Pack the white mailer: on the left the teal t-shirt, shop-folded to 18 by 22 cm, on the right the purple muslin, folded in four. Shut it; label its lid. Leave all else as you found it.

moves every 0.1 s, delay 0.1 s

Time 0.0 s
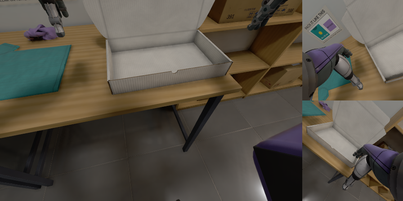C550 R562527318500600500463500593096t515488623i521606624m504606625r487607622e622525267 L446526335500600500537500407096t515512623i521394624m504394625r487393622e405505261 E479551

hold
E510498
E534492
E568484
E599476
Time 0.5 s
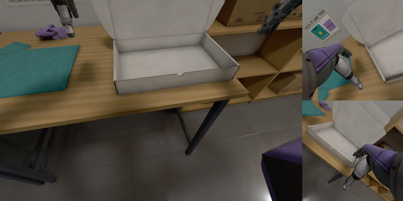C549 R572527309500600500475500597096t515488623i521606624m504606625r487607622e625526252 L459527340500600500525500403096t515512623i521394624m504394625r487393622e409505272 E486549

E620471
E624471
E610474
E581481
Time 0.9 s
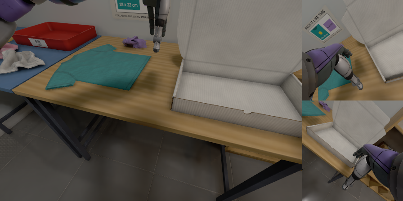C541 R600529262500600500526500597096t515488623i521606624m504606625r487607622e618528185 L518529344500600500474500403096t515512623i521394624m504394625r487393622e441508310 E516542

hold
hold
hold
hold
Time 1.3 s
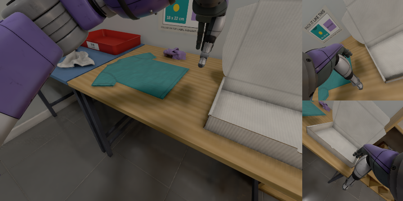C539 R604530245500600500541500591096t515488623i521606624m504606625r487607622e610529166 L536530339500600500459500409096t515512623i521394624m504394625r487393622e454508318 E525540

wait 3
E495496
E474482
E442461
E410439
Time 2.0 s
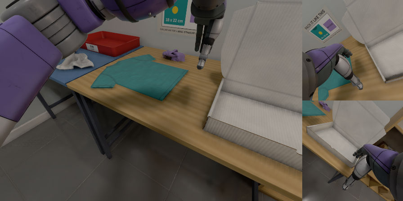C537 R603531250500600500536500593096t515488623i521606624m504606625r487607622e613529172 L529531341500600500464500407096t515512623i521394624m504394625r487393622e449509315 E522538

E392427
E392427
E411440
E443462
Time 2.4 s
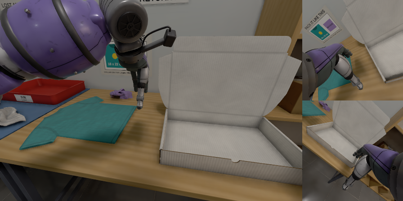C520 R584538290500600500492500600096t515488623i521606624m504606625r487607622e627536223 L479537340500600500508500400096t515512623i521394624m504394625r487393622e418516283 E496521

hold
hold
hold
hold
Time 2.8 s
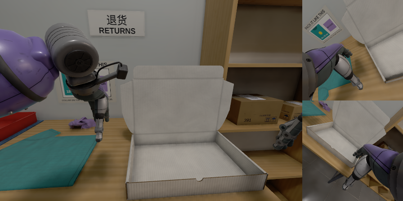C514 R574540301500600500478500598096t515488623i521606624m504606625r487607622e626538241 L463539335500600500522500402096t515512623i521394624m504394625r487393622e411518270 E488515

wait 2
E502500
E516502
E542506
E575511
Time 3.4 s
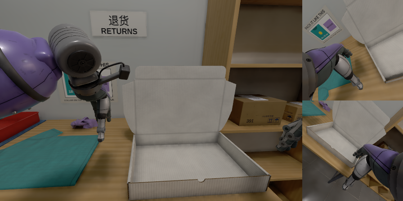C515 R579540296500600500485500599096t515488623i521606624m504606625r487607622e627538233 L470539338500600500515500401096t515512623i521394624m504394625r487393622e414518276 E492516

E606516
E630520
E643521
E645522
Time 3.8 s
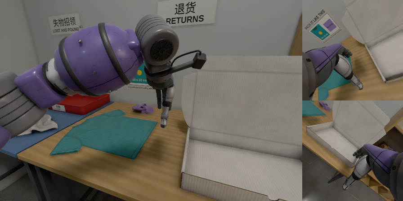C519 R603538249500600500535500594096t515488623i521606624m504606625r487607622e614536171 L528537338500600500465500406096t515512623i521394624m504394625r487393622e448516312 E521520

E635520
E612517
E581512
hold
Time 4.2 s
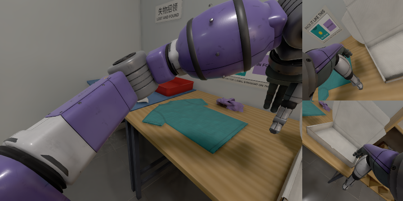C524 R600536195500600500577500564096t515488623i521606624m504606625r487607622e570534122 L580536310500600500423500436096t515512623i521394624m504394625r487393622e498514326 E551524

hold
hold
hold
hold
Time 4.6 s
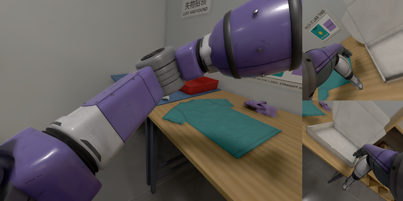C524 R597536188500600500581500558096t515488623i521606624m504606625r487607622e563534117 L586535304500600500419500442096t515512623i521394624m504394625r487393622e505514326 E555525

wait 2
E496504
E477522
E446552
E412586
E387610
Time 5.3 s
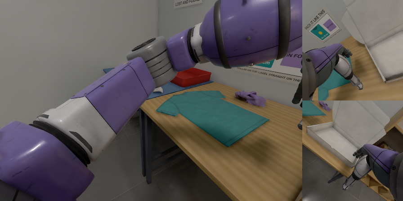C532 R602533203500600500573500569096t515488623i521606624m504606625r487607622e577531128 L574533316500600500427500431096t515512623i521394624m504394625r487393622e491511327 E547532

E377619
E385612
E409589
E444555
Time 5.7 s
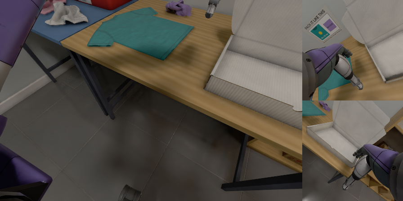C560 R601524264500600500529500596096t515488623i521606624m504606625r487607622e617522186 L522524349500600500471500404096t515512623i521394624m504394625r487393622e444502318 E518561

hold
hold
hold
hold
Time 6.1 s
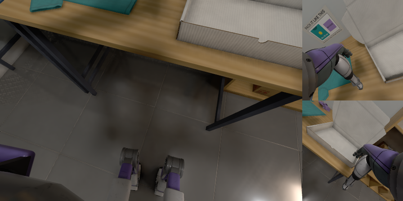C568 R596522280500600500516500599096t515488623i521606624m504606625r487607622e622521206 L506522353500600500484500401096t515512623i521394624m504394625r487393622e433500312 E510569

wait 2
L500499500
R500495500e501498502 L500495500e503504502
R500488499e502493504 L500487499e507506504
R500481499e502489507 L500480499501500500500e510504504
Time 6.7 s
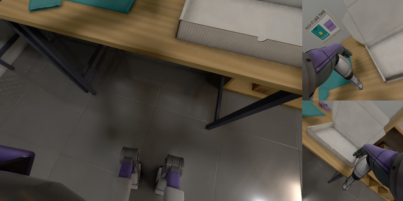C568 R596521280500600500516500599096t515488623i521606624m504606625r487607622e623520207 L506520353500600500484500401096t515512623i521394624m504394625r487393622e434503313 E510569

R500485500e502490505 L500484500e507501502
R500493500500500500500e501494501 L500494500e503499501
R500495500e501495500 L500495500e502498501
R500495500e501496500 L500495500e502498501
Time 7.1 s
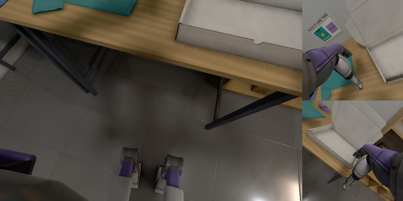C568 R597519281500600500516500599096t515488623i521606624m504606625r487607622e623520209 L506518354500600501484501401096t515512623i521394624m504394625r487393622e437505314 E510569

R500494500e501495501 L500494500e502498501
R500495500e501496500 L500495500e502499499
R500497500e500497499 L500497500e502499499
R500496500e500496500 L500496500e502499499
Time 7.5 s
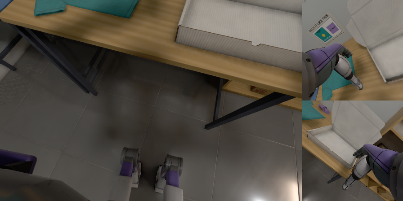C568 R597519282500600500516500599096t515488623i521606624m504606625r487607622e623520210 L506518355500600501484501401096t515512623i521394624m504394625r487393622e438507314 E510569

R500496500e501496500 L500495500e502498499
R500495500e501496500 L500495500e502497499
R500495500e500496500 L500496500e501498499
R500495500e501495500 L500495500e502498499
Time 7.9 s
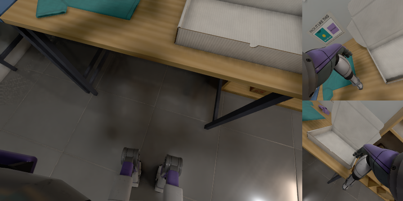C568 R597519282500600500516500599096t515488623i521606624m504606625r487607622e623520211 L506518355500600501484501401096t515512623i521394624m504394625r487393622e439508315 E510569

R500494500e501495500 L500494500e502497499
R500494500e500494500 L500494500e502497499
R500494500e499494499 L500494500e502497499
R500491500e500492500 L500491500e504496499
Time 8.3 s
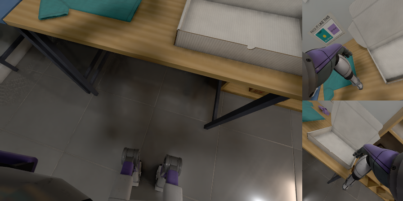C568 R597519283500600500516500599096t515488623i521606624m504606625r487607622e623520211 L506518356500600501484501401096t515512623i521394624m504394625r487393622e439509315 E510569

R500491500e500492500 L500492500e503496499
R500491500e500491501 L500491500e504495499
R500491500e500492500 L500491500e504495499
R500490500e500491500 L500490500e504495499
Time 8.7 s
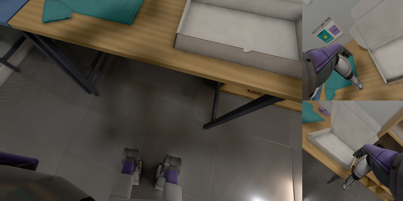C568 R597519284500600500516500599096t515488623i521606624m504606625r487607622e624520212 L506518357500600501484501401096t515512623i521394624m504394625r487393622e441511316 E510569

R500489500e500489500 L500489500e505495499
R500488500e500488500 L500489500e506495499
R500486501e500487502 L500487501e507494498
R500489501e500488501 L500490501e508497499
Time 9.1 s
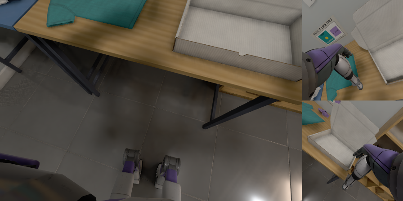C568 R597520285500600500516500599096t515488623i521606624m504606625r487607622e624521214 L506519358500600501484501401096t515512623i521394624m504394625r487393622e444515317 E510569

Re500495500 L500498501499500500500e508504499
Le505506500
hold
hold
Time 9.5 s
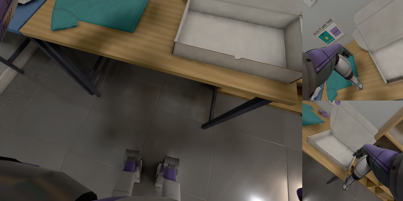C568 R597522286500600500516500599096t515488623i521606624m504606625r487607622e624523215 L507522359500600500484500401096t515512623i521394624m504394625r487393622e446520318 E510569

hold
hold
B500502500
B501505499
B502508499
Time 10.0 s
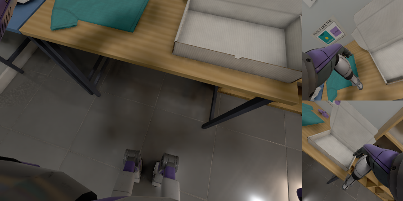C568 R597522286500600500516500599096t515488623i521606624m504606625r487607622e623523215 L507521359500600500484500401096t515512623i521394624m504394625r487393622e445520318 E510569

B503510498
B504513498
B505517497
B505520497
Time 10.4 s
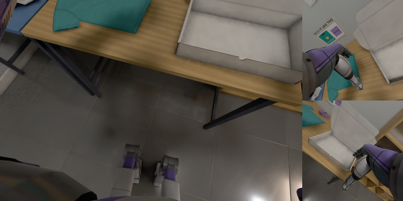C568 R597522286500600500516500599096t515488623i521606624m504606625r487607622e622523215 L507521359500600500484500401096t515512623i521394624m504394625r487393622e445519318 E510569

B505521497
B506523497
B507526496
B508529495
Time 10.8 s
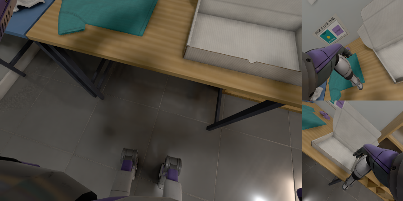C568 R597522286500600500516500599096t515488623i521606624m504606625r487607622e622523216 L507521359500600500484500401096t515512623i521394624m504394625r487393622e444520319 E510569

B508531495
L500500500 B508532495
B509533495
B510535495
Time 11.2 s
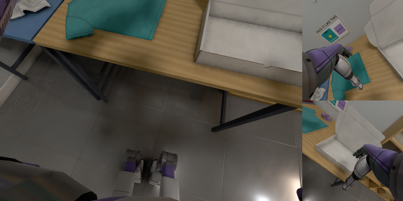C568 R597521286500600500516500599096t515488623i521606624m504606625r487607622e622523216 L507521359500600500484500401096t515512623i521394624m504394625r487393622e445519319 E510569

B510537494
R499500501 B510538494
B510538494
B510538494
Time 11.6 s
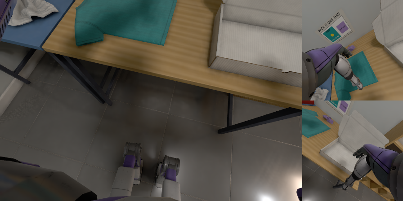C568 R597521286500600500516500599096t515488623i521606624m504606625r487607622e622523216 L507521359500600500484500401096t515512623i521394624m504394625r487393622e445519319 E510569

B510539494
B510538494
B510538494
B510538494
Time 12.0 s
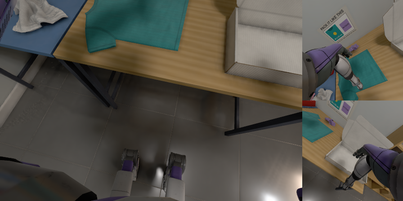C568 R597521286500600500516500599096t515488623i521606624m504606625r487607622e622523215 L507521359500600500484500401096t515512623i521394624m504394625r487393622e445519319 E510569

B510538494
B510536494
B510536494
B509534495
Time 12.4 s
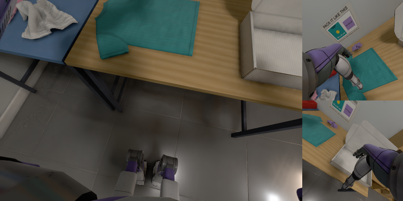C568 R597522286500600500516500599096t515488623i521606624m504606625r487607622e622523216 L507521359500600500484500401096t515512623i521394624m504394625r487393622e444519319 E510569

B508532495
B508531495
B508529496
B507526496
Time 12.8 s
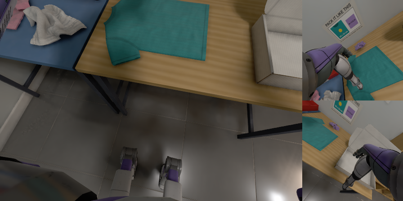C568 R597522286500600500516500599096t515488623i521606624m504606625r487607622e622523216 L507521359500600500484500401096t515512623i521394624m504394625r487393622e445519319 E510569

B506524496
B506522496
B505519497
B504516498
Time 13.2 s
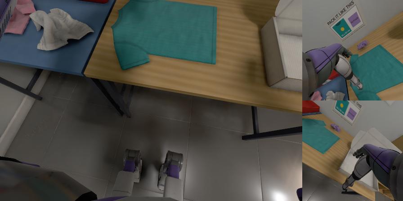C568 R597521286500600500516500599096t515488623i521606624m504606625r487607622e623523215 L507521359500600500484500401096t515512623i521394624m504394625r487393622e446519318 E510569

B504514498
B503511498
B502508499
B501505500
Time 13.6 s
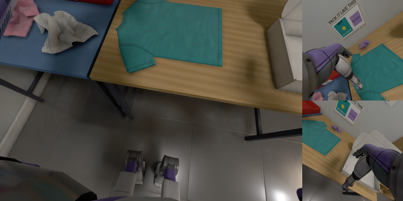C568 R597521286500600500516500599096t515488623i521606624m504606625r487607622e624523215 L507521359500600500484500401096t515512623i521394624m504394625r487393622e446519318 E510569

hold
hold
hold
E494491
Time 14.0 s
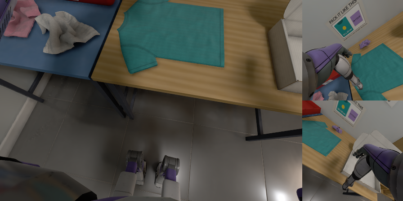C568 R597522286500600500516500599096t515488623i521606624m504606625r487607622e624523215 L507521359500600500484500401096t515512623i521394624m504394625r487393622e446519318 E510569

E478467
E456435
E438407
E431397
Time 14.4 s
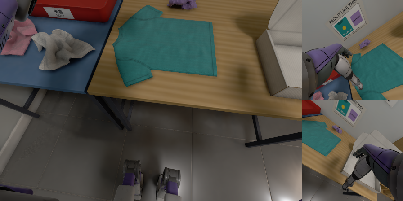C558 R591524293500600500504500600096t515488623i521606624m504606625r487607622e626525226 L493523356500600500496500400096t515512623i521394624m504394625r487393622e438522308 E503559

E437406
E455434
hold
hold
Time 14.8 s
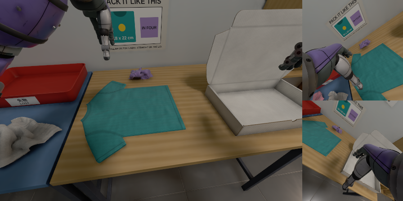C537 R574530308500600500480500598096t515488623i521606624m504606625r487607622e624532251 L464530344500600500520500402096t515512623i521394624m504394625r487393622e422528284 E489538

hold
hold
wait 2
R497501502 L499501498
R494502504t500502501i500498501m500498500r500498500 L499503496t500498501i500502501m500502500r500502500e492498496
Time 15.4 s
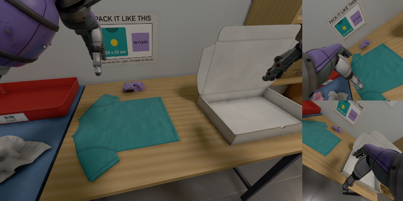C535 R573531309500600500478500598096t515488623i521606624m504606625r487607622e624532253 L462531343500600500522500402096t515512623i521394624m504394625r487393622e420529282 E488536

R489505506t500504501m500499500 L498506493t500496501m500501500e488497494
R484507509t500502501m500498500 L496509490t500498501m500502500r500502500e485500492
R479510513t500505501i500497501r500497500 L495513487t500495501i500503501r500503500e482501490
R474514516t500511503i500494502m500497501r500494500 L495516484i500504500m500503500e478501487
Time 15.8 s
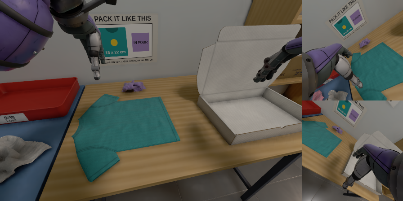C535 R567534313500600500478500598096t515491624i521604625m504605625r488605622e623527255 L460534340500600500522500402096t515509624i521396625m504395625r488395622e414529279 E488536

R471516518t500504500i500495500m500495500r500496500 L494519482i500505500m500505500r500505500e478500486
R470518518t500502500i500498500r500495500 L493521480t500497500i500504500m500505500r500505500e476498483
R470520518i500501499m500496500r500496500 L494522481i500504500m500505500r500505500e475497481
R471521518t500503500i500501499m500495500r500495500 L494523481t500496500i500505500m500505500r500505500e481501484
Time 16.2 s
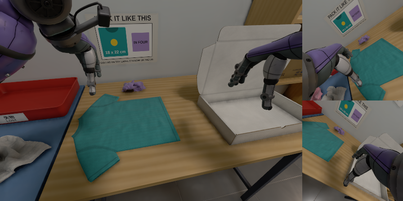C535 R554541320500600500478500598087t515496625i521595627m504600625r488598622e620515260 L458542331500600500522500402089t515505624i521402625m504401625r488401622e404528272 E488536

R473522517t500505500i500497498m500495500r500495500 L495524482499501500500t500494500i500505500m500505500r500505500e484508486
R474523516500501501500t500506499m500496500r500495500 L495525483t500494499i500505500m500505500r500505500
R476524515t500504499i500510498m500495500r500495500 L495525484t499495499i500504500m500505500r500505500
R477525514t500501499m500495500r500495500 L495525484t499498499i500505500m500505500r500505500
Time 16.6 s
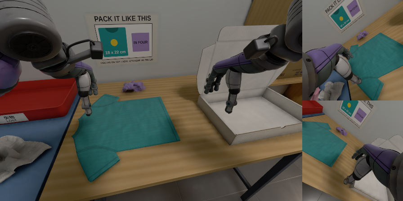C535 R542551328500600499479501598076t515502625i521592626m504595625r488592622e613505269 L456553324500600500521500402075t515498625i521409625m504407625r488407622e397533266 E488536

R478525513501500500500t500503500m500495500r500495500 L496526485t500496500i500505500m500505500r500505500
R480525513t500503500m500495500r500495500 L496526486t500496500i500505500m500505500r500505500
R482526512t500504500m500495500r500495500 L496526487t500495500i500505500m500505500r500505500
R483528511t500506500m500495500r500495500 L497527487500501500500t500496500i500505500m500505500r500505500
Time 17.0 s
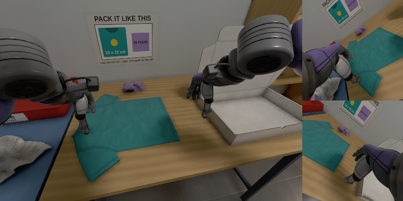C535 R533562333501600500479500598075t515506625i521603625m504588625r488586622e605500279 L454565317500600500521500402065t515493625i521415625m504413625r488414622e393539260 E488536

R485527509t500503500m500495500r500495500 L498527488t500496500i500505500m500505500r500505500
R487528508t499503500m500495500r500495500e485508520 L497528489t500496500i500505500m500505500r500505500
R488530508t499503500m500495500 L498530490t500496500m500505500r500504500
R489531508t500506500m500495500r500495500 L498530490t500496500i500504500m500505500r500505500e495511488
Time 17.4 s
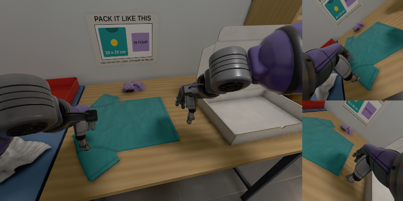C535 R526575337500600500479500598067t515510625i521602625m504582626r488580622e598503288 L453577312500600500520500402054t515488624i521421625m504419625r488420622e391546255 E488536

R489533507t500503500m500495500 L498531490t500496500m500505500e495511488
R490535506500501500500t500505500m500495500r500496500 L498532491t500496500i500504500m500505500r500504500e496513488
R492534505t500503500m500496500 L499531493t500496500
R494531504m500496500r500497500 L499528493t500496500i500503500m500503500r500503500
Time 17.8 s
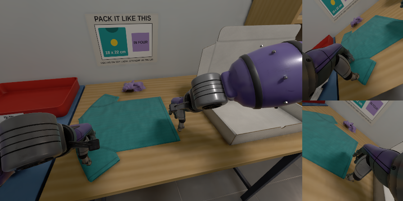C535 R522590340501600499480501598059t515515625i521602625m504576626r488575622e590508296 L452591308500600500520500402044t515484624i521425625m504425625r488425622e389551249 E488536

R496526503t500503500 L499523494t500496500
R497520502t500503500 L500518496t500495500i500503500m500502500
R498513501t500503500 L500512498t500499500i500501500
R499508501t500503500 L500507499t500496500i500503500m500501500
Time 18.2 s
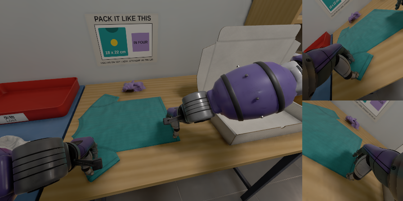C535 R520600341500600499480501598054t515518625i521602625m504573625r488573622e587513299 L452600305500600500520500402036t515479624i521428625m504428625r488427622e389555247 E488536

Rt500504499i500498500m500498499r500510500 Lt500499500i500499500
R500501500t501514497i500492502m500495499r500509500 L500501500t500499500i500499500
Rt500501500i500498500m499500500r500498500 Lt500501500
Ri500497499m500502501r500495500
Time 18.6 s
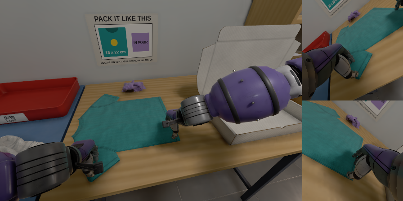C535 R520602342500600500480500598040t516527623i521595627m504569625r488581622e587514299 L452602305500600500520500402034t515477624i521428625m504428625r488427622e389556246 E488536

Ri500498498
Rm500501500r500497500
Ri500494499
Ri500490500
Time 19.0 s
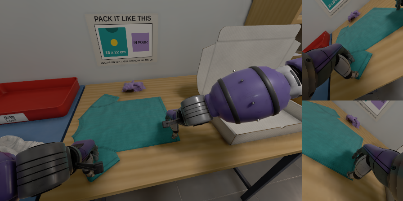C535 R520602342500600500480500598045t515522624i521591626m504572625r488574622e587514299 L452602305500600500520500402035t515478625i521428625m504428625r488427622e389556246 E488536

Ri500489500
Ri500490500
Ri500489500
Rt501510498i500497499m500497499
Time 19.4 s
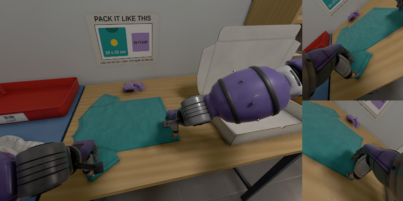C535 R520602342500600500480500598039t515522624i521579626m504572625r488572622e587514299 L452602305500600500520500402035t515478625i521428625m504428625r488427622e389556246 E488536

Rt500499500i500498500m501500500
Rt500498500i500498500m500501500
hold
hold
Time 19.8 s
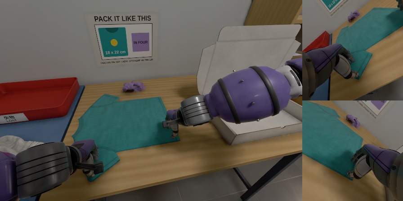C535 R520602342500600500480500598035t515523624i521574626m504572625r488572622e587514299 L452602305500600500520500402035t515478625i521428625m504428625r488427622e389556246 E488536

hold
R500501500 L499501500
R500504499 L498504500
R499507499 L497507501
R499509500 L497509501
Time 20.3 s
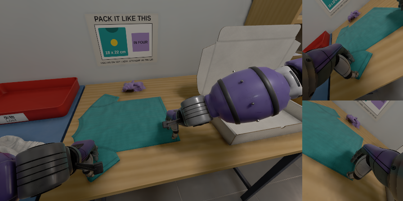C535 R520603341500600500480500598036t515522624i521572626m504572625r488572622e587515300 L451603305500600500520500402035t515478625i521428625m504428625r488427622e389556246 E488536

R499510500501500501500 L497510501
R499509499 L497510501
R500507499 L497508500
R500505500 L499505500
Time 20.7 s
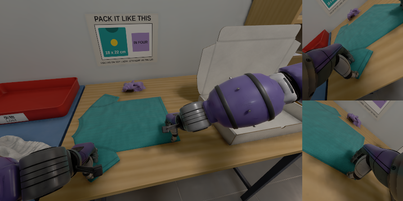C535 R519607341500600501479499598036t515522624i521572626m504572625r488572622e586518301 L450607306500600500520500402035t515478625i521428625m504428625r488427622e388557244 E488536

R500503500 L500504500m500499500
R500503500
Ri501500500
Rm500500501 Li501500500m499499501
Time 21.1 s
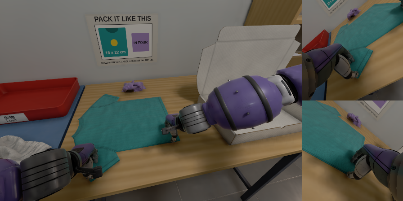C535 R519607342499600501480499598035t515522624i521572625m504572625r488572622e586518301 L450607306500600500520500402035t515478624i521428625m504429625r488427622e388558244 E488536

Ri501500500 L500503500
R500503499
hold
hold
Lm500498501
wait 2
Rr500497500 Lt500499500m500499500r500503500
R500503500t500506499i500497499m500498499r500494500 Lt500494499i500502500m500501500r500507500
R500503501t501513498i500493499m500496499 L499503501t501489498i499506499m500503499
Rt502521494i499488497m500494498 Lt502481495i499510498m500506499
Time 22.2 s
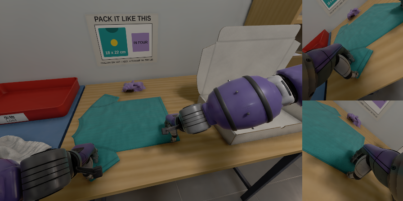C535 R519607342499600501480499598031t515524624i521571625m504571625r488568622e586518301 L450607306500600500520500402032t515476624i521429625m504429625r488431622e388558244 E488536

R500503500t502526491i499484496m500492498r500498500 L500503501t503475492i499515496m500508498r500502500
R500503500m500492499r500497500 L500503501i500512497m500507498r500502500
R500502501t501510497r500496500 Li500509498m500506499r500504500
R500503501t501506499i500493499m500496500r500496500 L500502501t500495499i500506499r500504500
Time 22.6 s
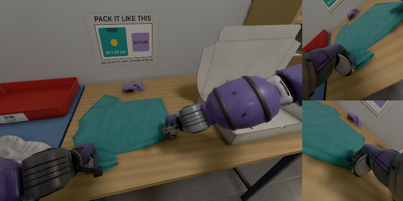C535 R519608342499600501480499598001t517545618i520560623m504562623r488564622e585518301 L450608307500600500520500402001t517455619i521440623m504438623r488435622e389558244 E488536

R500503501t500505499m500497500r500496500 Lt500496499r500504500
R500503501t500504499m500497500r500496500 L500503501t500496499m500502500r500503500
R500504502t500504499 L500503502t500496499i500506499m500502501r500503500
Rt500503500i500494499r500498500 Li500505499
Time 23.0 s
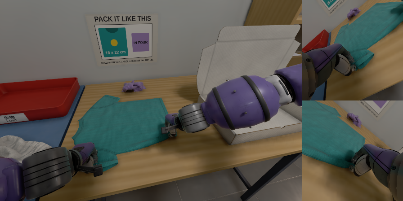C535 R519608343499600501479499598000t517544620i520559623m504560623r488559622e585518301 L450608307500600500520500402000t517456620i521441623m504441623r488440622e389558245 E488536

R500503501t500508498i500492498m500497500r500498500 L499504502t500491497i500508498m500503500r500502500
R500503502t501509497 Lr500502500
Rt501514495i500490497m500495499r500498500 L500503502t501485494i499511497m500504499
R500504502r500498500 Lr500502500
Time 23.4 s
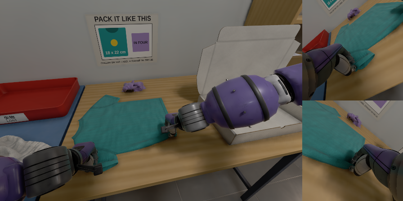C535 R519608343499600501479499598000t517543621i521557624m504558624r488557622e585518302 L449608308500600501520501402000t516457620i521442624m504443623r488442622e389558245 E488536

Rt502518492i499487495m501494498 L499504502t502481491i499514495m501505498r500502500
R500504502t502519491i499486495m501494498r500498500 L499504502m501505498r500502500
R500503502t502521490i499484494m501493498 Lt503479490i500515494r500502500
R500503502t502522489m500493497 L499503502m500505498
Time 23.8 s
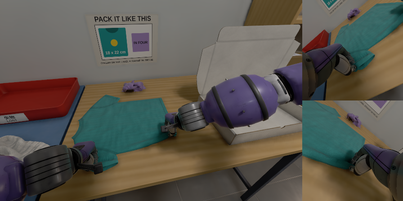C535 R518608344499600501479499598000t516543621i520557624m504556624r488555622e585518302 L449608309500600501520501402000t516457621i520442624m505445623r488444622e389558245 E488536

R500504502i500483493m500493497r500498500
Rt503523489m500493497 Lt502479490i499516494r500501500
L500504501t502478490
R500503500t502524488i498483493 Lm500505498
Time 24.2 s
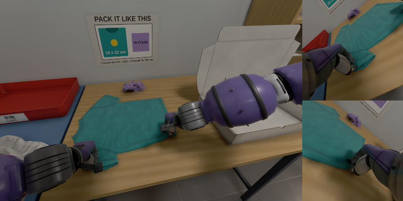C535 R518607345499600501480499598000t517543622i522557625m504555624r488553622e585518302 L449607309500600501520501402000t516456621i521442625m504446623r488446622e389558245 E488536

Ri498482493m500492497r500499500 Lt502478489i499517493r500501500
L499503500t502478489i499518493m500506498
Lr500501500
Rt502525487i499482492m501492496r500499500 Lt502477489r500501500
Ri498482492 Li498518493r500501500
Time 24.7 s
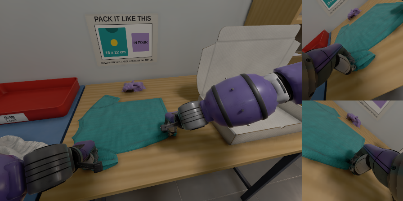C535 R518607344499600501480499598000t516543622i523556625m503554624r488552622e585518302 L449607309500600501520501402000t516456622i522442625m504447623r488447622e389558245 E488536

Lt503477488
Rt504524488 Lt503476488i499519492m501506498r500501500
hold
hold
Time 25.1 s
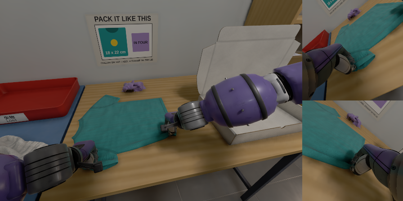C535 R518607344499600501479499598000t514544622i520556625m504554624r488551622e585518302 L449607309500600501521501402000t517455622i524442625m504447624r488448622e389558245 E488536

L501502501i496519492m501507497r500501500
R501502500 L501500502
R501501501 L500497503
R500499501t505524488 L499493504i499520492
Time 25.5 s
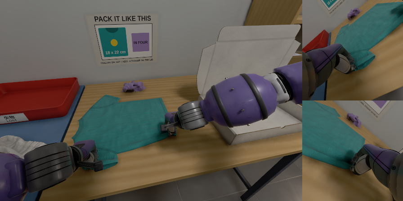C535 R518607344499600501479499598000t514544622i520556625m504555625r488551622e585518301 L449607309500600500520500402000t515454622i519441626m504447624r488449622e389557245 E488536

R500497502499500499500 L499489506
R500495502i500482492 L499486508
R500494503r500499500 L498485510t504476488r500501500
R500493503 L498483511i502521491
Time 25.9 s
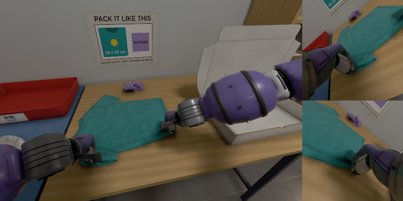C535 R518605345500600500479500598000t514544622i521556625m504555625r488551622e584516301 L448601313500600500520500402000t515455622i518441626m504447624r488449622e389555247 E488536

R500493503 L498483512500499500500
R499493504 L497484513
R499493505499500500500 L497484514
R499493505 L497484515
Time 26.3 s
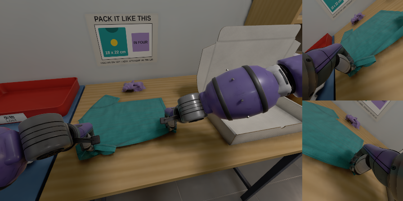C535 R518602347500600499479501598000t514544622i521556625m504555625r488550622e584514301 L447594318500600500521500402000t515454622i517441626m504447624r488450622e390552251 E488536

R499493505 L497484516
R500493505 L497484517e503489510
R500493506 L496484518
R499494506 L496486518
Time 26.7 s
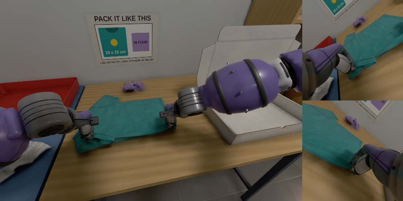C535 R518599349500600499479501598000t514544622i521556625m504555625r488550622e583512301 L446586326500600500521500402000t515454622i517441626m504447624r488450622e391548255 E488536

R498495506 L497488518
R499496507e502503500 L496490518
R499497506e504507500 L496495518
R499499506e501506501 L496499519
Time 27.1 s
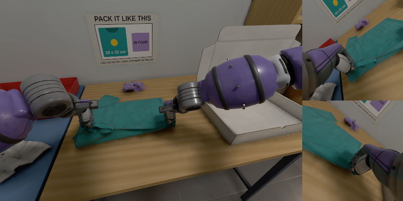C535 R517597352500600499479501598000t514544622i521556625m504555625r488550622e583513301 L444583334500600500521500402000t515454622i517441626m504447624r488450622e394546259 E488536

R499501506 L496502519
R499501506 L496505520
R499501506 L496508520
R499502506 L496510520
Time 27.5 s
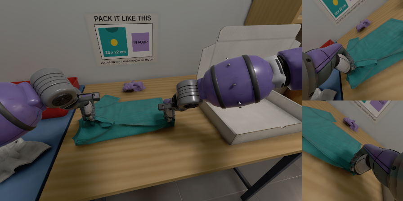C535 R517597355500600499479501598000t514544622i521556625m504555625r488550622e582513302 L442584343500600500521500402000t515454622i517441626m504447624r488450622e397547263 E488536

R499503505 L496511520
R499503504 L496512518
R499503504 L497512516
R499503504 L497513516
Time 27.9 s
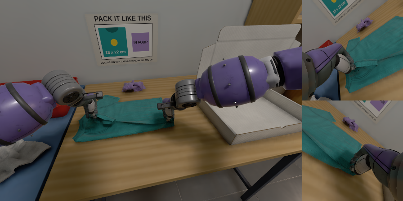C535 R516599357500600499479501598000t514544622i521556625m504555625r488550622e581514303 L440589351500600499521499402000t515454622i517441626m504447624r488450622e401549266 E488536

R500504503 L497514515
R500504503 L497515513e507502506
R499504502 L498514511
R499503502 L498512509
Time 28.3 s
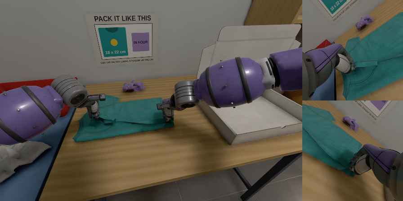C535 R516600358500600499479501598000t514544622i521556625m504555625r488550622e580515303 L439596357500600500521500402000t515454622i517441626m504447624r488450622e404550268 E488536

R500503501 L498511507
L499508505
R500502500 L499506503
L499503502
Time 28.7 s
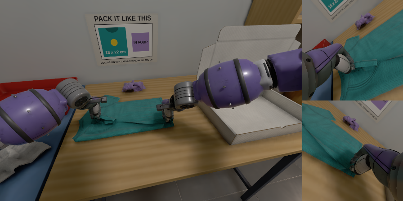C535 R516601358500600499479501598000t514544622i521556625m504555625r488550622e580516304 L439599359500600500521500402000t515454622i517441626m504447624r488450622e406552269 E488536

hold
hold
L500501500
R500501500 L500502499
R501502500 L500503499
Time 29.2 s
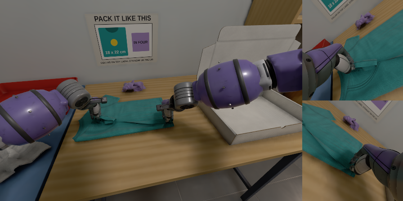C535 R516601358500600499479501598000t514544622i521556625m504555625r488550622e579516304 L438600359500600500521500402000t515454622i517441626m504447624r488450622e406552269 E488536

R501504500501500500500 L500505499
R501505500 L501506499
R500504500 L501506499500501500500
R500503501t503517493i499487495m501494498r499502500 L501504500t502484492i503518493m500504497r499498500
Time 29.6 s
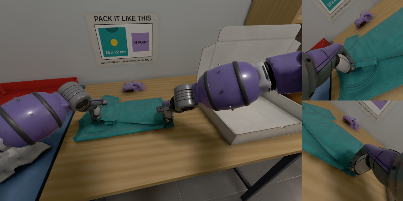C535 R516603358500600500479500598000t514544622i521556625m504555625r488550622e580517304 L439602359500600500521500402000t515454622i517441626m504447624r488450622e406553269 E488536

R500501502t502502499i499496498m500500499r499506500 L500502502t501498499i503510497m500499500r499494500
R500500503t501489502i499504500m500506500r500507500 L499500504t499512502i502499499m500492501r500493500
R499500503t500490502i499502500m500503500r500507500 L499500504t498510502i500501499m500495501r500493500
R499501503t501485503i500508501m500508501r500509500 L500500503t498516502i500494500m500490501r500491500
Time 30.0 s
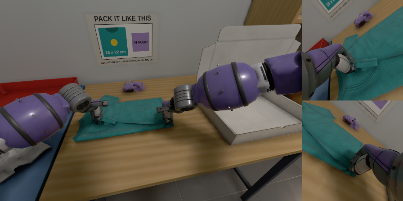C535 R516603359500600500479500598003t515540623i521557625m504558624r487556621e579517304 L438603360500600500520500402002t516460623i521442625m504443625r487444622e407553269 E488536

R499500504t500494501i500504500m500503500r500505500 L500500503t499507501i500497500m500497500r500495500
R499500504t500492500i500508500m500508500r500509500 L499500504t500508500i500493500m500493500r500492500
R499500504t500499500i500501500m500501500r500502500 L499500504t500501500i500498500m500498500r500497500
R499500506t500495500i500506500m500506500r500506500 L499499506t500506500i500493500m500493500r500493500
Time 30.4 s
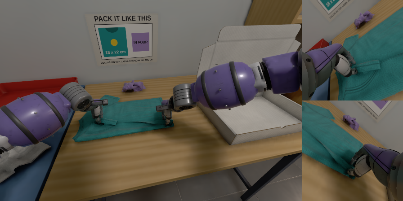C535 R516604361500600500479500598021t515529624i521564625m504565625r487565621e578517305 L438603361500600500520500402020t515471624i521437625m504436625r487436622e408553270 E488536

R498499509t500498500i500502500m500502500r500502500 L498499509t500502500i500497500m500498500r500498500
R497499511t500495500i500505500m500505500r500505500e495504503 L498499511t500505500i500495500m500496500r500495500
R498499512t500498500i500502500m500502500r500502500e497508503 L498500512t500502500i500498500r500498500
R498500513t500497500i500503500m500503500r500503500e495505503 L497500512t500503500i500497500m500497500r500497500
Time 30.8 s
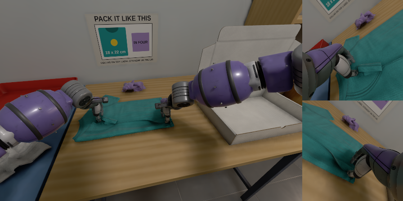C535 R515603365500600500479500598029t515525624i521569625m504569625r487569622e576519306 L437603366500600500520500402029t515475624i521431625m504432625r487431622e411553273 E488536

R498500513t500498500 L498500512t500502500r500498500
R497499513i500502500m500502500r500502500 L497499513m500498500
R497499512t500498500e495507502 L498499512t500502500i500499500r500499500
R498499512i500501500m500501500r500501500e495508503 L498499512i500499500m500499500r500499500
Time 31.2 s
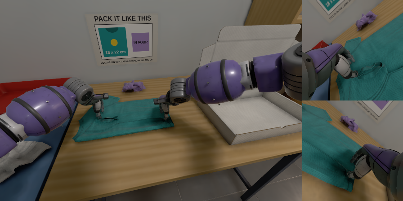C535 R513603371500600500479500598033t515523624i521571625m504571625r487572622e573521307 L436603371500600500520500402033t514477624i521429625m504429625r487428622e416551276 E488536

R498499512e494503502 L498499512
R498496510 L498497509
R499492508 L498492507
R498489506 L499489505
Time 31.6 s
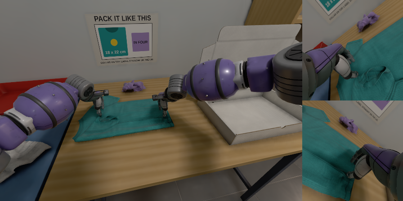C535 R513602375500600500479500598035t515522624i521572625m504572625r487572622e570521308 L435601375500600500520500402035t514478624i521428625m504428625r487428622e420550279 E488536

R499488506 L500489504
R499488506e501499499 L499490504
R499488505e501501500 L499489505
R499489505e500501500 L499489505
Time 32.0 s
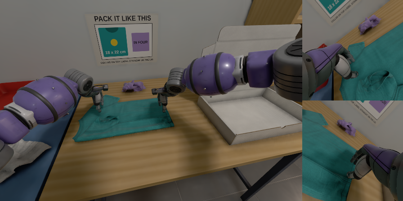C535 R512596378500600500479500598035t515522624i521572625m504572625r487572622e570520308 L435596377500600500520500402035t514478624i521428625m504428625r487428622e421547281 E488536

R499489505 L500490504
R499491505 L499491503
R499493504 L499493503
R499494503e500501500 L500494503
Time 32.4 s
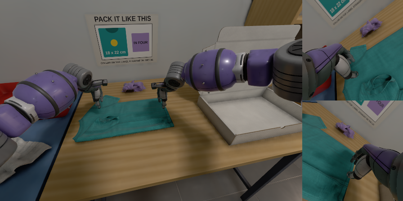C535 R512593380500600500479500598035t515522624i521572625m504572625r487572622e569520308 L434593379500600500520500402035t514478624i521428625m504428625r487428622e423545282 E488536

R500495502e501502500 L500496502
R500497502e502503499 L500497501
R500497502 L500497501
hold
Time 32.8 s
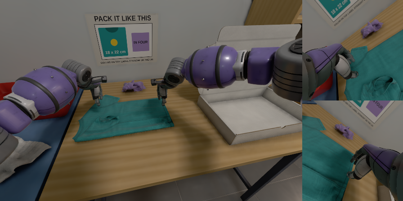C535 R511590381500600500479500598035t515522624i521572625m504572625r487572622e570521308 L434591380500600500520500402035t514478624i521428625m504428625r487428622e423544282 E488536

hold
hold
hold
R501498496
R502496492 L500499499t501499500
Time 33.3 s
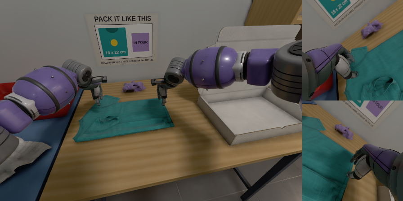C535 R511590381500600500479500598035t515522624i521572625m504572625r487572622e570520308 L434591380500600500520500402035t514478624i521428625m504428625r487428622e423544282 E488536

R504492486 L500498497t501500500
R507487480t500501500r500499500 L500497495r500501500
R508484474i500499500m500499500 L500496495t500496500i500502500m500501500
R509482471i500499500m501500500 L501496494t500499500i500501500
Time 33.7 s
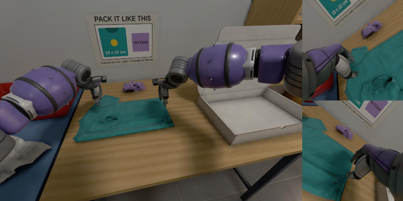C535 R514586374500600500479500598035t515522624i521572625m504572625r487572622e578516304 L435590379500600500520500402035t515478624i521428625m504428625r487428622e421544281 E488536

R509482470t500505499i500497500m500499500 L501496494t500497500i500501500r500501500
R510482470t500501500i500499500m500499500r500499500 L501496494t500501500i500501500m500501500r500501500
R510482471t500504500i500498500 L500496495t500497500i500502500
R509482471t500499500i500499500m500498500r500499500 L500496495t499500500i500501500m500501500r500501500
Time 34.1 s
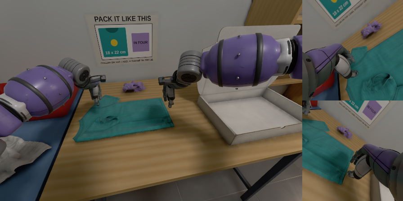C535 R518578361500600501480499598030t515525624i521570625m504571625r487571622e588511298 L435588376500600500520500402031t515476624i521430625m504429625r487429622e418544280 E488536

R509482470t500503500i500498500m500499500e521495484 L501495494t500497500i500501500
R510482470t500499500i500499500m500499500r500499500 L501496494t500501500i500499500r500501500
R510482471i500501500 L501496495i500501500m500501500e494495498
R509482470t500499500i501500500r500499500 L501495495t500501500i500499500m501500500r500501500e494495498
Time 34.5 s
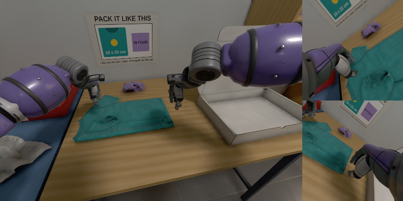C535 R523570347500600501479499598028t515526624i521568625m504569625r487570621e597508291 L435586374500600500520500402029t515474624i521431625m504430625r487430622e415543278 E488536

R509482470i501500500m500499500r500499500 L500495494t500496500i500502500m500501500
R509482471500500500500t500501500i500499500r500499500 L500496494t500499500i500501500m500502500r500501500
R508484474t500504500i499498500 L500496495t500497500i500502500m500501500
R508487478t500501500i499500500m500499500 L500497496t500501500m500501500
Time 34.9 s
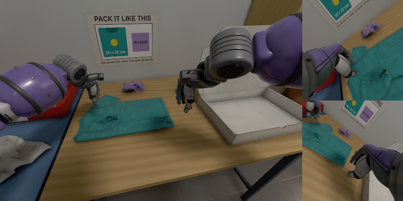C535 R527562334500600501479499598028t515526624i521568625m504568625r487569621e604507283 L435584371500600500520500402026t515473624i521432625m504432625r487431622e412543277 E488536

R505491484 L500497498t500501500
R503494490t500498500 L500498499
Li500499500
hold
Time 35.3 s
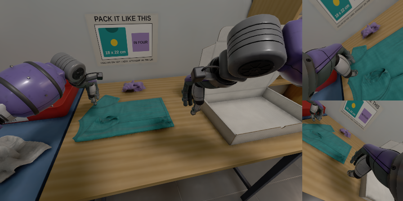C535 R529558328500600501479499598027t515526624i521568625m504568625r487569621e607507280 L435583370500600500520500402026t515474624i521433625m504432625r487431622e412542276 E488536

R500500500
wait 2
R501499501
R505499502500501500500
R510498504501503499500
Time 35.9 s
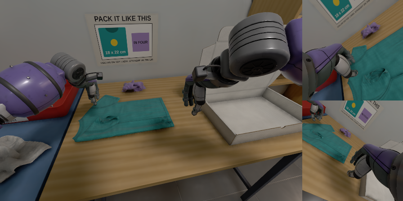C535 R529558328500600501480499598027t515526624i521568625m504568625r487569621e607507280 L435583370500600500520500402027t515474624i521432625m504432625r487431622e412542276 E488536

R515497506502504499500
R520496507502506499500e509501489
R525495507502507499500e509499486
R529494507502509499500e511501484
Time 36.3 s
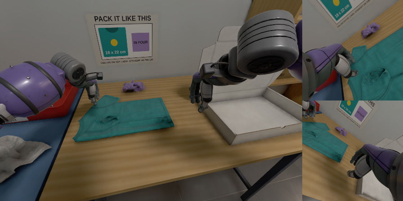C535 R537557331501600503487497599027t515526624i521568625m504568625r487569621e611508275 L435583370500600500520500402027t515474624i521432625m504432625r487431622e412542276 E488536

R533495507502510499500e512505483
R536496507502510500500e513508481
R537497505501510500500e513511481 L501500500
R538498504501511501500e513513480
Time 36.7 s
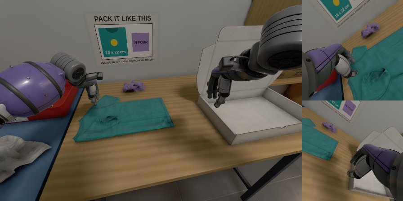C535 R552555334502600506502494600027t515526624i521568625m504568625r487569621e617511267 L435583370500600500520500402027t515474624i521432625m504432625r487431622e412543276 E488536

R537501502501511502500e512518481
R535504501500511503500e511522483
R530508500499510504500e509523485
R525511500498509505500e508527488
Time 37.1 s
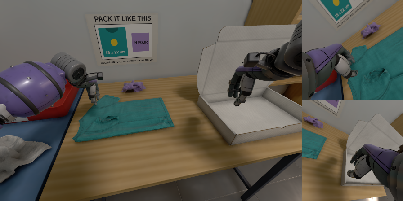C535 R567555335499600506518495598027t515526624i521568625m504568625r487569621e622521259 L436583370500600500520500402027t515474624i521432625m504432625r487431622e412543277 E488536

R518514500498507505500e504529492
R511517501497505506500e502532497 Le500500500
R503518502497503506500e498535503
R493517504497500507500e495535508
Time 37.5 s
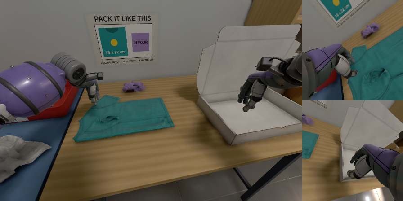C535 R574562335490599503528500596027t515526624i521568625m504568625r487569621e622535258 L436583370500600500520500402027t515474624i521432625m504432625r487431622e412542277 E488536

R485518506497498506500e492531513
R478515507497496505500e488527519
R471512509498494504500 L500500500500499500500
R466508510499492503500e482523526
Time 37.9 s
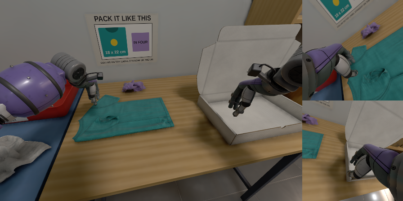C535 R566569338482598497523507597027t515526624i521568625m504568625r487569621e617548265 L436583370500600500521500402027t515474624i521432625m504432625r487431622e412542277 E488536

R462505509499491502500e480517528
R460501508499490500500e478512530
R459497508501490499500e478506530
R458494507502489498500e477501530
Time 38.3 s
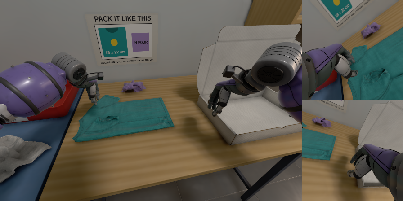C535 R549570341481598493509509599027t515526624i521568625m504568625r487569621e608554278 L436583370500600500521500402027t515474624i521432625m504432625r487431622e412543277 E488536

R462492505502490497500e478497527
R465490504502490496500e479494525
R467490503503491495500e480492523
R470490502503492495500e481490521
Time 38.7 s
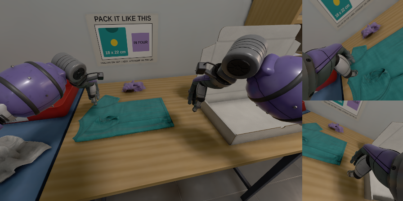C535 R533567344488599493494506600027t515526624i521568625m504568625r487569621e598551290 L436583370500600500521500402027t515474624i521432625m504432625r487431622e412543277 E488536

R474490501503492495500e482490518
R478490500503493495500e485490515
R482491500503495496500e487490512
R486493500503496497500e489492509
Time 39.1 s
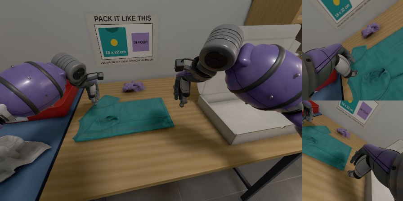C535 R522562344496600497483502599027t515526624i521568625m504568625r487569621e590546297 L436583370500600500521500402027t515474624i521432625m504432625r487431622e412542277 E488536

R490495500502497497500e493493506
R493497500501498498500
R497498500
hold
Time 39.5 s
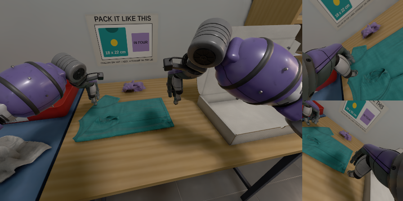C535 R518561344500600500479500598027t515526624i521568625m504568625r487569621e588545299 L436583370500600500521500402027t515474624i521432625m504432625r487431622e412543277 E488536

hold
B503500500
B513499499
B527498498
L499502503 B540497497
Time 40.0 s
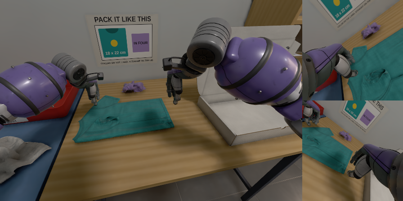C535 R518560344500600500480499598027t515526624i521568625m504568625r487569621e588545302 L436583370500600500521500402027t515474624i521432625m504432625r487431622e412543280 E488536

B550496497
B556496497
B558496496
B555496496
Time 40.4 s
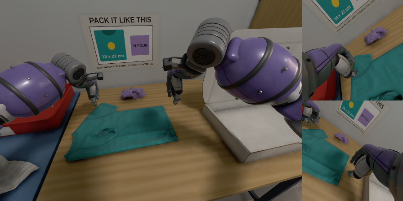C535 R518561344500600500480500598027t515526624i521568625m504568625r487569621e588545302 L435583370500600500521500402027t515474624i521432625m504432625r487431622e411543280 E488536

B549496497
B536497498
B523498498
hold
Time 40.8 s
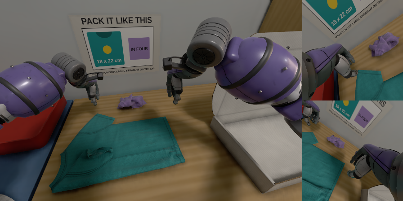C536 R518561344500600499480501598027t515526624i521568625m504568625r487569621e588545299 L436583370500600499521499402027t515474624i521432625m504432625r487431622e412542276 E488536

hold
hold
hold
hold
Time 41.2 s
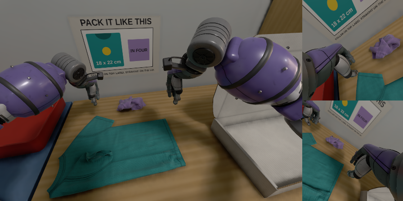C535 R518560344500600500480500598027t515526624i521568625m504568625r487569621e588545299 L435583370500600500521500402027t515474624i521432625m504432625r487431622e412543277 E488536

hold
hold
hold
E506505
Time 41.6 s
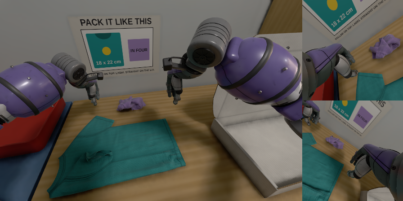C535 R518561344500600500480500598027t515526624i521568625m504568625r487569621e588545299 L435583370500600500521500402027t515474624i521432625m504432625r487431622e412543277 E488536

E519516
E530525
E528523
hold
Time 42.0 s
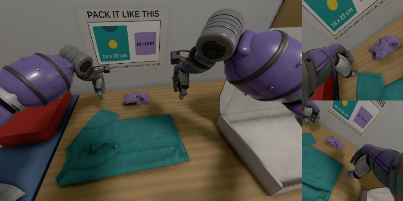C539 R527559343500600500488500599027t515526624i521568625m504568625r487569621e593543292 L447582376500600500513500401027t515474624i521432625m504432625r487431622e416541284 E493540

hold
hold
hold
hold
hold
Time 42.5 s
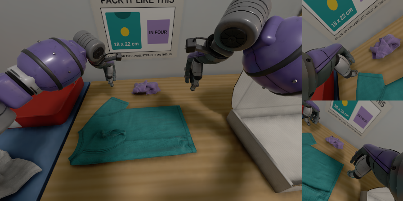C541 R532558342500600500492500600027t515526624i521568625m504568625r487569621e596543289 L453581378500600500509500400027t515474624i521432625m504432625r487431622e418540288 E495542

R499504503 L499501499
R497509507 L498502499
R495516511 L497505498
R493523516500499500500 L496507497
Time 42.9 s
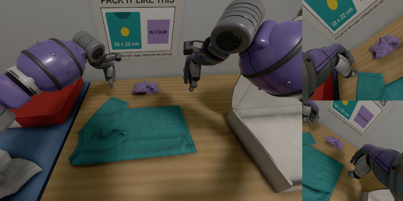C541 R530562345500600500492500600027t515526624i521568625m504568625r487569621e594545290 L453582378500600500509500400027t515474624i521432625m504432625r487431622e417541288 E495542

R493527517 L495510496500499500500
R493529517 L495512496
R493530516 L496513497
R494530514500499500500 L496513498
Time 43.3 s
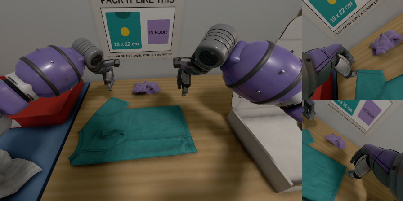C541 R527575352500600500491501600027t515526624i521568625m504568625r487569621e591550290 L451587376500600500510500400027t515474624i521432625m504432625r487431622e415544286 E495542

R495531512 L497515497500499500500
R496531510501499500500 L498516497
R497533509e497511497 L499518498
R498532507 L499518499
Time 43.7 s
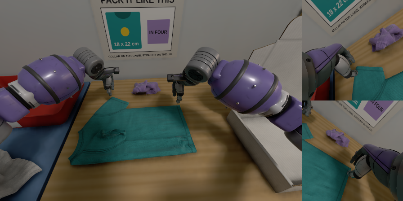C541 R525589357500600500489500599027t515526624i521568625m504568625r487569621e588556290 L449594375500600500511500401027t515474624i521432625m504432625r487431622e415547285 E495542

R498531505 L500519499
R499529504 L500520499
R499522503 L499515499
R499514501 L499510499
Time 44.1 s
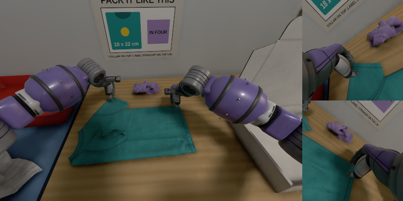C541 R525602359500600500489500599027t515526624i521568625m504568625r487569621e587561288 L449602374500600500511500401027t515474624i521432625m504432625r487431622e415551284 E495542

R500506501 L500505500
hold
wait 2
R500501499 L500500500
R500503499 L500502500
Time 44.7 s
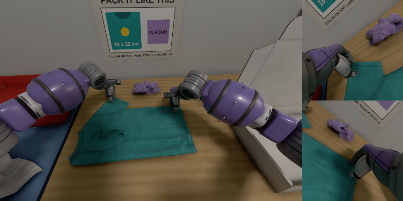C541 R525603359500600500489500599027t515526624i521568625m504568625r487569621e586562288 L449603375500600500511500401027t515474624i521432625m504432625r487431622e416552284 E495542

R500505500 L500504499
R500505500 L500505499
R500504500 L499505500
R501503500 L500504500
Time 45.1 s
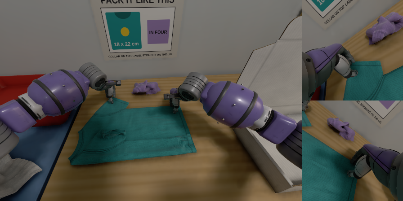C541 R525605359500600500489500599027t515526624i521568625m504568625r487569621e586563287 L449605374500600500511500401027t515474624i521432625m504432625r487431622e416553283 E495542

R500503500 L500503500
R500504500 L500504500
hold
hold
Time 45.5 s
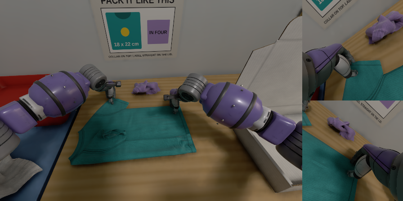C541 R525605360500600500489500599027t515526624i521568625m504568625r487569621e586563288 L449605375500600501511501401027t515474624i521433625m504432625r487431622e416553284 E495542

hold
Ri501500500
Rt500500501m500501501 Li500500501
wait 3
Ri499500500
R501504499t500504499i499499500m500499500r500495500 Lt500498500i500502500r500505500
Rt501508498i499497499m500498499r500494500 L500505498t501493499i500505499m500502500r500507500
R501504498t501513497i500494499m500496499 L500505497t501486497i500509498m500504499
R501503498t502517495i500491498m500495498 L500505497t502480494i500513496m500507498r500504500
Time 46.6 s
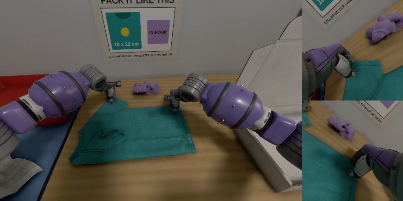C541 R525606359500600500489500599021t515531624i521566625m504566625r487564621e587563287 L449605374500600501511501401021t515471624i521435625m504433625r487437622e415553283 E495542

R500503497t502522492i500488497m500493498r500499500 L500504497t502479492i500513496m500507498r500503500
R500503497t502518493i500489496m500494498r500498500 L500503497t501486495m500505499r500503500
R500503497t501513495i500491497m500495499r500497500 L499503497t501489496i499508498m500504499
R501503497t501511495r500497500 L500504497r500502500
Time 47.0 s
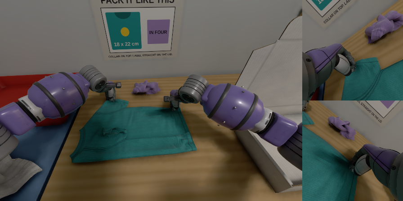C541 R525606358500600501489499599000t517546620i521560623m504560623r487561621e587563287 L449606373500600501511501401000t515455620i521443623m504441623r487441622e415553283 E495542

R501504497t501512494i499489496m500496499r500497500 L500504496t502490496i499511497m500503500r500503500
R500504497t501511495i499489497m500496499 L500505496t502492497m500503500r500503500
R500504497t502514494i499487496m500495499r500498500 L500505497t503491496i500512496m500503500r500503500
R500504497t502515493i499486495 L500505497t503493498r500503500
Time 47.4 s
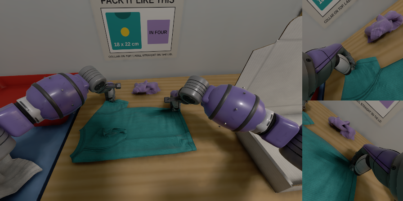C541 R525606357500600501489499599000t516547620i521560624m504558623r487558621e588563286 L450606372500600501511501401000t515452619i520445624m504444623r487444622e414554282 E495542

R501505497t502517491i499484494m501494498r500498500 L500505496t503490496i500511496m500503499
R501505496t502517492 L500504496i499511496r500502500
R501504496t503517491 L500505497t504485493i499514495m500505499
R501504497m500494498r500499500 L500505497t504484492i498515494m500505498r500501500
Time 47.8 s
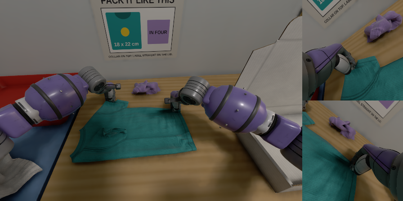C541 R525606356500600501489499599000t516548620i520560624m505557624r487556621e589564286 L450606371500600501511501401000t515452619i521446624m504445623r487446622e413554282 E495542

R500505498t503518491i500483494r500499500 Lt504484492i499516493r500502500
R500505498 Lt504483492m501505498
R500504498i499483494r500499500 L499505498i498516493m501505498r500502500
Rt502518490i498483493m500493497r500499500 Lm501506498
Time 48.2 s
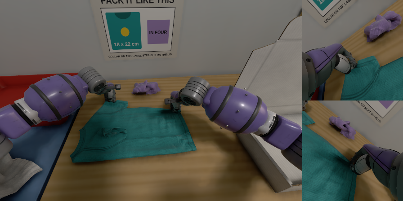C541 R525606356500600501489499599000t516548620i522559625m504556624r487555621e589564286 L450606371500600501511501401000t515448618i524450623m504446623r487448622e413554281 E495542

Rt502519490i498482493 L500504499r500502500
Rr500499500 Lt503511506i501495503m500499502r500503500
Lt504508506i502497503m500502502r500504500
Rm501493497 Lt504507505i502498503
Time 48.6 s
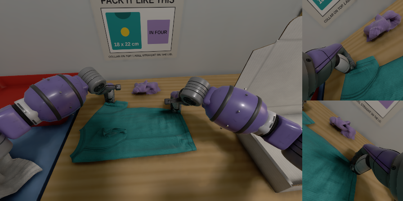C541 R525606355500600501489499599000t516548620i521559625m503556624r487554621e589564286 L450606370500600501511501401000t511450620i520451624m504446624r487451622e413554281 E495542

Rt503519490 Lt503504504i501501501m500504501
Lt503503503i500503500m501506500
Lm501506500
Lt503497499i499508497m501506498
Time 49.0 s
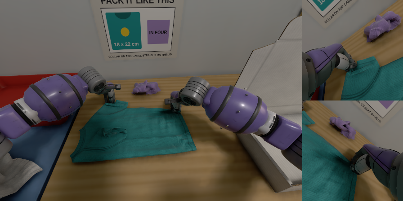C541 R525606355500600501489499599000t516548620i521559625m504556624r487554621e589564286 L450605371500600501511501401000t513450623i522450626m504448627r487453622e413554281 E495542

Rr500499500 L500506499t504485493i498514494m501509495
L500504499t505476488i497518492m501511494
L499498499t504481491i496515493m501509495r500499500
L499491499499499500500t502493497i496506497m501506497
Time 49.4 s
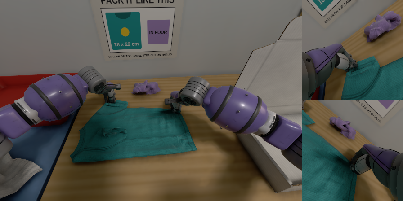C541 R525606355500600501489499599000t516548620i521559625m504556624r487553621e589564286 L450605370500600500511500401000t514448623i523453625m503449626r487453622e413554281 E495542

L500488500t502509501i500497500m500499499r500493500
L500489501t503512502i500496500m500499499r500495500
L500493501499500500500i500493501m500498499r500494500
Lt503517503i500488502m501492500r500492500
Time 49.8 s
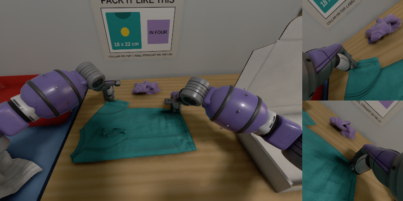C541 R525606355500600501489499599000t516548620i521559625m504556624r487553621e589564285 L449601370500600500512500401000t512450621i521452624m503447626r487448622e412552282 E495542

Lt502518503i501488502m500492500r500492500
Lt502519503i502486503m500493500r500493500
Li500492501m500497500
Lt500503500
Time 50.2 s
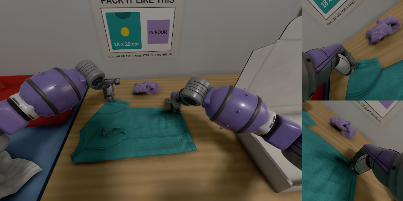C541 R525606355500600501489499599000t516548620i521559625m504556624r487553621e589564285 L450600370500600499512499401013t514467624i523440626m503439625r487439622e412552282 E495542

hold
Lt501501501i499499500m501499500r500498500
L500500499t501502501i499498500m500497500r500497500
Li500499500m500499500r500498500
L500501499t500505500i500495500m500495500r500495500
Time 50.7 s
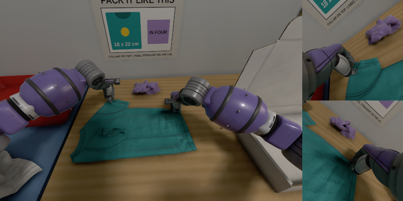C541 R525606355500600501489499599000t516548620i521559625m504556624r487553621e589564285 L450600370500600499512499401018t515470625i521437626m504437625r487436622e412552282 E495542

L501501499t500500499i500499500m501500500r501500500
L500500498t500505500i500495500m500495500r500495500
L500500498t501500500i500500499m500499500r500499500
L500501498t500506500i500494500m500494500r500494500
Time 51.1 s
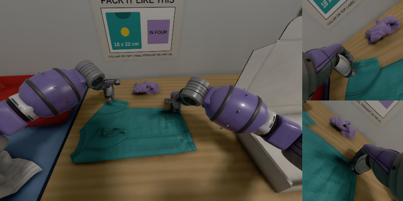C541 R525606355500600501489499599000t516548620i521559625m504556624r487553621e589564285 L450600369500600499511499401025t515473624i521433626m504433625r488433622e411552281 E495542

Lt500501500i500499500m500499500r500500499
L500500499t500506500i500494500m500495500r500495500
Lt500505500m500496500r500496500
Li500496500m500496500
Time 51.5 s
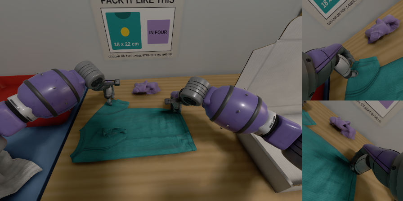C541 R525606355500600501489499599000t516548620i521559625m504556624r487553621e589564285 L450600368500600499512499401033t515477624i521429625m504429625r487429621e411552281 E495542

L500501500r500498500
hold
hold
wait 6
L501504501501500500500
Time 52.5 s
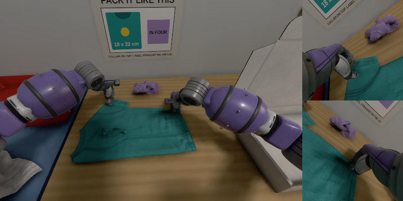C541 R525606355500600501489499599000t516548620i521559625m504556624r487553621e589564285 L450601368500600499512499401039t515480624i521426625m504426626r487426622e411552281 E495542

L501507501502500500500
L500509501503500500500
L499510501503500500500
L500510501503500500500
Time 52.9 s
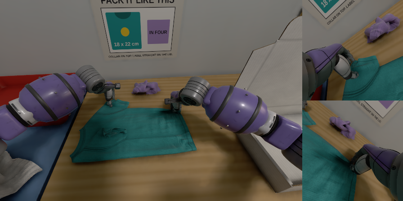C541 R525606355500600501489499599000t516548620i521559625m504556624r487553621e589564285 L450604369500600503511503401039t515480624i521426625m504426626r487426622e411554280 E495542

L500508501
L500506501501501500500
hold
Lt501499500
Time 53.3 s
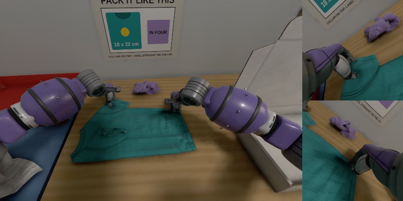C541 R525606355500600501489499599000t516548620i521559625m504556624r487553621e589564286 L450605369500600505511505401040t514481624i521426625m504426626r487426622e411555279 E495542

hold
hold
Lt501498500
L500504500
Lt502498501
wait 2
Lt502498500
hold
Lt501497500m500501500r500503500
Lt501493499i500503500m500502500r500506500
L500505500t501487498i500506499m500504499
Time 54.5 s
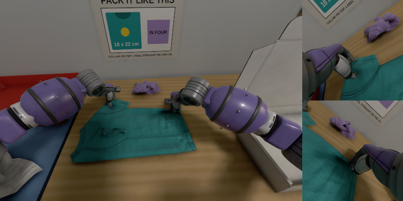C541 R525606355500600501489499599000t516548620i521559625m504556624r487553621e589564286 L450605369500600505511505401039t515480625i521426625m504427626r488427622e411555279 E495542

L499505499t502479495i500511498m500506498r500504500
L499505499t503473491i499515496m500509497r500503500
L500504499t502479493r500503500
Li500509498m500506499r500504500
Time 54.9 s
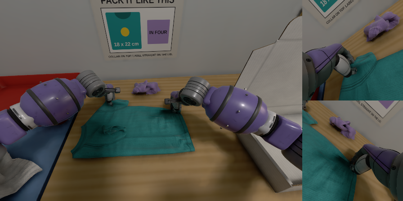C541 R525606355500600501489499599000t516548620i521559625m504556624r487553621e589564285 L450606369500600505511505401005t517457619i521439623m504435623r488433622e410556279 E495542

L500503499t500494499i500506499m500504500r500504500
L500504499t501493498i500508499m500504500r500504500
Lt500493498r500504500
L500505499t500495498i500507498m500503500r500504500
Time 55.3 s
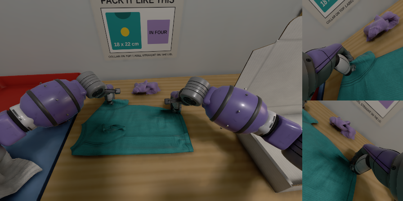C541 R525606355500600501489499599000t516548620i521559625m504556624r487553621e589564286 L450606369500600506511506401001t517455620i521440624m504439623r488438622e410556279 E495542

Lt500498500i500505499m500502501
Lr500503500
L501505498
Lt500493498i500508498m500503499r500502500
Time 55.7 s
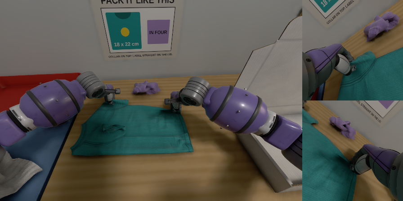C541 R525606355500600501489499599000t516548620i521559625m504556624r487553621e589564286 L450606368500600506511506401001t517456621i521440624m504441624r488442622e410556278 E495542

L500506498t500490496i500510497m500504499
L500506498t501485493i499513496m500505498r500501500
L500506497t502481491i499516495m500506498r500501500
Li499516494m500506497
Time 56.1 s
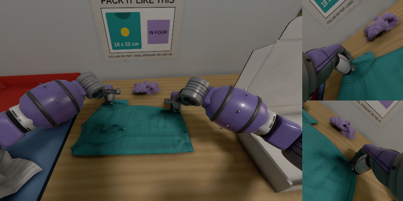C541 R525606355500600501489499599000t516548620i521559625m504556624r487553621e589564286 L450606368500600506511506401000t517455621i520440624m504442624r488443622e410556278 E495542

L499506498t502480490i500517493m501507497r500502500
L500506498t502480490i500518493
hold
L500505498r500501500
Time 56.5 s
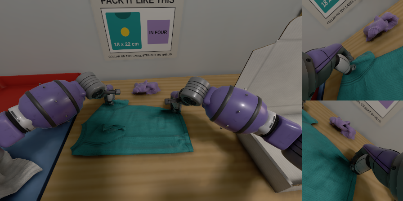C541 R525606355500600501489499599000t516548620i521559625m504556624r487553621e589564286 L450606368500600506511506401000t517455621i521440625m504443624r488445622e409556278 E495542

hold
Lt501479489
Lm500507497
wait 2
L500504499
R501503499 L500502498i498519493r500501500
R501501499500500500500 L500499497500500500500
R500499499502500500500 L500495496
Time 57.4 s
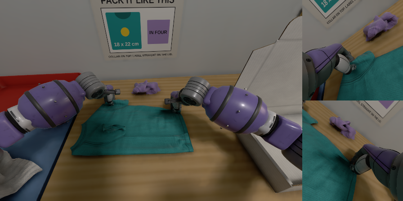C541 R525606355500600501489499599000t516548620i521559625m504556624r487553621e589564285 L450606367500600506511506401000t518455621i522440625m504444624r488446622e409556277 E495542

R500496499503500500500 L500490495501500501500m500507497
R500494498503499501500 L500486493502500501500t501478489
R500493497504499501500 L500484491
R500492497504500500500 L500484490502500500500i498519492m500507497r500501500
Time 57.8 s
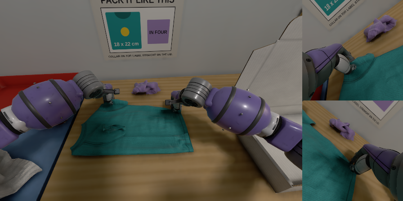C541 R525604354499600505488495599000t516548620i521559625m504556624r487553621e591564284 L450601364499600508511508401000t518455621i522440625m504444624r488446622e406555275 E495542

R500493497504501500500 L501485489503500500500
R500493497504500501500 L500486488503500501500
R500493496504500501500 L501485487503500501500
R500494495505500500500 L501484486504500500500
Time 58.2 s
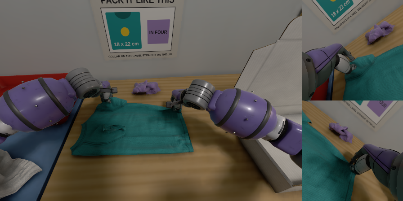C541 R525600353498599512489488599000t516548620i521559625m504556624r487553621e593564282 L450594359498599513511513401000t518455621i523440625m504446623r488447622e402553272 E495542

R501495494505500500500 L501485486504500500500
R501495494504500501500 L500487484504500501500
R500495494504500501500 L501490483504500501500e489496491
R500497495504500500500 L501493484504500500500e490497491
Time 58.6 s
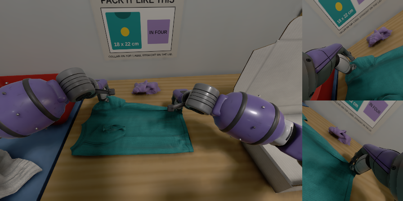C541 R525598351497598519489481598000t516548620i521559625m504556624r487553621e595564280 L451587352497598519511520403000t518454621i523440625m504446623r488447622e397552268 E495542

R501500495505500500500 L501497484505500500500e491500490
R500501495505500500500 L501500483505500500500
R500502495505500501500 L501504481505500501500
R501503495506500501500 L500507481505500501500
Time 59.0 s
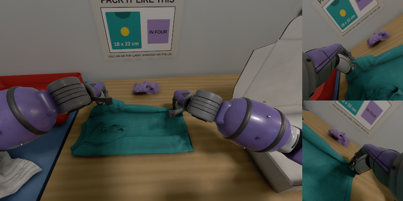C541 R525597349497596526489474596000t516548620i521559625m504556624r487553621e597565277 L451586345497596527511527404000t518454621i523440626m504446623r488447622e393553263 E495542

R501503495506500501500 L501510482505500500500
R500504495505500500500 L501510482505500500500
R500504496505500500500 L501511483505500501500
R500504496504500500500 L500512485504500501500
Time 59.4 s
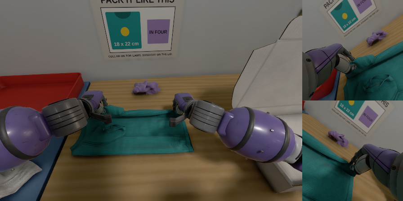C541 R526598347496594534489466593000t516548620i521559625m504556624r487553621e599567274 L452590337496594535510535407000t518454621i523440626m504446623r488447622e391557257 E495542

R500504497504500501500 L501512487503500500500
R500505498503500501500 L501512489503500500500
R501505498503500500500 L501511490
R501504499 L500508493502500500500
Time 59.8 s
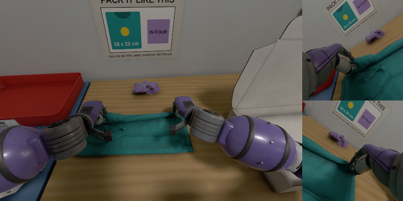C541 R526600346495592539490461591000t516548620i521559625m504556624r487553621e599569271 L452595332495592539510540409000t518454621i523440626m504446623r488447622e390560253 E495542

R500502499501500500500 L500506496
R500501500 L500504498501500500500
R500501500e501497501 L500502499
hold
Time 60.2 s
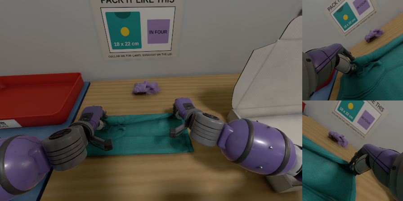C541 R526601346495591541490459591000t516548620i521559625m504556624r487553621e599569271 L452597330495591541510541410000t518454621i523440626m504446623r488447622e390561252 E495542

hold
hold
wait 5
L500500500499500500500
R500500499498500500500 L500501500498500500500
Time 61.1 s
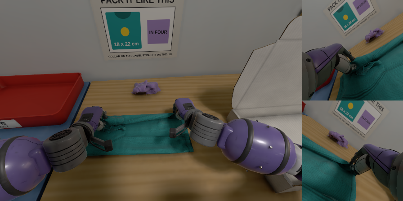C541 R526601346495591541490459591000t516548620i521559625m504556624r487553621e600569271 L452598330495591541510541409000t518454621i523440626m504446623r488447622e390561252 E495542

R500500499497500500500 L500501500497500500500
R500500499496500500500 L500501500496500500500
R500501498495500499500 L500502500495500499500
R500501498494500499500 L500503500494500499500
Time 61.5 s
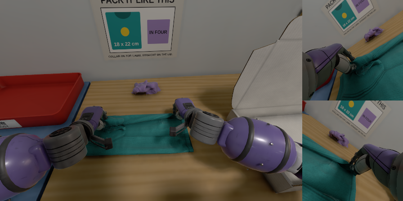C541 R526601345495593536490464593000t516548620i521559625m504556624r487553621e599568272 L452598330495593536510537408000t518454621i523440626m504446623r488447622e390560253 E495542

R500500498493500499500t503517491i499483493 L500503500493501499500t500481490i497518493m501505498e500494505
R500500498493500499500t502513494i499485495m500495498 L500502500492500500500t500485493i497516494m501504499
R500501497492500499500t502512495i499486495 L500502500491500500500t499487494i497515495
R500500497492500499500t501506498i499490497m500497499r500502500 L500501499491500499500t499492497i498512496m500502499r500499500
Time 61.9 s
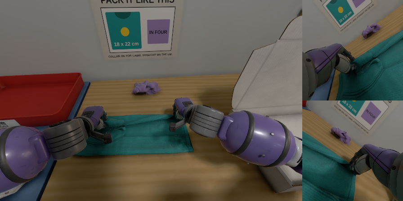C541 R526602344497596526489474596000t516548621i521559625m504556624r487553621e598566275 L452599330497597526511526404000t518455621i522440626m504446624r488447622e390558256 E495542

R500500498491500499500t500495502i500496499m501501500r500505500 L499500498491500499500t498503500i499505498m500497500r500495500
R499500498491500499500t499485504i500502500m501506501r500509500 L500500497492500499500t498512502i499499499m500493501r500492500
R500500497491500499500i500501500m500504501r500505500 L500501497492500499500t497511503i499500500m500495502
R501500498491500499500t500484502i500507500m500508501r500508500 L500500498491500499500t498515502i499493500m500492501r500492500
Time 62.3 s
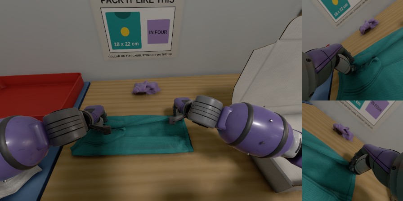C541 R526602342499599513489487599005t515539624i521559625m504559625r487559621e597565278 L452600328498599513511513401006t516462623i521441625m504441625r488442622e391556257 E495542

R500500498491500500500t500496500i500502500m500501500r500502500 L500500498491500499500t499506501i500496500m500496500r500496500
R500501497492500499500t500494500i500506500m500506500r500506500 L500501497491500499500t500507500i500493500m500493500r500493500
R499500497492500499500t500499500i500502500m500501500r500501500 L500500497492500499500t501501500i500498500m500498500r500498500
R500500493494500499500t500495500i500505500m500505500r500505500 L500500494494500500500t500503500i500496500m500496500r500496500e499494503
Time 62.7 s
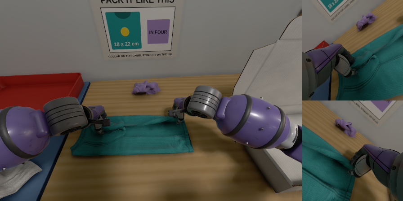C541 R526602340500600500489500599020t515529624i521564625m504564625r487565621e595564280 L452600326500600499511499401023t515472624i521435625m504434625r488434622e392555260 E495542

R501500489496500500500t500499500i500501500m500502500r500502500 L500500490496500500500t500502500m500498500
R501501487497500500500t500497500i500503500m500503500r500504500e504496499 L500500488497500500500r500497500
R501500488497500500500r500502500 L501500488497500500500t500502500i500498500m500499500r500498500
R500500488497500499500t500498500i500502500m500502500r500502500 L501501489497500499500m500499500
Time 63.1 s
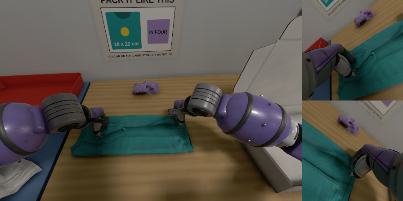C541 R526602335501600494489506599026t515526625i521567625m504568626r487568621e596562280 L452600322500600493511493401028t515474624i521432625m504432625r487431622e391554259 E495542

R500501487497500499500t500498500i500502500 L500501489497500499500t500502500m500499500r500499500
R500501487497500500500r500501500 L500501489497500500500
R501500488497500500500t500498500m500501500r500501500 L500500489497500500500i500499500m500499500r500499500
R501498489498500500500t500499500 L501499490498500500500
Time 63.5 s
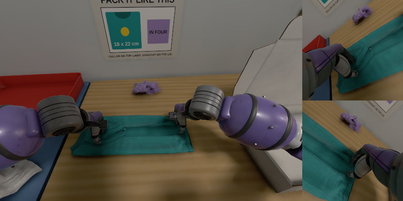C541 R527602330501599489489511599030t515524624i521570625m504569626r487570621e597562279 L453600317501599489511489401030t515476624i521431625m504431625r487430622e390553258 E495542

R501497490t500498500i500501500m500502500r500501500 L500498491t500501500i500499500m500498500r500499500
R500493491500500500500t500499500r500501500 L500494492501500500500r500499500
R500490493502500500500t500498500i500502500m500502500r500502500 L501491494502500500500t500502500i500498500r500498500
R500488495503500500500 L501490495503500500500i500499500m500499500
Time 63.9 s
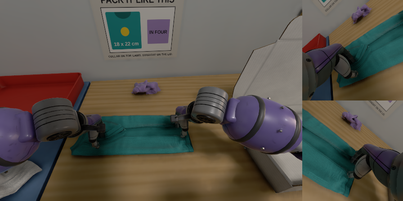C541 R527600325501599489489511599033t515523624i521571625m504571626r487571621e599562278 L453598313501599489511489401033t514477624i521430625m504429625r487429622e388553257 E495542

R501488495503500500500i500502500r500502500 L500490496503500501500t501502500i500498500m500499500r500498500
R501487495504500501500m500501500 L500489496503500501500m500499500r500499500
R501488495504500501500t500498500m500501500 L501489495503500500500t500502500m500498500r500499500
R500489495503500500500 L501490495503500500500t500501500i500499500m500499500
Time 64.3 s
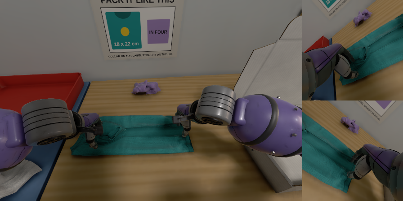C541 R527595323500600495489505599036t515522624i521573625m504572626r487573621e601560277 L453594311500600494511494401036t515479624i521427625m504428625r487427622e387551256 E495542

R500490495502500500500i500501500m500501500r500501500 L501492496503500500500t500501500m500499500r500499500
R500491496502500500500 L500493497503500500500t500501500
R501492497502500500500m500501500 L500493497i500499500m500499500r500499500
R501494498502500500500 L500495498501500500500
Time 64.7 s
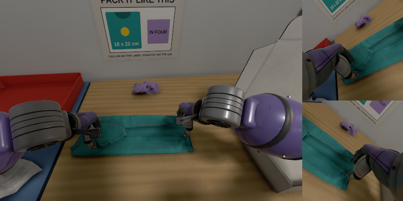C541 R527590322500600498489502599038t514520624i521574625m504573626r487574622e601559277 L453590310500600498511498401038t515480624i521427625m504427625r487426622e387550255 E495542

R500496498 L500496498502500501500
R500497498 L500497499
hold
R500499500501500500500
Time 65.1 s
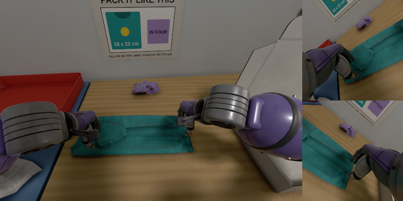C541 R528589321500600500489500599039t514520624i521574625m504574626r487574622e601559277 L453588309499600500511500401039t515480624i521426625m504426625r487426622e387550255 E495542

hold
hold
R499500499 L500500500500501500500
R498499499499499500500 L499499501500502500500
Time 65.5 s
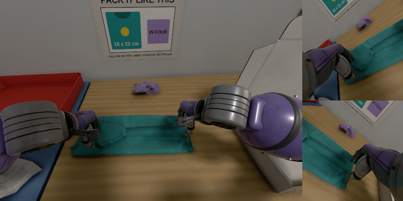C541 R527588321500600501489499599039t514520624i521574625m504574626r487574622e601559277 L453588309499600500511500401039t515480624i521426625m504426625r487426622e387550255 E495542

R496498498500497500500 L498498503500503499500
R495497498500495500500 L497497505500505500500
R493495497500493500500 L496497507500507500500
R490494497500492500500r500501500 L495497508500509500500
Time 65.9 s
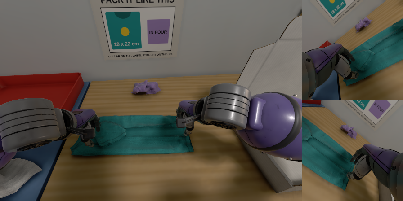C541 R526588320500600500485500599039t514520624i521574625m504574626r487574622e601559277 L452588310500600500506500400039t515480624i521426625m504426625r487426622e386549254 E495542

R487494496500490500500e497495505 L495496509500511500500e492489493
R485494495500489500500 L494495511500512500500
R483494494500488500500 L493496512500513499500
R482494495500487500500 L493496511500514499500
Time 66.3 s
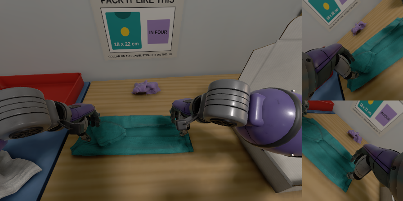C541 R520585318500600500468500595039t514520624i521574625m504574626r487575622e599557281 L450586315499600500487500401039t515480624i521426625m504426625r487426622e382544250 E495542

R481495495499487501500 L493496511501514500500
R480495495500487501500t501499500i500501500m500501500 L494497511501514500500t500501500r500499500
R479496495500487500500 L494498511500514500500
R477497496500487500500 L494498511500514500500
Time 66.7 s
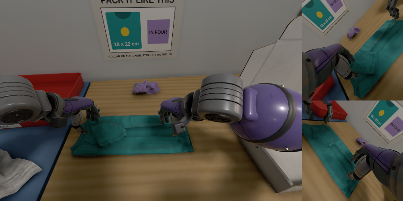C541 R511582315500600500450500586040t515520624i521574625m504574626r487575622e594558285 L447585320500600500466500406040t515480624i521426625m504426625r487425622e381543248 E495542

R477498496500488500500 L494498511500514500500
R477498496500488500500 L495498510500514499500
R476498496500487500500 L495499510500514499500
R475499496500487501500 L495499510500514500500i500499500m500499500
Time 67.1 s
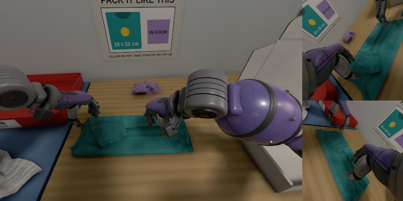C541 R501581314500600500434500575041t515519624i521575625m504575626r487575622e587559289 L444584325501600500447500415040t515481624i521426625m504426625r487425622e382542249 E495542

R475499496500487501500 L495500509500514500500
R475499497500487500500 L495500509500514500500
R474500497500487500500e481497511 L495500509501514500500
R473500497500487500500 L496500508501514500500
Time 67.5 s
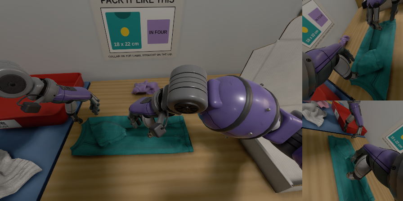C541 R490581312500600500420500560041t515519624i521575625m504575626r487575622e579559294 L442583329501600500430500429041t515481624i521425625m504425625r487425622e383543252 E495542

R473500497500488500500 L496500507500514500500
R472500497500487500500 L497501508500514500500
R472502498500487500500 L496503508500514500500
R471505498500488501500 L497504507500514501500
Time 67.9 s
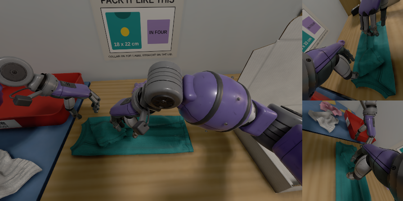C541 R477581310501600500410500543041t515519624i521575625m504575626r487575622e568558298 L441584332501600500416501445041t515481624i521425625m504425625r487425622e386544257 E495542

R469508498500488501500 L497506507500514501500e508501512
R467510498500487500500 L497508507500514500500e508501512
R465512498500487500500 L497510507500514500500
R465514498500488501500 L497512506500514500500
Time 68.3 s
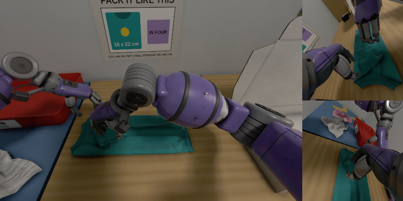C541 R463585309500600500403501525041t515519624i521575625m504575626r487575622e556559300 L439587335501600500406500465041t515481624i521425625m504425625r487425622e390545262 E495542

R465514498500488501500 L497512506501513500500
R466515499500488500500 L498513505500512500500
R469513500500490500500 L498512505500511501500
R474511500501492501500 L499510504500510501500
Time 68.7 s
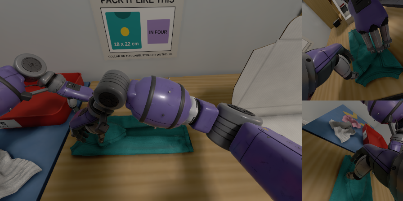C541 R448591308501600499400501507041t515519624i521575625m504575626r487575622e542560299 L438592338501600500401501483041t515481624i521425625m504425625r487425622e395548267 E495542

R479510499501493501500 L499508503500508500500
R484508499500495501500 L499506502500506500500
R489505500500497500500 L500504501500504500500
R494503500500498500500 L500502501
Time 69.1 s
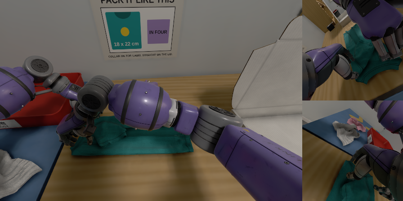C541 R439595308500600499400500498041t515519624i521575625m504575626r487575622e534561298 L438596339501600500400501495041t515481624i521425625m504425625r487425622e397549270 E495542

R497501500
L500501500
hold
L500500500
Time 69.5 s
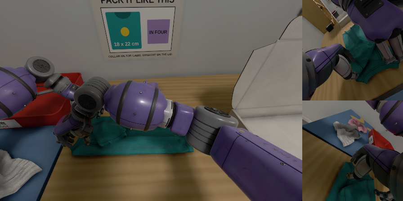C541 R438596308500600499400500496041t515519624i521575625m504575626r487575622e533561298 L438596339501600500400501496041t515481624i521425625m504425625r487425622e398549271 E495542

hold
hold
R500502500 L500502500
R500505500 L500506501
R500509500 L499509501
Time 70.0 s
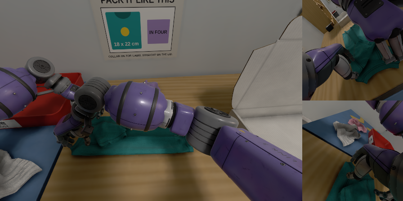C541 R438597308500600499400500496041t515519624i521575625m504575626r487575622e534561298 L438597339501600500400501496041t515481624i521425625m504425625r487425622e398549271 E495542

R500512500 L499511500500501501500
R500513499 L500512500
R500512499 L500512501
R500511500501500500500 L499511501501500500500
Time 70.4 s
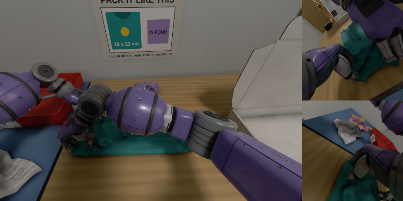C541 R438602308500600499400500496041t515519624i521575625m504575626r487575622e534564296 L437602339500600500400500497041t515481624i521425625m504425625r487425622e399551271 E495542

R500510500 L499510500
R500508500 L499508500
R500505500 L500505501
R500505500 L499505500
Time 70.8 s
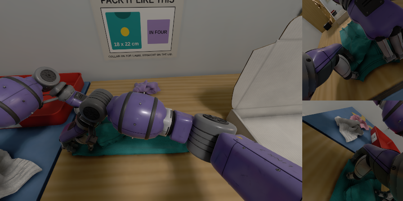C541 R438605308500600500400500496041t515519624i521575625m504575626r487575622e534565296 L437605340500600501400500497041t515481624i521425625m504425625r487425622e399553271 E495542

L499504500
R500504500i499501500
hold
Rm500501499
R500503501 Li500500501
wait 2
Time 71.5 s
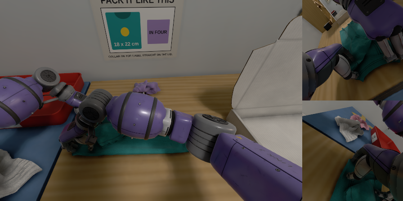C541 R438605308500600500400500496042t515519624i520575625m504575625r487575622e533565296 L437605340501600501400501497041t515481624i521426626m504425625r487425622e399553271 E495542

Rt499500500m500500501
Lm501499501
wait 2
Rt500501500i501499500m500499500r500497500 Lt500498500i500502499m499500500r500504500
R501504500t500508499i500496499m500498499r500494500 L500505500t500494499i500505499m500502499r500507500
Rt501513498i500493499m500496499 Lt501492499i500506499
Rt501516497i500492499m500496499 L499504500
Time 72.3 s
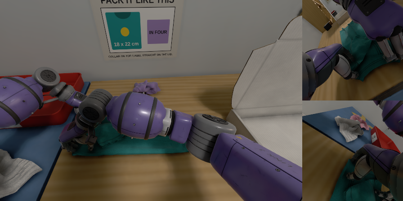C541 R438605308500600500400500496038t515520624i521573625m504574625r487571622e534565296 L437605340501600501400501497036t515478624i521427625m504427624r487429622e399553271 E495542

Rt502518496i500491498m500495499r500498500 Lt501491498i499507499m500503500r500502500
R501503501i500493499m500495499r500497500 L499504500t501489498i499508499m500504500r500502500
R501503501t501506500m500496500r500496500 Lt500492498r500502500
R500503500t500498502i500500501r500496500 L499505500t500498500r500503500
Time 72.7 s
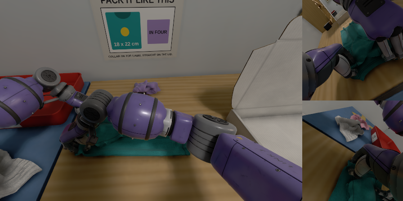C541 R438606308500600500400500496014t516537621i521564624m504568624r487567622e534566296 L438605340501600501400501497019t516466622i521434624m504431624r487433622e399553271 E495542

Rt499495502r500496500 Lt499503501i500501500m500501501r500504500
R500504500m500498501r500497500 Lt499505502i500500501
Rt500495502
R501505500t500493502i500502501m500500501r500501500 L499505500t500504501i500498501r500498500
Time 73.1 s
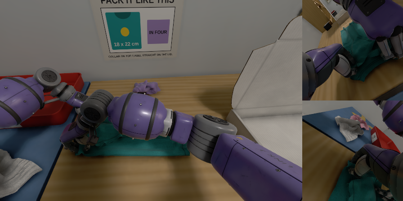C541 R438605308499600500400499496015t515535622i521564624m504566625r487563622e534566296 L438605340501600501400501497020t515469623i521436625m504432624r487437622e399553271 E495542

R502505500t500492502r500503500 L499505500t500504501m499501501r500496500
Rt500492502i500502501r500504500 L500505500i501497501
R502505501t500495501r500499500 Lt500500501i500499501m500503501r500500499
R502505501t500500501i500499500m500499500r500496500 L500504500t500495499i500501500m501500500r500504500
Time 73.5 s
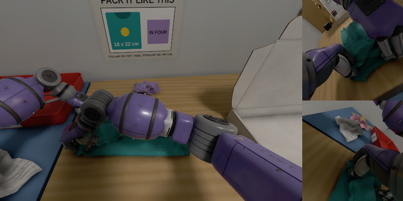C541 R438605308499600501400499496018t515533623i521565625m504567625r487566622e534566296 L438605340501600501400501497022t515472624i521436625m504434625r487433621e400553271 E495542

Rt501505499i500496499m500497499 Lt501488497i500504499m500502499r500505500
R502504500t501506499i500495499 L500505500t501486496i500506498m500503499r500505500
R502504500t501510497i500493498m500495499r500499500 Lt501485495i500508498m500504499
R501504500t501513496i500492498m500495499r500499500 Lt501487496i500508498
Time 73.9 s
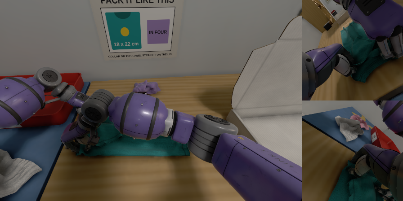C541 R439605308500600500400500496010t516538622i521562624m504564624r487562622e535566296 L438605340500600501400500497005t516459621i521441623m504437623r487439621e400553271 E495542

R501504500t502518493i500488496m500494498 L499504499t502484493i499510497m500505499
Rt502517493i500488496m500494498r500498500 L500504499i499510497m500505499r500501500
R501504500t503519491i499486495m500493498r500498500 Lt502483492i499513496m500506499r500502500
R501504500t503519491r500498500 L501505500i500514495r500503500
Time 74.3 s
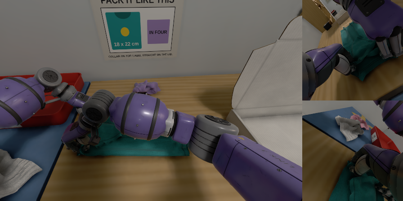C541 R439606308499600500400499496002t516543621i521560624m504560624r487560622e535566296 L438605340500600501400500496000t516456620i520441624m504442623r487440621e400553271 E495542

R502504500i499485495m501493498r500498500 L501505500t502481491i500515495m500504499
Rt503520491r500498500 Lt502480490i500515494m500504498r500502500
Ri499484494m501493497r500498500 L501505499t502479490i499516494m500504499r500502500
R502505500t503520490i499483493m500492497r500498500 L502505499
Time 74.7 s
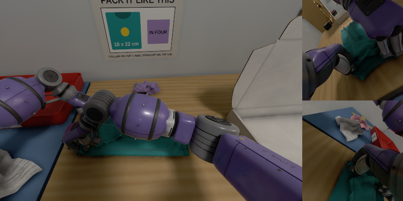C541 R439605308499600500400499496001t516544621i521560625m505560624r487558622e536566296 L439605340500600501400500496000t517456621i522442624m504444622r487443621e400553271 E495542

Rt503521490r500498500
R502505501 L501504500t502479490i499517494m500504499r500501500
Lr500501500
Lt502478489r500502500
Lt502477489i497518493m501504498r500502500
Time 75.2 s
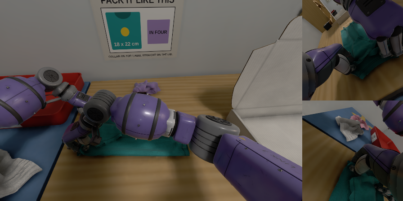C541 R440605308499600500400499496001t515544621i521560625m504560624r487556622e536566296 L439605340500600501400500496000t516455621i523442625m504445623r487445621e400553271 E495542

R502504500r500499500
Lm501505498r500501500
Li499519492m500505498r500501500
Lt504477488
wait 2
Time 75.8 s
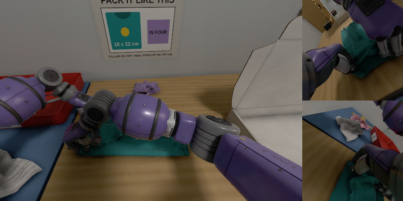C541 R440605308499600500400499496001t515544621i521560625m504560624r487556622e536566296 L439605340500600501400500496000t515455621i521442625m504445623r487447621e400553271 E495542

R502503501 L501504500
R503502501 L502503500
R504500501 L503501500
R505497500m500491497 L505498499
R507493500 L507494499i499520492
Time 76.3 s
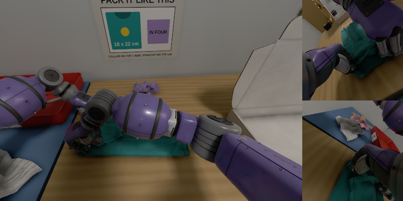C541 R441605308500600500400500496001t515544621i521560625m504559624r487556622e537566296 L440604340500600500400500496000t515455621i521442625m504445623r487447621e400553271 E495542

R508489500i499482493 L509490500
R510486500t503522489r500499500 L511487500m501506498r500501500
R511485500i499481493 L512486500
R513484500 L514484500
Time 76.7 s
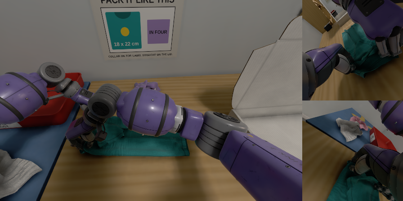C541 R446599308500600500400500496000t516544621i521560625m503558625r487555622e541564298 L445599340500600501400500497000t515455622i521442626m504445624r487448621e400551272 E495542

R515483500m501492496r500499500 L515483500t504476488
R516482500 L515483500
R516482501 L516483500i499520491
R516482501t503523489 L516483500i499521491m500507497r500501500
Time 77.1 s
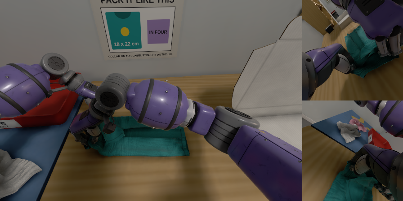C541 R453591308500600501400500496000t515544621i521560625m504558625r487554622e547561299 L452592340500600501400500496000t515455622i521442626m504445624r487448621e401549274 E495542

R516483500 L517482500
R517483500i499481492m501491496 L517483500t504476487
R517483500i499480492r500499500 L518483500e505491507
R517484500 L518483501
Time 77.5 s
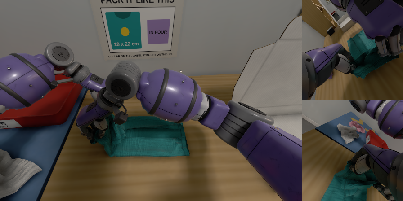C541 R460584309500600500400500496000t515545622i520560625m504558625r487554622e553558300 L459584340500600501400500497000t516455622i522442626m504446624r487449621e404546277 E495542

R517484500 L518484500
R518483500t503523488 L518484500
R518481500 L518482500
R519482500 L519482500
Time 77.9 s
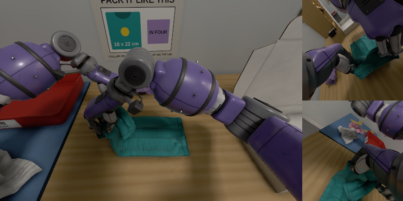C541 R468576309500600500400500496000t515544622i520560626m504558625r487553622e560555301 L467576340500600501400500497000t516455622i522442626m504446624r487449621e407543281 E495542

R519485500 L519485500
R520489500 L520489500
R520494501e518493498 L520494500
R521500501e520498495 L521501500
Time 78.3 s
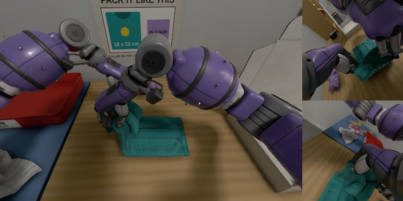C541 R477571309500600500400500496000t515544622i520560626m504558625r487553622e567552300 L476571340500600500400500497000t516455622i522442626m504446624r487449621e412541284 E495542

R522506500e520503492 L522506501
R522510500 L522510501
R522512500 L522512500
R521513500 L521513500
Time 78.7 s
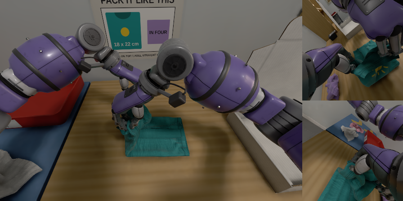C541 R486575309500600500400500496000t515544622i520560626m504558625r487553622e577555296 L486575340500600500400500496000t516455622i522442626m504446624r487449621e417543287 E495542

R520513500 L520514499
R519514500 L519515500e510504504
R518516500 L517515500
R517517500 L517516500
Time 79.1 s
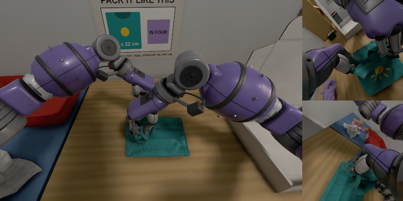C541 R495581309500600500400500496000t515544622i520560626m504558625r487553622e585558291 L494581340500600500400500497000t516455622i522442626m504446624r487449621e422545289 E495542

R517517500 L517518500
R517517500 L517519500
R517517500 L516517500
R515516500 L515515500
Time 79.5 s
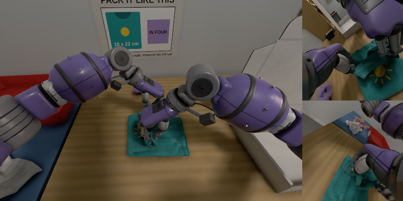C541 R503589309500600500400500496000t515544622i520560626m504558625r487553622e592560285 L502589341500600500400500496000t516455622i522442626m504446624r487449621e427549290 E495542

R514514500 L514514499
R512512500 L512512500
R510510500 L510510500
R508508500 L508508500
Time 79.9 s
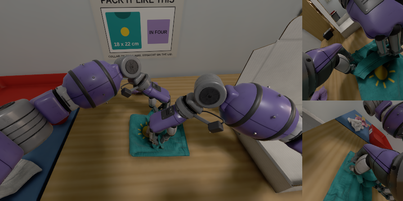C541 R508594309500600500400500496000t515544622i520560626m504558625r487553622e596561281 L507595340500600500400500497000t516455622i522442626m504446624r487449621e432552290 E495542

R506506500 L506506500
R504504500 L504504500
R503503500 L502503500
hold
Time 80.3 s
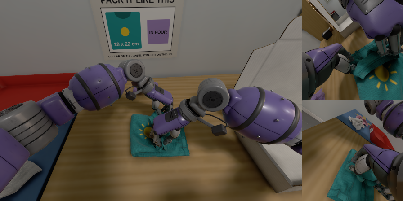C541 R510596309500600500400500496000t515544622i520560626m504558625r487553622e598561279 L509597341500600500400500497000t516455622i522442626m504446624r487449621e433553291 E495542

R500500500
L500500500
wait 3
R500500500500500501500 L500500500500500501500
R499500500500500502500 L501500500500500503500
R499500500500500504500 L501500500500500505500
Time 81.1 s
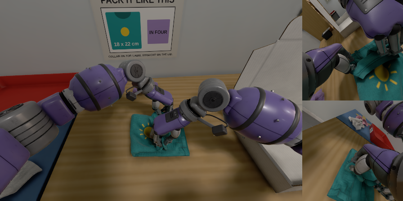C541 R510596309499600500400499496000t515544622i520560626m504558625r487553622e598562279 L509597341499600500400499496000t516455622i522442626m504446624r487449621e434552291 E495542

R498500500500500507500 L501500500500500506500
R498500499500500509500 L502500500500500508500
R499500499500500510500 L502500500500500510500
R499501499500500510500 L503500500499499510500
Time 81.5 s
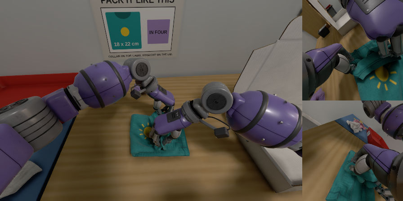C541 R509596309488599500401488496000t515545622i520560626m504558625r487553622e601563275 L509597341488599500401488496000t516455622i522442626m504446624r487449621e438549293 E495542

R499501500500500510500 L503500500500500510500
R500500500500500510500 L502501500500500510500
R500500499500500510500 L502500500500500510500
R501501499500500510500 L503501500500500510500e517488504
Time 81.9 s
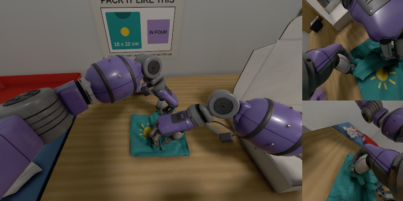C541 R508596309473596500404473496000t515545622i520560626m504558625r487553622e603565270 L510597341473596499404473496000t516455622i522442626m504446624r487449621e445545295 E495542

R502502500500500510500 L503501500500500510500
R502503500500500510500 L503501500500500510500
R502504499500500510500 L503502500500500510500
R503504499500500510500 L503502500500500510500
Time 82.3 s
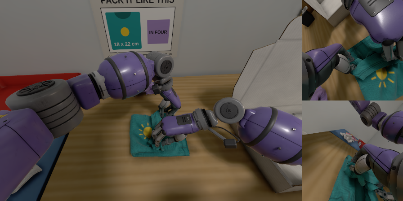C541 R508597309458591500409458496000t515545622i520561626m504558625r487553622e605568264 L510597341459591499409459496000t516455622i522442626m504446624r487449621e453541296 E495542

R504504499500500509500e503505490 L503502500500500510500
R504504499500500509500e502505491 L504503500500500509500
R503504500500499508500 L503503500500500507500
R502503500500500505500 L502502500500500505500
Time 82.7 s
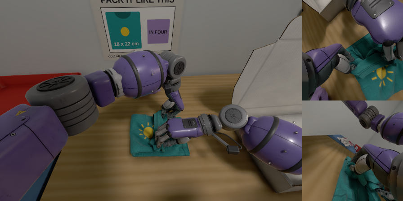C541 R509598308446584499416446496000t515545621i520561626m504558625r487553622e606570260 L511598340446584499416446496000t516455622i522442626m504446624r487449621e462539296 E495542

R501502499499500503500 L501501500501500503500
L500500500501500502500
hold
hold
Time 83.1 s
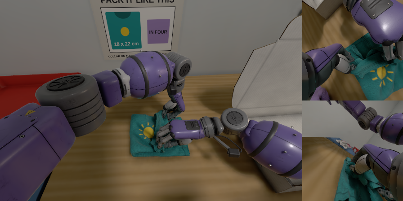C541 R510598308443582499418443496000t515545621i520561626m504558625r487553622e606571259 L511598341442582499418442496000t515455622i522442626m504446624r487449621e464539296 E495542

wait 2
Rt503520490i500481492m500491496 L501500500499500499500
R501500500500500499500t502516493i500483494m500493497 Lt502483492i498517494m501505498r500499500
R501500500500500498500t502514494i499484495 L501500500500500498500t501498499i499507497m501500500r500495500
R501500500500500497500t501509496i498488496m501495498r500501500 L501500500500500497500t500508502i499501499m500497501r500493500
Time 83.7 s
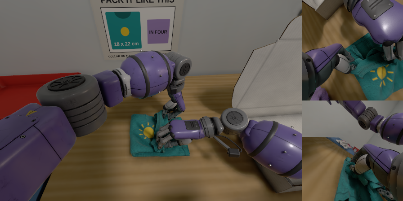C541 R510598308444583499417444496000t516545622i522560626m504558625r487553622e606571259 L512598341443582499418443496000t515455622i522442626m504446624r487449621e464539296 E495542

R501500500500500497500t500498500i499495498m501499499r500505500 L502500500500500497500t500510502i499500499m500496501r500494500
R502500501501500497500t500490502i500500499m500502500r500507500 L502500500500500497500t499513502i499497499m499493501r500494500
R503499500501500496500t499489502 L502500500500500496500t499508501i500497500m500496500r500497500
R503499500500500496500t500487502i500505500m500506501r500507500 L502500500500500495500t500506500i500494500m500495500r500494500
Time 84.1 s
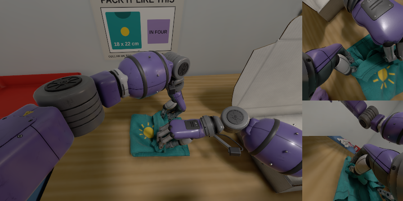C541 R511598308448585499415448496006t515538623i521559625m504559625r487559622e607569260 L513598341448585499415447496011t515466624i521441625m504440625r487441621e462540296 E495542

R503500501500500495500t500493501i500503500m500503500r500503500 L503499500500500495500t500502500i500496501r500496500
R503500500500500495500t500493500i500507500m500507500r500507500 L503499500500500495500t500505500i500493500m500494500r500493500
R503500500500501495500t500499500i500502500m500503500r500503500 L503500500500500494500t500502500i500497500m500497500r500497500
R503500500500500494500t500496500i500505500m500506500r500506500 L503500500500500494500t500505500i500495500m500495500r500495500
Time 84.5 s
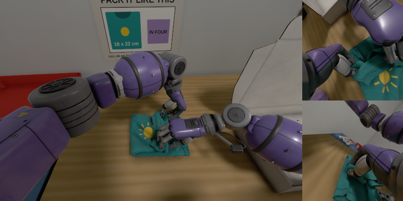C541 R512599308454589499411454496022t515528624i521565625m504565625r487565622e608567261 L514598340454589499411454496021t515471624i521435625m504435625r487434621e458541296 E495542

R504500500500500493500 L504500500500500493500
R506500500500500491500 L505501500500500492500e490500500
R507500500500500490500t500498500i500502500 L506501500500500491500t500502500e490500500
R506500500500500491500 L506500500500500490500i500499500m500499500
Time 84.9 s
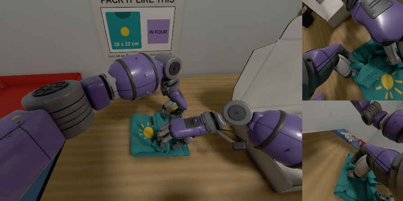C541 R515599308465594500406465496029t515525624i521568625m504569625r487570622e609563264 L517599341465594499406465496029t515475624i521431625m504431625r487431621e454542296 E495542

R506500500500500491500 L506501500500500490500r500499500
R507500500500500490500 L506500500500500490500
R507501500500500490500 L506501500500500490500
R507501500500500490500 L506501500500500490500
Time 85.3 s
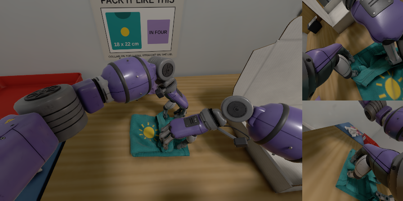C541 R518599308479598500402479496030t515524624i521570625m504569625r487570622e608561266 L520599341480598499402480496030t515476624i521431625m504430625r487430621e450546295 E495542

R507501500500500491500m500501500r500501500 L506501500500500491500t500501500
R508500501500500492500 L508500500500500492500
R510500500500500494500 L510501500500500494500
R512501500500500495500 L510501500500500495500
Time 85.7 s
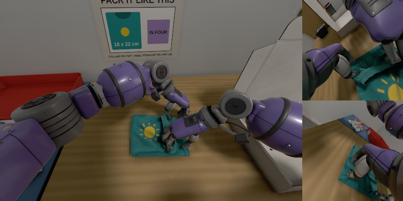C541 R522600309492600500400492496031t515524624i521570625m504570625r487570622e608559268 L524600341492600500400492496031t515476624i521431625m504430625r487430621e449550294 E495542

R514501500500500495500 L511501500500500495500
R513501500500500496500 L511501500500500496500
R513501500500500496500 L512501500500500496500
R514501500500500495500 L511501500500500495500t501499500
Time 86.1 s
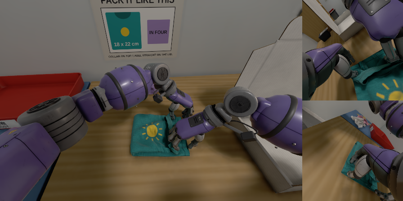C541 R528600309499600501400499496031t515524624i521570625m504570625r487571622e610557267 L529600341499600500400499496032t515477624i521431625m504430625r487430621e451552293 E495542

R513500500500500496500 L511501500500500496500
R512500500500500496500 L511501500500500496500
R513501500500500496500t500499500i500501500 L511500500500500496500i500499500m500499500r500499500
R512499500500500497500 L509498500500500497500e504497501
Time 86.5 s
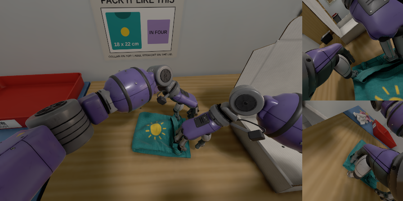C541 R534600309506600501400506496031t515524624i521570625m504570625r487571622e612554265 L534600341506600499400506496031t515476624i521430625m504430625r487430621e454554293 E495542

R510495500t500498500i500502500m500502500r500502500 L508495500500500498500t500502500i500498500m500498500r500498500e503493503
R507491499 L506492500500500500500e503490503
R505488498500500502500t500497500i500502500m500502500r501503500 L504489500500500502500t500503500i500498500m500498500r500498500e503487504
R505487498500500503500 L503487500500500503500e504485504
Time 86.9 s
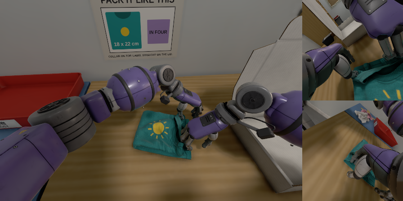C541 R538598308507600501400507496034t515523624i521571625m504572625r487572622e614552263 L537598341507600499400507496035t515478624i521429625m504428625r487428621e455549294 E495542

R505488499499500503500t500498500i500502500m500502500 L503487500500500503500t500503500i500498500m500498500r500498500e504486503
R504489499 L503488500500500502500e504486503
R503490499500500502500t500498500i500502500m500502500r500501499 L502490500500500502500i500498500m500498500r500498500e503487503
R503491499 L502491500500500502500e503489502
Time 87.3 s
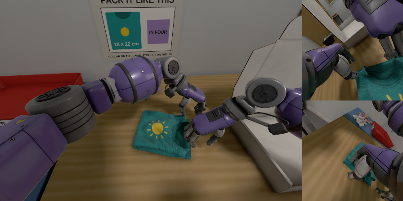C541 R540592308503600500400503496038t515520624i521574625m504574625r488574622e616549262 L538592341503600499400503496040t515481624i521426625m504426625r487426621e457543296 E495542

R503493499500500502500r500502500 L502493500e504491502
R502494499 L502494500500500501500
R502496500 L501496500500500501500
R501497500 L500497500
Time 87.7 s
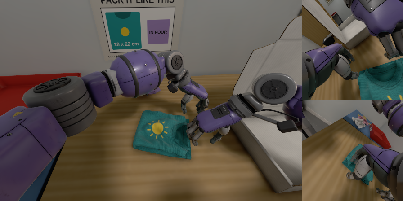C541 R541589308501600500400501496041t514519624i521575625m504575625r488576622e617547261 L539590341501600499400501496041t515481624i521425625m504425625r487425621e458540296 E495542

L500498500
R500499500500500501500
hold
hold
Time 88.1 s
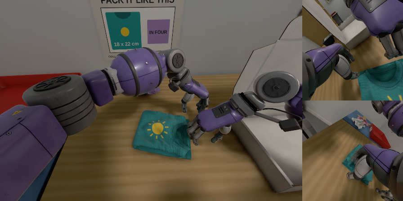C541 R541588308500600500400500496041t514519624i521575625m504575625r488576622e617547260 L539589341501600499400501496041t515481624i521425625m504425625r487425621e458540296 E495542

L499500500t500501500i500499500m500499500r500499500
R501498500500502500500t501499500i500501500m500501500 L497499499t500502500i500497500m500497500r500497500
R503496500500504500500 L494499498500501501500
R504494500500505500500t500498500m500501500r500501500 L491499497t500502500
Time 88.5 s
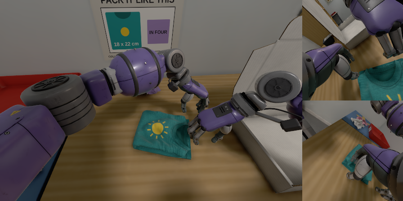C541 R542588307500600500400500499042t515519624i521575625m504575625r488576622e618546259 L538588340500600499400500497045t515483624i521423625m504423625r487422621e457540296 E495542

R504492501500507500500t500499500m500501500 L488499496500502500500t500504500i500497500m500497500r500497500
R505491502500509500500t500498500i500501500m500501500r500502500 L485499496t500503500i500498500m500498500r500498500
R506490502500511500500t500499500m500501500 L484499495500502500500t500506500i500494500m500495500r500495500
R506489502500512500500t500498500i500502500m500502500 L484499494500502500500t500502500i500498500m500498500r500498500
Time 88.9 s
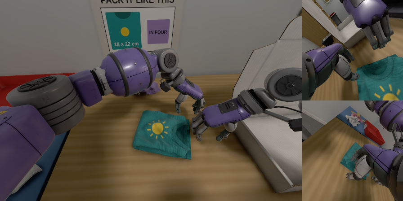C541 R544584308500600500401500512045t515517624i521576625m504577625r488577622e620542256 L532588338500600500400500499052t515487624i521420625m504420625r487419621e450540296 E495542

R506489503500512500500t500499500m500501500 L484499494500502500500t500507500i500493500m500493500r500493500
R506490504500511500500t500499500i500502500m500502500r500501500 L484499495500502500500t500502500i500498500m500498500r500498500
R505491504500511500500t500499500m500501500 L485499495500503500500t500507500i500493500m500493500r500493500e485497499
R505490505500512500500t500498500m500501500r500502500 L485499495t500502500i500498500m500498500r500498500
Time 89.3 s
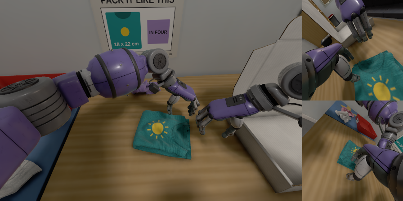C541 R547579310500600500405500530048t515516624i522578625m504578625r488578622e622538253 L525587336500600500400500503062t515491624i521414626m504415625r487414621e442540295 E495542

R504491504500511500500i499501500m500501500 L486499495500502501500t500507500i500493500m500493500r500493500
R503492505500512500500t500498500i499502500r500502500 L486500495500502501500t500502500i500498500m500498500r500498500
R502492505500512500500m500501500 L488500495500503500500t500507500i500493500m500493500r500493500
R501492505500511500500i500501500m500501500 L489500495t500503500i500498500m500498500r500498500
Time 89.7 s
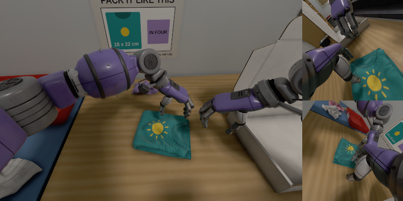C541 R548575312500600500412500547051t515514624i521580625m504579625r488580622e623536251 L519587334500600501400500506073t515497624i521409626m504409625r487408621e436540294 E495542

R501493505500512500500 L489500495499502500500t500508500i500493500m500493500r500493500
R500494505500512500500 L490501496499502500500t500503500i500498500m500497500r500497500
R499494506500513500500 L490503496500502500500t500506500i500494500m500494500r500494500
R499495507500513500500 L491505496t500503500i500497500
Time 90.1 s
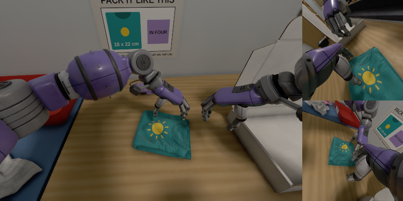C541 R548573314500600500422500563051t515514624i521580625m504580625r488580622e623535252 L514588332500600500400500509086t515504624i521403626m504403625r487402622e431541293 E495542

R499495507500513500500 L491507496500501500500t500504500i500496500m500496500r501496500
R499495508500514500500 L491510496t500503500i500498500m500497500r501497500
R499495509500514500500e497503509 L492511496500502500500i500498500
R499495510500513500500e496503510 L493512496t501502500i500499500m500497500r500498500
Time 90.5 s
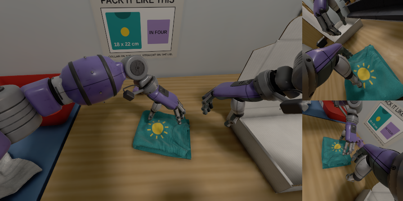C541 R548570318500600500437500578051t515514624i521580625m504580625r488580622e622537255 L510591330500600500401500511095t514508624i521398626m504399625r488398622e428544291 E495542

R499496510500512500500e495504511 L494512496m500498500
R499498509500511500500 L495511497500501500500i500498500r500498500
R499499507500509499500 L495511498
R499498506501507499500 L497508499500501500500
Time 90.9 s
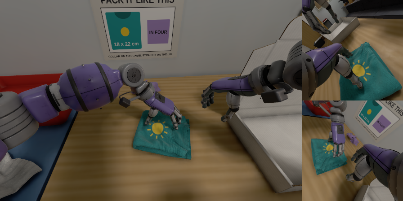C541 R547569322500600500451500587051t515514624i521580625m504580625r488580622e619539260 L508597328500600500401500513096t516509624i521397625m504397626r488396622e426547290 E495542

R500499504501505500500 L498505499
R500500502500503500500 L499503499
hold
hold
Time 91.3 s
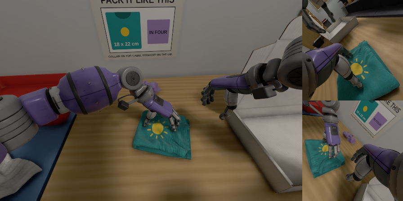C541 R547569323500600500456500590051t515514624i521580625m504580625r488580622e619540261 L507598328500600500401500513096t515509624i521398625m504397626r488396622e425548290 E495542

hold
L500501500
L500504500
L501506500
L501507499
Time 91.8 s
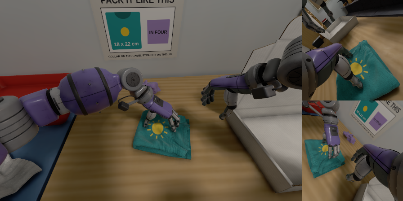C541 R547569323500600500455500590051t515514624i521580625m504580625r488580622e619540261 L507600328500600500401500513096t515509624i521398625m504397626r488396622e426548290 E495542

L500508499
L500507500499501500500
L500505500
L500503500
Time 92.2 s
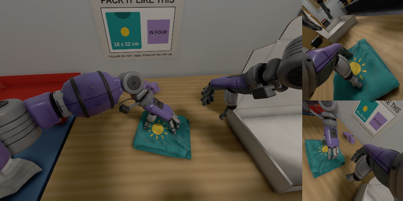C541 R547569323501600500455500590051t515514624i521580625m504580625r488580622e619540261 L508603328500600499401500514096t515509624i521398625m504397626r488396622e427550289 E495542

L500502500
L500502500
L500502500
L500502500
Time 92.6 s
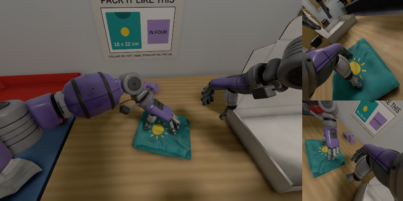C541 R547569323500600500455500590051t515514624i521580625m504580625r488580622e619540261 L508603328500600499401500514096t515509624i521398625m504397626r488396622e427550289 E495542

L500502500
hold
Lm501499500
L500501500
hold
Li500498499
L500501500
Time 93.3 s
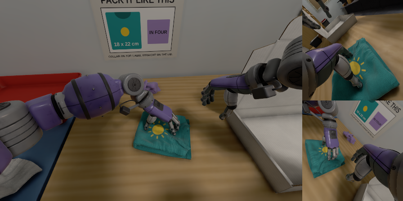C541 R547569323501600500455500590051t515514624i521580625m504580625r488580622e619540261 L508604328500600499401500514096t515509624i521398625m504396625r488396622e427551289 E495542

Lt499500500i500497499m500499499
hold
L500501500500499501500i500495499
hold
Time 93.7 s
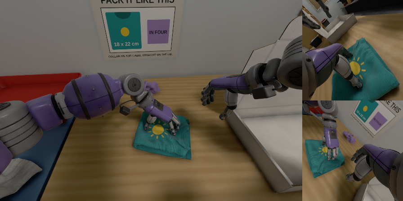C541 R547569323500600500455500590051t515514624i521580625m504580625r488580622e619540261 L508604328500600499401500514096t515510624i521397625m504396625r488396622e427551289 E495542

L500501500500498500500t500501500
L500501499500495500500m499500501
L500501499501493500500i500501501
L500501500501492500500
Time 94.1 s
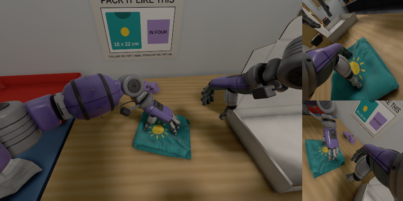C541 R547569323500600500455500590051t515514624i521580625m504580625r488580622e619540261 L508604327500600500400500508096t514510624i521394624m504396625r488395622e425551289 E495542

L499501500500492500500i500502501
L499502499500492500500t501496501i500502501m500503500r500504500
L500502499500491500500t501492502i500503501m500504500r500507500
L500501499500491501500
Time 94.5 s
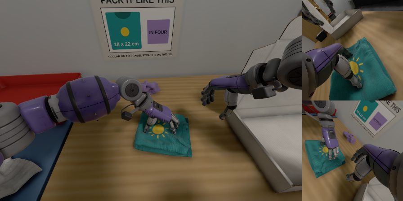C541 R547569323500600500455500590051t515514624i521580625m504580625r488580622e619540261 L508604327500600500400500496096t515509624i521397625m504397625r488398622e422551287 E495542

L499501499500491501500t500496501m500503500r499504500
L500502500500491500500t500499500
L500502500500491500500t500501500r500502500
L500502499500491501500
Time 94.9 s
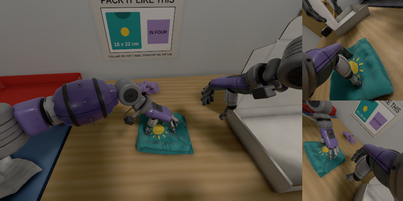C541 R547569323500600500455500590051t515514624i521580625m504580625r488580622e619540261 L508604327500600500402500483091t514505625i521399626m504399625r487402621e420550287 E495542

L500502499500491501500t501501500i500499500
L499502499500491501500
L499502500500491500500
L500501500500492500500
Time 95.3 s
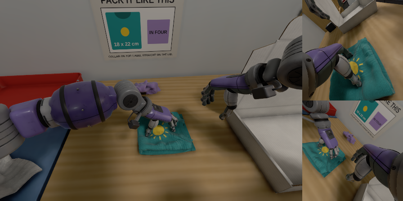C541 R547569323500600500455500590051t515514624i521580625m504580625r488580622e619540261 L508604326500600501405500470092t514506625i521399626m504399625r488403621e419550286 E495542

L500502499499494501500t501500500
L500502499499496501500
hold
L499502500500499500500t501500500
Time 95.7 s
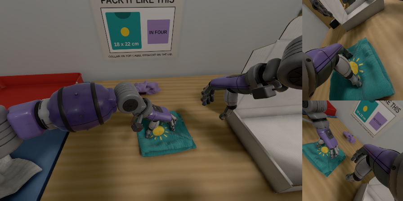C541 R547569323500600500455500590051t515514624i521580625m504580625r488580622e619540261 L508604326500600500407500462092t514507625i521399626m504399625r488403621e418550286 E495542

hold
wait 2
Lt501500500
L500502500500499501500
L500502500500498501500
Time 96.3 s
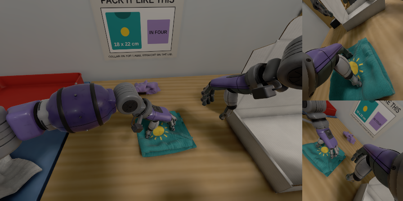C541 R547569323500600500455500590051t515514624i521580625m504580625r488580622e619540261 L508604326500600500408500462093t514507624i521399626m504399625r488403621e418551286 E495542

L500501500500497501500
L499502500499496501500
L499502500499495501500
L500502500500494501500
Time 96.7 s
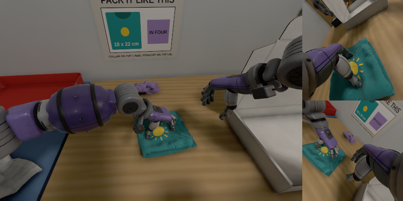C541 R547569323500600500455500590051t515514624i521580625m504580625r488580622e619540261 L508604326500600500410500457093t514507624i521399626m504399625r488403621e418551286 E495542

L500502500500492501500
L500502500500491501500
L500502500500491501500
L500502500499490500500
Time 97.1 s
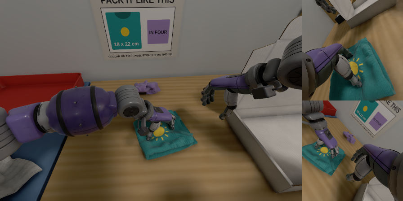C541 R547569323500600500455500590051t515514624i521580625m504580625r488580622e619540261 L508604326500600501415500447093t514507624i521399626m505399625r488403621e418552285 E495542

L500502500499490501500
L500502499500490501500
L500502499500490501500
L500502499499489501500
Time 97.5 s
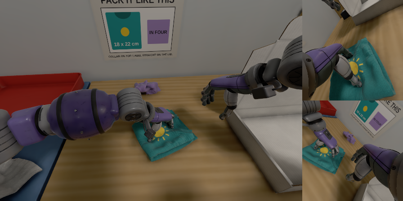C541 R547569323500600500455500590051t515514624i521580625m504580625r488580622e619540261 L508604325500600500424500435093t514507624i521399626m505399625r488403621e419554285 E495542

L500502500499489501500
L500502500500490501500
L500502499500490501500
L500502499500490500500
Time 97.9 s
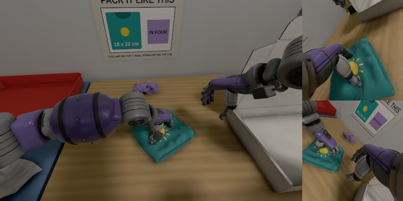C541 R547569323500600500455500590051t515514624i521580625m504580625r488580622e619540261 L509604325499600500434500425093t514507624i521399626m505399625r488403621e420556285 E495542

L500502499499490500500
L501502499499489501500
L501502500500489501500
L501502500500490501500
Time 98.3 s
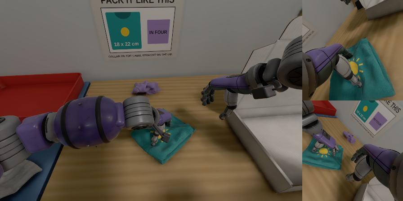C541 R547569323501600500455500590051t515514624i521580625m504580625r488580622e619540261 L509604325500600500447500415093t514507624i521399626m505399625r488403621e423558285 E495542

L500502500499490501500
L500502499499490501500
L500502499500490501500
L500502499500489500500
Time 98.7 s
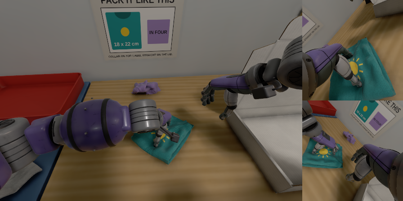C541 R547569323501600500455500590051t515514624i521580625m504580625r488580622e619540261 L509604325499600500460500408093t514507624i521399626m505399625r488403621e426560285 E495542

L501502499499489500500
L501502500499490501500
L500502500499490501500
L501502500499490501500
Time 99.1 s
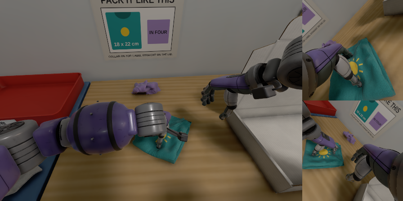C541 R547569323501600500455500590051t515514624i521580625m504580625r488580622e619540261 L510604325499600500474500403093t514507624i521399626m505400625r488403621e429562286 E495542

L501502499500490501500
L500502499500490501500
L500502500499490500500
L500502500499489500500
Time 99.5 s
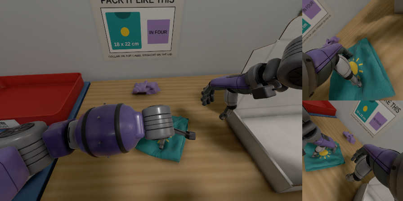C541 R547569323501600500455500590051t515514624i521580625m504580625r488580622e619540261 L510604324499600501489501401093t514507624i521399626m505400625r488403621e433564286 E495542

L501502500499489501500
L501502500499490501500
L501502500500490501500
L500502500500491500500
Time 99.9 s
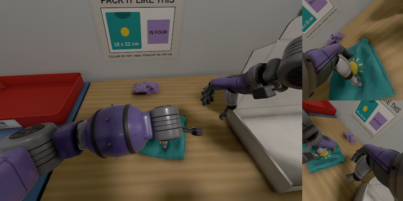C541 R547569323501600500455500590051t515514624i521580625m504580625r488580622e619540261 L511604324499600500504500400093t514507624i521399626m505400625r488403621e438565286 E495542

L500502499499492500500
L500502500499492501500
L501502500499493501500
L501502499499495500500
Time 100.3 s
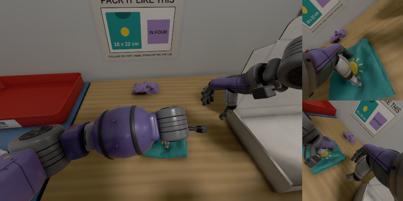C541 R547569323501600500455500590051t515514624i521580625m504580625r488580622e619540261 L511604325499600501516501401093t514507624i521399626m505400625r488403621e441566286 E495542

L500502499499496500500
hold
hold
L500502500500499501500
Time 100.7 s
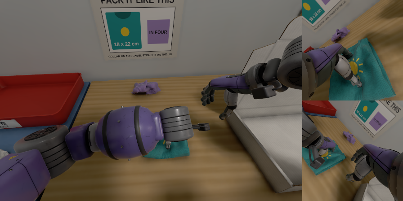C541 R547569323500600500455500590051t515514624i521580625m504580625r488580622e619540261 L511604324499600500521500402093t514507624i521399626m505400625r488403621e442567286 E495542

hold
hold
L499502500499500500500
L499499500
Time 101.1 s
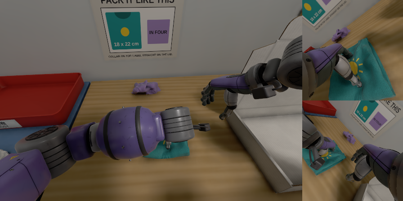C541 R547569323500600500455500590051t515514624i521580625m504580625r488580622e619540261 L511604324499600501521501402093t514507624i521399626m505400625r488403621e443567286 E495542

L500494500
L500487500
L500477500e502488507
Rt500499500i500501500m500501500r500501500 L499474500500502500500i500500499r500496500e498478511
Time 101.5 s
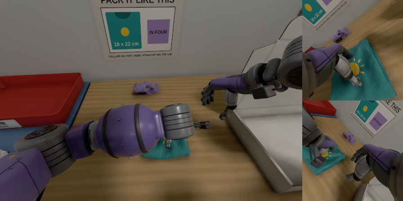C541 R547569323500600500455500590051t515514624i521580625m504580625r488580622e619540261 L511600324499600500521500402092t515507624i521399626m504400625r488403621e443564288 E495542

R499500502500501500500 L498476501499505500500e492474511
R498502504500502500500 L494479502499507500500t500496500i500501499m500503500r499500500e486473509
R497503506500502500500 L489481504500507500500i500498499r500502500e481474506
R495504508500502500500t500499500i500501500m500501500r500501500 L485482505500508500500t500496500i500503498m500506500r500505500e477477503
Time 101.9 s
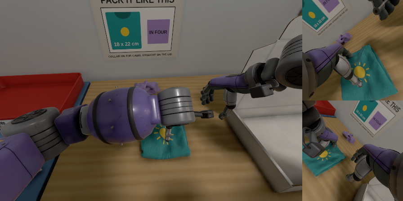C541 R547569324500600500457500590053t515513624i521581625m504581625r488581622e618541263 L509590325499600500514500401087t515505625i521404627m504402625r487401621e437553292 E495542

R494506511500502500500 L481483507499508499500t500498500i500501498m500501500r500503500e474483499
R494507514500502500500 L478485508499508499500t500492501i500498499m500503500r500503500
R493508516500502500500 L474486510500508500500t500499500i500496499m500503500r500502500
R492509517500502500500t500499500i500501500m500501500r500501500 L470489511500507500500t500497499i500503499m500505500r500505500
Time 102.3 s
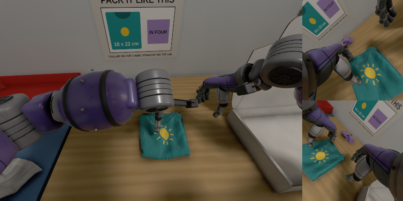C541 R544572329500600500460500592054t515512624i521581625m504582625r488582622e614545268 L500583328500600500501500400080t515499625i521404626m504405625r488405621e425547290 E495542

R490510519500502500500 L467491512500508500500t500499499i500510499m500505500r500505500
R490510520 L466494512499507500500t500492500i500511500m500505500r500505500
R490510520501502500500 L465495512499507499500t500494500i500506500m500505500r500505500e468493483
R492508516 L471497510500505499500t500495500i500505500m500505500r500505500e474494485
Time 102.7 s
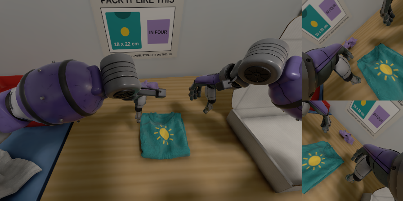C541 R540576338500600499462501593056t515512624i521582625m504582625r488583622e608549275 L486579333500600499490499400067t515495624i521414625m504412625r488411621e411544283 E495542

R494506511 L479499507501503500500t500496500i500503500m500505500r500505500
R497504506 L489500504500502500500t500494500i500505500m500502500
L496500502t500486499i500508500m500503500
Lt500499500i500501500m500501500
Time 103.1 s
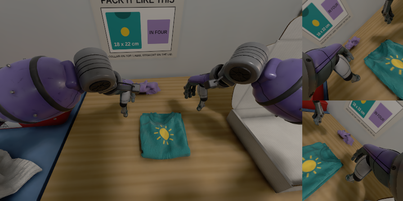C541 R538579342500600500463500593056t515511624i521582625m504582625r488583622e605551277 L478579336501600499485499401056t515488624i521419625m504416625r488416621e406543280 E495542

R500500500 Lt500503500i500497500
hold
R499501500 L502501500i500498500
R496504500500500501500 L508504502501501500500
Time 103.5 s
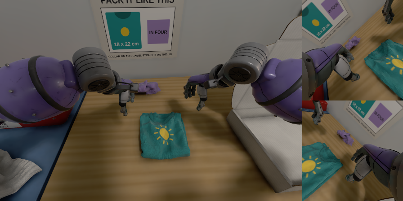C541 R538579342500600500463500593056t515511624i521582625m504582625r488583622e605551277 L478579336501600499485499401056t515488624i521418625m504417625r488416621e406544280 E495542

R492508501501499501500i500499500m500499500r500499500 L515508506501503500500t500499500i500501500m500501500r500501500
R488513501501498501500 L522513508502505500500
R486518501502497501500t500501500m501500500 L525518509502505500500m499500500r500502500
R486521501502497501500t501506500i500497500m500499500r500499500 L523521508502505500500t500495500i500503500m500501500
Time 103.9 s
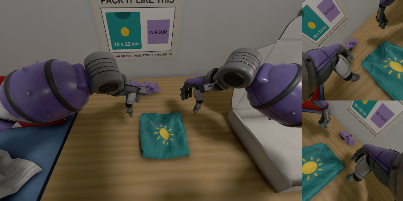C541 R533583343499600501461498592055t515511624i521582625m504582625r488582622e603555278 L485583338500600501480501402055t515488624i521418625m504418625r488417621e413547283 E495542

R487523500502498501500t500501500i500499500m501500500 L520523506503506500500t500499500i500501500m499500500
R489525500502498500500t501505500i500497500m500498500 L515526504503505499500t500496500i500503500m500502500r500501500e509512501
R491526500501498500500t500499500i500501500m500499500 L511525502502504499500t500501500i500500501
R493523499t500499500 L507522500i500499500
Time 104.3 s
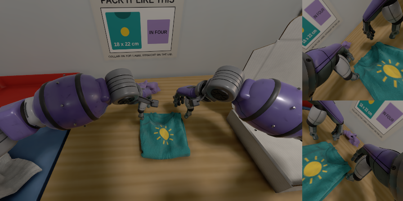C541 R528593343498600504458496591050t515515624i521579625m504581625r488581622e601560277 L493594341501600504473504404050t515485624i521421625m504419625r488419621e417552284 E495542

R496516499i500501500 L503517500i500499500
R498508500 L501509500
R500502500 Lt500501500
hold
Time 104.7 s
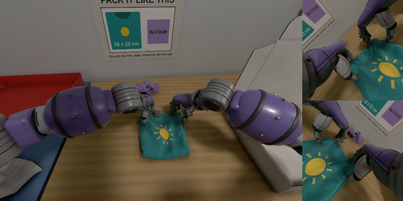C541 R526599342498600504458495590052t515514624i521580625m504581625r488581622e600562276 L495600341501600505471505404052t515486624i521420625m504420625r488419621e418555284 E495542

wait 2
R500502500 L500501500
R500505500501500500500 L500504501
R500508500 L500507501
R500509500 L500509500
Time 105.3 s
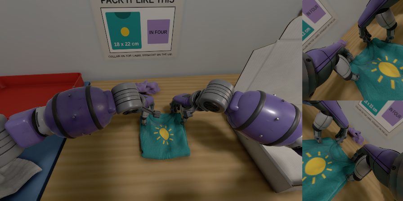C541 R526601342498600505458495590052t515514624i521580625m504581625r488581622e600563276 L495601342501600505471505404052t515487624i521420625m504420625r488419621e418556283 E495542

R499509501 L500509500
R499509500 L500508500
R500508500 L500507500
R500506500 L500506500
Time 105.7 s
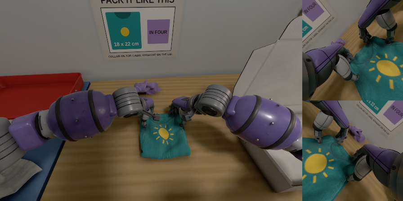C541 R526604343498600505458494590052t514513624i521580625m504581625r488581622e600564275 L495604342501600505471505404052t515487624i521420625m504420625r488419621e418557283 E495542

L499505501
hold
R501505500
R501504500 L499504500501500500500
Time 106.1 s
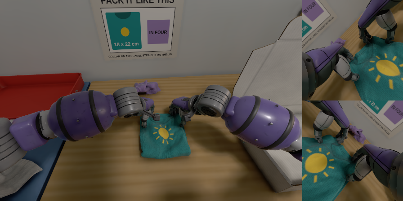C541 R526604343498600505458495590052t514514624i521580625m504581625r488581622e599564276 L495604342501600505471505404053t515487624i521420625m504420625r488419621e418557283 E495542

Rt502499501
Ri501500500
hold
hold
Lt500499501
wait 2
Ri499500500
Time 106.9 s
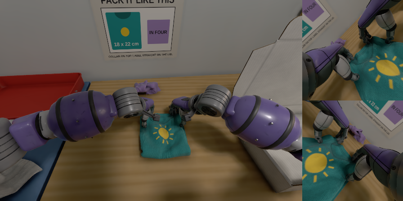C541 R526604343498600505458495590052t515514625i521580625m504581625r488581622e599564276 L495604342501600505471505404052t515486625i521420625m504420625r488419621e418557283 E495542

Rt502499500
Ri499500501
hold
Ri501500500
R500504500499500500500 L499505501499500500500t500500499
R500505501497499499500 L499505501497500501500
R500505501497499498500 L500504501497499501500
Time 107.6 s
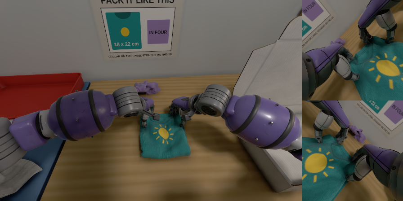C541 R526604343498600503457497590052t515513624i521580625m504581625r488581622e599564276 L495604342501600502471503404052t515486624i521420625m504420625r488419621e419557284 E495542

R500504500497500498500t502499500 L500504501497500501500
Rt501499500i499500500 L500504501498500501500
R500505500499500500500
hold
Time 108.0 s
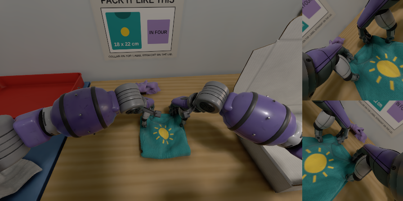C541 R526604343500600500457500590052t516513624i521580625m504580625r488581622e598564277 L495604342500600500472500404052t515487624i521420625m504420625r488419621e420556284 E495542

L499504500
Lt500499501
Rt500499500
hold
Ri500501500
Rt500502500i500498500m500498500r500497500 Lt500498500i500502500m500502500r500502500
Rt500506500i500497500r500493500 L499505500t500494500i500503500r500506500
Rt501513499i500493500m500497500 Lt501488498i500507499m500503499
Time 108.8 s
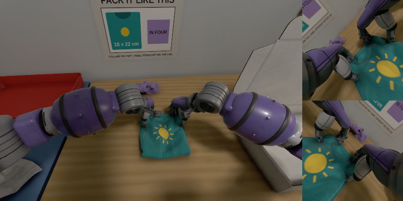C541 R526604343500600500457499590051t515513624i521580625m504580625r488580622e598564277 L495604342500600500472500404051t515486625i521420625m504421625r488420621e420556284 E495542

Rt501518498i500490499m500496499 Lt501483497i500510499m500504499r500505500
Rt501518497i500489499m500494499r500497500 Lt501482497i500510499m500505499r500504500
Ri500490499m500494500r500495500 Li500508499m500505500r500504500
R501505499t500505499m500495500r500494500 Lt500494499m500505500r500505500
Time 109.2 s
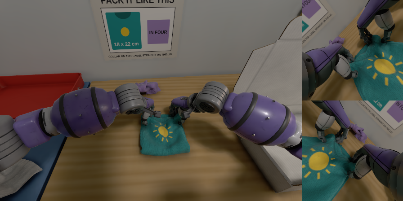C541 R526604343500600500457499590028t516530622i521572625m504574624r488574622e598564277 L495604342500600500472500404030t516471622i521428625m504425624r488427622e420557284 E495542

Rt500499501i500496500r500494500 L499505500t500499501i500504500r500505500
R501505499t499497501m500498500 Lt500501501r500504500
Rt499496501i500498500r500499500 Lm500502501r500503500
Rt499493502i500500501m500499501r500502500 Lt500499500i500504500r500503500
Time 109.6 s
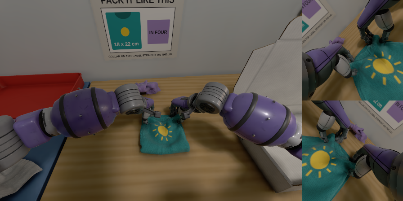C541 R526605343499600501457499590025t516530623i521570625m504570624r488568622e598564277 L495604342500600500472500404025t516470623i521430625m504430625r488433621e420557284 E495542

Rt500498501i500499500m500501501r500499500 Lt500497500i500505500m500503500
Rt500504500i500497499m500499500 Lt500498500r500502500
Rr500497500 Lt500499500r500502500
Ri500496500 L499506499t500498500m500502500r500502500
Rt500508498i500494499m500498499 Lt500497500i500505499m500502500
Rt501514496i500490498m500496499r500499500 Lt500494499i500506499m500503500r500501500
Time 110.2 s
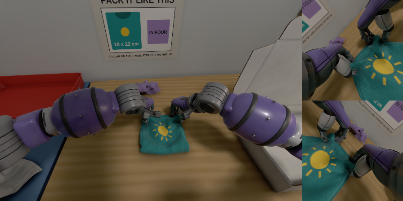C541 R526605343499600501457499590023t516531623i521569625m504570625r488566622e598564277 L495604342500600500472500404023t516469623i521432625m504432625r488436621e420557284 E495542

Rt502520493i500486497m500493499r500499500 Lt501487497i499510498m500505499r500502500
Rt502519492i499486496m500493498r500498500 L499505500t501482494i499513496m500506498
R501505500t502517493i499486496m500493498r500497500 Lt502480493i499514496m500507498r500502500
Ri499486496 Lt502481492i500514496m500507498r500502500
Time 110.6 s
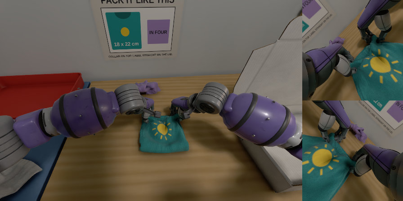C541 R526605343499600501457499590007t517543620i521563624m504565624r488564622e598564277 L495605342500600500472500404009t516461621i521438624m504436624r488438621e420557284 E495542

R501505499t502517493i500485496m500494499r500498500 L500505500t502482492i500514496m500507498r500502500
Rt502518491i500484495m500493498r500498500 Lt502481492i499515495m501508498r500502500
Rt502519491m500492498r500497500 Lt502480491i499516494m501508497r500503500
Ri499483495 L499505499i499516494m501508497
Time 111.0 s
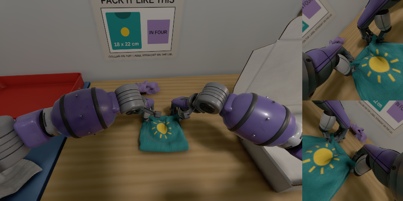C541 R526605343499600501457499590005t517543621i522563624m504563624r488561622e598564277 L495605342500600500472500404005t516458621i521439624m504438625r488441622e420557284 E495542

Rt502520491 L499506499t502479490i500517494m500509497r500503500
Ri499482494m501492497r500498500
Rt502521490
Rm501491497 L500505499t502478490i498518494
Lm501509496r500501500
Ri498482493 Li498518493m501510496
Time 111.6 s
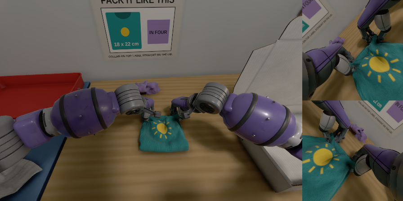C541 R526605343499600501457499590005t517542621i522563625m504562625r488559622e598564277 L495604342500600501472501404004t516458622i521440625m504439625r488444622e420557284 E495542

R501505499t502522490r500499499 Lt502477489i499519493r500502500
Lm500510496
Rt502522489i500481493r500499500
Rr500499500 Lm500510496
Lt503476488r500501500
Li500519492m500511496
hold
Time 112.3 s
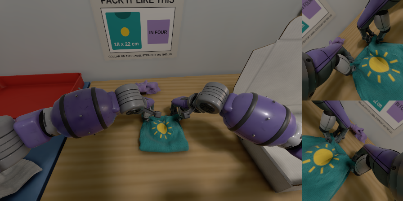C541 R526605343499600501457499590005t517543622i521563625m504562625r488558622e598564277 L495604342500600501472501404004t516459622i521440625m504440625r488445622e420557284 E495542

Rr500499500 Lr500501500
Lt502475488i498519492
L499505499r500502499
R501503499 L499503498
R501499498 L499500498
R502493497 L499494497500500500500i498520492r500501500
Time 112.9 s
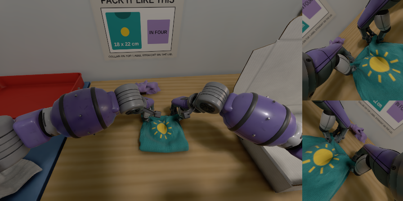C541 R526604343499600500457499590005t517543622i521563625m504562625r488558622e598564277 L495604342500600500472500404004t517459622i522440625m503441626r488446622e420556284 E495542

R502487497500500500500 L498487496
R502482496501501500500m500491497 L498482495501500500500
R502480495501501500500 L499480494
R502480495501500501500t502523489 L500481494502500499500
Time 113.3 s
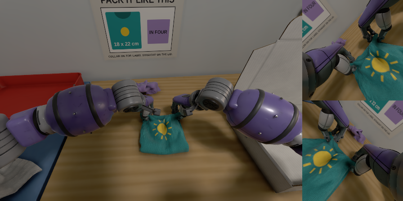C541 R527598341500600501458499591005t517542622i522563625m504562625r488558622e600561277 L494598340500600501472501404004t517459622i523440626m503441625r488447622e418554284 E495542

R501480495502500501500m500491496r500499500 L500480494t502474488
R501481494502500501500i498480493 L499481493502500499500
R502481493503500501500 L500482492503501499500m501511495e494490500
R502481493503500501500r500499500 L500482492503500500500t502474487i497521492r500501500
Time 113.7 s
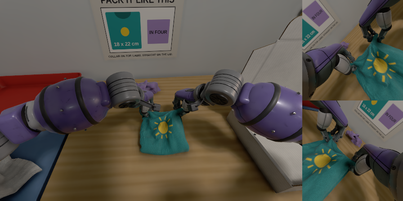C541 R528589339498600504457495590005t517542622i520563625m504562625r488557622e603558276 L494590337502600505472505404003t517459623i523440626m503441626r488447622e415551284 E495542

R502482492502500501500m501491496r500498500 L500481491502500500500
R502482492502500501500t503524488 L500482491502500499500
R501482492503500501500 L500482491503500499500m502512495r500501500
R501484491502500501500 L500484491503500499500i498522491
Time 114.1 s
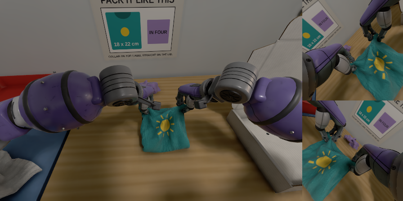C541 R528581335496600509457491590005t516542622i519562626m504561625r488556622e605556275 L494581333503600509471509405003t517458623i522440626m503441626r488448622e414548284 E495542

R501485492502500501500 L500485492t502473487
R501490495 L500490494501500500500
R501495497 L500494497
L500498499t502473486r500501500
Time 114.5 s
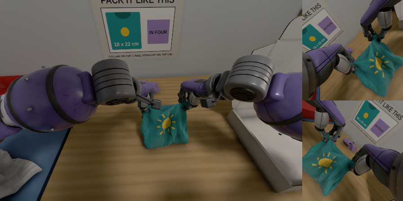C541 R529576332495599511458488590005t516542622i519563626m504561625r488556622e606554274 L495576330504599512471513405003t517458623i522440626m505441626r488449622e413547284 E495542

R500499500 L500500499500500500500
hold
L500500500
hold
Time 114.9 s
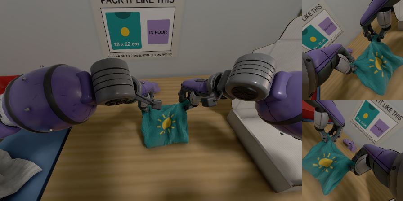C541 R528575332495599511457488590005t516542622i519563626m504561625r488556622e606554274 L495575330504599512471513405003t517458623i522440626m505441626r488449622e413547284 E495542

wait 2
R501497499501500500500 L500497500
R501493499502500501500 L500493499501500500500
R500487499502500501500i501479492 L500487499502500499500
R500483499502500501500 L500483499503500499500
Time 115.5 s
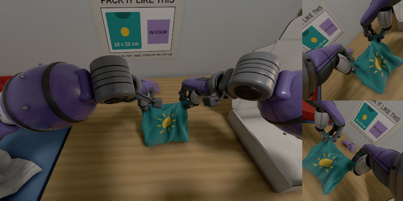C541 R529572332494599513457486589005t516542622i520563626m504561625r488556622e607553274 L495572330504599514471514405003t517458623i522440626m505441626r488449622e413545284 E495542

R500480499503500501500e503490502 L500480499503500499500
R500480498503500502500 L500479498503500499500e499488502
R500479498503500502500 L500479498503500499500t502473486e499487502
R501479499503500501500m500490496 L500480498503500499500
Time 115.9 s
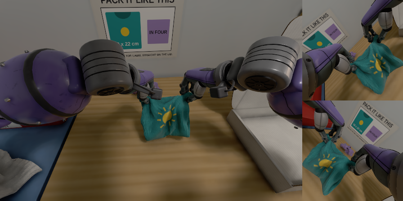C541 R528563332492598518458481589005t517542622i522562626m504561625r488556622e608549275 L495563329506598518472519406003t517458623i522440626m505441626r488449622e413541285 E495542

R500480498503500501500 L501480499503500499500
R500480498503500502500 L501480499503500499500
R500480499502500502500 L501480498503500499500
R500481499502500501500 L501481498
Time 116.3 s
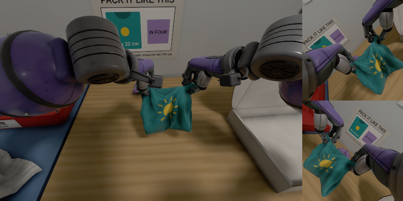C541 R528554331489597521458476588005t517542622i522562626m504561625r488556622e608546276 L495554329507597523472524407003t517458623i522440626m505441626r488449622e413537286 E495542

R500486499502500501500 L500486499502500500500
R500492499 L500491500
R500496500501501500500
L500499500
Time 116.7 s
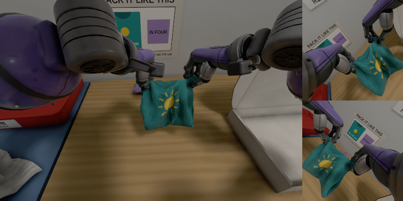C541 R528550331489596524459474587005t517542622i522563626m504561625r488556622e608545277 L495550329507597525472526408003t517458623i522440626m505441626r488449622e414535286 E495542

R500500500500500500500
hold
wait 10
B499498500
B497495500
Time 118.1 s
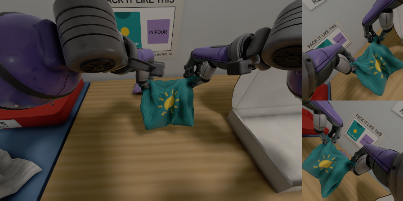C541 R529550331489597524459474587005t517542622i522563626m504561625r488556622e608545277 L495550329507597525472526408003t517458623i522440626m505441626r488449622e414535286 E495542

B496492500
B495489500
B494485500
B492482500
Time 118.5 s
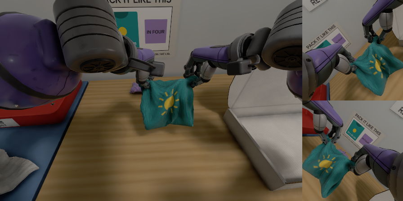C541 R529550331489597524459474587005t517542622i522563626m504561625r488556622e608545277 L495550329507597525472526408003t517458623i522440626m505441626r488449622e414535286 E495542

B491479500
B490477500
B489475501
B488472501
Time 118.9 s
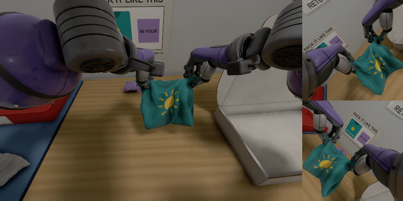C541 R529550331489597524459474587005t517542622i522563626m504561625r488556622e608545277 L495550329507597525472526408003t517458623i522440626m505441626r488449622e414535286 E495542

B487470500
B486468500
B485467500
B484465500
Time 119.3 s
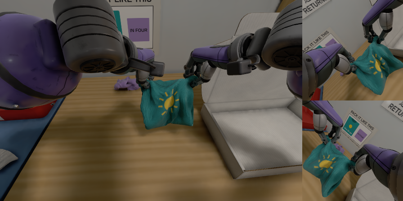C541 R528550331489597524459474587005t517542622i522563626m504561625r488556622e608545277 L495550329507597525472526408003t517458623i522440626m505441626r488449622e413535286 E495542

B483463500
B484463501
B484462501
B483462500
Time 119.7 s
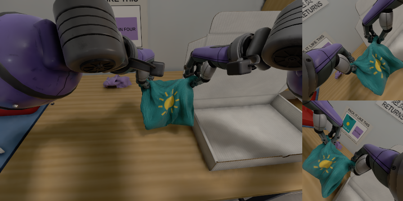C541 R528550331489597524459474587005t517542622i522563626m504561625r488556622e608545277 L495550329507597525472526408003t517458623i522440626m505441626r488449622e414535286 E495542

B483461500
B483462500
B483462500
B484463500
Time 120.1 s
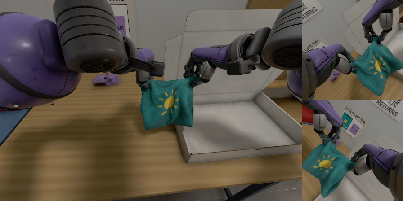C541 R528550331489596524459474587005t517542622i522563626m504561625r488556622e608545277 L495550329507597525472526408003t517458623i522440626m505441626r488449622e413535286 E495542

B484463501
B484465501
B485467500
B486468500
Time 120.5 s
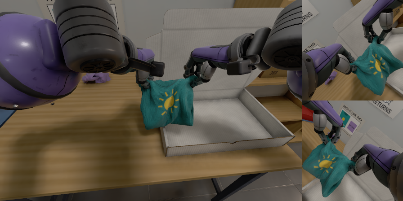C541 R528550331489596524459474587005t517542622i522563626m504561625r488556622e608545277 L495550329507597525472526408003t517458623i522440626m505441626r488449622e413535287 E495542

B487470500
B488472500
B488473500
B490477500
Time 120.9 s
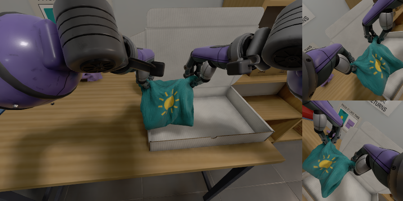C541 R528550331489597524459474587005t517542622i522563626m504561625r488556622e608545277 L495550329507597525472526408003t517458623i522440626m505441626r488449622e413535286 E495542

B491480500
L498500501500499499500 B492482500
B493485501
L500500499500500500500 B495488501
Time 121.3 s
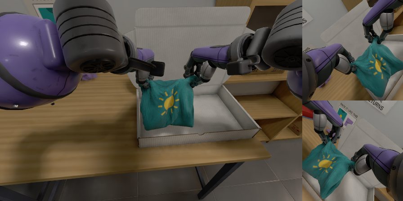C541 R528550331489596524459474587005t517542622i522563626m504561625r488556622e607545277 L495550329507597525473526407003t517458623i522440626m505441626r488449622e413535286 E495542

L499500500 B496491500
B498495500
hold
hold
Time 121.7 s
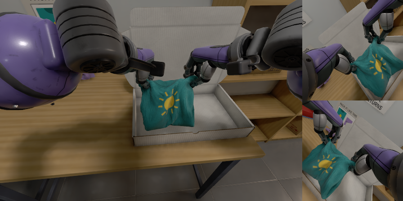C541 R528550331489596524459474587005t517542622i522563626m504561625r488556622e607545277 L495550329507597525473526407003t517458623i522440626m505441626r488449622e413535287 E495542

hold
E497502
E483508
E466515
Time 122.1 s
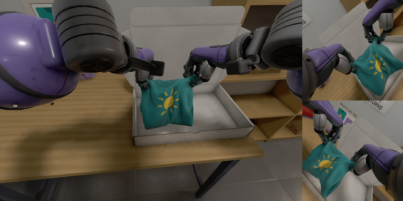C542 R527550331488597523457474587005t517542622i522563626m504561625r488556622e607544279 L494549329507597525474526407003t517458623i522440626m505441626r488449622e412534285 E494542

E461517
hold
hold
hold
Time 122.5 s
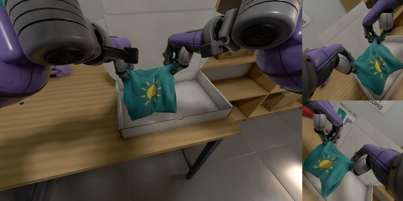C545 R513548335485597522446474580005t517542622i522563626m504561625r488556622e599543293 L481548328504597526487526404003t517458623i522440626m505441626r488449622e406533274 E486546

hold
hold
hold
hold
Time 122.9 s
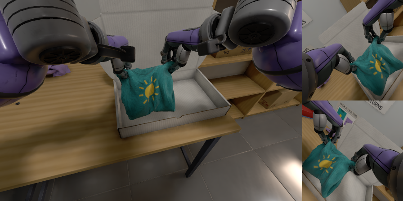C545 R513548335485597522446474580005t517542622i522563626m504561625r488556622e599543294 L480548328503597526487526404003t517458623i522440626m505441626r488449622e406533273 E486546

hold
hold
hold
hold
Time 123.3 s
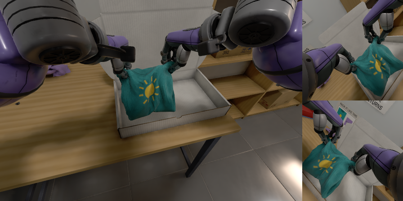C545 R513548335485597522446474580005t517542622i522563626m504561625r488556622e599543294 L480548328504597526487526404003t517458623i522440626m505441626r488449622e406533273 E486546

hold
hold
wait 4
R499500502 L499500502
R499500504 L499500504
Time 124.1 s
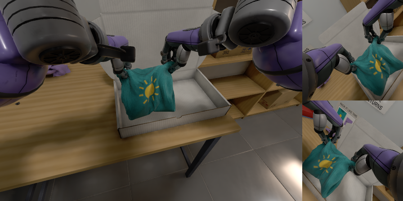C545 R513548335485597522446474580005t517542622i522563626m504561625r488556622e599543294 L480548328503597526487526404003t517458623i522440626m505441626r488449622e406533273 E486546

R498500507 L498500507
R496501510 L497501511
R495503514 L495503514
R495504517 L495504517
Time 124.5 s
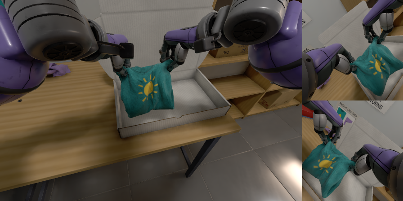C545 R511549339485597522446474580005t517542622i522563626m504561625r488556622e597544296 L479549332503597525487526404003t517458623i522440626m505441626r488449622e406534273 E486546

R495505518 L494506518
R495507516 L495508516
R496510511 L496510511
R498512507 L498512507
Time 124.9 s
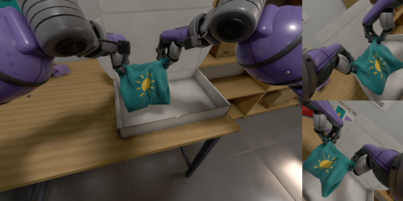C545 R509552346485597521446474580005t517542622i522563626m504561625r488556622e594547297 L477552339503597525487526404003t517458623i522440626m505441626r488449622e406536273 E486546

R500516505 L499516505
R500520503 L499520503
R499524503 L499523502e498510496
R499524503 L500524502e498510496
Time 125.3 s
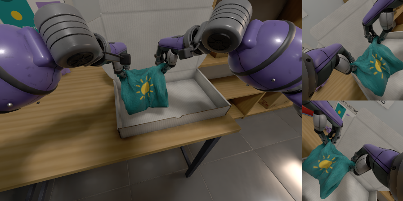C545 R508559348485597522446474580005t517542622i522563626m504561625r488556622e594550295 L476560341504597525487526404003t517458623i522440626m505441626r488449622e406541272 E486546

R499523503 L499523503
R499524504499500499500 L499524504
R499522505 L499521506499500500500
R498520507498500499500 L498521507498500501500
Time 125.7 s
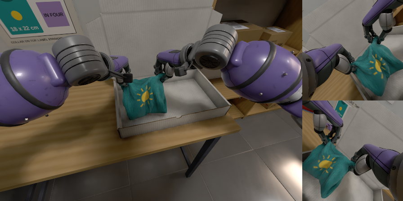C545 R508570350486597521446475580005t517542622i522563626m504561625r488556622e594555294 L476570342503597525487525404003t517458623i522440626m505441626r488449622e406546271 E486546

R498520508498500499500 L498519508497500501500
R497519509498500498500 L497520510497500500500
R497519510497500498500 L497519511497500500500
R497518512497500498500 L497518511496500501500
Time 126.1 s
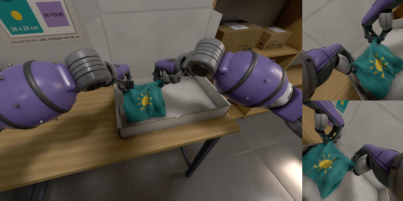C545 R507579353488598517445479581005t517542622i522563626m504561625r488556622e591558294 L475579346503598521487521403003t517458623i522440626m505441626r488449622e408549271 E486546

R497518512497500498500e491502506 L498518512496500501500e506500504
R497518512497500498500 L497518512496500500500
R497517512497500498500 L497517512496500500500
R497517512497500497500 L497518512496500501500
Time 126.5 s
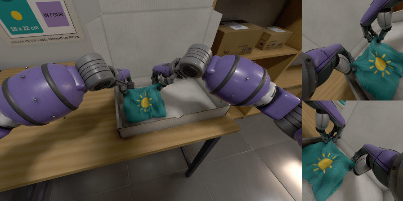C545 R506587358492599512444485582005t517542622i522562626m504561625r488556622e587559297 L473587351502599514487515402003t517458623i522440626m505441626r488449622e411550273 E486546

R497517512496501498500 L497517512496500501500
R497517512496501498500 L497517512496500500500
R497516510497500498500 L497516511496500500500
R497515509498500498500 L498514509497500501500
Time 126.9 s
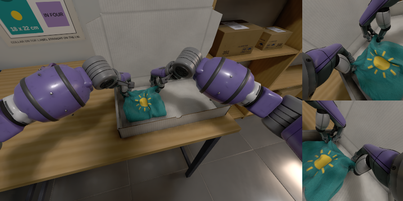C545 R504595363495600506444492583005t517542622i522562626m504561625r488556622e581561299 L472595356501600508486508401003t517458623i522440626m505441626r488449622e415552275 E486546

R498511507498500498500 L498511507498500501500
R499508505 L499509505498500500500
R500505504499500499500 L499506503
R499504502 L500503502
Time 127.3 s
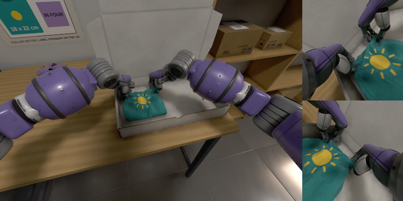C545 R504599366497600504444496583005t517542622i522562626m504561625r488556622e578562300 L471600359501600504486504401003t517458623i522440626m505441626r488449622e417553276 E486546

R499502501 L500502501
hold
hold
hold
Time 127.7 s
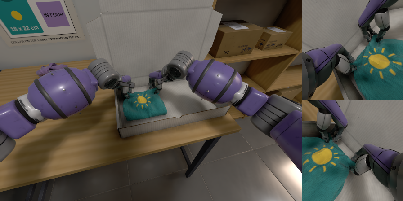C545 R503600366498600503444496583005t517542622i522562626m504561625r488556622e578562300 L471600359501600504486504401003t517458623i522440626m505441626r488449622e417553276 E486546

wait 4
R500501501 L500501501499500501500
R500503501499500499500 L500502501498500501500
R499505501498500498500 L501503501497500501500
R498505501497500498500 L501503502
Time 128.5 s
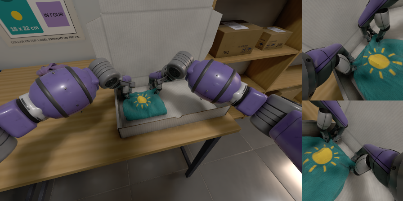C545 R503601367499600502444498583005t517542622i522562626m504561625r488556622e577562301 L471601360500600501486501401003t517458623i522440626m505441626r488449622e419553277 E486546

R499504501 L500503502498500500500
hold
L500501500
hold
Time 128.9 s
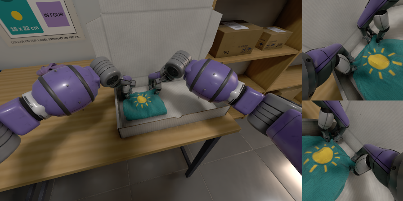C545 R503602367500600500444500583005t517542622i522562626m504561625r488556622e576562301 L471601360500600500486500401003t517458623i522440626m505441626r488449622e420552278 E486546

hold
R500502500t502525488
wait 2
Rt501523489i498481493 Lt502473487
R500502501t501520491i498483494m500492497r500499499 L500501501t501481492i498517494m499509496r500498500
Rt500518492i498484494m500493497 Lt499496498i499507497m499503498r500494500
R499502502t500512495i499487496m500494498r500501500 L500502502500499501500t498506501i500501499m499500499r500492500
R499502502500501500500t499499500i500495498m500499499r500505500 L500502502t498507501r500493500
R500502502t498492502i501499500m500501500r500507500 L500501502500499500500t498509501i500498499m501497499r500494500
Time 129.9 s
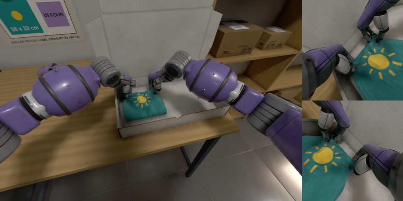C545 R502602367500600500444500583005t517541623i520562626m503560625r487556622e575562302 L472601360499600500487499401007t516462624i521441626m504441626r488443622e420552278 E486546

R500502502t498490502i501501500m501502500r500506500 L500501502
R500502502t499490501i500503500m501504500r500505500 L500501502501499500500t499508500i500495499m501495499r500495500
R500502502t499492500m500502500 Lt499507500i500495500m500497500
R499502502500501500500t499492500i500507500m500504500r500504500 L500501501t499509500i500494500m500496500r500495500
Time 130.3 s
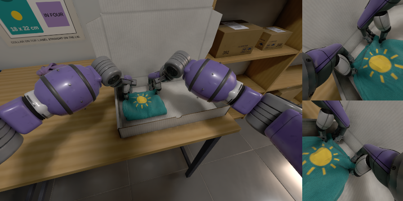C545 R502602368500600500444500583017t515530625i521561625m504563625r487563622e575562302 L472601361499600500488500401018t515470624i521437625m505437624r488437622e421552278 E486546

Rt500496500i500507501 Lt500509501m499496501r500495500
R500501501i500510501m500507501r500505500 L500502502t500508500i500497500m500496500
R500501502i500509501m500507501 L500501502500499500500t500508500i500496501m500495501r500495500
R500502502501501500500t501498500i500511500m500508500r500504500 L500501501t500506500m500496500
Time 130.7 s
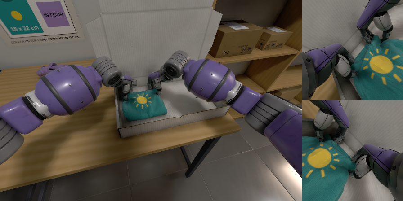C545 R502602368500600500445500584027t515525624i521567625m504568625r487568622e574562302 L472601362499600500488500401031t514478624i521432625m504432625r488432622e421552279 E486546

R499502502m500506500r500503500 L500501502501499500500t501507500i500495500m500495500r500495500
Rt500495500i500510500m500507500r500504500 L500502502i500495500
R499502502m500506500r500504500 Lt501506500i500494500m500496500r500496500
Rt500495500i500508500m500506500r500505500 L500501501500499500500t501505500i500494500m500497500r500497500
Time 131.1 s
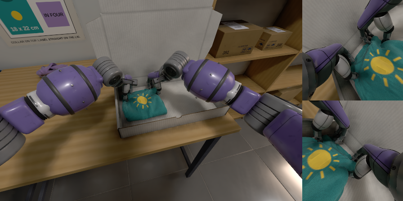C545 R502602369500600501446499584039t515522624i521576625m504576625r487572622e574562302 L471602362499600501490501401041t515483624i521427625m504427625r487426622e422553279 E486546

R500502502t500495500i500507500m500506500r500504500 L500501502t501507500i500493500m500495500r500496500
R500502502500501500500t500495500i500507500m500505500r500504500 Li500494500r500497500
Rt500495500i500507500m500505500r500504500 L500502501t501507500i500497500m500495500r500495500
R499501501m500504500r500504500 L500501501501499500500m500497500
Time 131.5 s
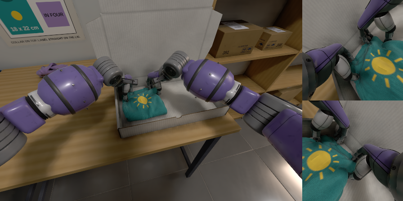C545 R502602370499600501446499584050t514517624i521582625m504582625r487578622e574562302 L471602363499600501491501400052t515488624i521419625m504422625r487422622e422553279 E486546

R499502502i500504501 L500501501i500501500
Rt501498500i501502501 L500502501t500503501
Rt501502500i500501501m500502501r500498500 Lt500501501
Rt501507499i500497500m500499500 Lt500499501i500501500r500502500
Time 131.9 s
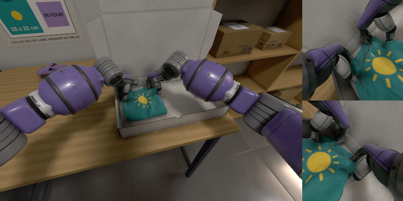C545 R502602370499600502447498585056t515514624i521585626m504585625r487580622e573562302 L471602363499600502491501400056t515490624i521420625m504420625r487419622e422553279 E486546

R500502500t501512499i500493500m500497500 Lt500493500i500503500m500502500r500506500
Rt501514498i500492499m500496499 Lt500488499i500505500m500503500
Rt500509499m500496500r500499500
Rt500503500i500495500m500496500r500497500 Li500504499m500503499r500503500
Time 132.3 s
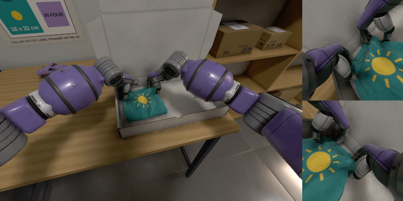C545 R502602370499600502447498585037t516528623i521579625m504581624r487579622e573562302 L471602363499600501491501400044t515482624i521424625m504422625r487424622e422553279 E486546

Rt500499500r500496500 Li500503500m500503500r500504500
Rt500497501r500496500 Lt500499500r500505500
R500499500t500497501r500497500 L500498500t500501500
R500496500t500497501i500499500 L500495500m500502500r500503500
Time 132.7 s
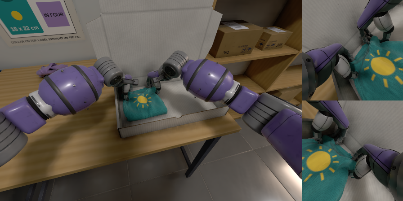C545 R501602370499600501447498585037t515526624i521578625m504578625r487574622e573562302 L471602363499600501492501400039t515480624i521426625m504425625r487429622e422553279 E486546

R500489500i500499500r500498500 L500488501
R500482500m500499500 L500482500
R501478499500501501500t500499500 L500478499t500500501
R501477499501501501500t500490500i500502500m500501501r500507500 L499477499501499500500t500502501i500497500m500497500r500492500
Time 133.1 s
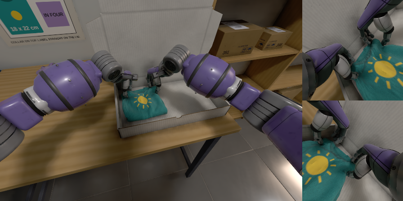C545 R502595370499600501447498585038t515524624i521577625m504578625r487572622e574560303 L471594363499600502492502400039t515481624i521427625m504426625r487431622e421550279 E486546

R503477499501501500500t500489500i500504500m500503501r500509500 L498477497t500506500i500493500m500493500r500489500
R503485499i500503500 L498485497501499499500r500490500
R501495499500501500500r500503500
Lr500498500
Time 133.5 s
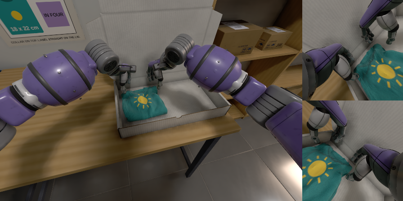C545 R502589369499600502448497586051t515514624i521580625m504580626r487581622e575557304 L471588362500600503493503400051t515486624i521420625m504420625r487420622e419548279 E486546

hold
R500500499t500498500i500502500m500502500r500502500 L500500499t500502500i500498500m500499500r500498500
R500498496 L501499496
R500497493t500497500i500503500m500502500r500502500 L503497493t500503500i500497500m500497500r500497500
R499496489499499500500t500496500i500504500m500504500r500504500 L505496489499499500500t500504500i500496500m500496500r500496500
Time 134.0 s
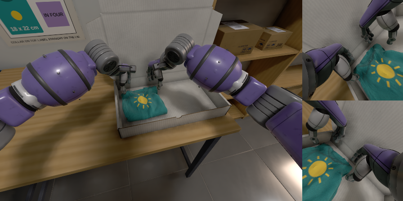C545 R502588368499600502449497586055t515512624i521582625m504582626r487582622e575557304 L471588361500600503493503400055t515488624i521418625m504419625r487418622e419548279 E486546

R499495486t500497500i500503500m500502500r500502500 L506495486t500503500i500498500m500497500r500497500
R499494485499498499500t500495500i500505500m500506500r500506500 L507495485499499500500t500505500i500495500m500495500r500495500
R499494485t500498500i500502500m500502500r500502500 L507495485t500502500i500498500m500498500r500498500
R499494485499499500500t500493500i500506500m500507500r500507500 L507495485498500500500t501507500i500493500m500494500r500494500
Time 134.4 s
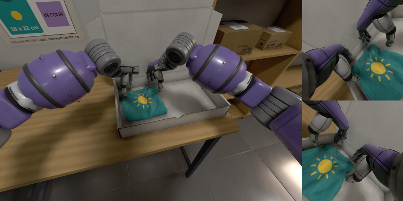C545 R502586362500600501447499585064t515508624i521586625m504586626r487587622e578557303 L474586355500600502494502400064t514492624i521414625m504414625r487413622e417548278 E486546

R499495486499499500500t500498500i500502500m500502500r500502500 L506495486t501502500i500498500m500498500r500498500
R499496489t500494500i500506500m500506500r500506500 L505496488499499500500t500506500i500494500m500494500r500494500
R500497492 L503498492
R500498496 L502499496
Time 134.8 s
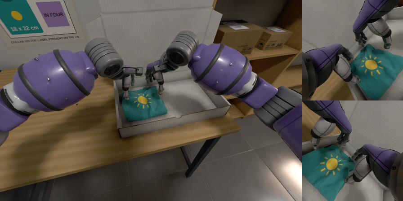C545 R502584357500600501446499584074t515503624i521591626m504592626r487592622e579557302 L477584349500600501495501400074t515497624i521409626m504409625r487408622e417548277 E486546

hold
hold
hold
Lt500502500i500497499m500499500
Lt500512499i500487496m500492498r500496499
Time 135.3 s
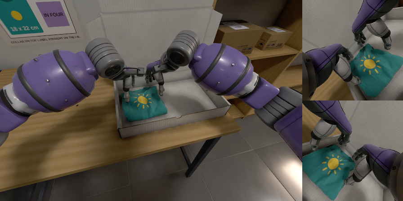C545 R502583356500600500446499584078t515501624i521593626m504594626r487594622e579557302 L477583349500600500495500400078t515499624i521407625m504407625r487406622e417548278 E486546

Lt499523494i500477490m500481494r500488497
Lt499529487i500470484m500472488r500475490
Lt501524485i500479488m500474487r500473488
Lt501515488i500486491r500476487
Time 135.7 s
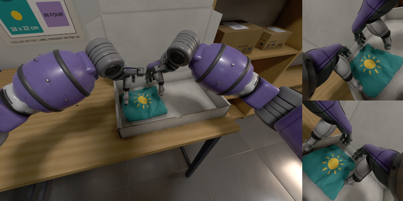C545 R502583356500600500446499584078t515501624i521593626m504594626r487594622e579557302 L477583349500600500495500400096t514526616i521379613m504383617r487388616e417548278 E486546

Lm500490494
Lt500502497r500493495
hold
Rt500498500i500503499
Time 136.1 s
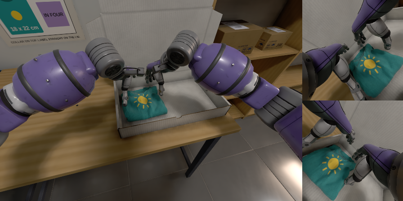C545 R502583356500600500446499584078t515501624i521593626m504594626r487594622e579557302 L477583349500600500495500400096t515536607i521370607m504370609r487370605e417548278 E486546

Rt500489499i500513496m500507498r500503499
Rt498477494i500523491m500518494r500512496
Rt499471487i500530484m500527488r500525490
Rt501475485i500521487m500527486r500529487
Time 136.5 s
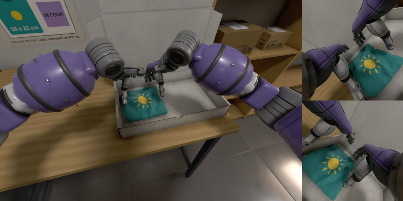C545 R502583356500600500446499584096t514484621i521611620m504606622r487602620e579557302 L477583349500600500495500400096t515536606i521370607m504369609r487369605e417548278 E486546

Rt499486488i500514490m500517490
Rt501494493m500511493r500511493
Rt500498497m500505497r500506495
Rt501500500m500501500r500502499 Li500501501m500502501r500502501
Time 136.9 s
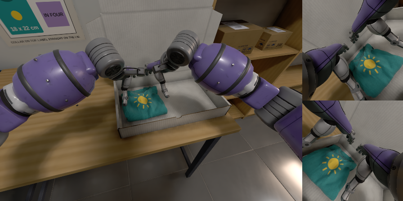C545 R502583356500600500446499584096t515465607i521629607m504629609r487627607e579557302 L477583349500600500495500400096t515536606i521370607m504369609r487369605e417548278 E486546

R500502500t500501501i500499501m500499501 L500501500t500499501i500502501r500502502
R500504500t500504503i500497502m500498501r500497503 L500503501t500496503i500504502m500503501r500504504
R499506501499499500500t500505505i500495504m500495504r500495504 L499506501t500496505i500506505m500505505r500505504
R499508502i500495504m500495504r500495504 L499509502t500496505i500504504m500505505r500505504
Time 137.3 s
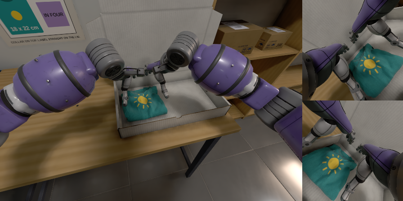C545 R502585356500600500446500584096t515467609i521628608m504628610r487628608e579558302 L477584349500600500495500400096t515534608i521373609m504372610r487372608e417549277 E486546

R499509503i500491507m500496504r500494504 L499510502499500501500t500492506i500503503m500504504r500506505
R500510503t500503502i500496504m500495504r500495504 L500510502t500496502i500505504m500506504r500506504
R500510502500500499500t500507505i500493506m500490507r500495504 L500510502t500493505i500505504m500506504r500506504
R499510502t500509506i500496503m500494504r500496503 L500510502t500493505i500505504m500506504r500506504e499501499
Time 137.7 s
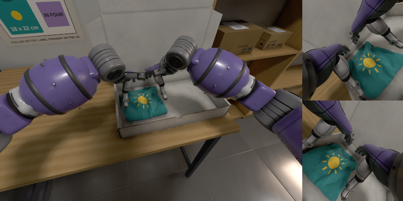C545 R502589357500600499445500584096t515471613i521621615m504622615r487621613e578559301 L477589350499600499495499400096t515527614i521379614m504379616r487379613e418550277 E486546

R499509502t500509505i500494504m500495504r500495504 L499508502t500493505i500505504m500505504
R499507501t500506503i500494503m500496503r500495503 L499506502t500495503i500506504m500505504r500505503
R499504501i500495503m500496503r500495503 L500504501t500497501i500506503m500505503r500504502
Rt500502500i500496502m500497501 Li500506502m500503501r500503502
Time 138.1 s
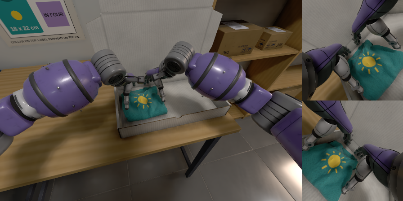C545 R501592358501600499445501584096t515481619i521613619m504614621r487615617e578560301 L476592350499600499495499400096t515519620i521385619m504385621r487385617e418551277 E486546

R500500500t500495498i500500501m500498501 Lt500490502i500510504m500506502
Rt500500499i499500500 Lt501500500i500500501m500501501
Rt500509503i500494502m500495501 Lt500497501i500501501m500502501
Rt500502501i500499500m500501500 Lt500490503i500505502m500503501
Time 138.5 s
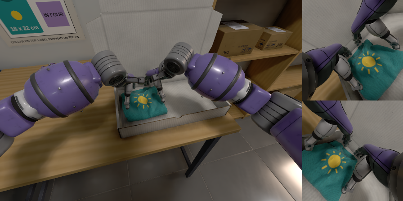C545 R501592358501600499445501584096t515481619i521612621m504612622r487613618e578560301 L476592350499600500495499400096t515514621i521391622m504389623r487387619e418551277 E486546

Rm500501500 Lt500503499i500498499m500498499
Rt500496499 Lt500506498
Lm500497499
R500502500i500501500 L500502500
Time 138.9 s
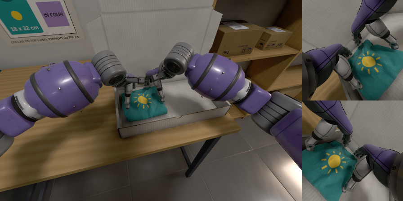C545 R501592358501600499445501584096t515482620i521611621m504612622r487613618e578560301 L476592350499600499495499400096t515516620i521390621m504388622r487388619e418551277 E486546

R500505500 L499505500
R501508501 L499508500
R501510501 L499510500
R501512501 L499512500
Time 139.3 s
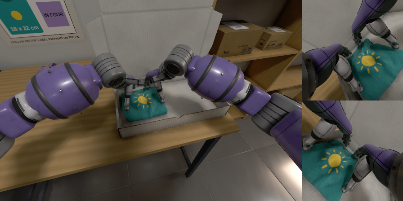C545 R501595358500600499445501584096t515482620i521612621m504612622r487613618e578562300 L476595350499600499495499400096t515518620i521389621m504388622r487388619e418552276 E486546

R500512501 L498512500501501499500
R500512501501500501500 L498512500
R500512500 L499511500500500500500
R501511500 L499511499
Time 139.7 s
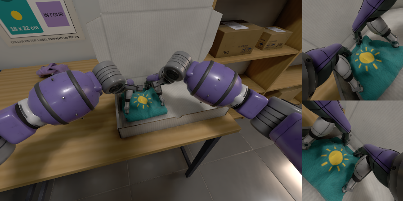C545 R501600359500600500445500584096t515482620i521612621m504612622r487613618e578564299 L475600350500600500494500400096t515518620i521389621m504388622r487388619e417555275 E486546

R501509501 L499509500
R500507501 L499506500
R500504500 L500503500
hold
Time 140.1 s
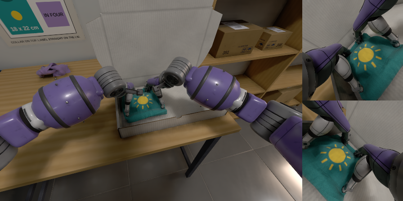C545 R501603359500600500445499584096t515481620i521612621m504612622r487613618e578565298 L475603350500600500494500400096t515518620i521389621m504388622r487388619e418556275 E486546

Rm500501500
L500502500
hold
Rt500501501 L500503500t500499501
hold
L500502500
Rt501502500
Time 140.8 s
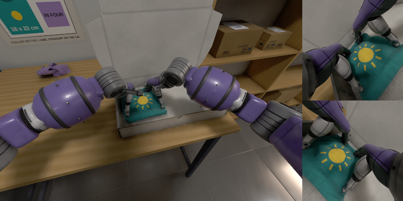C545 R502603359500600500445499584096t515481620i521612621m504612622r487613618e578565299 L475603350500600500494500400096t515519620i521388621m504388622r487388619e418557275 E486546

hold
hold
Lt501498500m499500501
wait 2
Rt500499499i500501499m499502499r500502499 Lt501500499i500498499m500499499r500498499
R501503500 L499503500t500501499
R501503499t500497498i500503498m499504497r500503498 L499503499t500503498i500497498m500497498r500497498
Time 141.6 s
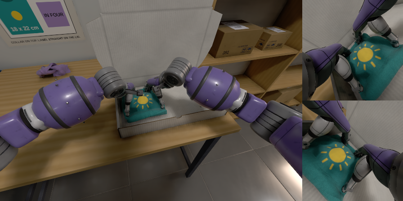C545 R502603359500600500445499584096t515482619i521612620m504613622r487613618e578565298 L475603350500600500494500400096t515518619i521388621m504387622r487387618e417557275 E486546

R501503499m500504498 Lt500503498m500497498
R501503499t500496498i500503498m500505497r500503498 L500502498t500505498i500497498m499495497r500497498
R502502498t500496498m500504498r500502499 L500503498
R502502498t500495497i500503498m500505497r500503498 L500502498t500505498i500497498m500495497r500497498
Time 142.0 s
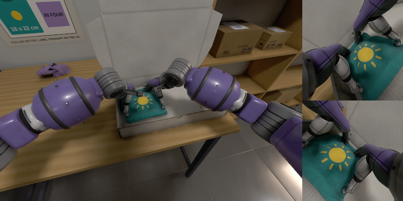C545 R502604358500600500445500584096t515478617i521615618m504618619r487617616e579565298 L475603350500600500494500400096t515522617i521384618m504383619r487383616e417557274 E486546

R501503499t500496498 L499502498
R501502499t500496497i500503498m500503497r500503498 Lt501505497i500498498m500496497r500497498
R501502498t500497498 L500502499m500497498
R501502498t500496497i500503498m500503498r500503498 L500502498t500504496i500497498m500496497r500497498
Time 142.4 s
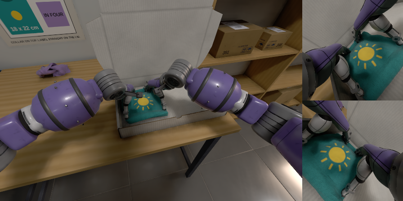C545 R502604358500600500445500584096t515473614i521618616m504622615r487620614e579565297 L475604349500600500494500400096t515527615i521382616m504379616r487380614e417557274 E486546

R501502499m501500500 Lt500502497i500498499
R501502499t501496497i500503498m501500500r500503498 L500502499t500503497i500497498m500496497r500498498
R501502499 L500502499t500501499m500498498
R501502498t500496498i500503498m500501499r500502498 L500501498t500500501i500497497m500498499r500497498
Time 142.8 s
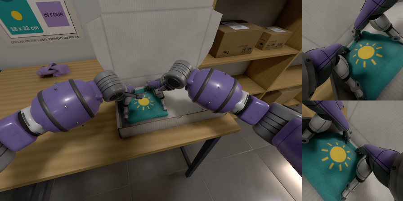C545 R503605357500600500445500584096t515469611i521622614m504623614r487623612e580566297 L475605348500600500494500400096t515531611i521378614m504375613r487378612e416558273 E486546

R501502498t500497498 L500501498i499497497
R501502499t500496497i500503497m500503497r500503497 L500502499t500501500i499496497m500498499r500497497
R501502499t500498498i500502498m500502498 L500502499t500502499i500498499
R501502499499500499500t500497497i500503497m500503497r500503497 L500502499t500503496i500498498m500498497r500497497
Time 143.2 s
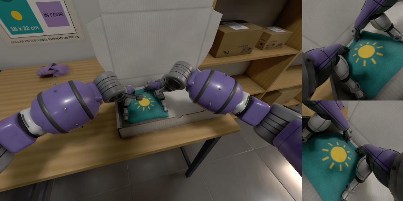C545 R503605356500600500445500584096t515466609i521625612m504626612r487625609e580566297 L475605348500600500494500400096t515531612i521374611m504373612r487375609e416558273 E486546

R501502499m500503498 L500502498i500499499
R501502499500500500500t500499498i500501499 Lt500501498
Rt500499499 L500501499
R500501500t500503501i500498501m500499500r500495505 L500502500i500501500m500499499r500503502
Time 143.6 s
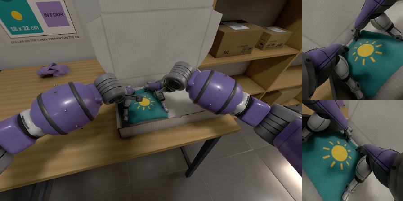C545 R504606356500600500445500584096t515464606i521627609m504629609r487628607e581566296 L475606347500600500495500400096t515534608i521373609m504371609r487372607e416559273 E486546

R500502500t500506505i500496503m500497502 Lt500497502i500503502m500501501r500505504
Rt500510507i499494504m500496502 Lt500494504i500505503m500503502
R500502500 L500502500
Rt500506504i500495502m500497502r500497502 Lr500502502
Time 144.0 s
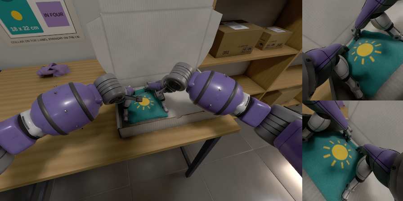C545 R503606356500600500445500584096t515470611i521624612m504627611r487624611e581566296 L475606347500600500494500400096t515530611i521375611m504372610r487376610e416559272 E486546

Rt500502502i500497502r500497502 Lt500499501
Rt501500500i500499501 Lt500501500i500501501m500501501
Rt500498499m500499501r500497502 Lt500502499r500502501
Rr500497502
Rt500498499i501500500 Lt500502499r500503502
R501500499i500501500 L500500499t500502499i500500501
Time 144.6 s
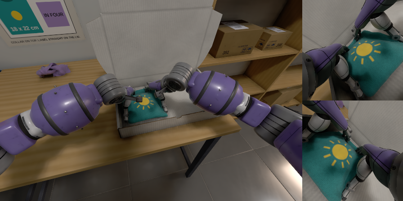C545 R503606356500600501445499584096t515470611i521622613m504626612r487623612e581566296 L475606347500600501494501400096t515530611i521376611m504372610r487377611e416559272 E486546

R501496500 L500496500
R500489500t500499499 L500488500
R500481500r500498501 L500481500i500501500m500501501r500502501
R500476500 L500476500
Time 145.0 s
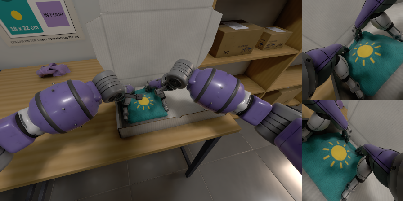C545 R504601356500600500445500584096t515468610i521623613m504625612r487620614e581564297 L475601347500600500494500400096t515532611i521376612m504373611r487379613e415557273 E486546

R500477500500501500500t500498499i500503497m500502499r500507494 L500476500500499500500t500502498i500498497m500499500r500493494
R502476500500502500500 L498476500
R505477500499503500500i500503497r500507494 L495478498499499500500
R508477500500503500500 L492478497499498500500e493486501
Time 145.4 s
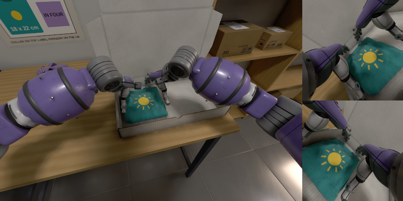C545 R505591356500600499448501585096t515466609i521626610m504627611r487627608e581561299 L474591346500600500496500400096t515534609i521374610m504373611r487373607e414553274 E486546

R511478500500503500500 L490478496500498500500i500499500
R515479500500503500500 L488478494500498500500
R518480500500503500500 L486479492
R519480499500503500500 L484480492499499500500
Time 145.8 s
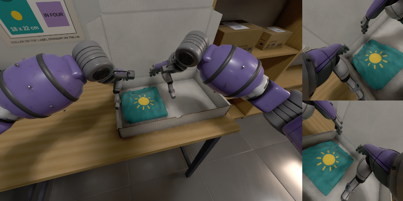C545 R511581356500600500452500588096t515466609i521627609m504627611r487628607e585557299 L469581344500600500499500400096t515534609i521373609m504373611r487372607e410548273 E486546

R519483499 L483482492499498500500
R515487500499502500500 L486487494
R510493500 L491492496
R505496500 L496496498
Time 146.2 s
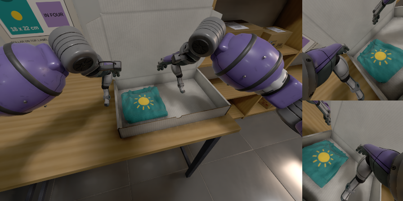C545 R518575356500600499454501589096t515466609i521627609m504627611r487628607e589554298 L463575341500600499500499400096t515534609i521373609m504373611r487372607e405545270 E486546

hold
R500500500
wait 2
Lt500499501i500502502m500501500
Lt501494506i500508507m500505504r500502502
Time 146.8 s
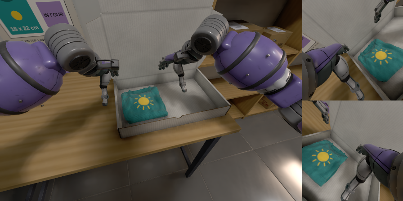C545 R518575356500600499454501589096t515466609i521627609m504627611r487628607e589553298 L463575341500600499500499400096t515534609i521373610m504373611r487372607e405545270 E486546

Lt502487510i500514511m500512509r500507506
Lt499482512i500515511m500514511r500516512
Lt501484509i500513508m500516510r500513510
Lt502490505i500509505r500514508
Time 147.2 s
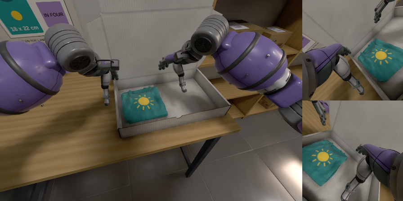C545 R518575356500600499454501589096t515466609i521627609m504627611r487628607e589553298 L463575341500600499500499400096t515516621i521389622m504387622r487385618e405545270 E486546

Lt500496501
Lt499499500
hold
Rt500502501i500498502 Lt499500500
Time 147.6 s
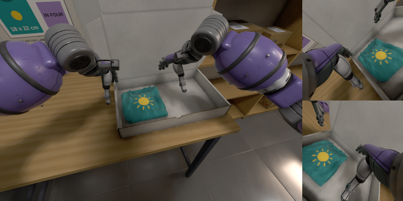C545 R518575356500600499454501589096t515466609i521627610m504627611r487628607e589553298 L463575341500600499500499400096t516512623i521394624m504393625r487393621e405545270 E486546

Rt501507506i500492508m500496504r500497502
Rt501514510i500483512m500489509r500493506
Rt501517512i500484511m500484512r500484512
Rt499515508m500489508r500488510
Rt500509504i500493503m500489505r500486508
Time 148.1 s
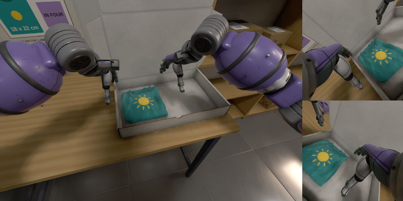C545 R518575356500600499454501589096t516482621i521612622m504615622r487618616e589553298 L463575341500600499500499400096t515512623i521394624m504393625r487393621e405545270 E486546

Ri500495502
Rm500495502
hold
hold
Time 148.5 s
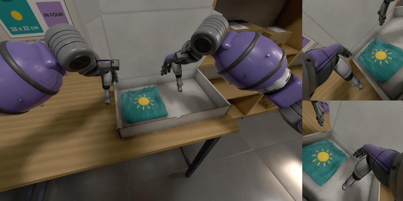C545 R518575356500600499454501589096t515488623i521606624m504606625r487607621e589553298 L463575341500600499500499400096t515512623i521394624m504393625r487393621e405545270 E486546

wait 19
R499500501501499500500
R498500501501498500500 L501500499500502500500
R497500500501496500500 L503500498500504500500
R496500501501494500500 L505500497500506500500
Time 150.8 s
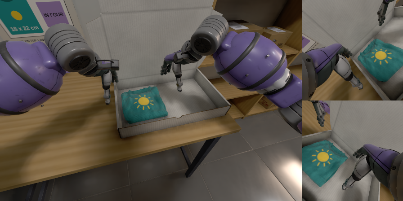C545 R517575356500600500452500588096t515488623i521606624m504606625r487607621e589553298 L463575340500600499498499400096t515512623i521394624m504393625r487393621e405545270 E486546

R494501501502492500500 L507500497500508500500
R492500502503490500500 L508501496500509500500
R491501502503488499500e499497502 L509501495500511500500
R490501502503487499500 L510501495500512500500
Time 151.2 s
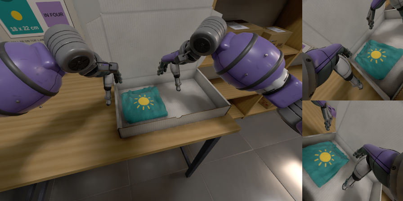C545 R514575357500600504441497581096t515488623i521606624m504606625r487607621e589553299 L466575339500600499486499401096t515512623i521394624m504393625r487393621e405545270 E486546

R490501503504487500500 L511501495500513500500
R489501504504486500500 L511501495500513500500
R490501504503486500500 L511501496500513500500e499498500
R489501504503486500500 L512502496500513499500
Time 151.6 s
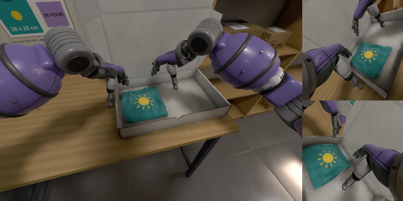C545 R510576358500600509425494566096t515488623i521606624m504606625r487607621e587553300 L471576337500600499467499406096t515512623i521394624m504393625r487393621e405545270 E486546

R489502503503486500500 L511502497500513499500
R489502503504487500500 L510502497500513500500
R489502504504486500500 L510502498500513500500
R489502504503486499500 L511502498500513500500t500499501i500501501m500502501r500502500
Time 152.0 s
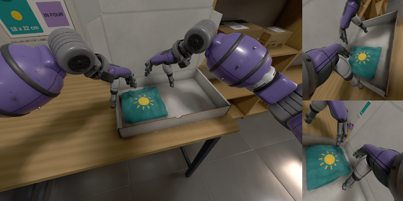C545 R505576360497599514413491549096t515488623i521606624m504606625r487607621e583554301 L476576335500600500448499414096t515512623i521394624m504393625r487393621e406546270 E486546

R489502505503487499500 L511503498501513500500t500500501i501500500m500501500r500501500
R488503505503487499500 L510504499502513501500t500499500i500501500m500501500r500501500
R488505505502486498500 L510505499502513501500
R488506505502486498500 L511506498503513501500t500499500i500499499
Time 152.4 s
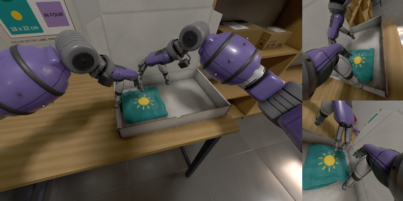C545 R500578362496598517405491529096t515488623i521606624m504606625r487607621e578554304 L481578335499600502432500427096t515511623i521398625m504395625r487394621e408547272 E486546

R488507505502487498500 L511508499503513502500i500497499
R488509505502487498500 L510509499503513502500i500497499m500501500r500501500
R488511506502487498500 L511511499503514502500
R488513507502487497500 L511512500504514502500t500499501m500502500r500502500
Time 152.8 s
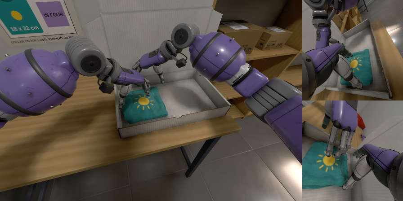C545 R494581364495598519401493508096t515488623i521606624m504606625r487607621e570554307 L485581335497600507418501442096t515511623i521399626m504395625r487395621e410549273 E486546

R488514507502487497500 L510513500504513502500
R488514506502487498500 L510514500503513502500i500499500e506503503
R488513506502488498500 L509514500503512502500e507502504
R490512506502490498500 L509512501503511502500t500499500m500501500r500501500
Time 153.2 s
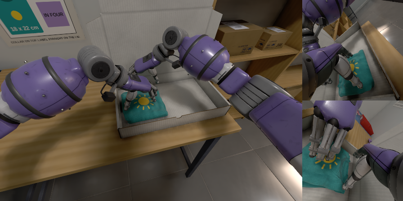C545 R489587367495598521401497488096t515488623i521606624m504606625r487607621e561554309 L490587335495599513408501460096t515510624i521399626m504397625r487397621e413550275 E486546

R492510505501492498500 L507511500502509501500
R494508504501493499500 L505508500501506501500
R495505502501495499500 L503505501501504501500
R497503501 L503503500501503500500
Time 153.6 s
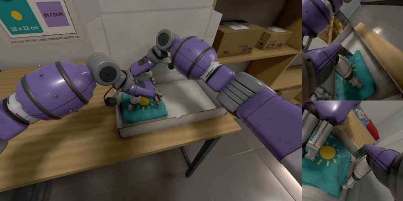C545 R485592369494597522403500475096t515488623i521606624m504606625r487607621e554553311 L493592335495599516404500472096t515509624i521398625m504398625r487397621e416552276 E486546

R499501501
R500501501500500500500
hold
hold
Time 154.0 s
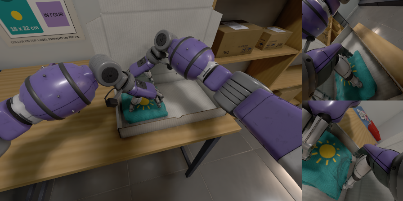C545 R485592370495597522403500474096t515488623i521606624m504606625r487607621e553553311 L493592335496598517404500474096t515509624i521398625m504398625r487397621e416552276 E486546

hold
R500503500 L499503501
R500506500 L499506501
R499510501 L500509501
R499512501 L500512500
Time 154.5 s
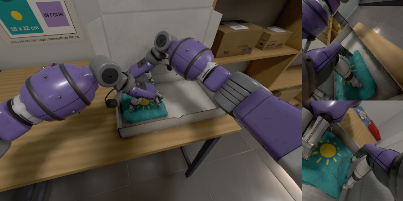C545 R485594370494597522403500474096t515488623i521606624m504606625r487607621e553554310 L493594336496598517404500474096t515509624i521398625m504398625r487397621e416553275 E486546

R499512501 L500513500
R500512501 L500512501
R500513501 L500511501
R500514502 L500512501
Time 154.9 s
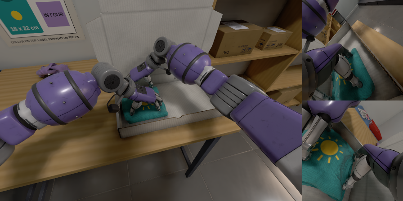C545 R485599370494597522403500474096t515488623i521606624m504606625r487607621e551556310 L493599336496599517404500474096t515509624i521398625m504398625r487397621e417556274 E486546

R499511501 L500511501
R499509501500499500500 L500508500
R500507501 L499504499
L499503500i501500500
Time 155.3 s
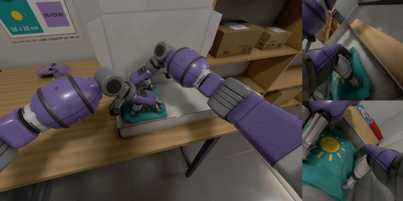C545 R484603371494597522404500474096t516487622i520606624m504606625r487607621e550556310 L493602336496598517404500474096t515509624i520398625m504398625r487397621e417557274 E486546

R500505501t499501501i501500500
R500504500 Lt501499500
Rt499502501
Li501500500
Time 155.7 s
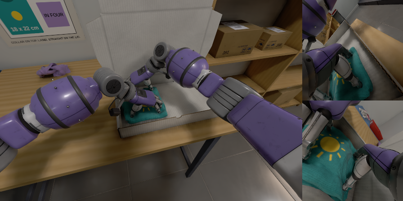C545 R484603371493597522404499474096t515487623i521605624m504606625r487607621e550556310 L493602336496598517404501474096t515509624i521398625m504398625r487397621e417557274 E486546

Rt500503501
L500504500
Ri501501500 Lt501498500
Lt501496500
R500504501 Lt501495501
Ri502500500 Lt501496501
R500504500 Li501501500
hold
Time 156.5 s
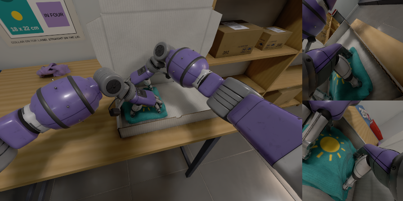C545 R484603371494597522404500474096t515488623i521605624m504606625r487607621e550556310 L493602336496598517404501474094t515507624i521397625m504398625r487397621e417557274 E486546

hold
hold
Ri501502499 Lt502498501i502501501
Lm500499501
Li501502501
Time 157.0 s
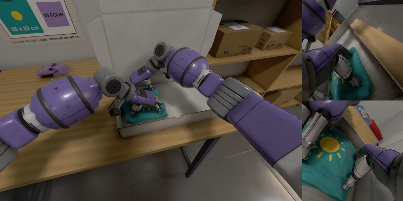C545 R484603371493597522404499474096t515488623i521604625m504606625r487607621e550556310 L493602336496598517404501473094t515507624i521397625m504398625r487397621e417557274 E486546

hold
Ri501503499
hold
Ri501503499 Lm500500499
Ri501503499
Rt499503501
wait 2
Ri501500500 Lt502498500
Li501500500
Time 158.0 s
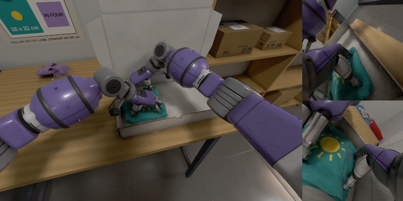C545 R484603371494597522403500474096t515488623i521607624m504606625r487607621e550556310 L493602336496598517404501474094t515507624i521398626m504398625r487397621e417557274 E486546

Rt500502500
hold
Ri501499501
Rt501502501
Rt501503501
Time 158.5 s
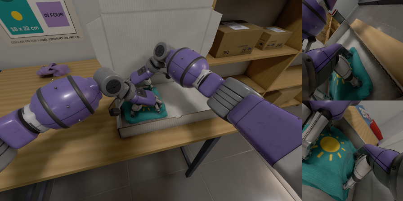C545 R484603371494597522404500474096t514488623i521607624m504606625r487607621e550556310 L493602336496598517404501474094t515507624i521399626m504398625r487397621e417557274 E486546

Ri501499500
Rt501504501
hold
Rt502503501
Li500499499
Rt502504501
hold
Li501498499m500499501
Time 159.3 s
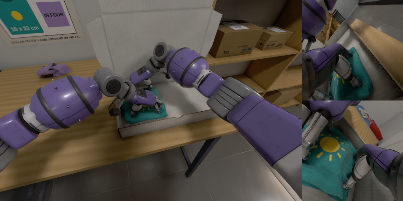C545 R484603371493597522404499474096t515490623i521605624m504606625r487607621e550556310 L493602336496598517404501474093t515507624i521399626m504398625r487397621e417557274 E486546

Ri501501500
Li501497498
Ri501501500 Li501496498
R501504501 L500503498t501498501i501495498
Rt502502500 L500504497499501501500i501494497m500499499
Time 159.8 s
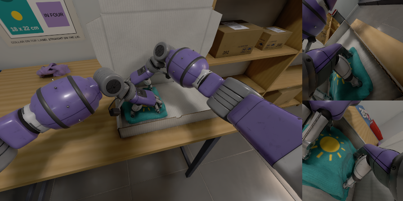C545 R484603371494597522404500474096t515490623i521607624m504606625r487607621e550556310 L493602336496598517404501474094t515507624i521399626m504397626r487397621e417557274 E486546

R500504501 L500504497i502493496m500500499
L501504496t502498500
R500504501t501502500 L501504495i502495497
L501504495
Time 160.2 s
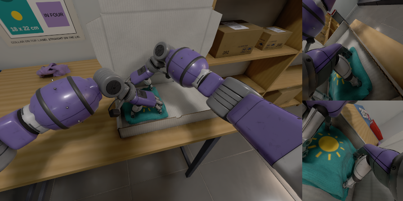C545 R484603371494597522404500473096t516491623i522607624m504606625r487607621e550556310 L493602335495598517403500474096t514506624i521393622m504397625r487397621e417557274 E486546

R500504501i500498501 L501504496i501499500
R500504502 L501504495i501502502
Rt500502501i499498501 L501504495t504500500i501503502
R500503502 L502504495i501504502
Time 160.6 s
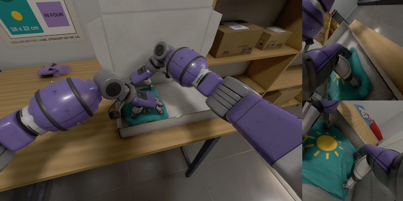C545 R484603371494597522404500473096t517490623i522607624m504606625r487607621e549556310 L493602334495598517403500474095t513505624i521393623m503397625r487397621e416558273 E486546

Rt499503501 L502505495t505500501i501504502m501502501
R500504502500501499500t499502501i498498501 L501505495i501504502
Rt498501500 L501505494t506499501i501504502
R500503502 L501505494i502504501m501501500
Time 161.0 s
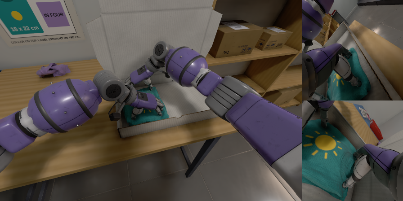C545 R484603372494597522404500474096t517491623i522607624m504606625r487607621e549556310 L494602332496598518403500474094t513505624i520396625m504398626r487397621e416558273 E486546

L501505495i502504501
R500504502i499497501 Lt507499500
L500505496m501500500
R500503501 Lt507499500i503503501
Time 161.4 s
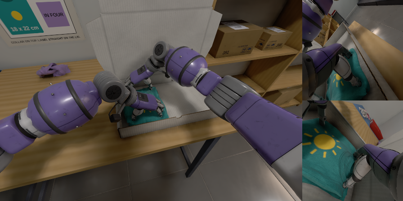C545 R484603372494597522404500474096t516491623i522607624m504606625r487607621e548555310 L494602331496598518403500474093t514506624i520397625m504398625r487397621e415558273 E486546

Rt498501500i498497501
Ri498497501 Lt507500500
hold
Li503503501m501499500
Ri499497501 Lt507499500
Lm500499500
Rt500501500
Li503504501
Lt505500500
R500502501t500501501 L500504498i502505501
R500500501t500502501 L500501498t504500500i502506502
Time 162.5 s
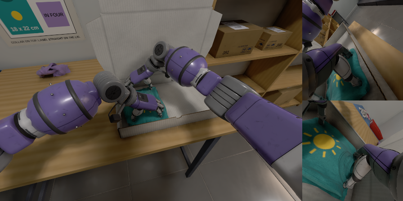C545 R484603372494597522404500474096t515491623i521606624m504606625r487607621e548555310 L494602331496598517403500474092t516505624i521398625m505398625r487397621e415558273 E486546

R501495500 L500496498i502506502
R501489499t500501500 L501490498i501506502
R501482497t500499500 L500483500t502500500
R501478496t500496500i501502500 L500478501t498501501i499499500
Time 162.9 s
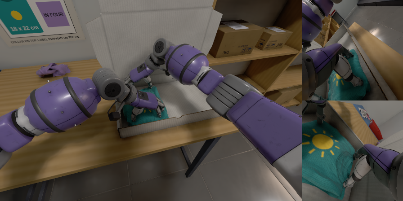C545 R484598371494597522403500474096t515493624i520603625m504606625r487607621e550554310 L494598331495598517403500474089t520505624i523404627m504397625r487397621e415556273 E486546

R503477495499504501500t500495500 L499476501498497500500t496503501i499495499
R505478493498509501500i501502499 L497477501497493499500i499494498
R510478491497512501500 L493478501496490498500t497502500i499496499
R514478490497513502500 L489479501495488498500
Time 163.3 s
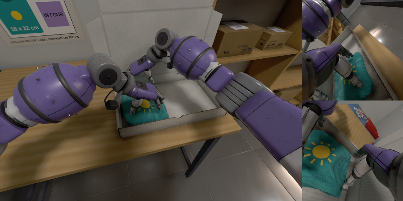C545 R487588368496598520401499485096t515488623i521602625m504606625r487607621e558553310 L493587331496599512406500466094t516509624i521401626m504397625r487397621e414552274 E486546

R518480490497514502500i500504499 L486481500495488498500
R521482490497514502500 L483482500496488498500
R523484490497514502500 L481484500496488498500
R523485490497514502500 L481486499495488498500
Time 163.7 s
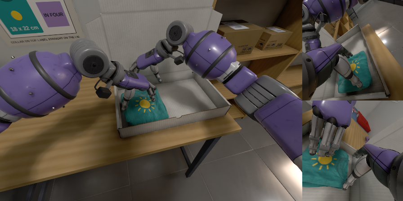C545 R496579364497598517400496507096t515488623i521604625m504606625r487607621e571554307 L486579330497600505414500449096t515509624i521398626m504397625r487397621e409548272 E486546

R522488490497514502500e527496491 L481488499495488498500e488491494
R520490490497514502500 L482490499496488499500i500499500r500499500e488491493
R517493490496513502500 L485493497497488499500
R516494490496513501500 L486494497499487500500t500501500
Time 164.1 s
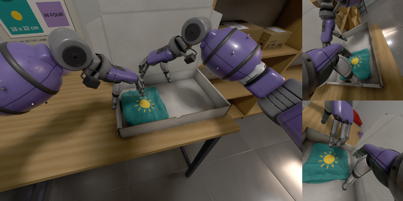C545 R504575359497599513404493528096t515488623i521605625m504606625r487607621e582553303 L478575329500600499425499434096t515509624i521398626m504397625r487397621e404545269 E486546

R515494491497514500500 L486495497500487500500i500498500m500499500
R515495491497514500500 L486495497500486500500
R514495491497514500500 L486495496500486500500t500501500i500498499r500499500
R513495491497514500500 L487495497500486501500t500499500i500499500r500500501
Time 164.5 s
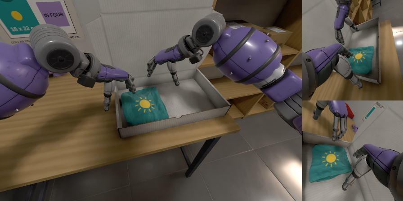C545 R511572355499600509413495548096t515488623i521605625m504606625r487607621e589552299 L472573328500600499441499419096t515510624i521397625m504397625r487396621e400544265 E486546

R513496491497514500500 L486496497500486501500t500501500i500499500m500498500r500498500
R513497492497513500500 L487496497500487500500t500499500i500501500m499500500r500501500
R512497492497513500500 L487497497500487500500t500502500i500499500m500498500r500498500
R512497491497514500500 L487498496500486500500t500499500i499500500m500501500r500501500
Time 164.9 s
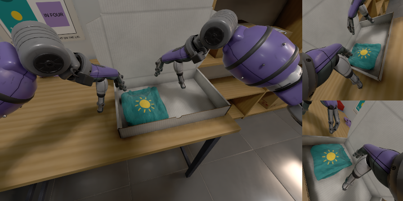C545 R517571351501600505425497566096t515488623i521605625m504606625r487607621e594551296 L466571326500600499459499409096t515510624i521397625m504396625r487396622e397543263 E486546

R511498492497513500500 L488498496500487501500t500502500i500498500m500498500r500498500
R510499493498512500500 L488498497500488501500t500499501i500502501m500502500r500501500
R508500494498510500500 L491499498500490500500t500502500i500499500m500498500r500498500
R506500495498508500500 L493500499500492500500i500498499e497496498
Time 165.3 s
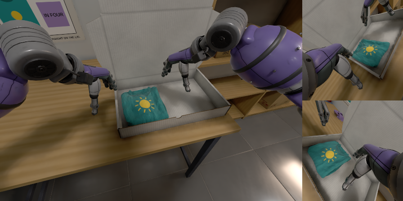C545 R521570348501600501438499579096t515488623i521605625m504606625r487607621e597550294 L461570325500600499477499403096t515510624i521397625m504396625r487395622e395543261 E486546

R504500496499505500500 L495500499500495500500
R503500498499503500500 L496500499499497500500
L498500499499498500500
R500500500500501500500
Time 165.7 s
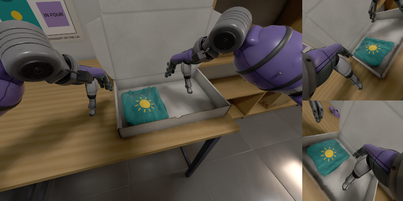C545 R523570347501600500443501582096t515488623i521605625m504606625r487607621e598549293 L459570324500600498482498402096t515512623i521399626m504394625r487393622e395542260 E486546

R500500500
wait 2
B500501500
B501503500
B501507500
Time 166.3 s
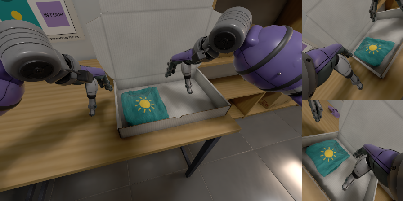C545 R523570347501600500443500582096t515488623i521605625m504606625r487607621e597549293 L459570324500600498483498402096t515512623i521399626m504394625r487393622e394542260 E486546

B502510500
L499500500 B503514500
B504517500
B504519500
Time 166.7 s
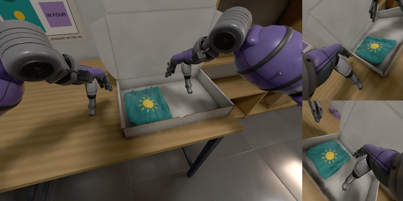C545 R523570347501600500443500582096t515488623i521605625m504606625r487607621e596549293 L459570324500600498483498402096t515512623i521399626m504394625r487393622e393542260 E486546

B504522500
B505526500
B506528500
B506530500
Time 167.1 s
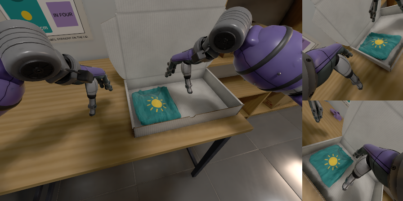C545 R523570347501600500443500582096t515488623i521605625m504606625r487607621e596549293 L459570324500600498483498402096t515512623i521399626m504394625r487393622e393542260 E486546

B506532500
B507534500
B507535501
B507536501
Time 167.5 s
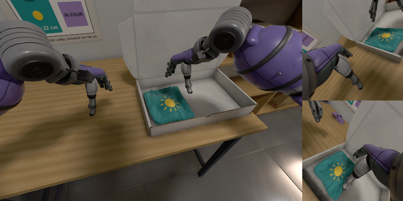C545 R523570347501600500443500582096t515488623i521605625m504606625r487607621e595549293 L459570324500600498483498402096t515512623i521399626m504394625r487393622e392542260 E486546

B507537500
B508538500
B508538500
B508539500
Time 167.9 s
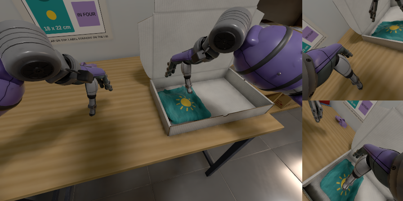C545 R523570347501600500443500582096t515488623i521605625m504606625r487607621e595549293 L459570324500600498483498402096t515512623i521399626m504394625r487393622e392542260 E486546

B507538500
B507537500
B507536500
B507535500
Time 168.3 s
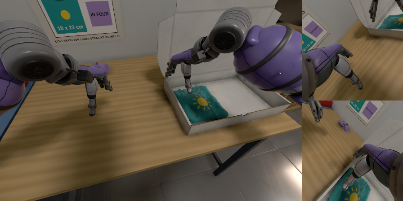C545 R523570347501600500443500582096t515488623i521605625m504606625r487607621e596549293 L459570324500600498483498402096t515512623i521398626m504394625r487393622e393542260 E486546

B507535500
B507533500
B507532501
B506529501
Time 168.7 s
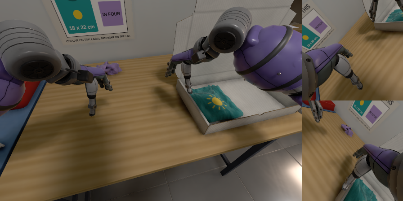C545 R523570347501600500443500582096t515488623i521605625m504606625r487607621e596549293 L459570324500600498483498402096t515512623i521398625m504394625r487393622e393542260 E486546

B505526500
B505523500
B504521500
B503518500
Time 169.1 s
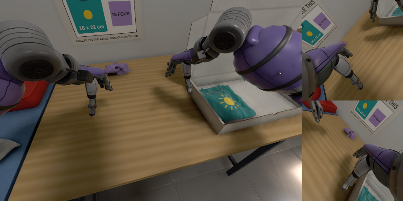C545 R523570347501600500443500582096t515488623i521605625m504606625r487607621e597549293 L459570324500600498483498402096t515512623i521398625m504394625r487393622e395542260 E486546

B503515500
B503511500
B502508500
B501505500
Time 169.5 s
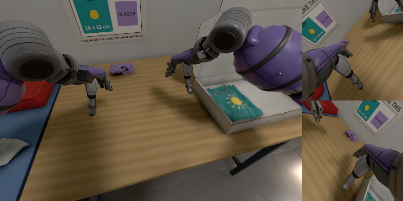C545 R523570347501600500443500582096t515488623i521605625m504606625r487607621e597549293 L459570324500600498483498402096t515512623i521398625m504394625r487393622e394542260 E486546

B501502500
B509502500
B523504500
L499502503500500500500 B538507500
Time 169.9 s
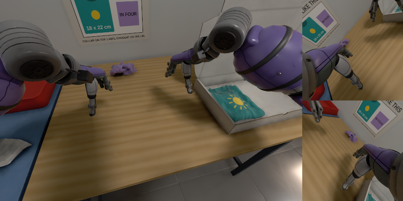C545 R523570347501600500443500582096t515488623i521605625m504606625r487607621e596550296 L459569325500600499483498402096t515512623i521398625m504394625r487393622e393542263 E486546

B549509500
B555510499
B556510499
B552509500
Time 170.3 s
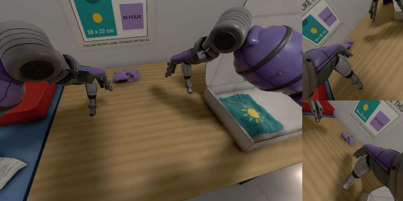C545 R523570347501600500443500582096t515488623i521605625m504606625r487607621e596549296 L459570324500600498483498402096t515512623i521398625m504394625r487393622e393542263 E486546

B544508500
B531506500
B516503500
hold
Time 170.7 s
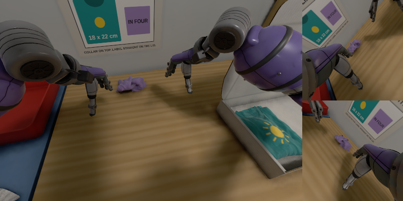C545 R523570346501600500443501582096t515488623i521605625m504606625r487607621e598549293 L460570324500600498482498402096t515512623i521398625m504394625r487393622e395542260 E486546

hold
hold
hold
hold
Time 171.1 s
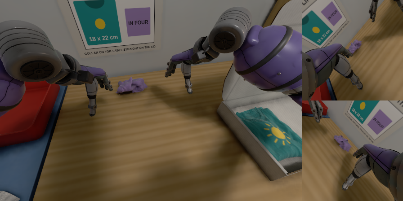C545 R523570347501600500443500582096t515488623i521605625m504606625r487607621e597549293 L459570324500600498483498402096t515512623i521398625m504394625r487393622e395542260 E486546

hold
hold
E506494
E520480
E533467
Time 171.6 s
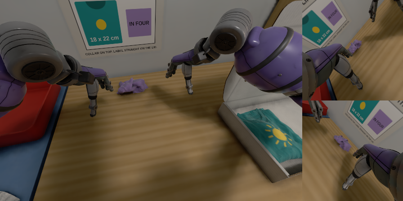C544 R526570346501600500445500584096t515488623i521605625m504606625r487607621e599550290 L462570325500600498480498402096t515512623i521398625m504394625r487393622e395542263 E488544

E532468
hold
hold
hold
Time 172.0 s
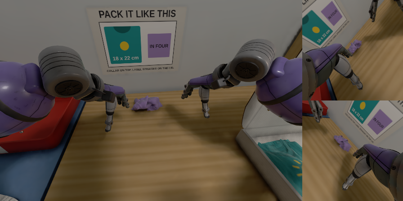C537 R538573341501600500455500589096t515488623i521605625m504606625r487607621e605552277 L473573327499600498469498405096t515512623i521398625m504394625r487393622e400544273 E494538

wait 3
Rt500502501i500499500m500498500r500498500
R499500502t500501501i500501500m500499500r500499500
R498500505500501500500t500502501i500499500m500498500r500498500
R496500509500502500500
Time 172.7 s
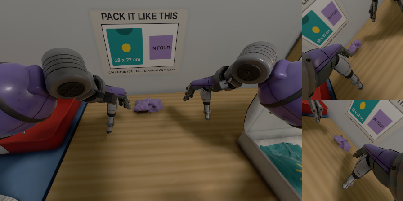C537 R538573341501600500455500590096t515489624i521602625m504605625r487606621e604552278 L473573327499600498469498405096t515512623i521397625m504394625r487393622e400544273 E494538

R495501512501502500500t500504501i500499500m500498500r500496500
R493502516501503500500i500503499m499500500r500496500
R491502520501504501500t500511502i500499500m500497500r500495500
R490503521501504501500t499504500i500501499m500495500r500496500
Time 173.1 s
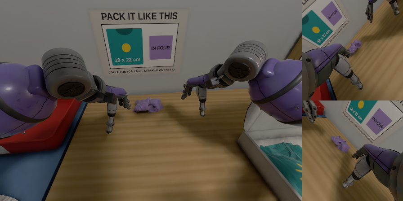C537 R536573347500600501459500591093t516493625i521598626m504604625r487601621e599554283 L473573327499600498469498405096t515512623i521397625m504394625r487393622e400544273 E494538

R490505521501504500500t499503500i500499499r500494500
R489505521501504500500t500500499i501499498m500495500
R489506520501504500500t500502499i501498498m500495500r500494500
R489507520502504500500t500503500m500495500r500495500
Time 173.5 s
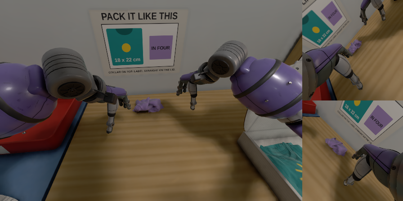C537 R531575356500600501465499594082t515498625i521593627m504597625r487595621e592555288 L473573327499600498469498405096t515512623i521397625m504394625r487393622e400544273 E494538

R489508520502505501500t500504500i500495499m500495500r500494500
R488509520501505501500t500505500i500496500m500495500r500495500
R488509520501504500500t500507500i500495500m500495500r500494500
R488510519502504500500t500504500i500495500m500495500
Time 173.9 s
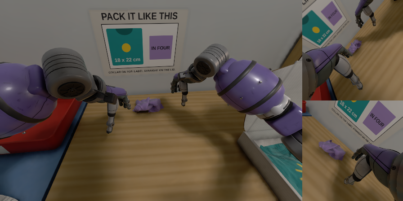C537 R526579365499600503471497596071t515504625i521588626m504591625r487588621e584557293 L473573327499600498469498405096t515512623i521397625m504394625r487393622e400544273 E494538

R488511518502504500500t500504500m500495500r500494500
R488512518501504500500t500504500i500495500m500495500
R488512519501504501500i500495500m500495500r500495500
R487516519501505501500t500504500i500495500m500495500
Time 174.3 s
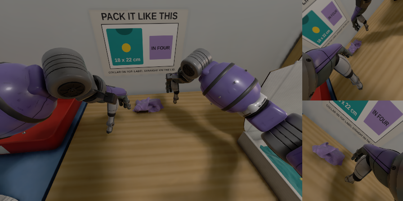C537 R520584374499600504477496597060t515509625i521583626m504585625r487582621e575558296 L473573327499600498469498405096t515512623i521397625m504394625r487393622e400544273 E494538

R488521517501506500500t500504500i500496500m500495500r500497500
R489523514501505500500t500504500m500496500
R491521511501504500500t500504500m500497500
R494514507500503500500t500505500i500496500e490500503
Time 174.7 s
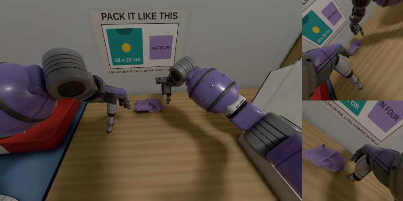C537 R515593381499600505485495599050t515513625i521578626m504579625r487579621e567561298 L473573327499600498469498405096t515512623i521396625m504394625r487393622e400544273 E494538

R496508504500502500500t500510499i500493499m500497499
R498504502t500501500i500501500m500499500
Rt500498500i500503500
hold
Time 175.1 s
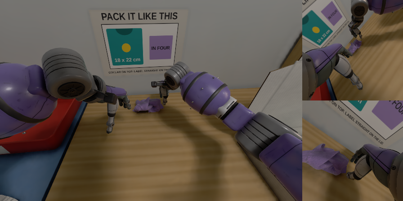C537 R514596382499600505487495599042t515519624i521575625m504577625r487579621e565560298 L473573327499600498469498405096t515512623i521396625m504394625r487393622e400544273 E494538

hold
hold
R500500501t500501500i500499500m500499500r500499500
R500502502
R499505503500499500500t500503500i500497500m500497500r500498500
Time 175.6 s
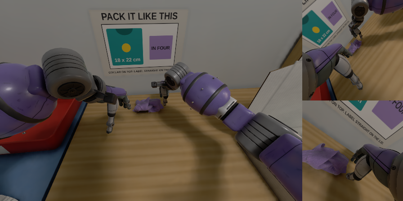C537 R514596383499600505487495599045t515517624i521577625m504577625r487578621e565560298 L473573327499600498469498405096t515512623i521396625m504394625r487393622e400544273 E494538

R499508504501497500500t500504500i500498500m500499500r500497500
R499510505501496500500t500510498i500495499m500497499r500495500
R500510505501496500500t500503500i500496500m500497500
R500509504501497500500t500506499i500496500m500497500r500495500
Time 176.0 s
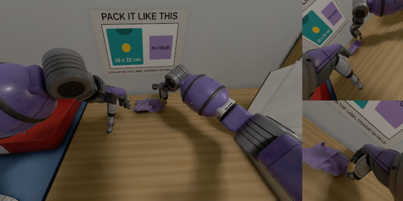C537 R513600385499600506483494598035t515523624i521573625m504574625r487574621e564561298 L473573327499600498469498405096t515512623i521396625m504394625r487393622e400544273 E494538

R499508502501497500500t500498501i500500501r500499500
R499508501501497500500t500502500i500499500r500498500
R498510500t501511498i500493499m500496499
R497511500t500501500i500498500m500499500
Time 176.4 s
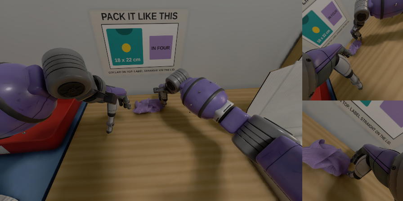C537 R513604385499600507479493597032t515525624i521571625m504572625r487571621e563563298 L473573327499600498469498405096t515512623i521396625m504394625r487393622e400544273 E494538

R497509500t500507499i500495499m500497500r500494500
R498507500t499493501i500503500m500500501r500500501
R499505500r500501500
R500505500t500493501i500503501r500503500
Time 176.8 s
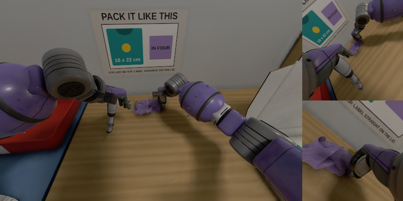C537 R512607386499600508479492597024t515530623i521568625m504570625r487568622e562564297 L473573327499600498469498405096t515512623i521396625m504394625r487393622e400544273 E494538

R500505500499500500500t500492502
Rt500492502
R500504499t501491502
Rt501490502
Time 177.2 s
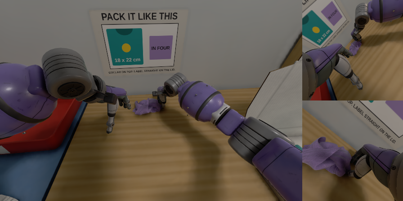C537 R512607386499600507479493597028t515527624i521570626m504570626r487570621e562563298 L473573327499600498469498405096t515512623i521396625m504394625r487393622e400545273 E494538

Rt501490502
Rt501490502
Rt501490502
Rt501490501
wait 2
R501505498t500502499i500497499m500499499r500495500
Rt500509498i500495499m500497499r500493500
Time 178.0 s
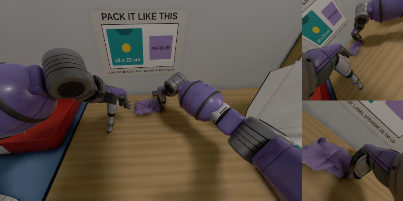C537 R512606386499600507479493597032t515523624i521569625m504570625r487570621e562563298 L473573327499600498469498405096t515512623i521396625m504394625r487393622e400545273 E494538

Rt501513498i500493499m500496499
Rt501514497i500494499
Rt501516496i500492498m500496499
Rt501510497m500496499r500498500
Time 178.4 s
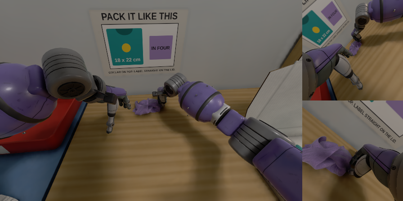C537 R512607385499600507479493597010t516538621i521561624m504565624r487564621e562564297 L473573327499600498469498405096t515512623i521396625m504394625r487393622e400544273 E494538

R500502500t500502500i500498500m500498500
R500502500t499485504i500509502m500503501r500504500
R500503500t499486505i500509503m500502502r500503500
R500504499t499487504i500509503
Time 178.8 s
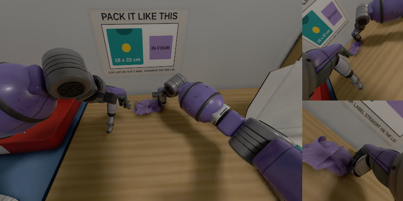C537 R512607386498600507479493597013t516537622i521564625m504565625r487565621e562564297 L473573327499600499469498405096t515512623i521396625m504394625r487393622e400544273 E494538

Rt499493502i500502500m500501500r500497500
Rt500500501i500495499m500498499r500494500
Rt500505499i500491498m500497499
Rt501508498i500491498m500496499
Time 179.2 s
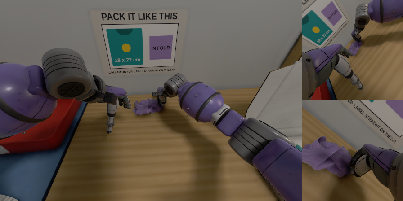C537 R512607385498600507479493597010t516538622i521562625m504564625r487560622e562564298 L473573327499600499469498405096t515512623i521396625m504394625r487393622e400545273 E494538

Rt501513495i499491497m500495498
R501504500t501509497r500499500
Rt501509496i500493498m500496499
Rt501508497m500497500r500499500
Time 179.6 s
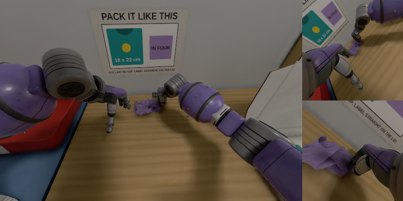C537 R512608385498600507479493597000t516547619i521557623m504559623r487559621e562564297 L473573327499600498469498405096t515512623i521396625m504394625r487393622e400544273 E494538

R500500500500500500500t501507497i500493498r500498500
Rm500498500
Rt501507498i499492498m500498500r500498500
Rt501508497r500498500
Ri499491497m500498499r500498500
Rt500486504i500503501m500503502r500501500
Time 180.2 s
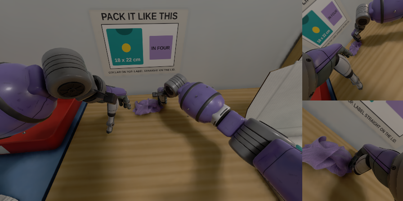C537 R512607385498600507479492597000t515548620i521556624m504556623r487556622e562564297 L473573327499600498469498405096t515512623i521396625m504394625r487393622e400544273 E494538

R501500500t500485505i500504501m500505502r500505500
R501497500t500488504i500503501m500503502r500504500
R502494500t499487503i500506501m500505501r500507500
R502490500t499492501i500502500m500501500r500502500
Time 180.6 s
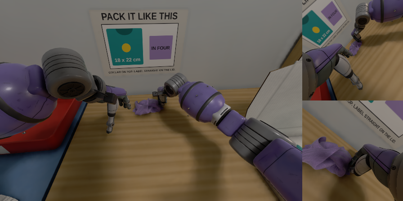C537 R512606385498600507479493597011t515534624i521560625m504560625r487561621e563564297 L473573327499600498469498405096t515512623i521396625m504394625r487393622e400544273 E494538

R503488500499500500500t500493500i500505500m500505500r500505500
R503489500499501500500t500499500i500502500m500502500r500502500
R502490500499502500500t500497500i500505500m500505500r500505500
R502492498499503499500t500499500i500503500r500503500
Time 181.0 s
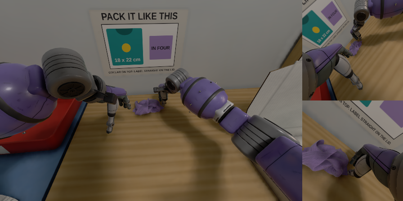C537 R513601385499600506480494598021t515529625i521565625m504564625r487565621e563562298 L473573327499600498469498405096t515512623i521396625m504394625r487393622e400544273 E494538

R502492497499503499500t500495500i500505500m500506500r500505500
R503493496499503500500t500497500m500504500
R503495495499503500500t500495500i500504500m500504500r500504500
R503497494499503500500i500503500m500503500r500503500
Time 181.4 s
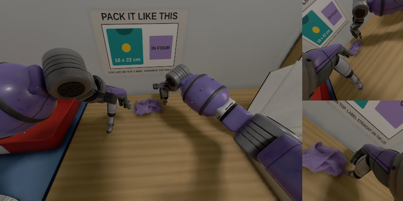C537 R515598383499600505485495599030t515524625i521570625m504570625r487570622e565561298 L473573327499600498469498405096t515512623i521396625m504394625r487393622e400544273 E494538

R502497495499502500500t500495500i500504500m500504500r500504500
R501498496499501500500t500494500i500505500m500505500r500505500
R501500497499501500500
Rr500503500
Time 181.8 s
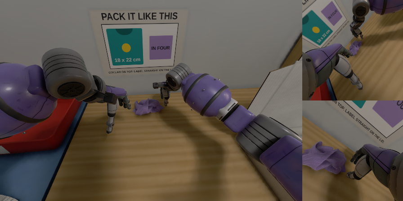C537 R515598381499600503487497599042t514518625i521575625m504575625r487576622e566561298 L473573327499600498469498405096t515512623i521396625m504394625r487393622e400544273 E494538

hold
hold
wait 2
R499501501500498500500
R498502501500497500500t501500500
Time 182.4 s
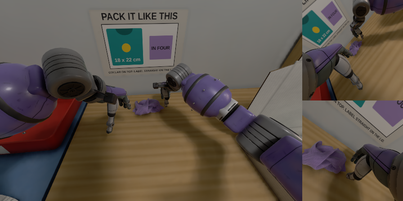C537 R515598381500600503486497599044t514517625i521576625m504576625r487577622e566561298 L473573327499600498469498405096t515512623i521396625m504394625r487393622e400544273 E494538

R497503501500495500500
R496503501500492500500t500501500r500499500
R496503502499489499500
R495503503499488499500t500501500
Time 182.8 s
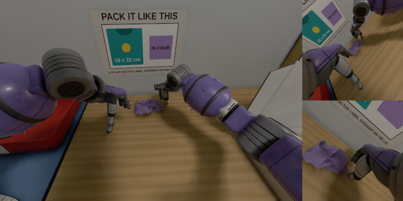C537 R514599382500600502475498597043t515518625i521576625m504576625r487576622e565561298 L473573327499600498469498405096t515512623i521396625m504394625r487393622e400544273 E494538

R495502503500487500500
R495502502500486500500t500502500
R496502502499486500500t500501500i500499500m500499500
R495503502499487500500t500501500i500499500
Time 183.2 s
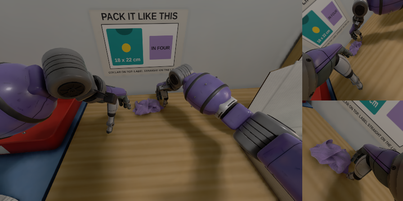C537 R511600383500600502455499589042t515519625i521576625m504576625r487576622e563560299 L473573327499600498469498405096t515512623i521396625m504394625r487393622e400544273 E494538

R495503502500487500500
R496503502500487500500r500499500
R497502501499486500500
R497502501499486500500i500499500m500499500
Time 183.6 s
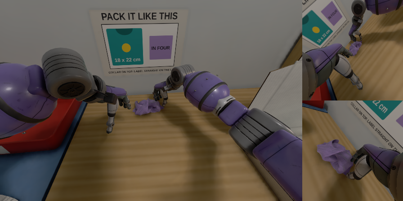C537 R510601384500600501438499578041t515519625i521575625m504575625r487575622e560558300 L473573327499600498469498405096t515512623i521396625m504394625r487393622e400544273 E494538

R497503501500487499500
R497504501500488499500
R497505501499491500500
R498507500500495500500
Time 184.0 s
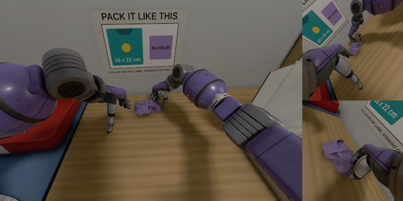C537 R508603384500600500425500566040t515519625i521574625m504574625r487575622e555555302 L473573327499600498469498405096t515512623i521396625m504394625r487393622e400544273 E494538

R498512500
R499516500
R499516500
R499516500
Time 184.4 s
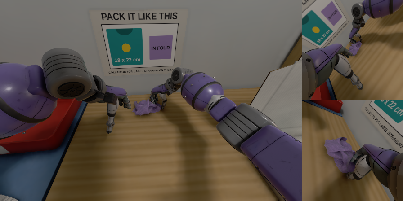C537 R507607385500600501424499565039t515519625i521572625m504573625r487575622e553557302 L473573327499600499469498405096t515512623i521396625m504394625r487393622e400545273 E494538

R500515499m500502501
R501513499i501503501
R501510499t501502500i501504501m500503501
R501508498t501503500
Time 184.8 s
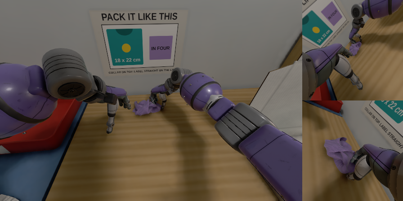C537 R507607385500600501424499565039t515518625i521572625m504572625r487575622e553556302 L473573327499600498469498405096t515512623i521396625m504394625r487393622e400545273 E494538

R501506498i501505501m499504501
R501505499t501503500
Ri501505501
R500504499
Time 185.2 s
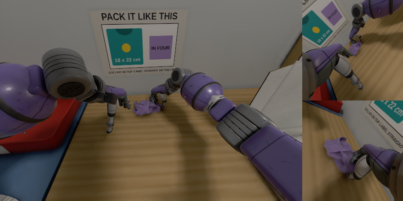C537 R507607384500600501424499565039t515521625i521574625m504575625r487575622e553557302 L473573327499600498469498405096t515512623i521396625m504394625r487393622e400544273 E494538

Rm500503502
Rt500499500
Rm500502501
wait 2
Rt500501500i500501500m500501500r500497500
Rt500505499i500497499m500498499r500493500
Rt500502500i500497500m500497500r500498500
R501503499t500504500m500499500r500497500
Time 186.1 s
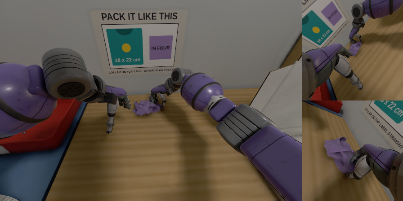C537 R507607384500600501424499565035t515523624i521573625m504573625r487570622e553557302 L473573327499600498469498405096t515512623i521396625m504394625r487393622e400544273 E494538

Rt501511498i500493499m500497500r500498500
Rt501521494i499488497m500494498r500496500
R501504500t502522493i499486496m500493498r500497500
Rt501514496i500490498m500494499r500497500
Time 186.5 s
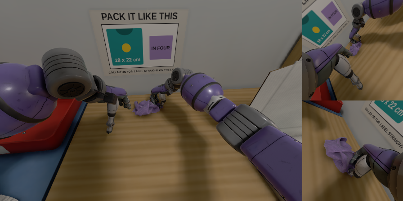C537 R507607384500600501424499565009t516541620i520563623m504567623r487567622e553557302 L473573327499600498469498405096t515512623i521396625m504394625r487393622e400544273 E494538

Rt500503500i500496500r500497500
R501502499t499496502i500499501m500499501r500496500
R501503499t499494503i500500501r500496500
Rt499493503i500501501m500500501
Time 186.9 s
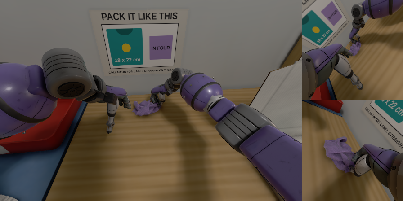C537 R507607384500600501424499565007t516541621i520560623m504564623r487563622e553557302 L473573327499600498469498405096t515512623i521396625m504394625r487393622e400544273 E494538

Rt499494502i500502501r500498500
Rt499494501i500503501m500501501r500501500
Rt499492502i501504501m500500501r500503500
Rt499492502i501504502m500500502
Rt500498501m500502501r500498500
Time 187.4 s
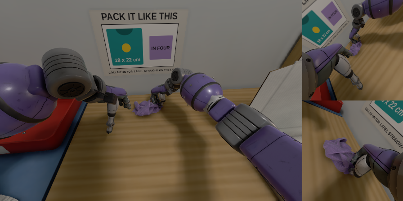C537 R507607384500600501424499565014t515534623i521561624m504564624r487564622e553557302 L473573327499600498469498405096t515512623i521396625m504394625r487393622e400544273 E494538

Rt501504499i500499500m500501500
Rt501507499i500498500m500500499r500496500
Rt501511497i500496499m500498500
Rt501514495i500493497m500496499
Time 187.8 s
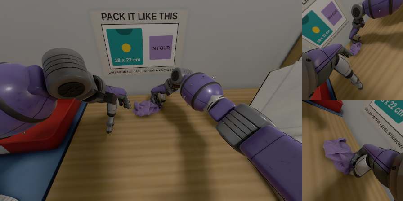C537 R507607384500600501424499565010t516537623i521561624m504564624r487561622e553557302 L473573327499600498469498405096t515512623i521396625m504394625r487393622e400544273 E494538

Rt502518492i499489496m500494498r500499500
Rt502518492i499489496m500494498
Rt502519491i499488496
Rt503519491i500488496m501495499r500499500
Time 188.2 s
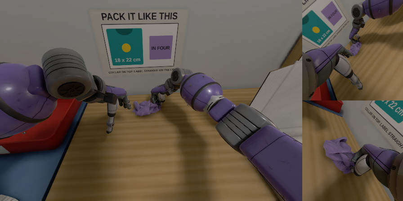C537 R507607384500600501424499565000t516543621i520558623m504560623r487559622e553557302 L473573327499600498469498405096t515512623i521396625m504394625r487393622e400544273 E494538

Rt503520490i500487495r500498500
Ri500486495m501494498
Rt503521490r500498500
hold
Ri498485494m500494498
Rt502522489r500499500
hold
Rr500499500
Ri500484494
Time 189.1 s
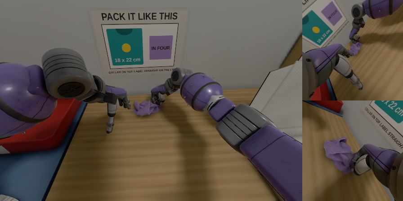C537 R507607384500600501424499565000t516544621i521558624m504558624r487556622e553557302 L473573327499600498469498405096t515512623i521396625m504394625r487393622e400544273 E494538

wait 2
R501501499m500493498r500499500
R501497498500501500500
R501490496501502501500t503523489i499484494
R500482494502502503500i499483494m500493497
R500474492503503504500r500499500
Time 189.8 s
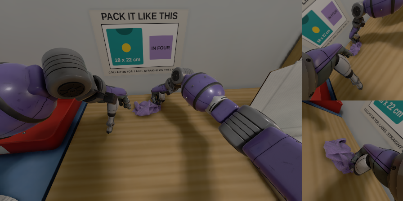C537 R507604383499600502425498566000t516544622i520558625m504558624r487555622e558558300 L473573327500600498469498405096t515512623i521396625m504394625r487393622e400544273 E494538

R500469491503504504500t503524488i500482493
R500464490504505504500m501492497r500499500
R500462489504505505500t503525487r500499500
R500460488505504505500
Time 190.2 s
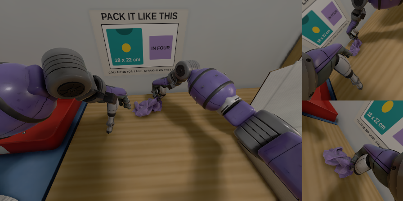C537 R507589379493599508430489571000t516544622i522558625m504557624r487554622e568559298 L473573327500600498469498405096t515512623i521396625m504394625r487393622e400544273 E494538

R500461489505504505500
R500461488505503505500
R500461488505501505500e515492497
R500461488505501505500
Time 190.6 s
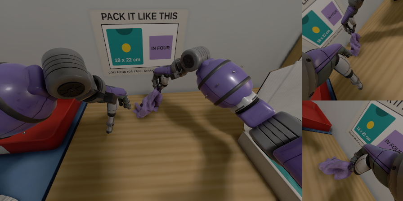C537 R507574375487598516435479573000t517544622i522558625m505557625r487553622e573558297 L473573327500600498469498405096t515512623i521396625m504394625r487393622e400544273 E494538

R500461488506501505500
R499462488506501505500i498482492
R500461489506501505500
R500461488506501505500
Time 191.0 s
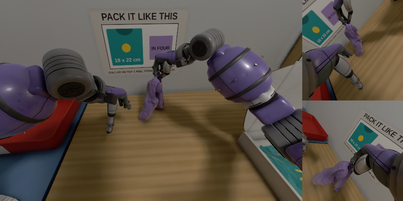C537 R506555369479594526439467571000t517544622i522558625m505558625r487553622e579554296 L473573327500600498469498405096t515512623i521396625m504394625r487393622e400545273 E494538

R500461488505501505500
R500462489505501505500
R500462488506501505500
R500462488506501505500
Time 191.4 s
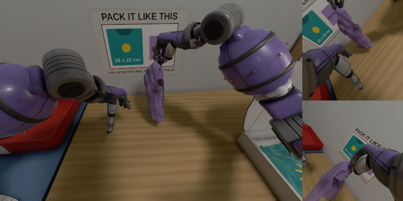C537 R506537364472590534443456569000t517544622i522558625m505558625r487553622e581550296 L473573327500600498469498405096t515512623i521396625m504394625r487393622e400545273 E494538

R499461488506501505500
R499461488506501505500
R500462488505501505500e502485503
R500464488505501504500
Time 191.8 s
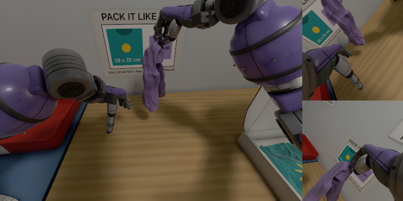C537 R506520359466584543448445566000t516544622i522558625m505558625r487553622e581545298 L473573327499600498469498405096t515512623i521396625m504394625r487393622e400545273 E494538

R500467489505501504500
R499473491504501504500
R500480494503501503500
R500486496503500501500
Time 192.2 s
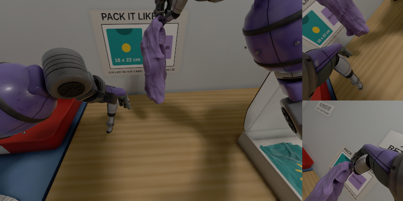C537 R506506355462579549452438563000t516544622i522558625m505558625r487553622e581540299 L473573327499600498469498405096t515512623i521396625m504394625r487393622e400544273 E494538

R500492498502500501500
R500497499
hold
R500500500
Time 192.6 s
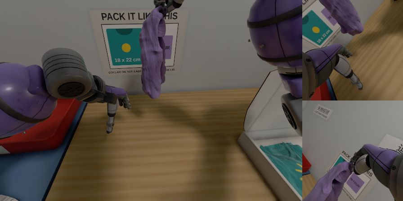C537 R506503354461577551453436561000t516544622i522558625m505558625r487553622e581539299 L473573327499600498469498405096t515512623i521396625m504394625r487393622e400544273 E494538

hold
E500499
E500485
E500462
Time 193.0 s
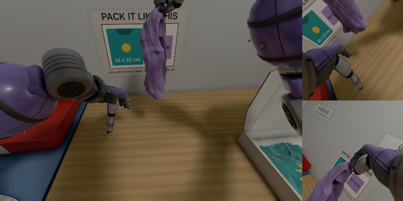C537 R506503354461577551453436561000t516544622i522558625m505558625r487553622e581539299 L473573327499600498469498405096t515512623i521396625m504394625r487393622e400545273 E494538

E500442
E500439
E500457
hold
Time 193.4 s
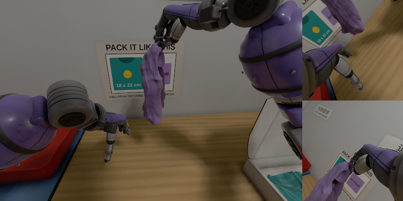C524 R506508352461577551454436561000t516544622i522558625m505558625r487553622e581544297 L473578325499600498469498405096t515512623i521396625m504394625r487393622e400549271 E494525

hold
hold
hold
hold
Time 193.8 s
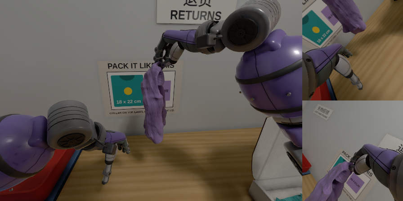C521 R506509352461577551454436562000t516544622i522558625m505558625r487553622e581545296 L473579325499600498469498405096t515512623i521396625m504394625r487393622e400550271 E494522

hold
hold
hold
hold
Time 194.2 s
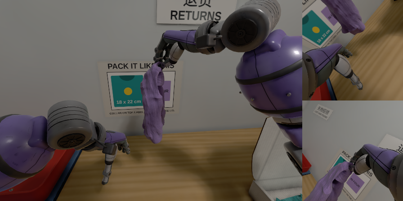C521 R506509352461577551454436562000t516544622i522558625m505558625r487553622e581545296 L473579325499600498469498405096t515512623i521396625m504394625r487393622e400550271 E494522

hold
hold
hold
hold
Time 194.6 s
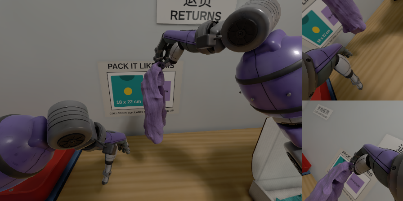C521 R506509352461577551454436562000t516544622i522558625m505558625r487553622e581545296 L473579325499600498469498405096t515512623i521396625m504394625r487393622e400550271 E494522

hold
hold
hold
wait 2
R500476500
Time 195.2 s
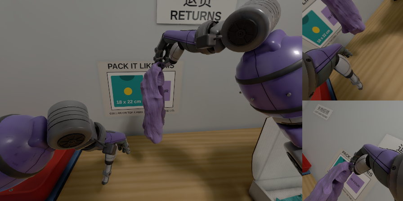C521 R506509352461577551454436562000t516544622i522558625m505558625r487553622e581545296 L473579325499600498469498405096t515512623i521396625m504394625r487393622e400550271 E494522

R500465500
R500522500
R500582501
R501529501
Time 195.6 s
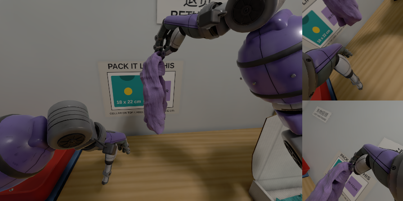C521 R506512352462577551453436562000t516544622i522558625m505558625r487553622e583552294 L473579325500600499469498405096t515512623i521396625m504394625r487393622e400551271 E494522

R500434500
R498465497
R499561498e519541483
R503543502
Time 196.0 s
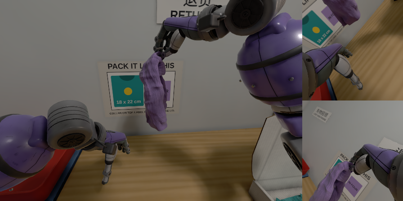C521 R506509352461577551454436561000t516544622i522558625m505558625r487553622e583550295 L473579325500600499469499405096t515512623i521396625m504394625r487393622e400551271 E494522

R502449501
R497453498
R497548497
R502567501
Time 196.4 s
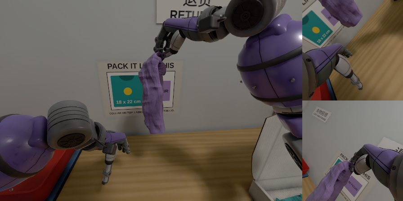C521 R506507352461577551454436561000t516544622i522558625m505558625r487553622e583549295 L473579325500600499469499405096t515512623i521396625m504394625r487393622e400551271 E494522

R503499501
R499456499
R497472497
hold
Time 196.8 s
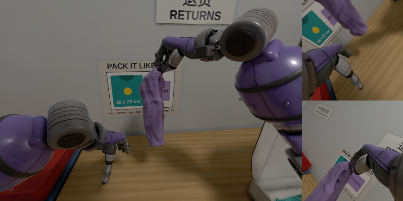C521 R506509352461577551454436561000t516544622i522558625m505558625r487553622e581545296 L473579325500600499469498405096t515512623i521396625m504394625r487393622e400551271 E494522

hold
hold
hold
hold
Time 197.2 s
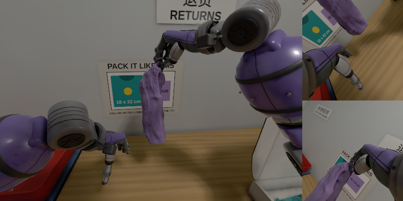C521 R506509352461577551454436562000t516544622i522558625m505558625r487553622e581545296 L473579325499600498469498405096t515512623i521396625m504394625r487393622e400550271 E494522

hold
L500499500502500499500m500501500
L499497499504501499500t500498501i500501500m500503500r500503500
L498494498506501498500
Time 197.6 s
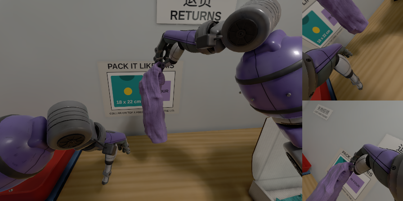C521 R506509352461577551454436562000t516544622i522558625m505558625r487553622e581545296 L473579325500600500468500405096t515512623i521396625m504394625r487393622e399551270 E494522

L497491498509501496500t500496501i500502500
L496490497511501495500t500496501i500497499m499500500r500503500
L496490497512502496500t500490502i500499500m500502500r500505500
L496490498512502496500t500497500i500499499m500505500r500504500
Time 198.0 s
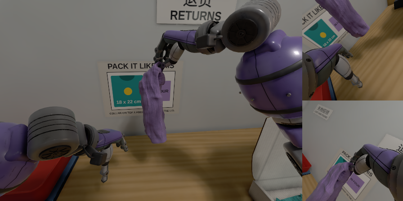C521 R506509352461577551454436562000t516544622i522558625m505558625r487553622e581545296 L472574324506599515467516407093t515507624i521401626m504396625r487398622e394552264 E494522

L497490497511502495500t500497500r500505500
L497490497512501495500t500500499i500501499m500505500r500503500
L496490498512501495500t500497500i500503500m500505500r500504500
L496490498511502495500i500504500m500505500r500503500
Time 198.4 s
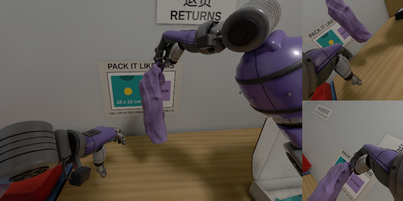C521 R506509352461577551454436562000t516544622i522558625m505558625r487553622e581545296 L471570324513594533467535412085t515502625i521402626m504402625r487403622e389554256 E494522

L496491498511502496500t500496500i500504500m500505500r500504500
L497492498511501496500i500503500
L497492498511501496500t500497500i500503500m500503500r500503500
L498494498508501497500t500496500
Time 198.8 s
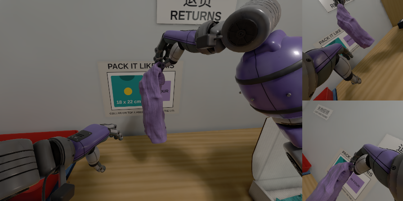C521 R506509352461577551454436562000t516544622i522558625m505558625r487553622e581545296 L469565324520586548468551421076t515498625i521407626m504408625r487407622e385555249 E494522

L499496499505501498500t500489500i500506500m500504499
Lt500501500i500499500m500501500
Lt500503500i501500500
hold
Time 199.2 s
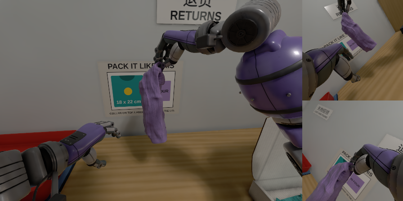C521 R506509352461577551454436562000t516544622i522558625m505558625r487553622e581545296 L469563324522582553468557425068t515493625i521410626m504410625r487409622e384556247 E494522

Lm500499500
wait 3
R499501502
R499503504499500499500
R499507507498501499500 L499501501499500500500
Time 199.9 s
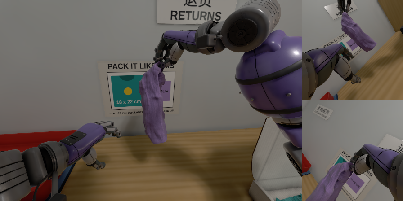C521 R506509352461577551454436562000t516544622i522558625m505558625r487553622e580545296 L469564324522582553468557425072t515497625i521410626m504409625r487409622e384556247 E494522

R499510510498501499500 L499502501498500500500
R498514514498501498500 L500502501498500501500
R498517516497501498500 L500502501498500501500
R498520517496502498500 L499502502497500501500
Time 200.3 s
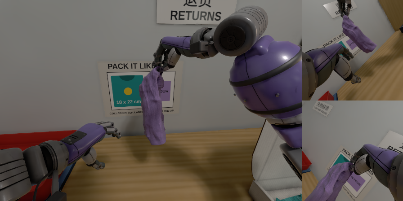C521 R505514357464580548453440564000t516544622i522558625m505558625r487553622e579547297 L469564324521583551467555423072t515497625i521410626m504409625r487409622e384556248 E494522

R497523518496502497500 L498503502497500501500
R497525517496502496500 L498503502496500502500
R498527515495502496500 L498504502496500502500
R498527512495502497500 L498504502496500502500
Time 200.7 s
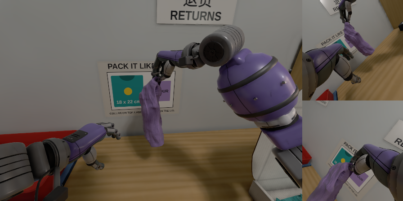C521 R504525364470585544452447570000t516544622i522558625m505558625r487553622e576549297 L468566325520586546466550420072t515497625i521410626m504409625r487409622e385554249 E494522

R498528510495503497500 L497504502496500502500
R498527507495503496500e498504500 L496505503496500501500
R499527504495502496500e500504499 L496505503496500501500e499494502
R500526500495503497500 L496504503495500502500
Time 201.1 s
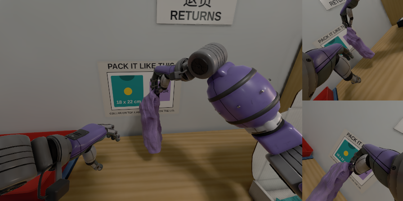C521 R504537368476589538452455575000t516544622i522558625m505558625r487553622e575552297 L467568325518590541465544417072t515497625i521410626m504409625r487409622e385553250 E494522

R501527496495504497500 L495505503495500502500
R501527490494504497500 L494505504495500503500
R501527485494504497500 L492506504494500503500
R501527480495504497500 L492506503494500502500
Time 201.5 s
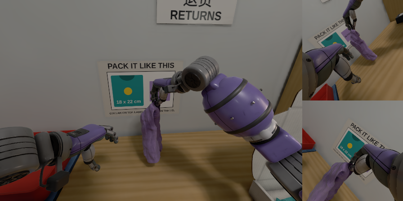C521 R504549365482593531454464581000t516544622i522558625m505558625r487553622e576556296 L464570327514593534464536414072t515497625i521410626m504409625r487409622e385551251 E494522

R502527478495504497500 L493506503495500502500
R502526478494504497500 L495505502495500503500
R502526479494504497500 L497505502494500503500
R502525480495504497500 L499505502495500502500
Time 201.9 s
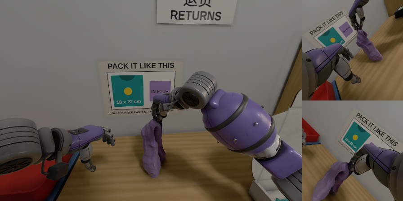C521 R506561355488596525458472587000t516544622i522558625m505558625r487553622e579562293 L461573327511596525463528412072t515497625i521410626m504409625r487409622e386550253 E494522

R502525480495504498500 L500505501497500501500
R502524480495504498500 L500505500497500501500
R502524480495504498500e506508493 L500506500497500502500
R502523480495503498500 L500505501497500502500
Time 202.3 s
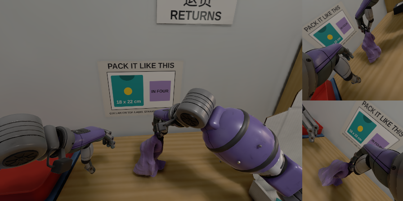C521 R507572346493598519463480591000t516544622i522558625m505558625r487553622e581567289 L461575328509598520462522410072t515497625i521410626m504409625r487409622e387550254 E494522

R502524479495503498500 L500505501497500501500
R502524479495504498500 L501504500497500501500
R502523478495504498500 L501504500497500501500
R502522479496503499500 L500504501497500501500
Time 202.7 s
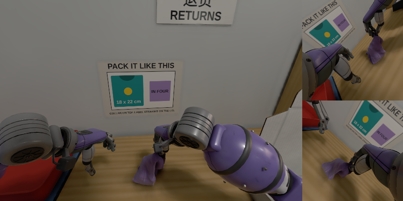C521 R508583337496599512468487594000t516544622i522558625m505558625r487553622e583572286 L461577328507599515461517409072t515497625i521410626m504409625r487409622e388550256 E494522

R503523478496503499500 L500504501497500501500
R503523477495503499500 L500504500498500501500
R502521478496502499500 L500503500498500501500
R502519478497501499500 L500503500498500501500
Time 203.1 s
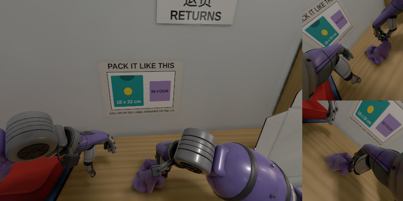C521 R509593326498600506472494596000t516544622i522558625m505558625r487553622e585577281 L461579328506599511461513409072t515497625i521410626m504409625r487409622e389550257 E494522

R502517480497501499500 L500503501499500501500
R502515482497501499500 L500503501499500501500
R502513485498501499500 L500502500
R501510488498501499500e504502496 L500501500499500500500
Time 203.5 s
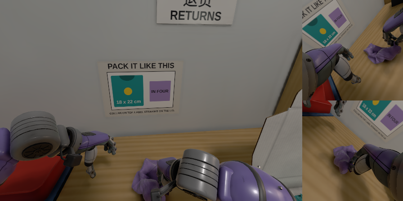C521 R510600318499600502473498596000t516544622i522558625m505558625r487553622e586580277 L461580328504599509461510408072t515497625i521410626m504409625r487409622e389551258 E494522

R501508490 L500501500
R501505494499500500500 L500501500
R500503497499500500500
R500501499
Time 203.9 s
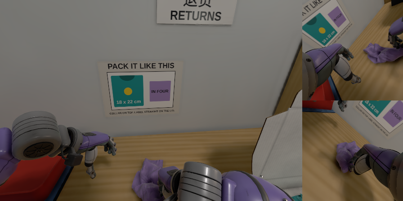C521 R511603314500600500474500597000t516544622i522558625m505558625r487553622e587581276 L461581328504600508461509408072t515497625i521410626m504409625r487409622e389551258 E494522

hold
hold
E500508
E500531
E500558
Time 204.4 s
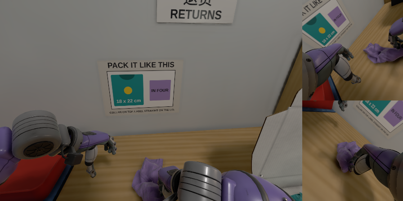C524 R511602314500600500474500597000t516544622i522558625m505558625r487553622e587580276 L461580328504600508461509408072t515497625i521410626m504409625r487409622e389550258 E494524

E500574
E500568
hold
hold
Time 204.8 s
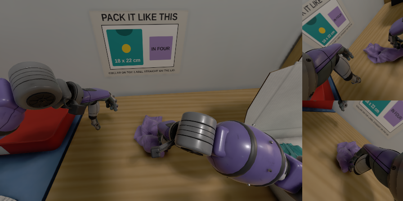C540 R510596317500600500474500596000t516544622i522558625m505558625r487553622e587574280 L461574331504600508461509408072t515497625i521410626m504409625r487409622e389544261 E494541

hold
hold
hold
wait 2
L504500503499501501500t500502500i500499500r500501500
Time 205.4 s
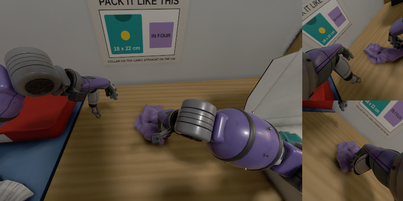C541 R510596317500600500474500596000t516544622i522558625m505558625r487553622e587573280 L460574331504600508461509408072t515497625i521410626m504409625r487409622e389543261 E494542

L509501507499503501500t500496500i499502500m500502500r500504500
L516502513500506501500t500500499i500501500r500502500
L522502518500509500500t500497500i500503500m500505500r500505500
L527504522499511500500t500496500i500503500m500505500r500504500
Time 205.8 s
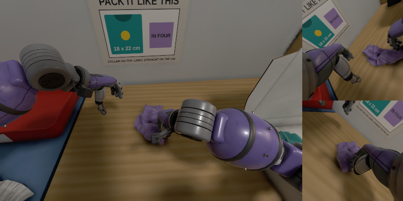C541 R510596317500600500474500596000t516544622i522558625m505558625r487553622e587573280 L467574336504600507453508412069t515495624i521411626m504412625r488412622e395544268 E494542

L529506523499512501500t500495500i500506500m500505500r500505500
L529507522500512501500i500503500m500505500r500505500e525500523
L529508520500512501500t500495500i500505500m500505500r500505500
L529509519499512501500t500496500i500504500m500505500r500505500
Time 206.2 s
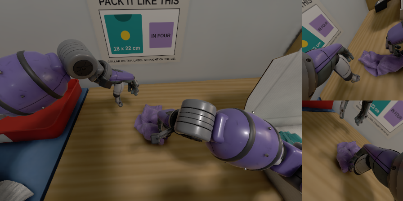C541 R510596317500600500474500596000t516544622i522558625m505558625r487553622e587573280 L480577346503600505438506422058t515490624i521416626m504418625r488418622e406545279 E494542

L529510517499512500500t500493500i500506500m500505500r500505500
L528512516500512500500t500496500m500505500r500505500
L528513515500512500500t500496500i500505500m500505500r500505500
L528517514500513501500t500496500i500506500m500504500
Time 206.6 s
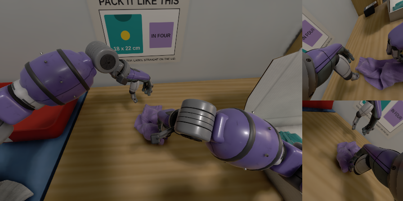C541 R510596317500600500474500596000t516544622i522558625m505558625r487553622e587573280 L492582354503600502424504435046t515484624i521422626m504424625r488425622e419547286 E494542

L527520512500513501500t500496500i500506500m500504500r500503500
L525521511500512500500t500496500r500502500
L521520509500510500500t500496500i500503500m500502500r500502500
L515515506500508501500t500494499i500505499m500502500
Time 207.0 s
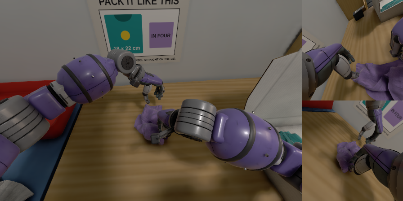C541 R510596317500600500474500596000t516544622i522558625m505558625r487553622e587573280 L503591358503600501413503450037t515480625i521428626m504428625r488428622e433550291 E494542

L509509503500505501500t500498500i500501500m500501500
L504504501
Li500498500
hold
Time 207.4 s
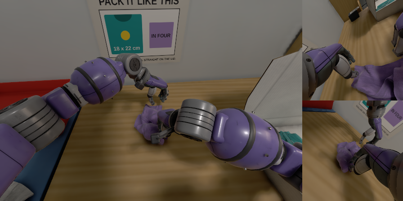C541 R510596317500600500474500596000t516544622i522558625m505558625r487553622e587573280 L506594359502600501411502454034t515478624i521429625m504429625r488428622e438550292 E494542

hold
L499502500
L499505500
L499509501
L499512501
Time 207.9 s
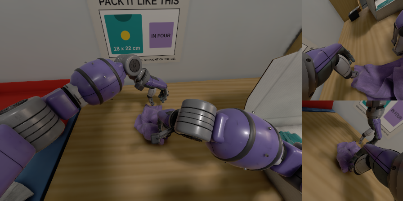C541 R510596317500600500474500596000t516544622i522558625m505558625r487553622e587573280 L505595359502600501411502454034t515478624i521429625m504429625r488428622e438551291 E494542

L498513500t500499500
L498513500
L498514500
L498514500
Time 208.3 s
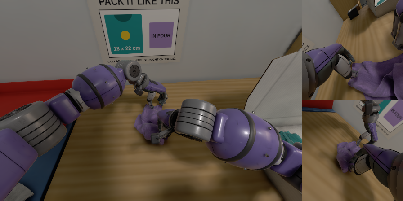C541 R510596317500600500474500596000t516544622i522558625m505558625r487553622e587573280 L505601359502600501411502454033t515477624i521429625m504429625r488428622e438554290 E494542

L499512500
L499510501
L499507501
L499506500
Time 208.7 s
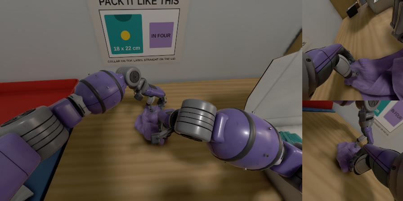C541 R510596317500600500474500596000t516544622i522558625m505558625r487553622e587573280 L504605360502600501411502454033t516477624i521429625m504429625r488428622e439556290 E494542

L500505500
L500504500t499501500
hold
L499503500
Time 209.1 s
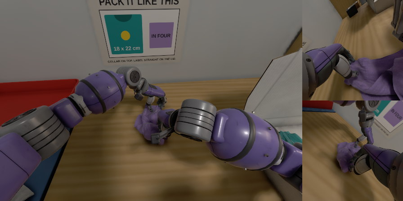C541 R510596317500600500474500596000t516544622i522558625m505558625r487553622e587573280 L504605360502600501411502454033t516477624i521429625m504429625r488428622e439556290 E494542

R500500500
hold
Lt498501500
hold
L499502500
hold
Lt499501501
Lr500504500
L500503500t501493499i500504499m500502499r500506500
Lt501485497i500509499m500505499r500506500
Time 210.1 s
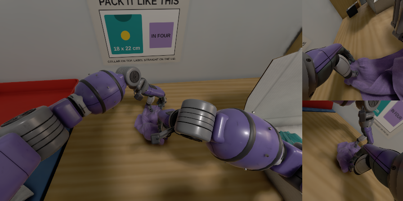C541 R510596317500600500474500596000t516544622i522558625m505558625r487553622e587573280 L504605360502600501411502454032t515476624i521430625m504430625r488432622e439556290 E494542

Lt500498500i500500501m499500500r500501500
L500502500t501495499i500501500m500501500r500502500
Lt501491498i500505499m500504500r500503500
Lt501488497i500508498m500506499
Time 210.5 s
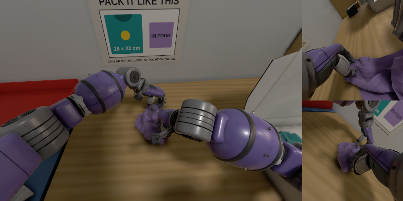C541 R510596317500600500474500596000t516544622i522558625m505558625r487553622e587573280 L504606360502600501411502454018t515466623i521435625m504433625r488435622e439556290 E494542

L500502500t501490497
L500502500t500496499m500503499r500503500
Lt500502501i500499500m500501500
L499502500t499506502i500498501m500500501
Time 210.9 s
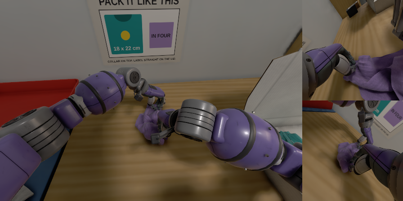C541 R510596317500600500474500596000t516544622i522558625m505558625r487553622e587573280 L504606360502600501411502454004t516458621i521441623m504438623r488439622e439556290 E494542

Lt499507502i500497501r500502500
L500503500t499506502m500499501
Lt500505502i500497501
Lt500505502
L499503499t500506502m500498501r500498500
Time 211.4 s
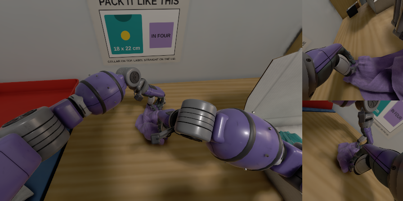C541 R510596317500600500474500596000t516544622i522558625m505558625r487553622e587573280 L504606360502600501411503454010t515463622i521439624m504438624r488441622e439556290 E494542

Lt500505502i500496501
Lt500500501i500499500m500500501r499500500
Lt501496499i500502500m500501500r500501500
Lt501495499i500504500m500502500
L500503500t501491497i500507499m500503499r500501500
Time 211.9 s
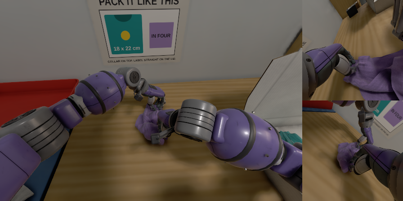C541 R510596317500600500474500596000t516544622i522558625m505558625r487553622e587573280 L504606360502600501411503454008t515461622i521438624m504438624r487440622e439556290 E494542

Lm500503499r500502500
Lt501490496i500507498m500504499
Lt501493497i499505498r500502500
Lt502488495i499508497m500504499
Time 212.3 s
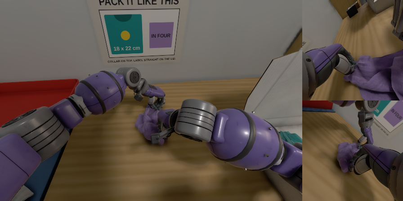C541 R510596317500600500474500596000t516544622i522558625m505558625r487553622e587573280 L504606360502600501411503454000t516454620i521442624m504442623r487442622e439556290 E494542

Li499509497r500501500
L499503500t503483492i500512495m500505498r500501500
Li500513495r500502500
Lt503485493i499513495m501504499
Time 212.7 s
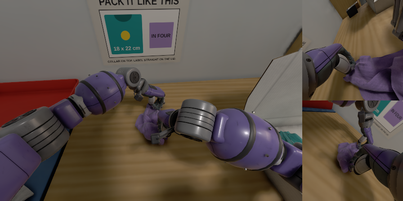C541 R510596317500600500474500596000t516544622i522558625m505558625r487553622e587573280 L504606360502600501411503454000t515449619i521443624m504446622r487443622e439556290 E494542

Lt503486493r500502500
Lt503486493i498514495m501504499
Lt504485492i499515494r500502500
hold
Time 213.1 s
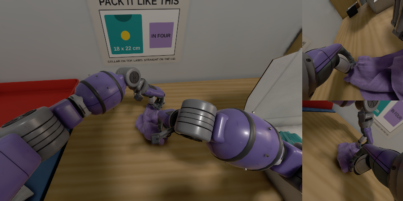C541 R510596317500600500474500596000t516544622i522558625m505558625r487553622e587573280 L504606360503600501411503454000t515448619i521443624m505447623r487445622e439556290 E494542

Lm500504499
Lm500504498
hold
Li499516494m500504498
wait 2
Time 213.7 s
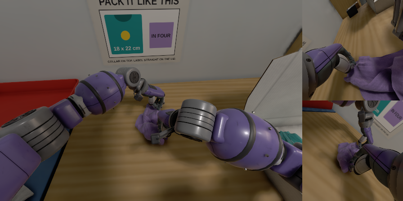C541 R510596317500600500474500596000t516544622i522558625m505558625r487553622e587573280 L504606360503600501411503454000t515448619i522444624m504447623r487447622e439556290 E494542

Lt503484491m500504498r500501500
L500503499t500512506i499499501m500497503r500502500
L500501499500501501500t500509506i499503501m500501503r500505500
L500499499t500507505r500505500
Lt500500502i500505500m500505500r500504500
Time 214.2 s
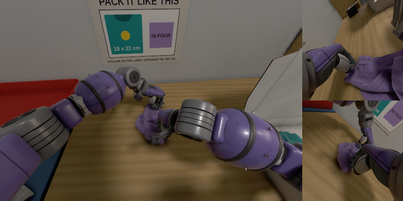C541 R510596317500600500474500596000t516544622i522558625m505558625r487553622e587573280 L504605360502600501411502454000t515456624i521445626m504447625r487450622e439556290 E494542

Lt500497500i500507499m500506500
L500500500i500507499
L500499500t501494498i499507498m500504499
L500497500t502480493i498513495m501507497
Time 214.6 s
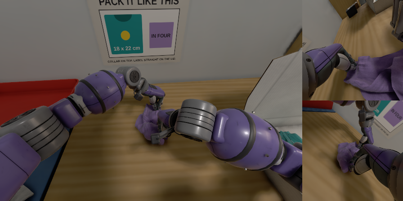C541 R510596317500600500474500596000t516544622i522558625m505558625r487553622e587573280 L504605360502600501411502454000t514457625i522448626m504451626r487453622e439556290 E494542

L500493500t502483494i498511496m501505497r500499500
L500488500t501492497i499506497m500501498r500498500
L499486500t501502499i500498500m500497499r500495500
L499487500t501508500i500500498m500497498r500496499
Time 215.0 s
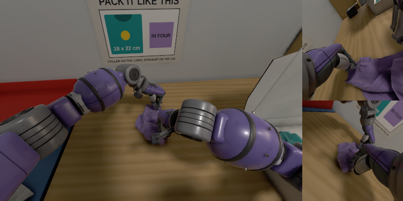C541 R510596317500600500474500596000t516544622i522558625m505558625r487553622e587573280 L504601359502600501411502454000t514456625i521449626m504451626r487451622e438554290 E494542

L499490500t501503500i500497500m500496500r500496500
L499494500500502500500t501504500i500496500m500495501r500495500
L499497500500503500500t501503500i500495500m500495501r500495501
L499497500499503500500t500506500i500494500m500494500r500494500
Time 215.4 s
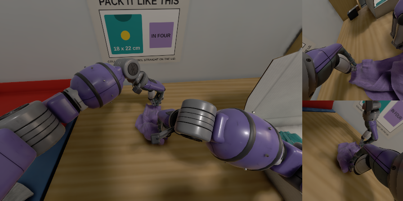C541 R510596317500600500474500596000t516544622i522558625m505558625r487553622e587573280 L504598359502600501410502456001t515461625i521445626m504446626r487446621e437552291 E494542

L498497500499503500500t500504500i500496500
L498498500500503500500t500505500i500495500m500495500r500495500
L499499499500503500500m500496500r500496500
L499498499500503500500t500505500i500495500m500495500r500495500
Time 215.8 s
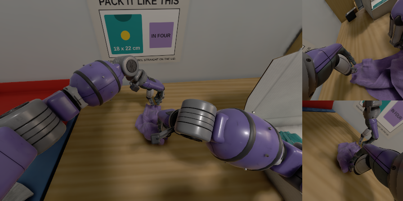C541 R510596317500600500474500596000t516544622i522558625m505558625r487553622e587573280 L503597359502600501408502460012t515467625i521440625m504440625r487439622e438552291 E494542

L498498500500503500500r500496500
L498499500500503500500t500505500i500495500m500495500r500495500
L498500500500503500500
L498500500500502500500t500504500i500495500m500495500r500495500
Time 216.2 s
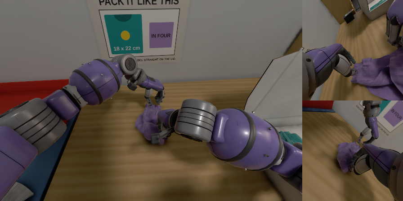C541 R510596317500600500474500596000t516544622i522558625m505558625r487553622e587573280 L502596359502600501407502464023t515472625i521435625m504434625r487434621e438551291 E494542

L499500500500502500500t500504500
L499500500t500508500i500492500m500492500r500492500
Lt500512500i500489500m500488500r500489500
Li500490500m500490500
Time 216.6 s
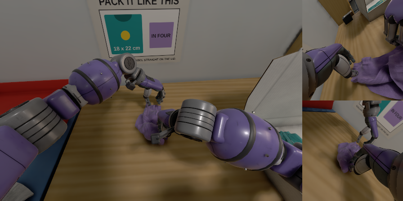C541 R510596317500600500474500596000t516544622i522558625m505558625r487553622e587573280 L502596359502600500406502467036t515478625i521428626m504428625r487427622e438551291 E494542

hold
Lr500498500
hold
hold
hold
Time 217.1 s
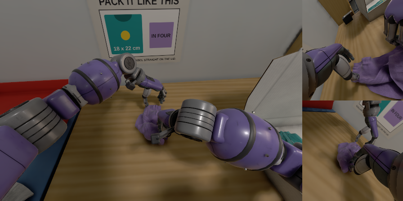C541 R510596317500600500474500596000t516544622i522558625m505558625r487553622e587573280 L502596359502600500406502467052t515486625i521420626m504420625r487419622e438551291 E494542

L500501500500501500500i500501500m500501500
L500505500500502500500
L500510501500503500500t500498500r500501500
L500513502500504500500t500499500i500501500m500501500
L499515502500505500500r500502500
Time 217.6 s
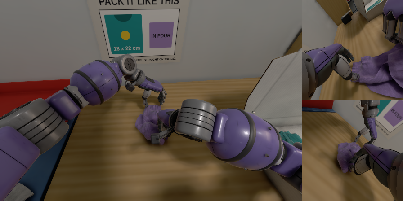C541 R510596317500600500474500596000t516544622i522558625m505558625r487553622e587573280 L502599359502600500405502470051t515486625i521420626m504420625r487420622e441552291 E494542

L499515503500506500500t500495500i500503500m500502500
L499514503501506500500t500498500i500502500r500502500
L500513502501505500500t500496500i500503500r500506500
L499511501500503500500t500501500i500501500r500501500
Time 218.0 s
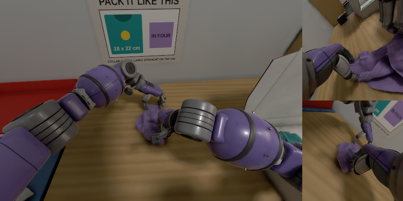C541 R510596317500600500474500596000t516544622i522558625m505558625r487553622e587573280 L501605361502600501402502478046t515483625i521423626m504422625r487422622e446553292 E494542

L499510500i500499500
L499509501i500499500
L498507501t499500500
L498506500500501499500
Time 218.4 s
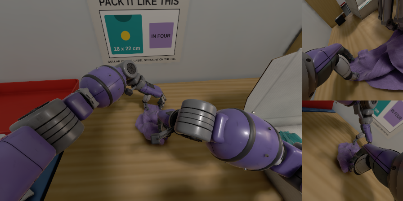C541 R510596317500600500474500596000t516544622i522558625m505558625r487553622e587574280 L501605361501600501402501480046t516484624i521423626m504422625r487423622e447552293 E494542

L499505500
L499505500500500499500t498501500
hold
L499504500t497501500
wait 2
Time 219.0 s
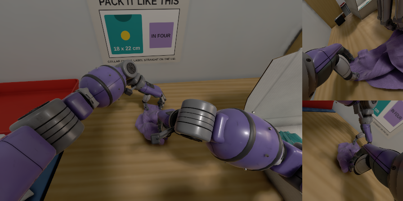C541 R510596317500600500474500596000t516544622i522558625m505558625r487553622e587573280 L501605361502600500402502481046t516484624i521423626m504422625r487423622e447553292 E494542

hold
Lt498500500i500501500r500502500
L499505500t499496500i500503500m500502500r500506500
Lt499498500m500503500r500503500
Lt500496500i500503500m500501500r500504500
L499505501t500488499i500506499m500503499r500503500
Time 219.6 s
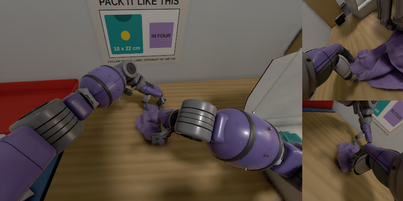C541 R510596317500600500474500596000t516544622i522558625m505558625r487553622e587573280 L501605361502600501402502481043t516483624i521426626m504425625r487427622e447553292 E494542

Lt499499500i500502500m500501500r501500500
Lt499493499i500504499m500503499r500503500
Lt499500500i500498500m500501500r500498500
Lt499498500i500501500r500504500
Lt500494500i500503500m500501500
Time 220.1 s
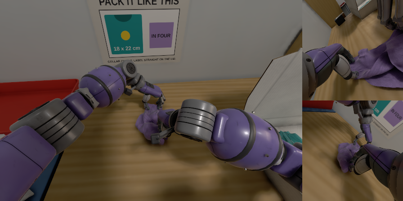C541 R510596317500600500474500596000t516544622i522558625m505558625r487553622e587573280 L501606361502600501402502481036t516479624i521429625m504427625r487429622e447553292 E494542

Lt500489499i500507499m500502500
Lt501483496i500509498m500504499
Lt501483496i500509498m500505499r500502500
Lt501489498m500505500r500503500
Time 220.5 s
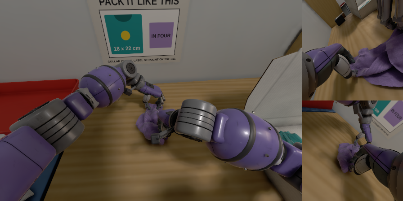C541 R510596317500600500474500596000t516544622i522558625m505558625r487553622e587573280 L501606361502600501402502481019t516467622i521437624m504430624r488432622e447553292 E494542

Lt500498500i500502500r500504500
L499503499t499504502i500500501r500504500
L499504500t499506502i500499501r500504500
L499505500t499506502i500498501
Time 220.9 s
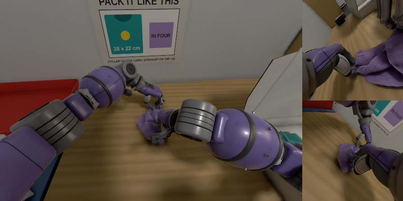C541 R510596317500600500474500596000t516544622i522558625m505558625r487553622e587573280 L501606361503600501402503481011t516463621i521440623m504434624r488437622e447553292 E494542

Lt499506502m500500501r500502500
hold
Lt499506502i500497501
Lt499507502i500496501m500499501r500498500
Lt499509502i500494501m500498501r500494500
Lt499510502i500493501m500497501r500493500
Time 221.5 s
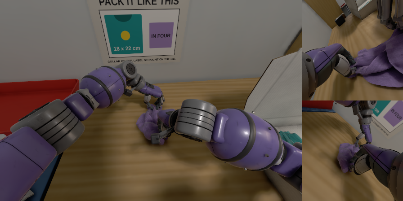C541 R510596317500600500474500596000t516544622i522558625m505558625r487553622e587573280 L502606361503600501402503481014t515465622i521438624m504435624r488437622e447553292 E494542

Lt500510502i500494501r500494500
Lt500511502i500494501m500497501
Li500497501m500499501r500501500
Lt500510503r500501500
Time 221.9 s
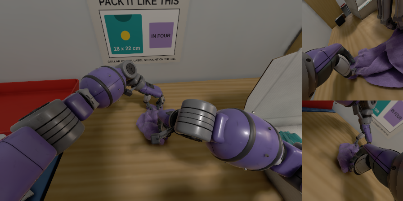C541 R510596317500600500474500596000t516544622i522558625m505558625r487553622e587573280 L502606361503600501402503481022t515470623i521433625m504433625r488432622e447553292 E494542

Lt500502501i500500501r500505500
L498505499t501496500i500502500m500501500
Lt501490498i500506499m500503499r500504500
Lt501488497i500508498m500505499
Lt501487496i500509498m500505499r500502500
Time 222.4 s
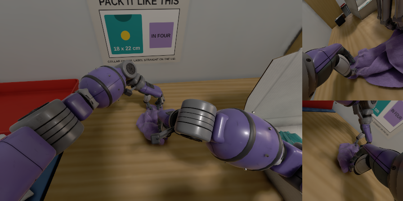C541 R510596317500600500474500596000t516544622i522558625m505558625r487553622e587573280 L501606361503600501402503481014t515464622i521436625m504435625r488437622e447553292 E494542

L498505500t501490497i500507498m500504499r500502500
Lt501493498i500505499m500503499r500503500
L498505500t501496499m500503500r500503500
Lt501495499i500505499m500503500
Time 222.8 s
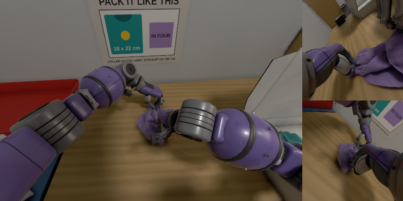C541 R510596317500600500474500596000t516544622i522558625m505558625r487553622e587573280 L501606361503600501402503481000t515455620i521441623m504440623r488440622e447553292 E494542

Li500506499r500502500
Lt502493497i499507498m500503499r500502500
L498506500m500503499r500502500
Lt502490496i499509497m500504499r500502500
Lt502488495i500510497m501504499
L498505500t503484493i500512496m501505498
Lt503481491i499514495m501506498r500501500
Lm500507497
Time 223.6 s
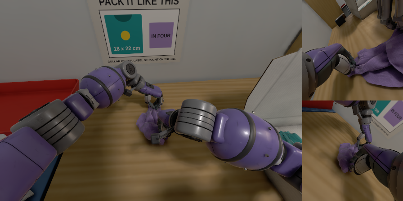C541 R510596317500600500474500596000t516544622i522558625m505558625r487553622e587573280 L501606361503600501402503481000t515454621i521441624m504443624r488444622e447553292 E494542

Lt503480490i499515494r500501500
Li499516494m500507497r500501500
L499506500
Lr500501500
Lt503479490m500507497
hold
Lt504479489i499517494r500501500
L498505500m501508497
Lt504479489
Lt504478489r500501500
Li500518493
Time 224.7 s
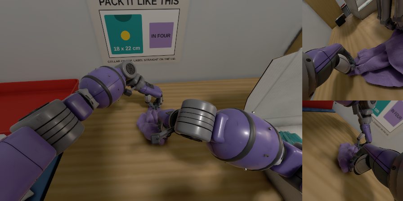C541 R510596317500600500474500596000t516544622i522558625m505558625r487553622e587573280 L501606361503600501402503481000t515454621i520442625m504444625r488447622e447553292 E494542

Lm501508496
Lt504477488r500501500
R500499501 L499504499
R500498501500499500500 L499502499500499501500
R501496501 L498499499
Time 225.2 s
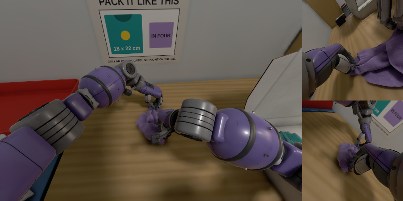C541 R510595317500600500473500596000t516544622i522558625m505558625r487553622e587573280 L501606361503600501402503481000t516454622i522442625m504444624r488448622e447553292 E494542

R501494501501498500500 L498494499500498501500
R501492502501498500500 L498488498500497500500
R501489502501497500500 L498483498500497500500
R502487503501496501500 L497481498500497500500
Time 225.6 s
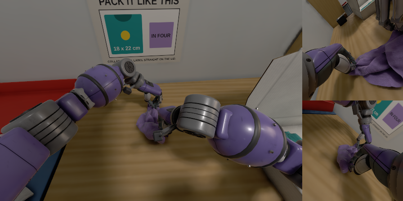C541 R511592318500600501470499595000t516544622i522558625m505558625r487553622e588571281 L500601360502600501403502477000t516454621i522442625m504445624r488448622e442553292 E494542

R503486503501496501500 L498479498500496500500
R503485503501496500500 L496477497499496500500
R503482505501495500500 L495475496499495499500
R504482505502494501500 L494476496500493498500
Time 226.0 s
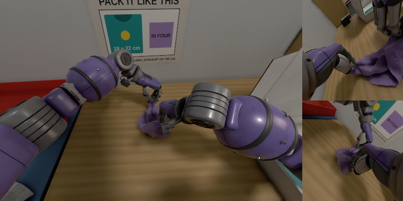C541 R512585320499600503463497593000t516544622i522558625m505558625r487553622e590568282 L499591359503600501404503471000t516454621i522442625m504445624r488448622e437550291 E494542

R505482505502494502500 L493476496501492498500
R505482504502495502500 L493477495502491498500e477494495
R505482504503495501500 L492477495502490497500
R505482505503494501500 L490478494502490497500
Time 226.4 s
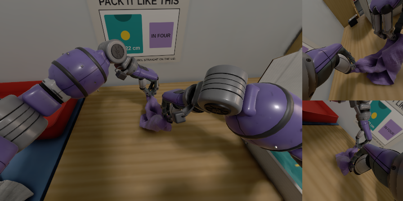C541 R514577322496600507456492589000t516544622i522558625m505558625r487553622e593564283 L496580357506600504410507458000t516454621i522442625m504445624r488448622e427548289 E494542

R506482505503494502500 L489478493502490497500
R507482505503495502500 L489478493501490497500
R507482505503495502500 L488479493501490497500i498518492
R506482506503494502500 L488479493502490497500
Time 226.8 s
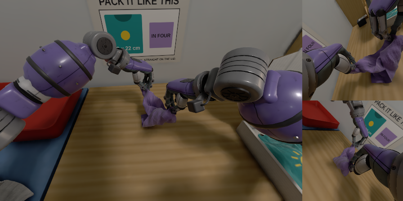C541 R517569324493599511448487585000t516544622i522558625m505558625r487553622e597560282 L491571354509599508418512444000t516454621i522442625m504445624r488448622e418546286 E494542

R506482506503494502500 L488479493502490497500
R506482506503494502500 L488479493502490497500
R506481506503495502500 L489479492501490497500
R505482506503495501500 L490480492501491497500
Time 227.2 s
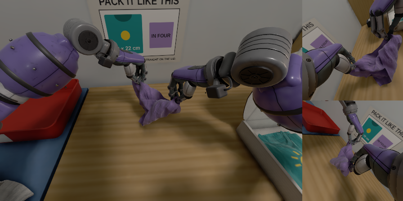C541 R519560327489598514442482579000t516544622i522558625m505558625r487553622e600556281 L486561351512598513428518433000t516453621i523442625m504445624r488448622e411544282 E494542

R505481506503494502500e506489500 L490480493502491497500e487491492
R504481507503494503500 L490480493503490498500
R504481507503494503500 L491480492503490498500
R504482507503494503500 L492479492504490498500m500508496
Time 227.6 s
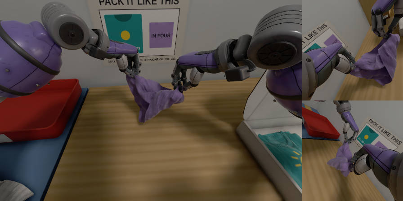C541 R521552330484597518435476572000t516544622i522558625m505558625r487553622e602552280 L482552348514597519440523424000t516453621i523442625m504445624r488448622e405541279 E494542

R504482507503495503500 L492481493504491498500
R504481507503495503500 L492481492504491498500
R503481508503494503500 L491480492503490499500
R503481508502494503500 L492480492503490499500
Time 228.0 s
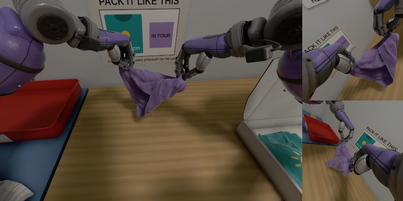C541 R522544334478595520431470565000t516544622i522558625m505558625r487553622e603550281 L478543344513596527452529417000t516453621i523442625m504445624r488448622e402538277 E494542

R503481508502494503500 L493481492504491498500
R503481509503494503500 L492482492504491498500
R502481509503494504500 L492481492504490498500
R502482508503495503500 L494483492503491498500
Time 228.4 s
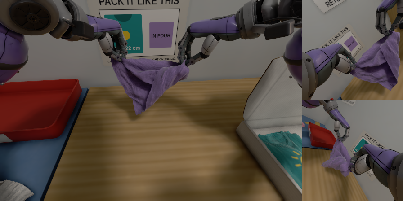C541 R523535338471593521427464558000t516544622i522558625m505558625r487553622e601548283 L474535341511593534466536413000t516453621i523442625m504445624r488448622e400535276 E494542

R502484508503495502500 L495485493503492498500
R501486506502496502500 L495487494503493499500
R501489505502497502500 L496489495502494499500
R501490505502497502500 L497491496501495499500e499493500
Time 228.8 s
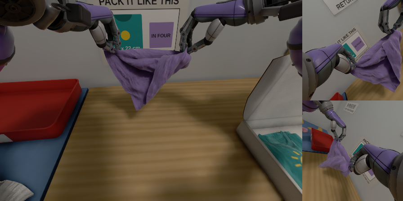C541 R524529340467591523424460551000t516544622i522558625m505558625r487553622e599547286 L472529338510591539476540412000t516453621i523442625m504445624r488448622e400532276 E494542

R501493504 L498493497501496500500e499493500
R500496502500499501500 L498496498501498500500
R500497501 L499497499501499500500
hold
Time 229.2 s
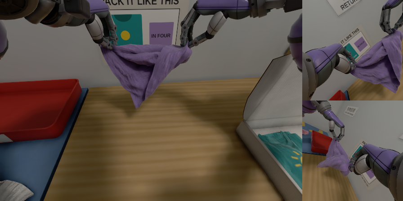C541 R524526342464591522424458549000t516544622i522558625m505558625r487553622e598546287 L471527337508591541480542411000t516453621i523442625m504445624r488448622e400531276 E494542

hold
hold
E500493
E500475
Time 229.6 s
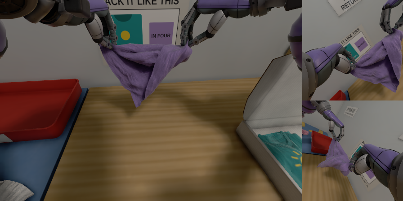C541 R524526342464591523424458549000t516544622i522558625m505558625r487553622e598546287 L472527337508591541480542411000t516453621i523442625m504445624r488448622e400531276 E494542

E500456
E500451
E500465
hold
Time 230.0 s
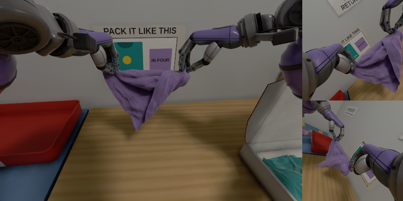C531 R524530339465591523424458550000t516544622i522558625m505558625r487553622e598550284 L472530335508591541480542411000t516453621i523442625m504445624r488448622e400534274 E494531

hold
hold
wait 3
Rt503524488i497482493
Rt501516493i498487495m500494497r500501500
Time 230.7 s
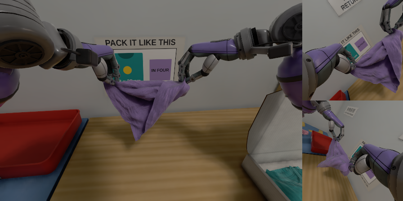C529 R524530339465591523424458550000t516544622i522558625m505558625r487553622e598550284 L472531335508591541480542411000t516453621i523442625m504445624r488448622e400535274 E494530

Rt500500499i499496498m499499499r500505500
R501500501t500489502i501504500m499504500r500508500
Rt500487502i500505500m500505500r500508500
R500500500t500487502i500506501m500505501
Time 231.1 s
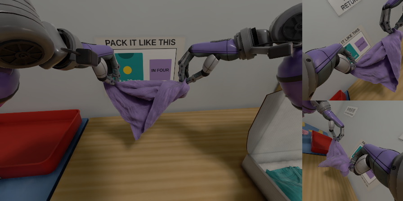C529 R524530340465591523424458550006t515539623i521559625m504559625r487559622e599550284 L472531335508591541480542411000t516453621i523442625m504445624r488448622e400535274 E494530

Rt500495501i500502501m500502501
hold
Rt500498500i500503500m500503500r500504500
Rt500497500
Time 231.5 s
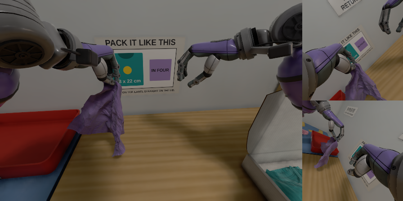C529 R524530339465591523424458550017t515530625i521563626m504563626r487563622e598550284 L472531335508591541480542411000t516453621i523442625m504445624r488448622e400535274 E494530

hold
hold
R501500500t500498500i500502500m500502500r500502500
Rt500496500i500504500m500504500r500504500
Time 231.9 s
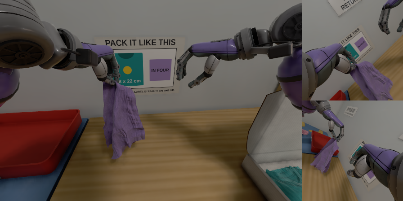C529 R524530339465591523424458550023t515528624i521566626m504566625r487566622e599550284 L472531335508591541480542411000t516453621i523442625m504445624r488448622e400535274 E494530

Rr500504500
hold
hold
hold
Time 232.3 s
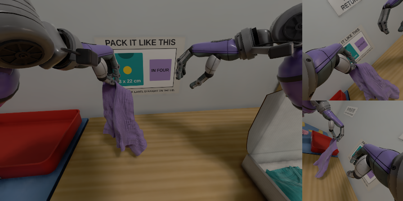C529 R524530339465591523424458550031t515524624i521570626m504570626r487570622e599550284 L472531335508591541480542411000t516453621i523442625m504445624r488448622e400535274 E494530

Rt500498500i500502500m500502500r500502500
Rt500496500i500504500m500504500r500504500
hold
hold
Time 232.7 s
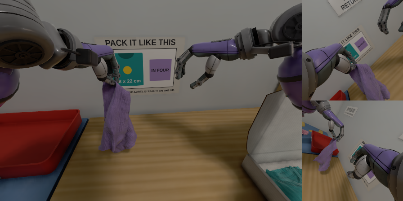C529 R524530339465591523424458550036t515522624i521572626m504572626r487573622e599550284 L472531335508591541480542411000t516453621i523442625m504445624r488448622e400535274 E494530

hold
hold
Rt500498500i500502500m500502500r500502500
Rt500496500i500504500m500504500r500504500
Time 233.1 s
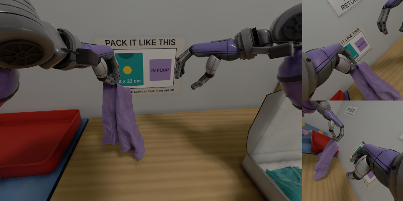C529 R524530339465591523424458550039t515520624i521574626m504574626r487574622e599550284 L472531335508591541480542411000t516453621i523442625m504445624r488448622e400535274 E494530

R501500500t500496500
hold
hold
hold
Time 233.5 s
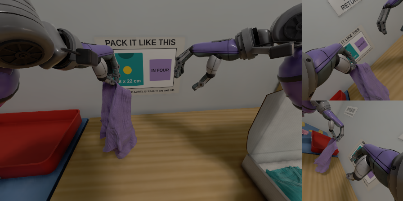C529 R525530339465591523424458550046t515516624i521577626m504577626r487578622e599550284 L472531335508591541480542411000t516453621i523442625m504445624r488448622e400535274 E494530

hold
hold
hold
hold
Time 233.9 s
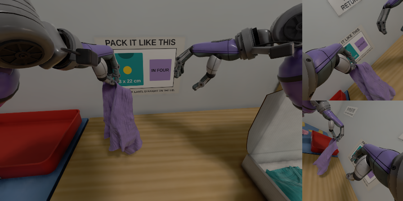C529 R525530339465591523424458550046t515516624i521577626m504578626r487578622e599550284 L472531335508591541480542411000t516453621i523442625m504445624r488448622e400535274 E494530

R502502499501500500500t500499500i500501500m500501500 L502497500501500499500
R505505498501502501500t500498500i500502500m500502500r500502500 L504493501502501499500
R510510497502504502500 L507487502504502499500
R514514496502505503500t500498500m500502500r500502500 L510483504505502499500
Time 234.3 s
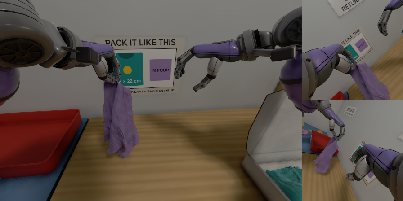C529 R526532339464590524425457551049t515515624i521579626m504579626r487579622e602552281 L473529336510590543479544413000t516453621i523442625m504445624r488448622e401534274 E494530

R515517495502506503500t500498500i500502500m500502500r500502500 L512481505505502498500
R515517495503506503500t500498500r500502500 L512480505506502498500
R515516495503506503500t500497500i500503500m500502500r500502500 L512480504506502498500
R516516495503506503500r500502500 L512480504506502498500
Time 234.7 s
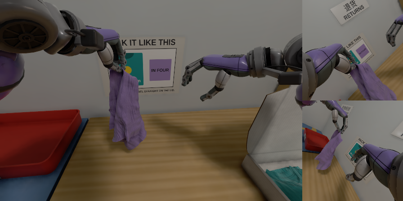C529 R533539337462587532432451555053t515513624i521581626m504581626r487581622e610557269 L478520338513586550478552417000t516453621i523442625m504445624r488448622e405531278 E494530

R516516494502505503500t500497500i500503500m500503500r500503500 L512480505506502498500
R515517495502506503500 L511480505506502498500
R515517495503506503500t500498500i500502500m500503500r500503500 L511481505506502498500e506492504
R514515495503505503500t500498500i500502500e512500471 L511482504506502498500
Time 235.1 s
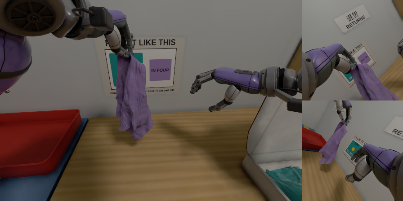C529 R539546335462584538440446559059t515510624i521584626m504584626r487584622e616559256 L483511340517581557477559423000t516453621i523442625m504445624r488448622e408528280 E494530

R510511496502504502500 L509486503505501499500
R507508498 L505491502503501499500
R503504499500501500500
L500499500
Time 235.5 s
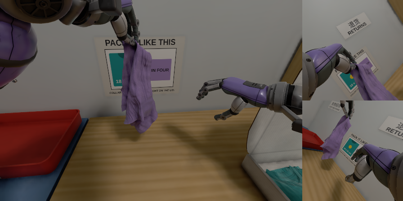C529 R543550334461582543444442560062t514509624i521585626m504585626r487586622e618559249 L487505342520577561476564427000t516453621i523442625m504445624r488448622e410527281 E494530

R500500500
hold
hold
hold
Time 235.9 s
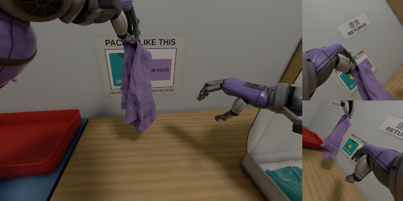C529 R543550334461582543445443560062t514509624i521585626m504585626r487586622e618559249 L487505342520577561477564427000t516453621i523442625m504445624r488448622e410527281 E494530

hold
hold
hold
E502495
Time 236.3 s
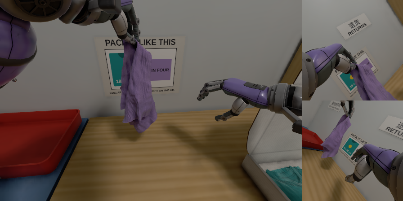C529 R543550334462582543445443560062t514509624i521585626m504585626r487586622e618559249 L487505342520577561476564427000t516453621i523442625m504445624r488448622e410527281 E494530

E507484
E512474
E512476
hold
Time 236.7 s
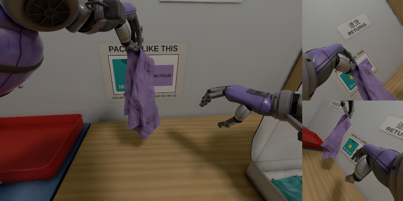C525 R547552332463582544447443562062t514509624i521585626m504585626r487586622e619560245 L490507341522577560474564428000t516453621i523442625m504445624r488448622e412528283 E496526

hold
hold
hold
hold
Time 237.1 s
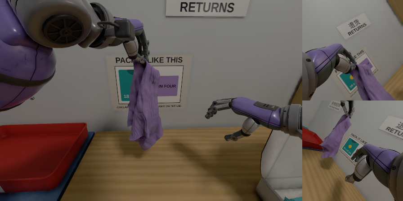C523 R549552331464582545448443563062t514508624i521585626m504585626r487586622e619561242 L493508341523577560473564428000t516453621i523442625m504445624r488448622e413529285 E497524

hold
hold
hold
R499500500500500501500
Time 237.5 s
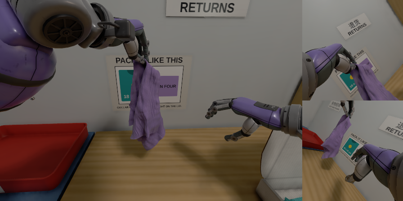C523 R549552331464582545448443563062t514509624i521585626m504585626r487586622e619561242 L493508341523577560473564428000t516453621i523442625m504445624r488448622e413529285 E497524

R499501500499500502500 L499500500
R498502500498501503500 L498500500500501500500
R496503500497501505500 L498500499500502500500
R494504499496501507500 L496500499500503500500
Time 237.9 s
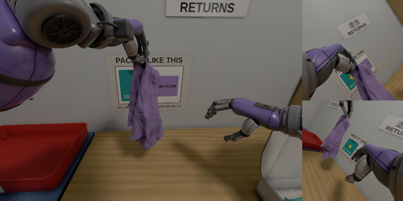C523 R548553331461581543450442565062t514508624i521585626m504585626r487586622e619563242 L492508341524577560472564429000t516453621i523442625m504445624r488448622e412530285 E497524

R493505499495501508500t501500500r500499500 L495500499500504500500
R492505500494501509500i500499500 L495500499500505500500
R491506500493502511500i500501500 L494500499500505500500
R490506499493502512500t500501500i500499500m500499500 L493500499500505500500
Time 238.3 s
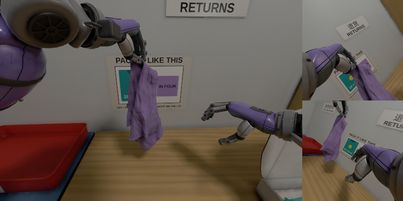C523 R544555330451579537459442570062t515509624i521585626m504585626r487585622e617567243 L490508341527577558467564431000t516453621i523442625m504445624r488448622e409531282 E497524

R489507499493502512500i500501500 L494500498500506500500
R489507499493502512500t500505500i499498500m500498500 L494500498500506500500
R490507499492502512500t500501500m500499500r500499500 L493500498500505499500
R490507499493502512500t500503500m500498500 L493500499500505499500
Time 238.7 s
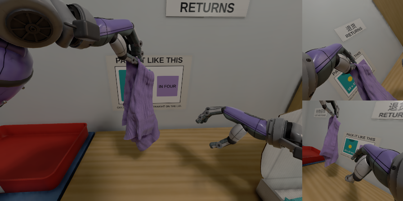C523 R539558329438573530472444578058t515511624i521585626m504584626r487585622e614573242 L488508340532577556462564434000t516453621i523442625m504445624r488448622e405533280 E497524

R490507499493502512500t500499500i500499500m500500499 L493500499500506500500
R489508499492502512500 L493500499500506500500
R489508499493502512500r500499500 L493500498500505500500r500501500
R489507499493501512500 L494500498500505500500
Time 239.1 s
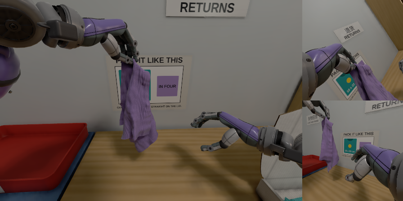C523 R534561329427563524485450585057t515511624i521583626m504583625r487584622e610579241 L485508339537576553456565437000t516453621i523442625m504445624r488448622e402535277 E497524

R490507499493501512500m500500501 L494500498500506500500
R490508499493502512500i500499500m500499501 L493500499500506500500
R489508499492502513500i500501500m500500501r500499500 L493501499500505500500
R489508499492502513500t500505500i500498500m500499500 L494500498500505500500
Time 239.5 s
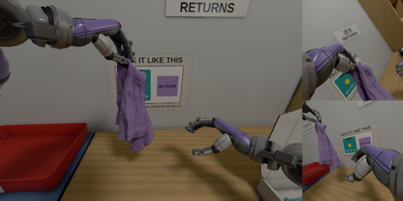C523 R529564328416551520496458590057t515511624i521583626m504583626r487583622e604586240 L482508338541576550451564441000t516453621i523442625m504445624r488449622e399536275 E497524

R489508499493502512500t500501500i500499500m500499500 L494500498500506500500
R489508498493502512500t500504500i500498500m500498500 L493500499500506500500
R489508498493502511500t500499500i500501500m500499500r500499500 L493500499500505500500
R489507499493502511500i500499500 L494500498500505500500
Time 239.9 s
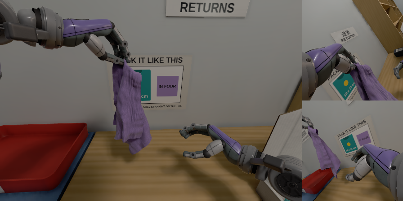C523 R524567327408536517506469595053t515514625i521582626m504582626r487583622e598593237 L479508337545576546446565446000t515453621i523442625m504445624r488449622e397538273 E497524

R489507499493502512500m500499500 L494500498499506500500
R489509498492502512500 L493500499499506500500
R489509498492502512500t500501500r500499500 L493500499500505500500e496500496
R489507498493502512500t500501500 L494500498500505500500
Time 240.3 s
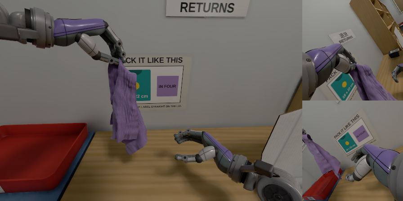C523 R519569326404521517513482597054t515513625i521581626m504581626r487582622e590600234 L476508336549577542442564450000t515453621i523443625m504445624r488449622e396538272 E497524

R489507498493502512500 L494499498500505500500
R500500500500500500500 L502500501500498500500
hold
hold
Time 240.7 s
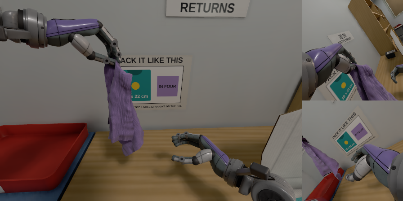C523 R518570326403519517514484598053t515513625i521581626m504581626r487581622e590600234 L476508336550577541441564451000t515453621i523443625m504445624r488449622e396538272 E497524

hold
hold
Re504498500
Re507495501 L501500500
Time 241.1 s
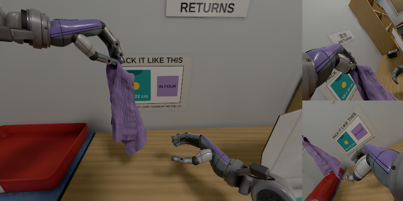C523 R518570326403519517514484598053t515513625i521581626m504581626r487581622e590600234 L476508336550577541441564451000t515453621i523443625m504445624r488449622e396538272 E497524

Re509493501
R500500500
hold
hold
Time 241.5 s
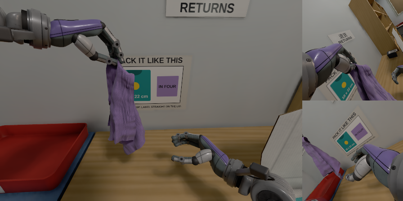C523 R518570326403519517514484598053t515513625i521581626m504581626r487581622e592598234 L476508336549577541441564451000t515453621i523443625m504445624r488449622e396538272 E497524

hold
hold
hold
hold
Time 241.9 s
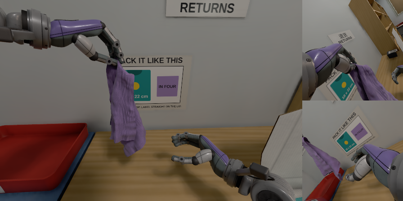C523 R518570326403519517514484598053t515513625i521581626m504581626r487581622e592598234 L476508336549577541441564451000t515453621i523443625m504445624r488449622e396538272 E497524

hold
hold
hold
hold
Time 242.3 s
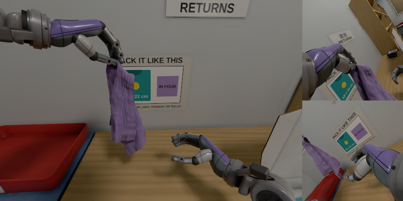C523 R518570326403519517514484598053t515513625i521581626m504581626r487581622e592598234 L476508336549577541441564451000t515453621i523443625m504445624r488449622e396538272 E497524

hold
hold
hold
hold
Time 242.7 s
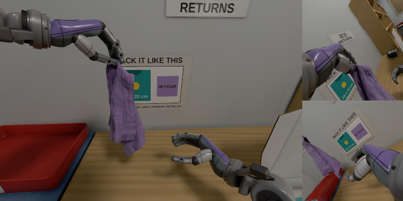C523 R518570326403519517514484598053t515513625i521581626m504581626r487581622e592598234 L476508336549577541441564451000t515453621i523443625m504445624r488449622e396538272 E497524

hold
hold
hold
hold
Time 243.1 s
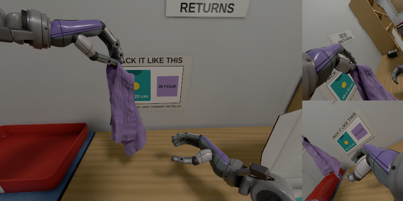C523 R518570326403519517514484598053t515513625i521581626m504581626r487581622e592598234 L476508336549577541441564451000t515453621i523443625m504445624r488449622e396538272 E497524

hold
hold
hold
hold
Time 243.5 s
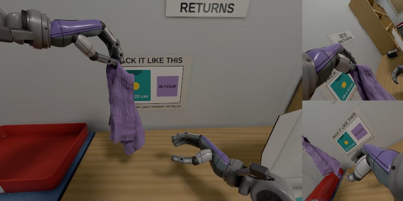C523 R518570326403519517514484598053t515513625i521581626m504581626r487581622e592598234 L476508336549577541441564451000t515453621i523443625m504445624r488449622e396538272 E497524

Re518486503
Re534471507
R500500500e535466509
Re530468510
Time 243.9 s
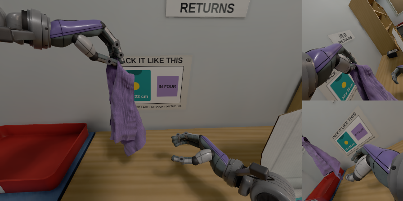C523 R518570327403519517514484598053t515513625i521581626m504581626r487581622e603589237 L476508336549577541441564451000t515453621i523443625m504445624r488449622e396539272 E497524

Re523471510
Re517476508
Re513479507
Re511482507
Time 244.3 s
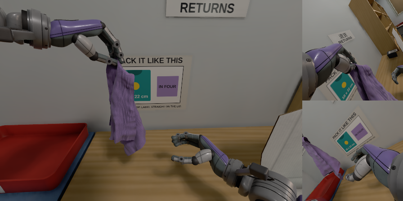C523 R518570327403519517514483598053t515513625i521581626m504581626r487581622e611578241 L476508336549577541441564451000t515453621i523443625m504445624r488449622e396539272 E497524

Re509484506
Re507486505
Re506487505
Re506488505
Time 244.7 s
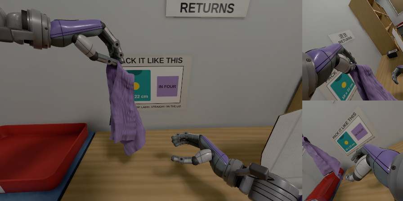C523 R518570327403519517514483598053t515513625i521581626m504581626r487581622e614571243 L476508336549577541441564451000t515453621i523443625m504445624r488449622e396539272 E497524

Re505488505
Re505487505
Re504488505
Re504489505
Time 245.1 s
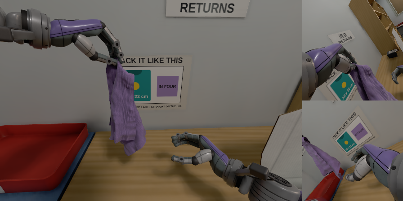C523 R518570327403519517514483598053t515513625i521581626m504581626r487581622e616566245 L476508336549577541441564451000t515453621i523443625m504445624r488449622e396538272 E497524

hold
hold
hold
hold
R498499498 L500498500
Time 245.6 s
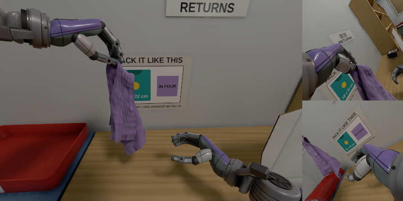C523 R518570326403519517514484598053t515513625i521581626m504581626r487581622e617564246 L476508336549577541441564451000t515453621i523443625m504445624r488449622e396538272 E497524

R496497497499499501500 L500494500
R492493495498499503500 L500489500
R489490494498499504500 L500486500
R486488492497499505500e495507504 L500483500
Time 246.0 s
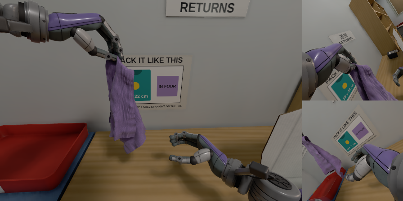C523 R515567324402516516513486598053t515513625i521581626m504581626r487581622e617564247 L476504336549577541441564451000t515453621i523443625m504445624r488449622e397536273 E497524

R483488491496499505500 L500482500
R482489491496498506500 L500483499
R481490492497498506500 L500484500
R481492493497499506500 L500487500
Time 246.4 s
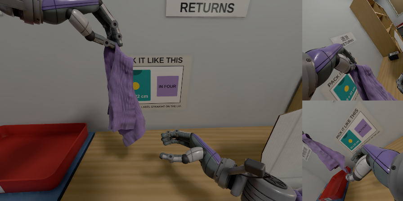C523 R507562320401508513512493599053t515513625i521581626m504581626r487581622e614568250 L476496336549577541441564451000t515453621i523443625m504445624r488449622e399531275 E497524

R481493494496499505500 L500490500
R480495496496498505500 L501493500
R480498497497498505500 L500496500
R479499498498499503500 L500498500
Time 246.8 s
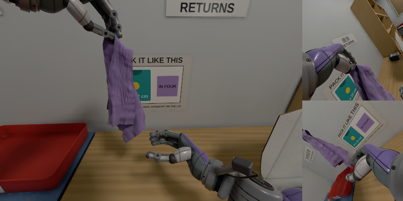C523 R498560318401501510510499599053t515513625i521581626m504581626r487581622e608574255 L476493336549577541441564451000t515453621i523443625m504445624r488449622e401529276 E497524

R479500499499499501500e485509514
R479500499500498500500e485506515 L500500500
R479500499e484508514
R480500499500499500500e484508513
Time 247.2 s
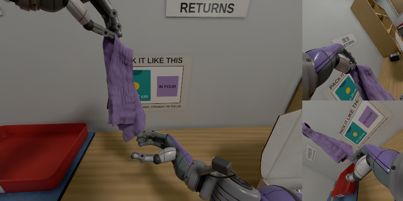C523 R489560318400500508508500600053t515513625i521581626m504581626r487581622e601578261 L476493336549577541441564451000t515453621i523443625m504445624r488449622e401529276 E497524

R483500499500499500500
R488500499500499500500
R493500500
R496500500
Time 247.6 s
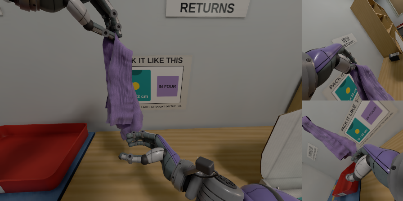C523 R483560317400500507507500600053t515513625i521581626m504581626r487581622e596581265 L476493336549577541441564451000t515453621i523443625m504445624r488449622e401529276 E497524

hold
hold
hold
R500500502
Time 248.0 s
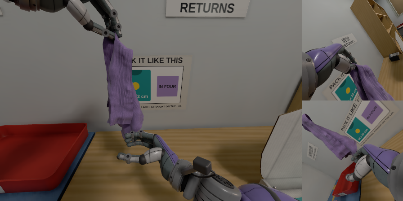C523 R483560317400500507507500600053t515513625i521581626m504581626r487581622e596581265 L476493336549577541441564451000t515453621i523443625m504445624r488449622e401529276 E497524

R500500505
R500500508
R500500511
R499500512
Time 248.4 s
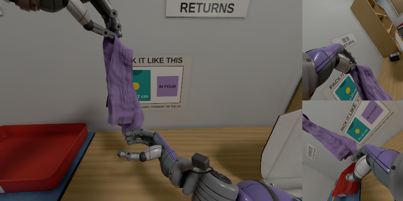C523 R483560320400500507507500600053t515513625i521581626m504581626r487581622e595580266 L476493336549577541441564451000t515453621i523443625m504445624r488449622e401529276 E497524

R499500513
R499500512
R499500512
R500500512
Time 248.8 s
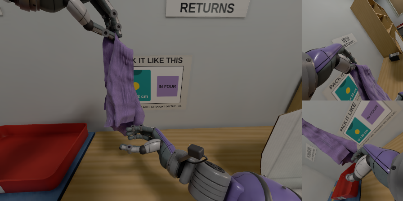C523 R482560326400500507507500600053t515513625i521581626m504581626r487581622e594579269 L476493336549577541441564451000t515453621i523443625m504445624r488449622e401529276 E497524

R500500512
R500500510
R499500506
R499500503
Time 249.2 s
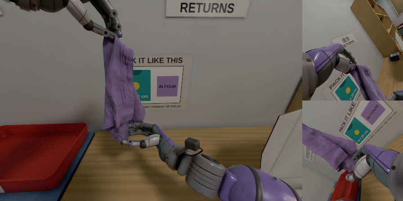C523 R482560330400500507507500600053t515513625i521581626m504581626r487581622e593578271 L476493336549577541441564451000t515453621i523443625m504445624r488449622e401529276 E497524

hold
hold
hold
hold
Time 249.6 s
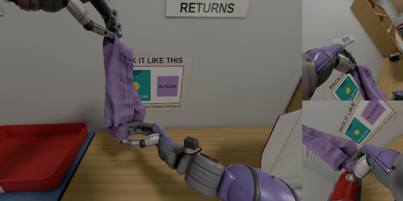C523 R482560330400500507507500600053t515513625i521581626m504581626r487581622e593578271 L476493336549577541441564451000t515453621i523443625m504445624r488449622e401529276 E497524

hold
hold
R500498501
R499496502
R498493504e500491508
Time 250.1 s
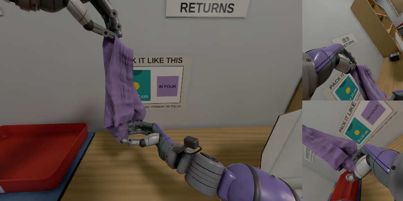C523 R482559331400500507507500600053t515513625i521581626m504581626r487581622e592578271 L476493336549577541441564451000t515453621i523443625m504445624r488449622e401529276 E497524

R497491504m500499500r500498500e500490509
R498490504i500499500r500499500e499491508
R498490503500499500500t500501500i500498500m500499500r500499500e499493506
R498490501t500504500m500498500r500495500e500493506
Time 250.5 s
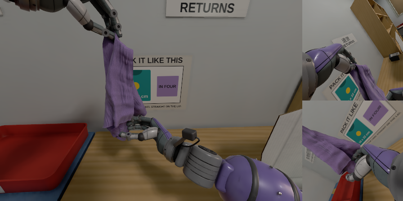C523 R481555332400500506506500600052t515513625i521580626m504580626r487580622e592574275 L476493336549577541441564451000t515453621i523443625m504445624r488449622e401529276 E497524

R499488500t500502500i500498500r500499500
R499488499t500504500i500497500r500495500
R499487499t499500500i500499500r500501500
R500488499i500499500m500499500
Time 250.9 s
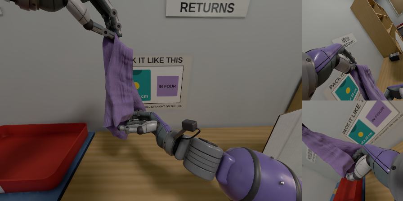C523 R480549332400500506506500600046t515517625i521578626m504578626r487576622e592570277 L476493336549577541441564451000t515453621i523443625m504445624r488449622e401529276 E497524

R500489499
R500492499
R500494500
hold
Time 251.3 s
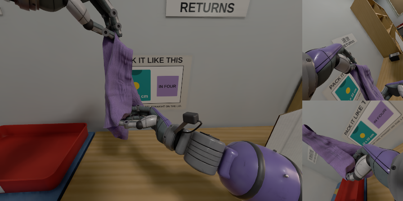C523 R480545332400500506506500600047t515516625i521578626m504578626r487578622e592568279 L476493336549577541441564451000t515453621i523443625m504445624r488449622e401529276 E497524

hold
hold
hold
hold
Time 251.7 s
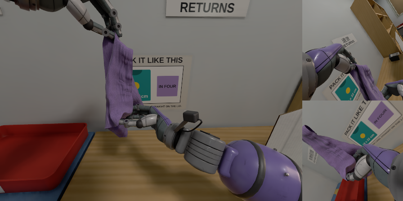C523 R480545332400500506506500600047t515516625i521578626m504578626r487578622e592568279 L476493336549577541441564451000t515453621i523443625m504445624r488449622e401529276 E497524

hold
hold
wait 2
R501500499t500499500i500501500m500501500r500501500
R501500498500501500500t500498500i500502500m500502500r500502500
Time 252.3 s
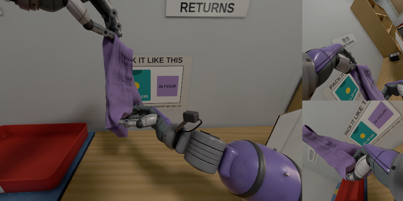C523 R480545332400500506506500600047t515516625i521578626m504578626r487578622e593568278 L476493336549577541441564451000t515453621i523443625m504445624r488449622e401529276 E497524

R502500497t500496500i500505500m500505500r500505500
R503500496501501500500t500498500i500502500m500502500r500502500
R504499497501502500500t501494500i500506500m500506500r500506500
R503499497500502500500t501498500i500502500m500502500r500502500
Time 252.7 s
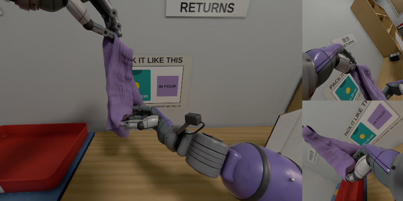C523 R481545331400500508508499600054t515512625i521582626m504582626r487582622e593569277 L476493336549577541441564451000t515453621i523443625m504445624r488449622e401529276 E497524

R503500496t500493500i500507500m500507500r500507500
R503500496500501500500t500497500i500502500m500502500r500502500
R502500498t500493500i500506500m500506500r500506500
R501500498500501500500
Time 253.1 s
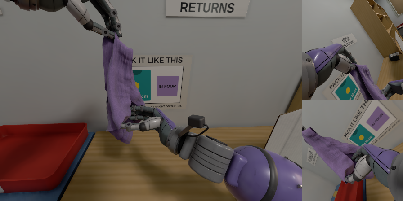C523 R483545329400500510510499600065t515507625i521587626m504587626r487588622e594570276 L476493336549577541441564451000t515453621i523443625m504445624r488449622e401529276 E497524

hold
hold
hold
hold
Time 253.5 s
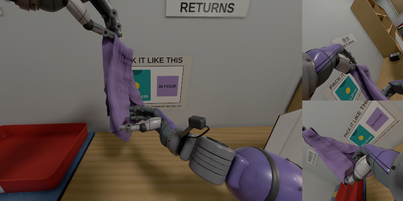C523 R483545329401500511511499599072t515503625i521590626m504590626r487591622e594570276 L476493336549577541441564451000t515453621i523443625m504445624r488449622e401529276 E497524

hold
hold
hold
hold
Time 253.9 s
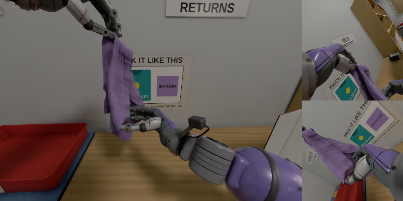C523 R483545329401500511511499599072t515503625i521590626m504590626r487591622e594570276 L476493336549577541441564451000t515453621i523443625m504445624r488449622e401529276 E497524

hold
R501503500
R501507500
R502511500
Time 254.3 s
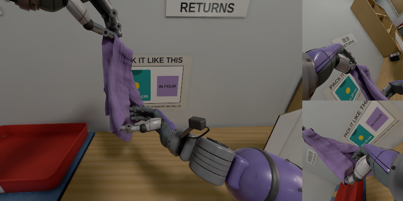C523 R483546329401500511511499599072t515503625i521590626m504590626r487591622e594571275 L476493336549577541441564451000t515453621i523443625m504445624r488449622e401529276 E497524

R502512500e502503495
R502513500499500500500e502503495
R501513500
R501511501
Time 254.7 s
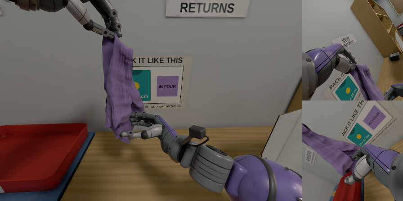C523 R484552329401500510510500599072t515503625i521590626m504590626r487591622e595574273 L476493336549577541441564451000t515453621i523443625m504445624r488449622e401529276 E497524

R501508501
R501505500
hold
R500500500
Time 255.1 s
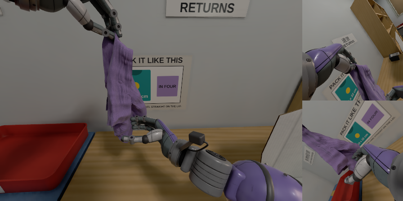C523 R484554329401500510510500599072t515503625i521590626m504590626r487591622e595575271 L476493336549577541441564451000t515453621i523443625m504445624r488449622e401529276 E497524

hold
hold
hold
hold
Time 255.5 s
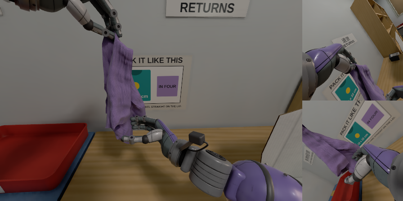C523 R484554329401500511511500599072t515503625i521590626m504590626r487591622e595575272 L476493336549577541441564451000t515453621i523443625m504445624r488449622e401529276 E497524

hold
hold
R500499500 L500500500500501500500
R500498500500499500500 L500500500500502500500
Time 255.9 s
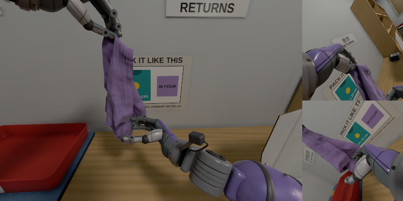C523 R484554329401500511511500599072t515503625i521590626m504590626r487591622e595575272 L476493336550577541441564451000t515453621i523443625m504445624r488449622e401529276 E497524

R500497500 L500500501500504500500
R500497501500498500500 L500500501500506500500
R500496501 L500500501500507500500
R500495501500498500500 L501500501500508500500
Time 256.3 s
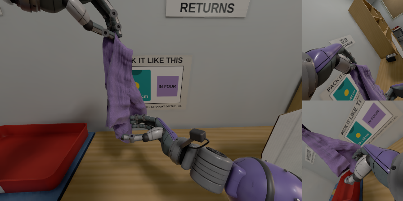C523 R484553329400500508508500600072t515503625i521590626m504590626r487591622e595573273 L476493336553577537437564456000t515453621i523443625m504445624r488449622e402530278 E497524

R500495500500498500500 L501500501500508500500m501508497
R500495500500498500500 L500500501500508500500
R500495500500498500500 L500500501500508500500
R500495501500498500500 L500500501500508500500
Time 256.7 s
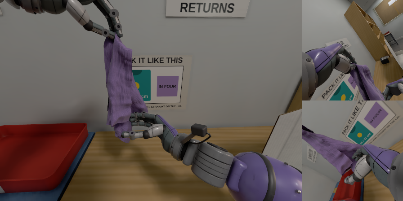C523 R484550329400500505505500600072t515503625i521590626m504590626r487591622e596570274 L477493336557577530432564464000t515453621i523443625m504445625r488449622e405530280 E497524

R500495501500498500500 L501500501500508500500
R500495501500498500500 L501500501500508500500
R500495501500498500500 L500500501500508500500
R500495500500498500500 L500500501500508500500
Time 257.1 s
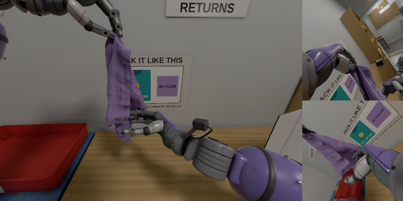C523 R484548330400500502502500600072t515503625i521590626m504590626r487591622e597567275 L477493336560577522428564473000t515453621i523443625m504445625r488449622e409530283 E497524

R500495500 L501500501500507500500
R500495501500499500500 L501500500500507500500
L500500500501505500500
R500499500500499500500 L500500500500503500500
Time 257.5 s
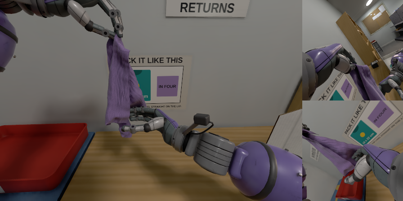C523 R484546330400500500500500600072t515503625i521590626m504590626r487591622e598565276 L477493336562576517426565481000t515453621i523443625m504445625r488449622e412529284 E497524

L500500500
hold
hold
hold
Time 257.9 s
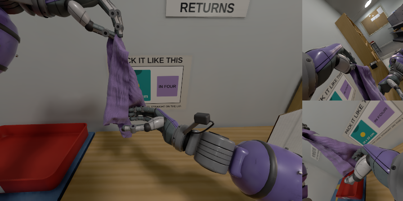C523 R484546330400500500500500600072t515503625i521590626m504590626r487591622e598565276 L477493336562577516426564481000t515453621i523443625m504445625r488449622e412529285 E497524

hold
hold
hold
hold
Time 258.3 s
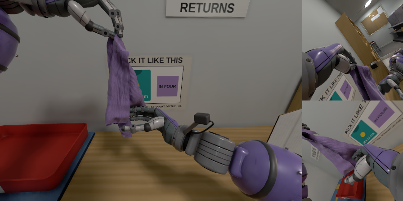C523 R484546330400500500500500600072t515503625i521590626m504590626r487591622e598565276 L477493336562577516426564481000t515453621i523443625m504445625r488449622e412529285 E497524

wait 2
R498499500t500501500i500502500r500498500
R497499500t500506500i500499500m500498500r500495500
R494500501t500501500i500500499r500498500
R492500501t500504500i500497500m500495500r500496500
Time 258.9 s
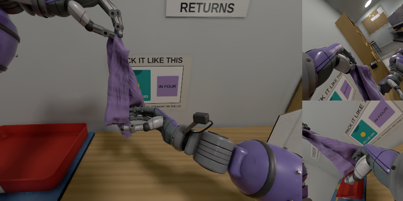C523 R483546330400500500500500600069t515506625i521591626m504589626r487588622e596565277 L477493336562577516426564481000t515453621i523443625m504445625r488449622e412529285 E497524

R491500501t500503500i500496500m500495500r500497500
R492500501i500495500m500495500r500495500
R495500501t500504500m500495500r500495500
R497499500i500496500m500496500
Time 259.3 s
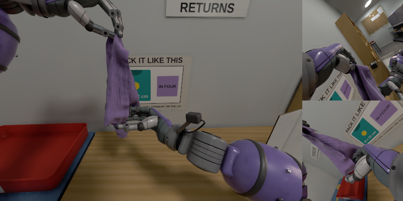C523 R479546330400500500500500600061t515509625i521586625m504584626r487584622e594566279 L477493336562577516426564481000t515453621i523443625m504445625r488449622e412529285 E497524

Rt500504500i500495500
R500500500t500501500i500499500r500497500
Rt500509499i500495500m500496499r500495500
Rt500503500r500496500
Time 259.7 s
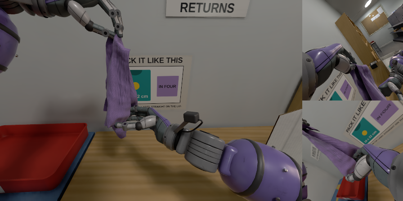C523 R479546330400500500500500600054t515512625i521582625m504581626r487580622e593566279 L477493336562577516426564481000t515453621i523443625m504445625r488449622e412529285 E497524

Rt500504500i500495500
Rt500505500i500497500m500498500r500496500
Rt501515498i500492499m500496500
Rt500502500i500498500m500499501r500498500
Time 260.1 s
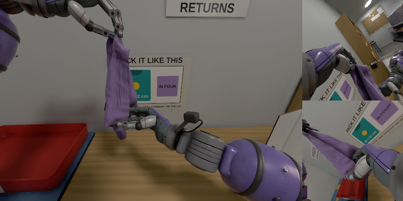C523 R479546330400500500500500600042t515519624i521577625m504576625r487575622e593566279 L477493336562577516426564481000t515453621i523443625m504445625r488449622e412529285 E497524

Rt499499500i500498500m500499500r500499500
R499500500t499498500i501500500r500496500
Rt500501500i500497500m500497500r500497500
Rt500503500i500495500m500495500r500497500
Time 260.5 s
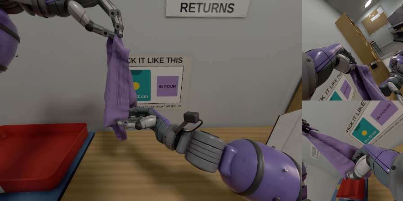C523 R479546330400500500500500600037t515522624i521573625m504575625r487572622e593567279 L477493336562577516426564481000t515453621i523443625m504445625r488449622e412529285 E497524

hold
Ri500499500m500499500r500496500
Rt501509498i500496499m500498499r500496500
Rt500500501i500499500m500499500r500498500
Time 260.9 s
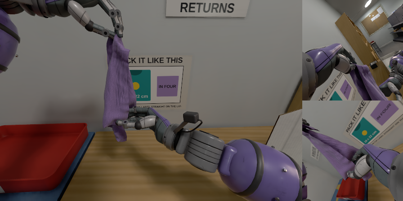C523 R479546330400500500500500600030t515525624i521569625m504571625r487568622e593567279 L477493336562577516426564481000t515453621i523443625m504445625r488449622e412529285 E497524

Rt500505499i500496499m500498500r500497500
Rt501515496i500490498m500494499r500497500
Rt503528489i500483495m500490497r500496500
Rt503525490i500485495m500491497
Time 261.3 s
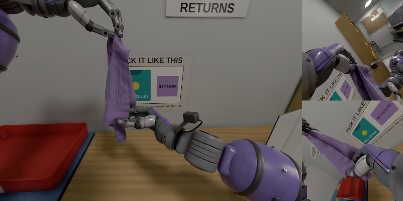C523 R479546330400500500500500600012t516537622i521561624m504566624r487564622e593567279 L477493336562577516426564481000t515453621i523443625m504445625r488449622e412529285 E497524

Rt502516493i499489496m500493498r500496500
Rm500495499
Rt501514494i499488496m500495499r500497500
Rt502515493i500486495m501494499r500497500
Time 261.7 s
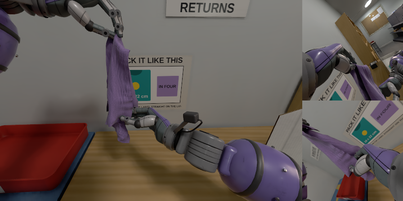C523 R479546330400500500500500600000t516545619i520559623m504560623r487560622e593567279 L477493336562577516426564481000t515453621i523443625m504445625r488449622e412529285 E497524

Rt502516493i500485495r500497500
Rt502517492m501493498r500497500
Ri499484494r500497500
Rt502518492i499483494m500493498
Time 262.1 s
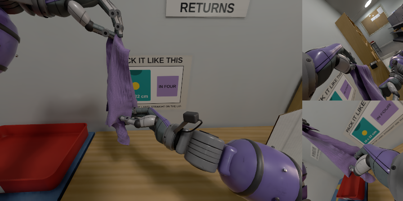C523 R479546330400500500500500600000t517545620i521559624m505558624r487557622e593567279 L477493336562577516426564481000t515453621i523443625m504445625r488449622e412529285 E497524

Rt502519491
Ri500482493m500493497r500498500
Rt502520490m500492497
Rt502521490r500498500
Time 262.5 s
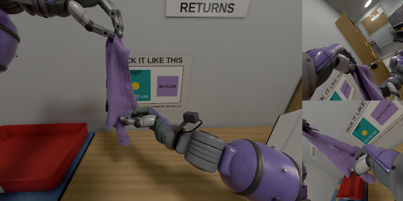C523 R479546330400500500500500600000t517544621i521558625m504558624r487555622e593567279 L477493336562577516426564481000t515453621i523443625m504445625r488449622e412529285 E497524

hold
Ri498481493
Rm501491496r500499500
Rt502522489i498480492
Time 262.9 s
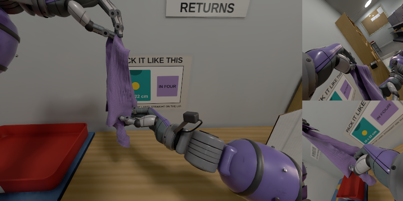C523 R479546330400500500500500600000t517544621i521558626m504557625r487553622e593567279 L477493336562577516426564481000t515453621i523443625m504445625r488449622e412529285 E497524

Rr500498500
Ri500480491
Rm500491496
hold
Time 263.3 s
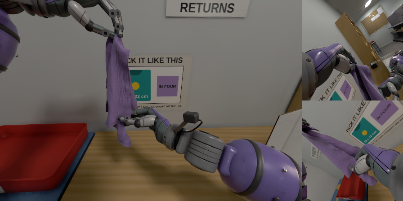C523 R479546330400500500500500600000t515544621i516558625m505557625r487551622e593567279 L477493336562577516426564481000t515453621i523443625m504445625r488449622e412529285 E497524

hold
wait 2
R502500500501500499500 L500501500
R503500499 L499502500500499501500
R506501498502501499500e506496497 L498503499500497501500e492501495
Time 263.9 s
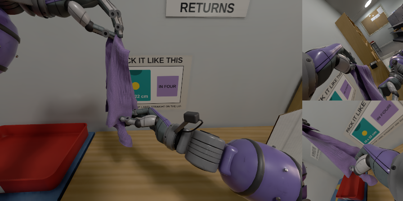C523 R479546330400501500500499600000t515544621i516558625m504557625r487551622e594566279 L477493337562577516426564481000t515453621i523443625m504445625r488449622e412529285 E497524

R509501498503503498500e508497495 L496505498500495500500
R513500497504504497500e510498492 L495507497500494500500
R515501496504504496500e512499490 L494508497500493501500
R518501495505504495500e514498487 L493510497500492501500
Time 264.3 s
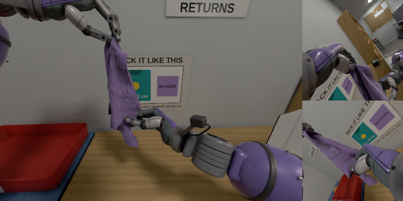C523 R485547329400505505505494600000t515544621i516558625m504557625r487551622e598565275 L475496336559577522427563474000t515453621i523443625m504445625r488449622e406532281 E497524

R519500495506505495500e514496487 L493511496500491501500
R520499495507506495500 L492512496499489501500
R521500495508507494500 L492513496499488501500
R519499497509506493500 L493512496500489501500
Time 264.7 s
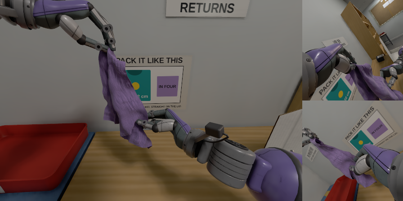C523 R494547327402512515513483598000t515544621i516558625m504557625r487551622e605564269 L471502334554578530431562462000t515453621i523443625m504445625r488449622e399535275 E497524

R516498498509504492500 L494510496500491502500
R514496499508503491500 L494509497499493501500
R514494499509502491500 L495509496499494501500
R512493499509501491500 L495508496499494501500
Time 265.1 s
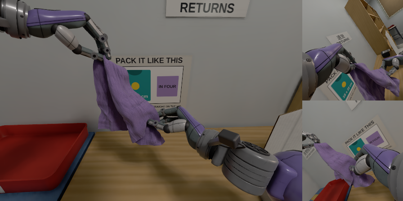C523 R501546327405522522514468594000t515544621i516558625m504557625r487551622e610559265 L469506333549580536435561454000t515453621i523443625m504445625r488449622e394537270 E497524

R512491499509502491500 L495508496499494501500
R511490499509502491500 L495507497499494501500
R511490499509502491500 L496507497499494501500
R510489499509502491500 L497506497500494501500
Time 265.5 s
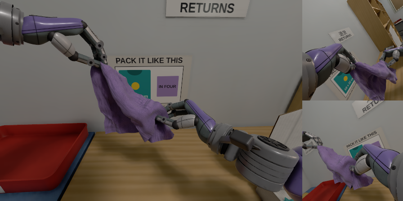C523 R506542327410532529511453588000t515544621i516558625m504557625r487551622e614553262 L466509331544581539439559447000t516453621i523443625m504445625r488449622e391538266 E497524

R508488499509502491500 L497506497500494501500
R507489499509502490500 L497506497499494501500
R507489500508501490500 L497506497499494500500
R507489500507501490500 L498505497499494501500
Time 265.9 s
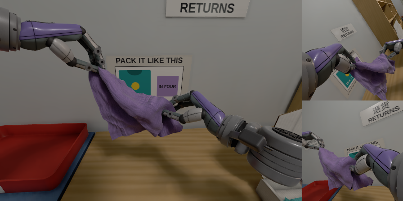C523 R510537327416540536506440580000t515544621i516558625m504557625r487551622e616547260 L465512330539581543444558441000t516453621i523443625m504445625r488449622e389538263 E497524

R505490499506501490500 L499505497499495501500
R505490500504500489500 L500505497499495501500
R505490500502499488500 L499505497499495501500
R504490501501499487500e503477499 L499505497499496501500
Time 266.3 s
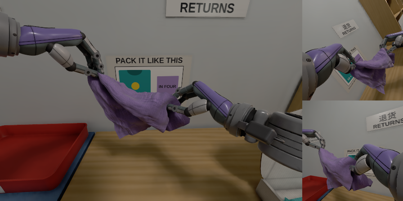C523 R512533327424551539495435576000t515544621i516558625m504557625r487551622e617540259 L464514329535583544448556436000t516453621i523443625m504445625r488449622e388537262 E497524

R504490501501500487500 L499505497499496501500
R504490501501500487500 L500505497499496501500
R504491501501499487500 L500504497499496500500
R503490501501499486500 L500504497499496500500
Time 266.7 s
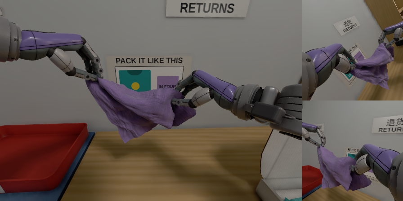C523 R514530327435564540482436575000t515544621i516558625m504557625r487551622e617532260 L464516328531584545452555432000t516453621i523443625m504445625r488449622e387537261 E497524

R503490501501499486500 L499504497499495501500
R502491500501499487500 L500504497498495501500
R502491501501500487500 L500504498498496501500
R502491501501500487500 L500504497499496501500
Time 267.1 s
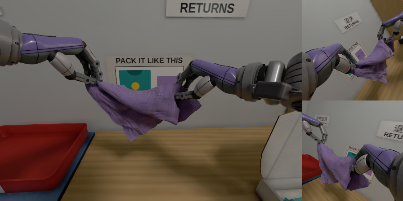C523 R516526328449576540469440573000t515544621i516558625m504557625r487551622e615526263 L464518327527585545456553427000t516453621i523443625m504445625r488449622e387537261 E497524

R501491501501499487500 L500504497499496501500
R500492500501499488500 L500503498499496501500
R500492501501500490500e494485505 L500502498499497501500
R500493501501500491500e495487504 L500502498499497500500i497518492
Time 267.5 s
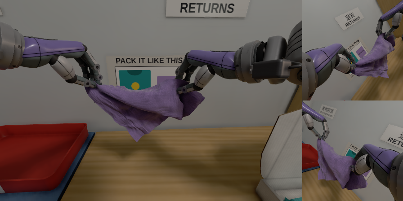C523 R517523328461583541458445572000t515544621i516558625m504557625r487551622e613522265 L464520326524586546459551425000t516452621i523443625m504445625r488449622e387536261 E497524

R500494501501499492500 L500502498e500497499
R499495501500499494500 L501501499500498501500e499496499
R499497501500500496500 L501501499t504478489
R500498500500500497500
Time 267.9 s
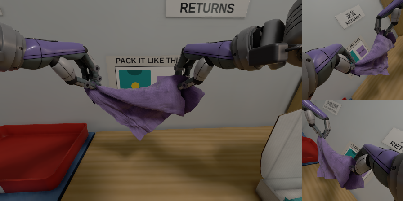C523 R517521328471586541452449571000t515544621i516558625m504557625r487551622e610517267 L464520325522586546462551423000t515452621i521442625m504445625r488449622e387535261 E497524

R500499500500500498500 L500501499499499500500
Li499520492
hold
Lt504479488m501509495
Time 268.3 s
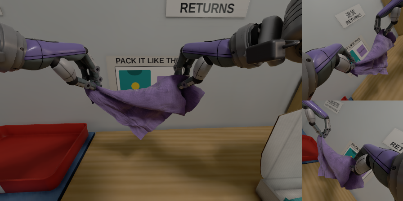C523 R517520328472587541451450571000t515544621i516558625m504557625r487551622e610516268 L464521325521587545462550422000t516451621i523442626m504445625r488449622e387535261 E497524

Lr500501500
hold
hold
hold
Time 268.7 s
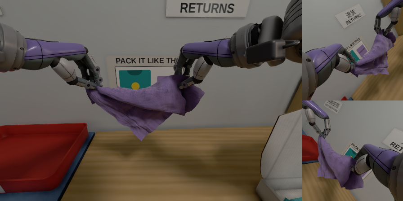C523 R517520328472587541451450571000t515544621i516558625m504557625r487551622e610516268 L464521325521587545462550422000t516450621i524443626m504446625r488450622e387535261 E497524

hold
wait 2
R500499500
hold
E500501
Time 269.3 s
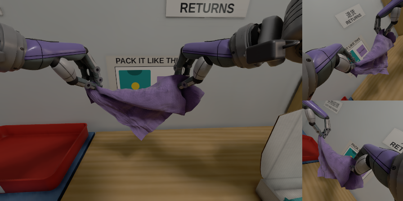C523 R517520328472587541451450571000t515544621i516558625m504557625r487551622e610516268 L464520325521587545462550422000t516450621i524443626m504446625r488450622e387535261 E497524

E500514
E500534
E500549
E500544
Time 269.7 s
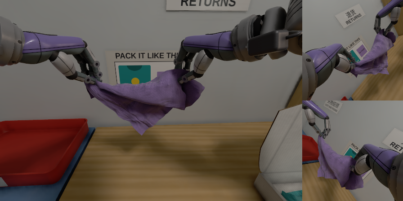C528 R517518329472587541451450571000t515544621i516558625m504557625r487551622e610514269 L464519325521587545462550422000t516450621i524443626m504446625r488450622e387533262 E497529

hold
hold
hold
hold
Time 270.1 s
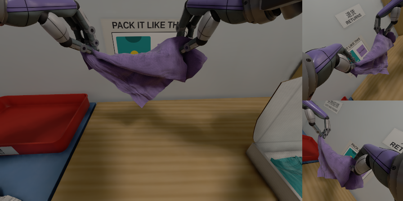C535 R517516330472587541451450571000t515544621i516558625m504557625r487551622e610512270 L464516326521587545463550422000t516450621i524443626m504446625r488450622e387530263 E497536

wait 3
R499502502 L499501501
R498504504 L498503502
R496506507 L497506504
R495509511 L497510506500499500500
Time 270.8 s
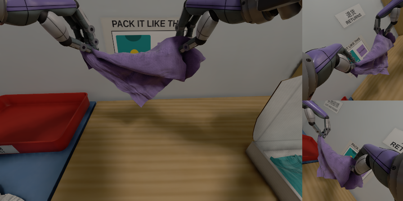C535 R516517332472587541451450571000t515544621i516558625m504557625r487551622e609512271 L463517327521587545463550422000t516450621i524443626m504446625r488450622e386531262 E497536

R493513516500499500500 L496513509500498500500
R491516519 L495516510500498500500
R490518521501499500500 L493518511500498500500
R489518521501499500500 L493518512500498500500
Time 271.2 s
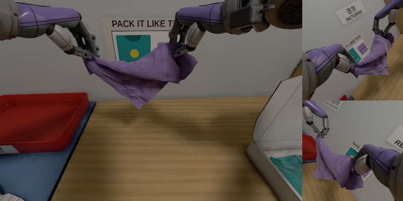C535 R513523339472587541450450571000t515544621i516558625m504557625r487551622e606515276 L461523331520587546465550421000t516450621i524442626m504446625r488450622e386535260 E497536

R490518522500499500500 L494518512500497500500
R490519523 L494518512500497500500
R490519522500499500500 L493518512500498500500
R489518522e489506512 L493519512500498500500
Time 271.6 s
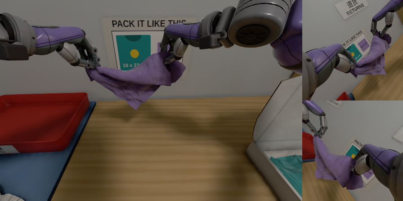C535 R508531349471587540449450570000t515544621i516558625m504557625r487551622e601519282 L458531336518587547468550420000t516450621i524442626m504446625r488450622e385539259 E497536

R489518522e488505512 L493519512501497500500
R489519522500499500500 L493519511501497500500
R490519522 L494518511500498500500
R490518522501499501500 L494518512500498500500
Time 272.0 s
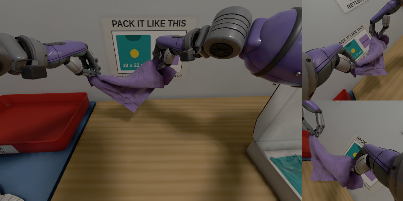C535 R503539358471587540448451569000t515544621i516558625m504557625r487551622e595521288 L455539341516586548471550419000t516450621i524442626m504446625r488450622e385542257 E497536

R490518522 L494519512500497500500
R490518522500499500500 L494518512
R489518522 L493518511500498500500
R489519522500499500500 L493519512500497499500e500505498
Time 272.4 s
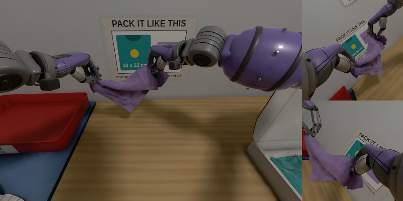C535 R498547368470587539447450568000t515544621i516558625m504557625r487551622e588526293 L452547347515586548473550418000t516450621i524442626m504446625r488450622e385546257 E497536

R490519522 L494519512500497499500
R490518522501499500500e481505510 L493517512500498500500
R490517520e483504508 L494517511500498500500
R491516519 L494516510500498500500
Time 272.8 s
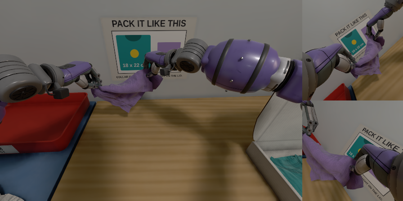C535 R493556378469587539446450567000t515544621i516558625m504557625r487551622e580528297 L449556352514586548477550417000t516450621i524442626m504446625r488450622e386549257 E497536

R493514517500500500500 L495514508500498500500
R494510513 L496510507
R496507508500499500500 L498507505500499500500
R498504505 L499504503
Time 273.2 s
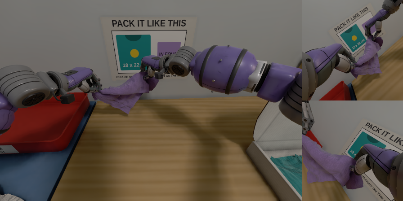C535 R490561384469587539445450567000t515544621i516558625m504557625r487551622e574530300 L447561356513587548479550416000t516450621i524442626m504446625r488450622e387551257 E497536

hold
hold
R500500500
hold
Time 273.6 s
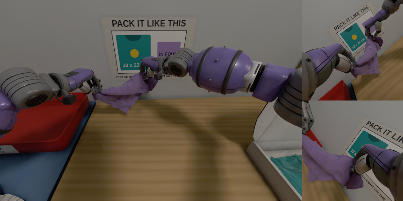C535 R490562385469587539445450567000t515544621i516558625m504557625r487551622e573530300 L447562356512587549479550416000t516450621i524442626m504446625r488450622e387551257 E497536

hold
R500501499 L500501499
R501503497 L501503497
R503505495 L503505495
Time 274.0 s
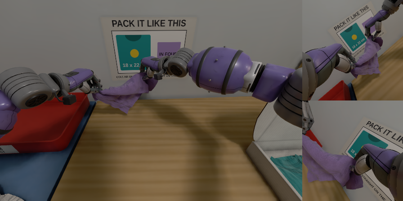C535 R490562385469587539445450567000t515544621i516558625m504557625r487551622e574531299 L447562356512587548479550416000t516450621i524442626m504446625r488450622e387551257 E497536

R505507494500499500500 L505507493
R507510491499498499500 L506510491499500501500
R507512489 L507512489498500501500
R508514487499499499500 L509514487
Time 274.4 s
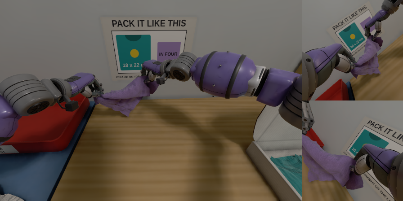C535 R492566382469587538443451566000t515544621i516558625m504557625r487551622e578533298 L449566352512587548479549415000t516450621i524442626m504446625r488450622e387553255 E497536

R509516486499498499500 L510515486499500500500
R510516486499498499500 L509516486498501500500
R510516485498498499500 L509516486498501501500
R509515485498498499500 L510516486
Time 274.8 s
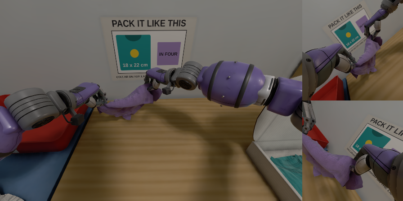C535 R496573375469588536441453566000t515544621i516558625m504557625r487551622e584536295 L453573346512588546478547415000t516450621i524442626m504446625r488450622e387556253 E497536

R509516486499498499500 L510517485498500500500
R510517486499498499500 L510517485498500500500
R509516485498498499500 L510516486498501501500
R509516485498498499500e511502493 L510516486e501505497
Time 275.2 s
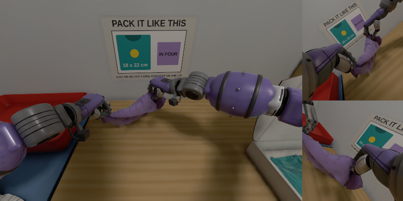C535 R501580369469589533439455565000t515544621i516558625m504557625r487551622e589539291 L458580340511589544478545414000t516450621i524442626m504446625r488450622e387560251 E497536

R510516486499498499500e511502492 L510516485
R509515486499498499500 L509515486498500500500
R509516486499498499500 L509515486
R509516486499498499500 L510516486498500501500
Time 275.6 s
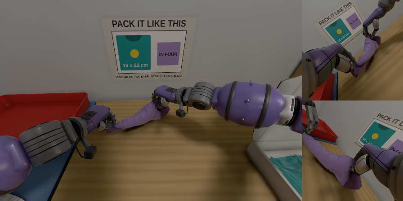C535 R505587363470590531436457564000t515544621i516558625m504557625r487551622e594542288 L462587333511590541477543413000t516450621i524442626m504446625r488450622e388563250 E497536

R510515485498498499500 L510516486
R510516485498498499500 L509516485499501501500
R509516486499498499500 L509516485499501500500
R509516486499498499500 L510515486498500500500
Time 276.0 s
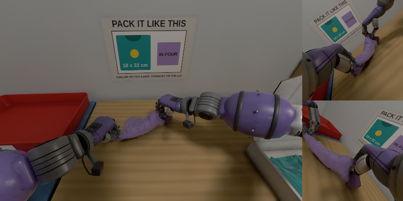C535 R509594356470591528433459563000t515544621i516558625m504557625r487551622e599544284 L466594327510591540476541412000t516450621i524442626m504446625r488450622e390568247 E497536

R509515486499498499500 L510515486498500501500
R509515487499498499500 L509515487
R507514488499498499500 L508514488499500500500
R506511490499499499500 L506511490
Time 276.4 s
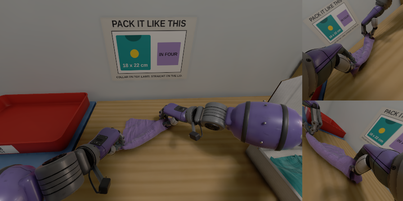C535 R513601350471592526431461561000t515544621i516558625m504557625r487551622e602546280 L470601321510592538476539411000t516450621i524442626m504446625r488450622e392573246 E497536

R505508492499499499500 L505508493499501500500
R504506495 L504506495
R502504497 L502504497e500500502
Le500499502
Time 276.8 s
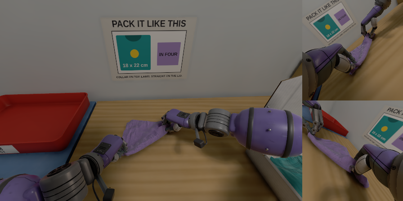C535 R515604347472593525430462560000t515544621i516558625m504557625r487551622e603547279 L472604318510593537475538411000t516450621i524442626m504446625r488450622e393574245 E497536

L500500500
hold
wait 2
Rt503520491i504481493m500492497
Rt502514495i504485495m500494498
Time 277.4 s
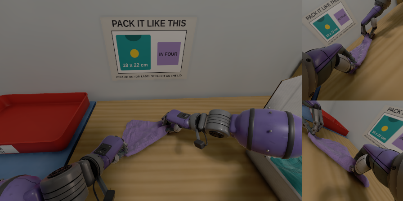C535 R515604347472593525430462561000t515544621i516558626m504557625r487551622e603546279 L473604317510592537475538411000t516450621i524442626m504446625r488450622e393574245 E497536

R500500500499500499500t501511496i502486495m500495498
Rt499506498i499490496m500497498r500502500
R500499500499500499500t498497501i499496498m500500499r500506500
R500500500499500499500t498489502i500502499m500504500r500511500
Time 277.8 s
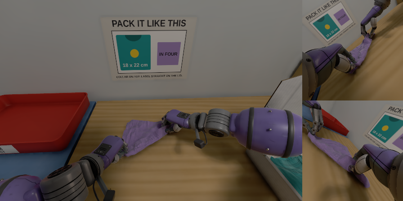C535 R515604347473593524430464561000t517544622i521558626m504557625r487552622e603545279 L473604317510592537475538411000t516450621i524442626m504446625r488450622e393574245 E497536

R500500500499500499500t498490502i500501499m500503500r500507500
R500499501499500499500t498487501i500508500m500507500r500508500
R500499501499500499500t499495500i500503500m500503500r500502500
R500499500498500498500t500493500i500507500m500507500r500507500
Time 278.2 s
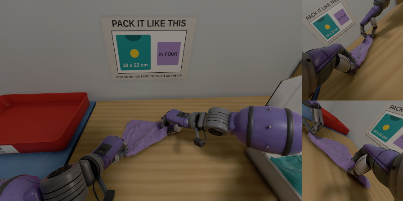C535 R515604347474594523429466561015t515532624i521562625m504562625r487562622e603544280 L473604317510592537475538411000t516450621i524442626m504446625r488450622e393574245 E497536

Rt500498500i500503500m500503500r500503500
R500499500499500499500t500493500i500507500m500507500r500507500e499491503
R500499500499500499500t500497500i500503500m500502500r500503500e498491504
R500496500498501498500t500493500i500507500m500507500r500507500e498494503
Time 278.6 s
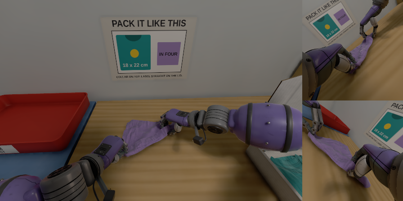C535 R516604347476595521428468562027t515526624i521568625m504568625r487568622e602541281 L472604317510592537475538411000t516450621i524442626m504446625r488450622e393574245 E497536

R501494499497502497500t500497500i500503500m500503500r500503500e500495501
R501491500498502497500t500493500i500507500m500507500r500507500
R501489499498503497500t500497500i500502500m500502500r500502500
R502486499498504498500t500494500i500506500m500506500r500506500
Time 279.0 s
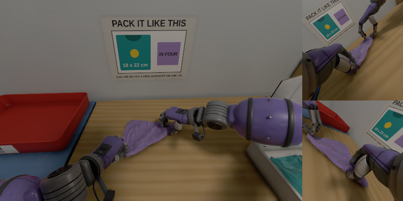C535 R516601346480596518429473565039t515520624i521574625m504574625r487575622e602539282 L473604317510592537475538411000t516450621i524442626m504446625r488450622e393574245 E497536

R504483498497506498500t500497500i500502500m500502500r500502500
R508478495497508498500t500495500i500504500m500504500r500504500
R513473492497510497500t501497500
R517472490497511497500t501497500i500503500m500503500r500503500
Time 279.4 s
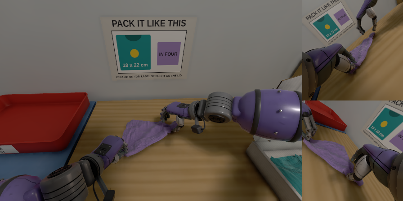C535 R519592345486598516436479573047t514516624i521578625m503578625r487578622e605535279 L473604317510592537475538411000t516450621i524442626m504446625r488450622e393574245 E497536

R519473489497510498500
R521477489498510498500
R521482489498509499500
R521485489498509499500
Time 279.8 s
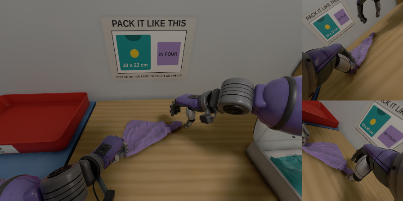C535 R528581340491599514447483583051t515514624i521580625m503580625r487580622e611531273 L473604317510592537475538411000t516450621i524442626m504446625r488450622e393574245 E497536

R519488490498508499500e510492486
R516491492499506499500e509493487
R514494493499505499500
R510497495
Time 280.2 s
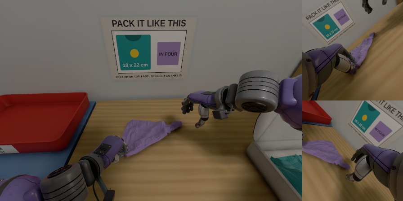C535 R536577336494599513457485589051t515514624i521580625m503580625r487581622e615528267 L472605318510592537475538411000t516450621i524442626m504446625r488450622e393574245 E497536

R505498497499502500500
R503499499
hold
hold
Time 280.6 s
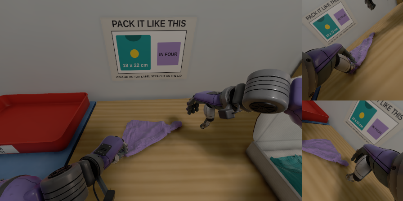C535 R539576335494599512459486590051t515514624i521580625m503580625r487581622e615528266 L473605318510592537475538411000t516450621i524442626m504446625r488450622e393574245 E497536

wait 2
Lt503480489
L500500500499500501500t502487494i496515494m500506498r500498500
Lt500502500i497507497m500501499r500495500
R500501501 L500500500499500500500t500513503i498501499m500497500r500493500
R499501502 Lt500514504m501496501r500494500
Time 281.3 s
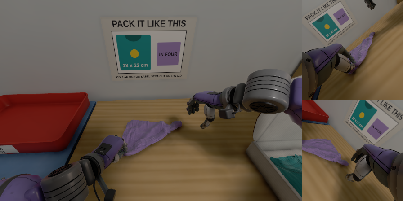C535 R539576335494599512459486590051t515514624i521580625m503580625r487581622e615528266 L472605317510593536475537411000t515451621i522442626m503446625r488447622e393574246 E497536

R499501502499501499500 L500499500498500500500t500517504i499498500m501494501r500494500
R499501503t500499500i500501500m501501500r500501500 L500499500498500501500t500509501
R498501504499501500500 L500499501t500506500i500495500m500495500r500495500
R498502504 L500499500498500500500t500501500i500498500m500499500r500498500
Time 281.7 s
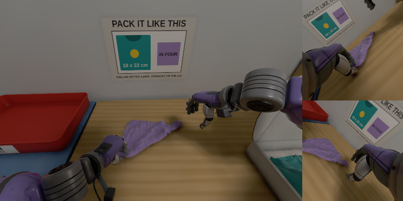C535 R538576336495599511460488591052t515513624i521580625m504581625r487581622e614528268 L472604317509594534474535410014t515468624i521440626m504439626r488440622e393574247 E497536

R498503505500501499500 L500498500t500503500i500495500m500496500r500495500
R498503506500501499500 L500498501498500501500t500502500i500497500m500498500r500497500
R498503505499501500500 Lt500505500i500494500m500494500r500494500
R498503506499501500500t500499500i500501500m500501500r500501500 L500498500498499501500t500502500i500498500m500498500r500498500
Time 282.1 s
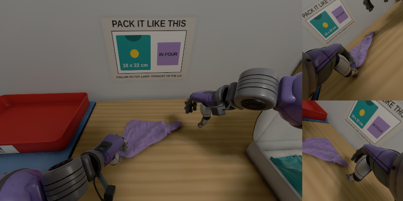C535 R537578338496599511461489592053t515513624i521581625m504581625r487581622e612529270 L472604318508595531474532409020t515471624i521436625m504436626r488435622e393573248 E497536

R498504507499501500500 L500495500497499501500t500506500i500494500m500494500r500494500
R497505509499502499500i500501500r500501500 L500491502496499501500t500502500i500498500m500498500r500498500
R495507511499502499500t500499500 L501487503496499501500t500506500i500494500m500494500r500494500
R494508513499502500500t500498500i500501500m500501500r500501500 L500482504496499501500t500502500i500499500m500498500r500498500
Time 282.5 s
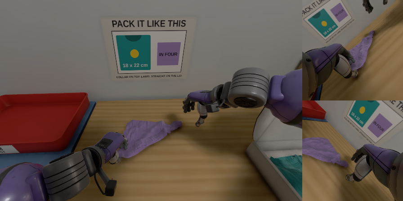C535 R536580342497600509463491593055t515512624i521582625m504582625r487582622e609529274 L472601318507596527475527407030t515475624i521431625m504431626r488430622e394572252 E497536

R494509513498503500500 L500481504495498501500t500507500i500494500m500494500r500494500
R495509513498503499500i500502500m500501500r500502500 L500482506495498501500t500502500i500499500m500499500r500499500
R496508512499502499500r500501500e490499511 L501486512495497501500t500505500i500495500m500495500r500496500
R496508510499502500500m500501500r500501500 L501490517494496502500t500501500i500498500m500498500r500499500
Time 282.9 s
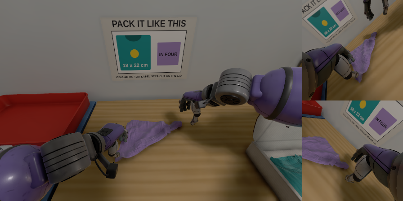C535 R534584347498600506467494594057t515511624i521583625m504583625r487584622e605530280 L472593320505598520478520405039t515480624i521426626m504426626r488426622e397569259 E497536

R496507510499502500500 L503491524494497502500t500503500i500497500m500497500r500497500e514493524
R497507510t500499500m500501500r500501500 L504492531495497501500e516491525
R497507509499502499500 L504494534495496501500t500502500i500498500m500498500r500497500
R497508508i500501500m500501500 L503495535495496501500t500502500
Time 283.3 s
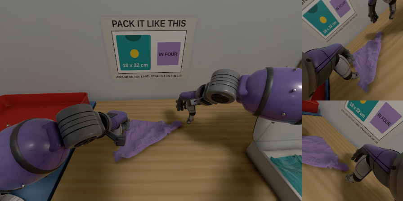C535 R532587352498600505469495595059t515510624i521584625m504584625r487584622e601531283 L473590331502599511483511402045t515483624i521423626m504423626r488423622e405566270 E497536

R498509508499502500500 L503497531496497501500
R498509508499502500500 L502500528496497501500
R497510508 L502506525497497500500
R498511507500502500500 L501512522499498500500
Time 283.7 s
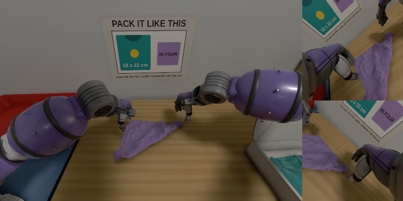C535 R531591355499600503472497596060t515510624i521584625m504584625r487585622e598533286 L474589345500600504487504401048t514484624i521422626m504422626r488421622e412564277 E497536

R498511506 L501516518500498500500
R499510505499501500500 L500517515499498500500
R499508504499501499500 L500516511
R499507503 L500513508
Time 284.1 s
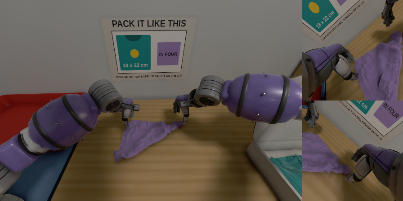C535 R530595358499600502474498597060t515510624i521584625m504584625r487585622e596535288 L475596352500600501490501400048t514485624i521422626m504422626r488421622e416566279 E497536

R500505502500501500500 L500509505
R500503501 L500506503
L500503502
R500500500
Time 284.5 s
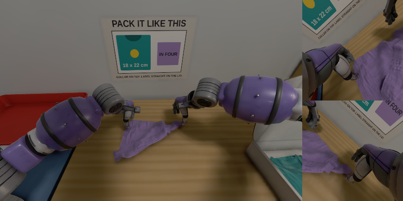C535 R530597358500600502475498597060t515510624i521584625m504584625r487585622e595535288 L475600354500600502490502401048t514485624i521422626m504422626r488421622e417567279 E497536

hold
hold
R500503500 L500502499
R499507500 L501505499
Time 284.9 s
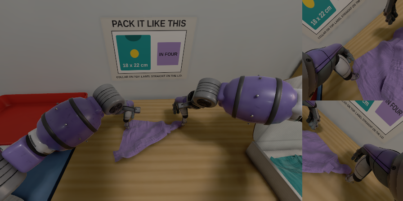C535 R530598358500600502475498597060t515510624i521584625m504584625r487585622e595536288 L475600354500600502490502401048t514485624i521422626m504422626r488421622e417567279 E497536

R499511500 L501508499
R499513500 L502510500e501501500
R499515499 L502510500499499500500
R499514499e498504501 L501509499
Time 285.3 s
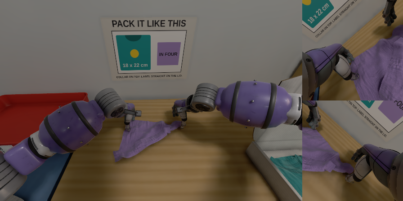C535 R530603358500600502475498597060t515510624i521584625m504584625r487585622e594539288 L475604354500600501491501400048t514485624i521422626m504422626r488421622e418568278 E497536

R499511500e497503502 L501508499500500500500
R499508500e498503501 L501506499
R499505500 L501503500
R500502500
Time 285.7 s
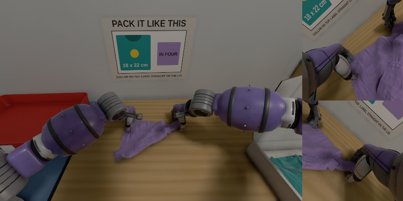C535 R529607358500600502475498597060t515510624i521584625m504584625r487585622e593540289 L476607354500600501491501400048t514485624i521422626m504422626r488421622e418569278 E497536

L500501500
hold
Rt500502500i500498500m500498500r500498500 Lt501498500i500501500m500501500r500502500
R500501500t500506500i500497500m500499500 L500501500t501494499i500503499m500502499r500507500
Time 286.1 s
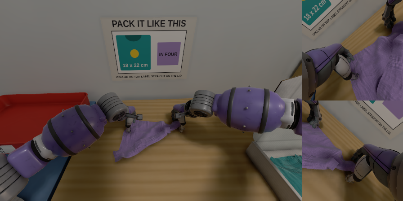C535 R529607358500600502475498597059t515510624i521584625m504584625r487584622e593540289 L476607354500600501491501400047t515484624i521422626m504422626r488422622e418569278 E497536

R500503500t500503500m500498500 L500502500t500497500i500502500m500503500r500502500
Rt500503500i500498500m500499500r500497500 L500503500t500497500i500502500m500502500r500505500
R500502500t500510499i500494500m500496500 L500503500t500491499i500505500m500503500r500504500
R500503500t500500501i500499500m499500500 L500503500t500499500i500501500m500501500r500502500
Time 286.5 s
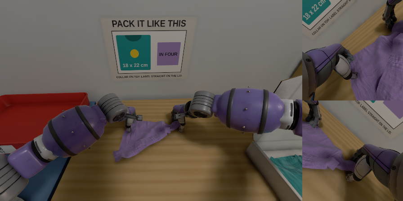C535 R529608358500600502475498597052t515514624i521580625m504582625r487581622e593540289 L476608354500600501491501400039t515479624i521426625m504425625r488428622e418570278 E497536

R500504500t500507500i500496500m500498500 L500504500t500495499i500503499m500503499r500503500
R500505501t500497500i500501500m500499500 L500504500t500495499i500504499m500504499r500504500
Rt500497500 Lt500497500i500503500m500503500
L500504500t500499500i500501500r500502500
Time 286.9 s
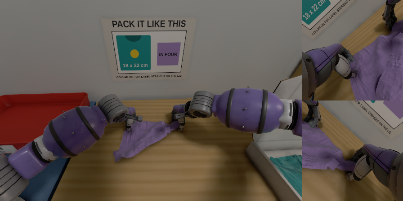C535 R529608359500600502475498597049t515516624i521579625m504580625r487580622e593540289 L476608354500600502491502400030t515474623i521430624m504429624r488432622e418570278 E497536

Rt500500501i500498500m500498500r500497500 Lt500501501r500501500
Rt501503500i500498500m500499500 Lr500501500
Rt501509500i500495500m500498500 L500505500t500502501i500499501
Rt501515498i500493499m500497499 Lr500501500
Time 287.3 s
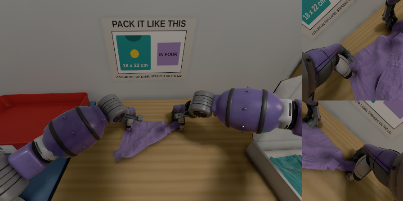C535 R529608359500600501475499597046t515516624i521577625m504579625r487578622e593540289 L476608354500600502491502400030t515474624i521429625m504429625r488433622e418570278 E497536

R501505500t502517497i500492499m500496499r500497500 Lt501500500i500501500m500501500r500501500
Rt502521496i500491499m500494499r500494500 Lt501497500i500503500m500502500
Rt501511498i500494500m500495500r500493500 L499504500t501496499i500504499m500503500r500501500
Rt500509498i500493499m500494500r500493500 Lt501490498i500506499m500504500
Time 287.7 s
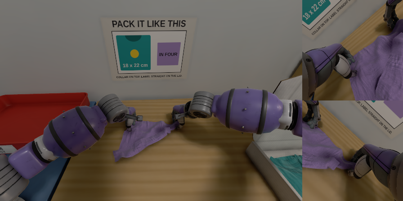C535 R529608358500600502475498597019t516536621i521568624m504572624r487572622e593541289 L476608354500600501491501400027t515473623i521432625m504431625r488434622e418570278 E497536

Rt500501500i500495499r500494500 Lt501486497i500508498m500505499r500502500
R501504499t499498501i500497500m500497500r500495500 L500504500t501490498i500506499
R501505499t499494503i500501501r500496500 Lt500497500i500503500r500503500
Rt499494502i500502501m500499501 L500504499t500503501i500499501m500501501r500503500
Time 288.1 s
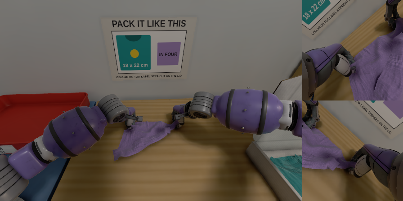C535 R529608359499600503475497597015t516536622i521563624m504569624r487566622e593541289 L476608354500600502491502400009t516461621i521439624m504436623r488436622e418570278 E497536

Rt499494502m500499501r500497500 Lt499505502r500503500
L500505500t499505502
R500506499t499494502i500502501 L500505500t500504501r500502500
Rt500493502i500502501r500501500 Lt500505501i500498501m500499501r500499500
Rt499492502i500502501m500499500r500505500 Lt499506502i500496501m500498501r500496500
Rt499490502i500503501 Lt499507502i500497501m500499501
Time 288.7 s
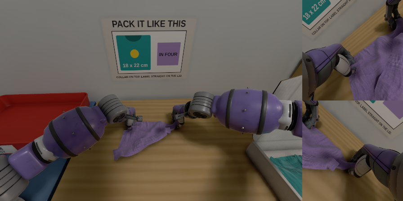C535 R529608359499600503475497597017t515535622i521564625m504568625r487564622e593541289 L476608354500600502491502400013t516465623i521438624m504436624r488439622e418570278 E497536

Rt500494502i500500501m500498500r500500499 Lt499504502i500499501m500500501r500499500
R501506499t500497501m500500501r500496500 L500505499t500501501m500499501r500503500
Rt501505499i500497499m500498499r500495500 Lt501493498i500504499m500501500r500504500
Rt501512497i500492498m500496499r500496500 Lt501486495i500509497m500504499r500504500
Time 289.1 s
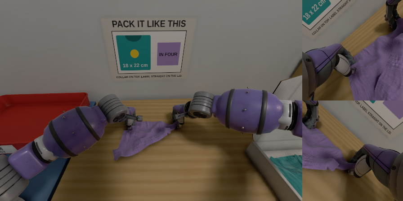C535 R529608359499600503475497597017t515533623i521564625m504567625r487564622e593541289 L476608354500600502491502400013t515465623i521437625m504436625r488438622e418570278 E497536

Rt502515495i500491497m500495498 L500505500t501485494i500509497m500505498
Rt502520492i500489496m500494498 Lt501487495i500507498m500504499
Rt502516493i499489496m500494498r500498500 Lt501487494i500508497m500503499
Rt502516493i499489496 Lt502482492i499510496m500504499r500501500
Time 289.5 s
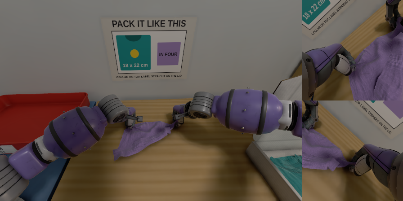C535 R529609359499600503475497597000t517544620i521558623m504561623r487561622e593541289 L476608354500600502491502400000t516457621i521443623m504441623r488441622e418570277 E497536

Ri499488496m500495499 L500504500i499511496m500504499
R501506499t502516493i500487496m500495499r500498500 Lr500502500
Rt502516492m500494498 Lt502482491i500513496m500504499
Rt502518491i500485495m500494498r500498500 L499505500t502481491m500504499r500502500
Rt502519491m500493498r500498500 Lt502480490i499514495m500505499
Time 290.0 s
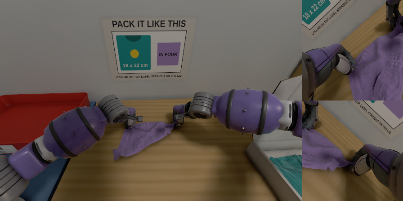C535 R529608359499600503475497597000t517545620i521559624m504560624r487558622e593541289 L476608354500600502491502400000t516455621i521443624m504444623r488443622e418570278 E497536

R500506499 Li499514495r500502500
Rt502520490i498484494r500498500 L500505500t503479489i499515494
Rt502521490m501493497 Lm501505498
R500506499 Lr500501500
Ri500483494m501493497r500499500
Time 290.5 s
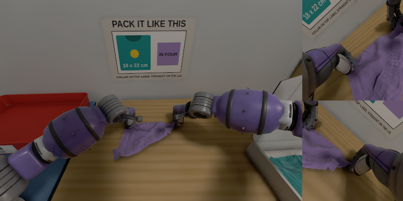C535 R529608359499600503475497597000t516545621i520558624m504559624r487556622e593541289 L476608354500600502491502400000t516455621i522443624m504445623r488445622e418570278 E497536

Rm500492497 Lm500505498
Rt502522489r500499500
R500506499r500499500
Ri497482493m501492497r500499500 Lt503479489
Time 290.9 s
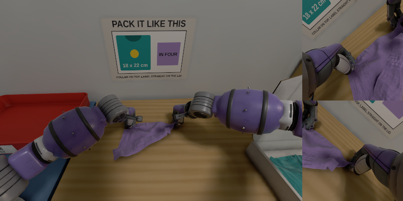C535 R529608359499600503475497597000t517544621i523558625m503559625r487555622e593541289 L476608354500600502491502400000t516455621i522443624m504445623r488446622e418570278 E497536

Rr500499500
R500506499t502523488m501491496
Rt502524488i499482492r500499500 Li498515494
L500504500
R502504499i499481492 L500502500
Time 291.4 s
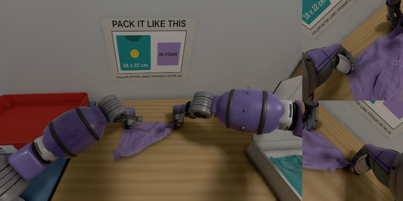C535 R529608359499600503475497597000t517544622i521558625m504558625r487553622e593541289 L476608354500600502491502400000t516455621i523443624m504445623r488446622e418570278 E497536

R501502499 L500500499
R501496499500500500500 L500494499500501500500r500501500
R501488498 L500486500501501500500t503479489i497516494
R500480498501499500500 L499478499502501500500
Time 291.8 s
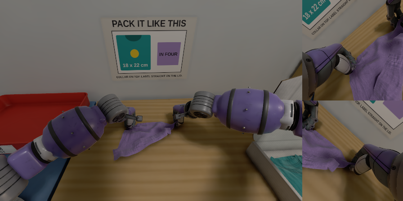C535 R529607358499600503475497597000t516544622i519559626m504557624r487553622e594540288 L476606354500600502490502401000t516454621i523443624m504445623r488446622e418569277 E497536

R499475497502498500500 L498475498502502500500
R499472496503498501500 L498472498503502500500t503478489m500506498
R498470496504498501500 L498470497505502500500i499517493
R496469496505498501500e506487496 L496469495506503499500r500501500
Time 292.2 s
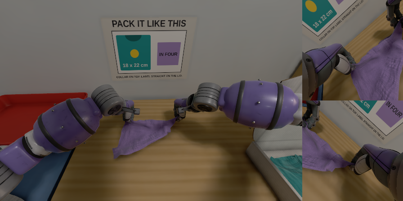C535 R529595357498600507473493596000t516544622i518559626m504557624r487553622e598535286 L475595353501600507487507401000t515455621i521443625m504445624r488446622e415566278 E497536

R495469495506498502500e507487495 L494469495506503499500t504477489
R494470495505498502500e508489494 L494469495505502499500
R494469495505498502500e506490495 L494469495505502499500t504477488
R493468496505497502500e503490497 L493468496506503499500i499519492m501507497r500501500
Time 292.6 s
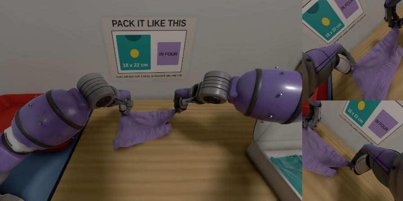C535 R526581355495599515470484594000t516545622i518559626m504557624r487553622e600530284 L473580351502599515484516403000t515454622i521442625m504445624r488447622e409561277 E497536

R493470497505497502500e503491497 L493470496506503499500t504477488
R494470497506498501500e503491497 L494470497505502499500
R495469498506498502500e503490497 L494469498505502499500m500507497e491486499
R495469499505498502500 L494469499505502498500
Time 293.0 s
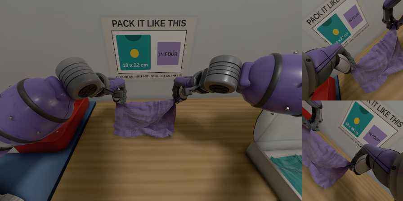C535 R523567354492597523467475591000t516545622i518559626m504557624r487553622e602526282 L470566350504597524480524405000t515454622i519442625m505445624r488448622e405556276 E497536

R495469500505498502500 L495469499506502498500
R495470499505498502500 L495470499506502499500
R496469499506498503500 L494469499506502499500
R496470499506498502500 L495469499505502498500
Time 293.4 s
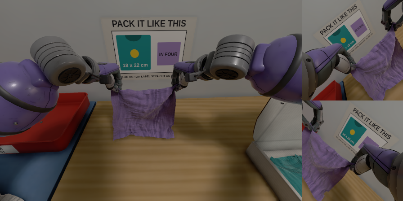C535 R521553354488594531465467588000t516545622i518559626m504557624r487553622e602523281 L468553350507594533478533408000t515454622i519442625m504445624r488448622e403552276 E497536

R496469500505498502500e501489497 L496469500505502498500
R496470500505498502500e500489498 L495471500506501499500
R496472499505499502500e500490498 L495472499506501499500
R497477499504499502500 L497477499504502499500
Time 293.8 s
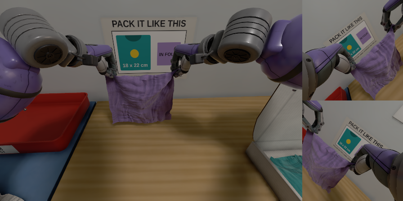C535 R519540354484591538464459584000t516545622i518559626m504557624r487553622e603518281 L466539350510591540477542412000t515454622i519442625m504445624r488448622e401547276 E497536

R498481500503499502500 L497481500503501499500
R499487500502499501500 L498486500502501499500
R499492500502499500500 L499492500502501499500
R499496500
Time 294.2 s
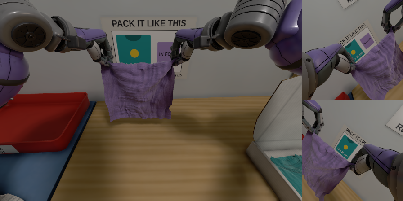C535 R518532353481589541464455581000t516545622i518559626m504557624r487553622e602516280 L465532349512589544476545414000t515454622i519442625m504445624r488448622e401545276 E497536

L500499500
hold
L500500500
hold
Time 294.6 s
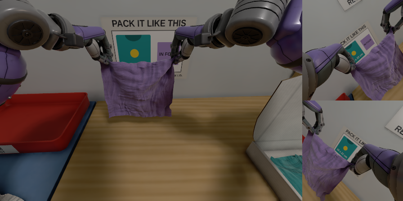C535 R518531353481589542463454581000t516545622i518559626m504557624r487553622e602516280 L465531350513589545476546415000t515454622i519442625m504445624r488448622e401545276 E497536

hold
hold
hold
hold
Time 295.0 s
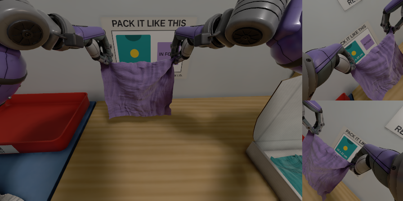C535 R518531353481589542463454581000t516545622i518559626m504557624r487553622e602516280 L465531350513589545476546415000t515454622i519442625m504445624r488448622e401545276 E497536

hold
R501502504 L500501503
R501504508 L500503508
R501507515500500501500 L501507515e504501503
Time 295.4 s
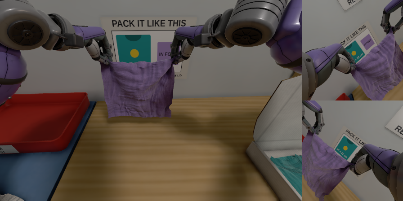C535 R518532355481589542463454581000t516545622i518559626m504557624r487553622e602517281 L465531351513589545476546415000t515454622i519442625m504445624r488448622e401545277 E497536

R501509521501500501500 L501510521e505502504
R502510525 L501511525501499500500e507504505
R503511526 L502511526
R502510526501500501500 L502511526501500500500
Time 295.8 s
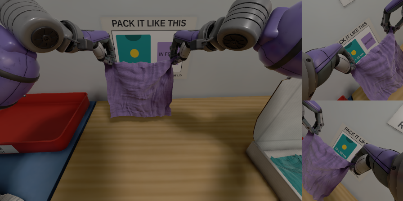C535 R519536364481588542464453581000t516545622i518559626m504557624r487553622e599519284 L465535360512588545476547415000t515454622i519442625m504445624r488448622e404546279 E497536

R502511526 L501511526502500499500
R502511526502500501500e491504508 L501512526
R502511526 L501512526
R503511526 L501511525501500500500
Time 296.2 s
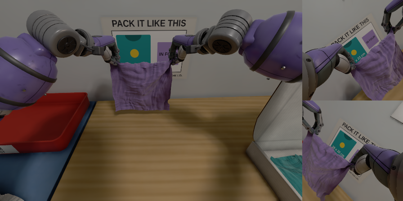C535 R520541376480588544464452580000t516545622i518559626m504557624r487553622e595522288 L465541372513588546476548415000t515454622i519442625m504445624r488448622e409548282 E497536

R503511525501501500500 L502511525
R502510524 L501510524502500500500
R502509523502500501500 L501510523
R501507517 L501508517
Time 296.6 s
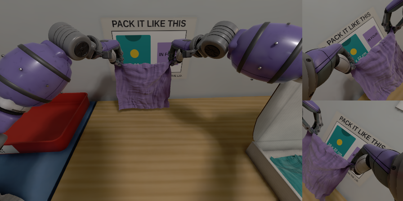C535 R520546387480587545465451580000t516545622i518559626m504557624r487553622e590524292 L466546383513587547476549416000t515454622i519442625m504445624r488448622e415549285 E497536

R501505510 L501504510
R501501504 L500501504
hold
hold
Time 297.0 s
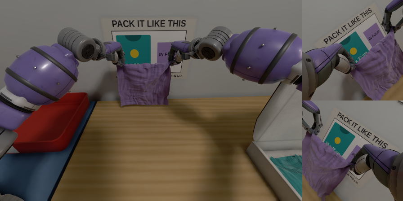C535 R521547391479586546465450579000t516545622i518559626m504557624r487553622e588525293 L466547387513587548476549416000t515454622i519442625m504445624r488448622e417549286 E497536

hold
hold
R500500499 L500501499
R500501498 L500501497
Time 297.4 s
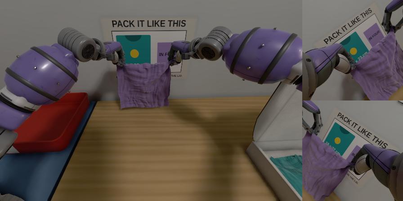C535 R521547391479586546465450579000t516545622i518559626m504557624r487553622e588525293 L466547387513587548476550416000t515454622i519442625m504445624r488448622e416549286 E497536

R500502495 L500502495
R500503492 L500503493500500499500
R501504490 L501504490
R501505488e510499493 L501505487
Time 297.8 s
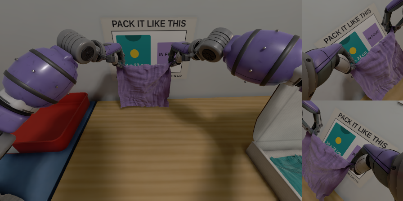C535 R521548389479586546465450579000t516545622i518559626m504557624r487553622e590526292 L466548385513587548477550416000t515454622i519442625m504445624r488448622e415551285 E497536

R501507485e510499493 L502507484
R501508482499500499500e511503492 L501508482
R501509480 L501508481
R502511480 L501511480
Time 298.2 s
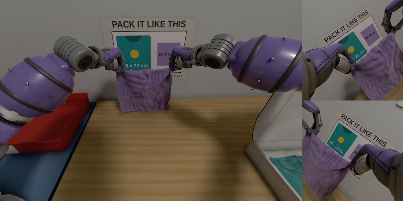C535 R521552381480587545465450579000t516545622i518559626m504557624r487553622e595528288 L467552377514587548477550417000t515454622i519442625m504445624r488448622e410555281 E497536

R501510480 L502511480
R501511480 L502512480
R501513480 L502512481e489508489
R501513481 L501513481e489507489
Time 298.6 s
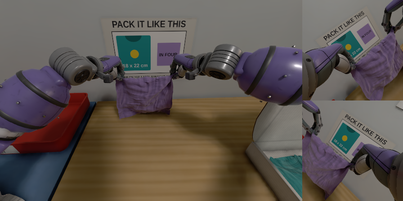C535 R522557372480587545464450579000t516545622i518559626m504557624r487553622e600532284 L468557368514587548477550417000t515454622i519442625m504445624r488448622e406560276 E497536

R501514481 L501514481
R501514482499500499500 L501514482499500500500
R501515482 L502515483
R501516483499500500500e509504491 L501516483499500500500
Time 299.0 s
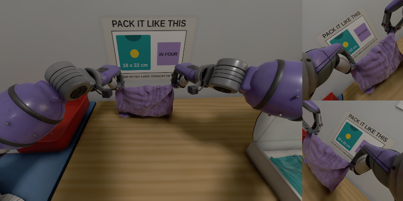C535 R523562364480587545464451579000t516545622i518559626m504557624r487553622e604535280 L468562360514587548477550416000t515454622i519442625m504445624r488448622e403563270 E497536

R501517483 L501517482
R501515483499500500500 L501516483499500500500
R501517483 L502516484
R502518483499500499500 L502517484499500501500
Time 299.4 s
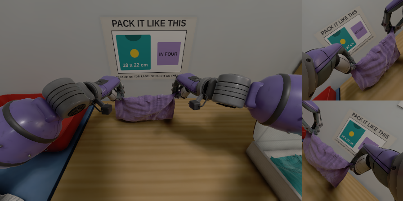C535 R523569356480588544464452580000t516545622i518559626m504557624r487553622e607537276 L469569352514587547477549416000t515454622i519442625m504445624r488448622e401567265 E497536

R501517484 L501518484
R501517484499500500500 L501517483499500500500
R501516484 L501516483
R501516483499500499500 L501517483499500500500e494504488
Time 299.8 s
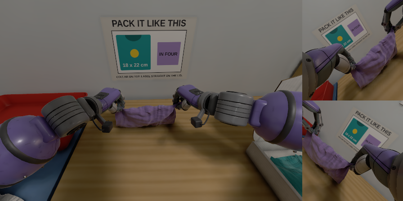C535 R524577349481588543464453581000t516545622i518559626m504557624r487553622e610541273 L470577345513588546477548415000t515454622i519442625m504445624r488448622e399571259 E497536

R501517483 L501517484498500501500
R501516483498499500500 L502516484
R501516484498500500500 L502516484498500500500
R501517483498500499500 L501517483
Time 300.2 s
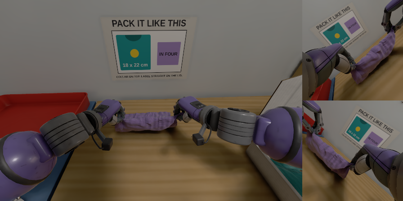C535 R525584341481589541463455581000t516545622i518559626m504557624r487553622e611544270 L470584337513589544477546414000t515454622i519442625m504445624r488448622e397573254 E497536

R501517483e503503494 L501516483499500501500
R501516484499500499500 L501516483498500501500
R501516483498500499500 L501517483
R501516484 L501517484499500500500
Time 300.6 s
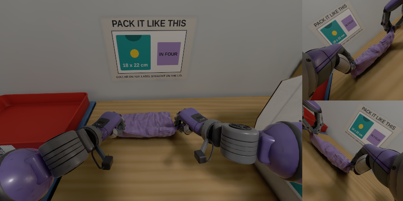C535 R525592334483590540463457582000t516545622i518559626m504557624r487553622e613546267 L471592330512590542476544413000t515454622i519442625m504445624r488448622e396576248 E497536

R501515485499500500500 L501515485499500500500
R501514486499500500500 L502514486498500501500
R500512488499500499500 L502512488
R500510490499500499500 L501510490
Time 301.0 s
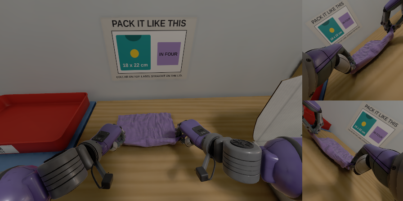C535 R526598327483591538463458583000t516545622i518559626m504557624r487553622e613549264 L471598323511591540476542412000t515454622i519442625m504445624r488448622e396578244 E497536

R500509492 L500508492499500500500
R501507494499500500500 L500506494
R501504496 L500505496
R500502497 L501503498
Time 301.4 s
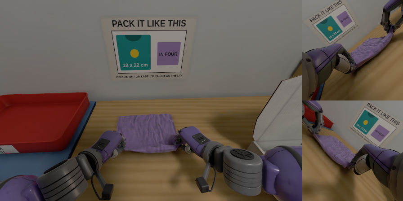C535 R526601324484591537463460583000t516545622i518559626m504557624r487553622e614551263 L472602320511591539476541412000t515454622i519442625m504445624r488448622e395579241 E497536

hold
R500501500 L500500500
hold
hold
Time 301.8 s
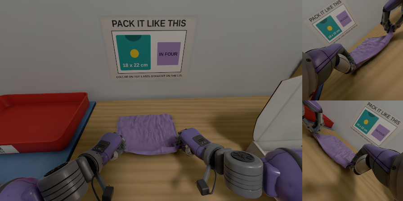C535 R526602323484592537463460583000t516545622i518559626m504557624r487553622e614551263 L472602319511591539476541412000t515454622i519442625m504445624r488448622e395579241 E497536

R500498500 L500499500
R500497501 L500497501
R499494502 L499494502499500500500
R499492504499500500500 L499491503
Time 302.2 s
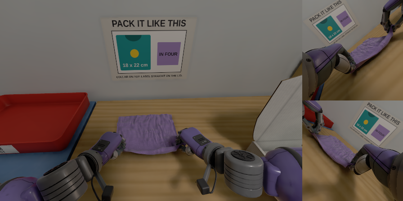C535 R526600324484592537463460584000t516545622i518559626m504557624r487553622e614550263 L472601320511591539476540412000t515454622i519442625m504445624r488448622e395579242 E497536

R499489505 L499489505499501501500
R499487507499500499500 L499487507499501501500
R499486509499500499500 L498486509498500501500e499491514
R499486511498500499500 L498486511e499490515
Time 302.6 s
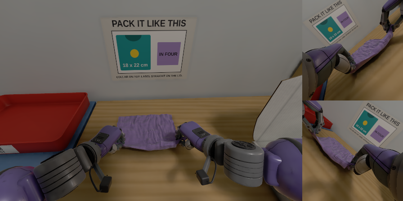C535 R525595327484592535462461584000t516545622i518559626m504557624r487553622e613548265 L471595323510592537475538411000t515454622i519442625m504445624r488448622e395576247 E497536

R499487513498500499500 L499487513498500500500e501492514
R499487515498500499500 L499487514497500500500
R499489516497500499500e495489511 L499488516497500501500
R498490518497500499500e495489512 L499489518498500501500
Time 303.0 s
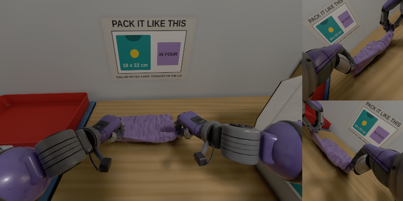C535 R525590333486594532462465586000t516545622i518559626m504557624r487553622e611544270 L470590329510594533475535410000t515454622i519442625m504445624r488448622e396573253 E497536

R498492518498500499500 L499492519498500501500
R499493519498500499500 L499494519497500501500
R499496519498500499500 L499497519497500501500
R499499519498501499500 L499500519498499500500
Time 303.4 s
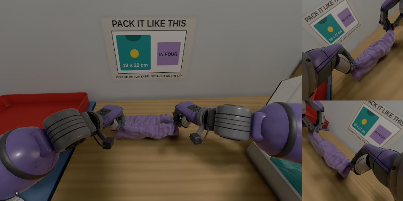C535 R524587341487595528461469587000t516545622i518559626m504557624r487553622e608541274 L470587337508595529474530408000t515454622i519442625m504445624r488448622e399571260 E497536

R498502519498502499500 L499502518498498500500
R498504519497502499500 L499503518498498501500
R499505518497502499500 L499505519498498501500
R499506518498502499500 L499506519497498501500
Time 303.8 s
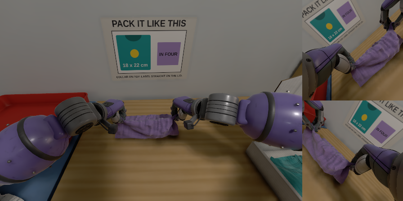C535 R523589349490596524463474589000t516545622i518559626m504557624r487553622e604541280 L469589345507596526476527407000t515454622i519442625m504445624r488448622e403571265 E497536

R499507518498502499500e488498512 L499506518497498501500
R499508518498502499500 L499507518498498501500
R498508518498503499500 L499509518498497501500
R498510518497503499500 L499510518497497500500
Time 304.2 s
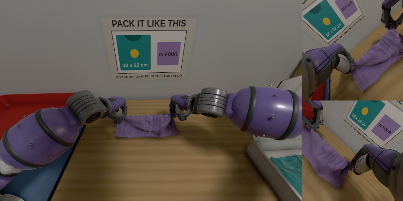C535 R523592357492597521466477591000t516545622i518559626m504557624r487553622e599541284 L469592353505597522479522405000t515454622i519442625m504445624r488448622e408570270 E497536

R499512517497502499500 L499512516497497500500
R499513514497502499500 L499513515497497501500
R499513510497503499500 L500513510497498501500
R500512506497503499500 L500512506498498501500
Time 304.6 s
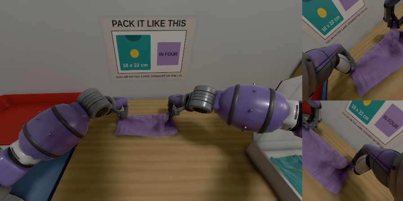C535 R522598363494598516469482593000t516545622i518559626m504557624r487553622e593543288 L468598359503598517483517403000t515454622i519442625m504445624r488448622e412571273 E497536

R500511503498503499500 L500511503498497500500
R500509502499502499500 L500509502498497500500
R500506501499501499500 L500506501
R500504500499501500500 L500504500e499498502
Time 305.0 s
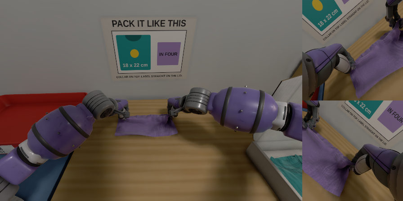C535 R522602364496599514471485595000t516545622i518559626m504557624r487553622e591544289 L468602360502599514486515402000t515454622i519442626m504445624r488448622e414572273 E497536

L500502500499500500500
hold
hold
hold
R500502501498502499500 L500502500499499501500
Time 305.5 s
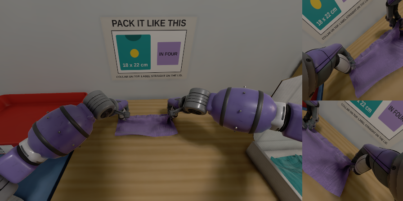C535 R522602364496599514472486595000t516545622i518559626m504557624r487553622e591545289 L468602360502599514486514402000t515454622i519442626m504445624r488448622e414571274 E497536

R500505502496504499500 L500505500497497501500
R499507503495505499500 L500507500495496501500
R499508503495507498500e489497507 L499507500495496501500
R498506502495506498500 L499506501496497501500
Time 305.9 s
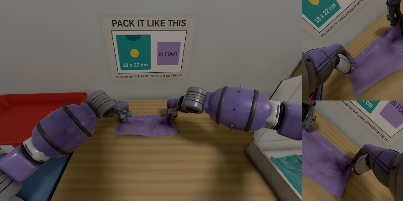C535 R522604365498600508478492597000t516545622i518559626m504557624r487553622e587544292 L468604360501600508491508401000t515453622i519441626m504445624r488448622e416571276 E497536

R499505501496505499500 L499506501496497501500t504477488
L500504500
Lm500507497
hold
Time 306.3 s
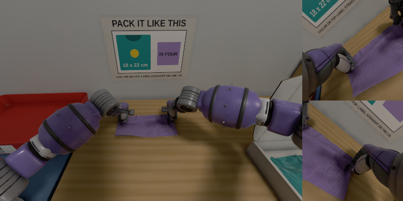C535 R522606365500600504484497599000t516545622i518559626m504557624r487553622e585544293 L468606360499600504494504400000t515453622i519441626m504445624r488448622e418571277 E497536

hold
R500500502t503521490i501482493m500493497 L500500501
R500500503499500500500t502517492i502484494m500494498 L500500502t503485493i501516494m501505498r500499500
Rt501511496i502488496m500496499r500501500 L500500502499500499500t501499500i501507498m501500500r500495500
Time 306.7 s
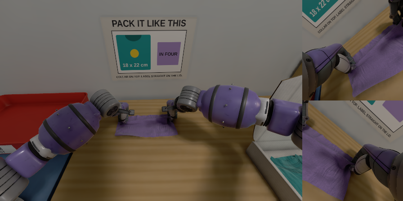C535 R522606366500600503484497599000t516545622i519559626m504557624r487553622e584544294 L468606360499600504494504400000t515453622i520441626m503445624r488448622e418571277 E497536

R500500502t500499500i501495498m501500500r500505500 L500500502t500510503i501501500m501497501r500493500
R500500502t498490502i500501499m500502500r500507500 L500500502t499514503i500498500m500494501r500492500
R499501502t498489502 L500500502i500499499m500497500r500497500
R499501502t498487502i500506500m500504500r500505500 L500500502t500509501i500496500m500495500r500496500
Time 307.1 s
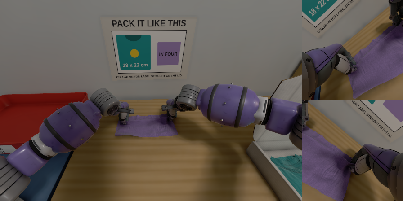C535 R522606367500600503484497599007t515537624i521558625m504559625r487559622e583544294 L468606361500600503494503400010t515465625i521441625m504440625r488440622e419571277 E497536

R500500502t500494501i500504501 L500500503t500502500i500499500m500499500r500499500
R500500502t500496500i500504500m500504500r500504500 Lt500503499i500495500m500496500r500495500
R500500502i500502500r500503500 L500500502t500501499i500498500m500498500r500498500
R500500502t500497500i500503500m500504500r500504500 L500500502t500504500i500495500m500495500r500495500
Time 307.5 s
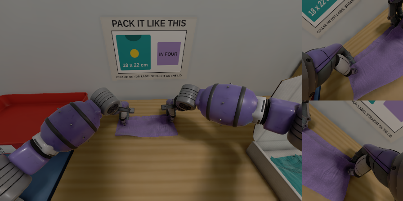C535 R522606367500600503484497599017t515531624i521563625m504563625r487563622e583544294 L468606362500600503494503400016t515469624i521438625m504438625r488437622e419570278 E497536

R500500502 L500500503i500497500m500497500r500497500
R500500502t500496500i500504500m500504500r500504500 Lt500504500i500495500m500496500r500495500
R500500502499500500500 L500500502499500500500i500498500m500498500r500498500
R500500502t500496500i500504500m500504500r500504500 L500500502t500504500i500496500m500496500r500496500
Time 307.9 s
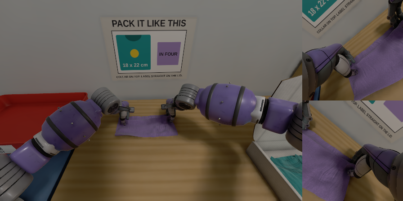C535 R522606368500600502484498599026t515527624i521567625m504568625r487568622e582544295 L468607363500600502494502400025t515473624i521433625m504433625r488432622e420570278 E497536

R500500502m500502500 L500500502i500498500m500498500r500498500
R500501502t500496500i500504500m500503500r500504500 L500501502t500504500i500496500m500496500r500496500
R500501502 L500501502
R499500502t500496500i500504500m500504500r500503500 L500500502t500504500i500496500m500496500r500496500
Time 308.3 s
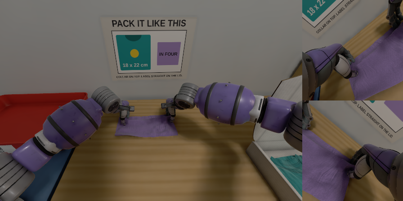C535 R522607369500600502484498599033t515523624i521571625m504571625r487572622e582545295 L468607364500600502494502400033t515477624i521429625m504429625r488428622e421570279 E497536

R499500502 L500500502i500498500r500498500
R500500502t500496500i500503500m500504500r500503500 L500500502t500504500i500496500m500496500r500496500
R500500502 L500500502i500498500m500498500r500498500
R500500502t501496500i500504500m500504500r500504500 L500500502t500504500i500496500m500496500r500496500
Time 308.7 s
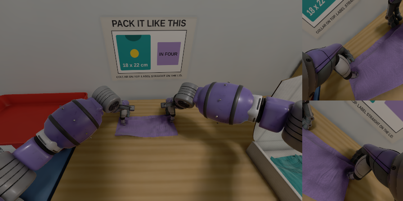C535 R521607370500600502484498599041t514519624i521575625m504575625r487575622e581545295 L468607365500600502494502400041t515481624i521425625m504425625r488424622e421569279 E497536

R500500502i500503500 L499501502
hold
Rt500499500 L500500501
hold
hold
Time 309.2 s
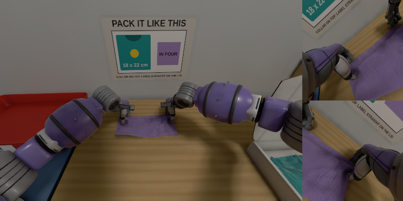C535 R521607371500600502484498599047t515516624i521578625m504578625r487578622e580545295 L468607366500600502494502400046t515484624i521423625m504422625r488422622e421569280 E497536

hold
R500497500 L500496500499500500500
R500493500 L500492500
R500486500 L500486499
R500482500499500500500 L500481499
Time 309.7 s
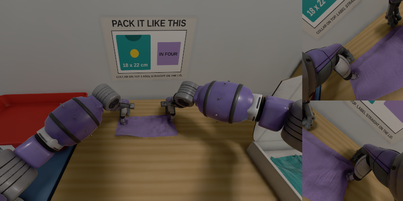C535 R521604371500600502484498599047t515516624i521578625m504578625r487578622e581543295 L468605365500600501494501400046t515484624i521423625m504422625r488422622e421568280 E497536

R500483499 L499482499
R500486496t500501500 L499486497m500501500
R500488490i500499500m500499500 L499488492
R499490483i500501500m500501500r500499500 L499490487t500499500i500501500r500501500
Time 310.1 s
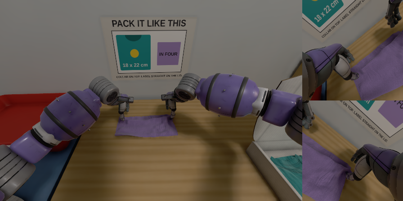C535 R521597369500600501484499599046t515516624i521578625m504578625r487578622e583540295 L467597364500600501494501400046t515484624i521423625m504422625r488422622e420566281 E497536

R499493478t500505500i500498500m500499500e512495494 L499493483
R499495477t499500500i500501500m500501500e512494494 L499495482
R499499478t500504500i500497500m500498500e511497494 L499499482
R499503480t500498500i500499500 L499503483
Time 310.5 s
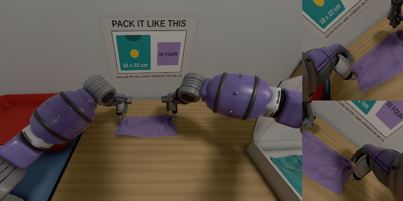C535 R521595360500600501484499599044t515519624i521577625m504578625r487577622e588539292 L467594357500600502494502400045t515483624i521423625m504423625r488423622e415567278 E497536

R499506481 L499506485m500501500
R499508483 L499508487
R499507487 L499507490
R500505493 L500505494
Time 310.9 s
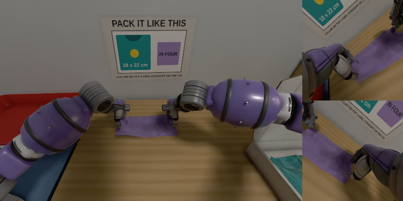C535 R521597352500600501484499599043t515518624i521576625m504576625r487577622e591540290 L467597351500600502494502400044t515483624i521423625m504424625r488423622e413570274 E497536

R500503497 L500503497
hold
hold
R500500500
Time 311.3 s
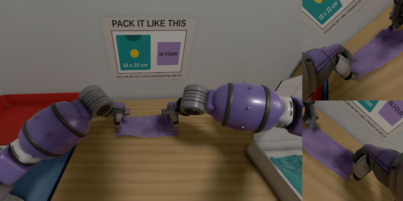C535 R521598351500600501484499599044t515517624i521576625m504576625r487577622e591541290 L467598349500600501494501400044t515483624i521423625m504424625r488423622e412570273 E497536

R500501500
R500503500 L500503500
R501506500 L500506499e497499498
R501509500 L499510498
R501511500 L499511498
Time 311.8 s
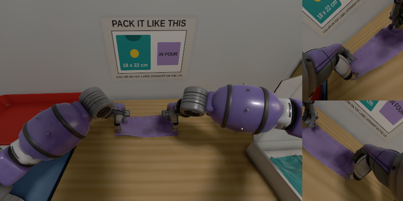C535 R521601351500600501484499599044t515517624i521576625m504576625r487577622e591542290 L466600349500600501494501400044t515483624i521423625m504424625r488423622e411570273 E497536

R500512500501500500500 L500512497
R501512500 L500511497
R501510500 L500510498
R500508500 L499508499
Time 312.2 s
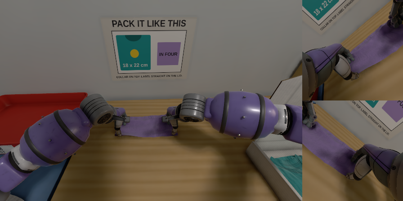C535 R521606351500600502484498599044t515517624i521576625m504576625r487577622e591545289 L466605348500600501494501400044t515483624i521423625m504424625r488423622e411573271 E497536

hold
L500501500
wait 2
R500501500t500502500i500499500r500498500 L500501500t500498500i500501500r500502500
R500502500t500507499i500496500m500498500 L500502500t501493500i500504500m500502500
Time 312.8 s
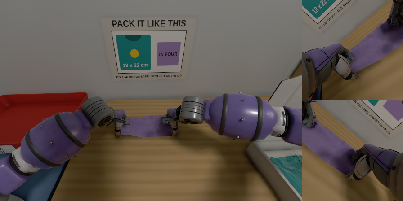C535 R521607351500600502484498599044t515517624i521576625m504576625r487577622e591545289 L466607348500600501494501400044t515483624i521423625m504424625r488423622e411573270 E497536

R500504500t500502500i500499500m500499500 L500503500t500498500i500501500m500501500
R500504500t500507500i500496500m500498500r500494500 L500504500t501493499i500504500m500503500r500506500
R500504500t500499500i500501500m500501500r500497500 L500504500t500501500i500501500m500500501r500504500
R500505500t500504500i500497500m500499500r500495500 L500504500t500496500i500503500m500501500r500505500
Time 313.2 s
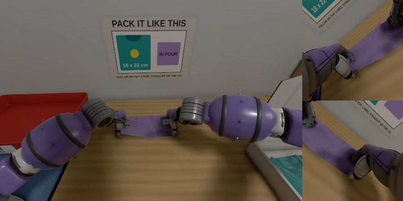C535 R521608351500600502484498599036t515522624i521572625m504575625r487573622e591546289 L466608348500600501494501400036t516477624i521427625m504426625r488427622e411574270 E497536

Rt501509498i500494499m500497499r500496500 L500505500500501500500t500492499i500505499m500503499r500503500
Rt501511498m500496499 Lr500503500
R501505501t501509499m500497500 Lt500494499m500502500r500502500
Rt500502500r500498500 Lr500502500
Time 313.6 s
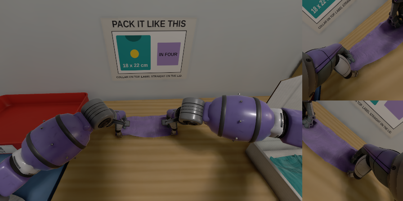C535 R521608351500600502484498599024t515530622i521567624m504572624r487568622e590546290 L466608348501600502493502400029t515474624i521431624m504428624r488431622e411574270 E497536

R501505500t500498501i500500501m500499501r500498500 Lt500499500i500499500r500502500
Rt500497501m500499501r500497500 Lt500500501i500499501
Rt500496501r500499500
R501505499499500500500t500495501i500503500r500502500 Lt500502501i500499501r500498500
Rt499494502m500499501r500503500 Lt500501500r500499500
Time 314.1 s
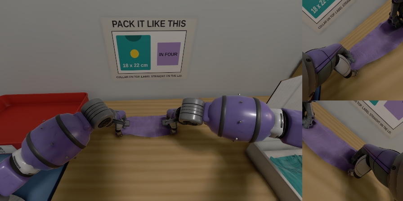C535 R521608351499600503484497599023t516530623i521566625m504570625r487566622e591546290 L466608348501600502493502400029t515473624i521431625m504429625r488433622e411574270 E497536

R501506499i500502501r500503500 Lt500496499i500502499m500501500r500501500
Rt499496501i500502500r500499500 L500504500t501490498i500505499m500503500
R501506499t500503500i500497500m500499500r500496500 Lt501484496i500508498m500504499
Rt500509498i500494499m500497499 L500504500t501484495i500508498m500504499
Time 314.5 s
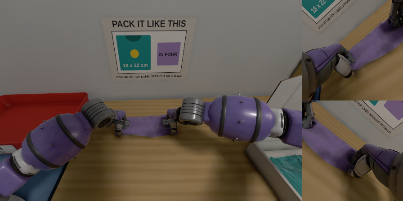C535 R521608351499600503484497599024t515530624i521569625m504569625r487567622e591546289 L466608348501600502493502400017t516465622i521435624m504431624r488434622e411574270 E497536

Rt501510497i500493498 Lt500491498m500504500r500502500
R501505500t501508498i500495499m500497500r500498500 L499504499t500499500i500502500m500502500
Rt500501500i500499500 Lt500504502i500499501m500501501r500503500
Rt499496502i500501501m500500501 L500505499t500505502
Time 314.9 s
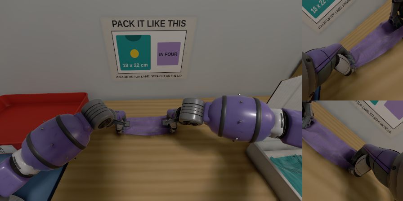C535 R521608351499600502484497599010t516539622i521562624m504566624r487563622e591546289 L466608348501600502493502400008t516459621i521440623m504434624r488436622e411574270 E497536

R500505499t499495502r500499500 Lt499506502i500498501r500502500
Rt500497501m500500501r500498500 Lr500502500
R501506499t500497501 Lt499504501i500497501
Rt500501500i500499500m500499500 Lt500500501i500499501m500501501
Rt500505498i500496499m500498500 Lt500495499i500502500m500502500
Rt501512496i499493498m500496499 Lt501488496i500506499m500504500
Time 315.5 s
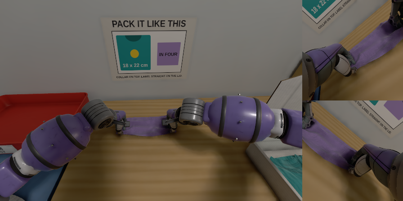C535 R521608351499600503484497599011t516537622i521562624m504565624r487561622e591547289 L466608348501600503493503400011t516463623i521439624m504434624r488439622e411574270 E497536

R500505499t502515494i499491497m500495499 L499505500t502484494i499508497m500506499r500501500
Rt502518492i499489496m500494499r500499500 Lt502483492i499510496m500506498r500502500
R501505499t502518492i500488496 Lt502487494m500505499
Rt502517492i500487496m500493498 Lt502483492i500512496m500505499
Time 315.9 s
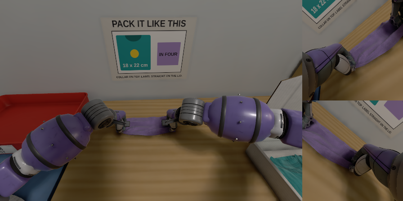C535 R521608351499600503484497599002t517544620i520560624m504563624r487561622e591547289 L466608348501600502493502400000t516455620i520442623m504440623r488440622e411574270 E497536

Rt502518492m500493498r500498500 L499505499t503482491i500513495r500501500
Rt502518491i499485495m501492498 Lt503481491i499514495m501504499r500502500
Rt502519491r500498500 Li499515495
Ri499484494m501492497r500498500 Lt502481491m500504499r500502500
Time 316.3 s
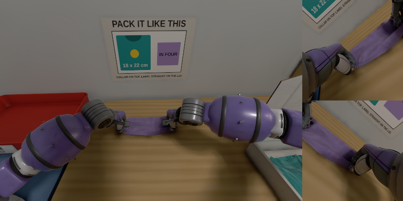C535 R521608351499600503484497599001t517545621i520560624m504561624r487559622e591547289 L466608348501600503493503400000t516454620i521441624m504443623r488442622e411574270 E497536

Rt502520490i500484494m500492497r500498500 Lt503480490i499516494
Rr500498500 Li499517494m500505499r500502500
Lt503479489m500505498
Rm500492497 L499505500
Lt502478489i498517493r500501500
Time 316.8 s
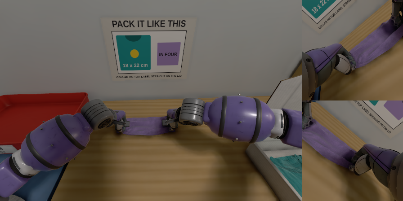C535 R521608351499600503484497599000t517545621i521560624m504561624r487557622e591547289 L466608348501600503493503400000t517455621i522442625m504444623r488445622e411574270 E497536

Lr500501500
Rt502521490i499483494 Lm501505498
Li500518493
Rm501492497r500499500 Li500518493
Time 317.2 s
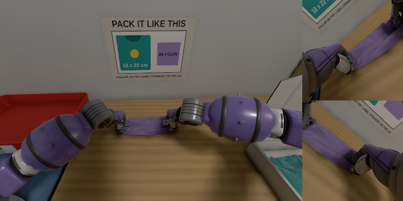C535 R521608351499600503484497599000t517545621i521559625m504561624r487556622e591547290 L466608348501600503493503400000t516455621i521442625m504444623r488445622e411574270 E497536

Rt502522489m501491497
Ri499482493r500499500 Lr500501500
Rr500499500
R501505499 L500504500
R501503499m500491496 L500502500
R501498499500499500500 L500498499500499501500
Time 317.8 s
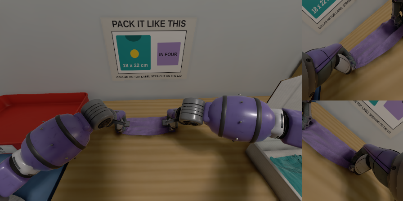C535 R521608351499600503484497599000t517545621i521559625m504560625r487555622e591546289 L466608348501600502493502400000t516455621i521442625m504444623r488446622e411574270 E497536

R501492499r500499500 L500491499501499501500
R501485500501500500500t501523488 L500484499502500500500t503477489
R501479500502499500500m501491496 L500479499503500500500t503477488
R500476499503497501500 L500477498503499501500i498518492
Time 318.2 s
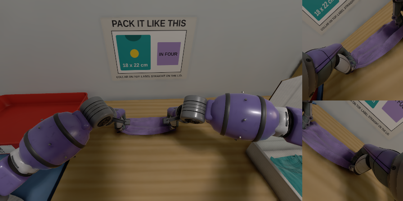C535 R521603351499600504483496598000t517545621i521560625m504560625r487554622e593544288 L466603347500600504494504400000t516454622i522442625m504444624r488446622e410572270 E497536

R501476499504495501500i499481492 L501476497504497500500i498519492m500506497r500501500
R503477500505493501500 L502477493505496500500t503477488
R503477500505492502500e513487492 L503477489505496500500
R503477500505491502500t501523488 L504477486505496500500
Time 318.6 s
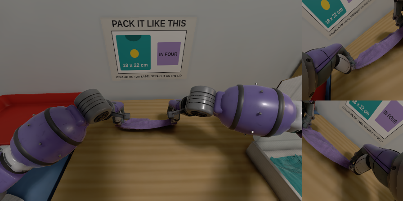C535 R522592351497599511474489596000t518545622i523559625m505560625r487554622e597540286 L467592345499599511498511401000t515454622i519441625m504444623r488447622e410571271 E497536

R503477500505491502500 L505477484505496500500
R504479500505491502500 L506479482505496500500i501520492
R504481500505492502500 L507482482505496500500e501497503
R504483500505492502500 L507483482505495501500
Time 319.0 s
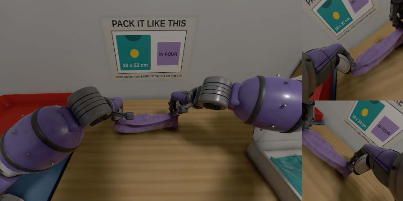C535 R523583351492598518462481591000t519545622i523559625m505560625r487554622e602536282 L469583338499598519504519402000t515454622i519442625m504444624r488447622e410570272 E497536

R503485500504491502500 L507485482505495501500m501507498
R503487500503491502500 L509487482504496500500
R503487500504491502500 L510487481504496501500
R502488499504491503500 L510488480503495501500t504476488m500507497r500501500
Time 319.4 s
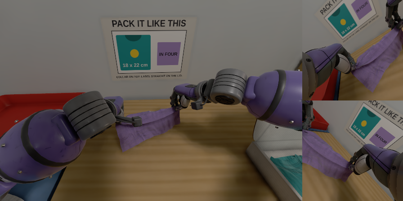C535 R524576351486597522451474583000t519545622i523559625m505560625r487554622e606534278 L473576331496596527511527404000t515454622i520442626m505444624r488447622e413570274 E497536

R502489498503491503500 L512489480503495501500e509489514
R502491498503491502500 L515490481504497501500t504476487i500520492e498459523
R502493499503492502500 L513492482503497501500e490431528
R501495499502494502500 L508495484502496500500e495424524
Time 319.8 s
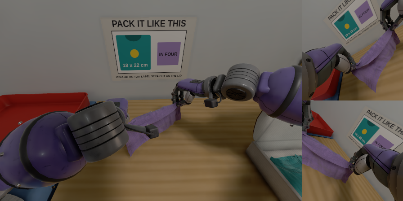C535 R525571351480595525441468574000t519545622i523559625m505560625r487554622e609533275 L479571322493594533516533407000t515454622i519442626m504444624r488448622e414554283 E497536

R501496498502494502500 L506496485501496500500t504475487e504433518
R501497498501494502500 L507496486501497500500e511444514
R501497499501496501500 L506497489501498500500e512459509
R501498499501498501500 L504499493i501521491e510477504
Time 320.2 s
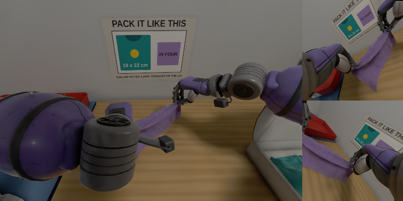C535 R525569350475593525436464568000t519545622i523560625m505560625r487554622e610532273 L482569316491593536521537409000t515454622i519442626m504444624r488448622e417529290 E497536

L502499497500499500500e507488502
R500501500500499500500
Lr500501500
hold
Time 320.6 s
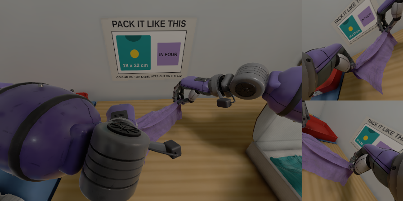C535 R525569350474593526435463566000t519545622i523560625m505560625r487554622e610532273 L482569315491593536522537410000t517450621i517444625m504444624r488448622e419527290 E497536

hold
hold
hold
hold
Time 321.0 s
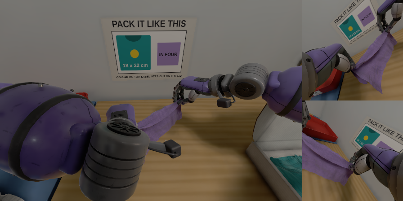C535 R525569350474593526435463566000t519545622i523560625m505560625r487554622e610532273 L482569315491593536522537410000t517450621i516443626m504444624r488449622e419527290 E497536

hold
hold
R499500502500501500500 L498500502500501500500
R498499504500502500500 L496500506500502500500e492490496
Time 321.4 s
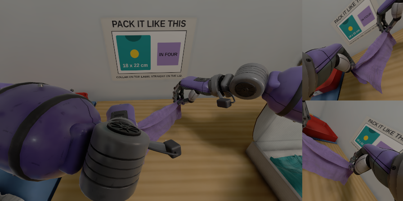C535 R525569350474593526435463567000t519545622i523560625m505560625r487554622e610532273 L482569315491593536521537410000t517450621i516443626m504444624r488449622e418527290 E497536

R496499508500504499500e495499507 L492499512499503500500e485483491
R494498512500506499500 L488498518499504500500e479489487
R492498515500508499500 L485499523499506500500e472494483
R492501517499509499500 L484501526499507499500e470501481
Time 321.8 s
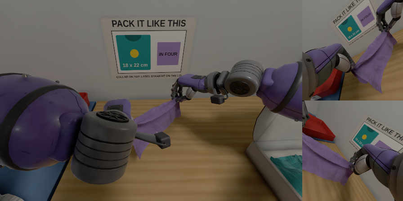C535 R523568354476593527440464571000t519545622i523560625m505560625r487554622e607532278 L478569321493593535516536408000t517450621i516443626m504444624r488449622e410522285 E497536

R493499517499509500500 L484499529500507499500e471506481
R494499517499509499500 L485499530499508499500
R495498516500509499500 L487499530499507500500
R496500515500508499500 L489500529500506500500
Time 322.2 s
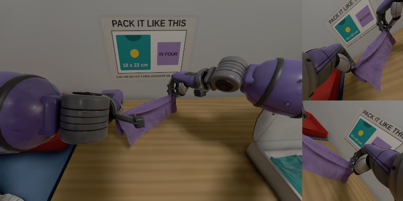C535 R520568362482594529450466579000t519545622i523560625m505560625r487554622e601532283 L472568334497594534506534406000t517450621i516443626m504444624r488449622e400523277 E497536

R498502515500507500500 L491501530500505499500
R498502514501507500500 L491502531500505499500e496500496
R498502514501506500500 L492503532501505500500
R498503514500506500500 L492503531501504500500
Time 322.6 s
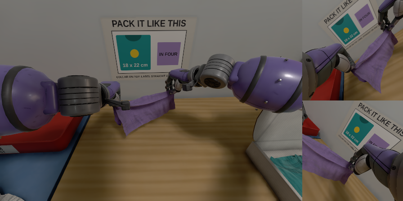C535 R519569368485594531458466584000t519545622i523560625m505560625r487554622e596534287 L467569347500594534499534406000t517450621i516443626m504444624r488449622e398525276 E497536

R498505513500506500500 L493505531500504500500
R498504513501506500500 L493505532500505500500
R499505512501506500500 L494505532500504500500
R499506511500506500500 L495505531501504500500e510501509
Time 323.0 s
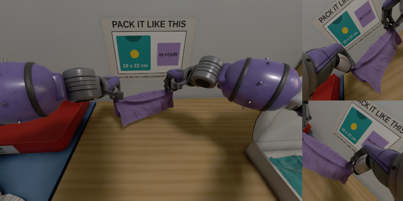C535 R518571374488594532466465588000t519545621i523560625m505560625r487554622e591536291 L464572361502594533493533406000t517450621i516443626m504444624r488449622e400527278 E497536

R499506509500505500500e492501506 L497505527501504499500e509500508
R499504507500504500500 L497504523500503499500
R499502505500503500500 L498503516500502500500
L499503509
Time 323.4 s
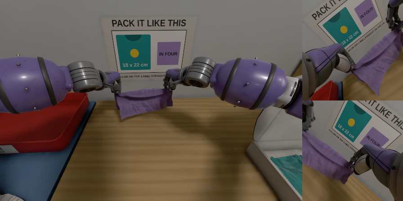C535 R518573378490594533473466590000t519545621i523560625m505560625r487554622e588536292 L463573372505594533488534407000t517450621i516443626m504444624r488449622e404526281 E497536

R500501501 L500501504
hold
hold
R500502498 L500501498
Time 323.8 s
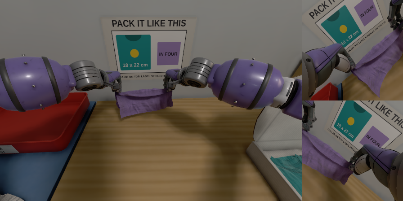C535 R518573378490594533473466590000t519545621i523560625m505560625r487554622e588536293 L462573374504594533487534407000t517450621i516443626m504444624r488449622e404526281 E497536

R500503496500501500500 L500503496
R501505493 L501505493
R501508489 L501508490
R501511486 L501511486
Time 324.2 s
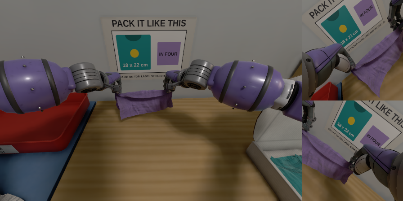C535 R518575376491594533474466590000t519545621i523560625m505560625r487554622e590537291 L463575371504594534487534407000t517450621i516443626m504444624r488449622e403528280 E497536

R501512484 L501513484
R501514483 L501513483
R501514482 L501514482
R501515482499500500500 L501514483e492505493
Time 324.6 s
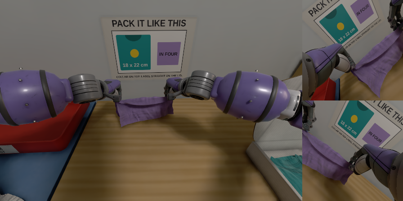C535 R519581369491594533474466590000t519545621i523560625m505560625r487554622e593541288 L463580364504594534488534407000t517450621i516443626m504444624r488449622e400532277 E497536

R501514483 L501515483e495505495
R501515483498500499500 L501514483499500500500e495506495
R501515482 L501514483498500500500e495506495
R501515482 L501515483e495506495
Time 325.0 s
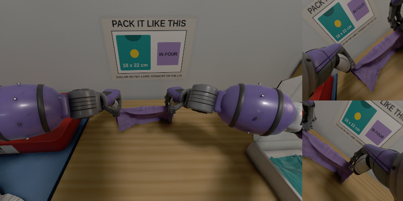C535 R519587361491595531474467591000t519545622i523560625m505560625r487554622e596544286 L464587357504594533488533407000t517450621i516443626m504444624r488449622e397534275 E497536

R501514483498500500500 L501515483498500500500
R501515483 L501515483
R501514484499500499500 L501515483
R501515483498500499500e503503496 L501515483498500501500
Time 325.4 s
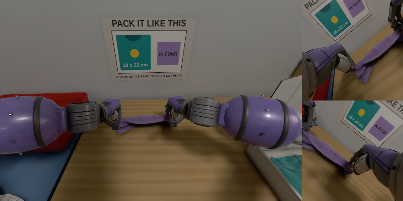C535 R520594353492595530474469592000t519545622i523559625m505560625r487554622e599547283 L464593349504595531487531406000t517450621i516443626m504444624r488449622e395538273 E497536

R501515483 L501515483
R501514483499500500500 L502515483
R501514484499500500500 L501515484498500500500
R501512487499500500500 L501512486
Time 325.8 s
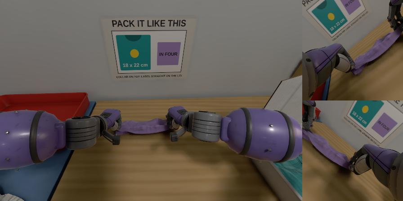C535 R520600345492596528474471592000t519545622i523559625m505560625r487554622e600550280 L465600341504596529487529405000t517450621i516443626m504444624r488449622e394541271 E497536

R501510489499500500500 L501510489
R500508492 L500507492
R500504496 L500504496
R500502498499500499500 L500502498
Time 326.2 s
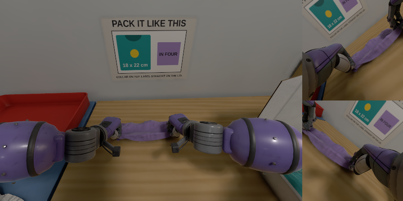C535 R520604341492596527474472592000t519545622i523559625m505560625r487554622e601552279 L465604337504596528487528405000t517450621i516443626m504444624r488449622e394543270 E497536

hold
R500500500500500500500 L500500500
hold
hold
R500501500497501500500 L500501500497500500500
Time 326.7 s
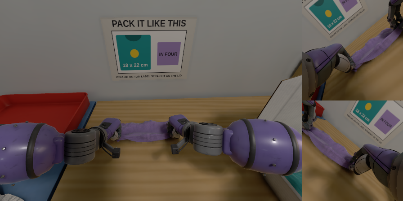C535 R521604341493596527473472592000t519545622i523559625m505560625r487554622e601552279 L465604337504596528487528405000t517450621i516443626m504444624r488449622e394544270 E497536

R500501500495502499500 L500502500494499501500
R500501500493503498500 L501502500492498501500e505491508
R500502500491503498500 L501502500491497501500
R500503500490504498500 L500503500490497501500
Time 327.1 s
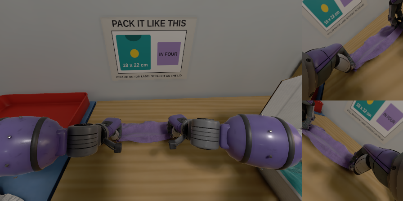C535 R521605340496599516477483596000t518545622i523559625m505560625r487554622e599550282 L466605336502598517490517402000t517450621i516443626m504444624r488449622e396541272 E497536

R500503500490504498500e491493510 L500503500490497501500
R499502500492503498500 L500502500491498501500
R500501500494503498500 L500502500493498501500
hold
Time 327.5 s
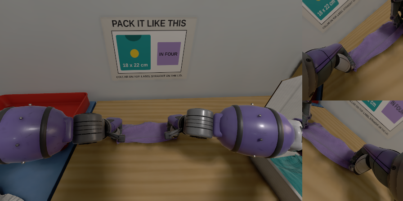C535 R521606340499600504482496598000t518545622i523559625m505560625r487554622e596548285 L465606336501600504493504400000t517450621i516443626m504444624r488449622e398538275 E497536

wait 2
Rt500520490i497483493 Lt501480489m501507497
R500501499t499516493i497486495m500493497 L500501499t500487493i503517493m501505498r500498500
R500502498t499514494i497487495 L500501498t499502500i504508497m500501500r500495500
R501502498t499509497i498490497m500495499r500501500 L500501497t497513503i504500499m500497501r500492500
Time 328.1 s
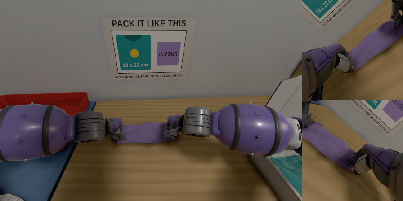C535 R521606339500600504482496598000t518544622i522559625m504560625r487554622e595548285 L466607335500600503493503400000t518451621i518443626m504445624r488447622e398539275 E497536

R501502498t498497501i499497499m500499500r500505500 L500501497t497515504i502500500
R501502498t498490502i500501500m500501500r500507500 Lt497517503i501496500m500493501r500494500
R500502498499500500500t498490502 L499501498t498513502i501497501m500497501r500498500
R500502498t498488501i500505500m500504500r500505500 L499501497499500500500t498514501i500495500m500496500r500496500
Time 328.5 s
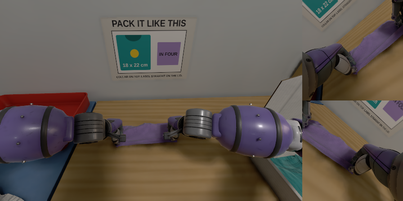C535 R521607338500600503482497598008t516536624i521559625m504560625r487560622e596549285 L465607334500600503494503400012t515467624i521440625m504439626r488440622e398539275 E497536

R500501497t499495500i500502500m500502500r500502500 L500501497i500498500m500499500r500498500
R501502497t500494500i500505500m500505500r500504500 L500501498t499511500i500495500m500496500r500495500
R501502498i500503500m500503500 L500502497t499507500i500497500m500497500r500497500
R500502498t500492500i500505500m500506500r500505500 L500501497t499507500i500495500m500495500r500495500
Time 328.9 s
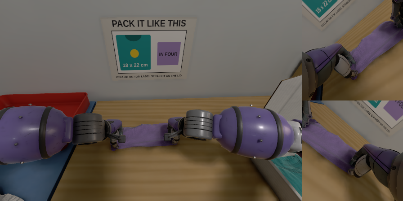C535 R521608337499600503482497598018t515531624i521564625m504564625r487564622e596549284 L465607333500600502493502400027t514478625i521436626m504436626r488435622e398539275 E497536

R500502497t500493501m500503500 L500500498t500502500
R500502497t500490501i500505500m500504500r500505500 L500500499t501499500i500496500m500496500r500496500
R500502497t500490501m500503500 L500501498t501497500i500496500m500496500r500496500
R500502497t500488501i500504500m500504500r500504500 L500501498t501498500i500496500m500496500r500496500
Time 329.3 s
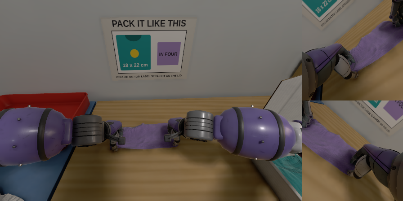C535 R521608336499600503482497598029t515525624i521569625m504569625r487570622e597549284 L465607332500600503493503400033t514479625i521431626m504431625r488431622e397539274 E497536

R501502497 L500501498
Rt500490500i500504500m500504500r500504500 L500501498499500501500t501502500i500496500m500495500r500496500
R500502497499500500500t500491500 L500501497t500501500i500498500m500497500r500498500
R500502497t500491500i500504500m500504500r500504500 L500501497t500505500i500496500m500494500r500496500
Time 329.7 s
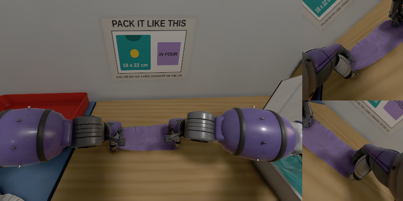C535 R521608335500600502482498598042t515516624i521573625m504573625r487574622e597549284 L465607331500600502493502400037t515479625i521427626m504427625r488426622e397539274 E497536

R500501497t500492500i500504500m500504500r500504500 L500502498t500503500i500499500m500496500r500499500
Rt500493500i500504500m500504500r500504500 L500502498t500507500i500496500m500493500r500496500
R501501498t500494500i500504500m500504500r500504500 L500501497t500505500i500498500m500496500r500498500
R501501498i500503500m500504500r500504500 Lt500509500i500494500m500493500r500495500
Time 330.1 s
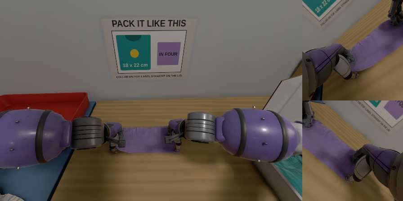C535 R522608334499600502482498598054t515509624i521578625m504578625r487578622e597549283 L465608330500600502494502400046t515483624i521423626m504421625r488423622e397539274 E497536

R500502498t500498500 L500501498t500507500m500494500
R500501498t500499500 Lt500506500i500497500
Rt500501500i500499500r500498500
Rt500507500i499497500m500498500r500493500 L500501500m500500501
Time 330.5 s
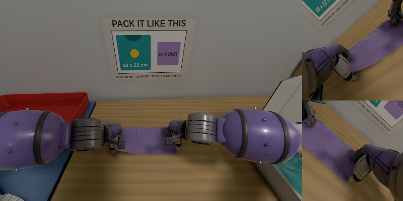C535 R522608333500600502482498598057t515508624i521580625m504580625r487581622e598549283 L465608329500600502494502400057t515489624i521420626m504416625r488420622e397539274 E497536

Rt501512500i499494500m500497500 Lt501501500
Rt501513500m500497500 Lm500501501
Ri500496500m500497500r500497500 Lt500498500m500502500
Rt500504500m500497500r500496500 Lt500497500
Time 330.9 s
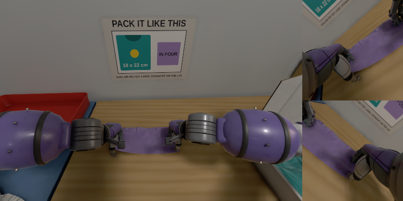C535 R522608333500600501482498598041t516519624i521574625m504577625r487574622e598549283 L465608329500600502493502400057t515490624i521420626m504417625r488419622e397539274 E497536

R500498501i500498500m500497500r500495500 L500498500m500503500
R500493501m500497500r500496500 L500493500t500497500
R500485501r500497500 L500485501m500502500
R500478501t500498500i500504500m500502500r500507500 L500478500
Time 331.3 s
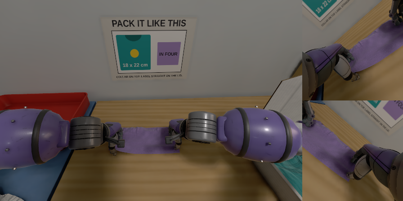C535 R522604333500600502482498598038t515520624i521572625m504574625r487569622e598548283 L465604329500600502493502400052t515487624i521420626m504420625r488419622e396538273 E497536

R500476501t500493500i500508500m500507500r500511500 L500476500
R500481500r500511500 L500481500
R500490500 L500490501
hold
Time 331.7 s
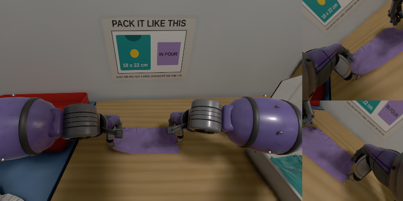C535 R522597334500600502482498598051t515514624i521579625m504580625r487580622e599545284 L465597329500600502493502400052t515486624i521420626m504420625r488419622e395535273 E497536

hold
R500499500500499500500 L500499500500501500500
R500499499500497500500 L500499501500502500500
R500498499500495500500 L500497502500505500500
R500496499500493500500 L500496503500507500500
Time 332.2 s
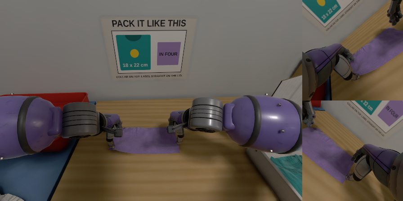C535 R522596333500600502479498598052t515514624i521580625m504581625r487581622e599544283 L465596329500600502491502400052t515486624i521420626m504420625r488419622e395534273 E497536

R499494499500490500500 L500495505500509500500
R499494498499488500500 L501494506499512500500
R498494498499486500500 L502493506499514500500
R498494497500485500500m500499500r500499500 L502494507500514500500i500501500
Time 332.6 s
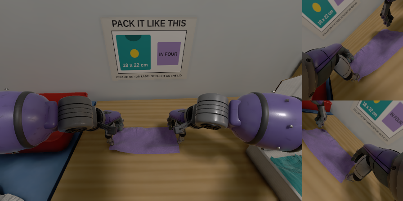C535 R521594333499600501464499593052t515514624i521580625m504581625r487581622e602542281 L466594332500600501475501403052t515486624i521420626m504420625r488419622e394532271 E497536

R497494497500484500500 L502494507500515500500
R496495497499484499500t500501500 L503495507499515500500r500501500
R496496498499484499500 L504496508499515500500m500501500e503494503
R496497498500484500500 L504497508500515500500e504493504
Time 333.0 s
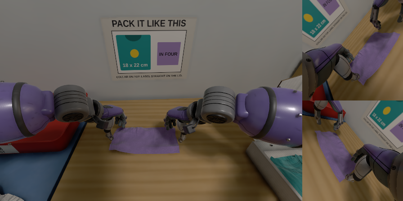C535 R520591331500600500442500582051t515514624i521580625m504580625r487580622e603540281 L467591335500600500454500411051t515486624i521420626m504420625r488420622e394530272 E497536

R495498498500484500500 L504498508500515500500
R494500497499484500500 L505500508500515500500t500499500i500501500
R492500497500484500500i500499500m500499500 L506500510500516499500
R491500497500484500500e496496505 L507500511500516499500
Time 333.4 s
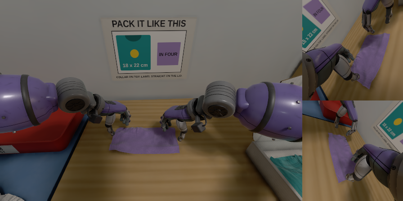C535 R517591330500600500424500565051t515514624i521580625m504580625r487580622e603539281 L469591338500600500435500424050t515486624i521421626m504421625r488420622e396529274 E497536

R489500497500484500500 L509500511500516500500
R487500497500485500500t500501500r500499500 L510500511500516501500i500501500r500501500
R485500497500485500500 L511500511500516500500m500501500
R485500498500484500500 L512500510500516500500
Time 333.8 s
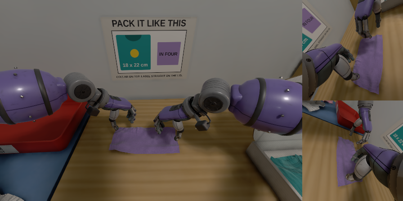C535 R512590329500600500411500545049t515515624i521579625m504579625r487579622e599539285 L473590343500600500418500443050t515486624i521422626m504421625r488421622e402532279 E497536

R484500498500484500500 L513500508501516500500
R483501497500484500500 L514500506501516500500t500499500e517504512
R482502498500484500500 L515502503500515500500
R480502499500484500500 L517502502500516500500
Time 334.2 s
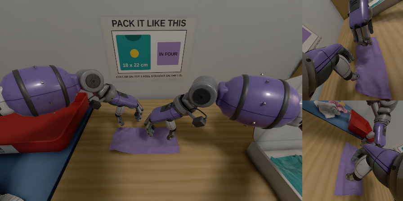C535 R505591328500600500402500522049t515515624i521579625m504579625r487579622e592540289 L479591347500600500407500464049t515485624i521422626m504422625r488421622e410534285 E497536

R480504499500486500500 L519505502500515500500
R481506499500487500500 L519506502500513500500
R483507498500489500500 L517506501500511500500
R485506499500492500500e484502508 L514506501501508500500
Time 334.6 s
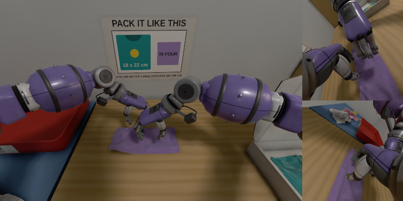C535 R496593327500600500400500500049t515515624i521579625m504579625r487579622e584543294 L487593347500600499401500485048t516485624i521422626m504422625r488421622e419538290 E497536

R490504499500495500500e490500505 L509504500501505500500
R494502500500497500500e494500503 L505502500500503500500
R498501500500498500500 L503501500500502500500
R500500500
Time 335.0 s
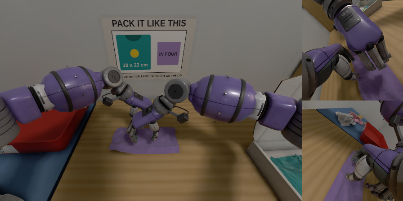C535 R492594327500600500400500493049t515515624i521579625m504579625r487579622e580543296 L491594348500600500400500492048t516485624i521422626m504422625r488421622e422539291 E497536

hold
hold
R500504500 L500505500
R500509500 L500510500i500499500
R500514500500501501500 L500514500
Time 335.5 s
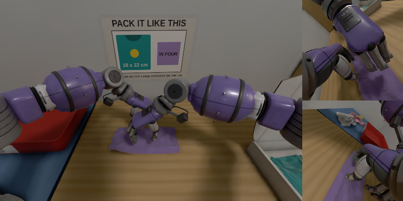C535 R492595327500600500400500492049t515515624i521579625m504579625r487579622e580544296 L491596348500600500400500493048t516485624i521422626m504422625r488421622e422540291 E497536

R500516499r500501500 L501515500500501499500t499501500m500499500r500499500
R500517499500501501500 L501517500e503507500
R500516499 L501517500
R500514499 L500514499
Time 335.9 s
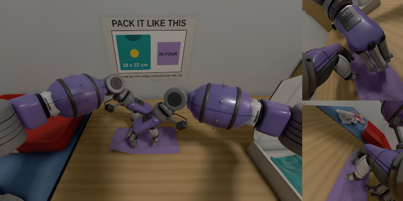C535 R492602326499600500400499494049t515515624i521579625m504579625r487580622e580548294 L491603348501600500400501493050t515485624i521421626m504421625r488420622e424544291 E497536

R500511500500501501500 L500510499500501499500
L500506500
R500502500500500500500 L500502500500500500500
L500500500
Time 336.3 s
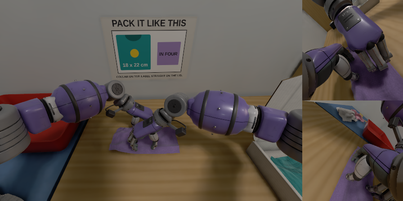C535 R492606326498600500400498495049t515515624i521579625m504579625r487580622e580550294 L491606347502600500400502494050t515486624i521421626m504421625r488420622e424546291 E497536

hold
Rt500501500i500498500m500498500r500498500 Lt500498500i500502500m500502500r500502500
R500502500t500504500m500499500 L500502500t500495500i500503500m500501500r500506500
R500503500t499502500m500499500r500498500 L500503500t500498500i500502500m500502500r500502500
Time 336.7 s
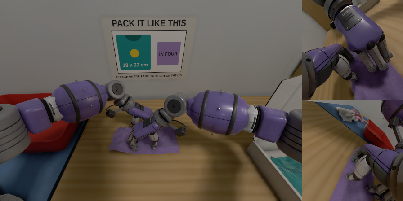C535 R492607326498600500400498494047t516516624i521577625m504578625r487579622e580550294 L491607347502600500400502494047t515484624i521423626m504422625r488422622e424546291 E497536

Rt500504500i500498500m500499500r500494500 L500503500t500496500i500503500r500505500
R500502500t500510499i500494500m500497500r500494500 L500503500t501490498i500506499m500504499r500505500
R500503500t500501500i500499500m500500501r500498500 L500504500t501485497i500509498m500505499
R500504500t500507499i500496500m500498500r500497500 L500505500t501488498i500507499m500505499r500504500
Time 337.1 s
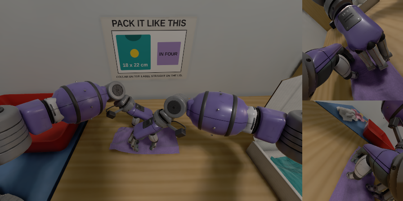C535 R492607326498600500400498494038t515522624i521573625m504576625r487573622e580550294 L491608348502600500400502494033t515475623i521429625m504425625r488428622e424546291 E497536

R500505500t500496501i500502500m500499500r500502500 Lt500496500i500503500m500503500r500503500
Rt500495501 L499504500t500502501r500503500
L499505500m500502500r500504500
Rt500494501 Lt500504501
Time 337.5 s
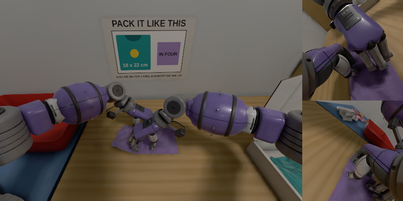C535 R492607326498600500400498494039t515521624i521575625m504575625r487575622e580551294 L492608348502600500400502494025t516470623i521432624m504428624r488432622e425547291 E497536

Li500499501m500501501
Rt500498500i500498500m500498500r500499500 Lt500505502
Rt500502500m500499500r500495500 Lt500506502i500498501r500498500
Rt500508499i500495500m500498500 Lt500507501i500496500m500499500r500495500
Rt501511498i500494499m500497499r500496500 Lt499508501i500495500m500498500r500493500
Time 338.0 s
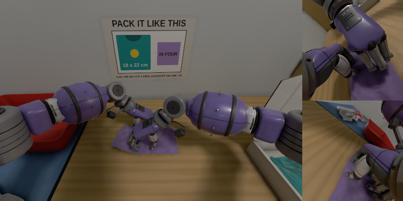C535 R492607327499600500400499495036t515522624i521573625m504574625r487571622e580550294 L492608348502600500400502494027t516472624i521431625m504429625r488432622e425547291 E497536

R500505500r500497500 Lt499508501r500494500
Rt500505500m500498500r500497500 Lt499509501i500496500m500497500
Ri500499500 Lt499508502i500499501m500500501r500501500
Rt500499501m500499501r500498500 Li500500501
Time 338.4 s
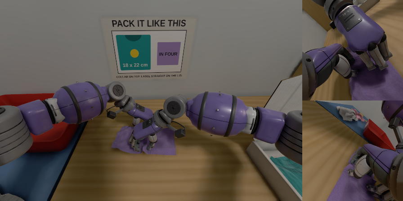C535 R492608326498600500400498494024t516531623i520568624m504571625r487568622e580551294 L492608348502600500400502494032t515474624i521427625m504427625r488427622e425547291 E497536

R500505500r500498500 Lt500500501m500500501r500505500
Rt500498501m500498500r500498500 Lt501493499i500504499m500502499r500505500
Rt500499501 L498506500t501491498i500505499m500503499
Ri500499500r500499500 Lt501491498i500505499r500503500
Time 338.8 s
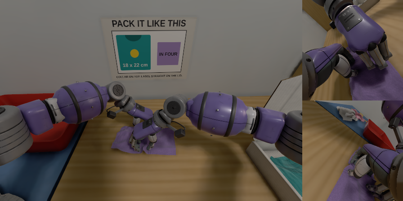C535 R492608327498600500400498495024t516530623i520568625m504569625r487566622e580551294 L491608348502600500400502494026t515471624i521431625m504429625r488432622e425546291 E497536

Rt500502500i500498500m500498500 L500505499t501491498i500505499m500503500
Rt500507498i500495499m500497499r500499500 Lt501487496i500508498m500505499
Rt501514496i500492498m500495499r500499500 Lt501485495i500510498m500505499r500502500
Rt502519493i500489497m500493498r500498500 L498505500t501486495i500509498m500506499
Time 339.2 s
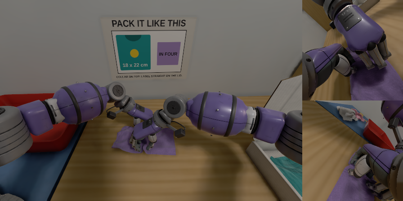C535 R492608326498600500400498494013t516536622i520563624m504566624r487565622e580551294 L492608348502600500400502494006t517457620i521438623m504434623r488434622e424547291 E497536

Rt501514495 Lt501492497r500503500
Rt500507498i500495499r500497500 L499505500t500497499r500503500
R501504500t500501500i500497500 Lt500501501i500503500m500501501r500503500
R501505500t500499501i500498501m500499501r500497500 Lt499504502i500501500m500500501
Rt499496502i500500501m500500501 Lt499506503i500499501m500499501r500502500
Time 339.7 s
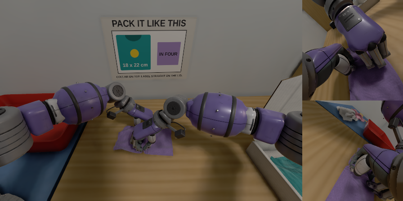C535 R492608327497600500400498494001t517544620i521559623m504562623r487561622e580551294 L492608348502600500400502494001t516455620i521440623m504438624r488438622e425547291 E497536

Rt499494503i500502501r500498500 Lt499507503i500498501
R502506500m500500501r500498500 L498506500
Rt499495502 Lr500501500
Rt500497501i500501501 Lt500500501i500499501m500500501
Rt500503499i500498500m500499500 Lt501495499i500502500m500501501
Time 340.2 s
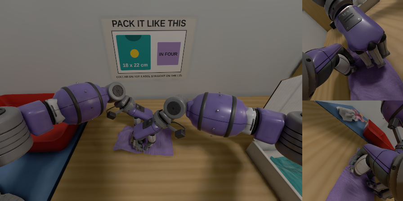C535 R492608327497600500400497494004t516541622i520559624m504561624r487558622e580551294 L492608348503600500400503494006t516460622i521440624m504438624r488440622e425547291 E497536

Rt501509497i500495499m500497500 Lt501487495i499506498m500504499r500501500
Rt502517492i500490496m500494498r500499500 L499506500t502481491i499511496m500506498r500502500
Rt502518491i500489496m500494498 Lt502481491i499512496m500507498
Rt502520491i499487496m500494498r500499500 Lt502480490i500513496
Rt502520490i499487495 Li500513495
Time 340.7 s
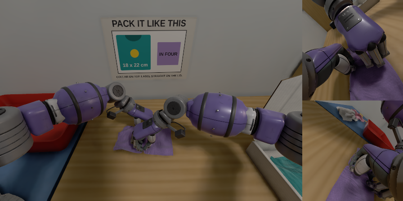C535 R492608327497600500400497494000t516544621i520557624m504559624r487557622e580551294 L492608348502600500400503494000t516455621i521441624m504441624r488442622e425547291 E497536

Rt503521490i499486495m500493498r500498500 Lt503479489i499514495m501507498r500501500
Rm500492497
R502505500
Rt503522489i500485494r500499500 L499505500t503478489i500515494m500507497r500501500
R501506500m501492497
Rr500499500
Li499516494r500501500
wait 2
R502504500 L499504500m501508497
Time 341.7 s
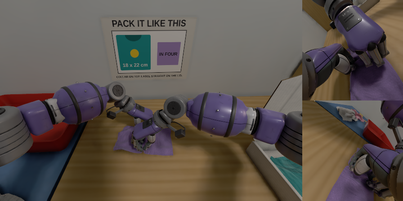C535 R492608327497600500400497495000t516544621i521557624m505558624r487555622e580551294 L492608348502600500400502494000t516455621i521441624m504441624r488444622e425547291 E497536

R502501500 L499501500
R501496499 L499496500
R501490499 L499491499t502477489
R501483500500499499500t502523489i499484494m500492497 L500484499500499501500m500507497r500501500
R500480500 L500480500
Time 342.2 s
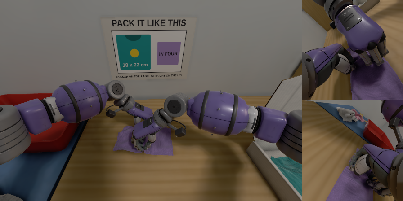C535 R492605326498600500400498494000t516544621i521558624m505558624r487555622e581549294 L491605347502600500400502494000t516455622i521441625m505442624r488444622e423545291 E497536

R500478500499499500500r500499500 L500477501t502477488i499518493
R501477500499499500500t502524488i498483493m500491497r500498500 L500477500m500508497
R500477500500499499500 L500477500500499500500e497486501
R500477501 L500478500r500501500e498485501
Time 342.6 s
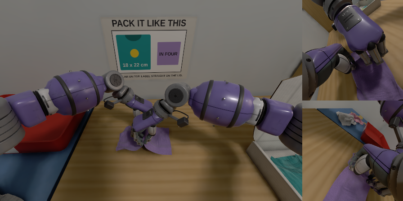C535 R493595326499600499400499493000t516543622i520558625m504558625r487553622e581544295 L491595347501600500400501493000t516455622i521441625m504442624r488445622e422539291 E497536

R500478500 L500478500
R500477500t504525487i501482493m501491496 L500477500
R500478500e501485502 L500478500
R500477500e500485502 L500477500
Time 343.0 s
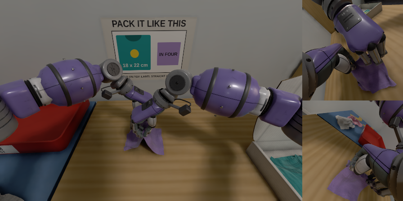C535 R493585326499600499400499492000t517543622i522557625m504557625r487553622e581539296 L491585347501600500400501492000t516455622i521441625m504443624r488446622e421534291 E497536

R500477500r500499500 L500478500
R500477501t502526487 L500476500500500501500
R500478501 L500477500
R500477500500500499500 L500477500
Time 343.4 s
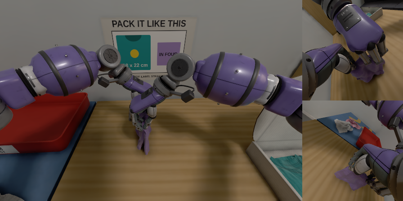C535 R493575326500600499400499492000t517543622i524557625m505557625r487552622e581534297 L491575347500600500400500492000t516455622i521441625m504443624r488446622e421529291 E497536

R500477500m500490496 L500478500e502486501
R500477500 L500477500
R500478500 L500478500
R500479500i496482492e499486500 L500478500
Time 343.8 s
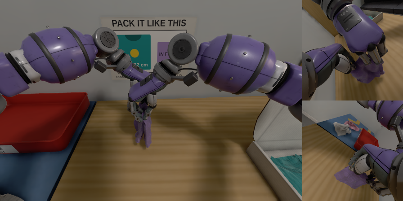C535 R493564326500600500400500492000t517543623i524557625m505557625r487552622e580529297 L491564347500600500400500492000t516455622i521441625m504443624r488446622e422523291 E497536

R500483500m500490495 L499482501
R500486500 L500486500
R499491500 L500491500
R499495500t504526487 L500495500
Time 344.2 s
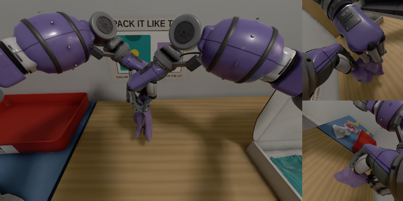C535 R493557326500600500400500492000t515543622i520557625m504557625r487552622e579526297 L491557347500600500400500492000t516455622i521441625m504443624r488446622e423521291 E497536

R500498500 L500498500499500501500
hold
Rr500499500 L501500500500500500500
hold
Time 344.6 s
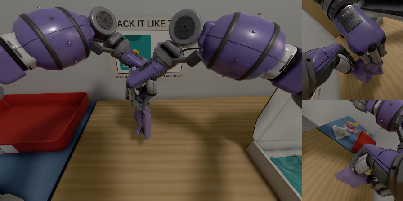C535 R493556326500600500400500492000t515543623i520557625m504557625r487552622e579526297 L491556347499600499400499492000t516455622i521441625m504443624r488446622e424520292 E497536

hold
hold
hold
hold
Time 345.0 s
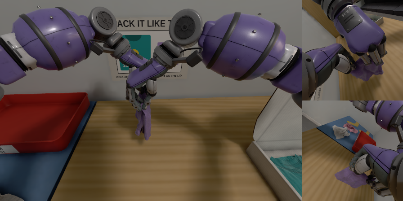C535 R493557326500600500400500492000t515543623i520557625m504557625r487551622e579526297 L491556347499600500400499492000t516455622i521441625m504443624r488446622e423520292 E497536

hold
hold
hold
hold
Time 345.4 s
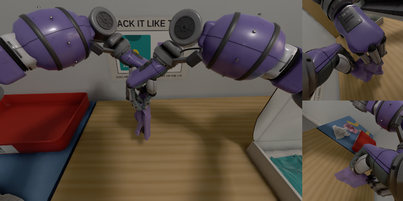C535 R493557326500600500400500492000t515543623i520557625m504557625r487551622e579526297 L491556347499600500400499492000t516455622i521441625m504443624r488446622e423520292 E497536

B494498500
B482493500
R501498498 B470488500
B460484501
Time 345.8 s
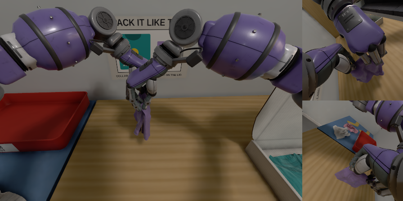C535 R493557326501600499400501492000t515543623i520557625m504557625r487551622e580525294 L491557347500600499400500492000t516455622i521441625m504443624r488446622e425520289 E497536

L501499498 B451481501
B446479501
B442478500
R501499498 B443478500
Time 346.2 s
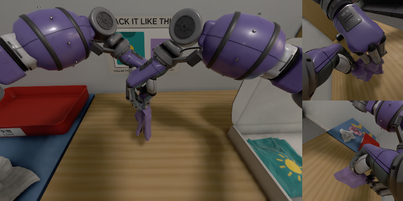C535 R493556326500600499400500492000t515543623i520557625m504557625r487551622e580525294 L491557348500600499400499492000t516455622i521441625m504443624r488446622e425520288 E497536

B445479501
B451481501
B460484500
B470488500
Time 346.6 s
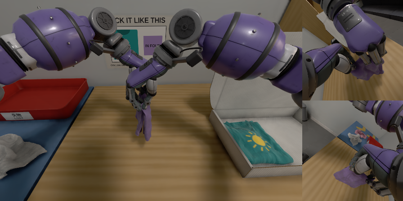C535 R493556327500600500400500492000t515543623i520557625m504557625r487551622e579526296 L491556348499600500400499492000t516455622i521441625m504443624r488446622e424520291 E497536

B480492500
hold
B500499500
B501497500
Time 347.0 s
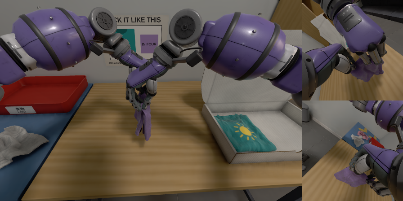C535 R493556327500600500400500492000t515543623i520557625m504557625r487551622e579526298 L491556348499600500400499492000t516455622i521441625m504443624r488446622e423520292 E497536

B500494500
B500492500
B500489500
B499487500
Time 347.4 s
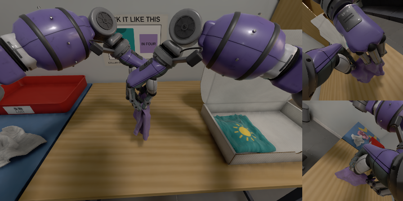C535 R493556327500600500400500492000t515543623i520557625m504557625r487551622e580526298 L491556348499600500400499492000t516455622i521441625m504443624r488446622e424520292 E497536

B499485500
B499482500
B500480500
B500478500
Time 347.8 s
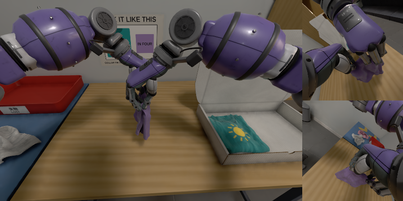C535 R493556327500600500400500492000t515543623i520557625m504557625r487551622e580526298 L491556348500600500400500492000t516455622i521441625m504443624r488446622e425520292 E497536

B500476500
B500475500
B500473500
B500471500
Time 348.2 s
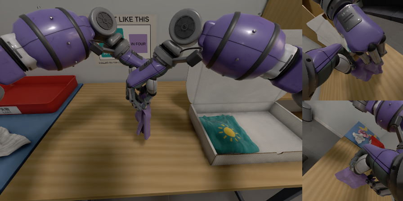C535 R493556327500600500400500492000t515543623i520557625m504557625r487551622e581525298 L491557348500600500400500492000t516455622i521441625m504443624r488446622e425520292 E497536

B499470500
B499468500
B500467500
B500466500
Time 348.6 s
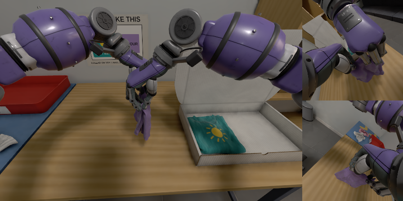C535 R493556327500600500400500492000t515543623i520557625m504557625r487551622e581526298 L491557348500600500400499492000t516455622i521441625m504443624r488446622e425520292 E497536

B500464500
B500463500
B500463500
B499462500
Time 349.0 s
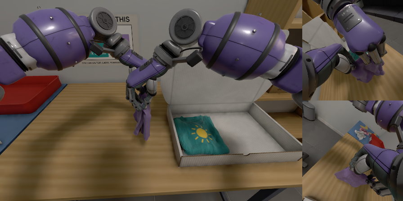C535 R493556326500600500400500492000t515543623i520557625m504557625r487551622e581525298 L491557348499600500400499492000t516455622i521441625m504443624r488446622e425520292 E497536

B499461500
B500460500
B500460500
B500461500
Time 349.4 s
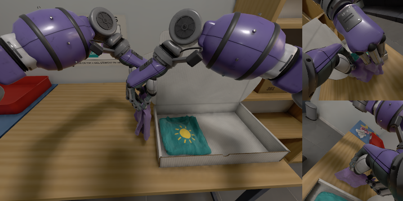C535 R493556327500600500400500492000t515543623i520557625m504557625r487551622e581526298 L491556348499600500400499492000t516455622i521441625m504443624r488446622e425520292 E497536

B499460499
B499460499
B500461500
B500461500
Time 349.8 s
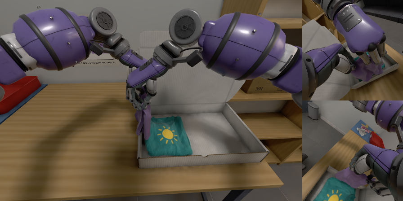C535 R493556327500600500400500492000t515543623i520557625m504557625r487551622e581526298 L491556348499600500400499492000t516455622i521441625m504443624r488446622e425520292 E497536

B500461500
B500464500
B499464500
B499465500
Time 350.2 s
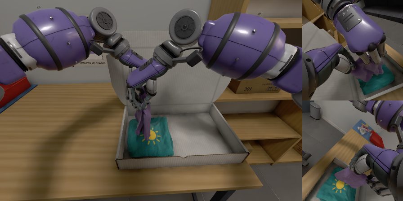C535 R493556326500600500400500492000t515543623i520557625m504557625r487551622e581525297 L491557348499600500400499492000t516455622i521441625m504443624r488446622e425520292 E497536

B500465500
B500467500
B500469500
B500471500
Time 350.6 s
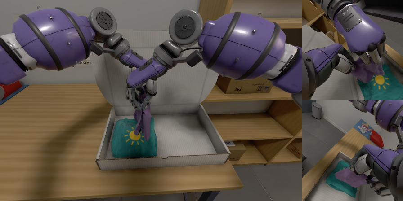C535 R492556326500600500400500492000t515543623i520557625m504557625r487551622e580525297 L491557348499600499400499492000t516455622i521441625m504443624r488446622e425520291 E497536

B500471500
B499473500
B499476500
B500478500
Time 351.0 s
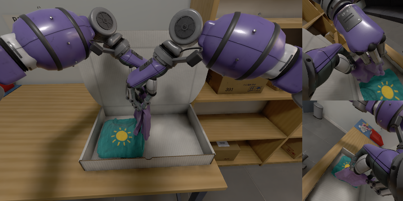C535 R492556326500600499400500492000t515543623i520557625m504557625r487551622e580525297 L491557348499600499400499492000t516455622i521441625m504443624r488446622e424520291 E497536

B500479500
B500481500
B500483500
B500486500
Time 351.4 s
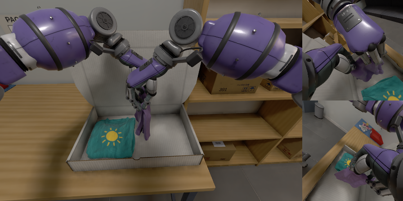C535 R493556326500600500400500492000t515543623i520557625m504557625r487551622e579525297 L491557348499600500400499492000t516455622i521441625m504443624r488446622e424520292 E497536

B500489500
B500491500
B500493500
B500495500
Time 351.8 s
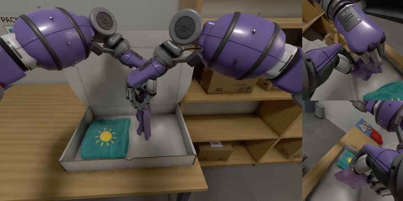C535 R493556326500600500400500492000t515543623i520557625m504557625r487551622e579526297 L491557348499600500400499492000t516455622i521441625m504443624r488446622e424520291 E497536

hold
hold
hold
E501501
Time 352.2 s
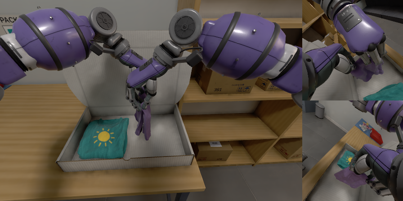C535 R493556326500600500400500492000t515543623i520557625m504557625r487551622e579526297 L491557348499600500400499492000t516455622i521441625m504443624r488446622e423520292 E497536

E506505
E513509
E513509
hold
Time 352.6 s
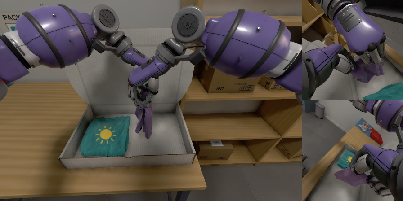C536 R495556327500600500400500494000t515543623i520557625m504557625r487551622e580525296 L494556348499600500400499494000t516455622i521441625m504443624r488446622e425520293 E498537

hold
hold
hold
hold
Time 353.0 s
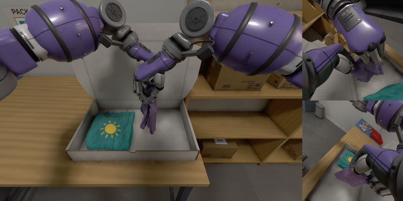C537 R498556327500600500400500497000t515543623i520557625m504557625r487551622e582525294 L497556348499600500400499497000t516455622i521441625m504443624r488446622e427519296 E500538

hold
hold
hold
hold
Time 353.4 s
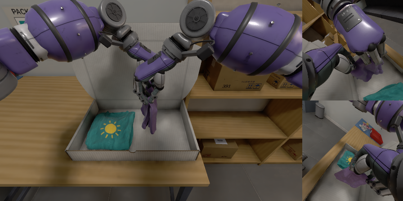C537 R498556327500600500400500497000t515543623i520557625m504557625r487551622e582525294 L497556348499600500400499497000t516455622i521441625m504443624r488446622e427519296 E500538

hold
R502500500 L502500500
R504501501 L504501501
R508501501 L508501502
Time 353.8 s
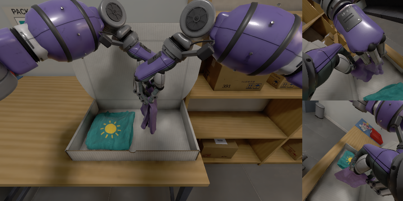C537 R498556327500600500400500497000t515543623i520557625m504557625r487551622e583525293 L498556348499600500400499497000t516455622i521441625m504443624r488446622e428520296 E500538

R511502502 L511502502
R515503503 L514503502
R517504503 L516504503
R517505502500501500500 L518504503
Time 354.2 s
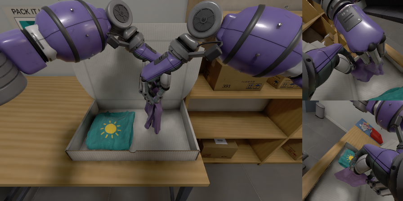C537 R504557328500600500400500498000t515543623i520557625m504557625r487551622e587526291 L503557349499600499400499497000t516455622i521441625m504443624r488446622e433520298 E500538

R517506502 L517505503501501500500
R517506502 L516506502
R517506502 L516506501
R516506501 L516506501500500499500
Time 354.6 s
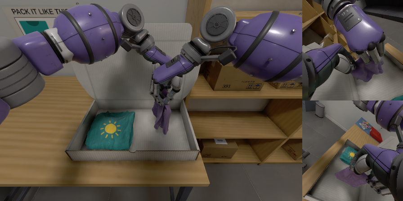C537 R511559329500600500400500498000t515543623i520557625m504557625r487551622e592529288 L510559351499600500400499498000t516455622i521441625m504443624r488446622e439521299 E500538

R516506501 L516506501
R516507501e511501492 L516507501e515499502
R516508500 L516508501
R516509500 L516508500
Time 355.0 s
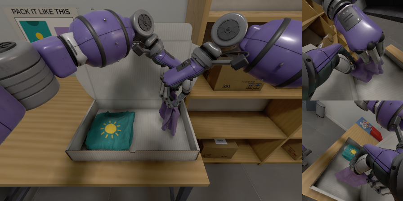C537 R518562330500600500400500498000t515543623i520557625m504557625r487551622e596530285 L518562351500600500400500498000t516455622i521441625m504443624r488446622e445522300 E500538

R515510500 L515510500
R514510500 L515510500
R514511500 L514511500
R513509500 L512510500
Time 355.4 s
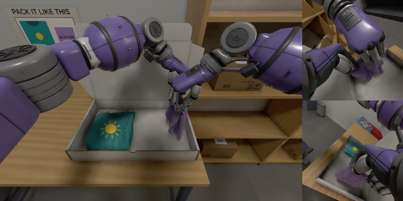C537 R525567330500600500400500498000t515543623i520557625m504557625r487551622e600533282 L524567351500600500400500499000t516455622i521441625m504443624r488446622e451525300 E500538

R510507500 L510508499
R507506500 L507505500
R504504500 L504504500
L502502500
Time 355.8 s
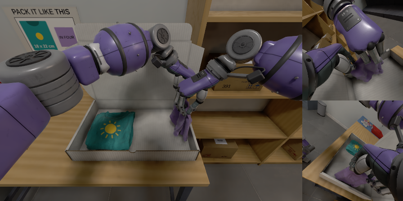C537 R529570330500600500400500498000t515543623i520557625m504557625r487551622e602534280 L528570351500600500400500498000t516455622i521441625m504443624r488446622e454526300 E500538

hold
hold
R500500500
hold
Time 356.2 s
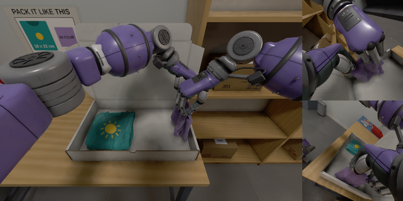C537 R529570330500600500400500498000t515543623i520557625m504557625r487551622e602534280 L529570351500600500400500498000t516455622i521441625m504443624r488446622e454526300 E500538

hold
R500501500 L500501500
R500503500 L500503500
R500505500 L500505500
R500507500 L499507500
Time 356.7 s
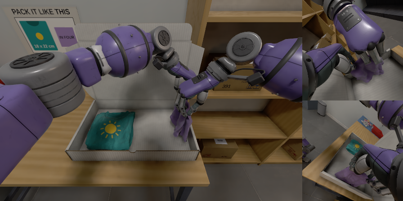C537 R529571330500600500400500498000t515543623i520557625m504557625r487551622e602534280 L529571351500600500400500498000t516455622i521441625m504443624r488446622e454527300 E500538

R499510500501501500500 L499510500
R499512500 L499511500
R499510500 L498510500
R497508500 L497508500
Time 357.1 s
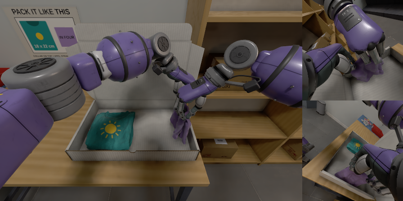C537 R529576330500600501400500499000t515543623i520557625m504557625r487551622e602536280 L528576351500600500400500499000t516455622i521441625m504443624r488446622e453530301 E500538

R493506500 L494505500
R489504500e495499505 L489503500
R484502500e493498507 L485502500
R481501500e491499508 L482502500e483498500
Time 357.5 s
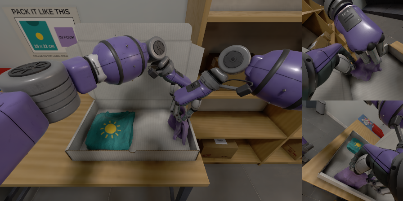C537 R524577330500600500400500499000t515543623i520557625m504557625r487551622e600536282 L523577351500600500400500498000t516455622i521441625m504443624r488446622e449531300 E500538

R481502500e491499508 L480502500
R481502500 L480502500
R482503500 L482504500
R484504500 L484504500500501499500
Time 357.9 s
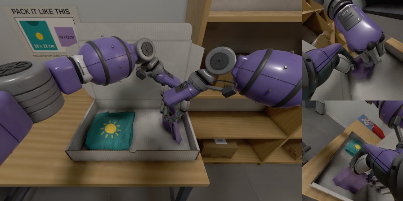C537 R516578330500600501400500499000t515543623i520557625m504557625r487551622e595536285 L515578351500600500400500498000t516455622i521441625m504443624r488446622e441531300 E500538

R485506500 L485505500500501498500
R485507500500500499500 L484506500499500498500
R485507500 L485507500499500498500
R485508501 L485508500500500498500
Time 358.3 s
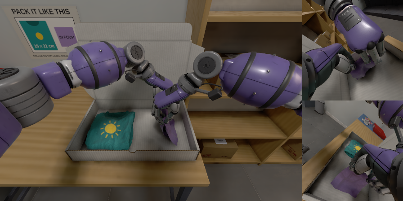C537 R509581330501600500400501499000t515543623i520557625m504557625r487551622e591538288 L508581351503600500400503499000t516455622i521441625m504443624r488446622e435534299 E500538

R486509500500500499500 L486509500500500498500
R486509500 L486509500500500497500
R487509500 L487509500500500497500
R488510500500500499500 L487511500500500498500e489505496
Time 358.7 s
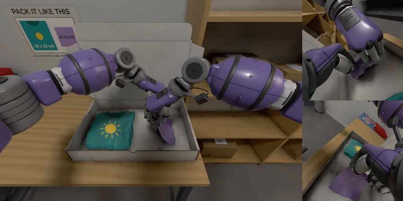C537 R503585330502600500400502499000t515543623i520557625m504557625r487551622e586540291 L502585351507600500400507499000t516455622i521441625m504443624r488446622e429537297 E500538

R488511500 L488511500500500498500
R488511500500500499500 L488511500500500497500
R489512500 L488512500500500497500
R489513500501500499500 L489513500500500498500
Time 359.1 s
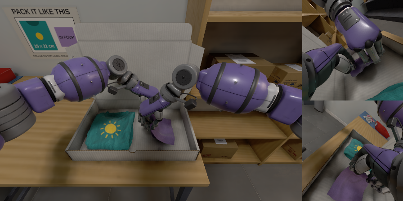C537 R498590330504600500400504499000t515543623i520557625m504557625r487551622e582542293 L497590351511599500401511499000t516455622i521441625m504443624r488446622e424541295 E500538

R490513500 L490513500500500498500
R490513500500500499500e491501504 L490513501500500497500
R491512500 L490513500500500497500
R492511500500500499500 L491512500500500497500
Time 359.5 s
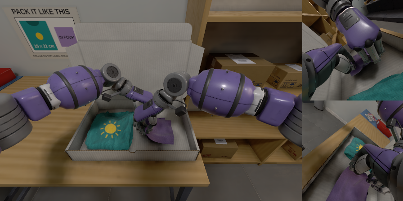C537 R494596330506600500400506499000t515543623i520557625m504557625r487551622e578543294 L493596351515599500401515499000t516455622i521441625m504443624r488446622e422545293 E500538

R493511500500500498500 L493511500500500497500
R495510500 L494510500500500497500
R496508500 L496508500500500498500
R497506500 L497506500500500498500
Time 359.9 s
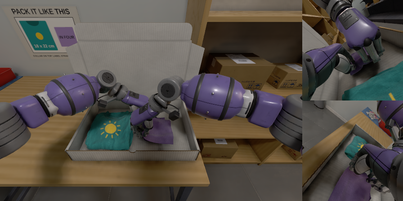C537 R491600330507600500400507499000t515543623i520557625m504557625r487551622e575545295 L490600351519598500402519499000t516455622i521441625m504443624r488446622e420549291 E500538

R498504500500500499500 L498504500
R499503500 L498502500
R499501500 L499501500
hold
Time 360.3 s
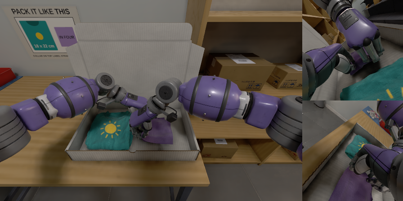C537 R490602330508600500400508499000t515543623i520557625m504557625r487551622e574545296 L490602351520598500402520499000t516455622i521441625m504443624r488446622e420550291 E500538

hold
R498502500 L499503500
R497505499 L498505499t502479489i499517493
R497505499t503519491i500485494m501492497r500501500 L498505499t501483492i499514495m501506498
R498502500t501504498i501494498m500497499r500505500 L498503500500499499500t501485494i499513496m501505498
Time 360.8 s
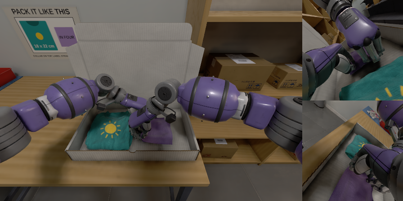C537 R490603329508600500400508499000t515543623i520557625m504557625r487551622e573546296 L489603350520598500402520499000t516455622i521441625m504443624r488446622e420551290 E500538

Rt500494502i501499500m500501500r500507500 Lt500491496i500510497m500504499r500499500
Rt499491502i500501500m500502500r500507500 L499500500500500500500t499502500i500504499m499500500r500496500
R500500500t499490502i500503500m500504500r500505500 Lt499510502i501500500m500498501r500494500
Rt500494501m500503500 Lt499511502i500499500m500498500
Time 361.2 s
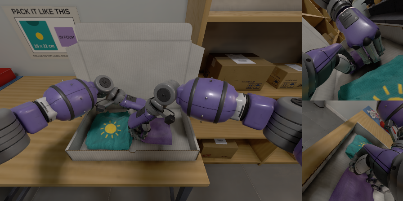C537 R489603329508600500400508499006t515537624i521557625m504558625r487558622e573546296 L488603351521598500402521498000t516457623i521442625m504442625r488444622e419551290 E500538

Rt500498500m500501500 Lt499510502i500498500
Rt500499500i500502500m500502500r500502500 Li500497500m500498500r500498500
Ri500502500r500502500 Lm500498500r500497500
Rt500499500 Lm500498500
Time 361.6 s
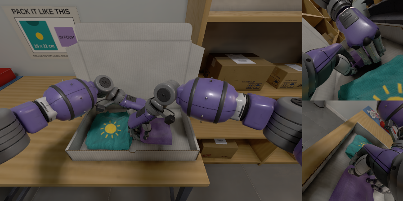C537 R489603329508600500400508499013t515533625i521560625m504561625r487561622e573546296 L488603351521598500402521498013t515468625i521440625m504440625r488440622e420551290 E500538

hold
Rt500498500i500502500m500502500r500502500 Lt500502500i500498500m500498500r500498500
R499500500t500498500i500502500 Lm500498500
Rt500498500r500502500 L500500500500500501500i500498500
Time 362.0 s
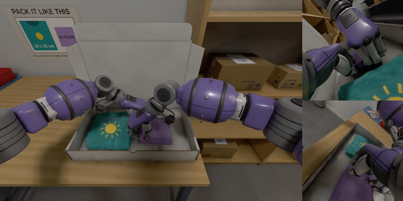C537 R489603329508600500400508499017t515531625i521563625m504563625r487563622e573546296 L488603351521598500402521498017t515469625i521438625m504437625r488437622e420551290 E500538

R499499500500500501500t500497500i500503500m500503500r500503500 L500499500500500502500t500503500i500497500m500497500r500497500
Ri500502500m500502500 Lt500502500m500498500r500498500
Rt500496500i500503500m500503500r500504500 L499499500500500501500t500503500i500496500m500497500r500497500
R499499500t500498500r500502500 L499500500500500502500i500498500
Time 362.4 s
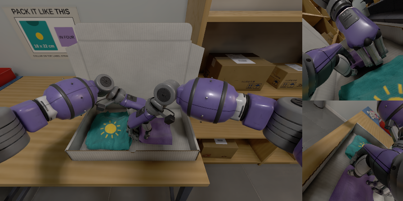C537 R489603329507600500400507499023t515528625i521565625m504566625r487566622e573546296 L488603351519598500402519498023t515472625i521434625m504435625r488434622e420550290 E500538

Rt500498500i500502500m500502500r500502500 L499500500t500502500i500498500m500498500r500498500
R500499500500500501500
R500500500i500501500 Lm500499500
hold
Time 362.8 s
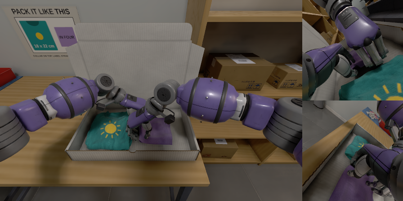C537 R489603329506600500400506499026t514526625i521567625m504567625r487568622e573547296 L488603351517598500402517498026t515474625i521432625m504433625r488432622e420550291 E500538

hold
hold
R500497500 L500497500e499494501
R500493500t501499500i500501500m500501500 L500493500t500501500i500499500m500499500r500499500
R501487500 L500486501500500501500
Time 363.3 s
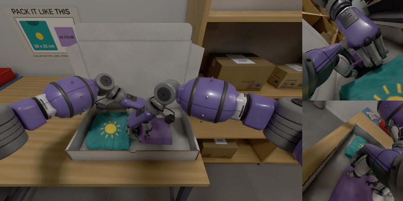C537 R488601329506600500400506499027t515526625i521568625m504568625r487568622e573546296 L488602351518598500402518498027t515474625i521432625m504432625r488432622e419548291 E500538

R501481500500500501500m500501500r500501500 L500482500499499502500
R501477500500501502500t500499500 L499476500499499502500
R502474500500502502500t500498500i500502500m500502500r500503500 L498473500500498502500t501502500i500498500m500498500r500498500
R504476500500505502500e509486499 L495472499500494502500
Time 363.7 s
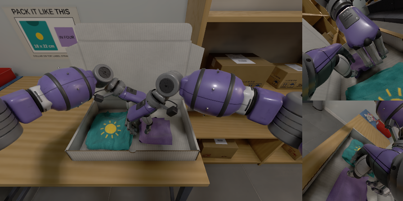C537 R489592329504600500400504500029t515525625i521569625m504569625r487570622e575542296 L487592351515599500401515496029t515475625i521431625m504431625r488431622e418543291 E500538

R508478500500509502500t500498500m500502500 L492472497500490501500t500502500
R512480499500511501500t500497500i500502500m500503500r500502500 L488473495500488500500t500503500i500498500m500498500r500497500
R516481498500512501500m500502500 L484473493500487500500r500498500e473482485
R519484497500512502500t500496500i500503500m500503500r500503500 L482476491500487500500t500504500i500497500m500496500r500496500e473483483
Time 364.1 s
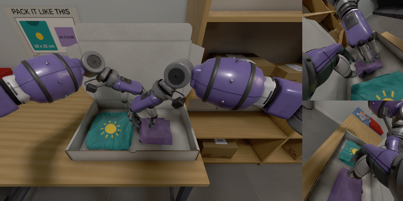C537 R494583329502600500401502516035t515522625i521571625m504572625r487572622e582537293 L482580349513599503403513479035t515478625i521429625m504428625r488428622e408536287 E500538

R520486497500512502500t500498500 L481479490500487499500t500502500m500498500r500499500e474484482
R519487498500512501500t500497500i500503500m500503500r500503500 L482483489500487499500t500503500i500497500m500497500r500497500
R517488498500512501500 L484485490500487500500
R516489498501512502500t500498500i500502500m500502500 L484488490500487500500t500502500i500498500m500498500
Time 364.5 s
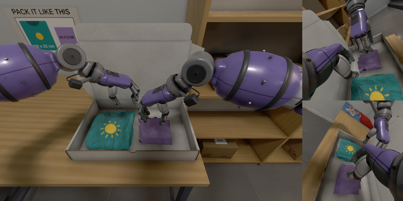C537 R502577328500600500406500534041t515519625i521575625m504575625r487576622e592534288 L475572344513599506409514460041t515481625i521425625m504425625r488425622e397529278 E500538

R517490498501513502500t500498500i500502500r500502500 L484489490500487499500t500502500r500499500
R516491497501513502500m500501500 L484490490500487499500i500498500m500499500r500499500
R516492497502513502500t500498500m500501500 L485490490500487499500t500502500m500498500r500498500
R516493498502513502500 L485492489500487499500
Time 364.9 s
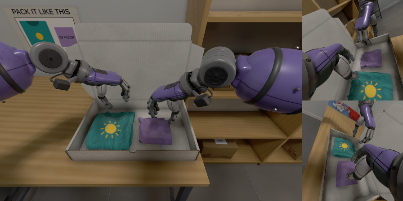C537 R509573327497600503415495552044t515517625i521576625m504576625r487577622e599532282 L468567340513599509419516443044t515483625i521423625m504424625r488423622e390526270 E500538

R515493498501512502500i500501500m500501500r500501500 L485494488500488499500
R513495498501510502500 L487496490500489500500
R511497498501509502500e508496491 L490498492500491500500
R507498499500506501500 L494500495500494500500
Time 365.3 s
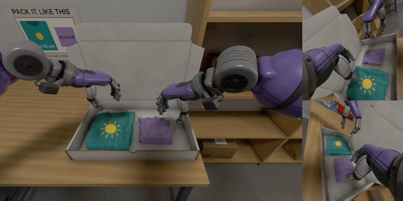C537 R515570326494600506425492566046t515516625i521577625m504577625r487578622e605531277 L462565335512599512430517430046t515484625i521423625m504422625r488422622e385525262 E500538

R504499500500503500500 L496500497500497500500
R502500500
hold
hold
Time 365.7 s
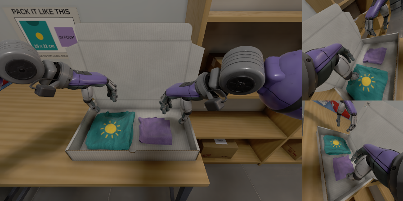C537 R516570326494600506427492568046t515516625i521577625m504577625r487578622e605530277 L461565335512599512432517428046t515484625i521423625m504422625r488422622e384525261 E500538

hold
R498501501500502500500t500499500i500501500m500501500 L498499500
R495502503500504500500t500498500i500502500m500502500r500502500 L495499500501500499500
R491504505500506500500 L490498500502501499500
R487506507499508500500t500498500i500502500m500502500r500502500 L485497500502502498500
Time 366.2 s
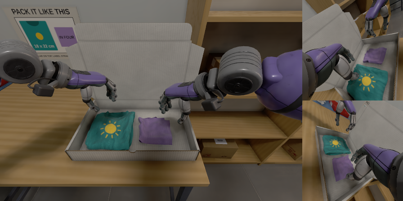C537 R515570327494600506430492571048t514515625i521578625m504579625r487579622e603531279 L459564335512598513432518429046t515484625i521423625m504422625r488422622e383526259 E500538

R485508509499511500500t501497500i500503500m500503500r500503500 L481496501501503498500
R483510510499513499500m500502500 L479495501501503498500
R483511511499513499500t500496500i500503500m500503500r500503500 L478494502502503498500
R483512511500513499500t500498500 L476495503503502498500
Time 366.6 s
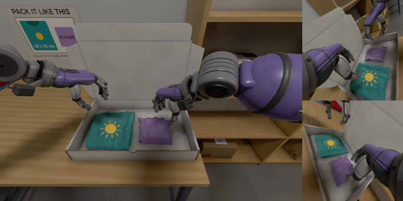C537 R508574331496600505443494582054t515512625i521581625m504581625r487582622e595533286 L451562335516598515430522432046t515484625i521423625m504422625r488422622e380527253 E500538

R484513510500513499500t500496500i500504500m500504500r501504500 L476495503502502498500
R484513510499513500500t500498500i500502500m500502500r501502500 L477495503502503498500e495498489
R484514511499513500500t500496500i499504500m500504500r500504500 L476495504503503497500
R485516510499512500500e476505512 L475494504503503496500
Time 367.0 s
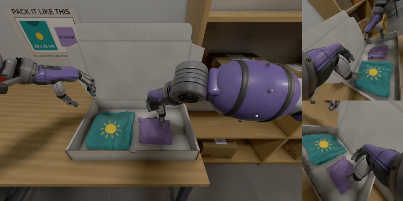C537 R501580336498600504460495592061t515509625i522585625m504585625r488585622e584536293 L441560336520596518428527436046t515484625i521423625m504422625r488422622e378527248 E500538

R486518510499512500500t500496500i500503500m500504500r500504500 L474495505503503496500
R487518510500513499500i500503500 L474495507504503496500
R487520510499513499500t500497500i500503500m500503500r500503500 L473495508504503495500
R487521509499512500500t500497500i500503500m500503500r500503500 L473495508503503495500
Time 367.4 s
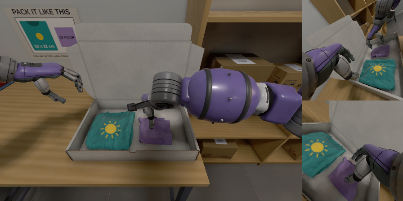C537 R495588340499600503479497598069t515505625i521589625m504589625r488589622e573540297 L429558339527594522427535441046t515484625i521423625m504422625r488422622e377529246 E500538

R488520508500511500500 L476496508503502496500
R491518508500510500500t500498500i500502500 L479496508503502497500
R494512506500507500500 L485497506502502498500
R496508503500504500500 L491498503
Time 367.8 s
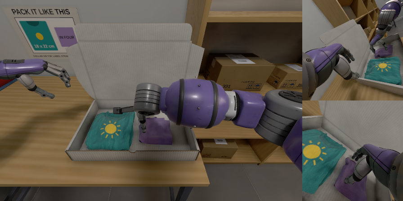C537 R490596344500600502495498600074t515503625i521591625m504591625r488592622e565545298 L420555342533591525427542445046t515484625i521423625m504422625r488422622e377530247 E500538

L496499502
R500500500500500500500 L499500501500500500500
R500500500 L500500500
R500500500
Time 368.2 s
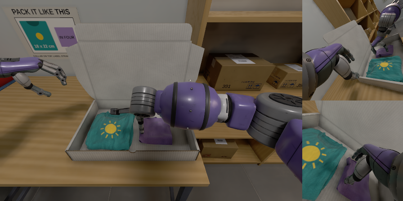C537 R489598344500600502497498600074t515502625i521592625m504591625r488592622e564545298 L418555343534591525427542446046t515484625i521423625m504422625r488422622e378530247 E500538

hold
R500502500
R500505500
R500506500e499499501
R500506500
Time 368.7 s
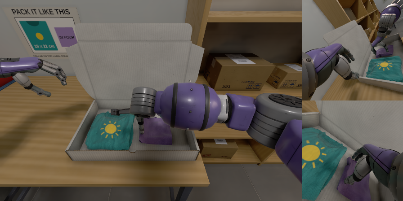C537 R489599344500600502497498600074t515502625i521592625m504591625r488592622e564546298 L418555343534591525427542446046t515484625i521423625m504422625r488422622e378530247 E500538

R500505500
R500505500
R500506500
R500506500
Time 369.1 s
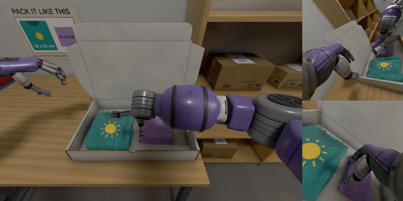C537 R489601344500600502497498600074t515502625i521592625m504591625r488592622e563546298 L418555343534591525427542446046t515484625i521423625m504422625r488422622e378530247 E500538

R500506500
R500506500
R500506500
R500506499
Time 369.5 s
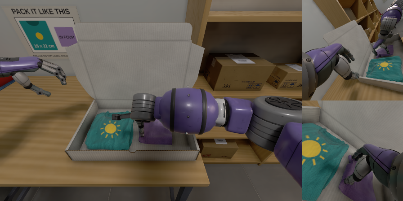C537 R489604344500600502497498600075t515502625i521592625m503591625r488592622e563548298 L418555343534591525427542446046t515484625i521423625m504422625r488422622e378530247 E500538

R500506499m501500500
R500504500
R500500500
hold
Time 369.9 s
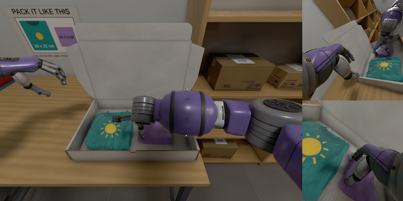C537 R489605344500600502497498600075t515502625i521592625m504592625r488592622e563548298 L418555343534591525427542446046t515484625i521423625m504422625r488422622e378530247 E500538

hold
Rt500500499
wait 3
R500499500
R500497500 L499500500
R501493500t500500501 L498500501
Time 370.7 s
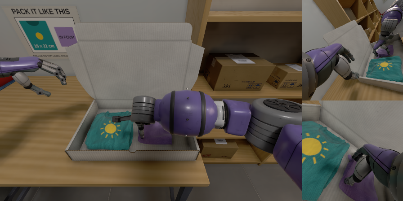C537 R489605344500600502497498600075t515502624i521592625m504592625r488592622e563548298 L418555343534591525427542446046t515484625i521423625m504422625r488422622e378530247 E500538

R501490500 L498500501500500499500
R501486500 L498500501501501499500
R500483500501500500500 L497500502501501499500
R501480499 L496500502501501499500
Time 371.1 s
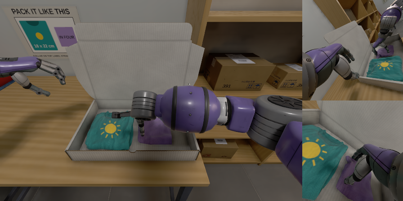C537 R490599344500600503497497600075t515502625i521592625m504591625r488592622e564546298 L417555343535590526427544447046t515484625i521423625m504422625r488422622e378530248 E500538

R501479499501499499500t500499500 L495501502501500498500
R501479500t500504500i500497500m500499500 L495501502499499495500
R502481500501500500500t500501500i500499500e504488501 L495500503498497493500
R502481500502500500500t500502500i500498500e504487501 L494500504497495490500
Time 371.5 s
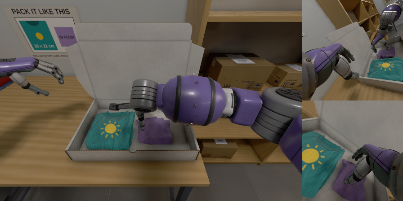C537 R490590344500600504496496600072t515504625i521590625m504591625r488592622e565541299 L415555344541588526431548445046t515484625i521423625m504422625r488422622e378531248 E500538

R502480500502500500500t500505500i500497500m500497500r500499500 L493500503496494487500
R502481499502500500500t500500499i501500500m500499500 L493501503495494487500
R502483499502500500500t500499500i501500500 L494501503495494487500
R502485500502500500500t500498500i500501500r500499500 L495501503496494487500
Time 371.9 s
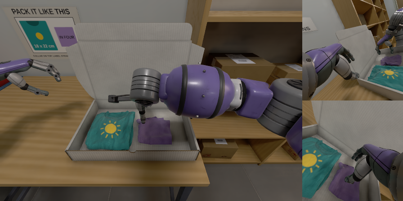C537 R491582344500600508496492600070t515505624i522589625m504589625r488591622e567537299 L413555346555580525447556436046t515484625i521423625m504422625r488422622e378533248 E500538

R502485500502500500500m499500500r500498500 L494501503496494487500e500510497
R502486500502500500500 L495501503496494487500e500511498
R502487500502500500500 L496501503495494487500e500510497
R502487500502500500500t500505500i500497500m500499500 L495500503495493486500e499509497
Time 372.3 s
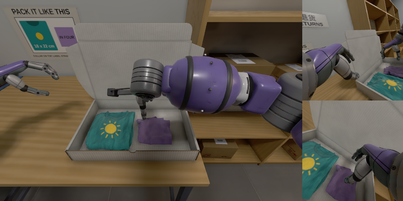C537 R492575344500599511496489599070t515504625i521589625m504589625r488589622e568534299 L411555347568569526465561428046t515484625i521423625m504422625r488422622e378537247 E500538

R502487500502500500500t500502500i500498500m500498500r500499500 L495501503496493486500e500513496
R502487500502500500500t500504500i500498500 L496501503496494487500e501516497
R502487500503500500500t500499500 L496502504495494487500e502517498
R502488500 L496501504496494487500e502517496
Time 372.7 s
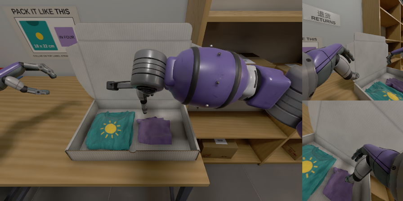C537 R493570344500599514496486599065t515507625i521587625m504588625r488589622e569531299 L409554349578556528485561422046t515484625i521423625m504422625r488422622e378543245 E500538

R502486500502500500500t500500499r500499500 L496500503496494487500e502516496
R503485500502500500500t500501500m500499500 L496501503495494487500e503517495
R503484500502500500500t500501500r500498500 L496501504496494487500m500501500r500501500e503516496
R503484500502500500500i500499500m500499500 L497501504496494487500e503515496
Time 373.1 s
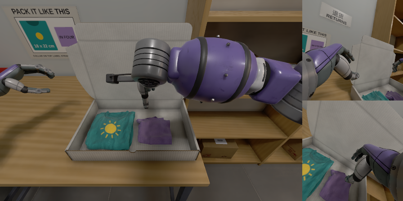C537 R494563344500598517496483598065t515507624i521587625m504587625r488588622e570528298 L407554350585541533505556418046t515484625i521423625m504422625r488422622e379550243 E500538

R503482500502500500500t500501500i500498500m500498500 L497501505495494486500e504515496
R503479501503500500500t500505500i500498500 L496501505495494487500e503512497
R504479501503500500500t500502500i500498500m500498500r500498500 L496501505495496489500t500499500i500501500e503509499
R504476501503500500500t500504500i500498500 L496500506495498491500e504507504
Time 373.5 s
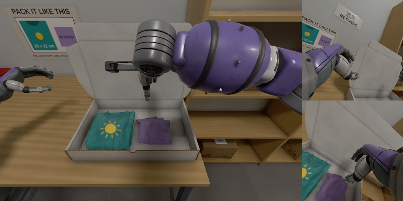C537 R496554344500598521496479598060t515510624i521585625m504585625r488586622e571524298 L406554353589526538522547415046t515484625i521423625m504423625r488423622e381555242 E500538

R504472502503500500500t499500500m500498500 L496499508494500493500e505506509
R505468503503500500500t500499500r500499500 L496499509494501493500m500501500e506505513
R506467504503501500500t500501500i500498500m500498500r500498500 L496499510494502493500t500499500r500501500e507504514
R507463505503500500500t500504500i500498500 L495499511493502493500e508504516
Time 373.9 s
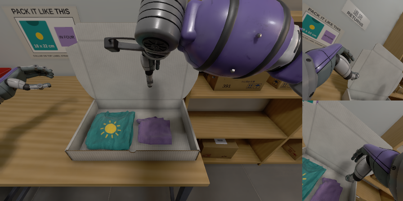C537 R498540346499597526497474596058t515511624i521583625m504583626r488584622e572517297 L404553356592519534526537411044t515483625i521424625m504424625r488423622e383558247 E500538

R507464506503500500500t500502500i500498500m500498500 L496500512493501494500t500498500e508504516
R507463508504500500500t500503500i500498500r500499500 L496499512494501494500t500499500i500501500e509503516
R507464508504500500500t500501500m500498500r500498500 L497500512494501494500t500499500e510503517
R506465509503500500500t500504500i500498500 L498500512494501494500e510502518
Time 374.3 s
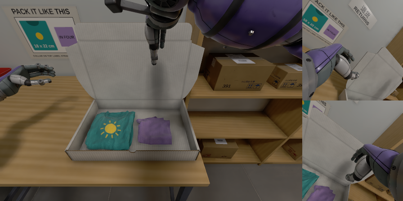C537 R501524349499595531497469595052t515514624i521581625m504581626r488582622e573510295 L402553361594513531527525407042t515482625i521425625m504424625r488424622e387560255 E500538

R506467510503500500500t500501500i500498500m500498500r500497500 L498500513494501493500e511501518
R506469512t500504500i500497500 L499500514493501493500
R506469516500501500500t500501500m500497500 L501500515493500494500
R506470521499501500500t500503500i500498500m500498500r500498500 L502500516493499494500
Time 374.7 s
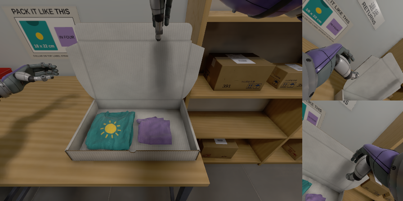C537 R504510355500594533497467594047t515517624i521578625m504579626r488580622e570504294 L402553367596506528527513405042t515481625i521425625m504424625r488424622e392559263 E500538

R505473524499501500500t499500500m500498500r500497500 L502501516493499494500
R504480525499501500500t500503500i500498500e485487499 L503501514494499494500
R503489524t500499500i500499500m500499500 L504501511495500495500
R502495523 L504501508497500497500
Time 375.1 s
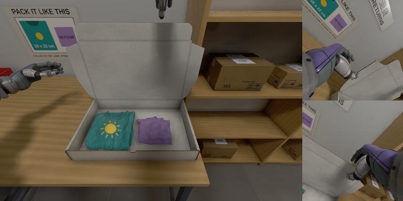C537 R506501365500595531498469595044t515518624i521576625m504577626r488577622e564499294 L403553373596500528528501404042t515481625i521425625m504424625r488424622e395556269 E500538

R501500521 L504500506
R500503519 L504500504
R500504517 L505500503
R500505514 L505500502
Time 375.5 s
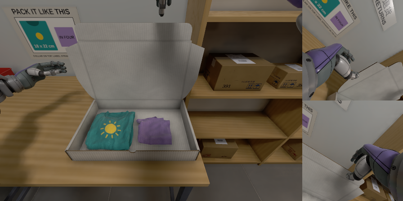C537 R506502374500595531498469595045t515517624i521576625m504577626r488577622e559499295 L405553376596500529529500404042t515481625i521425625m504424625r488424622e397556271 E500538

R500505511500500500500 L504500501
R500503507
R500502504 L501500500
hold
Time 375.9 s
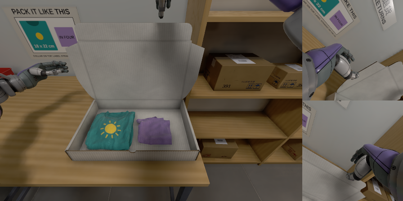C537 R506503377500595531498469595045t515517624i521576625m504577626r488577622e557500296 L407553376596500529529500404042t515481625i521425625m504424625r488424622e397557271 E500538

hold
hold
R500503500t500501500m500499500
R500507500t500502500i500498500m500498500r500498500
R500511499t500504500i500497500
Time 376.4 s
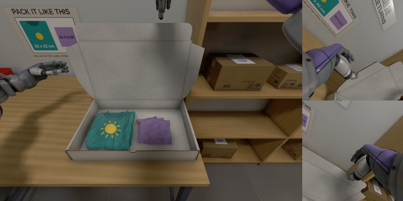C537 R506505378500595531498469595044t515517624i521576625m504576626r488577622e558501296 L407553376596500529529500404042t515481625i521425625m504424625r488424622e397557271 E500538

R500515499t500502500i500498500m500498500r500498499
R500516499500501500500t500503500i500498500
R500515499t501507499i500496499m500497499r500498500
R500515498t500501500i500499500m500499500e508506500
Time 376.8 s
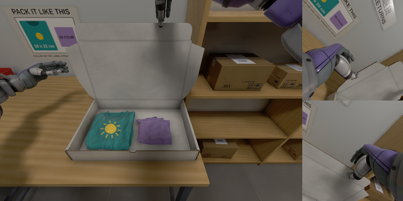C537 R506511377500595531499469595037t515522624i521573625m504574625r488574621e560505297 L407553376596500529529500404042t515481625i521425625m504424625r488424622e397557271 E500538

R500515498500500501500t500505499i500497499m500497499e508504500
R500512499t499498500i500501500m500499500e505505501
R500509499
Ri500501501
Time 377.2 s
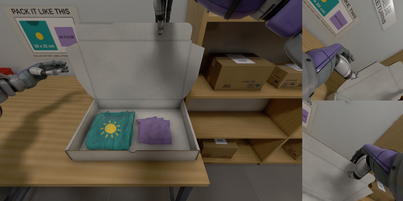C537 R505516376499595531499469595034t515523624i521572625m504572625r488573622e563507297 L406553376596500529529500404042t515481625i521425625m504424625r488424622e397557271 E500538

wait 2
R500500500
Rt500502501i500498500m500498501r500497500
Rt501504500i500497499m500499500
Rt500501500i500498500m500498500
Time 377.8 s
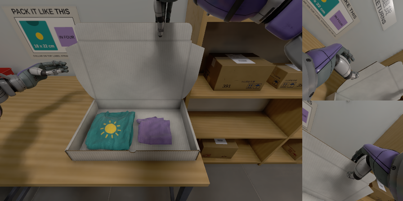C537 R506517376499595531499469595034t515523624i521571626m504571626r488572622e563507297 L407553376596500529529500404042t515481625i521425625m504424625r488424622e397557271 E500538

Rt500501500
Rt500502500i500498500m500497500r500497500
Rt500503500m500499500
Rt501510498i500495499m500497499
Rt500502500i500499500m500499500
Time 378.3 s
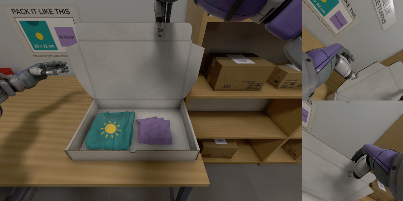C537 R506517376499595531499469595027t515526624i521568625m504569625r488568622e563507297 L407553376596500529529500404042t515481625i521425625m504424625r488424622e397557271 E500538

Rt500505499i500497500m500498500r500498500
Rt499497501i500501501m500500501
Rt500505499i500497500m500498500
Rt500498501i500499500
Rt500503499i500497499r499497500
Rt501508498i500494498m500497499
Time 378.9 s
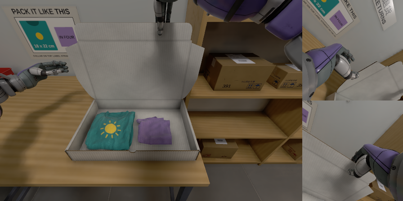C537 R506517376499595531499469595019t515531624i521564625m504566625r488566622e563507297 L407553376596500529529500404042t515481625i521425625m504424625r488424622e397557271 E500538

Rt500499500i500501500m500499500r500498500
Rt500504500i500498500m500499500
Rt500509497i500495499m500497499
Rt501515495i500491497m500496498
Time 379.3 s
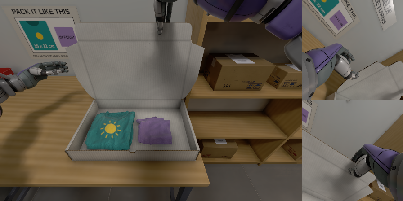C537 R506517376499595531499469595013t516535623i521562625m504564625r488563622e563507297 L407553376596500529529500404042t515481625i521425625m504424625r488424622e397557271 E500538

Rt499496502i500500501m500496501r500497500
Rt500495502i500503501m500501501r500495500
Rt500503499i500498499m501500500
Rt502515494i500491497m500496498r500500499
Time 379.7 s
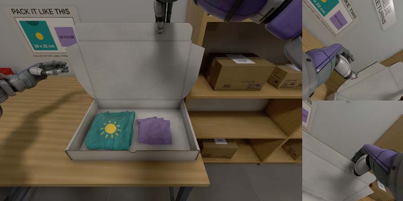C537 R506517376499595531499469595008t515537623i521560625m504561625r488560622e563507297 L407553376596500529529500404042t515481625i521425625m504424625r488424622e397557271 E500538

Rt501511497i500493499m500496499r500499500
Rt499491503i500506502m500498501
Rt500499501i499500500m500501501r500498500
Rt501510496i499494497m500499499
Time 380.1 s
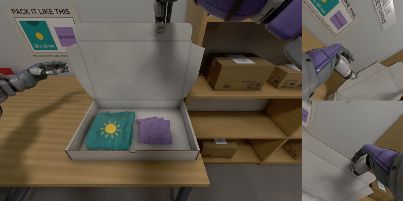C537 R506517376499595531499469595004t515540623i521559625m504559625r488559622e563507297 L407553376596500529529500404042t515481625i521425625m504424625r488424622e397557271 E500538

Rt503524490i499486495m500494497r500497500
Rt503523489i500486495m500493497r500495498
hold
Ri500486494r501493497
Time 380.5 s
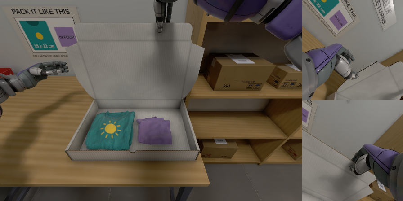C537 R506517376499595531499469595000t516544622i521556624m504557624r487558622e563507297 L407553376596500529529500404042t515481625i521425625m504424625r488424622e397557271 E500538

Rt502520491i499487495r501495498
Rt502518492i499488495
Rt502516493i499489496m500496499r500496498
Rt502515493i500490496
Rt501514494
Rt501512495i500491497r501496499
Ri499492497m501497499r501497499
Rt501511496
Rt501510496i499493497
Rm500498499
R500500500501501500500t501510496
R500500500503501500500
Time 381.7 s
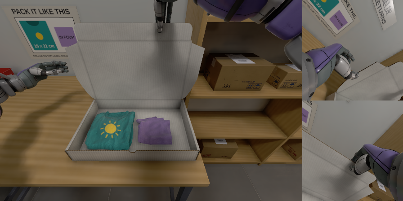C537 R506517376499595531500469595000t516543622i521556624m504557625r488558622e563507297 L407553376596500529529500404042t515481625i521425625m504424625r488424622e397557271 E500538

R500501499505500499500
R500501498507500499500
R500501497509500500500
R500501496511500500500
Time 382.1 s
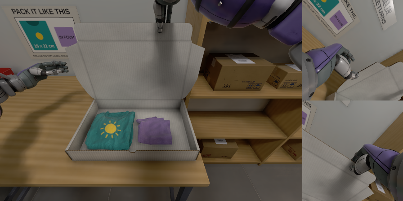C537 R506517376500591541499459591000t516543622i521557624m504558625r488558622e567509297 L407553376596500529529500404042t515481625i521425625m504424625r488424622e397557271 E500538

R500502496512501500500
R500502496513501500500
R500502496513500499500
R500503495514500499500t501511496i500492497m500496498r500495498
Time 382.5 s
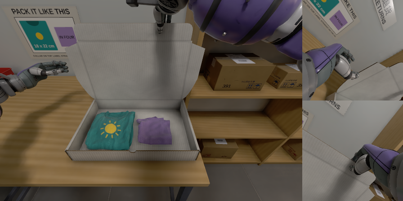C537 R506517375500581558499442581000t516543622i521557624m504558625r488559622e572513296 L407553376596500529529500404042t515481625i521425625m504424625r488424622e397557271 E500538

R500503495513500500500e510508498
R500503496513500500500e509507498
R500504496513501500500t501511495i499490496
R500505496514501500500
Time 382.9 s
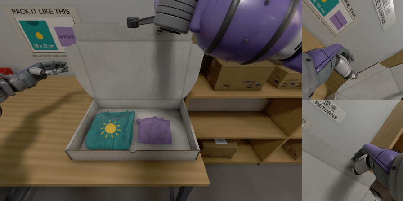C537 R506518373500568573500427568000t516543622i521558625m504558625r487559622e576517295 L406553376596500529529500404042t515481625i521425625m504424625r488424622e397557271 E500538

R500505496514500500500
R500506496513500499500t502514494i499487495m500495497r501493497
R500507496513501499500t503517493i500485494m500494497
R500507497514501500500i500484494
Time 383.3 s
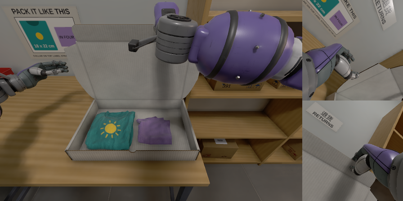C537 R506518371500553585500415553001t515543622i520559625m504558625r487560622e578523295 L407553376596500529529500404042t515481625i521425625m504424625r488424622e397557271 E500538

R500508497514500500500t503518492i500483494m501493497e502513500
R500510497514500499500e501512500
R500511498513501499500e501514500
R500511499512501500500t502517493e498515501
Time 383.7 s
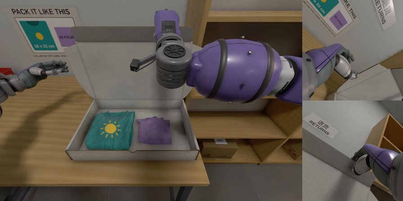C537 R506520369500535594500406535000t516544622i522560625m505558625r487560623e579528295 L407553376596500529529500404042t515481625i521425625m504424625r488424622e397557271 E500538

R500511500511500499500e497514501
R499511501509500499500t502515493e498511501
R499510502506501499500
R499509503503501499500t502514495i498484494
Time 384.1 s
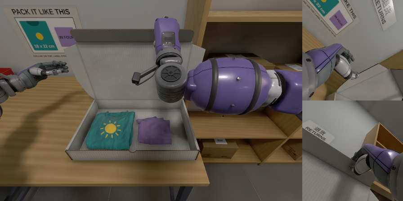C537 R506520368499522598500402522000t516544621i522560625m505558625r487560623e579531296 L407553376596500529529500404042t515481625i521425625m504424625r488424622e396557271 E500538

hold
Rt502513495i498483494
hold
Rt502511495i499486495
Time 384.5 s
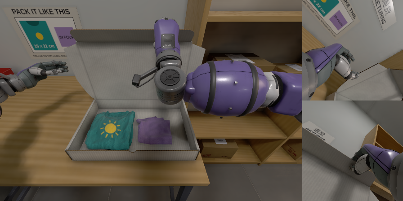C537 R506521368500520598500402520000t515545622i520560625m504559625r487560623e579532295 L407553376596500529529500404042t515481625i521425625m504424625r488424622e397557271 E500538

Rm500493497
Rt502510496i499485494
Ri499484494
hold
R500507503t503512495m500493496r501491496
R500508503501500500500
R500510503503501500500
R500513504505501500500
R500515504507501500500t503513495i500483494
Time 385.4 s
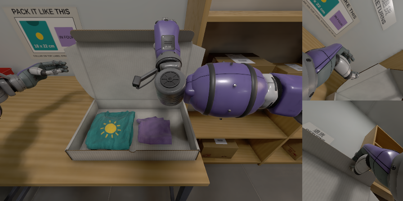C537 R506521368500517599500401517000t515545622i520559625m504559625r487560622e579533296 L407553376596500529529500404042t515481625i521425625m504424625r488424622e397557271 E500538

R500517503509501499500m500492497
R500518503509500499500m500491496
R500519504509500500500t502512495
R500518504509501500500t502510496e491512502
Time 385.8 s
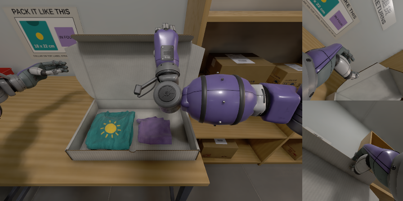C537 R506524367499502600499400502000t516546622i521558625m504559625r487560622e577538296 L407553376596500529529500404042t515481625i521425625m504424625r488424622e396557271 E500538

R500519504509501500500t502508496i498485494m501492496e491511502
R500517505509500500500t502507497i498486494m501493497r501493497e490511502
R500517505508501500500i499487495
R501516505508501500500i500488495r501495498
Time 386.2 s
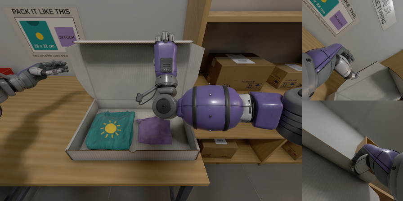C537 R506528368499486599500401486000t516545622i519557624m504558624r487558621e574542296 L407553376596500529529500404042t515481625i521425625m504424625r488424622e397557271 E500538

R501516505506501500500
R501514506505501500500
R500512505504500500500
R500510504502500500500
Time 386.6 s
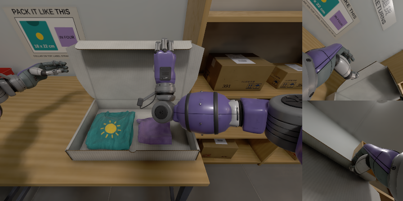C537 R506531369499475597500403475000t516544622i520557624m504558624r488558621e570546297 L407553376596500529529500404042t515481625i521425625m504424625r488424622e397557271 E500538

R501508504
Rt501509497
hold
hold
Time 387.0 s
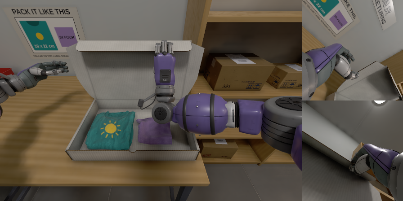C537 R506532369499473596500404473000t516544623i520557624m504558624r488558621e570546297 L407553376596500529529500404042t515481625i521425625m504424625r488424622e397557271 E500538

Rt501508496r501496499
Rt501508497i500489496m500494498
Rt501507497
hold
R500501501500500500500
hold
Rm501495498
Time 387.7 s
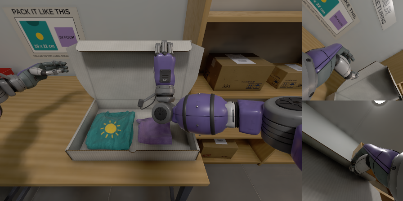C537 R506531369499472596500404472000t516543623i520557624m504557624r488557621e570546297 L407553376596500529529500404042t515481625i521425625m504424625r488424622e397557271 E500538

Ri500490496
Rt501507497i500492497m501496498r500497499
Rt500503499i500496499m500498499r500499500
Rt500499500i500501500m499500500r500501500
Rm499501500r500501500
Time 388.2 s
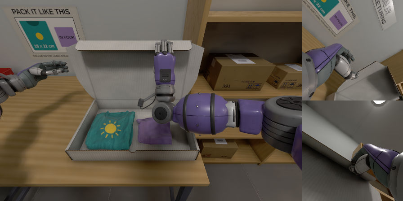C537 R506531369499472596500404472000t516543623i520558625m504558625r488558622e570546297 L407553376596500529529500404042t515481625i521425625m504424625r488424622e397557271 E500538

Rt500498500i500501499m500501499r500501499
Rm500499499
Rt500498500m500499499
Rt500497500i499499499m500500499r501500499
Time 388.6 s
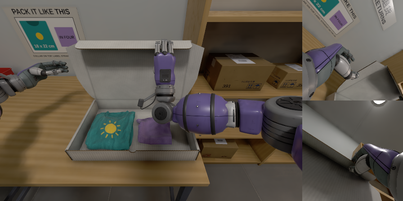C537 R506531369498472596500404472006t515542623i520562625m504562625r488562622e570546297 L407553376596500529529500404042t515481625i521425625m504424625r488424622e397557271 E500538

Rm500499499r501499499
Rt500492501i500502500m501502499r501502499
Rt500491501i501502500m501502499r500501499
Rt500492501i501502500r500501499
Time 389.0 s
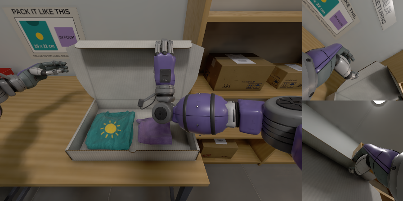C537 R506532369498473596500404473015t515536623i520566625m504566625r488566622e570546297 L407553376596500529529500404042t515481625i521425625m504424625r488424622e397557271 E500538

Rt500494501i501502500m500501500r499500499
Rt500495501i501502500m500501500r499500499
Rt500495501i501503500m500502500r499501499
Rt500495500i500503499m500502499r500501499
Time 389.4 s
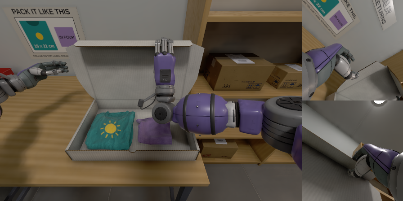C537 R505532369498473596500404473027t515528624i521570626m504570625r487570622e570546297 L407553376596500529529500404042t515481625i521425625m504424625r488424622e397557271 E500538

Ri500503499m500502499
Rt500496500i500504500m501503500r500500499
Rt500496500i500504500m501503500r500501499
Rt500496500i500504500m501503500r500501499
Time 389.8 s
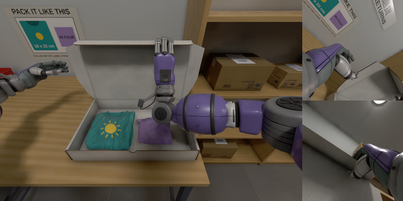C537 R505532369498473596500404473037t515523624i521575625m504575625r487575621e570546297 L407553376596500529529500404042t515481625i521425625m504424625r488424622e397557271 E500538

Rt500497500i500501500m500502500
Ri500499500r501497500
Rm499499500
Ri500498500r501495500
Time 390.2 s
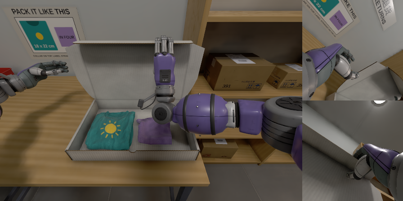C537 R505532369498473596500404473043t515520624i521577625m504577625r487578622e570546297 L407553376596500529529500404042t515481625i521425625m504424625r488424622e397557271 E500538

Ri500498500m499498500r500495500
Ri499497501m500498500r500494500
Rm500498500r500494500
Rm500497500r501493499
hold
Ri500498499
Rm500498499r500494499
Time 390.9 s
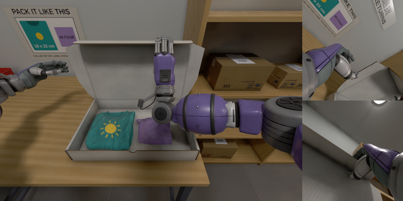C537 R505532369498473596500404473041t515520624i521576626m504576626r488576622e570546297 L407553376596500529529500404042t515481625i521425625m504424625r488424622e397557271 E500538

R501502502499501500500r500493499
R501503503498501500500
R501502503497502501500i500497500m500497500r500494499 L500500501
R501498502496501501500 L500499501
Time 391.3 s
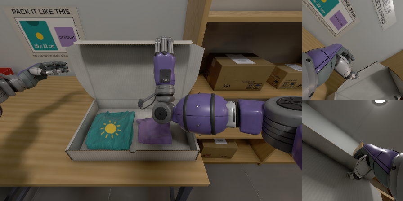C537 R505532369499475597500403475041t515520624i521575625m504575625r487575622e570546297 L406553376596500529529500404042t515481625i521425625m504424625r488424622e397557271 E500538

R502493501496501500500t500499500i501497500r500495499 L501498501499500500500
R502488500495501500500 L501497500
R502488497494501501500i500501500m500501500r501498499 L501497500
R502490494494500501500m500502500 L500498500
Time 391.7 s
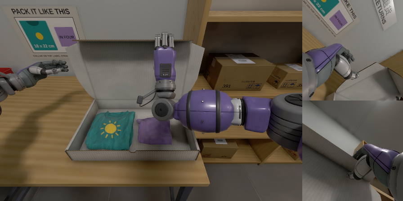C537 R506528368500482598500402482039t515519624i521573625m504573625r488572621e573544296 L407552376596500529529500404042t515481625i521425625m504424625r488424622e396556270 E500538

R503492489493500500500i500502500r500501500 L500497500
R505493481492500500500e516491495 L500497500
R508495476491499500500i500501500r500502501e519491493 L500496500
R510496475490499500500r500502500e521492491 L500497500
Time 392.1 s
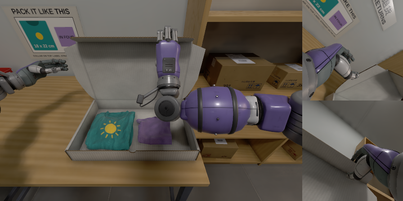C537 R508525361499494600500400494041t515519624i521575625m504575625r488573621e580540294 L407550376596500529529500404042t515481625i521425625m504424625r488424622e396556270 E500538

R511497478491498502500r500502500e519495491 L501497500
R512499486494496507500
R512501492495494510500 L500499500
R513502495495493511500
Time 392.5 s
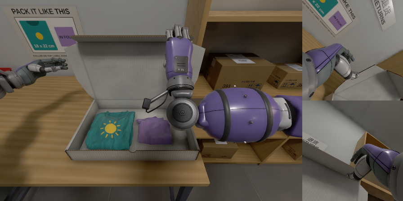C537 R513525354493505600509401506041t515519624i521575625m504575625r488575621e588539290 L407549376596500529529500404042t515481625i521425625m504424625r488424622e396556270 E500538

R513502495496493512500 L500498500
R514503495496493512500
R514504496496493512500e516502488
R515505496496493512500e517500487
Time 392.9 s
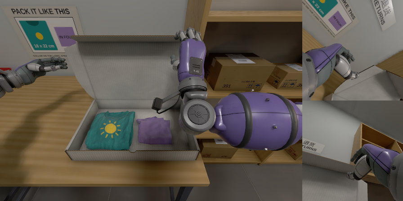C537 R519527351481509598526404514041t515519624i521575625m504575625r488575621e595541285 L407549376596500529529500404042t515481625i521425625m504424625r488424622e396555270 E500538

R515506497495493511500 L500499500
R516506497495493511500
R516506497496494512500
R515507498496494512500
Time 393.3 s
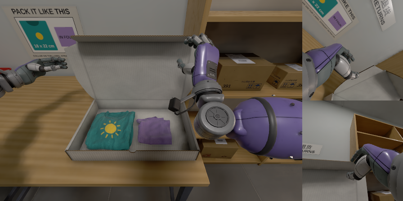C537 R525529350469512594540412524041t515519624i521575625m504575625r488575621e602542278 L407549376596500529529500404042t515481625i521425625m504424625r488424622e396555270 E500538

R515507499496493511500 L500499500
R516507499495493511500
R516507499495493512500e515497483 L500499500
R516506499496493512500e514496483
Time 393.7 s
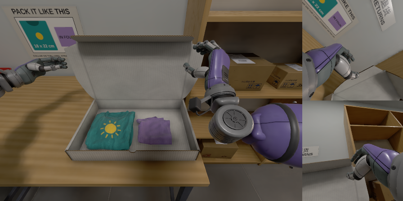C537 R531533349457512589552422535041t515519624i521575625m504575625r488575621e609542271 L407548376596500529529500404042t515481625i521425625m504424625r488424622e395555270 E500538

R516506500496493511500
R516506501495493511500 L500499500
R517506502494492510500
R518506502493491509500 L500499500
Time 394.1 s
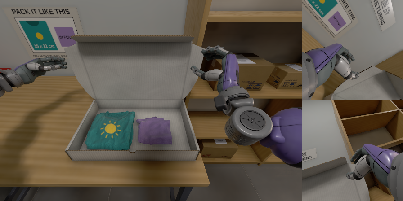C537 R538535349445510583559434547041t515519624i521575625m504575625r488575621e614541263 L407548376596500529529500404042t515481625i521425625m504424625r488424622e395555270 E500538

R520506503493491509500 L500499500
R520506504493492509500
R519506505493492509500e509501480
R517505506494493508500e506514481 L500499500
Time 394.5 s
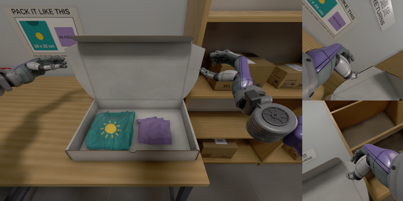C537 R546538351433510574560449562041t515519624i521575625m504575625r488575621e619540254 L407548376596500529529500404042t515481625i521425625m504424625r488424622e395555270 E500538

R516505506495493507500e503522482
R517505507494493507500e501524483
R519505508494492508500e498526485 L500499500
R518506509494492509500e497521490
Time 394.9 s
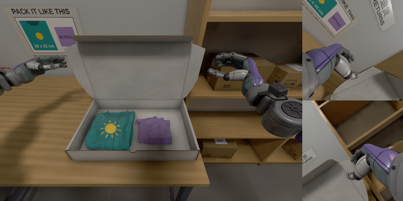C537 R553540354424509564557462573041t515519624i521575625m504575625r488575621e620550247 L407547376596500529529500404042t515481625i521425625m504424625r488424622e395555270 E500538

R517506509493492510500e497514495 L500499500
R513505510493492510500e497511499
R510505511494492509500e497506503 L500499500
R508506512493491508500e497501508 L500498501
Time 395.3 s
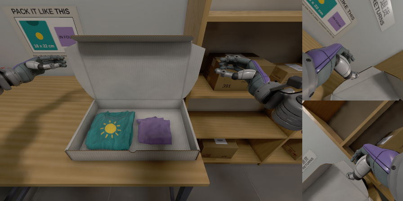C537 R559542358415503553551478583041t515519624i521575625m504575625r488575621e618555246 L407547376596500529529500404042t515481625i521425625m504424625r488424622e395555270 E500538

R505506514493491507500
R503505517493492505500 L500499500
R502505519493492503500 L500498499
R502504521494493503500 L500498499
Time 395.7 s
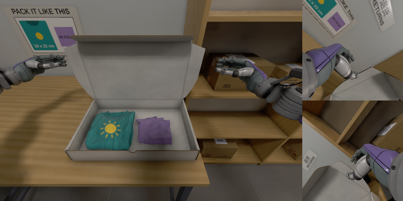C537 R560545364409501541541491591041t515519624i521575625m504575625r488575621e617551253 L407546376596500529529500404042t515481625i521425625m504424625r488424622e395554270 E500538

R501504521495494502500e494485522 L500498499
R501503519496495501500e494484521
R502502517496496501500e494486519 L500499499
R500503514496496501500e494490514 L501499499
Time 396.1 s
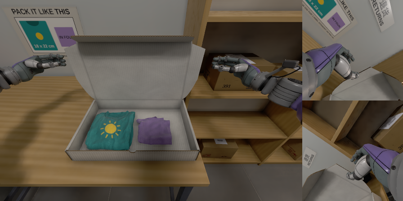C537 R560546373406500533533498594041t515519624i521575625m504575625r488575621e614545262 L407545376596500529529500404042t515481625i521425625m504424625r488424622e395554269 E500538

R500501511497497501500e494493512
R500501507e496495508 L500499500
R500502504499499500500e498496505
R500501502
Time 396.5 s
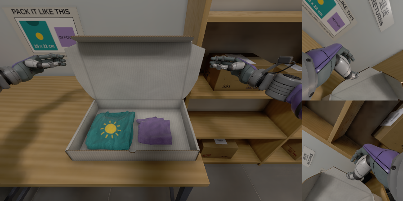C537 R560547376404500529529502596041t515519624i521575625m504575625r488575621e612543266 L407545375596500529529500404042t515481625i521425625m504424625r488424622e394554269 E500538

hold
hold
hold
R497499500 L503500499500499501500m500501500r500501500
R492499499501501500500t500501500i500499500r500499500 L507500499t500499500m501500500r500502500
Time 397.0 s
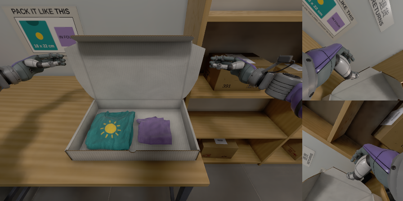C537 R560546376404500529529502596041t515519624i521575625m504575625r488575621e612543266 L407545375596500529529500404042t515481625i521425625m504424625r488424622e394555268 E500538

R487498498m500499500e500499500 L512500498500499500500t500495499i500503500m500501500
R485498499500502500500m501500500e500497501 L516500498500498500500t500498500i500502500m500502500
R484498499500502500500t500505500i500498500m500498500e500497500 L516499497500498500500t500496499
R483499498501501500500t500502500m500498500r500499500e499501501 L516500497500498500500t500501500i500501500m500502500r500501500
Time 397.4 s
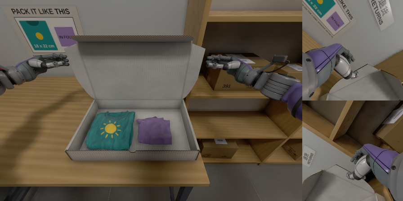C537 R555546376405500531531501595040t515520624i521574625m504574625r488574621e612542266 L413545375595501531531500405037t515478624i521427625m504426625r488426622e392557264 E500538

R483497498501501500500t500504500i500498500m500499500e498503502 L516500498500498500500
R484498498500502500500t500499500m500499500r500498500e498504502 L516500498500498500500t500501500i499500500r500502500
R487499498 L513500498t500496500i500502500m500501500
R490499499 L509501498500499500500t500501500i499500500m501500500
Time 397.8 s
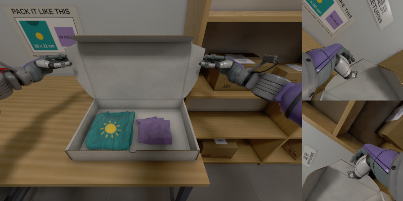C537 R547545375406500533533500594035t515523624i521572625m504573625r488573621e611544267 L420545374594501534534500406036t515479624i521427625m504427625r488427622e390558261 E500538

R495499500 L504500499t500501500i500501500m500501500
R498500500501500500500 Lt500502500
R500500500
hold
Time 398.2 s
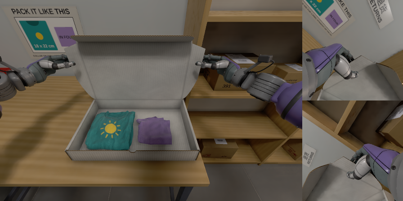C537 R545545375406500534534500594036t515522624i521572625m504572625r488572621e611545267 L421545374594501535535500406036t515479624i521428625m504428625r488428622e390558261 E500538

Rt500503500i500497500m500497500r500498500 Lt500498500i500502500m500502500r500502500
Ri500498500m500499500 Lt500497500m500501500
Rt501510498i500494499m500497499 Lt501490498i500505499m500503499r500502500
Rt500502500i500499500m500499500 Lt500499500i500501500m500501500
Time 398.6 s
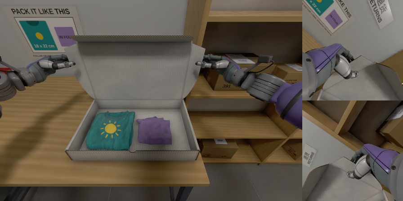C537 R545545375406500534534500594029t515525624i521569625m504570625r488570621e611545267 L421545374594501535535500406030t515475624i521431625m504430625r488430622e390558261 E500538

Rt500507498i500496499m500497499r500497500 Lt500494499i500504499m500503499r500503500
Rt499499501i500499501m500497501 Lt499502501i500500501m500501501
Rt500505499i500497500m500499500 Lt500497500i500501500m500501500
Rt500498501i500500501 Lt501488497i500506498m500503499
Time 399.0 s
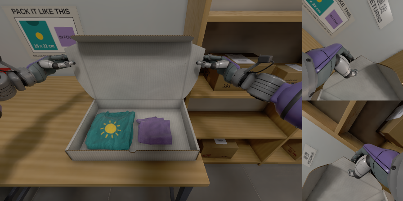C537 R545545375406500534534500594023t515529624i521566625m504567625r488568621e611545267 L421545374594501535535500406026t515473624i521433625m504432625r488432622e390558261 E500538

Rt500502500i500498500m500499500r500497500 Lt500498500i500504500m500504500r500503500
Rt501508498i500494498m500496499 Lt500499500i500502500m500501500
Rt500501501i500498500m500496501 Lt500493498i500505499m500503499
Rt500504499i500496499m500499500 Lt500503501i500499500m500499500
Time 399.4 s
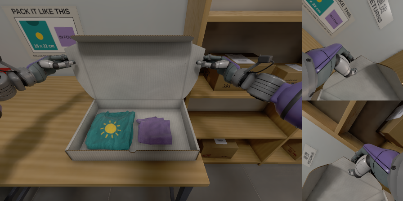C537 R545545375406500534534500594014t516534623i521562624m504565625r488565621e611545267 L421545374594501535535500406015t515467623i521438624m504435624r488435622e390558261 E500538

Rt501509497i500494498m500498499 Lt500496499i500502500m500502500
Rt500497501i500501501m500499500 Lt501491497i500506498m500504499
Rt499496502i500504501m500498501r500498500 Lt501487496i500508498r500503500
Rt499495502i500503501m500501501r500497500 Lt499506502i500498501m500500501
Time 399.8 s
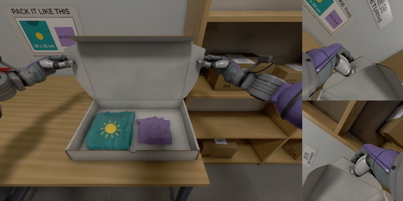C537 R545545375406500534534500594014t515534624i521562625m504563625r488564621e611545267 L421545374594501535535500406003t516458620i521443623m504439623r488436622e390558261 E500538

Rt500508498i500495499m500498499 Lt499509503r500505500
Rt500501500i500498500m500498500r500499500 Lt500500501i500501500m500500501
Rt500502500m500498500r500499500 Lt502485495i500508497m500505498r499500500
Rt501505498i500498499m500497499 L501500500i500509497r500499500
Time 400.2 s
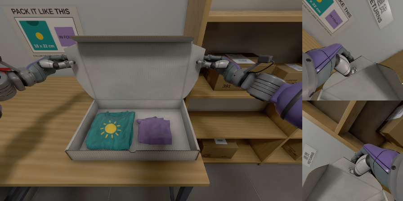C537 R545545375406500534534500594010t515536624i521560625m504562625r488562621e611544267 L421545374594501535535500406004t516459622i521443624m504439624r488440622e390558261 E500538

Rt500500501i500498500m500498500r500498500 Lt501492497i500505499m500503499r500503500
Rt500499500i500499500m500499500r500497500 Lt501487495i499510497m500504499
Rt500504499i500497499m500499500 Lt501486494
Rt501514495i499492497m500496498 L500500500i499510496m500504499r500505498
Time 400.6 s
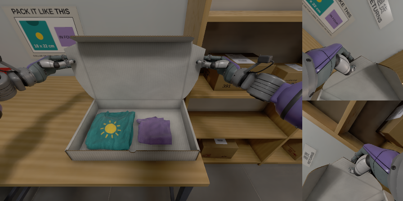C537 R546545375406500534534500594007t515538623i521558625m504560625r488560621e611544267 L422545374594501535535500406000t516456621i521444624m504442624r487441623e390558261 E500538

Rt502516494i499491497m500495498r500498499 Lt502483492i500512495m501505498r501506498
Rt502520491i499488495m500494497r500497499 Lt503480491i500514494m501506498
Rt503522489i500486494m500493497r500496499 Lt503480490i499515494m500506498
Lm500506498
Rt503520490 Lt502481491
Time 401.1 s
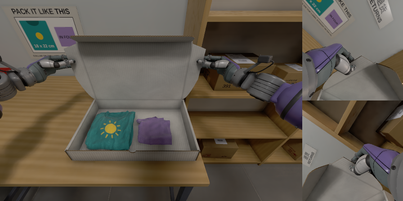C537 R545545375406500534534499594000t516544622i522556624m504557624r488559621e611545267 L421545374594501535535500406000t516456621i520444624m504443624r488442622e390559261 E500538

Rt503519491i499487495r500496499 Lt502482492i500513495r500505498
Rt502518492m501494498 Lt502483493m500505498
Rt502516492i498488495 Lt502484493i500512495
Rt502515493i498489496m501495498 Lt502486494i500511496m500504498
Rt502514494i499490496m500496498 Lt502487494i500510496
Rt501513495i500491497 Lt502488495i500509496r500504498
Rt501512495 Lt501489496m500503499
Rt501512495i499492497m500497499 Le504506502
Rt501511496 L501500500500500500500t501488495e508512503
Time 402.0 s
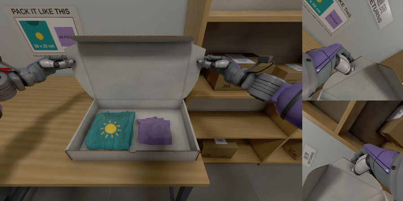C537 R546545375406500534534499594000t515543622i521556624m504557624r487558621e611545267 L421545374594501535535500406000t516457622i521444624m504443624r487442622e391560261 E500538

Ri499493497 Le511515504
Rt501512496i500492497m500496499 Le513516505
Le515516506
Rt501511496 Le516515507
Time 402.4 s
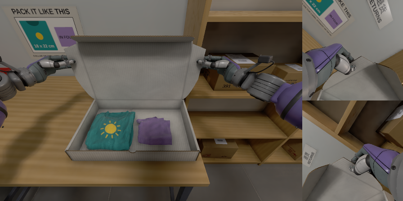C537 R546545375406500534534499594000t515543623i521556624m504557625r487558621e611545267 L421545374594500535535500406000t515457622i520444624m504443624r487442622e397567263 E500538

R499500499499501500500t501510496 L500500500500499500500
R499500499499502500500t501509497i499493498r501497499 L500500500500498500500
R498500498500504500500t501508497m500497499 L500500499500496500500e499505494
R498500498500506500500t501507497i500494498 L501500498500493500500i500510496m501504498
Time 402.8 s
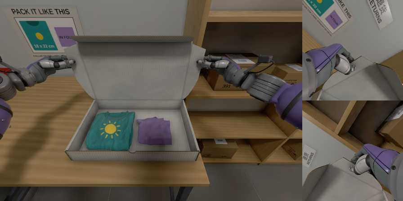C537 R546545375407500536536500593000t515542623i521556625m504557625r488558622e611546266 L421545374593500537537500407000t515457622i520444624m504443624r487442622e399570263 E500538

R498501497500509500500r500498499 L502501497499491500500
R498501495500511500500t500506498i500495498m500498499 L502501496499490500500
R497501495500511500500 L502501496500489500500
R497500495499512500500 L502501496500488500500
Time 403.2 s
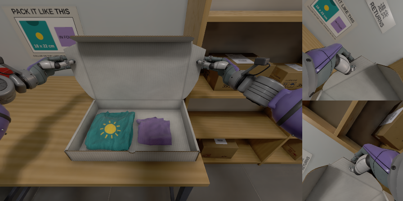C537 R545545373412500548548500588000t516542623i521556625m504557625r487559622e610555264 L421545373587501550550500413000t516457622i521444624m504443624r487441622e394570256 E500538

R496501495499512500500e490525497 L503501495500488500500
R496501495500512500500e487527499 L504500495500489500500
R496501495500512500500e486525500 L505500495500489500500t501487495i499511496m500505498r501505498
R495501495500512500500i500493497m501496498e486520502 L505500495499488499500
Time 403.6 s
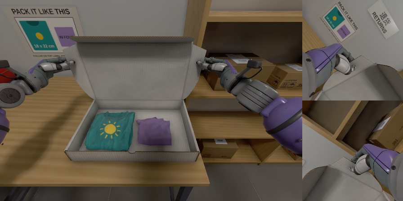C537 R545545372423500563563500577000t515543623i521557625m504558625r487560622e606565263 L422545371577500564564501423000t516456622i521443624m504442624r487441622e395575252 E500538

R495501495500512501500 L505500495499488499500i499512495m500506497
R494501494500512501500 L506501496500487500500t502488495i499513495
R493501494500512500500t500507498i499491497m500495498r501495498 L506500496500487500500t502489495
R492501495500512500500t500507497i499490496 L507500496499488500500
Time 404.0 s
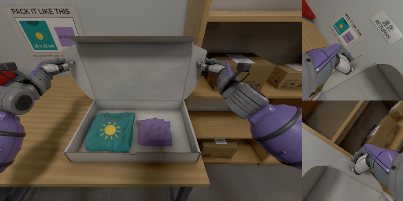C537 R544545370435500576576500565000t515543622i521558625m504558625r487561622e599572264 L423545369564500577577501436000t516456622i521443625m504442625r487440623e409587253 E500538

R491500495500512500500t500507497i499489496m500494497 L507500496499488500500
R490501495499512500500 L508501496500488499500
R490500495499512500500t501507497e479510511 L509501496500488499500
R490500496500511501500t501509497i499488496m500493497e478508512 L510500497500488500500t502488495i499514494
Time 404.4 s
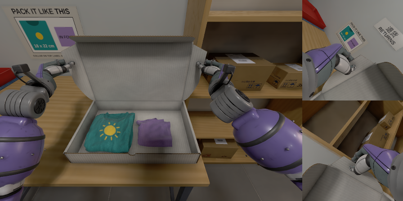C537 R543545368451501587587500549000t516544622i521558625m504558625r488561622e591577267 L424545367549500587587500451000t516455621i521443625m504442624r487440622e423594255 E500538

R490501497500510501500e479508511 L510500498499490500500
R490501497500508500500i499488495 L510501498499492500500
R491501498500505500500 L508501499500494500500e516503503
R494501500500503500500t500507497 L506501500500497499500e506500501
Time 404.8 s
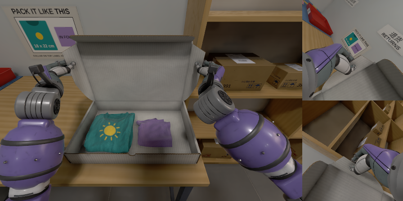C537 R541545366464500593593500536000t516544622i521557625m504558625r488560622e584580271 L426545366535500593593501465000t516455621i521443625m504442624r487441622e433597257 E500538

R495501501t500507497i500490496m501494497r500497499 L505501501499499499500e502499501
Rt500506498m501495498 L504501501
hold
hold
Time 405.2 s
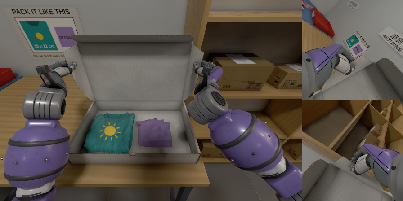C537 R541545366466500594594500534000t516544622i521557625m504558625r488559621e583580271 L426545366533500594594500467000t516455621i521443625m504442624r487442622e433597257 E500538

Lt501489495m500506497
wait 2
R496501500500501500500 L504501501500500500500
R495501499 L505501500500499500500
R493501498499503500500 L507501498499497500500e509502502
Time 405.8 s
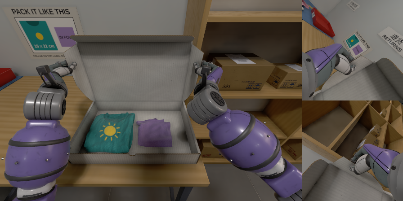C537 R540545366467500594594500533000t516544622i521557625m504557625r488559621e582581271 L427545365532500595595500468000t516456621i521443624m504443624r487442622e435597257 E500538

R491501497499505500500 L509500497499495499500e510502502
R490500498500505500500 L510500498500495499500e511501503
R490500498500505501500 L510500499500495500500e511501503
R490501499500505501500 L510500500499495500500t501488495i499514494r501503499e510500503
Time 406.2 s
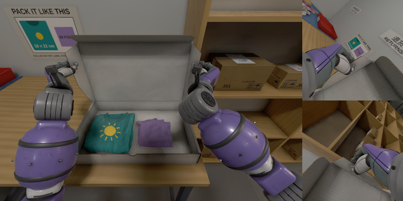C537 R538545365475500597597501525000t516543623i521556625m504557625r488558621e577582274 L429545364524500597597500476000t516456621i521444624m504443624r487443622e438598258 E500538

R489500500500505500500 L511500500499496499500e509499504
R490500500500504500500t500506498i499491497r500499500 L511500501500496499500e507499504
R490501500500504500500 L511501501500496500500e506499504
R490501501500503500500i499492497m500496498 L511500502500497500500e503498504
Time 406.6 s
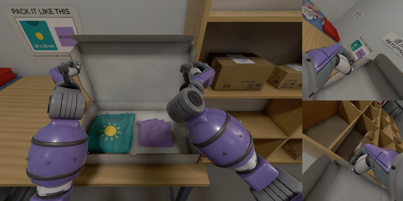C537 R535545364482500598598501518000t516542623i521556625m504557625r488558621e570583276 L432545364516500599599500484000t516457622i522444624m504443623r488443621e441598259 E500538

R490500501500502499500 L511500502i498514494r500501500e501498504
R491500502t500506497i499493497 L510500503499499500500e499498504
R492501502500501500500m500497499 L509501503e498497504
R493501502 L508500503e496497503
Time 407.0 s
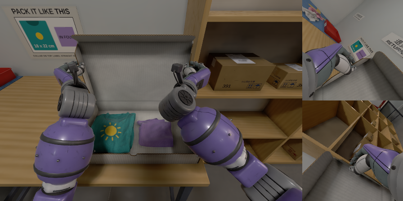C537 R532545365486500599599500514001t516541623i521556624m504557624r488557621e567582278 L435545364513500599599500487000t516458622i521444624m504443623r488443622e441597260 E500538

R493501502t500510496i500492497r500499500 L506500502500501500500e495498503
Rt501512495i500490497m500495498 L505501502e496499502
Rt501514495m500494498
Ri499489496m500493498r500498499
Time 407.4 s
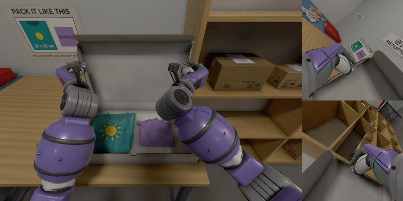C537 R532545365487500599599500513002t516541623i521557625m504558625r488557621e566582278 L435545365513500599599500487000t516458623i521444624m504443623r488443622e439596261 E500538

hold
Rt501512495
hold
Rt501510496i500491497m500494498r500499500 Lt502486494i499513494m501505498
Rr500500501
Rt500508497i500492497
R496501500t500507497i499492497m500495498r500499500 L505500501t501487495i499512495m500504499r500500501e497499500
R497501499t500505498i499494498m500496498 L505501499t501490496i499510496e493498499
R498502497500497500500t500502499i500498499m500499499 L505501497500502500500t500494498i499509497m500503500
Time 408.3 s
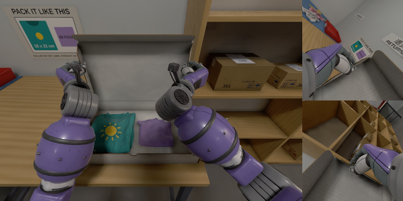C537 R532545365487500599599500513002t515541623i521557625m504559625r488557622e566582278 L435545364513500599599500487000t516458623i521444624m504442624r488443622e437596261 E500538

R499502494t501500500i501501500m500501500r500501500 L505502495499503500500t500496498i499506498m500502499
R500503492500497500500t500499500i501501500m500502500r500502500 L505502493499503500500t500498499i500502499m500501499
R500503490500497500500t500498500i500501500m500502500r500502500 L503503491500503500500t501500500i501500500m500500499r500500499
R500503489500497500500 L502504489t500501500i501499500m500499500r500499499
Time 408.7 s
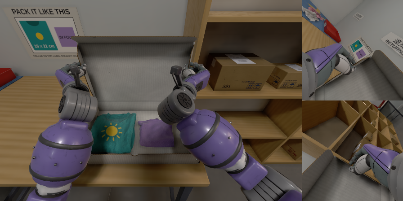C537 R532546362483500599599500517006t516540623i522561626m504561625r487559622e568584275 L436545361515500599599500485002t515459623i521442624m504442624r488442623e436597258 E500538

R500504488 L501505488499502500500t500501500
R500505488499498500500r500500499 L500505489499502500500
R500505488499498500500i499497499 L499505489499502500500i499503499
R500505489500498500500i499496498m500498499e509502494 L500506489499502500500e492504489
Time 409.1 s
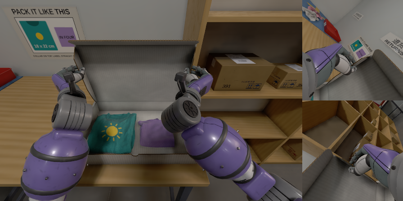C537 R532547357481501598598501519009t515538623i522563626m504563625r487560622e571586272 L436547356517500598598500483006t516460623i522439625m504440624r488441622e434599253 E500538

R500505489 L500506489499502500500i499504498
R500506489500498500500i500495498 L500507489499502500500i500505498m500502499
R500506488i500495499 L500507489499502500500i500505498
R500505488500498500500i500495499 L500507490500502500500
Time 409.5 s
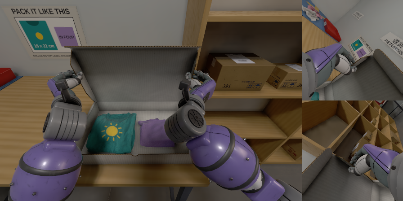C537 R533549352478500598598501522009t515538623i521562625m504562625r487560621e574587268 L436549351520500598598500480005t516460623i521440624m504440624r488441622e432601247 E500538

R500506489500498499500i500495499 L500507490500502500500i500505499
R500506489500498499500 L500507490m501501499
R500507489i500496499 L500507489499501500500
R500507490500499500500t500497501i500501501m500499501r500501500 L499508489499501500500t500504501i500498501m500500501r500497500e493501485
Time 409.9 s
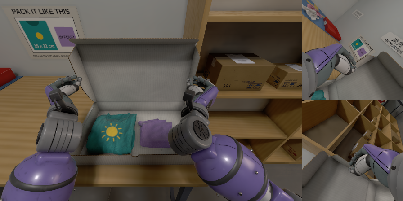C537 R533552347476500597597500524006t515538623i521557624m504561625r487560621e577589264 L436551346522500597597500478002t516460623i521445623m504442623r488441622e430602241 E500538

R500508490t500496501i500503501 L499508490500501500500t500505501i500496502m500499502r500498500
R500507490500499500500t500496501e507501493 L499508491500501500500t499505502i500496502
R501507491 L500507491500501500500t499504501i500497501m500499501
R501506493i500501500 L500506492
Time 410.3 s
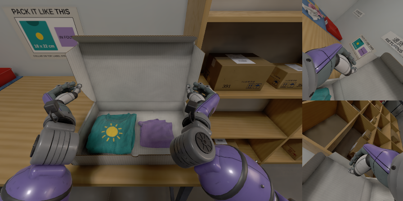C537 R533555342474501597597500526010t515535624i521559625m504560626r487561621e579590261 L436555342524500597597500476009t515465624i521441625m504441625r488439622e428603234 E500538

R500505494t500499500 L499505494t500501500
R500504496500499500500 L499504497
R500502498 L500502498
hold
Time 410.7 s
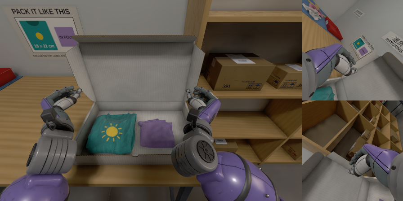C537 R533557340473501596596500527011t515534624i521560625m504560626r487561621e581591259 L436557339524500597597500476012t515467624i521440625m504440625r488439622e429603231 E500538

hold
hold
R502498501499500500500t500499500i500501500m500501500 L498497501499501500500t500501500i500499500m500499500
R506494503498499499500t500498500i500502500m500502500r500501500 L495494503498502501500t500502500i500498500m500498500r500498500
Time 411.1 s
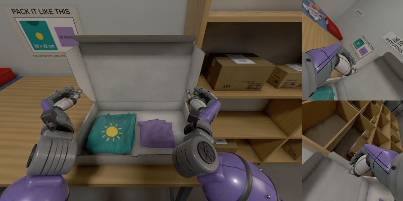C537 R533557340473501596596500527012t515533624i521560625m504560626r487561621e581591259 L435556339525501597597500475012t515467624i521440625m504440625r488439622e428603232 E500538

R511490505496497498500 L491490505496503502500
R515486508494495497500t500497500i500503500m500503500r500503500 L487486508494505503500t500502500i500498500m500498500r500498500
R517483511492494496500e522480508 L485483510492506504500t500502500i500498500m500497500r500498500
R518482512491494496500t500498500i500502500m500503500r500503500e523477510 L484482511491506504500t500502500i500498500r500498500
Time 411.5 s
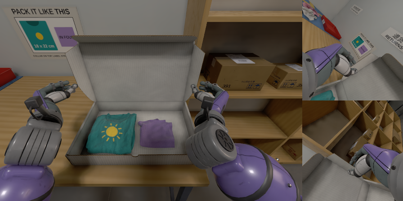C537 R539551343467511594594499533018t515530624i521563625m504563625r487564621e588585261 L430551343531510595595501469017t515469624i521437625m504437625r488437622e417597238 E500538

R516484513490493496500t500497500i500503501m500503500r500503500 L486483512490507504500t500503500i500497500m500497500r500497500
R514485513490492495500 L488485513490507505500e467471520
R512487514491493495500t500496500i500503500m500503500r500503500 L490488514490507505500t500504500i500496500m500497500r500496500
R510490514491493496500t500498500 L492490513490507505500t500502500i500498500r500498500
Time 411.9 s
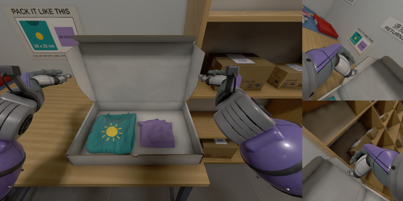C537 R545545349459526587590497543024t515527624i521566626m504566625r487567621e596575265 L425545348539526588591502459023t515472625i521434625m504434625r488433622e403585247 E500538

R508492514490493496500t500497500i500503500m500503500r500503500 L494492513490507504500t500504500i500496500m500496500r500496500
R507493514490493495500i500502500 L495493514490507504500t501502500i500498500m500498500r500498500
R505495515490493495500t500496500i500504500m500504500r500504500 L496495515491507505500t501504500i500496500m500496500r500496500
R503497515491493496500t500498500i500502500m500502500r500502500 L497496515491507505500t500502500i500498500m500498500r500498500
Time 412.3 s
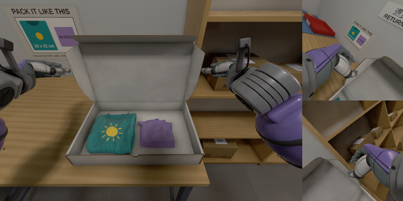C537 R548543355452542577585499553030t515524624i521569625m504570626r487570621e599568269 L423543354546542578586501449030t515476624i521430625m504431625r488430622e397575254 E500538

R501498514493495497500t500497500i500503500m500503500r500503500e501486509 L499498514492506503500t500503500i500497500m500497500r500497500
R499500514494496498500 L501500514495504502500
R495505515 L505505514498502501500t500502500
R491509515499499499500 L509509515499501501500
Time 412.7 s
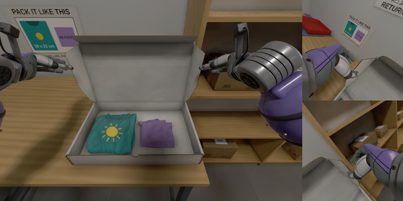C537 R547544362449550570581501558036t515522624i521572625m504573626r487573621e597564273 L424544360549550571582500443036t515478624i521428625m504428625r488427622e397571260 E500538

R490510513 L510510513
R491509510 L509509510
R492508507 L508507507
R495504504 L505504505
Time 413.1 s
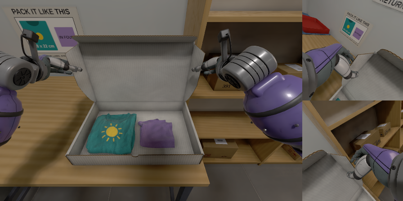C537 R543548366449550570581500559036t515522624i521572625m504573626r487573621e593566276 L428548365549550571582500443036t515479624i521428625m504428625r488427622e401572263 E500538

R498502502 L502502502
hold
hold
L500500500
Rt500501500m500499500r500498500 Lt500498500i500502500m500502500r500502500
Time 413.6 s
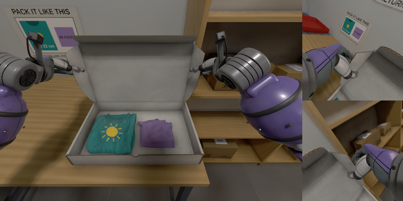C537 R542548367449550570581500558036t515522624i521572625m504573626r487573621e593566276 L428548365549550571582500443036t515479624i521428625m504428625r488427622e401573263 E500538

Rt501506499i500497499m500498499 Lt500495500i500503500m500501500
Rt500503500i500498500m500497500 Lt500497500m500502500r500503500
Rt500504500i500496500m500495500r500496500 Lt500495500i500505500m500505500r500505500
Rt500502500r500496500
Rt500501500i500499500m500499500r500496500 Lt500495499i500503499m500501500
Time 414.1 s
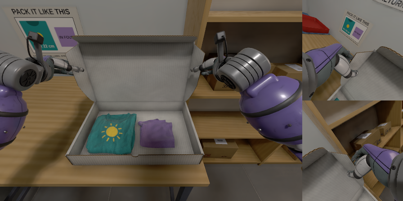C537 R542548367449550570581500558027t515526624i521568625m504568625r487569621e593566276 L428548365549550571582500443026t515473624i521433625m504433625r488432622e401573263 E500538

Rt501509498i500495499m501498499 Lt501487497i499507498m500503499
Rt500501500i500498500m500499500 Lt500501500i500501500m500501500
Rt500503500i500498500m500498500 Lt500503501i500499501
Rt500508498i500495499m500496499
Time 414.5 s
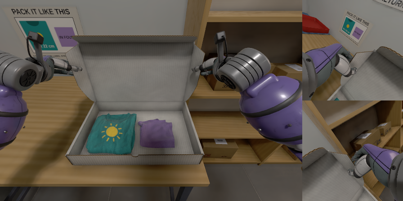C537 R542548367449550570581500558021t515530624i521566625m504566625r487567621e593566276 L428548365549550571582500443020t515470624i521436625m504434625r488433622e401573263 E500538

Rt500501500i500499500m500499500r500497500 Lt500500501i500501500m500502500r500504500
Rt501509498i500494499m500497499r500495500 Lt500498500m500501500r500505500
Rt500497502i500499501m500498501r500496500 Lt501488497i500507498m500503499
Rt500504499i500497499m500498499 Lt500498500i500503500m500503500
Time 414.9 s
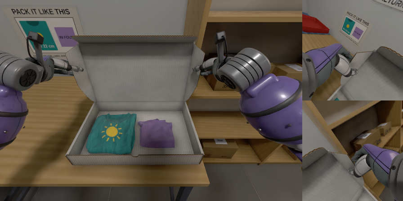C537 R542548367449550570581500558010t516537623i521561624m504563625r487562621e593566276 L428548365549550571582500443017t515468624i521438625m504436625r488438622e401573263 E500538

Rt499495502i500501501m500500501 Lt500493498i500503499m500502499
Rt500503500i500498500m500499500 Lt499504501i500498501m500501500
Rt501510497i499494498m500497499r500495500 Lt500498499i500501500r500504500
Rt500502500i500497500m500496500r500496500 Lt501490497i500505499m500503500
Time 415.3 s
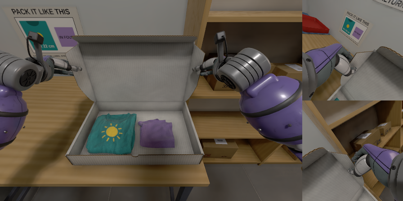C537 R542548367449550570581500558007t516538623i521559624m504561625r487561621e593566276 L428548365549550571582500443012t515465623i521439625m504438625r488439622e401573263 E500538

Rt499497501i500498501m500496501 Lt500498501i500503501m500503501
Rt499493502i500505502 Li500502501m500504501
Rt501508498i500497499m500498499r500499500 Lt499504501i500498500m500499500r500502500
Rt502520493i499490496m500496497 Lt501489496i499508497m500504498r500501500
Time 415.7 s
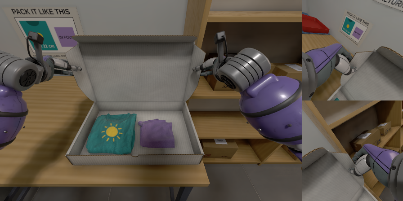C537 R542548367449550570581500558007t515536624i521559625m504557625r487558621e593566276 L428548365549550571582500443006t515463624i521442625m504441625r488442622e401573263 E500538

Rt500503501i500495500m500497500r500497500 Lt502482493i499511496m500506497r500505500
Rt500496501i500502500m500500501r500495500 Lt503476490i499514495m500508497
Rt501507497i500495498m500497499r501498499 Lt503475488i499516493m500507497r501506497
Rt503522489i500489495m501495497r501497499 Lr501507497
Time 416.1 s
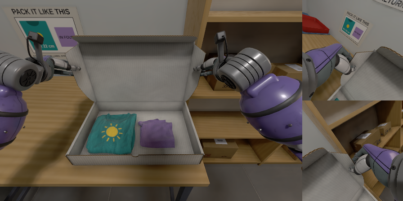C537 R542548367449550570581500558000t516541623i521555624m504556625r488556621e593566276 L428548365549550571582500443000t515457622i519445624m504444624r488444622e401573263 E500538

Rt503527486i499486494m501493496r501495498
Rt503525487r500496498 Lr500505498
Rt503525488i499486494m500493497r500495498 Lt504475487r501506498
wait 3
R500500500500501500500 L500500500500499499500
R500500500500502500500 L500500500499498499500
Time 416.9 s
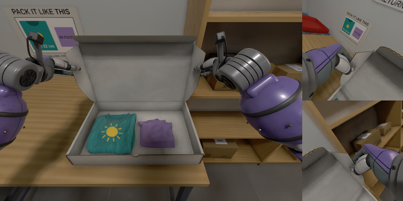C537 R542548367450550570581500558000t516542623i521554624m504555624r487555621e592566276 L428548365549550571582500443000t515457622i518445624m504444624r488445622e401573263 E500538

R499500499499503500500 L500500499499497500500
R499500499499504500500 L500500499499496500500
R498500499499505500500 L501501499499494500500
R497500499499507500500 L502501499499493500500
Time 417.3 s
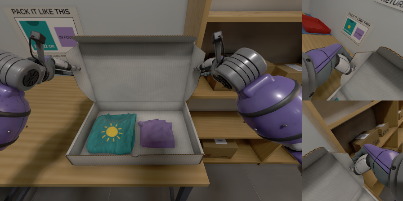C537 R542548366453551572584500554000t516542623i521554624m504555624r487555621e590567278 L428548365546550573585500447000t515457622i518445624m504444624r488444623e403573265 E500538

R497500499499508500500 L503501499498492501500e505498508
R496500499498508500500 L503500499498491501500
R496500499498508500500 L504501499498491500500
R496500499498509500500e488496510 L505501499498491500500t503476487m501506498r500507497
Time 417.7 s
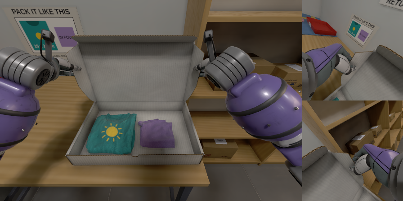C537 R541548366462552576590500544000t516542623i521554624m504555625r487555622e585566282 L430548365535552578591500458000t515457622i518445624m504444624r488444623e406573269 E500538

R495500498498509499500 L505501499498492500500
R495500499498509499500 L505501499498492500500
R494500499498508500500 L506501499498491500500
R492500499498508500500 L507501499498491500500
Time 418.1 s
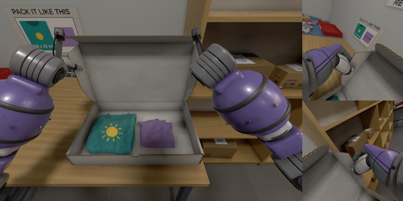C537 R539548365473554580595500532000t516542623i521554624m504555625r487556622e579565286 L431548364525554580596500471000t515457622i518445624m504444624r487445623e411573273 E500538

R491500499498508500500 L508501499497492500500
R491500499498508500500t503524488i498485493m500492496r501494498 L509501499497492500500
R492500498499507500500 L509501498499493500500
R494500497501506500500 L506501497500495500500t503477488i501517492r501506497
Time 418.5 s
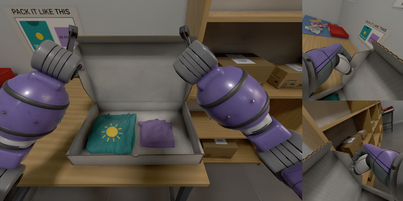C537 R537548365484556581598501519000t516543623i519555624m504555625r487554621e572564289 L433548363513556581599500484000t515457622i518444624m504444624r487446622e417572278 E500538

R496502495503503500500 L504502496502497499500
R497503494504501501500 L503504494505499499500
R499504492505500501500 L502505491506501499500t503476488i503518492
R499506490506499501500e509508493 L502506490505501499500e492509488
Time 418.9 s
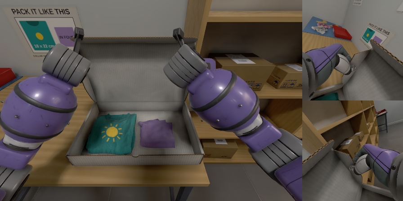C537 R536548363488552585599500514000t515543623i518555624m503555624r487553621e571566288 L434548361510551585599500489000t515457622i516445624m504445624r487447622e416575275 E500538

R499507488506499501500 L502507488505501499500e492509487
R499508486505499502500 L502507487506501499500t501476488i499516493r501504498e493510485
R498508485505499502500 L502507486506501499500
R499508486504499501500 L503507486505501499500
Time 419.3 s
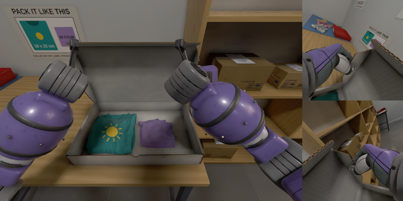C537 R536550357487543589599500514000t515543623i518555624m503555624r487553621e575570285 L434550356510543590599500489000t516457622i520445624m505445624r487447622e413579269 E500538

R499507488503499501500 L502507488503501499500
R499506490503499501500e500511492 L502506491502501499500
R498505493e497511493 L502504493502501499500
R498503496500500500500e496508495 L502503496
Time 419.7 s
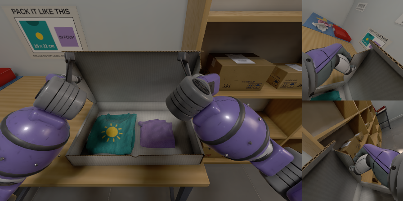C537 R536552352486537592599500515000t515543623i518555624m503555624r487553621e576574281 L434552351511538592599500488000t516457622i519444624m505444625r487446622e411582264 E500538

R499502498500500500500e497505497
hold
L501502500
Rt503524488i502484492m501493496
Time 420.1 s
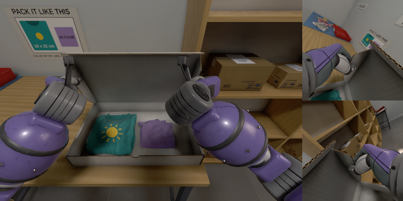C537 R536552351487537592599500514000t515542623i518555624m503555624r487553621e575575280 L434552350511537592599500488000t516457622i519445624m505444625r487446622e411582264 E500538

Lt500477488i501517492m500507496
hold
R498501499 L502502499500501500500i500516493r501504498
R498502498501498500500t501524488i499485493e497508495 L502502498t499476488i497513494m500506497
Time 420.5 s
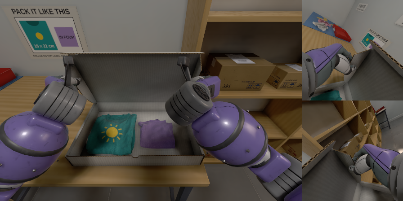C537 R537553351487537592599500514000t516542623i521555624m504555624r487553621e575575280 L434553350511537592599500488000t517458622i524445624m504445624r487447621e411582263 E500538

R497504496502498501500e496512492 L503503496502501499500
R497505494502499501500e497512491 L503505494503501499500
R497507493503498501500e499513488 L502507493504502499500i498516493r500503499
R497508492504498501500e500514486 L502508492504502499500
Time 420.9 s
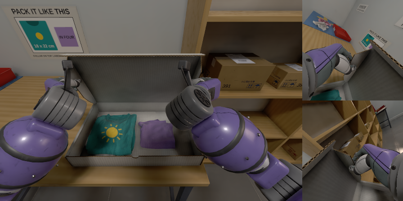C537 R536554349486533593599501515000t516543623i521555624m504555624r488553621e574581276 L435554348511533594599500488000t516457622i522444624m504445624r488446621e410584259 E500538

R497508492504498500500e500514486 L502508492504502499500
R497508492505498500500e501513485 L502509492504502499500
R497509492505498501500e501513484 L502509492505502499500
R497509493504498501500e500512484 L503509493505502499500
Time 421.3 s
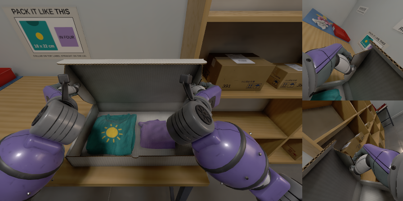C537 R536556346484526595599500516000t516543623i521556624m504555624r488552621e575586270 L435556344513526596599500487000t516457622i521444624m504445624r487446622e408586253 E500538

R498509493504498501500e500512484 L503510493504502499500r501505498
R498510493504498501500e501512484 L502510493504502499500
R498510493504498500500e501512483 L502511493504502499500
R498510494505499500500e500511482 L502511493504501499500
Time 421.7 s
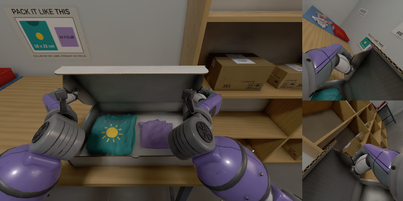C537 R536559342483519597598500517000t516542623i521556624m504555624r488552621e575591263 L435559341514518597599500485000t516457622i521444624m504445624r487446622e406588246 E500538

R498510494505499501500e500510482 L502510494504501499500
R498510494504498501500e501509482 L502511494504502499500
R498510494504498501500 L502511494504502499500
R498510494504498501500 L502511494504502499500t498477488
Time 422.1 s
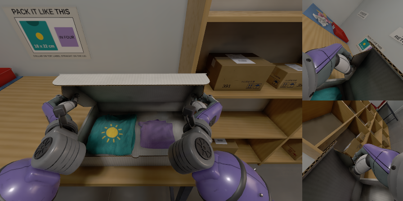C537 R536562339482511598598500518000t516542623i521555624m504555624r488552621e576595256 L435562337515511598599500485000t516457622i521444624m504444624r487446622e405590239 E500538

R498510495504498501500 L502510495504502499500
R498508496503499501500 L502509497503502499500
R498506498501499500500 L502507498e497499495
R498504499 L502505499500501500500e498499498
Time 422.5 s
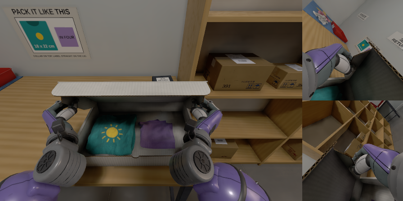C537 R536565337482504598598500518000t516542623i521555624m504555624r488553621e578596252 L435565335516504599599500484000t516457622i521445624m504444624r487446622e404590235 E500538

R498503500500498500500 L502504501e499500499
hold
Rt500523489
hold
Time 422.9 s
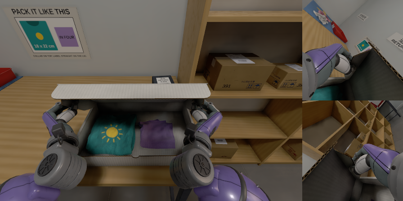C537 R536565336481503598598500519000t516542623i521555624m504555624r488553621e578596252 L435565335516503599599500484000t516457622i521445624m504444624r487446622e404590235 E500538

hold
R497502503499499500500 L502503504 B498500500
R497502506 L502503506 B496500500
R498501508 L502502508 B493500500
R498501511 L502502511 B491500500
R497502512 L502502513 B489500500
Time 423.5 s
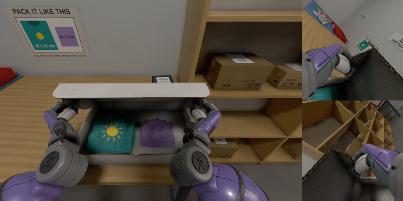C537 R536565339481503598598500519000t516542623i521555624m504555624r488553621e577596252 L435565337516503599599500484000t516457622i521445624m504444624r487446622e405590236 E500538

R497502514e498497509 L501503514 B487499500
R497501515e498496510 L501503515 B486499500
R498501516e497496509 L502502516 B485500500
R498501516 L502502516 B486500500
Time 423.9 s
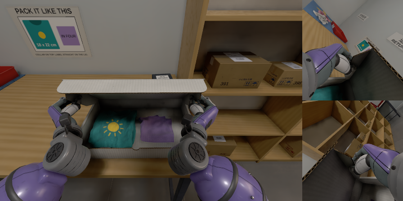C537 R536565345481503598598500519000t516542623i521555624m504555624r488553621e576594256 L434565343516503599599500484000t516457622i521445624m504444624r487446622e406590240 E500538

R497501515 L502502515 B486500500
R498501514 L502502515e502498510 B487500500
R497501513 L501502513e501497510 B488500499
R497502511 L501502511 B490500499
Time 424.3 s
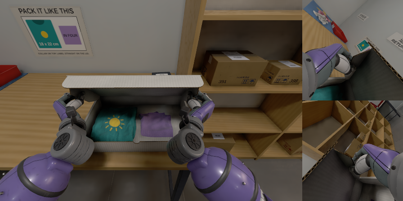C537 R536565351481503598598500519000t516542623i521555624m504555624r488553621e574593259 L434565349516503599599500484000t516457622i521445624m504444624r487446622e408590245 E500538

R498502509 L502503509t497477488m501507496 B492499500
R498501506 L503502507 B495499500
L503502504 B497500500
R498501502
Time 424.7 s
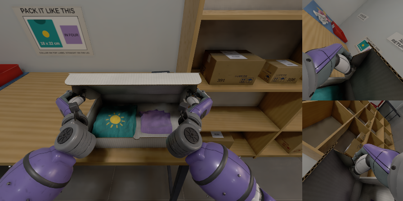C537 R535565354481503598598500519000t516542623i521555624m504555624r488553621e574593261 L434565352516503599599500484000t516457622i521444624m505444624r487446622e409590247 E500538

hold
hold
R498502500 L502503500
R498504499500499500500 L502505499500501499500e505506495
R497506498501499500500t499524488m501493497 L502507498501501499500e508509491
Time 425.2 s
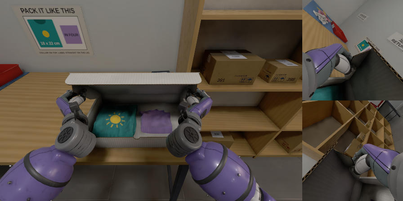C537 R536566353481503598598500519000t516542623i521555624m504555624r488553621e574593260 L434565352516503599599500484000t516457622i521445624m505444624r487446622e410591246 E500538

R497508496501499500500 L502509496e508509488
R497510496502499501500 L501511496501501499500e507508487
R497511496502498501500 L501512495502501499500e507509487
R498511496502498500500 L501512495502501500500e507509487
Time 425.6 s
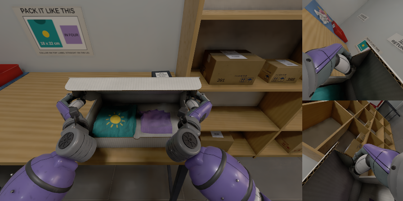C537 R535569352481500598598500519000t516542623i521555624m504555625r488553621e574595258 L434568350516500599599500484000t515458622i521445624m505444624r487445622e413595241 E500538

R498510496502499500500 L501512496502501500500e508508487
R498510496 L501512496501501499500e508507487
R498511496500499500500 L501512496500501499500e508507488
R498511496 L501513497e508506488
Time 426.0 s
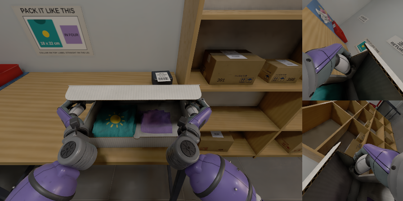C537 R536572349481497598598500519000t515542623i521555623m504555625r488552621e575596255 L434572348516496599599500484000t515458622i521445624m505444624r487445622e416598236 E500538

R498511497500499500500 L501512497e508506489
R498511497 L500512497500501500500e509506489
R499510497500499500500 L500511498e509506490
R499507498t501524488m500492496r500499500 L501509499t500476488r501507497e508504492
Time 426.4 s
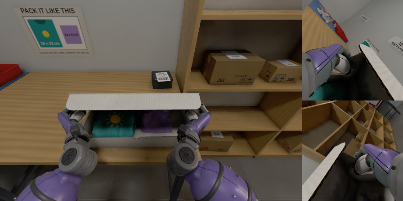C537 R536576348481495598598500519000t515542623i521555623m504555625r488551620e576596252 L434576346516495599599500484000t514458622i521446624m505444624r487445622e420600231 E500538

R498505499 L501507499e508504494
R498503500 L501505500
hold
hold
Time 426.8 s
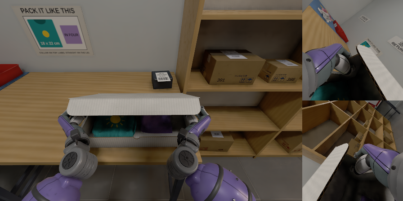C537 R536578347481495598598500519000t515542623i521555623m504555625r487552621e576597252 L434577345516495599599500484000t514458623i521446624m505445624r487445622e422601230 E500538

hold
hold
R500500500500500500500
hold
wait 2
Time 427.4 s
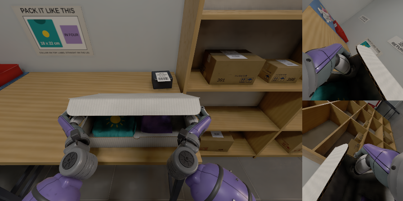C537 R536578347482495598598500518000t515542623i521555623m504555625r487552621e576597251 L434577345516495599599500484000t514458623i521446624m505445624r487445622e422601229 E500538

R500500500500500500500 Lt501476488i499514494
hold
hold
Rt503524488i499486494m501492495
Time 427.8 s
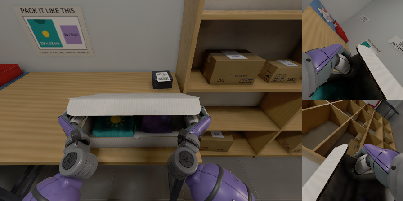C537 R537578347482494598598500518000t515542623i521555623m504555625r487552621e576597251 L434577345516495599599500484000t515458623i523446624m505445624r487446622e422601229 E500538

Rt502517492i499490496m501494497
R498501501499498500500t500505498i500497499m500498499r500499500
R497501501t500499500i500501500m499501500r500501500
R498501501499498500500t500499500i500501500m499502500r500502500 Lt501475488
R499501501m500500499r500501500e498502496
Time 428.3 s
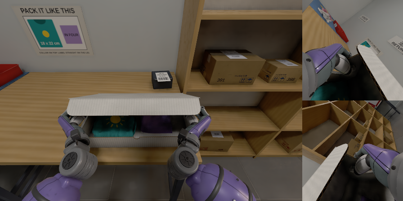C537 R536578347481495598598500519002t515541623i521557624m504557625r487553621e576597251 L434578345516495599599500484000t515458623i523446624m505445624r487446622e422601229 E500538

R501501501t500499500i500500499m500500499r500501500e498503495
R501501500t500497500i500502500m500503500r500504500
R501500500t500489501i501510501m500509501r500511500
R501500500t500493501i501508501m501506500r500507500
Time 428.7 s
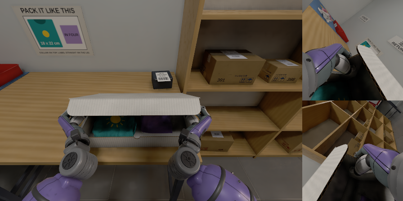C537 R537578347480495598598500520009t515537623i521561624m504562625r487558621e576597250 L434578345516495599599500484000t515458623i523446624m505445624r487446622e422601229 E500538

Rt500490501i500512501m501509500r501511499
Rt500493501i500505501m500504500r500508500 Lt502474487m499506497
R501500501i500501500m500502500r500505500
Ri500497500r500501501
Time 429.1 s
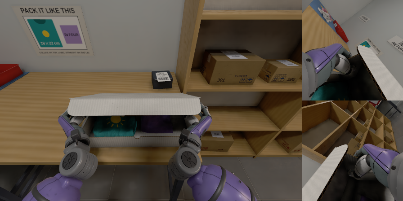C537 R537578347480495598598500520028t515527625i521570625m504569625r487569621e576597250 L434578345516495599599500484000t515458623i523446624m504445624r487446622e422601229 E500538

hold
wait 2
R500501498
R501501495
R501501491
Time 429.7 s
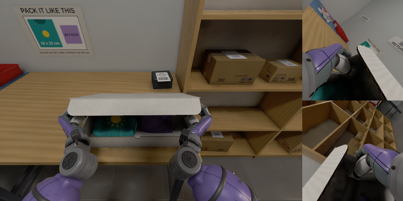C537 R537578346480495598598500520027t515526625i521568625m504568625r488569622e577597249 L434578345516495599599500484000t515459623i523446624m503445624r487446622e422601229 E500538

R500501488
R500502484
R501502480500501500500t500499499i500501500
R502502478e507500487
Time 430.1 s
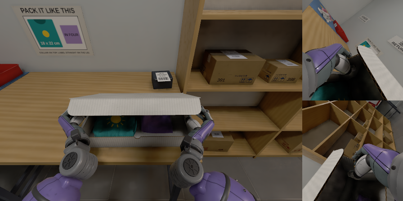C537 R537579340480496598598500520027t515526625i521568625m504568625r488569622e578599244 L434578345516495599599500484000t515459623i523446624m503445624r487446622e422601229 E500538

R501501477t500499500m500501500r500501500e509499487
R502500479501500499500
R504501483i500501500
R512500490499499500500 Lt503474487i497514494m501505498r502507497
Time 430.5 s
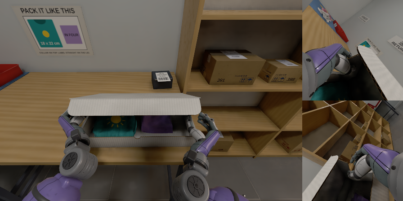C537 R538579330481495598598499519029t514525624i521569625m504569625r488569622e582598238 L434578345516495599599500484000t515459623i523446624m503445624r487446622e422601229 E500538

R522499495498497500500t501499500m500501500r500501500
R533496498498495499500e533483482
R539494499497495499500i500501500r500501500e534481475
R535493501496495497500t500499500e530479478 Lr500506497
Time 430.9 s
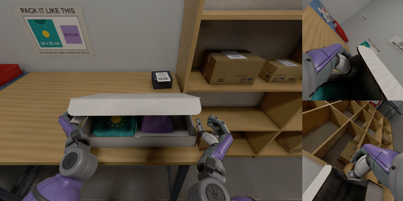C537 R549578328475498597597499525031t515524625i521569625m504570625r488570622e595592230 L434578345516495599599500484000t516459623i522446624m504445624r488446622e422601229 E500538

R529491505495494494500t500499500i500501500m500501500r500501500e528478485
R526486515494492491500e525478494
R522483524493492488500t500499500i500501500m500501500r500501500e520480503
R519480530493492487500t500499500m500501500e517480512
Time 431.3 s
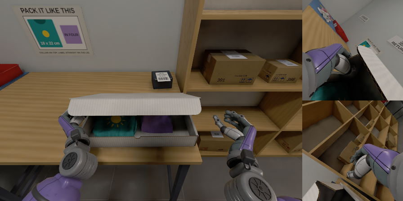C537 R561573333465509593593491535032t515523624i521570625m504571625r488571622e606582228 L434578345517495599599500483000t516459623i522446624m504445624r487446622e422601229 E500538

R516478531493491487500t500498500i500501500m500501500r500501500e518476518
R511478527492491487500e521469521
R506480521492491487500t500499500e521464520
R500482515492491488500e517465517
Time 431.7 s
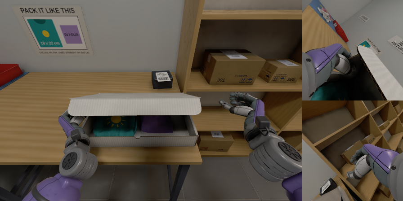C537 R567564345457527586584478549035t515522624i521572625m504572625r488572622e614569236 L434578345517495599599500483000t516459623i522446624m504445624r487446621e422601229 E500538

R496482512492491487500i500501500m500501500r500501500
R492482510492491487500
R489482509492491487500t500499500
R487483508492490487500
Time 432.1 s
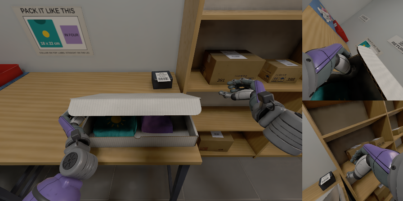C537 R564557350453545575571470563036t515522624i521572625m504572625r488573622e618558244 L434578345517495599599500483000t516459623i522446624m504445624r487446621e422601229 E500538

R485484507492490487500 Lt502473486i497515493
R483486506492491487500
R481489505493491487500i500501500
R481492503493490487500 Lt503473486i502512495
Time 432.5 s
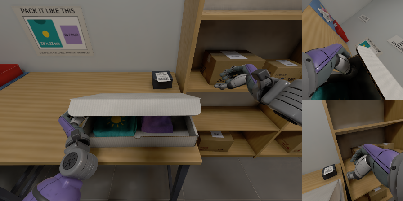C537 R557551352454563562555465576037t515521624i521573625m504573625r488573622e616553253 L434578345517495599599500483000t515459623i517446624m504445624r487446622e422601229 E500538

R480494501492490487500
R478495498492490487500
R475497496492490487500t500499500m500501500r500501500 Li500514494
R471498493492490486500
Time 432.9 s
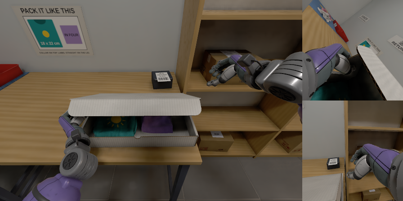C537 R548550351460578547535465587037t515521624i521573625m504573625r488573622e612551264 L434578345517496599599500483000t516458623i521446624m504445624r487447621e422601229 E500538

R470497491493491487500e485490527
R468497490493491487500 Li498515493m500506497r501504498
R468498490492491487500
R467499490492490487500
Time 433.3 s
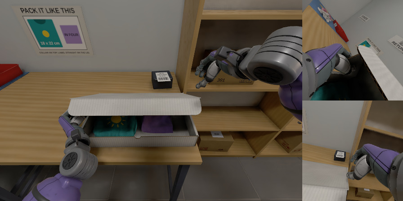C537 R535549346471590533516470594038t515520624i521573625m504574625r487574622e603547276 L434578345517496599599500483000t517459623i524447624m504445624r488447621e422601229 E500538

R467499490493490488500
R468500491493492489500 Li495516492r501503499
R469502492494494491500
R470504493496495493500
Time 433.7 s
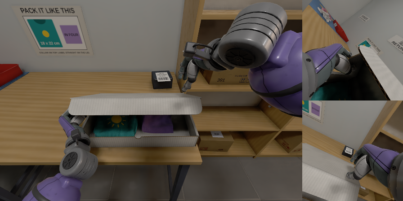C537 R521549341485597520498479598039t515520624i521573625m504574625r487574622e591543287 L434578345517496599599500483000t518459623i527448624m504445624r488447621e422601229 E500538

R473506493497495494500 Lt499471485i492517491r500501500
R476507494497496494500
R478508495497497495500
R480507496497497496500e484495509 Li497515493r500503499
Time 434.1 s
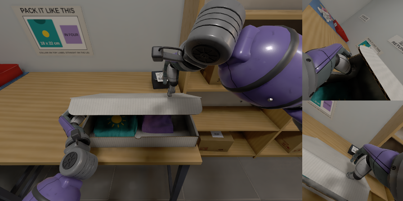C537 R510552338493599514490485598039t515520624i521573625m504574625r487574622e581542293 L434578345517496599599500483000t516459623i522447624m504445624r488447621e422601229 E500538

R484506496498497497500
R488505497498498497500 Lt501472485i499513494
R490504498499499498500 Li502511495
R493503499499499499500
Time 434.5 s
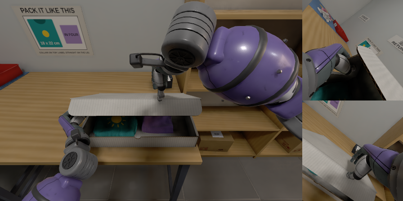C537 R503554336498599511486489598039t515520624i521573625m504574625r487574622e576540296 L434578345517496599599500483000t516459623i518446624m504445624r488446621e422601229 E500538

R496502499
Li500514494
hold
hold
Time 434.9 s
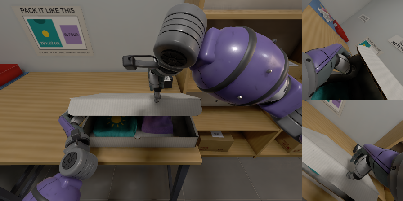C537 R502555336499599510485490598039t515520624i521573625m504574625r487574622e575540296 L434578345517496599599500483000t516458623i522446624m504445624r488446621e422601229 E500538

R500502499 Li498515493
R500504498499500500500
R501505498498501500500
R501505497498501500500
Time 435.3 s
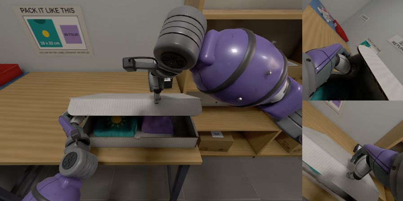C537 R502556335499600509486491599039t515520624i521573625m504574625r487574622e575541296 L434578345517496599599500483000t517458623i522446624m504445624r488447621e422601229 E500538

R500506497498501499500
R500506497498501499500
R500506497
R501505497499501500500t500499500
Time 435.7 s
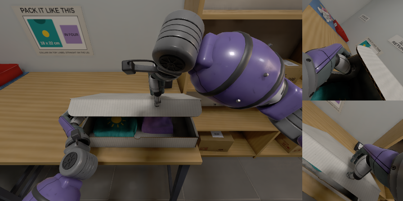C537 R502558333500600506487494599038t515520624i521573625m504574625r487574622e574542296 L434578345517496599599500483000t516458623i522446624m504445624r488447621e422601229 E500538

hold
R500502500t501499500
Rt501499500
Rt501499500
Lt500472485i497516492
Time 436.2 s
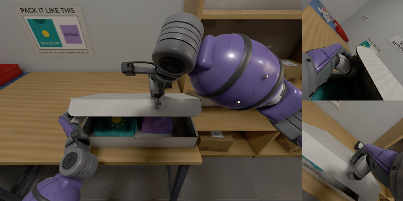C537 R502559333500600505488495599039t515519624i521573625m504574625r487574622e574542296 L434578345517496599599500483000t516458623i522446624m504445624r488447621e422601229 E500538

hold
Lt499479490i499512495m501505498r500502499
R500501500 Lt501492497i503505498m500502499r500501500
L500500500t501501500i504500500m500499500r501500500e507502497
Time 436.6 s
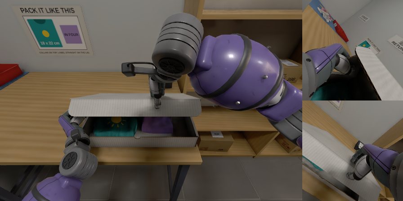C537 R502559333500600505488495599040t515519624i521573625m504574625r487574622e574542296 L434578345517496599599500483000t515459623i520446624m504445624r488446622e422601229 E500538

Rt501500501 Lt501501500i502499500m500498500r500499500e511504496
Lt501501500i501498500m500498500r500498500
Li501498500m500498500
Lt500502499i501497500m500497500r500497500
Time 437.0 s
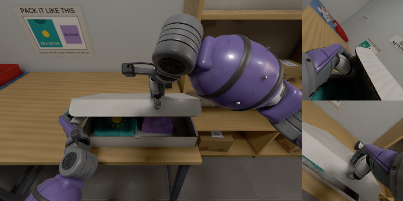C537 R502559333500600505488495599039t515519625i521573625m504574625r487574622e574542296 L434578345517496598599500483003t516461623i522444624m504442624r488444622e425603228 E500538

L499499500t500507500i500495501m500496501r500491500
Lt499507501r500493500
L500500499i499496501m500497501
Rt500500499 Lt499505501i499496501m500496501r500497500
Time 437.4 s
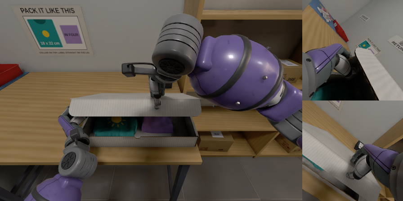C537 R502559333500600506488495599039t515519625i521573625m504574625r487574622e574542296 L434578345517496598599500483014t516468624i522439625m504438625r488436622e425602228 E500538

L500500500t499505500i499495500m500496500r500497500
Lm500497500
Lt500502500m500498500
Lt500502500i500497500m500497500r500498500
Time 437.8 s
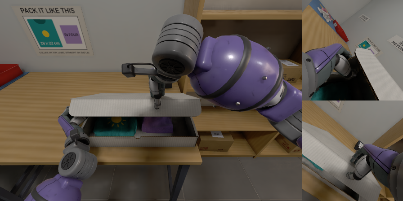C537 R502559333500600506488494599039t515519624i521573625m504574625r487574622e574542296 L434578345517496598599500483024t515473624i521434625m504434625r488433622e425602228 E500538

Li500498500m500498500
hold
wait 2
Rt500500501 L500500498
L500500495
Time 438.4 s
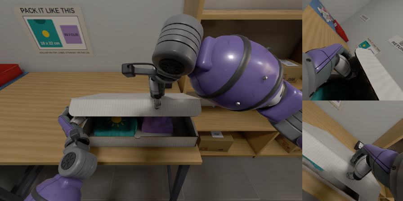C537 R502559333500600506488494599039t515519624i521573625m504574625r487574622e574542296 L434578345517496598599500483027t515474624i521432625m504432625r488432622e425602228 E500538

L500500492
L500501488500499500500t500501500m500499500
L500502484
L501502481501499499500i500499500r500499500
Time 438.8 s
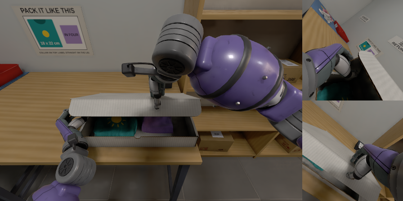C537 R502559333500600506488494599039t515519625i521573625m504574625r487574622e574542296 L434578339516496599599500484027t515474624i521432625m504432625r488432622e425603223 E500538

L500502479501498500500
L500502478
Rt500500499 L500501480500498500500
L499501483t500501500m500499500r500499500
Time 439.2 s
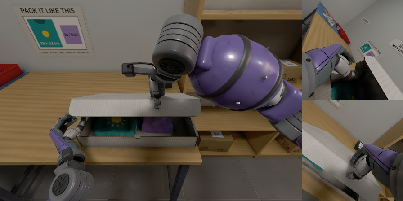C537 R502559333500600506488495599039t515520625i521573625m504574625r487574622e574542296 L434579330513495599599500487028t515474624i521431625m504431625r488431622e426603214 E500538

L492500489500500500500
Rt499500500 L483499494499502500500t500502500i500499500e487493488
L471497497498504500500e487492485
L463495498497505501500i500498500m500499500r500499500e489492483
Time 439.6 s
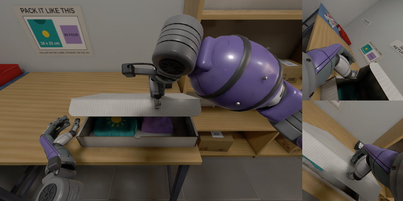C537 R502560333500600506488494599039t515519624i521573625m504574625r487574622e575542296 L427578327516497599599499484030t514476624i521431625m504431625r488430622e422600208 E500538

L465494499496505503500i500499500e483490488
R500501499501500500500 L471492501495506505500t501502500i500498500m500498500r500498500e473486494
R500504498502500501500 L477488510494507507500
R500507496502501501500 L481484519493508510500t500503500i500498500m500497500r500497500
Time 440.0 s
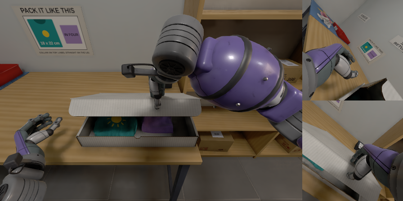C537 R502560333499600507488493599039t514520624i521573625m504574625r487574622e575543296 L414575328526506596596505474034t515478624i521429625m504429625r488428622e410593205 E500538

R500510495503501500500 L484481527492508511500m500498500
R500512495503500500500t501500500 L486481532492508511500t500503500i500497500m500497500r500497500e452458532
R500513494502500501500 L489480534492509511500i500498500e457454535
R500514493502501501500 L491481535492509512500t500503500i500497500m500498500r500498500e463452535
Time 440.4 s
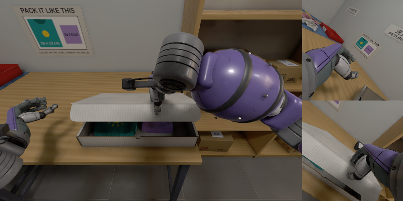C537 R502564330498599511489489599039t515519624i521573625m504574625r487574622e576546294 L408567341536522591590517460040t515480624i521426625m504426625r488425622e389576219 E500538

R500512494503501500500m500501500 L494484532492508512500e471453532
R500511495503500500500 L497485528492509512500t500503500i500497500m500497500r500497500
R500510496503500500500 L502487525491509512500m500498500
R500511496503500501500 L506489524491509513500t500503500i500497500m500497500r500497500
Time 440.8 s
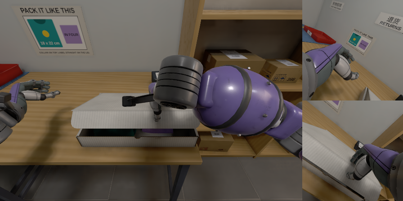C537 R502569328498599516489484598040t515519624i521574625m504575625r487574622e578549293 L407561353542540582580526446045t515483624i521423625m504423625r487422622e379557232 E500538

R501511496503500501500 L510490523491509513500
R501510496504500500500i500501500m500500501 L514490523491510513500t500503500i500498500m500497500r500498500
R500510497503500500500 L518491522491510512500i500498500r500498500
R500509497503500500500 L520492521492510512500t500502500i500498500m500498500r500497500
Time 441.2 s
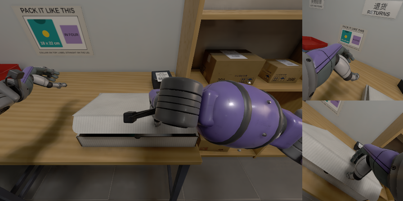C537 R502573327497598521490478597040t515519624i521574625m504575625r487574622e579553291 L412557363543558569566532432051t515486624i521421625m504420625r487420622e380551244 E500538

R500507497503500500500m499499500 L522492521492510513500t500502500i500497500m500498500
R500506498503500501500 L523493520491510513500t500502500m500498500r500498500
R500505499503500501500 L522496518492509512500t500503500i500497500m500497500r500498500
Ri500499500 L523498518492509512500r500498500
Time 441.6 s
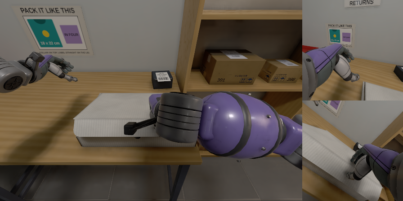C537 R502575326497596527490473596040t515519624i521575625m503575625r487574622e580555290 L422555371540574554548533419056t515488624i521418625m504418625r487417622e385550259 E500538

R501501500501500500500m500498500 L524500518492509512500t500503500i500497500m500497500r500497500
L526502518493509511500
Rm501498500 L528505518493508511500t501503500i500497500m500497500r500497500
L531507517493508511500i500499500e524492529
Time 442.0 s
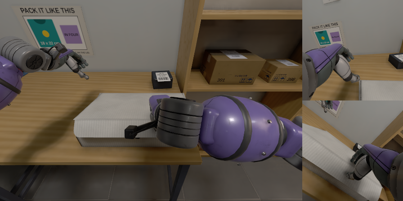C537 R502575326497596528490472596040t516519624i521574625m503574626r487574622e580555290 L433557379533586539531529410062t515491624i521415625m504415625r487414622e395548273 E500538

Rt499500500 L531508516493508511500t500503500i500497500m500497500r500497500
L532509515493507511500i500499500m500499500
L533511514494507510500t500503500i500497500m500497500r500497500
L533511513494508510500m500499500r500499500
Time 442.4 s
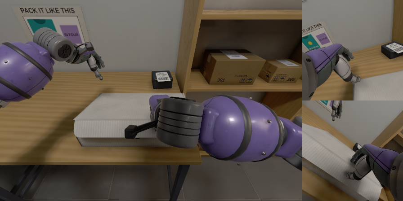C537 R502575326497596528490472596040t515519624i521574625m504574626r487574622e580555290 L447561385522594526516523404067t515494624i521412625m504412625r487411622e407544285 E500538

L530511511494508510500t500504500i500497500m500497500r500497500
Rm500499499 L531512509494507509500t500502500i500499500r500499500
Rt499501501 L530512508495505507500t500503500i500497500m500496500r500496500
L529512507496504506500t500501500i500498500m500498500r500498500
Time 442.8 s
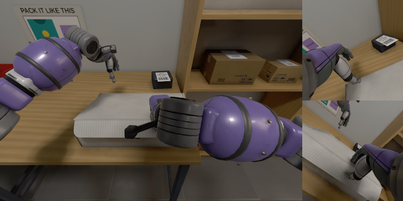C537 R502576326497596527490472596039t515519624i521574625m504573625r487574622e580555290 L460566389511598515503515401073t515497624i521410625m503409625r487409622e421541293 E500538

L527513506497503505500t500503500i500497500m501497500r500497500
Rm500501500 L524513505498503504500t500502500m501499500
L522512505498503504500t500503500i500497500m500498500r500498500
L519511504498502503500i500498500
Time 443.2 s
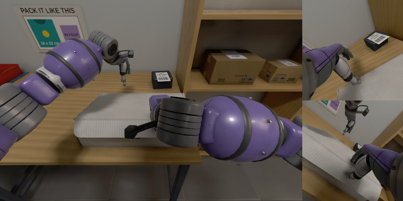C537 R502575326497596527490473596039t515520625i521574625m504574625r487574622e580555290 L470572391505599510497510401078t515500624i521407625m504407625r487406622e432541297 E500538

Rt500500499 L516510503498502503500t500502500i500498500m500498500r500498500e516496503
L513508502499502502500m500498500
L511506501499502502500
L508506500
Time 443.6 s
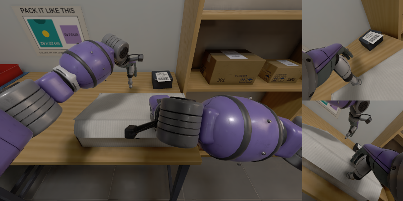C537 R502576326497596527490472596039t515519624i521574625m504574625r487574622e580555290 L476576392502600507494508400082t515502624i521405625m504405625r487404622e438540299 E500538

L506504501
L503502501
hold
hold
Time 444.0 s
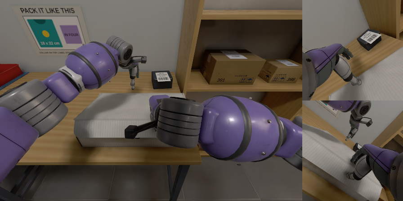C537 R502576326497596527490472596040t515519624i521574625m504574625r487574622e580555290 L478577393501600507493507400083t515502624i521405625m504404625r487404622e440540299 E500538

hold
L500501500t505498501i500497499m500499500
Lt532479500i501486496m500491500r500496499
Lt554452488i503472489m500474497r499483496
Lt551427468i504463480m500460490r498472492
Lt517419454i504470480m500455479r496464484
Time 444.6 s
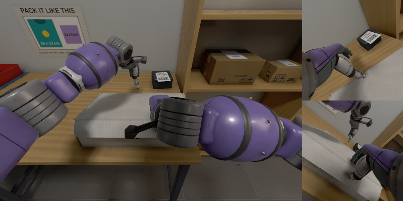C537 R502576326497596527490472596040t515519624i521574625m504574625r487574622e580555290 L478577392501600507493508400072t559472620i523384619m504386625r487393620e440540299 E500538

Lt487437460i503482485m501474485r497472483
Lt479465477r498485488
Lt490489492i500500499r499495495
Lt497498499i499517510m500510506r500502502
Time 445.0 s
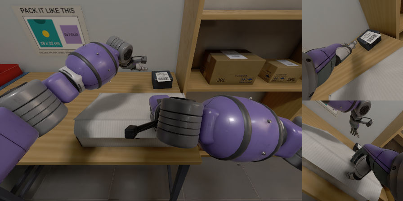C537 R502576326497596527490472596040t515519624i521574625m504574625r487574622e580555290 L478577392501600507493507400027t559398575i527360600m505352608r483361603e440540299 E500538

Lt503503502i497540513m500532512r501520511
Lt504505504i497549504m500552507r503542511
Rt500501500 Lt505506504i498540495m500548497r503551501
Lt504504502i499520493m500529493r502539492
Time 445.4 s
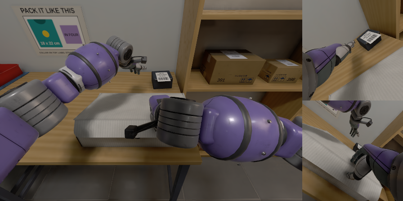C537 R502576326497596527490472596040t515519624i521574625m504574625r487574622e580555290 L478577392501600507493507400000t561401577i523406611m505396619r485392615e440540299 E500538

Lr501520492
Lt501501501i500503498m500505498
hold
Li500501499
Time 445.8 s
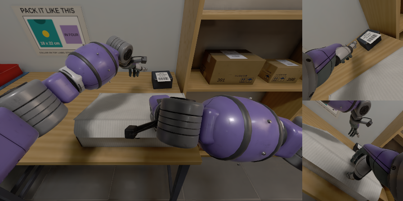C537 R502576326497596527490472596039t515520624i521574625m504574625r487574622e580555290 L478577392501600507493507400000t564404579i523419605m505415612r487421606e440540299 E500538

L500502500m500500499
L501506499
L502509498
L502512498
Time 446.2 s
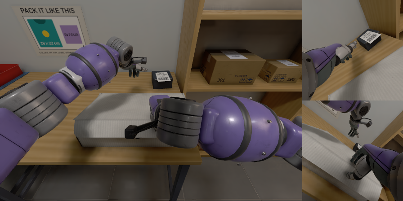C537 R502576326497596527490472596039t515520624i521574625m504574625r487574622e580555290 L478579392501600507493508401000t564404580i523420605m505416611r487422606e440541299 E500538

L502514498
L503515498
L503515497
L503515497
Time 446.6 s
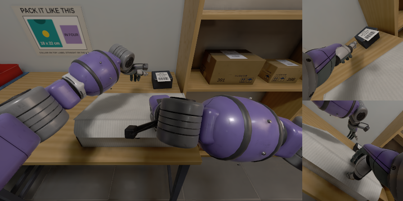C537 R502576326497596527490472596039t515520624i521574625m504574625r487574622e580555290 L479585391501600507493507400000t564404580i523420605m505416611r487422606e440545298 E500538

L502515497
L502516497
Rt500501500 L502515497
Rt500501501 L503516497
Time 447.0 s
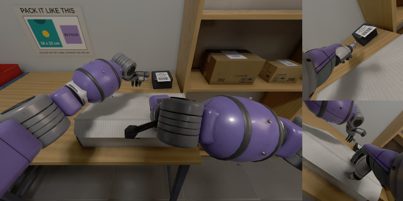C537 R502576326497596527490472596039t515520624i521574625m504574625r487574622e580555290 L480592390501600507493508400000t564404580i523420605m505416611r487422606e439549297 E500538

L503516497
L503517497
L503516496
L502512495
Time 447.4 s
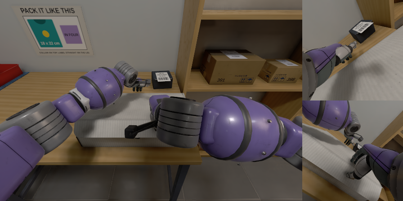C537 R502575326497596527490472596039t515520625i521574625m504574625r487574622e580555290 L482599388501600507493507400000t564404580i523420605m505416611r487422606e440553296 E500538

L501508493
Rt499500499 L500504493e492500499
L500502495e494498500
L500500497e498501501
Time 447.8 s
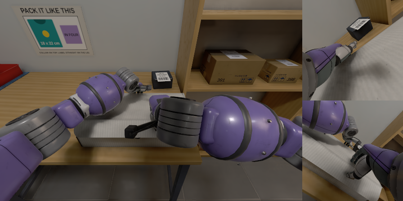C537 R502576326497596527490473596039t515520625i521574625m504574625r487574622e580555290 L482602386501600508493508401000t564404580i523420605m505416611r487422606e437554295 E500538

hold
hold
Rt500501500
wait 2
R500501500501501500500
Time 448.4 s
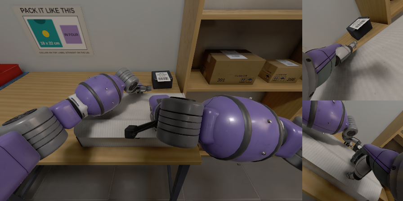C537 R502576326497596527490472596039t515520624i521574625m504574625r487574622e580555290 L482602385501600507493507400000t564404580i523419605m505416611r487422606e437554295 E500538

R500501500502501500500
R500502500504501500500e501499500
R501503501506502500500
R501503501506502500500
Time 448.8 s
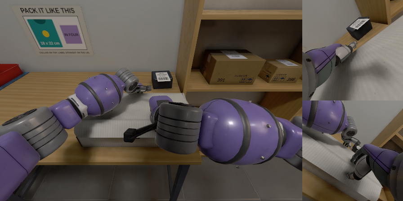C537 R503576326497594533492467594040t515519624i521574625m504574625r487574622e580555290 L482602385501600507493508400000t564404580i523419605m505416611r487422606e437554295 E500538

R500503501506502500500
R500503502506501500500 Li500501500
R501503502506501500500
R501503502507500501500
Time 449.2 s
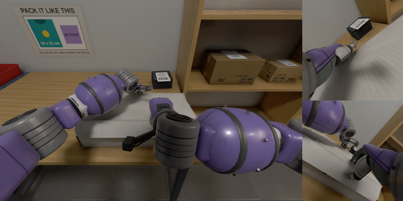C537 R503577327498591541494459591041t515518624i521574625m504574625r487574622e580557289 L482602385501600507493507400000t564404580i523419605m505416611r487422606e437554295 E500538

R500503503507500501500 Li501502500
R500503503505500500500t501504499
R500503503503500500500
R500502503502500500500t501506499 Li500502499
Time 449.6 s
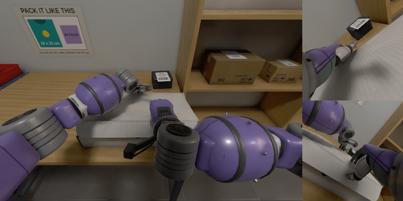C537 R503577327497588547494453588042t514517624i521574625m504574625r487574622e581558288 L482602385501600507494507400000t564404580i524419605m505416611r487421606e437554295 E500538

hold
Rt502507500
Li499503499
Rt502508500
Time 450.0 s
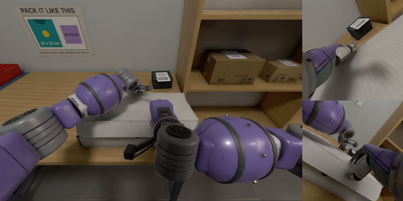C537 R503577328497588548494452587042t514517624i521574625m504574625r487574622e581558288 L482602385501600507494507400000t564404580i523419605m505416611r487421606e437554295 E500538

Lr500501500
hold
Rt502508499
Li500504499
R500501503t502508499
R500502504502500501500t502508499
R501502506504500501500
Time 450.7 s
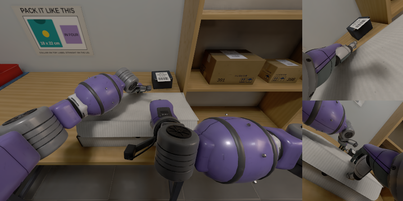C537 R503577328497588548494452587041t514518624i521574625m504574625r487574622e581559288 L482602385501600507494507400000t564404580i523419605m505416611r487421606e437554295 E500538

R501502507504501501500t503509499 Li501504499
R500502507503501500500 Li501505499r500502499
R500502508503500500500
R500502508t503510499 L502500498500501501500
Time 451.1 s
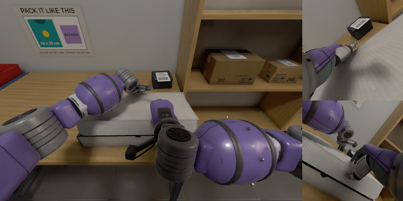C537 R503578330497586552494448585041t514518624i521574625m504574625r487574622e581559288 L482602385501600507494507400000t564404580i523418605m505416611r487421606e437554295 E500538

R500502507t503511499 Li500506499r501502500
hold
Rt503512499 Li500507499
Lr500503499
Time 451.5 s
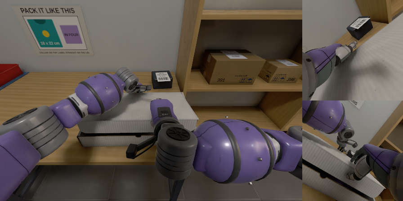C537 R503578331496585552494448585042t514517624i521574625m504574625r487574622e582559288 L482602385500600507493507400000t564404580i523418605m505416611r487421606e437554295 E500538

Rt504513499
Li500508498
Lr500503499
Rt504514498 Li499508498
hold
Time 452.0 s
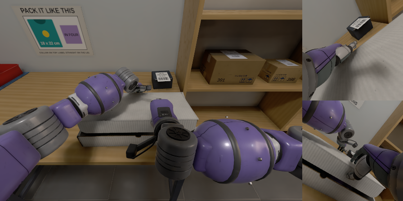C537 R503578331496585552494448585041t514518625i521574625m504574625r487574622e582559287 L482602385500600507493507400000t564404580i523418605m505416611r487421606e437554295 E500538

Lr500503499
Rt504514498 Li500509498
R500502505 Lr501504499
R500503505
R500505505t504514498 Li500509497
R500506506e500499500
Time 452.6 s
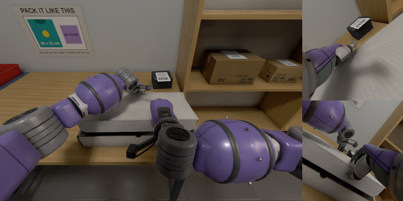C537 R503579331496585552494448585040t515519624i521574625m504574625r487574622e582560287 L482602385500600507493507400000t564404580i523419605m505416611r487422606e437554295 E500538

R500506506t505514498
R500506505
R500507505500501500500 Li501509497
R500507505
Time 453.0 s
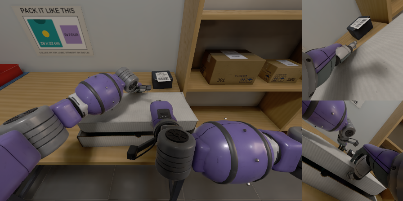C537 R503581331496585552494448585040t515519624i521574625m504574625r487574622e582560287 L481602386500600507494507400000t564404580i523419605m505416611r487422606e437554295 E500538

R500507504499500500500
R500507504499500501500 Lr500503499
R500506504499501501500 Li500509497
R500506503
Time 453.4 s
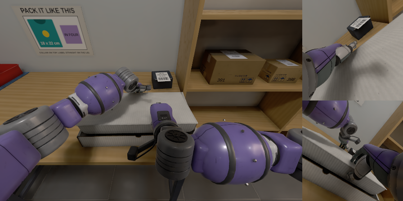C537 R503584331496587549494450587040t515519624i521574625m504574625r487574622e582561287 L481602386500600507494507400000t564404580i524419605m505416611r487422606e437554295 E500538

R499506503499500500500 Li500510497
R500506503499500500500
R500505503499500500500m500500501
R500504503 Li499509497r500502499
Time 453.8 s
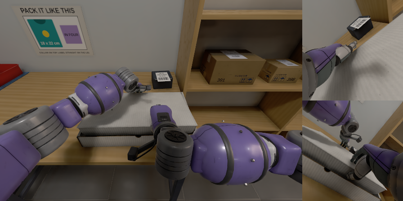C537 R503586331497588547494453588040t515519624i521574625m504575625r487574622e582561286 L481602386500600507494507400000t564404580i524419605m505416611r487422606e437554295 E500538

R500503503499501500500t505515498i500501500
Rm500499501
Rt505516497
Rt505517497
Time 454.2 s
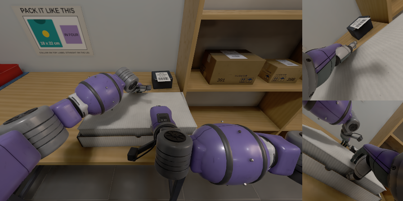C537 R503587331497589546494454588042t515517625i521575625m504575625r487574622e582562286 L481602385500600507494507400000t564404580i523419605m505416611r487422606e437554295 E500538

Li500510497
Rt505518497m499499501
Ri500499500
R500501503t505519496
R500501502 Li501510497
R500501500m500498500 Lr500501499
R500501497499500501500t505519496
R500501495498500501500t505519496 Li500509497r500501500
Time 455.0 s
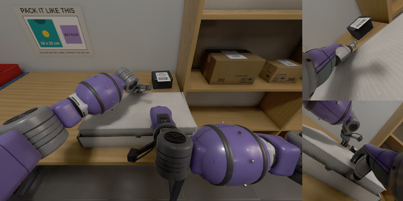C537 R503587330497589546494453588042t515519625i521574625m504576626r487574622e582562286 L482602385500600507494507400000t564404580i523421605m505416611r487423605e437554295 E500538

R500501495498501501500m500495500 Li500507497r500500501
R499501494498501501500t504519496e498499502 Li500506498r500499501
R499502494497501500500m500492499 Li500505498
R500503494496500500500i499498500m500490498 Li500504499r500499500
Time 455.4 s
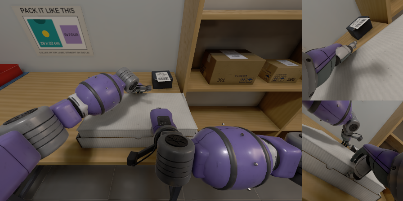C537 R503586327497590544494455589040t517523624i521575625m504580627r487574622e581562286 L482602385500600507493507400000t564404580i524424604m505416611r487423606e437554295 E500538

R500504495t502514497m500489497 Li499502499
R500504496497500500500t501510498m501488497 Li499501500
Rt500507498i500498500m501488497 Li499500500
R500502499t499504499m501489497 Li500499500
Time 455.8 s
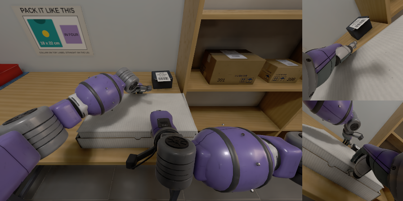C537 R503587325497591541494458591031t518530623i520574625m504576626r487574622e581562286 L482602385500600507493507400000t564404580i523424604m505416611r487422606e437554295 E500538

Rt499501499i501500500 L500500500i500499500
Rt498499500 Li500498500
Rt498498500i500501500m500492498
R500504499t498496501 Li500497501
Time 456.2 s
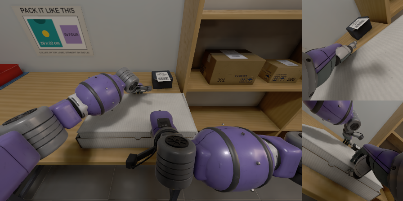C537 R503587325497591541494459591029t517528623i521574625m504571624r487574622e581562286 L482602385500600507493507401000t564404580i523422604m505416611r487422606e437554295 E500538

R500507499t498495501m500495499
R500508499t499493501m500497500
R500507499t499494501m500499500
R500506499
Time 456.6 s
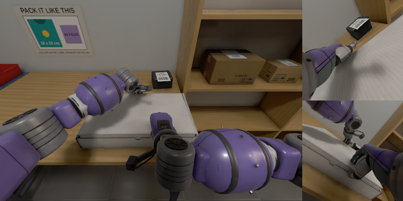C537 R503589324497591541494459591035t515522624i521574625m504569624r487574622e582563285 L482602385500600507493507401000t564404580i523420605m505416611r487422606e437554295 E500538

R500507499498500499500m500501500
R500508499m500501501
R500507499m500502501
R500507499
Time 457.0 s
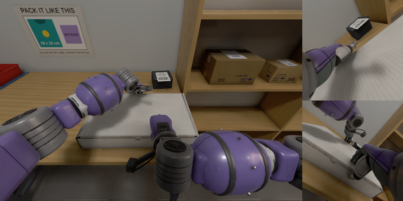C537 R503592324497592540494460591038t515520625i521574625m504571624r487574622e581564285 L482602385500600507493507401000t564404580i523420605m505416611r487422606e437554295 E500538

R500507500499500500500m500502501
R500507500m500502501
R500507500m499503502
R500507500499500500500
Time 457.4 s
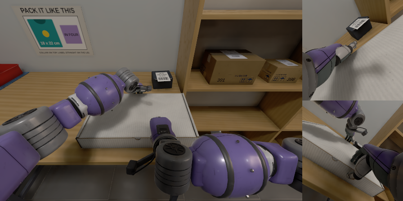C537 R503594324497592540494460592038t515520625i521574625m504572625r487574622e581565284 L482602385500600507493507401000t564404580i523420605m505416611r487422606e437554295 E500538

R500507500498500500500m500503502
R500507500
Rm500503502
hold
hold
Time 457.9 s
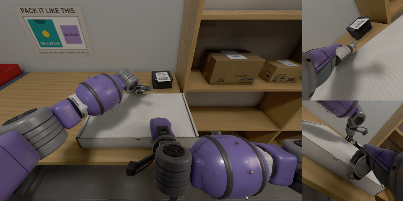C537 R503594324497592540494460592039t515520625i521574625m504573625r487574622e581566284 L482602385500600507493507401000t564404580i523420605m505416611r487422606e437554295 E500538

R500504501m500503502 L500498502
R500500501e501496502 L500494503
R500494501e500493504 L500489504
R500486500m501502501e500492504 L500484505
R500479499m500499499e499491505 L500479505
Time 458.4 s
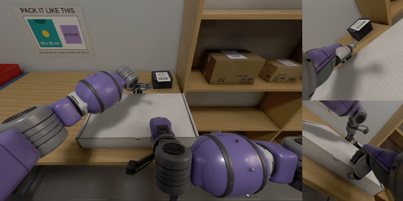C537 R503592323498592538494462592040t515520625i521574625m504576627r487574622e581563285 L482598386500600507493507400000t564404580i523420605m505416611r487422606e438551296 E500538

R500476500m500498499e498489507 L500475505
R501478502502500500500m500498499 L498477502499505500500
R503479505503500500500t500502500i500499500m500498499r500499500 L496478500499510500500
R505482510504499500500t500501500 L490481495499512500500
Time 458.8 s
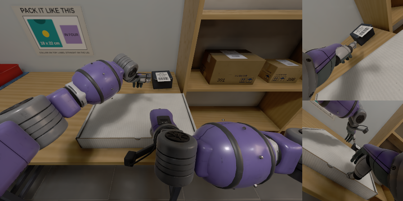C537 R503582324497592540494460591040t515520625i521574625m504574626r487574622e581559288 L481588387501600506488507401000t564404580i523420605m505416611r487422606e436546297 E500538

R508483516505499500500 L485481491499514500500
R510485521505499501500t500501500i500499500m500499500 L481483488499515500500
R511487524505499501500i500498500m500498500r500499500e515488496 L479486486499515500500
R512490526505499500500t501505499i500497500m500499500 L478488485499515500500
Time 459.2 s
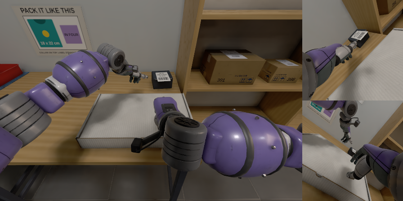C537 R507575332496589546493454588037t515521625i521573625m504573625r488573622e587555287 L475580383502600505467506406000t564404580i523420605m505416611r487422606e425545294 E500538

R512493527505499500500t500502500i500498500m500498500r500498500 L479488485498515500500
R511495528505499501500t500504500i500498500m500499500 L480489486498515500500
R510498527505499501500t500499500i501500500m500499500 L483490487499516500500
R509500527504499500500i501500500e506496497 L484492486499516501500
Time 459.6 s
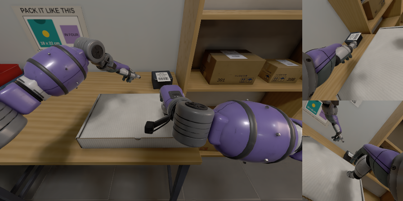C537 R511572344495585552492447585031t515525624i521570625m504571625r488571622e591553284 L466575376502600503446504416000t564404580i523420605m505416611r487422606e417544291 E500538

R507501526503499500500t500499500i500500499m500499500r500499500e504495499 L485492486499515501500
R507501528503499501500i499500500e502497500 L485493486499515500500
R507501528503499501500m500501500 L486493486499515500500
R508500530503499500500t500504499i500498500m500499500 L486493485499515501500
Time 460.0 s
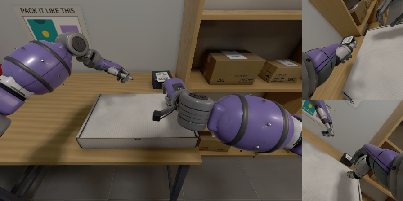C537 R515572357494583556491444582032t515523624i521570625m504570625r488570622e592551284 L459571370502600502427503432000t564404580i523420605m505416611r487422606e412543288 E500538

R507500531503499500500t500501500i500499500r500499500 L487493486499515501500
R507501532503499501500t500504500i500498500 L487495485499515501500e492494496
R507501533503499501500t500499500i500500501m500499500 L487495485499515501500
R506500532t500503500i500498500m500499500e492497506 L488496485499514500500
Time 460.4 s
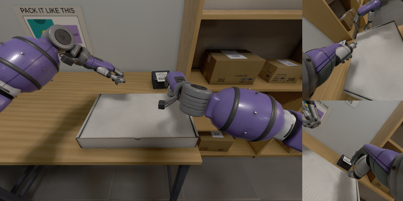C537 R518573371492580559490440580028t515526624i521569625m504569625r488569622e590552286 L453568363501600501413501450000t564404580i523420605m505416611r487422606e408541286 E500538

R505501529502500500500t500499500i501500500e491497507 L490498486499513500500
R504501524503500500500i500500499e492499506 L492499489499511501500
R503501519i500501500 L494499492500508501500
R502499513 L496499494500505500500
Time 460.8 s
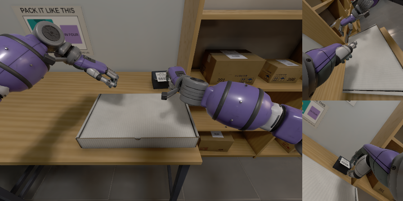C537 R520573383492578562489438577027t515526624i521568625m504569625r488569622e586550288 L449567358501600500406500467000t564404580i523420605m505416611r487422606e407541285 E500538

R501499507 L498500496499503500500
R501500503501500500500 L499501498
hold
hold
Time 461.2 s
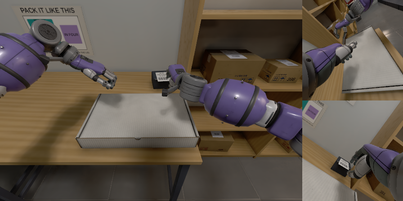C537 R520573386492578562489437577028t515526624i521569625m504569625r488569622e585551289 L449567356501600500404500471000t564404580i523420605m505416611r487422606e406541285 E500538

hold
Lt502502501i500499502
Lt512522514i500494511m500497503r500498502
Lt506553533i499484518m500491509r500492508
Lt479581542i499474514m499485512r501482514
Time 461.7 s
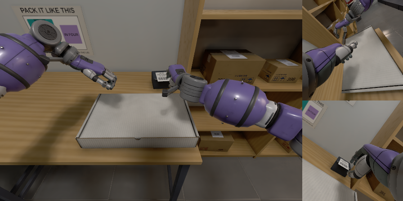C537 R520573386492578563490437577028t515526624i521569625m504569625r488569622e585551289 L448567356500600499404500471000t571415588i523415613m505414613r487421607e406541285 E500538

Lt443586529i499481507m499486510r501480513
Lt450559513i499493501r501483507
Lt467530499m500493502r500492502
Lt489511497r500495500
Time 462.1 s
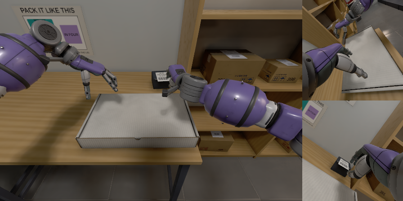C537 R520573386492578563489437577028t515526624i521569625m504569625r488569622e585551289 L449567356500600499404500471094t524506625i521395624m504398625r488397622e406541285 E500538

Lt493504498r500497500
hold
hold
hold
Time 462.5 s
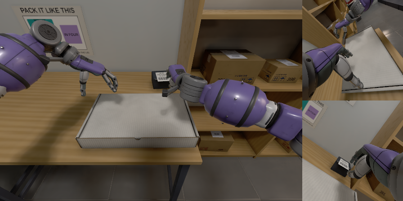C537 R520573386492578563490437577028t515526624i521569625m504569625r488569622e585551289 L449567356500600499404500471096t515512623i521398625m504394625r487393621e406541285 E500538

hold
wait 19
B509500500
B523500500
B536500500
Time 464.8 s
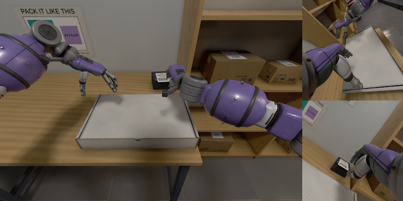C537 R520572386492577563489436576028t515526624i521569625m504568625r488569622e585551290 L448567356500600500404501471096t515512623i521397625m504394625r487393621e406541287 E500538

B539500500
B532500500
B516500500
hold
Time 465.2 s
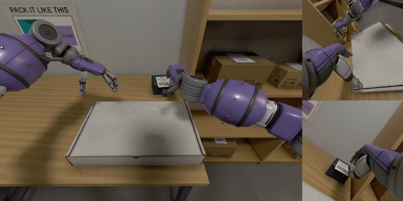C538 R520573386492578562490437577028t515526624i521569625m504568625r488569622e585550288 L449568356501600499404500471096t515512623i521397625m504394625r487393621e407541284 E500538

hold
hold
hold
hold
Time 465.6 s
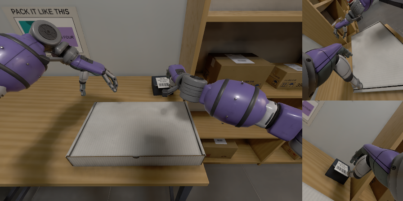C537 R520573386492578563489437577028t515526624i521569625m504568625r488569622e585551289 L449567356500600499404500471096t515512623i521396625m504394625r487393621e406541285 E500538

hold
hold
hold
hold
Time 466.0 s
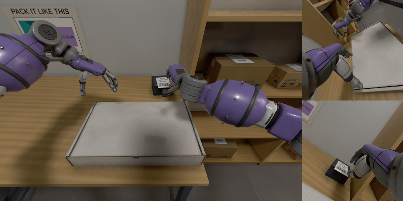C537 R520573386492578563490437577028t515526624i521569625m504568625r488569622e585551289 L449567356500600499404500471096t515512623i521396625m504394625r487393621e406541285 E500538

hold
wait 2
R500504501
R500509502
R499515504
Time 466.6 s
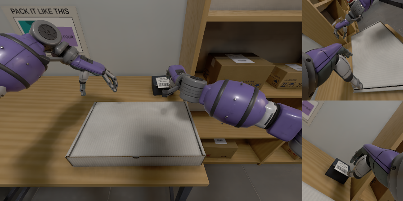C537 R520575386492578563489437577028t515526624i521569625m504568625r488569622e585552289 L449567356500600499404500471096t515512623i521396625m504394625r487393621e406541285 E500538

R499519506501500500500
R499520508
R499520509
R498517510
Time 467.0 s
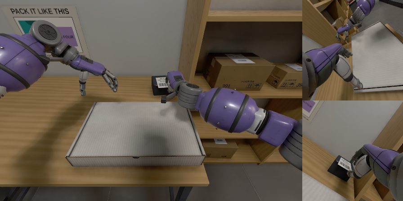C537 R519583390492577563489436576028t515526624i521569625m504568625r488569622e581557289 L449567356500600499404500471096t515512623i521396625m504394625r487393621e406541285 E500538

R499516511501501501500
R498514513e487504504
R498513514500500500500
R499509513
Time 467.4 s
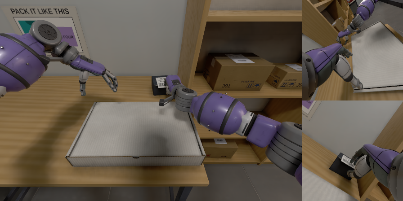C537 R519589395491577564490436576028t515526624i521569625m504568625r488569622e575559290 L448567356500600500404500471096t515512623i521396625m504394625r487393621e406541285 E500538

R499506508
R500502504
hold
hold
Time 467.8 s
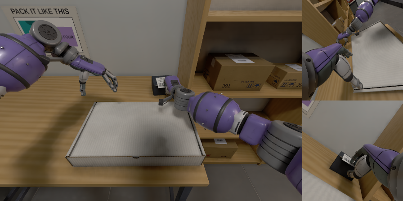C537 R518591398492577564490436576028t515526624i521569625m504568625r488569622e573559291 L449567356500600499404500471096t515512623i521396625m504394625r487393621e406541285 E500538

R500500500
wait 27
R500500502
R499500504
R499500505
R500500505
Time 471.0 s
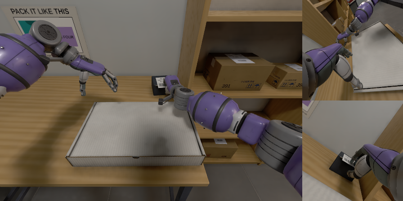C537 R518591399492577564490436576028t515526624i521569625m504568625r488569622e572559292 L449567356500600499404500471096t515512623i521396625m504394625r487393621e407541285 E500538

R499500505
R499500506
R500500506
R500500506
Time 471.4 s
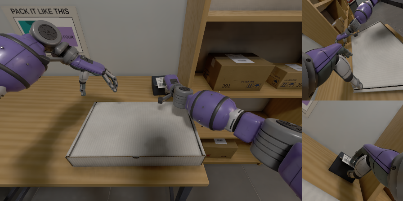C537 R518591402492577564490436576028t515526624i521569625m504568625r488569622e569559293 L449567356500600499404500471096t515512623i521396625m504394625r487393621e407541285 E500538

R499500505
R499500505
R500500505
R499500503
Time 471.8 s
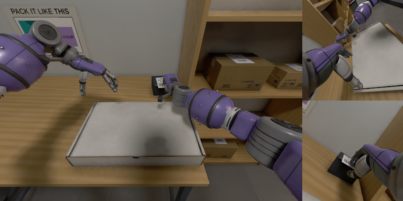C537 R518591404492577564490436576028t515526624i521569625m504568625r488569622e567558294 L449567356500600499404500471096t515512623i521396625m504394625r487393621e406541285 E500538

R500500501
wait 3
Rt500502500i500498500m500498500r500498500
Rt500504499i500497499m500499500
Rt500501500i500498500m500499500r500498500
Rt500503500i500498500
Rt501508498i500495499m500498499r500497500
Rt500499500i500499500m500500501r500498500
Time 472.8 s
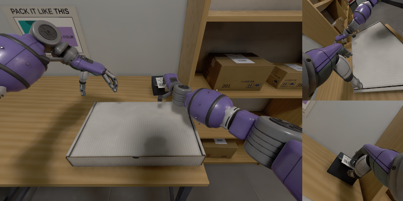C537 R518591404492577564490436576023t515529624i521566625m504567625r488567622e566558294 L449567356500600499404500471096t515512623i521396625m504394625r487393621e406541285 E500538

R500499501t500505499i500496499m500498500
Rt499497502i500501501m500499501
R499500500t500501500i500499500m500499499
Rt501508498i500495499m500497499
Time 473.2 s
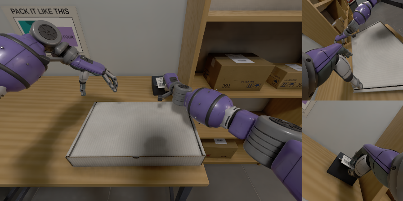C537 R518591404492577564490436576018t515531624i521563625m504566625r488565622e566558294 L449567356500600499404500471096t515512623i521396625m504394625r487393621e406541285 E500538

Rt500498500i500501500m500499500
Rt499498501i500502501m500499501r500498500
Rt500499500i500500501m500501500r500494500
Rt500505499i500496499m500499499
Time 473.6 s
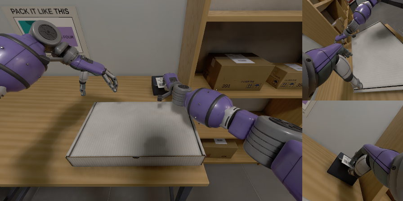C537 R517591404492577564490436576017t515532624i521564625m504564625r488564622e566558294 L449567356500600499404500471096t515512623i521396625m504394625r487393621e406541285 E500538

R501500500t501507498i500495498m500498499r500500499
Rt500504499i500496499m500499500r500498500
R500500500
R500500500
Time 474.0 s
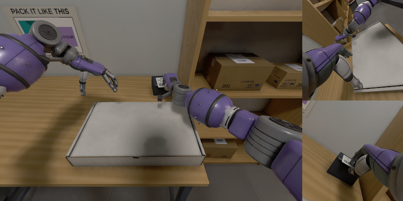C537 R518591404492577564490436576011t516537623i521561625m504563624r488560622e566558294 L449567356500600499404500471096t515512623i521396625m504394625r487393621e407541285 E500538

Rm500499500
R500500500i500497499r500499500
Rt500501500
R500500500
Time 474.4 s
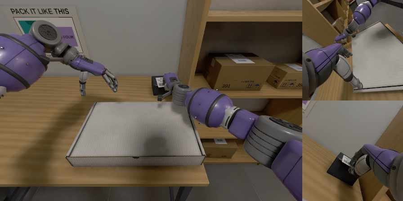C537 R518591404492577564490436576010t516537623i521561625m504562625r488559622e566558294 L449567356500600499404500471096t515512623i521396625m504394625r487393621e407541285 E500538

hold
Rt500502500
R500500500
Rr500499500
Rt500504499i499496499m500499500
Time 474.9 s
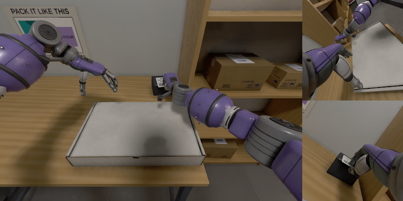C537 R518591404492577564490436576010t516537623i521560625m504562625r488558622e566558294 L449567356500600499404500471096t515512623i521396625m504394625r487393621e406541285 E500538

Rt500505499i499495499m500498500
Rr500497499
hold
Rt500504499i500494499m500498500
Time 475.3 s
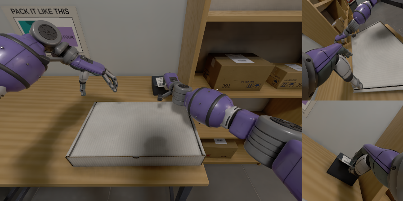C537 R518590404492577564490436576007t515539623i520559625m504561625r487558622e567558294 L449567356500600499404500471096t515512623i521396625m504394625r487393621e406541285 E500538

R500501501500500500500
Rm500498499
Rt501506498i500494498m500498499
Rt501507498m500498499
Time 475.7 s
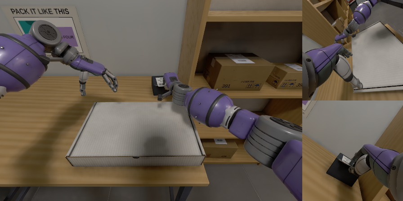C537 R518590404492576564490435576005t515539623i521558625m504560624r487556621e566558294 L449567356500600499404500471096t515512623i521396625m504394625r487393621e407541285 E500538

Rt501508498i500493498r500498499
Rt501508498i500492497m500497499
R500502500i499491496
R500501500t501509497i499490496m500496499
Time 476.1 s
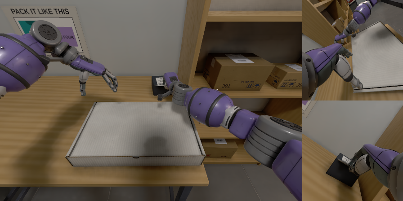C537 R518590404491576564490435576002t516542622i521558625m504559624r487556621e567558294 L449567356500600499404500471096t515512623i521396625m504394625r487393621e406541285 E500538

R500500500i499489496r501497499
R500499500t501510496m500496499
R500498500t501511496i499488496
R500497500t501512495m500496498
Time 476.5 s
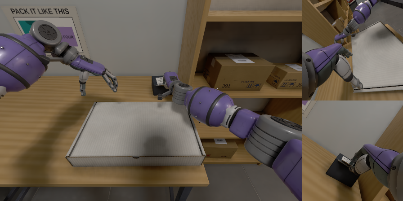C537 R518589404491576564490435576000t516543622i521557625m504558624r488555621e567557294 L449567356500600499404500471096t515512623i521396625m504394625r487393621e406541285 E500538

R500495500t501513494i500487495m501496498
R501495500t501514494i500486495m501495498r500497499
R501496500t501515493i500486494
R500498500m500495498
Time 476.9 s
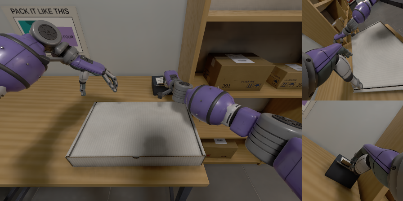C537 R518587405492576564490436576000t516544622i521555625m505557624r488555621e567556294 L449567356500600499404500471096t515512623i521396625m504394625r487393621e406541285 E500538

Rt502516493i498486494m500494498
Rt502517492
Rt502518491m500493497r500497499
Rt503520491i500484493
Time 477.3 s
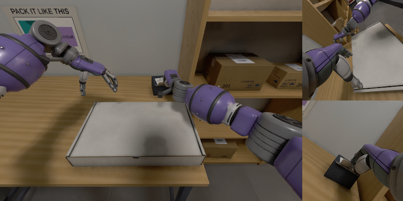C537 R518587405492576564490436576000t515545622i520554625m504556624r488554621e567556294 L449567356500600499404500471096t515512623i521396625m504394625r487393621e407541285 E500538

hold
R500500500500500500500t503522489i499483492m501492496r501496498
hold
hold
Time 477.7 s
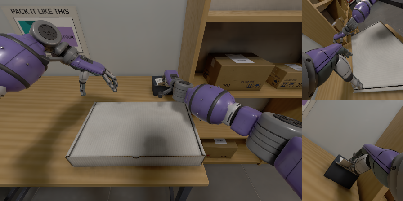C537 R518587405492576564490435576000t516544622i529552624m504556624r488554621e567556294 L448567356500600499404500471096t515512623i521396625m504394625r487393621e406541285 E500538

R499501499
Rt502523488i491484492r500497499
hold
hold
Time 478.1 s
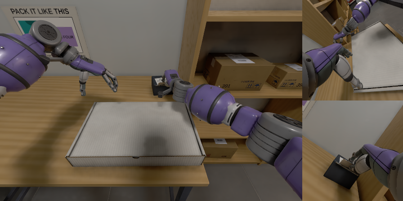C537 R518587405491576564490435576000t515545622i524553625m505556624r488554621e567556294 L448567356500600499404500471096t515512623i521396625m504394625r487393621e406541285 E500538

hold
Rt505523489r501495498
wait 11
Rt506522489
hold
hold
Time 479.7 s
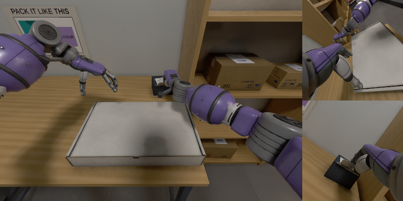C537 R518587405491576564490435576000t515545622i521554625m505556624r488554621e567556294 L449567356501600499404500471096t515512623i521396625m504394625r487393621e407541285 E500538

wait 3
R500499500
R500497500
R500492500
R499488499
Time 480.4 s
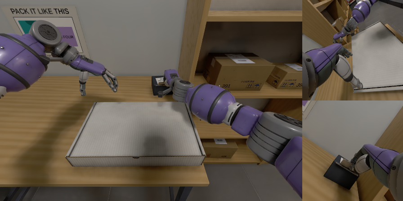C537 R518585405492577564490436576000t515545622i521554625m505556624r488550619e568555294 L448567356500600499404500471096t515512623i521396625m504394625r487393621e406541285 E500538

R499485499m500492497r500501501
R500481500e506486503
R500480499
R499479498
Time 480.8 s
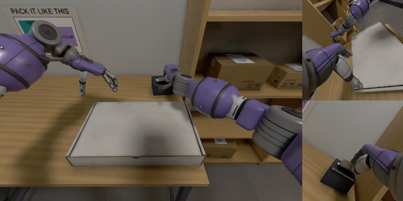C537 R518577404492576564490435576000t515545622i520554625m505556625r488551620e570550295 L449567356501600499404500471096t515512623i521396625m504394625r487393621e406541285 E500538

R498480496501501500500r500499500
R496479493502501500500
R494481489503501500500
R492481485504502500500
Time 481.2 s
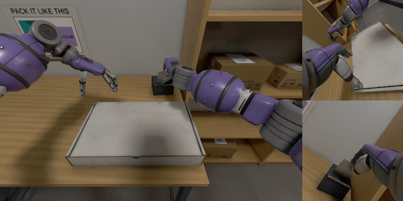C537 R516568401492575566491433574000t515545622i520554625m505556625r488550620e573548295 L449567356501600499404500471096t515512623i521396625m504394625r487393621e406541285 E500538

R491484483503502501500
R490487482503501501500e506499498
R490492482503501500500e505500498
R491495482503502500500e503502498
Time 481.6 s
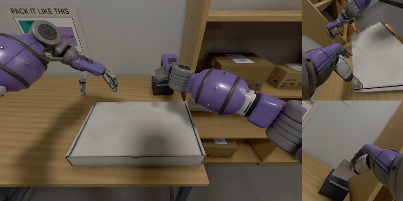C537 R512562393493571570493430571000t515545622i520554625m505556625r488550620e576548294 L448567356501600499404500471096t515512623i521396625m504394625r487393621e406541285 E500538

R491498482
R491498482501501500500
R491498481501501500500
R491498481502501500500
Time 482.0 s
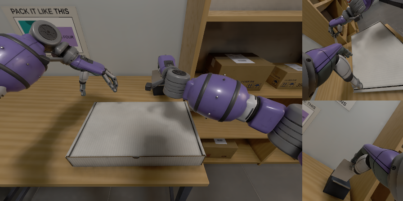C537 R508561385495569572495428569000t515545622i520554625m505556625r488550620e577550293 L448567356501600499404500471096t515512623i521396625m504394625r487393621e406541285 E500538

R491498480502501500500
R491499479
R490498479501501500500e499502500
R490499479502501500500e499502500
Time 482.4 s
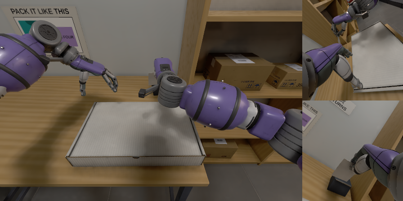C537 R504560376496567574496426567000t515545622i520554625m505556625r488550620e577552292 L449567356500600499404500471096t515512623i521396625m504394625r487393621e406541285 E500538

R490499478502501500500e497504500
R491500478501501500500e497505499
R491500479501501500500e496504500
R492500481501501500500
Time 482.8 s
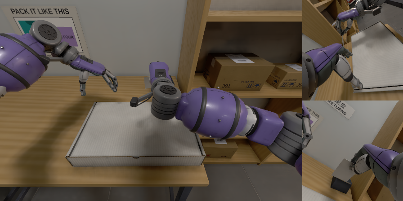C537 R500560366497566575497424565000t515545622i520554625m505556625r488550620e576554292 L449567356501600499404500471096t515512623i521396625m504394625r487393621e406541285 E500538

R493500484t507522489m500491495r500499500
R495500488501500500500
R497500492
R498501495
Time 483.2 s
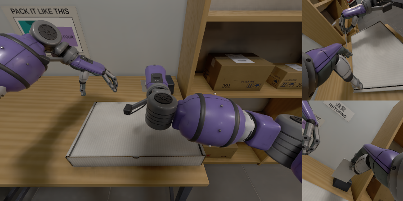C537 R498560361497564576498423564000t515545622i520554625m504555624r488549620e575556292 L449567356500600499404500471096t515512623i521396625m504394625r487393621e406541285 E500538

hold
hold
hold
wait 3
R499501497
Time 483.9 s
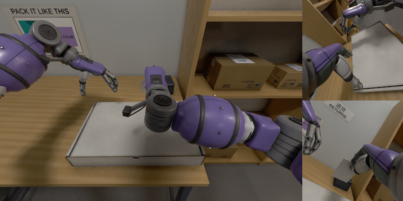C537 R498560360497564576497424564000t515545622i520554625m504555624r488549620e574556292 L449567356500600499404500471096t515512623i521396625m504394625r487393621e406541285 E500538

R497502494501501500500
R495505490502500500500
R493507486503500500500
R492508483504500500500e495507499
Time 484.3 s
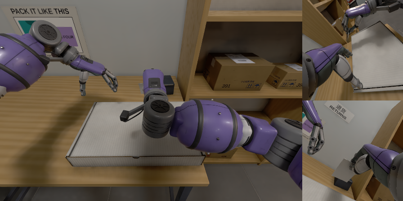C537 R496562356497562578498422562000t515545622i520554625m504555624r488549620e573559291 L448567356500600499404500471096t515512623i521396625m504394625r487393621e406541285 E500538

R491509482504500500500
R492509482504500500500
R492509482503500500500
R491509482503500500500
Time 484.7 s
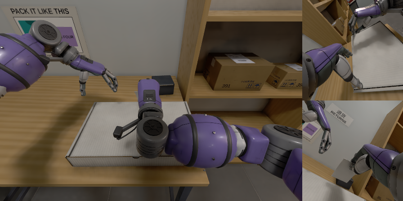C537 R492565348497558582498418558000t515545622i520554625m504555624r488549620e570563290 L448567356500600499404500471096t515512623i521396625m504394625r487393621e406541285 E500538

R491509482504500500500e492508499
R491509482504500500500
R492508483503500500500
R492509484503500500500
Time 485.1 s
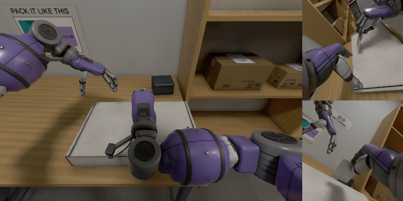C537 R489569340497553585498415553000t515545622i520554625m504555624r488549620e567567289 L449567356500600499404500471096t515512623i521396625m504394625r487393621e407541285 E500538

R492508485503500500500
R495505489502500500500
R497504493501500500500
hold
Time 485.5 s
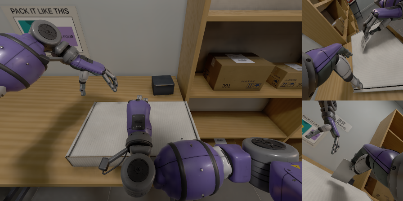C537 R486571335497550586498414550000t515545622i520554625m504555624r488549620e564570288 L449567356500600499404500471096t515512623i521396625m504394625r487393621e406541285 E500538

hold
R500500500
hold
hold
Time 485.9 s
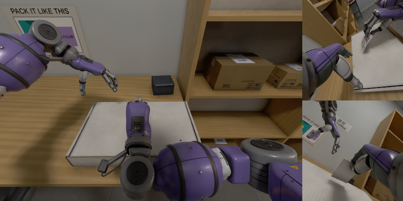C537 R486572335497550586498413550000t515545622i520554625m504555624r488549620e564570288 L449567356500600499404500471096t515512623i521396625m504394625r487393621e406541285 E500538

hold
Rt506521489m500492496r500499500
hold
hold
hold
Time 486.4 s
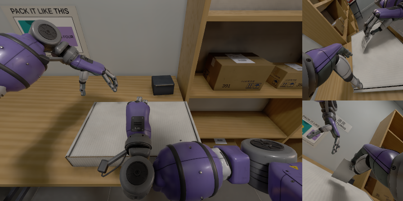C537 R486572335497550586498414550000t515545622i520554625m503555624r488548620e564570288 L448567356500600499404500471096t515512623i521396625m504394625r487393621e406541285 E500538

hold
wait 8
Rt505521490r500499500
hold
hold
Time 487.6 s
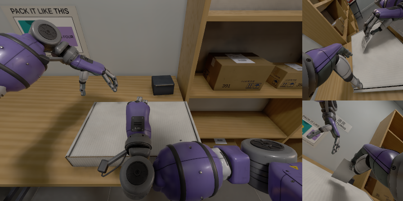C537 R486572335497550586498414550000t515545622i520554625m503555624r488548620e564570288 L449567356500600499404500471096t515512623i521396625m504394625r487393621e406541285 E500538

hold
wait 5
L501500500t500499501i500499500m500501500r500501500
L503501500t500498501i500501500m500502500r500502500
R500501501 L506501499500501500500i500501500r500502500
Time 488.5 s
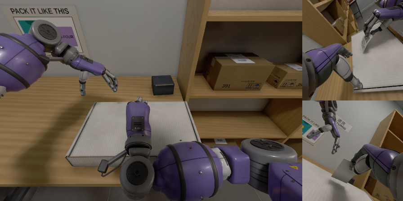C537 R486572335497550586498414550000t515545622i520554625m503555624r488547620e564570288 L449567356501600499404500471096t515512623i521396625m504394625r487394622e407541285 E500538

R500502501 L508502499500502500500t500496501i500503501m500503500r500503500
R500503500500499500500 L511503499500502500500t500494501i500503501m500501500r500504500
R500503500 L513503499500503500500i500505500m500503500r500502500
R501503500500499500500e502497501 L515503499500503500500t500496500i500504500m500505500r500505500
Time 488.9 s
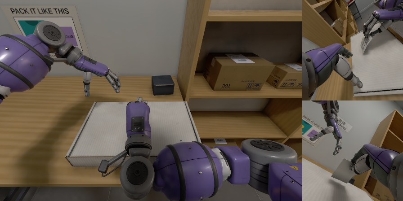C537 R486573335496550586498413550000t515545622i520554625m503555624r488547620e564571288 L453568356500600499404500473093t515506624i521399626m504397625r488398622e409542286 E500538

R500504501 L515504498500503500500t500496500i500503499m500505500r500505500
R500504501500499500500 L516505498501503500500t500496500i500504500m500505500r500505500
R500504500 L516505498501503500500t500495500i500505500m500505500r500505500
R500504499500499500500 L516505497500503500500t500495500i500505500m500505500r500505500
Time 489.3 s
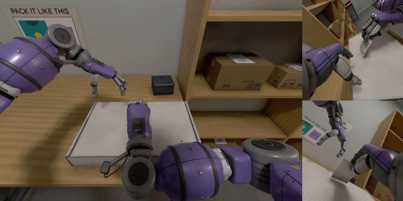C537 R486574335495550586497413550000t515545622i520554625m503555624r488547620e565570288 L460570355500600500402500478082t515501624i521405625m504403625r488403621e411543288 E500538

R500504499 L516505497500503500500t500495500i500505500m500505500r500505500
R500504498 L516506497500503500500t500495500i500505500m500505500r500505500
R501504497 L516506497500502500500t500495500i500505500m500505500r500505500
R500504495 L516507497500502500500t500495500i500505500m500505500r500505500
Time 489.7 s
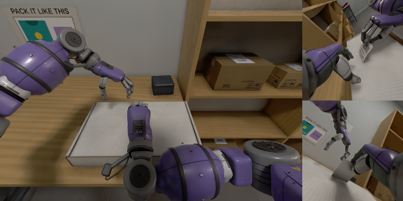C537 R486576334494550586497413550000t515545622i520554625m503555624r488547620e565571287 L467573354500600500402500482070t515495624i521411625m504409625r488410621e414545289 E500538

R500504495 L516507497500503500500t500496500i500505500m500505500r500505500
R500505495 L515507497500503500500t500496500i500505500m500505500r500505500
R500505495t504520490r500501500 L515507496500503500500t500496500i500505500m500505500r500505500
R500505496 L515507496t500496500i500504500m500505500r500505500
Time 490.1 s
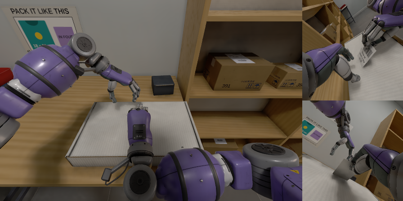C537 R486578332494550586497413550000t515545622i520554625m503555624r488547620e565573286 L474576352500600500401500486059t515490624i521418625m504415625r488416621e417547290 E500538

R500506496 L515507496500502500500t500496500i500505500m500505500r500505500
R500507496r500499499 L515508496t500496500m500505500r500505500e505502502
R500508496 L514508496500502500500t500496500i500505500m500505500r500505500e504502501
R500508496 L513508496t500496500m500505500r500504500e504503501
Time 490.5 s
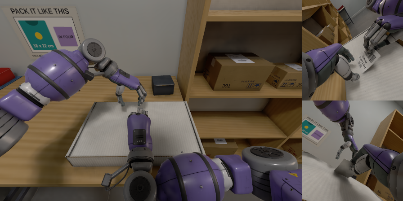C537 R486581330494550586497413550000t515545622i520554625m503555624r488548620e565575285 L480579351500600500401500489048t515485624i521423625m504422625r488422621e419548291 E500538

R500508496 L513509496500501500500t500496500i500504500m500505500r500504500
R501506496 L510507496500501500500t500496500
R501505497 L507505497t500498500m500501500r500502500
R500504498 L505503498t501490498i500506499m500503499
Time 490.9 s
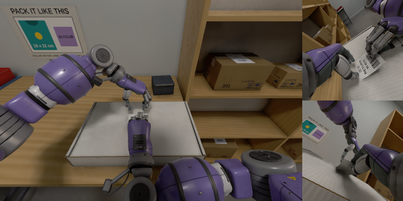C537 R487584329494550586497413550000t515545622i520554625m503555624r488547619e565576283 L485582349500600500400500491039t515481624i521427625m504427625r488427621e421550291 E500538

Re499498501 L503502499t500499500i500501500m499500500
L502501500t500493499i500504500m500502500
Lt499503501i500497501m500500501
hold
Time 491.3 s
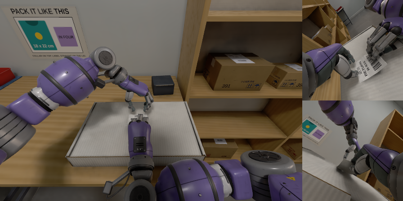C537 R487585328494550586497413550000t515545622i520554625m503555624r488547619e565576284 L487583349500600500400500491031t515475624i521431625m504428625r488427621e422550291 E500538

hold
L499502499
L498505499
L498507500
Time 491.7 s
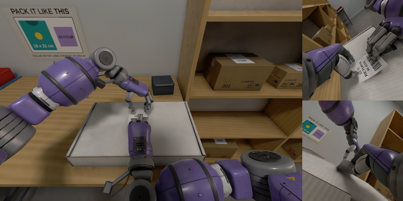C537 R486585328494550586497413550000t515545622i520554625m503555624r488547619e565576284 L486584348500600500400500491035t515478624i521428626m504428626r488427621e421551291 E500538

L499508500
L498509499
L498508499
L498507499
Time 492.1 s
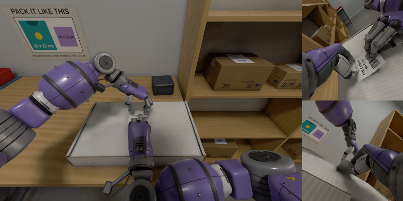C537 R486585328494550586497413550000t515545622i520554625m503555624r488547619e565576284 L486588348500600500400500491035t515478624i521428626m504428626r488427621e421553290 E500538

L499506500
hold
L500501500
hold
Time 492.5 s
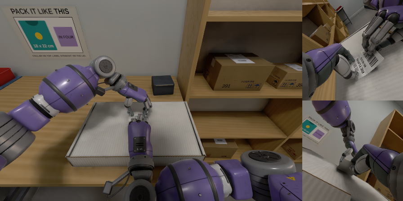C537 R486585328494550586497413550000t515545622i520554625m503555624r488547619e565576284 L485590348500600500400500491035t515478624i521428626m504428626r488427621e420554290 E500538

hold
hold
L500501500
hold
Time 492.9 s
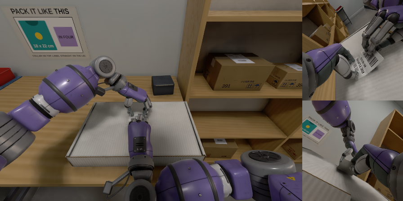C537 R486585328494550586497413550000t515545622i520554625m503555624r488547619e565576284 L485590348500600500400500491035t515478624i521428626m504428626r488427621e420554290 E500538

L500502500
L500502500
L500502500
L500502500
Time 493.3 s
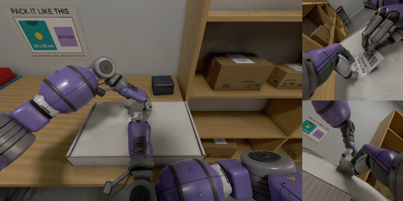C537 R486585328494550586497413550000t515545622i520554625m503555624r488547619e565576284 L485590348500600500400500491035t515478624i521428626m504428625r488427621e420554290 E500538

L500503500
L500504500m500499500
Li501500500
L500505500
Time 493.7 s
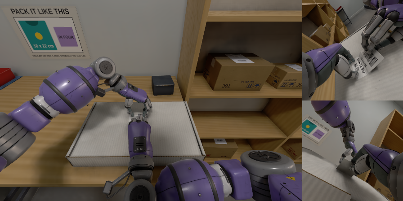C537 R487585328494550586497413550000t515545622i520554625m503555624r488547619e565576284 L485590348500600500400500491035t515478624i521428626m504429625r488427621e420554290 E500538

L500506500i501500499
R500500500 L500500500500500500500
L499500500i500499500
Rt504519491i499481491m502491495
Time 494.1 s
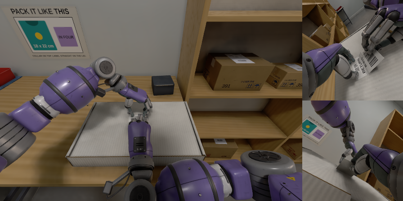C537 R486585328494550586497413550000t515545622i520554625m503555624r488547619e565576284 L485590348500600500400500491036t515479624i522428625m504428625r488427621e420554289 E500538

hold
hold
hold
L500501499
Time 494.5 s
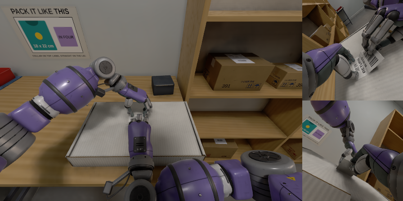C537 R487585328494550586497413550000t515545622i522553625m505555624r488547619e565576284 L485590348501600500400501491036t515479624i521428625m504428625r488427621e420554289 E500538

hold
L500502500
hold
L500503500
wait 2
Lm499500501
Lt501499500
hold
L499503500
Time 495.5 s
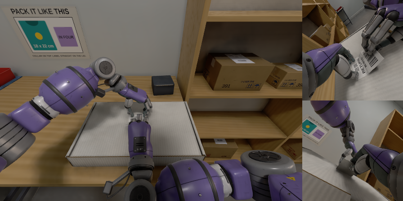C537 R487585328494550586497413550000t515545622i522553625m505555624r488547619e565576284 L486590348501600501400501491036t515479625i521428625m504428625r488427621e420555289 E500538

hold
L499503500499500501500
Lm500499500
hold
Rt503515494i498486494m500493497
Rt501505498i499495498m500498499 Lm501499501
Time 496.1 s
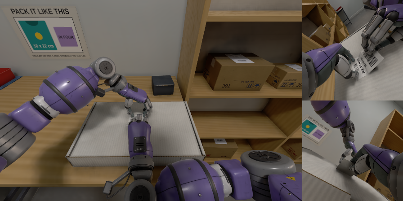C537 R487585328494550586497413550000t515544622i522554625m505555624r488547619e565576284 L485590348500600500400500491035t515478624i521428625m503428625r488427621e420554289 E500538

Rt500499500i500501500m500501500r500501500 Lt499501500
R500499501t500499500i500501500r500502500 Li499501500
Rt500500499r500501500
R500499501t500499500m500501500r500501500 Lm500500501
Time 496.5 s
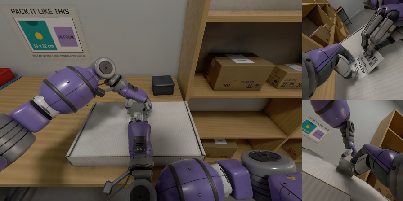C537 R487584328494550586497413550000t515543623i522555625m505556624r488549619e565576284 L485590348500600500400500491036t515478624i521428625m504428625r488427621e420554289 E500538

R500499500t500498500i500502500m500503500r500503500
R500498500t500492501i500507500m500506500r500509501
Rt500492501i500504500m500503500r499509501
Rt500488501i500505500m500504501r499510502
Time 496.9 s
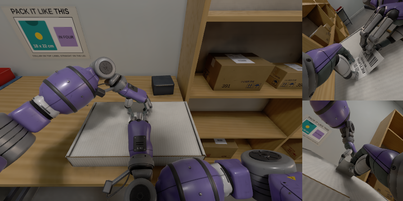C537 R487584329494550586497413550009t515537623i522560625m505561624r488556620e565576284 L485590348500600500400500491035t515479624i520428625m504428625r488427621e420554289 E500538

R499500500t500489501i499503500m499502501r500507501
Rt500491501r500505501
hold
R500500500
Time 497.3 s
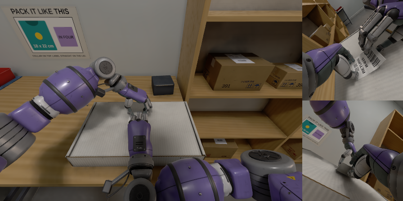C537 R486584329494550586497413550022t514526624i521563625m504563625r488563621e565576284 L485590348500600500400500491035t515479624i520428625m504428625r488427621e420554289 E500538

Rt501500500 Lm500499501
Rt501502500
Rt501503500
Rt501503500
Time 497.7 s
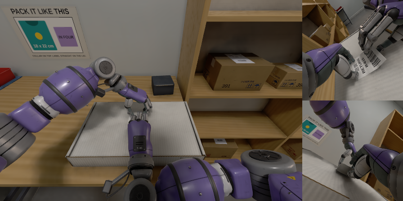C537 R486584328494550586497413550021t515527624i521563625m504563625r488563621e565576284 L485590348500600500400500491035t515479624i520428625m504428625r488427621e420554289 E500538

Rt501503500
Rt501503500
R500500499
R500500497i500501500m500501500r500501500
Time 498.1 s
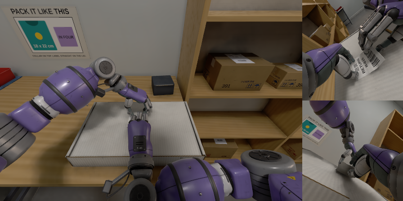C537 R487584328494550586497413550018t515530624i521563625m504563625r488563621e565576284 L485590348500600500400500491035t515479624i520428625m504428625r488427621e420554289 E500538

R500500494
R499500491r500501500e500507494
R499499488e500510492
R500499487i500501500m500501500r500501500e500511491 L500503500
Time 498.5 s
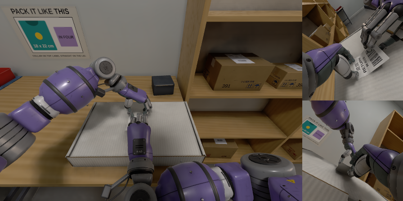C537 R486584325494550586496414550020t516529625i521564625m504564625r488564621e565578282 L485590348500600500400500491036t515478624i521429625m504427626r488427621e420554289 E500538

R501499487t500501500e500510491 Li501499500
R501500487e500510491 Lm500500499
R501500488499500500500e500509491
R500499489498500500500t499499500e499509491
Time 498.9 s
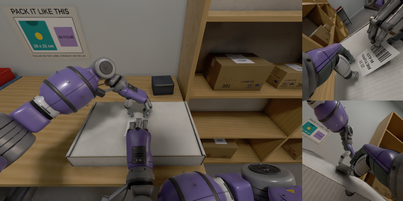C537 R487583319494551586497414550020t516530625i521565625m504565625r488565621e565583278 L485591348500600500400500491036t515479624i521428625m504428625r488427621e420554290 E500538

R501497490497500500500e499509492
R502496490497500500500e500508492
R502495490496500499500e500507492 Lt501500500
R503493491496500500500e499506492 Li499501500m500501500
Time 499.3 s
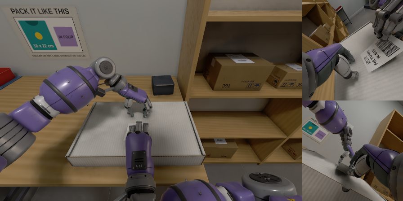C537 R488582314495555583496416555021t515529625i521565625m504565625r488565621e565586274 L485591348500600500400500491036t515478624i521428625m504427625r488427621e421554290 E500538

R503491490496500500500e499509490
R504491491496500500500e498511488
R503491492497500500500e498510489
R503492494498500500500t500500499e498506492 Lm500500501
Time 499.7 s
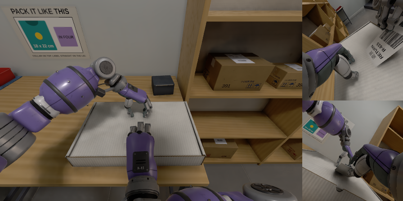C537 R489578310494560580496420560021t515529625i521565625m504565625r488565621e565590270 L485591348500600500400500491035t515478624i521428625m504428625r488427621e421554290 E500538

R502494495498500500500e498505493
R501496497e498505493
R501498499e499504495
hold
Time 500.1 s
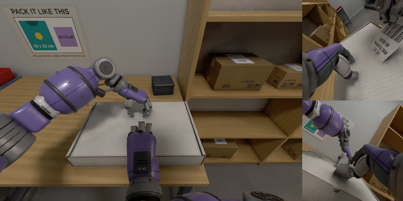C537 R490576309494561579496421561021t515529624i521565625m504565625r488565621e564592267 L485591348500600500400500491035t515478624i521429625m504429625r488427621e421555290 E500538

hold
Lm500499500
Rt500498501i500499500m500499500r500499500 L500502500500500500500
Rt500502500i500498500r500495500 L500501501
Rt501508498i500496499m500497499e499504494 L499498502
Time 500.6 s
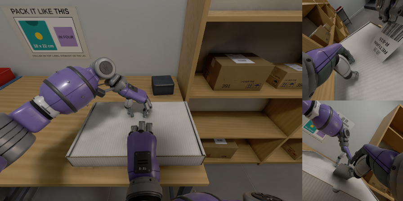C537 R490576309494561579496421561021t515528624i521564625m504564625r488564622e564592267 L485591348500600500400500491035t515478624i521429625m504428625r488427621e421554290 E500538

Rt502516495i500492497m500496498r500496500 L499494503
R499501500t501516495i500492497m500495498 L500490504
R500501500500500500500t502517493i499491497m500495498 L500489505
Rt501513495i499493498 L500489505
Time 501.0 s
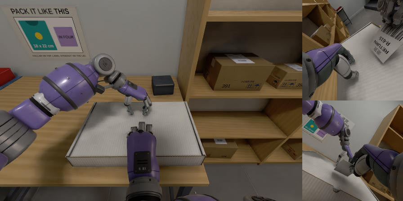C537 R490576309494561579496421561000t516545619i521556622m504559623r488560622e564593265 L485587350500600500400500491035t516478624i521429625m504428625r488427621e421552291 E500538

Rt502513494i499491497m501496499 L500489504
Ri500491496 L499489504t499500500
R500501499t502514493i500487495m501493498r500496500 L499489505
Ri500486495m500493498 L499491504
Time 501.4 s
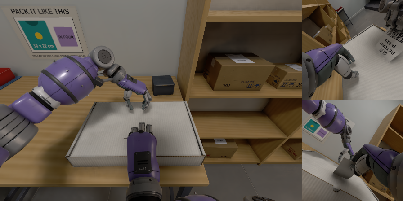C537 R490577308494561579496421561000t517547619i521556623m505558623r488559622e564593265 L485582352500600500400500491035t515478624i521429625m504428625r488427621e423550292 E500538

Rt501514494r500496500 L500492503
Rt501516493i499486495m500493498 L500494503
Rt502517492i498486494r500498500
Rt502518492i498485494m500492497r500497500
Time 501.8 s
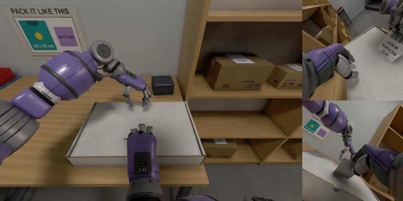C537 R490577308495561579496421561000t517546620i521555624m504556624r488555622e564593265 L485580353500600500400500491035t515478624i521429625m504428625r488427621e424548293 E500538

Ri499484493
Ri500483493
Rt502519491i499482492m501492497r500498500
hold
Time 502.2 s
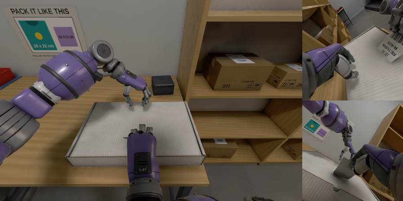C537 R490577308494561579496421561000t516547621i519556625m504555624r488552622e564593265 L485580353500600500400500491035t515478624i521429625m504428625r488427621e424548293 E500538

hold
R500498500t503519490i503480491
R500496501
R500492502502500500500
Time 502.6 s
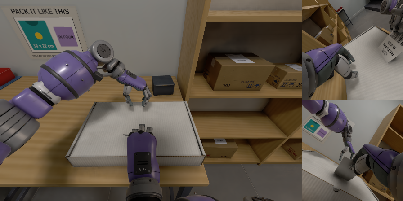C537 R490576308494561579496421561000t519547621i524555625m504554624r488551622e564593265 L485580353500600500400500491035t515478624i521429625m504428625r488427621e424548293 E500538

R500488503503500500500t498519490i496483492e496502498
R499487504504501500500e495504496
R499489505504501500500t497510496i496484493m500502501e496503497
R499494508503500500500t500507497
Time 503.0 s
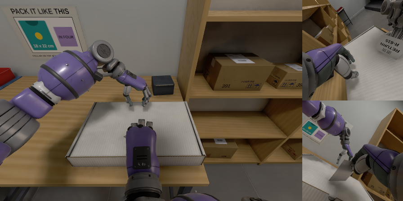C537 R490571310495557582497418557000t516549620i519556625m504551623r488551622e562594265 L485580353500600500400500491035t515478624i521429625m504428625r488427621e424548293 E500538

R499498510503500500500 L500500500
R498500513503500500500t500509496m500499500r500499500
R498501515503500500500
R497502516502500500500
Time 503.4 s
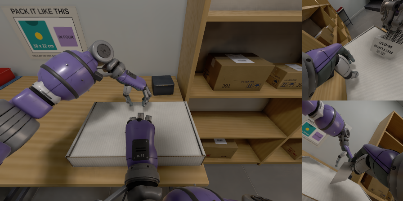C537 R489570316495553584497415553000t516548621i522555625m504552624r488550622e563593266 L485580353500600500400500491035t515478624i521429625m504428625r488427621e424548293 E500538

R497502518502500500500
R497501518502500500500
R498501517502500500500e501494508
R498502517e501494508
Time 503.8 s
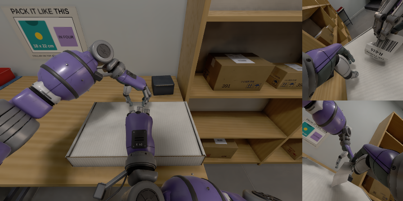C537 R488571324495551586497414551000t516548621i522555625m504551624r488550622e563591269 L485580353500600500400500491035t515478624i521429625m504428625r488427621e424548293 E500538

R498502516501500500500e500496506
R498502515e499496505
R498502515
R499501514t502510496i498484493
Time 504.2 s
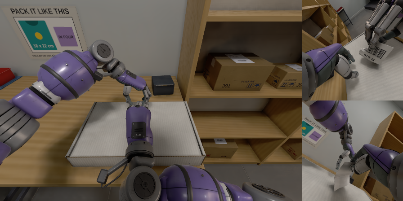C537 R487572331496550586497414550000t516548621i522555625m504551624r488550622e563589271 L485580353500600500400500491035t515478624i521429625m504428625r488427621e424548293 E500538

R499501511
R499501507
R499501504
R500500502i500482492m500500501
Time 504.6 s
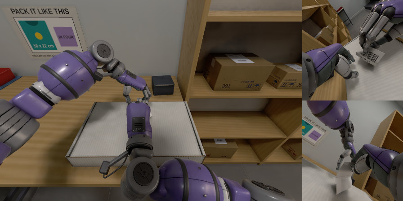C537 R486572335496550586497414550000t515548621i520555625m504551624r488550622e562589272 L485580353500600500400500491035t515478624i521429625m504428625r488427621e424548293 E500538

R500500501
hold
Rt502512495r500499500
hold
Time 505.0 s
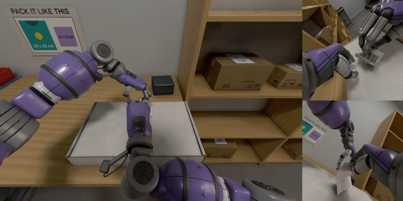C537 R486572335496550586497414550000t516547621i523554625m504552625r488550622e562589272 L485580353500600500400500491035t515478624i521429625m504428625r488427621e424548293 E500538

Rt502513494i497483492m500499499
R500500499t502514494i497482492m500498499r500499500
R500500498i496482491
R500500496t504515493i497481491
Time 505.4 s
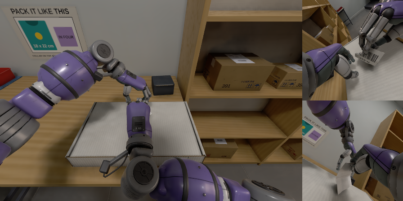C537 R486572334495550586497414550000t515548621i521554625m504552625r488549622e562589272 L485580353500600500400500491035t515478624i521429625m504428625r488427621e424548293 E500538

R500500492i499480490
R500500489t504516492m501496498
R500499487i497481490e499502498
R500497486t506517492i498480490e499502498
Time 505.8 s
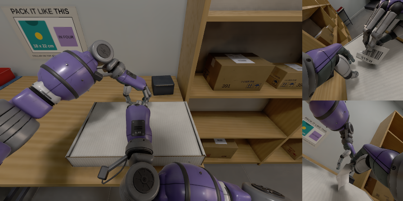C537 R486572330495550586497414550000t514548621i521553625m504552625r488548622e562590271 L485580353500600500400500491035t515478624i521429625m504428625r488427621e424548293 E500538

R500497488i499479490e498502497
R500497488t507518491e498502497
R500497490e498502498
R500496493i498478489m500495498e498501499
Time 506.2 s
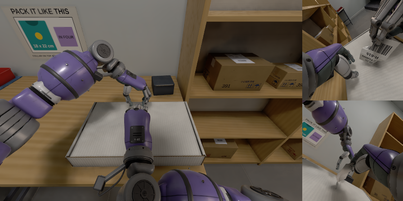C537 R486570325495550586497414550000t514548621i521554625m504552625r488548622e562591269 L485580353500600500400500491035t515478624i521429625m504428625r488427621e424548293 E500538

R501495495t507519490e498500500
R500494496i498477488e498500501
R500492497t507520489e497499502
R500491498e496498503
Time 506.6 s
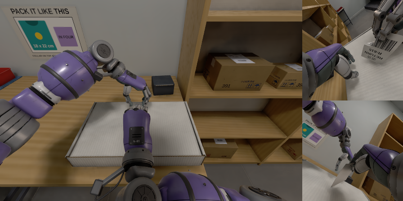C537 R486567323495550586497414550000t514548621i522553625m503552625r488548622e561591270 L485580353500600500400500491035t515478624i521429625m504428625r488427621e424548293 E500538

R500489498e496498504
R500488498e495498504
R500488499e495497504
R500488500e495497504
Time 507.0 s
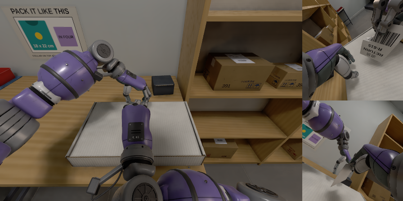C537 R486563322495550586497414550000t514548621i522553625m503552625r488548622e559590271 L485580353500600500400500491035t515478624i521429625m504428625r488427621e424548293 E500538

R500491500t508520490e496498504
R500495500e498498502
Re499499501
hold
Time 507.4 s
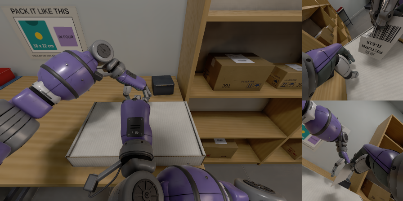C537 R486560322496550586497414550000t515548621i522553625m503552625r488548622e558589273 L485580353500600500400500491035t515478624i521429625m504428625r488427621e424548293 E500538

hold
Rt509520489i497477487
hold
hold
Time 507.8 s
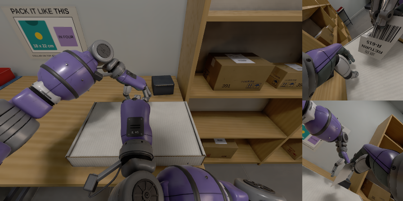C537 R486560322495550586497414550000t515548621i522553625m503552625r488548622e558589273 L485580353500600500400500491035t515478624i521429625m504428625r488427621e424548293 E500538

Rt509514493i497481490m501497498
Rt509509496i498484493m501499499
Rt507506498i497487495m501500500
Rt505504499i495490496m500501501
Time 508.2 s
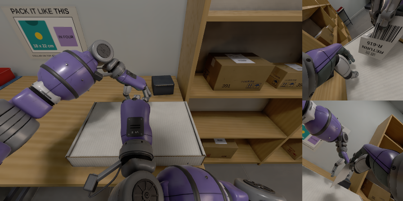C537 R486560322496550586497414550000t517548622i527551625m504551625r488548622e558589273 L485580353500600500400500491035t515478624i521429625m504428625r488427621e424548293 E500538

Rt498500500i494498499m500499499r500502500
Rm500498499r500499500
hold
Rt502500500m500499500
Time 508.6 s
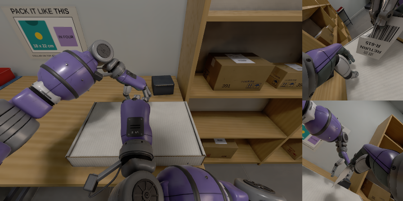C537 R486560322496550586497414550000t514547622i522554626m504551625r487548622e558589273 L485580353500600500400500491035t515478624i521429625m504428625r488427621e424548293 E500538

Rr500499500
hold
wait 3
L498500500
L496500500
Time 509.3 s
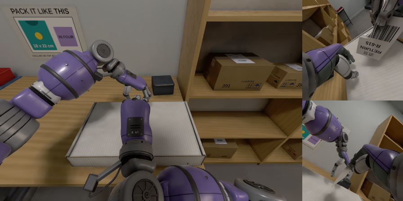C537 R486560322496550586497414550000t514547622i522554625m504551625r487547622e558589273 L484580353500600500400500491035t515478624i521429625m504428625r488427621e424548293 E500538

L492499501
R500500501 L488499501
R500500502 L484498501
R499500503 L482498501
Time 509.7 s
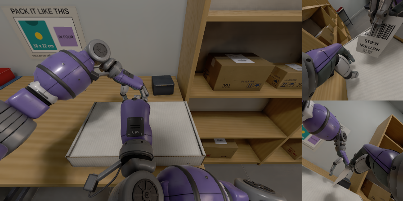C537 R486560322495550586497414550000t514547622i522554625m504551625r487547622e558589273 L480579353500600500400500491035t515478624i521429625m504428625r488427621e421548292 E500538

R499500505 L482499502
R499500506 L482499501
R499501506 L482499501
R498501506 L483499501
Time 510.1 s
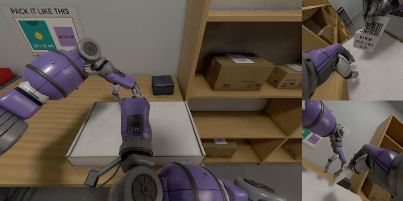C537 R486560324496550586497414550000t514547622i522554625m504551625r487547622e558589273 L472579353500600500400500491035t515478624i521429625m504428625r488427621e417548290 E500538

R498501507 L484499501
R498501508 L485499500
R498501508 L487499500e493496497
R498501509 L487500500e493496497
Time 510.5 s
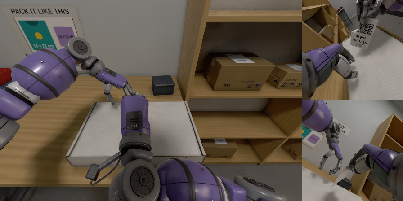C537 R485561328496550586497414550000t514547622i522554625m504551625r487547622e558588274 L465578353500600500400500491035t515478624i521429625m504428625r488427621e415547289 E500538

R498503510 L487500500
R497505512 L488501499
R497506514e499497504 L488500499
R496507515e499496505 L489500498
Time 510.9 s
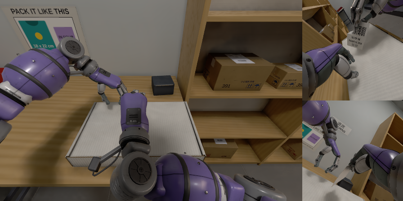C537 R484562333496550586497414550000t514547622i522554625m504551625r487547622e558587275 L460578353500600500400500491035t515478624i521429625m504428625r488427621e412546287 E500538

R496508517e499497504 L490500498
R496508516e498498503 L492500499
R497507515e498498502 L493500499
R497506513e498498502 L494499499
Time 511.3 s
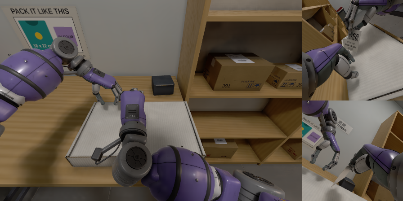C537 R482566340496550586497414550000t514547622i522554625m504551625r487547622e557586276 L456578353500600500400500491035t515478624i521429625m504428625r488427621e410546286 E500538

R498504509e498498502 L496500499
R499503505 L498500499
hold
L500500500
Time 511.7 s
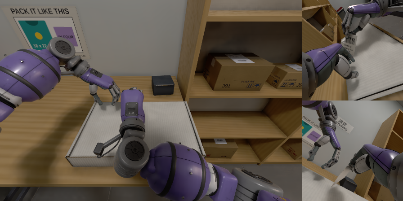C537 R481567343496550586497414550000t514547622i522554625m504551625r487547622e556586277 L454578352500600500400500491035t515478624i521429625m504428625r488427621e409546286 E500538

hold
hold
R500502498
R501503495
R502505492
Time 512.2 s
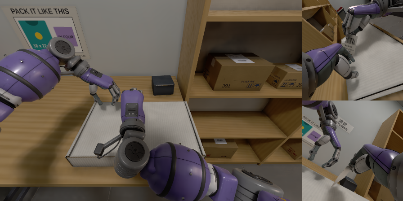C537 R481568342495550586497414550000t514547622i522554625m504551625r487547622e557586276 L454578352500600500400500491035t515478624i521429625m504428625r488427621e409546286 E500538

R503508489t501501500i499496499
R503509488t501500500i500499500
R502508489t500499500i500501500m500501500r500501500
R502507491t500498500m500502500r500502500
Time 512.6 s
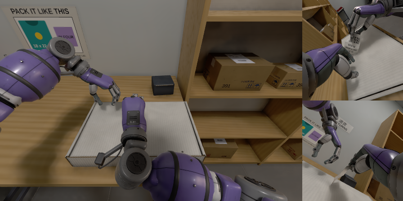C537 R483571337495550586497414550000t514547622i522555626m504551625r487547622e558589273 L454578352500600500400500491035t515478624i521429625m504428625r488427621e409546286 E500538

R502505493t499500500i500499499m500501500r500501500
R502505494t500499500i500500499
R502505495t500496500i500502499m500503500r500502500e502500499
R501504496t500493501i499504500m500505500r500504500
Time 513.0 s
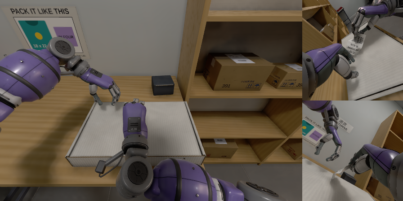C537 R484574335496550586497414550000t515546622i522556625m503553625r488549622e560590271 L454578352500600500400500491035t515478624i521429625m504428625r488427621e409546286 E500538

R501503497t499494501i499503500r500503500
R501502497t499490501i499503500m500507500r500508500
R501501498t500489502i500502500m500505500r500508500
R501501499t501489502m500503500r500508500
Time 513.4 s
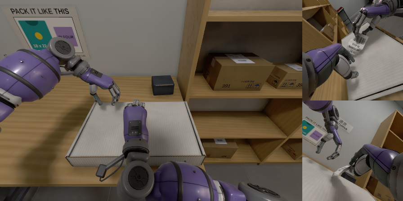C537 R484575333495550586497414550010t514535623i521560625m503560625r488557622e561590271 L454578352500600500400500491035t515478624i521429625m504428625r488427621e409546286 E500538

Rt501491501
Rt501494501
Rt501504500i500498500r500496500
Rt501508499
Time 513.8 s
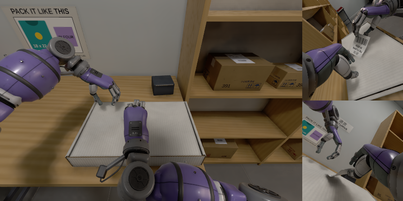C537 R484575333495550586497414550019t515527625i521561625m503561625r487560622e561590271 L454578352500600500400500491035t515478624i521429625m504428625r488427621e409546286 E500538

Rt500509499
Rr500498500
Rm501499500
Rt500502500i500499500r500499500
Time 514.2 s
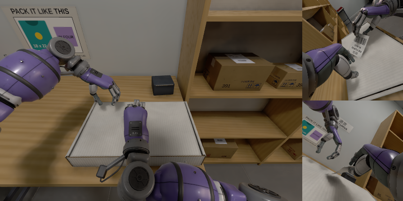C537 R484575333495550586497414550009t515536624i521559625m504561625r487556622e561590271 L454578352500600500400500491035t515478624i521429625m504428625r488427621e409546286 E500538

Rm500498500r500499500
Rt500501500m500499500r500499500
R500499501500501501500m500499500r500498500
R500497501500502502500t500499500
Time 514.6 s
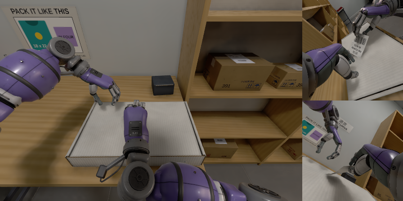C537 R484575333496550586498414550007t515537624i521558625m504559625r487555622e560590271 L454578352500600500400500491035t515478624i521429625m504428625r488427621e409546286 E500538

R499495501500503502500
R499493502500504503500
R500491503500506504500t500499500
R500489503500507505500
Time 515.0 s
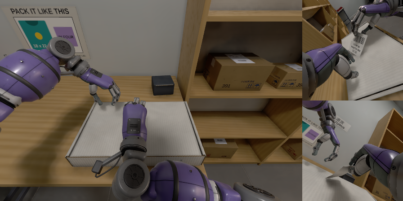C537 R484572334499550587505414550007t515536624i521558625m504559625r487554622e556591271 L454578352500600500400500491035t515478624i521429625m504428625r488427621e409546286 E500538

R499490503500508505500
R499492502500508506500
R499495501501508506500
R500497500501508506500e485499501
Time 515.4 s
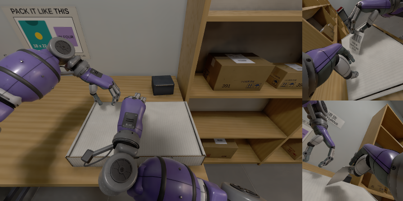C537 R484568335505550586519414548008t515536624i521558625m504559625r487554622e548592271 L454578352500600500400500491035t515478624i521429625m504428625r488427621e409546286 E500538

R500499500500508505500
R500500500500508505500
R500500500500508506500
R501500500500508506500
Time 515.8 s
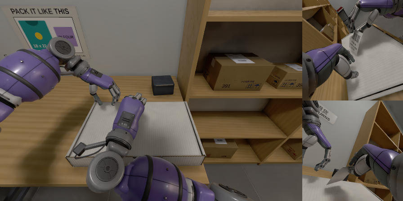C537 R484568335511551586532417545008t515536624i521558625m504559625r487554622e541591270 L454578352500600500400500491035t515478624i521429625m504428625r488427621e409546286 E500538

R502500500500508506500e489496504
R502500500500508506500e492491510
R502500500500508505500e493489511
R502500499500508505500e493489511
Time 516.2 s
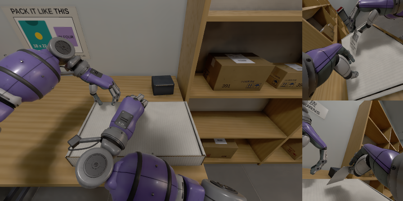C537 R485568335517552584544420541008t515536624i521558625m504559625r487554622e537588273 L454578352500600500400500491035t515478624i521429625m504428625r488427621e409546286 E500538

R503500499500508506500e493490510
R503500499500508506500e492491508
R503499498500508506500
R503500498500507505500e488504493
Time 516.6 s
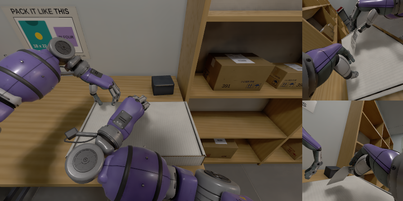C537 R487568334522553582556424534008t515536624i521558625m504559625r487554622e533585276 L454578352500600500400500491035t515478624i521429625m504428625r488427621e409546286 E500538

R503500498500506504500
R503500499500505503500e491505492
R502499499500503503500
R501500499500502502500
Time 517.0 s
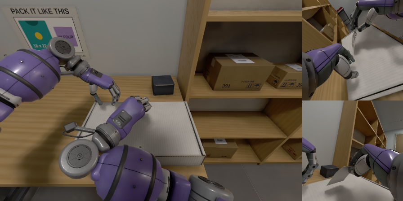C537 R488568334525555580562428530008t515536624i521558625m504559625r487554622e529587273 L454578352500600500400500491035t515478624i521429625m504428625r488427621e409546286 E500538

hold
hold
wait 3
R499501500 L501500500
R499502501 L503500499
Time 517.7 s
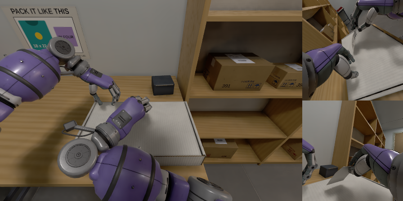C537 R488568334526555580563428529008t515536624i521558625m504559625r487554622e529587273 L454578352500600500400500491035t515478624i521429625m504428625r488427621e409546286 E500538

R499503501500499499500 L506500499
R499504501 L508500499
R499506501500498498500e504500501 L511500498
R498507500500498498500e505499502 L513500497
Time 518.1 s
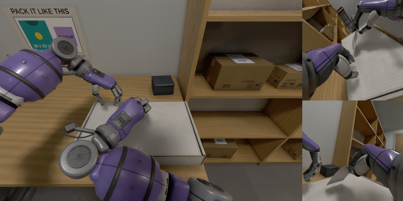C537 R488570334525554580561427531008t515536624i521558625m504559625r487554622e530587273 L458578352500600500400500491035t515478624i521429625m504428625r488427621e410547286 E500538

R499507500500498498500e505499502 L514500498
R499507500e504501501 L514500498
R500506498501499500500e502502499 L514501497
R500506497501500500500 L514502497
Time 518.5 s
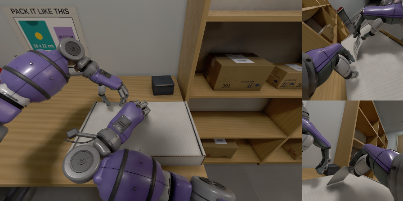C537 R487573334524553581559426531008t515536624i521558625m504559625r487554622e531588273 L464578351500600500400500491035t515478624i521429625m504428625r488427621e412548287 E500538

R500506495501500500500 L515502498
R500506495501500500500 L514502498
R500506495501500500500 L514502497
R500506494501500500500 L514503497
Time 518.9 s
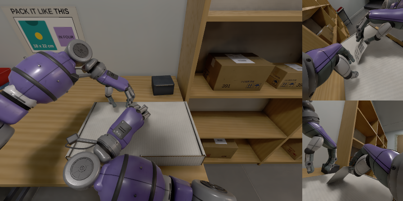C537 R487575332524552582559425530008t515536624i521558625m504559625r487554622e532589271 L470579350500600500400500491035t515478624i521429625m504428625r488427621e414549288 E500538

R500506494501500500500 L514503498
R500506494501500500500 L514503498
R500506495501500500500e500505493 L514503497
R500506496501500500500 L514503497500501500500
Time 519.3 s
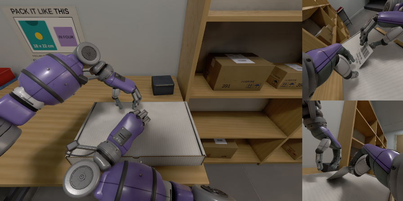C537 R487578329524551583559424529008t515536624i521558625m504559625r487554622e533591269 L476581348500600500400500491035t515478624i521429625m504428625r488427621e416550289 E500538

R499506496501500500500 L514503497
R500506496501500500500 L514504497
R500506496501500500500 L513505497
R500506497501500500500 L512504496500501500500
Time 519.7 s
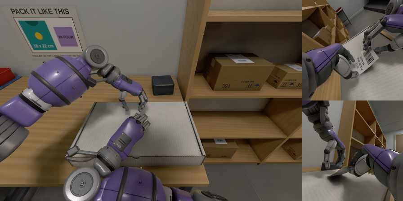C537 R487581327524549584559424528008t515536624i521558625m504559625r487554622e533592267 L483582347500600500400500492035t515478624i521429625m504428625r488427621e419551290 E500538

R500506498501500500500 L511504497
R500505498501500500500 L508503498
L505502499e500498501
R500501499 L503501499
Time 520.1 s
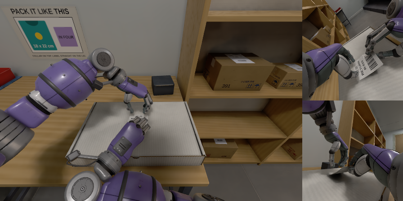C537 R487583327524548584559424527008t515536624i521558625m504559625r487554622e533593266 L486584346500600500400500493035t515478624i521429625m504428625r488427621e420552290 E500538

hold
L501500500
hold
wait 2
L500502500
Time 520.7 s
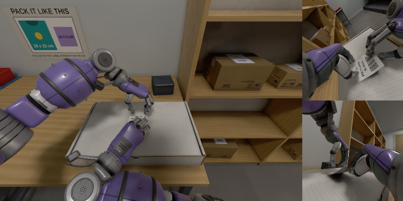C537 R487583326524548584559424527008t515536624i521558625m504559625r487554622e533593266 L487584346500600500400500493035t515478624i521429625m504428625r488427621e420552290 E500538

L499505499
L499507499
L500508499
L500509499
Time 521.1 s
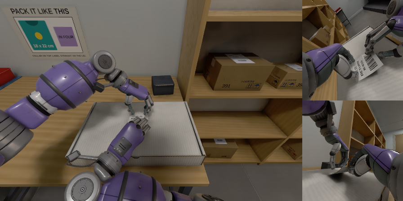C537 R487583327524548584559424527008t515536624i521558625m504559625r487554622e533593266 L487586346500600500400500493035t515478624i521429625m504428625r488427621e420553290 E500538

L500508499
L500506499
L500505499
hold
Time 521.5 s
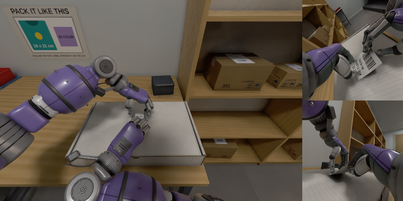C537 R487583327524548584559424527008t515536624i521558625m504559625r487554622e533593266 L487589345500600500400500493035t515478624i521429625m504428625r488427621e420554289 E500538

L500501500
hold
hold
L500501500
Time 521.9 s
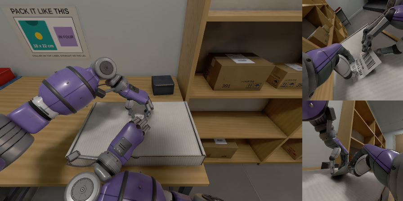C537 R487583327524548584559424527008t515536624i521558625m504559625r487554622e533593266 L487590345500600500400500493035t515478624i521429625m504428625r488427621e420555289 E500538

L500503500
L500504500
L500505500
L500505500i501499500
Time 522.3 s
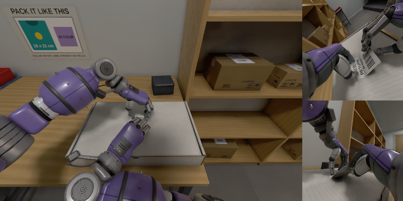C537 R487583327524548584559424527008t515535624i521558625m504559625r487554622e533593266 L487590345500600500400500493035t515478624i521429625m504428625r488427621e420555289 E500538

hold
Lt501500500
hold
hold
Li500499501
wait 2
L499506500t500499501m500500501
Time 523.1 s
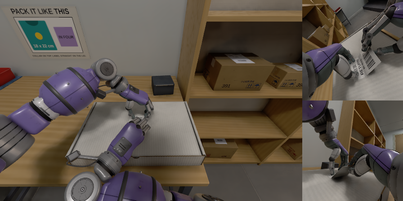C537 R487583327524548584559424527009t515535624i521558625m504559625r487554622e533593266 L487590346500600500400500493036t515479624i521429626m504428625r488427621e420555289 E500538

hold
L499505500i499498500
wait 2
Lt500499500
Li501501500m500500499
hold
Lt500499499
R500501499 Li500501500
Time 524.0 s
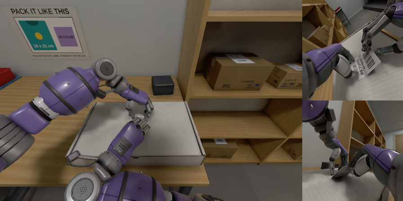C537 R487583327524548584559424527009t515535624i521558625m504559625r487554622e533593266 L487590346500600500400500493036t515478625i521427626m504428625r488427621e420555289 E500538

R500502498 Lm500500501
R500503496
R500503496
R500502496t500501500e499503494
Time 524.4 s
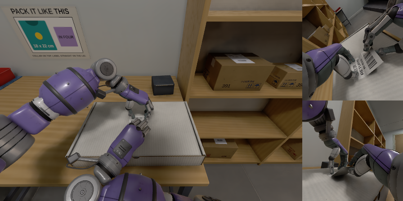C537 R487584325524548584559424527009t515534624i521558625m504559625r487554622e534594265 L487590345500600500400500493036t515479624i521428626m504428625r488427621e420555289 E500538

R499502495t500501500e499503493
R499501495e499503495
R499501494
R500500494
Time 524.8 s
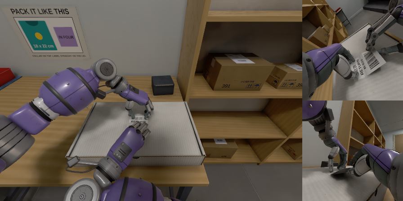C537 R487585323525548584559424527011t515532625i521558625m504559625r487554622e533595263 L487591345500600500400500493036t515479624i521428626m504428625r488427621e420555289 E500538

R500499494t500502499i500502500m500501500r500504500 Lt500498500
R500500496r500507500
R500501496r500507500
R500501496t500499500i500501500m500501500e499503494 Li499500499m499499500
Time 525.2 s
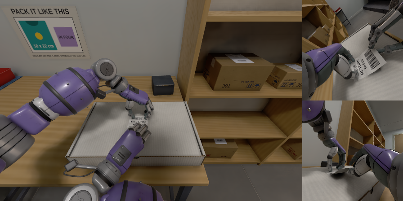C537 R487584321524548584559424527010t515534624i521559625m504560625r487558622e533596262 L487591346500600500400500493036t515479624i521428626m504428625r488427621e420555289 E500538

R500501496e499503493
R500501497e499502495
R500500499
L500505500i501500501
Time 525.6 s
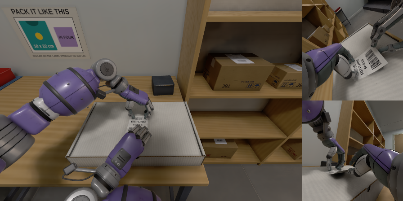C537 R487585320524548584559424527012t515534624i521560625m504561625r487561622e533597260 L487591346500600500400500493035t515478624i520428625m503428625r488427621e420555289 E500538

Lm500500501
hold
R501500499
R501499496 Li500499500
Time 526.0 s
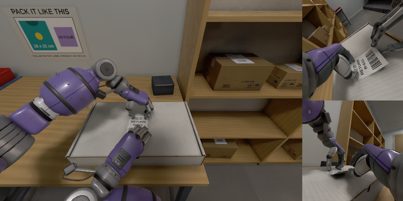C537 R488585319524548584559424527012t515534624i521560625m504561625r487561622e533597260 L487591346500600500400500493035t515479624i521429625m504428625r488427621e420555289 E500538

R502498492 Lt499498500
R504498490e502505491 Lm501499500
R506497489e503506489
R507496490499499500500e506505492
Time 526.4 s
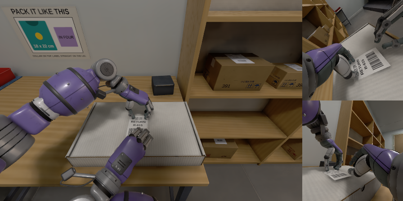C537 R489583315524548584559424527012t515534624i521560625m504561625r487561622e535599257 L487591346500600500400500493035t515478624i521428625m504428625r488427621e420555289 E500538

R509496495496495498500e514505495 L499506500500501500500m500499501
R511496499493491496500e519506492 L500505500
R514496501491490496500e520508487
R515496502491490496500m500501500r500499500e520508484 Lt499499500
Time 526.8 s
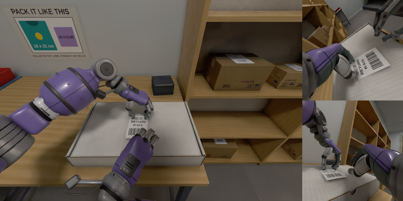C537 R494582314517556581552425540012t515534624i521560625m504561625r487561622e542602253 L487591346500600500400500494035t515478624i521428625m504428625r488427621e420555289 E500538

R516496502491490495500t500504499i500498499m500499500e519507484
R516496501491489495500t500499500i499500500m500501500e519505485
R516497501491489496500t500503500i500498500m500499500
R516497502491490496500t500498501i500502501m500501501
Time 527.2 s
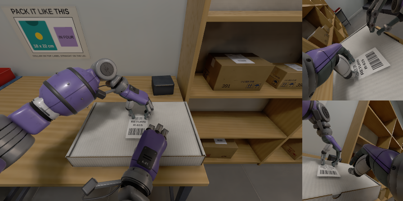C537 R500580314508566575539429558011t515535624i521559625m504561625r487560622e551604247 L487591346500600500400500494035t515478624i521428625m504428625r488427621e420555289 E500538

R516498503491490496500t500503500i500499500m500499500
R516499503491489496500t500499500i500501500m500499500 Lt498499500
R517500504491489496500 Lm499498500
R518501505491490496500
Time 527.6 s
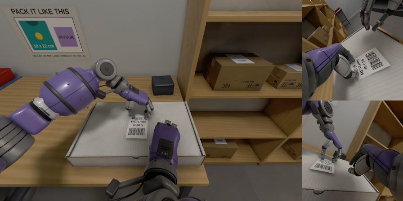C537 R507580315501575566523436573010t515535624i521560625m504560625r487560622e562602248 L487591346500600500400500494035t515478624i521428625m504428625r488427621e420555289 E500538

R518502507491490496500e529490507 Lm499498501
R518503509491489496500
R515504510492490496500 Lm500499501
R508503506495495497500
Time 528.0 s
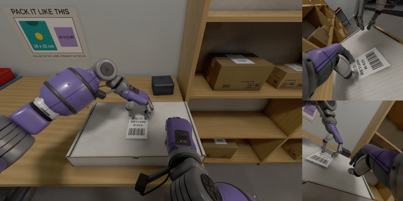C537 R514582318497583555507445583011t515534624i521560625m504560625r487560622e574598251 L487591346500600500400500494036t515479625i521428625m503428625r488427621e420555289 E500538

hold
R500501501500500500500 Lm501498501
hold
hold
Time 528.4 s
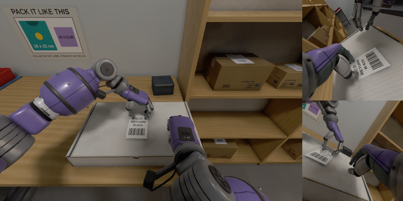C537 R515582318497584554505446584011t515534624i521560625m504560625r487560622e575597251 L487591346500600500400500493036t515478625i521428625m504428625r488427621e420555289 E500538

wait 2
R501500503499499500500 Lm500499501
R502500506498499500500
R504500511496498499500
R506500516495497499500
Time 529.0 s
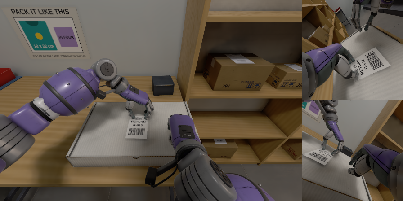C537 R516582321497586552504449586011t515534624i521560625m504560625r487560622e576596253 L487591346500600501400500493036t515479625i521428625m504428625r488427621e420555289 E500538

R506501519494496499500 Lm500499500
R506502520494495499500
R505502519494495498500
R505502518494496498500
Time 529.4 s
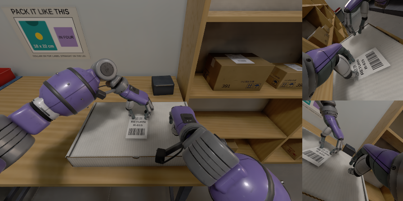C537 R518583328496590543497457590011t515534624i521560625m504560625r487560622e578593258 L487591346500600500400500493036t515478625i521428625m504428625r488427621e420555289 E500538

R504503518494496499500e506489514
R504504518494496499500e506490513 Lt497499499
R503506518493496499500
R503508517493495499500
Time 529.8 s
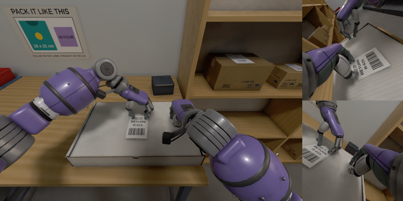C537 R520585336495594534490466594011t515534624i521560625m504560625r487560622e580588264 L487591346500600500400500493035t514478624i521428625m504428625r488427621e420555289 E500538

R502510516494496499500 L499505500
R502511514495496498500 Lt499500500
R501508511497497499500 Lt500500501
R500506507498499500500
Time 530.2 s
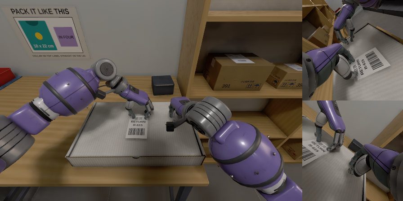C537 R521589341495596526484473595011t515534624i521560625m504560625r487560622e580586267 L487591345501600500400501494035t514478624i521428625m504428625r488427621e420555289 E500538

R500503503499499500500 Lm500500501
R500501501 Lm500500501
Lt501501500
hold
Lt501501500
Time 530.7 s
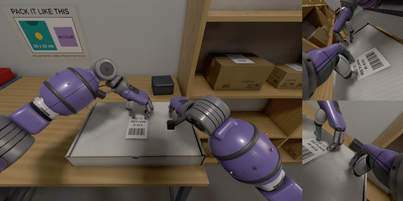C537 R521589342495597525483474595011t515534624i521560625m504560625r487560622e580586267 L487591346500600501400500494035t514478624i521428625m504428625r488427621e420555289 E500538

R500503501
R500506502 Lt502501501
R500507502
R499508502
Rt500499501
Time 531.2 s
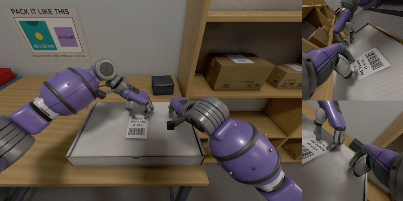C537 R521590343495596526483474595010t515535624i521560625m504560625r487560622e580586267 L487591346500600501400500494035t514477625i521428625m504428626r488427621e420555289 E500538

R500507502t500499501 Lt503502500
Lm500499500
R500507502
Lt503502500
R500506502
hold
L499506500
hold
Rt500499501 Li500501500
hold
Lt502502501
Rt501498501
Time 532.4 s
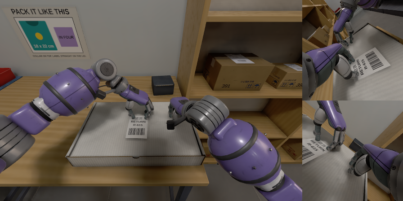C537 R521590343495597525483474595010t515535625i521560625m504560625r487560622e580586267 L487591346500600501400500494036t515479624i521428625m504428625r488427621e420555289 E500538

L499506498
L499505496
R500507501 L499505495
Rt500498500 L499505495i500499500
L499505494t503501500
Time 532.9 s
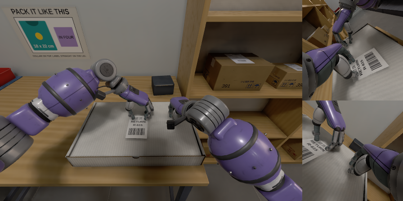C537 R521590343495597525483474595010t515535625i521560625m504560625r487560622e580586267 L487591344500600501400500494036t514479625i521429625m504428625r488427621e419556288 E500538

L500505494
L500505495
L500504495
Rt501497500 L499505494
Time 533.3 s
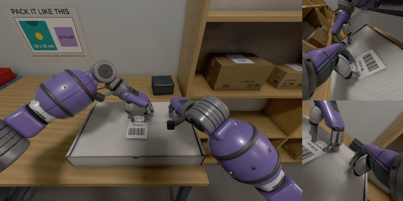C537 R521590343495597525483474595010t515534624i521560625m504560625r487560622e580586267 L487591342500600501400500494037t515480624i521428625m504428625r488427621e417556287 E500538

L499505494t502500500
L500505494t502499500
L500505494
L500505494i501500500
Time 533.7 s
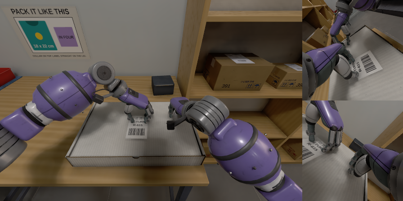C537 R521590343495597525483474595011t515534624i521560625m504560625r487560622e580586267 L487591340500600501400500494037t515479624i521428625m504428625r488427621e416557286 E500538

R500507501t500498501 L500504495
Rt500498502 Lm500500501
L499504499
Lt501499500i499500500
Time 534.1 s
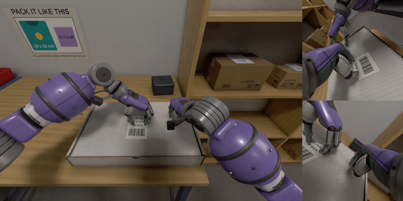C537 R521590343495597526483474595010t515535624i521560625m504560625r487560622e580586267 L487591338500600501400500494036t517479624i522428625m504428625r488427621e415557286 E500538

Lm501500500
R500507502t500496501 Lt499499500
L500505500
L500505499
Lt498500500
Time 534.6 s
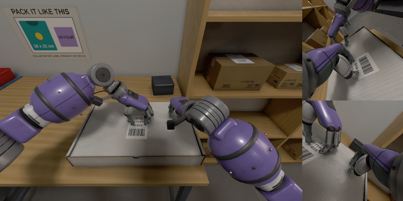C537 R521590343495597525483474595011t515534625i521560625m504560625r487560622e580586267 L487591338500600501400500494035t516478624i521428625m504428625r488427621e415557286 E500538

L500506498
L500506497
L500505496t500499501
L500505495m499499501
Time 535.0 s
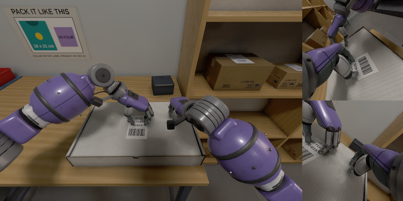C537 R521590343495597526483474595011t515534625i521560625m504560625r487560622e580586267 L487591337500600501400500494035t513478624i521428625m505428625r488427621e414558285 E500538

L500506494i501500501
R500507501t501497500 L500506493t504500500i501500500
L500506492t505500500
L500505492t506501500m500499500
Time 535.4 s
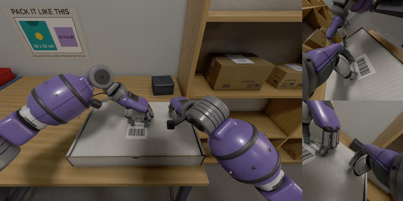C537 R521590343495597525483474595011t515534624i521560625m504560625r487560622e580586267 L487591334500600501400500494035t512478625i521428625m503428626r488427621e413558284 E500538

L499505492t506501500
L499505491
Rt500497501 L500505491m501499500
L500505491
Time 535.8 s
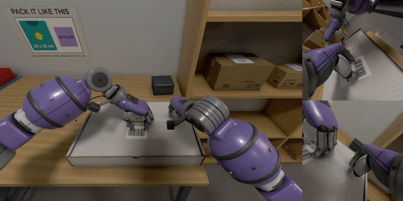C537 R521590343495597525483474595011t515534624i521560625m504560625r487560622e580586267 L487591331500600501400500494035t516478624i521428625m503428625r488427621e411559283 E500538

L500505491i499500500
L500505492
L500505493
L499505493t502501501
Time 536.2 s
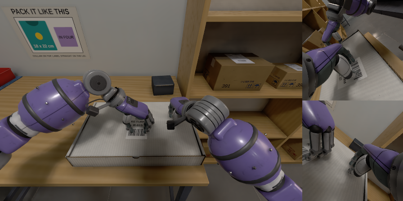C537 R521590343495597525483474595011t515534624i521560625m504560625r487560622e580586267 L487591328500600501400500494035t516478624i521428625m504427625r488427621e410559281 E500538

L499505494m500500501
L500505495
R500507501 L499505495m500501500
L498506494t502501500
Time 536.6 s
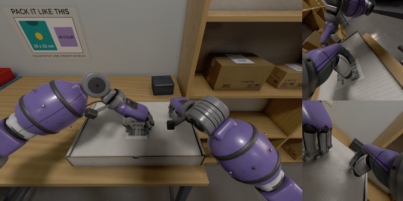C537 R521590343495597526483474595011t515534624i521560625m504560625r487560622e580586267 L487591326500600501400500494035t515478625i520428625m504428626r488427621e408559280 E500538

Rt500497502 L497505495t502502500
L494505496t503502500
L491505497
L490505499
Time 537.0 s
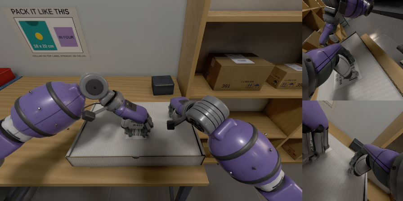C537 R521590343495597526483474595010t515535625i521560625m504560625r487560622e580586267 L486591324500600501400500494034t516477624i520428625m504428625r488427621e406560279 E500538

L490505500t502504500i501500500
L490505502
R500507501 L490505504t500505501
Rt500495500 L493505505t498502501
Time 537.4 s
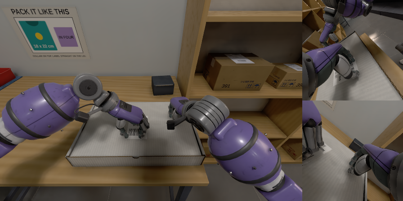C537 R521590343495597526483474595010t515535625i521560625m504560625r487560622e580586267 L482591324501600501400501494037t518479624i521427625m504428625r488427621e404559277 E500538

L496505505t498499500m499500500
L497506505t496500500i499502500
L498505506t495500500
L498505507i499502501m500500501
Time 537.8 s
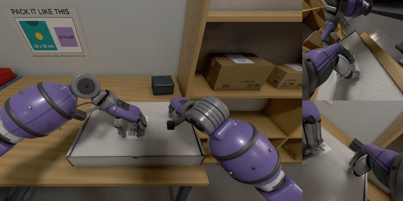C537 R521590343495597526483474595010t515535624i521560625m504560625r487560622e580586267 L481591325501600500400501494036t518478624i522427625m504428625r488427621e405559278 E500538

R499507502 L499505507t495501500
L499505507
L499505508
Rt500495502 L499505508t501500500m500499500
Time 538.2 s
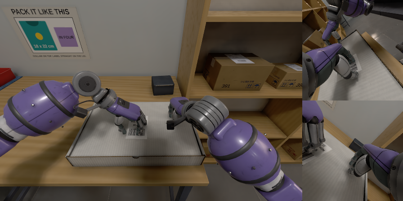C537 R521590343495597526483474595011t515534624i521560625m504560625r487560622e580586267 L481591327501600500400501494035t513479624i521430626m504429625r488427621e406559279 E500538

R500507501 L499505508t502500500i499499500
L499505508i499498500
L499505509t502499500
L499505509
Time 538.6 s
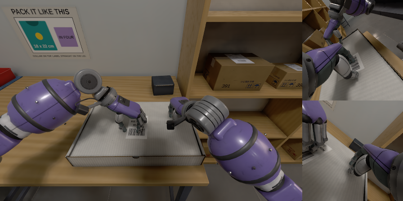C537 R521590343495596526483474595010t515535624i521560625m504560625r487560622e580586267 L481591330501600500400501494035t515479624i521430626m504428625r488427621e407559280 E500538

L499505509i500497500m500499501
L499505509
Rt500494501 L499505510t499500500
L499505510m500498501
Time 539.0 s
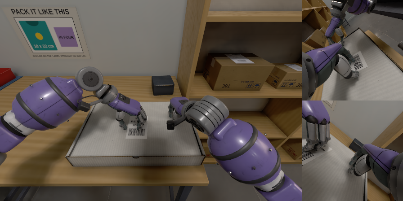C537 R521590343495596526483474595010t515535624i521560625m504560625r487560622e580586267 L481591333501600500400501494035t517478624i521428625m504429625r488427621e409559281 E500538

L499505510t498500500
L499505510
Rt501494502 L499505511t498501500
Rt501493502 L499505511t498501500m499497501
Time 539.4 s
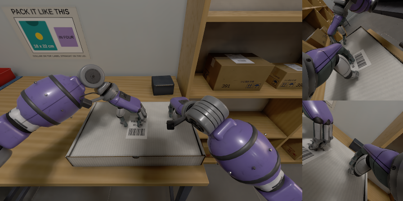C537 R521590343495596526483474595010t515535624i521560625m504560625r487560622e580586267 L481591337501600500400501494035t516478624i521427625m504429625r488427621e411558283 E500538

L499505512t498501500
L499505512
L499505511i500501500
L499505511
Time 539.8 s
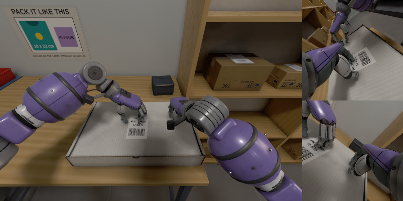C537 R521590343495596526483474595010t515535624i521560625m504560625r487560622e580586267 L480591341501600500400501494036t515478624i521427625m504428625r488427621e414557285 E500538

L499505511
L500505510t498500500
L499505510
L499506509
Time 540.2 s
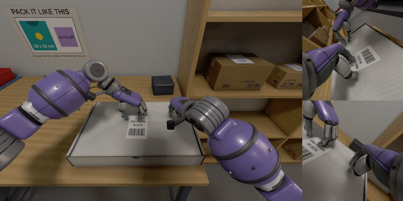C537 R521590343495596526483474595010t515535624i521560625m504560625r487560622e580586267 L480591345501600500400501494036t515478624i521428625m504428625r488427621e416556287 E500538

Rt500492501 L499505508
L499505507t499501500
L499505507
L499506506
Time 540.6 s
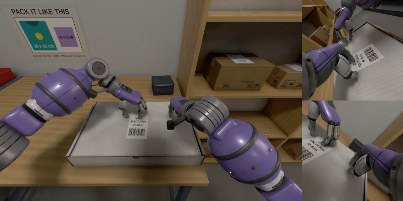C537 R521590343495596526483474595011t515534624i521560625m504560625r487560622e580586267 L480591347501600500400501494036t514478624i521428625m504428625r488427621e418556288 E500538

L500505505
L500505504i499499500
R500508501 Lm500499500
Rt500493502
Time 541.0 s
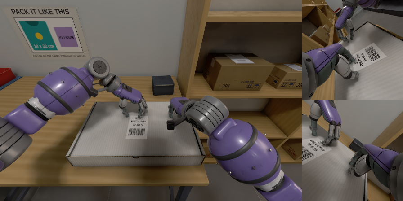C537 R521590343495596526483474595011t515534624i521560625m504560625r487560622e580586267 L480591348501600500400501494036t515479624i521428625m504427625r488427621e419556289 E500538

Lt499500500
hold
Lm500500501
Rt500493502 L499505502
R500506501 L499503502
R499503501t500492502i500501500m500501500r500501500 L499501502t498501500i500497500m500499500r500499500
R499497501 L499495502t499501500i500497501m500498500
R500491500t500490501i500502500m500503500r500503500 L499489501t501503500i501497500m500496500r500497500
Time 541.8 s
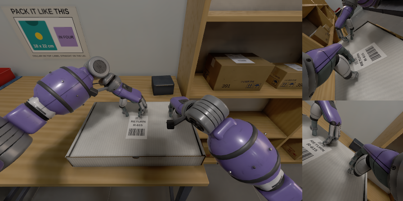C537 R520589343495597525483475595015t515531625i521561625m504560625r487561622e579586267 L480590348500600500400500494038t514479624i520426625m504426626r488427621e419555288 E500538

R500484499t500493501m500502500r500502500 L498483499m500498500
R500481499t500501499i500502500m500502500r500502500 L497481499500499500500t501503500m500499500r500497500
R500482500500499500500t500502499i500504500m500504500r500504500 L496483499500497499500t500504500i500497500m500497500r500496500
R502483501501498500500t500504499i500503500m500502500r500502500 L495484499500495499500t500503500i500498500m500498500r500497500
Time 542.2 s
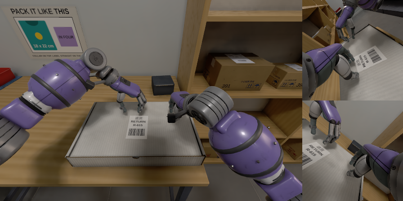C537 R521582342495597525483474595021t515527625i521563625m504563625r487564622e579583271 L479582348501600500400501492044t515483624i521424625m504424626r488423621e417552289 E500538

R503484500501497500500t500498499i500506500m500506500r500506500 L493486499500495499500t500505500i500495500m500495500r500495500
R504484500501497500500t500499499i500502500m500502500r500502500 L491485498500495499500t500502500i500498500m500498500r500498500
R505485500500497500500t500494500i500506500m500507500r500507500 L488486498500495498500t500506500i500494500m500494500r500494500
R507486500500497500500t500498500i500502500m500502500r500502500 L486487498500495498500t500502500i500498500m500498500r500499500
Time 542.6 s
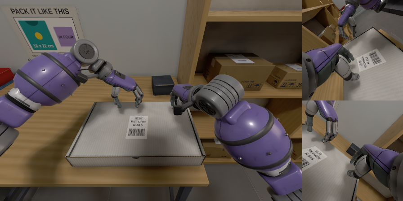C537 R522575343494596526478473594028t515526624i521568625m504568625r487569622e580580273 L475576347503600501401503484053t515487624i521420625m504419626r488419622e413550287 E500538

R508486501501497500500t500493500i500507500m500507500r500507500 L484488497500495499500t500507500i500493500m500494500r500494500
R509487501501497500500t500498500i500502500m500502500r500502500 L482488497500494499500t500502500i500498500m500499500r500499500
R510488500501497500500t500493500i500507500m500507500r500507500 L480489496500494499500t500507500i500493500m500494500r500493500
R510489500501497500500t500498500i500502500m500502500r500502500 L479490496501495499500t500502500i500499500m500498500r500498500
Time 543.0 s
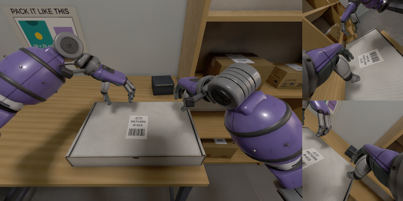C537 R526569343493596527474472592038t515520624i521574625m504574625r487574622e583578274 L467570346504600501403504475063t515492624i521414625m504415626r488414622e407549283 E500538

R512489501501498500500t500493500i500507500m500507500r500506500 L477491496501495498500t500507500i500494500m500493500r500493500e482494488
R513491501500497500500t500498500i500501500m500501500r500501500 L476492496500495498500t501502500i500498500m500498500r500498500
R514492501500497500500t500493500i500506500m500506500r500506500 L473493496500495499500t501507500i500493500m500493500r500493500
R514494501501498500500t500498500i500502500m500501500r500502500 L473494495500495499500t500502500i500497500m500497500r500498500
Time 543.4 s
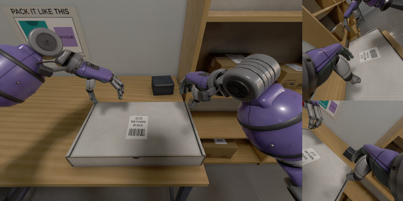C537 R532565343491596528470471591049t515515624i521579625m504579625r487579622e588575273 L456567344506600503406507468074t515497624i521409625m504409626r488408622e399547277 E500538

R512496501501498500500t500493500i500507500m500507500r500507500 L476496496500496499500t500507500i500493500m500493500r500493500
R510497501500498500500t500498500i500502500m500502500r500502500 L480498496500497499500t500503500i500497500m500497500r500497500
R508498501t500493500i500506500m500507500r500506500 L486499497500498500500t500504500i500496500m500496500r500495500
R505499500500499500500r500505500 L491499499500498500500t500502500r500498500
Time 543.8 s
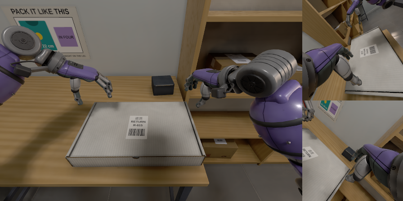C537 R536563344491596528468470590059t515510624i521584625m504584625r487584622e591574271 L448565342507600504407508463085t515503624i521403625m504403626r488403622e394547272 E500538

R502500500i500504500
hold
L500501500
hold
Rt500498500i500501500m500501500r500501500 Lt500501500m500499500r500499500
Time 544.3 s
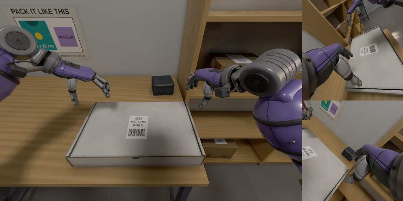C537 R537563344490596528467470590067t515506624i521588625m504588625r487589622e591574271 L447565342508600504408508462088t515505624i522401625m504402626r488401622e394547272 E500538

L499499500
R500499500t500497500i500503500m500502500r500502500 L498498499t500502500i499498500m500498500r500498500
R501497501t500497500i500504500m500504500r500503500 L496496498t500501500
R502495501m500503500 L495495498t500502500i500497500m500497500r500497500
R502495501t500495500i500505500m500505500r500505500 L494494498r500498500
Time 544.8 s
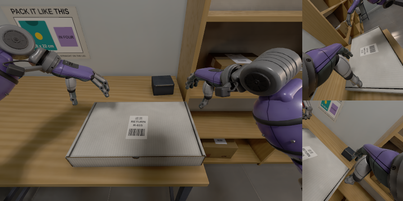C537 R537562344490595528467470590074t515503624i521591625m504591625r487591622e591573272 L445564342508600504408508462092t515507624i521399625m504400626r487399622e393546271 E500538

R502495501t500497500i500503500m500503500r500503500 L494494498t500502500i500498500m500497500r500497500
R502495501t500494500i500506500m500506500r500507500 L494494498
R503495501t501497500i500503500m500503500r500503500 L494494498t500502499i500498499m500497499r500498500
R503495501t501493500i499504500m500507500r500507500 L494494498
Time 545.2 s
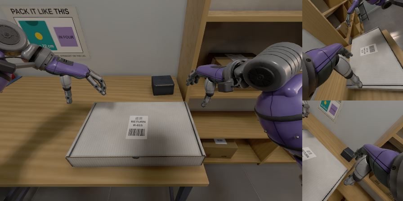C537 R538560344490595528467470590085t514497625i521597626m504597625r487597622e592572273 L443562341508600504408508462096t515509624i521398626m504397626r487396622e392545270 E500538

R502495501t500497500m500503500r500503500 L494494498t500502500i500496499m500498500r500498500
R502495501t500494499i500506499m500507500r500507500 L494494498
R502495501t500498500i500504500m500503500r500503499 L495494498t500502499m500499500r500498500
Rt500496499i500505499m500505500r500505499 L496496499i500497499
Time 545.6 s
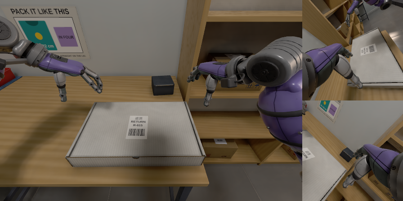C537 R539558345490596528467470590096t515491624i521602625m504603625r487604622e592570274 L440559340508600504408508462096t515511623i521397625m504394626r487394622e391544270 E500538

R501498500t500497499 L497498499t500501500
hold
hold
hold
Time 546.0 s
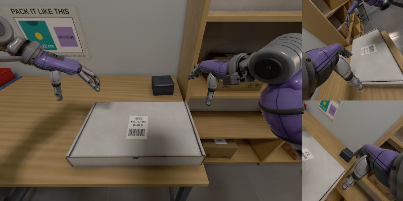C537 R539557345490596528467470590096t515488623i521606624m504606625r487607621e592570274 L439558339508600504408508462096t515512623i521394624m504394625r487393622e391544269 E500538

hold
B497500500
B487500500
B474499500
B461499500
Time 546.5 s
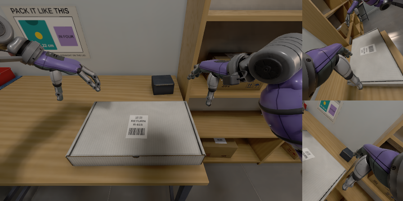C538 R539557345490596527467471590096t515488623i521606624m504606625r487607621e592570271 L439558339508600503408508462096t515512623i521394624m504394625r487393622e391543266 E500538

B450499500
B443499499
B439498499
R500499499 B440498499
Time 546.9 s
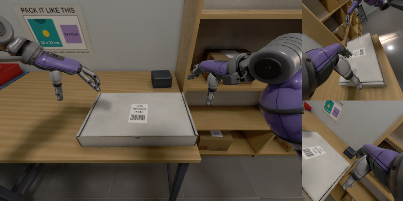C537 R539557345490596528467471590096t515488623i521606624m504606625r487607621e592570270 L439558339508600503408508462096t515512623i521394624m504394625r487393622e391544266 E500538

B443499500
B449499500
B459499500
B472499500
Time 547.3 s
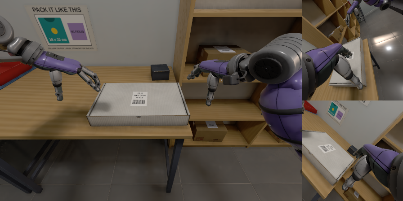C537 R539557345490595528467470590096t515488623i521606624m504606625r487607621e592570272 L439558340508600504408508462096t515512623i521394624m504394625r487393622e391544268 E500538

B485500500
hold
R499501503500500500500
R500501502
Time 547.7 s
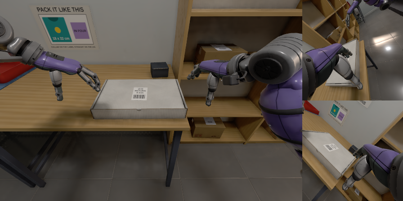C537 R539557345490595528467470590096t515487623i521606624m504606625r487607621e592570274 L439558340508600504408508462096t515512623i521394624m504394625r487393622e391544270 E500538

hold
hold
hold
hold
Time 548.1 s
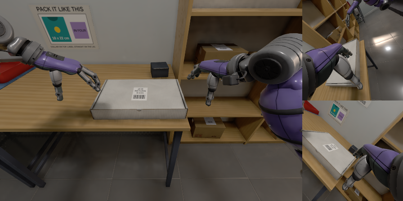C537 R539557345490595528467470590096t515487623i521606624m504606625r487607621e592570274 L439558339508600504408508462096t515512623i521394624m504394625r487393622e391544269 E500538

hold
hold
hold
hold
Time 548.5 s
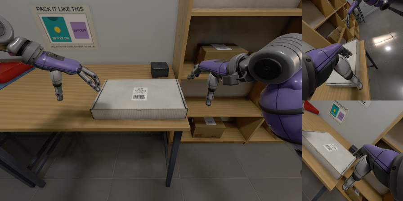C537 R539557345490595528467470590096t515487623i521606624m504606625r487607621e592570274 L439558339508600504408508462096t515512623i521394624m504394625r487393622e391544269 E500538

hold
hold
hold
hold
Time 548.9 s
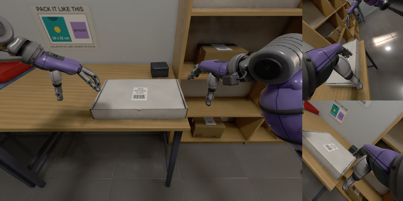C537 R539557345490595528467470590096t515487623i521606624m504606625r487607621e592570274 L439558339508600504408508462096t515512623i521394624m504394625r487393622e391544269 E500538

done
